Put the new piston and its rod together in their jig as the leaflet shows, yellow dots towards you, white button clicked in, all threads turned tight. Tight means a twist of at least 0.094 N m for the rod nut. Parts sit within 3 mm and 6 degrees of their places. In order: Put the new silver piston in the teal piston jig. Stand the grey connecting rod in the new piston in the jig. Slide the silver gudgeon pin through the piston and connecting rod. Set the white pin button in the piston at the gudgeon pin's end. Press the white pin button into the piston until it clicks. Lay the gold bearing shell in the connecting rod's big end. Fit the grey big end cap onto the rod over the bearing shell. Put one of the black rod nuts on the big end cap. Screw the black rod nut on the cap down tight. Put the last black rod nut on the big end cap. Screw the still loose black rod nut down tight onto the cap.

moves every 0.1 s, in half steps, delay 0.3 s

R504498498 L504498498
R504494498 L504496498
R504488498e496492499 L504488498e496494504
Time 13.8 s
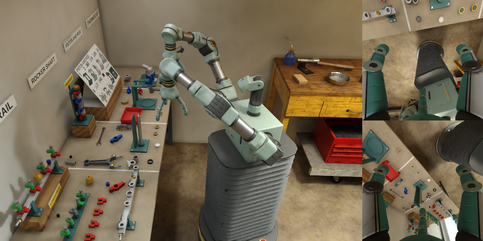C536 R490691630500600500529499404142t500418647i571541647m429541647e544663662 L490702551500600500470500596142t500582647i571459647m429459647e543669513

R504476498e494480497 L504478498e497482503
R503464497e494468500 L504466498e496468502
R503452497e494456500 L504454498e496458502
R503442497e496446496 L504442498e497450506
R503430500e498436490 L504432498e499444513
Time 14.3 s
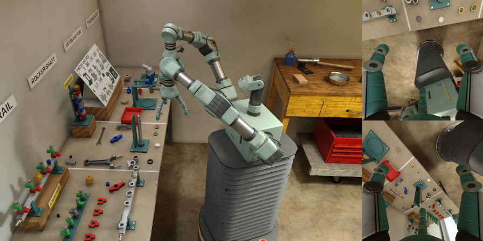C536 R490689630501600499529499404142t500418647i571541647m429541647e544662661 L490701551500600500470500596142t500582647i571459647m429459647e543668513

R503426500e500434489 L504428498e501442517
R504430498e497436492 L504432498e499444513
R504432498e497438494 L504434498e499444510
R504436498e496440496 L504438498e497444506
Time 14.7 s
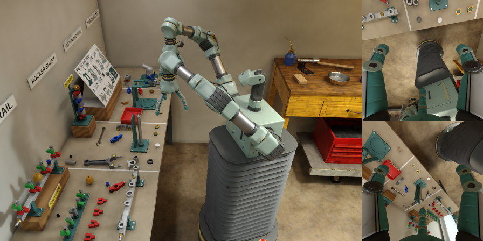C536 R490681629501600499529499404142t500418647i571541647m429541647e544654661 L490693551500600500470500596142t500582647i571459647m429459647e543660513

R504436498e496440496 L504438498e497444506
R504440498e494444500 L506442497e496446502
R504440498e496444499 L506440497e496446504
R504442498e494446500 L506442497e496446502
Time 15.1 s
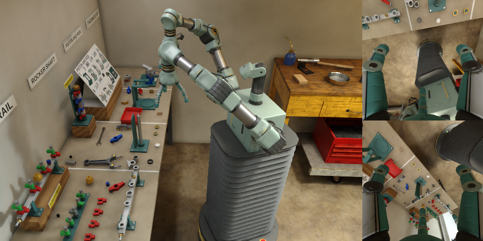C536 R490669630500600499529499404142t500418647i571541647m429541647e545641660 L490681552500600500470500595142t500582647i571459647m429459647e543648515

R503440497e494444497 L504440498e496446504
R503438497e494442497 L504440498e497444506
R503438497e494442497 L504438498e497444506
R504438498e494440497 L504438498e497444506
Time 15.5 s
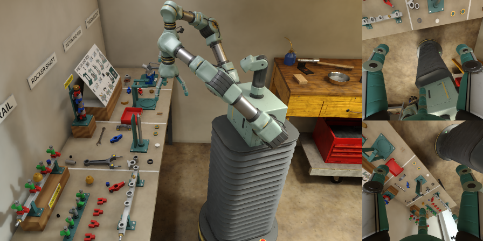C536 R490660630500600499529499404142t500418647i571541647m429541647e545632660 L490671551500600500470500595142t500582647i571459647m429459647e543639514

R504438498e494442500 L506440497e496444504
R504440498e494444500 L506442497e496446502
R504438498e494444497 L506442497e496446504
R504442498e494446500 L504444498e494448503
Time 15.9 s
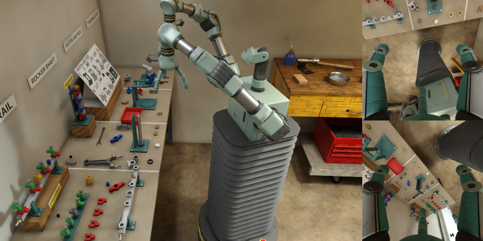C536 R490651629501600499529499404142t500418647i571541647m429541647e545622660 L490662551500600500470500596142t500582647i571459647m429459647e544629515

R504440498e496444499 L504442498e496446504
R504440498e494444500 L504442498e496446504
R504440498e494444500 L506442497e496446504
R504446498e493448502 L506446497e494448500
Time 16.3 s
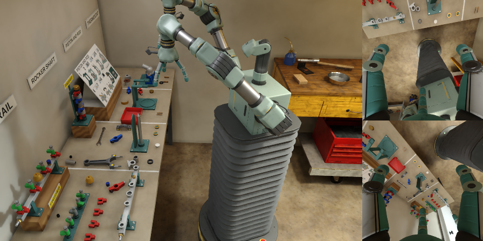C536 R490642630500600499529499404142t500418647i571541647m429541647e545613660 L490653551500600500470500596142t500582647i571459647m429459647e543620514

R504456498e490454507 L506456497e491452492
R503468497e490466507 L504468498e493466493
R503480497 L504482498
hold
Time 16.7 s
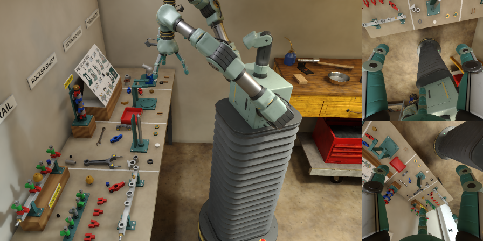C536 R490633630500600499529499404142t500418647i571541647m429541647e545605661 L490644551500600500470500596142t500582647i571459647m429459647e543611514

hold
hold
hold
hold
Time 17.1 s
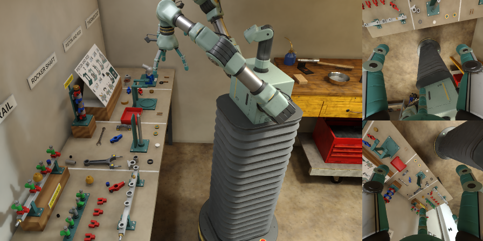C536 R490630630500600500529499404142t500418647i571541647m429541647e544602662 L489641551500600500470500595142t500582647i571459647m429459647e543608512

R522510515 L516514479500490503500t500497500i498501500m502501500
R540526534 L527534459500480503500t500489500i490506500m510506500
R562550557 L541558435502468504500t500488500i490506500m510506500
R577568567 L553574418500460506500t500490500i490506500m510505500
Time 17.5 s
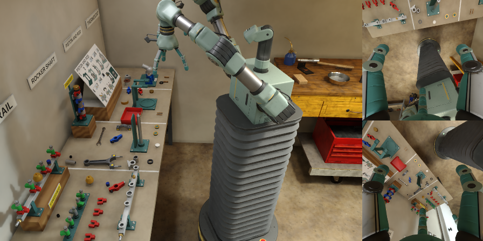C536 R490630630500600500529499404142t500418647i571541647m429541647e545602662 L490642551500600500470500595142t500581647i571459647m429459647e543608512

R582584573e564574599 L560584408500456506500t500494501i495503501m505503501
R584592574e569578593 L562590402500456506500t500481502i472516501m528516501
R582598573e569586588 L562592402500456506500t500502500i498501500m502501500
R578600572e569590579 L561594401500458506500t500504498
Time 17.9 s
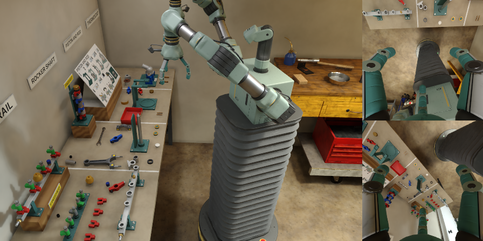C536 R500640640500600499529499404142t500418647i571541647m429541647e552612676 L496652540497600499452499588120t500568647i559466647m441466647e543611489

R577604570e568598573 L561594401500458506500t500507498i512493498m488493498
R574606568e578592560 L561594401502460504500
R574608565e582594553 L561592401500460503500
R572610563e588590543 L562592402500462503500
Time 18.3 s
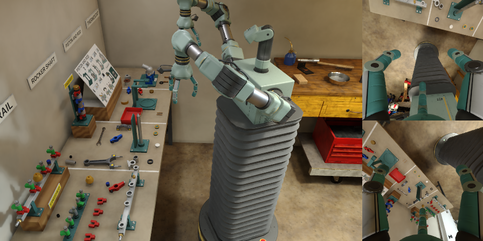C536 R513656652500600499529499404142t500418647i571541647m429541647e564626690 L505667525494600499433497574113t500567647i555468648m445468648e546620467

R571612562 L562592402499460504500
R569614561 L562592402499460504500
R566616558 L561594401499460504500
R562614554 L561592401500460506500
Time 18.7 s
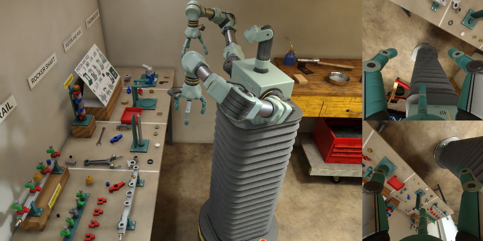C536 R523674662500600499529499404142t500418647i571541647m429541647e578641698 L514682509492600498419495558116t500566647i557467647m443467647e553630449

R554600544 L561592401500460506500
R543580534 L559592403500458506500
R528548520 L558592404499456504500
L555588407499456504500
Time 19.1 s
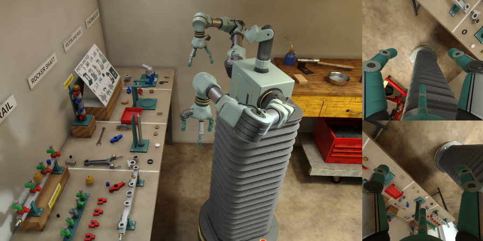C536 R533692671500600499529499404142t500418647i571541647m429541647e595651699 L523698494490599496408492539116t500566647i557467647m443467647e563642435

R506506503 L548574421499460504500
L540558439500468503500
L527534462500480503500
L515516481
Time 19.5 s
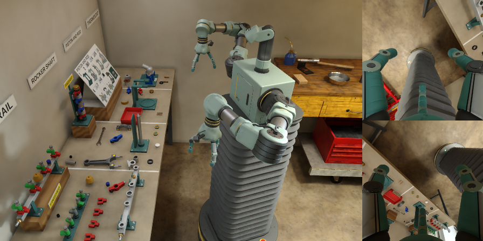C536 R536699674500600500529500404142t500418647i571541647m429541647e600654699 L532712479489599493402490516116t500566647i557467647m443467647e577653425

hold
hold
hold
hold
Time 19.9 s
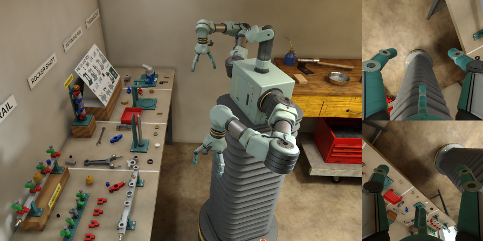C536 R536699674500600500529500404142t500418647i571541647m429541647e600654699 L535717474488599492401489507116t500566647i557467647m443467647e582656422

hold
hold
R506494500 L504496498
L504494498
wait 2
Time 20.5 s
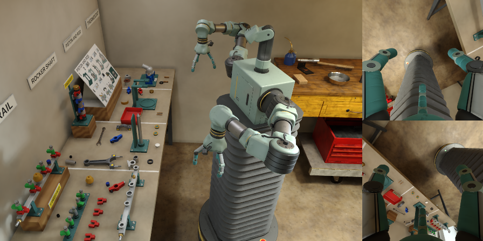C536 R536699674500600500529500404142t500418647i571541647m429541647e600654699 L535717474488599492401489508116t500566647i557467647m443467647e582656422

hold
hold
B503496495
B509490484
B517480471
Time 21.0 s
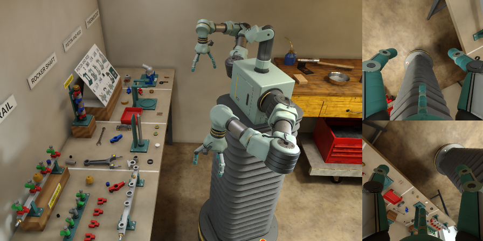C536 R536699674500600500529500404142t500418647i571541647m429541647e601654698 L535716474488599492401489508116t500566647i557467647m443467647e583656422

B524472458
B530463447
B534457437
B538450429
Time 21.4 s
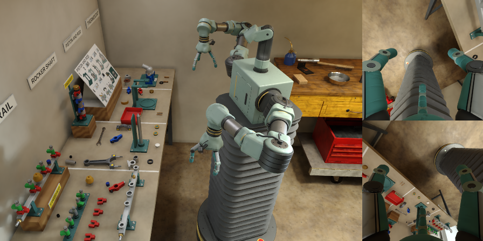C536 R538698679500600500524500403142t500418647i571541647m429541647e602654703 L526716480487599493402488513116t500566647i557467647m443467647e565656429

R503498503 B541446423
B543444419
B544443418
B544443418
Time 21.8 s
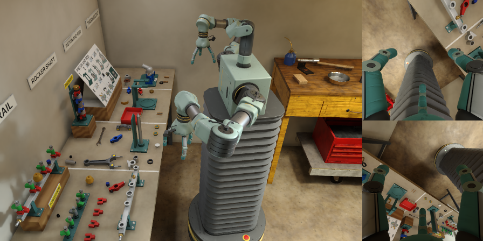C536 R540699704501600500506500400142t500418647i571541647m429541647e610654715 L492716510487599495405489530116t500566647i557467647m443467647e520656453

B542444421
B540448425
B536453432
B532460441
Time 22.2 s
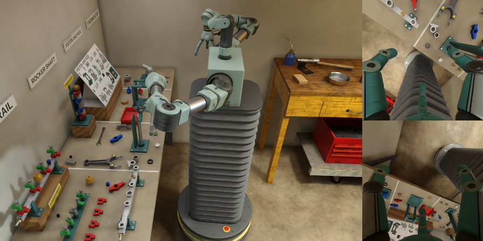C536 R549698729500600500486500401142t500418647i571541647m429541647e619654724 L464716548486599498413489549116t500566647i557467647m443467647e485656481

B526467452
B521475463
B514484476
B506493489
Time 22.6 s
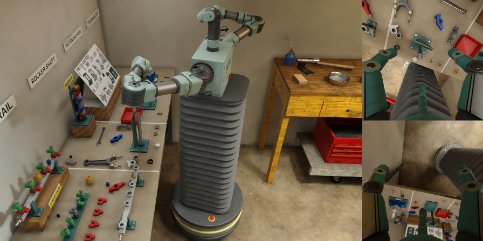C536 R563699752500600499467499406142t500418647i571541647m429541647e630654732 L444716592486599500425489565116t500566647i557467647m443467647e452656520

hold
B500500499
B502499498
B503497496
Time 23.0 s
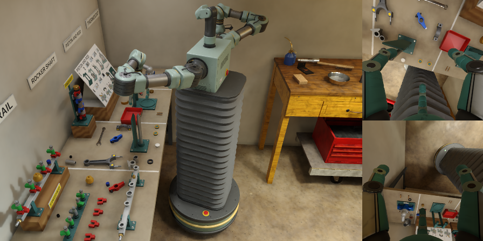C536 R570699759500600499460499408142t500418647i571541647m429541647e635654735 L439716609486599501430489570116t500566647i557467647m443467647e442656536

B503496495
B504496494
B504495493
B505495492
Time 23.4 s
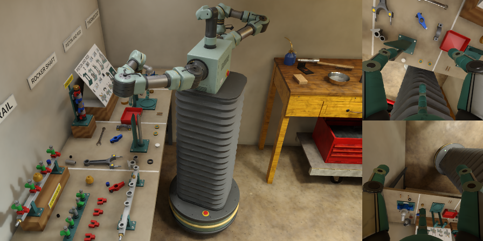C536 R571698758500600500459500409142t500418647i571541647m429541647e635654736 L438716609486599502430489571116t500566647i557467647m443467647e440656539

B505494491
B505494491
B505493490
B506493489
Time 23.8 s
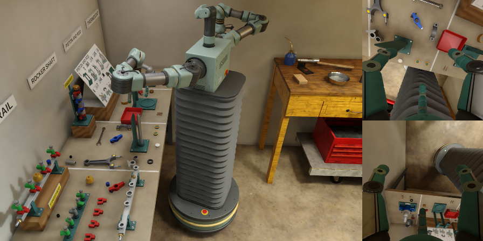C536 R572699761500600499458500409142t500418647i571541647m429541647e637654736 L437716615486599502432489572116t500566647i557467647m443467647e437656544

B507492488
B508492488
B508492487
B507492487
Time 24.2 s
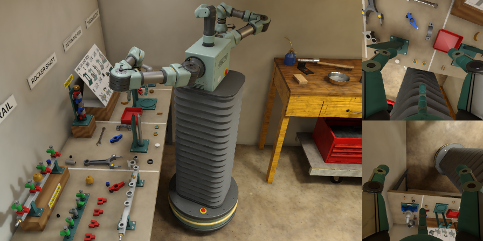C536 R575698764500600500455500411142t500418647i571541647m429541647e639654737 L436716621486599502434489574116t500566647i557467647m443467647e433656551

B507491487
B508491487
B508491486
B507491487
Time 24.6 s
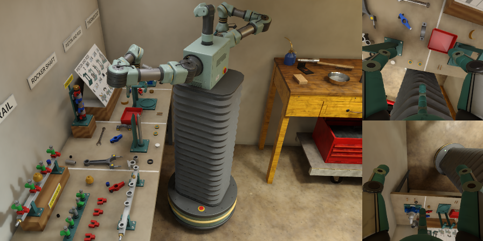C536 R578698767500600500452500412142t500418647i571541647m429541647e641654738 L434716629486599503436489576116t500566647i557467647m443467647e429656560

B507491487
B507492488
B507492487
B507492488
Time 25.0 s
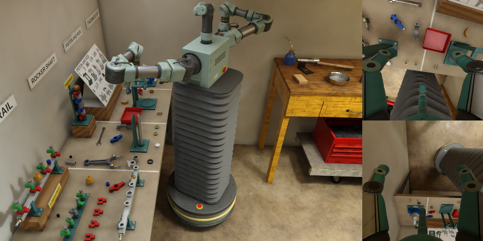C536 R582698770500600500449500414142t500418647i571541647m429541647e644654739 L432716638486599503439489579116t500566647i557467647m443467647e425656569

B507492489
B506493490
B506494490
B505494491
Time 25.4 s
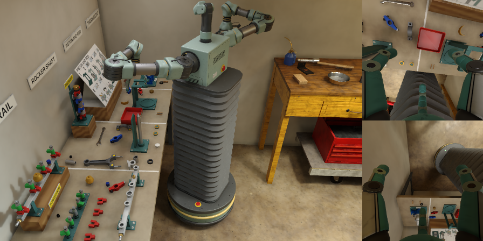C536 R585698773500600500446500416142t500418647i571541647m429541647e646654740 L432716645486599504442489581116t500566647i557467647m443467647e423656575

B505495492
B504495493
B504496494
B503497495
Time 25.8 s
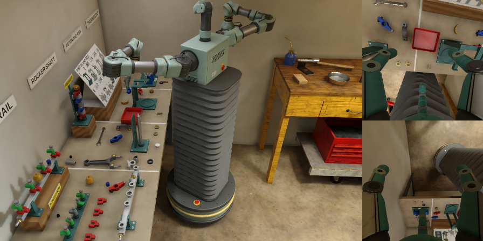C536 R588698776500600500443500418142t500418647i571541647m429541647e648654740 L431716653487599504444489582116t500566647i557467647m443467647e420656583

B502498496
B501498497
hold
hold
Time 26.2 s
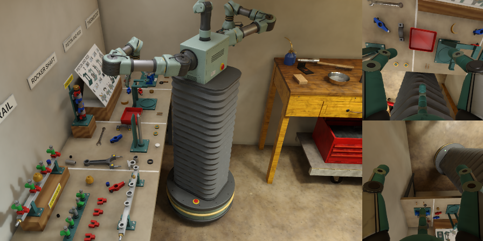C536 R590699777500600499442500419142t500418647i571541647m429541647e649654741 L431716657487599504446489583116t500566647i557467647m443467647e418656587

hold
hold
hold
hold
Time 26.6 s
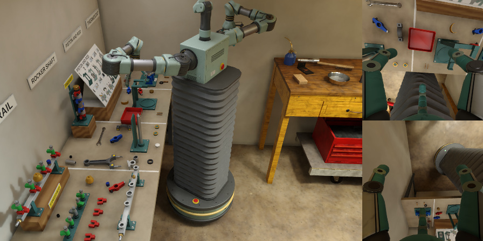C536 R591698777500600500442500419142t500418647i571541647m429541647e649654741 L431716657487599504446489583116t500566647i557467647m443467647e418656588

hold
hold
hold
hold
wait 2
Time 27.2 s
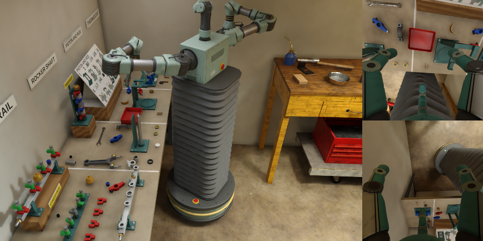C536 R590698777500600500442500419142t500418647i571541647m429541647e649654741 L431716657487599504446489583116t500566647i557467647m443467647e418656588

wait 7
R478488494
R451478491
R419466485
R397458482
R384452478500498500500
R383450480e394514645
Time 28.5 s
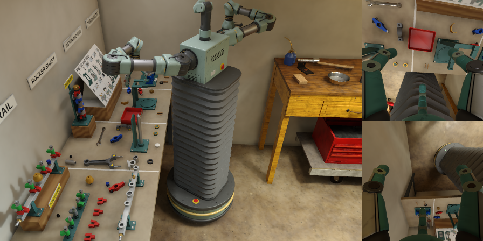C536 R586697776500600500442500419142t500418647i571541647m429541647e646653747 L431716657487599504446489583116t500566647i557467647m443467647e418656588

R404458480500496500500e399524628
R433470485499494501500e416530597
R457478488499492501500
R466482490499492501500
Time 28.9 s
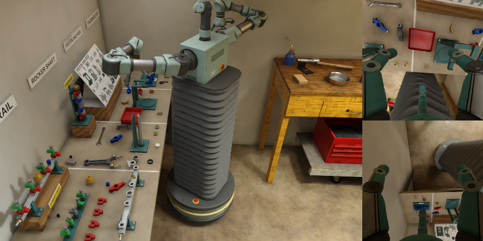C536 R571690774501600500442501418142t500418647i571541647m429541647e636653763 L431716657487599504446489583116t500566647i557467647m443467647e418656588

R468482490500492500500
R470484491500492500500
R471484493501492501500
R467484492500492503500
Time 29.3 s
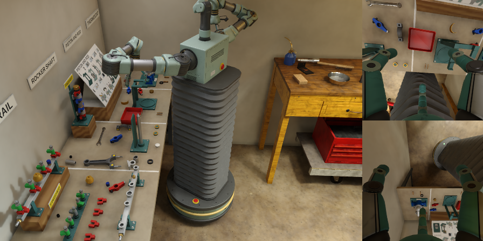C536 R561686772501600500445500416142t500418647i571541647m429541647e624657776 L431716657487599504446489583116t500566647i557467647m443467647e418656588

R453476489500488503500e478416491
R434470486499484501500
R416462482500478500500
R396458478499476501500
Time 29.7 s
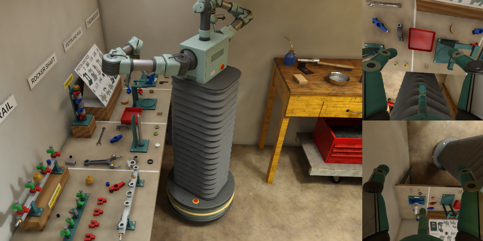C536 R556684772501600500449500414142t500418647i571541647m429541647e619655780 L431716657487599504446489583116t500566647i557467647m443467647e418656587

R382454478499472501500
R372452477499472501500
R369452477500470503500
R370452479500470503500
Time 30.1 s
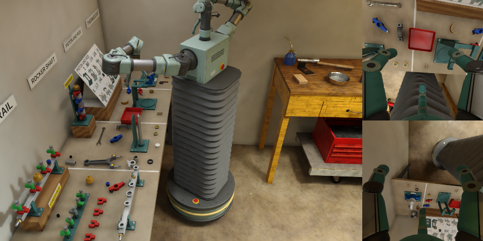C536 R545679770501600500457500410142t500418647i571541647m429541647e612636778 L431716657486599504446489583116t500566647i557467647m443467647e418656588

R369454480500472503500
R369456483499472501500e369436483
R369458483500472503500e368448482
R371462484500474503500e369464486
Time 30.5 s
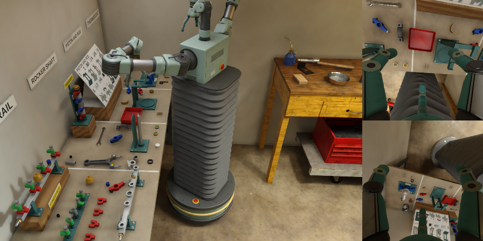C536 R522671766501600500474500403142t500418647i571541647m429541647e589615775 L431716657487599504446489583116t500566647i557467647m443467647e418656587

R379466487500476503500e377482493
R398472487500480500500e392494496
R423480492500484500500e418504501
R454488493e448506501
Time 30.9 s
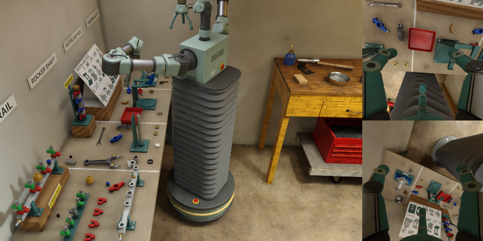C536 R501665764500600500489500401142t500418647i571541647m429541647e568607772 L431716657487599504446489583116t500566647i557467647m443467647e418656587

hold
hold
hold
hold
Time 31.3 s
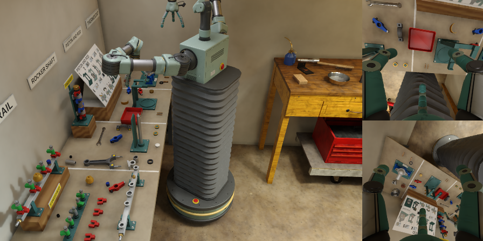C536 R489662763501600499497499400142t500418647i571541647m429541647e558608772 L431716657487599504446489583116t500566647i557467647m443467647e418656587

B500500498
B502497489
B504493474
B507488456
R500502508
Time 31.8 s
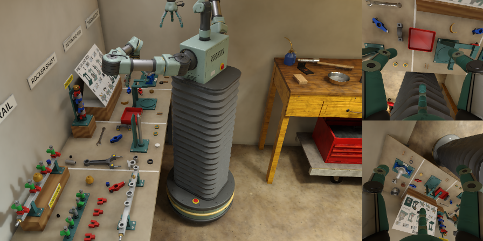C536 R489662763500600500496500400142t500418647i571541647m429541647e559608772 L431716658487599505447489584116t500566647i557467647m443467647e418656589

R500498497
hold
hold
hold
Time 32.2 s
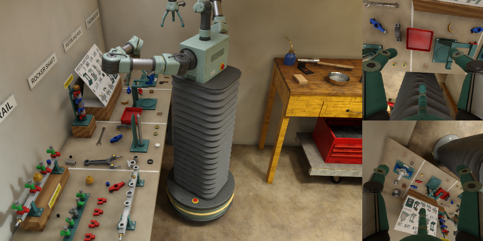C536 R491662765500600499495499400142t500418647i571541647m429541647e560608773 L431716660487599505447489584116t500566647i557467647m443467647e417656590

hold
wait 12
B499501503
B499502507
B500499499
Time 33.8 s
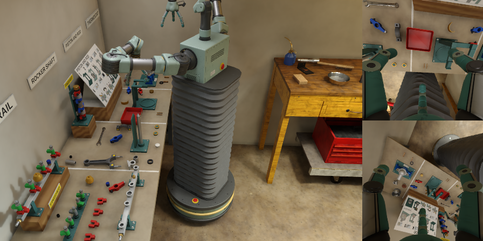C536 R490662765500600499495499400142t500418647i571541647m429541647e559608773 L431716660487599505447489584116t500566647i557467647m443467647e417656590

B501498495
R498498496 B501499495
B500494495
B498482498
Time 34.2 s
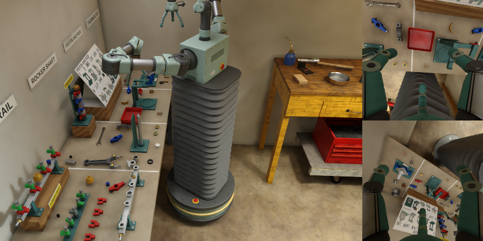C536 R489662764500600500496500400142t500418647i571541647m429541647e559608772 L431716658486599505447489584116t500566647i557467647m443467647e418656588

B497468500
B496458500
B495456500
B495462500
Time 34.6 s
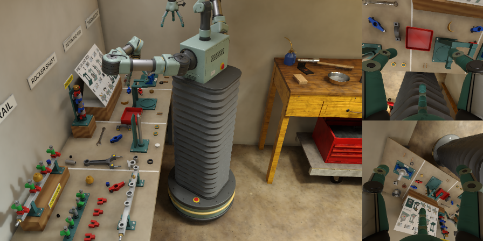C536 R492662768501600500495500400142t500418647i571541647m429541647e565608778 L434717663487599505447489584116t500566647i557467647m443467647e422656596

B497475500
B499491499
L478508477 B501500493
B503502483
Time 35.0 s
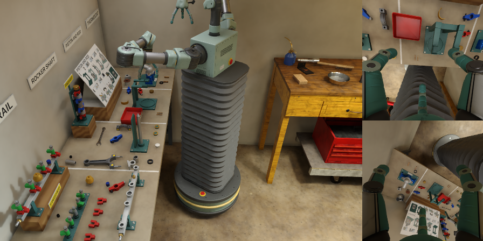C536 R510663785499600498495498400142t500418647i571541647m429541647e576608790 L450715680485599504448489584116t500566647i557467647m443467647e433656607

B506501471
B508500459
B510498448
B511497439
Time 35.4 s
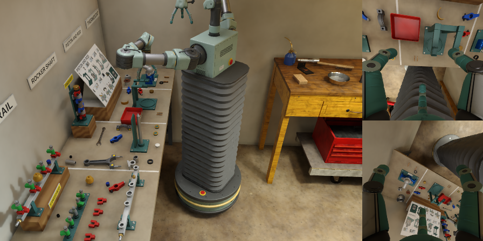C536 R507661781501600501491501400142t500418647i571541647m429541647e579607790 L444717680488599506450488586116t500566647i557467647m443467647e430656613

B512497431
B513498424
R494494486 B514499420
B515499417
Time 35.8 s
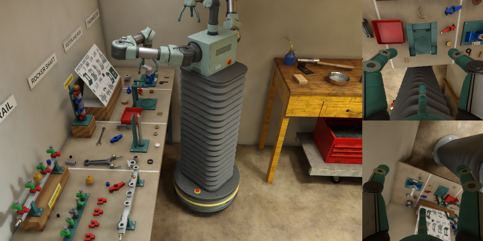C536 R526663796500600499475499403142t500418647i571541647m429541647e596608788 L447716705488599507466489593116t500566647i557467647m443467647e418656639

B516498415
B516498415
B515498418
B514498422
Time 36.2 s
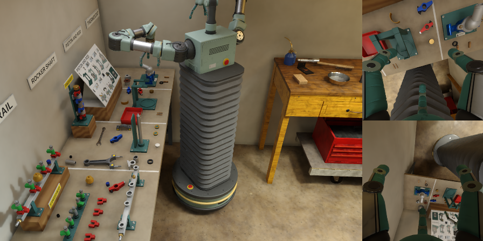C536 R545662801500600500456500410142t500418647i571541647m429541647e611608783 L449716729490599510485489598116t500566647i557467647m443467647e411656666

B513498428
B511498435
B510499445
B508499455
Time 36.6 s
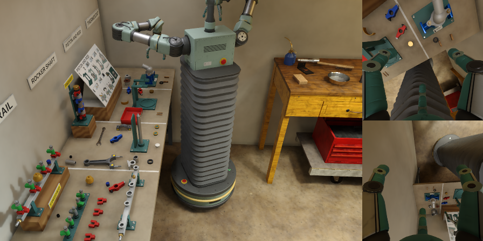C536 R571662807500600499437499422142t500418647i571541647m429541647e630608773 L461716758492599511508489599116t500566647i557467647m443467647e409656705

B506500466
B504499477
hold
hold
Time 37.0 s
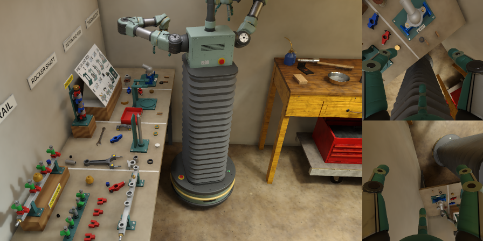C536 R588662806500600499426499433142t500418647i571541647m429541647e642608763 L472716773494599513522489597116t500566647i557467647m443467647e412656731

hold
hold
hold
hold
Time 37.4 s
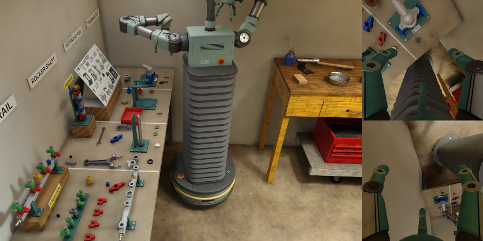C536 R591662805500600499424500435142t500418647i571541647m429541647e645608760 L474716776494599513525489596116t500566647i557467647m443467647e414656738

hold
hold
hold
hold
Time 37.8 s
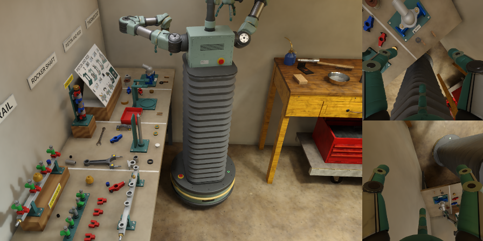C536 R590662805500600499424500435142t500418647i571541647m429541647e644608760 L474716776494599513525489596116t500566647i557467647m443467647e414656738

L476504500
L448514504
L413526507
L388534506
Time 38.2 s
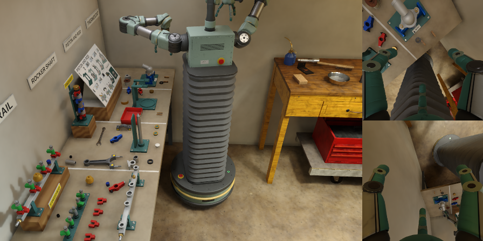C536 R591662805500600499424500435142t500418647i571541647m429541647e644608760 L473716776494599513525489596116t500566647i557467647m443467647e414656738

L374540507500494500500
R500498497 L369542507501484501500
L369544507503472500500
L370546509504462501500
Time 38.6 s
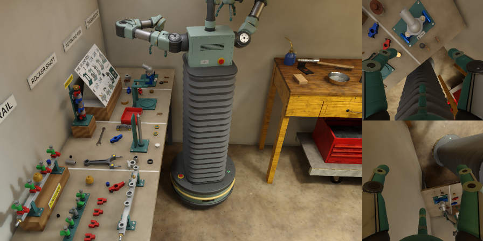C536 R590662805500600499424500435142t500418647i571541647m429541647e644608760 L458721778495599513524489596116t500566647i557467647m443467647e408662725

L370548509504456501500
L372548510506454503500
L371550507504454501500
L371550507504454501500
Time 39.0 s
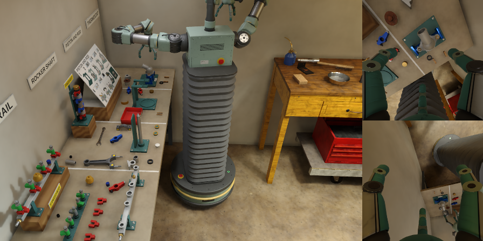C536 R590662805500600499424500435142t500418647i571541647m429541647e644608760 L437729780493599513507488599116t500566647i557467647m443467647e404667712

L371552507504456501500
L373552508504456501500
L374554507506456503500
L376556508506456503500e499508516
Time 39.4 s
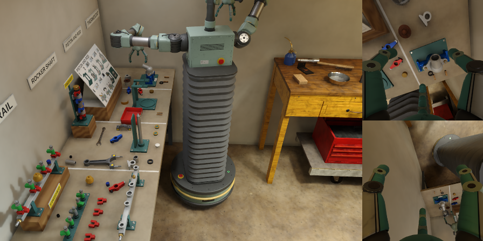C536 R590662805500600499424500435142t500418647i571541647m429541647e644608760 L416738781490599512482486597116t500566647i557467647m443467647e403671706

L377558507506456503500e501508525
L377558510504454501500e506508538
L379560508504454501500
L380562509504452501500
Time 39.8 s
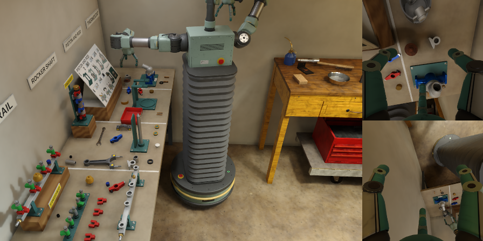C536 R590662805500600499424500435142t500418647i571541647m429541647e644608760 L396747783486598512460484590116t500566647i557467647m443467647e403672707

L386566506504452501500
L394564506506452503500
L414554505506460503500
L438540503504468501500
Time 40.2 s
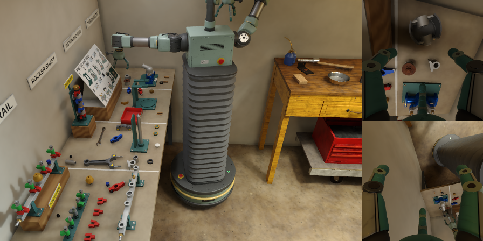C536 R590662805500600499424500435142t500418647i571541647m429541647e645608760 L376757784484598510438482576116t500566647i557467647m443467647e405675715

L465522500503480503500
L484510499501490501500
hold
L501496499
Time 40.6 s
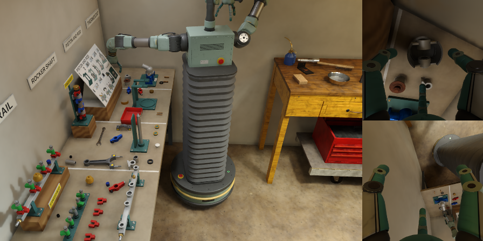C536 R590662806500600499424500435142t500418647i571541647m429541647e645608760 L364766785482598508424481562116t500566647i557467647m443467647e407680723

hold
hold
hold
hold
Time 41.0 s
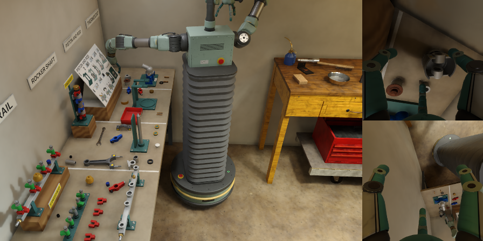C536 R590662805500600499424500435142t500418647i571541647m429541647e645608760 L363766785481598508423480561116t500566647i557467647m443467647e407681724

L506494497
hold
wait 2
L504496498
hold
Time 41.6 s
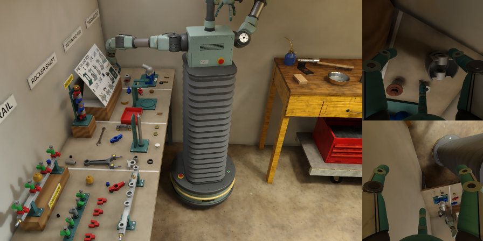C536 R590662805500600499424500435142t500418647i571541647m429541647e645608760 L363766785481598508423480561116t500566647i557467647m443467647e407681723

hold
L525480499
L550460499
L581436501
L600420500
L613412501
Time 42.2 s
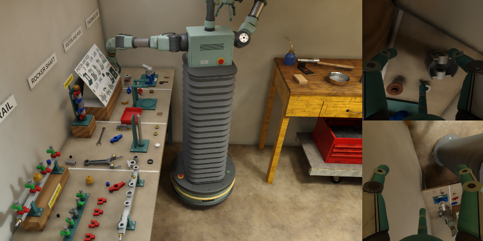C536 R590662806500600499424500435142t500418647i571541647m429541647e645608760 L366764786481598508424480561116t500566647i557467647m443467647e407679722

L618408502
L618408502
L616408503
L616408503e503470503
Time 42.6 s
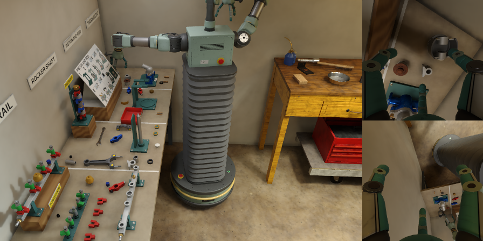C536 R590662805500600499424500435142t500418647i571541647m429541647e645608760 L380753786481598508424480561116t500566647i557467647m443467647e405675715

L618408502
L619406500
L619406500
L619408503
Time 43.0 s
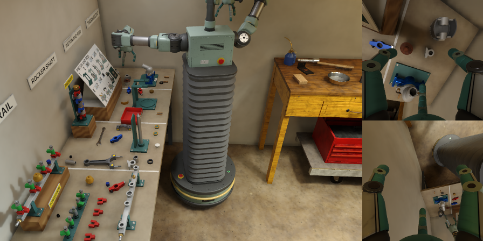C536 R590662805500600499424500435142t500418647i571541647m429541647e644608761 L400738787481598509424480561116t500566647i557467647m443467647e404669712

L619408503
L618408502
L618408502e522450561
L616410501e525444561
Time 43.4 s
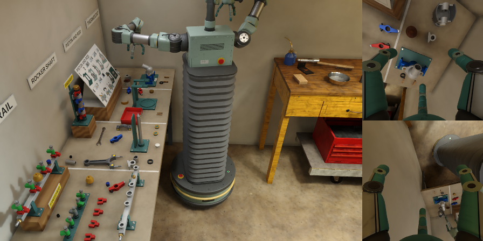C536 R590662805500600499424500435142t500418647i571541647m429541647e644608761 L419723787481598509424479561116t500566647i557467647m443467647e405665716

L613412501
L598424500
L578438501
L550462499
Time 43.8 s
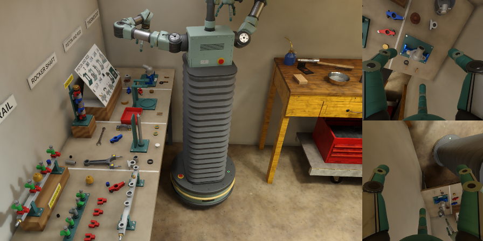C536 R590662805500600499424500435142t500418647i571541647m429541647e644608760 L437710788481598509424479561116t500566647i557467647m443467647e408657725

hold
L508492497
hold
hold
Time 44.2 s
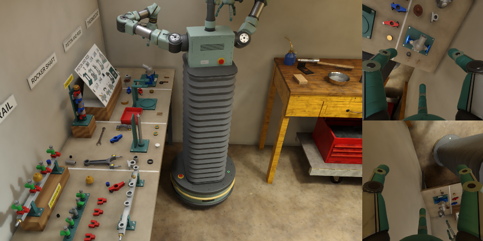C536 R591662806500600499424500435142t500418647i571541647m429541647e644608760 L447702789481598508424480561116t500566647i557467647m443467647e412651731

hold
hold
hold
L501498499
hold
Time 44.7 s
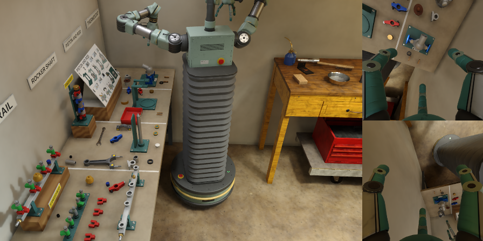C536 R590662805500600499424500435142t500418647i571541647m429541647e644608760 L447702788481598508424480561116t500566647i557467647m443467647e412651731

hold
L501498499
Re488488495
Re482478487
R507500493e483472477 L504498496500502500500
R523508478e504482471 L508500494500510500500
R545518460 L515506489497520500500
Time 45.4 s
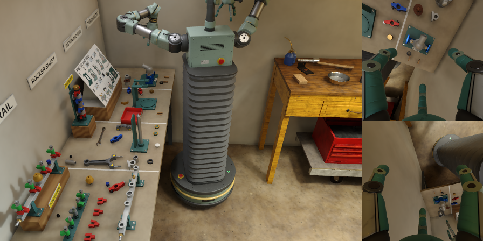C536 R590662806500600499424500435142t500418647i571541647m429541647e644606759 L447702789481598508423480561116t500566647i557467647m443467647e412651731

R571530440 L525510485496532499500
R589538427 L537514480494544500500
R600542421 L548520474493554499500
R604544416 L555524469493562499500
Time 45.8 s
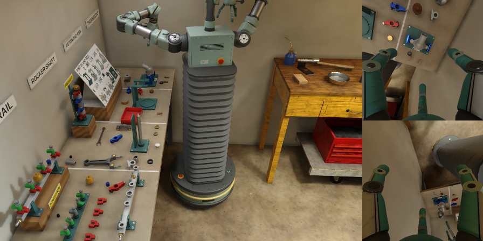C536 R595665801500600499424500435142t500418647i571541647m429541647e648605753 L448703788482598509429481568116t500566647i557467647m443467647e412652731

R602544415 L558530466491566498500
R601546413e599572428 L561532466491568498500
R598544414e596584428 L562532465491568498500
R600544415 L562532465491568498500
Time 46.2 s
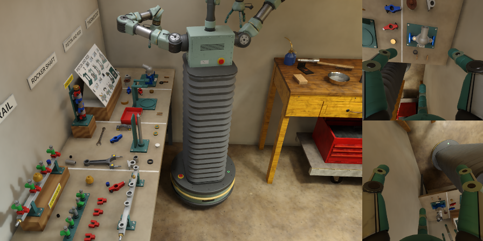C536 R611672788500600500424500435142t500418647i571541647m429541647e664612742 L456707784485598510453484587116t500566647i557467647m443467647e412653732

R602544415 L559530465491568498500
R597542418 L554528468491562498500
R580536430 L541520476494550497500
R564528442 L529514483496536499500
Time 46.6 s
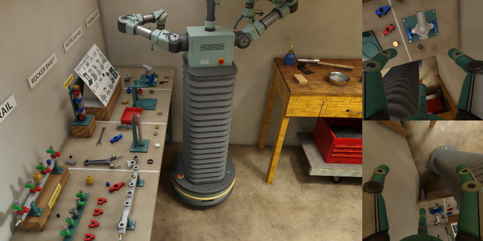C536 R627679775499600500424499435142t500418647i571541647m429541647e680627729 L466712779490599510488489599116t500566647i557467647m443467647e413654735

R553524454 L519510488497526497500
R548520457 L514508491499522499500
R544518461 L510506493499518499500
R541516461e511534450 L507502493499514499500
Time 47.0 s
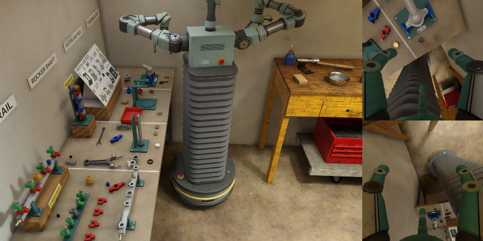C536 R639685765499600500425499434142t500418647i571541647m429541647e689645720 L472715775493599509512492599116t500566647i557467647m443467647e414655738

R541516461e503504429 L507502493497510500500
R542516460e496484412 L504500493499508499500
R545518457e489474403 L504500493500508500500
R560526446e481474379 L503500494500506500500
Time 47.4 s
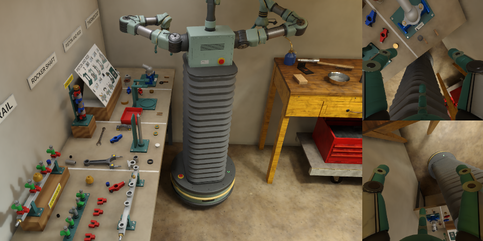C536 R644688761499600500425499434142t500418647i571541647m429541647e691653716 L474717775494599508521493598116t500566647i557467647m443467647e414655738

R575534433
R587540423
R590542420
R579536429
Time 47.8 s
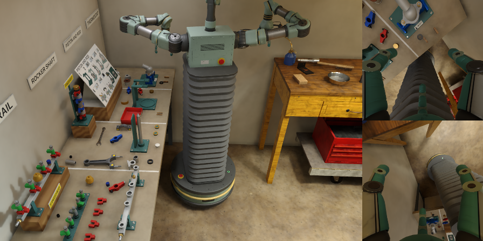C536 R654692753500600499425499434142t500418647i571541647m429541647e689648694 L474717774495600508525493597116t500566647i557467647m443467647e414656739

R563528443e470508421
R538516464e484512455
L497498500
hold
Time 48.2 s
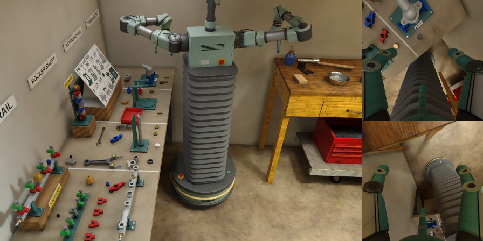C536 R667698741499600499425499434142t500418647i571541647m429541647e682648673 L475717774495600508525493597116t500566647i557467647m443467647e414656739

hold
hold
R498498496
hold
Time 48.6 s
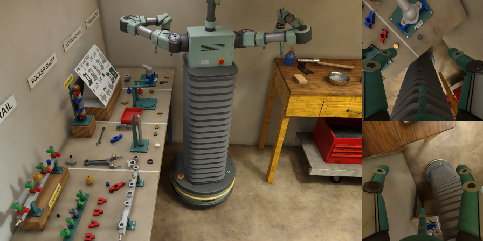C536 R670699740500600499425499434142t500418647i571541647m429541647e681649671 L474717774495600508525494597116t500566647i557467647m443467647e414656739

hold
L497498497
hold
hold
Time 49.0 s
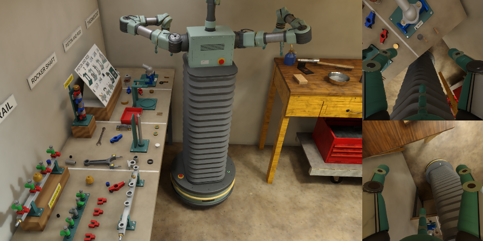C536 R670699739500600499425499434142t500418647i571541647m429541647e681649671 L474717774495600508525494597116t500566647i557467647m443467647e414656739

L498498496
L498498496
hold
hold
B503501495
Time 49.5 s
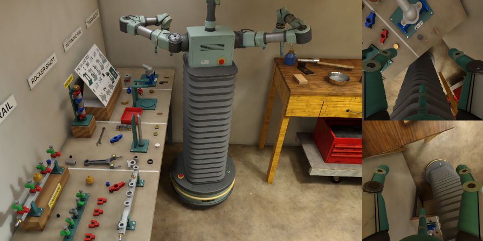C536 R670699740500600499425499434142t500418647i571541647m429541647e681649671 L474717774495600508525494597116t500566647i557467647m443467647e414656738

B513503481
B526506462
B535508447
B538508444
B533507452
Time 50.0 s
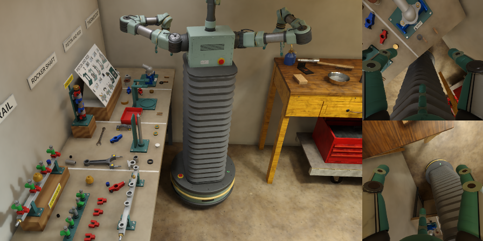C536 R670699737500600500423500437142t500418647i571541647m429541647e679649669 L476716778495599509528493596116t500566647i557467647m443467647e415656749

B521505469
hold
hold
R503496473503502500500
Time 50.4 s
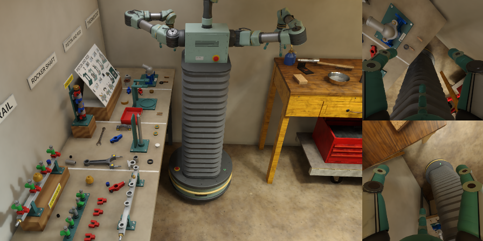C536 R670699737500600499414499448142t500418647i571541647m429541647e670649665 L484718805496600508541494591116t500566647i557467647m443467647e419656780

hold
hold
R498500520
hold
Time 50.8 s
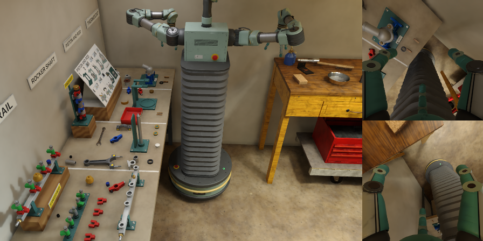C536 R671699731500600500414500450142t500418647i571541647m429541647e669649663 L485716801496599510542493590116t500566647i557467647m443467647e419656779

hold
hold
hold
hold
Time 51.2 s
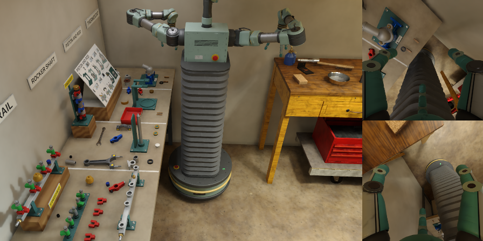C536 R671700735500600499414499450142t500418647i571541647m429541647e670649664 L485717804496600509542494591116t500566647i557467647m443467647e420656780

hold
hold
L473510503499508499500
L443520500497518500500
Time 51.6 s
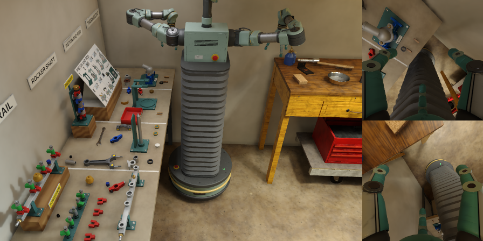C536 R671699733500600500413500450142t500418647i571541647m429541647e670649664 L485717803496600509542493590116t500566647i557467647m443467647e419656780

L406534496497528500500
L381544494497534500500
R495496493 L365550496497536500500
L361554498494536500500
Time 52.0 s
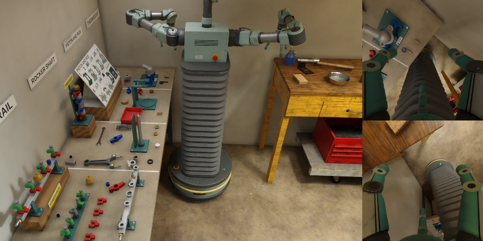C536 R671700734500600499414499450142t500418647i571541647m429541647e670649664 L481719804497600508547494588116t500566647i557467647m443467647e415658774

L360554499494536500500
L361556500494534500500
L361554500496534502500
L363554499497534500500
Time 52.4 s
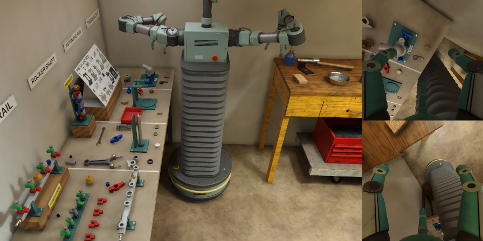C536 R671699733500600500413500450142t500418647i571541647m429541647e670649664 L460727804499600506563496578116t500566647i557467647m443467647e405666755

L363554496497534500500
L361554498497532500500
L361554498496532502500
L361554498497532503500
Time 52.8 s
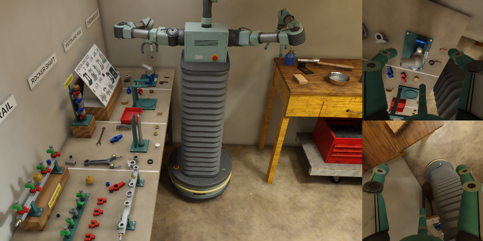C536 R671699734500600499414500450142t500418647i571541647m429541647e670649664 L439736804500600504576498565116t500566647i557467647m443467647e401671741

L363554499497532503500
L363552499499532501500
L363552499497526500500
L361552498499520501500
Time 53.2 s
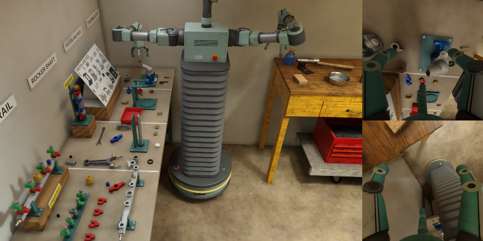C536 R671699734500600499414500450142t500418647i571541647m429541647e670649664 L416745804500600501586499551116t500566647i557467647m443467647e400673736

L363554499499512501500
L363554499
L364552500e511504565
L368548499
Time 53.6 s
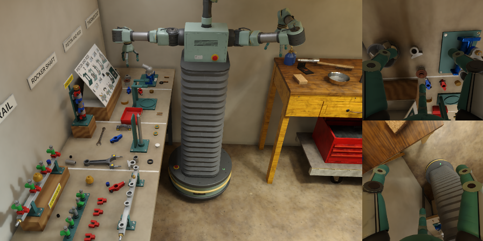C536 R671699734500600499414500450142t500418647i571541647m429541647e670649664 L395754804501600500592499539116t500566647i557467647m443467647e400674738

L385540498
L409532498
L442520498
hold
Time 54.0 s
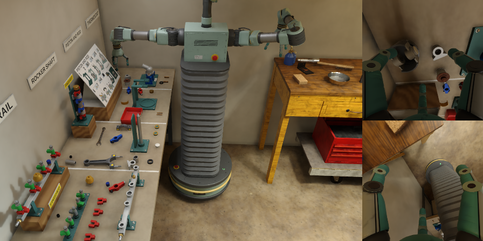C536 R671699734500600499414500450142t500418647i571541647m429541647e670649664 L374763804501600499593499537116t500566647i557467647m443467647e403675749

hold
hold
hold
hold
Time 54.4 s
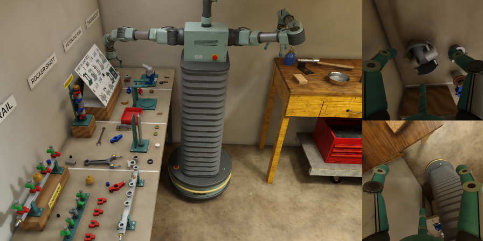C536 R670699734500600499414500450142t500418647i571541647m429541647e670649664 L364766804501600499593500537116t500566647i557467647m443467647e405678755

L501496499
hold
L503494500
hold
hold
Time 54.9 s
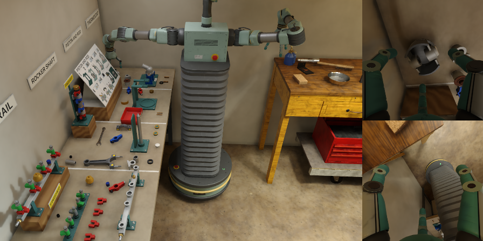C536 R671699734500600499414500450142t500418647i571541647m429541647e670649664 L364766804500600500593500537116t500566647i557467647m443467647e405678755

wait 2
L501516496
L501532493
L501546493
L501548496
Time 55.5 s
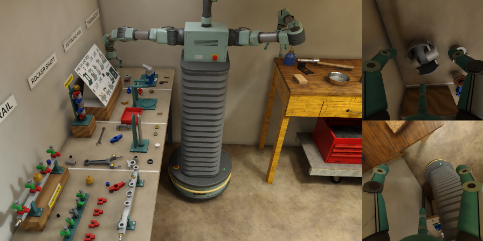C536 R671699734500600499414500450142t500418647i571541647m429541647e670649664 L364766805500600500593500537116t500566647i557467647m443467647e405678755

L500546497501502501500
L501542499
L500528497
L501514499
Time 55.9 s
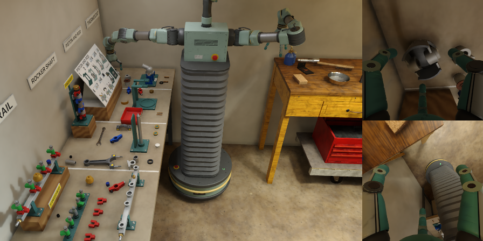C536 R671699734500600499414500450142t500418647i571541647m429541647e670649664 L364773804500600499593500537116t500566647i557467647m443467647e407683758

hold
hold
hold
Lt500494500i496502500m504502500
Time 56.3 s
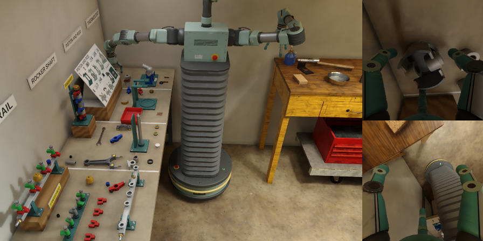C536 R671699734500600499414500450142t500418647i571541647m429541647e670649664 L364778804500600500593500536116t500566647i557467647m443467647e408686760

hold
Li496502500m504502500
Li496502500m504503500
Li496502500m504503500
Lt500499500i496502500m504503500
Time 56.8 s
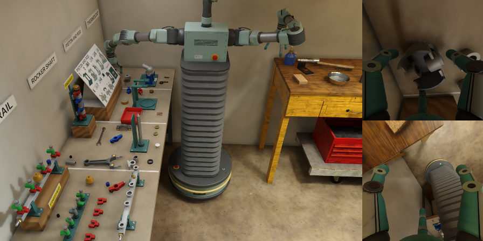C536 R671699734500600499414500450142t500418647i571541647m429541647e670649664 L364778804500600500593500536108t500561647i554469647m446468647e408686760

Lt500497500i496503500m504502500
Lt500497500i496503500m504502500
Lt500496500i496503500m504502500
Lt500497500i496502500m500500499
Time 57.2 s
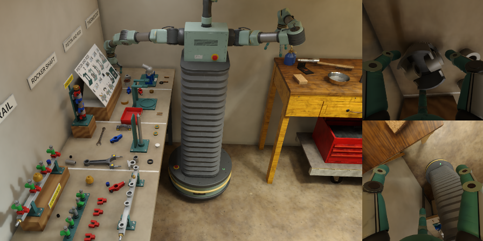C536 R671699734500600499414500450142t500418647i571541647m429541647e670649664 L364778804500600500593500536099t500559647i549471647m451472647e408686760

Lt500497500i499500500m499500500
Lt500497500i500499500
Lt500497500
Lt500496500m501500500
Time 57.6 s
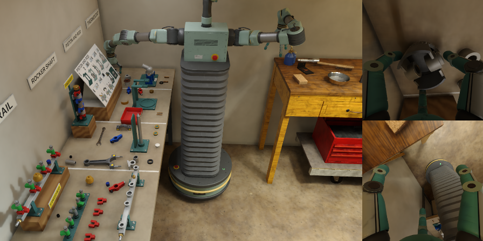C536 R670699734500600499414500450142t500418647i571541647m429541647e670649664 L364778804500600500593500536094t500554647i547473647m451472646e408686760

hold
Lt500501500i500501500
Lt500480497i474516495m526515496
Lt500460488i451529480m549528481
Lt500447477i440535462m561535463
Lm560535464
Lt500449478
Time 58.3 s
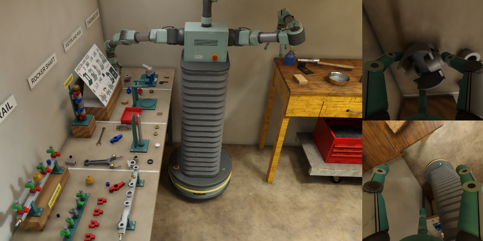C536 R670699734500600499414500450142t500418647i571541647m429541647e670649664 L364778804500600500593500536087t500550646i544474646m454473646e408686760

hold
L500488497
L500472497
L500458497
L503448497
L504452498
hold
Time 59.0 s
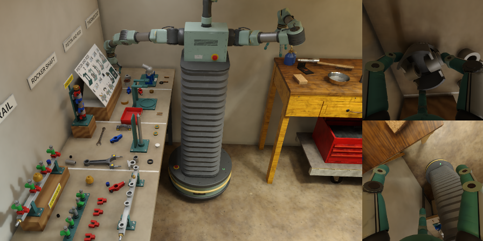C536 R670699734500600499414500450142t500418647i571541647m429541647e670649664 L364777804499600500593501536086t500549646i544473646m454473646e407684758

hold
hold
hold
hold
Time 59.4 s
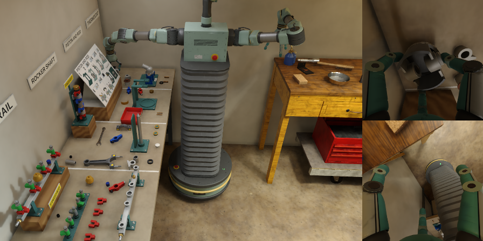C536 R670699734500600499414500450142t500418647i571541647m429541647e670649664 L364771804500600500593500536086t500549646i544473646m454473646e405681756

L514480497500490500500
L531466496500480500500
L554444495500464500500
L573430494500454500500
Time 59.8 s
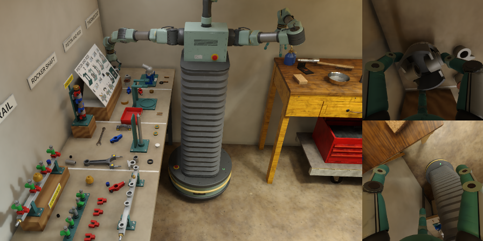C536 R670699734500600499414500450142t500418647i571541647m429541647e670649664 L364771804500600500593500536086t500549646i544473646m454473646e405681756

L592418492500444500500
L604412493501438499500
L613410492501434499500
L617412493500434500500
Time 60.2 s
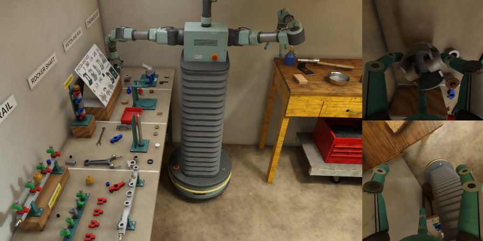C536 R670699734500600499414500450142t500418647i571541647m429541647e670649664 L372763804500600500585501553086t500549646i544473646m454473646e402675745

L621414492500436500500m559536464
L624418492500436500500e499504469
L626420490500436500500e499504480
L627424492500438500500
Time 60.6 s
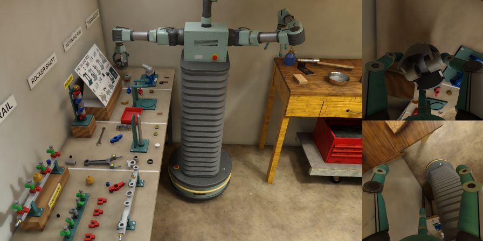C536 R670699734500600499414500450142t500418647i571541647m429541647e670649664 L389750803500600500562500579086t500549646i544473646m454473646e400673735

L627426492500438500500
L628428490501440499500
L630432491501438499500
L631434490500438497500
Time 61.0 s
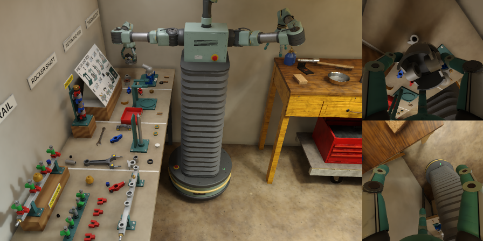C536 R670699734500600499414500450142t500418647i571541647m429541647e670649664 L409739802499600500531500595086t500549646i544473646m454473646e400673732

L631436490499438499500
L631438490499440499500e513472563
L634440490499440499500e517464573
L634442490500438500500
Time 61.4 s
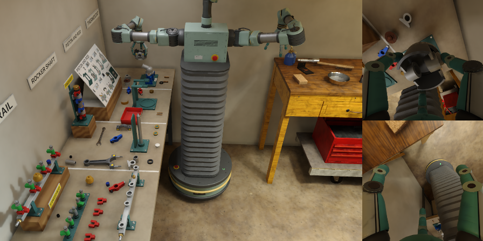C536 R671699734500600499414500450142t500418647i571541647m429541647e670649664 L429728801500600501498499600086t500549646i544473646m454473646e400671738

L634446490500436500500
L634448490500436500500
L634450490500434497500i442536463m559537464
L635452488500434497500
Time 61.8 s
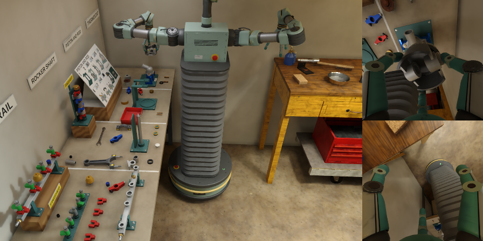C536 R671699734500600499414500450142t500418647i571541647m429541647e670649664 L450720800499600500466500594086t500549646i544473646m454473646e403666750

L635456488500434497500e570458619
L637458490500436500500e579460624
L637462490500450500500e595460625
L637464490500464500500e607466623
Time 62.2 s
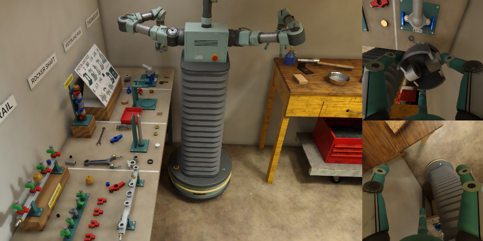C536 R671699734500600499414500450142t500418647i571541647m429541647e670649664 L471712798500600500436500576086t500549646i544473646m454473646e411659768

L640468490e616468617
L640474490e625474609
L638482488e633480600
L633490489e631488588
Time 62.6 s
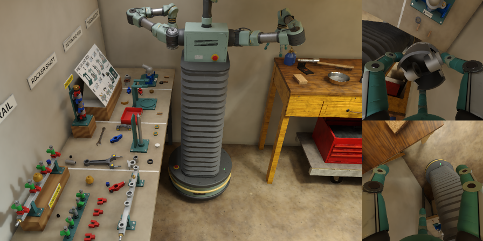C536 R671699734500600499414500450142t500418647i571541647m429541647e670649664 L493707797499600500418499557086t500549646i544473646m454473646e427653788

L614498491500500497500e616496569
L589502492e593500550
L554504495e558504529
Le526502513
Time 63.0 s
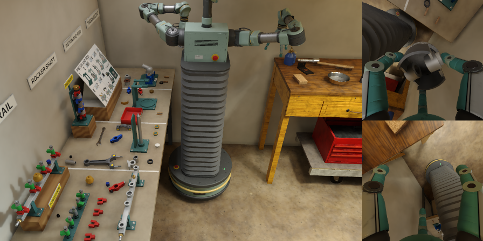C536 R671700734500600499414500450142t500418647i571541647m429541647e669649664 L515705796499600500416499555086t500549646i544473646m454473646e448650803

L506498497
Li443537463
hold
hold
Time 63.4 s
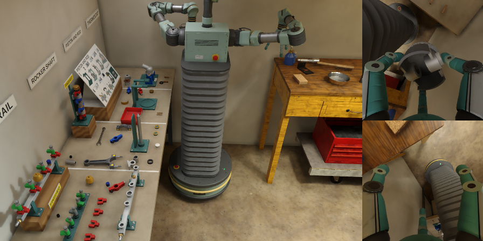C536 R671700734500600499414500450142t500418647i571541647m429541647e669649664 L525706796500600500416500555086t500549646i544473646m454473646e455651806

hold
hold
L494496497
hold
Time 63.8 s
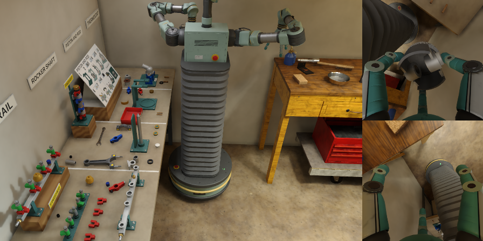C536 R671699734500600499413500450142t500418647i571541647m429541647e669649664 L524706795500600500416500555086t500549646i544474646m454473646e455651806

hold
hold
hold
hold
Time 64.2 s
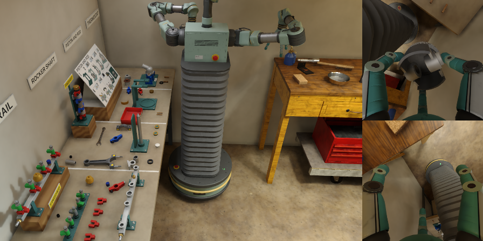C536 R671700734500600499414500450142t500418647i571541647m429541647e669649664 L524706795500600500416500555086t500549646i544474646m454473646e455651806

B499500503
B498500510
B495499522
B492498535
B489498547
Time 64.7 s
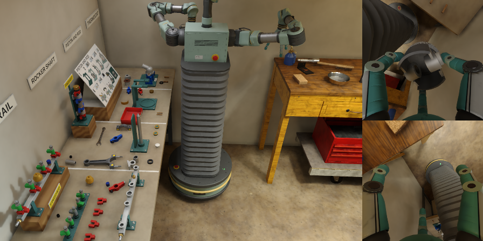C536 R671700734500600499414500449142t500418647i571541647m429541647e670649665 L524706795500600500416500555086t500549646i544474646m454473646e454651805

B488498556
B486497565
B484496572
B483496579
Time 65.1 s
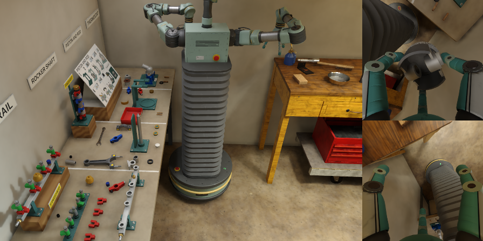C536 R668700744500600499420500441142t500418647i571541647m429541647e675649676 L516706789500600500411500546086t500549646i544474646m454473646e444651789

B482496582
B482496584
B481495584
B482495582
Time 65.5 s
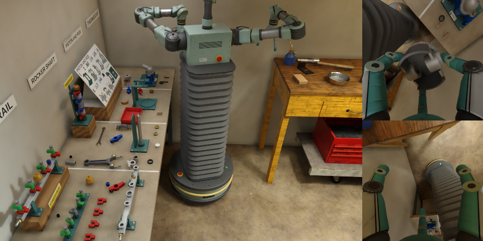C536 R660700762500600499433500425142t500418647i571541647m429541647e681649698 L501706775500600500404500526086t500549646i544474646m454473646e431651760

L500496497 B483496578
B485497572
B486497566
B487497557
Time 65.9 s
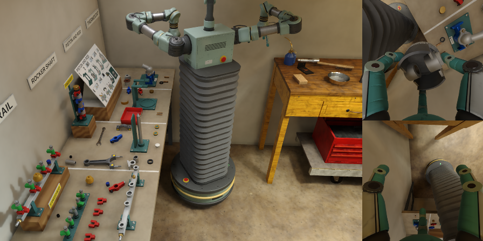C536 R649699778500600499450500413142t500418647i571541647m429541647e682649717 L490706758500600500400500506086t500549646i544474646m454473646e425651733

B490498546
B492499534
B495499523
B497499511
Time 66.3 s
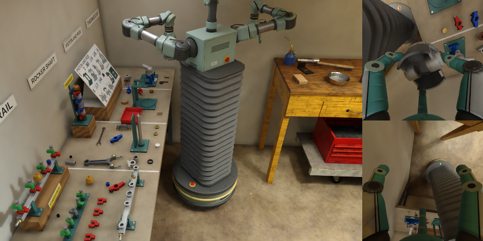C536 R634699792500600499469499405142t500418647i571541647m429541647e679649740 L483706740500600500401500485086t500549646i544474646m454473646e425651700

B499500508
B498502514
B495504527
B492506539
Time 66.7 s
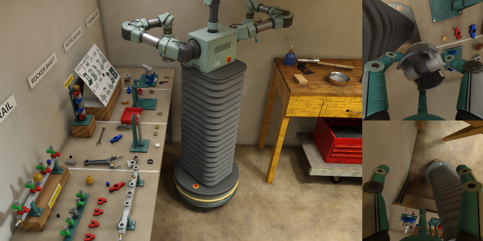C536 R630699795500600499474500403142t500418647i571541647m429541647e678649745 L482706735500600500402500480086t500549646i544474646m454473646e426651693

B490507551
B488508561
B487508569
B485509575
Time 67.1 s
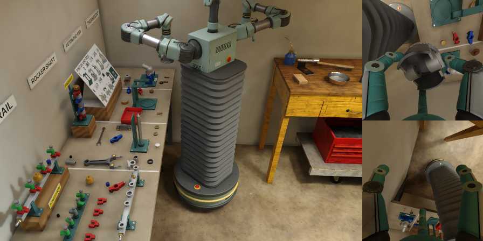C536 R621700798500600499482499402142t500418647i571541647m429541647e672649753 L479706726500600500404500472086t500549646i544474646m454473646e426651676

B485510580
B484510583
B484510585
B483510584
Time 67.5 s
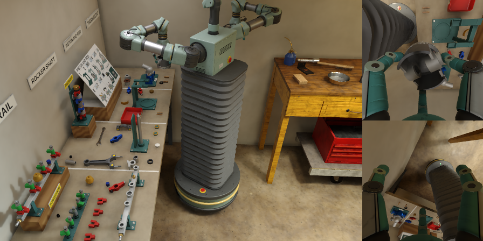C536 R599699802500600500502500400142t500418647i571541647m429541647e658649769 L474706704500600500411500454086t500549646i544474646m454473646e433651644

B484510581
B485510575
B487509569
B488508561
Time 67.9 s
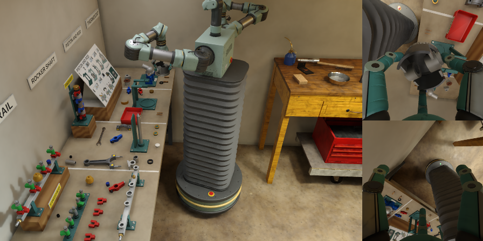C536 R573699802501600500525499403142t500418647i571541647m429541647e638649783 L475706677500600500425500434086t500549646i544474646m454473646e448651609

B490506552
B492505541
B495503529
Lm558537464 B497502517
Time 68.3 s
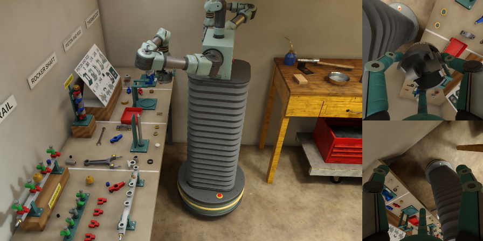C536 R553699796501600500543500410142t500418647i571541647m429541647e621649790 L480706655500600500438500421086t500549646i544474646m454473646e465651585

hold
hold
hold
hold
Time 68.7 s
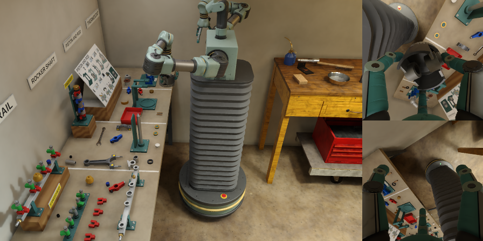C536 R545699794501600500550500413142t500418647i571541647m429541647e615649792 L483706647500600500445500417086t500549646i544474646m454473646e472651578

hold
hold
L494520497
L484548499
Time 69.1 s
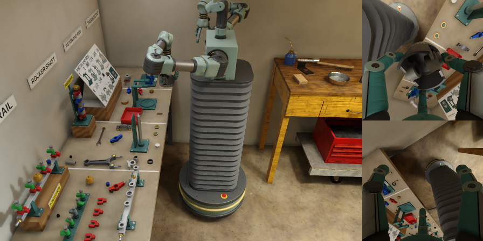C536 R545700794501600500550499413142t500418647i571541647m429541647e615649792 L482706648500600500444500417086t500549646i544474646m454473646e471651579

L473584500
L463608499
L460622499
L457628499
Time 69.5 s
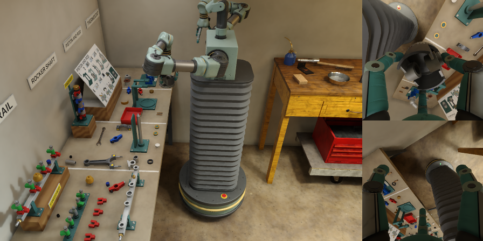C536 R546699794501600500550500413142t500418647i571541647m429541647e615649792 L481710648500600500444500417086t500549646i544474646m454473646e471655578

L459628498
L459628498
L457628499
L457630499
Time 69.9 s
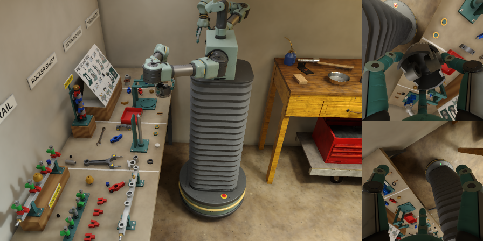C536 R545700794501600500550500413142t500418647i571541647m429541647e615649792 L475727648500600500444500417086t500549646i544474646m454473646e469665578

L456630501
L459626500
L465612500
L472594498e505554515
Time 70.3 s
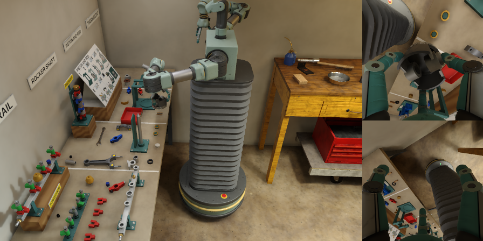C536 R545700794501600500550500413142t500418647i571541647m429541647e615649792 L467751648500600500444500417086t500549646i544474646m454473646e469682579

L481570497e505540513
L491552498e505532510
L499540499e505528507
L501534499e505524507
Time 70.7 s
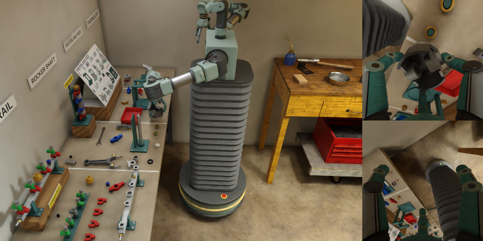C536 R545700794501600500550500413142t500418647i571541647m429541647e615649792 L461770649500600500444500417086t500549646i544474646m454473646e470692582

L501522499e503518506
L501510499e502510504
Le500504503
hold
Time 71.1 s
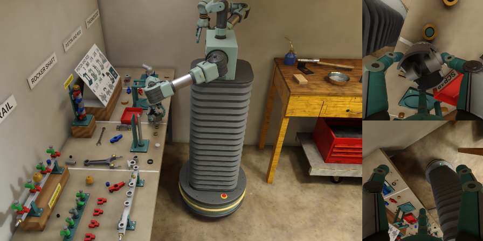C536 R545700794501600500550500413142t500418647i571541647m429541647e616649792 L461777649500600500444500417086t500549646i544474646m454473646e471697583

hold
L503500497t500472494i467523490m534522491
Lt500499500i500500501m500500501
Lt500502500i501499500m499499500
L503500497500500500500t500502500i502499500m498499500
Lt500502500i502498500m498499500
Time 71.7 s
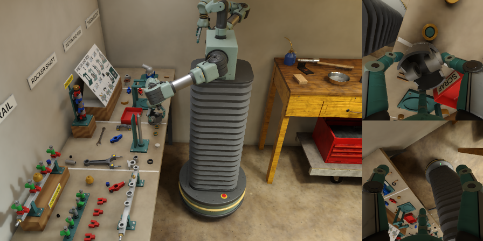C536 R545700794501600500550500413142t500418647i571541647m429541647e615649792 L460778649500600500444500417088t500551646i545474646m453473646e471697582

Lt500508500i506497500m494497500
Lt500515500i510494500m489494500
Lt500511500i508496500m493495500
Lt500505500m497498500
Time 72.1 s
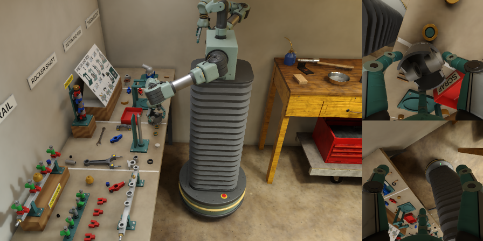C536 R545700794501600500550500413142t500418647i571541647m429541647e615649792 L460779649500600500444500417094t500554646i547472647m451472646e471697582

Lm501500500
hold
hold
L501486499
L501468499
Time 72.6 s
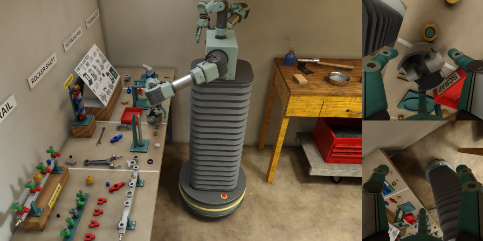C536 R545700794501600500550500413142t500418647i571541647m429541647e615649792 L460779648500600500444500417114t500565646i556468647m443467647e471697582

L501448499
L501432499
L501428499
L503434497
L503450497
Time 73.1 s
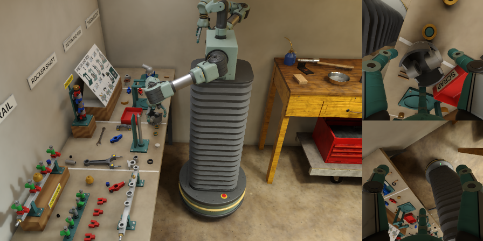C536 R545700794501600500550500413142t500418647i571541647m429541647e615649792 L460774649500600500444500417114t500565646i556468647m443467647e471694582

L503470497
hold
hold
hold
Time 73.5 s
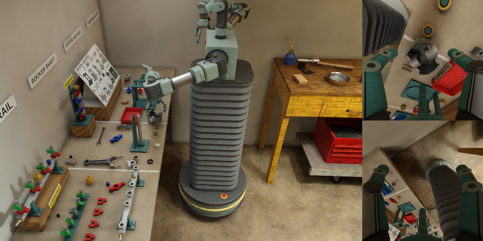C536 R545700794501600500550500413142t500418647i571541647m429541647e615649792 L460764649500600500444500417114t500565646i556468647m444467647e470688581

L513476498t500498500i499501500
L524452498t500499500m501501500e497470494
L538422497e495446490
L548402495
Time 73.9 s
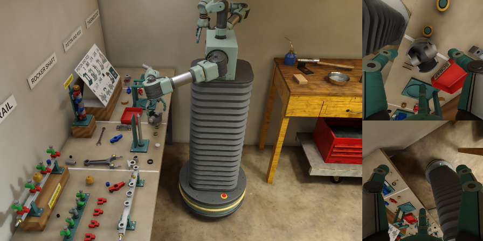C536 R545700794501600500550500413142t500418647i571541647m429541647e615649792 L461763648500600500444500417114t500565646i556468647m444467647e470688580

L554390495
L556382495
L558380493
L558380493
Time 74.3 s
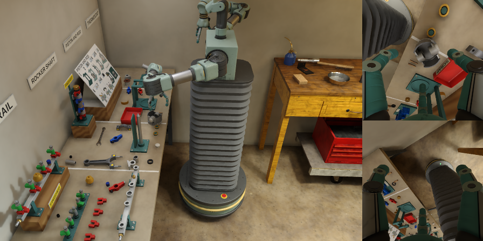C536 R545700794501600500550500413142t500418647i571541647m429541647e615649792 L467750648500600500444500417112t500564646i555468647m444468647e469679579

L558384493
L555388493
L546406494
L537424496
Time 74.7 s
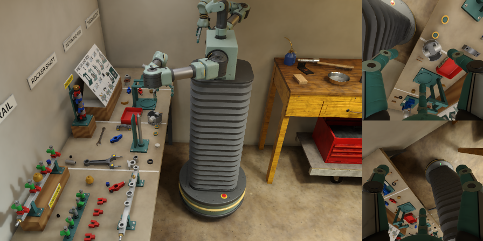C536 R545700794501600500550500413142t500418647i571541647m429541647e615649792 L476731648500600500444500417112t500564646i555468647m444468647e469668578

L525454496
hold
L506490497
hold
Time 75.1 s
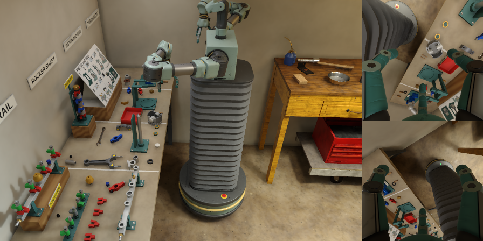C536 R546700794501600500550500413142t500418647i571541647m429541647e615649792 L482718647500600500444500417112t500564646i555468647m444468647e470660578

hold
hold
B499500496
B495499484
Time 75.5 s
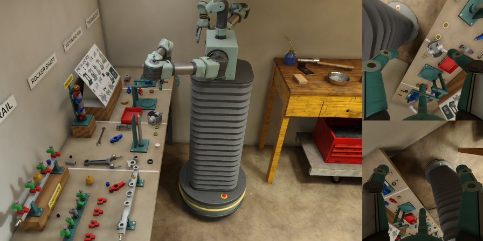C536 R545700794501600500550500413142t500418647i571541647m429541647e615649792 L482717647500600500444500417112t500564646i555468647m444468647e470659578

B489498466
B483497449
B479497437
B477496430
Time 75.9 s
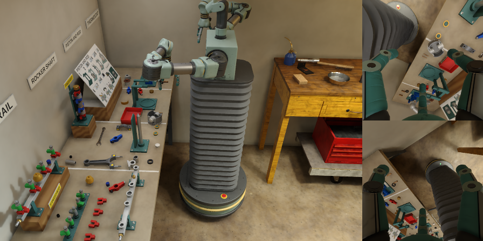C536 R549699794501600500547499412142t500418647i571541647m429541647e618649791 L482717649501600500442500418112t500564646i555468647m444468647e469659579

B477496430
B479497436
B482498447
B488498463
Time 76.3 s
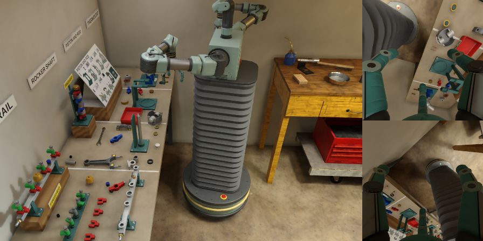C536 R587700796500600500528500404142t500418647i571541647m429541647e654649778 L492717668500600500427500432112t500564646i555468647m444468647e463659603

B494499481
hold
hold
hold
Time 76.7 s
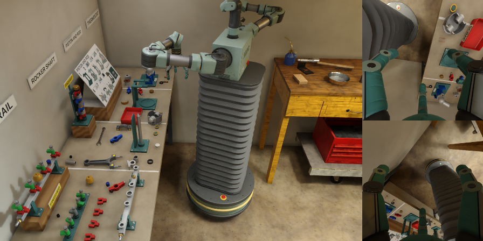C536 R606699793500600500518500402142t500418647i571541647m429541647e670649768 L497717676500600500420500440112t500564646i555468647m444468647e462659615

hold
hold
hold
hold
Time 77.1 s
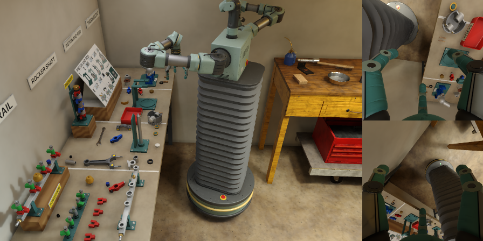C536 R605700794501600500518499402142t500418647i571541647m429541647e670649768 L496717676501600500420500440112t500564646i555468647m444468647e462659615

hold
hold
hold
hold
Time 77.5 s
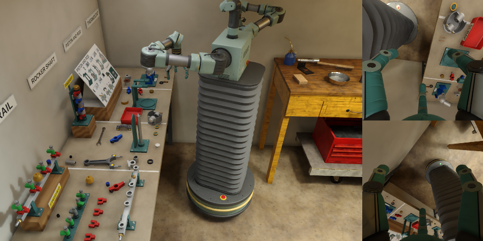C536 R606699793500600500518500402142t500418647i571541647m429541647e671649768 L497717676500600500420500440112t500564646i555468647m444468647e462659615

hold
L500500494500510497500
L495504493500520497500
L491512492498536493500
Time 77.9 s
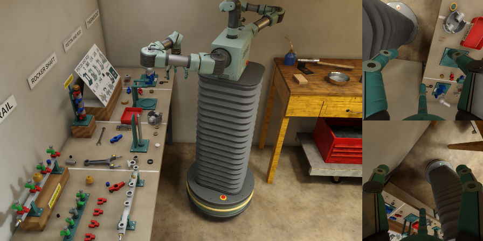C536 R605700793501600500518500402142t500418647i571541647m429541647e671649768 L497717676500600500420500440112t500564646i555468647m444468647e462659615

L488516489498548493500
L484522488498560490500
L482524487498568487500
L481528485497572486500
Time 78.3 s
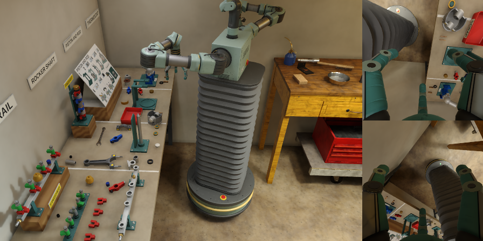C536 R606700793501600500518500402142t500418647i571541647m429541647e671649768 L496718676503600499412502453112t500564646i555468647m444468647e462660613

L479530484497574486500
L478530483497574486500
L478530483498576487500
L478532483498576487500
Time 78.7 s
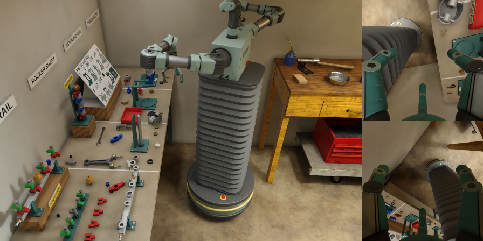C536 R605700793501600500518500402142t500418647i571541647m429541647e671649768 L493723674509599495401509489112t500564646i555468647m444468647e462661611

L478532483498576487500
L478534483497574486500
L478534483497574486500
L477534481497576486500
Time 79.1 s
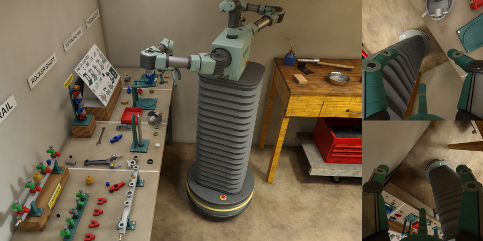C536 R605700793501600500518500402142t500418647i571541647m429541647e671649768 L489728671513598489406516529112t500564646i555468647m444468647e462661611

L477536481498576487500
L477536481498576487500
L477536481498576487500
L477536481497576486500
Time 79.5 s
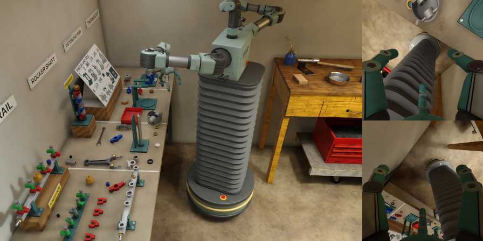C536 R605700793501600500518500402142t500418647i571541647m429541647e671649768 L485734668515597481427524564112t500564646i555468647m444468647e462661613

L477536481497576486500
L477536481497574486500
L477536481498574487500
L477536481498574487500
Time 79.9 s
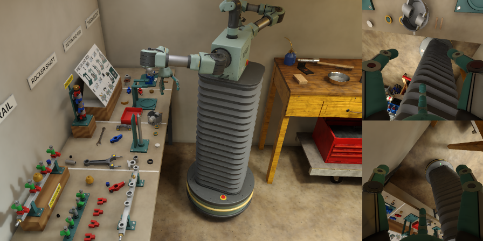C536 R605700793501600500518500402142t500418647i571541647m429541647e671649768 L481740666513596474461529587112t500564646i555468647m444468647e462661616

L477536481498576487500
L477536481497576486500
L477534481497576486500
L478534480497576486500
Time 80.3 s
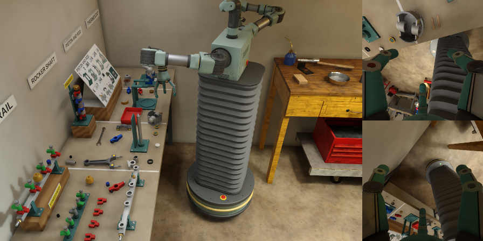C536 R605700793501600500518500402142t500418647i571541647m429541647e671649768 L477746663508594468501532595112t500564646i555468647m444468647e462661619

L479534481497574486500
L479534481498574487500
L479534481498574487500
L479532481498576487500
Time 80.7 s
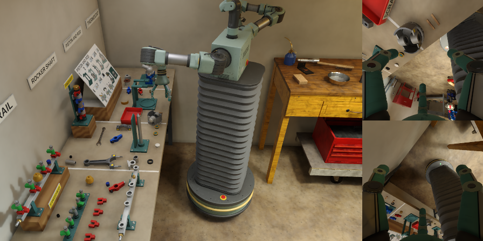C536 R605700793501600500518500402142t500418647i571541647m429541647e671649768 L474751661502593464536532587112t500564646i555468647m444468647e462661621

L479532481497576486500e499508501
L481530482497576486500e499516499
L481530482497574486500e496526483
L482530484497574486500e496526478
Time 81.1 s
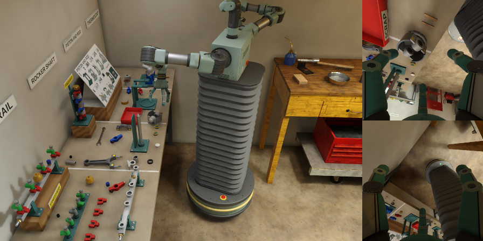C536 R605700793501600500518500402142t500418647i571541647m429541647e671649768 L470757658493593464574529561112t500564646i555468647m444468647e462661623

L482528484498572487500
L485526484498568487500e499516486
L488520486498560490500e499516480
L491514489498548490500e499516480
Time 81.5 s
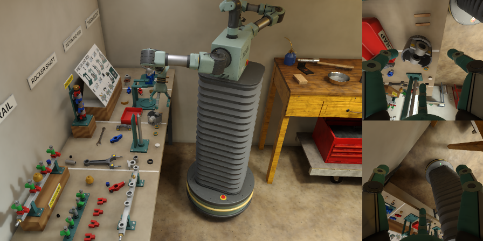C536 R605699793501600500518500402142t500418647i571541647m429541647e671649768 L467762656487593466592524530112t500564646i555468647m444468647e461664622

L494510492498536493500e499512483
hold
hold
L500500497500504500500
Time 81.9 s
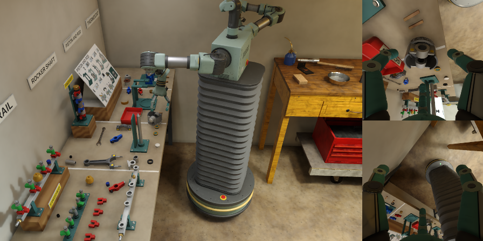C536 R606699793501600500518500402142t500418647i571541647m429541647e671649768 L464766654482594470598518497112t500564646i555468647m444468647e461667618

L500498497
hold
hold
L497516492
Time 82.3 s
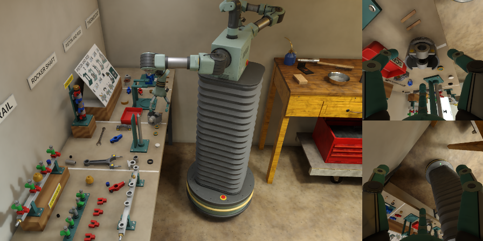C536 R605700793501600500518500402142t500418647i571541647m429541647e671649768 L464766654481594471598517492112t500564646i555468647m444468647e461667618

L491534486
L488548481
L488550481
L489546482
L491544483
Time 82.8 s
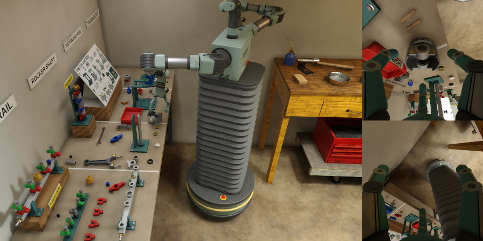C536 R606700793501600500518500402142t500418647i571541647m429541647e671649768 L463769653481594471598517492112t500564646i555468647m444468647e461670617

L492542485
L495538485
L497526489
L498514493
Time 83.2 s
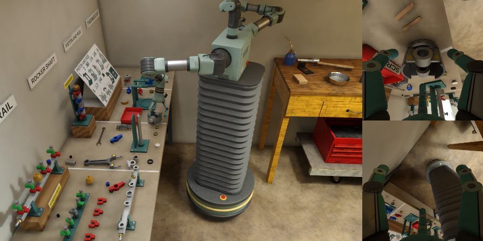C536 R605699793501600500518500402142t500418647i571541647m429541647e671649768 L461777651481594471598517492112t500564646i555468647m444468647e461675616

hold
hold
hold
Lt500496500i497502500m504502500
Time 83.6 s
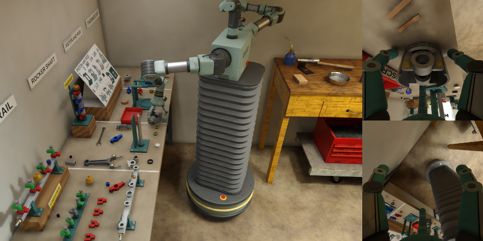C536 R605700793501600500518500402142t500418647i571541647m429541647e671649768 L460781649481594471598517492112t500564646i555468647m444468647e461678616

Lt500495500i496502500
Li496502500m504502500
Lt500497500i496502500m505502500
Li496502500m504503500
Lt500498500i496503500m504503500
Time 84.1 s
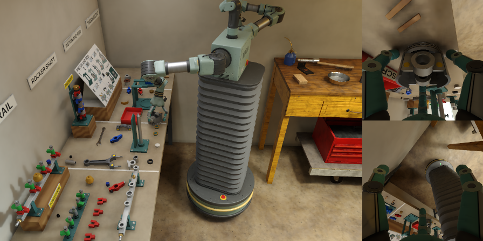C536 R605700793501600500518500402142t500418647i571541647m429541647e671649768 L460782649481594471598517492103t500560646i551470647m448470647e461678616

Lt500497500i496503500m504503500
Lt500497500i496503500m501500500
Lt500496500i499500500m500499500
Lt500501500i499500500m501501500
Lt500480499i474515496m527516496
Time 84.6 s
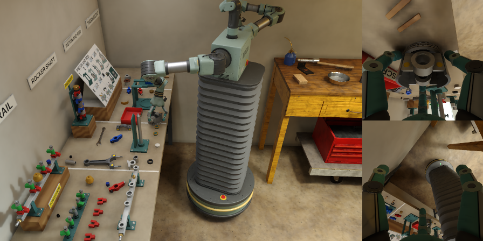C536 R605700793501600500518500402142t500418647i571541647m429541647e671649768 L460782649481594471598517492096t500557646i548473647m451472646e461678616

Lt500460491i451528480m550529480
Lt500447480i439535461m562535462
Li440534462m561535463
L501496499
L501482499t500450481
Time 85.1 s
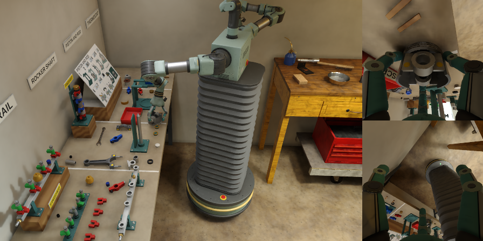C536 R605700793501600500518500402142t500418647i571541647m429541647e671649768 L460781649481594471598517492090t500554646i545474646m453473646e461678616

L501466499i441535462
L501454499
L501452499
L501462499
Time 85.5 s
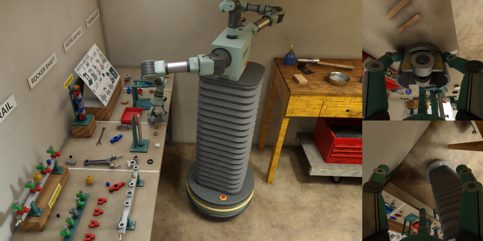C536 R605700793501600500518500402142t500418647i571541647m429541647e671649768 L460781649481594471598517492089t500552646i545474646m454473646e461677615

hold
hold
hold
hold
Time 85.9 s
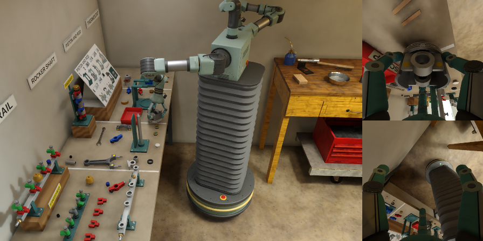C536 R605699793501600500518500402142t500418647i571541647m429541647e671649768 L460775649481594471598517492089t500552646i545474646m454473646e461673615

L505496510500508500500
L508494524500518500500
L515494546501534499500
L520494564501546499500
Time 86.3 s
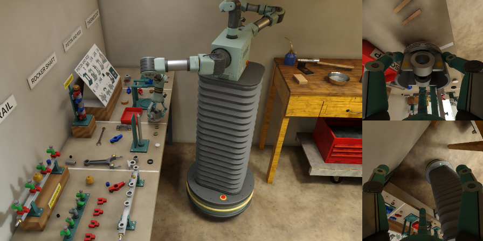C536 R605699793501600500518500402142t500418647i571541647m429541647e671649768 L460774649481594471598517491089t500552646i545474646m454473646e461672615

L526494587501556499500
L531494605501564499500
L533492617501568499500
L534492623503572497500
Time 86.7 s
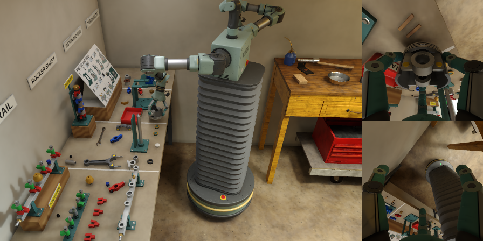C536 R605699793501600500518500402142t500418647i571541647m429541647e671649768 L462774657477594475595517474089t500552646i545474646m454473646e461671620

L535492624503572497500
L534492620503572497500
L530492612501568499500
L523494597501564499500
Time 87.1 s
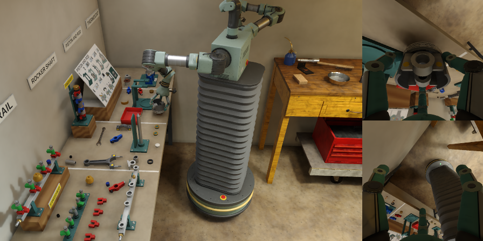C536 R605700794501600500518500402142t500418647i571541647m429541647e671649768 L467774678471595487577516438089t500552646i545474646m454473646e463670639

L495494574501550499500
L463498550501536499500
L429498527
L413500512e492510476
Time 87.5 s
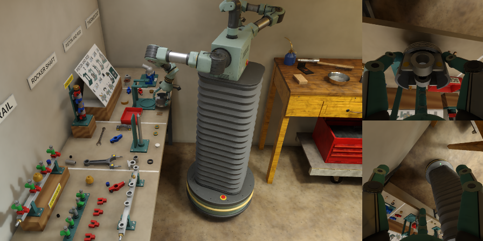C536 R605700794501600500518500402142t500418647i571541647m429541647e671649768 L471773695469595499550515415089t500552646i545474646m454473646e466669650

L407498504e492514476
L411498502e493512480
L421498501
L434498501
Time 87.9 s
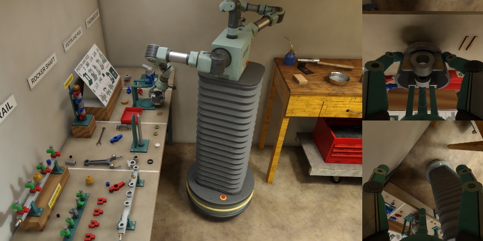C536 R605699793501600500518500402142t500418647i571541647m429541647e671649768 L459774699470595501543515411089t500552646i545474646m454473646e465670648

L456496501
L477496498
hold
hold
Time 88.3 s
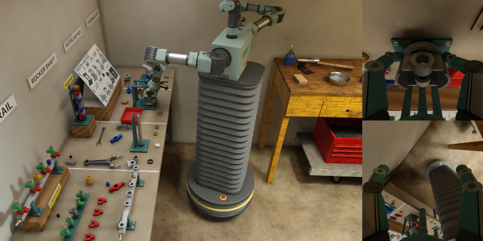C536 R605700793501600500518500402142t500418647i571541647m429541647e671649768 L448774700470595501543515411089t500552646i545474646m454473646e465671646

hold
hold
L493496499
L486500501501500496500
L483504501
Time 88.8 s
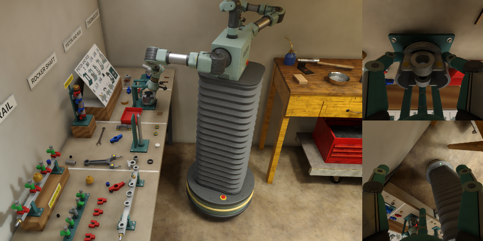C536 R606700793501600500518500402142t500418647i571541647m429541647e671649768 L446775700469595501543515411089t500552646i545474646m454473646e465671646

L482504502501502496500
L489502500
L497506500
L503508497500500497500
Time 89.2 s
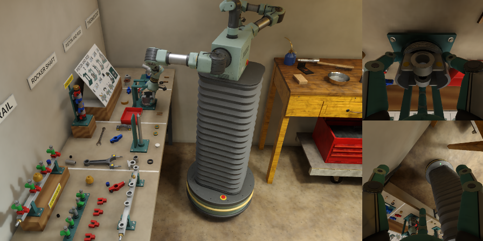C536 R606700793501600500518500402142t500418647i571541647m429541647e671649768 L445776700469595502543516411089t500552646i545474646m454473646e465673646

L504508498
L503504497
hold
hold
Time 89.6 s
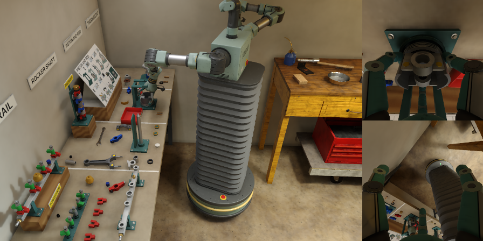C536 R605700793501600500518500402142t500418647i571541647m429541647e671649768 L443778701471596502543515411088t500552646i545474646m454473646e465675646

hold
hold
hold
L500498497t500472495i464520489m535520490
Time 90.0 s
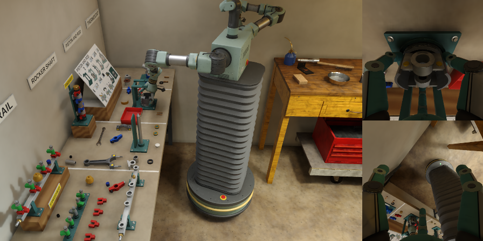C536 R606700793501600500518500402142t500418647i571541647m429541647e671649768 L444779701471596502543515411088t500552646i545474646m455473646e465675647

Lt500501500i500500501m500500501
Lt500501500i501499500m499499500
Lt500502500i502499500m498499500
Lt500502500i502499500m498499500
Lt500507500i505497500m494497500
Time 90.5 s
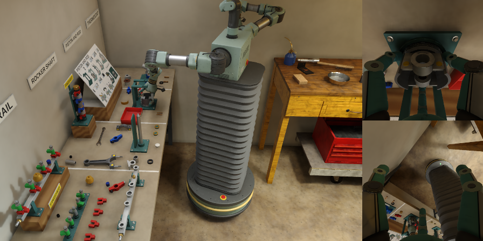C536 R606700793501600500518500402142t500418647i571541647m429541647e671649768 L443779701471596502543515411092t500554646i547473647m454472646e465675647

Lt500508500i507496500m493497500
Lt500505500i505497500m495498500
Li502499500m498499500
hold
Lt500499501
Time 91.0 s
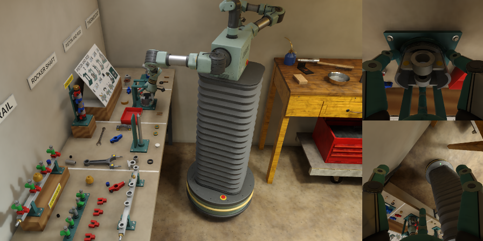C536 R605700793501600500518500402142t500418647i571541647m429541647e671649768 L443779701471596502543515411109t500563646i554469647m446469646e465675647

hold
L503494497500500506500
L506488497500500511500
L511474497502500515500
L520456496
L525440496
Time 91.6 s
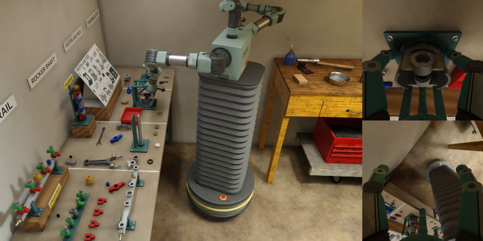C536 R605700793501600500518500402142t500418647i571541647m429541647e671649768 L443779701470595502542515411108t500562647i554469647m446469646e465675647

L531432496
L545430495
L569438493
L586452492
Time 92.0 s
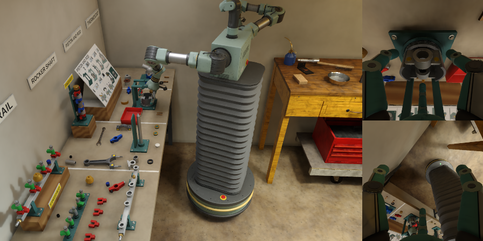C536 R606700793501600500518500402142t500418647i571541647m429541647e671649768 L447771701464593503541519411108t500562647i554469647m446469646e465668647

L586464492
L566478493
L538486494
hold
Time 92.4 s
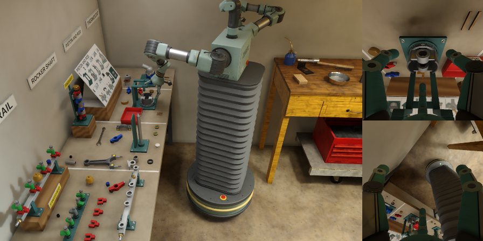C536 R605700793501600500518500402142t500418647i571541647m429541647e671649768 L458763700464593503541519411108t500562647i554469647m446469646e466660648

hold
L503498497
hold
L503494497
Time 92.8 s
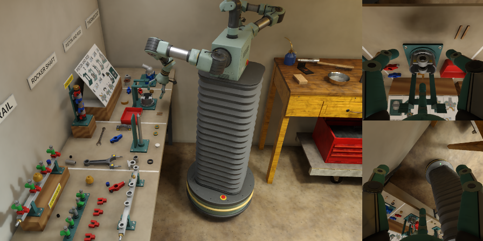C536 R605700793501600500518500402142t500418647i571541647m429541647e671649768 L463761700464593503541519411108t500562647i554469647m446469646e466658649

L503470497
L503442494
L502406486
L505382477
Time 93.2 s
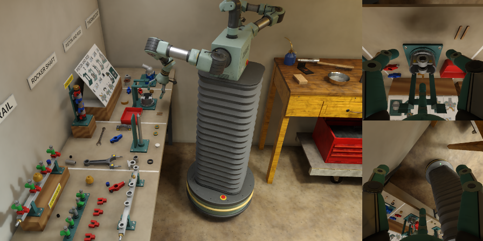C536 R605700793501600500518500402142t500418647i571541647m429541647e671649768 L463761699464593503541518411108t500562647i554469647m446469646e466658649

L506368464
L508364453
L509366440
L510372430
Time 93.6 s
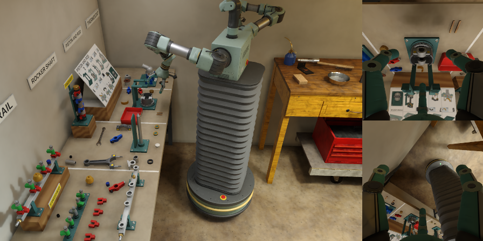C536 R605700794501600500518500402142t500418647i571541647m429541647e671649768 L463745697464593503541519411108t500562647i554469647m446469646e468645643

L512378422
L513384414
L514390407
L514398407
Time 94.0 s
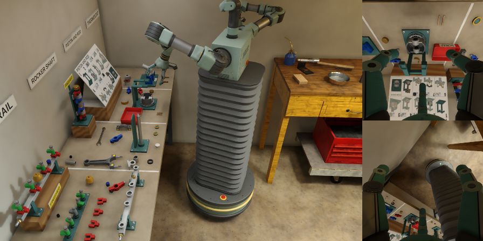C536 R606700793501600500518500402142t500418647i571541647m429541647e671649768 L464724687464593503541519411108t500562647i554469647m446469646e472629629

L512412419
L511428437
L507454460
hold
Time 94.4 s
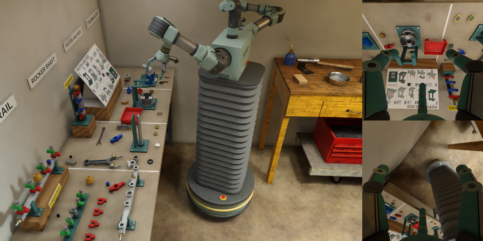C536 R606699793501600500518500402142t500418647i571541647m429541647e671649768 L466708674464593503541519411108t500562647i554469647m446469646e479618611

hold
hold
hold
hold
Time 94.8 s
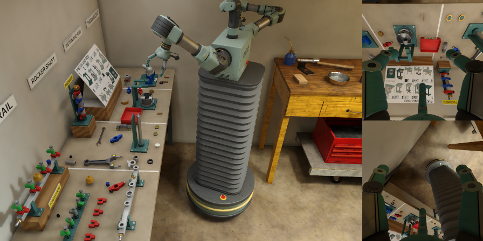C536 R606699793501600500518500402142t500418647i571541647m429541647e670649768 L467702669464593503541519411108t500562647i554469647m446469646e482615605

hold
hold
L501496496
hold
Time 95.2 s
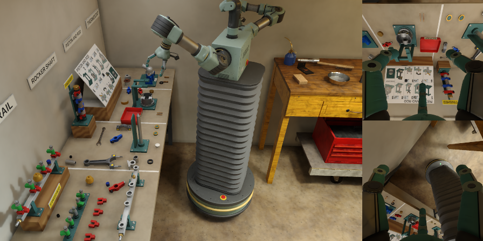C536 R605700793501600500518500402142t500418647i571541647m429541647e671649768 L467702669464593503541518411108t500562647i554469647m446469646e482615604

hold
L501498496
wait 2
B501501502
B502504508
B505509518
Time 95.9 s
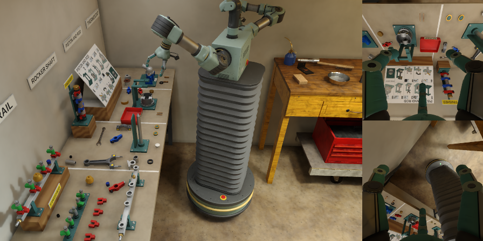C536 R605700793501600500518500402142t500418647i571541647m429541647e671649768 L467702669464593503541518411108t500562647i554469647m446469646e482615604

B507514529
B510519539
B512523548
B514528556
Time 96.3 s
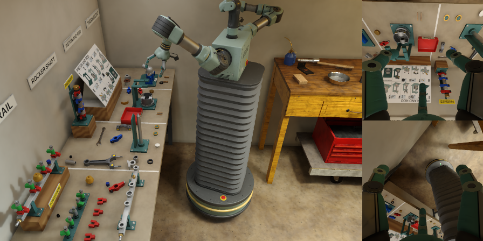C536 R598700793500600499522499402142t500418647i571541647m429541647e663649770 L465702662464593501545518413108t500562647i554469647m446469646e482615597

B516532563
B517535570
B518537576
B519540581
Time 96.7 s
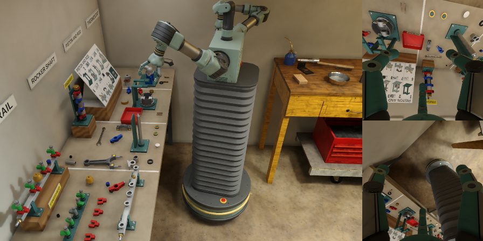C536 R573700786501600500534499406142t500418647i571541647m429541647e645649773 L458702640464593497556518419108t500562647i554469647m446469646e484616582

B520542584
B520543586
B520544588
B521544588
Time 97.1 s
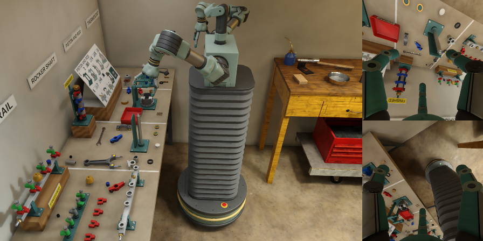C536 R530700767501600500556499417142t500418647i571541647m429541647e600649770 L454702597466593488574518435108t500562647i554469647m446469646e495615544

B521543587
B520542584
B519540580
B518538575
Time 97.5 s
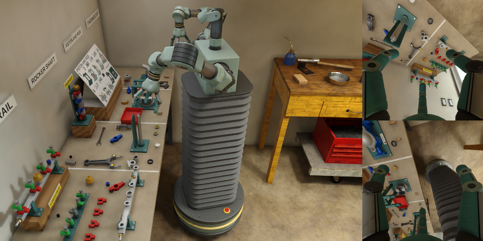C536 R497699741501600500573499431142t500418647i571541647m429541647e570649761 L460702559470593481586519453108t500562647i554469647m446469646e508615519

B516534569
B515531563
B513527555
B512523547
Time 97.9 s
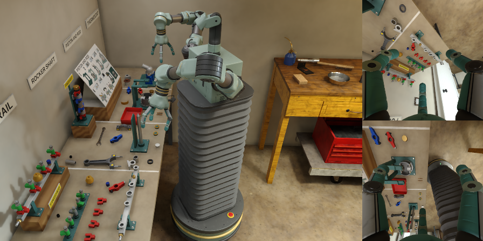C536 R468699705501600500587499451142t500418647i571541647m429541647e529649739 L476702518475593474595519475108t500562647i554469647m446469646e536615490

B510518537
B508513528
B504508517
B502504508
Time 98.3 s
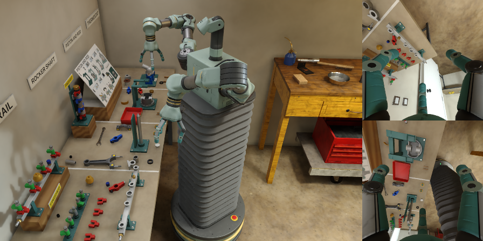C536 R456699681501600501593500463142t500418647i571541647m429541647e512649724 L489702498479593471598519488108t500562647i554469647m446469646e552615478

hold
hold
hold
hold
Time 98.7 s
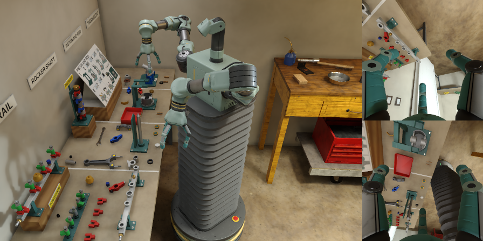C536 R453699676501600501594500466142t500418647i571541647m429541647e508649720 L493702493480593471598519492108t500562647i554469647m446469646e556615475

hold
hold
hold
hold
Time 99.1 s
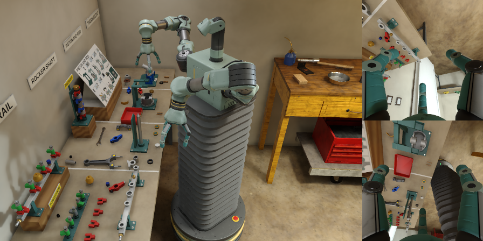C536 R453700676501600500594500466142t500418647i571541647m429541647e507649720 L492702494480593470598518492108t500562647i554469647m446469646e556615475

hold
hold
hold
hold
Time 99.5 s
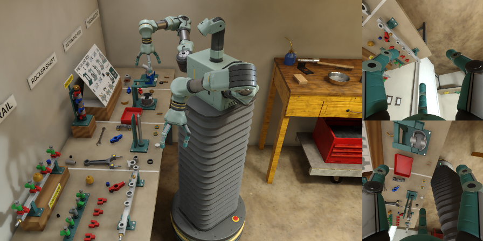C536 R453699676501600500594500466142t500418647i571541647m429541647e507649720 L492702494480593470598518492108t500562647i554469647m446469646e556615475

hold
R504498498
R504498496499498499500
R504500490496496496500
R505502483491494495500
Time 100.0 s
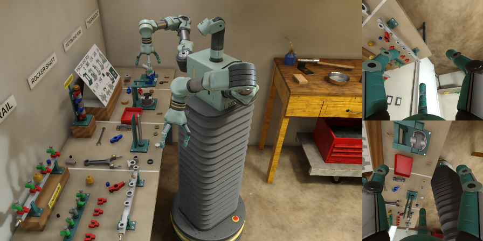C536 R453700676501600500594500466142t500418647i571541647m429541647e507649720 L492702494480593470598518492108t500562647i554469647m446469646e556615475

R506504473490494493500e482502499
R507506466487492491500e477500498
R508508459484490488500e470500497
R509508451481488485500e464504497
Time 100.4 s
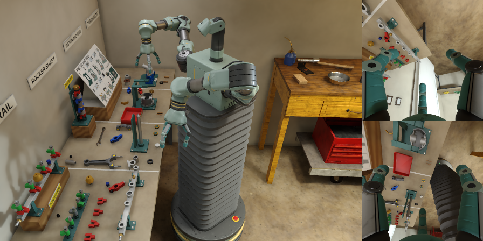C536 R453700674503600498595497468142t500418647i571541647m429541647e506650720 L492702494480593470598518492108t500562647i554469647m446469646e556615475

R512508446478486483500e462506497
R513506439475484483500e457508496
R517506431472484480500e453510495
R519502426469484477500e449510494
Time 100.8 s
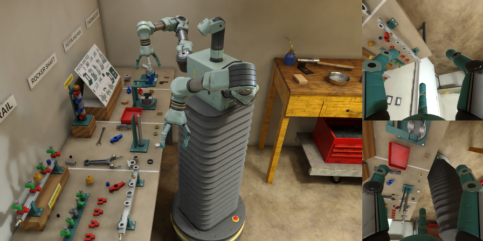C536 R454701669509599491596489473142t500418647i571541647m429541647e503650720 L492702494480593470598519492108t500562647i554469647m446469646e556615475

R523500418465484473500e443514491
R525496414462484471500e440514488
R527492408460484469500e436518487
R527486405457486466500e433520485
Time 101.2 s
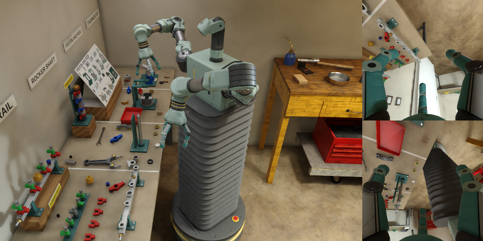C536 R457703656522595476595474485142t500418647i571541647m429541647e494651719 L492702494480593470598519492108t500562647i554469647m446469646e556615475

R528478404456488462500e431524483
R528472401454490461500e430522479
R527464400453492457500e427528476
R525458398453494454500e425528472
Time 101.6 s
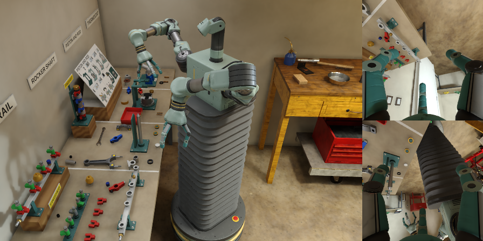C536 R461702643538584462591458499142t500418647i571541647m429541647e486653717 L492702494480593470598518492108t500562647i554469647m446469646e556615475

R520450399453498451500
R514444399452502448500
R504438398454506447500
R493436398454510444500
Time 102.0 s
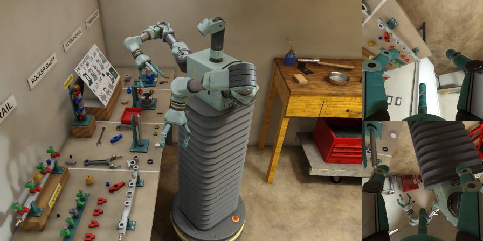C536 R465695625560558445577439519142t500418647i571541647m429541647e472658713 L492702494480593470598518492108t500562647i554469647m446469646e556615475

R479434399456514444500
R466434398461520442500
R450436397464526445500
R436440395468534446500
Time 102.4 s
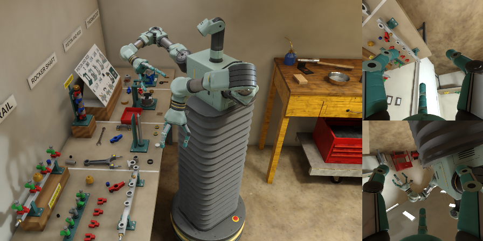C536 R466685609570523432557426535142t500418647i571541647m429541647e461666707 L492702494480593470598518492108t500562647i554469647m446469646e556615475

R420446394472540450500
R406454392480546454500
R392462393487552458500
R385472395496554463500e453526451
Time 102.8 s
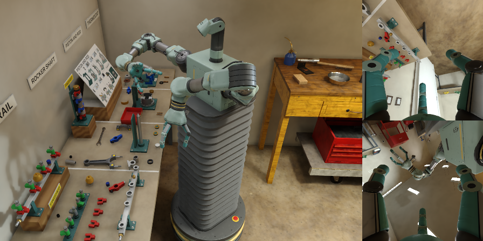C536 R457675592562488422539419544142t500418647i571541647m429541647e451673700 L492702494480593470598518492108t500562647i554469647m446469646e556615475

R384482402504556469500
R388492409513554471500
R394504417521552474500
R403516425526546475500e465508455
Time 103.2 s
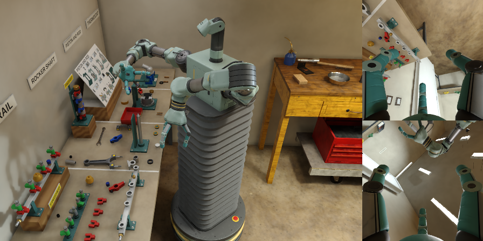C536 R442669577538471412532415542142t500418647i571541647m429541647e445678694 L492702494480593470598518492108t500562647i554469647m446469646e556615475

R413526432533542476500e465500452
R428536437539536476500e467494456
R442544442543532477500e468496455
R458552448547526478500e468492452
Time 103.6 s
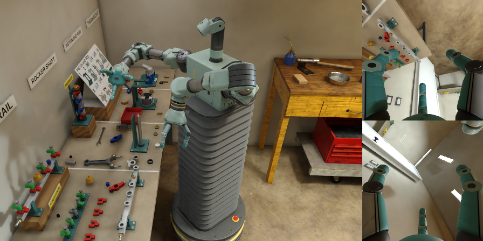C536 R421670561505477403526406523142t500418647i571541647m429541647e438680685 L492702494480593470598518492108t500562647i554469647m446469646e556615475

R473560456550520478500e470492450
R490566464554514479500e471488452
R506568470557506479500e471486449
R519568479559502480500
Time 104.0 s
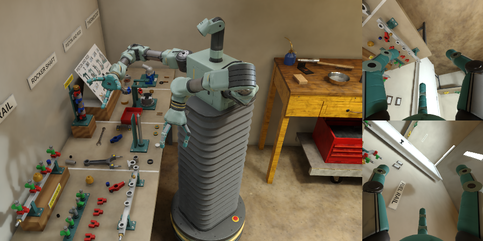C536 R411678551487500401516401498142t500418647i571541647m429541647e434679678 L492702494480593470598518492108t500562647i554469647m446469646e556615475

R529566486559496483500
R538564494559492486500e475480450
R541558502557490488500e477478449
R544554511559488489500e476478446
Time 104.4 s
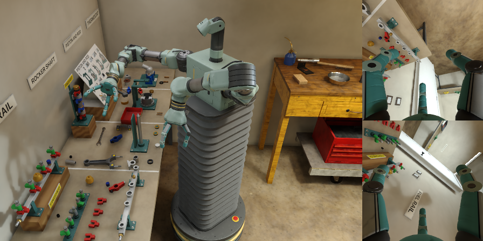C536 R410688547485528405505404471142t500418647i571541647m429541647e430677673 L492702494480593470598519492108t500562647i554469647m446469646e556615475

R542546517558488490500e478476444
R536542522556488492500e482476446
R531534526553488492500e482474446 Le494502500
R525528526552490493500e483472444
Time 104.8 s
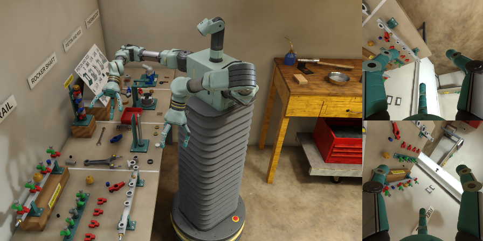C536 R416701547493560420500420440142t500418647i571541647m429541647e426673664 L492702494480593470598518492108t500562647i554469647m446469646e556615475

R518522528549492496500e485474443
R510516528547494499500e486476444
R504508528545494501500e488478445
R500504527543496501500e491472448
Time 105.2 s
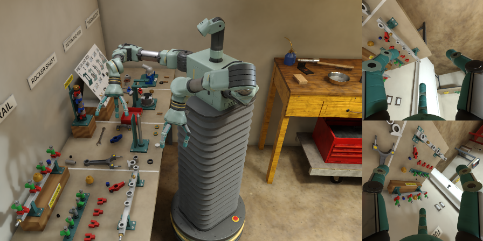C536 R421707552500581441502441419142t500418647i571541647m429541647e424669656 L492702494480593470598518492108t500562647i554469647m446469646e556615475

R495500526540498504500e492474447
R493498523537500504500e494476451
R491492522534500507500e495476452
R488488519531500507500e495482455
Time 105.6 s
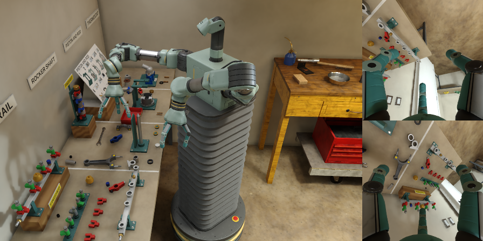C536 R422710557502592462504462408142t500418647i571541647m429541647e422665648 L492702494480593470598518492108t500562647i554469647m446469646e556615475

R489488517529500507500e497482456
R489486515526500507500e498482460
R489486512523500507500e498484463
R489486512520500508500e500484467
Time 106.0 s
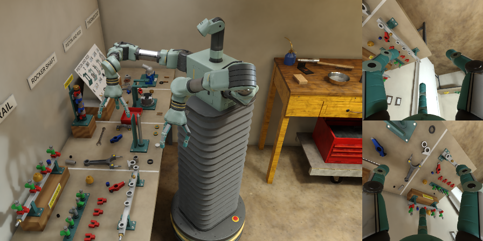C536 R420709561499598480505480402142t500418647i571541647m429541647e421661642 L492702494480593470598519492108t500562647i554469647m446469646e556615475

R491484510517500508500e500486470
R492486509513500507500e500488476
R495488506512502505500e499496480
R495490506509500505500
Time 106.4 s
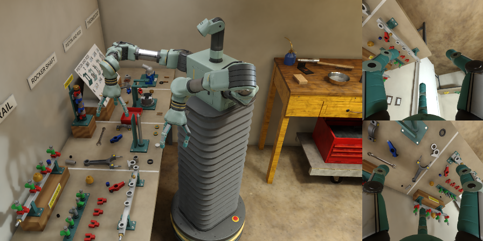C536 R417707563495600492506492400142t500418647i571541647m429541647e422658637 L492702494480593470598519492108t500562647i554469647m446469646e556615475

hold
R500496503503500503500
R501496501
hold
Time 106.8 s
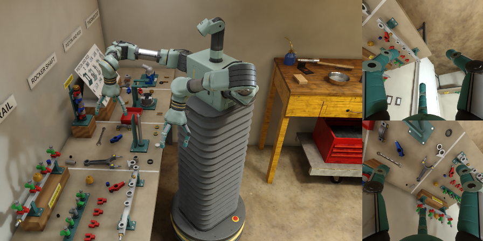C536 R416706564492600498505499400142t500418647i571541647m429541647e422657635 L492702494480593470598519492108t500562647i554469647m446469646e556615475

hold
hold
Rt500507500i494497500m506497500
Rt500515503i485491503m515491503
Rt500526505i475485505m525485505
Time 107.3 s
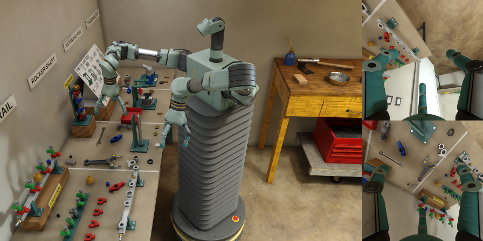C536 R415706564491600499505500400142t500418647i571541647m429541647e422657635 L492702494480593470598519492108t500562647i554469647m446469646e556615475

Rt500527504i474485503m526485503
Rt500522501i479488500m521488500
Rt500514498i486492497m514492497
Rt500511496i489494496m511494496
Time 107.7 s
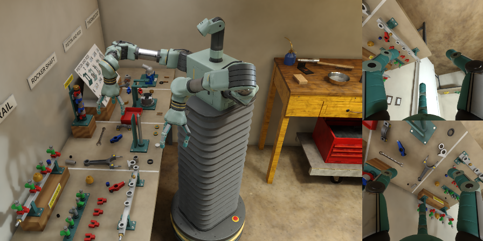C536 R415706564491600499505500400096t500443651i548528651m452528651e422657635 L492702494480593470598519492108t500562647i554469647m446469646e556615475

Rt500510496
hold
hold
R496520496
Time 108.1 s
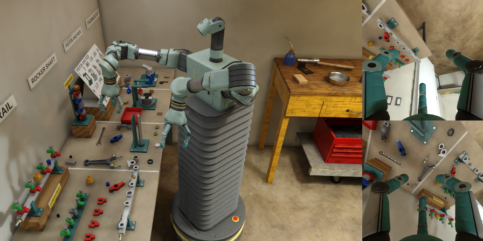C536 R415706564491600499505500400060t500461648i532519647m468519647e422657635 L492702494480593470598519492108t500562647i554469647m446469646e556615475

R485544489t500501500
R475576480
R466598475
R462612471
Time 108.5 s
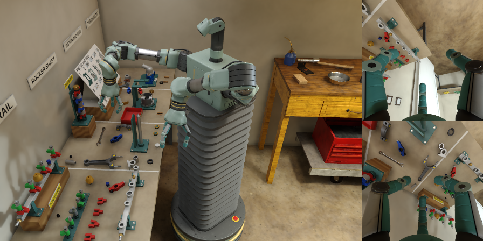C536 R415708564491600499505500400055t500464647i531518647m469518647e421658634 L493702494480593470598519492108t500562647i554469647m446469646e556615475

R459618471
R459618471501500501500
R459620471
R460618469
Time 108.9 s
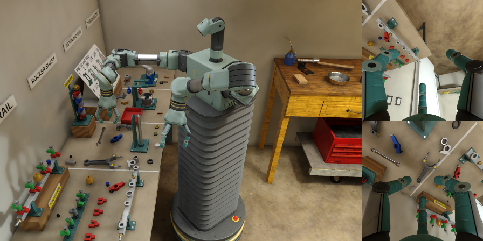C536 R408725559492600499505500400055t500465647i531518647m469518647e420670630 L492702493480593470598519492108t500562647i554469647m446469646e556615475

R460620469
R460620469
R459620471
R461616472
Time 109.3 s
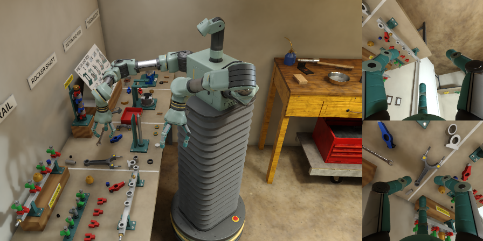C536 R402744554492600500505501400055t500465647i531518647m469518647e421683623 L492702494480593470598519492108t500562647i554469647m446469646e556615475

R463610472
R469594477
R477574481
R485544489
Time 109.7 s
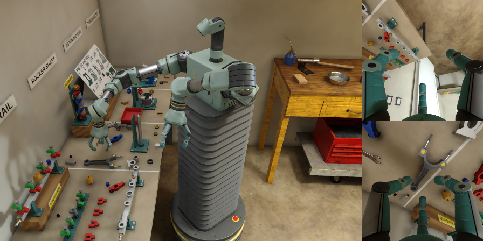C536 R395763549492600500505501400055t500465647i531518647m469518647e425695615 L492702493480593470598519492108t500562647i554469647m446469646e556615475

R494520495
hold
hold
hold
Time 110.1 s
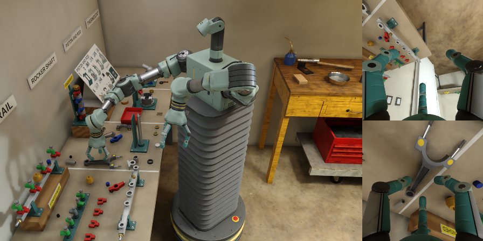C536 R391773546491600500505501400055t500465647i531518647m469518647e428700609 L492702493480593470598519492108t500562647i554469647m446469646e556615475

Rt500497500i492495500m508495500
hold
Rt500498500
hold
hold
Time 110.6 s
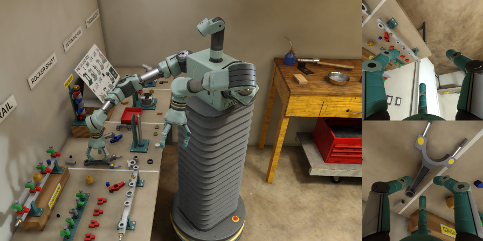C536 R391773546491600500505500400048t500463647i526515647m474515647e428700609 L492702493480593470598519492108t500562647i554469647m446469646e556615475

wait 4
R503514500499500499500
R503530497499498499500
R503542497
R501544499499498499500
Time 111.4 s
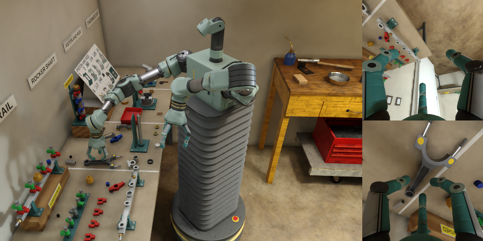C536 R391774546491600500505500400044t500462647i523513647m477513647e428700609 L492702493480593470598519492108t500562647i554469647m446469646e556615475

R499540501
R500536503
R501526501
hold
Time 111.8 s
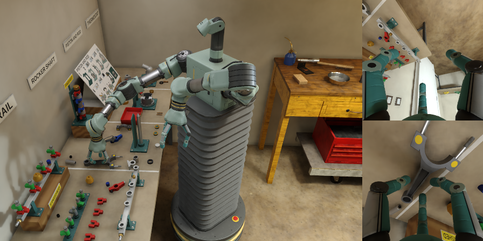C536 R391781546492600499506500400044t500462647i523513647m477513647e430704606 L492702493480593470598519492108t500562647i554469647m446469646e556615475

hold
hold
hold
Rt500520500
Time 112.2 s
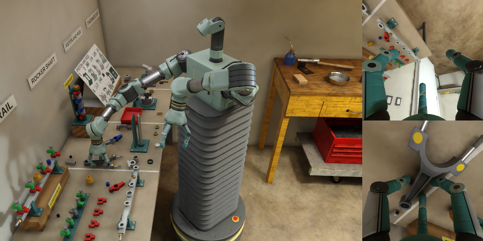C536 R391784546492600499506500400044t500462647i523513647m477513647e431706605 L493702493480593470598519492108t500562647i554469647m446469646e556615475

Rt500521500
Rt500522498
Rt500524494
Rt500525492
Rt500525491i500496499m499496499
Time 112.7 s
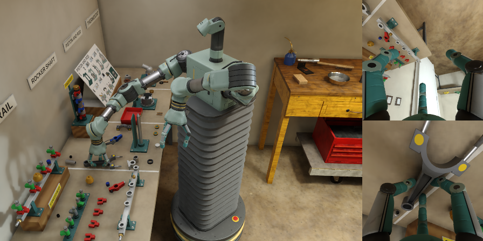C536 R391784546492600499506500400034t500479648i523514647m477514647e431706605 L492702494480593470598519492108t500562647i554469647m446469646e556615475

Rt500525489i499491498m499490498
Ri499485497m498482497
Ri498479495m500479496
Ri496477494m503477495
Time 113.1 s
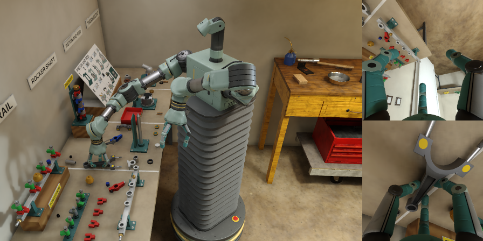C536 R391784546492600499507500400034t500487648i524520647m477521647e431706605 L492702494480593470598519492108t500562647i554469647m446469646e556615475

hold
hold
hold
hold
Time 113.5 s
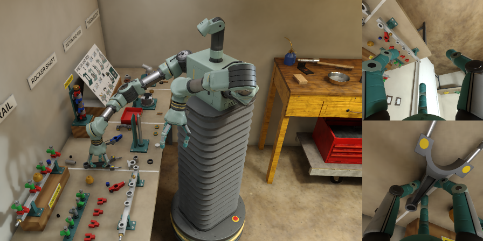C536 R391784545492600499506500400033t500486649i523518647m477518647e431706605 L493702493480593471598519492108t500562647i554469647m446469646e556615475

R502476504
R502456504
R503438503
R503434503
R504450501
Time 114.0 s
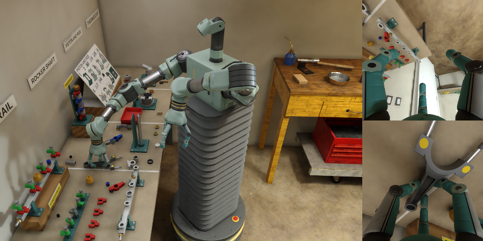C536 R391783546492600500506500400033t500484650i523517647m477517647e431705606 L492702493480593471598519492108t500562647i554469647m446469646e556615475

R504466501
hold
hold
hold
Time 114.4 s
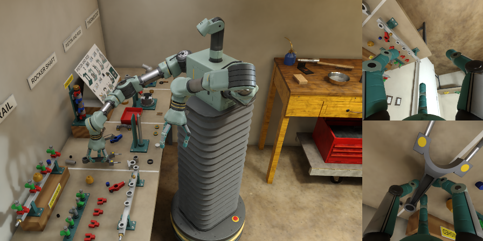C536 R391775546492600499506499400033t500484650i523516647m477516646e428702608 L492702494480593470598519492108t500562647i554469647m446469646e556615475

hold
R507488501503492500500
R511482500507482501500
R517474499513466504500
R523468499517456505500
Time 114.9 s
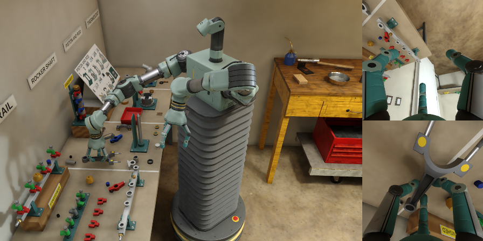C536 R391775546492600499506500400033t500484650i523516647m477516646e428701608 L492702493480593470598519492108t500562647i554469647m446469646e556615475

R527464497519448506500
R528460499520444508500
R531460499523442507500
R531458499523442507500
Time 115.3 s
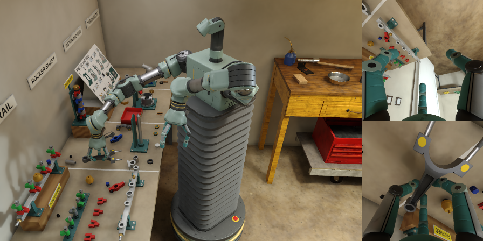C536 R393772546489599504524506403033t500484650i523516647m477516646e428700607 L492702494480593470598518492108t500562647i554469647m446469646e556615475

R532456497523442507500
R532456497523440507500
R534456499523440507500
R534454499523440507500
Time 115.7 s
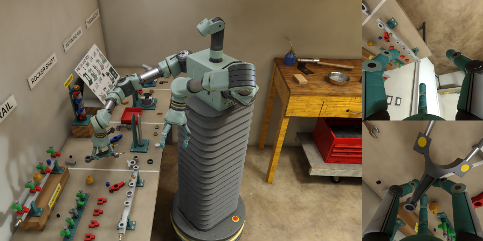C536 R397766545482598511552519417033t500484650i523516647m477516646e427697606 L492702493480593470598519492108t500562647i554469647m446469646e556615475

R535454500523442507500
R537454498523442507500
R537452498523442507500
R537452498523442507500
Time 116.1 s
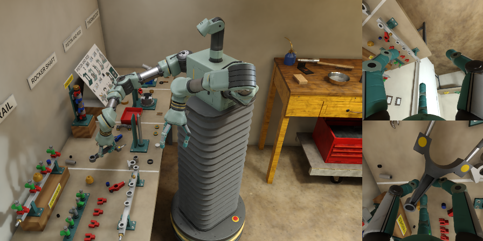C536 R402760545473595516574531441033t500484650i523516647m477516646e427694606 L492702493480593470598519492108t500562647i554469647m446469646e556615475

R538452500523442507500
R538452500523442507500
R538452500523440507500
R538450500524440509500
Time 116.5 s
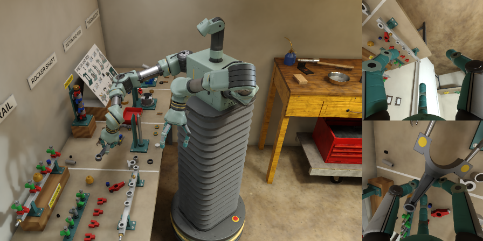C536 R407753544464592517587540471033t500484650i523516647m477516646e426690605 L492702493480593470598519492108t500562647i554469647m446469646e556615475

R538450500524440509500
R538450500523442510500
R538450500523442507500
R538452500523442507500
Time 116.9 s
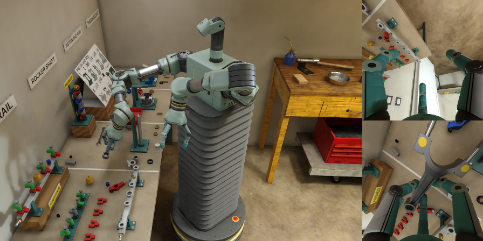C536 R412746544454588515589545506033t500484650i523516647m477516646e425685604 L492702493480593470598519492108t500562647i554469647m446469646e556615475

R537452501523442507500
R537452501522442509500
R537450501522442509500
R537450501523440510500
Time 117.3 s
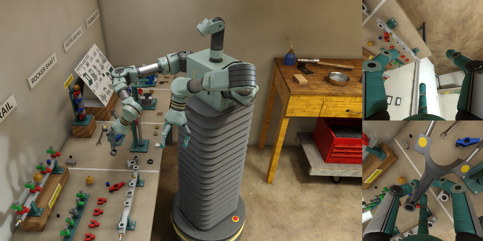C536 R417740544447584510581547535033t500484650i523516647m477516646e425682604 L492702493480593470598519492108t500562647i554469647m446469646e556615475

R537452501524440509500
R535452500524440509500e497492506
R535454500523442507500
R535452500522442509500
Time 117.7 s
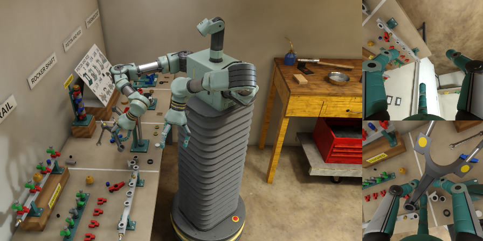C536 R423732543441581500560544567033t500484650i523516647m477516646e424677605 L492702493480593470598519492108t500562647i554469647m446469646e556615475

R534454501522442509500
R534454501523442510500
R533454503523442510500
R533456503523442510500
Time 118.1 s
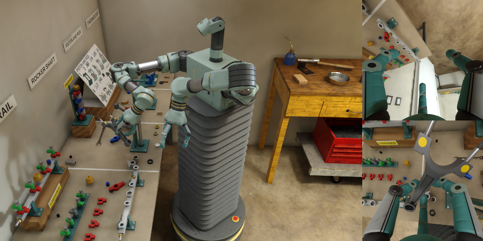C536 R427726543439579492536537586033t500484650i523516647m477516646e424675606 L492702493480593470598519492108t500562647i554469647m446469646e556614475

R531456501522442509500e495516517
R531458501522440509500e496520516 Le499506499
R530460503522440509500
R528462502522442509500
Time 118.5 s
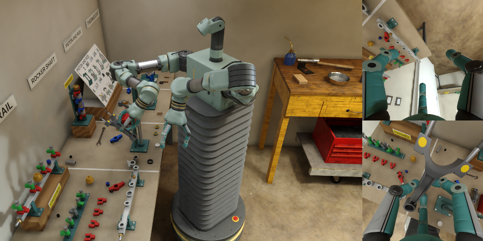C536 R432720543439577482505527596033t500484650i523516647m477516647e423673607 L493702493480593471598519492108t500562647i554469647m446469646e556614475

R527464503522444509500
R523464502519448509500
R520470502516456506500
R514476502512468505500
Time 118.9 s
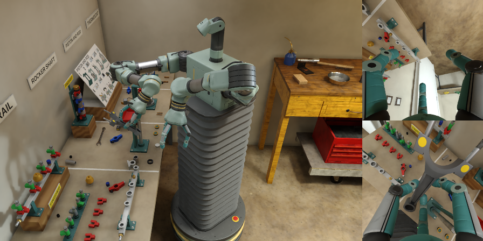C536 R437714542445578471469513594033t500483650i523516647m477516647e423676610 L492702493480593471598518492108t500562647i554469647m446469646e556615475

R511484502507480504500
hold
hold
hold
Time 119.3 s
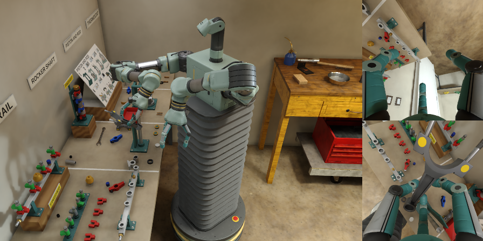C536 R440710542449579465447504585033t500483650i523516647m477516646e422677612 L492702493480593470598519492108t500562647i554469647m446469646e556615475

R504494501499500501500
hold
B498498497
B493494489
R502494504 B484487476
B475479463
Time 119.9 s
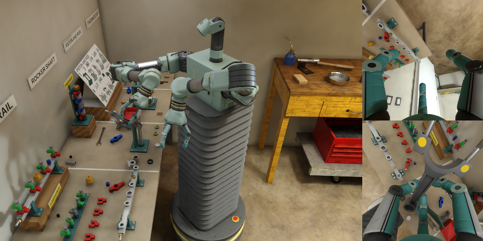C536 R440709542450579465445502583033t500483650i523516647m477516646e422677612 L492702493480593471598519492108t500562647i554469647m446469646e556615475

B466472450
B459467440
B452463431
B447459424
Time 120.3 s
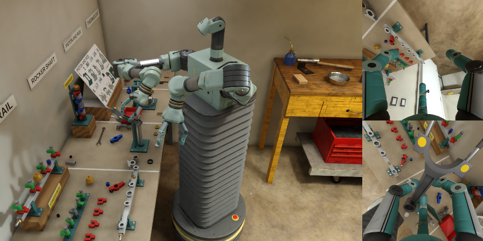C536 R439710557447579469451502587033t500483650i523516647m477516646e428676636 L487703505478594473597519484108t500562647i554469647m446469646e548614487

R508494497500500503500 B444457419
B443457417
B443457418
B444458420
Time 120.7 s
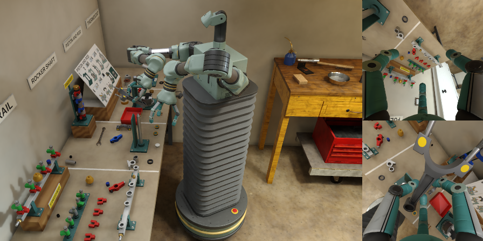C536 R441709607442579479470503595033t500483650i523516647m477516646e447676685 L479702546473593477592518465108t500562647i554469647m446469646e534615515

B447460424
B452463430
B458467439
B466473449
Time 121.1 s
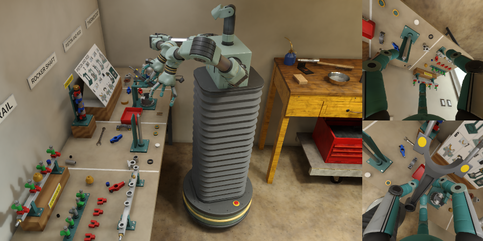C536 R454709653439579492489502599033t500483650i523516647m477516646e470676722 L479702586469593483583518448108t500562647i554469647m446469646e527615540

R498496490 B474479461
B483486474
B492493488
hold
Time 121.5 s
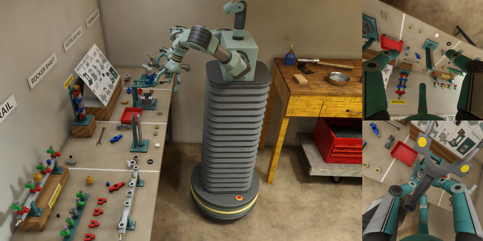C536 R475709693438578503509503600033t500483650i523516647m477516647e506677760 L486702623466593489572518433108t500562647i554469647m446469646e524615569

hold
hold
hold
hold
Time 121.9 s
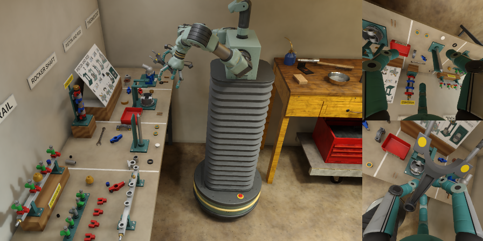C536 R479709699438578505512502599033t500483650i523516647m477516647e510677763 L488702629465593490569518430108t500562647i554469647m446469646e524615573

hold
hold
hold
hold
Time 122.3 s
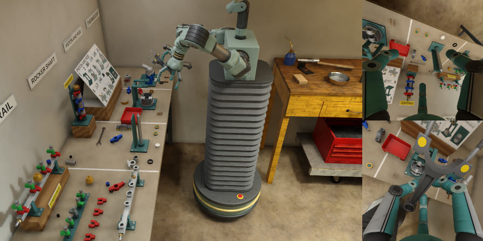C536 R478709699438579506512502599033t500483650i523516647m477516646e510676764 L487702628466593490569519430108t500562647i554469647m446469646e524615573

hold
hold
hold
hold
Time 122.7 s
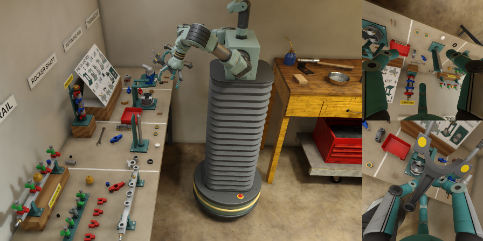C536 R478709699438579506512502599033t500483650i523516647m477516646e510677764 L487702628466593490569519430108t500562647i554469647m446469646e524615573

R494512500500500503500
R484530499500500508500
R477544498501498520500e511590500
R479548500500496535500e520598505
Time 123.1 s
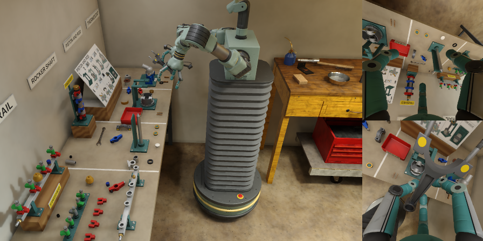C536 R479709699438579506512502599033t500483650i523516647m477516646e510677764 L487702628466593490569519430108t500562647i554469647m446469646e524615573

R483548498501494547500e531618507
R486552501501492555500e547630514
R487554499500492557500e560636514
R486558501501494558500
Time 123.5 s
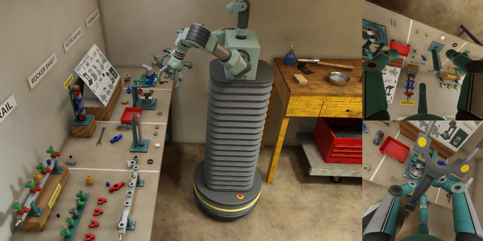C536 R474716699430571505510503599033t500483650i523516647m477516646e512691764 L487702628466593491569519430108t500562647i554469647m446469646e524615573

R486562501501494558500
R484568499501492558500
R486572498503490559500
R487576499503490559500
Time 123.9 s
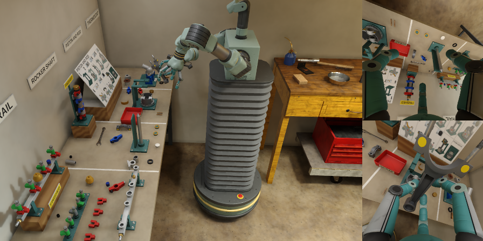C536 R471724698414551502506505600033t500483650i523516646m477516647e519707766 L487702628465593490569519430108t500562647i554469647m446469646e524615573

R491574498502490557500
R494568500501492552500
R499556499501492544500
R501542499500494535500
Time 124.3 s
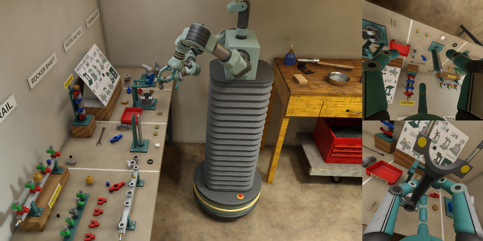C536 R468735698403522500501505600032t500483650i523516646m477516647e526715768 L487702628466593490569519430108t500562647i554469647m446469646e524615573

R503524497
R503510497500498511500
hold
R503496500 L503498500
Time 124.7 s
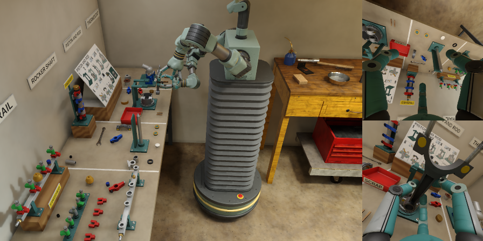C536 R467746698400495496495504600032t500483650i522516646m477516647e529722766 L487702628466593490569519430108t500562647i554469647m446469646e524615573

hold
hold
hold
hold
hold
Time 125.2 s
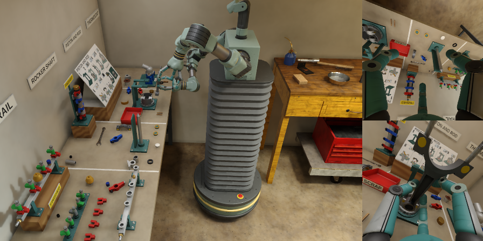C536 R467747698400492495495504600032t500483650i522516646m477516647e529723765 L487702628466593490569519430108t500562647i554469647m446469646e524615573

R501494501
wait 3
R479498502
R455500502
R429504503
R419504502
R421504503
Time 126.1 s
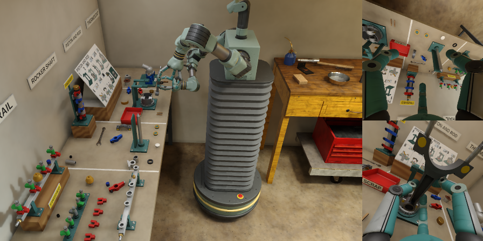C536 R465747699400492495495504600032t500483650i522516646m477516647e528722765 L487702628466593490569519430108t500562647i554469647m446469646e524615573

R429502503
R455500502
R477498501
hold
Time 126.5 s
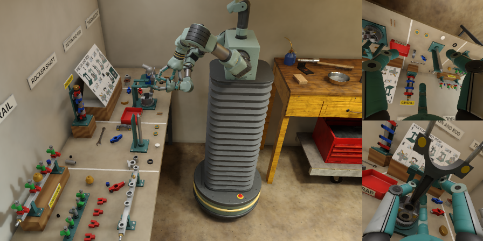C536 R454748699400492495495504600032t500483650i522516646m477515647e525719763 L487702628466593490569519430108t500562647i554469647m446469646e524615573

hold
hold
hold
R500498500501498496500
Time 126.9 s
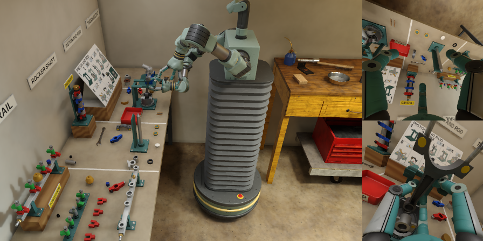C536 R448749699400492495495504600032t500483650i522516646m477515647e523718761 L487702628466593490569519430108t500562647i554469647m446469646e524615573

R500500500503496494500
R500504500504496493500
R501506501
R501510501501498496500
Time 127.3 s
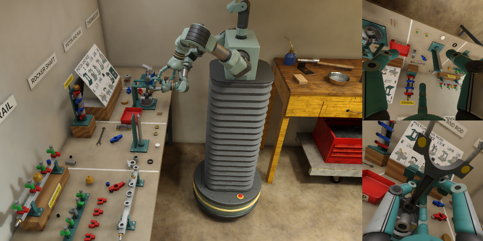C536 R448749699400494494494504600032t500483650i522516646m477515647e522717761 L487702628466593490569519430108t500562647i554469647m446469646e524615573

R501510501e494498492
R501508501e494498492
R501502499
hold
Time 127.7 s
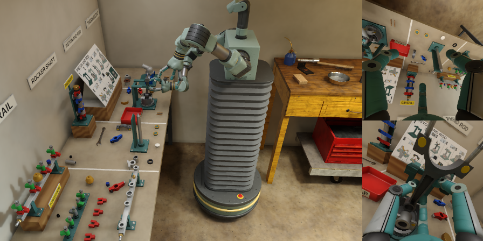C536 R448751699400497493493502600032t500483650i522516646m477515647e522716762 L487702628466593490569519430108t500562647i554469647m446469646e524615573

hold
hold
R503500500
R503506500500502500500
R501512501
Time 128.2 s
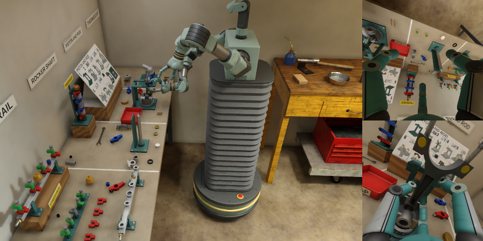C536 R447752699400497493492502600032t500483650i522516646m477515647e522716761 L487702628466593490569519430108t500562647i554469647m446469646e524615573

R500512500500502497500
R497512500500500494500
R494510500500500492500
R496506502500500492500
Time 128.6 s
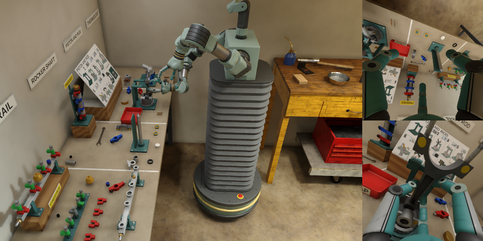C536 R447754699400497493493502600032t500483650i522516646m477515647e522717760 L487702628466593490569519430108t500562647i554469647m446469646e524615573

R496504502500500492500
R497502503500500492500i501496501m501496500
R497504506i501493501m501494500
R497504506500500494500i502491501m501491500
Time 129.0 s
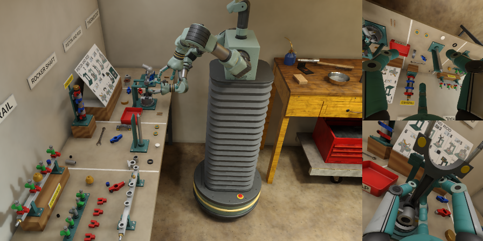C536 R446756699400502493493503600032t500483650i522516646m477515647e521717760 L487702628466593490569519430108t500562647i554469647m446469646e524615573

R496506510498500496500i500486499m501484498
R498508511498500496500i500483498m501479496
R498508511498500496500m503478494
R499508510498500496500
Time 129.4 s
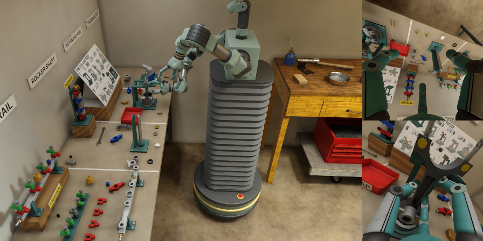C536 R446757699400505493493503600033t500485650i524518648m477519648e521716760 L487702628465593491569519431108t500562647i554469647m446469646e524615573

R499508510
hold
hold
Rm501498499
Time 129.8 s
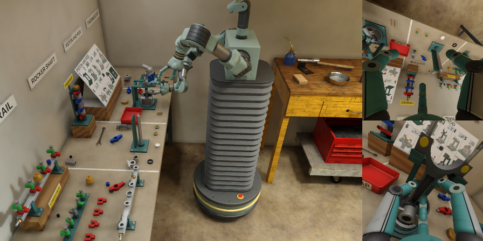C536 R446758700400506493494504600033t500483650i523516648m477515647e521716760 L487702628465593491569519430108t500562647i554469647m446469646e524615573

Ri501484498m501496499
Ri500484498m501494498
Ri499483497m501490497
Rt500513495i498494499m501496499
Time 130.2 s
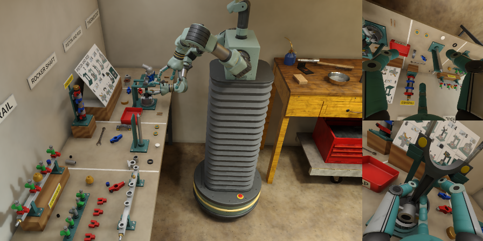C536 R445759700400507493494504600033t500484650i523517648m477517647e521716760 L487702628466593490569519430108t500562647i554469647m446469646e524615573

R503498503t500499500i499500500m500500501
Rt500498500i502501500m498501501
R503498506t500498499i504501500m497501500
Rt500498499i505501500m496502500
R504498504t500491498i508502500m491504500
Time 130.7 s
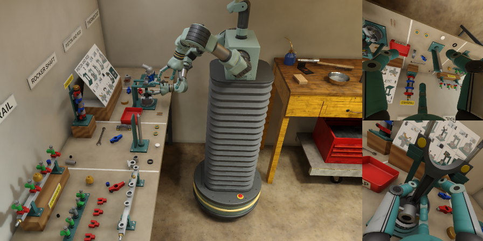C536 R445759700400507494494504600034t500482651i522518648m477518647e521716760 L487702628466593490569519430108t500562647i554469647m446469646e524615573

R504498504t500485496i511502499m486505499
R506498505t500490497i512502499m484505499
Rt500497498i514502499m483505499
Rt500502500i516502500m481505501
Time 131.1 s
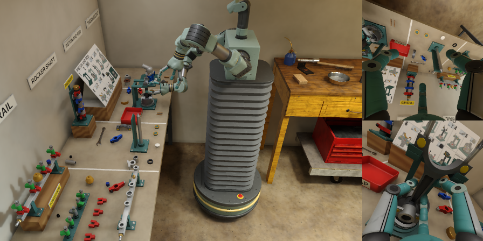C536 R445759700400507493493504600040t500476649i523518647m477518647e521716761 L487702628466593491569519430108t500562647i554469647m446469646e524615573

R510500507i517503501m480506501
R523498507t500502500i518502501m482507501
R541496505i518502501
R561492504i519501501m485508500
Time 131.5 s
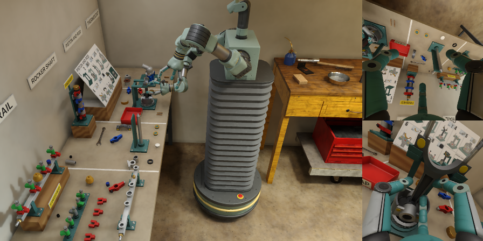C536 R446759700401508493493505600048t500470647i525518645m469517645e521716761 L487702628465593491569519430108t500562647i554469647m446469646e524615573

R570490504503500500500i516501501
R566490499i500499501m498503501
R549492496i488498501m511496501e510508509
R531494496i484496501m515494501
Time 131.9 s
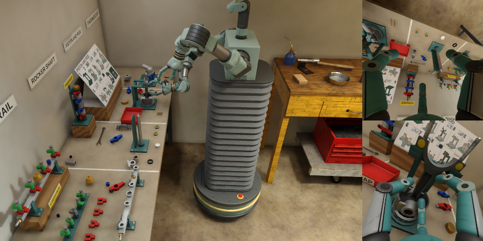C536 R451759701400507493494504600063t500471647i538519646m458521646e524717763 L487702628466593491569519430108t500562647i554469647m446469646e524615573

Ri486496500m515493500
Rm511494500
Rm508495500
hold
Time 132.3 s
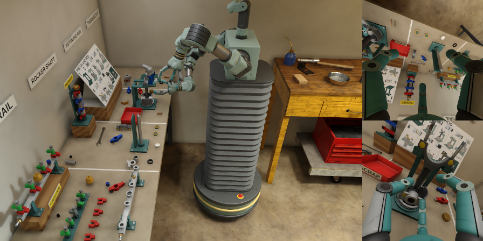C536 R460758701401508493493504600054t500471647i531517647m465520647e526719766 L487702628466593490569519430108t500562647i554469647m446469646e524615573

R503494500t500498500i501500500m501500500
R506478497501500490500
R510456495502500480500
R514422491501500466500
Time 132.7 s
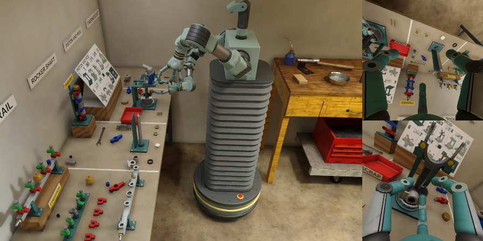C536 R460758700401507493493504600043t500471647i526515647m474515647e526719766 L487702628466593490569519430108t500562647i554469647m446469646e524615573

R521394486502500456500
R525370482503498449500e463400523
R530358479505498447500e455390510
R533354479505498445500e449374499
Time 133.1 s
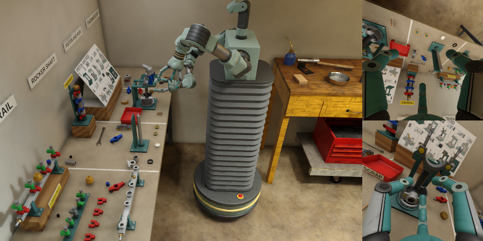C536 R461751700402519494494504600046t500469647i527515647m473516647e524712769 L487702628466593490569519430108t500562647i554469647m446469646e524615573

R533354479505498445500
R530362479505498445500
R529372480505498447500
R526398483504498455500
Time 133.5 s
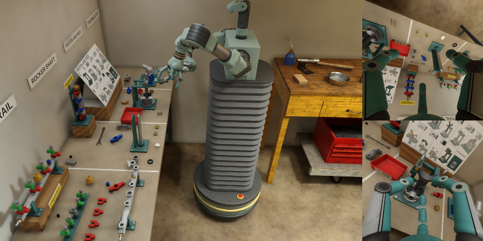C536 R464733697410542494495503600046t500469647i527515647m473516647e519699771 L487702628465593490569519430108t500562647i554469647m446469646e524615573

R521422489504500463500
R517454494
R510476498501500487500
R506492500
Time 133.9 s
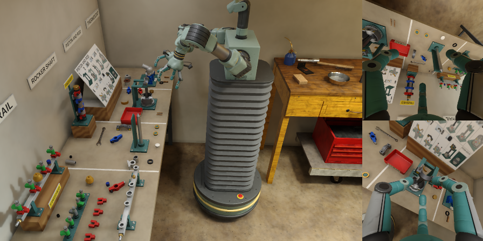C536 R469711694427568494494502600046t500469647i527515647m473516647e512671767 L487702628466593490569519430108t500562647i554469647m446469646e524615573

hold
hold
hold
hold
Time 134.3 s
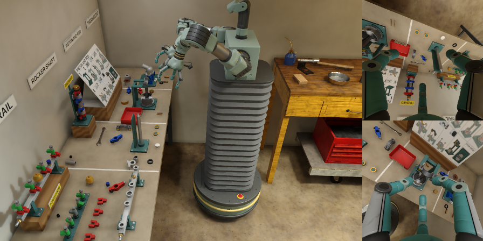C536 R470708693432573495494502600046t500469647i527515647m473516647e512667767 L487702628465593490569519430108t500562647i554469647m446469646e524615573

hold
hold
R503500500
hold
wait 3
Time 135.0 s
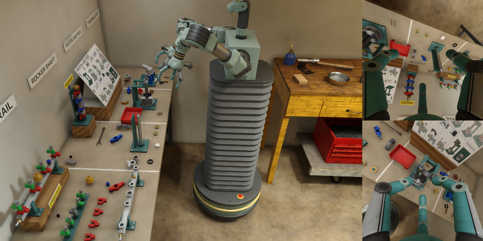C536 R470708694432573494494502600046t500469647i527515647m473516647e512667767 L487702628465593490569519430108t500562647i554469647m446469646e524615573

B502502503
B506509513
B513520527
B520532541
B527542553
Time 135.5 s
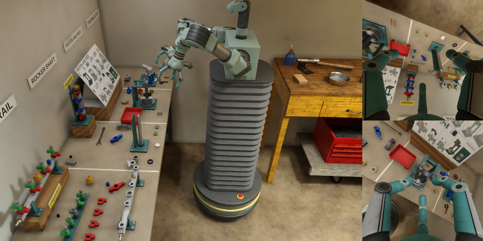C536 R470708693432573494494502600046t500469647i527515647m473516647e511667766 L487702628465593490570519431108t500562647i554469647m446469646e524615573

B531549564
R501498487 B534555572
B535558576
B536559576
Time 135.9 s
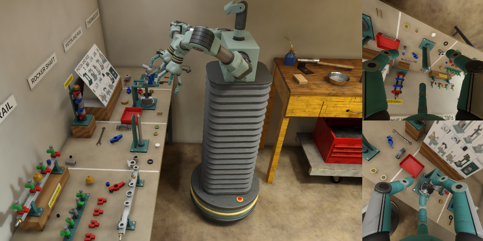C536 R461708671433573487484503599046t500469647i527515647m473516647e493667745 L485702607467593486576518438108t500562647i554469647m446469646e527615554

B534557574
B532553569
B528547561
B524539550
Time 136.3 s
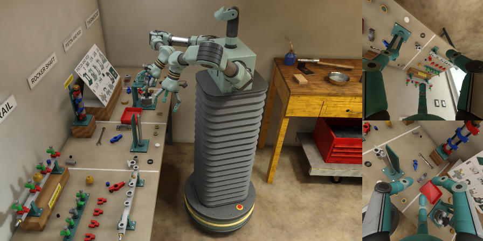C536 R447708611438573472461502592046t500469647i527515647m473516647e459667689 L484702555471593480589518457108t500562647i554469647m446469646e540615512

B518529538
B512517523
B506507511
B506503508
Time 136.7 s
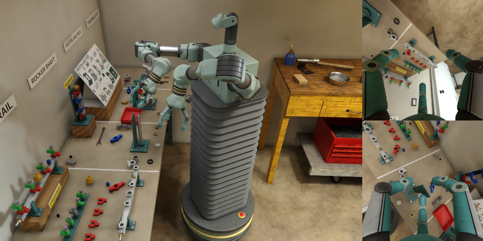C536 R446708573443573464448502585046t500469647i527515647m473516647e449667658 L492702523474593476594519471108t500562647i554469647m446469646e551615493

B512505515
B522510527
R498502482 B531515538
B539519547
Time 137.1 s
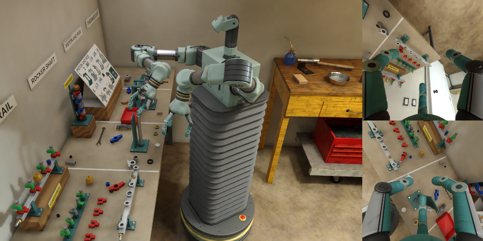C536 R447708562444573461444502583046t500469647i527515647m473516647e445667647 L495702515475593474595519476108t500562647i554469647m446469646e554614487

B544523555
B548525560
B550527564
B552527565
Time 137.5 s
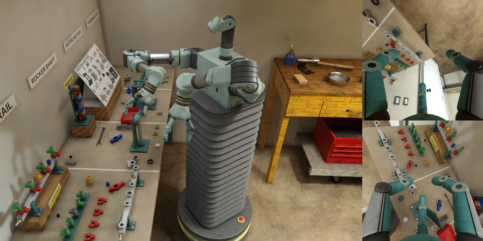C536 R444708536450573454435502576046t500469647i527515647m473516647e430668614 L497702494478593471597518487108t500562647i554469647m446469646e561616470

B551527565
B549525563
B546524559
B542521552
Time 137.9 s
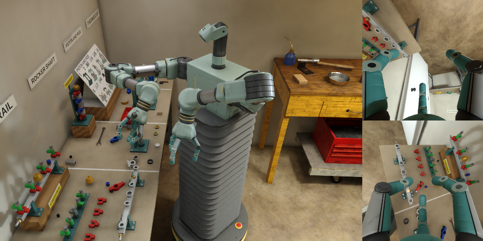C536 R445708496458573446422502563046t500469647i527515647m473516647e418667570 L505702464484593468598518504108t500562647i554469647m446469646e572615452

B536518544
B528514535
B519510525
B511505514
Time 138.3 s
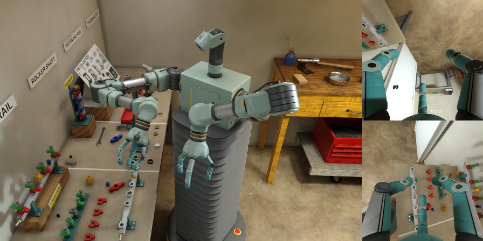C536 R452708459467574441413502550046t500469647i527515647m473516647e414667531 L516702437489594466596518520108t500562647i554469647m446469646e584615438

hold
hold
hold
hold
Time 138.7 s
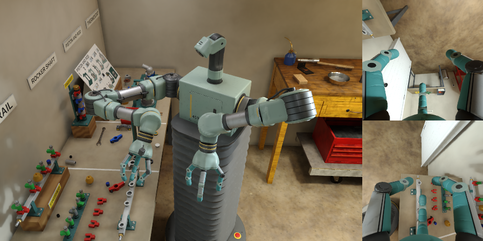C536 R458708446471573439410502544046t500469647i527515647m473516647e414666519 L523702428491593466595519526108t500562647i554469647m446469646e588614434

hold
hold
hold
hold
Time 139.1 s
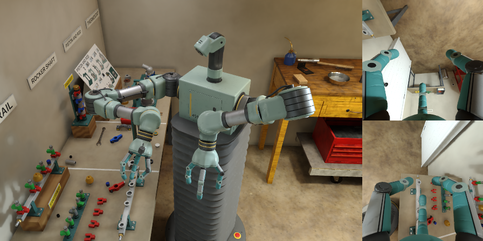C536 R457708447471573438410502544046t500469647i527515647m473516647e414667519 L522702430491593465595519526108t500562647i554469647m446469646e588615434

hold
hold
hold
hold
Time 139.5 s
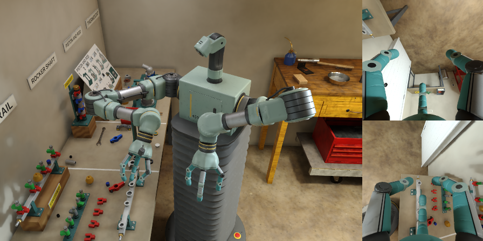C536 R457708446471573438410502544046t500469647i527515647m473516647e414667519 L522702429491593465595519526108t500562647i554469647m446469646e588615434

hold
R506500503498508496500
R510502507498518493500
R515508511495532487500
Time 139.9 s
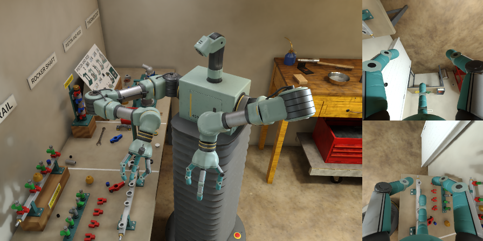C536 R457708447471573438410502544046t500469647i527515647m473516647e414667519 L522702429491593465595519526108t500562647i554469647m446469646e588615434

R512512516495544485500
R503520530493556480500
R489524542491562478500
R471530558490568475500
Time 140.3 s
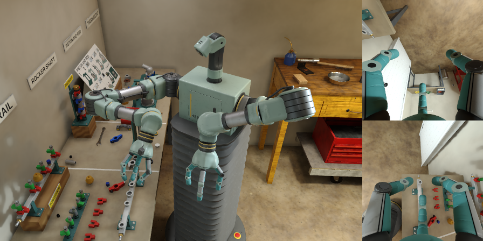C536 R458709447468574441416507553046t500469647i527515647m473516647e416664516 L522702429491593465595519526108t500562647i554469647m446469646e588615434

R455534573490568475500
R437538586492570473500
R426542595492568473500e460508567
R418542598492566476500e451522583
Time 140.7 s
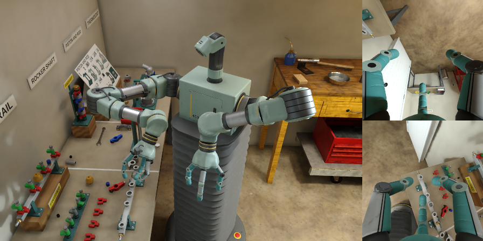C536 R456713454459576450439518577046t500469647i527515647m473516647e417659515 L522702429491593465595519526108t500562647i554469647m446469646e588615434

R414544600493562478500e450528596
R409542599492558479500e450534611
R407542599493556480500e450538625
R405542598493552480500e458542632
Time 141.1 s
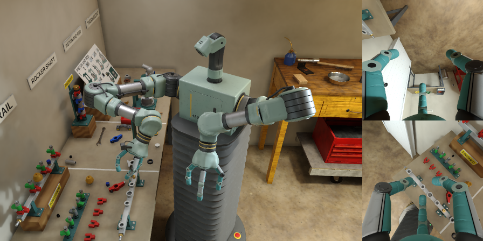C536 R444720468454580462474529592046t500469647i527515647m473516647e410661527 L522702429491593465595519526108t500562647i554469647m446469646e588615434

R405542598495552482500e466542637 Le497502497
R404540596495550482500
R404542596494548483500
R402542595494548483500
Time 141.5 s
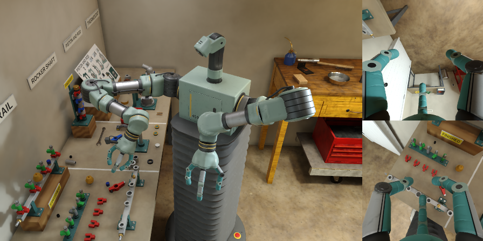C536 R429728484453584474507533594046t500469647i527515647m473516647e403666547 L522702429491593465595518526108t500562647i554469647m446469646e588615434

R404540593494546483500
R402542592494546483500
R402542592494546483500
R401544591495546485500
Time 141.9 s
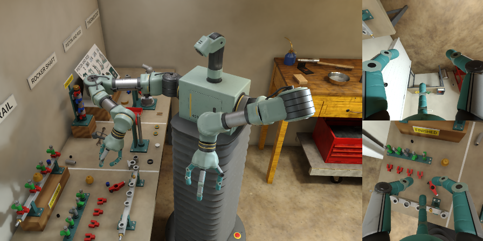C536 R413735499456588483534534587046t500469647i527515647m473516647e401672570 L522702429491593465595518526108t500562647i554469647m446469646e588615434

R401544591495548482500
R401544588495548482500
R401546588494548483500
R400548585494548483500
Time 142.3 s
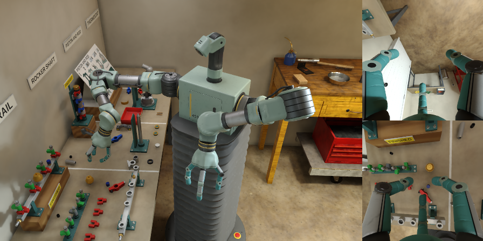C536 R397742513461592491558532575046t500469647i527515647m473516647e404675588 L522702429491593465595519526108t500562647i554469647m446469646e588615434

R399548584494550483500
R399550584493552480500
R399552581493554480500
R399556578493556480500
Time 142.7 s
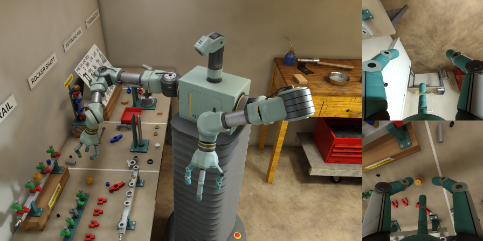C536 R383749526468595496577528558046t500469647i527515647m473516647e407675596 L522702429491593465595519526108t500562647i554469647m446469646e588615434

R400560574492560479500
R401562567492564479500e482518446
R406564561491566478500
R420558546492562479500
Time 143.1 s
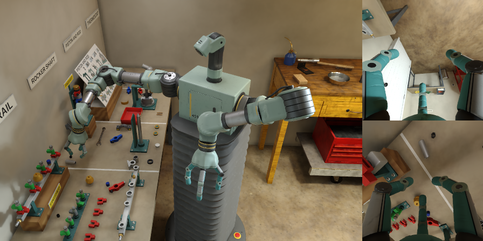C536 R367758539479598501593520532046t500469647i527515647m473516647e408676599 L522702429491593465595519526108t500562647i554469647m446469646e588615434

R436552534494554483500
R456540522497544486500
R472528513497532492500
R486514506497520494500
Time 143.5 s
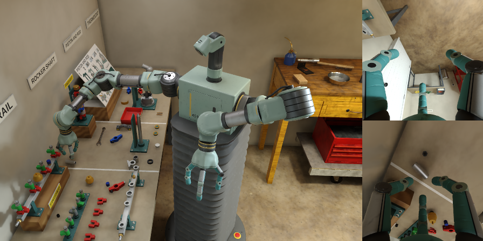C536 R350770549494600501600506494046t500469647i527515647m473516647e404682586 L522702429491593465595519526108t500562647i554469647m446469646e588615433

hold
hold
hold
hold
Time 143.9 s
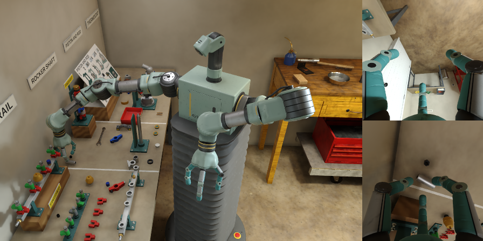C536 R345775551500600500597500477046t500469647i527515647m473516647e404686579 L522702429491593465595518526108t500562647i554469647m446469646e588615433

hold
hold
hold
R506494500
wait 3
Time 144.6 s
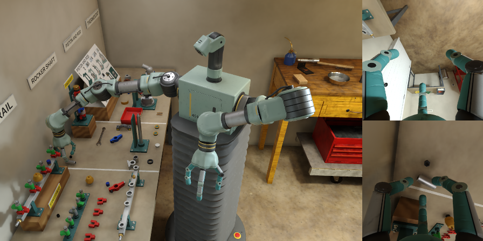C536 R345776551500600500597500476046t500469647i527515647m473516647e404686579 L522702429491593465595518526108t500562647i554469647m446469646e588615433

R504510498
R504524498
R506536497
R504540498
R504538498
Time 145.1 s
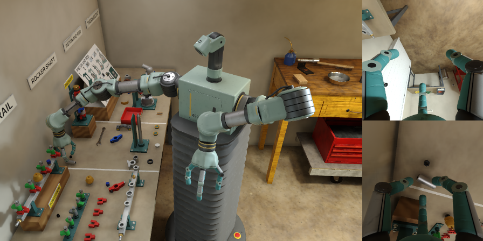C536 R345776551500600500597500476046t500469647i527515647m473516647e404687578 L522702429491593465595518526108t500562647i554469647m446469646e588615433

R504534501
R506522503
hold
hold
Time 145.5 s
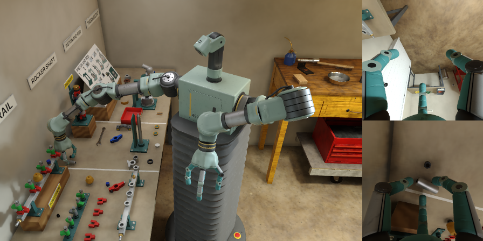C536 R345783550500600500597500476046t500469647i527515647m473516647e404692574 L522702429491593465595518526108t500562647i554469647m446469646e588615433

R504496501501500501500
hold
hold
hold
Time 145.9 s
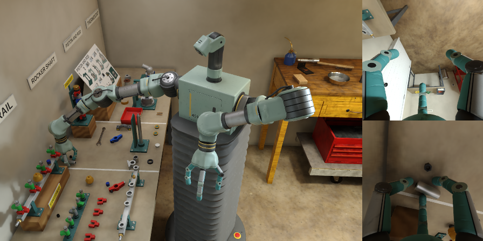C536 R346785550500600500597500476046t500469647i527515647m473516647e404693574 L522702429491593465595518526108t500562647i554469647m446469646e588615433

Rt500505500i495497500m505497500
hold
Rt500505500i495497500m505497500
Rt500505500i494497500m505497500
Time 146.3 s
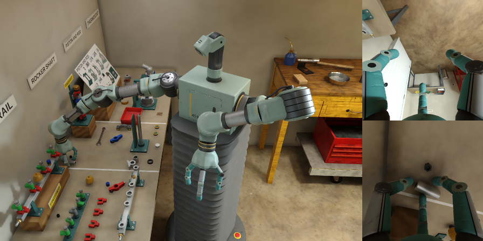C536 R346785551500600500597500476046t500469647i527515647m473516647e404693574 L522702429491593465595518526108t500562647i554469647m446469646e588615433

Rt500505500i495497500m505497500
Rt500505500i494497500m505497500
Rt500505500i494497500m506497500
Rt500501499i497498499m503498499
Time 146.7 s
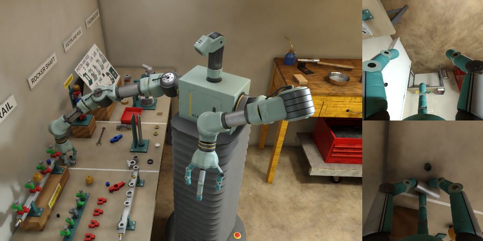C536 R346785551500600500597500476031t500476647i520511647m479512647e404693574 L522702429491593465595518526108t500562647i554469647m446469646e588615433

Rt500508496i489494494m511494494
Rt500515492i479489487m521488487
Rt500521489i473485481m527485481
Rt500518491i473487482
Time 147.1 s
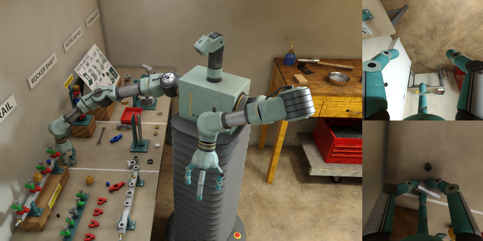C536 R346785551500600500597500476023t500480646i517509647m483509647e404693574 L522702429491593465595518526108t500562647i554469647m446469646e588615433

Rt500512494m527489483
Rt500506497i473492483m527491483
R504484501
R504466501i472493483m528492483
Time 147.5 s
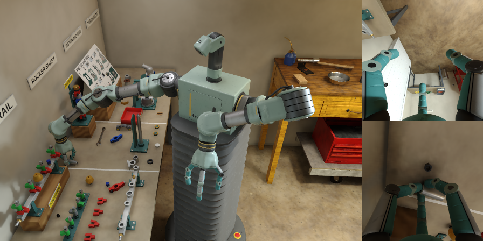C536 R346786551500600500597500476012t500490641i515504645m485505645e404693574 L522702429491593465595518526108t500562647i554469647m446469646e588615433

R504450501
R506444500t500506498
R504450501t500505498i471493482m529492482
hold
R504482501m529493482
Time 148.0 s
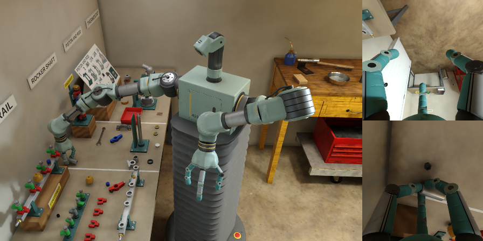C536 R345781551500600500597500476012t500490641i515505645m485506645e404689577 L522702429491593465595518526108t500562647i554469647m446469646e588615433

Rt500504498i471494482m529493483
R504494498
Ri471495482m528493483
R507494498t500503499m529493482
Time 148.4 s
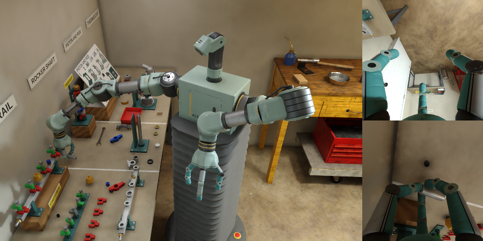C536 R346777551500600500597500476012t500490642i515505645m485506645e404687579 L522702429491593465595519526108t500562647i554469647m446469646e588615433

R528486493500510500500i470495482
R553476486500520500500t500502499m529494482
R585462478500534500500t500502499
R609450470500544500500i471496482
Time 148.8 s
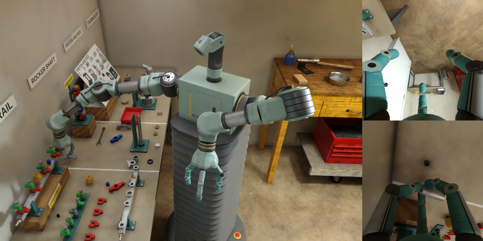C536 R346777550500600500597500476012t500490642i515505645m485506645e404687579 L522702429491593465595518526108t500562647i554469647m446469646e588615433

R624442462500552500500t500502500i470496482m529495482
R630436456500556500500t500501500m530495482
R630432453499558499500
R628430452499558499500
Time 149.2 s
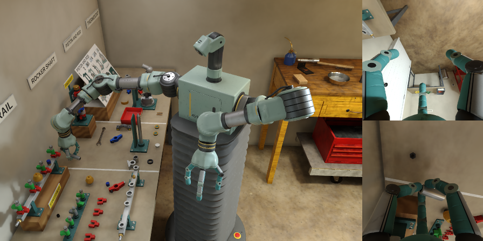C536 R356772547500600501593501462012t500490642i515505645m485506645e405682588 L522702429491593465595518526108t500562647i554469647m446469646e588615433

R624426451499558499500t500501500i470497482
R624426451500560500500
R621422448500560500500t500501500i469497481m530496482
R621420448500560500500t500500499e492482485 Le497502500
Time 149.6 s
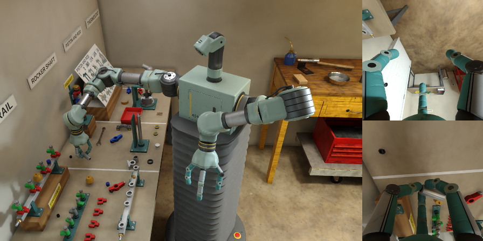C536 R378761539500600500574500433012t500489643i515505645m485506645e408676599 L522702429491593465595518526108t500562647i554469647m446469646e588615433

R619420447499560499500e489482474
R618418445499562499500e483478463
R615418445500564497500t500500501e484476450
R615416445501564499500m531496482e480470436
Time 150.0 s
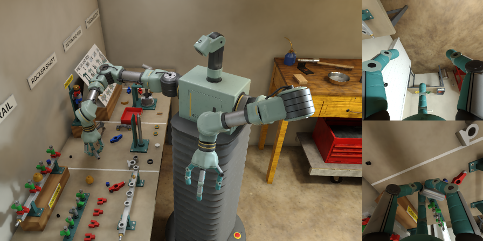C536 R394751532499600500553500415013t500489643i515505645m485506645e408674600 L522702429491593465595518526108t500562647i554469647m446469646e588615433

R615416445500566500500e478462426
R615418445500566500500e479454416
R614416447500570500500t500501499
R612418448500570500500
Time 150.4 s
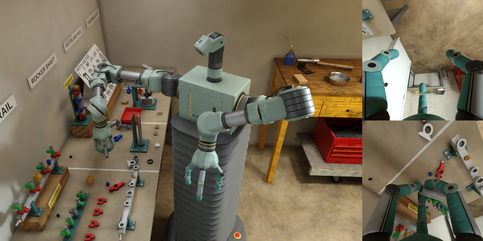C536 R415737522500600500518500402013t500488644i514505645m485506645e405669590 L522702429491593465595519526108t500562647i554469647m446469646e588615434

R606424453500568500500
R596434458499562499500
R576448467499550499500
R557462476499538499500
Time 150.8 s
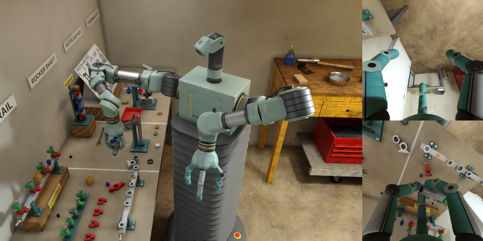C536 R432724514499600500481500402013t500489643i515505645m485506645e403659575 L522702429491593465595518526108t500562647i554469647m446469646e588615434

R535476489
R518488495500512500500
hold
hold
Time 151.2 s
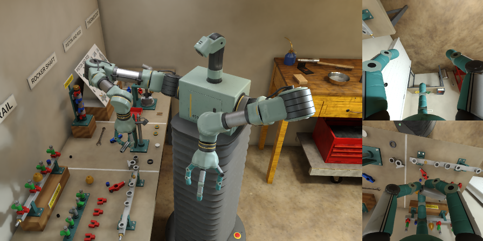C536 R444717508499600500455500411013t500489643i515505645m485506645e404651565 L522702429491593465595518526108t500562647i554469647m446469646e588615434

R501496501t500500501
hold
B499499498
Rt500500499 B496497492
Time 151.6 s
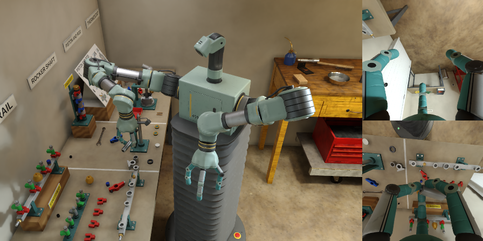C536 R445716508500600500452500412013t500488644i515505645m485506645e404650564 L522702429491593465595518526108t500562647i554469647m446469646e588615434

Rt500512491i476489484m524488484 B492494482
Rt500512492 B487490471
Rt500510494m525489484 B483487461
Rt500507497i481493489m518492489 B478484453
Ri483492489m516492490 B475481444
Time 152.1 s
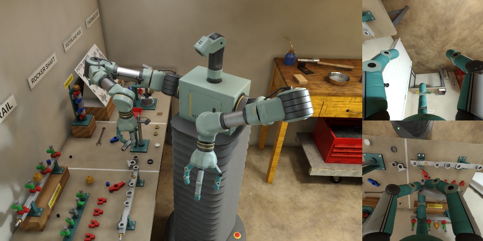C536 R445716511500600500450500413012t500489643i515505645m485506645e404650569 L520702430490593466595519524108t500562647i554469647m446469646e586615435

Rt500491507i505505506m494505506 B471479437
Rt500493506i503503505m497503505 B468477430
Rt500496505i501502504m499502504 B465476424
Rt500502501i498499501m502499501 B508506517
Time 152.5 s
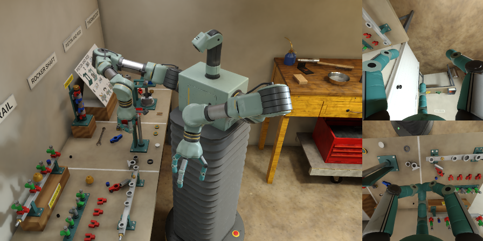C536 R441716535500600500440500420000t500494640i506502642m494502642e408650597 L505702445486593467598519512108t500562647i554469647m446469646e571615441

Rt500504500i495498500m504498500
Rt500505500i495497500m505498500
Rt500504500m504498500
Rt500505500
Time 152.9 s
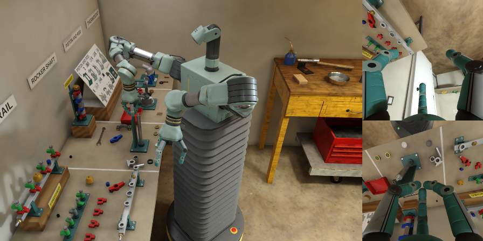C536 R440715566499600496431497428004t500489646i508504647m492504647e411650614 L493698470482592466598518499108t500562647i554469647m446469646e562615446

Rt500507497i490494494m510495495
Rt500515491i480488485m520489486
Rt500522486i472484477m528484477
Rt500522486i472484476m528484476
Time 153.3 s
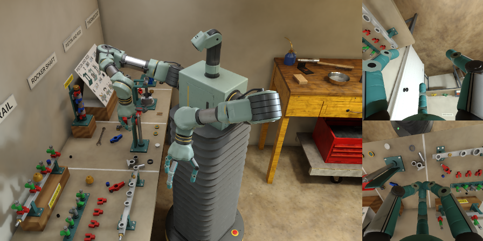C536 R440716535499600503436502424000t500492648i507504648m493504648e411650609 L499706442484594471598518507108t500562647i554469647m446469646e565615443

Rt500520486m527484477
R502500459i473484477m526484477 L502514456504500501500 B502502501
Rt500519486i474484477
Rm525484477
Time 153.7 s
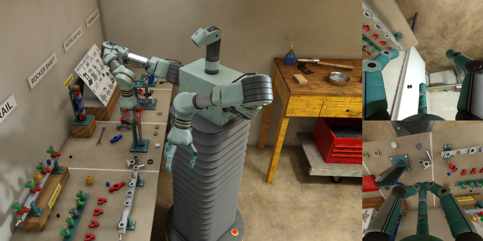C536 R440716553500600498434498424000t500494646i505503647m495503647e412650612 L498700460484593466598519504108t500562647i554469647m446469646e564615445

Rt500518487i475485478
Rm524485478
Rt500515490i480488483m519487483 B497498497
Rt500508494i488493490m512492490 L502496507 B488495485
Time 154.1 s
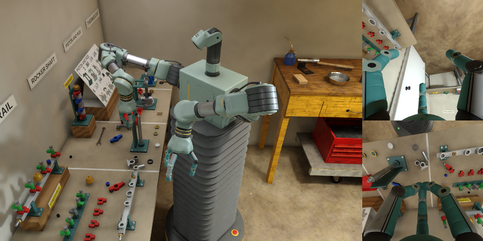C536 R440716543500600501435501424000t500493646i505502647m495502646e412650611 L498703450484594469598519505108t500562647i554469647m446469646e564615443

R502498491t500502498i496498497m503497497 B477492468
Rt500500499i498500498m501499498 B467490455
B466491453
Rt500496501i503503501m496502501 B473492464
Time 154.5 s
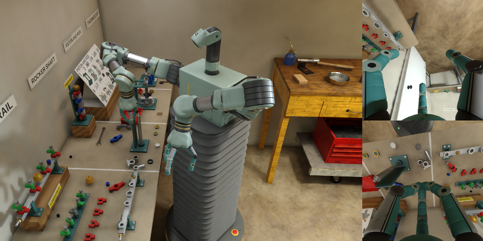C536 R440716552500600500433500426000t500492645i506502646m494502646e416650621 L496702458483593468598519502108t500562647i554469647m446469646e561614447

Rt500498501i501501501m498501501 B487496482
Rt500498501
Ri499500500
Rt500501500i498499500m502500500
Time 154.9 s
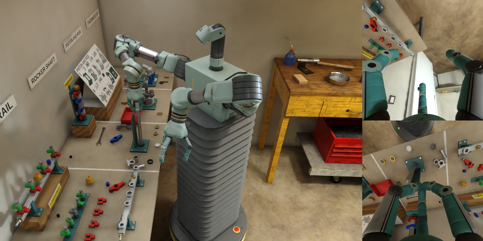C536 R447715575499600500425499433001t500490645i507503646m492503646e427650641 L493701475479593469598519491108t500562647i554469647m446469646e556614455

Rt500502500
Rt500498500i501501500m499501500
Rt500506496i490494493m510495493
Rt500515491i480489485m520489486
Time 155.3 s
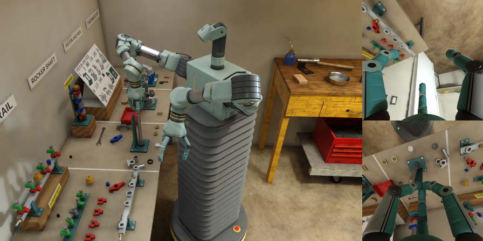C536 R446716572500600501425501434003t500489646i507504647m491504647e427650641 L491703472480593471598519491108t500562647i554469647m446469646e555615455

Rt500519489i475486480m525487481
Rt500514492i480489485m519490486
Rt500507496i488494492m511495493
Rt500500499i497498498m503499499
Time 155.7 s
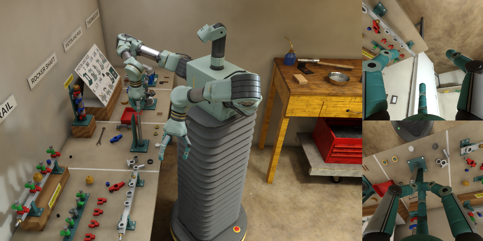C536 R448716576499600500425499434000t500492644i505502645m494502644e428650642 L492701476479593470598519490108t500562647i554469647m446469646e555614455

Rt500498501i500500499m500501500
Rt500499500 L507496504
hold
Rt500505497i492496495m507496495
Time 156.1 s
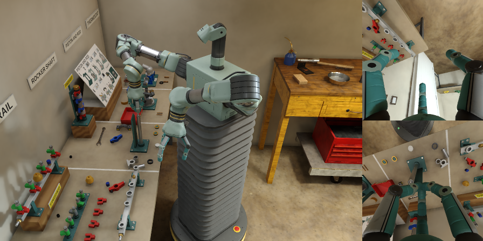C536 R446716574500600500425500434000t500490645i506502645m493502645e428650642 L491702473479593470598519491108t500562647i554469647m446469646e555615455

R501498499t500513493i483490488m516491488
Rt500517490i478487482m522488483
Rt500510495i486492490m514493491
Rt500503498i494497496m505498497
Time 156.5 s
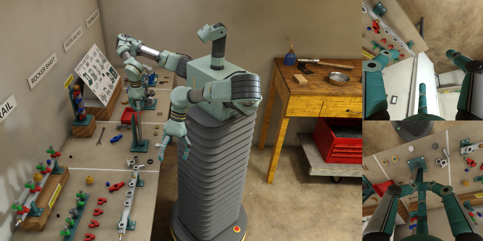C536 R447716575500600500425500434000t500490644i506502644m493502644e428650642 L492702474479593470598519491108t500562647i554469647m446469646e555615455

Rt500498501i501500501m499501501
Ri501500500
R504502498500492500500t500496501i504502501m496502501
R503508494501482499500t500489501i512507501m489507501
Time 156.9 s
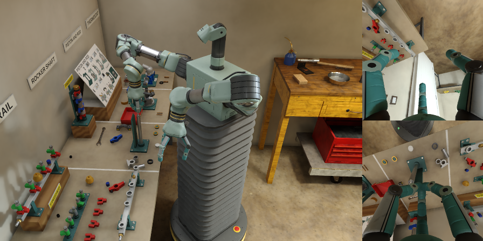C536 R447716574500600500425500434000t500491644i505502644m493501644e428650642 L492702474479593470598519491108t500562647i554469647m446469646e555615455

R502518486501468499500t500484501i518510502m483510502
R503526481503454497500t500486501i516510502m485510502
R506534476501442496500i509506501m491506501
R507542471501432496500t500498500m497503500
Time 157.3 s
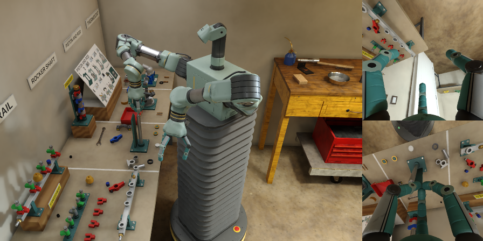C536 R447717574500600500428500430014t500483646i513506646m487505645e427651641 L492702474479593470598519491108t500562647i554469647m446469646e555615455

R511548467501428496500
R513550465503426497500
R514554464504424496500m501500500
R515554463504424496500i499500500
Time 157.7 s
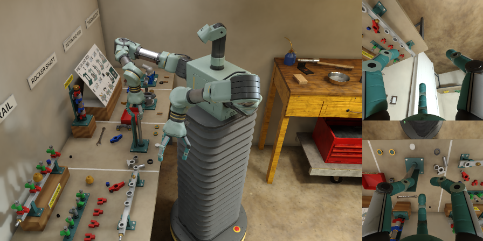C536 R447722571502600502449502414040t500472646i524513647m475513647e425655637 L492702474479593470598519491108t500562647i554469647m446469646e555615455

R517556461503424494500
R517558461501424496500m501500500
R515558460501424496500
R515560460501424496500
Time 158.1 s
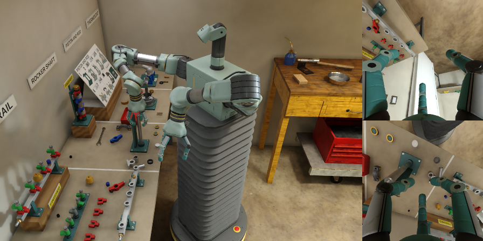C536 R449731564503600505493505400039t500472646i524513647m476513647e421664625 L492702474479593470598519491108t500562647i554469647m446469646e555615455

R514560461503424494500t500501500
R512560460503424494500e500570443
R511560458501424496500 L501498501
R510560460501424496500
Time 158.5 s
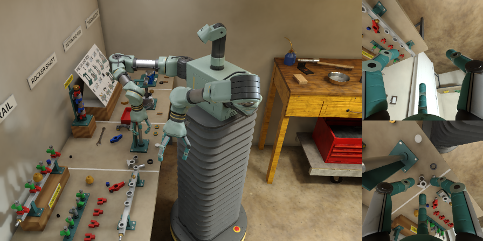C536 R451740559503600507529506405039t500472646i524513647m477513647e420670618 L492702474479593470598519491108t500562647i554469647m446469646e555615455

R507560460501424496500
R504560463504424496500
R500558462504424496500
R496558463501424496500
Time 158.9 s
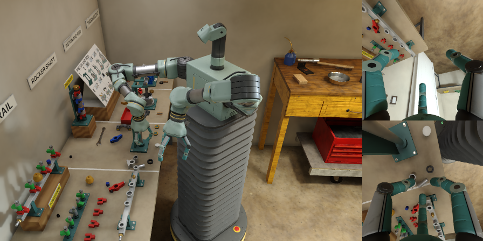C536 R452750552503600510566505425038t500473646i524513647m477513647e420681609 L492702474479593470598519491108t500562647i554469647m446469646e555614455

R491556465501424496500
R487554467501426496500
R483552468503426494500e520560475
R476550470501426496500
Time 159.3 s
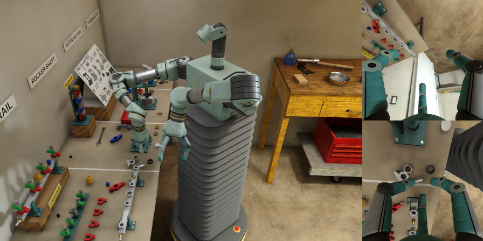C536 R452761545501599512593504463038t500473646i524513647m477513647e422692601 L492702474479593470598519491108t500562647i554469647m446469646e555614455

R475544474501430496500
R474538479503436497500
R477528484501448499500
R481520488501460499500
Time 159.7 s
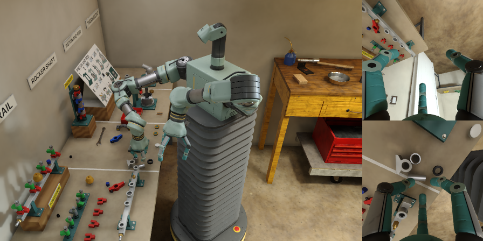C536 R449769540499599513600501502038t500473646i524513647m477513647e425701597 L492702474479593470598519491108t500562647i554469647m446469646e555614455

R487510493
R494504497500488500500
hold
hold
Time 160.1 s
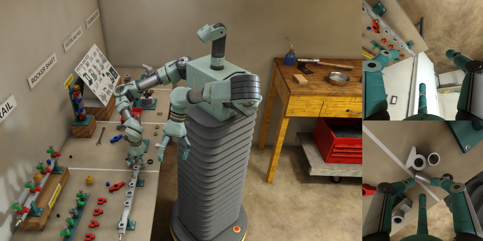C536 R445774537496599514596500528038t500473646i524513647m477513647e427704596 L492702474479593470598519491108t500562647i554469647m446469646e555614455

R501498501
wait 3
R500498503
hold
hold
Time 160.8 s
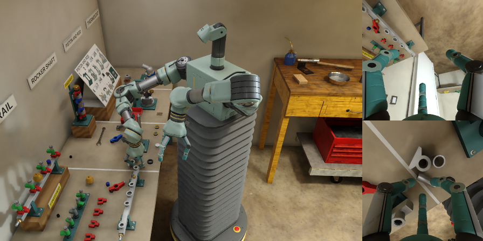C536 R444775537496599514594500533038t500473646i524513647m477513647e427705596 L492702474479593470598519491108t500562647i554469647m446469646e555614455

R500498503
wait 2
R502512504
R500526506
R500538508
R500540508
R500538508
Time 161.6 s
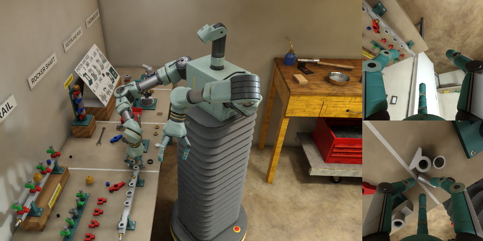C536 R444777537496599514594500533038t500473646i524513647m477513647e428706596 L492702474479593470598519491108t500562647i554469647m446469646e555614455

R499534507
R500524506
hold
hold
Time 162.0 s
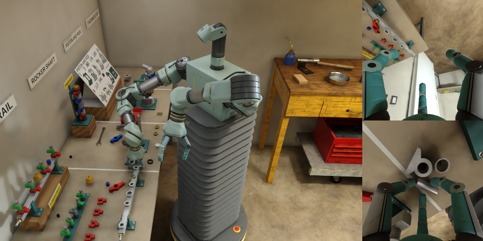C536 R444783538496599514594500533038t500473646i524513647m477513647e429711597 L492702474479593470598519491108t500562647i554469647m446469646e555614455

hold
Rt500508500i493496500
Ri494497501m506497501
Ri494497501
Rt500503500i493496499
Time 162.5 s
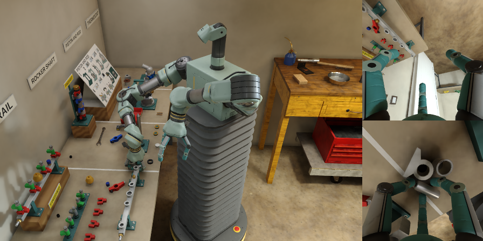C536 R444785538496599513594500533036t500475646i523513647m477513646e430712598 L492702474479593470598519491108t500562647i554469647m446469646e555614455

Ri493496499
Ri492496498
Ri490495497
Rt500502500i489495496
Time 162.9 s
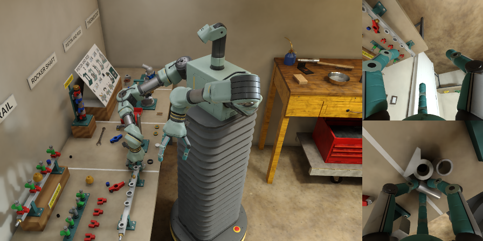C536 R444785538496599513594500533024t500481647i517509648m481511647e430712598 L492702474479593470598519491108t500562647i554469647m446469646e555614455

Ri488495495
Rt500503500i486495494
Rt500503499
hold
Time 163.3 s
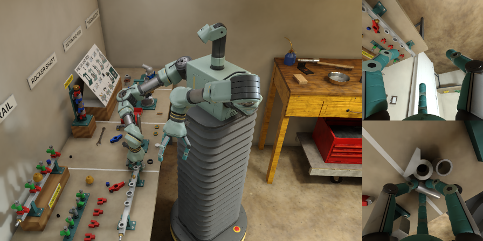C536 R444785539496599513594500533022t500480647i514507648m481511648e430712598 L492702474479593470598519491108t500562647i554469647m446469646e555614455

hold
R500482500
R500464500
R501448499
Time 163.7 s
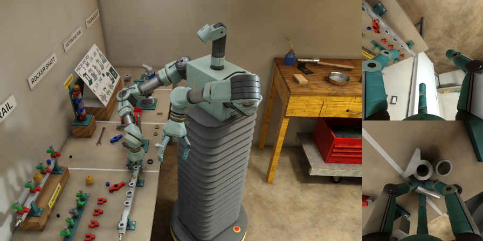C536 R444785539496599513594500533022t500481647i513507648m480511648e430712598 L492702474479593470598519491108t500562647i554469647m446469646e555615455

R503446500t500500499i502501499
R503458503i505502499
R503476503t500500498i506503499
Rt500500499i503502500
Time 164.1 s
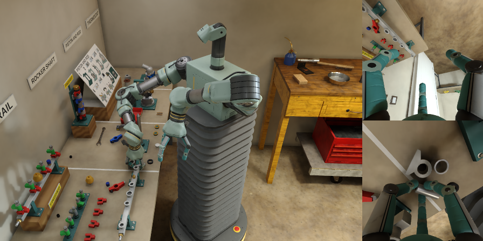C536 R443780538495599513594500533022t500481647i510506647m476512649e429709598 L491702474479593470598519491108t500562647i554469647m446469646e555615455

Rt500500501i499500501
hold
Rt500500501
Ri498499500
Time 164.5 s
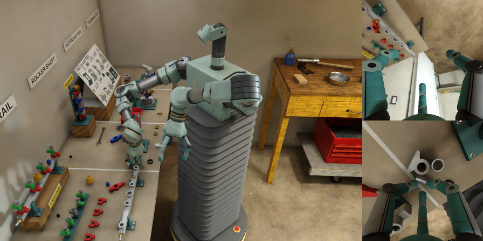C536 R444776539495599514594500533021t500481646i515508646m483510648e427706598 L492702474479593470598519491108t500562647i554469647m446469646e555614455

hold
hold
Rt500490499i506503499m496502499
Rt500489500i506503499
Rt500488500i506503499
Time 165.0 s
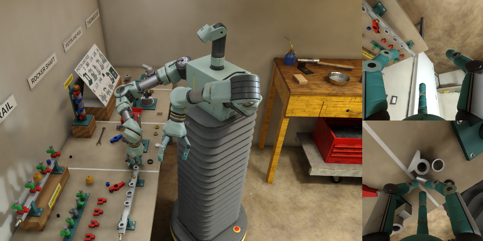C536 R443776538496599514594500533019t500481647i512507647m483510648e427706598 L492702474479593470598519491108t500562647i554469647m446469646e555614455

Rt500486501i508505501
Rt500486500i508505501
Rt500486500
hold
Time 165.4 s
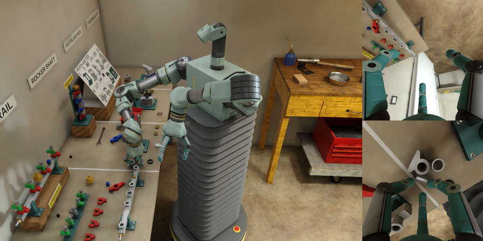C536 R443776539496599514594500533034t500469647i517510645m479512647e427706598 L492702474479593470598519491108t500562647i554469647m446469646e555614455

hold
Rt500499500
hold
hold
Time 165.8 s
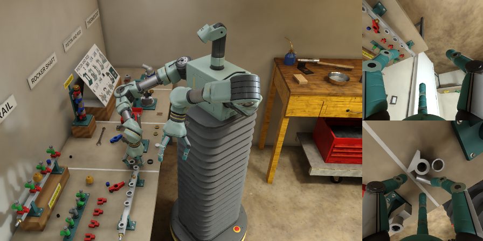C536 R444776538496599514594500533050t500454647i524514646m479512647e427706598 L492702474479593470598519491108t500562647i554469647m446469646e555614455

R506500505494494497500
R509500511488488495500
R514504518483480492500
R516504521480478492500e508532562
R515510519481480494500e510532558
R513516515486484495500e512530543
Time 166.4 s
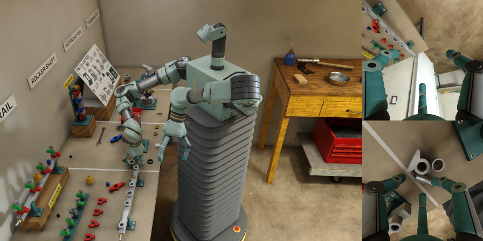C536 R444777539497599510593499537051t500453647i525514646m479512647e427707602 L492702474479593470598519491108t500562647i554469647m446469646e555614455

R507524510e511526524
R504530504
R503532500
R504532501
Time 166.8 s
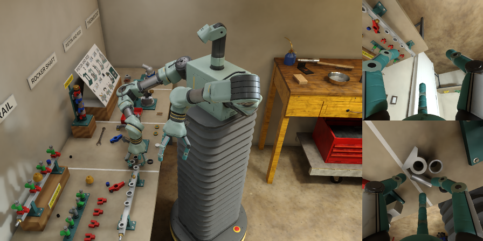C536 R446779541500600500589500546051t500453647i525514646m479512647e429712609 L492702474479593470598519491108t500562647i554469647m446469646e555615455

R503522500
hold
hold
hold
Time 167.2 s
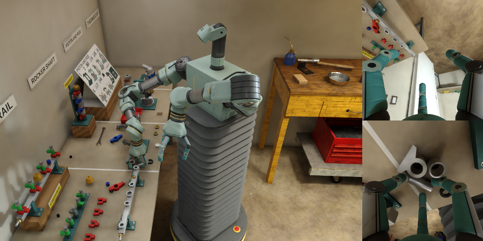C536 R447783542500600500588500547051t500453647i525514646m479512647e430715610 L492702474479593470598519491108t500562647i554469647m446469646e555615455

hold
Rt500514500
Rt500513501
Rt500513500
Rt500513500
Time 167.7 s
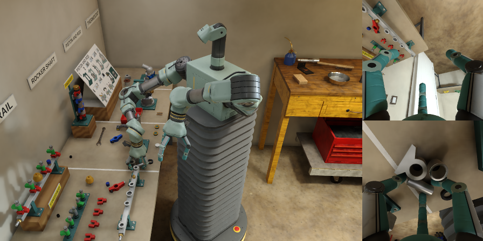C536 R447785542500600500588500547050t500454647i525514646m479512647e431716610 L492702474479593470598519491108t500562647i554469647m446469646e555615455

Rt500513499
Rt500513499
Rt500514497
Rt500513497
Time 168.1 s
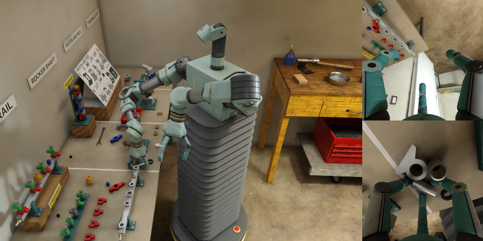C536 R447785542500600500588500547039t500471648i525514646m479512647e431716610 L492702474479593470598519491108t500562647i554469647m446469646e555615455

Rt500507497
Rt500497499
Rt500490500
Rt500488501
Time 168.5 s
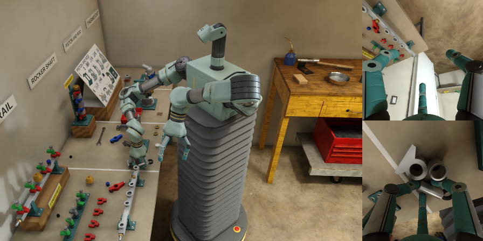C536 R447785542500600500588500547029t500486645i525514646m479512647e431716610 L492702474479593470598519491108t500562647i554469647m446469646e555615455

Rt500491502
Rt500498501
R503498503t500498501i498499500m498501500
R506498505500498500500
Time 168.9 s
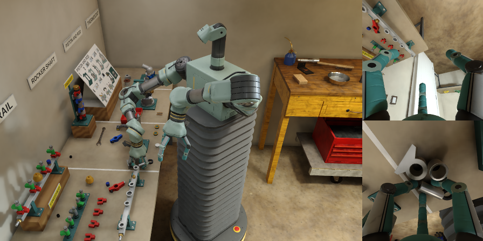C536 R447785542500600500588500547034t500478645i525514646m479512647e431716610 L492702474479593470598519491108t500562647i554469647m446469646e555615455

R509498508i499499500
R509496511500496500500
R507496510
hold
hold
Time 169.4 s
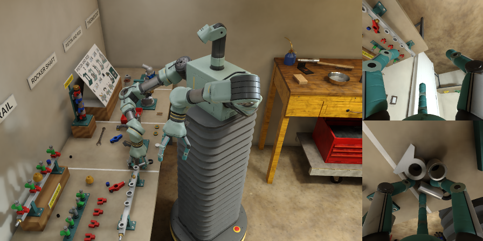C536 R447785542500600500588500548037t500473647i523513646m477513647e431716611 L492702474479593470598519491108t500562647i554469647m446469646e555615455

hold
hold
Rt500505500i496498500m504498500
hold
Rt500505500i496498500m504497500
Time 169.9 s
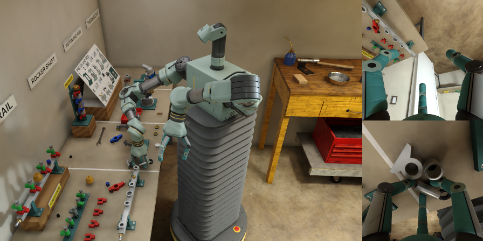C536 R448785543500600500587500549038t500473647i523513646m477513647e431716611 L492702474479593470598519491108t500562647i554469647m446469646e555615455

Rt500505500i496498500m504497500
Rt500501500i496498500m504497500
Ri496498500m501500500
Rt500499499i496498500
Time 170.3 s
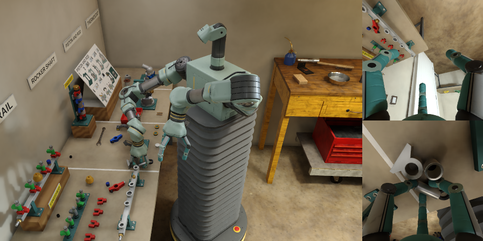C536 R448785543500600500587500549028t500478647i519511647m481511647e431716611 L492702474479593470598519491108t500562647i554469647m446469646e555615455

Rt500505498i496498498m506497497
Rt500512496i488494494m515492493
Rt500517493i482490489m521489489
R504498501i482490489
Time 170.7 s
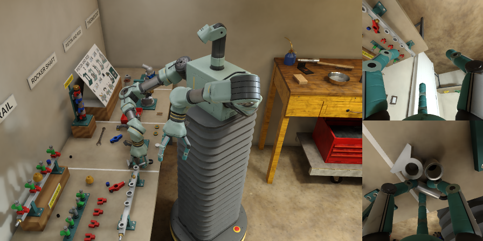C536 R448785543500600500587500549025t500478646i516509647m481510647e431716611 L492702474479593470598519491108t500562647i554469647m446469646e555615455

Rt500516492i479490487m522489487
R506488503t500518491i477490486m524488485
R506470503t500519489i475489484m527488483
R506454503
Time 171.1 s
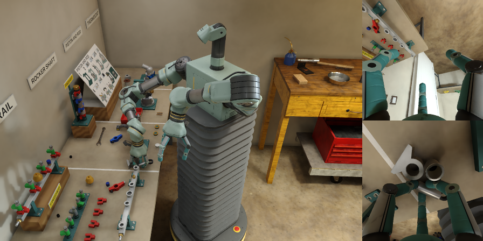C536 R447785543500600500587500549020t500482646i515507645m483508646e431716611 L491702474479593470598519491108t500562647i554469647m446469646e555615455

R506446503t500518490i475491484
R506454503t500516492i475493485
R504468504t500512494m526491483
Rt500502500i480497490m521495489
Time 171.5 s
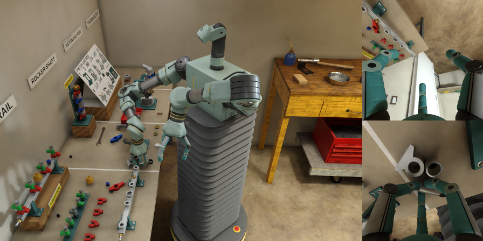C536 R448780543500600499587501549014t500487643i514504644m485506645e429713611 L491702474479593470598519491108t500562647i554469647m446469646e555615455

Rt500502500i486495493m515494492
Rt500502500
Rt500492506i506503505m495503505
Rt500494506i503503505m497503505
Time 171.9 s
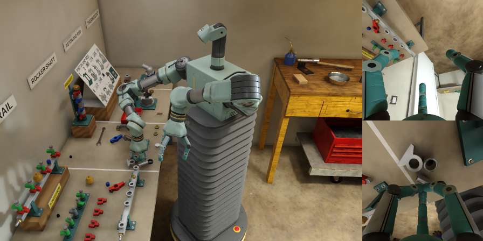C536 R448776543500600500587500549000t500493640i506504641m494504642e428710611 L492702474479593470598519491108t500562647i554469647m446469646e555615455

Rt500496505i502502504m499502504
Rt500502501i498499501m502499501
Rt500505500i496498500m504497500
Rt500505500i495497500m505497500
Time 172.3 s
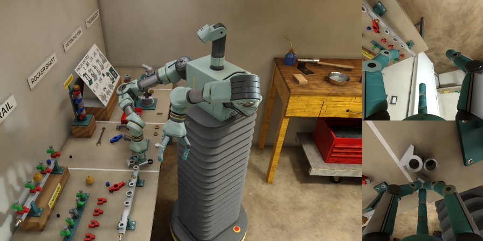C536 R448776543500600500587500549008t500487646i510506646m490506647e428710611 L492702474479593470598519491108t500562647i554469647m446469646e555615455

Rt500494500i505503500m494503500
Rt500485500i513508500m486508500
Rt500482500i517510500m483510500
Rt500487500m487508500
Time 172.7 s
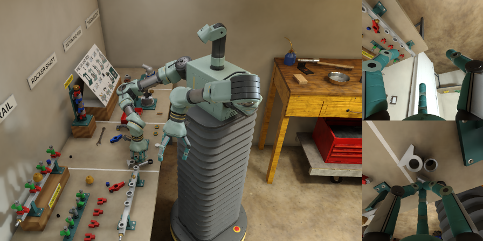C536 R448776543500600500587500549002t500490647i508504647m492504647e428710611 L492702474479593470598519491108t500562647i554469647m446469646e555615455

Ri507504500
hold
hold
hold
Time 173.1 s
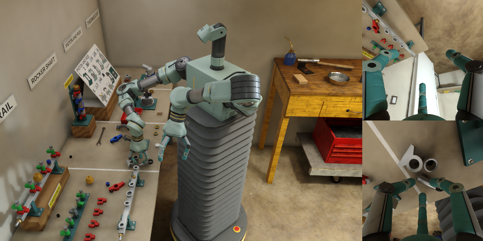C536 R448776543500600500587500549038t500473647i523514647m477514647e428710611 L492702474479593470598519491108t500562647i554469647m446469646e555615455

R503500500
R503510500
R503522500
R501532501
R501534501500498500500
R500534500
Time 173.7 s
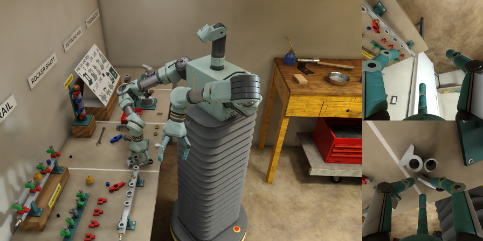C536 R448777543500600500587500549040t500472647i524514647m476514647e428711611 L492702474479593470598519491108t500562647i554469647m446469646e555615455

R501532501
R501522501
hold
hold
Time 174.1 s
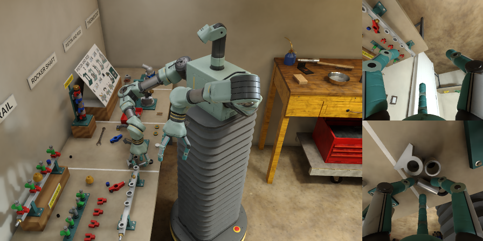C536 R448783543500600500587500550040t500472647i524514647m476514647e430715611 L492702474479593470598519491108t500562647i554469647m446469646e555615455

hold
Rt500501500i499499500m501499500
Rt500505500i495497500m505497500
hold
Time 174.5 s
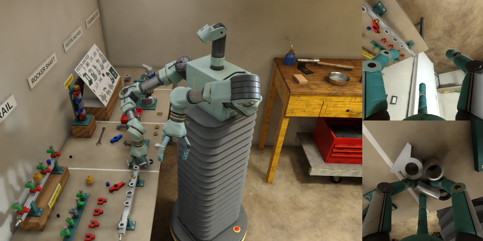C536 R448785543500600500587500550040t500472647i524514647m476514647e431716611 L492702474479593470598519491108t500562647i554469647m446469646e555615455

Rt500505500i495497500m505497500
Rt500505500i495497500m505497500
Rt500505500i495497500m505497500
Rt500500499i495497500m505497500
Rt500505498i494497497m506497497
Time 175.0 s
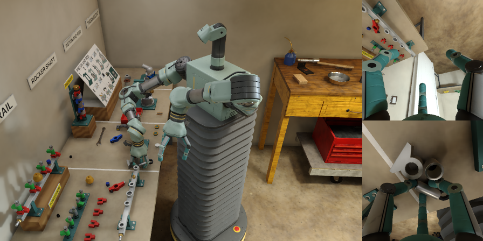C536 R448785543500600500587500550029t500477647i519511647m481511647e431716611 L492702474479593470598519491108t500562647i554469647m446469646e555615455

Rt500514494i484491491m516491491
Rt500521490i476487484m525487484
Rt500522489i474486482m526486482
Ri474488483m526488483
Rt500519490
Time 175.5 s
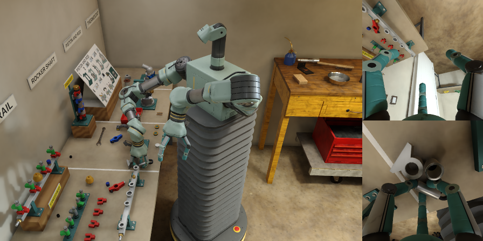C536 R448785543500600500587500550021t500480646i516508646m483508646e431716611 L492702474479593470598519491108t500562647i554469647m446469646e555615455

Ri474490484m526490484
hold
hold
Rt500497498i496499496m504500497
Rt500493497i506503499m495503499
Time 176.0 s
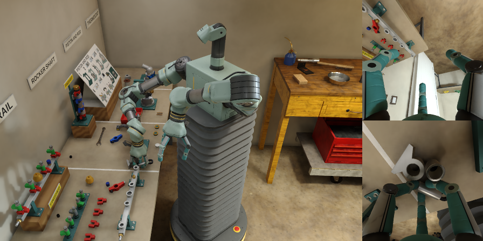C536 R447785543500600500587500550018t500482645i515506645m484506645e431715611 L492702474479593470598519491108t500562647i554469647m446469646e555615455

Rt500493497m495503499
Rt500493498i505505499m495504499
Rt500486501i507505500m493505500
Rt500489503i504504501m496504501
Rt500493503i502503502m499503502
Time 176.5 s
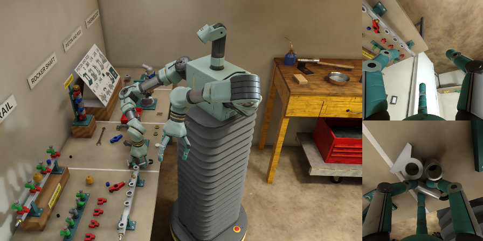C536 R448785543500600500587500550029t500476643i520508644m480508644e431716611 L492702474479593470598519491108t500562647i554469647m446469646e555615455

Rt500499502
Ri499501501
Rt500500501i499500501m501500501
Ri499500501
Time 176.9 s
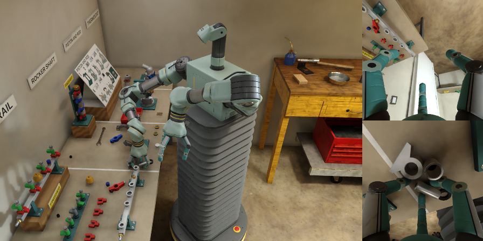C536 R448785543500600500587500550044t500464646i524513646m476513646e431716611 L492702474479593470598519491108t500562647i554469647m446469646e555615455

hold
hold
hold
R506498503
R509498505
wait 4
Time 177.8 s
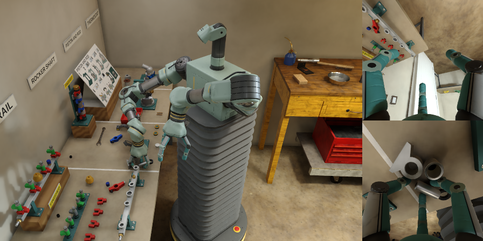C536 R449785543500600500587500550044t500464646i523513647m477513647e431716611 L492702474479593470598519491108t500562647i554469647m446469646e555615455

Ri492495500m508496500
Ri487493500m513493500
hold
Ri491495499m510495499
R501498501i486494496m515493496
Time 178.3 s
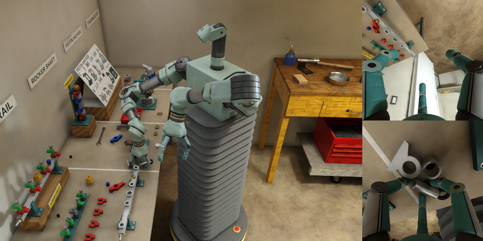C536 R449785544500600500587500550039t500464646i520511647m480511647e431716611 L492702474479593470598519491108t500562647i554469647m446469646e555615455

Ri481493494m519493494
hold
Ri480496493m518496494
Rm518498493
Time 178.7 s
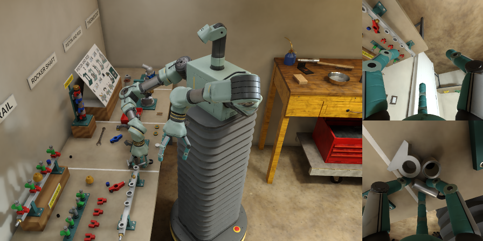C536 R449785544500600500587500550031t500464646i517506649m484506649e431715611 L492702474479593470598519491108t500562647i554469647m446469646e555615455

hold
hold
Rt500504500
hold
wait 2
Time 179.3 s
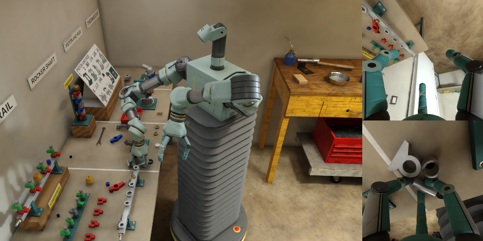C536 R449785544500600500587500550030t500465647i516504650m484504650e431715611 L492702474479593470598519491108t500562647i554469647m446469646e555615455

hold
Rt500502500
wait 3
R501490501
R501478501
R501468501
R501460501
R501458501
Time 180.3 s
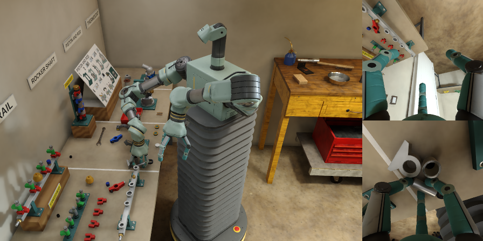C536 R449785544500600500587500550028t500468647i516505650m484504650e430715611 L492702474479593470598519491108t500562647i554469647m446469646e555615455

R501460501
R503472500
R503482500
hold
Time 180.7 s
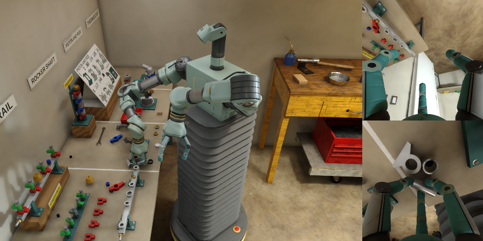C536 R449780544500600500587500550028t500468647i516505650m484504650e429712611 L491702474479593470598519491108t500562647i554469647m446469646e555615455

hold
hold
R499492501500510500500
R494486503500522500500
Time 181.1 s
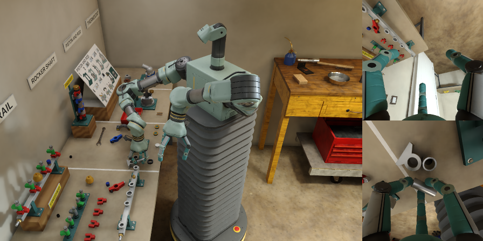C536 R449777544500600500587500550028t500468647i516505650m484504650e428710611 L492702474479593470598519491108t500562647i554469647m446469646e555615455

R489476503500538500500e496488502
R483468504500548500500
R480460504500558500500
R478456504500564500500
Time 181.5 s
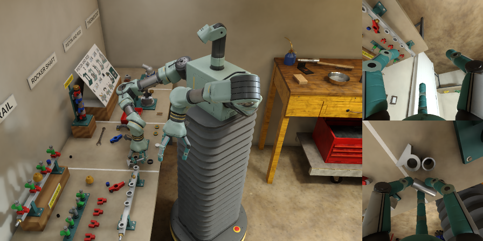C536 R448776544500600500590500544028t500468647i516505650m484504650e428709611 L492702474479593470598519491108t500562647i554469647m446469646e555615455

R476454505500568500500
R476450505500568500500
R476450505500568500500
R475448504500568500500
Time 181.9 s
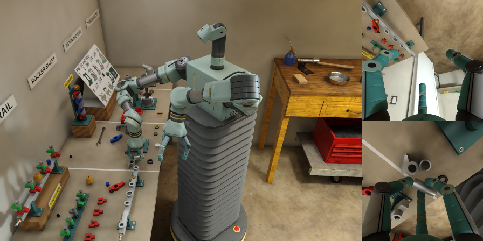C536 R444769544500600500600500510028t500468647i516505650m484504650e425704612 L492702474479593470598519491108t500562647i554469647m446469646e555614455

R473446505500570500500
R471444506500570500500
R471444506501570501500
R471444506501568501500
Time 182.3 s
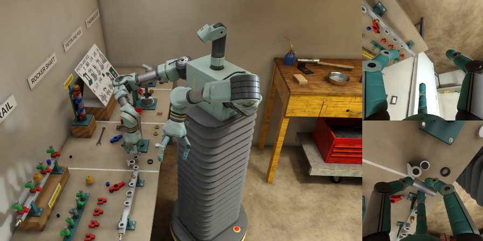C536 R440762545501600500596499473028t500468647i516505650m484504650e423697613 L492702474479593470598519491108t500562647i554469647m446469646e555614455

R471444506500568500500
R471444506500568500500
R471444506500568500500e493458507
R471442506500568500500e495460506
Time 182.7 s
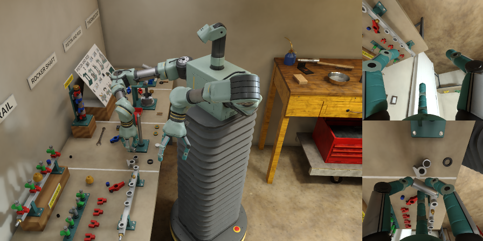C536 R435753546500600500579500439028t500468647i516505650m484504650e421689615 L492702474479593470598519491108t500562647i554469647m446469646e555614455

R471442506500570500500
R471442506500570500500
R471442506500570500500
R471442506500568500500
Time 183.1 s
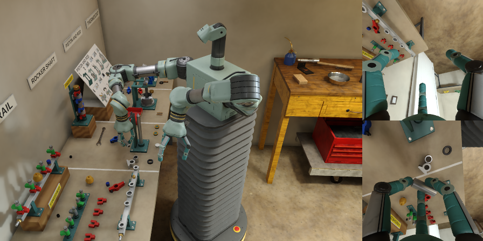C536 R430745546500600500551500414028t500468647i516505650m484504650e420682617 L492702474479593470598519491108t500562647i554469647m446469646e555615455

R472444504500568500500
R472444504500568500500
R473446505499568501500
R473446505500568500500
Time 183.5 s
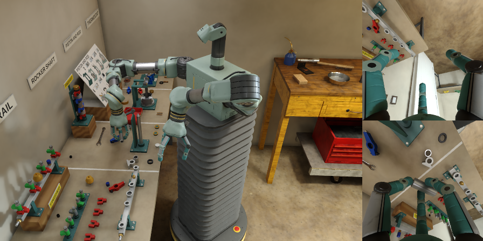C536 R425737547500600500520500402028t500468647i516505650m484504650e420676618 L491702474479593470598519491108t500562647i554469647m446469646e555614455

R473448505500568500500
R473448505501570501500
R476450505501570501500
R478452504501568501500
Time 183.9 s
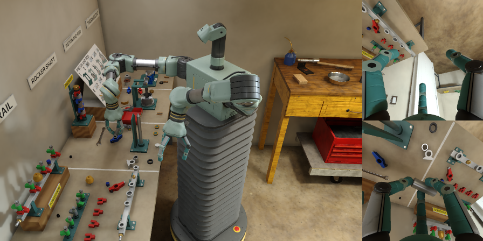C536 R420728548500600499478500402028t500468647i516505650m484504650e420666619 L491702474479593470598519491108t500562647i554469647m446469646e555614455

R480456504499564501500
R483460504499558501500
R486468503500548500500
R489476503500536500500
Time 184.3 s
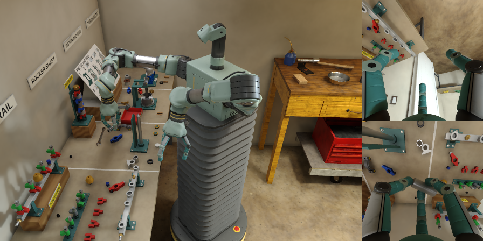C536 R416721548500600500444500417028t500468647i516505650m484504650e421659619 L491702474479593470598519491108t500562647i554469647m446469646e555614455

R496484502500522500500
hold
hold
hold
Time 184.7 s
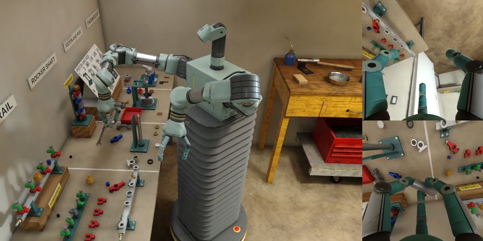C536 R413717549500600500426500432028t500468647i516505650m484504650e421655620 L492702474479593470598519491108t500562647i554469647m446469646e555614455

hold
R501496501
hold
B498498494
B493494483
B488489469
B483485457
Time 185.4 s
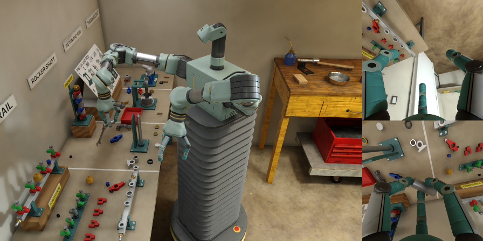C536 R413717549500600500425500434028t500468647i516505650m484504650e422655620 L491702474479593470598519491108t500562647i554469647m446469646e555614455

B479482446
B474479436
B471477428
B469475422
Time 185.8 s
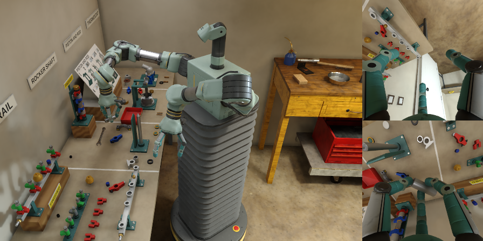C536 R413717568500600500419500441028t500468647i516505650m484504650e430655643 L484702486476593473596519482108t500562647i554469647m446469646e544614464

B468474419
B467473417
B467474418
B468475420
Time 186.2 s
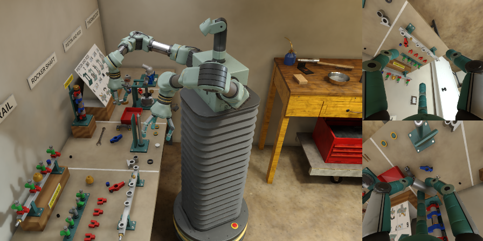C536 R419717611500600500409500458028t500468647i516505650m484504650e452655682 L472702517471593478591519462108t500562647i554469647m446469646e525614483

B470476426
B473478433
B477481442
B481484452
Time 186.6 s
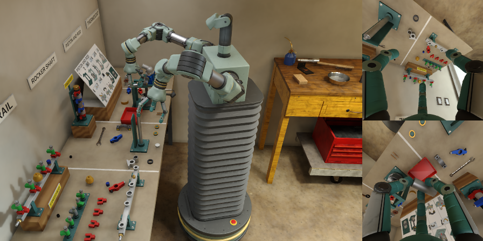C536 R434717652500600499403500477028t500468647i516505650m484504650e475655709 L466702548467593484581519445108t500562647i554469647m446469646e513614501

B486488464
B491492477
hold
hold
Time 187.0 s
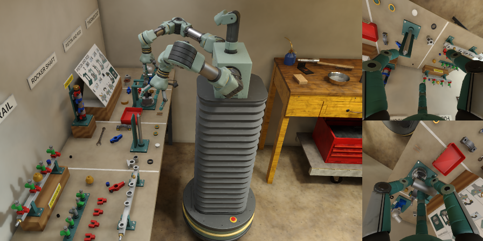C536 R454717685499600500400499496028t500468647i516505650m484504650e506655735 L468702577465593490570519431108t500562647i554469647m446469646e504615523

hold
hold
hold
hold
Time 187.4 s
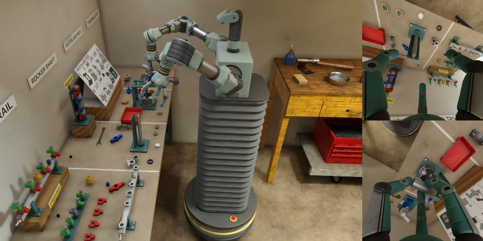C536 R457717689500600500400500498028t500468647i516505650m484504650e509655737 L468702581465593491568519429108t500562647i554469647m446469646e504615525

hold
hold
hold
hold
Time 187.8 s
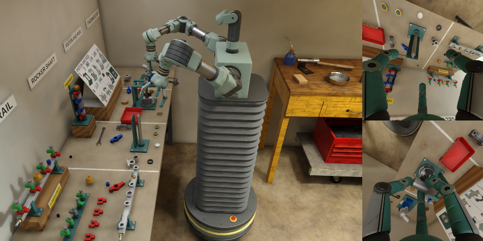C536 R457717689500600500400500498028t500468647i516505650m484504650e510655737 L468702581465593491568519429108t500562647i554469647m446469646e504614525

hold
hold
R504496498
hold
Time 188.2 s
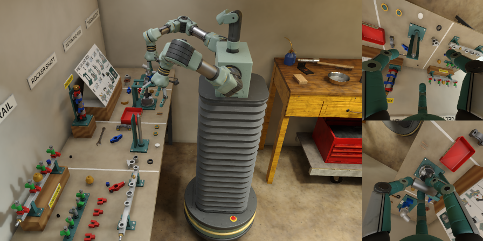C536 R457717689500600500400500498028t500468647i516505650m484504650e510655737 L468702581465593491568519429108t500562647i554469647m446469646e504614525

R506508503
R510532507
R519562512
R526586519
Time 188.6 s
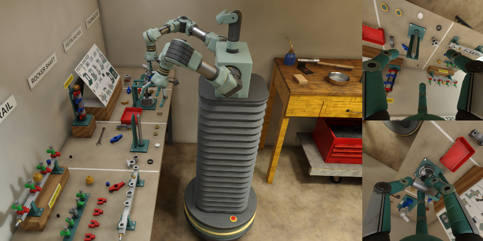C536 R457717689500600500400500498028t500468647i516505650m484504650e510655737 L468702581465593491568519429108t500562647i554469647m446469646e504614525

R531602523
R534610525
R535614527500498500500
R535614527
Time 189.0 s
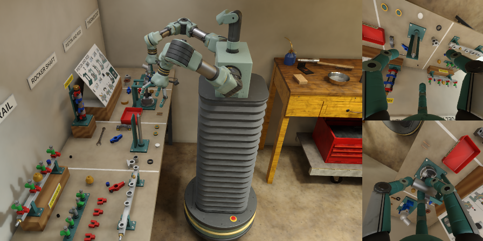C536 R460727691500600500400500498028t500468647i516505650m484504650e512662740 L468702581465593491568519429108t500562647i554469647m446469646e504614525

R534614525
R534614525
R532612524
R532610524500500503500
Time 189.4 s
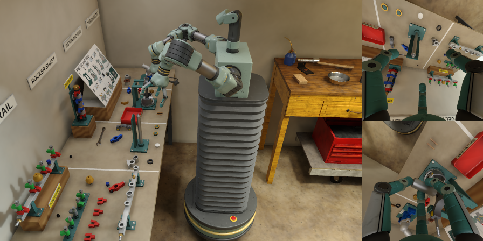C536 R464743695500600500400500498028t500468647i516505650m484504650e514670743 L468702581465593491568519429108t500562647i554469647m446469646e504614525

R524600522
R505582515
R485560508
R468540503
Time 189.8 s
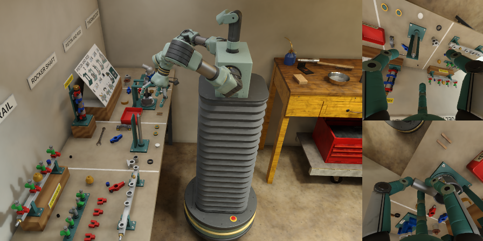C536 R469764699500600500400500497028t500468647i516505650m484504650e519683746 L468702581465593491568519429108t500562647i554469647m446469646e504614525

R466524499
hold
R490502496
R499498499
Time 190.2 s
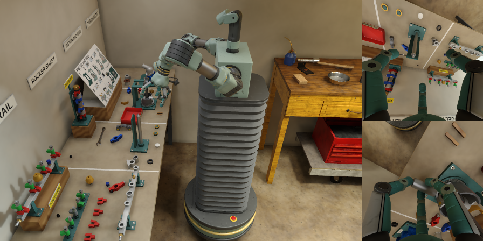C536 R468774701499600500400499497028t500468647i516505650m484504650e518688744 L468702581465593491568519429108t500562647i554469647m446469646e504615525

hold
hold
R493496499500498500500
R484496496500496500500
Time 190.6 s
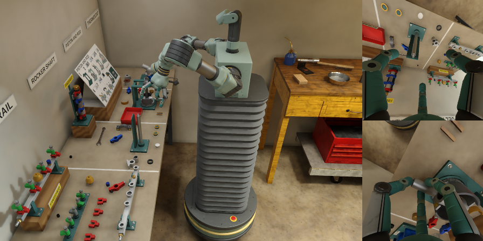C536 R464775701499600500400499497028t500468647i516505650m484504650e516689743 L468702581465593491568519429108t500562647i554469647m446469646e504614525

R477494495
R476494497
R476494497
R480496498
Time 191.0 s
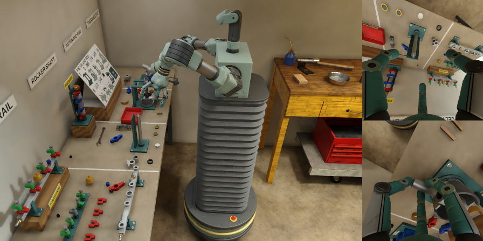C536 R463776701499600500400499496028t500468647i516505650m484504650e515689742 L468702581465593491568519429108t500562647i554469647m446469646e504614525

R486496498
hold
hold
hold
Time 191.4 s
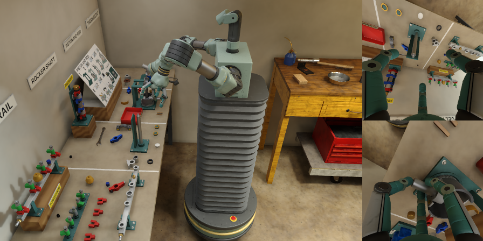C536 R459775701499600500400499496028t500468647i516505650m484504650e513689740 L468702581465593491568519429108t500562647i554469647m446469646e504614525

hold
R501496496501504501500t500500499
R500496494501508501500
R498496493500510500500
R498496493500510500500t500501499
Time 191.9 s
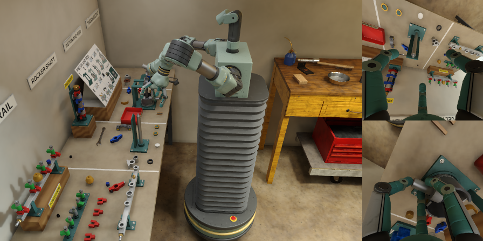C536 R458775701499600500400499496028t500468647i516505650m484504650e512689739 L468702581465593491568519429108t500562647i554469647m446469646e504614525

R500496494500508500500t500502500
Rt500503500
hold
hold
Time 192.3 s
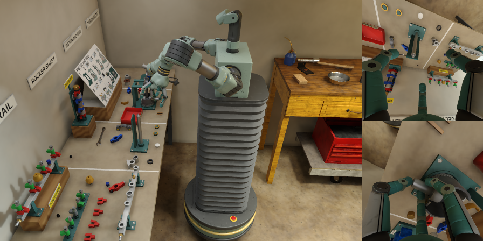C536 R458775700499600500400499501028t500468646i516505650m484504650e512689739 L468702581465593491568519429108t500562647i554469647m446469646e504614525

hold
R501496499
Rt500509500i502503500m496503500
Rt500506503i509505502m492505501
Ri514507504m486508504
Rt500502502i515507503m486507503
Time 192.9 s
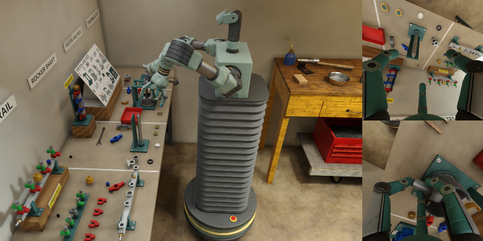C536 R458775700499600500400499502027t500469646i516505650m484505650e512689739 L468702581465593491568519429108t500562647i554469647m446469646e504614525

Rt500503500i514508502m486507502
Rt500503500i514508501m485508501
Rt500504501i514508501m486508501
Ri514508500m486508500
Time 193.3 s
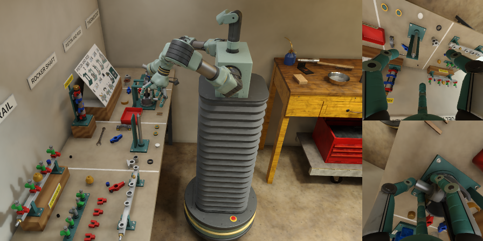C536 R458775700499600500400499502047t500475650i532513654m469513653e512689739 L468702581465593491568519429108t500562647i554469647m446469646e504614525

Rt500504501i514509499m486509499
Rt500504501i514509498m486509498
Ri514508497m486508497
Rt500504501i511506498m489506498
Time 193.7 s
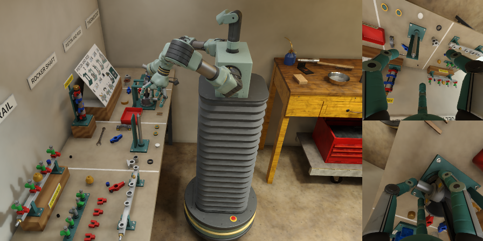C536 R457775700499600500400499502070t500478651i549523654m452523654e512689739 L468702581465593491568519429108t500562647i554469647m446469646e504614525

Rt500503500i508505498m492504498
Ri506504498m495503499
Rt500502500i506504498m495503499
Rt500501500i505503498m496503499
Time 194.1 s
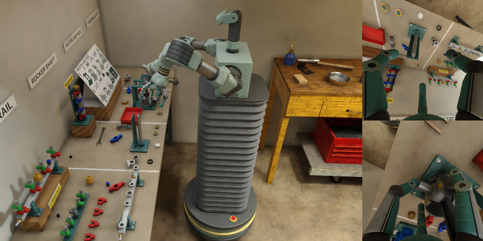C536 R457775700499600500400499502089t500482652i563531652m438531652e512689739 L468702581465593491568519429108t500562647i554469647m446469646e504614525

R501496499500500503500i504502499m495503499
R501494499500500506500m496503498
R500494497500500511500m497502499
R501492496501500514500
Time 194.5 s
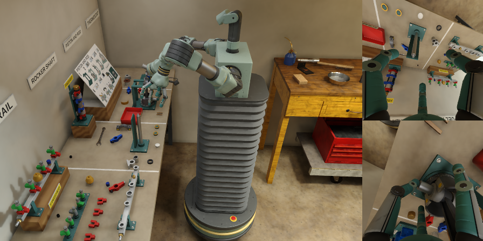C536 R457775700499600500400499502099t500483652i570536650m431535650e512689739 L468702581465593491568519429108t500562647i554469647m446469646e504614525

R500492497499500516500
R500492497499500516500i501500500
R500492497499500516500m499500500
R500492497501500514500i501501499
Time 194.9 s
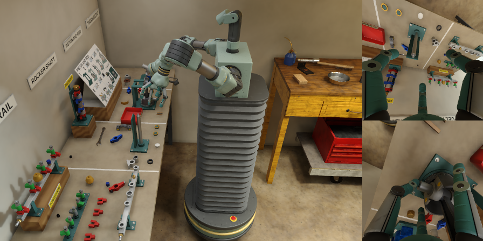C536 R457775700493600500400493502102t500483652i571536650m428537649e513689740 L468702581465593491568519429108t500562647i554469647m446469646e504614525

R500492497500500511500i502501499m498501499
R500494497500500508500i503502499
Ri504503498
Ri502501499
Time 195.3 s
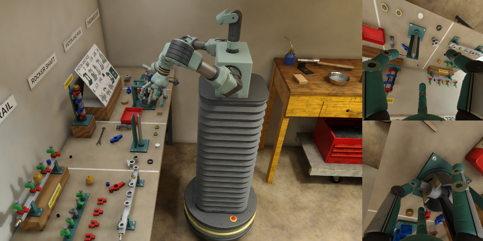C536 R456774699484599500401484502100t500483652i569535650m428537649e516690742 L468702581465593491568519429108t500562647i554469647m446469646e504614525

Ri499500500
hold
hold
R503496500502500510500m499501499
R500496500501500520500i501502499m496505497
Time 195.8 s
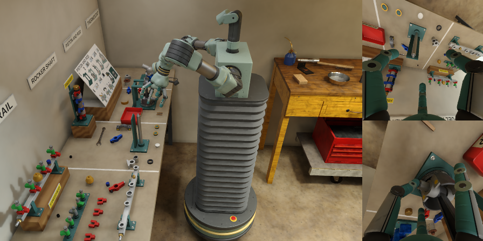C536 R456774699482598500402482502103t500484652i570536649m426538648e517690743 L468702581465593491568519429108t500562647i554469647m446469646e504615525

R500496500503500535500i501503498
R499496499502500545500m496505497
R497496500502500554500m495504497
R496496499504500558500m495504497
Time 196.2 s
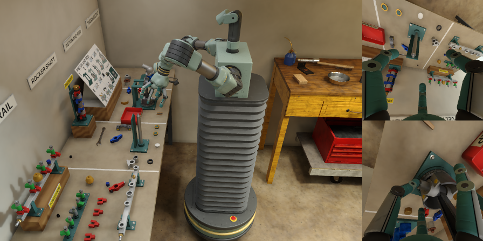C536 R456774700475597501403475502105t500483652i570538649m426540647e519691744 L468702581465593491568519429108t500562647i554469647m446469646e504614525

R496496499502500557500m496503497
R496494496502500551500m499501499
R491494498502500542500m498501499
R489494498500500533500m496502498
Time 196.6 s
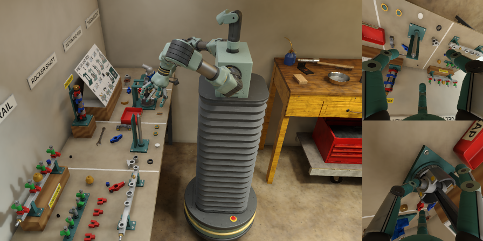C536 R454773700448585502415448502109t500483652i571539647m422544645e528696748 L468702581465593491568519429108t500562647i554469647m446469646e504615525

R484496499501500525500
R484496499501500520500m499501499
R487496499m502499501
Rm504498502
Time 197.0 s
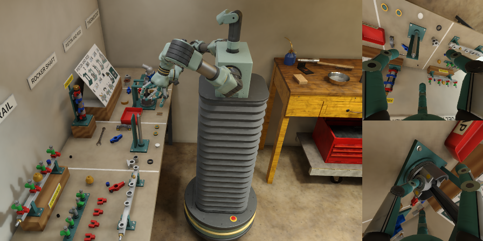C536 R452773700432573503427432502110t500483652i571539647m421544644e533702749 L468702581465593491568519429108t500562647i554469647m446469646e504615525

Rm504497502
Rm504497502
Rm505497502
hold
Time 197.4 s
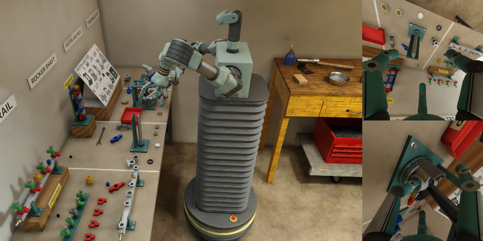C536 R450772700428570503430428501108t500483652i571539647m424543645e533703749 L468702581465593491568519429108t500562647i554469647m446469646e503615525

hold
hold
R503498497
R515496498500500492500
R528494496499500483500e492476506
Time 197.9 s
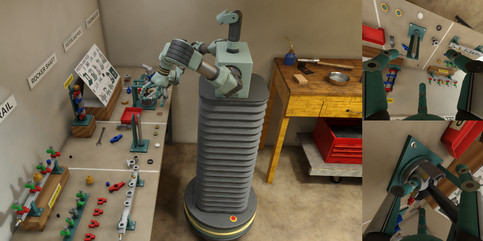C536 R450772700428570503430428501104t500483652i571539647m429540647e533703749 L468702581465593491568519429108t500562647i554469647m446469646e503615525

R534484499499500472500
R532474497499500466500i500501500m500501500
R524468498500500467500
R518470495499500472500m500501499
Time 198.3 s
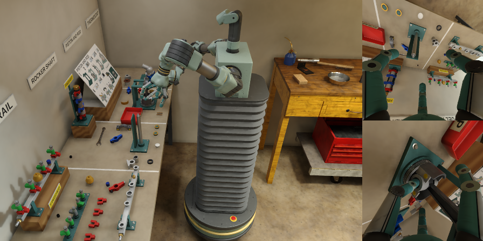C536 R453772700432573503427432501104t500483652i571539647m429540647e532700750 L468702581465593491568519429108t500562647i554469647m446469646e504615525

R511480497i500501499
hold
R504494498
hold
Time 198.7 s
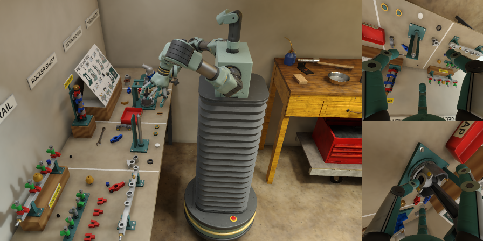C536 R456768699445583502417445502104t500483652i571540647m429540647e530694750 L468702581465593491568519429108t500562647i554469647m446469646e504615525

hold
hold
hold
R504490471497496497500t500493498i496498500m504498500
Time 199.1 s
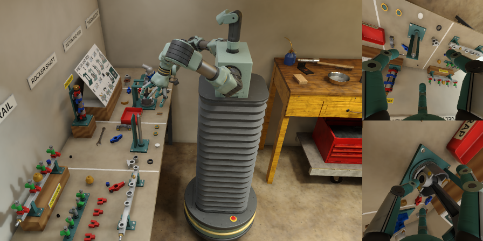C536 R457768699447585502415447502105t500483652i571541646m429541646e530694750 L468702581465593491568519429108t500562647i554469647m446469646e504615525

R506484443491492495500t500486495i489494500m511494500
R509478405486486492500i489494500m511494500
R512478381481484491500i490494500m510495500
R515480365480482490500i490494500m510495500e439506457
R515482356480482490500i490494500m510494500
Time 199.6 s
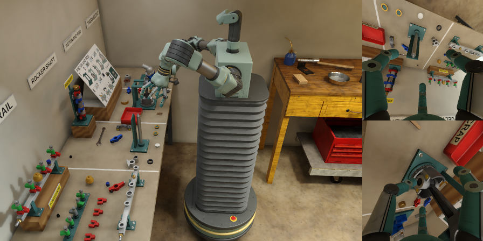C536 R457766693449586498414449501097t500472648i562536647m438535647e527694749 L468702581465593491568519429108t500562647i554469647m446469646e504615525

R516486355480482490500i490494500m510494500
R516490355481482491500i490494500m510494500
R515496356481484491500i490494500m510494500
R515498356481484491500i490494500m510494500
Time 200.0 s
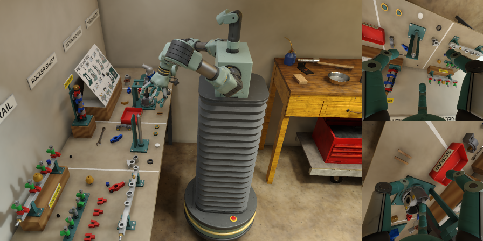C536 R460764671454587483412453498082t500470647i550529647m450529647e517695742 L468702581465593491568519429108t500562647i554469647m446469646e504615525

R513502355481484491500i490494500m510494500
R516504355481484491500i489494500m510494500e440528415
R516508355483484489500i489494500m511494500
R515512356483484489500t500501500i496498500m504498500
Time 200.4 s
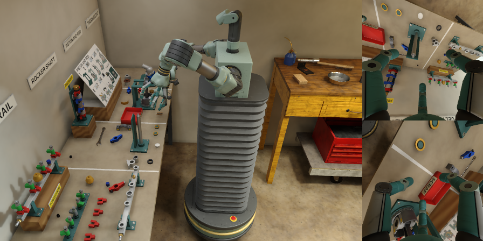C536 R462764648461587471410458495064t500470647i539522647m461522647e507700731 L468702581465593491568519429108t500562647i554469647m446469646e504615525

R515514356481484491500t500513496i485492495m515491495
R515518356481484491500t500501500i497498500m503498500
R515522359481482491500t500508497i487492496m513492496
R515526359481482491500t500493502i502501502m498501502
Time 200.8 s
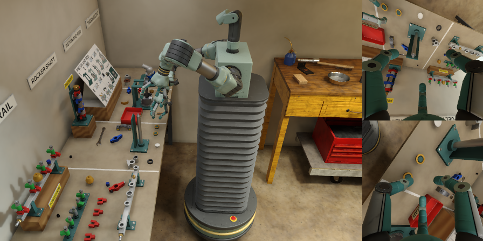C536 R464766625469586459408462490046t500473646i528516646m472516646e499705716 L468702581465593491568519429108t500562647i554469647m446469646e504614525

R514530364478482491500
R514532369478484491500
R512530389481486491500i503502501
R510526412484488494500m499501500
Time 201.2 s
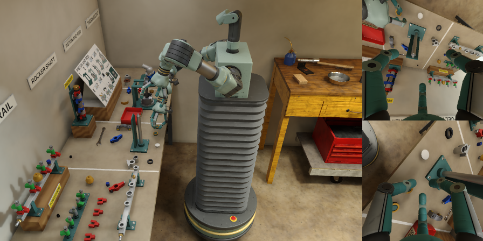C536 R466770602478583448407466485038t500472646i523513646m477513646e495712701 L468702581465593491568519429108t500562647i554469647m446469646e504614525

R508516447490492496500
R505506474
R504500493
hold
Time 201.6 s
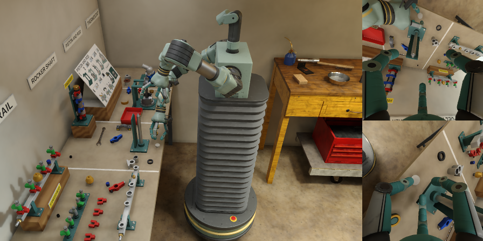C536 R468774586486578439407468481044t500470647i526515647m474515646e494718689 L468702581465593491568519429108t500562647i554469647m446469646e504614525

hold
hold
hold
hold
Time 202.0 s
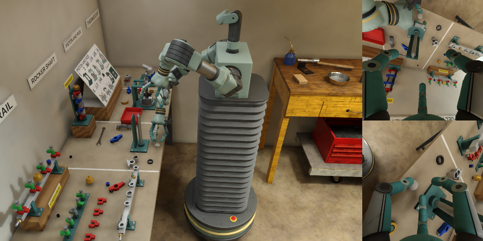C536 R468775584486578439407468481044t500470647i526515647m474515646e494718688 L468702581465593491568519429108t500562647i554469647m446469646e504614525

R504498504
hold
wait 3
R501516499
R500534497e505512488
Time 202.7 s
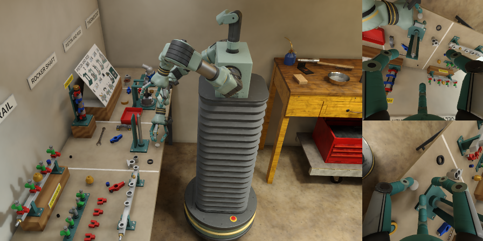C536 R468775585486578439407468481044t500470647i526515647m474515646e495718688 L468702581465593491568519429108t500562647i554469647m446469646e504614525

R500548494
R500546492
R501532493
hold
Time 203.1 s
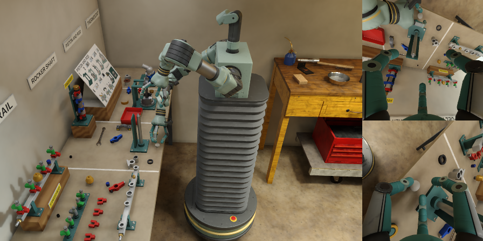C536 R468779584486578439407469481044t500470647i526515647m474515646e495720687 L468702581465593491568519429108t500562647i554469647m446469646e504614525

hold
R503500503500500500500t500499500
hold
hold
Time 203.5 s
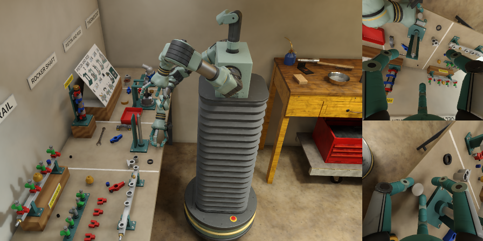C536 R468783583486578439407468481043t500471647i526515647m474515646e496722685 L468702581465593491568519429108t500562647i554469647m446469646e504614525

Rt500497500i486492501m506496500
Rt500507500i481489496
Rt500510501i480488495m505497500
Ri483490493
R501498501t500506500m502499500
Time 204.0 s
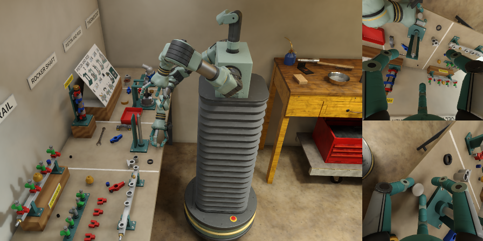C536 R468783583486578438407469481041t500471646i524514647m475514646e496722685 L468702581465593491568519429108t500562647i554469647m446469646e504615525

Rm503496499
Rt500504499i491495495m505494499
Ri487493491m507493498
Ri484491488m508492497
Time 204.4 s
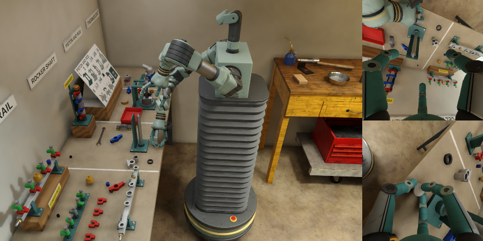C536 R468783583486578439407469481019t500478648i504502643m478514647e496722685 L468702581465593491568519429108t500562647i554469647m446469646e504614525

Ri481490485m510491496
hold
hold
hold
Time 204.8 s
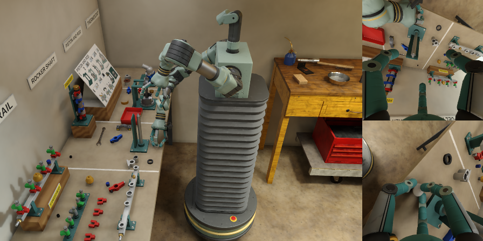C536 R467783583486578438407468481017t500478648i503501642m478512648e496722685 L468702581465593491568519429108t500562647i554469647m446469646e504615525

Ri515509511m495506502
Ri525514517
Ri527515517
Ri509504504
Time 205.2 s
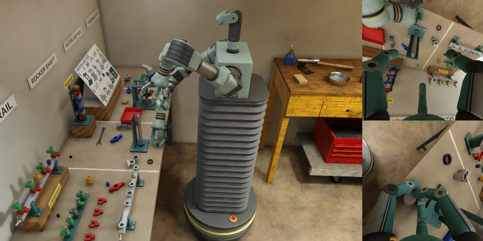C536 R467783583486578439407468481015t500482647i487493630m488504644e496722685 L468702581465593491568519429108t500562647i554469647m446469646e504615525

R503486500i494496496
R503470500i489494493
R501456501i491495495
R503452503
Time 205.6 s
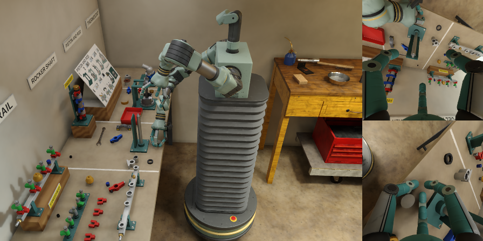C536 R468784583486578439407469481019t500482647i511506646m481511647e496722685 L468702581465593491568519429108t500562647i554469647m446469646e504614525

R503462503
hold
hold
hold
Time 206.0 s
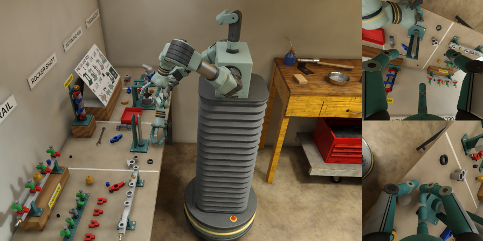C536 R468779583486578439407469481011t500482647i501500641m481511647e495720686 L468702581465593491568519429108t500562647i554469647m446469646e504614525

hold
R505488510t500496500i519511506
R506482517t500488500i526515506m493504500
R505482518
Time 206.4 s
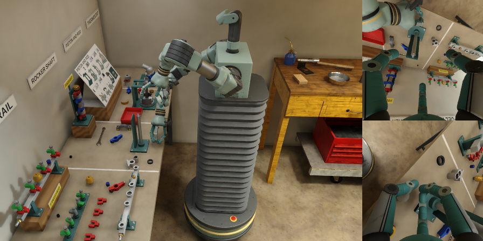C536 R468776583486578439407469481011t500482647i500500640m481511647e494718687 L468702581465593491568519429108t500562647i554469647m446469646e504614525

R505488513499500499500
hold
hold
hold
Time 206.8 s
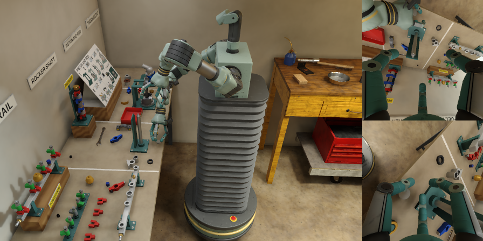C536 R468774585486578438407469481041t500471647i524514646m475515647e494717689 L468702581465593491568519429108t500562647i554469647m446469646e504614525

R503498508500492500500
R504498520501482501500
R506498535501470501500
R506498544500464503500
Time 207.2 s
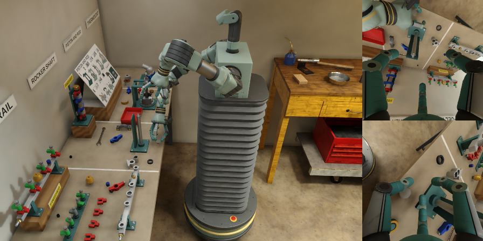C536 R468774586487577438407469481044t500470647i526515646m474515647e494717689 L468702581465593491568519429108t500562647i554469647m446469646e504614525

R508498542500466500500
R506496532500472500500
R507496520500480500500
R505496510
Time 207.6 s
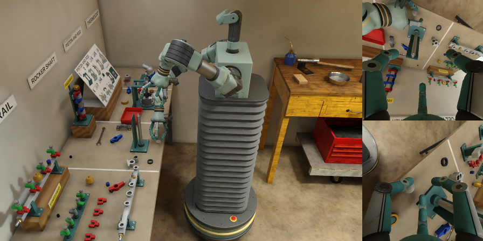C536 R469775591497578437412468465044t500470647i526515646m474515647e493713694 L468702581465593491568519429108t500562647i554469647m446469646e504614525

hold
hold
hold
R503512497
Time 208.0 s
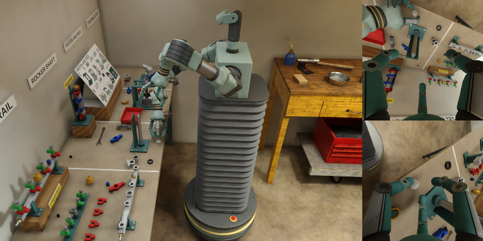C536 R469774594502578437415468458044t500470647i526515646m474515647e493712695 L468702581465593491568519429108t500562647i554469647m446469646e504614525

R503524494
R502536491
R502536491
R502534491
R504530493
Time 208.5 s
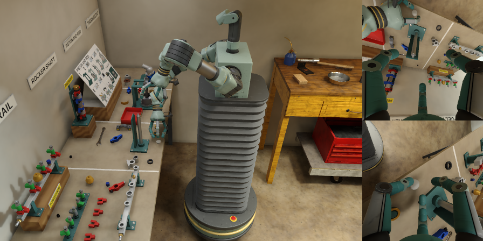C536 R469777593502578437415468458044t500470647i526515646m474515647e493714694 L468702581465593491568519429108t500562647i554469647m446469646e504614525

R504522496
hold
R503502500
hold
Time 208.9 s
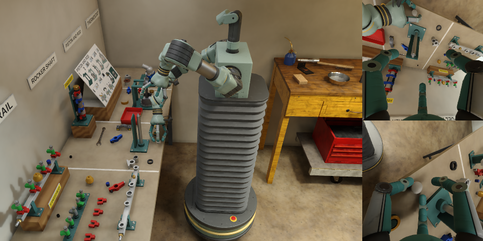C536 R469782592502578437415468458044t500470647i526515646m474515647e494717692 L468702581465593491568519429108t500562647i554469647m446469646e504614525

hold
Rt500497500i487492502m506496500
Rt500508500i481489497m510494499
Rt500511500i480489495
Ri482490492m503498499
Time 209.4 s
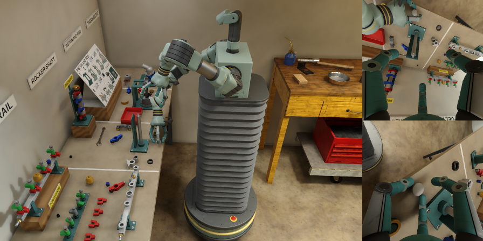C536 R469783591502578437415468458043t500471646i526515646m474515647e495718691 L468702581465593491568519429108t500562647i554469647m446469646e504615525

Rt500507500
Rt500505499m500497499
Ri492495496m501495499
Ri491494494m503493498
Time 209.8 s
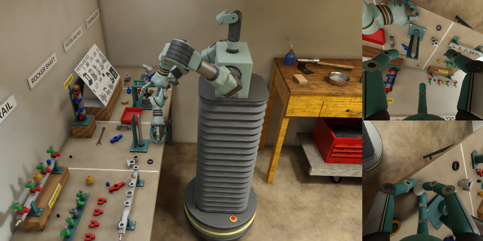C536 R469784591502578437415469458019t500477647i506503643m480513647e495718691 L468702581465593491568519429108t500562647i554469647m446469646e504615525

Ri489493493m504491497
Ri489493492m506491497
hold
hold
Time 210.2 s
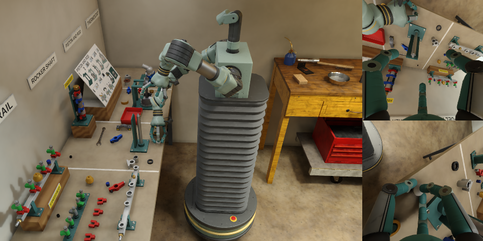C536 R469783591502578437415468458016t500478648i501500641m478512647e495718691 L468702581465593491568519429108t500562647i554469647m446469646e504614525

R503486503
R503470503
R503458503
R501454501i512509508m506503499
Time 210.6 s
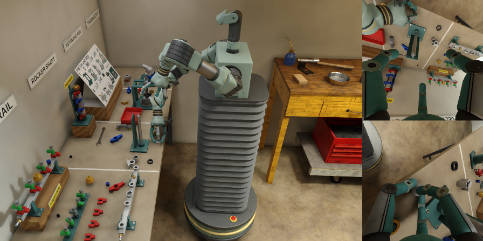C536 R469783591502578437415468458021t500477648i495495636m477510647e495717691 L468702581465593491568519429108t500562647i554469647m446469646e504615525

R503466500i520515512m509505498
R503478500499500499500i521517513m511504497e493484502
Ri521515509m510499496
Ri500499500m506493497
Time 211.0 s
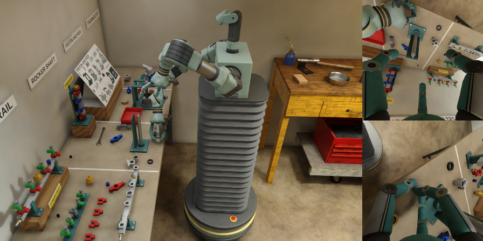C536 R469777591502578437415468458015t500478648i500500640m480515647e493714692 L468702581465593491568519429108t500562647i554469647m446469646e504614525

R503498503i490491495m500487498
hold
R495496512501500499500
R480488525505500494500i494496496m495496501
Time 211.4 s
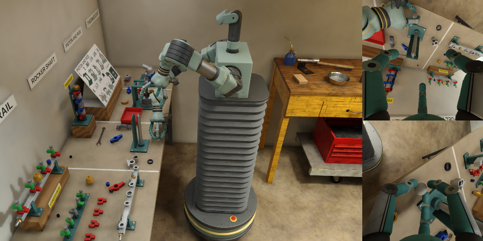C536 R469776591503578437415469458024t500479648i513510647m486517645e492712692 L468702581465593491568519429108t500562647i554469647m446469646e504614525

R465484541511500488500i492495494m495496501
R453480552512500484500
R447484558513500482500i498499499m501495500
R445492560515500481500i501501501m507495498
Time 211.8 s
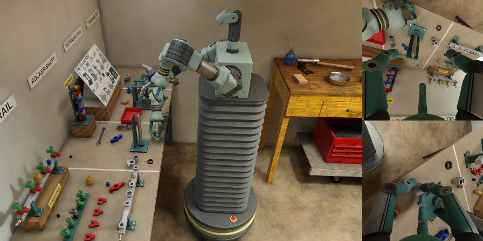C536 R467775594505579439414472457016t500478648i500500640m477512648e492711693 L468702581465593491568519429108t500562647i554469647m446469646e503614525

R443500562515500481500i502501502m513496496
R446510562515500481500
R446514562513500482500
R447518560513500482500i501501501m503498498
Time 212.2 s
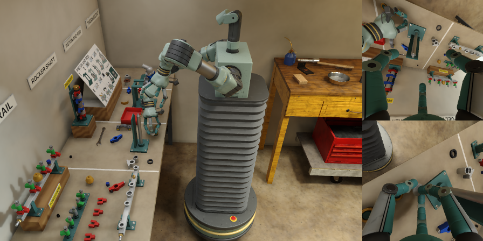C536 R459774602512582444412483456018t500479647i498499639m475511648e490707693 L468702581465593491568519429108t500562647i554469647m446469646e503614525

R450520555513500482500i501501500m502496497
R457522547511500485500i502502500m503494496
R469524537509500490500m504492496
R481522526507500493500i502501501m505490497
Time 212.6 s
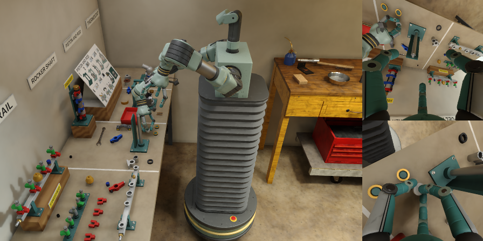C536 R449777613521585451411497455016t500478648i499500640m479514647e488706686 L468702581465593491568519429108t500562647i554469647m446469646e504614525

R488522519i500500501m506489498
R492520514503500497500
R496518510
R499510507
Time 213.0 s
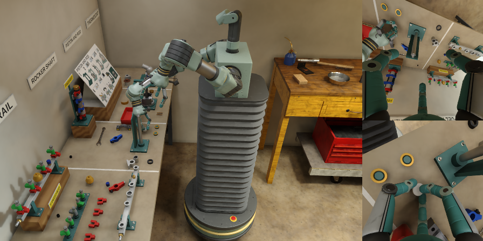C536 R445781618526585455411503455016t500478648i501501640m478511646e487706680 L468702581465593491568519429108t500562647i554469647m446469646e504614525

R502504504503502500500i498499499m502502499
Ri497499498m502505499
Ri495499498m503506499
Ri494498497
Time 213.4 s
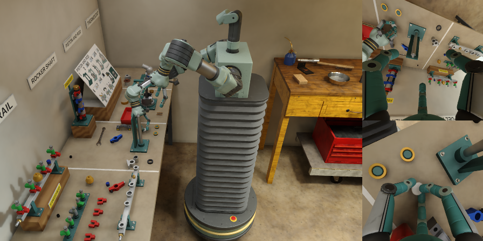C536 R443783619527585455411504455016t500475648i501500641m480510647e488708674 L468702581465593491568519429108t500562647i554469647m446469646e504614525

Rt500490500i506504504m494503500
Rt500481499i517510504m492501501
Rt500475497i514508500m493500501
Rt500490499i514508500m490499502
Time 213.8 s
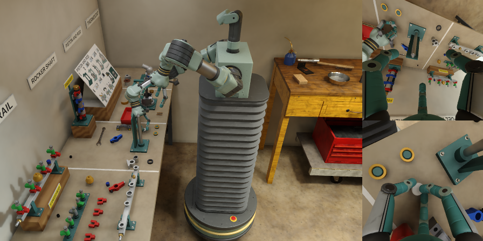C536 R443783619527586456411505455018t500475648i501500641m481516646e488708673 L468702581465593491568519429108t500562647i554469647m446469646e503614525

Rt500504501i517510502m484500503
R507500504500500500500t500511502i513507504m479501503
Rt500509501i507504503m474502503
Rt500505500m472504503
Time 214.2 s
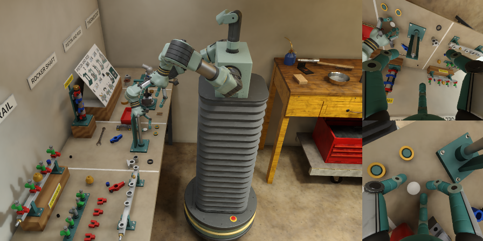C536 R443784619527586456411505455043t500455647i516509642m480514645e488708673 L468702581465593491568519429108t500562647i554469647m446469646e503614525

Rm471506503
Rm473508503
Rm476509504
Rm479511504
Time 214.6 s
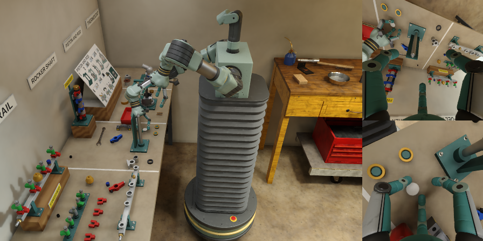C536 R443783618526586455411504455047t500466648i526515646m473513646e487707673 L468702580465593491568519429108t500562647i554469647m446469646e503614525

Rm482512504
Rm484513504
Rm486514504
R506504505501504496500t500504499i500500501m500501501
R507498504502512491500
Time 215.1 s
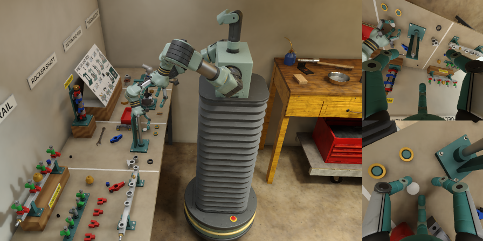C536 R443783619526586456411504455047t500466648i526515646m473514646e487707674 L468702581465593491568519429108t500562647i554469647m446469646e503614525

R507486504504522484500t500503499
R510474504505534480500
R510464507507546474500
R510458509509554470500
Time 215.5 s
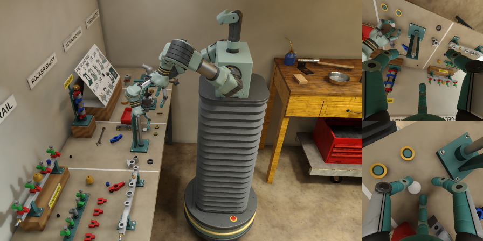C536 R443783620527585456409507458043t500470647i526515647m477515646e487707674 L468702581465593491568519429108t500562647i554469647m446469646e503614525

R510458509510560466500
R509462511510562463500
R507466510511564461500
R507472510511564461500
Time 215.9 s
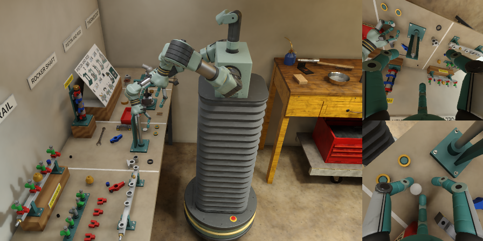C536 R444779620528584453404519478044t500470647i526515647m474515647e487706679 L468702581465593491568519429108t500562647i554469647m446469646e504614525

R507476510511564461500
R509482511511564461500
R509488511511564461500
R509494511513564463500
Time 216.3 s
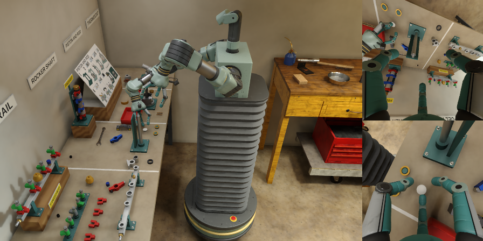C536 R444773621527581448410541516044t500470647i526515647m474515647e487703687 L468702581465593491568519429108t500562647i554469647m446469646e504614525

R509502511511564464500
R509506508511564464500e508508524
R507512510510560466500e511516521
R507514507510554468500
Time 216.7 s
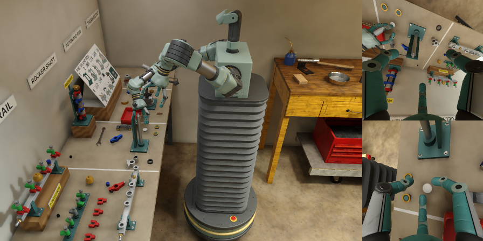C536 R445772623525579443432556548044t500470647i526515647m474515647e488701692 L468702581465593491568519429108t500562647i554469647m446469646e504614525

R506514505507546474500
R506514505506536478500
R506508503504524487500
hold
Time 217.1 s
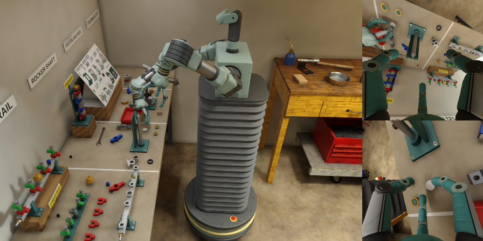C536 R446774624521578440462563568044t500470647i526515647m474515647e489703696 L468702581465593491568519429108t500562647i554469647m446469646e504614525

hold
R501498501501502499500
hold
hold
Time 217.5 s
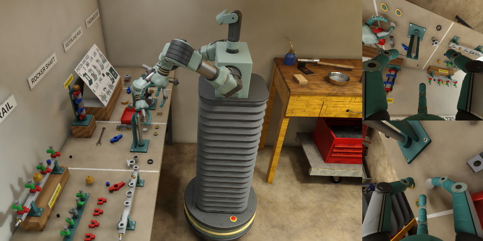C536 R446776624518577439477563574044t500470647i526515647m474515647e490703698 L468702581465593491568519429108t500562647i554469647m446469646e504614525

hold
R504512493
R504528487499498501500
R505542483
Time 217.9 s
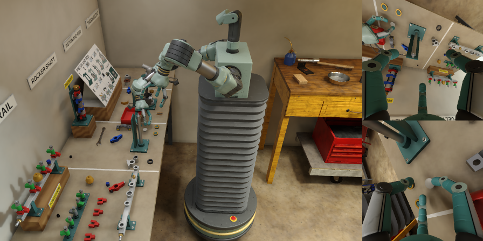C536 R446776624519577440478563574044t500470647i526515647m474515647e490703697 L468702581465593491568519429108t500562647i554469647m446469646e504614525

R506542484
R507530490
hold
hold
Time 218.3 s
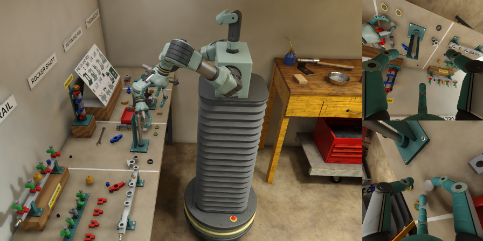C536 R446780623519577439477564574044t500470647i526515647m474515647e490707693 L468702581465593491568519429108t500562647i554469647m446469646e504614525

hold
Rt500509500i493496500m508496500
Rt500528496i487493499m511494500
Rt500528495
Rt500520495i495497499m506497499
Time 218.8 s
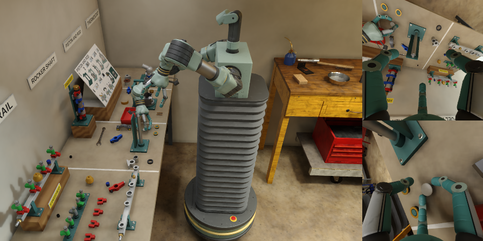C536 R446784622519577439477564574043t500470647i526515647m474515647e490709692 L468702581465593491568519429108t500562647i554469647m446469646e504614525

Ri496500498
Rt500508496i496502496
Rt500509495i496502496
Rt500510494i496502495
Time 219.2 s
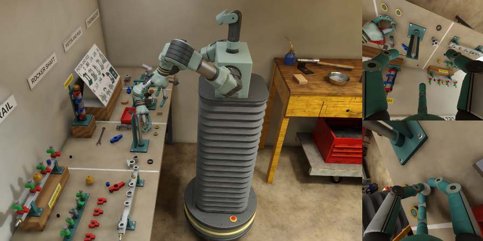C536 R446784621519577439477564574016t500498643i520510648m479511648e490709692 L468702581465593491568519429108t500562647i554469647m446469646e504614525

Ri496500496
Rt500503499i495497498
hold
hold
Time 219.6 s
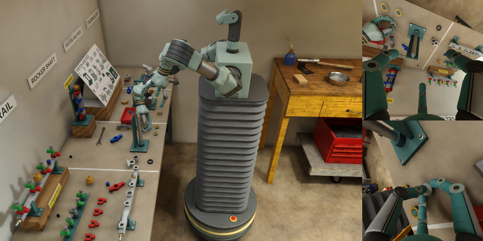C536 R446783621519577439477564573018t500503640i520514645m479511648e490708692 L468702581465593491568519429108t500562647i554469647m446469646e504614525

Rt500497499i499496502
Rt500496498i499494504
R504494501t500491499i498493504
R506476500t500493498i496495502
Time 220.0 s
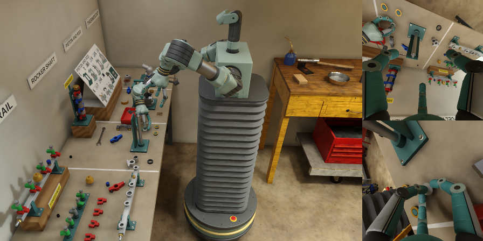C536 R446783621518577439477564573018t500504640i520514645m479511648e490708692 L468702581465593491568519429108t500562647i554469647m446469646e504615525

R504460501t500503496i493499499
R504452501t500507498i491503495
R503458500
hold
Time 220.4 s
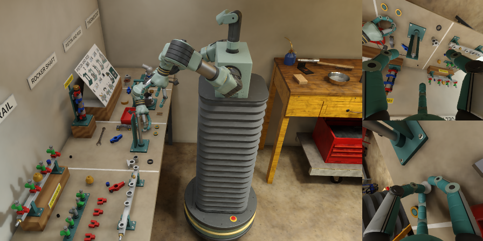C536 R446782622519577439477564574017t500496638i522507650m481510647e490707693 L468702581465593491568519429108t500562647i554469647m446469646e504614525

hold
hold
hold
hold
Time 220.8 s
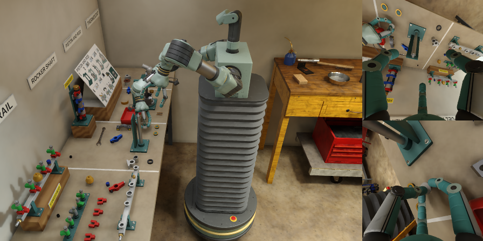C536 R446776622519577439477563574016t500503637i520511647m479510648e489704695 L468702581465593491568519429108t500562647i554469647m446469646e504614525

R506496511506496505500
R509496522512490514500
R516496542520482526500
R524496557526476534500
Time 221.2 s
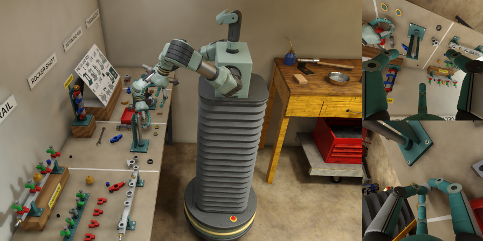C536 R446776622519577439477563574016t500503637i520511647m479510648e489704696 L468702581465593491568519429108t500562647i554469647m446469646e504614525

R530498577532470543500
R538498589536466547500
R544498600539464549500e515434573
R548498604540462551500
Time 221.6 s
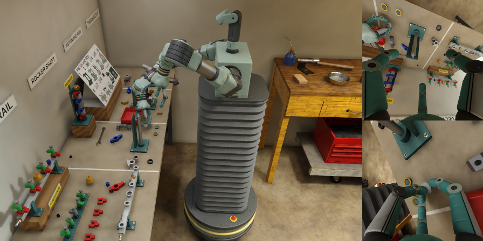C536 R448776628513585449462551577016t500503637i519511647m479510648e490698703 L468702581465593491568519429108t500562647i554469647m446469646e504614525

R552500610540462551500
R552500612539462552500
R550502614539462552500
R547500614539462552500
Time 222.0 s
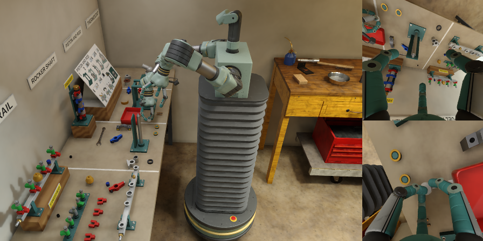C536 R454777644496595470437521575016t500503637i519511647m479510648e493688716 L468702581465593491568519429108t500562647i554469647m446469646e504614525

R542500614541462553500
R537500613541462553500
R529502611541462553500
R522502609539462552500
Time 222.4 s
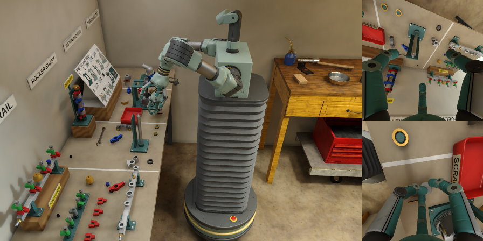C536 R461778663474596487421486560016t500503636i519511647m479510648e501686729 L468702581465593491568519429108t500562647i554469647m446469646e504614525

R512502606539462552500
R504502602539462552500e590538561
R495502591537466548500e580534549
R488500578533470544500
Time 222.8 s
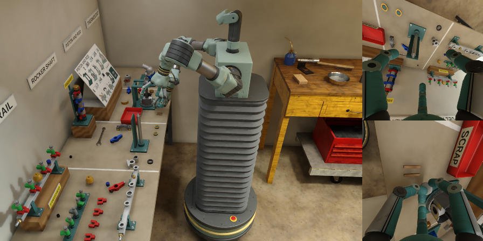C536 R465778681449586499420453537016t500503636i519511647m479510648e514691740 L468702581465593491568519429108t500562647i554469647m446469646e504614525

R484498559526476534500
R485498540520482526500
R490498523512488516500
hold
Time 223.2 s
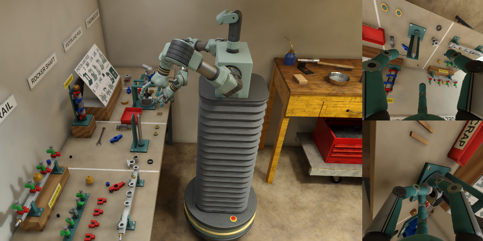C536 R464779694430572503429431514016t500503637i519511647m479510648e524695747 L468702581465593491568519429108t500562647i554469647m446469646e504615525

hold
hold
hold
hold
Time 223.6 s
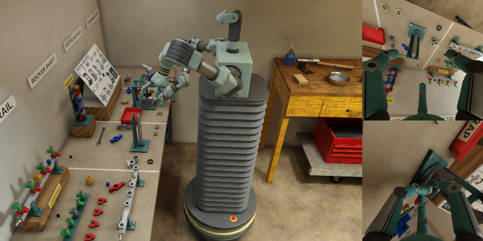C536 R461779700422563502437422502016t500503637i519511647m479510648e528696749 L468702581465593491568519429108t500562647i554469647m446469646e503615525

hold
R501498496
R500496494
hold
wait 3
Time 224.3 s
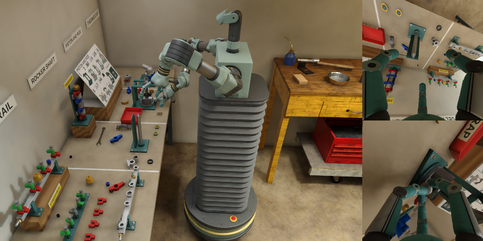C536 R461779700422563502438422502016t500503636i519511647m479510648e528697748 L468702581465593491568519429108t500562647i554469647m446469646e503615525

R494494497
R489492498500500497500
R484492496
R486494498
R489496498
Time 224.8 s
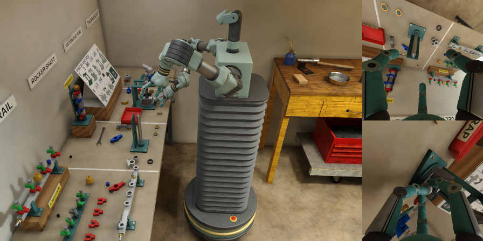C536 R461778699422563502438422502016t500503637i519511647m479510648e528697748 L468702581465593491568519429108t500562647i554469647m446469646e503615525

R490496499
R490496499
R490496499
Rt500501501i501501500
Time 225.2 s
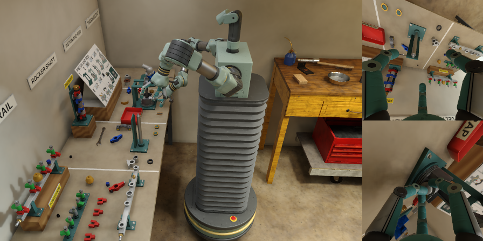C536 R458778699423564502436423502016t500503636i519511647m479510648e526696748 L468702581465593491568519429108t500562647i554469647m446469646e503615525

Rt500503498i501502500
R493498499t500506492i501504500
Rt500504493i501505500
Rt500502494i499506501
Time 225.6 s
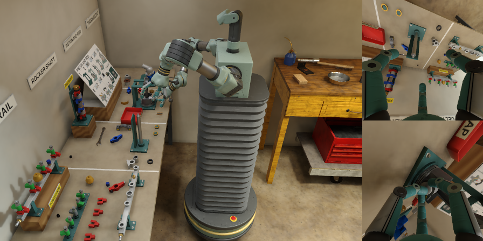C536 R457778700423564502436423502016t500504637i520510646m480509647e526695748 L468702581465593491568519429108t500562647i554469647m446469646e503615525

Rt500499502i498507502
Rt500497506i497509502
R491496498t500497506i496510503
R489496498t500499503i496511503
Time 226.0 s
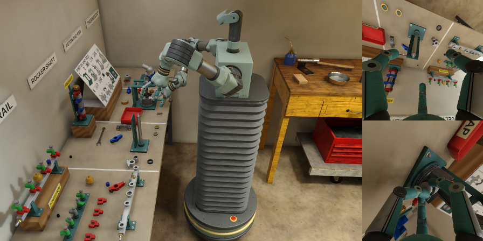C536 R457778700423564502436423502019t500508629i521510646m480508647e526695748 L468702581465593491568519429108t500562647i554469647m446469646e503615525

R484496499t500501496i497511503
Rt500499497i498512503
Rt500499496i499513502
Rt500501500i501515502
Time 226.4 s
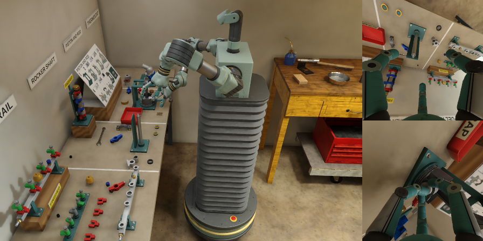C536 R457778699423564501436423502017t500506634i519510647m479509648e526695747 L468702581465593491568519429108t500562647i554469647m446469646e503615525

Rt500501502i503516501
Ri504517501
Rt500499503i505517501
Ri505517502
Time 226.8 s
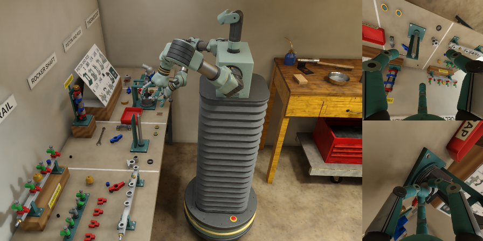C536 R457778699423564501436423502018t500506632i518510647m478509648e526695747 L468702581465593491568519429108t500562647i554469647m446469646e503615526

Rt500500498
R483494498t500500495i503516504
R480494498t500499496i501514505e484496491
R477494498t500499500i498512505e481492491
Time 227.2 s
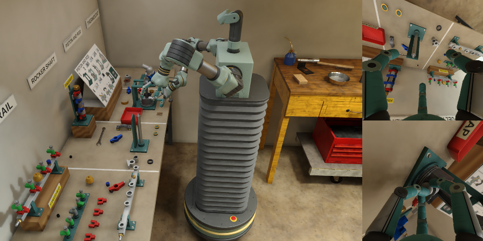C536 R457778700423564501436423502019t500506634i521513645m480509647e526695747 L468702581465593491568519429108t500562647i554469647m446469646e503615526

R476496500t500499505i496511505e483498489
R475498501t500500506i498512505e484498491
Rt500499505i501515505
Rt500500503i504518504
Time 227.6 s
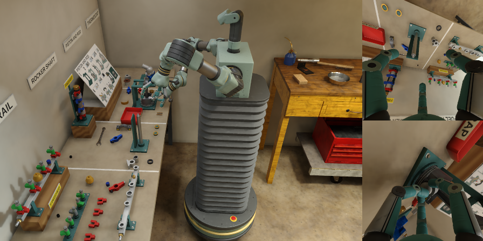C536 R457778699423564501436423502016t500505632i518510646m478507647e525695747 L468702581464593491568519429108t500562647i554469647m446469646e503615526

Rt500501499i507521502
Rt500501495i509524501
Rt500497498i511525500
Rt500494499i518517501m480511501
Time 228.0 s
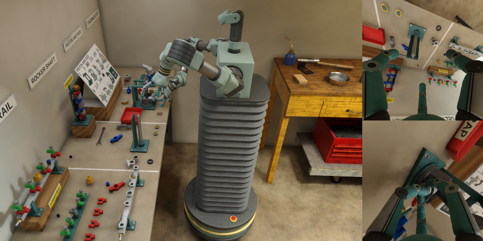C536 R457778699423564501436423502017t500506635i518509647m478508647e524695747 L468702581464593491568519429108t500562647i554469647m446469646e503615526

Rt500494498i529519504m469517504
Rt500497497i530517504m469517504
Rt500504499i528519504m470520500
Rt500506502i528521501m473524499
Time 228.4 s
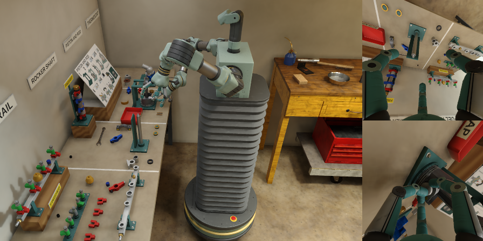C536 R456778700423564501436423502022t500501632i522510643m470510647e524695747 L468702581465593491568519429108t500562647i554469647m446469646e503615526

Rt500505503i526524500m474527498
Rt500502503i525526499m475529497
Rt500500503i516510499m479535497
Rt500501500i508501502m481538496
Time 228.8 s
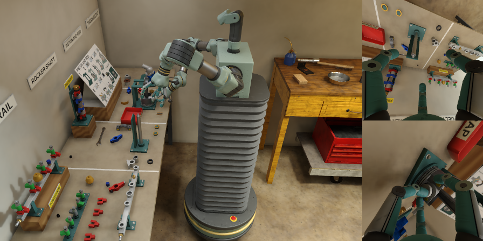C536 R456778699423564501436423502048t500505632i543523648m460513648e524695747 L468702581465593491568519429108t500562647i554469647m446469646e503615526

Rt500500497i505497503m481538495
Rt500500495i505500501m481538494
Rt500498502i507502500m481538494
Rt500498506m481538494
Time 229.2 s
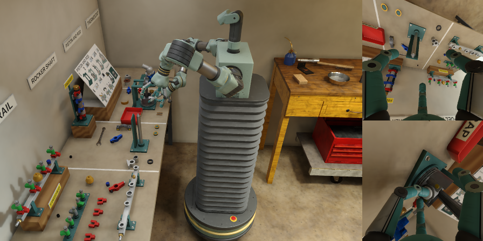C536 R457779698424565502435424504068t500507632i564537648m459517648e524695746 L468702581465593491568519429108t500562647i554469647m446469646e503615525

Rt500498507m480536494
Rt500498505m479534494
R468486506t500498504m478531494
R462486506t500496505m476528495
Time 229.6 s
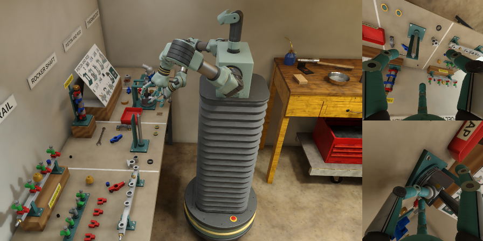C536 R457779699424565503435424504072t500505634i571540648m460521647e524696746 L468702581465593491568519429108t500562647i554469647m446469646e503615525

R455486508t500497503m475524495
R452486508m476522497
R454488509t500498502m477520498
R457488509m479519499
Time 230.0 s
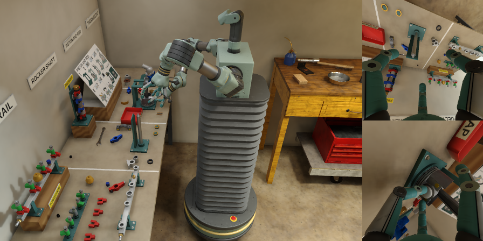C536 R456778698424565503435424504070t500502641i571540648m459521644e523696746 L468702581464593491568519429108t500562647i554469647m446469646e503615526

R471490508m481519500
R483492509m483519500
R499494507t500501502m485519501
R513494507m488520501
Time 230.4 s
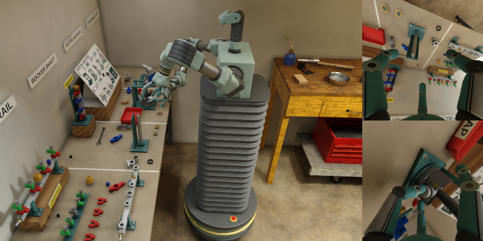C536 R456778698424565503435424504070t500499642i571540648m458518643e523695746 L469701581464593491568519429108t500562647i554469647m446469646e503615526

R531488504t500505500m494502503e522496515
R544482502t500507497m496495504e523494516
R544482499m496494504
Rm494500502
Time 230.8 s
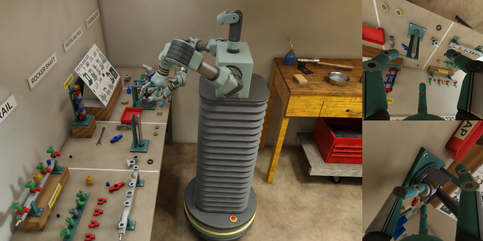C536 R457777699423564502436423502084t500498645i571540648m444537645e525695747 L467702581465593491568519429108t500562647i554469647m446469646e503615526

Ri500501499m492506499
Rm491508498
hold
hold
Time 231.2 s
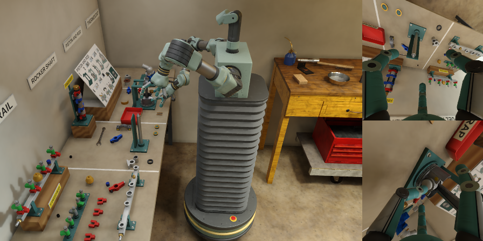C536 R462775699423563502437423502090t500504642i571540648m435535649e528694750 L468702581465593491568519429108t500562647i554469647m446469646e504615525

hold
R489504500500498500500i500501500
R476508502500494500500
R468510503
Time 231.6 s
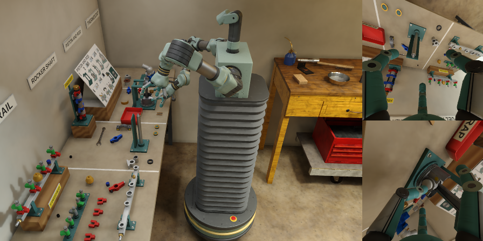C536 R462775699423564502436423502095t500504642i571540647m430540647e529694750 L468702581465593491568519429108t500562647i554469647m446469646e504615525

R466508504501494501500
R472504501
R475500501
R473496500
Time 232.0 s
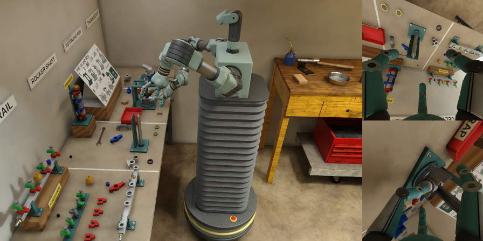C536 R459777700423564500436423500096t500504642i571541647m430540647e527694749 L468702581465593491568519429108t500562647i554469647m446469646e504615525

R467496500
R462496500e475494486
R456496501500500503500
R449494499t500500501
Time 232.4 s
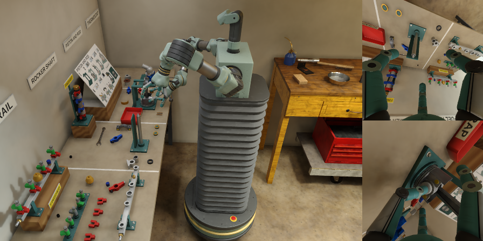C536 R457777700423564499436423500096t500504641i571541647m430540647e526694748 L469701581464593491568519429108t500562647i554469647m446469646e503615525

R443494500
hold
hold
R456496501
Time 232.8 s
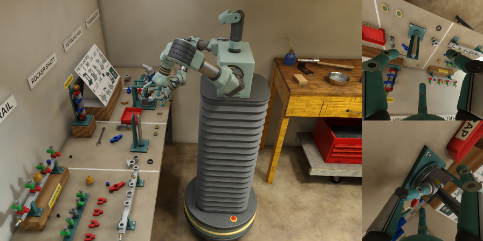C536 R457778700424565499435424500096t500505639i571541647m430540647e525693747 L469701581464593491568519429108t500562647i554469647m446469646e503615526

R467496500
R477496501
R489496500
R501496499
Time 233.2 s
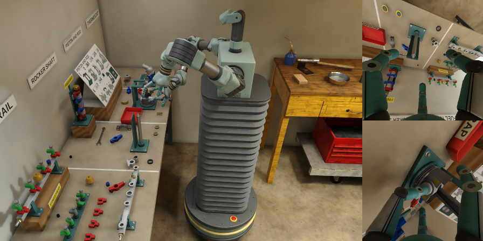C536 R456777700424565499435424500096t500504640i571541647m430540647e525693747 L469701581464593491568519429108t500562647i554469647m446469646e503615526

R514494497500502503500e506502503
R527488495501506501500
R539484493501508501500t500501500
R538484494t500502499
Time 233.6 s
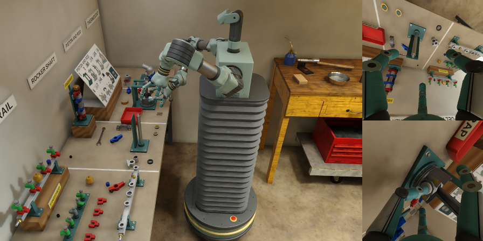C536 R457777700423564499436423500096t500504641i571541647m430540647e526694748 L467702581465593491568519429108t500562647i554469647m446469646e503615525

R528488496
hold
hold
hold
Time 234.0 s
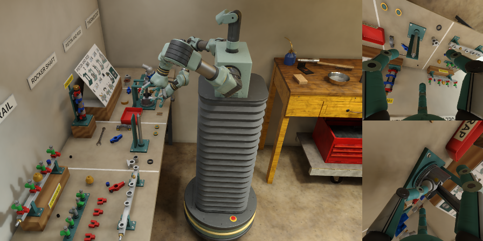C536 R461775699422563502437422501097t500506641i571541647m430540647e528694749 L468702581465593491568519429108t500562647i554469647m446469646e503614525

hold
hold
R488500484
R476500470
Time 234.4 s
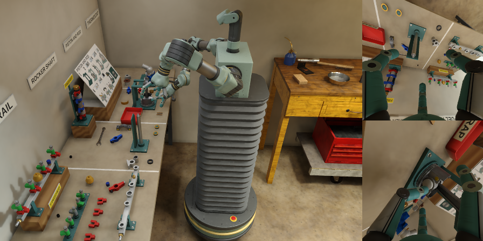C536 R462775699422563502437422501097t500506641i571541647m430540647e529695749 L468702581465593491568519429108t500562647i554469647m446469646e503614525

R464502459
R460502458
R466502469e459506471
R472500483
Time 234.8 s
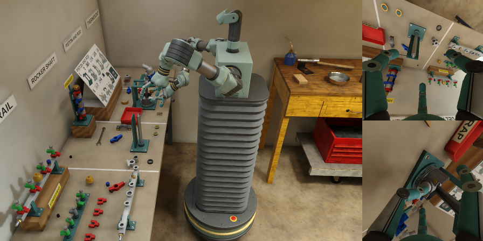C536 R459776696422563502437422501097t500506641i571541647m430540647e525696747 L468702581465593491568519429108t500562647i554469647m446469646e503614525

R483498492m499501500
R489498498
hold
R497496500t500502499m502499500
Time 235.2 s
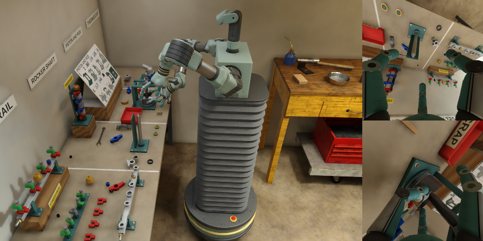C536 R454776693422563502437422501097t500506641i571541647m429541647e521697744 L468702581465593491568519429108t500562647i554469647m446469646e503614525

R507494501t500503498m503499500
R518492501t500504498m503498500
R528490499t500504497
R532490497m499500500
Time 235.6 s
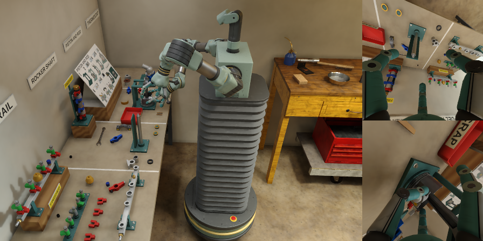C536 R454776692423563502437423501098t500507640i571541647m429541646e520697743 L468702581465593491568519429108t500562647i554469647m446469646e503614525

R528490496m498501500
hold
hold
hold
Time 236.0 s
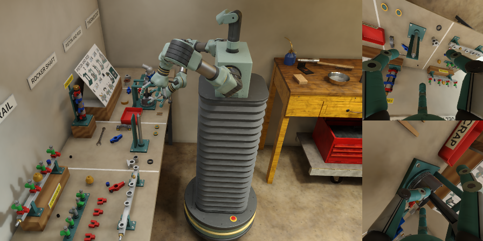C536 R458775692423563502437422501100t500511637i571541647m430541646e523697745 L468702581465593491568519429108t500562647i554469647m446469646e503614525

hold
hold
Rt500473509
Rt500475507
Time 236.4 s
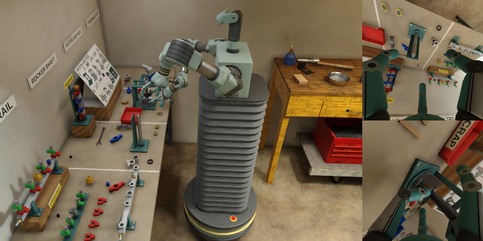C536 R459775692422563502437422501101t500511637i571541647m429541647e523697745 L468702581465593491568519429108t500562647i554469647m446469646e503614525

Rt500467510
Rt500455508
Rt500454504
Rt500459499
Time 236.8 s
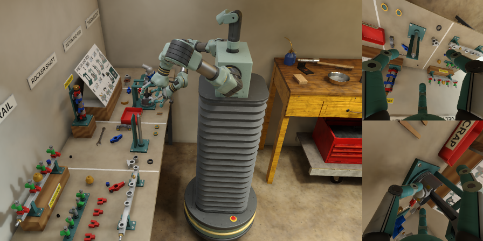C536 R459775692422563502437422501101t500488645i571541647m429541647e523697745 L468702581465593491568519429108t500562647i554469647m446469646e503614525

Rt500471496
Rt500475495
Rt500471492
Rt500467488
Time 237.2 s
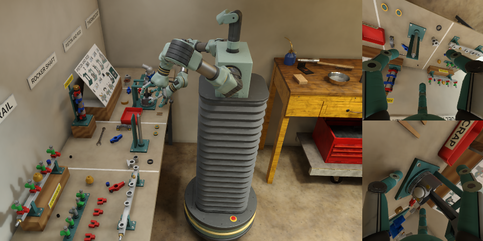C536 R458775692422563502437422501131t500443651i571541647m429541647e523697745 L468702581465593491568519429108t500562647i554469647m446469646e503614525

Rt500466486
Rt500469487
Rt500474490
Rt500480496
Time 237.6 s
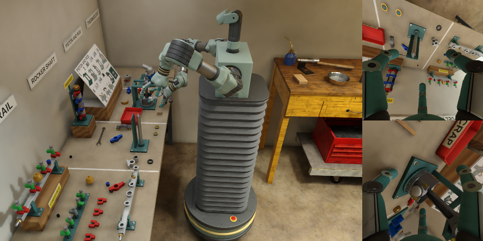C536 R457773692421562502438421501138t500433648i571541647m429541647e523696745 L468702581465593491568519429108t500562647i554469647m446469646e503614525

Rt500496501
Rt500519502
hold
hold
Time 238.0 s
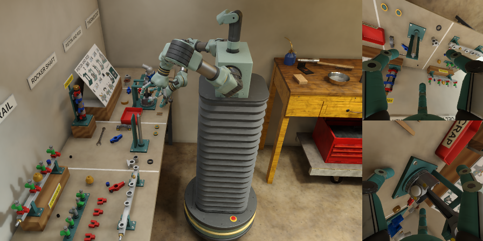C536 R457773692422562502438422501140t500430646i571541647m429541647e523696745 L468702581465593491568519429108t500562647i554469647m446469646e503615525

Rt500505500
hold
hold
hold
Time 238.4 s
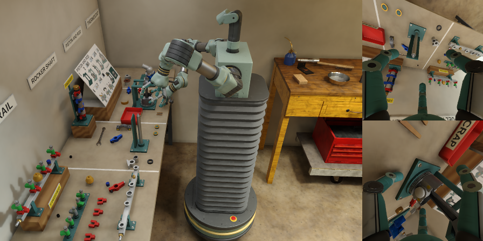C536 R458775692423563502437423502128t500447647i571541647m429541647e523697745 L468702581465593491568519429108t500562647i554469647m446469646e503615525

hold
hold
R487482499
R473466500e483472498
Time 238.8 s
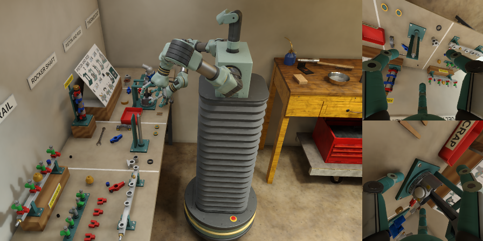C536 R459775692422563502437422501128t500449647i571541647m429541647e523697745 L468702581465593491568519429108t500562647i554469647m446469646e503614525

R460448499e476458497
R457444499
R457446499
R462452500
R467466500
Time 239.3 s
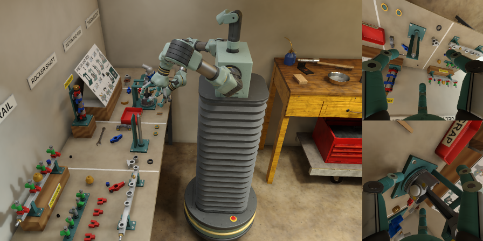C536 R454770692422563502437422501128t500449647i571541647m429541647e521692745 L468702581465593491568519429108t500562647i554469647m446469646e503615525

R477480501
R484492499
R490496499
hold
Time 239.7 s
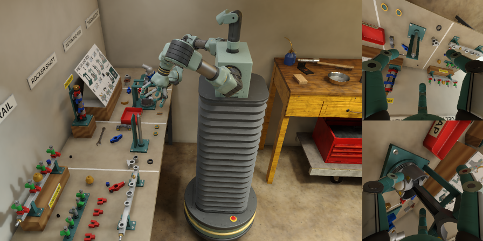C536 R448764692422563502437422501128t500449647i571541647m429541647e519688745 L468702581465593491568519429108t500562647i554469647m446469646e504615525

hold
R513494498
R525492496
R535490497
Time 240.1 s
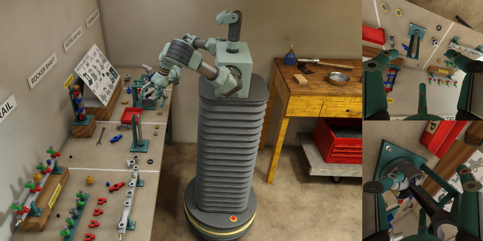C536 R446763693423563502437422501128t500449647i571541647m429541647e518688744 L468702581465593491568519429108t500562647i554469647m446469646e504614525

R535490497
R525492499
hold
R507496498
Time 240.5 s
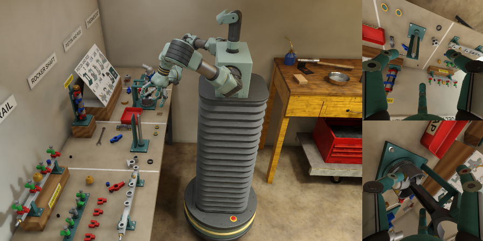C536 R449763692422563502437422501128t500449647i571541647m429541647e520688746 L468702581465593491568519429108t500562647i554469647m446469646e504614525

hold
hold
hold
R515484495503492497500t500492500i493496500m507496500e500478506
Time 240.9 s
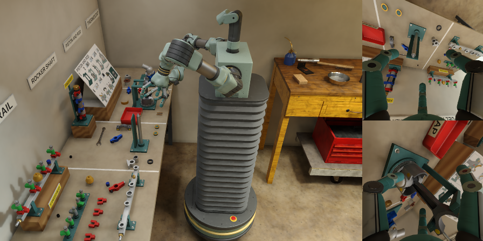C536 R452762692422563502437422501128t500449647i571541647m429541647e521688746 L468702581465593491568519429108t500562647i554469647m446469646e504615525

R529470492507484493500t500495500i490494500m510494500
R548448487512472487500i491494500m510494500
R559434483518462484500i491495499m509495499e535442530
R566418479522452479500i491495500m510494500e544432532
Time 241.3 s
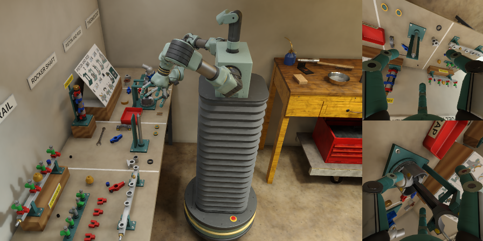C536 R453761692423564500436423499121t500443647i564537647m436537647e522686747 L468702581465593491568519429108t500562647i554469647m446469646e504615525

R567408474524446476500i491495500m510494500e545428531
R561402472527442473500t500502500i490494500m511494500e538422521
R552402469527440473500t500503500i490494500m510494500e529422516
R544404467527438473500t500505500i490494500m510494500e513418501
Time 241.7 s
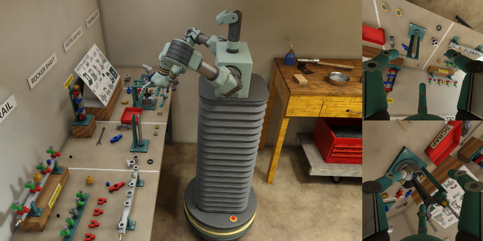C536 R461752690430571492432430479106t500444647i555532647m446531647e526679751 L468702581465593491568519429108t500562647i554469647m446469646e504615525

R537408466527436473500t500506500i490494500m510494500
R531414466527438473500t500506500i490494500m510494500
R527418468529440475500t500506500i490494500m510494500
R525422466524448476500t500511500i489494500m511494500
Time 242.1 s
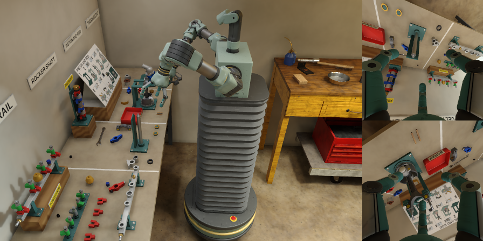C536 R470735684447583482436447444082t500449647i542524647m459523647e532663754 L468702581465593491568519429108t500562647i554469647m446469646e504615525

R527426465519458482500t500512500i489494500m511494500
R531436463512474487500t500512500i489494500m511494500
R534448463t500513500i489494500m511494500
R527466473t500513500i489493500m511494500
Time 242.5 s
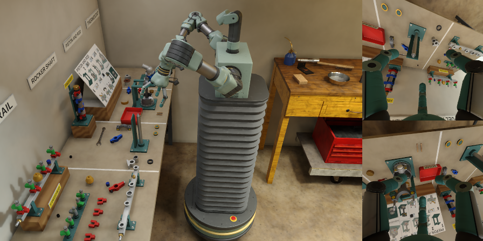C536 R475723680463591481451464421055t500460647i530517647m472516647e529649750 L468702581465593491568519429108t500562647i554469647m446469646e504615525

Rt500514500i495497500m505497500
Rt500509499i495497499m504497499
R504498498t500507499
Rt500505498i493496497m507496497
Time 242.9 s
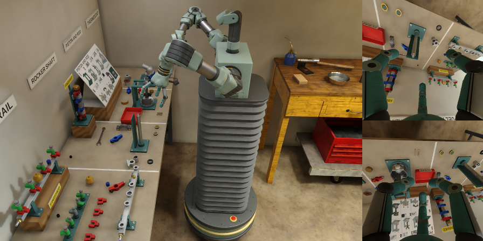C536 R479717675467593482454467417027t500476647i518510647m483510647e528643747 L468702581465593491568519429108t500562647i554469647m446469646e504615525

Rt500514493i481489489m519489489
Rt500506498i492496497m507496497 B500498504
Rt500512494i485492491m514492491 B500492516
Rt500493504i508506505m491506505 B500484534
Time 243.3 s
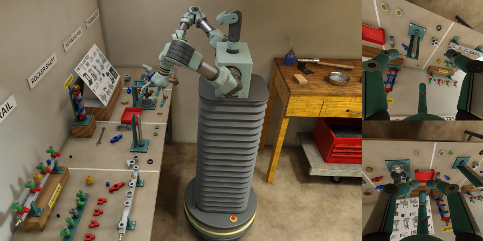C536 R479717675467593482454467417015t500483646i513508645m487507645e528643747 L468702581465593491568519429108t500562647i554469647m446469646e504615525

B500476551
B500470563
B500466570
B500465572
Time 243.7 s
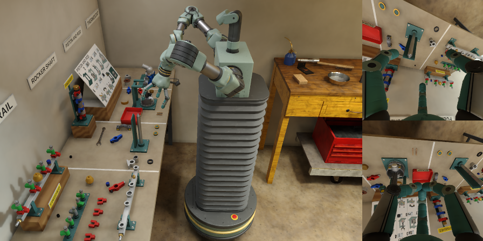C536 R475717671469593479461468414010t500486645i510506645m489506645e518643748 L471702576466593488574519435108t500562647i554469647m446469646e512615525

B500467568
B500471558
B500478545
B500487528
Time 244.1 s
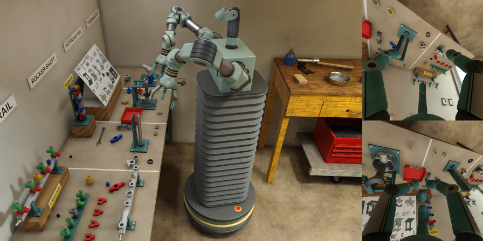C536 R467717665473593473479467408018t500483647i514509646m485508646e494643747 L482702572468593481585519451108t500562647i554469647m446469646e532615528

hold
hold
hold
hold
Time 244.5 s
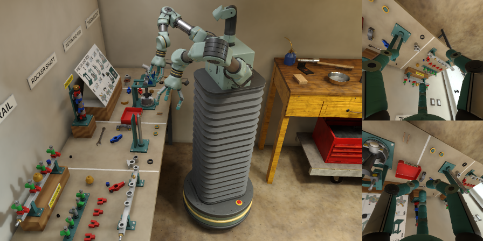C536 R463717661476593471487467406018t500483647i514509646m485508646e483642745 L486702570470593479589519459108t500562647i554469647m446469646e541615530

hold
hold
hold
hold
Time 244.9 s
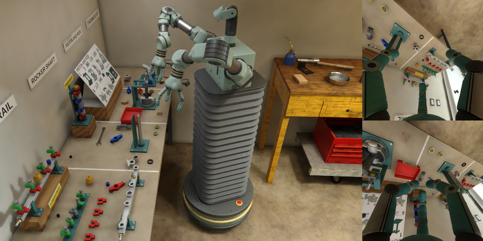C536 R464717660476593471487467406018t500483647i514509646m485508646e483643745 L487702569470593479589519458108t500562647i554469647m446469646e540615530

hold
hold
R484500512
R459506530
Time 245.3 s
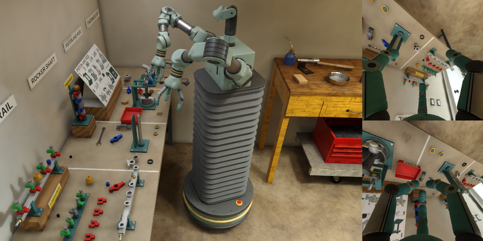C536 R463717661476593471487467406018t500483647i514509646m485508646e483643745 L486702569470593479589519458108t500562647i554469647m446469646e540615530

R429514551501498499500
R408524565504494498500
R396530573508486497500
R390534576513476495500
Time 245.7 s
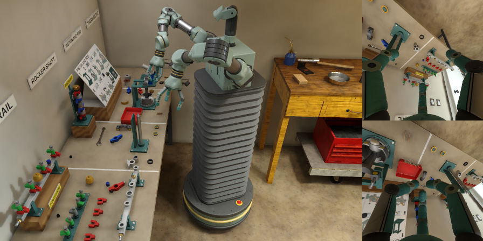C536 R458718664476593471487467406018t500483647i514509646m485508646e485646749 L487702569470593479589519458108t500562647i554469647m446469646e540615530

R389536574517470494500
R390538573520466493500
R393542570520466493500
R393546570520466493500
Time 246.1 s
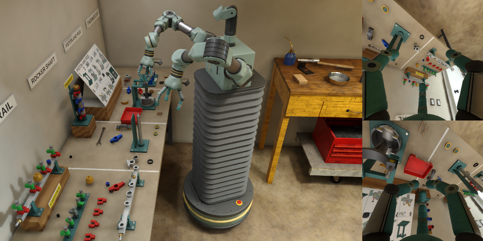C536 R441723676482595474496473404018t500483647i514509646m485508646e485652752 L486702569470593479589519458108t500562647i554469647m446469646e540615530

R395552570520466493500
R397556568521464495500
R400564565522462493500
R406572561522460493500e437550409
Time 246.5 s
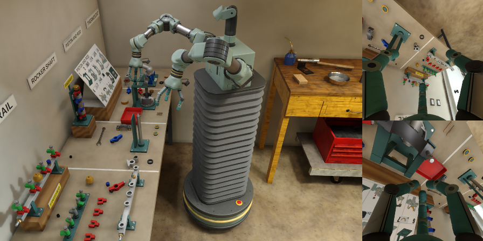C536 R424731688490598482513483402018t500483647i514509646m485508646e480656746 L486702569470593479589519458108t500562647i554469647m446469646e540615530

R426582549524458492500
R446590535525460493500
R471600520518470495500
R488608508
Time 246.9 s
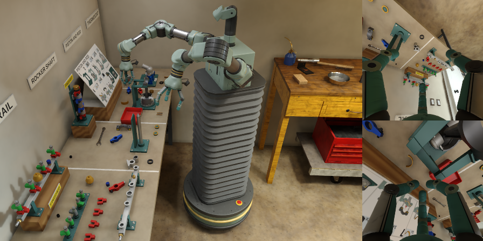C536 R408743698497600492533493406018t500483647i514509646m485508646e471664734 L486702569470593479589519458108t500562647i554469647m446469646e540615530

R499612504
R501610501
R503598500
R503580500
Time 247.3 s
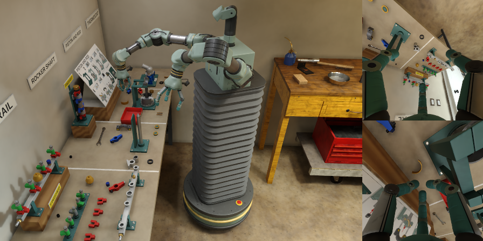C536 R404760701501600500545499411018t500483647i514509646m485508646e466675725 L486702569470593479589519458108t500562647i554469647m446469646e540615530

R504550498
hold
R504506498
hold
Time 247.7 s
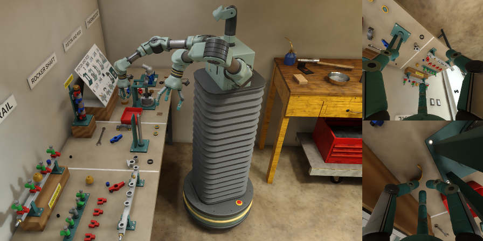C536 R404773701501600500545499411018t500483647i514509646m485508646e465684722 L486702569470593479589519458108t500562647i554469647m446469646e540615530

R504496498501500501500
hold
hold
hold
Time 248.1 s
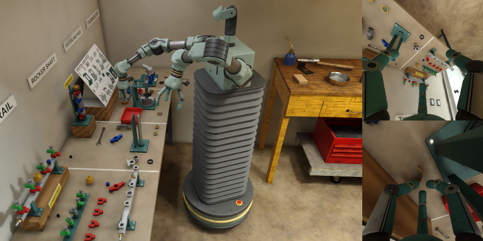C536 R404775701500600500545500411018t500483647i514509646m485508646e466686721 L487702569470593479589519458108t500562647i554469647m446469646e540615530

R501514499
R500532500499498501500
R501546499e496540463
R503546500
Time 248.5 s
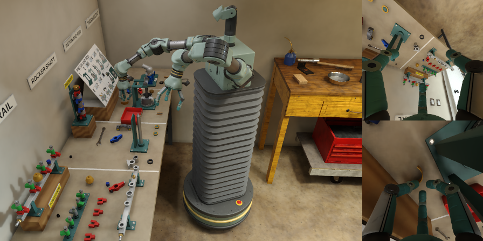C536 R404776701500600500545500411018t500483647i514509646m485508646e465686721 L486702569470593479589519458108t500562647i554469647m446469646e540615530

R503530500
R504514498
hold
hold
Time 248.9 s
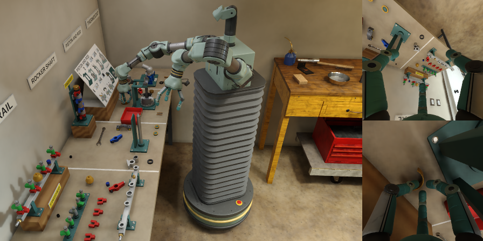C536 R403783701500600499546500411018t500483647i514509646m485508646e465691717 L486702569470593479589519458108t500562647i554469647m446469646e540615530

hold
hold
hold
hold
hold
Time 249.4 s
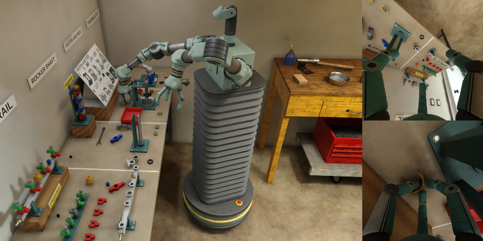C536 R403784701500600500546500411018t500483647i514509646m485508646e465692716 L486702569470593479589519458108t500562647i554469647m446469646e540615530

R506494500
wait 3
Rt500504500i497498500m503498500
Rt500505500i496497500m504498500
Rt500505500m504498500
Rt500505500i496497500m504498500
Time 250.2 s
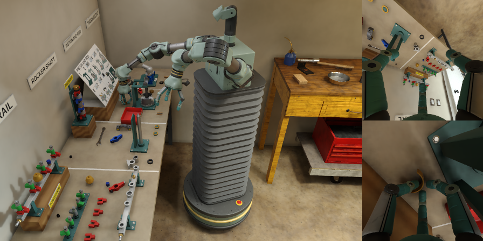C536 R404784701500600500546500411018t500483647i514509646m485508646e465691717 L487702569470593479589519458108t500562647i554469647m446469646e540615530

Rt500505500i496498500m504498500
Rt500505500i496498500m504498500
Rt500501500m504497500
Rt500503498i496497498m503498498
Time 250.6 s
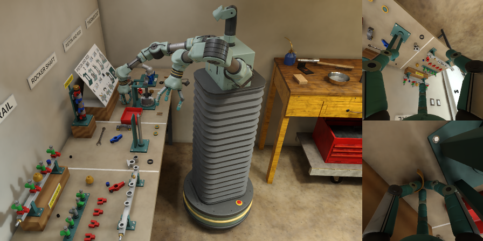C536 R404784701500600500546500411008t500489647i510506647m489506647e465691717 L486702569470593479589519458108t500562647i554469647m446469646e540615530

Rt500507496i492494495m508495495
Rt500511494i488492492m511493492
hold
Ri490493493m509493494
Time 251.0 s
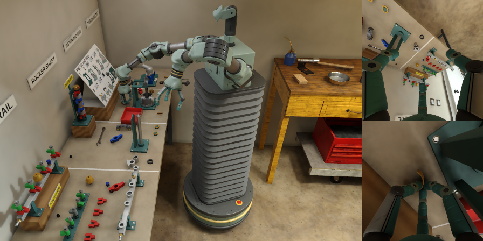C536 R404784701500600500546500411002t500491647i507505647m492505646e465691717 L487702569470593479589519458108t500562647i554469647m446469646e540615530

R504492498m509493493
R504472498
R504446501
R504422501
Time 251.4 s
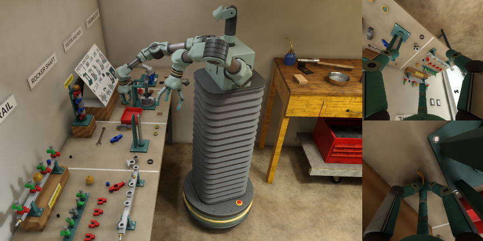C536 R404784701500600500546500411000t500491646i506504646m494505645e465691717 L486702569470593479589519458108t500562647i554469647m446469646e540615530

R504410501
R504404498t500507496i495494496m505496496
R504404498e501440517
R504404498m505496497
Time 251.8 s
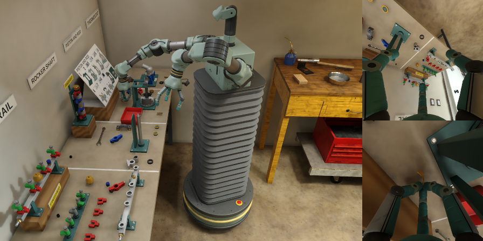C536 R404776701499600500545500411000t500491646i506504646m494505645e465687720 L486702569470593479589519458108t500562647i554469647m446469646e540615530

R504406498
R504412498
R504420498
R504444498
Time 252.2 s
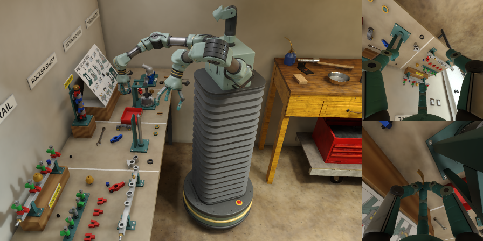C536 R404760701499600500546500411001t500491646i507504646m494505645e466675726 L486702569470593479589519458108t500562647i554469647m446469646e540615530

hold
hold
hold
hold
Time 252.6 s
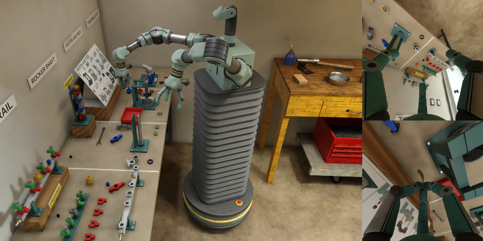C536 R404750701499600500546500411001t500491646i507504646m494505645e467670727 L487702569470593479589519458108t500562647i554469647m446469646e540615530

R511486488503492506500
R517474475506484511500
R529456456509474522500
R537444439511464529500i496493496e515446522
R549432420516456536500
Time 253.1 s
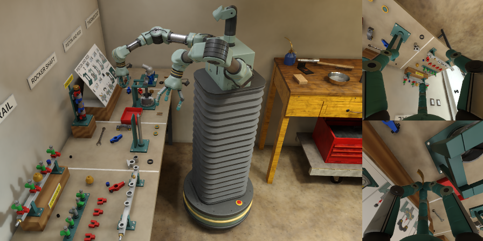C536 R404750701499600500546500411001t500491646i507504646m494505645e467669728 L486702569470593479589519458108t500562647i554469647m446469646e540615530

R557426406517448540500
R562424394519446542500
R564428388517444543500
R564432385517444543500
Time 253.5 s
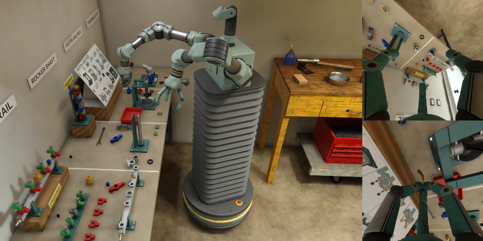C536 R408743693485599504559512421001t500491646i507504646m494505645e470661732 L486702569470593479589519458108t500562647i554469647m446469646e540615530

R566436384517444543500
R567440382519442544500
R570446382519442544500
R569452384519442544500
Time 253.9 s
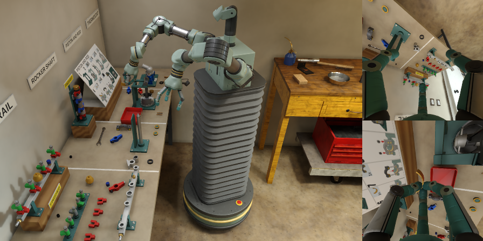C536 R417731676461592506574536443001t500491646i507504646m494505645e471653731 L487702569470593479589519458108t500562647i554469647m446469646e540615530

R567458385516444545500
R563466390516444545500
R559474397517444543500
R553484410517448540500
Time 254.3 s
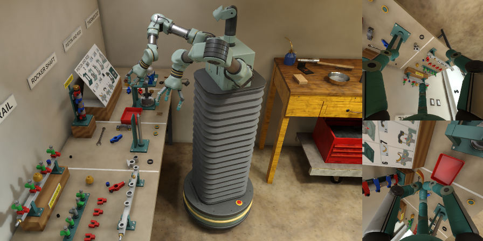C536 R426722657439579499576559473001t500491646i507504646m494505645e469647722 L487702569470593479589519458108t500562647i554469647m446469646e540615530

R545490424516454536500
R534496445511464529500t499508496i496494497m505495496
R525498461508474521500
R516498479505484513500
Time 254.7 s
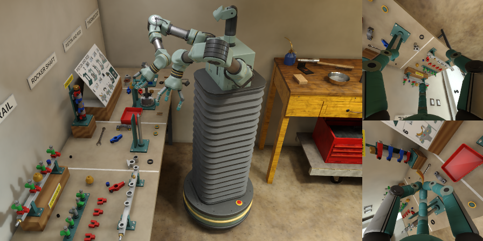C536 R436717639423562484562578504001t500491646i507504646m494505645e464646706 L487702569470593479589519458108t500562647i554469647m446469646e540615530

R509498490
R504498498500496503500
hold
hold
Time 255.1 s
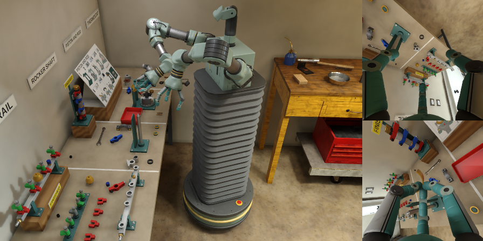C536 R439717632420554475552584516000t500491646i508504646m495505645e463648702 L487702569470593479589519458108t500562647i554469647m446469646e540615530

hold
B499498496
B496494484
B491488466
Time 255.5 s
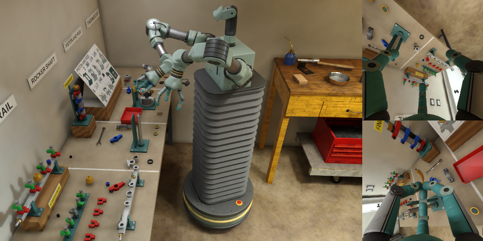C536 R439717632419553474550585517000t500491646i508504646m495505645e463649702 L487702569470593479589519458108t500562647i554469647m446469646e540615530

Rt499508496i496495498m505494497 B487482449
B483477436
B481474430
B481473429
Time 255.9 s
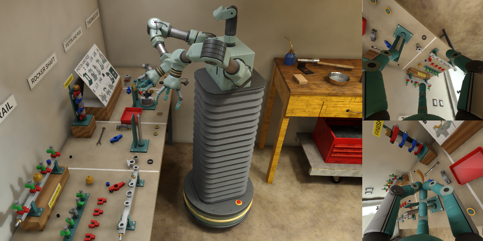C536 R440717642418553479552585514001t500491646i508504646m495505645e470649716 L483702576469593481586519453108t500562647i554469647m446469646e533615538

B483476434
B486480444
R501498487 B489486459
B494492478
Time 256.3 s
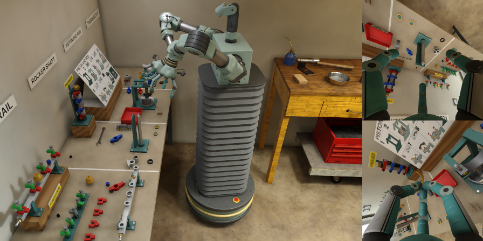C536 R446717678416553493553585504001t500491646i508504647m495505645e486649740 L478702606466593486577519439108t500562647i554469647m446469646e521614555

hold
Rm505493496
hold
hold
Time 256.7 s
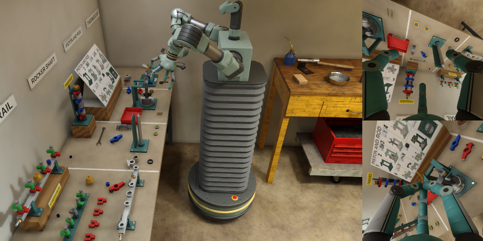C536 R455717701415553503553585498001t500491646i508504647m495505645e500649757 L477702626465593490569519430108t500562647i554469647m446469646e514615569

hold
hold
hold
hold
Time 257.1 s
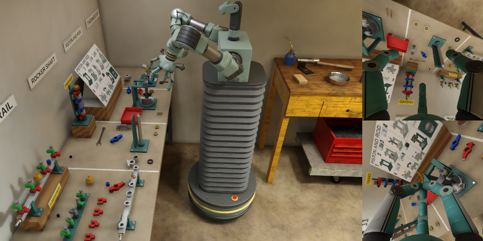C536 R454717699416553503553585498000t500491646i508504646m495505645e501649757 L476702624465593491569519430108t500562647i554469647m446469646e513615570

hold
R501502499
R504518498500500503500
R506542500502500507500e484562499
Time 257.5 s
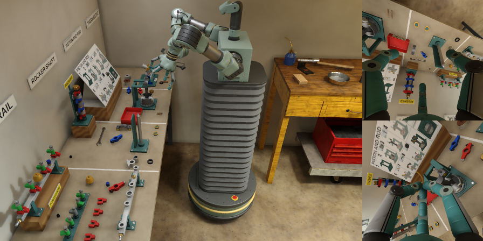C536 R454717700415553503553585498000t500491646i508504646m495505645e501649758 L477702625465593490569519430108t500562647i554469647m446469646e514615570

R508572500503500508500e479602500
R508592500503500511500e479624497
R506596500503500511500e486632501
R500586500503500511500e496620502
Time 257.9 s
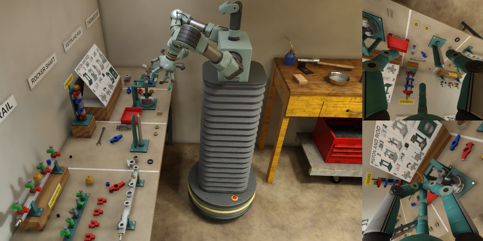C536 R454721700414552503552586498000t500491646i508504646m495504645e499656757 L477702625465593491569519430108t500562647i554469647m446469646e514615570

R489564500e500582503
R476538502e501542499
R477518501e500512500
hold
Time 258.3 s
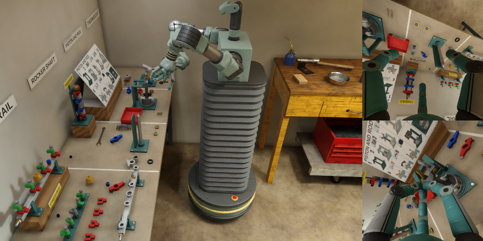C536 R455734700412547504548588500000t500491646i508504646m495504645e497671757 L477702625465593491569519430108t500562647i554469647m446469646e514615570

hold
Ri497496497m505493495
hold
hold
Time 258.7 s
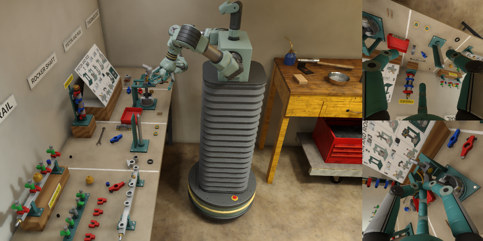C536 R451739700411546505546589500000t500491646i508504646m495504645e497677757 L477702625465593491569519430108t500562647i554469647m446469646e514614570

hold
hold
R501498501
hold
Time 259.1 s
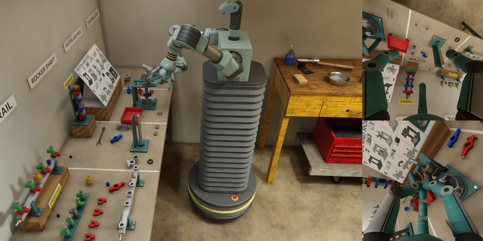C536 R451740700411546505546589500001t500491646i508504646m495504645e497677757 L477702625465593491569519430108t500562647i554469647m446469646e513615570

hold
Rt499509496i496495498m506492495
hold
Rt499509495
Ri495495497
R500500500t499510495i495494496m507491494
R496504499499504501500
R493510499
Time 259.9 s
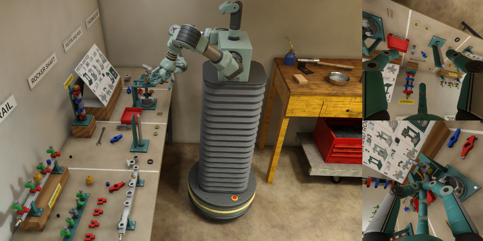C536 R451740700411546505546589500000t500491647i508504646m495504645e497677757 L477702625465593491569519430108t500562647i554469647m446469646e514615570

R493512499500504503500
R494510500
R497506500
hold
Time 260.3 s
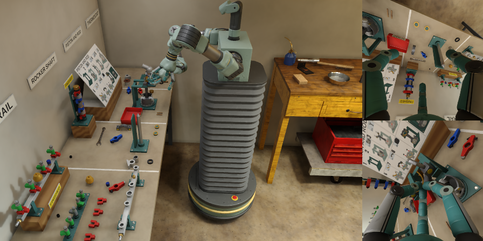C536 R450741700411546506546589499000t500491647i508504646m495504644e497678757 L477702625465593490569519430108t500562647i554469647m446469646e514615570

Ri494494496m508491493
Rt499510495m508490493
hold
Rt500508496i495495497m506493495
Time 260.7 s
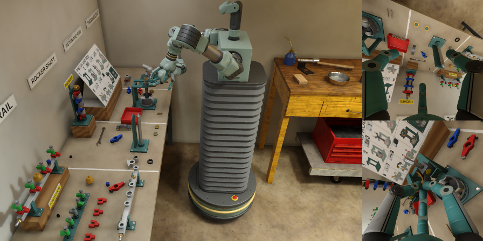C536 R449742700411545507545589499000t500491647i507504646m495504644e497679756 L477702625465593491569519430108t500562647i554469647m446469646e514615570

Rt500503499i498498499m502498499
Rt500499500i501500500m499500500
Rt500498500i502501500m498501500
Rt500497500i503502500m497501500
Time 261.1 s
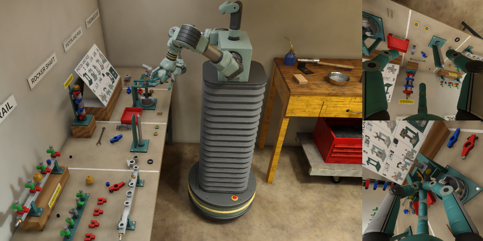C536 R449742700411545506545589499000t500491647i508504646m495504644e497679756 L477702625465593491569519430108t500562647i554469647m446469646e514615570

Rt500497500i503502500m497502500
hold
hold
hold
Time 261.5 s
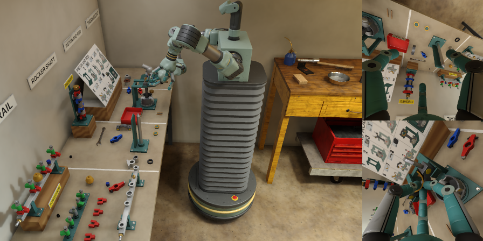C536 R449742700411545506545589499007t500487647i510506646m492506645e497679756 L477702625465593491569519430108t500562647i554469647m446469646e514615570

Rm500499500
hold
hold
hold
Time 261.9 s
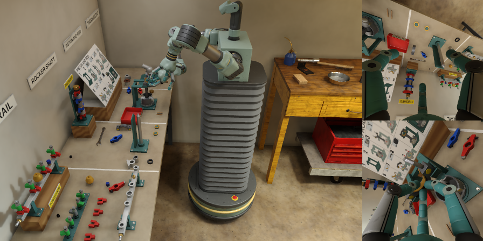C536 R449742700411545506545589499010t500486647i512506646m491507645e497679756 L477702625465593491569519430108t500562647i554469647m446469646e514615570

R508498500
R517494499
R531484499
R544470497i501500500m499500501
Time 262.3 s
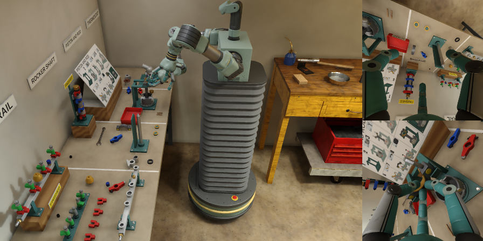C536 R449742700411545506545589499010t500486647i512506646m491506645e497679756 L477702625465593491569519430108t500562647i554469647m446469646e514615570

R552458496t500499499i501501500m498501501
R552454496m497501501
R540464498
hold
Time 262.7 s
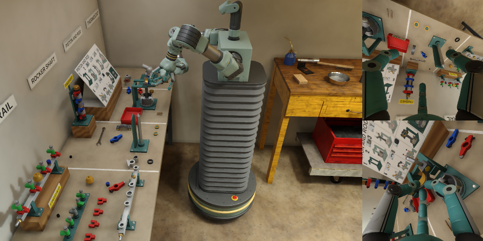C536 R454739700411545506545589499011t500486647i512507646m490506646e497680757 L477702625465593491569519430108t500562647i554469647m446469646e514615570

R508490500
hold
hold
R498484523e508472524 Lt500509500i507496500m493496500
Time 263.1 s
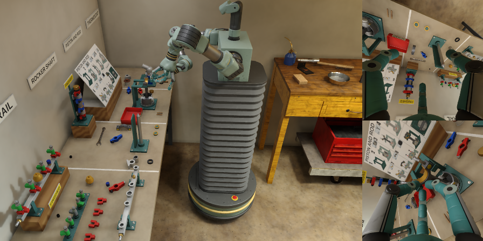C536 R459735699411545506545589499013t500485646i512507647m488507646e498680758 L477702625465593491569519430108t500562647i554469647m446469646e513615570

R494470551e523452549
R487452586e546428583
R482440608e576438616
R478432621e596440626
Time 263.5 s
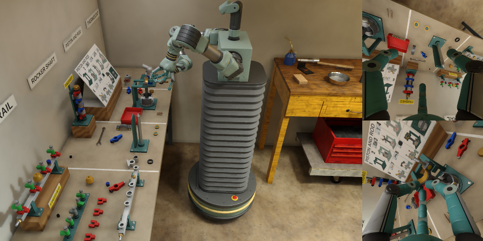C536 R458733702411545506545589499013t500485646i512507647m488507646e499677761 L477702625465593491569519430120t500568647i559466647m441466647e514615570

R477430628499502499500e612446627
R477428628e623458621
R476428627
R477428626
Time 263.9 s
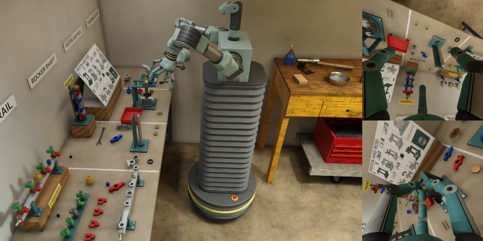C536 R455725717411545507545589499013t500485646i512507647m488507646e508669774 L477702625465593491569519430124t500570647i561465647m440465647e514615570

R476428624
R477430623
R477432620e606500553
R482442603e585506540
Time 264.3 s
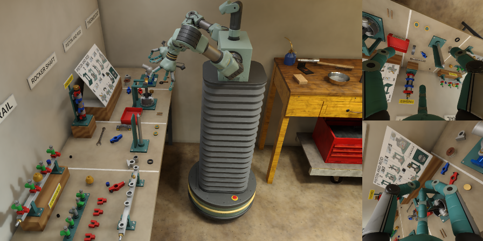C536 R450713740411545507545589499013t500485646i512507647m488507646e532661795 L477702625465593490569519430124t500571647i561465647m440465647e514615570

R487452583e565504527
R492468550e536498514
R497482524
hold
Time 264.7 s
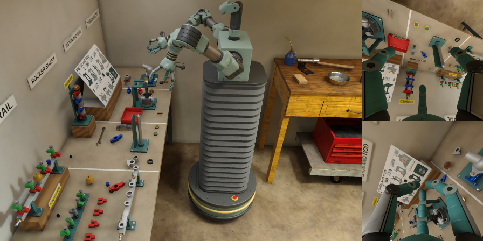C536 R447704758411545507545589499013t500485646i512507647m488507646e548661802 L477702625465593490569519430124t500571647i561465647m440465647e513614570

hold
hold
hold
hold
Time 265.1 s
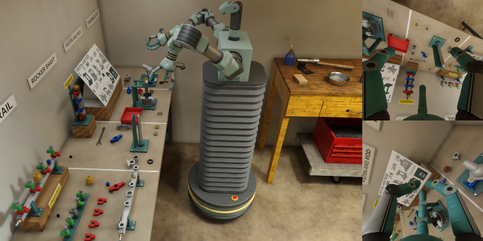C536 R446702761411545507545589499013t500485646i512507647m488507646e550661803 L477702625465593490569519430124t500571647i561465647m440465647e514615570

hold
R501498496 L503498500
L503498500
hold
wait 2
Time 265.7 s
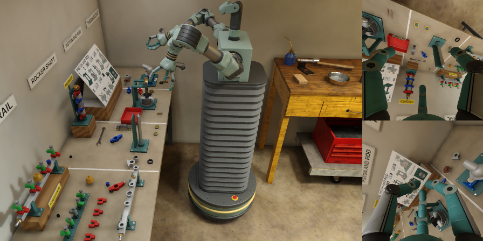C536 R446702761411545507545589499013t500485646i512507647m488507646e550661803 L477702625465593490569519430124t500571647i561465647m440465647e514615570

hold
B507499500
B518497500
B530496500
B539495500
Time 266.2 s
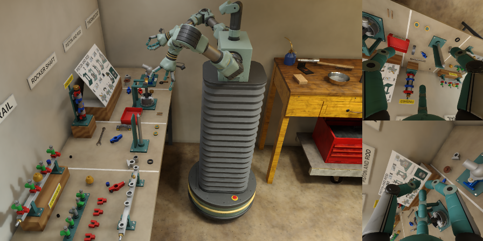C536 R446702761411545507545589499013t500485646i512507647m488507646e549661803 L477702625465593490569519430124t500571647i561465647m440465647e513615570

R489506500 B545494500
B545493500
B540494500
B530496500
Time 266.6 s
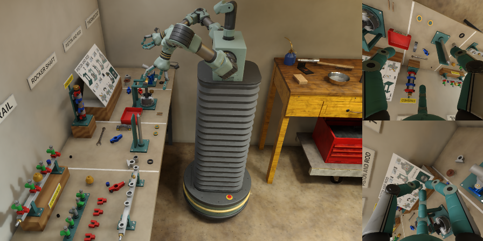C536 R431702764411545507545589499013t500485646i512507647m488507646e535661806 L462702628465593490569519430124t500571647i561465647m440465647e498615573

B518498500
hold
hold
hold
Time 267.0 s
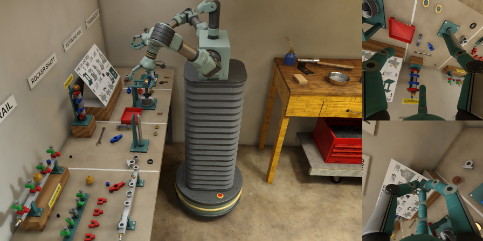C536 R416703767411546507546589499013t500485646i512507647m488507646e523661809 L447702631465593490569518430124t500571647i561465647m440465647e486614575

hold
hold
hold
hold
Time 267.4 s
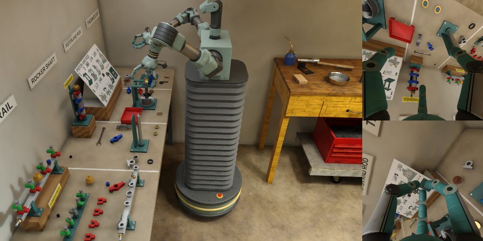C536 R420701766411545507545590499013t500485646i512507647m488507646e523661809 L451701630464593491569519430124t500571647i561465647m440465647e486614575

hold
hold
hold
hold
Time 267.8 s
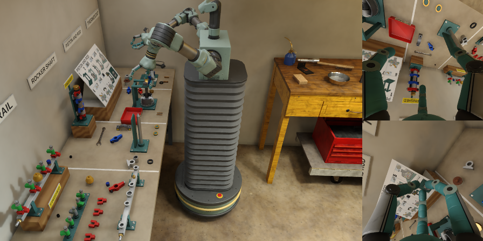C536 R417703767411545507545589499013t500485646i512507647m488507646e522661809 L448702631465593490569519430124t500571647i561465647m440465647e486615576

hold
hold
L493512496500492500500
R503496497 L487526496500480500500
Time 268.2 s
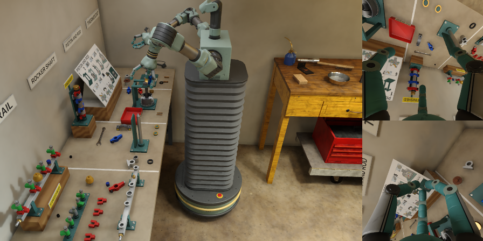C536 R418702767411545507545589499013t500485646i512507647m488507646e522661809 L449702631465593490569519430124t500571647i561465647m440465647e486615576

L476550494499466501500
L463570493499456501500
L449592494499446501500
L439606493499442501500e414592549
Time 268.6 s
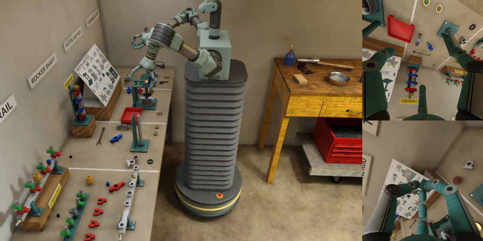C536 R418702766411545507545589499013t500485646i512507647m488507646e522661809 L447705631466593487575519436124t500571647i561465647m440465647e483616578

L435616492499438501500e414606546
L433618490499440501500e423612543
L434618489497440503500
L434618489497442503500
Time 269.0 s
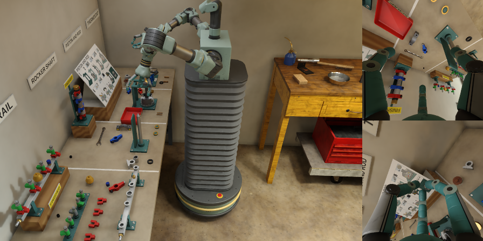C536 R418702767411545507545589499013t500485646i512507647m488507646e522661809 L438721630471593477590518461124t500571647i561465647m440465647e471628586

L436618490497442503500e447624543
L435618492499440501500e454634539
L434618489499438501500
L434616489499438501500
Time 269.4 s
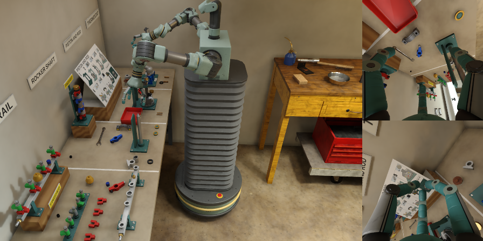C536 R418702766411545507545589499013t500485646i512507647m488507646e522661809 L427740628480592467598519492124t500571647i561465647m440465647e461645593

L440606488497442503500
L449592491499448504500
L462568495500458503500
L474548495500468503500
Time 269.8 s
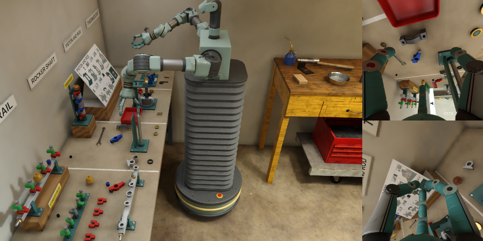C536 R418702767411545507545589499013t500485646i512507647m488507646e522661809 L417759626492592461595519525124t500571647i561465647m440465647e455665601

L486526495
hold
hold
hold
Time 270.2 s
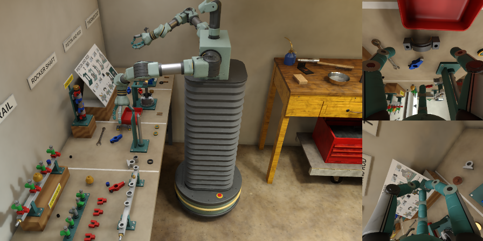C536 R418702767411545507545589499013t500485646i512507647m488507646e522661809 L412769626500591459588520544124t500571647i561465647m440465647e454676607

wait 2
L504514493500498500500
L505532488
L505544483
L505546480
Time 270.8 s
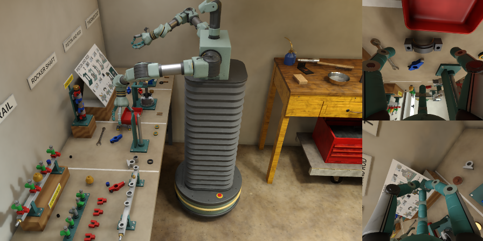C536 R418702767411545507545589499013t500485646i512507647m488507646e522661809 L411769626499591459587520544124t500571647i561465647m440465647e454677607

L503542479
L503538479
L504526484
hold
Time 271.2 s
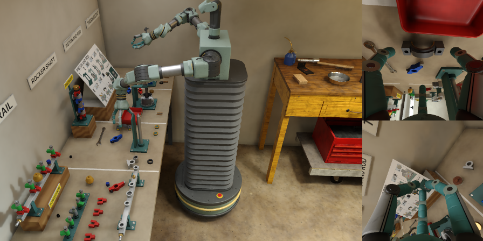C536 R418702767411545507545589499013t500485646i512507647m488507646e522661809 L412776624500591459587520545124t500571647i561465647m440465647e455682607

hold
hold
hold
Lt500486500i488507500m518511500
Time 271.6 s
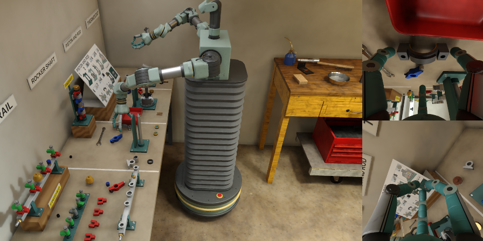C536 R418702766411545507545589499013t500485646i512507647m488507646e522661809 L412780621500591459587520545124t500571647i561465647m440465647e455685607

Lm521512501
Lm518511500
Lt500489498i493504499
Lt500485497i490508499
Lt500482496i486512499
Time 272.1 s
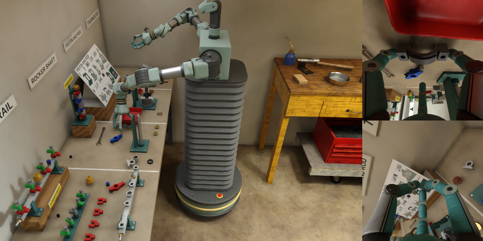C536 R418702767411545507545589499013t500485646i512507647m488507646e522661809 L412780621500591459587520545100t500561647i553469647m456474647e455685607

Lt500477494i482517498
Lt500477495i480522498
Lt500479498
hold
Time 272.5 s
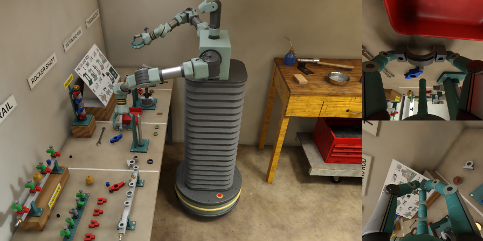C536 R418702767411545507545589499013t500485646i512507647m488507646e522661809 L412780621500591459587520545093t500555645i552465646m461477647e455685607

hold
hold
hold
hold
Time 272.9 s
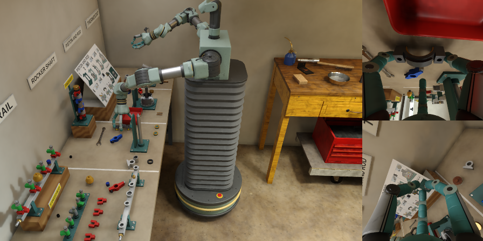C536 R418702767411545507545589499013t500485646i512507647m488507646e522661809 L412780621500591459587520545092t500553644i553464645m461477647e455685607

hold
L503474497
L503454497
L503438497
L503438497
L504454498
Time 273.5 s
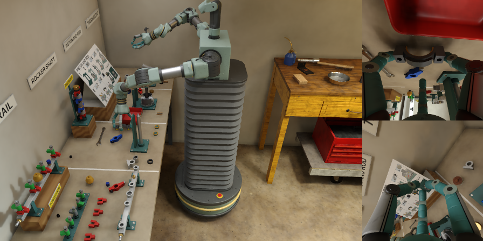C536 R418702767411545507545589499013t500485646i512507647m488507646e522661809 L411778621500591459587520545092t500553645i553464645m461477647e455683606

L501472499
hold
hold
hold
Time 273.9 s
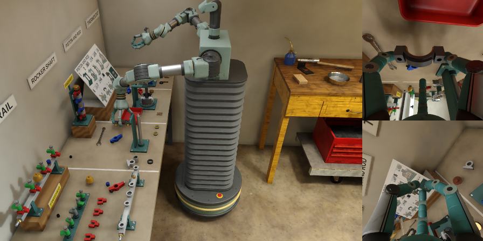C536 R418702767411545507545589499013t500485646i512507647m488507646e522661809 L412770621500591459587520545092t500553645i553464645m461477647e454677604

hold
L507486507501490501500
L512472519501480501500
L520452537501464501500
L526438551500452500500
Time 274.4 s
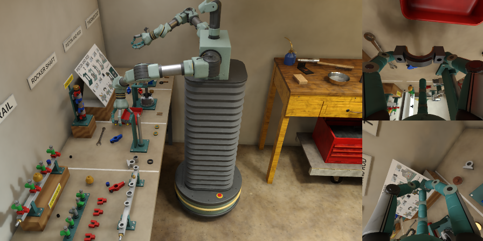C536 R418702767411545507545589499013t500485646i512507647m488507646e522661809 L411770621500591459587520545092t500553645i553464645m461477647e454677604

L533422568500440500500
L537410578500430500500
L542402587500426500500
L545400593500424500500
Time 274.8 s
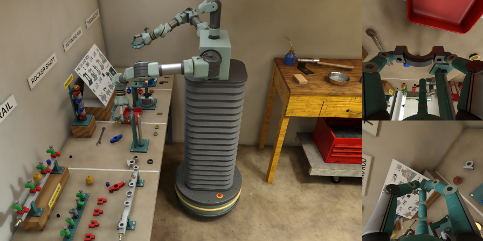C536 R418702766411545507545589499013t500485646i512507647m488507646e522661809 L414764627507591460576520561092t500553645i553464645m461478647e454673609

L548400596500426500500
L550402597500426500500
L551404598500426500500
L550406600500424500500
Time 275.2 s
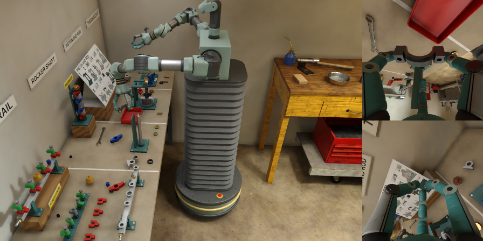C536 R418702767411545507545589499013t500485646i512507647m488507646e522661809 L421749641522591466546521586092t500553645i553464645m461478647e454666616

L551410601500424500500
L551414601500424500500
L552422600499426499500
L552428600500430500500e502494524
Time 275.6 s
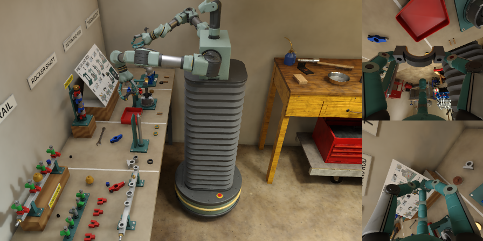C536 R418702767411545507545589499013t500485646i512507647m488507646e522661809 L428734658534591477508521597092t500553645i553464645m461478647e455659621

L554436601500444500500e504496534
L557444607500460500500
L559456614
L559468616
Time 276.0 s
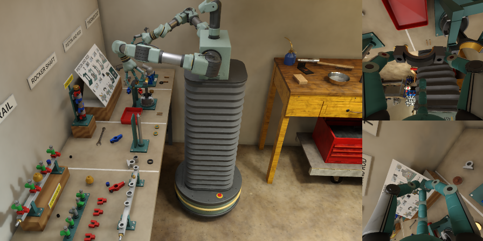C536 R418702767411545507545589499013t500485646i512507647m488507646e522661809 L435723673539591490474522594092t500553645i553464645m461478647e455657623

L554484604500496500500
L545498582
L529504548
hold
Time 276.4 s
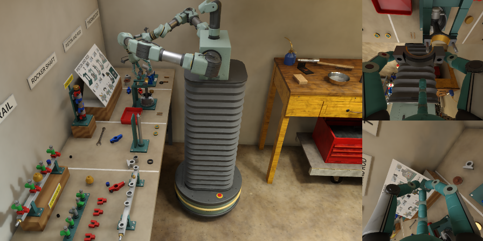C536 R418702767411545507545589499013t500485646i512507647m488507646e522661809 L445716693541591497458522588092t500553645i553464645m461478647e458656636

hold
hold
hold
L504496498
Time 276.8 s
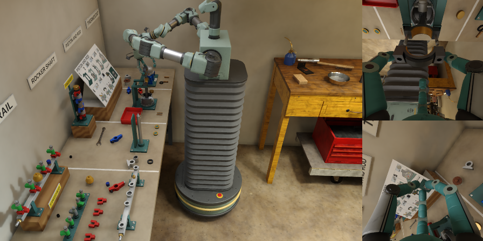C536 R418702767411545507545589499013t500485646i512507647m488507646e522661809 L449716702541591497457522588092t500553645i553464645m461478647e459657641

L504502501
L503510500503500500500
L503520500
L503522497
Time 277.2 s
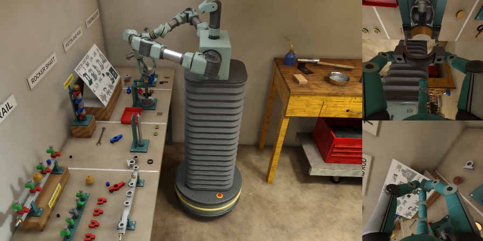C536 R418702766411545507545589499013t500485646i512507647m488507646e522661809 L449716702541591497457522588092t500553645i553464645m461478647e459657641

L503520497
L503518497
L503514497
hold
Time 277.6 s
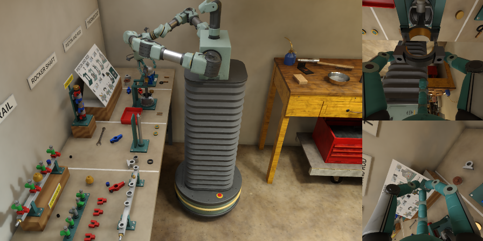C536 R418702767411545507545589499013t500485646i512507647m488507646e522661809 L449720702541591498458521588092t500553645i553464645m461478647e459660641

hold
hold
L504498496
hold
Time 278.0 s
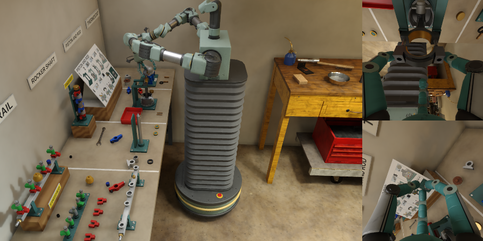C536 R418702767411545507545589499013t500485646i512507647m488507646e522661809 L449722702541591498457521588092t500553645i553463645m461478647e458661641

hold
L504502496499500501500
L504508496
L504510496
L504510496
L503510497
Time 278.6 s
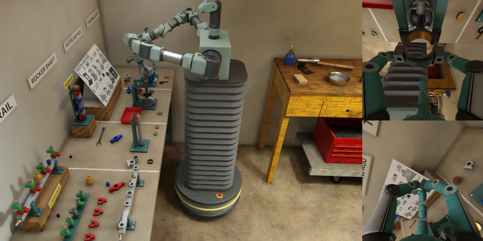C536 R418702767411545507545589499013t500485646i512507647m488507646e522661809 L449723702541591498457521588092t500553645i553464645m461478647e458661641

L503510497
L504508498
hold
hold
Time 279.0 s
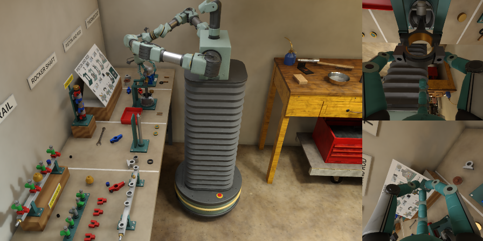C536 R418702767411545507545589499013t500485646i512507647m488507646e522661809 L449725702541591498457521588092t500553645i553464645m461478647e458662641

hold
L504496496
hold
L504500496
L504510496
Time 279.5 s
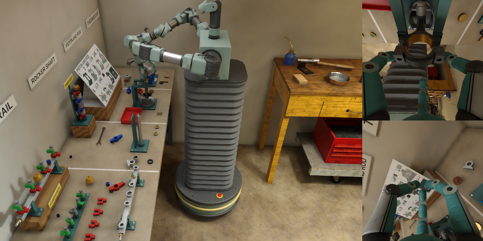C536 R418702767411545507545589499013t500485646i512507647m488507646e522661809 L449726702541591497457521588092t500553645i553464645m461478647e458663641

L504518496
L503524494
L501520496
hold
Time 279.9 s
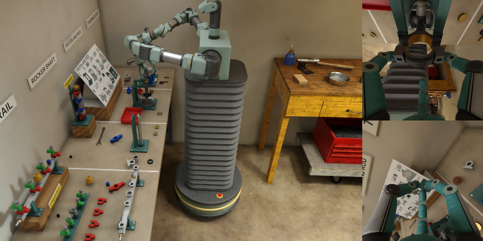C536 R418702767411545507545589499013t500485646i512507647m488507646e522661809 L449726702541591498457521588092t500553645i553464645m461478647e458663641

hold
hold
hold
hold
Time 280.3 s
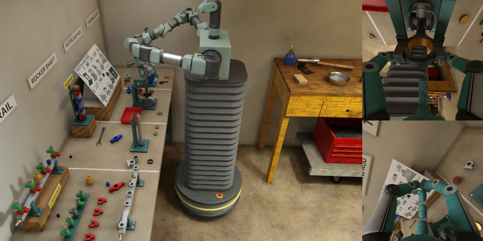C536 R418702767411545507545589499013t500485646i512507647m488507646e522661809 L449730702541591497457521588092t500553645i553464645m461478647e458666641

hold
L504498496
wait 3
Lt500518500i510494500
Lt500522499i512493500
Lt500526497i513493499
L506500497t500516498i507497499
Lt500503502i500503501
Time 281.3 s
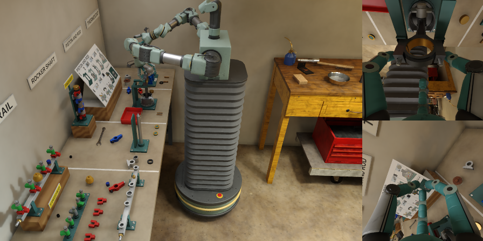C536 R418702767411545507545589499013t500485646i512507647m488507646e522661809 L449730702541591498457521588098t500559646i556463646m461478647e458666641

Lt500495503i498505501
Li498505501
Lt500496501
hold
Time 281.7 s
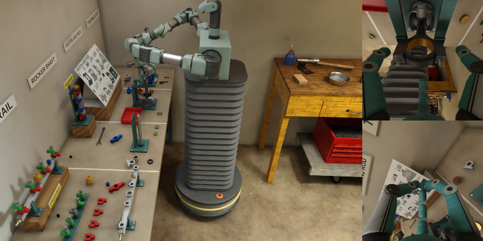C536 R418702767411545507545589499013t500485646i512507647m488507646e522661809 L449731702541591497457521588116t500577645i564460646m461478647e458666641

hold
L503480497
L503460497i500501500
L503436497
L504426496
L504428496
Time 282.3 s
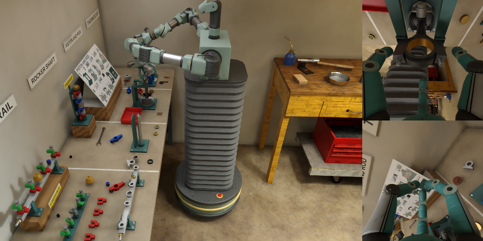C536 R418702767411545507545589499013t500485646i512507647m488507646e522661809 L449730702541591497457521588112t500573646i563463646m461478647e458665641

L506440497
L503460497
hold
hold
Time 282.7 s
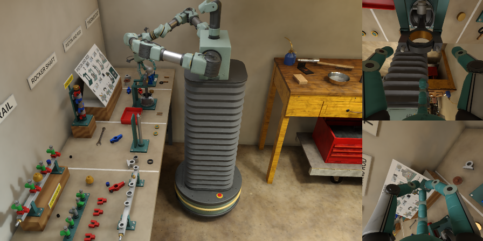C536 R418702767411545507545589499013t500485646i512507647m488507646e522661809 L449720702540591498457521588112t500573646i563464646m461478647e458659641

hold
hold
L529498480t500485500i492505500m508504499
L556498462t500481500i489506500m511506499
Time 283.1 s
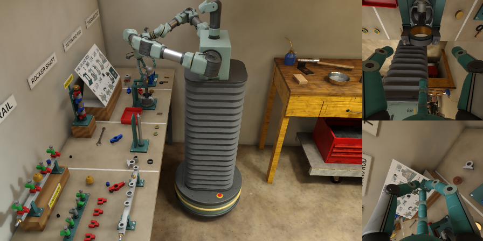C536 R418702767411545507545589499013t500485646i512507647m488507646e522661809 L449716702541591498457521588112t500573646i563464646m461478647e459656641

L588500440t500484500i489506500m511506500
L607500425t500490500i489506500m510506500
L619500414t500494500i489506500m510506500
L625500411t500494500i489506500m510506500
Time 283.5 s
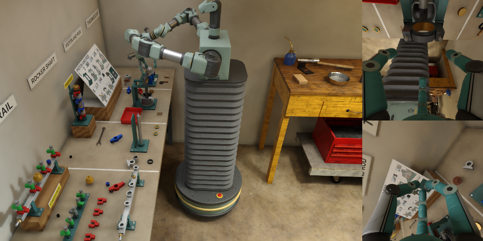C536 R418702767411545507545589499013t500485646i512507647m488507646e522661809 L453716699540591497457521588090t500558647i555468646m468482646e458656637

L628500411t500493500i489506500m504502500
L628500414t500488500i489506500m504502500e496526415
L627500415t500488500i490506500
L622502417t500488500i490506500
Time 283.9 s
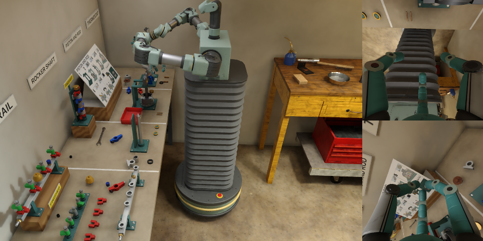C536 R418702766411545507545589499013t500485646i512507647m488507646e522661809 L473716685540592498457521588063t500548647i541476646m480488647e455658616

L606500426t500488500i490506500
L585500440t500488500i490506500
L552498461t500488500i490506500
L527498479t500496499i495503499m506503498
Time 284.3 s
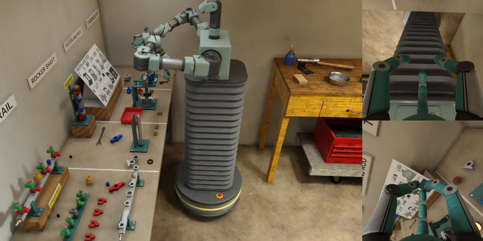C536 R418702767411545507545589499013t500485646i512507647m488507646e522661809 L490717673540592498457521588045t500535647i531482646m482489646e455661607

Lt500481491i477514487m524514485
Lt500498499i497502499m501501499
Lt500485494i482510491m515509491
Lt500507504i508495506m486492507
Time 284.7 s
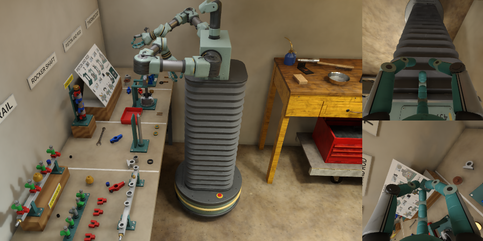C536 R418702766411545507545589499013t500485646i512507647m488507646e522661809 L499717667540592498457521588027t500523646i521488646m485491645e455663601

Lt500506504 B500501498
B498504491
B496509482
B494514471
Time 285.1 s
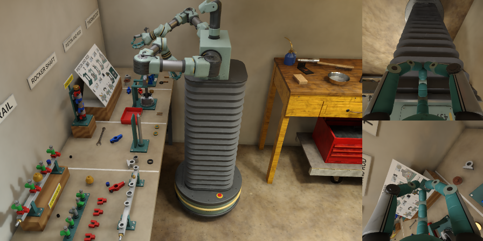C536 R418702767411545507545589499013t500485646i512507647m488507646e522661809 L499717667541591498457521588009t500515644i511494643m491495642e455663601

B492519462
B491524452
B489528444
B488532436
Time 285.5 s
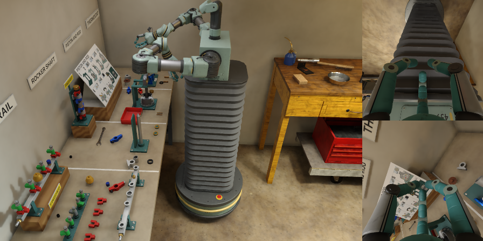C536 R427702772412545513545589495013t500485646i512507647m488507646e534661806 L500717667540591494464522591026t500521647i518490646m482490646e452663604

B487535429
B487538423
B486540419
B485542416
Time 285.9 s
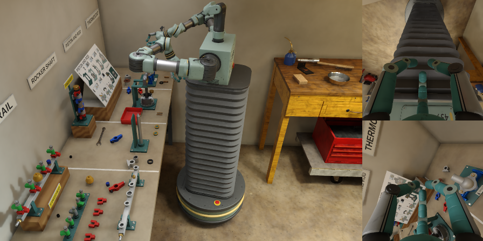C536 R447702779415545526544589489013t500485646i512507647m488507646e554661799 L504717664539591489478521595026t500521647i518490646m482490646e448663608

B484543414
B484543413
B485543413
B485543414
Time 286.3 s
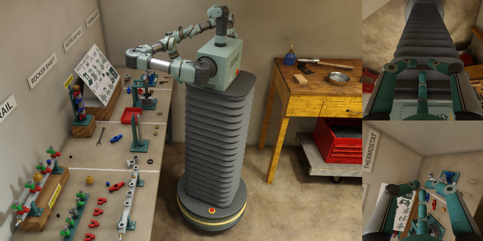C536 R484702785424545547539589478013t500485646i512507647m488507646e596661774 L509717659535591479503521598026t500521647i518490646m482490646e440663621

B486542417
B486539421
B487537426
B487534432
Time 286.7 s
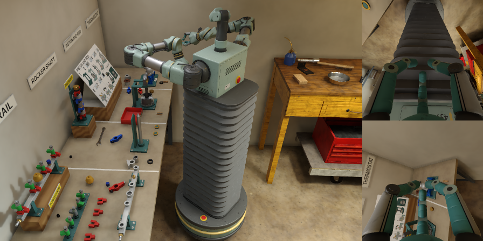C536 R515702782436545562534589470013t500485646i512507647m488507646e618661752 L513717654530591472524521595026t500521647i518490646m482490646e437663630

B489530439
B490525447
B492521456
B493517465
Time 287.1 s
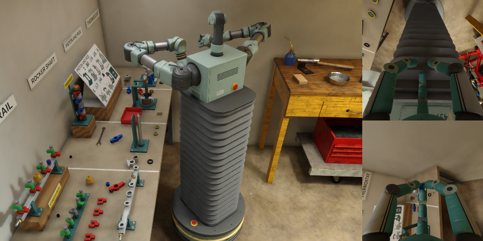C536 R545702772452545575526589463013t500485646i512507647m488507646e641661715 L515717648523591466544521587026t500521647i518490646m482490646e436663643

B495512475
B497507485
hold
hold
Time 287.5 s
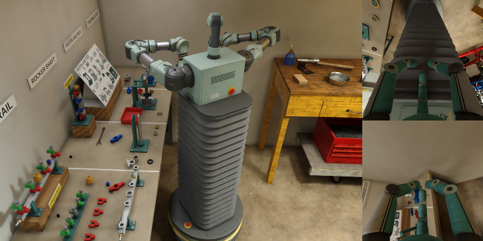C536 R558702766460545580522589461013t500485646i512507647m488507646e649661699 L515717646519591464553521582026t500521647i518490646m482490646e437663649

hold
hold
hold
L498498493
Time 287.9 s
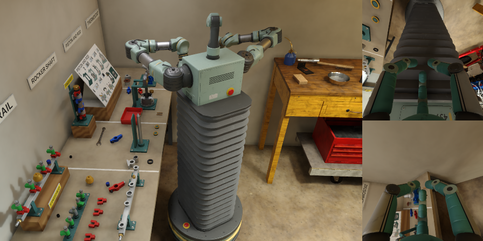C536 R560702765461545580522589460013t500485646i512507647m488507646e649661697 L515717646519591464554521582026t500521647i518490646m482490646e437663649

hold
hold
hold
L487488491499490501500
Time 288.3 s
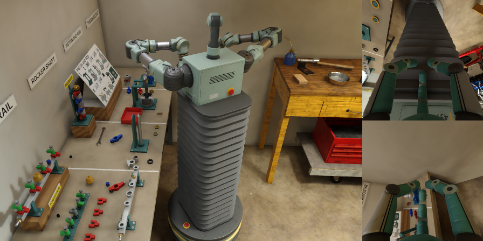C536 R560702765460545580522589461013t500485646i512507647m488507646e649661697 L515717645519591464554521582026t500521647i518490646m482490646e437663649

L470478483499480504500
L445464468497464506500
L425458458495454509500
L404456448493442510500
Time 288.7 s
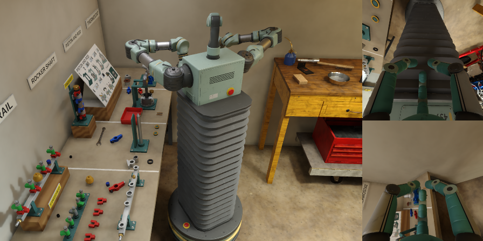C536 R560702766460545580522589460013t500485646i512507647m488507646e649661697 L514716645519591464550522583026t500521647i518490646m482490646e435662648

L390458443492434512500
L378466437492428512500
L373476435492428514500
L371488431492428514500
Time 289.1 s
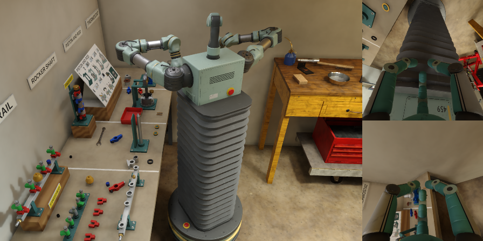C536 R559702765460545580522589461013t500485646i512507647m488507646e649661697 L501709638524591468524527593026t500521647i518490646m482490646e421660632

L371496431491430513500
L371506431491432513500
L371514431492434512500
L372522432493436513500
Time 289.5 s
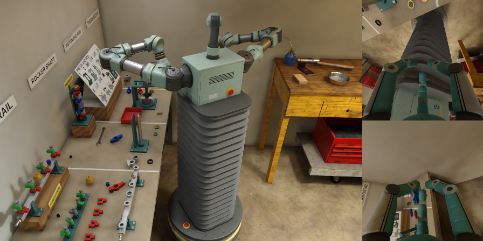C536 R560702765460545580522589461013t500485646i512507647m488507646e649661697 L481707629530592475484531594026t500521647i518490646m482490646e407660603

L374528433493436513500
L374534433492438512500
L375538435492438512500
L377542436492440512500
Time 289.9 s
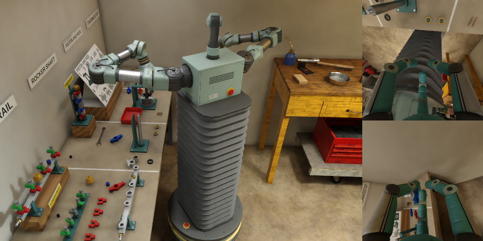C536 R559702765460545580522589461013t500485646i512507647m488507646e649661697 L463709620532593481454532583026t500521647i518490646m482490646e403663578

L378546437492442514500
L378550437492442514500
L378554437493442513500
L380556439492442512500
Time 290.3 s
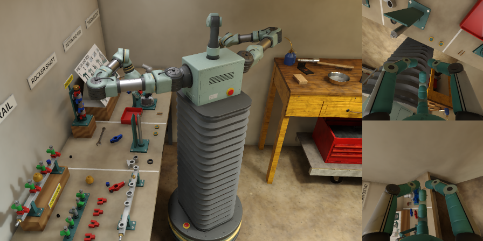C536 R559702765461545580522589461013t500485646i512507647m488507646e649661697 L441716609531594489425532558026t500521647i518490646m482490646e408670547

Re497500503 L383558439492444512500e534518436
L384560440493444513500
L384564440493444513500
L386566441493444513500
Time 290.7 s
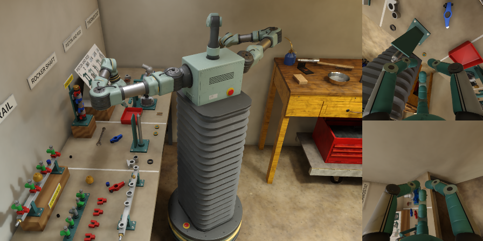C536 R559702765461545580522589461013t500485646i512507647m488507646e649661697 L424724601529596494410529533026t500521647i518490646m482490646e413673535

L387566440492444512500
L388568441493444513500
L390568443495444512500e504514498
L390572443495442512500
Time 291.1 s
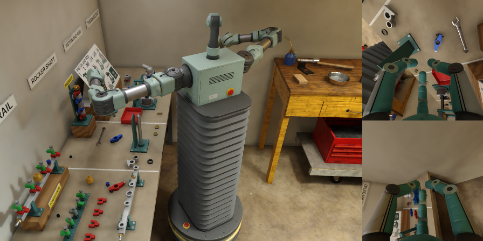C536 R559702765461545580522589461013t500485646i512507647m488507646e649661698 L405735592524597499403524503026t500521647i518490646m482490646e418675528

L391572444493442513500
L393574442493442513500
L394574444493442513500
L394576444493440513500
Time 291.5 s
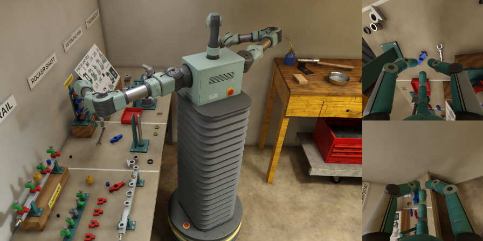C536 R559702765461545580522589461013t500485646i512507647m488507646e649661698 L385748582518598502407518468026t500521647i518490646m482490646e418676527

L394576447492438512500
L396576445492436512500
L397576446492436514500
L403570449492440514500e460520597
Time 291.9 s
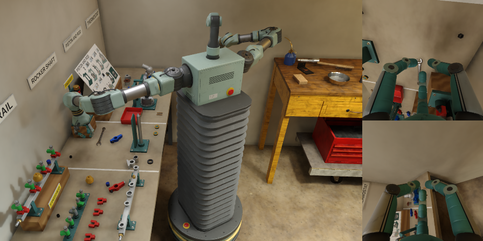C536 R559702765461545580522589461013t500485646i512507647m488507646e649661698 L368760573511599503421511439026t500521647i518490646m482490646e415676533

L413564456492444514500e465538601
L431550466495454512500e475550586
L451538477496466510500
L472524486499478507500
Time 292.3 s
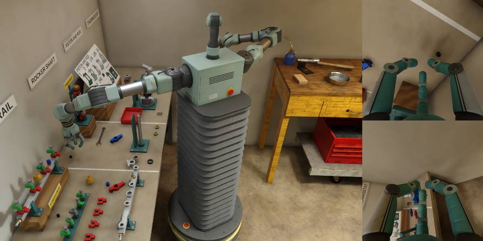C536 R559702765461545580522589461013t500485646i512507647m488507646e649661698 L352772565504600501445503416026t500521647i518490646m482490646e408678548

hold
hold
hold
hold
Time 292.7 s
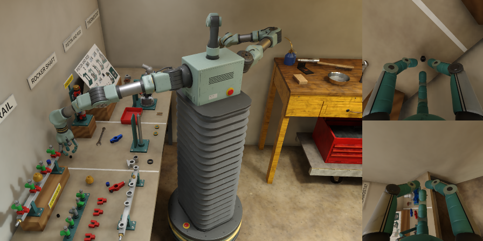C536 R559702765461545580522589461013t500485646i512507647m488507646e649661697 L345778562500600500458500409026t500521647i518490646m482490646e406684555

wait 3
L506496500
L507494501
hold
hold
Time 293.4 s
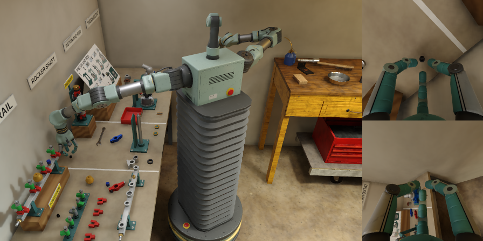C536 R559702765461545580522589461013t500485646i512507647m488507646e649661697 L345778562500600500459500409026t500521647i518490646m482490646e406684556

hold
L503500500
L503514500499502499500
L504530498
L504542498
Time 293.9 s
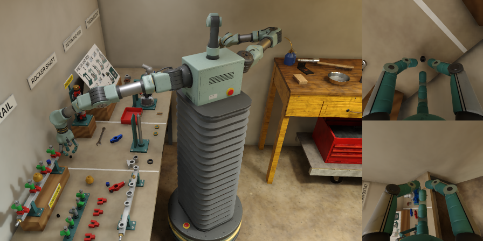C536 R559702765461545580522589461013t500485646i512507647m488507646e649661697 L345778563500600500459500409026t500521647i518490646m482490646e406684555

L504544498
L504530498
hold
L504502498
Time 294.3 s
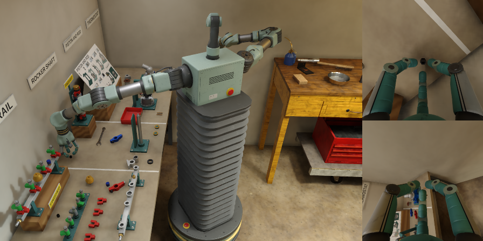C536 R559702765461545580522589461013t500485646i512507647m488507646e649661697 L345783563501600500459500409026t500521647i518490646m482490646e406689560

hold
Lt500501500
L503498500
hold
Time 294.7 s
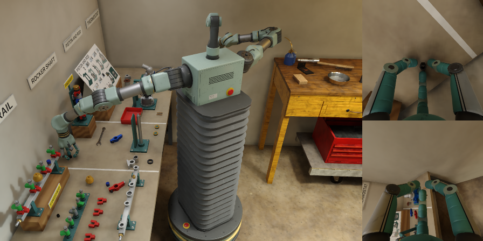C536 R559702765461545580522589461013t500485646i512507647m488507646e649661697 L345786562500600499458500409025t500520647i518490646m482490646e406691561

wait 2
Lt500496500i496502500m503502500
Lt500495500
Li496502500m504502500
Lt500495500i496502500m504502500
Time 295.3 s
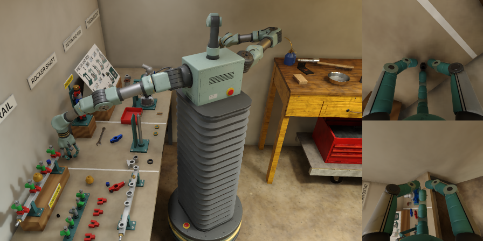C536 R559702765461545580522589461013t500485646i512507647m488507646e649661697 L345786562500600499459500409025t500521646i518490646m482490646e406691561

Lt500495500i496502500m504502500
Lt500495500i496502500m504502500
Lt500495500i496503500m504502500
Lt500499500i499501500m501500500
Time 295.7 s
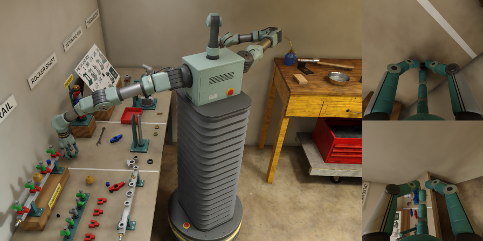C536 R559702765461545580522589461013t500485646i512507647m488507646e649661697 L345786562500600499459500409013t500514647i513492646m487492646e406691561

Lt500496498i494504497m506503497
Lt500492495i489506493m511506493
Lt500489494i486508492m513508492
Li487507492
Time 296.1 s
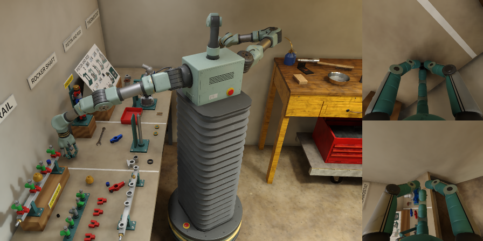C536 R559702765461545580522589461013t500485646i512507647m488507646e649661697 L345786563500600499459500409010t500512647i512493647m488493647e406691561

hold
Lt500491495
L503488500
L503472500
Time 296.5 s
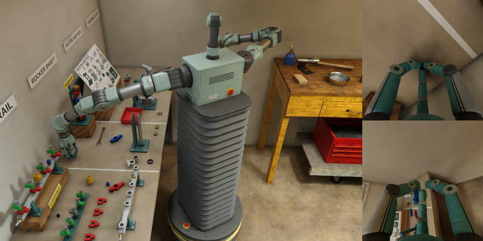C536 R559702765461545580522589461013t500485646i512507647m488507646e649661697 L345786563500600499459500409008t500511646i510494646m489494646e406692561

L501458499
L503452497
L504460498
L504472498
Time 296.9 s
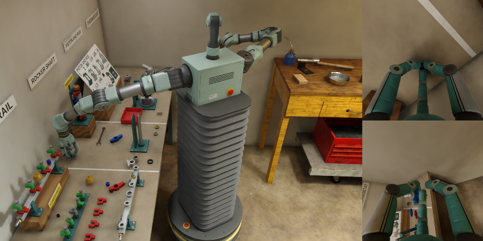C536 R559702765461545580522589461013t500485646i512507647m488507646e649661697 L345783563500600499458500409008t500511646i510494646m489494646e406689559

hold
hold
hold
hold
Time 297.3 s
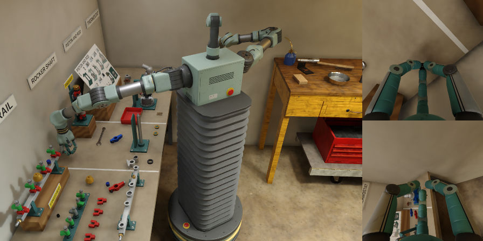C536 R559702765461545580522589461013t500485646i512507647m488507646e649661697 L345779563500600500459500409008t500511646i510494646m489494646e406685556

L525486514
L547472532
L572456555
L588444573
L596436585
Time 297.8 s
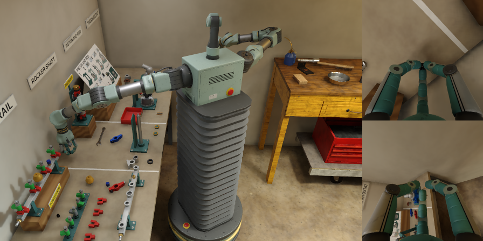C536 R559702765461545580522589461013t500485646i512507647m488507646e649661697 L346778563501600499459500409008t500511646i510494646m489494646e406684555

L596434593
L593434596
L592434598
L591436599
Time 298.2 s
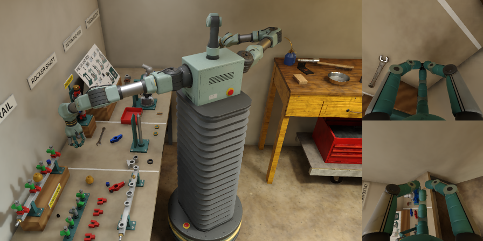C536 R559702765461545580522589461013t500485646i512507647m488507646e649661697 L358771573501600500459500409008t500511646i510494646m489494646e410677542

L589436601
L589438604501500499500
L588440605
L587442607
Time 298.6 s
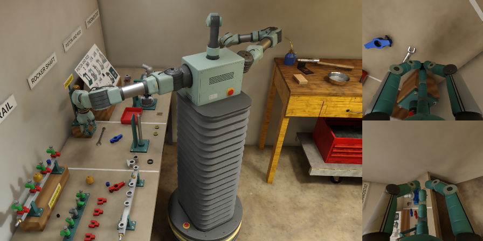C536 R559702765461545580522589461013t500485646i512507647m488507646e649661698 L374760590500600499459499409008t500511646i510494646m489494646e412675537

L583442608
L581442610
L580442611
L580444611
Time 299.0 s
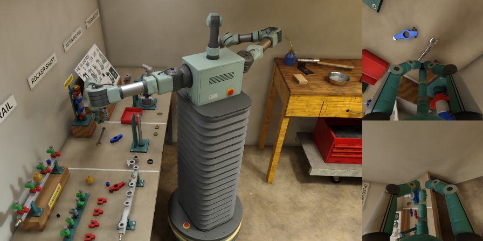C536 R559702765461545580522589461013t500485646i512507647m488507646e649661698 L387751607500600500459500409008t500511646i510494646m489494646e409674544

Re499500501 L580446611e475482604
L579446613
L577446614
L579448615
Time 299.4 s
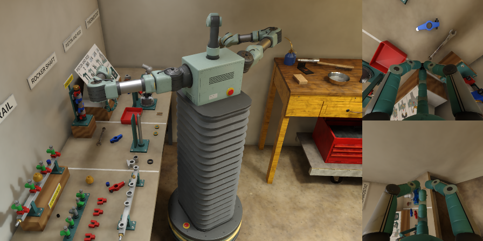C536 R559702765461545580522589461013t500485646i512507647m488507646e649661698 L398743623500600500459500409008t500511646i510494646m489494646e406673553

L579450615
L577452617
L577454617
L577456617
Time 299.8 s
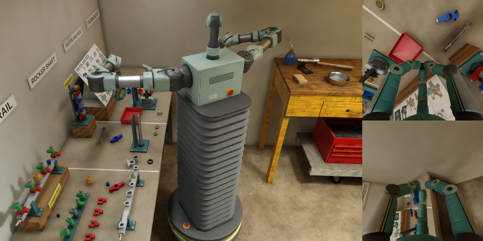C536 R559702765461545580522589461013t500485646i512507647m488507646e649661697 L410735641500600500459500409008t500511646i510494646m489494646e403670571

L577458617503500500500e527474636
L580460617
L580462617
L580466614
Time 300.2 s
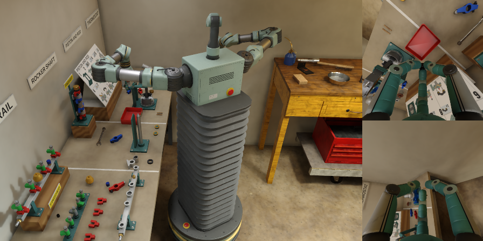C536 R559702765461545580522589461013t500485646i512507647m488507646e649661697 L424728662500600500459500409008t500511646i510494646m489494646e405666597

L575472607
L562490584
L544508556
L524516527i489508493
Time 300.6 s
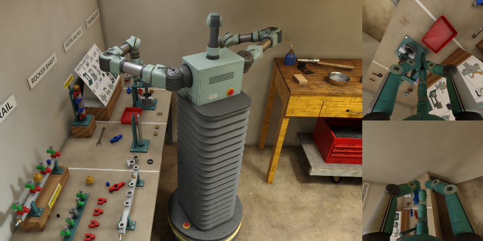C536 R559702765461545580522589461013t500485646i512507647m488507646e649661697 L436722681500600500459500409008t500511646i510494646m489494646e412662617

hold
hold
hold
hold
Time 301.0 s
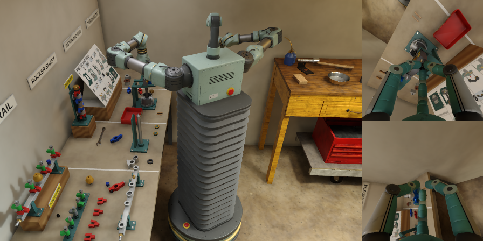C536 R560702766461545580522589460013t500485646i512507647m488507646e649661697 L443723691500600500459500409008t500511646i510494646m489494646e416663625

hold
hold
hold
L496498496
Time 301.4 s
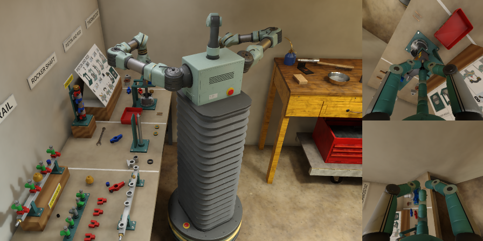C536 R560702765461545580522589461013t500485646i512507647m488507646e649661697 L443723691500600501459501409008t500511646i511494646m489494646e416663625

hold
hold
hold
hold
L498504496
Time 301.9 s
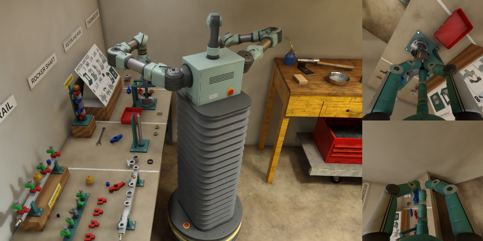C536 R560702765461545580522589461013t500485646i512507647m488507646e649661697 L443723691500600501459501409008t500511646i511494646m489494646e416663625

L498512496
L497516494
L498516496i488506493
L497512497
L500512497
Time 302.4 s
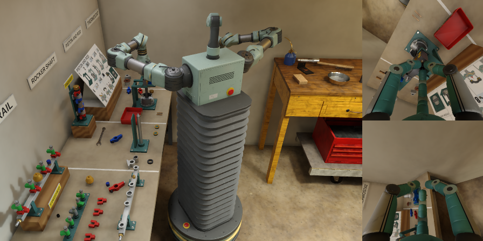C536 R560702765461545580522589461013t500485646i512507647m488507646e649661697 L443725691501600501459501409008t500511646i511494646m489494646e416664625

L500508497
hold
hold
hold
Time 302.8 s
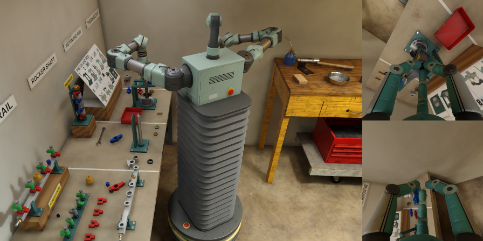C536 R560702765461545580522589461013t500485646i512507647m488507646e649661697 L443727691501600501459501409008t500511646i510494646m489494646e415666625

L500498497499548501500
L500498500499596501500
L500498500499638501500
L500496500500652500500
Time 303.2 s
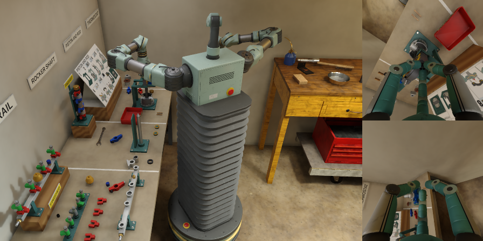C536 R560702765461545580522589461013t500485646i512507647m488507646e649661697 L443728691500600501456501410008t500511646i510494646m489494646e415666625

L500496500501658501500t500491496i490507494m512506493
L501498499501658501500
L501498499501660501500
L500498497500660500500
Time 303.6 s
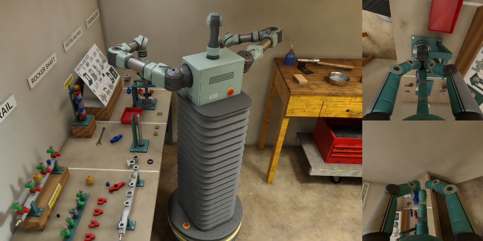C536 R560702765461545580522589461013t500485646i512507647m488507646e649661697 L443728691500600500410500457008t500511646i510494646m489494646e416663626

L500498497500660500500
L500498497500660500500
L500498497500660500500
L500496497500660500500
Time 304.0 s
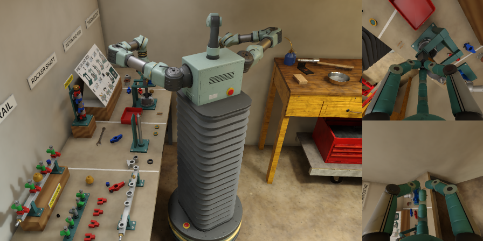C536 R559702765461545580522589461013t500485646i512507647m488507646e649661697 L443728691500600500409500541008t500512646i511494646m489494646e417659626

L500496497500660500500i489506494m511506494
L500498497500658500500
L500498497500658500500
L500498497500660500500
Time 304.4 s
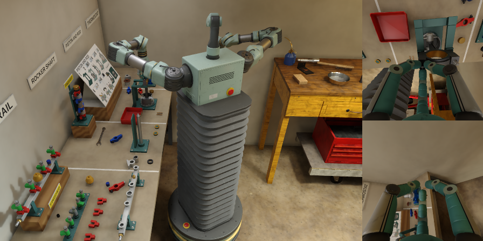C536 R560702765461545580522589461013t500485646i512507647m488507646e649661697 L443728691500600500483500599008t500511646i510494646m489494646e418656626

L501498496500660500500
L500498497500660500500
L500498497500660500500
L498498496500660500500
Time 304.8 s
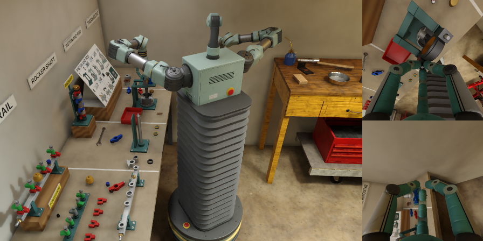C536 R560702765461545580522589461013t500485646i512507647m488507646e649661697 L443728691500600500564500577008t500511646i510494646m489494646e418653626

L498496496500660500500
L498496496500660500500
L500498497500660500500
R498496496 L500498497500652500500
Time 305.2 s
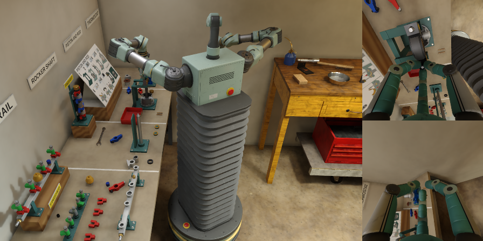C536 R560702765461545580522589461013t500485646i512507647m488507646e649661697 L443728691500600500600500501008t500511646i510494646m489494646e419651627

L500498497500612500500
hold
L500496497500526500500i491507494m512505493
hold
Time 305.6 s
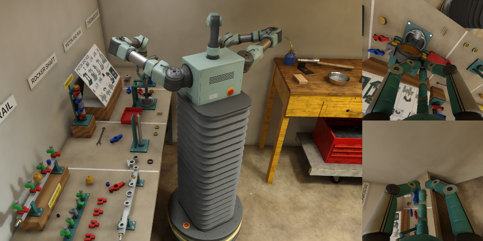C536 R560702765461545580522589461013t500485646i512507647m488507646e649661697 L443728691500600500569500428008t500511646i510494646m489494646e420650627

hold
hold
hold
L500494497t500495498i495504497m506503497
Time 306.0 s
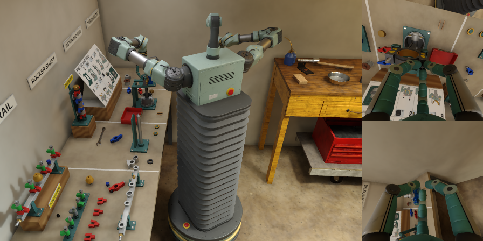C536 R560702765461545580522589461013t500485646i512507647m488507646e649661697 L443728691500600499561500421008t500511646i510494646m489494646e420649627

L500490497500492500500t500500499i499500500m500501500
L500488497500452500500t500501500i501499500m499499500
L500490497500404500500t500503500i502499500m498499500
L500494497500366500500t500503500i503498500m497498500
L498498496500348500500t500503500i503498500
L498498496500342500500t500503500m498499500
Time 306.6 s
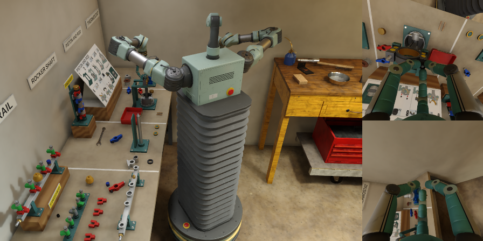C536 R560702765461545580522589461013t500485646i512507647m488507646e649661697 L443726691500600499575500434012t500514647i512493646m487493646e420649627

L498498496500340500500i502499500e499510501
L500498497500338500500t500502500
L500498497501338501500m500499500
L500498497501340501500
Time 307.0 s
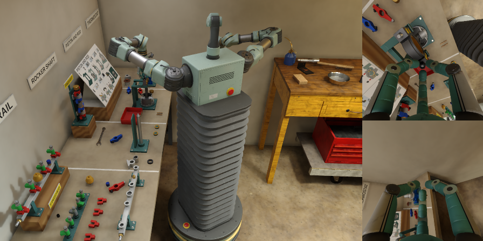C536 R560702765461545580522589461013t500485646i512507647m488507646e649661697 L443726691500600499599500511018t500517647i515491646m485492646e419651627

L500498494501340501500
L498498496500340500500
L500498497501340499500m499500500
L500498497501340499500
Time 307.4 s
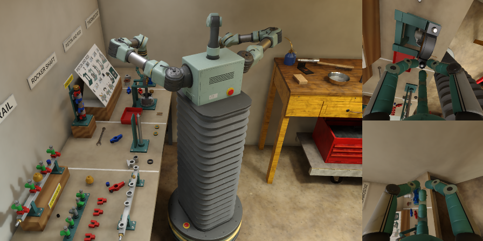C536 R560702765461545580522589461013t500485646i512507647m488507646e649661697 L443726691500600500555500583020t500518647i515491646m485491646e419652626

L500498497500340500500
L501498496500338500500
L500498497500338500500
L500498497500338500500
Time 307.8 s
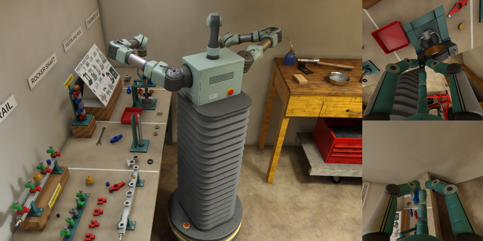C536 R560702765461545580522589461013t500485646i512507647m488507646e649661697 L443726691500600500472500596020t500518647i515491646m484491646e418655626

L500498497500340500500
L498498496500340500500
L498498496500340500500
L498498496500340500500e500518506
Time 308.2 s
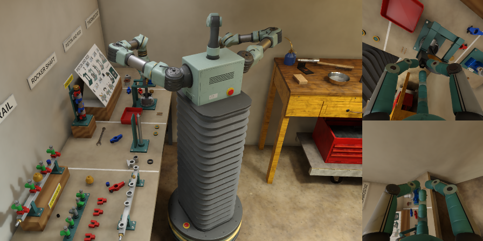C536 R560702765461545580522589461013t500485646i512507647m488507646e649661697 L443727691500600500408500540020t500518647i515491646m484491646e417658626

L500498497500340500500
L500500497500340500500
L501504496500348500500
L500504497500388500500
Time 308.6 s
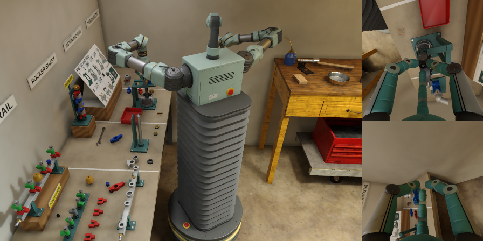C536 R560702765461545580522589461013t500485646i512507647m488507646e649661697 L443726691500600500410500456020t500518647i515491646m484491646e416661626

L500502497500434500500
hold
hold
hold
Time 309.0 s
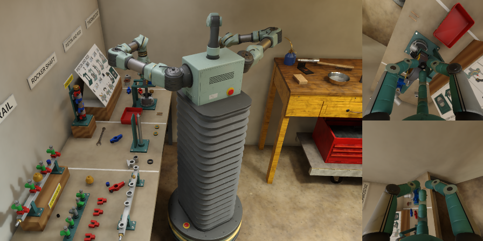C536 R560702765461545580522589461013t500485646i512507647m488507646e649661697 L443727691500600499456499410020t500518647i515491646m484491646e416664626

hold
L500498497500496500500t500495500i496502500m504502500
L500500497500502500500
L498500496500542500500t500495500i496502500
L498500496500592500500t500499500i496503500m504502500
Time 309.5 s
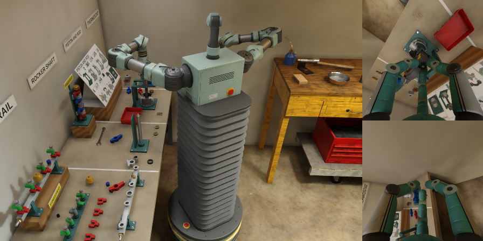C536 R560702765461545580522589461013t500485646i512507647m488507646e649661697 L443727691500600500462499408020t500518647i515491646m484491646e416665626

L500498497501634499500i496503500m504502500
L500498497501654499500t500499499i500501500m500499500
L500498497500660500500t500494498i495503497m504502498
L498498496500660500500t500490496i491505494m508504495
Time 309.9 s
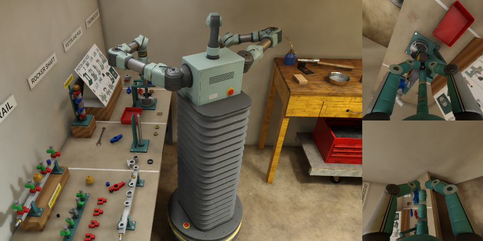C536 R560702765461545580522589461013t500485646i512507647m488507646e649661697 L443728691500600500432499427011t500515647i511493647m488494647e416663626

L500496497500662500500t500489495i488507492m512506493
L500496497500662500500
L500496497501662499500
L500496497501662499500m510507494
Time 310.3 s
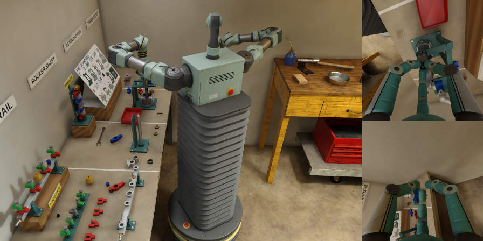C536 R559702765461545580522589461013t500485646i512507647m488507646e649661697 L443728691500600500400500505009t500513647i510494646m489494646e417660626

L500496497501662499500
L501496499501662501500
L501496499501662501500
L501496499500662500500
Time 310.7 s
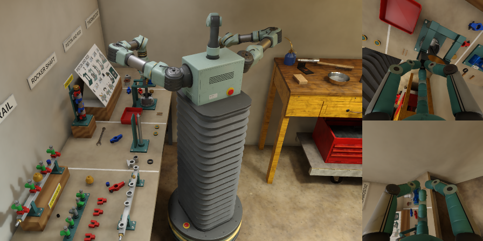C536 R559702765461545580522589461013t500485646i512507647m488507646e649661697 L443728691500600500432500573008t500512646i510494646m490494646e417658626

L500496497500662500500
L500496497500662500500
L501496496500662500500
L501496496500662500500t500494497i491507494m510505494
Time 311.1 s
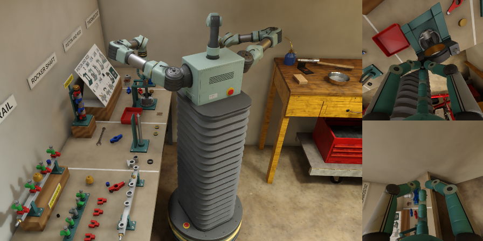C536 R559702765461545580522589461013t500485646i512507647m488507646e649661697 L443728691500600500512500599008t500512646i510493646m489494646e418655626

L501496496500662500500t500495498i493506496m508504496
L500496497500662500500t500493497i492507495m509505495
L500496497500660500500t500492496i490507494m510506494
L500496497500660500500t500491495i489508493m511507493
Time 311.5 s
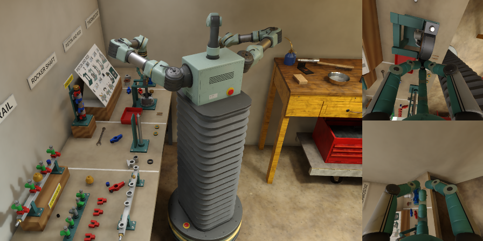C536 R559702765461545580522589461013t500485646i512507647m488507646e649661697 L443728691500600500590500544009t500512646i510493646m489493646e419652627

L500496497500662500500
L500496497500654500500
L500494497500614500500t500491496i489507493
hold
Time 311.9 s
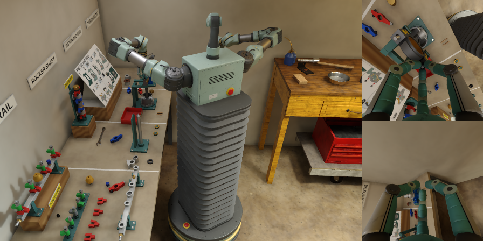C536 R560702765461545580522589461013t500485646i512507647m488507646e649661697 L443728691500600500595500470008t500512646i510494646m489494646e419651627

L500494497500526500500
hold
hold
hold
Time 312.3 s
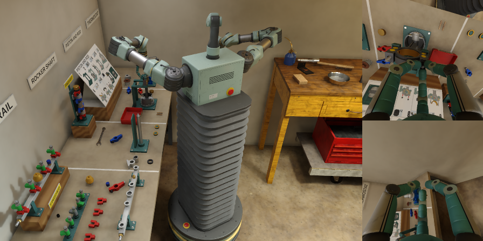C536 R560702765461545580522589461013t500485646i512507647m488507646e649661697 L443728691500600500562500422008t500512646i510494646m489494646e420649627

hold
hold
hold
L501494496
L501492496
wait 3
L498490496t500495498i494504497m506503497
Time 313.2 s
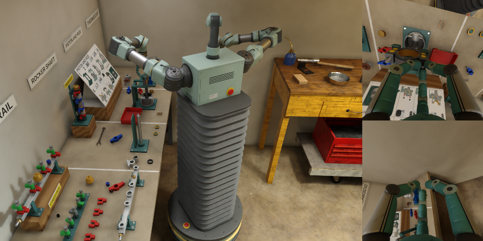C536 R559702765461545580522589461013t500485646i512507647m488507646e649661697 L443728691500600499561500420008t500512646i510494646m489494646e420649627

L498486496500492500500t500500499i499500500m501500500
L500486497500452500500t500501500i501499500m499499500
L501490496500404500500t500503500i502499500m497498500
L501498496500366500500t500505500i505498500m496498500
L498500496500348500500e500508503
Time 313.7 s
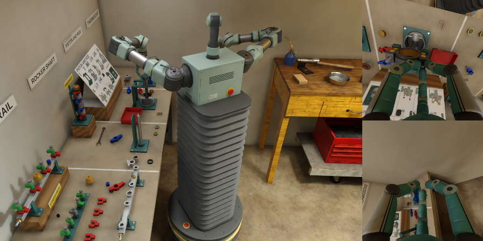C536 R560702765461545580522589461013t500485646i512507647m488507646e649661697 L443727691500600500562500422009t500513646i510493646m489494646e420648627

L497498497500342500500i503498500m497499500
L498498496500340500500t500501500i502499500
L501498496500340500500m499499501
L501498496500340500500
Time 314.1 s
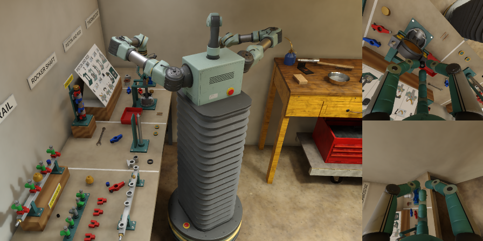C536 R560702765461545580522589461013t500485646i512507647m488507646e649661697 L443726691500600499598500479017t500517646i514492646m486492646e420649627

L501498496500340500500
L498498496501340501500
L498498496501338501500
L498498496501338501500
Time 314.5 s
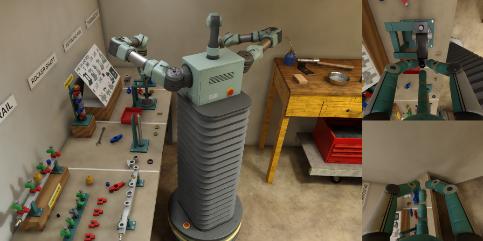C536 R560702765460545580522589461013t500485646i512507647m488507646e649661697 L443726691501600499579500561020t500518646i516491646m484491647e419651626

L500498497500338500500
L500498497500340500500
L500498497500340500500
L500498497500340500500
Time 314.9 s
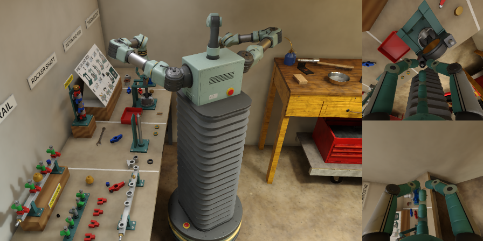C536 R560702765461545580522589461013t500485646i512507647m488507646e649661697 L443726691500600500504500600020t500518646i516491646m484491647e418654626

L500498497500340500500
L500498497500340500500
L498498496501340501500
L498498496500340500500
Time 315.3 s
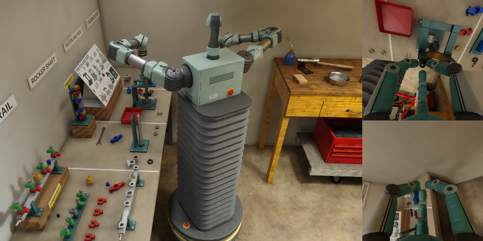C536 R560702765461545580522589461013t500485646i512507647m488507646e649661697 L443726691500600500426500567020t500518646i516491646m484491647e417656626

L498498496500340500500
L500498497500338500500
L500500497500338500500e500520506
L500502497501346501500
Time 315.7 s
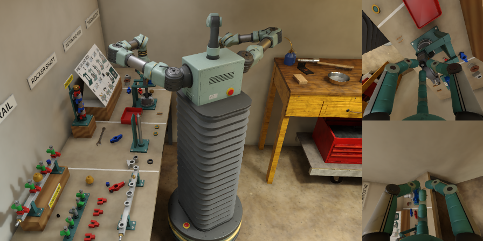C536 R560702765461545580522589461013t500485646i512507647m488507646e649661697 L443726691500600500401500487020t500518646i516491646m484491647e417660626

L500502497501388501500
L500502497500436500500
hold
hold
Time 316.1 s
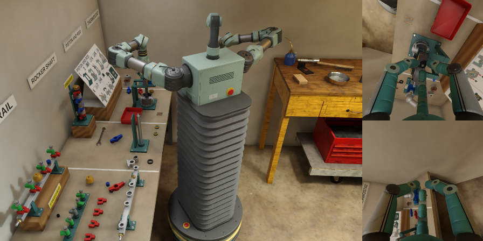C536 R560702765461545580522589461013t500485646i512507647m488507646e649661697 L443726691499600500445499416020t500518646i516491646m484491647e416663626

hold
hold
hold
hold
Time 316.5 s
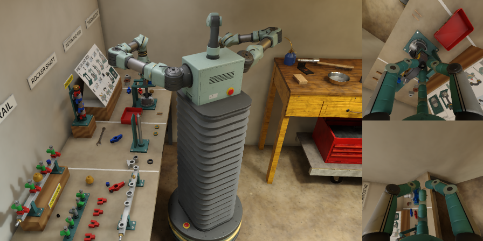C536 R560702765461545580522589461013t500485646i512507647m488507646e649661697 L443727691500600499461499408020t500518646i516491646m484491647e416663626

L498500496
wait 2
L501500496501490501500t500496501i497502501m505503500
L501500496
L501500496500532500500t500495500i496502500m505503500
L500500497500586500500t500494500i495503500m505503500
L500498497500632500500t500494499i495503499m501501499
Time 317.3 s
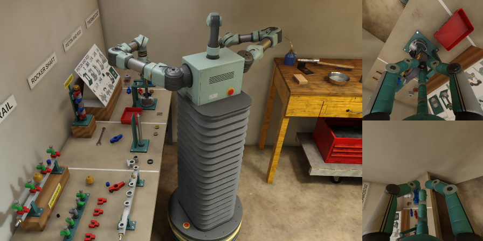C536 R560702765461545580522589461013t500485646i512507647m488507646e649661697 L443727691499600500463499407017t500516647i515492647m486492647e416664626

L500498497500654500500t500498499i498501499m503501498
L500500497500660500500t500495497i494503496m508504496
L500498497500662500500t500491495i490506494m513507493
L500498497500662500500t500489494i488508492m515508492
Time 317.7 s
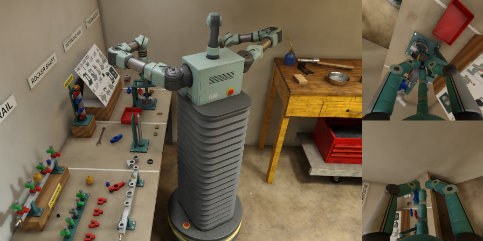C536 R560702765460545580522589461013t500485646i512507647m488507646e649661697 L443727691499600500428499431010t500513648i511493648m488493648e416662626

L500496497500664500500i488507493
L500496497500664500500
L500496497500664500500m512508493
L500496497500664500500
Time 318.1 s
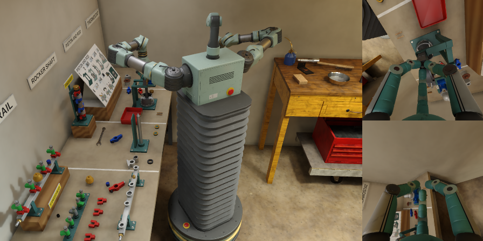C536 R559702765461545580522589461013t500485646i512507647m488507646e649661697 L443728691499600500401499512008t500512647i511494646m490494647e417658626

L500496497500664500500
L500496497500664500500
L500496497500662500500
L500498497500662500500
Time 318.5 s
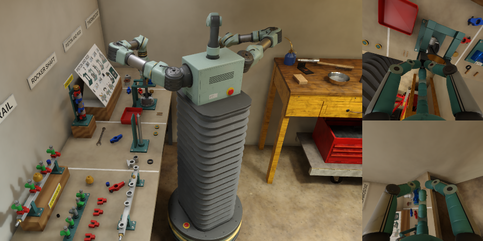C536 R560702765461545580522589461013t500485646i512507647m488507646e649661697 L443728691500600500447500585008t500512646i511494646m490494647e418655626

L501496496500662500500
L501496496500664500500
L500496497500664500500i488507493m513509492
L500496497500664500500
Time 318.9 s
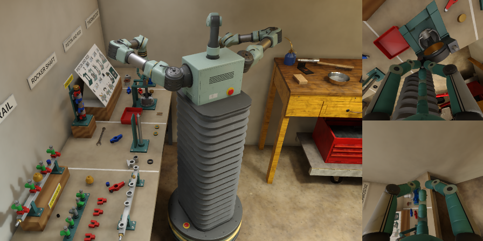C536 R560702765461545580522589461013t500485646i512507647m488507646e649661697 L443728691500600500532500595008t500511646i511494646m489494647e418653626

L498496496500664500500
L500496497500664500500
L500496497500664500500
L500496497500662500500
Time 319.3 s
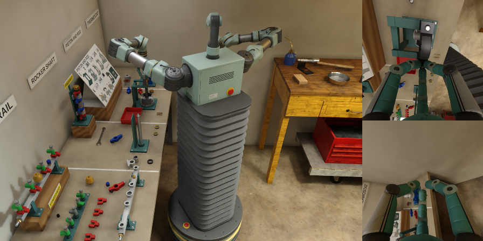C536 R559702765461545580522589461013t500485646i512507647m488507646e649661697 L443728691500600499594500535008t500512646i511494646m489494647e419651627

L500496497500654500500
L500496497500614500500
L500496497500566500500
hold
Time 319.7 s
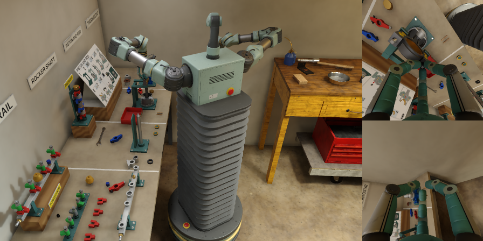C536 R560702765461545580522589461013t500485646i512507647m488507646e649661697 L443728691500600499586500450008t500512646i511494646m489494647e420649627

hold
hold
hold
L500492497t500495498i494503497m507504497
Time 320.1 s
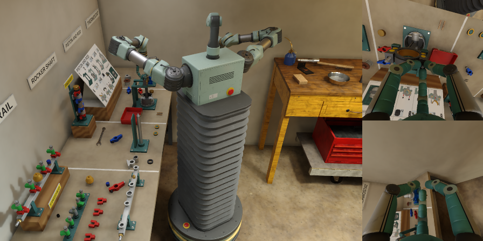C536 R560702765461545580522589461013t500485646i512507647m488507646e649661697 L443728691500600499561500421008t500512646i511494646m489494647e420649627

L500488497500492500500t500499500i499500500m501500500
L500488497500452500500t500501500i501499500m499499500
L500490497501406499500t500502499i502499499m498499499
L500494497501366499500t500504499i504498499m497498499
L498498496500348500500t500505500i504498500m495497500
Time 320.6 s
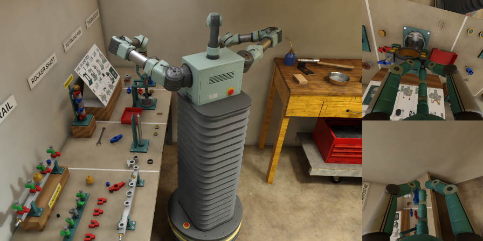C536 R559702765461545580522589461013t500485646i512507647m488507646e649661697 L443727691500600499562500422010t500513647i511493647m488493648e420649627

L498498496500342500500m496498500e500508503
L500500494500340500500i502499501m498499500
L501498496500340500500
L501498496500340500500
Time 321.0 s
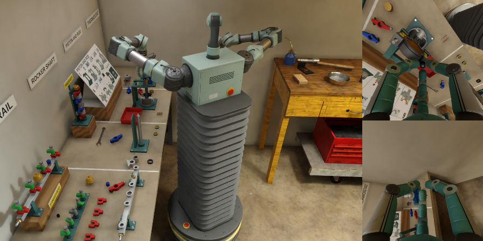C536 R560702765461545580522589461013t500485646i512507647m488507646e649661697 L443726691500600499599500489019t500518647i514491646m484491647e420650627

L500498497500340500500
L498498496500338500500
L498498496500338500500
L498498496500338500500
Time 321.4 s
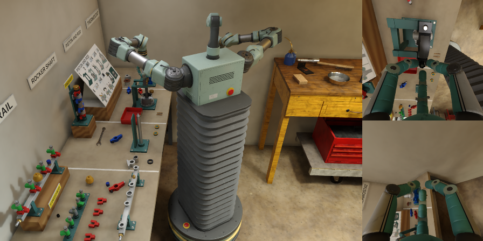C536 R560702765460545580522589461013t500485646i512507647m488507646e649661697 L443726691500600500573500569020t500518647i515491647m484491647e419651626

L500498497501340501500
L500498497500340500500
L500498497501340501500
L500498497500340500500
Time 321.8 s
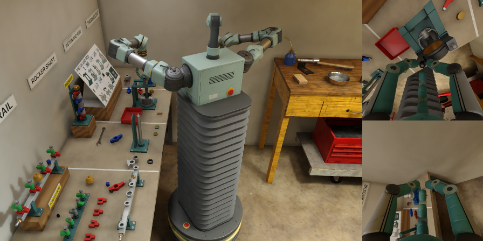C536 R560702765461545580522589461013t500485646i512507647m488507646e649661697 L443726691500600500493500600020t500518647i515491647m484491647e418654626

L500498497500340500500
L500498497500340500500
L500498497500340500500e500516506
L500498494500338500500
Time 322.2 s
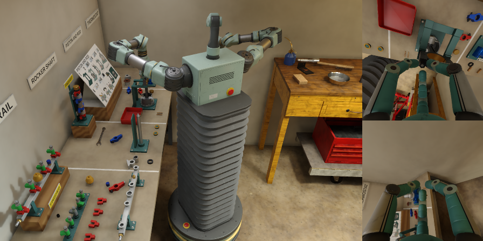C536 R560702765461545580522589461013t500485646i512507647m488507646e649661697 L443726691500600500420500559020t500518647i515491647m484491647e417656626

L498496496500338500500
L498498496500340500500
L500502497500340500500
L500504497500348500500
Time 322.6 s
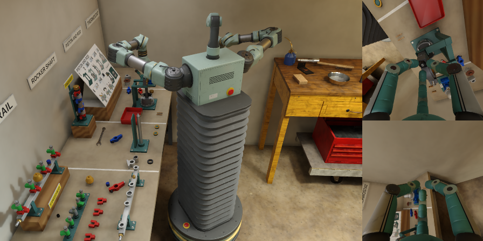C536 R560702765461545580522589461013t500485646i512507647m488507646e649661697 L443726691500600500403500476020t500518647i515491647m484491647e417659626

L500504497500388500500
L500500497500434500500
hold
hold
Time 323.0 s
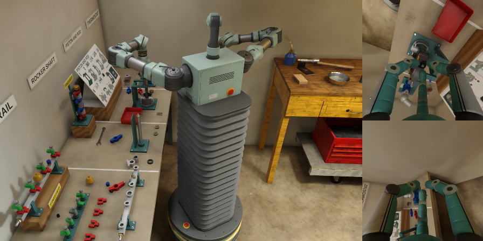C536 R560702765461545580522589461013t500485646i512507647m488507646e649661697 L443727691500600499445499417020t500518647i515491647m484491647e416662626

hold
hold
L501500496500492500500t500495500i496503500m504502500
hold
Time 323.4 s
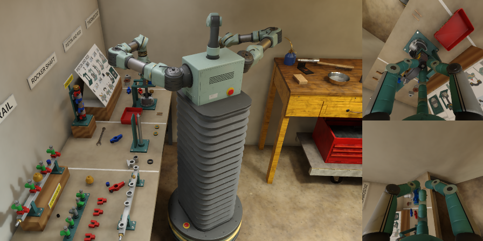C536 R560702765461545580522589461013t500485646i512507647m488507646e649661697 L443727691500600499462499408020t500518647i515491647m484491647e416663626

L500502494500534500500t500495500i495503500m505503500
L498500496501588501500t500495500i495503500m505503500
L498498496501634499500t500500499i495502500m501500500
L500498497501654499500t500497498i497502498m504502498
L500498497500660500500t500493496i492505495m508504495
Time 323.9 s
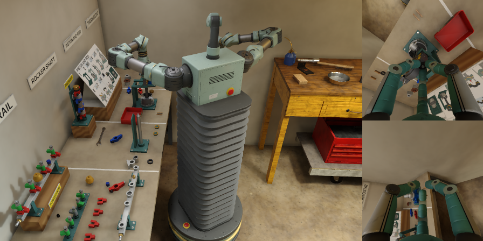C536 R560702765461545580522589461013t500485646i512507647m488507646e649661697 L443727691500600499462499408012t500514647i512493647m487493647e416664626

L499498499500662500500t500490495i489507492m513507492
L500498497500664500500t500490495i488508492m513507492
L500498497500664500500m512506493
L500496497500664500500
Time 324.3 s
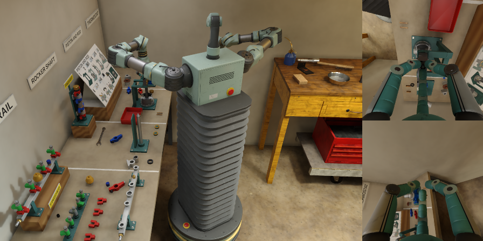C536 R560702765461545580522589461013t500485646i512507647m488507646e649661697 L443728691500600500405500469009t500513646i510494647m488494647e417660626

L500496497500662500500i488507493
L500496497501662499500
L501496499501662499500
L501496499501664499500
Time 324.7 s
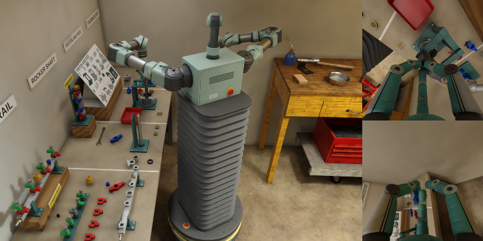C536 R559702765461545580522589461013t500485646i512507647m488507646e649661697 L443728691500600500416500555008t500512646i510495646m489494646e417657626

L501496499501664501500
L500496497500664500500
L500496497500664500500
L500496497500664500500
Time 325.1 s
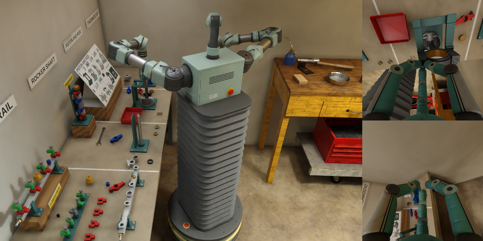C536 R559702765461545580522589461013t500485646i512507647m488507646e649661697 L443728691501600500489500599008t500512646i510495647m489494646e418654626

L500496497500664500500
L501496496500664500500
L501498496500662500500
L501498496500662500500
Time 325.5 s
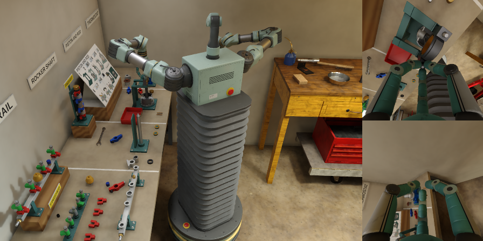C536 R559702765461545580522589461013t500485646i512507647m488507646e649661697 L443728691500600500570500571008t500512646i510494647m489493646e419652626

L501498496500662500500t500491496i487507492m511508494
L501496496500664500500
L500496497500656500500
L500498497500614500500
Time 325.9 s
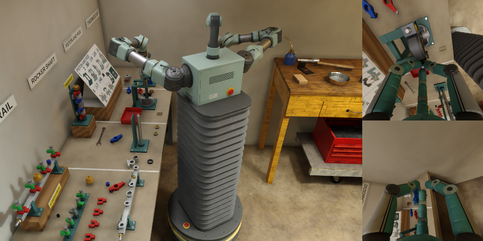C536 R560702765461545580522589461013t500485646i512507647m488507646e649661697 L443728691500600500600500491008t500512646i510494647m489494646e420650627

L498498496500566500500
hold
hold
hold
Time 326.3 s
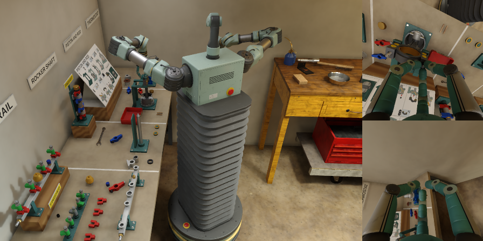C536 R560702765461545580522589461013t500485646i512507647m488507646e649661697 L443728691500600500565500424008t500512646i510494646m489494646e420649627

hold
L498494496t500496498i494504496m506503497
L498490496500492500500t500499500i499500500m500500501
L500490497500452500500t500501500i501499500m499499500
L500492497500404500500t500503500i502499500m497499500e505500507
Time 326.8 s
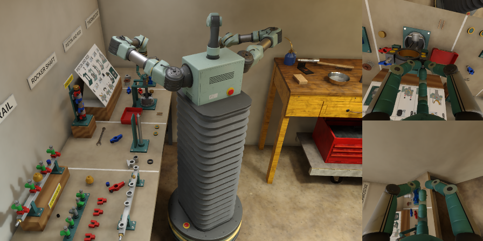C536 R560702765461545580522589461013t500485646i512507647m488507646e649661697 L443728691500600500560500420008t500512646i510494646m489494646e420649627

L500496497500366500500t500505500i504498500m496498500e502504504
L500496497501348499500i505497500m496498500
L500496497501342499500t500503500i504498500
L498498496501340499500m499499500
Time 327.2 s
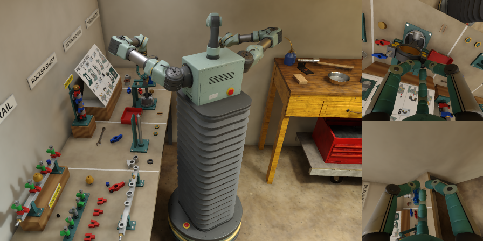C536 R560702765460545580522589461013t500485646i512507647m488507646e649661697 L443727691500600499580500440011t500514646i511493646m487493647e420648627

L500498494500340500500
L500498494500340500500
L501498496500340500500
L500498497500338500500
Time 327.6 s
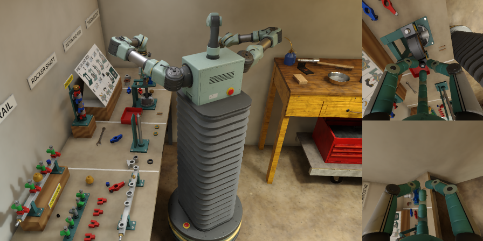C536 R560702765460545580522589461013t500485646i512507647m488507646e649661697 L443726691501600500598499521019t500518646i515491646m484492647e420649627

L500498497500338500500
L498498496500338500500
L498498496500340500500
L500498497500340500500
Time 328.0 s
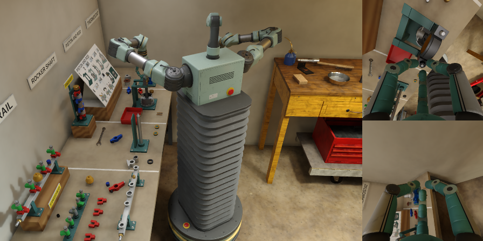C536 R560702765460545580522589461013t500485646i512507647m488507646e649661697 L443726691501600500537500593020t500518646i515491646m485491647e419652626

L500498497500340500500e500514506
L500498497500340500500
L500498497500340500500
L500498497500340500500
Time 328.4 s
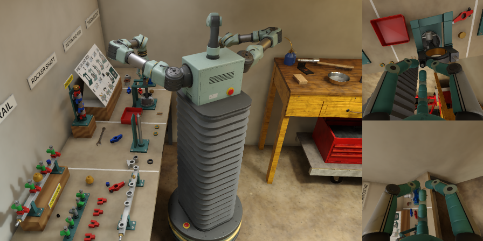C536 R560702765461545580522589461013t500485646i512507647m488507646e649661697 L443726691500600500453500588020t500518646i515491646m485491647e418655626

L500498497500340500500
L498498496500338500500
L498498496500338500500
L498498496500338500500
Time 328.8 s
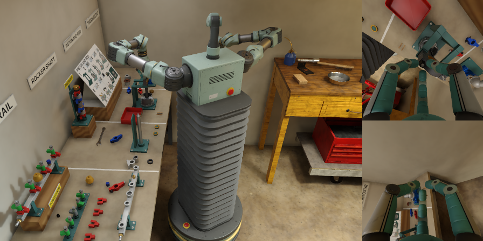C536 R560702765461545580522589461013t500485646i512507647m488507646e649661697 L443726691500600500402500521020t500518646i515491646m485491647e417657626

L500500497500340500500
L500502497500348500500
L500502497500388500500
hold
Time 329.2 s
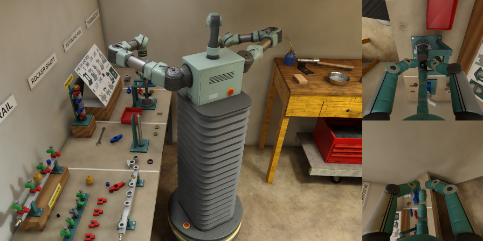C536 R560702765461545580522589461013t500485646i512507647m488507646e649661697 L443727691500600500422500438020t500518646i515491646m485491647e417661626

hold
hold
L500498497500498500500
hold
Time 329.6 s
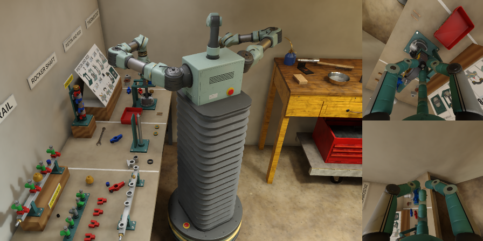C536 R560702765461545580522589461013t500485646i512507647m488507646e649661697 L443727691500600500460499409020t500518646i515491646m485491647e416663626

hold
L501500496500490500500t500495500i496502500m505502500e505496507
hold
L500500497500532500500i496502500m505503500
L500500497500586500500t500495500i496503500m505503500
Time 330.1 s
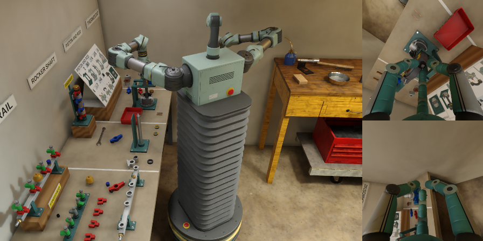C536 R560702765461545580522589461013t500485646i512507647m488507646e649661697 L443727691500600499461499408018t500517646i515491646m485492647e416663626

L500498497500632500500t500501500i496503500m501500499
L500498497501654499500t500499499i499501499m503501498
L500500497501660499500t500495497i495503496m508504495
L498498496501662499500t500491496i491505494m512507494
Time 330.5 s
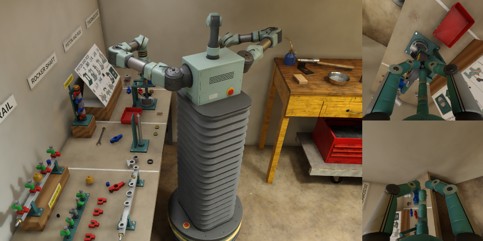C536 R560702765461545580522589461013t500485646i512507647m488507646e649661697 L443727691499600499435499424010t500513647i511493647m489494648e417661626

L498498496500662500500t500489495i489507493m514507493
L498498496500664500500m512507493
L500498497501664501500t500492496i492505495m510506494
L498504496500664500500t500499500i496502499m504502498
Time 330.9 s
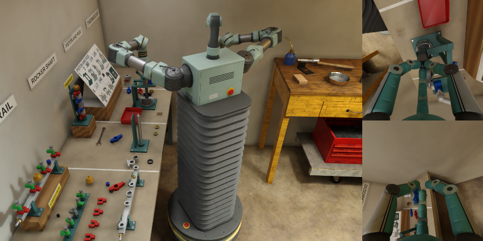C536 R560702765461545580522589461013t500485646i512507647m488507646e649661697 L443727691500600500400500491008t500513646i510494646m490495646e417659626

L498502496500664500500i495502498m505503498
L497502497500664500500t500498499i494503497m506503496
L499504499500662500500i493503497m507504496
L499504499500662500500t500496498i492504496m508505495
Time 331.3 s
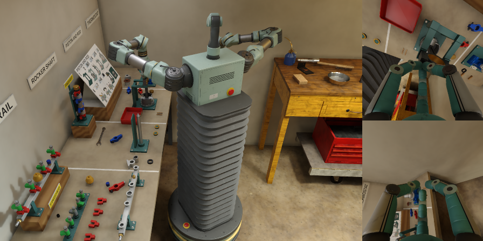C536 R560702765460545580522589461013t500485646i512507647m488507646e649661697 L443727691500600500438500579000t500508644i508496644m494496645e418655626

L499504499500664500500i491504495m509505495
L500504500500664500500
L500504500500664500500
L500504500500664500500
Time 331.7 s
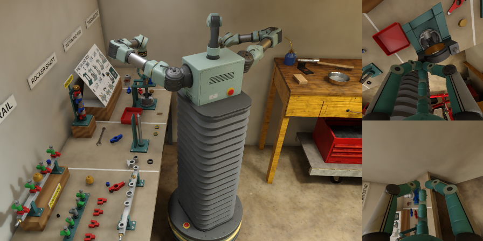C536 R560702765460545580522589461013t500485646i512507647m488507646e649661697 L443727691500600500522500598000t500508644i508496644m494496645e419653626

L501502499500664500500
L501502499501664499500
L501502499501664499500
L501502499500664500500
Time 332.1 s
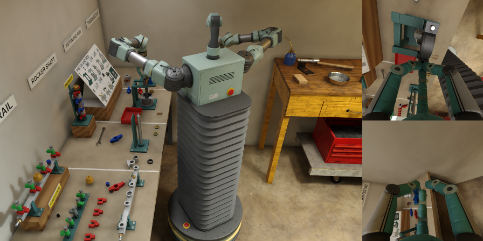C536 R559702765461545580522589461013t500485646i512507647m488507646e649661697 L443727691500600499589500545000t500507644i508496644m494496645e419651627

L501502499500664500500
L503502497500656500500
L503502497500614500500
L503502497500566500500i492505495
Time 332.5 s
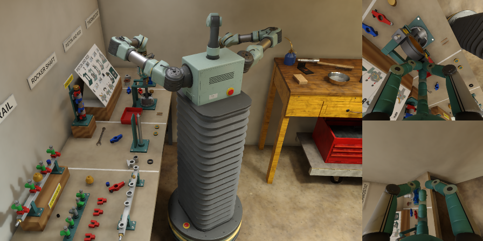C536 R559702765461545580522589461013t500485646i512507647m488507646e649661697 L442727691500600500591500459000t500507644i508496644m493496645e420649627

Lm510504494
hold
hold
hold
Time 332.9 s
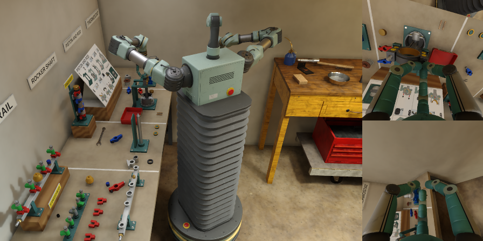C536 R560702765461545580522589461013t500485646i512507647m488507646e649661697 L443727691499600500560500420001t500508644i507494645m492498645e420648627

L501500496t500497498i494506496m509503495
L501496496499492499500t500502500i500502499m503499498
L501496496499454499500t500508502i507498501m495495500
L501494496500408500500t500510503i509497502m492493502
L501496496500370500500m492494502e502504504
L501496496500352500500
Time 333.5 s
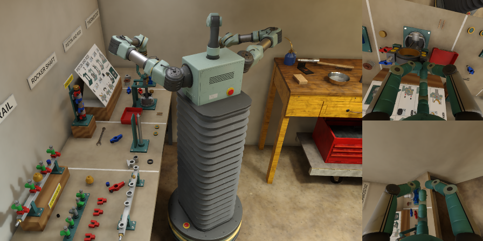C536 R559702765461545580522589461013t500485646i512507647m488507646e649661697 L443727691500600500561500421002t500509644i507494645m492497645e420648627

L501496496501348499500t500501500m498499500
L500498497500346500500
L498498496500346500500
L498498496500346500500
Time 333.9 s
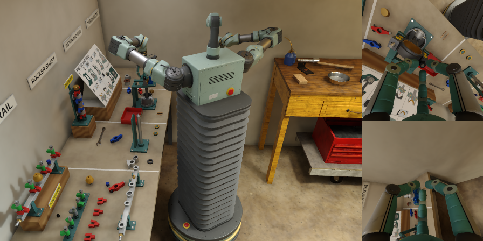C536 R560702765461545580522589461013t500485646i512507647m488507646e649661697 L443727691500600499597500475020t500518647i515491647m484491647e420648627

L498498496501346501500
L500498497501346501500
L500498497500346500500
L500498497500346500500
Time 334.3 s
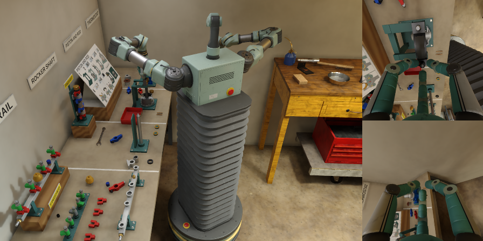C536 R560702765461545580522589461013t500485646i512507647m488507646e649661697 L443726691501600500583500555020t500518647i516491647m484491646e419650626

L500498497500346500500
L498498496500346500500
L500498497500346500500
L498498496500346500500
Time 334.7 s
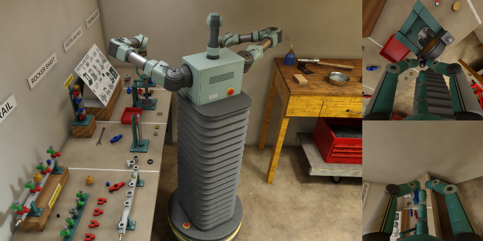C536 R560702765460545580522589461013t500485646i512507647m488507646e649661697 L443726691500600500525500597020t500518647i516491647m484491646e419652626

L500498497500346500500
L500498497500346500500e500514506
L500500497500346500500
L500502497500354500500
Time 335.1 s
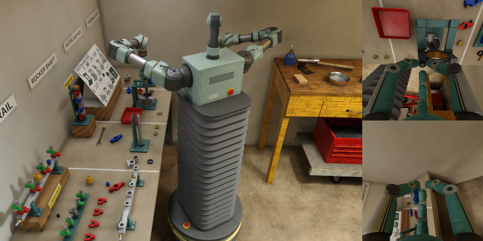C536 R560702765461545580522589461013t500485646i512507647m488507646e649661697 L443726691500600500445500584020t500518647i516491647m484491646e418654626

L498502496500392500500
hold
L498500496500474500500
hold
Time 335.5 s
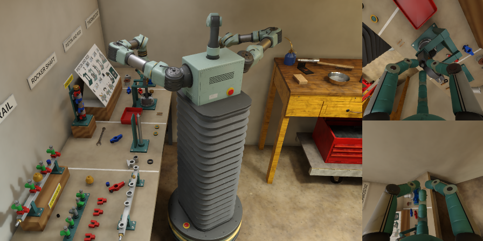C536 R560702765461545580522589461013t500485646i512507647m488507646e649661697 L443727691500600500400500506020t500518647i516491647m484491646e417657626

hold
L500498497
hold
L500498497500478500500t500495500i495502500m503502501
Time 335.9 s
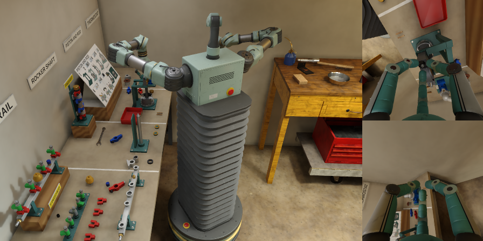C536 R560702765461545580522589461013t500485646i512507647m488507646e649661697 L443727691500600500401500488020t500518647i516491647m484491646e417658626

L500500497500438500500
L501502496500448500500t500495500i495503500m504502500
L500502497500510500500t500495500i495503500m505503500
L501502496500586500500t500499500i495503500m505503500
L500502497500634500500i500500499m505503500
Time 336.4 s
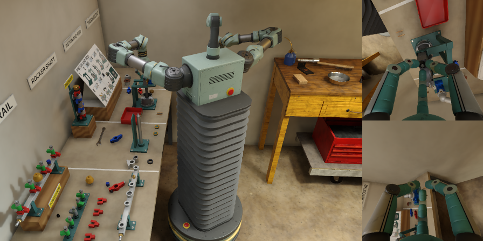C536 R560702765461545580522589461013t500485646i512507647m488507646e649661697 L443727691500600500404500472013t500514647i512493647m487493647e417659626

L500504497500654500500t500493496i493506495m507503495
L498506496500660500500t500486493i487511490m514505491
L498504496500662500500t500491496i492509495m508500495
L498504496500664500500t500494497i494509496m505499498
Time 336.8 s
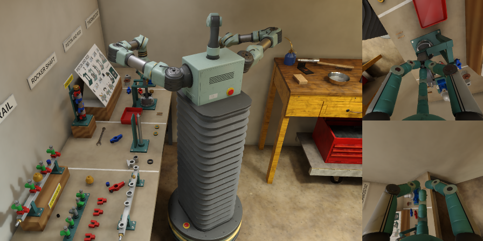C536 R560702765460545580522589461013t500485646i512507647m488507646e649661697 L443727691500600500400500499010t500514648i510492648m489495648e417658626

L497506497500664500500i496506498m503501499
L497508497500664500500t500497499i495506497m505502498
L497508497500662500500t500496498i493508495m507502497
L499508499500662500500t500495498m508503496
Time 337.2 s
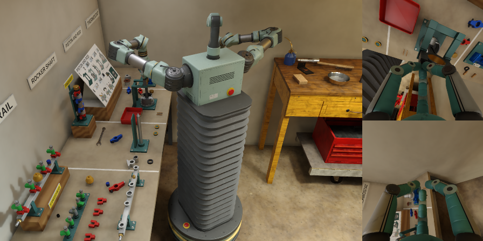C536 R560702765460545580522589461013t500485646i512507647m488507646e649661697 L443727691500600500443500582001t500508645i507493645m492497644e418654626

L499508499500636500500t500495498i493511494
L499508499500592500500t500494498i493512494m509504495
Lt500494497i493514493m511505494
Lt500493496i493515492m512505493
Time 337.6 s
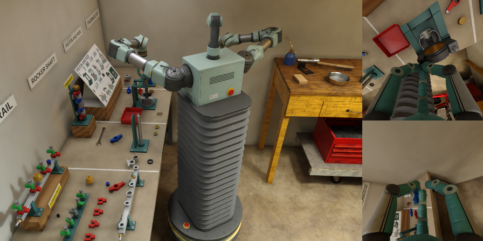C536 R560702765460545580522589461013t500485646i512507647m488507646e649661697 L443727691500600500526500597001t500507644i503489645m493497644e419652626

Lt500492496i492515492m513506492
Li491516491m514506491
Lt500491495i490514491
L500502497t500496497i495511494m510504494
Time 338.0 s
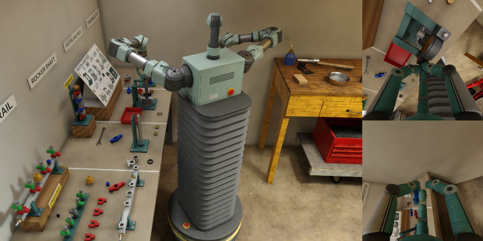C536 R560702765460545580522589461013t500485646i512507647m488507646e649661697 L443727691500600500552499585002t500507644i501488644m492497645e419652626

L500496497500494500500t500505501i506505500m500498500
L500494497500462500500t500511503i513500502m493494502
L499492499500430500500t500512503i515499503
L499492499500432500500t500509502i515500503e503500506
Lt500503501i507501502m497498501e503496503
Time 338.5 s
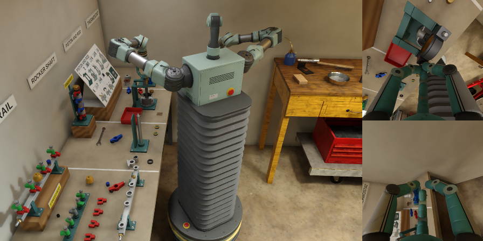C536 R559702765461545580522589461013t500485646i512507647m488507646e649661697 L443727691500600500549500587006t500511645i503488644m491496645e419652626

L501496496500482500500i502502500
Lt500499500m499499500
hold
hold
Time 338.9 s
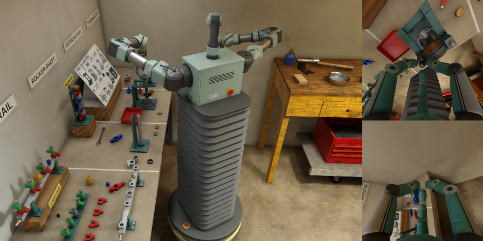C536 R560702765461545580522589461013t500485646i512507647m488507646e649661697 L443726691500600500521500598021t500519647i517490647m485491647e419651626

L497498497500462500500
L498498496500424500500
L498498496500392500500
L498498496503380500500
L500500494514376502500
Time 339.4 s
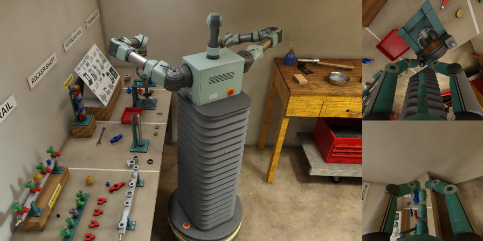C536 R560702765461545580522589461013t500485646i512507647m488507646e649661697 L443726691500600500512500599021t500518647i516491646m484491646e419651626

L501502493526380505500
L502504491531412507500
L501506493529448507500
L501508493519480506500
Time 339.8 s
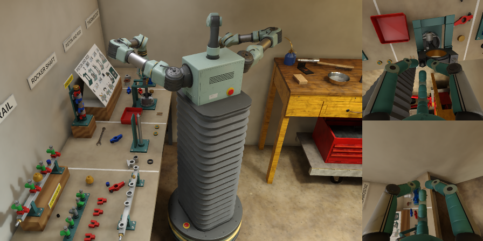C536 R560702765460545580522589461013t500485646i512507647m488507646e649661697 L443726691499600503451497587021t500518647i516491646m484491646e417654624

L501508496510494504500
hold
hold
hold
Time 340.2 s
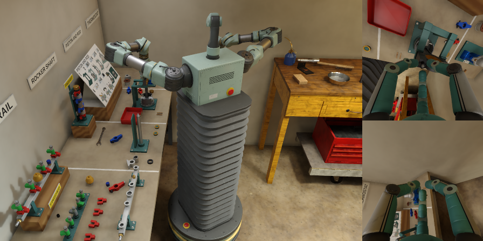C536 R560702765460545580522589461013t500485646i512507647m488507646e649661697 L443728691492598516427483567021t500518647i516491646m484491646e414656620

hold
hold
Lt500495500i496502500m504502500
hold
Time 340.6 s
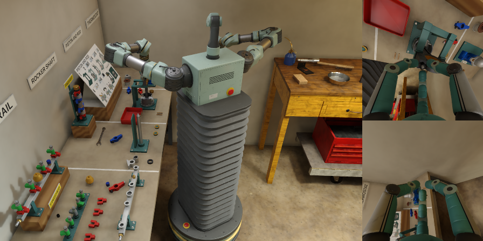C536 R560702765461545580522589461013t500485646i512507647m488507646e649661697 L443728691492598517427482566021t500518647i516491646m484491646e414656620

Lt500495500i496502500m504502500
Lt500495500i496503500m504503500
Lt500500499i496503500m504503500
Lt500501499i500501500m504503500
Lt500491496i491505495m509505495
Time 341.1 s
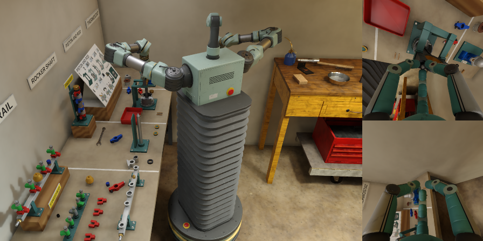C536 R560702765461545580522589461013t500485646i512507647m488507646e649661697 L443728691492598517427482566012t500514647i512493647m488493647e414656620

Lt500477488i475514482m524513482
Lt500468479i464520467m534519467
Li466520468
Lt500469477i464522463m536521463
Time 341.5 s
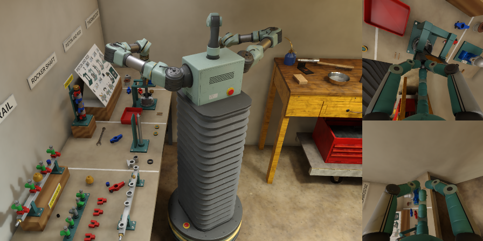C536 R560702765461545580522589461013t500485646i512507647m488507646e649661697 L443728691492598517427482566007t500512646i510494646m490494646e414656620

Lt500472478i464521463m535518464
hold
hold
hold
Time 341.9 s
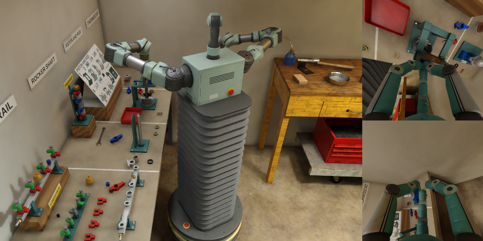C536 R560702765460545580522589461013t500485646i512507647m488507646e649661697 L443727691492598517427482566000t500507644i508495644m493498644e414655620

hold
L497506497497530506500
L497506497496556510500
L497506497496558510500
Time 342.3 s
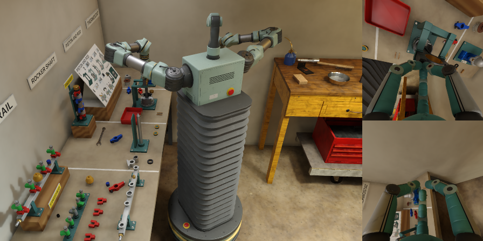C536 R560702765460545580522589461013t500485646i512507647m488507646e649661697 L443727691492598517427482566000t500507644i508495644m493498644e414655620

hold
hold
hold
hold
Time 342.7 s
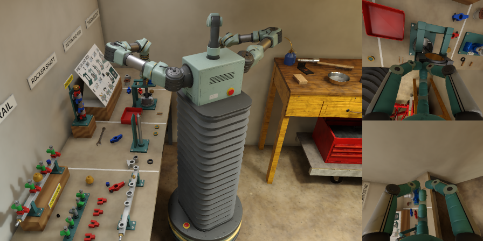C536 R560702765460545580522589461013t500485646i512507647m488507646e649661697 L443727691492598517446481582000t500507644i508495644m492498644e415654620

hold
L499506499500498500500t500474481i468519469m533517469
L499504499500496500500t500488492i482511486m519509486
L499502499501492499500t500505500i501500499m499497499
L497498500500490497500t500512502i509495502m491493502
L497490500490490493500t500514503i511494503m490492502
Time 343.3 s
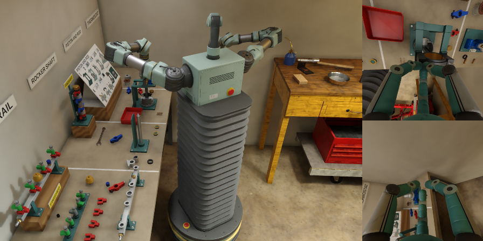C536 R560702765460545580522589461013t500485646i512507647m488507646e649661697 L443727691492598517447481583000t500507644i508495644m492498644e415654620

L496478502480492490500t500511503i511494504m490493503
L499466501474496487500t500503502i505498502m496497502
L500462500474498487500t500499500i500500501m500500501
L501472499481500491500i498501500
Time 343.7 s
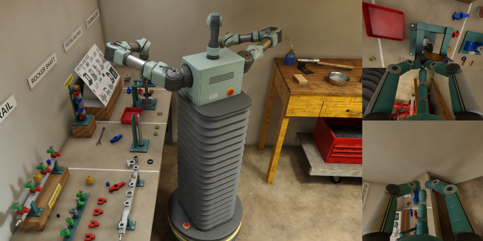C536 R559702765461545580522589461013t500485646i512507647m488507646e649661697 L443727691493599514443484580020t500519646i515491646m485492646e415654621

L501482499490500493500
hold
hold
hold
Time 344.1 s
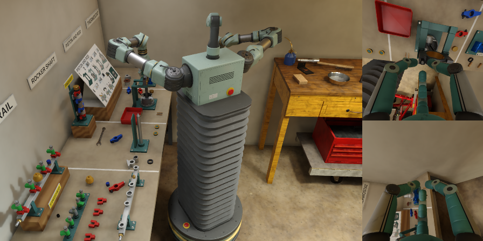C536 R560702765461545580522589461013t500485646i512507647m488507646e649661697 L443722691499600501441499581023t500519646i517490647m483490647e418651625

hold
B497502503
B489508512
B476517524
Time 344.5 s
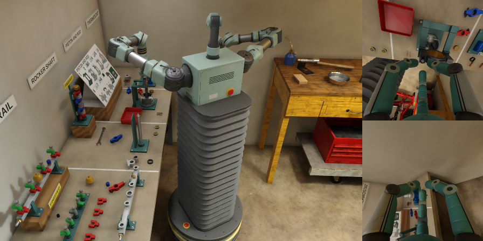C536 R560702765461545580522589461013t500485646i512507647m488507646e649661697 L443722691500600500441500581022t500519646i517490647m483490647e418651625

B463525536
B454531545
B449534550
B448535551
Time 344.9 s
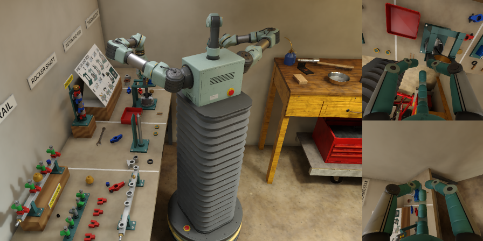C536 R549703758456546577524589461013t500485646i513507647m488507646e642661693 L437723677500600499437500577022t500519646i516491647m483491647e415651607

B452533548
B460527541
L503502514 B470520530
B483511517
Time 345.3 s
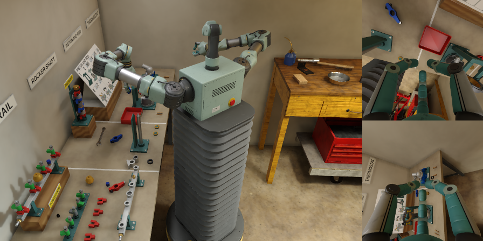C536 R523701728446545571529589466013t500485646i513507647m488507646e625661681 L423722632500600501426499568022t500519646i516491647m483491647e413651565

B492506509
B491510512
B482522523
B471533536
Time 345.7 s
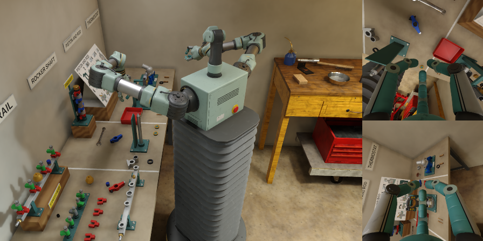C536 R514701717442545568531589468013t500485646i513507647m488507646e618661675 L420722616500600501422500563022t500519646i516491647m483491647e414651548

B462541545
B457546551
B456547552
B460543548
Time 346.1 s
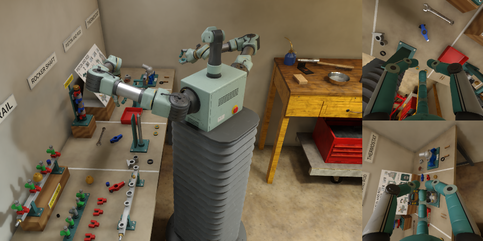C536 R498703702436546561534589470013t500485646i513507647m488507646e605661666 L413723592500600500417500556022t500519646i516491647m483491647e412651518

B466536540
B476526530
B487515517
hold
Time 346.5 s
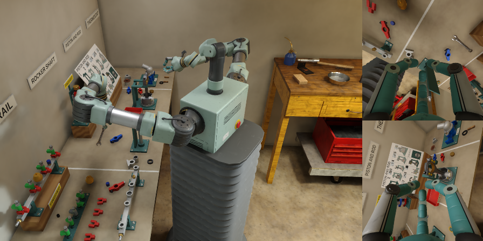C536 R478700668429545554538589476013t500485646i513507647m488507646e591661653 L407722549500600502411499545022t500519646i516491647m483491647e415651486

hold
hold
hold
hold
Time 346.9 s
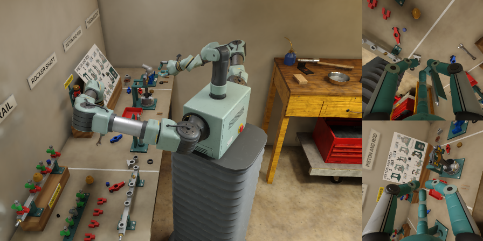C536 R472702661427545551539589476013t500485646i513507647m488507646e584661645 L407722539500600500409500542022t500519646i516491647m483491647e418651470

hold
hold
hold
hold
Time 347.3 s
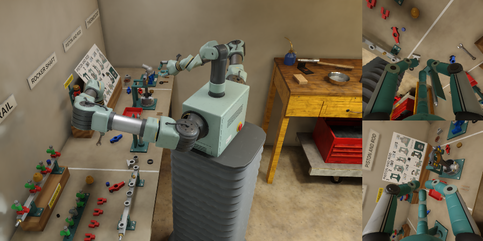C536 R473702661426545550539589476013t500485646i513507647m488507646e584661645 L407722539500600500409500542022t500519646i516491647m483491647e418651469

R500498500 L491504486500490500500i498501499m502501499
L482510467500480500500t500499500i499501499m501501499
R503494494 L466520436500464500500
L452530413500452500500
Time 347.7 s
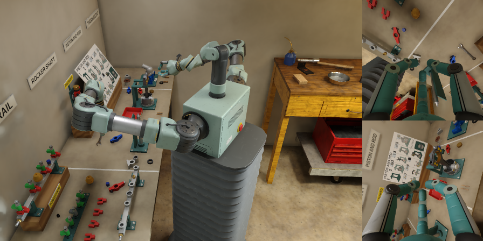C536 R473702661426545550539589476013t500485646i513507647m488507646e584661645 L407722539500600500409500541022t500519646i516491647m484491647e418651469

L440538394500444500500
L431544386500442500500
L428546383500442500500
L427544381500442500500
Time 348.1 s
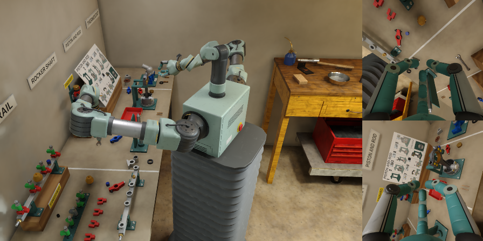C536 R473702661426545550538589476013t500485646i513507647m488507646e584661645 L400726528500600500402500520019t500518646i515491646m485492646e417654460

L428544380500442500500
L428544380500444500500
L430544379499444501500
L430546379499444501500
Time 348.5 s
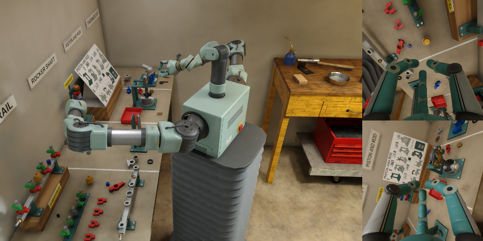C536 R473702661426545550539589476013t500485646i513507647m488507646e584661645 L388734510500600501401500487019t500518646i515491646m485492646e418660446

L428544380499444501500
L428546380500444500500
L430544381500442500500
L431544383500440500500
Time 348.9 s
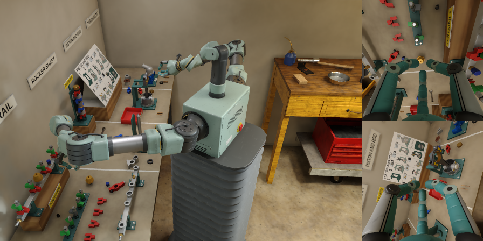C536 R473702660426545550539589476013t500485646i513507647m488507646e584661645 L377741491500600500409500458019t500518646i515491646m485492646e420666437

L433544390499438501500
L442546401499442501500
L459566430499458501500
L478588461500476500500
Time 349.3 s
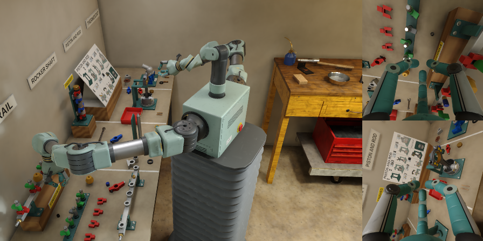C536 R473702660426545550539589476013t500485646i513507647m488507646e584661645 L365749472501600500428501431019t500518646i515491646m485492646e421671433

R503498500 L492608485
L501614496
L503604497
L504586498
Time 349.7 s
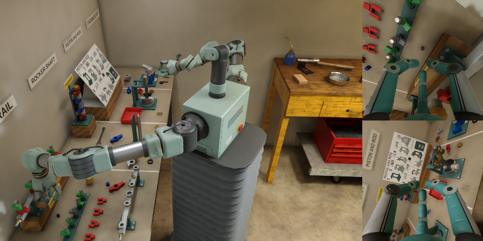C536 R473702660426545551539589476013t500485646i513507647m488507646e584661645 L360762463501600500442501419019t500518646i515491646m485492646e421679436

L504554498
hold
hold
hold
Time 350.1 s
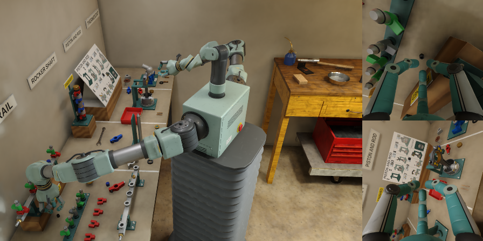C536 R472702660426545550539589476013t500485646i513507647m488507646e584661645 L360777463501600500442501419019t500518646i515491646m485492646e420689441

hold
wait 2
L504496501
hold
hold
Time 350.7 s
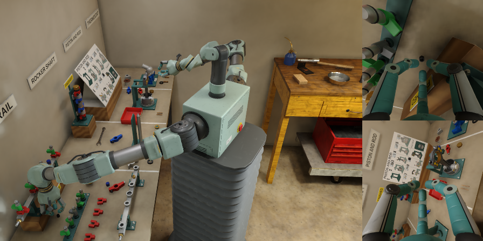C536 R473702660426545550539589476013t500485646i513507647m488507646e584661645 L360778463501600500442500419019t500518646i515491646m485492646e420690442

L503496500
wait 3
L507514498499498501500
L511530497
L513544498
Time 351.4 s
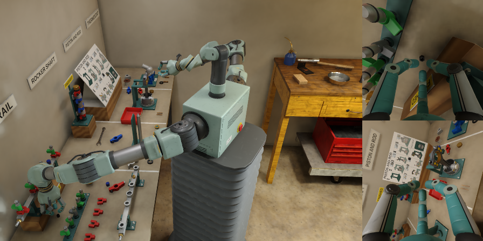C536 R473702660426545550539589476013t500485646i513507647m488507646e584661645 L360778463501600500442500419019t500518646i515491646m485492646e420689442

L508542500
L506530500
hold
hold
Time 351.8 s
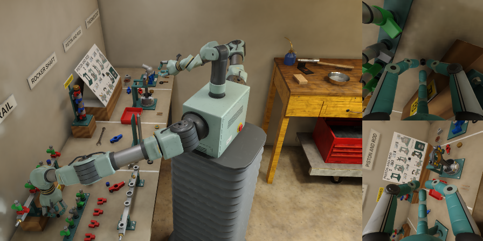C536 R473702660426545550539589476013t500485646i513507647m488507646e584661645 L361784463500600500442500418019t500518646i515491646m485492646e421693443

L503498500
hold
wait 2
Lt500496500i496502500m503502500
hold
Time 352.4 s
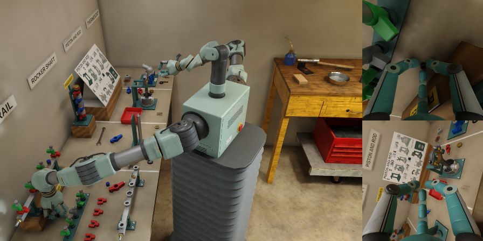C536 R473702660426545550539589476013t500485646i513507647m488507646e584661645 L361786463500600500442500418019t500518646i515492646m485492646e421695444

Lt500496500m504502500
Lt500496500i496502500m504502500
Lt500498500i498501500m500499500
Lt500497499i496502498m504502498
Lt500493496i491505494m509505494
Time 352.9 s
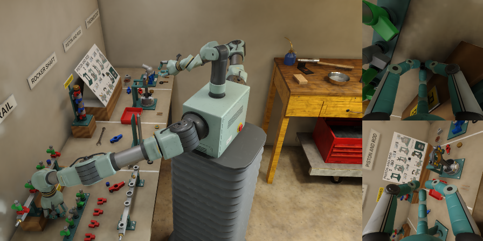C536 R473702660426545550539589476013t500485646i513507647m488507646e584661645 L361786463500600500442500418013t500514646i512493646m487493646e421695444

Lt500490495i487507492m513508492
Lt500491495i489507493m512507493
hold
L504484498m512506494
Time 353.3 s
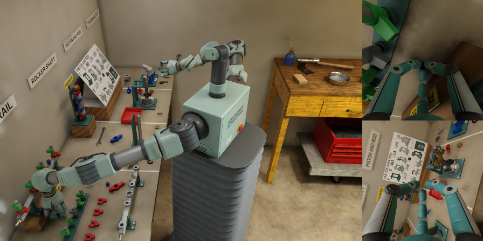C536 R473702660426545550539589476013t500485646i513507647m488507646e584661645 L361786463500600500442500418009t500512646i510494646m489494645e421695444

L504460498
L504434498e496452478
L503416500
L503408497
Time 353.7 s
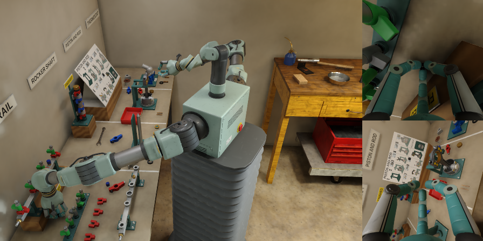C536 R473702660426545550539589476013t500485646i513507647m488507646e584661645 L361786463500600500442500418008t500512646i510494645m489494645e421694444

L504404498
L503404500
L503404500
L503408500
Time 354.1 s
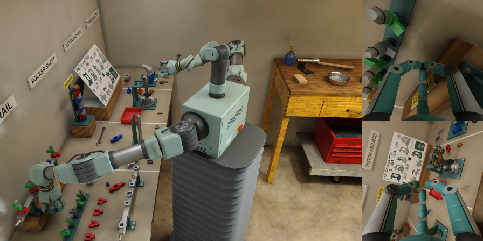C536 R473702660426545550539589476013t500485646i513507647m488507646e584661645 L361773463500600500442499418008t500512646i510494645m489494646e421684437

L504416498
L504434498
L504458498
L503480500500500500500
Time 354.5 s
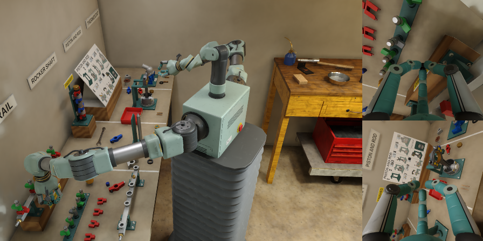C536 R473702660426545551539589476013t500485646i513507647m488507646e584661645 L361760463500600500443500418008t500512646i510494645m489494646e421677434

L503492500
hold
hold
L522490517
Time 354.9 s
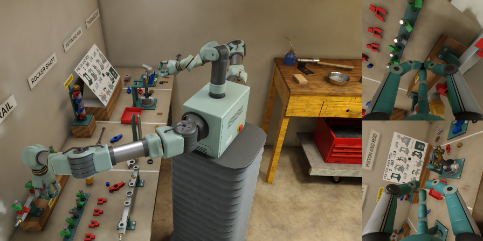C536 R473702660426545550539589476013t500485646i513507647m488507646e584661645 L361752463500600500442500418008t500512646i510494645m489494646e422673432

L543480539500502500500
L568470565500504500500
L584462583500506500500
L595460592500506500500
L601458598500506500500
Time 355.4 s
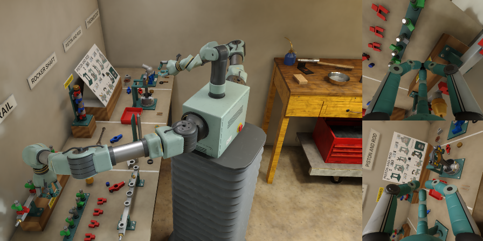C536 R472702660426545550539589476013t500485646i513507647m488507646e584661645 L364751466500600500442500418008t500512646i510494645m489494646e423672430

L602458599500506500500e496472513
L602456599500506500500
L601456598501506499500
L602458599501506499500
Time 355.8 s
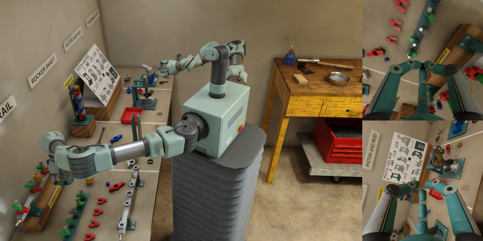C536 R473702660426545551539589476013t500485646i513507647m488507646e584661645 L378745481499600499440499420008t500512646i510494645m489494646e423668429

L601458598501506499500
L602458599
L601458598500506500500
L601458598e481476580
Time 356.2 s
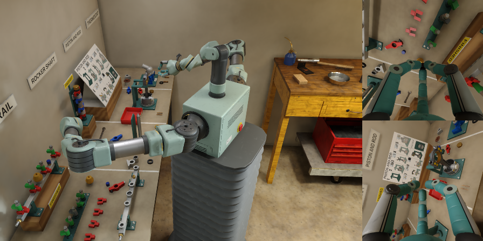C536 R473702660426545551539589476013t500485646i513507647m488507646e584661645 L392739495499600500437499422008t500512646i510494645m489494646e422665432

L601458598501506499500e483474587
L601458598501506499500e486470593
L602458596501506499500
L601458598
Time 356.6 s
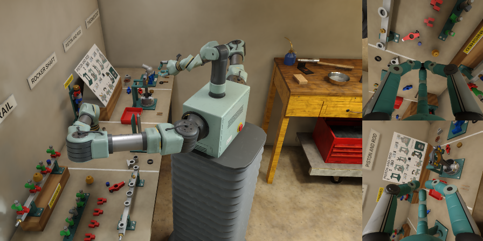C536 R473702661426545550539589476013t500485646i513507647m488507646e584661645 L410732513499600500435499424008t500512646i510494645m489494646e419660445

L602456596500506500500
L601456598501506499500
L600458595501506499500
L595460592501506499500
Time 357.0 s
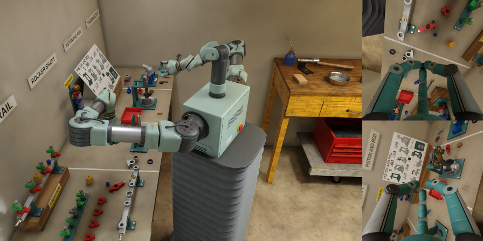C536 R473702661426545550539589476013t500485646i513507647m488507646e584661645 L425726528499600500433499426008t500512646i510494645m489494646e417656461

L581466577
L565472559500504500500
L541482535
hold
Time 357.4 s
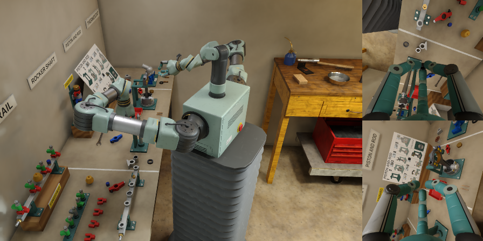C536 R473702661426545550539589476013t500485646i513507647m488507646e584661645 L441720544500600500430500428008t500512646i510494645m489494646e419652480

L509496502501502499500
hold
hold
L500498497
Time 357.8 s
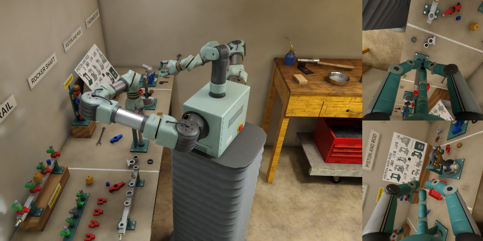C536 R473702661426545550538589476013t500485646i513507647m488507646e584661645 L447717550499600500429499429008t500512646i510494645m489494646e420651486

hold
B501499500
B503494501
B506487503
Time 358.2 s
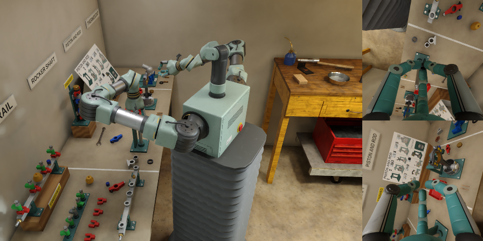C536 R473702661426545550539589476013t500485646i513507647m488507646e584661645 L447717551500600500429500430008t500512646i510494645m489494646e420651486

Li490507494m512506493 B509479505
B513472506
B517466506
B520460507
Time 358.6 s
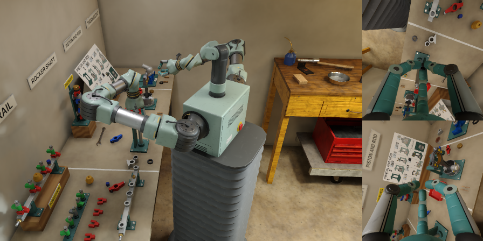C536 R472701664426545550539589477013t500485646i513507647m488507646e584661650 L447717553500600501429501429008t500512646i510494645m489494646e421651490

B522454509
B525448511
B527444511
B529441512
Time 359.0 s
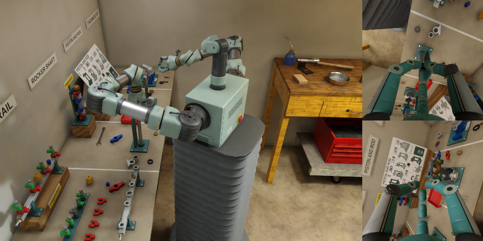C536 R471702680425545548539589477013t500485646i513507647m488507646e583661668 L449717570500600500431500428008t500512646i510494645m489494645e424651504

B530438512
B532435513
B532434513
B533433514
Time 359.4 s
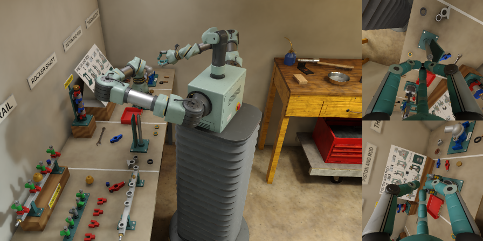C536 R469702704423545546540589479013t500485646i513507647m488507646e581661696 L450717592500600500433500426008t500512646i510494645m489494645e427651526

B533433513
B532433513
B531436513
B530438513
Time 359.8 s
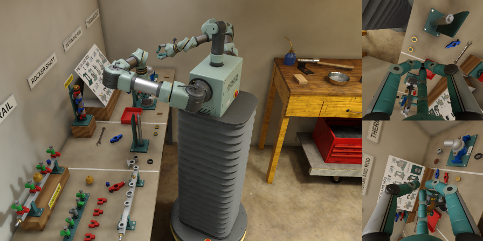C536 R465702728422545543541589480013t500485646i513507647m488507646e578661719 L451717616500600500436500423008t500512646i510494645m489494645e429651545

B529441511
B527445511
B525450510
B522455509
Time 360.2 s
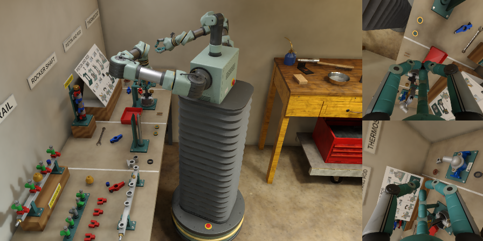C536 R461702756420545540541589482013t500485646i513507647m488507646e573661755 L450717644500600500439500421008t500512646i510494645m489494645e432651575

B519460507
B516467507
B513473506
B509480504
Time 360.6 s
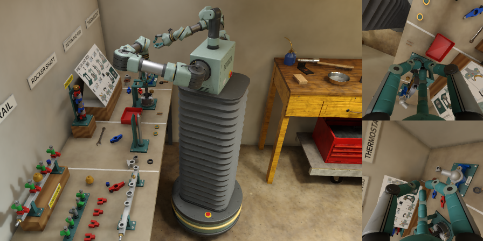C536 R457702775419545538542589483013t500485646i513507647m488507646e569661777 L449717662500600500441500419008t500512646i510494645m489494645e433651593

B505487502
hold
hold
hold
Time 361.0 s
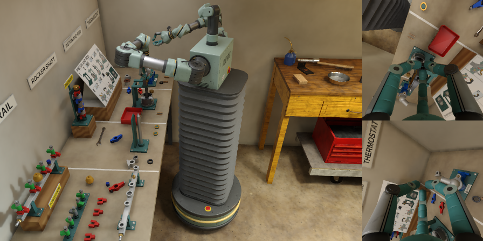C536 R455702783419545537542589483013t500485646i513507647m488507646e567661787 L449717670500600500442500419008t500512646i510494645m489494645e433651601

hold
hold
hold
hold
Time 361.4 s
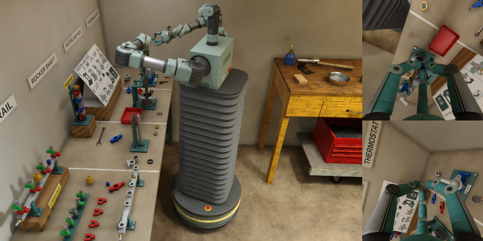C536 R455701782419545537542589484013t500485646i513507647m488507646e567661787 L449717669500600500442500419008t500512646i510494645m489494645e433651601

hold
hold
Li490506495m511507494
hold
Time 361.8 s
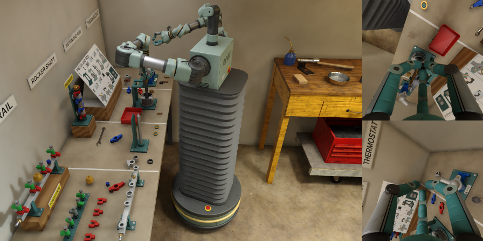C536 R455702784419545537542589483013t500485646i513507647m488507646e567661787 L449717671500600500442500419008t500512646i510494645m489494645e433651602

hold
hold
L498500526
L494502557
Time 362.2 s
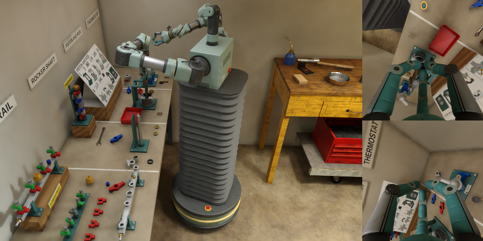C536 R455702783419545537542589483013t500485646i513507647m488507646e567661787 L449717670500600500442500419008t500512646i510494646m489494646e433651602

L490506594
L487508621
L485508638
L484508642
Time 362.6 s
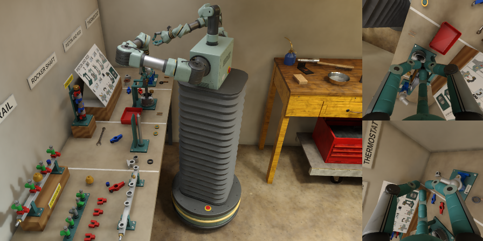C536 R455702783419545537542589483013t500485646i513507647m488507646e567661787 L448718677500600500442500419008t500512646i510494646m489495646e434652608

L485508635501498501500
L487508618501494501500
L492510580501482501500
L496510540501468501500
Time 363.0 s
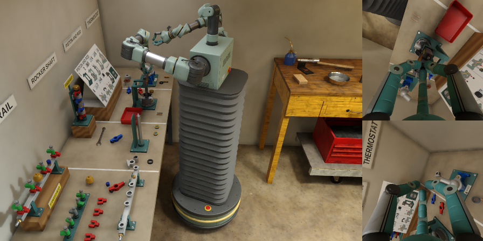C536 R455702783419545537542589483013t500485646i513507647m488507646e567661787 L445719699501600499442500419008t500512646i510494646m489495646e438654629

L498512511501456501500
L499512499501450501500
L501512496501454501500
L503508497501464501500
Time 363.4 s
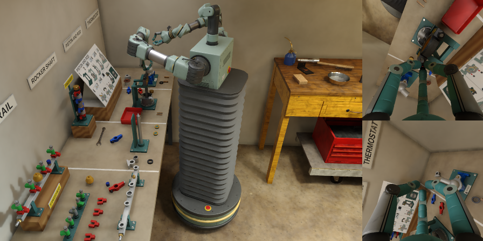C536 R455702783419545537542589483013t500485646i513507647m488507646e567661787 L444721710500600499454500411008t500512646i510494646m489495646e442656639

L504504498501478501500
hold
L503498497500496500500
hold
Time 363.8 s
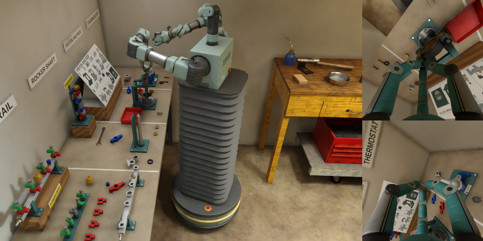C536 R455702783419545537542589483013t500485646i513507647m488507646e567661787 L444723710500600500474500403008t500512646i510494646m489495646e442658639

hold
hold
R501496496
L501498496
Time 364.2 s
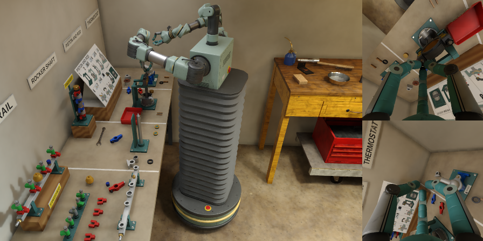C536 R455702783419545537542589483013t500485646i513507647m488507646e567661787 L444723710500600500476500403008t500512646i510494646m489495646e442658639

L500498494
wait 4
L504504498
L506512500
L506516500
L504516498t499491495i490507494m511505494
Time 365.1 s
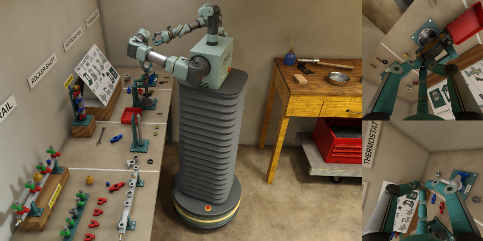C536 R455702783419545537542589483013t500485646i513507647m488507646e567661787 L443724710500600500476500403008t500512646i510494646m489495646e442658639

L503514497
L503512497
hold
hold
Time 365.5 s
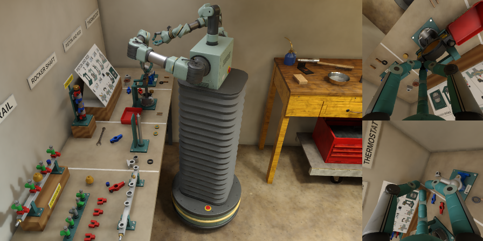C536 R455702783419545537542589483013t500485646i513507647m488507646e567661787 L444726710500600500476500403008t500512646i510494646m489494646e442660640

hold
L503498497501546499500
L504498498501594499500
L504498498500634500500
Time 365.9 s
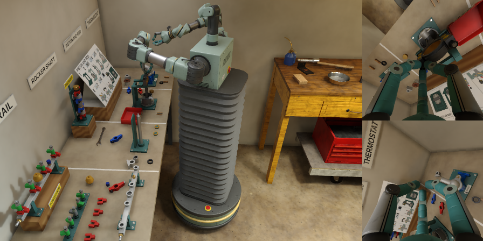C536 R455702783419545537542589483013t500485646i513507647m488507646e567661787 L444728710500600500476500403008t500512645i510494646m489494646e442661640

L504498498500650500500
L504498498500654500500t499492496i491506494m510505494
L504498498500656500500
L504498498500656500500
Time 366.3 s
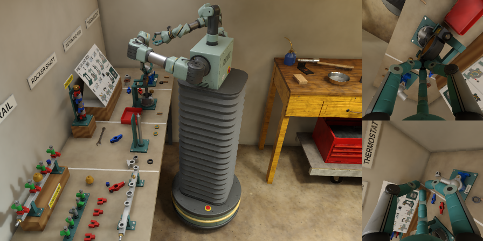C536 R455702783419545537542589483013t500485646i513507647m488507646e567661787 L444728710500600500442500418008t500512645i510494646m489494646e442660640

L504498498500656500500
L504498498500656500500
L504498498500656500500t499491496i491505495m509504496
L504498498501656499500
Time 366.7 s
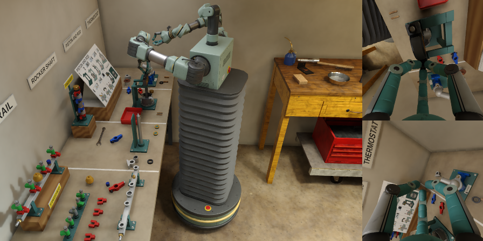C536 R455702783419545537542589483013t500485646i513507647m488507646e567661787 L444728710500600500400500499008t500513646i510495645m489495645e443656641

L504498498501656499500
L504498498500656500500
L504498498500656500500
L504498498500656500500
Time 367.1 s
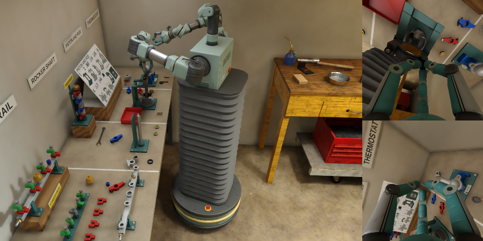C536 R455702783419545537542589483013t500485646i513507647m488507646e567661787 L444728710500600499433500574008t500512646i511494646m490494645e444654641

L503498497500656500500
L503498497500656500500
L503498497500656500500t499493496i490507494m509506494
L503498497500656500500
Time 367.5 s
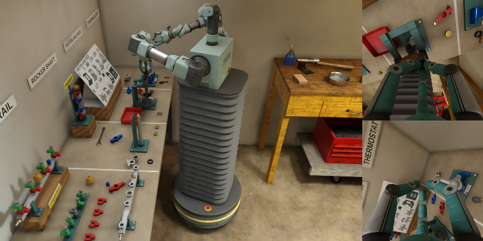C536 R455702783419545537542589483013t500485646i513507647m488507646e567661787 L444728710500600499511501599008t500511645i511494646m490494646e445653642

L503498497501656499500
L503498497501656499500
L503498497500656500500
L503498497500656500500
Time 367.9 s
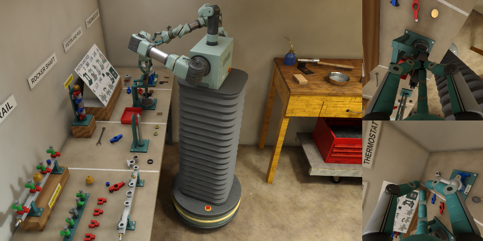C536 R455702783419545537542589483013t500485646i513507647m488507646e567661787 L444728710499600500582501558008t500511645i510493645m489494646e445651642

L503498497500648500500
L503498497500608500500
L503498497500562500500
Li492507495m512505494
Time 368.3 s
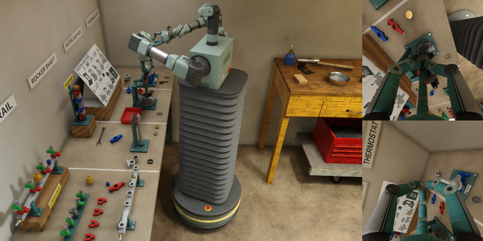C536 R455702783419545537542589483013t500485646i513507647m488507646e567661787 L444728710500600500597500477008t500512645i510493645m488494645e445651642

hold
hold
hold
L503494497t500496498i496504497m506502497
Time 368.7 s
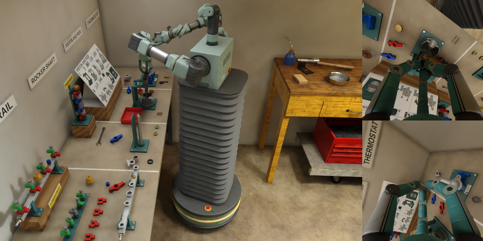C536 R455702783419545537542589483013t500485646i513507647m488507646e567661787 L444728710500600500582500443008t500512645i509494645m488495645e445650642

L503490497500492500500t500499500i499500500m500501500
L503490497500450500500t500502500i501499500m499499500
L503490497500404500500t500503500i502499500m498499500
L501492496500364500500
L501496496501348501500i502499500
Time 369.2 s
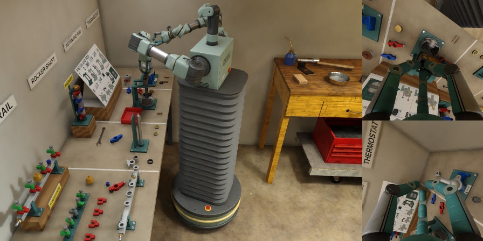C536 R455702783419545537542589483013t500485646i513507647m488507646e567661787 L444728710500600500583500444010t500513646i510493646m487494646e445650642

L501498496501342501500
L501498496501340501500
L501498496500340500500
L501496496500340500500e497518503
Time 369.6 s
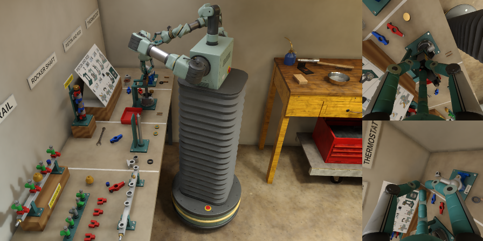C536 R455702783419545537542589483013t500485646i513507647m488507646e567661787 L444727711500600500600500499015t500515646i512492646m485492646e445650642

L503498497500340500500t500501500i501500500
L503498497500338500500
L503498497500338500500
L501498496500340500500
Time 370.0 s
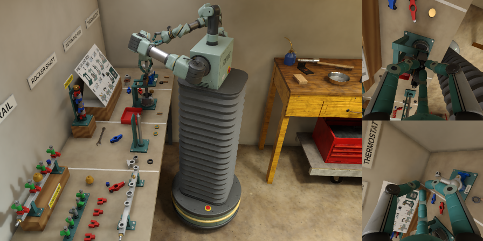C536 R455702783419545537542589483013t500485646i513507647m488507646e567661787 L444727711500600500557501582016t500515646i513491646m485493646e445652641

L501498496501340501500
L501498496501340501500
L503496497500340500500
L503496497500340500500m500499500
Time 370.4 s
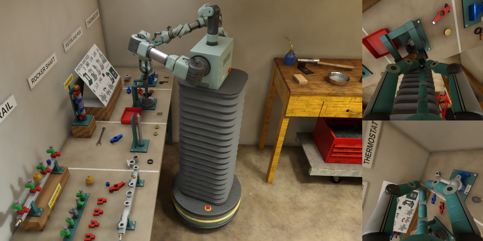C536 R455702783419545537542589483013t500485646i513507647m488507646e567661787 L444727711500600499473501596017t500516646i514491646m485493646e444653641

L503498497500338500500t500501500i501500500m499499500
L501498496500338500500t500502501i501499501
L501498496500338500500i502499501m499499501
L501498496500340500500
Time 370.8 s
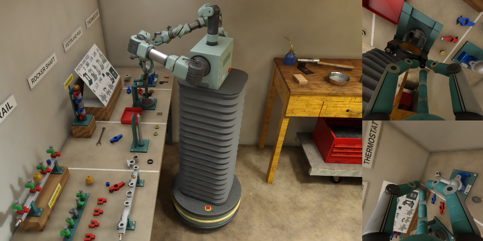C536 R455702783419545537542589483013t500485646i513507647m488507646e567661787 L444727711500600500414500551016t500516646i514492646m485493646e444655641

L501498496500340500500
L501498496500340500500
L501500496500340500500
L503502497500348500500
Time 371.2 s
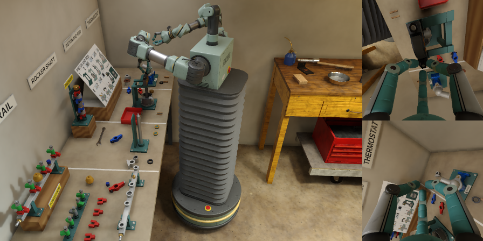C536 R455702783419545537542589483013t500485646i513507647m488507646e567661787 L444727711500600500410500457020t500518646i515491647m484491647e443657640

L503502497500388500500
L503502497500434500500
Lt500502501
Lt500503501
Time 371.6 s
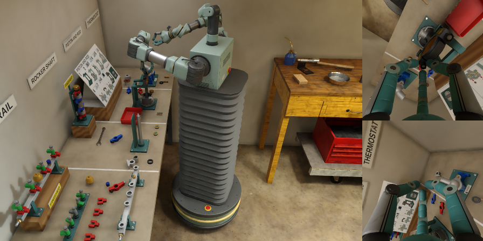C536 R455702783419545537542589483013t500485646i513507647m488507646e567661787 L444727711500600500473500404020t500517646i516491647m484491647e442660640

hold
hold
L501500496500498500500t500497501i496503500m505503500
L503502494500504500500
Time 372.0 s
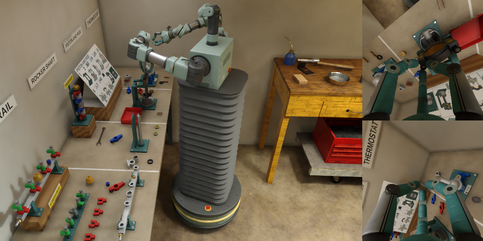C536 R455702783419545537542589483013t500485646i513507647m488507646e567661787 L444727711500600500492500400019t500517646i516491647m484491647e442660640

L501502496500544500500t500497501i496503500m505503500
L501500496501592501500t500502501i495503500m506503500
L501500499501634501500t500503500i495502500m501500499
L501500499500654500500i495503500
L500502497500662500500t500499500i498501499m505502498
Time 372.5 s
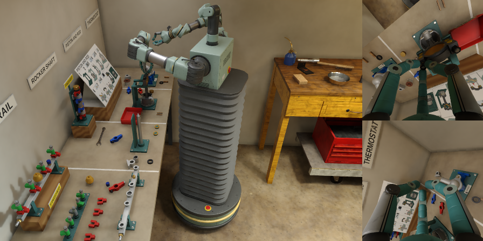C536 R455702783419545537542589483013t500485646i513507647m488507646e567661787 L444728710500600500483500401011t500513646i512493647m487493648e442659640

L500500497500664500500t500495499i495503496m510505496
L500500497501664499500t500491497i491505494m514508494
L500498497500664500500t500489495i487507492m514509492
L501498499500662500500i487507492
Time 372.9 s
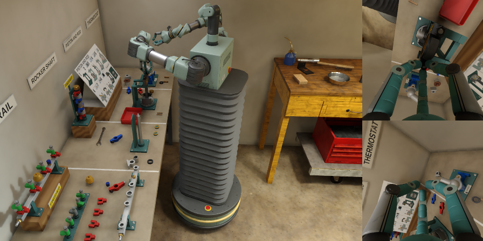C536 R455702783419545537542589483013t500485646i513507647m488507646e567661787 L445728710500600499424500435010t500515646i509495648m488493647e443658641

L501498499501662501500m512509493
L501498499500662500500i487508492
L501498499501662499500
L503498500500662500500
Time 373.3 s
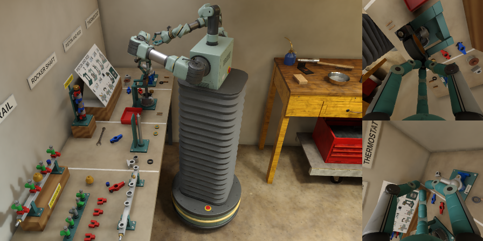C536 R455702783419545537542589483013t500485646i513507647m488507646e567661787 L444728710500600499404501528008t500514646i510495647m491494647e444655641

L503498500501662499500
L503498500501664501500
L504498501501664499500m511510492
L506496500501664501500
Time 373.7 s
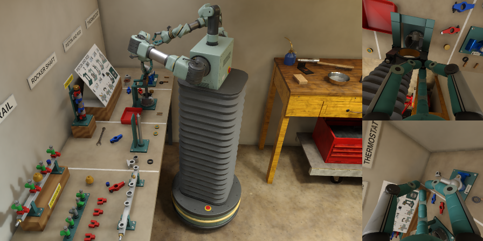C536 R455702783419545537542589483013t500485646i513507647m488507646e567661787 L444728710500600499460501592008t500513646i509495647m490494647e444653641

L506496500500662500500
L506496500500662500500
L504498498500662500500i489510492m514506493
L504498498501662499500
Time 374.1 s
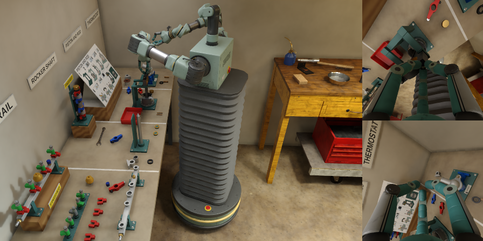C536 R455702783419545537542589483013t500485646i513507647m488507646e567661787 L444728710500600499546501589008t500513646i509494647m489496647e445652642

L504498498501662499500i489512492m515503494
L504498498501662499500
L504498498500654500500
L504498498500614500500i489512491m514502494
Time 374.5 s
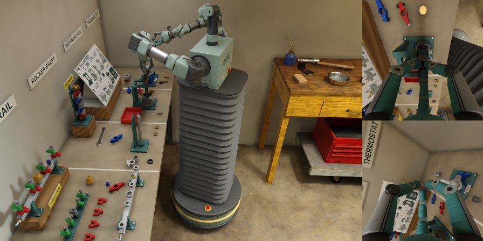C536 R455702783419545537542589483013t500485646i513507647m488507646e567661787 L444728710499600500595501532008t500513646i509493647m488498647e445651642

L506498497500566500500
hold
hold
hold
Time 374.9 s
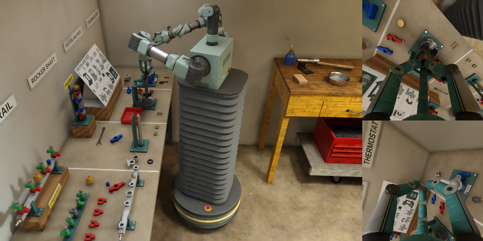C536 R455702783419545537542589483013t500485646i513507647m488507646e567661787 L444728710500600500585500448008t500513646i510495647m489496647e445650642

hold
L506494497t500495498i494505496m507502497
L506490497500492500500t500501500i499500500m500501500
L504488498500452500500t500502500i501499500m499499500
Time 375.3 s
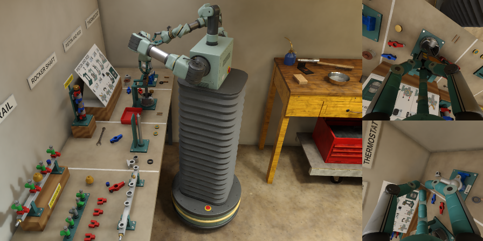C536 R455702783419545537542589483013t500485646i513507647m488507646e567661787 L444728710500600500581500442008t500513646i510496647m489495647e445650642

L504490498500404500500t500503500i502499500m498499500
L503494497500364500500t500504500i503499499m498499499
L501496496501346501500t500503500i504498500m498499499
L501498496501342501500t500501500m498500499
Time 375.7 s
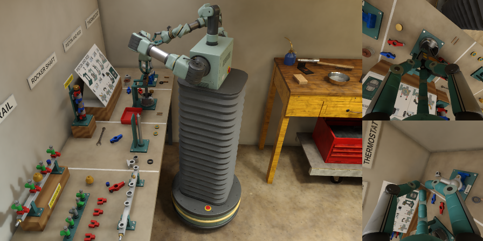C536 R455702783419545537542589483013t500485646i513507647m488507646e567661787 L444727711500600500591500458013t500515646i512494647m486493648e446650642

L501498496501340501500i502499500
L501498496500340500500i501499500m498498499e497516503
L501496496500340500500i501499500
L501496496500340500500t500501500i501498500m500498499
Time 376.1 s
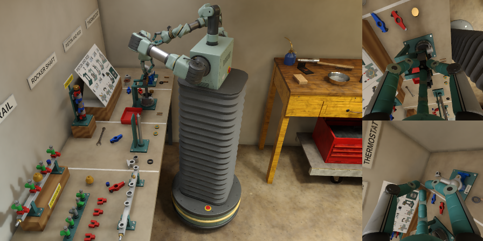C536 R455702783419545537542589483013t500485646i513507647m488507646e567661787 L444727711500600500592501540019t500518646i515493647m484493647e445650642

L501496496501340501500m500499500
L503498497501338501500i500499500
L503498497501338501500
L503498497500340500500m501500500
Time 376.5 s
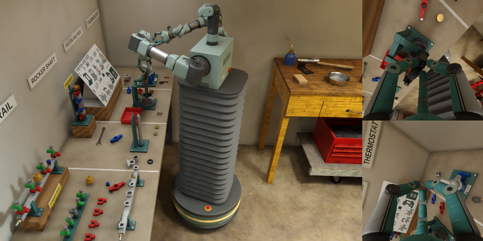C536 R455702783419545537542589483013t500485646i513507647m488507646e567661787 L444727710500600499528501596021t500518646i516491647m484491646e445652641

L501498496500340500500
L501498496500340500500
L501498496500340500500
L503498497500340500500
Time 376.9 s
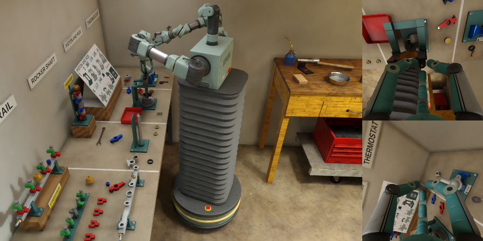C536 R455702783419545537542589483013t500485646i513507647m488507646e567661787 L444727711500600500454500589021t500518646i516491647m484491647e444652641

L503496497500340500500
L503498497500338500500
L501496496500338500500e496522502
L501498496500338500500
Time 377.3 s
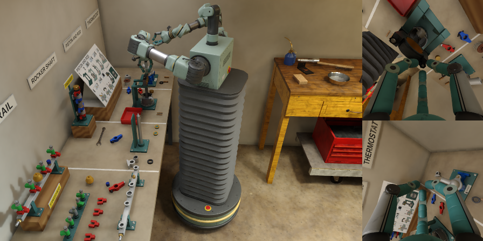C536 R455702783419545537542589483013t500485646i513507647m488507646e567661787 L444727711501600500401501511021t500518646i516491647m484491646e444654641

L501498496500340500500
L501500496500340500500
L501502496500348500500
L503502497500388500500
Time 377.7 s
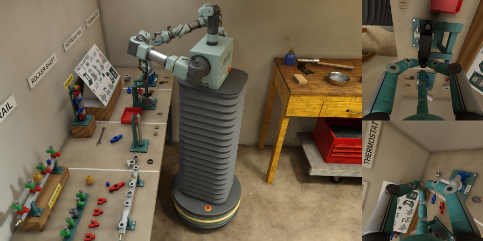C536 R455702783419545537542589483013t500485646i513507647m488507646e567661787 L444727710501600500428500431021t500518646i516491647m484491646e443657640

L503502497500436500500
Lt500501501
hold
Lt500502502
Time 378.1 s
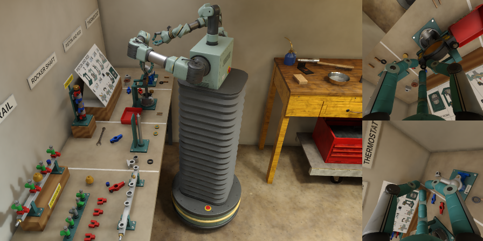C536 R455702783419545537542589483013t500485646i513507647m488507646e567661787 L444727711501600500487500401020t500517646i516491647m484491646e442659640

hold
L501500496t500497501i496502500m504502500
L501502496500500500500t500496500
L501502496500526500500t500495500i495503500m504503500
L501502496501572501500t500501500i495503500m504503500
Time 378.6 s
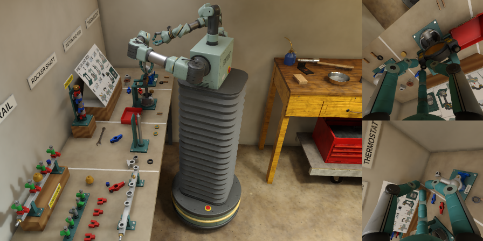C536 R455702783419545537542589483013t500485646i513507647m488507646e567661787 L444727711500600500490500400018t500516647i516491647m485491647e442660640

L501500499501618501500i495503500m500501500
L501500499501646501500i495503499
L501500499500658500500t500501500i499501499m503501499
L500500497500662500500t500496499i495503497m508504497
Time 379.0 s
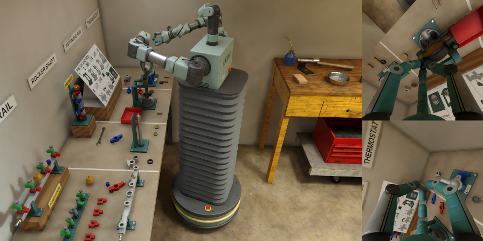C536 R455702783419545537542589483013t500485646i513507647m488507646e567661787 L444727710500600500464500407011t500513646i510494647m487493647e442659640

L500500497500662500500t500492497i491505495m512506494
L500500497500662500500t500489495i488507493m513507493
L501498499500660500500
L501498499500660500500i487507492m510507493
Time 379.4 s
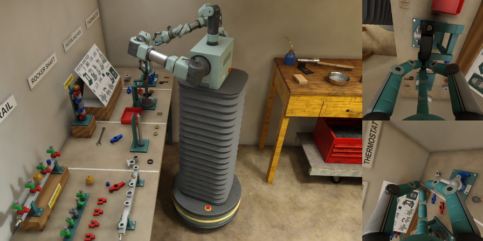C536 R455702783419545537542589483013t500485646i513507647m488507646e567661787 L444728710500600500410500456009t500514646i510495647m488494647e443657640

L503498500500660500500m510508494
L503498500501662499500
L503498500501662499500
L503498500501662499500
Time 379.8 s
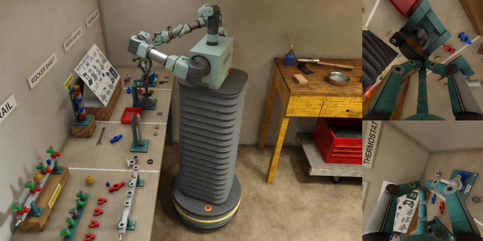C536 R455702783419545537542589483013t500485646i513507647m488507646e567661787 L444728710500600499413501550008t500513646i509495647m490494646e444654641

L506498500503662500500
L506498500501660501500
L506496500500660500500
L506498500500660500500
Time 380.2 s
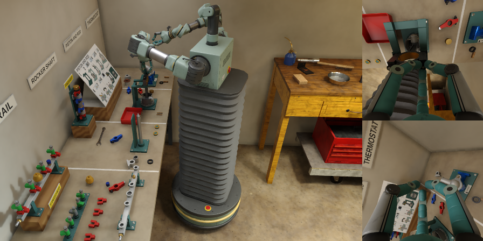C536 R455702783419545537542589483013t500485646i513507647m488507646e567661787 L444728710500600499483501599008t500513646i509494646m489494647e444653641

L504498498500662500500i488509493m510509494
L504498498501662499500
L506498497500662500500
L506498497500660500500i489510492m512506494
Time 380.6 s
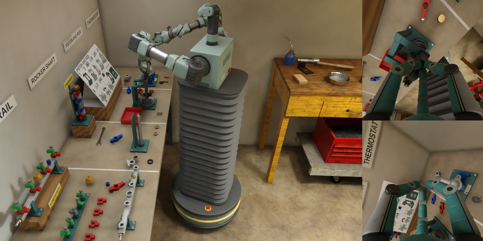C536 R455702783419545537542589483013t500485646i513507647m488507646e567661787 L444728710500600499556501583008t500513646i509494647m489495647e445652642

L506498497500660500500
L504498496500660500500
L504498496500636500500
L504498496500588500500
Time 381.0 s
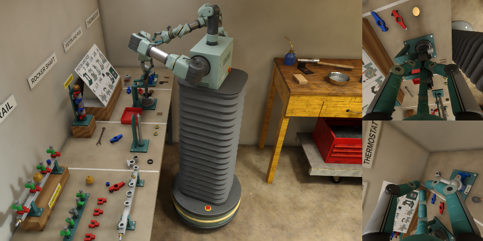C536 R455702783419545537542589483013t500485646i513507647m488507646e567661787 L444728711499600500600501500008t500513646i509494647m488496646e445650642

hold
L503498497499514499500
hold
hold
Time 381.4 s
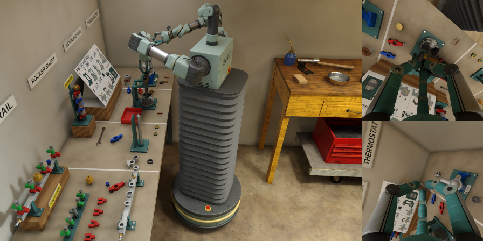C536 R455702783419545537542589483013t500485646i513507647m488507646e567661787 L444728711499600500584501445008t500513646i509495646m488495647e445650642

hold
L503494494t500493497i492507495m509504496
L503490494500492500500t500498499i497503498m503501498
L503488494501452501500t500501500i501500500m499500500
L503490497501404501500t500502500i501499500m498499500
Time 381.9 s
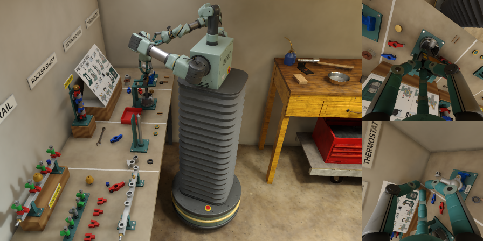C536 R455702783419545537542589483013t500485646i513507647m488507646e567661787 L444728711500600500582500443008t500513646i509495646m488495647e446650642

L503492497501366501500t500503500i502499500m497499500
L501496496501348499500t500503500i503498500m497499500
L501498496501342499500
L500498497500340500500
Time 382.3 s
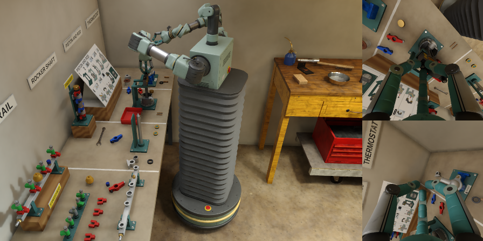C536 R455702783419545537542589483013t500485646i513507647m488507646e567661787 L444727711499600500597500478013t500515646i511494647m486493647e446649642

L500498497500340500500
L503498497500340500500i502499499m499499499
L503496497501340501500t500501500m500499499e497516503
L504496496500338500500i502499500
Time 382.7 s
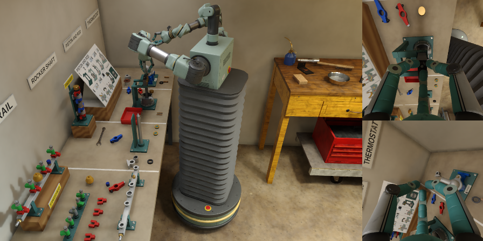C536 R455702783419545537542589483013t500485646i513507647m488507646e567661787 L444727711500600500580500559018t500517646i514492647m484493647e445650642

L501496496500338500500m500499500
L501498496500338500500m500499500
L501498496500340500500t500501501
L501498496500340500500
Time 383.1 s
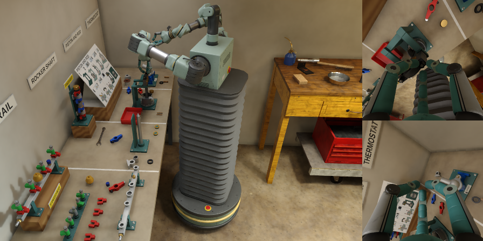C536 R455702783419545537542589483013t500485646i513507647m488507646e567661787 L444727710500600500506500600020t500518646i516491647m484492646e445652641

L503498497500340500500
L503498497500340500500
L503498497500340500500
L501498496500340500500
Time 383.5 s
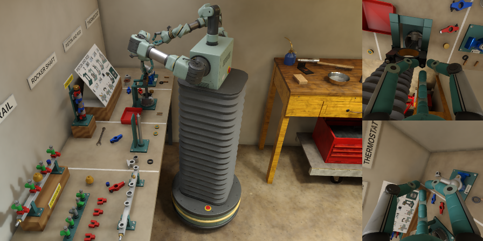C536 R455702783419545537542589483013t500485646i513507647m488507646e567661787 L444727710500600500427500569021t500519647i516491647m484491646e444653641

L501498496500340500500
L501498496500338500500
L501496496500338500500
L501496496500338500500
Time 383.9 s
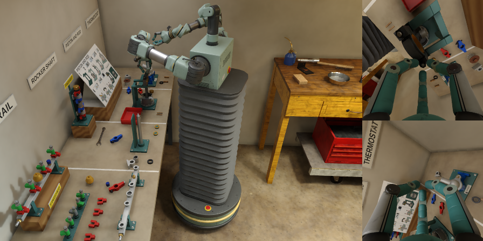C536 R455702783419545537542589483013t500485646i513507647m488507646e567661787 L444727710500600500401500489021t500519647i516491647m484491646e444655640

L501500496500340500500
L503502497500348500500
L503504497500388500500
hold
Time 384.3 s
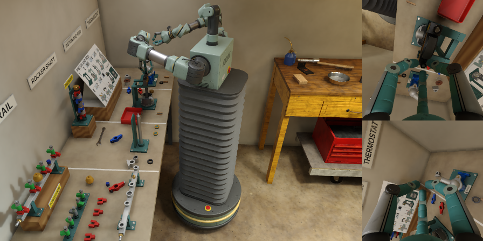C536 R455702783419545537542589483013t500485646i513507647m488507646e567661787 L444727710500600500445500416021t500519647i516491647m484491646e443656640

L501500496500474500500
hold
Lt500503501
hold
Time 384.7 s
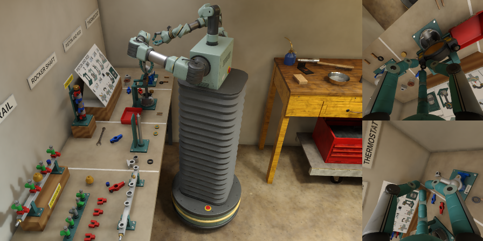C536 R455702783419545537542589483013t500485646i513507647m488507646e567661787 L444727711500600500491500400020t500517646i516491647m484491646e443658640

L503500497500496500500t500497501i495502500m504502500
L503502497500488500500
L503502497500512500500t500496501i495503500m504502500
L501502496500562500500t500501500i495503500m504502500
L503502497500614500500i495503500m504502500
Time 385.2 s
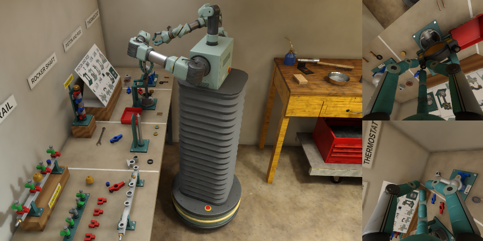C536 R455702783419545537542589483013t500485646i513507647m488507646e567661787 L444727710500600500493500400014t500514647i513492647m486492647e443658640

L501500499501646499500i497502500m501500500
L500500497501660499500t500496499i496503497m506503497
L500500497501664499500t500491497i492505494m510505494
L500500497501666501500t500488495i488507492m513507492
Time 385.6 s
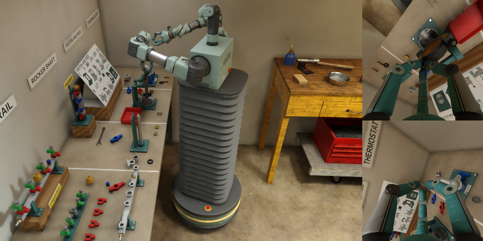C536 R455702783419545537542589483013t500485646i513507647m488507646e567661787 L445728710500600499452500412010t500514646i509494648m487493648e443657641

L501500499501666501500
L503498500501664501500m511508493
L503498500500664500500t500490496m510508494
L503498500500664500500
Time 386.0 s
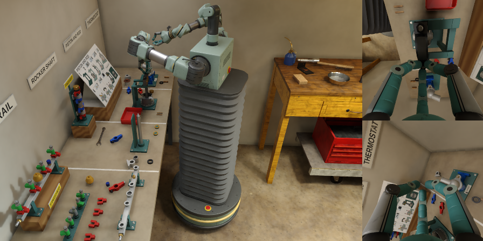C536 R455702783419545537542589483013t500485646i513507647m488507646e567661787 L444728710501600500404500471008t500513646i509495647m489493646e443656641

L503498500500664500500
L504498498501664499500
L506498500501664499500
L506498500501666499500
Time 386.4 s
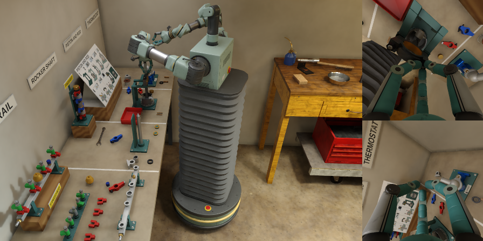C536 R455702783419545537542589483013t500485646i513507647m488507646e567661787 L444728710500600499424500565008t500512646i509494647m489493646e444653641

L506498500500666500500
L507498498500666500500
L506498497500664500500
L506498497500664500500t500491495i488509492m510509493
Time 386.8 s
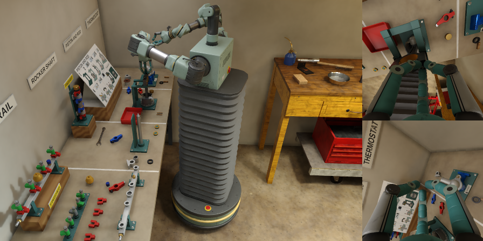C536 R455702783419545537542589483013t500485646i513507647m488507646e567661787 L444728710500600500502500600008t500512646i509494647m489493646e445652641

L506498497500664500500
L506498497500664500500
L504498496500664500500
L504498496500664500500
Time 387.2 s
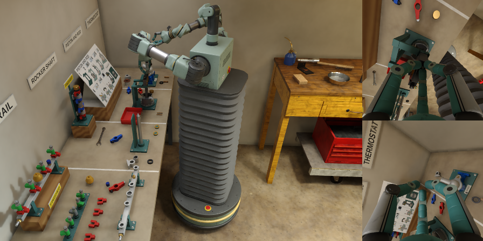C536 R455702783419545537542589483013t500485646i513507647m488507646e567661787 L444728711499600500579501561008t500512646i509494647m488494646e445651642

L504498496500664500500
L504498496500638500500
L501498496500590500500
hold
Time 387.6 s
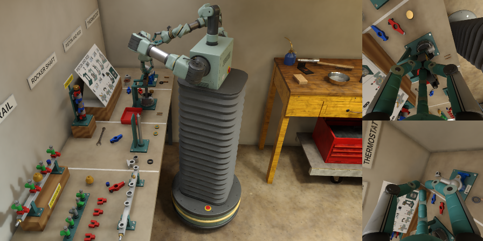C536 R455702783419545537542589483013t500485646i513507647m488507646e567661787 L444728711499600500597501477008t500512646i509494647m488494646e445650642

hold
hold
hold
L504492496t500493497i492507494m508506495
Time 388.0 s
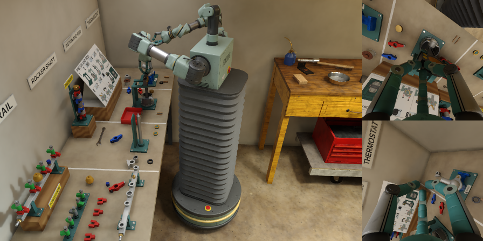C536 R455702783419545537542589483013t500485646i513507647m488507646e567661787 L444728711500600500581501442008t500512646i509494647m488494646e445650642

L504490496500492500500t500498499i497503498m503502499
L504488496500452500500t500501500i501500500m499500500
L503490497500404500500t500502500i502499500m498499500
L501494496500366500500t500504500i503498500m497498500
L501496496500348500500t500504500i503498500m496498500
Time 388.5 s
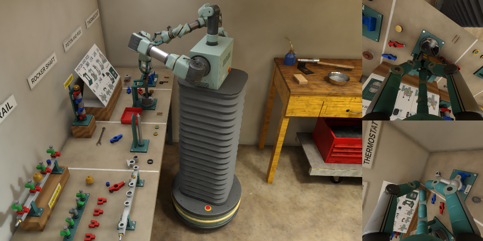C536 R455702783419545537542589483013t500485646i513507647m488507646e567661787 L444727711500600500584500446010t500512646i510494647m487493647e446649642

L501498496500342500500t500503500i505497500m498499500
L501498496500340500500t500502500m499499500
L501498496500340500500
L501498496501340501500t500501500i501500500
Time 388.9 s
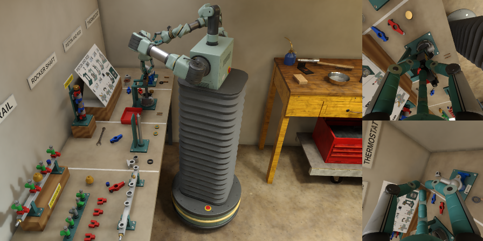C536 R455702783419545537542589483013t500485646i513507647m488507646e567661787 L444727710500600500600500508016t500516646i513492647m484492647e446649642

L501496496501340501500e496516504
L503496497501340501500
L503496497500338500500
L501498499500338500500
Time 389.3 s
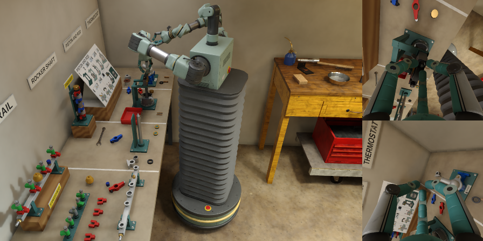C536 R455702783419545537542589483013t500485646i513507647m488507646e567661787 L444727710500600500558500581020t500518646i516491647m484491647e445650642

L503498497500338500500
L503498497500340500500
L501498496500340500500
L501498496500340500500
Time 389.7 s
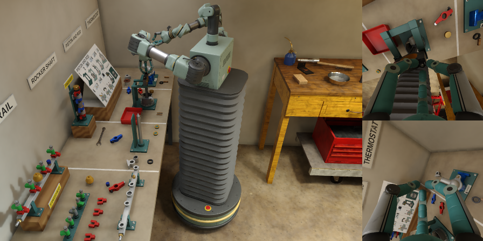C536 R455702783419545537542589483013t500485646i513507647m488507646e567661787 L444727711500600500464501593020t500518646i516491647m484491647e445652641

L501498496500340500500
L501498496500340500500
L501498496500340500500
L501498496500340500500
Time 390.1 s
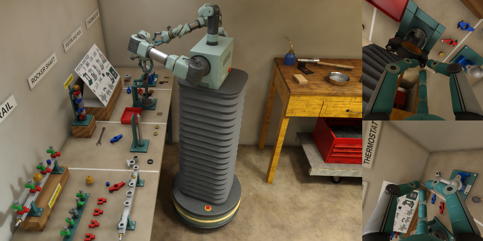C536 R455702783419545537542589483013t500485646i513507647m488507646e567661787 L444727710501600500406501533020t500518646i516491647m484491647e444653641

L503498497500340500500
L503496497500338500500
L503500497500338500500
L501502496500346500500
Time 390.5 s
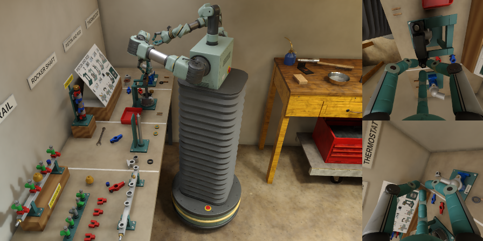C536 R455702783419545537542589483013t500485646i513507647m488507646e567661787 L444727710501600500414500449020t500518646i516491647m484491647e443655640

L501502496500388500500
L501500496500436500500t500501501
L501500496
Lt500502501
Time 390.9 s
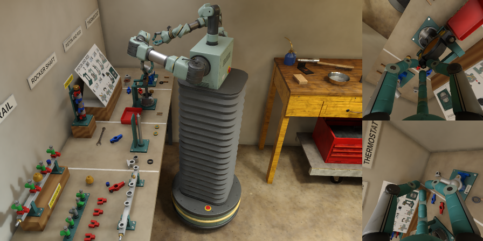C536 R455702783419545537542589483013t500485646i513507647m488507646e567661787 L444727711500600500472500404020t500517646i516491647m484491647e443657640

Lt500503501
hold
L503500497500496500500t500497501i495503500m504502500
L503502497500486500500
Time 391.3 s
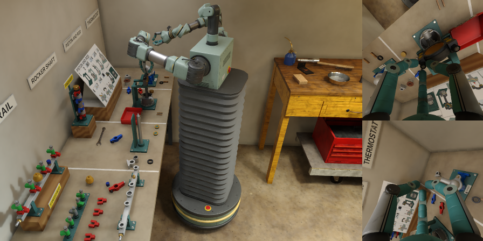C536 R455702783419545537542589483013t500485646i513507647m488507646e567661787 L444727710500600500490500401020t500517646i516491647m484491647e443658640

L503502497500508500500t500496501i495503500m505502500
L501500496500560500500t500501500i495503500m505503500
L503500497500614500500i495503500m501500500
L501500499501648501500i497502499
L500500497501660501500t500496499i496503497m506503497
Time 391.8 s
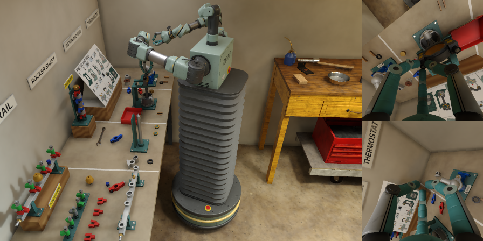C536 R455702783419545537542589483013t500485646i513507647m488507646e567661787 L444727710500600500491500400011t500513647i511494647m487493647e443658640

L500500497500664500500t500492497i492505494m511506494
L500500497500664500500t500488495i489506492m514508492
L501500499500664500500m512508493
L501500499500664500500m510509493
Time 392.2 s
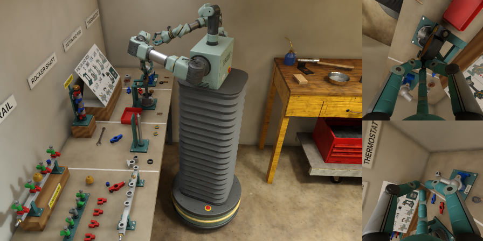C536 R455702783419545537542589483013t500485646i513507647m488507646e567661787 L445728710500600500426500433009t500514646i509495647m488493647e443656640

L501500499500666500500t500490496
L503500500500666500500i489507494
L503500500501666499500
L503500500501666499500
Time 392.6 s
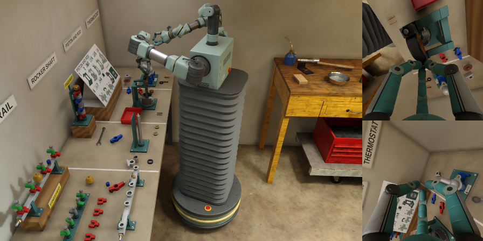C536 R455702783419545537542589483013t500485646i513507647m488507646e567661787 L444728710500600499400500503007t500513646i509495646m490493646e444654641

L504502498501666499500t500494497i492505496m504505498
L504504498500666500500t500499499i495503497m504501498
L504504498500664500500t500499500i494503497m505502498
L504504498500664500500t500498499i493504496m506502497
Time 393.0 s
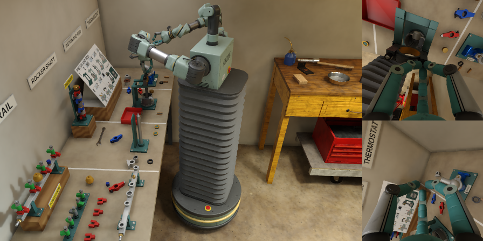C536 R455702783419545537542589483013t500485646i513507647m488507646e567661787 L444727710500600500449500586000t500507644i508496645m492497644e445652641

L504504498500664500500i492504496m507503497
L504504498500666500500t500497498i491505495m508504496
L504504498500666500500t500496498i490506494m509505495
L504504498500666500500
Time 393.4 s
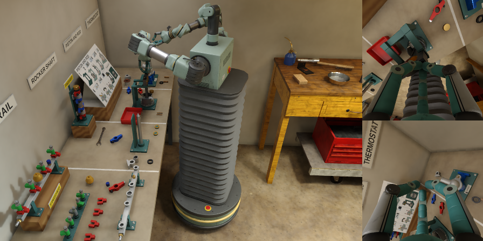C536 R455702783419545537542589483013t500485646i513507647m488507646e567661787 L444727710500600500534501594000t500507644i508496645m492496644e445651642

L504504498500666500500
L504504498499666499500
L504504498499664499500
L504504498499638499500
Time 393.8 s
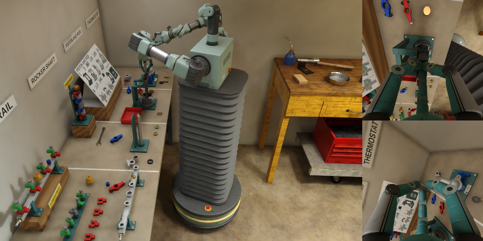C536 R455702783419545537542589483013t500485646i513507647m488507646e567661787 L444727710499600500595501532000t500507644i508496645m492496644e445650642

L506504497501590499500
L506504497501546499500
hold
hold
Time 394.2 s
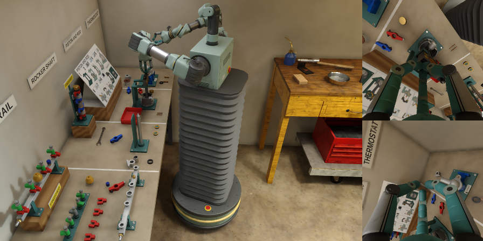C536 R455702783419545537542589483013t500485646i513507647m488507646e567661787 L444727710499600500588501452000t500507644i507496645m492497644e446649642

hold
L506500497t500496498
L506498497499492499500t500500499i495503496m506502497
L506496497499454499500t500506501i503499500m498497500
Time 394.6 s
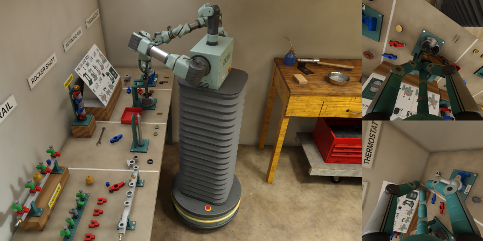C536 R455702783419545537542589483013t500485646i513507647m488507646e567661787 L444727710499600501581501442000t500507644i507496645m492497645e446649642

L506496497500408500500t500510503i508495502m493494502
L506496497500372500500t500511503i510494502m492494502
L504496496501354501500t500507502i507496502m492495503
L501496496500348500500t500502500m496498501
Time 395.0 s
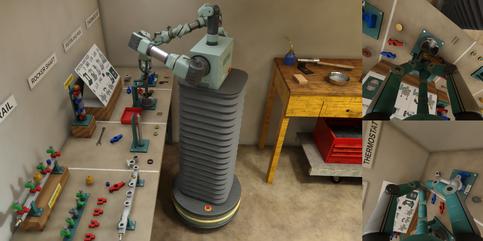C536 R455702783419545537542589483013t500485646i513507647m488507646e567661787 L444727711500600500591500457007t500512645i509495645m490495645e446649642

L500498494500346500500m499500500
L498498496500346500500
L501498496501346501500
L503496497501346501500
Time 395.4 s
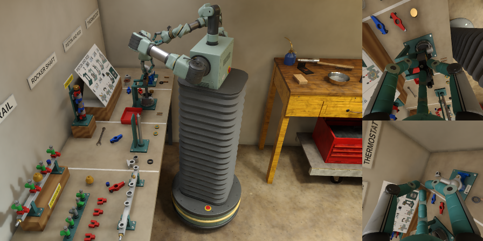C536 R455702783419545537542589483013t500485646i513507647m488507646e567661787 L444727710500600499593500536021t500518647i516491647m483490647e446649642

L503496497501346501500
L503496497500346500500e497518503
L501498496500346500500
L501498496500346500500
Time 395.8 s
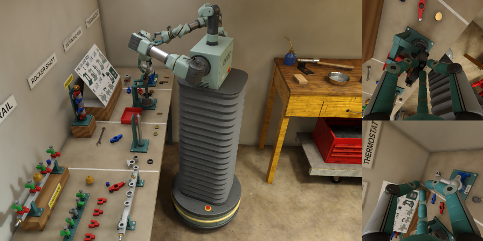C536 R455702783419545537542589483013t500485646i513507647m488507646e567661787 L444727710500600500536500593021t500518646i516491647m483491647e445650642

L501498496500346500500
L503498497500346500500
L503498497500346500500
L503498497501346501500
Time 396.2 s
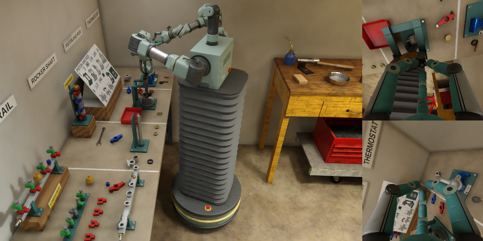C536 R455702783419545537542589483013t500485646i513507647m488507646e567661787 L444727710500600499455501589021t500518646i516491647m483491647e445652641

L501498496501346501500
L501500496500346500500
L501502496500354500500
L501502496500392500500
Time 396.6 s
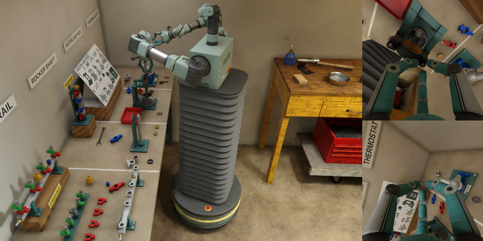C536 R455702783419545537542589483013t500485646i513507647m488507646e567661787 L444727711500600500404500526021t500518646i516491647m483491647e444653641

L503500497500438500500
hold
hold
hold
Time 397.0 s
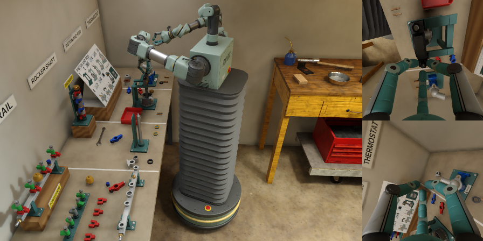C536 R455702783419545537542589483013t500485646i513507647m488507646e567661787 L444727710500600500407500462021t500518646i516491647m483491647e443655641

L501498496
L501498496500492500500t500495500i495503500m505502500
L501500496500480500500
L501500496500502500500t500495500i495503500m505502500
L501500496500554500500t500501500i495503500m505503500
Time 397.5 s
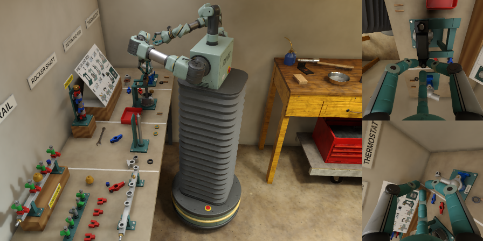C536 R455702783419545537542589483013t500485646i513507647m488507646e567661787 L444727711500600500409500459021t500518646i516491647m484491647e444655641

L503500497500608500500t500501500i495503500m504503500
L503502497500642500500t500498499i498501499m501501499
L501504496500654500500t500491497i492505495m508504495
L501504496500658500500t500485493i486511489m515507490
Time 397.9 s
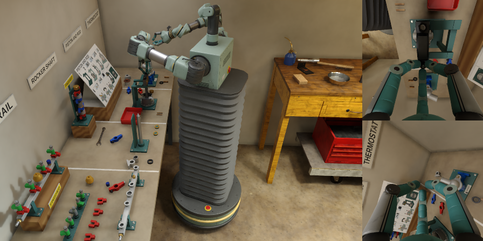C536 R455702783419545537542589483013t500485646i513507647m488507646e567661787 L444728710500600500408500460011t500514647i511494647m488493647e443655641

L500502497500660500500t500485493i487515489m515507491
L500500497500662500500t500487494i491515492m511505494
L500498497500662500500i494517493
L501498496500662500500t500486493i495520492m513503494
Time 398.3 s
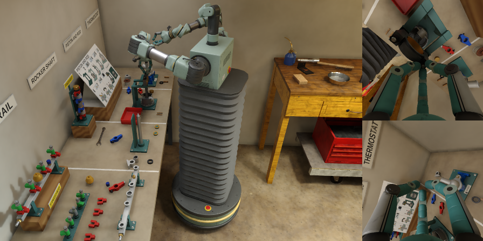C536 R455702783419545537542589483013t500485646i513507647m488507646e567661787 L444728710500600499407501537008t500514647i506491646m491495645e444654641

L497496494500660500500t500486492m511502494
L494498495503660500500t500488493i493512493m513504492
L490498496503634500500t500488493i492512492m514505491
L490498499503588500500t500504502i508503505m500495503
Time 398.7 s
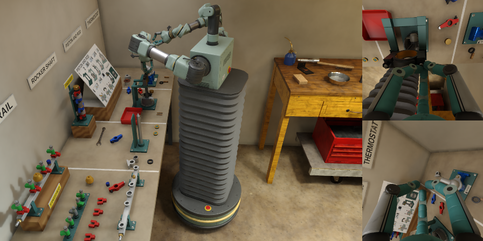C536 R455702783419545537542589483013t500485646i513507647m488507646e567661787 L445729711500600499469501595000t500511646i499493642m494500643e445653642

Li507504506m502495504
Lm503495503
Li508505504m507496500
Lt500494497i504507500m512499495
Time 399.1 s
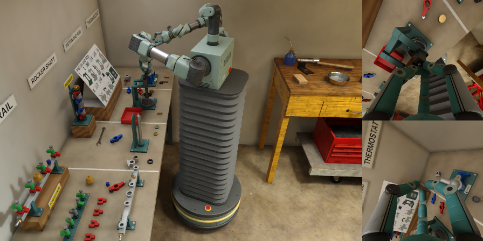C536 R455701783419545537542589483013t500485646i513507647m488507646e567661787 L446729710501600499546500589004t500512646i496493641m490502645e445652642

L493498499t500491496i500507498m515502492
L494492500t500495498i504504500m510499495
L494486500501494501500t500504500i513499503m501493498
L496484499500460503500t500509502i520495505m496489500
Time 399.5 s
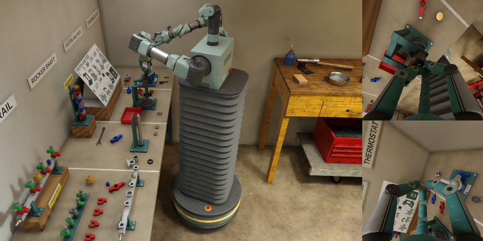C536 R455702783419545537542589483013t500485646i513507647m488507646e567661787 L445728710501600499549500587004t500510645i494494642m489502647e445652642

L494484500500430503500t500509502i522495506m495490501
L494488497501430501500i524495506m496492501
L500496497i520498504m498496500
L501498496500478500500i511500502
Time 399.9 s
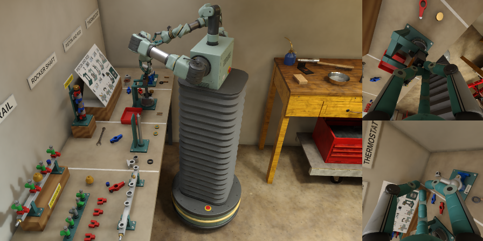C536 R455702783419545537542589483013t500485646i513507647m488507646e567661787 L445727710500600499541500591009t500515646i500491642m487497646e445651642

L504496496500492500500i500502500m500499500
Li495502500
hold
L500498497496498499500
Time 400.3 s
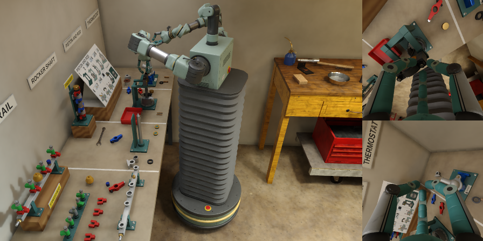C536 R455702783419545537542589483013t500485646i513507647m488507646e567661787 L444727710500600500517500599025t500518647i522489647m484491646e445651641

L497500497487492493500
L496504499481490488500
L499506499478492485500
L501508501483496489500
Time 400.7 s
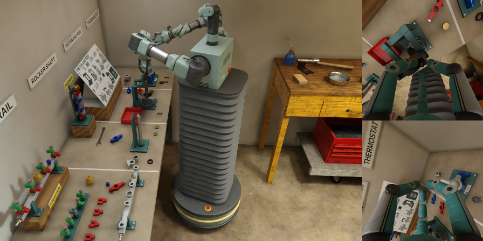C536 R455702783419545537542589483013t500485646i513507647m488507646e567661787 L444726710500600499516501599021t500518647i517491647m484491646e446651643

L503508500490500493500
L503506497
hold
hold
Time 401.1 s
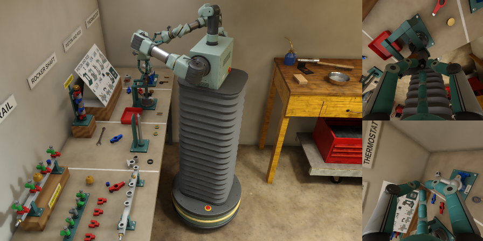C536 R455702783419545537542589483013t500485646i513507647m488507646e567661787 L444728711507599489512510599021t500518647i516491647m484491646e449653648

hold
hold
hold
Lt500495500i496502500m503502500
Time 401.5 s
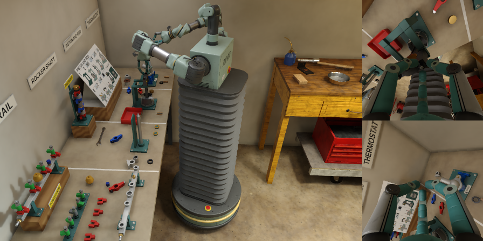C536 R455702783419545537542589483013t500485646i513507647m488507646e567661787 L444729711508599487513512598021t500518647i516491647m484491646e449654650

Lt500494500i495503500m504502500
Lt500494500i495503500m504502500
Lt500494499i499501499m504502500
Lt500498500i500500499m504502500
Lt500499499m505503500
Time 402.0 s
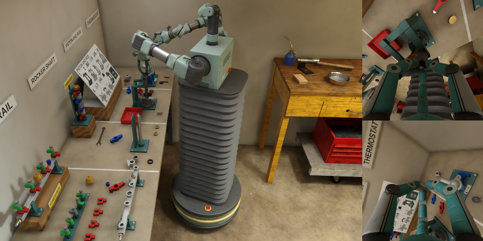C536 R455702783419545537542589483013t500485646i513507647m488507646e567661787 L444729711508599487512512598016t500515647i515491648m486492647e449654650

Lt500492496i488507494m509505495
Lt500479487i472516481m523514482
Lt500474483i465520473m529517474
hold
Lt500474483i464521471m531516474
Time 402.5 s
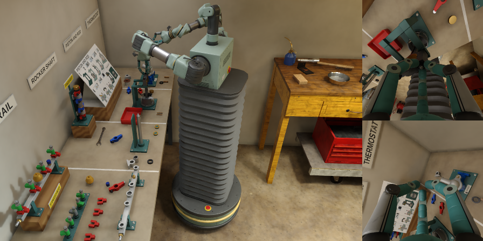C536 R455702783419545537542589483013t500485646i513507647m488507646e567661787 L444729711508599487513512598010t500511646i515492647m490495647e449654650

Lt500473482i463522468m532517471
hold
hold
L504496496503530494500
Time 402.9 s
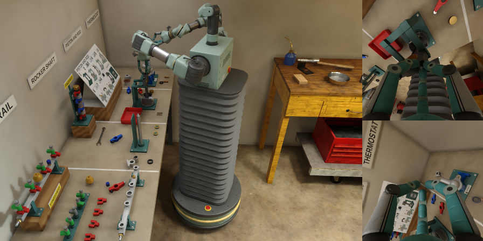C536 R455702783419545537542589483013t500485646i513507647m488507646e567661787 L444729711507599487513512598009t500510646i514492647m490495646e450654650

L504496496505554491500
L504496496505556491500
L503496494504536493500i465524468m534515471
Lt500472481i465527466m536515468
Lt500469478i463529461m540516463
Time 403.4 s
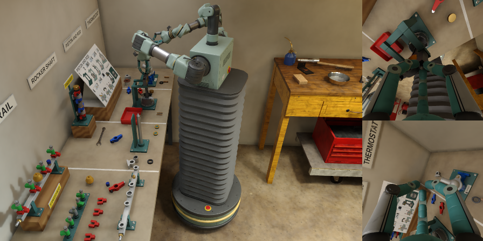C536 R455702783419545537542589483013t500485646i513507647m488507646e567661787 L444729711507599487529511595009t500510646i512490647m489496646e450654650

L504496496t500468476i463530458m541516460
Li463531458
hold
L504496496500504497500
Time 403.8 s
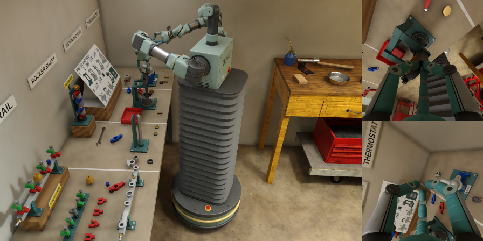C536 R455702783419545537542589483013t500485646i513507647m488507646e567661787 L444729711507599487539509592009t500510646i511489647m489497646e450654650

L504496496501514496500
L504496496501518496500i464532457m542515460
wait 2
Li465533457m543513460
hold
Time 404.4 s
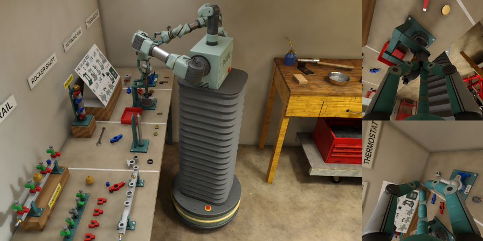C536 R455702783419545537542589483013t500485646i513507647m488507646e567661787 L444729711507599487545509589009t500510646i510488647m488497646e450654650

hold
L505496494501510496500t499468476i465534456m543512460
L505496494501518496500
L505496494501518496500
L504496493501512496500t499469477i465532457m544511460
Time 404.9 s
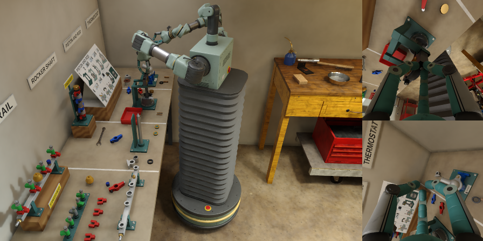C536 R455702783419545537542589483013t500485646i513507647m488507646e567661787 L444729711507599487546509588009t500510646i510489647m488497646e450654650

hold
Lt499469477i465533457m545511459
Lt499469477
Lt499469477m545510459
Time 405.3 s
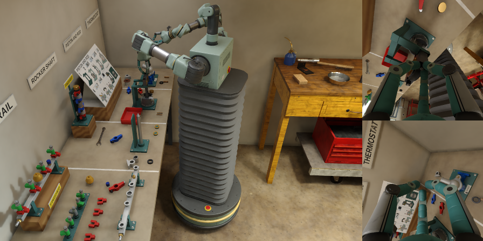C536 R455702783419545537542589483013t500485646i513507647m488507646e567661787 L443729711507599487553507584008t500510646i510491647m487497646e449654649

L505496494499500499500t499483490i478520481m529507482
L505496494499496499500t500499500i500499500m501500500
L504494493499492499500t500502500i501499500m499499500
L504490493499490499500t500503500i502498500m498499500
L501486493503488503500t500503499i503498499m497498499
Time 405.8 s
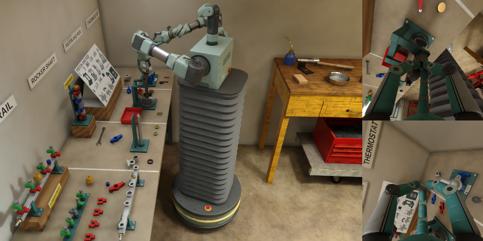C536 R455702783419545537542589483013t500485646i513507647m488507646e567661787 L444729711507599487553507584009t500510646i511492647m487497647e450653650

L501478493512490508500t500505500i504498500m496497500
L501472493519492512500t500506500i504499500m498496500
L504464493522496515500i502500500m499496500
L504466493519498512500t500502500
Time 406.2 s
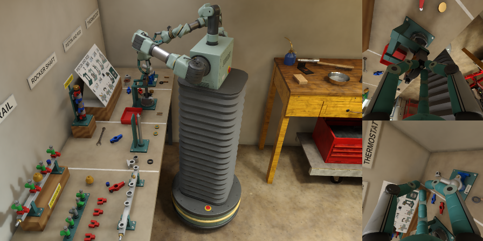C536 R455702783419545537542589483013t500485646i513507647m488507646e567661787 L444727711507599489548507587017t500515646i514490647m484495646e449652648

Li500501500m500498500
L504488496
hold
hold
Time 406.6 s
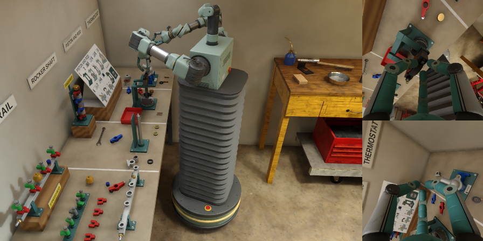C536 R455702783419545537542589483013t500485646i513507647m488507646e567661787 L444723710500600499546501589022t500519646i516490647m483491646e446648641

hold
L501506496500476500500
L501516496500452500500
L500524497493436496500
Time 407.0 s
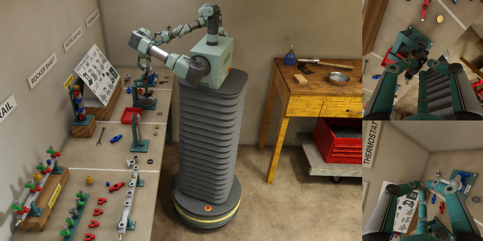C536 R455702783419545537542589483013t500485646i513507647m488507646e567661787 L444722710500600500546500589022t500519646i517490647m483491646e446648641

L500524500486438492500
L500522500480458490500
L501516501480478490500
L501512499486492492500
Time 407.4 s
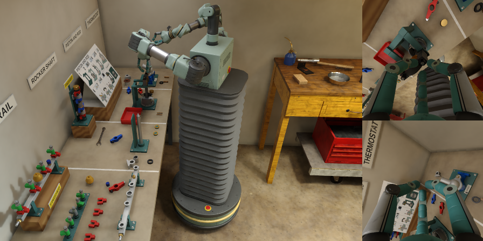C536 R455702783419545537542589483013t500485646i513507647m488507646e567661787 L444725710501600498524502597022t500519646i517490647m483491646e446649641

L503508497
hold
hold
hold
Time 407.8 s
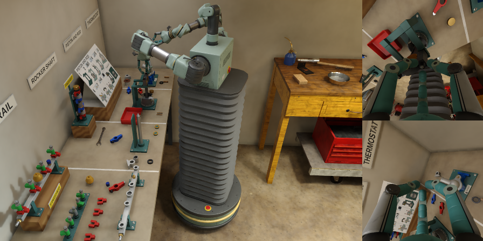C536 R455702783419545537542589483013t500485646i513507647m488507646e567661787 L444728711508599488511511599022t500519646i517490647m483491646e449653649

hold
hold
Lt500497500i496502500m503502500
Lt500496500i495503500m504502500
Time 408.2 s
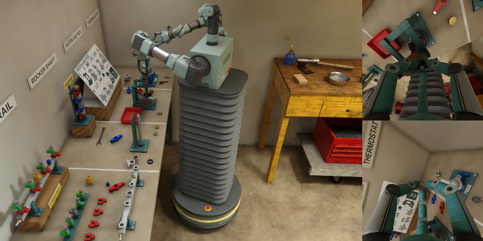C536 R455702783419545537542589483013t500485646i513507647m488507646e567661787 L444728710508599488511511599022t500519646i517490647m483491646e449654649

Lm504502500
Lt500496500i499501499m504502500
Lt500496500m504502500
Lt500496500i500500499m505502500
Lt500496500m500500499
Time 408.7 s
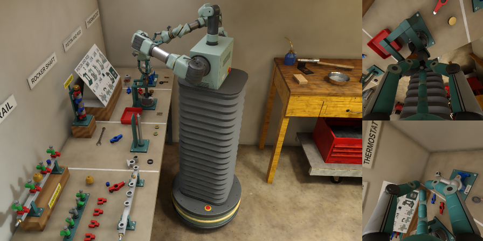C536 R455702783419545537542589483013t500485646i513507647m488507646e567661787 L444728711508599488511511599015t500515646i514492647m487493647e449654649

Lt500495497i492504496m508505495
Lt500486492i480511488m520512486
Lt500480487i474515481m528516479
Lt500478485i472517478m530518475
hold
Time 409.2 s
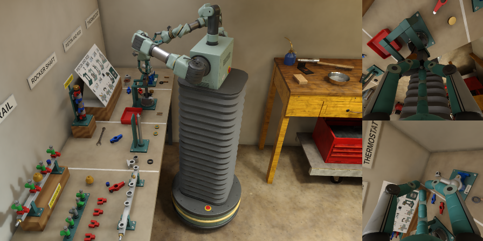C536 R455702783419545537542589483013t500485646i513507647m488507646e567661787 L444729711508599488511511599009t500511646i512493646m489493646e449654649

Li473516479
hold
Lt500479486
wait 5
L501494496
hold
hold
L503494494504532496500
L503494494505560491500
L503494494505562491500
hold
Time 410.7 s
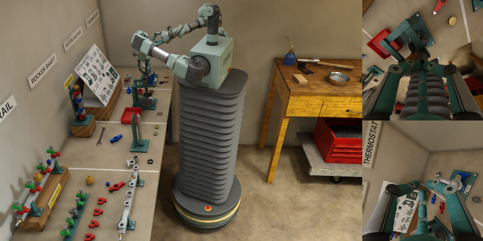C536 R455702783419545537542589483013t500485646i513507647m488507646e567661787 L444729711508599488511511599006t500510645i510494645m490495646e449654649

Li476518479m532514475
Lt499475483i474521475m536515470
Lt499472480i471523471m539516465
Lt499470477i468525466m541517460
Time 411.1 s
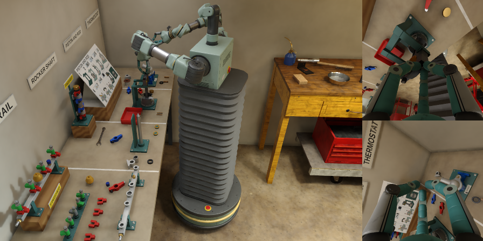C536 R455702783419545537542589483013t500485646i513507647m488507646e567661787 L444729710508599488538508592007t500510645i508492645m488497646e449654649

L504496496500508500500t499470477
L504496496501520499500t499470477m542517460
L504496496503526497500t499470477i469525466m542516460
Lt499471478i470526466
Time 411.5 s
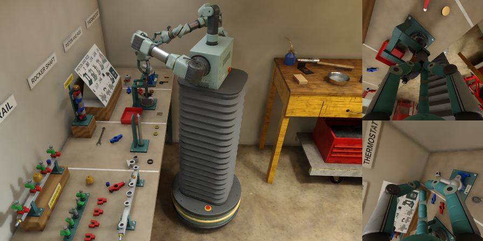C536 R455702783419545537542589483013t500485646i513507647m488507646e567661787 L444729710508599488540508591006t500510645i508492644m488498646e449654649

L503494494501512499500t499471478i470527466
Lt499471478
Lt498471478m543515460
Lt498471478i470528467
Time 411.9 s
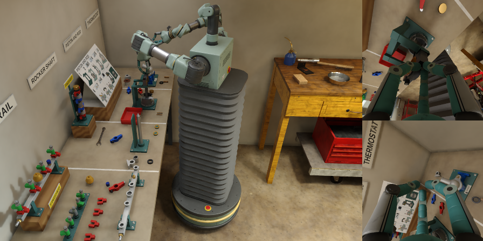C536 R455702783419545537542589483013t500485646i513507647m488507646e567661787 L444729711508599488549506587006t500510645i507491644m488497646e449654649

L503494494500502500500t498471478
L503494494501512499500t498471478
L503494494503522497500t498471478i471528466
Lt498471478m543514460
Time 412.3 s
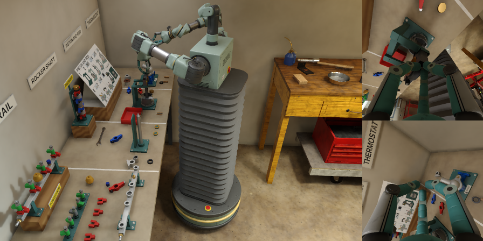C536 R455702783419545537542589483013t500485646i513507647m488507646e567661787 L444729711508599488550506586006t500510645i508492644m488497646e449654649

L503496494501514499500t498471478i471529466
Lt498471478
Lt498471478
Lt498471478i471529466m544514459
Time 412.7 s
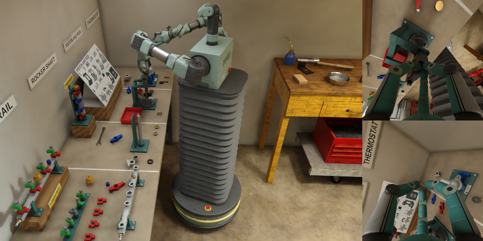C536 R455702783419545537542589483013t500485646i513507647m488507646e567661787 L444729711508599488558505581006t500510645i508492644m488497646e449654648

Lt498471478
L501494496500506500500t497471478
L501494496501516499500t497471478i471530466m544513459
L501494496501520499500t497471478
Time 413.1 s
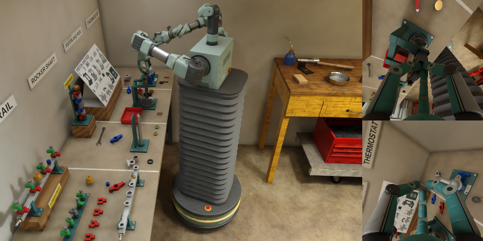C536 R455702783419545537542589483013t500485646i513507647m488507646e567661787 L444729711508599488558505581006t500510645i508492644m488497646e449654649

Lt497471478i472530466
Lt497471478
Lt497471478
Lt497471478i472530466
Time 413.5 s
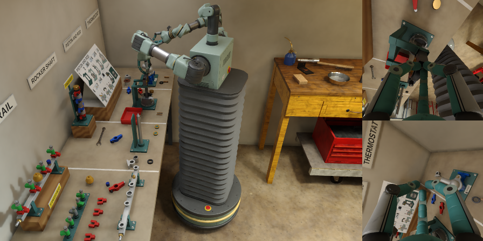C536 R455702783419545537542589483013t500485646i513507647m488507646e567661787 L444729710508599488564504576006t500510645i508492644m488497646e449654649

Lt497471478m544513459
Lt498477484i474524473m538513468
L504494496500498500500t499492496i491509494m514504493
L504494496500494500500t500501500i501500500m500499500
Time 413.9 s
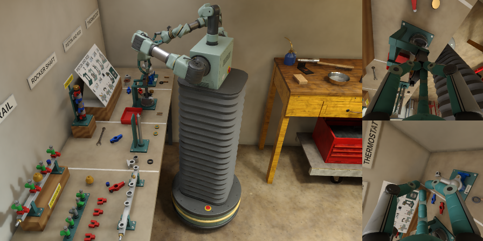C536 R455702783419545537542589483013t500485646i513507647m488507646e567661787 L444729711508599488565504576006t500510645i508493644m488497646e449654649

L504492496500490500500t500502500i502499500m499498500
L503488494501490501500t500502500i503499500m498498500
L503480494507490507500t500502499i502499499m498498499
L504474493516492512500m498499500
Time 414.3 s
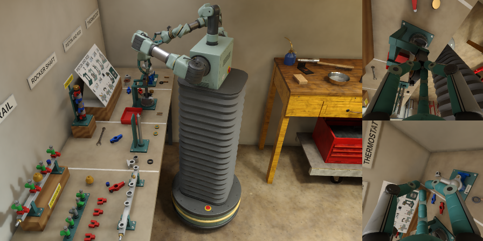C536 R455702783419545537542589483013t500485646i513507647m488507646e567661787 L444728711508599488564505577010t500512646i510491645m487496646e449653649

L504468493520494513500t500502500i502500500m498497500
L504466493520498513500t500503501i503500501
L503472494t500503502i503500502m499497501
L504482496507500504500t500503502i503500502
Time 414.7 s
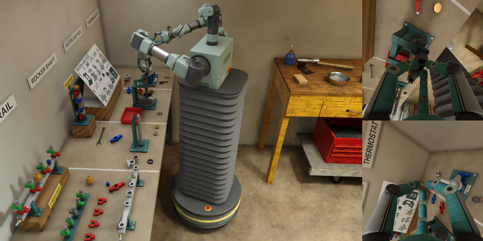C536 R455702783419545537542589483013t500485646i513507647m488507646e567661787 L444726710505600492559503580015t500515645i512490645m485495646e448651647

Lt500502501i502500501
Lm500499500
hold
L501498496
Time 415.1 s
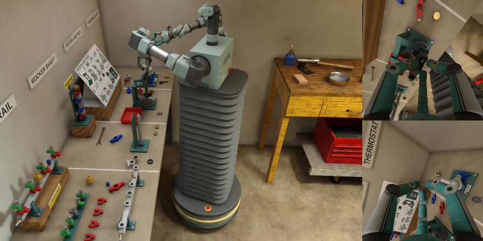C536 R455702783419545537542589483013t500485646i513507647m488507646e567661787 L444722710500600500559500581021t500518647i516490647m484491647e446647641

hold
hold
L501500496
L501500496
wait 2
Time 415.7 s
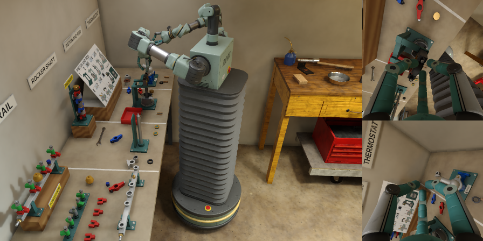C536 R455702783419545537542589483013t500485646i513507647m488507646e567661787 L444722710500600500559500581021t500519647i516490647m484491647e446647641

hold
Rt500491500i508505500m492505500 L504490471
Rt500489500i510506500m490506500 L506482446
L510472412
L512468389
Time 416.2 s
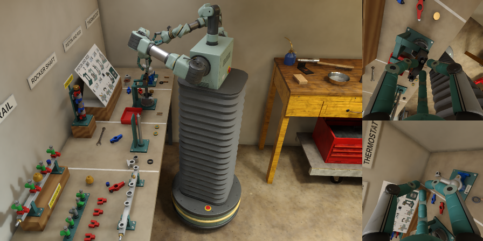C536 R455702783419545537542589483016t500483646i514508646m486508646e567661787 L444722710500600500559500581021t500519647i516491647m484491647e445647640

Ri502501500 L514464375
L515462368
L517460366
L518460368
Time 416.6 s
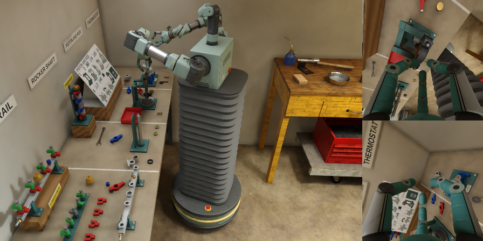C536 R455702783419545537542589483036t500474646i522513647m478513646e567661787 L445718695500600500559500581021t500519647i516491647m484491647e441642626

L517460369
L515462368
L515462368
L517462366
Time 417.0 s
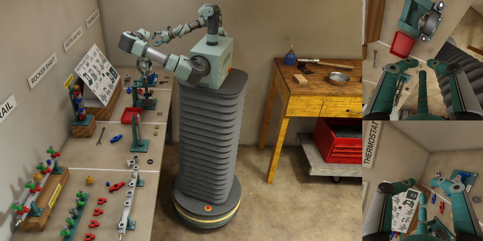C536 R455702783419545537542589483036t500474646i522513647m478513646e567661787 L448712674500600500559500581021t500519647i516491647m484491647e438636606

L517464369
L516464373
L514470393
L512474416
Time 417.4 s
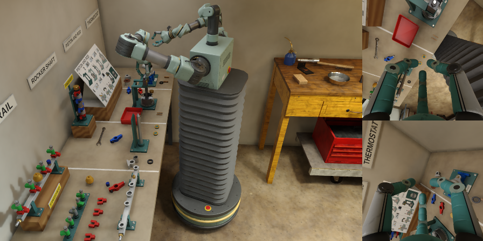C536 R455702783419545537542589483036t500474646i522513647m478513646e567661787 L450706654500600500559500581021t500519647i516491647m484491647e440633585

L508484447
hold
hold
hold
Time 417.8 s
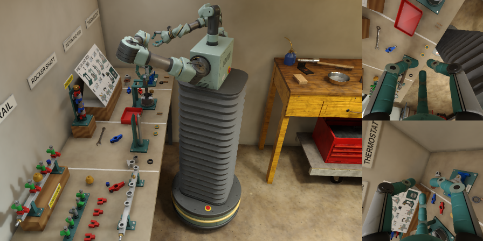C536 R455702783419545537542589483036t500474646i522513647m478513646e567661787 L452702639500600500559499581021t500519647i516491647m484491647e444632570

hold
hold
hold
hold
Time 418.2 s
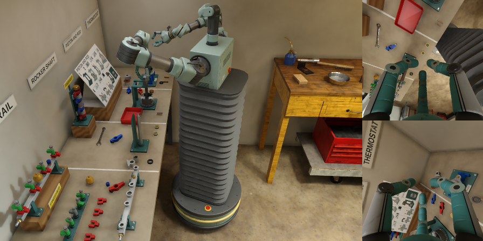C536 R455702783419545537542589483036t500474646i522513647m478513646e567661787 L451702638500600500559500581021t500519647i516491647m484491647e445632569

R501494496 L501498499
hold
hold
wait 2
B496498500
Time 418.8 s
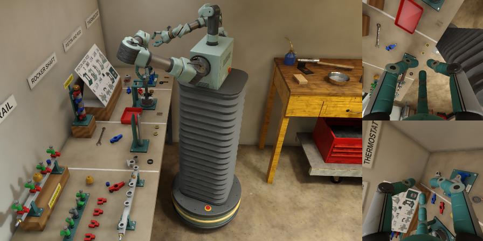C536 R455701783419545537542589483036t500474646i522513647m478513646e567661787 L451702638500600500559500581021t500519647i516491647m484491647e445632569

B485494500
R506496497 B472488501
B465485501
B469487501
B483493500
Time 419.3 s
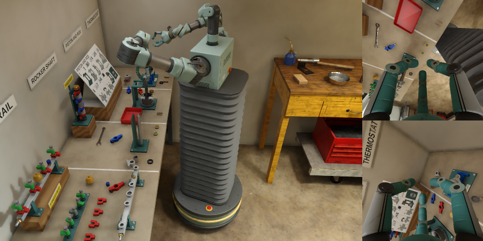C536 R458702783419546537543589483036t500474646i522513647m478513646e573661787 L455703638501600500559499581021t500519647i516491647m484491647e450632568

hold
hold
hold
hold
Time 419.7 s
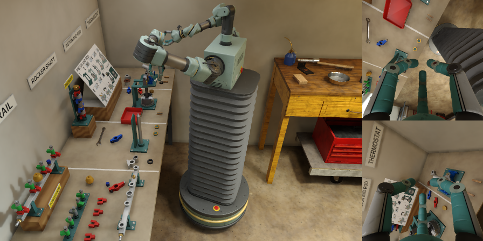C536 R474700783418544537541590483036t500474646i522513647m478513646e581661787 L471700638499600500559501581021t500519647i516491647m484491647e460632569

hold
hold
hold
hold
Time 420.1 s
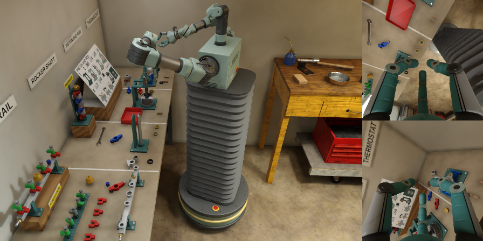C536 R466702782419546537543589483036t500474646i522513647m478513646e581661787 L463703638501600500558499581021t500519647i516491647m484491647e459632568

hold
hold
hold
hold
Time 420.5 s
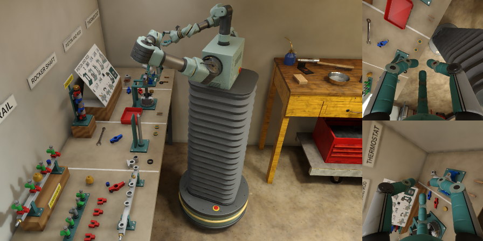C536 R470701783419545537542589483036t500474646i522513647m478513646e581661787 L467702638500600500559500581021t500519647i516491647m484491647e459632569

hold
R505500486492504503500 L508496497
R500508473482508505500
R492522452466514507500
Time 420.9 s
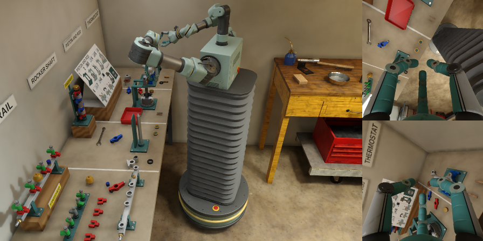C536 R468702782419545537542589483036t500474646i522513647m478513646e581661787 L465702638501600500559500581021t500519647i516491647m484491647e459632568

R490530434455520510500
R486538414445524512500 L497500497
R489544400438528514500
R488550389434528516500
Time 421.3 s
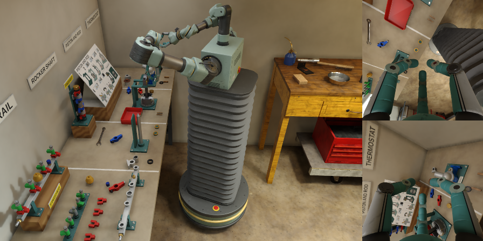C536 R468704778419547536539588472036t500474646i522513647m478513646e579661787 L466702638500600500559500581021t500519647i516491647m484491647e459632569

R489554382431530519500
R488558377430530517500
R486558376430530517500e401546480
R485560375430530517500e396552475
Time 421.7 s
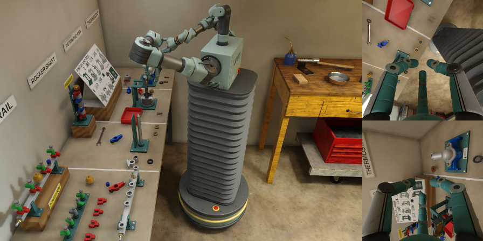C536 R466712761420553530524573436036t500474646i522513647m478513646e566665786 L466702638500600500559500581021t500519647i516491647m484491647e459632569

R484560372430530517500
R484562372430530517500
R486560373430530517500
R489560376430530517500
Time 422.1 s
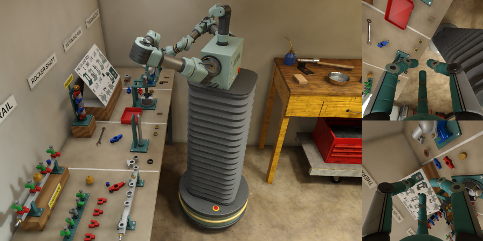C536 R463723741420555523506544411036t500474646i522513647m478513646e551672783 L466702638500600500559500581021t500519647i516491647m484491647e459632569

R489558379430530517500
R489558384430530517500
R490554390431530516500e452614434
R492548403437528515500e466604439
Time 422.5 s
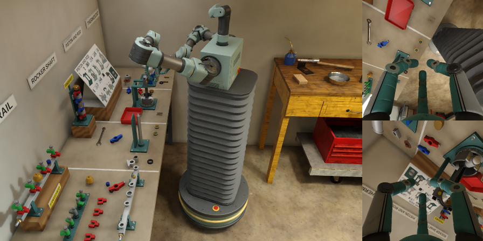C536 R461732721418555515487508401036t500474646i522513647m478513646e537688776 L465702638500600500559500581021t500519647i516491647m484491647e459632569

R492540417444524514500e478590444
R496530436457520512500e488572457
R498520455466514510500
R500510473479508505500
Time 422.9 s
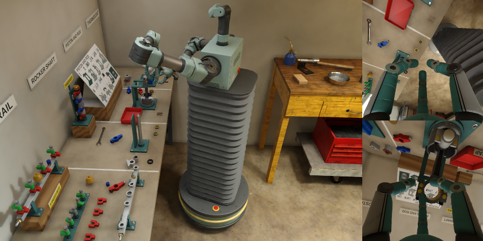C536 R459740706416553509474475407036t500474646i522513647m478513646e532702768 L465702638500600500559500581021t500519647i516491647m484491647e459632569

hold
hold
hold
hold
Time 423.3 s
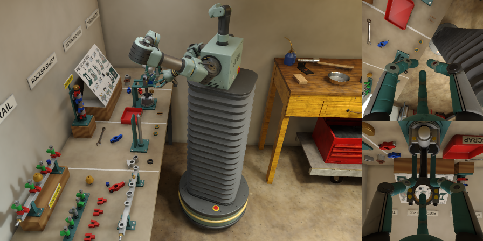C536 R458743699414550506469457415036t500474646i522513647m478513646e530712762 L465702638500600500559500581021t500519647i516491647m484491647e459632569

hold
hold
R503500503
hold
hold
R503498503
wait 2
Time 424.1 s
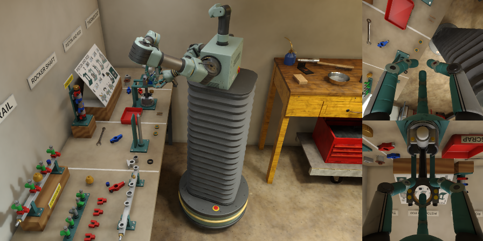C536 R458744699414550506469457415036t500474646i522513647m478513646e531712762 L465702638500600500559500581021t500519647i516491647m484491647e459632569

hold
R487502499
R470506500
R457508499
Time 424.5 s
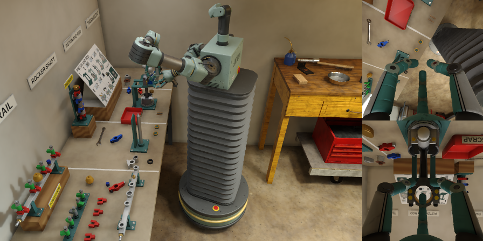C536 R458744699414551506469457415036t500474646i522513647m478513646e531712763 L465702638500600500559500581021t500519647i516491647m484491647e459632569

R455508499
R459508500
R465508500
R477508501
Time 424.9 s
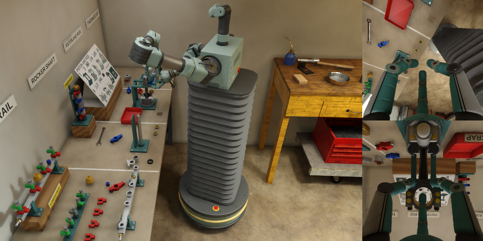C536 R452745700414551506469457415036t500474646i522513647m478513646e529712761 L465702638500600500559500581021t500519647i516491647m484491647e459632569

R490510502
R497510500e496500496
R501510501m499500501e497500497
Re496496499
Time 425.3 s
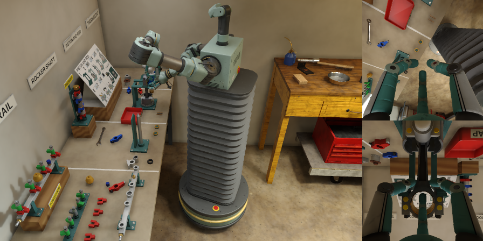C536 R448747700414550506469457415036t500474646i522513647m478513646e527711760 L465702638500600500559500581021t500519647i516491647m484491647e459632569

hold
R506500500
R508500500
R511500500m502499499
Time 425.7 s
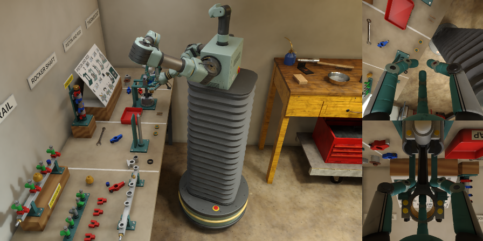C536 R447748700414550506469457415037t500474646i522513647m476514647e527711760 L465702638500600500559500581021t500519647i516491647m484491647e459632569

R513500498
hold
Rm503498499
R504492501m504498499
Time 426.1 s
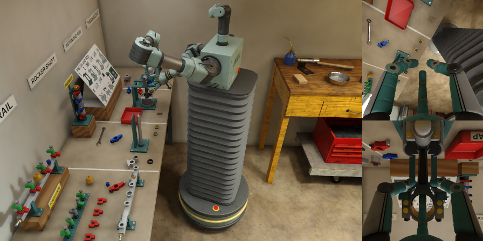C536 R448749700414550506469457415038t500474646i522513647m476514647e527712760 L465702638500600500559500581021t500519647i516491647m484491647e459632569

R503488500
R503482500
R506482500m504498499
R520480499m501499499
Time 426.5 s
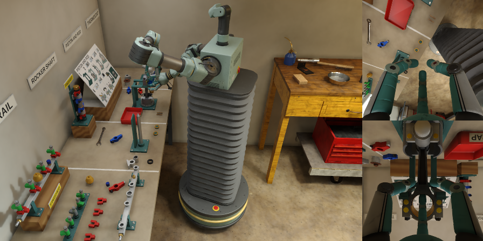C536 R449748700414551506469457415037t500474646i522513647m477514647e527712760 L465702638500600500559500581021t500519647i516491647m484491647e459632569

R537480498m499500500
R547482497
R548484495m498501501
R535488497
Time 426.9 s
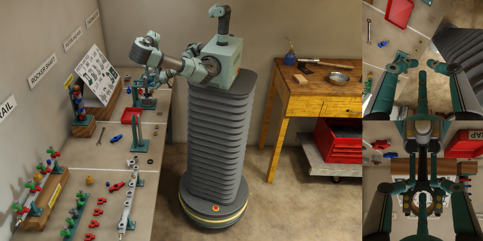C536 R451746700414551506469457415035t500474646i522513647m479512646e528711761 L465702638500600500559500581021t500519647i516491647m484491647e459632569

R521492498
hold
hold
hold
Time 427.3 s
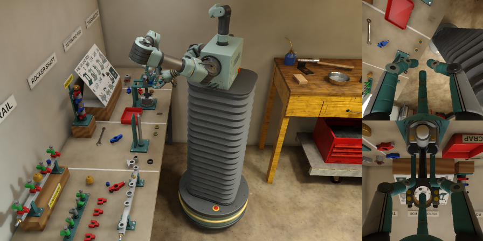C536 R457744699414550506469457415036t500474646i522513647m478513647e530713762 L466702638500600500559500581021t500519647i516491647m484491647e459632569

hold
R489502500e491492498
R475506501500500503500e486488495
R462510503
R459510503
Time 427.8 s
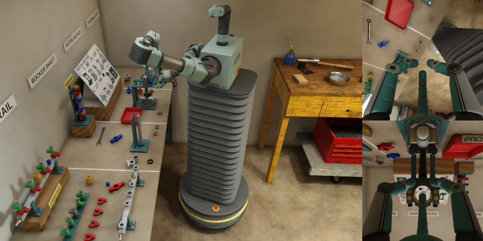C536 R457744699414551506469457415036t500474646i522513647m478513647e530713762 L465702638500600500559500581021t500519647i516491647m484491647e459632569

R460508502
R466508501
R477508501
R490508502
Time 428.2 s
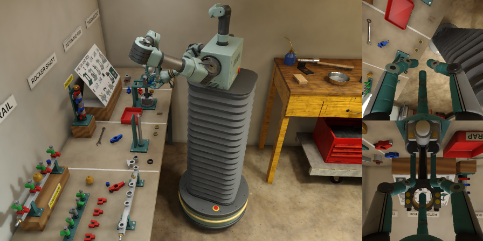C536 R452746700413550506469457415036t500474646i522513647m478513647e528712761 L465702638500600500559500581021t500519647i516491647m484491647e459632569

R500510500
R503510500
hold
hold
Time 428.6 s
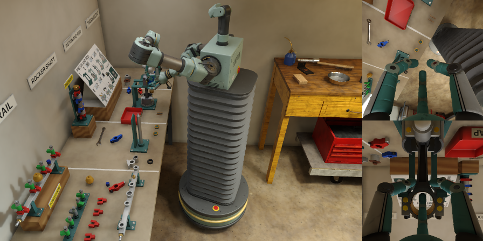C536 R447747700413549506469456415036t500474646i522513647m478513647e527711760 L465702638500600500559500581021t500519647i516491647m484491647e459632569

R504500498
R507500498
R508500500m502500499
R511500500
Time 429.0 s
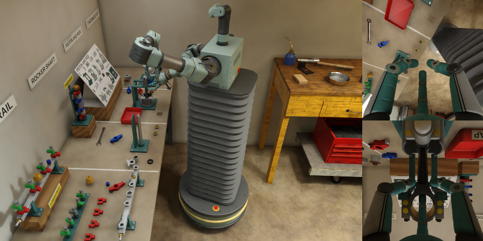C536 R447749700413549506469456415037t500474646i522513647m476513647e527712760 L466702638500600500559500581021t500519647i516491647m484491647e459632569

R511498500m504499499
R513498498
Rm504498499
Rm504498499
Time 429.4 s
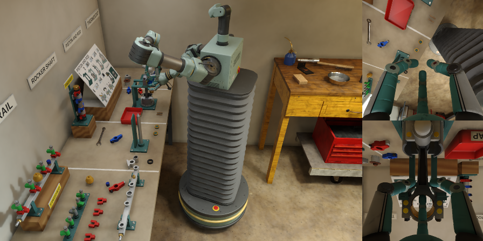C536 R448749700413549506469456415038t500474646i522513647m475514647e528713760 L465702638500600500559500581021t500519647i516491647m484491647e459632569

R504494501m505497499
R503488500
R503484500
R506480500
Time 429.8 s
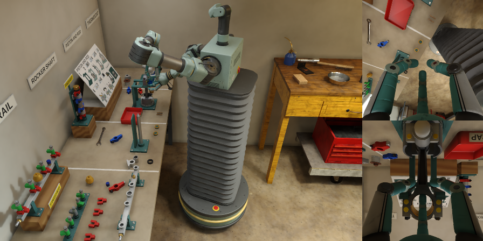C536 R449749699413549506469456415037t500474646i522513647m476514647e528713760 L465702638500600500559500581021t500519647i516491647m484491647e459632569

R518480498e499490504
R534480499m499501500
R544482497m497501500
R545484498
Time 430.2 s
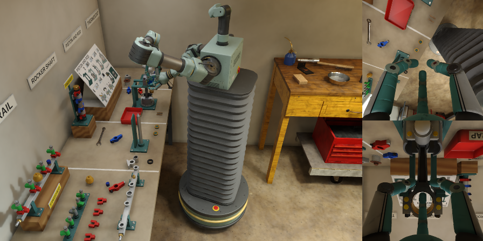C536 R450747699413550506469456415034t500474646i522513647m480512646e528712761 L465702638500600500559500581021t500519647i516491647m484491647e459632569

R532488497
R520492499
hold
hold
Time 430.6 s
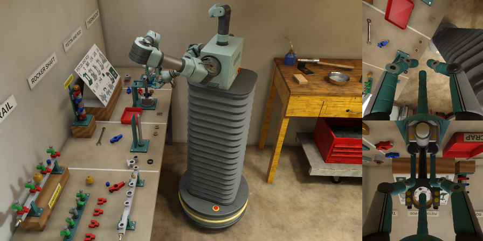C536 R456744699413550506469456415036t500474646i522513647m478513646e530713762 L466702638500600500559500581021t500519647i516491647m484491647e459632569

hold
hold
R489500500
R472504501
R460506502
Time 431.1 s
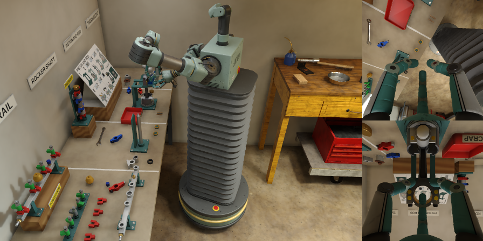C536 R457744699413550506469456415036t500474646i522513647m477513646e531713762 L465702638500600500559500581021t500519647i516491647m484491647e459632569

R459508503500500497500
R463508502e478484494
R469508501e481486494
R480508501500500500500e486492492
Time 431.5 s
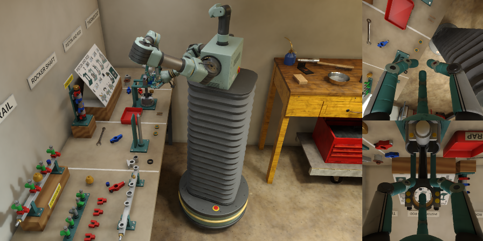C536 R452745699413550506469457415036t500474646i522513647m477513646e529712761 L465702638500600500559500581021t500519647i516491647m484491647e459632569

R490508502
R497510500
R500510500m499501501
R500508500
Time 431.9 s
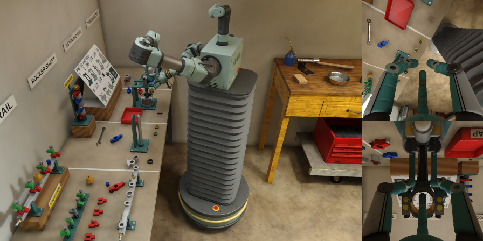C536 R448747700414550506469457415036t500474646i522513647m478512646e527711760 L465702638500600500559500581021t500519647i516491647m484491647e459632569

R503504500
R507502498m501500500
R510500498
R513498498
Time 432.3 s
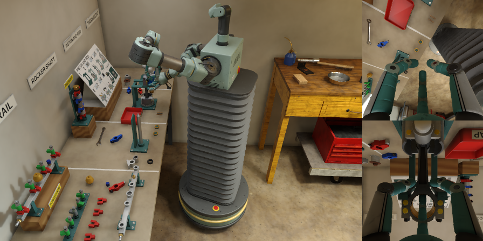C536 R447748700414550506469457415037t500474646i522513647m476513647e527711760 L465702638500600500559500581021t500519647i516491647m484491647e459632569

R514498499
R514498499m504498499
R514498499
R511498500m504498498
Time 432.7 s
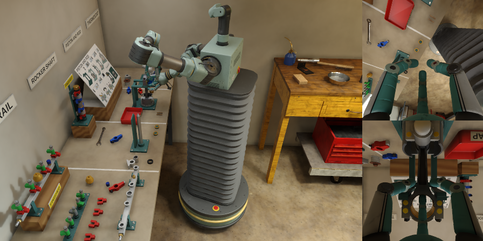C536 R448749699414550506469457415038t500474646i522513647m475514647e527712760 L465702638500600500559500581021t500519647i516491647m484491647e459632569

Rm504497498
R506494500m504497498
R503488500m504498499
R501484501
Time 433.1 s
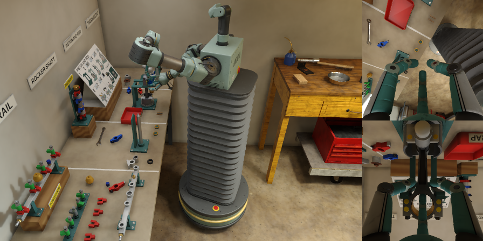C536 R450749699414550506469457415037t500474646i522513647m477514646e528713760 L465702638500600500559500581021t500519647i516491647m484491647e459632569

R503480500
R517480499m499501500
R532480497m497501501
R541482497e512500508
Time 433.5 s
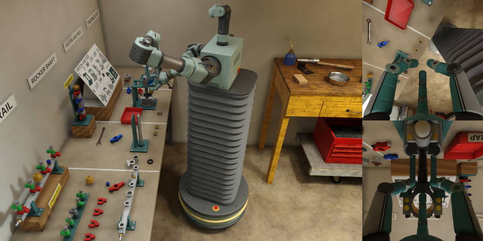C536 R450747700414551506469457415034t500474646i522513647m480512646e528712761 L465702638500600500559500581021t500519647i516491647m484491647e459632569

R541482497e510500507
R530488497e506500505
R518492498e503500503
hold
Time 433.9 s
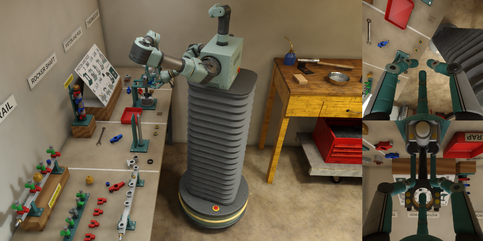C536 R454745699414550506469457416036t500474646i522513647m478513646e529712761 L465702638500600500559500581021t500519647i516491647m484491647e459632569

hold
hold
hold
R527484497t500493500i506503500m494504500
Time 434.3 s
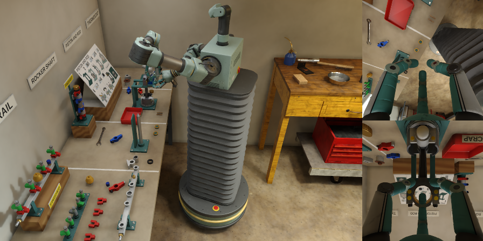C536 R457744699414550506469457415036t500474646i522513647m478513647e530712762 L465702638500600500559500581021t500519647i516491647m484491647e459632569

R549472496
R565462494i505503500
R564462496
R547470497e507502504
hold
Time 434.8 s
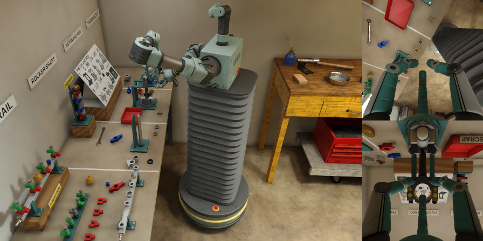C536 R462741699414551506469457415048t500468646i527516647m472516647e532714763 L465702638500600500559500581021t500519647i516491647m484491647e459632569

hold
hold
hold
hold
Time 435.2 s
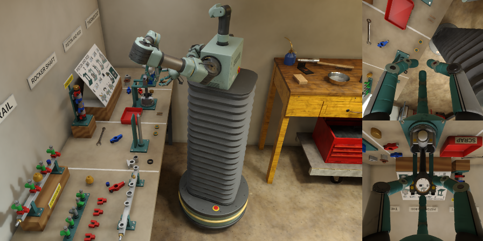C536 R468738698414551506469457416050t500467646i528516647m472516647e533714763 L466702638500600500559500581021t500519647i516491647m484491647e459632569

hold
hold
R503498497
R503498497
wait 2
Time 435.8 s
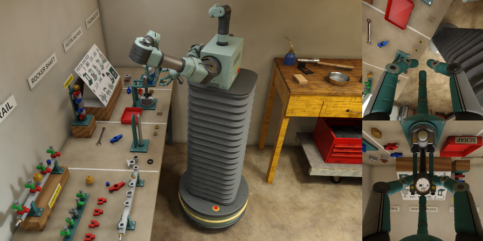C536 R468738698414550506469457416050t500467646i528516647m472516647e533714763 L466702638500600500559500581021t500519647i516491647m484491647e459632569

R500490500504492498500t500503500i496498500m504498500
R497484500508484494500t500504500
R492474503515472489500t500504500i496497500m504497500
R489470503521462486500t500504500i497498500m503498500
R482464505526452483500t500505499i493496498m507496498
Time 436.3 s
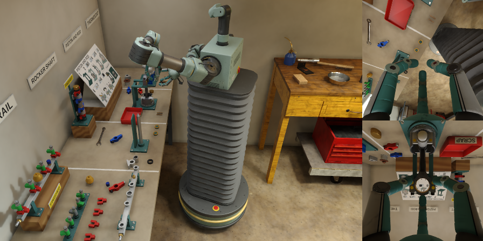C536 R468737698414551505470458415046t500469646i527516647m473516647e533712764 L465702638500600500559500581021t500519647i516491647m484491647e459632569

R479460505530446479500t500519492i476486487m524486487
R475458504532442477500t500505499i493496498m507496498
R475456504533440476500t500496502i506504503m494504503
R473458503533438476500e495374514
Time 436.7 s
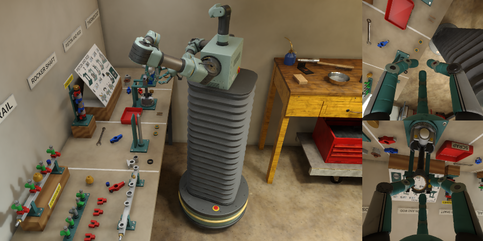C536 R465733698418557494486470406033t500475646i521512646m479512646e532697770 L465702638500600500559500581021t500519647i516491647m484491647e459632569

R472462504533438476500e490376505 Le499500501
R470464503532438477500
R469468501532438477500
R469470501532438477500m499500500
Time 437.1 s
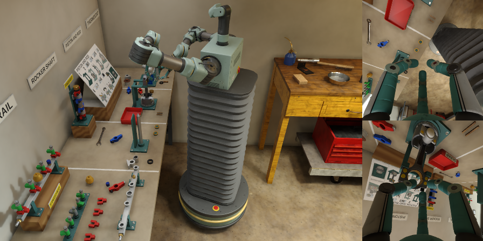C536 R461728699431570481515488402032t500475646i520512646m480512646e531676774 L465702638500600500559500581021t500519647i516491647m484491647e459632569

R467472500532438477500
R467476500533438479500
R469478499534436477500
R470484500534436477500
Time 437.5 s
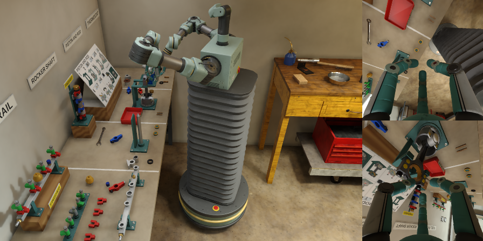C536 R456724699448581474546500411036t500474646i522513647m478513647e527661770 L465702638500600500559500581021t500519647i516491647m484491647e459632569

R472486498533436476500
R473492497532438477500
R474494498532438477500
R474498498532438477500
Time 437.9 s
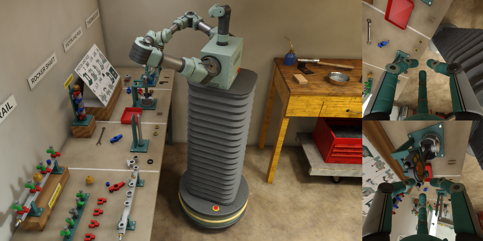C536 R451721700467591476573508432036t500474646i522513647m477513647e519654762 L465702638500600500559500581021t500519647i516491647m484491647e459632569

R476502500532440477500
R480504498530444479500
R483506498526452483500
R487506499521462486500
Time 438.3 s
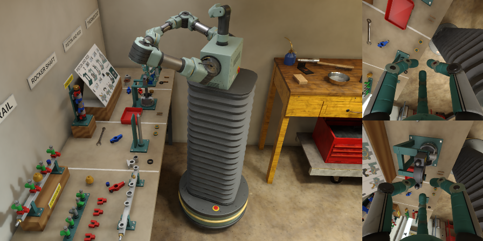C536 R447721700486598484592507462036t500474646i522513647m477513647e509653751 L465702638500600500559500581021t500519647i516491647m484491647e459632569

R492504500517472491500
hold
R501500501506492497500
hold
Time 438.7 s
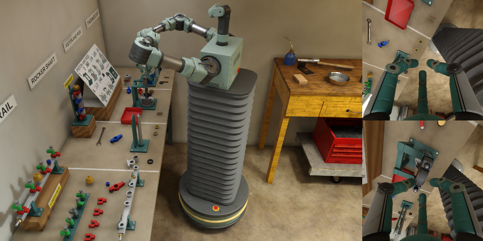C536 R444722700499600496599501487036t500474646i522513647m477513647e502653742 L465702637500600500559500581021t500519647i516491647m484491647e459632568

hold
hold
hold
hold
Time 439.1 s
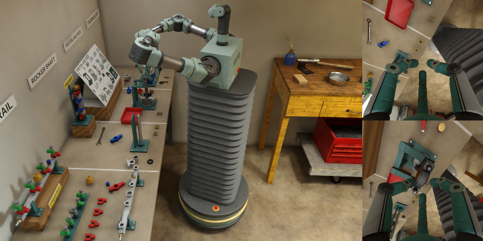C536 R444723700501600500600499493036t500474646i522513647m477513647e501654740 L465702637500600500559500581021t500519647i516491647m484491647e459632568

hold
R503498503
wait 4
Rt500499500i520511500m480511500
Ri531517502m469518502
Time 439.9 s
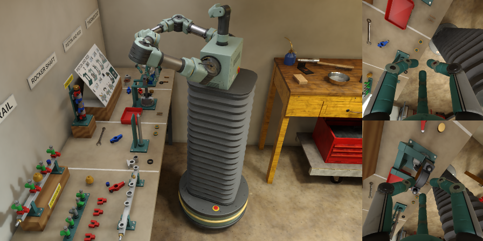C536 R444723700501600500600499493036t500474646i522513647m477513647e501654740 L465702638500600500559500581021t500519647i516491647m484491647e459632568

Ri531517501m470518501
Ri521512500m479512500
Ri515509499m485509499
Ri512507499m488507499
Ri510506499m490506499
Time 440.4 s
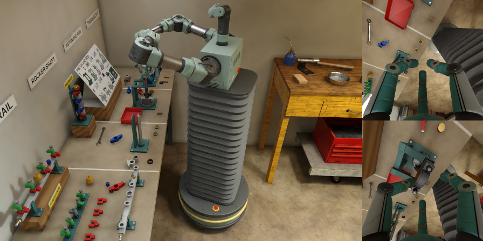C536 R444723700501600500600499492081t500473646i551529649m449530649e501654740 L465702638500600500559500581021t500519647i516491647m484491647e459632568

Ri509506498m491505498
hold
Ri504502499
hold
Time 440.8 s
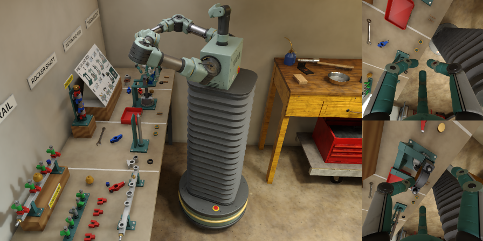C536 R444723700501600500600499492103t500473646i566538648m434538648e501654740 L465702638500600500559500581021t500519647i516491647m484491647e459632568

hold
R501522501500498503500
R501546501
R501570501
R503576503
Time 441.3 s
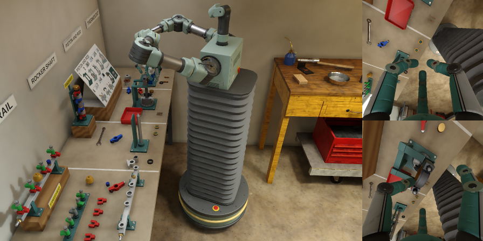C536 R444723700501600500600499492111t500473646i571541646m430541646e501654740 L465702638500600500559500581021t500519647i516491647m484491647e459632568

R503578503e490552496
R504572501
R507556501
R511536500
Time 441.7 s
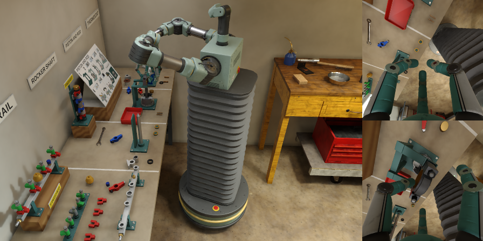C536 R443733700500600500600500493111t500473646i571541646m429541646e500662741 L465702638500600500559500581021t500519647i516491647m484491647e459632568

R514516499
R517506499
hold
R508496500
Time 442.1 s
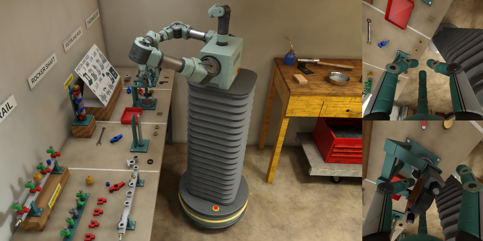C536 R444742700500600500600500493111t500473646i571541646m429541646e500666741 L465702638500600500559500581021t500519647i516491647m484491647e459632568

R499490501
R490480502t500504498
R490458502t500502499
R493436502t500500501
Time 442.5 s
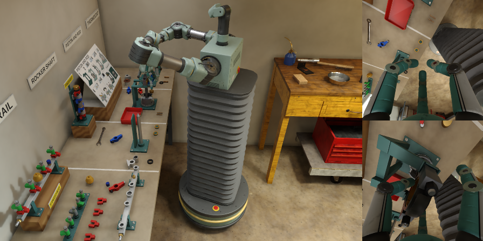C536 R445743700500600500600500493111t500473646i571541646m429541646e500666742 L465702638500600500559500581021t500519647i516491647m484491647e459632568

R499418501
R501412501
R503418500
R503432500
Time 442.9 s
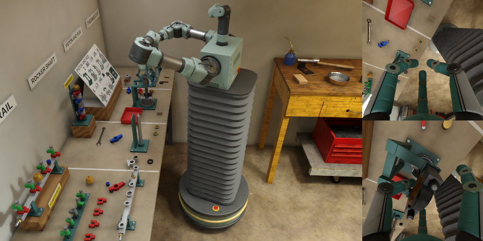C536 R444738700500600500600500493110t500475646i571541646m429541646e500664741 L465702638500600500559500581021t500519647i516491647m484491647e459632568

R503454500
hold
hold
hold
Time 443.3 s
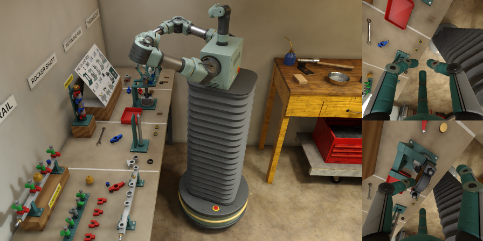C536 R443725700500600500600500493111t500474647i571541646m429541646e502655741 L465702637500600500559500581021t500519647i516491647m484491647e459632568

hold
R521484516
R538468532e527474533
R562448554
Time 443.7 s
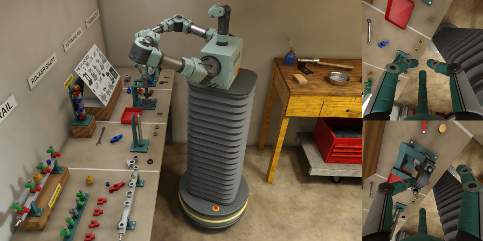C536 R443723700500600500600500493111t500474647i571541646m429541646e502654741 L465702638500600500559500581021t500519647i516491647m484491647e459632568

R577436567
R587430574
R587430574
R576438565
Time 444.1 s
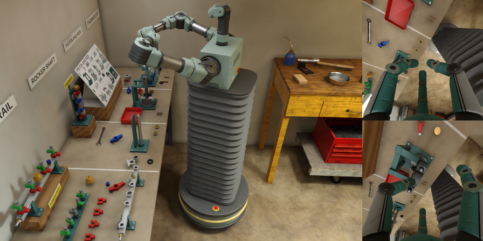C536 R450717707499600500600501493111t500474647i571541646m429541646e508649748 L465702637501600500559500581021t500519647i516491647m484491647e459632568

R560452550
R538470529
R520484513
R509492505
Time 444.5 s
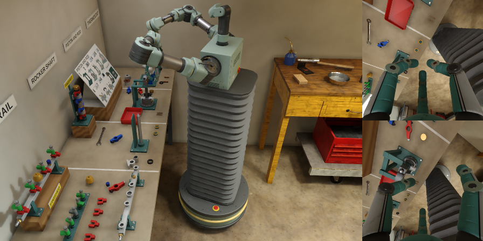C536 R461708717499600500600501493111t500474647i571541646m429541646e518643757 L466702638500600500559500581021t500519647i516491647m484491647e459632568

hold
R503498500
hold
hold
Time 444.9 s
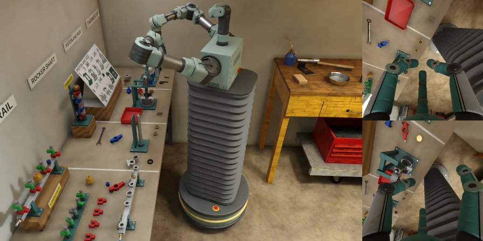C536 R465705719500600500600500493111t500474647i571541646m429541646e523641761 L465702638500600500559500581021t500519647i516491647m484491647e459632568

hold
hold
hold
hold
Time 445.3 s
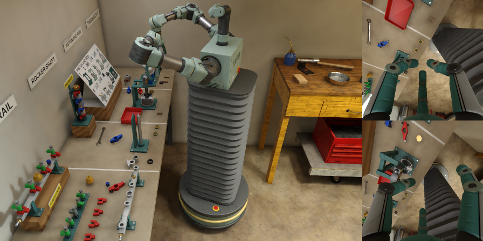C536 R465705719500600500600500493111t500474647i571541646m429541646e523641761 L465702638500600500559500581021t500519647i516491647m484491647e459632568

hold
hold
hold
hold
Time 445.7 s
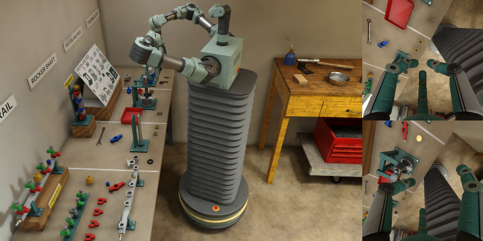C536 R465705719500600500600500493111t500474647i571541646m429541646e523641761 L465702638500600500559500581021t500519647i516491647m484491647e459632568

done
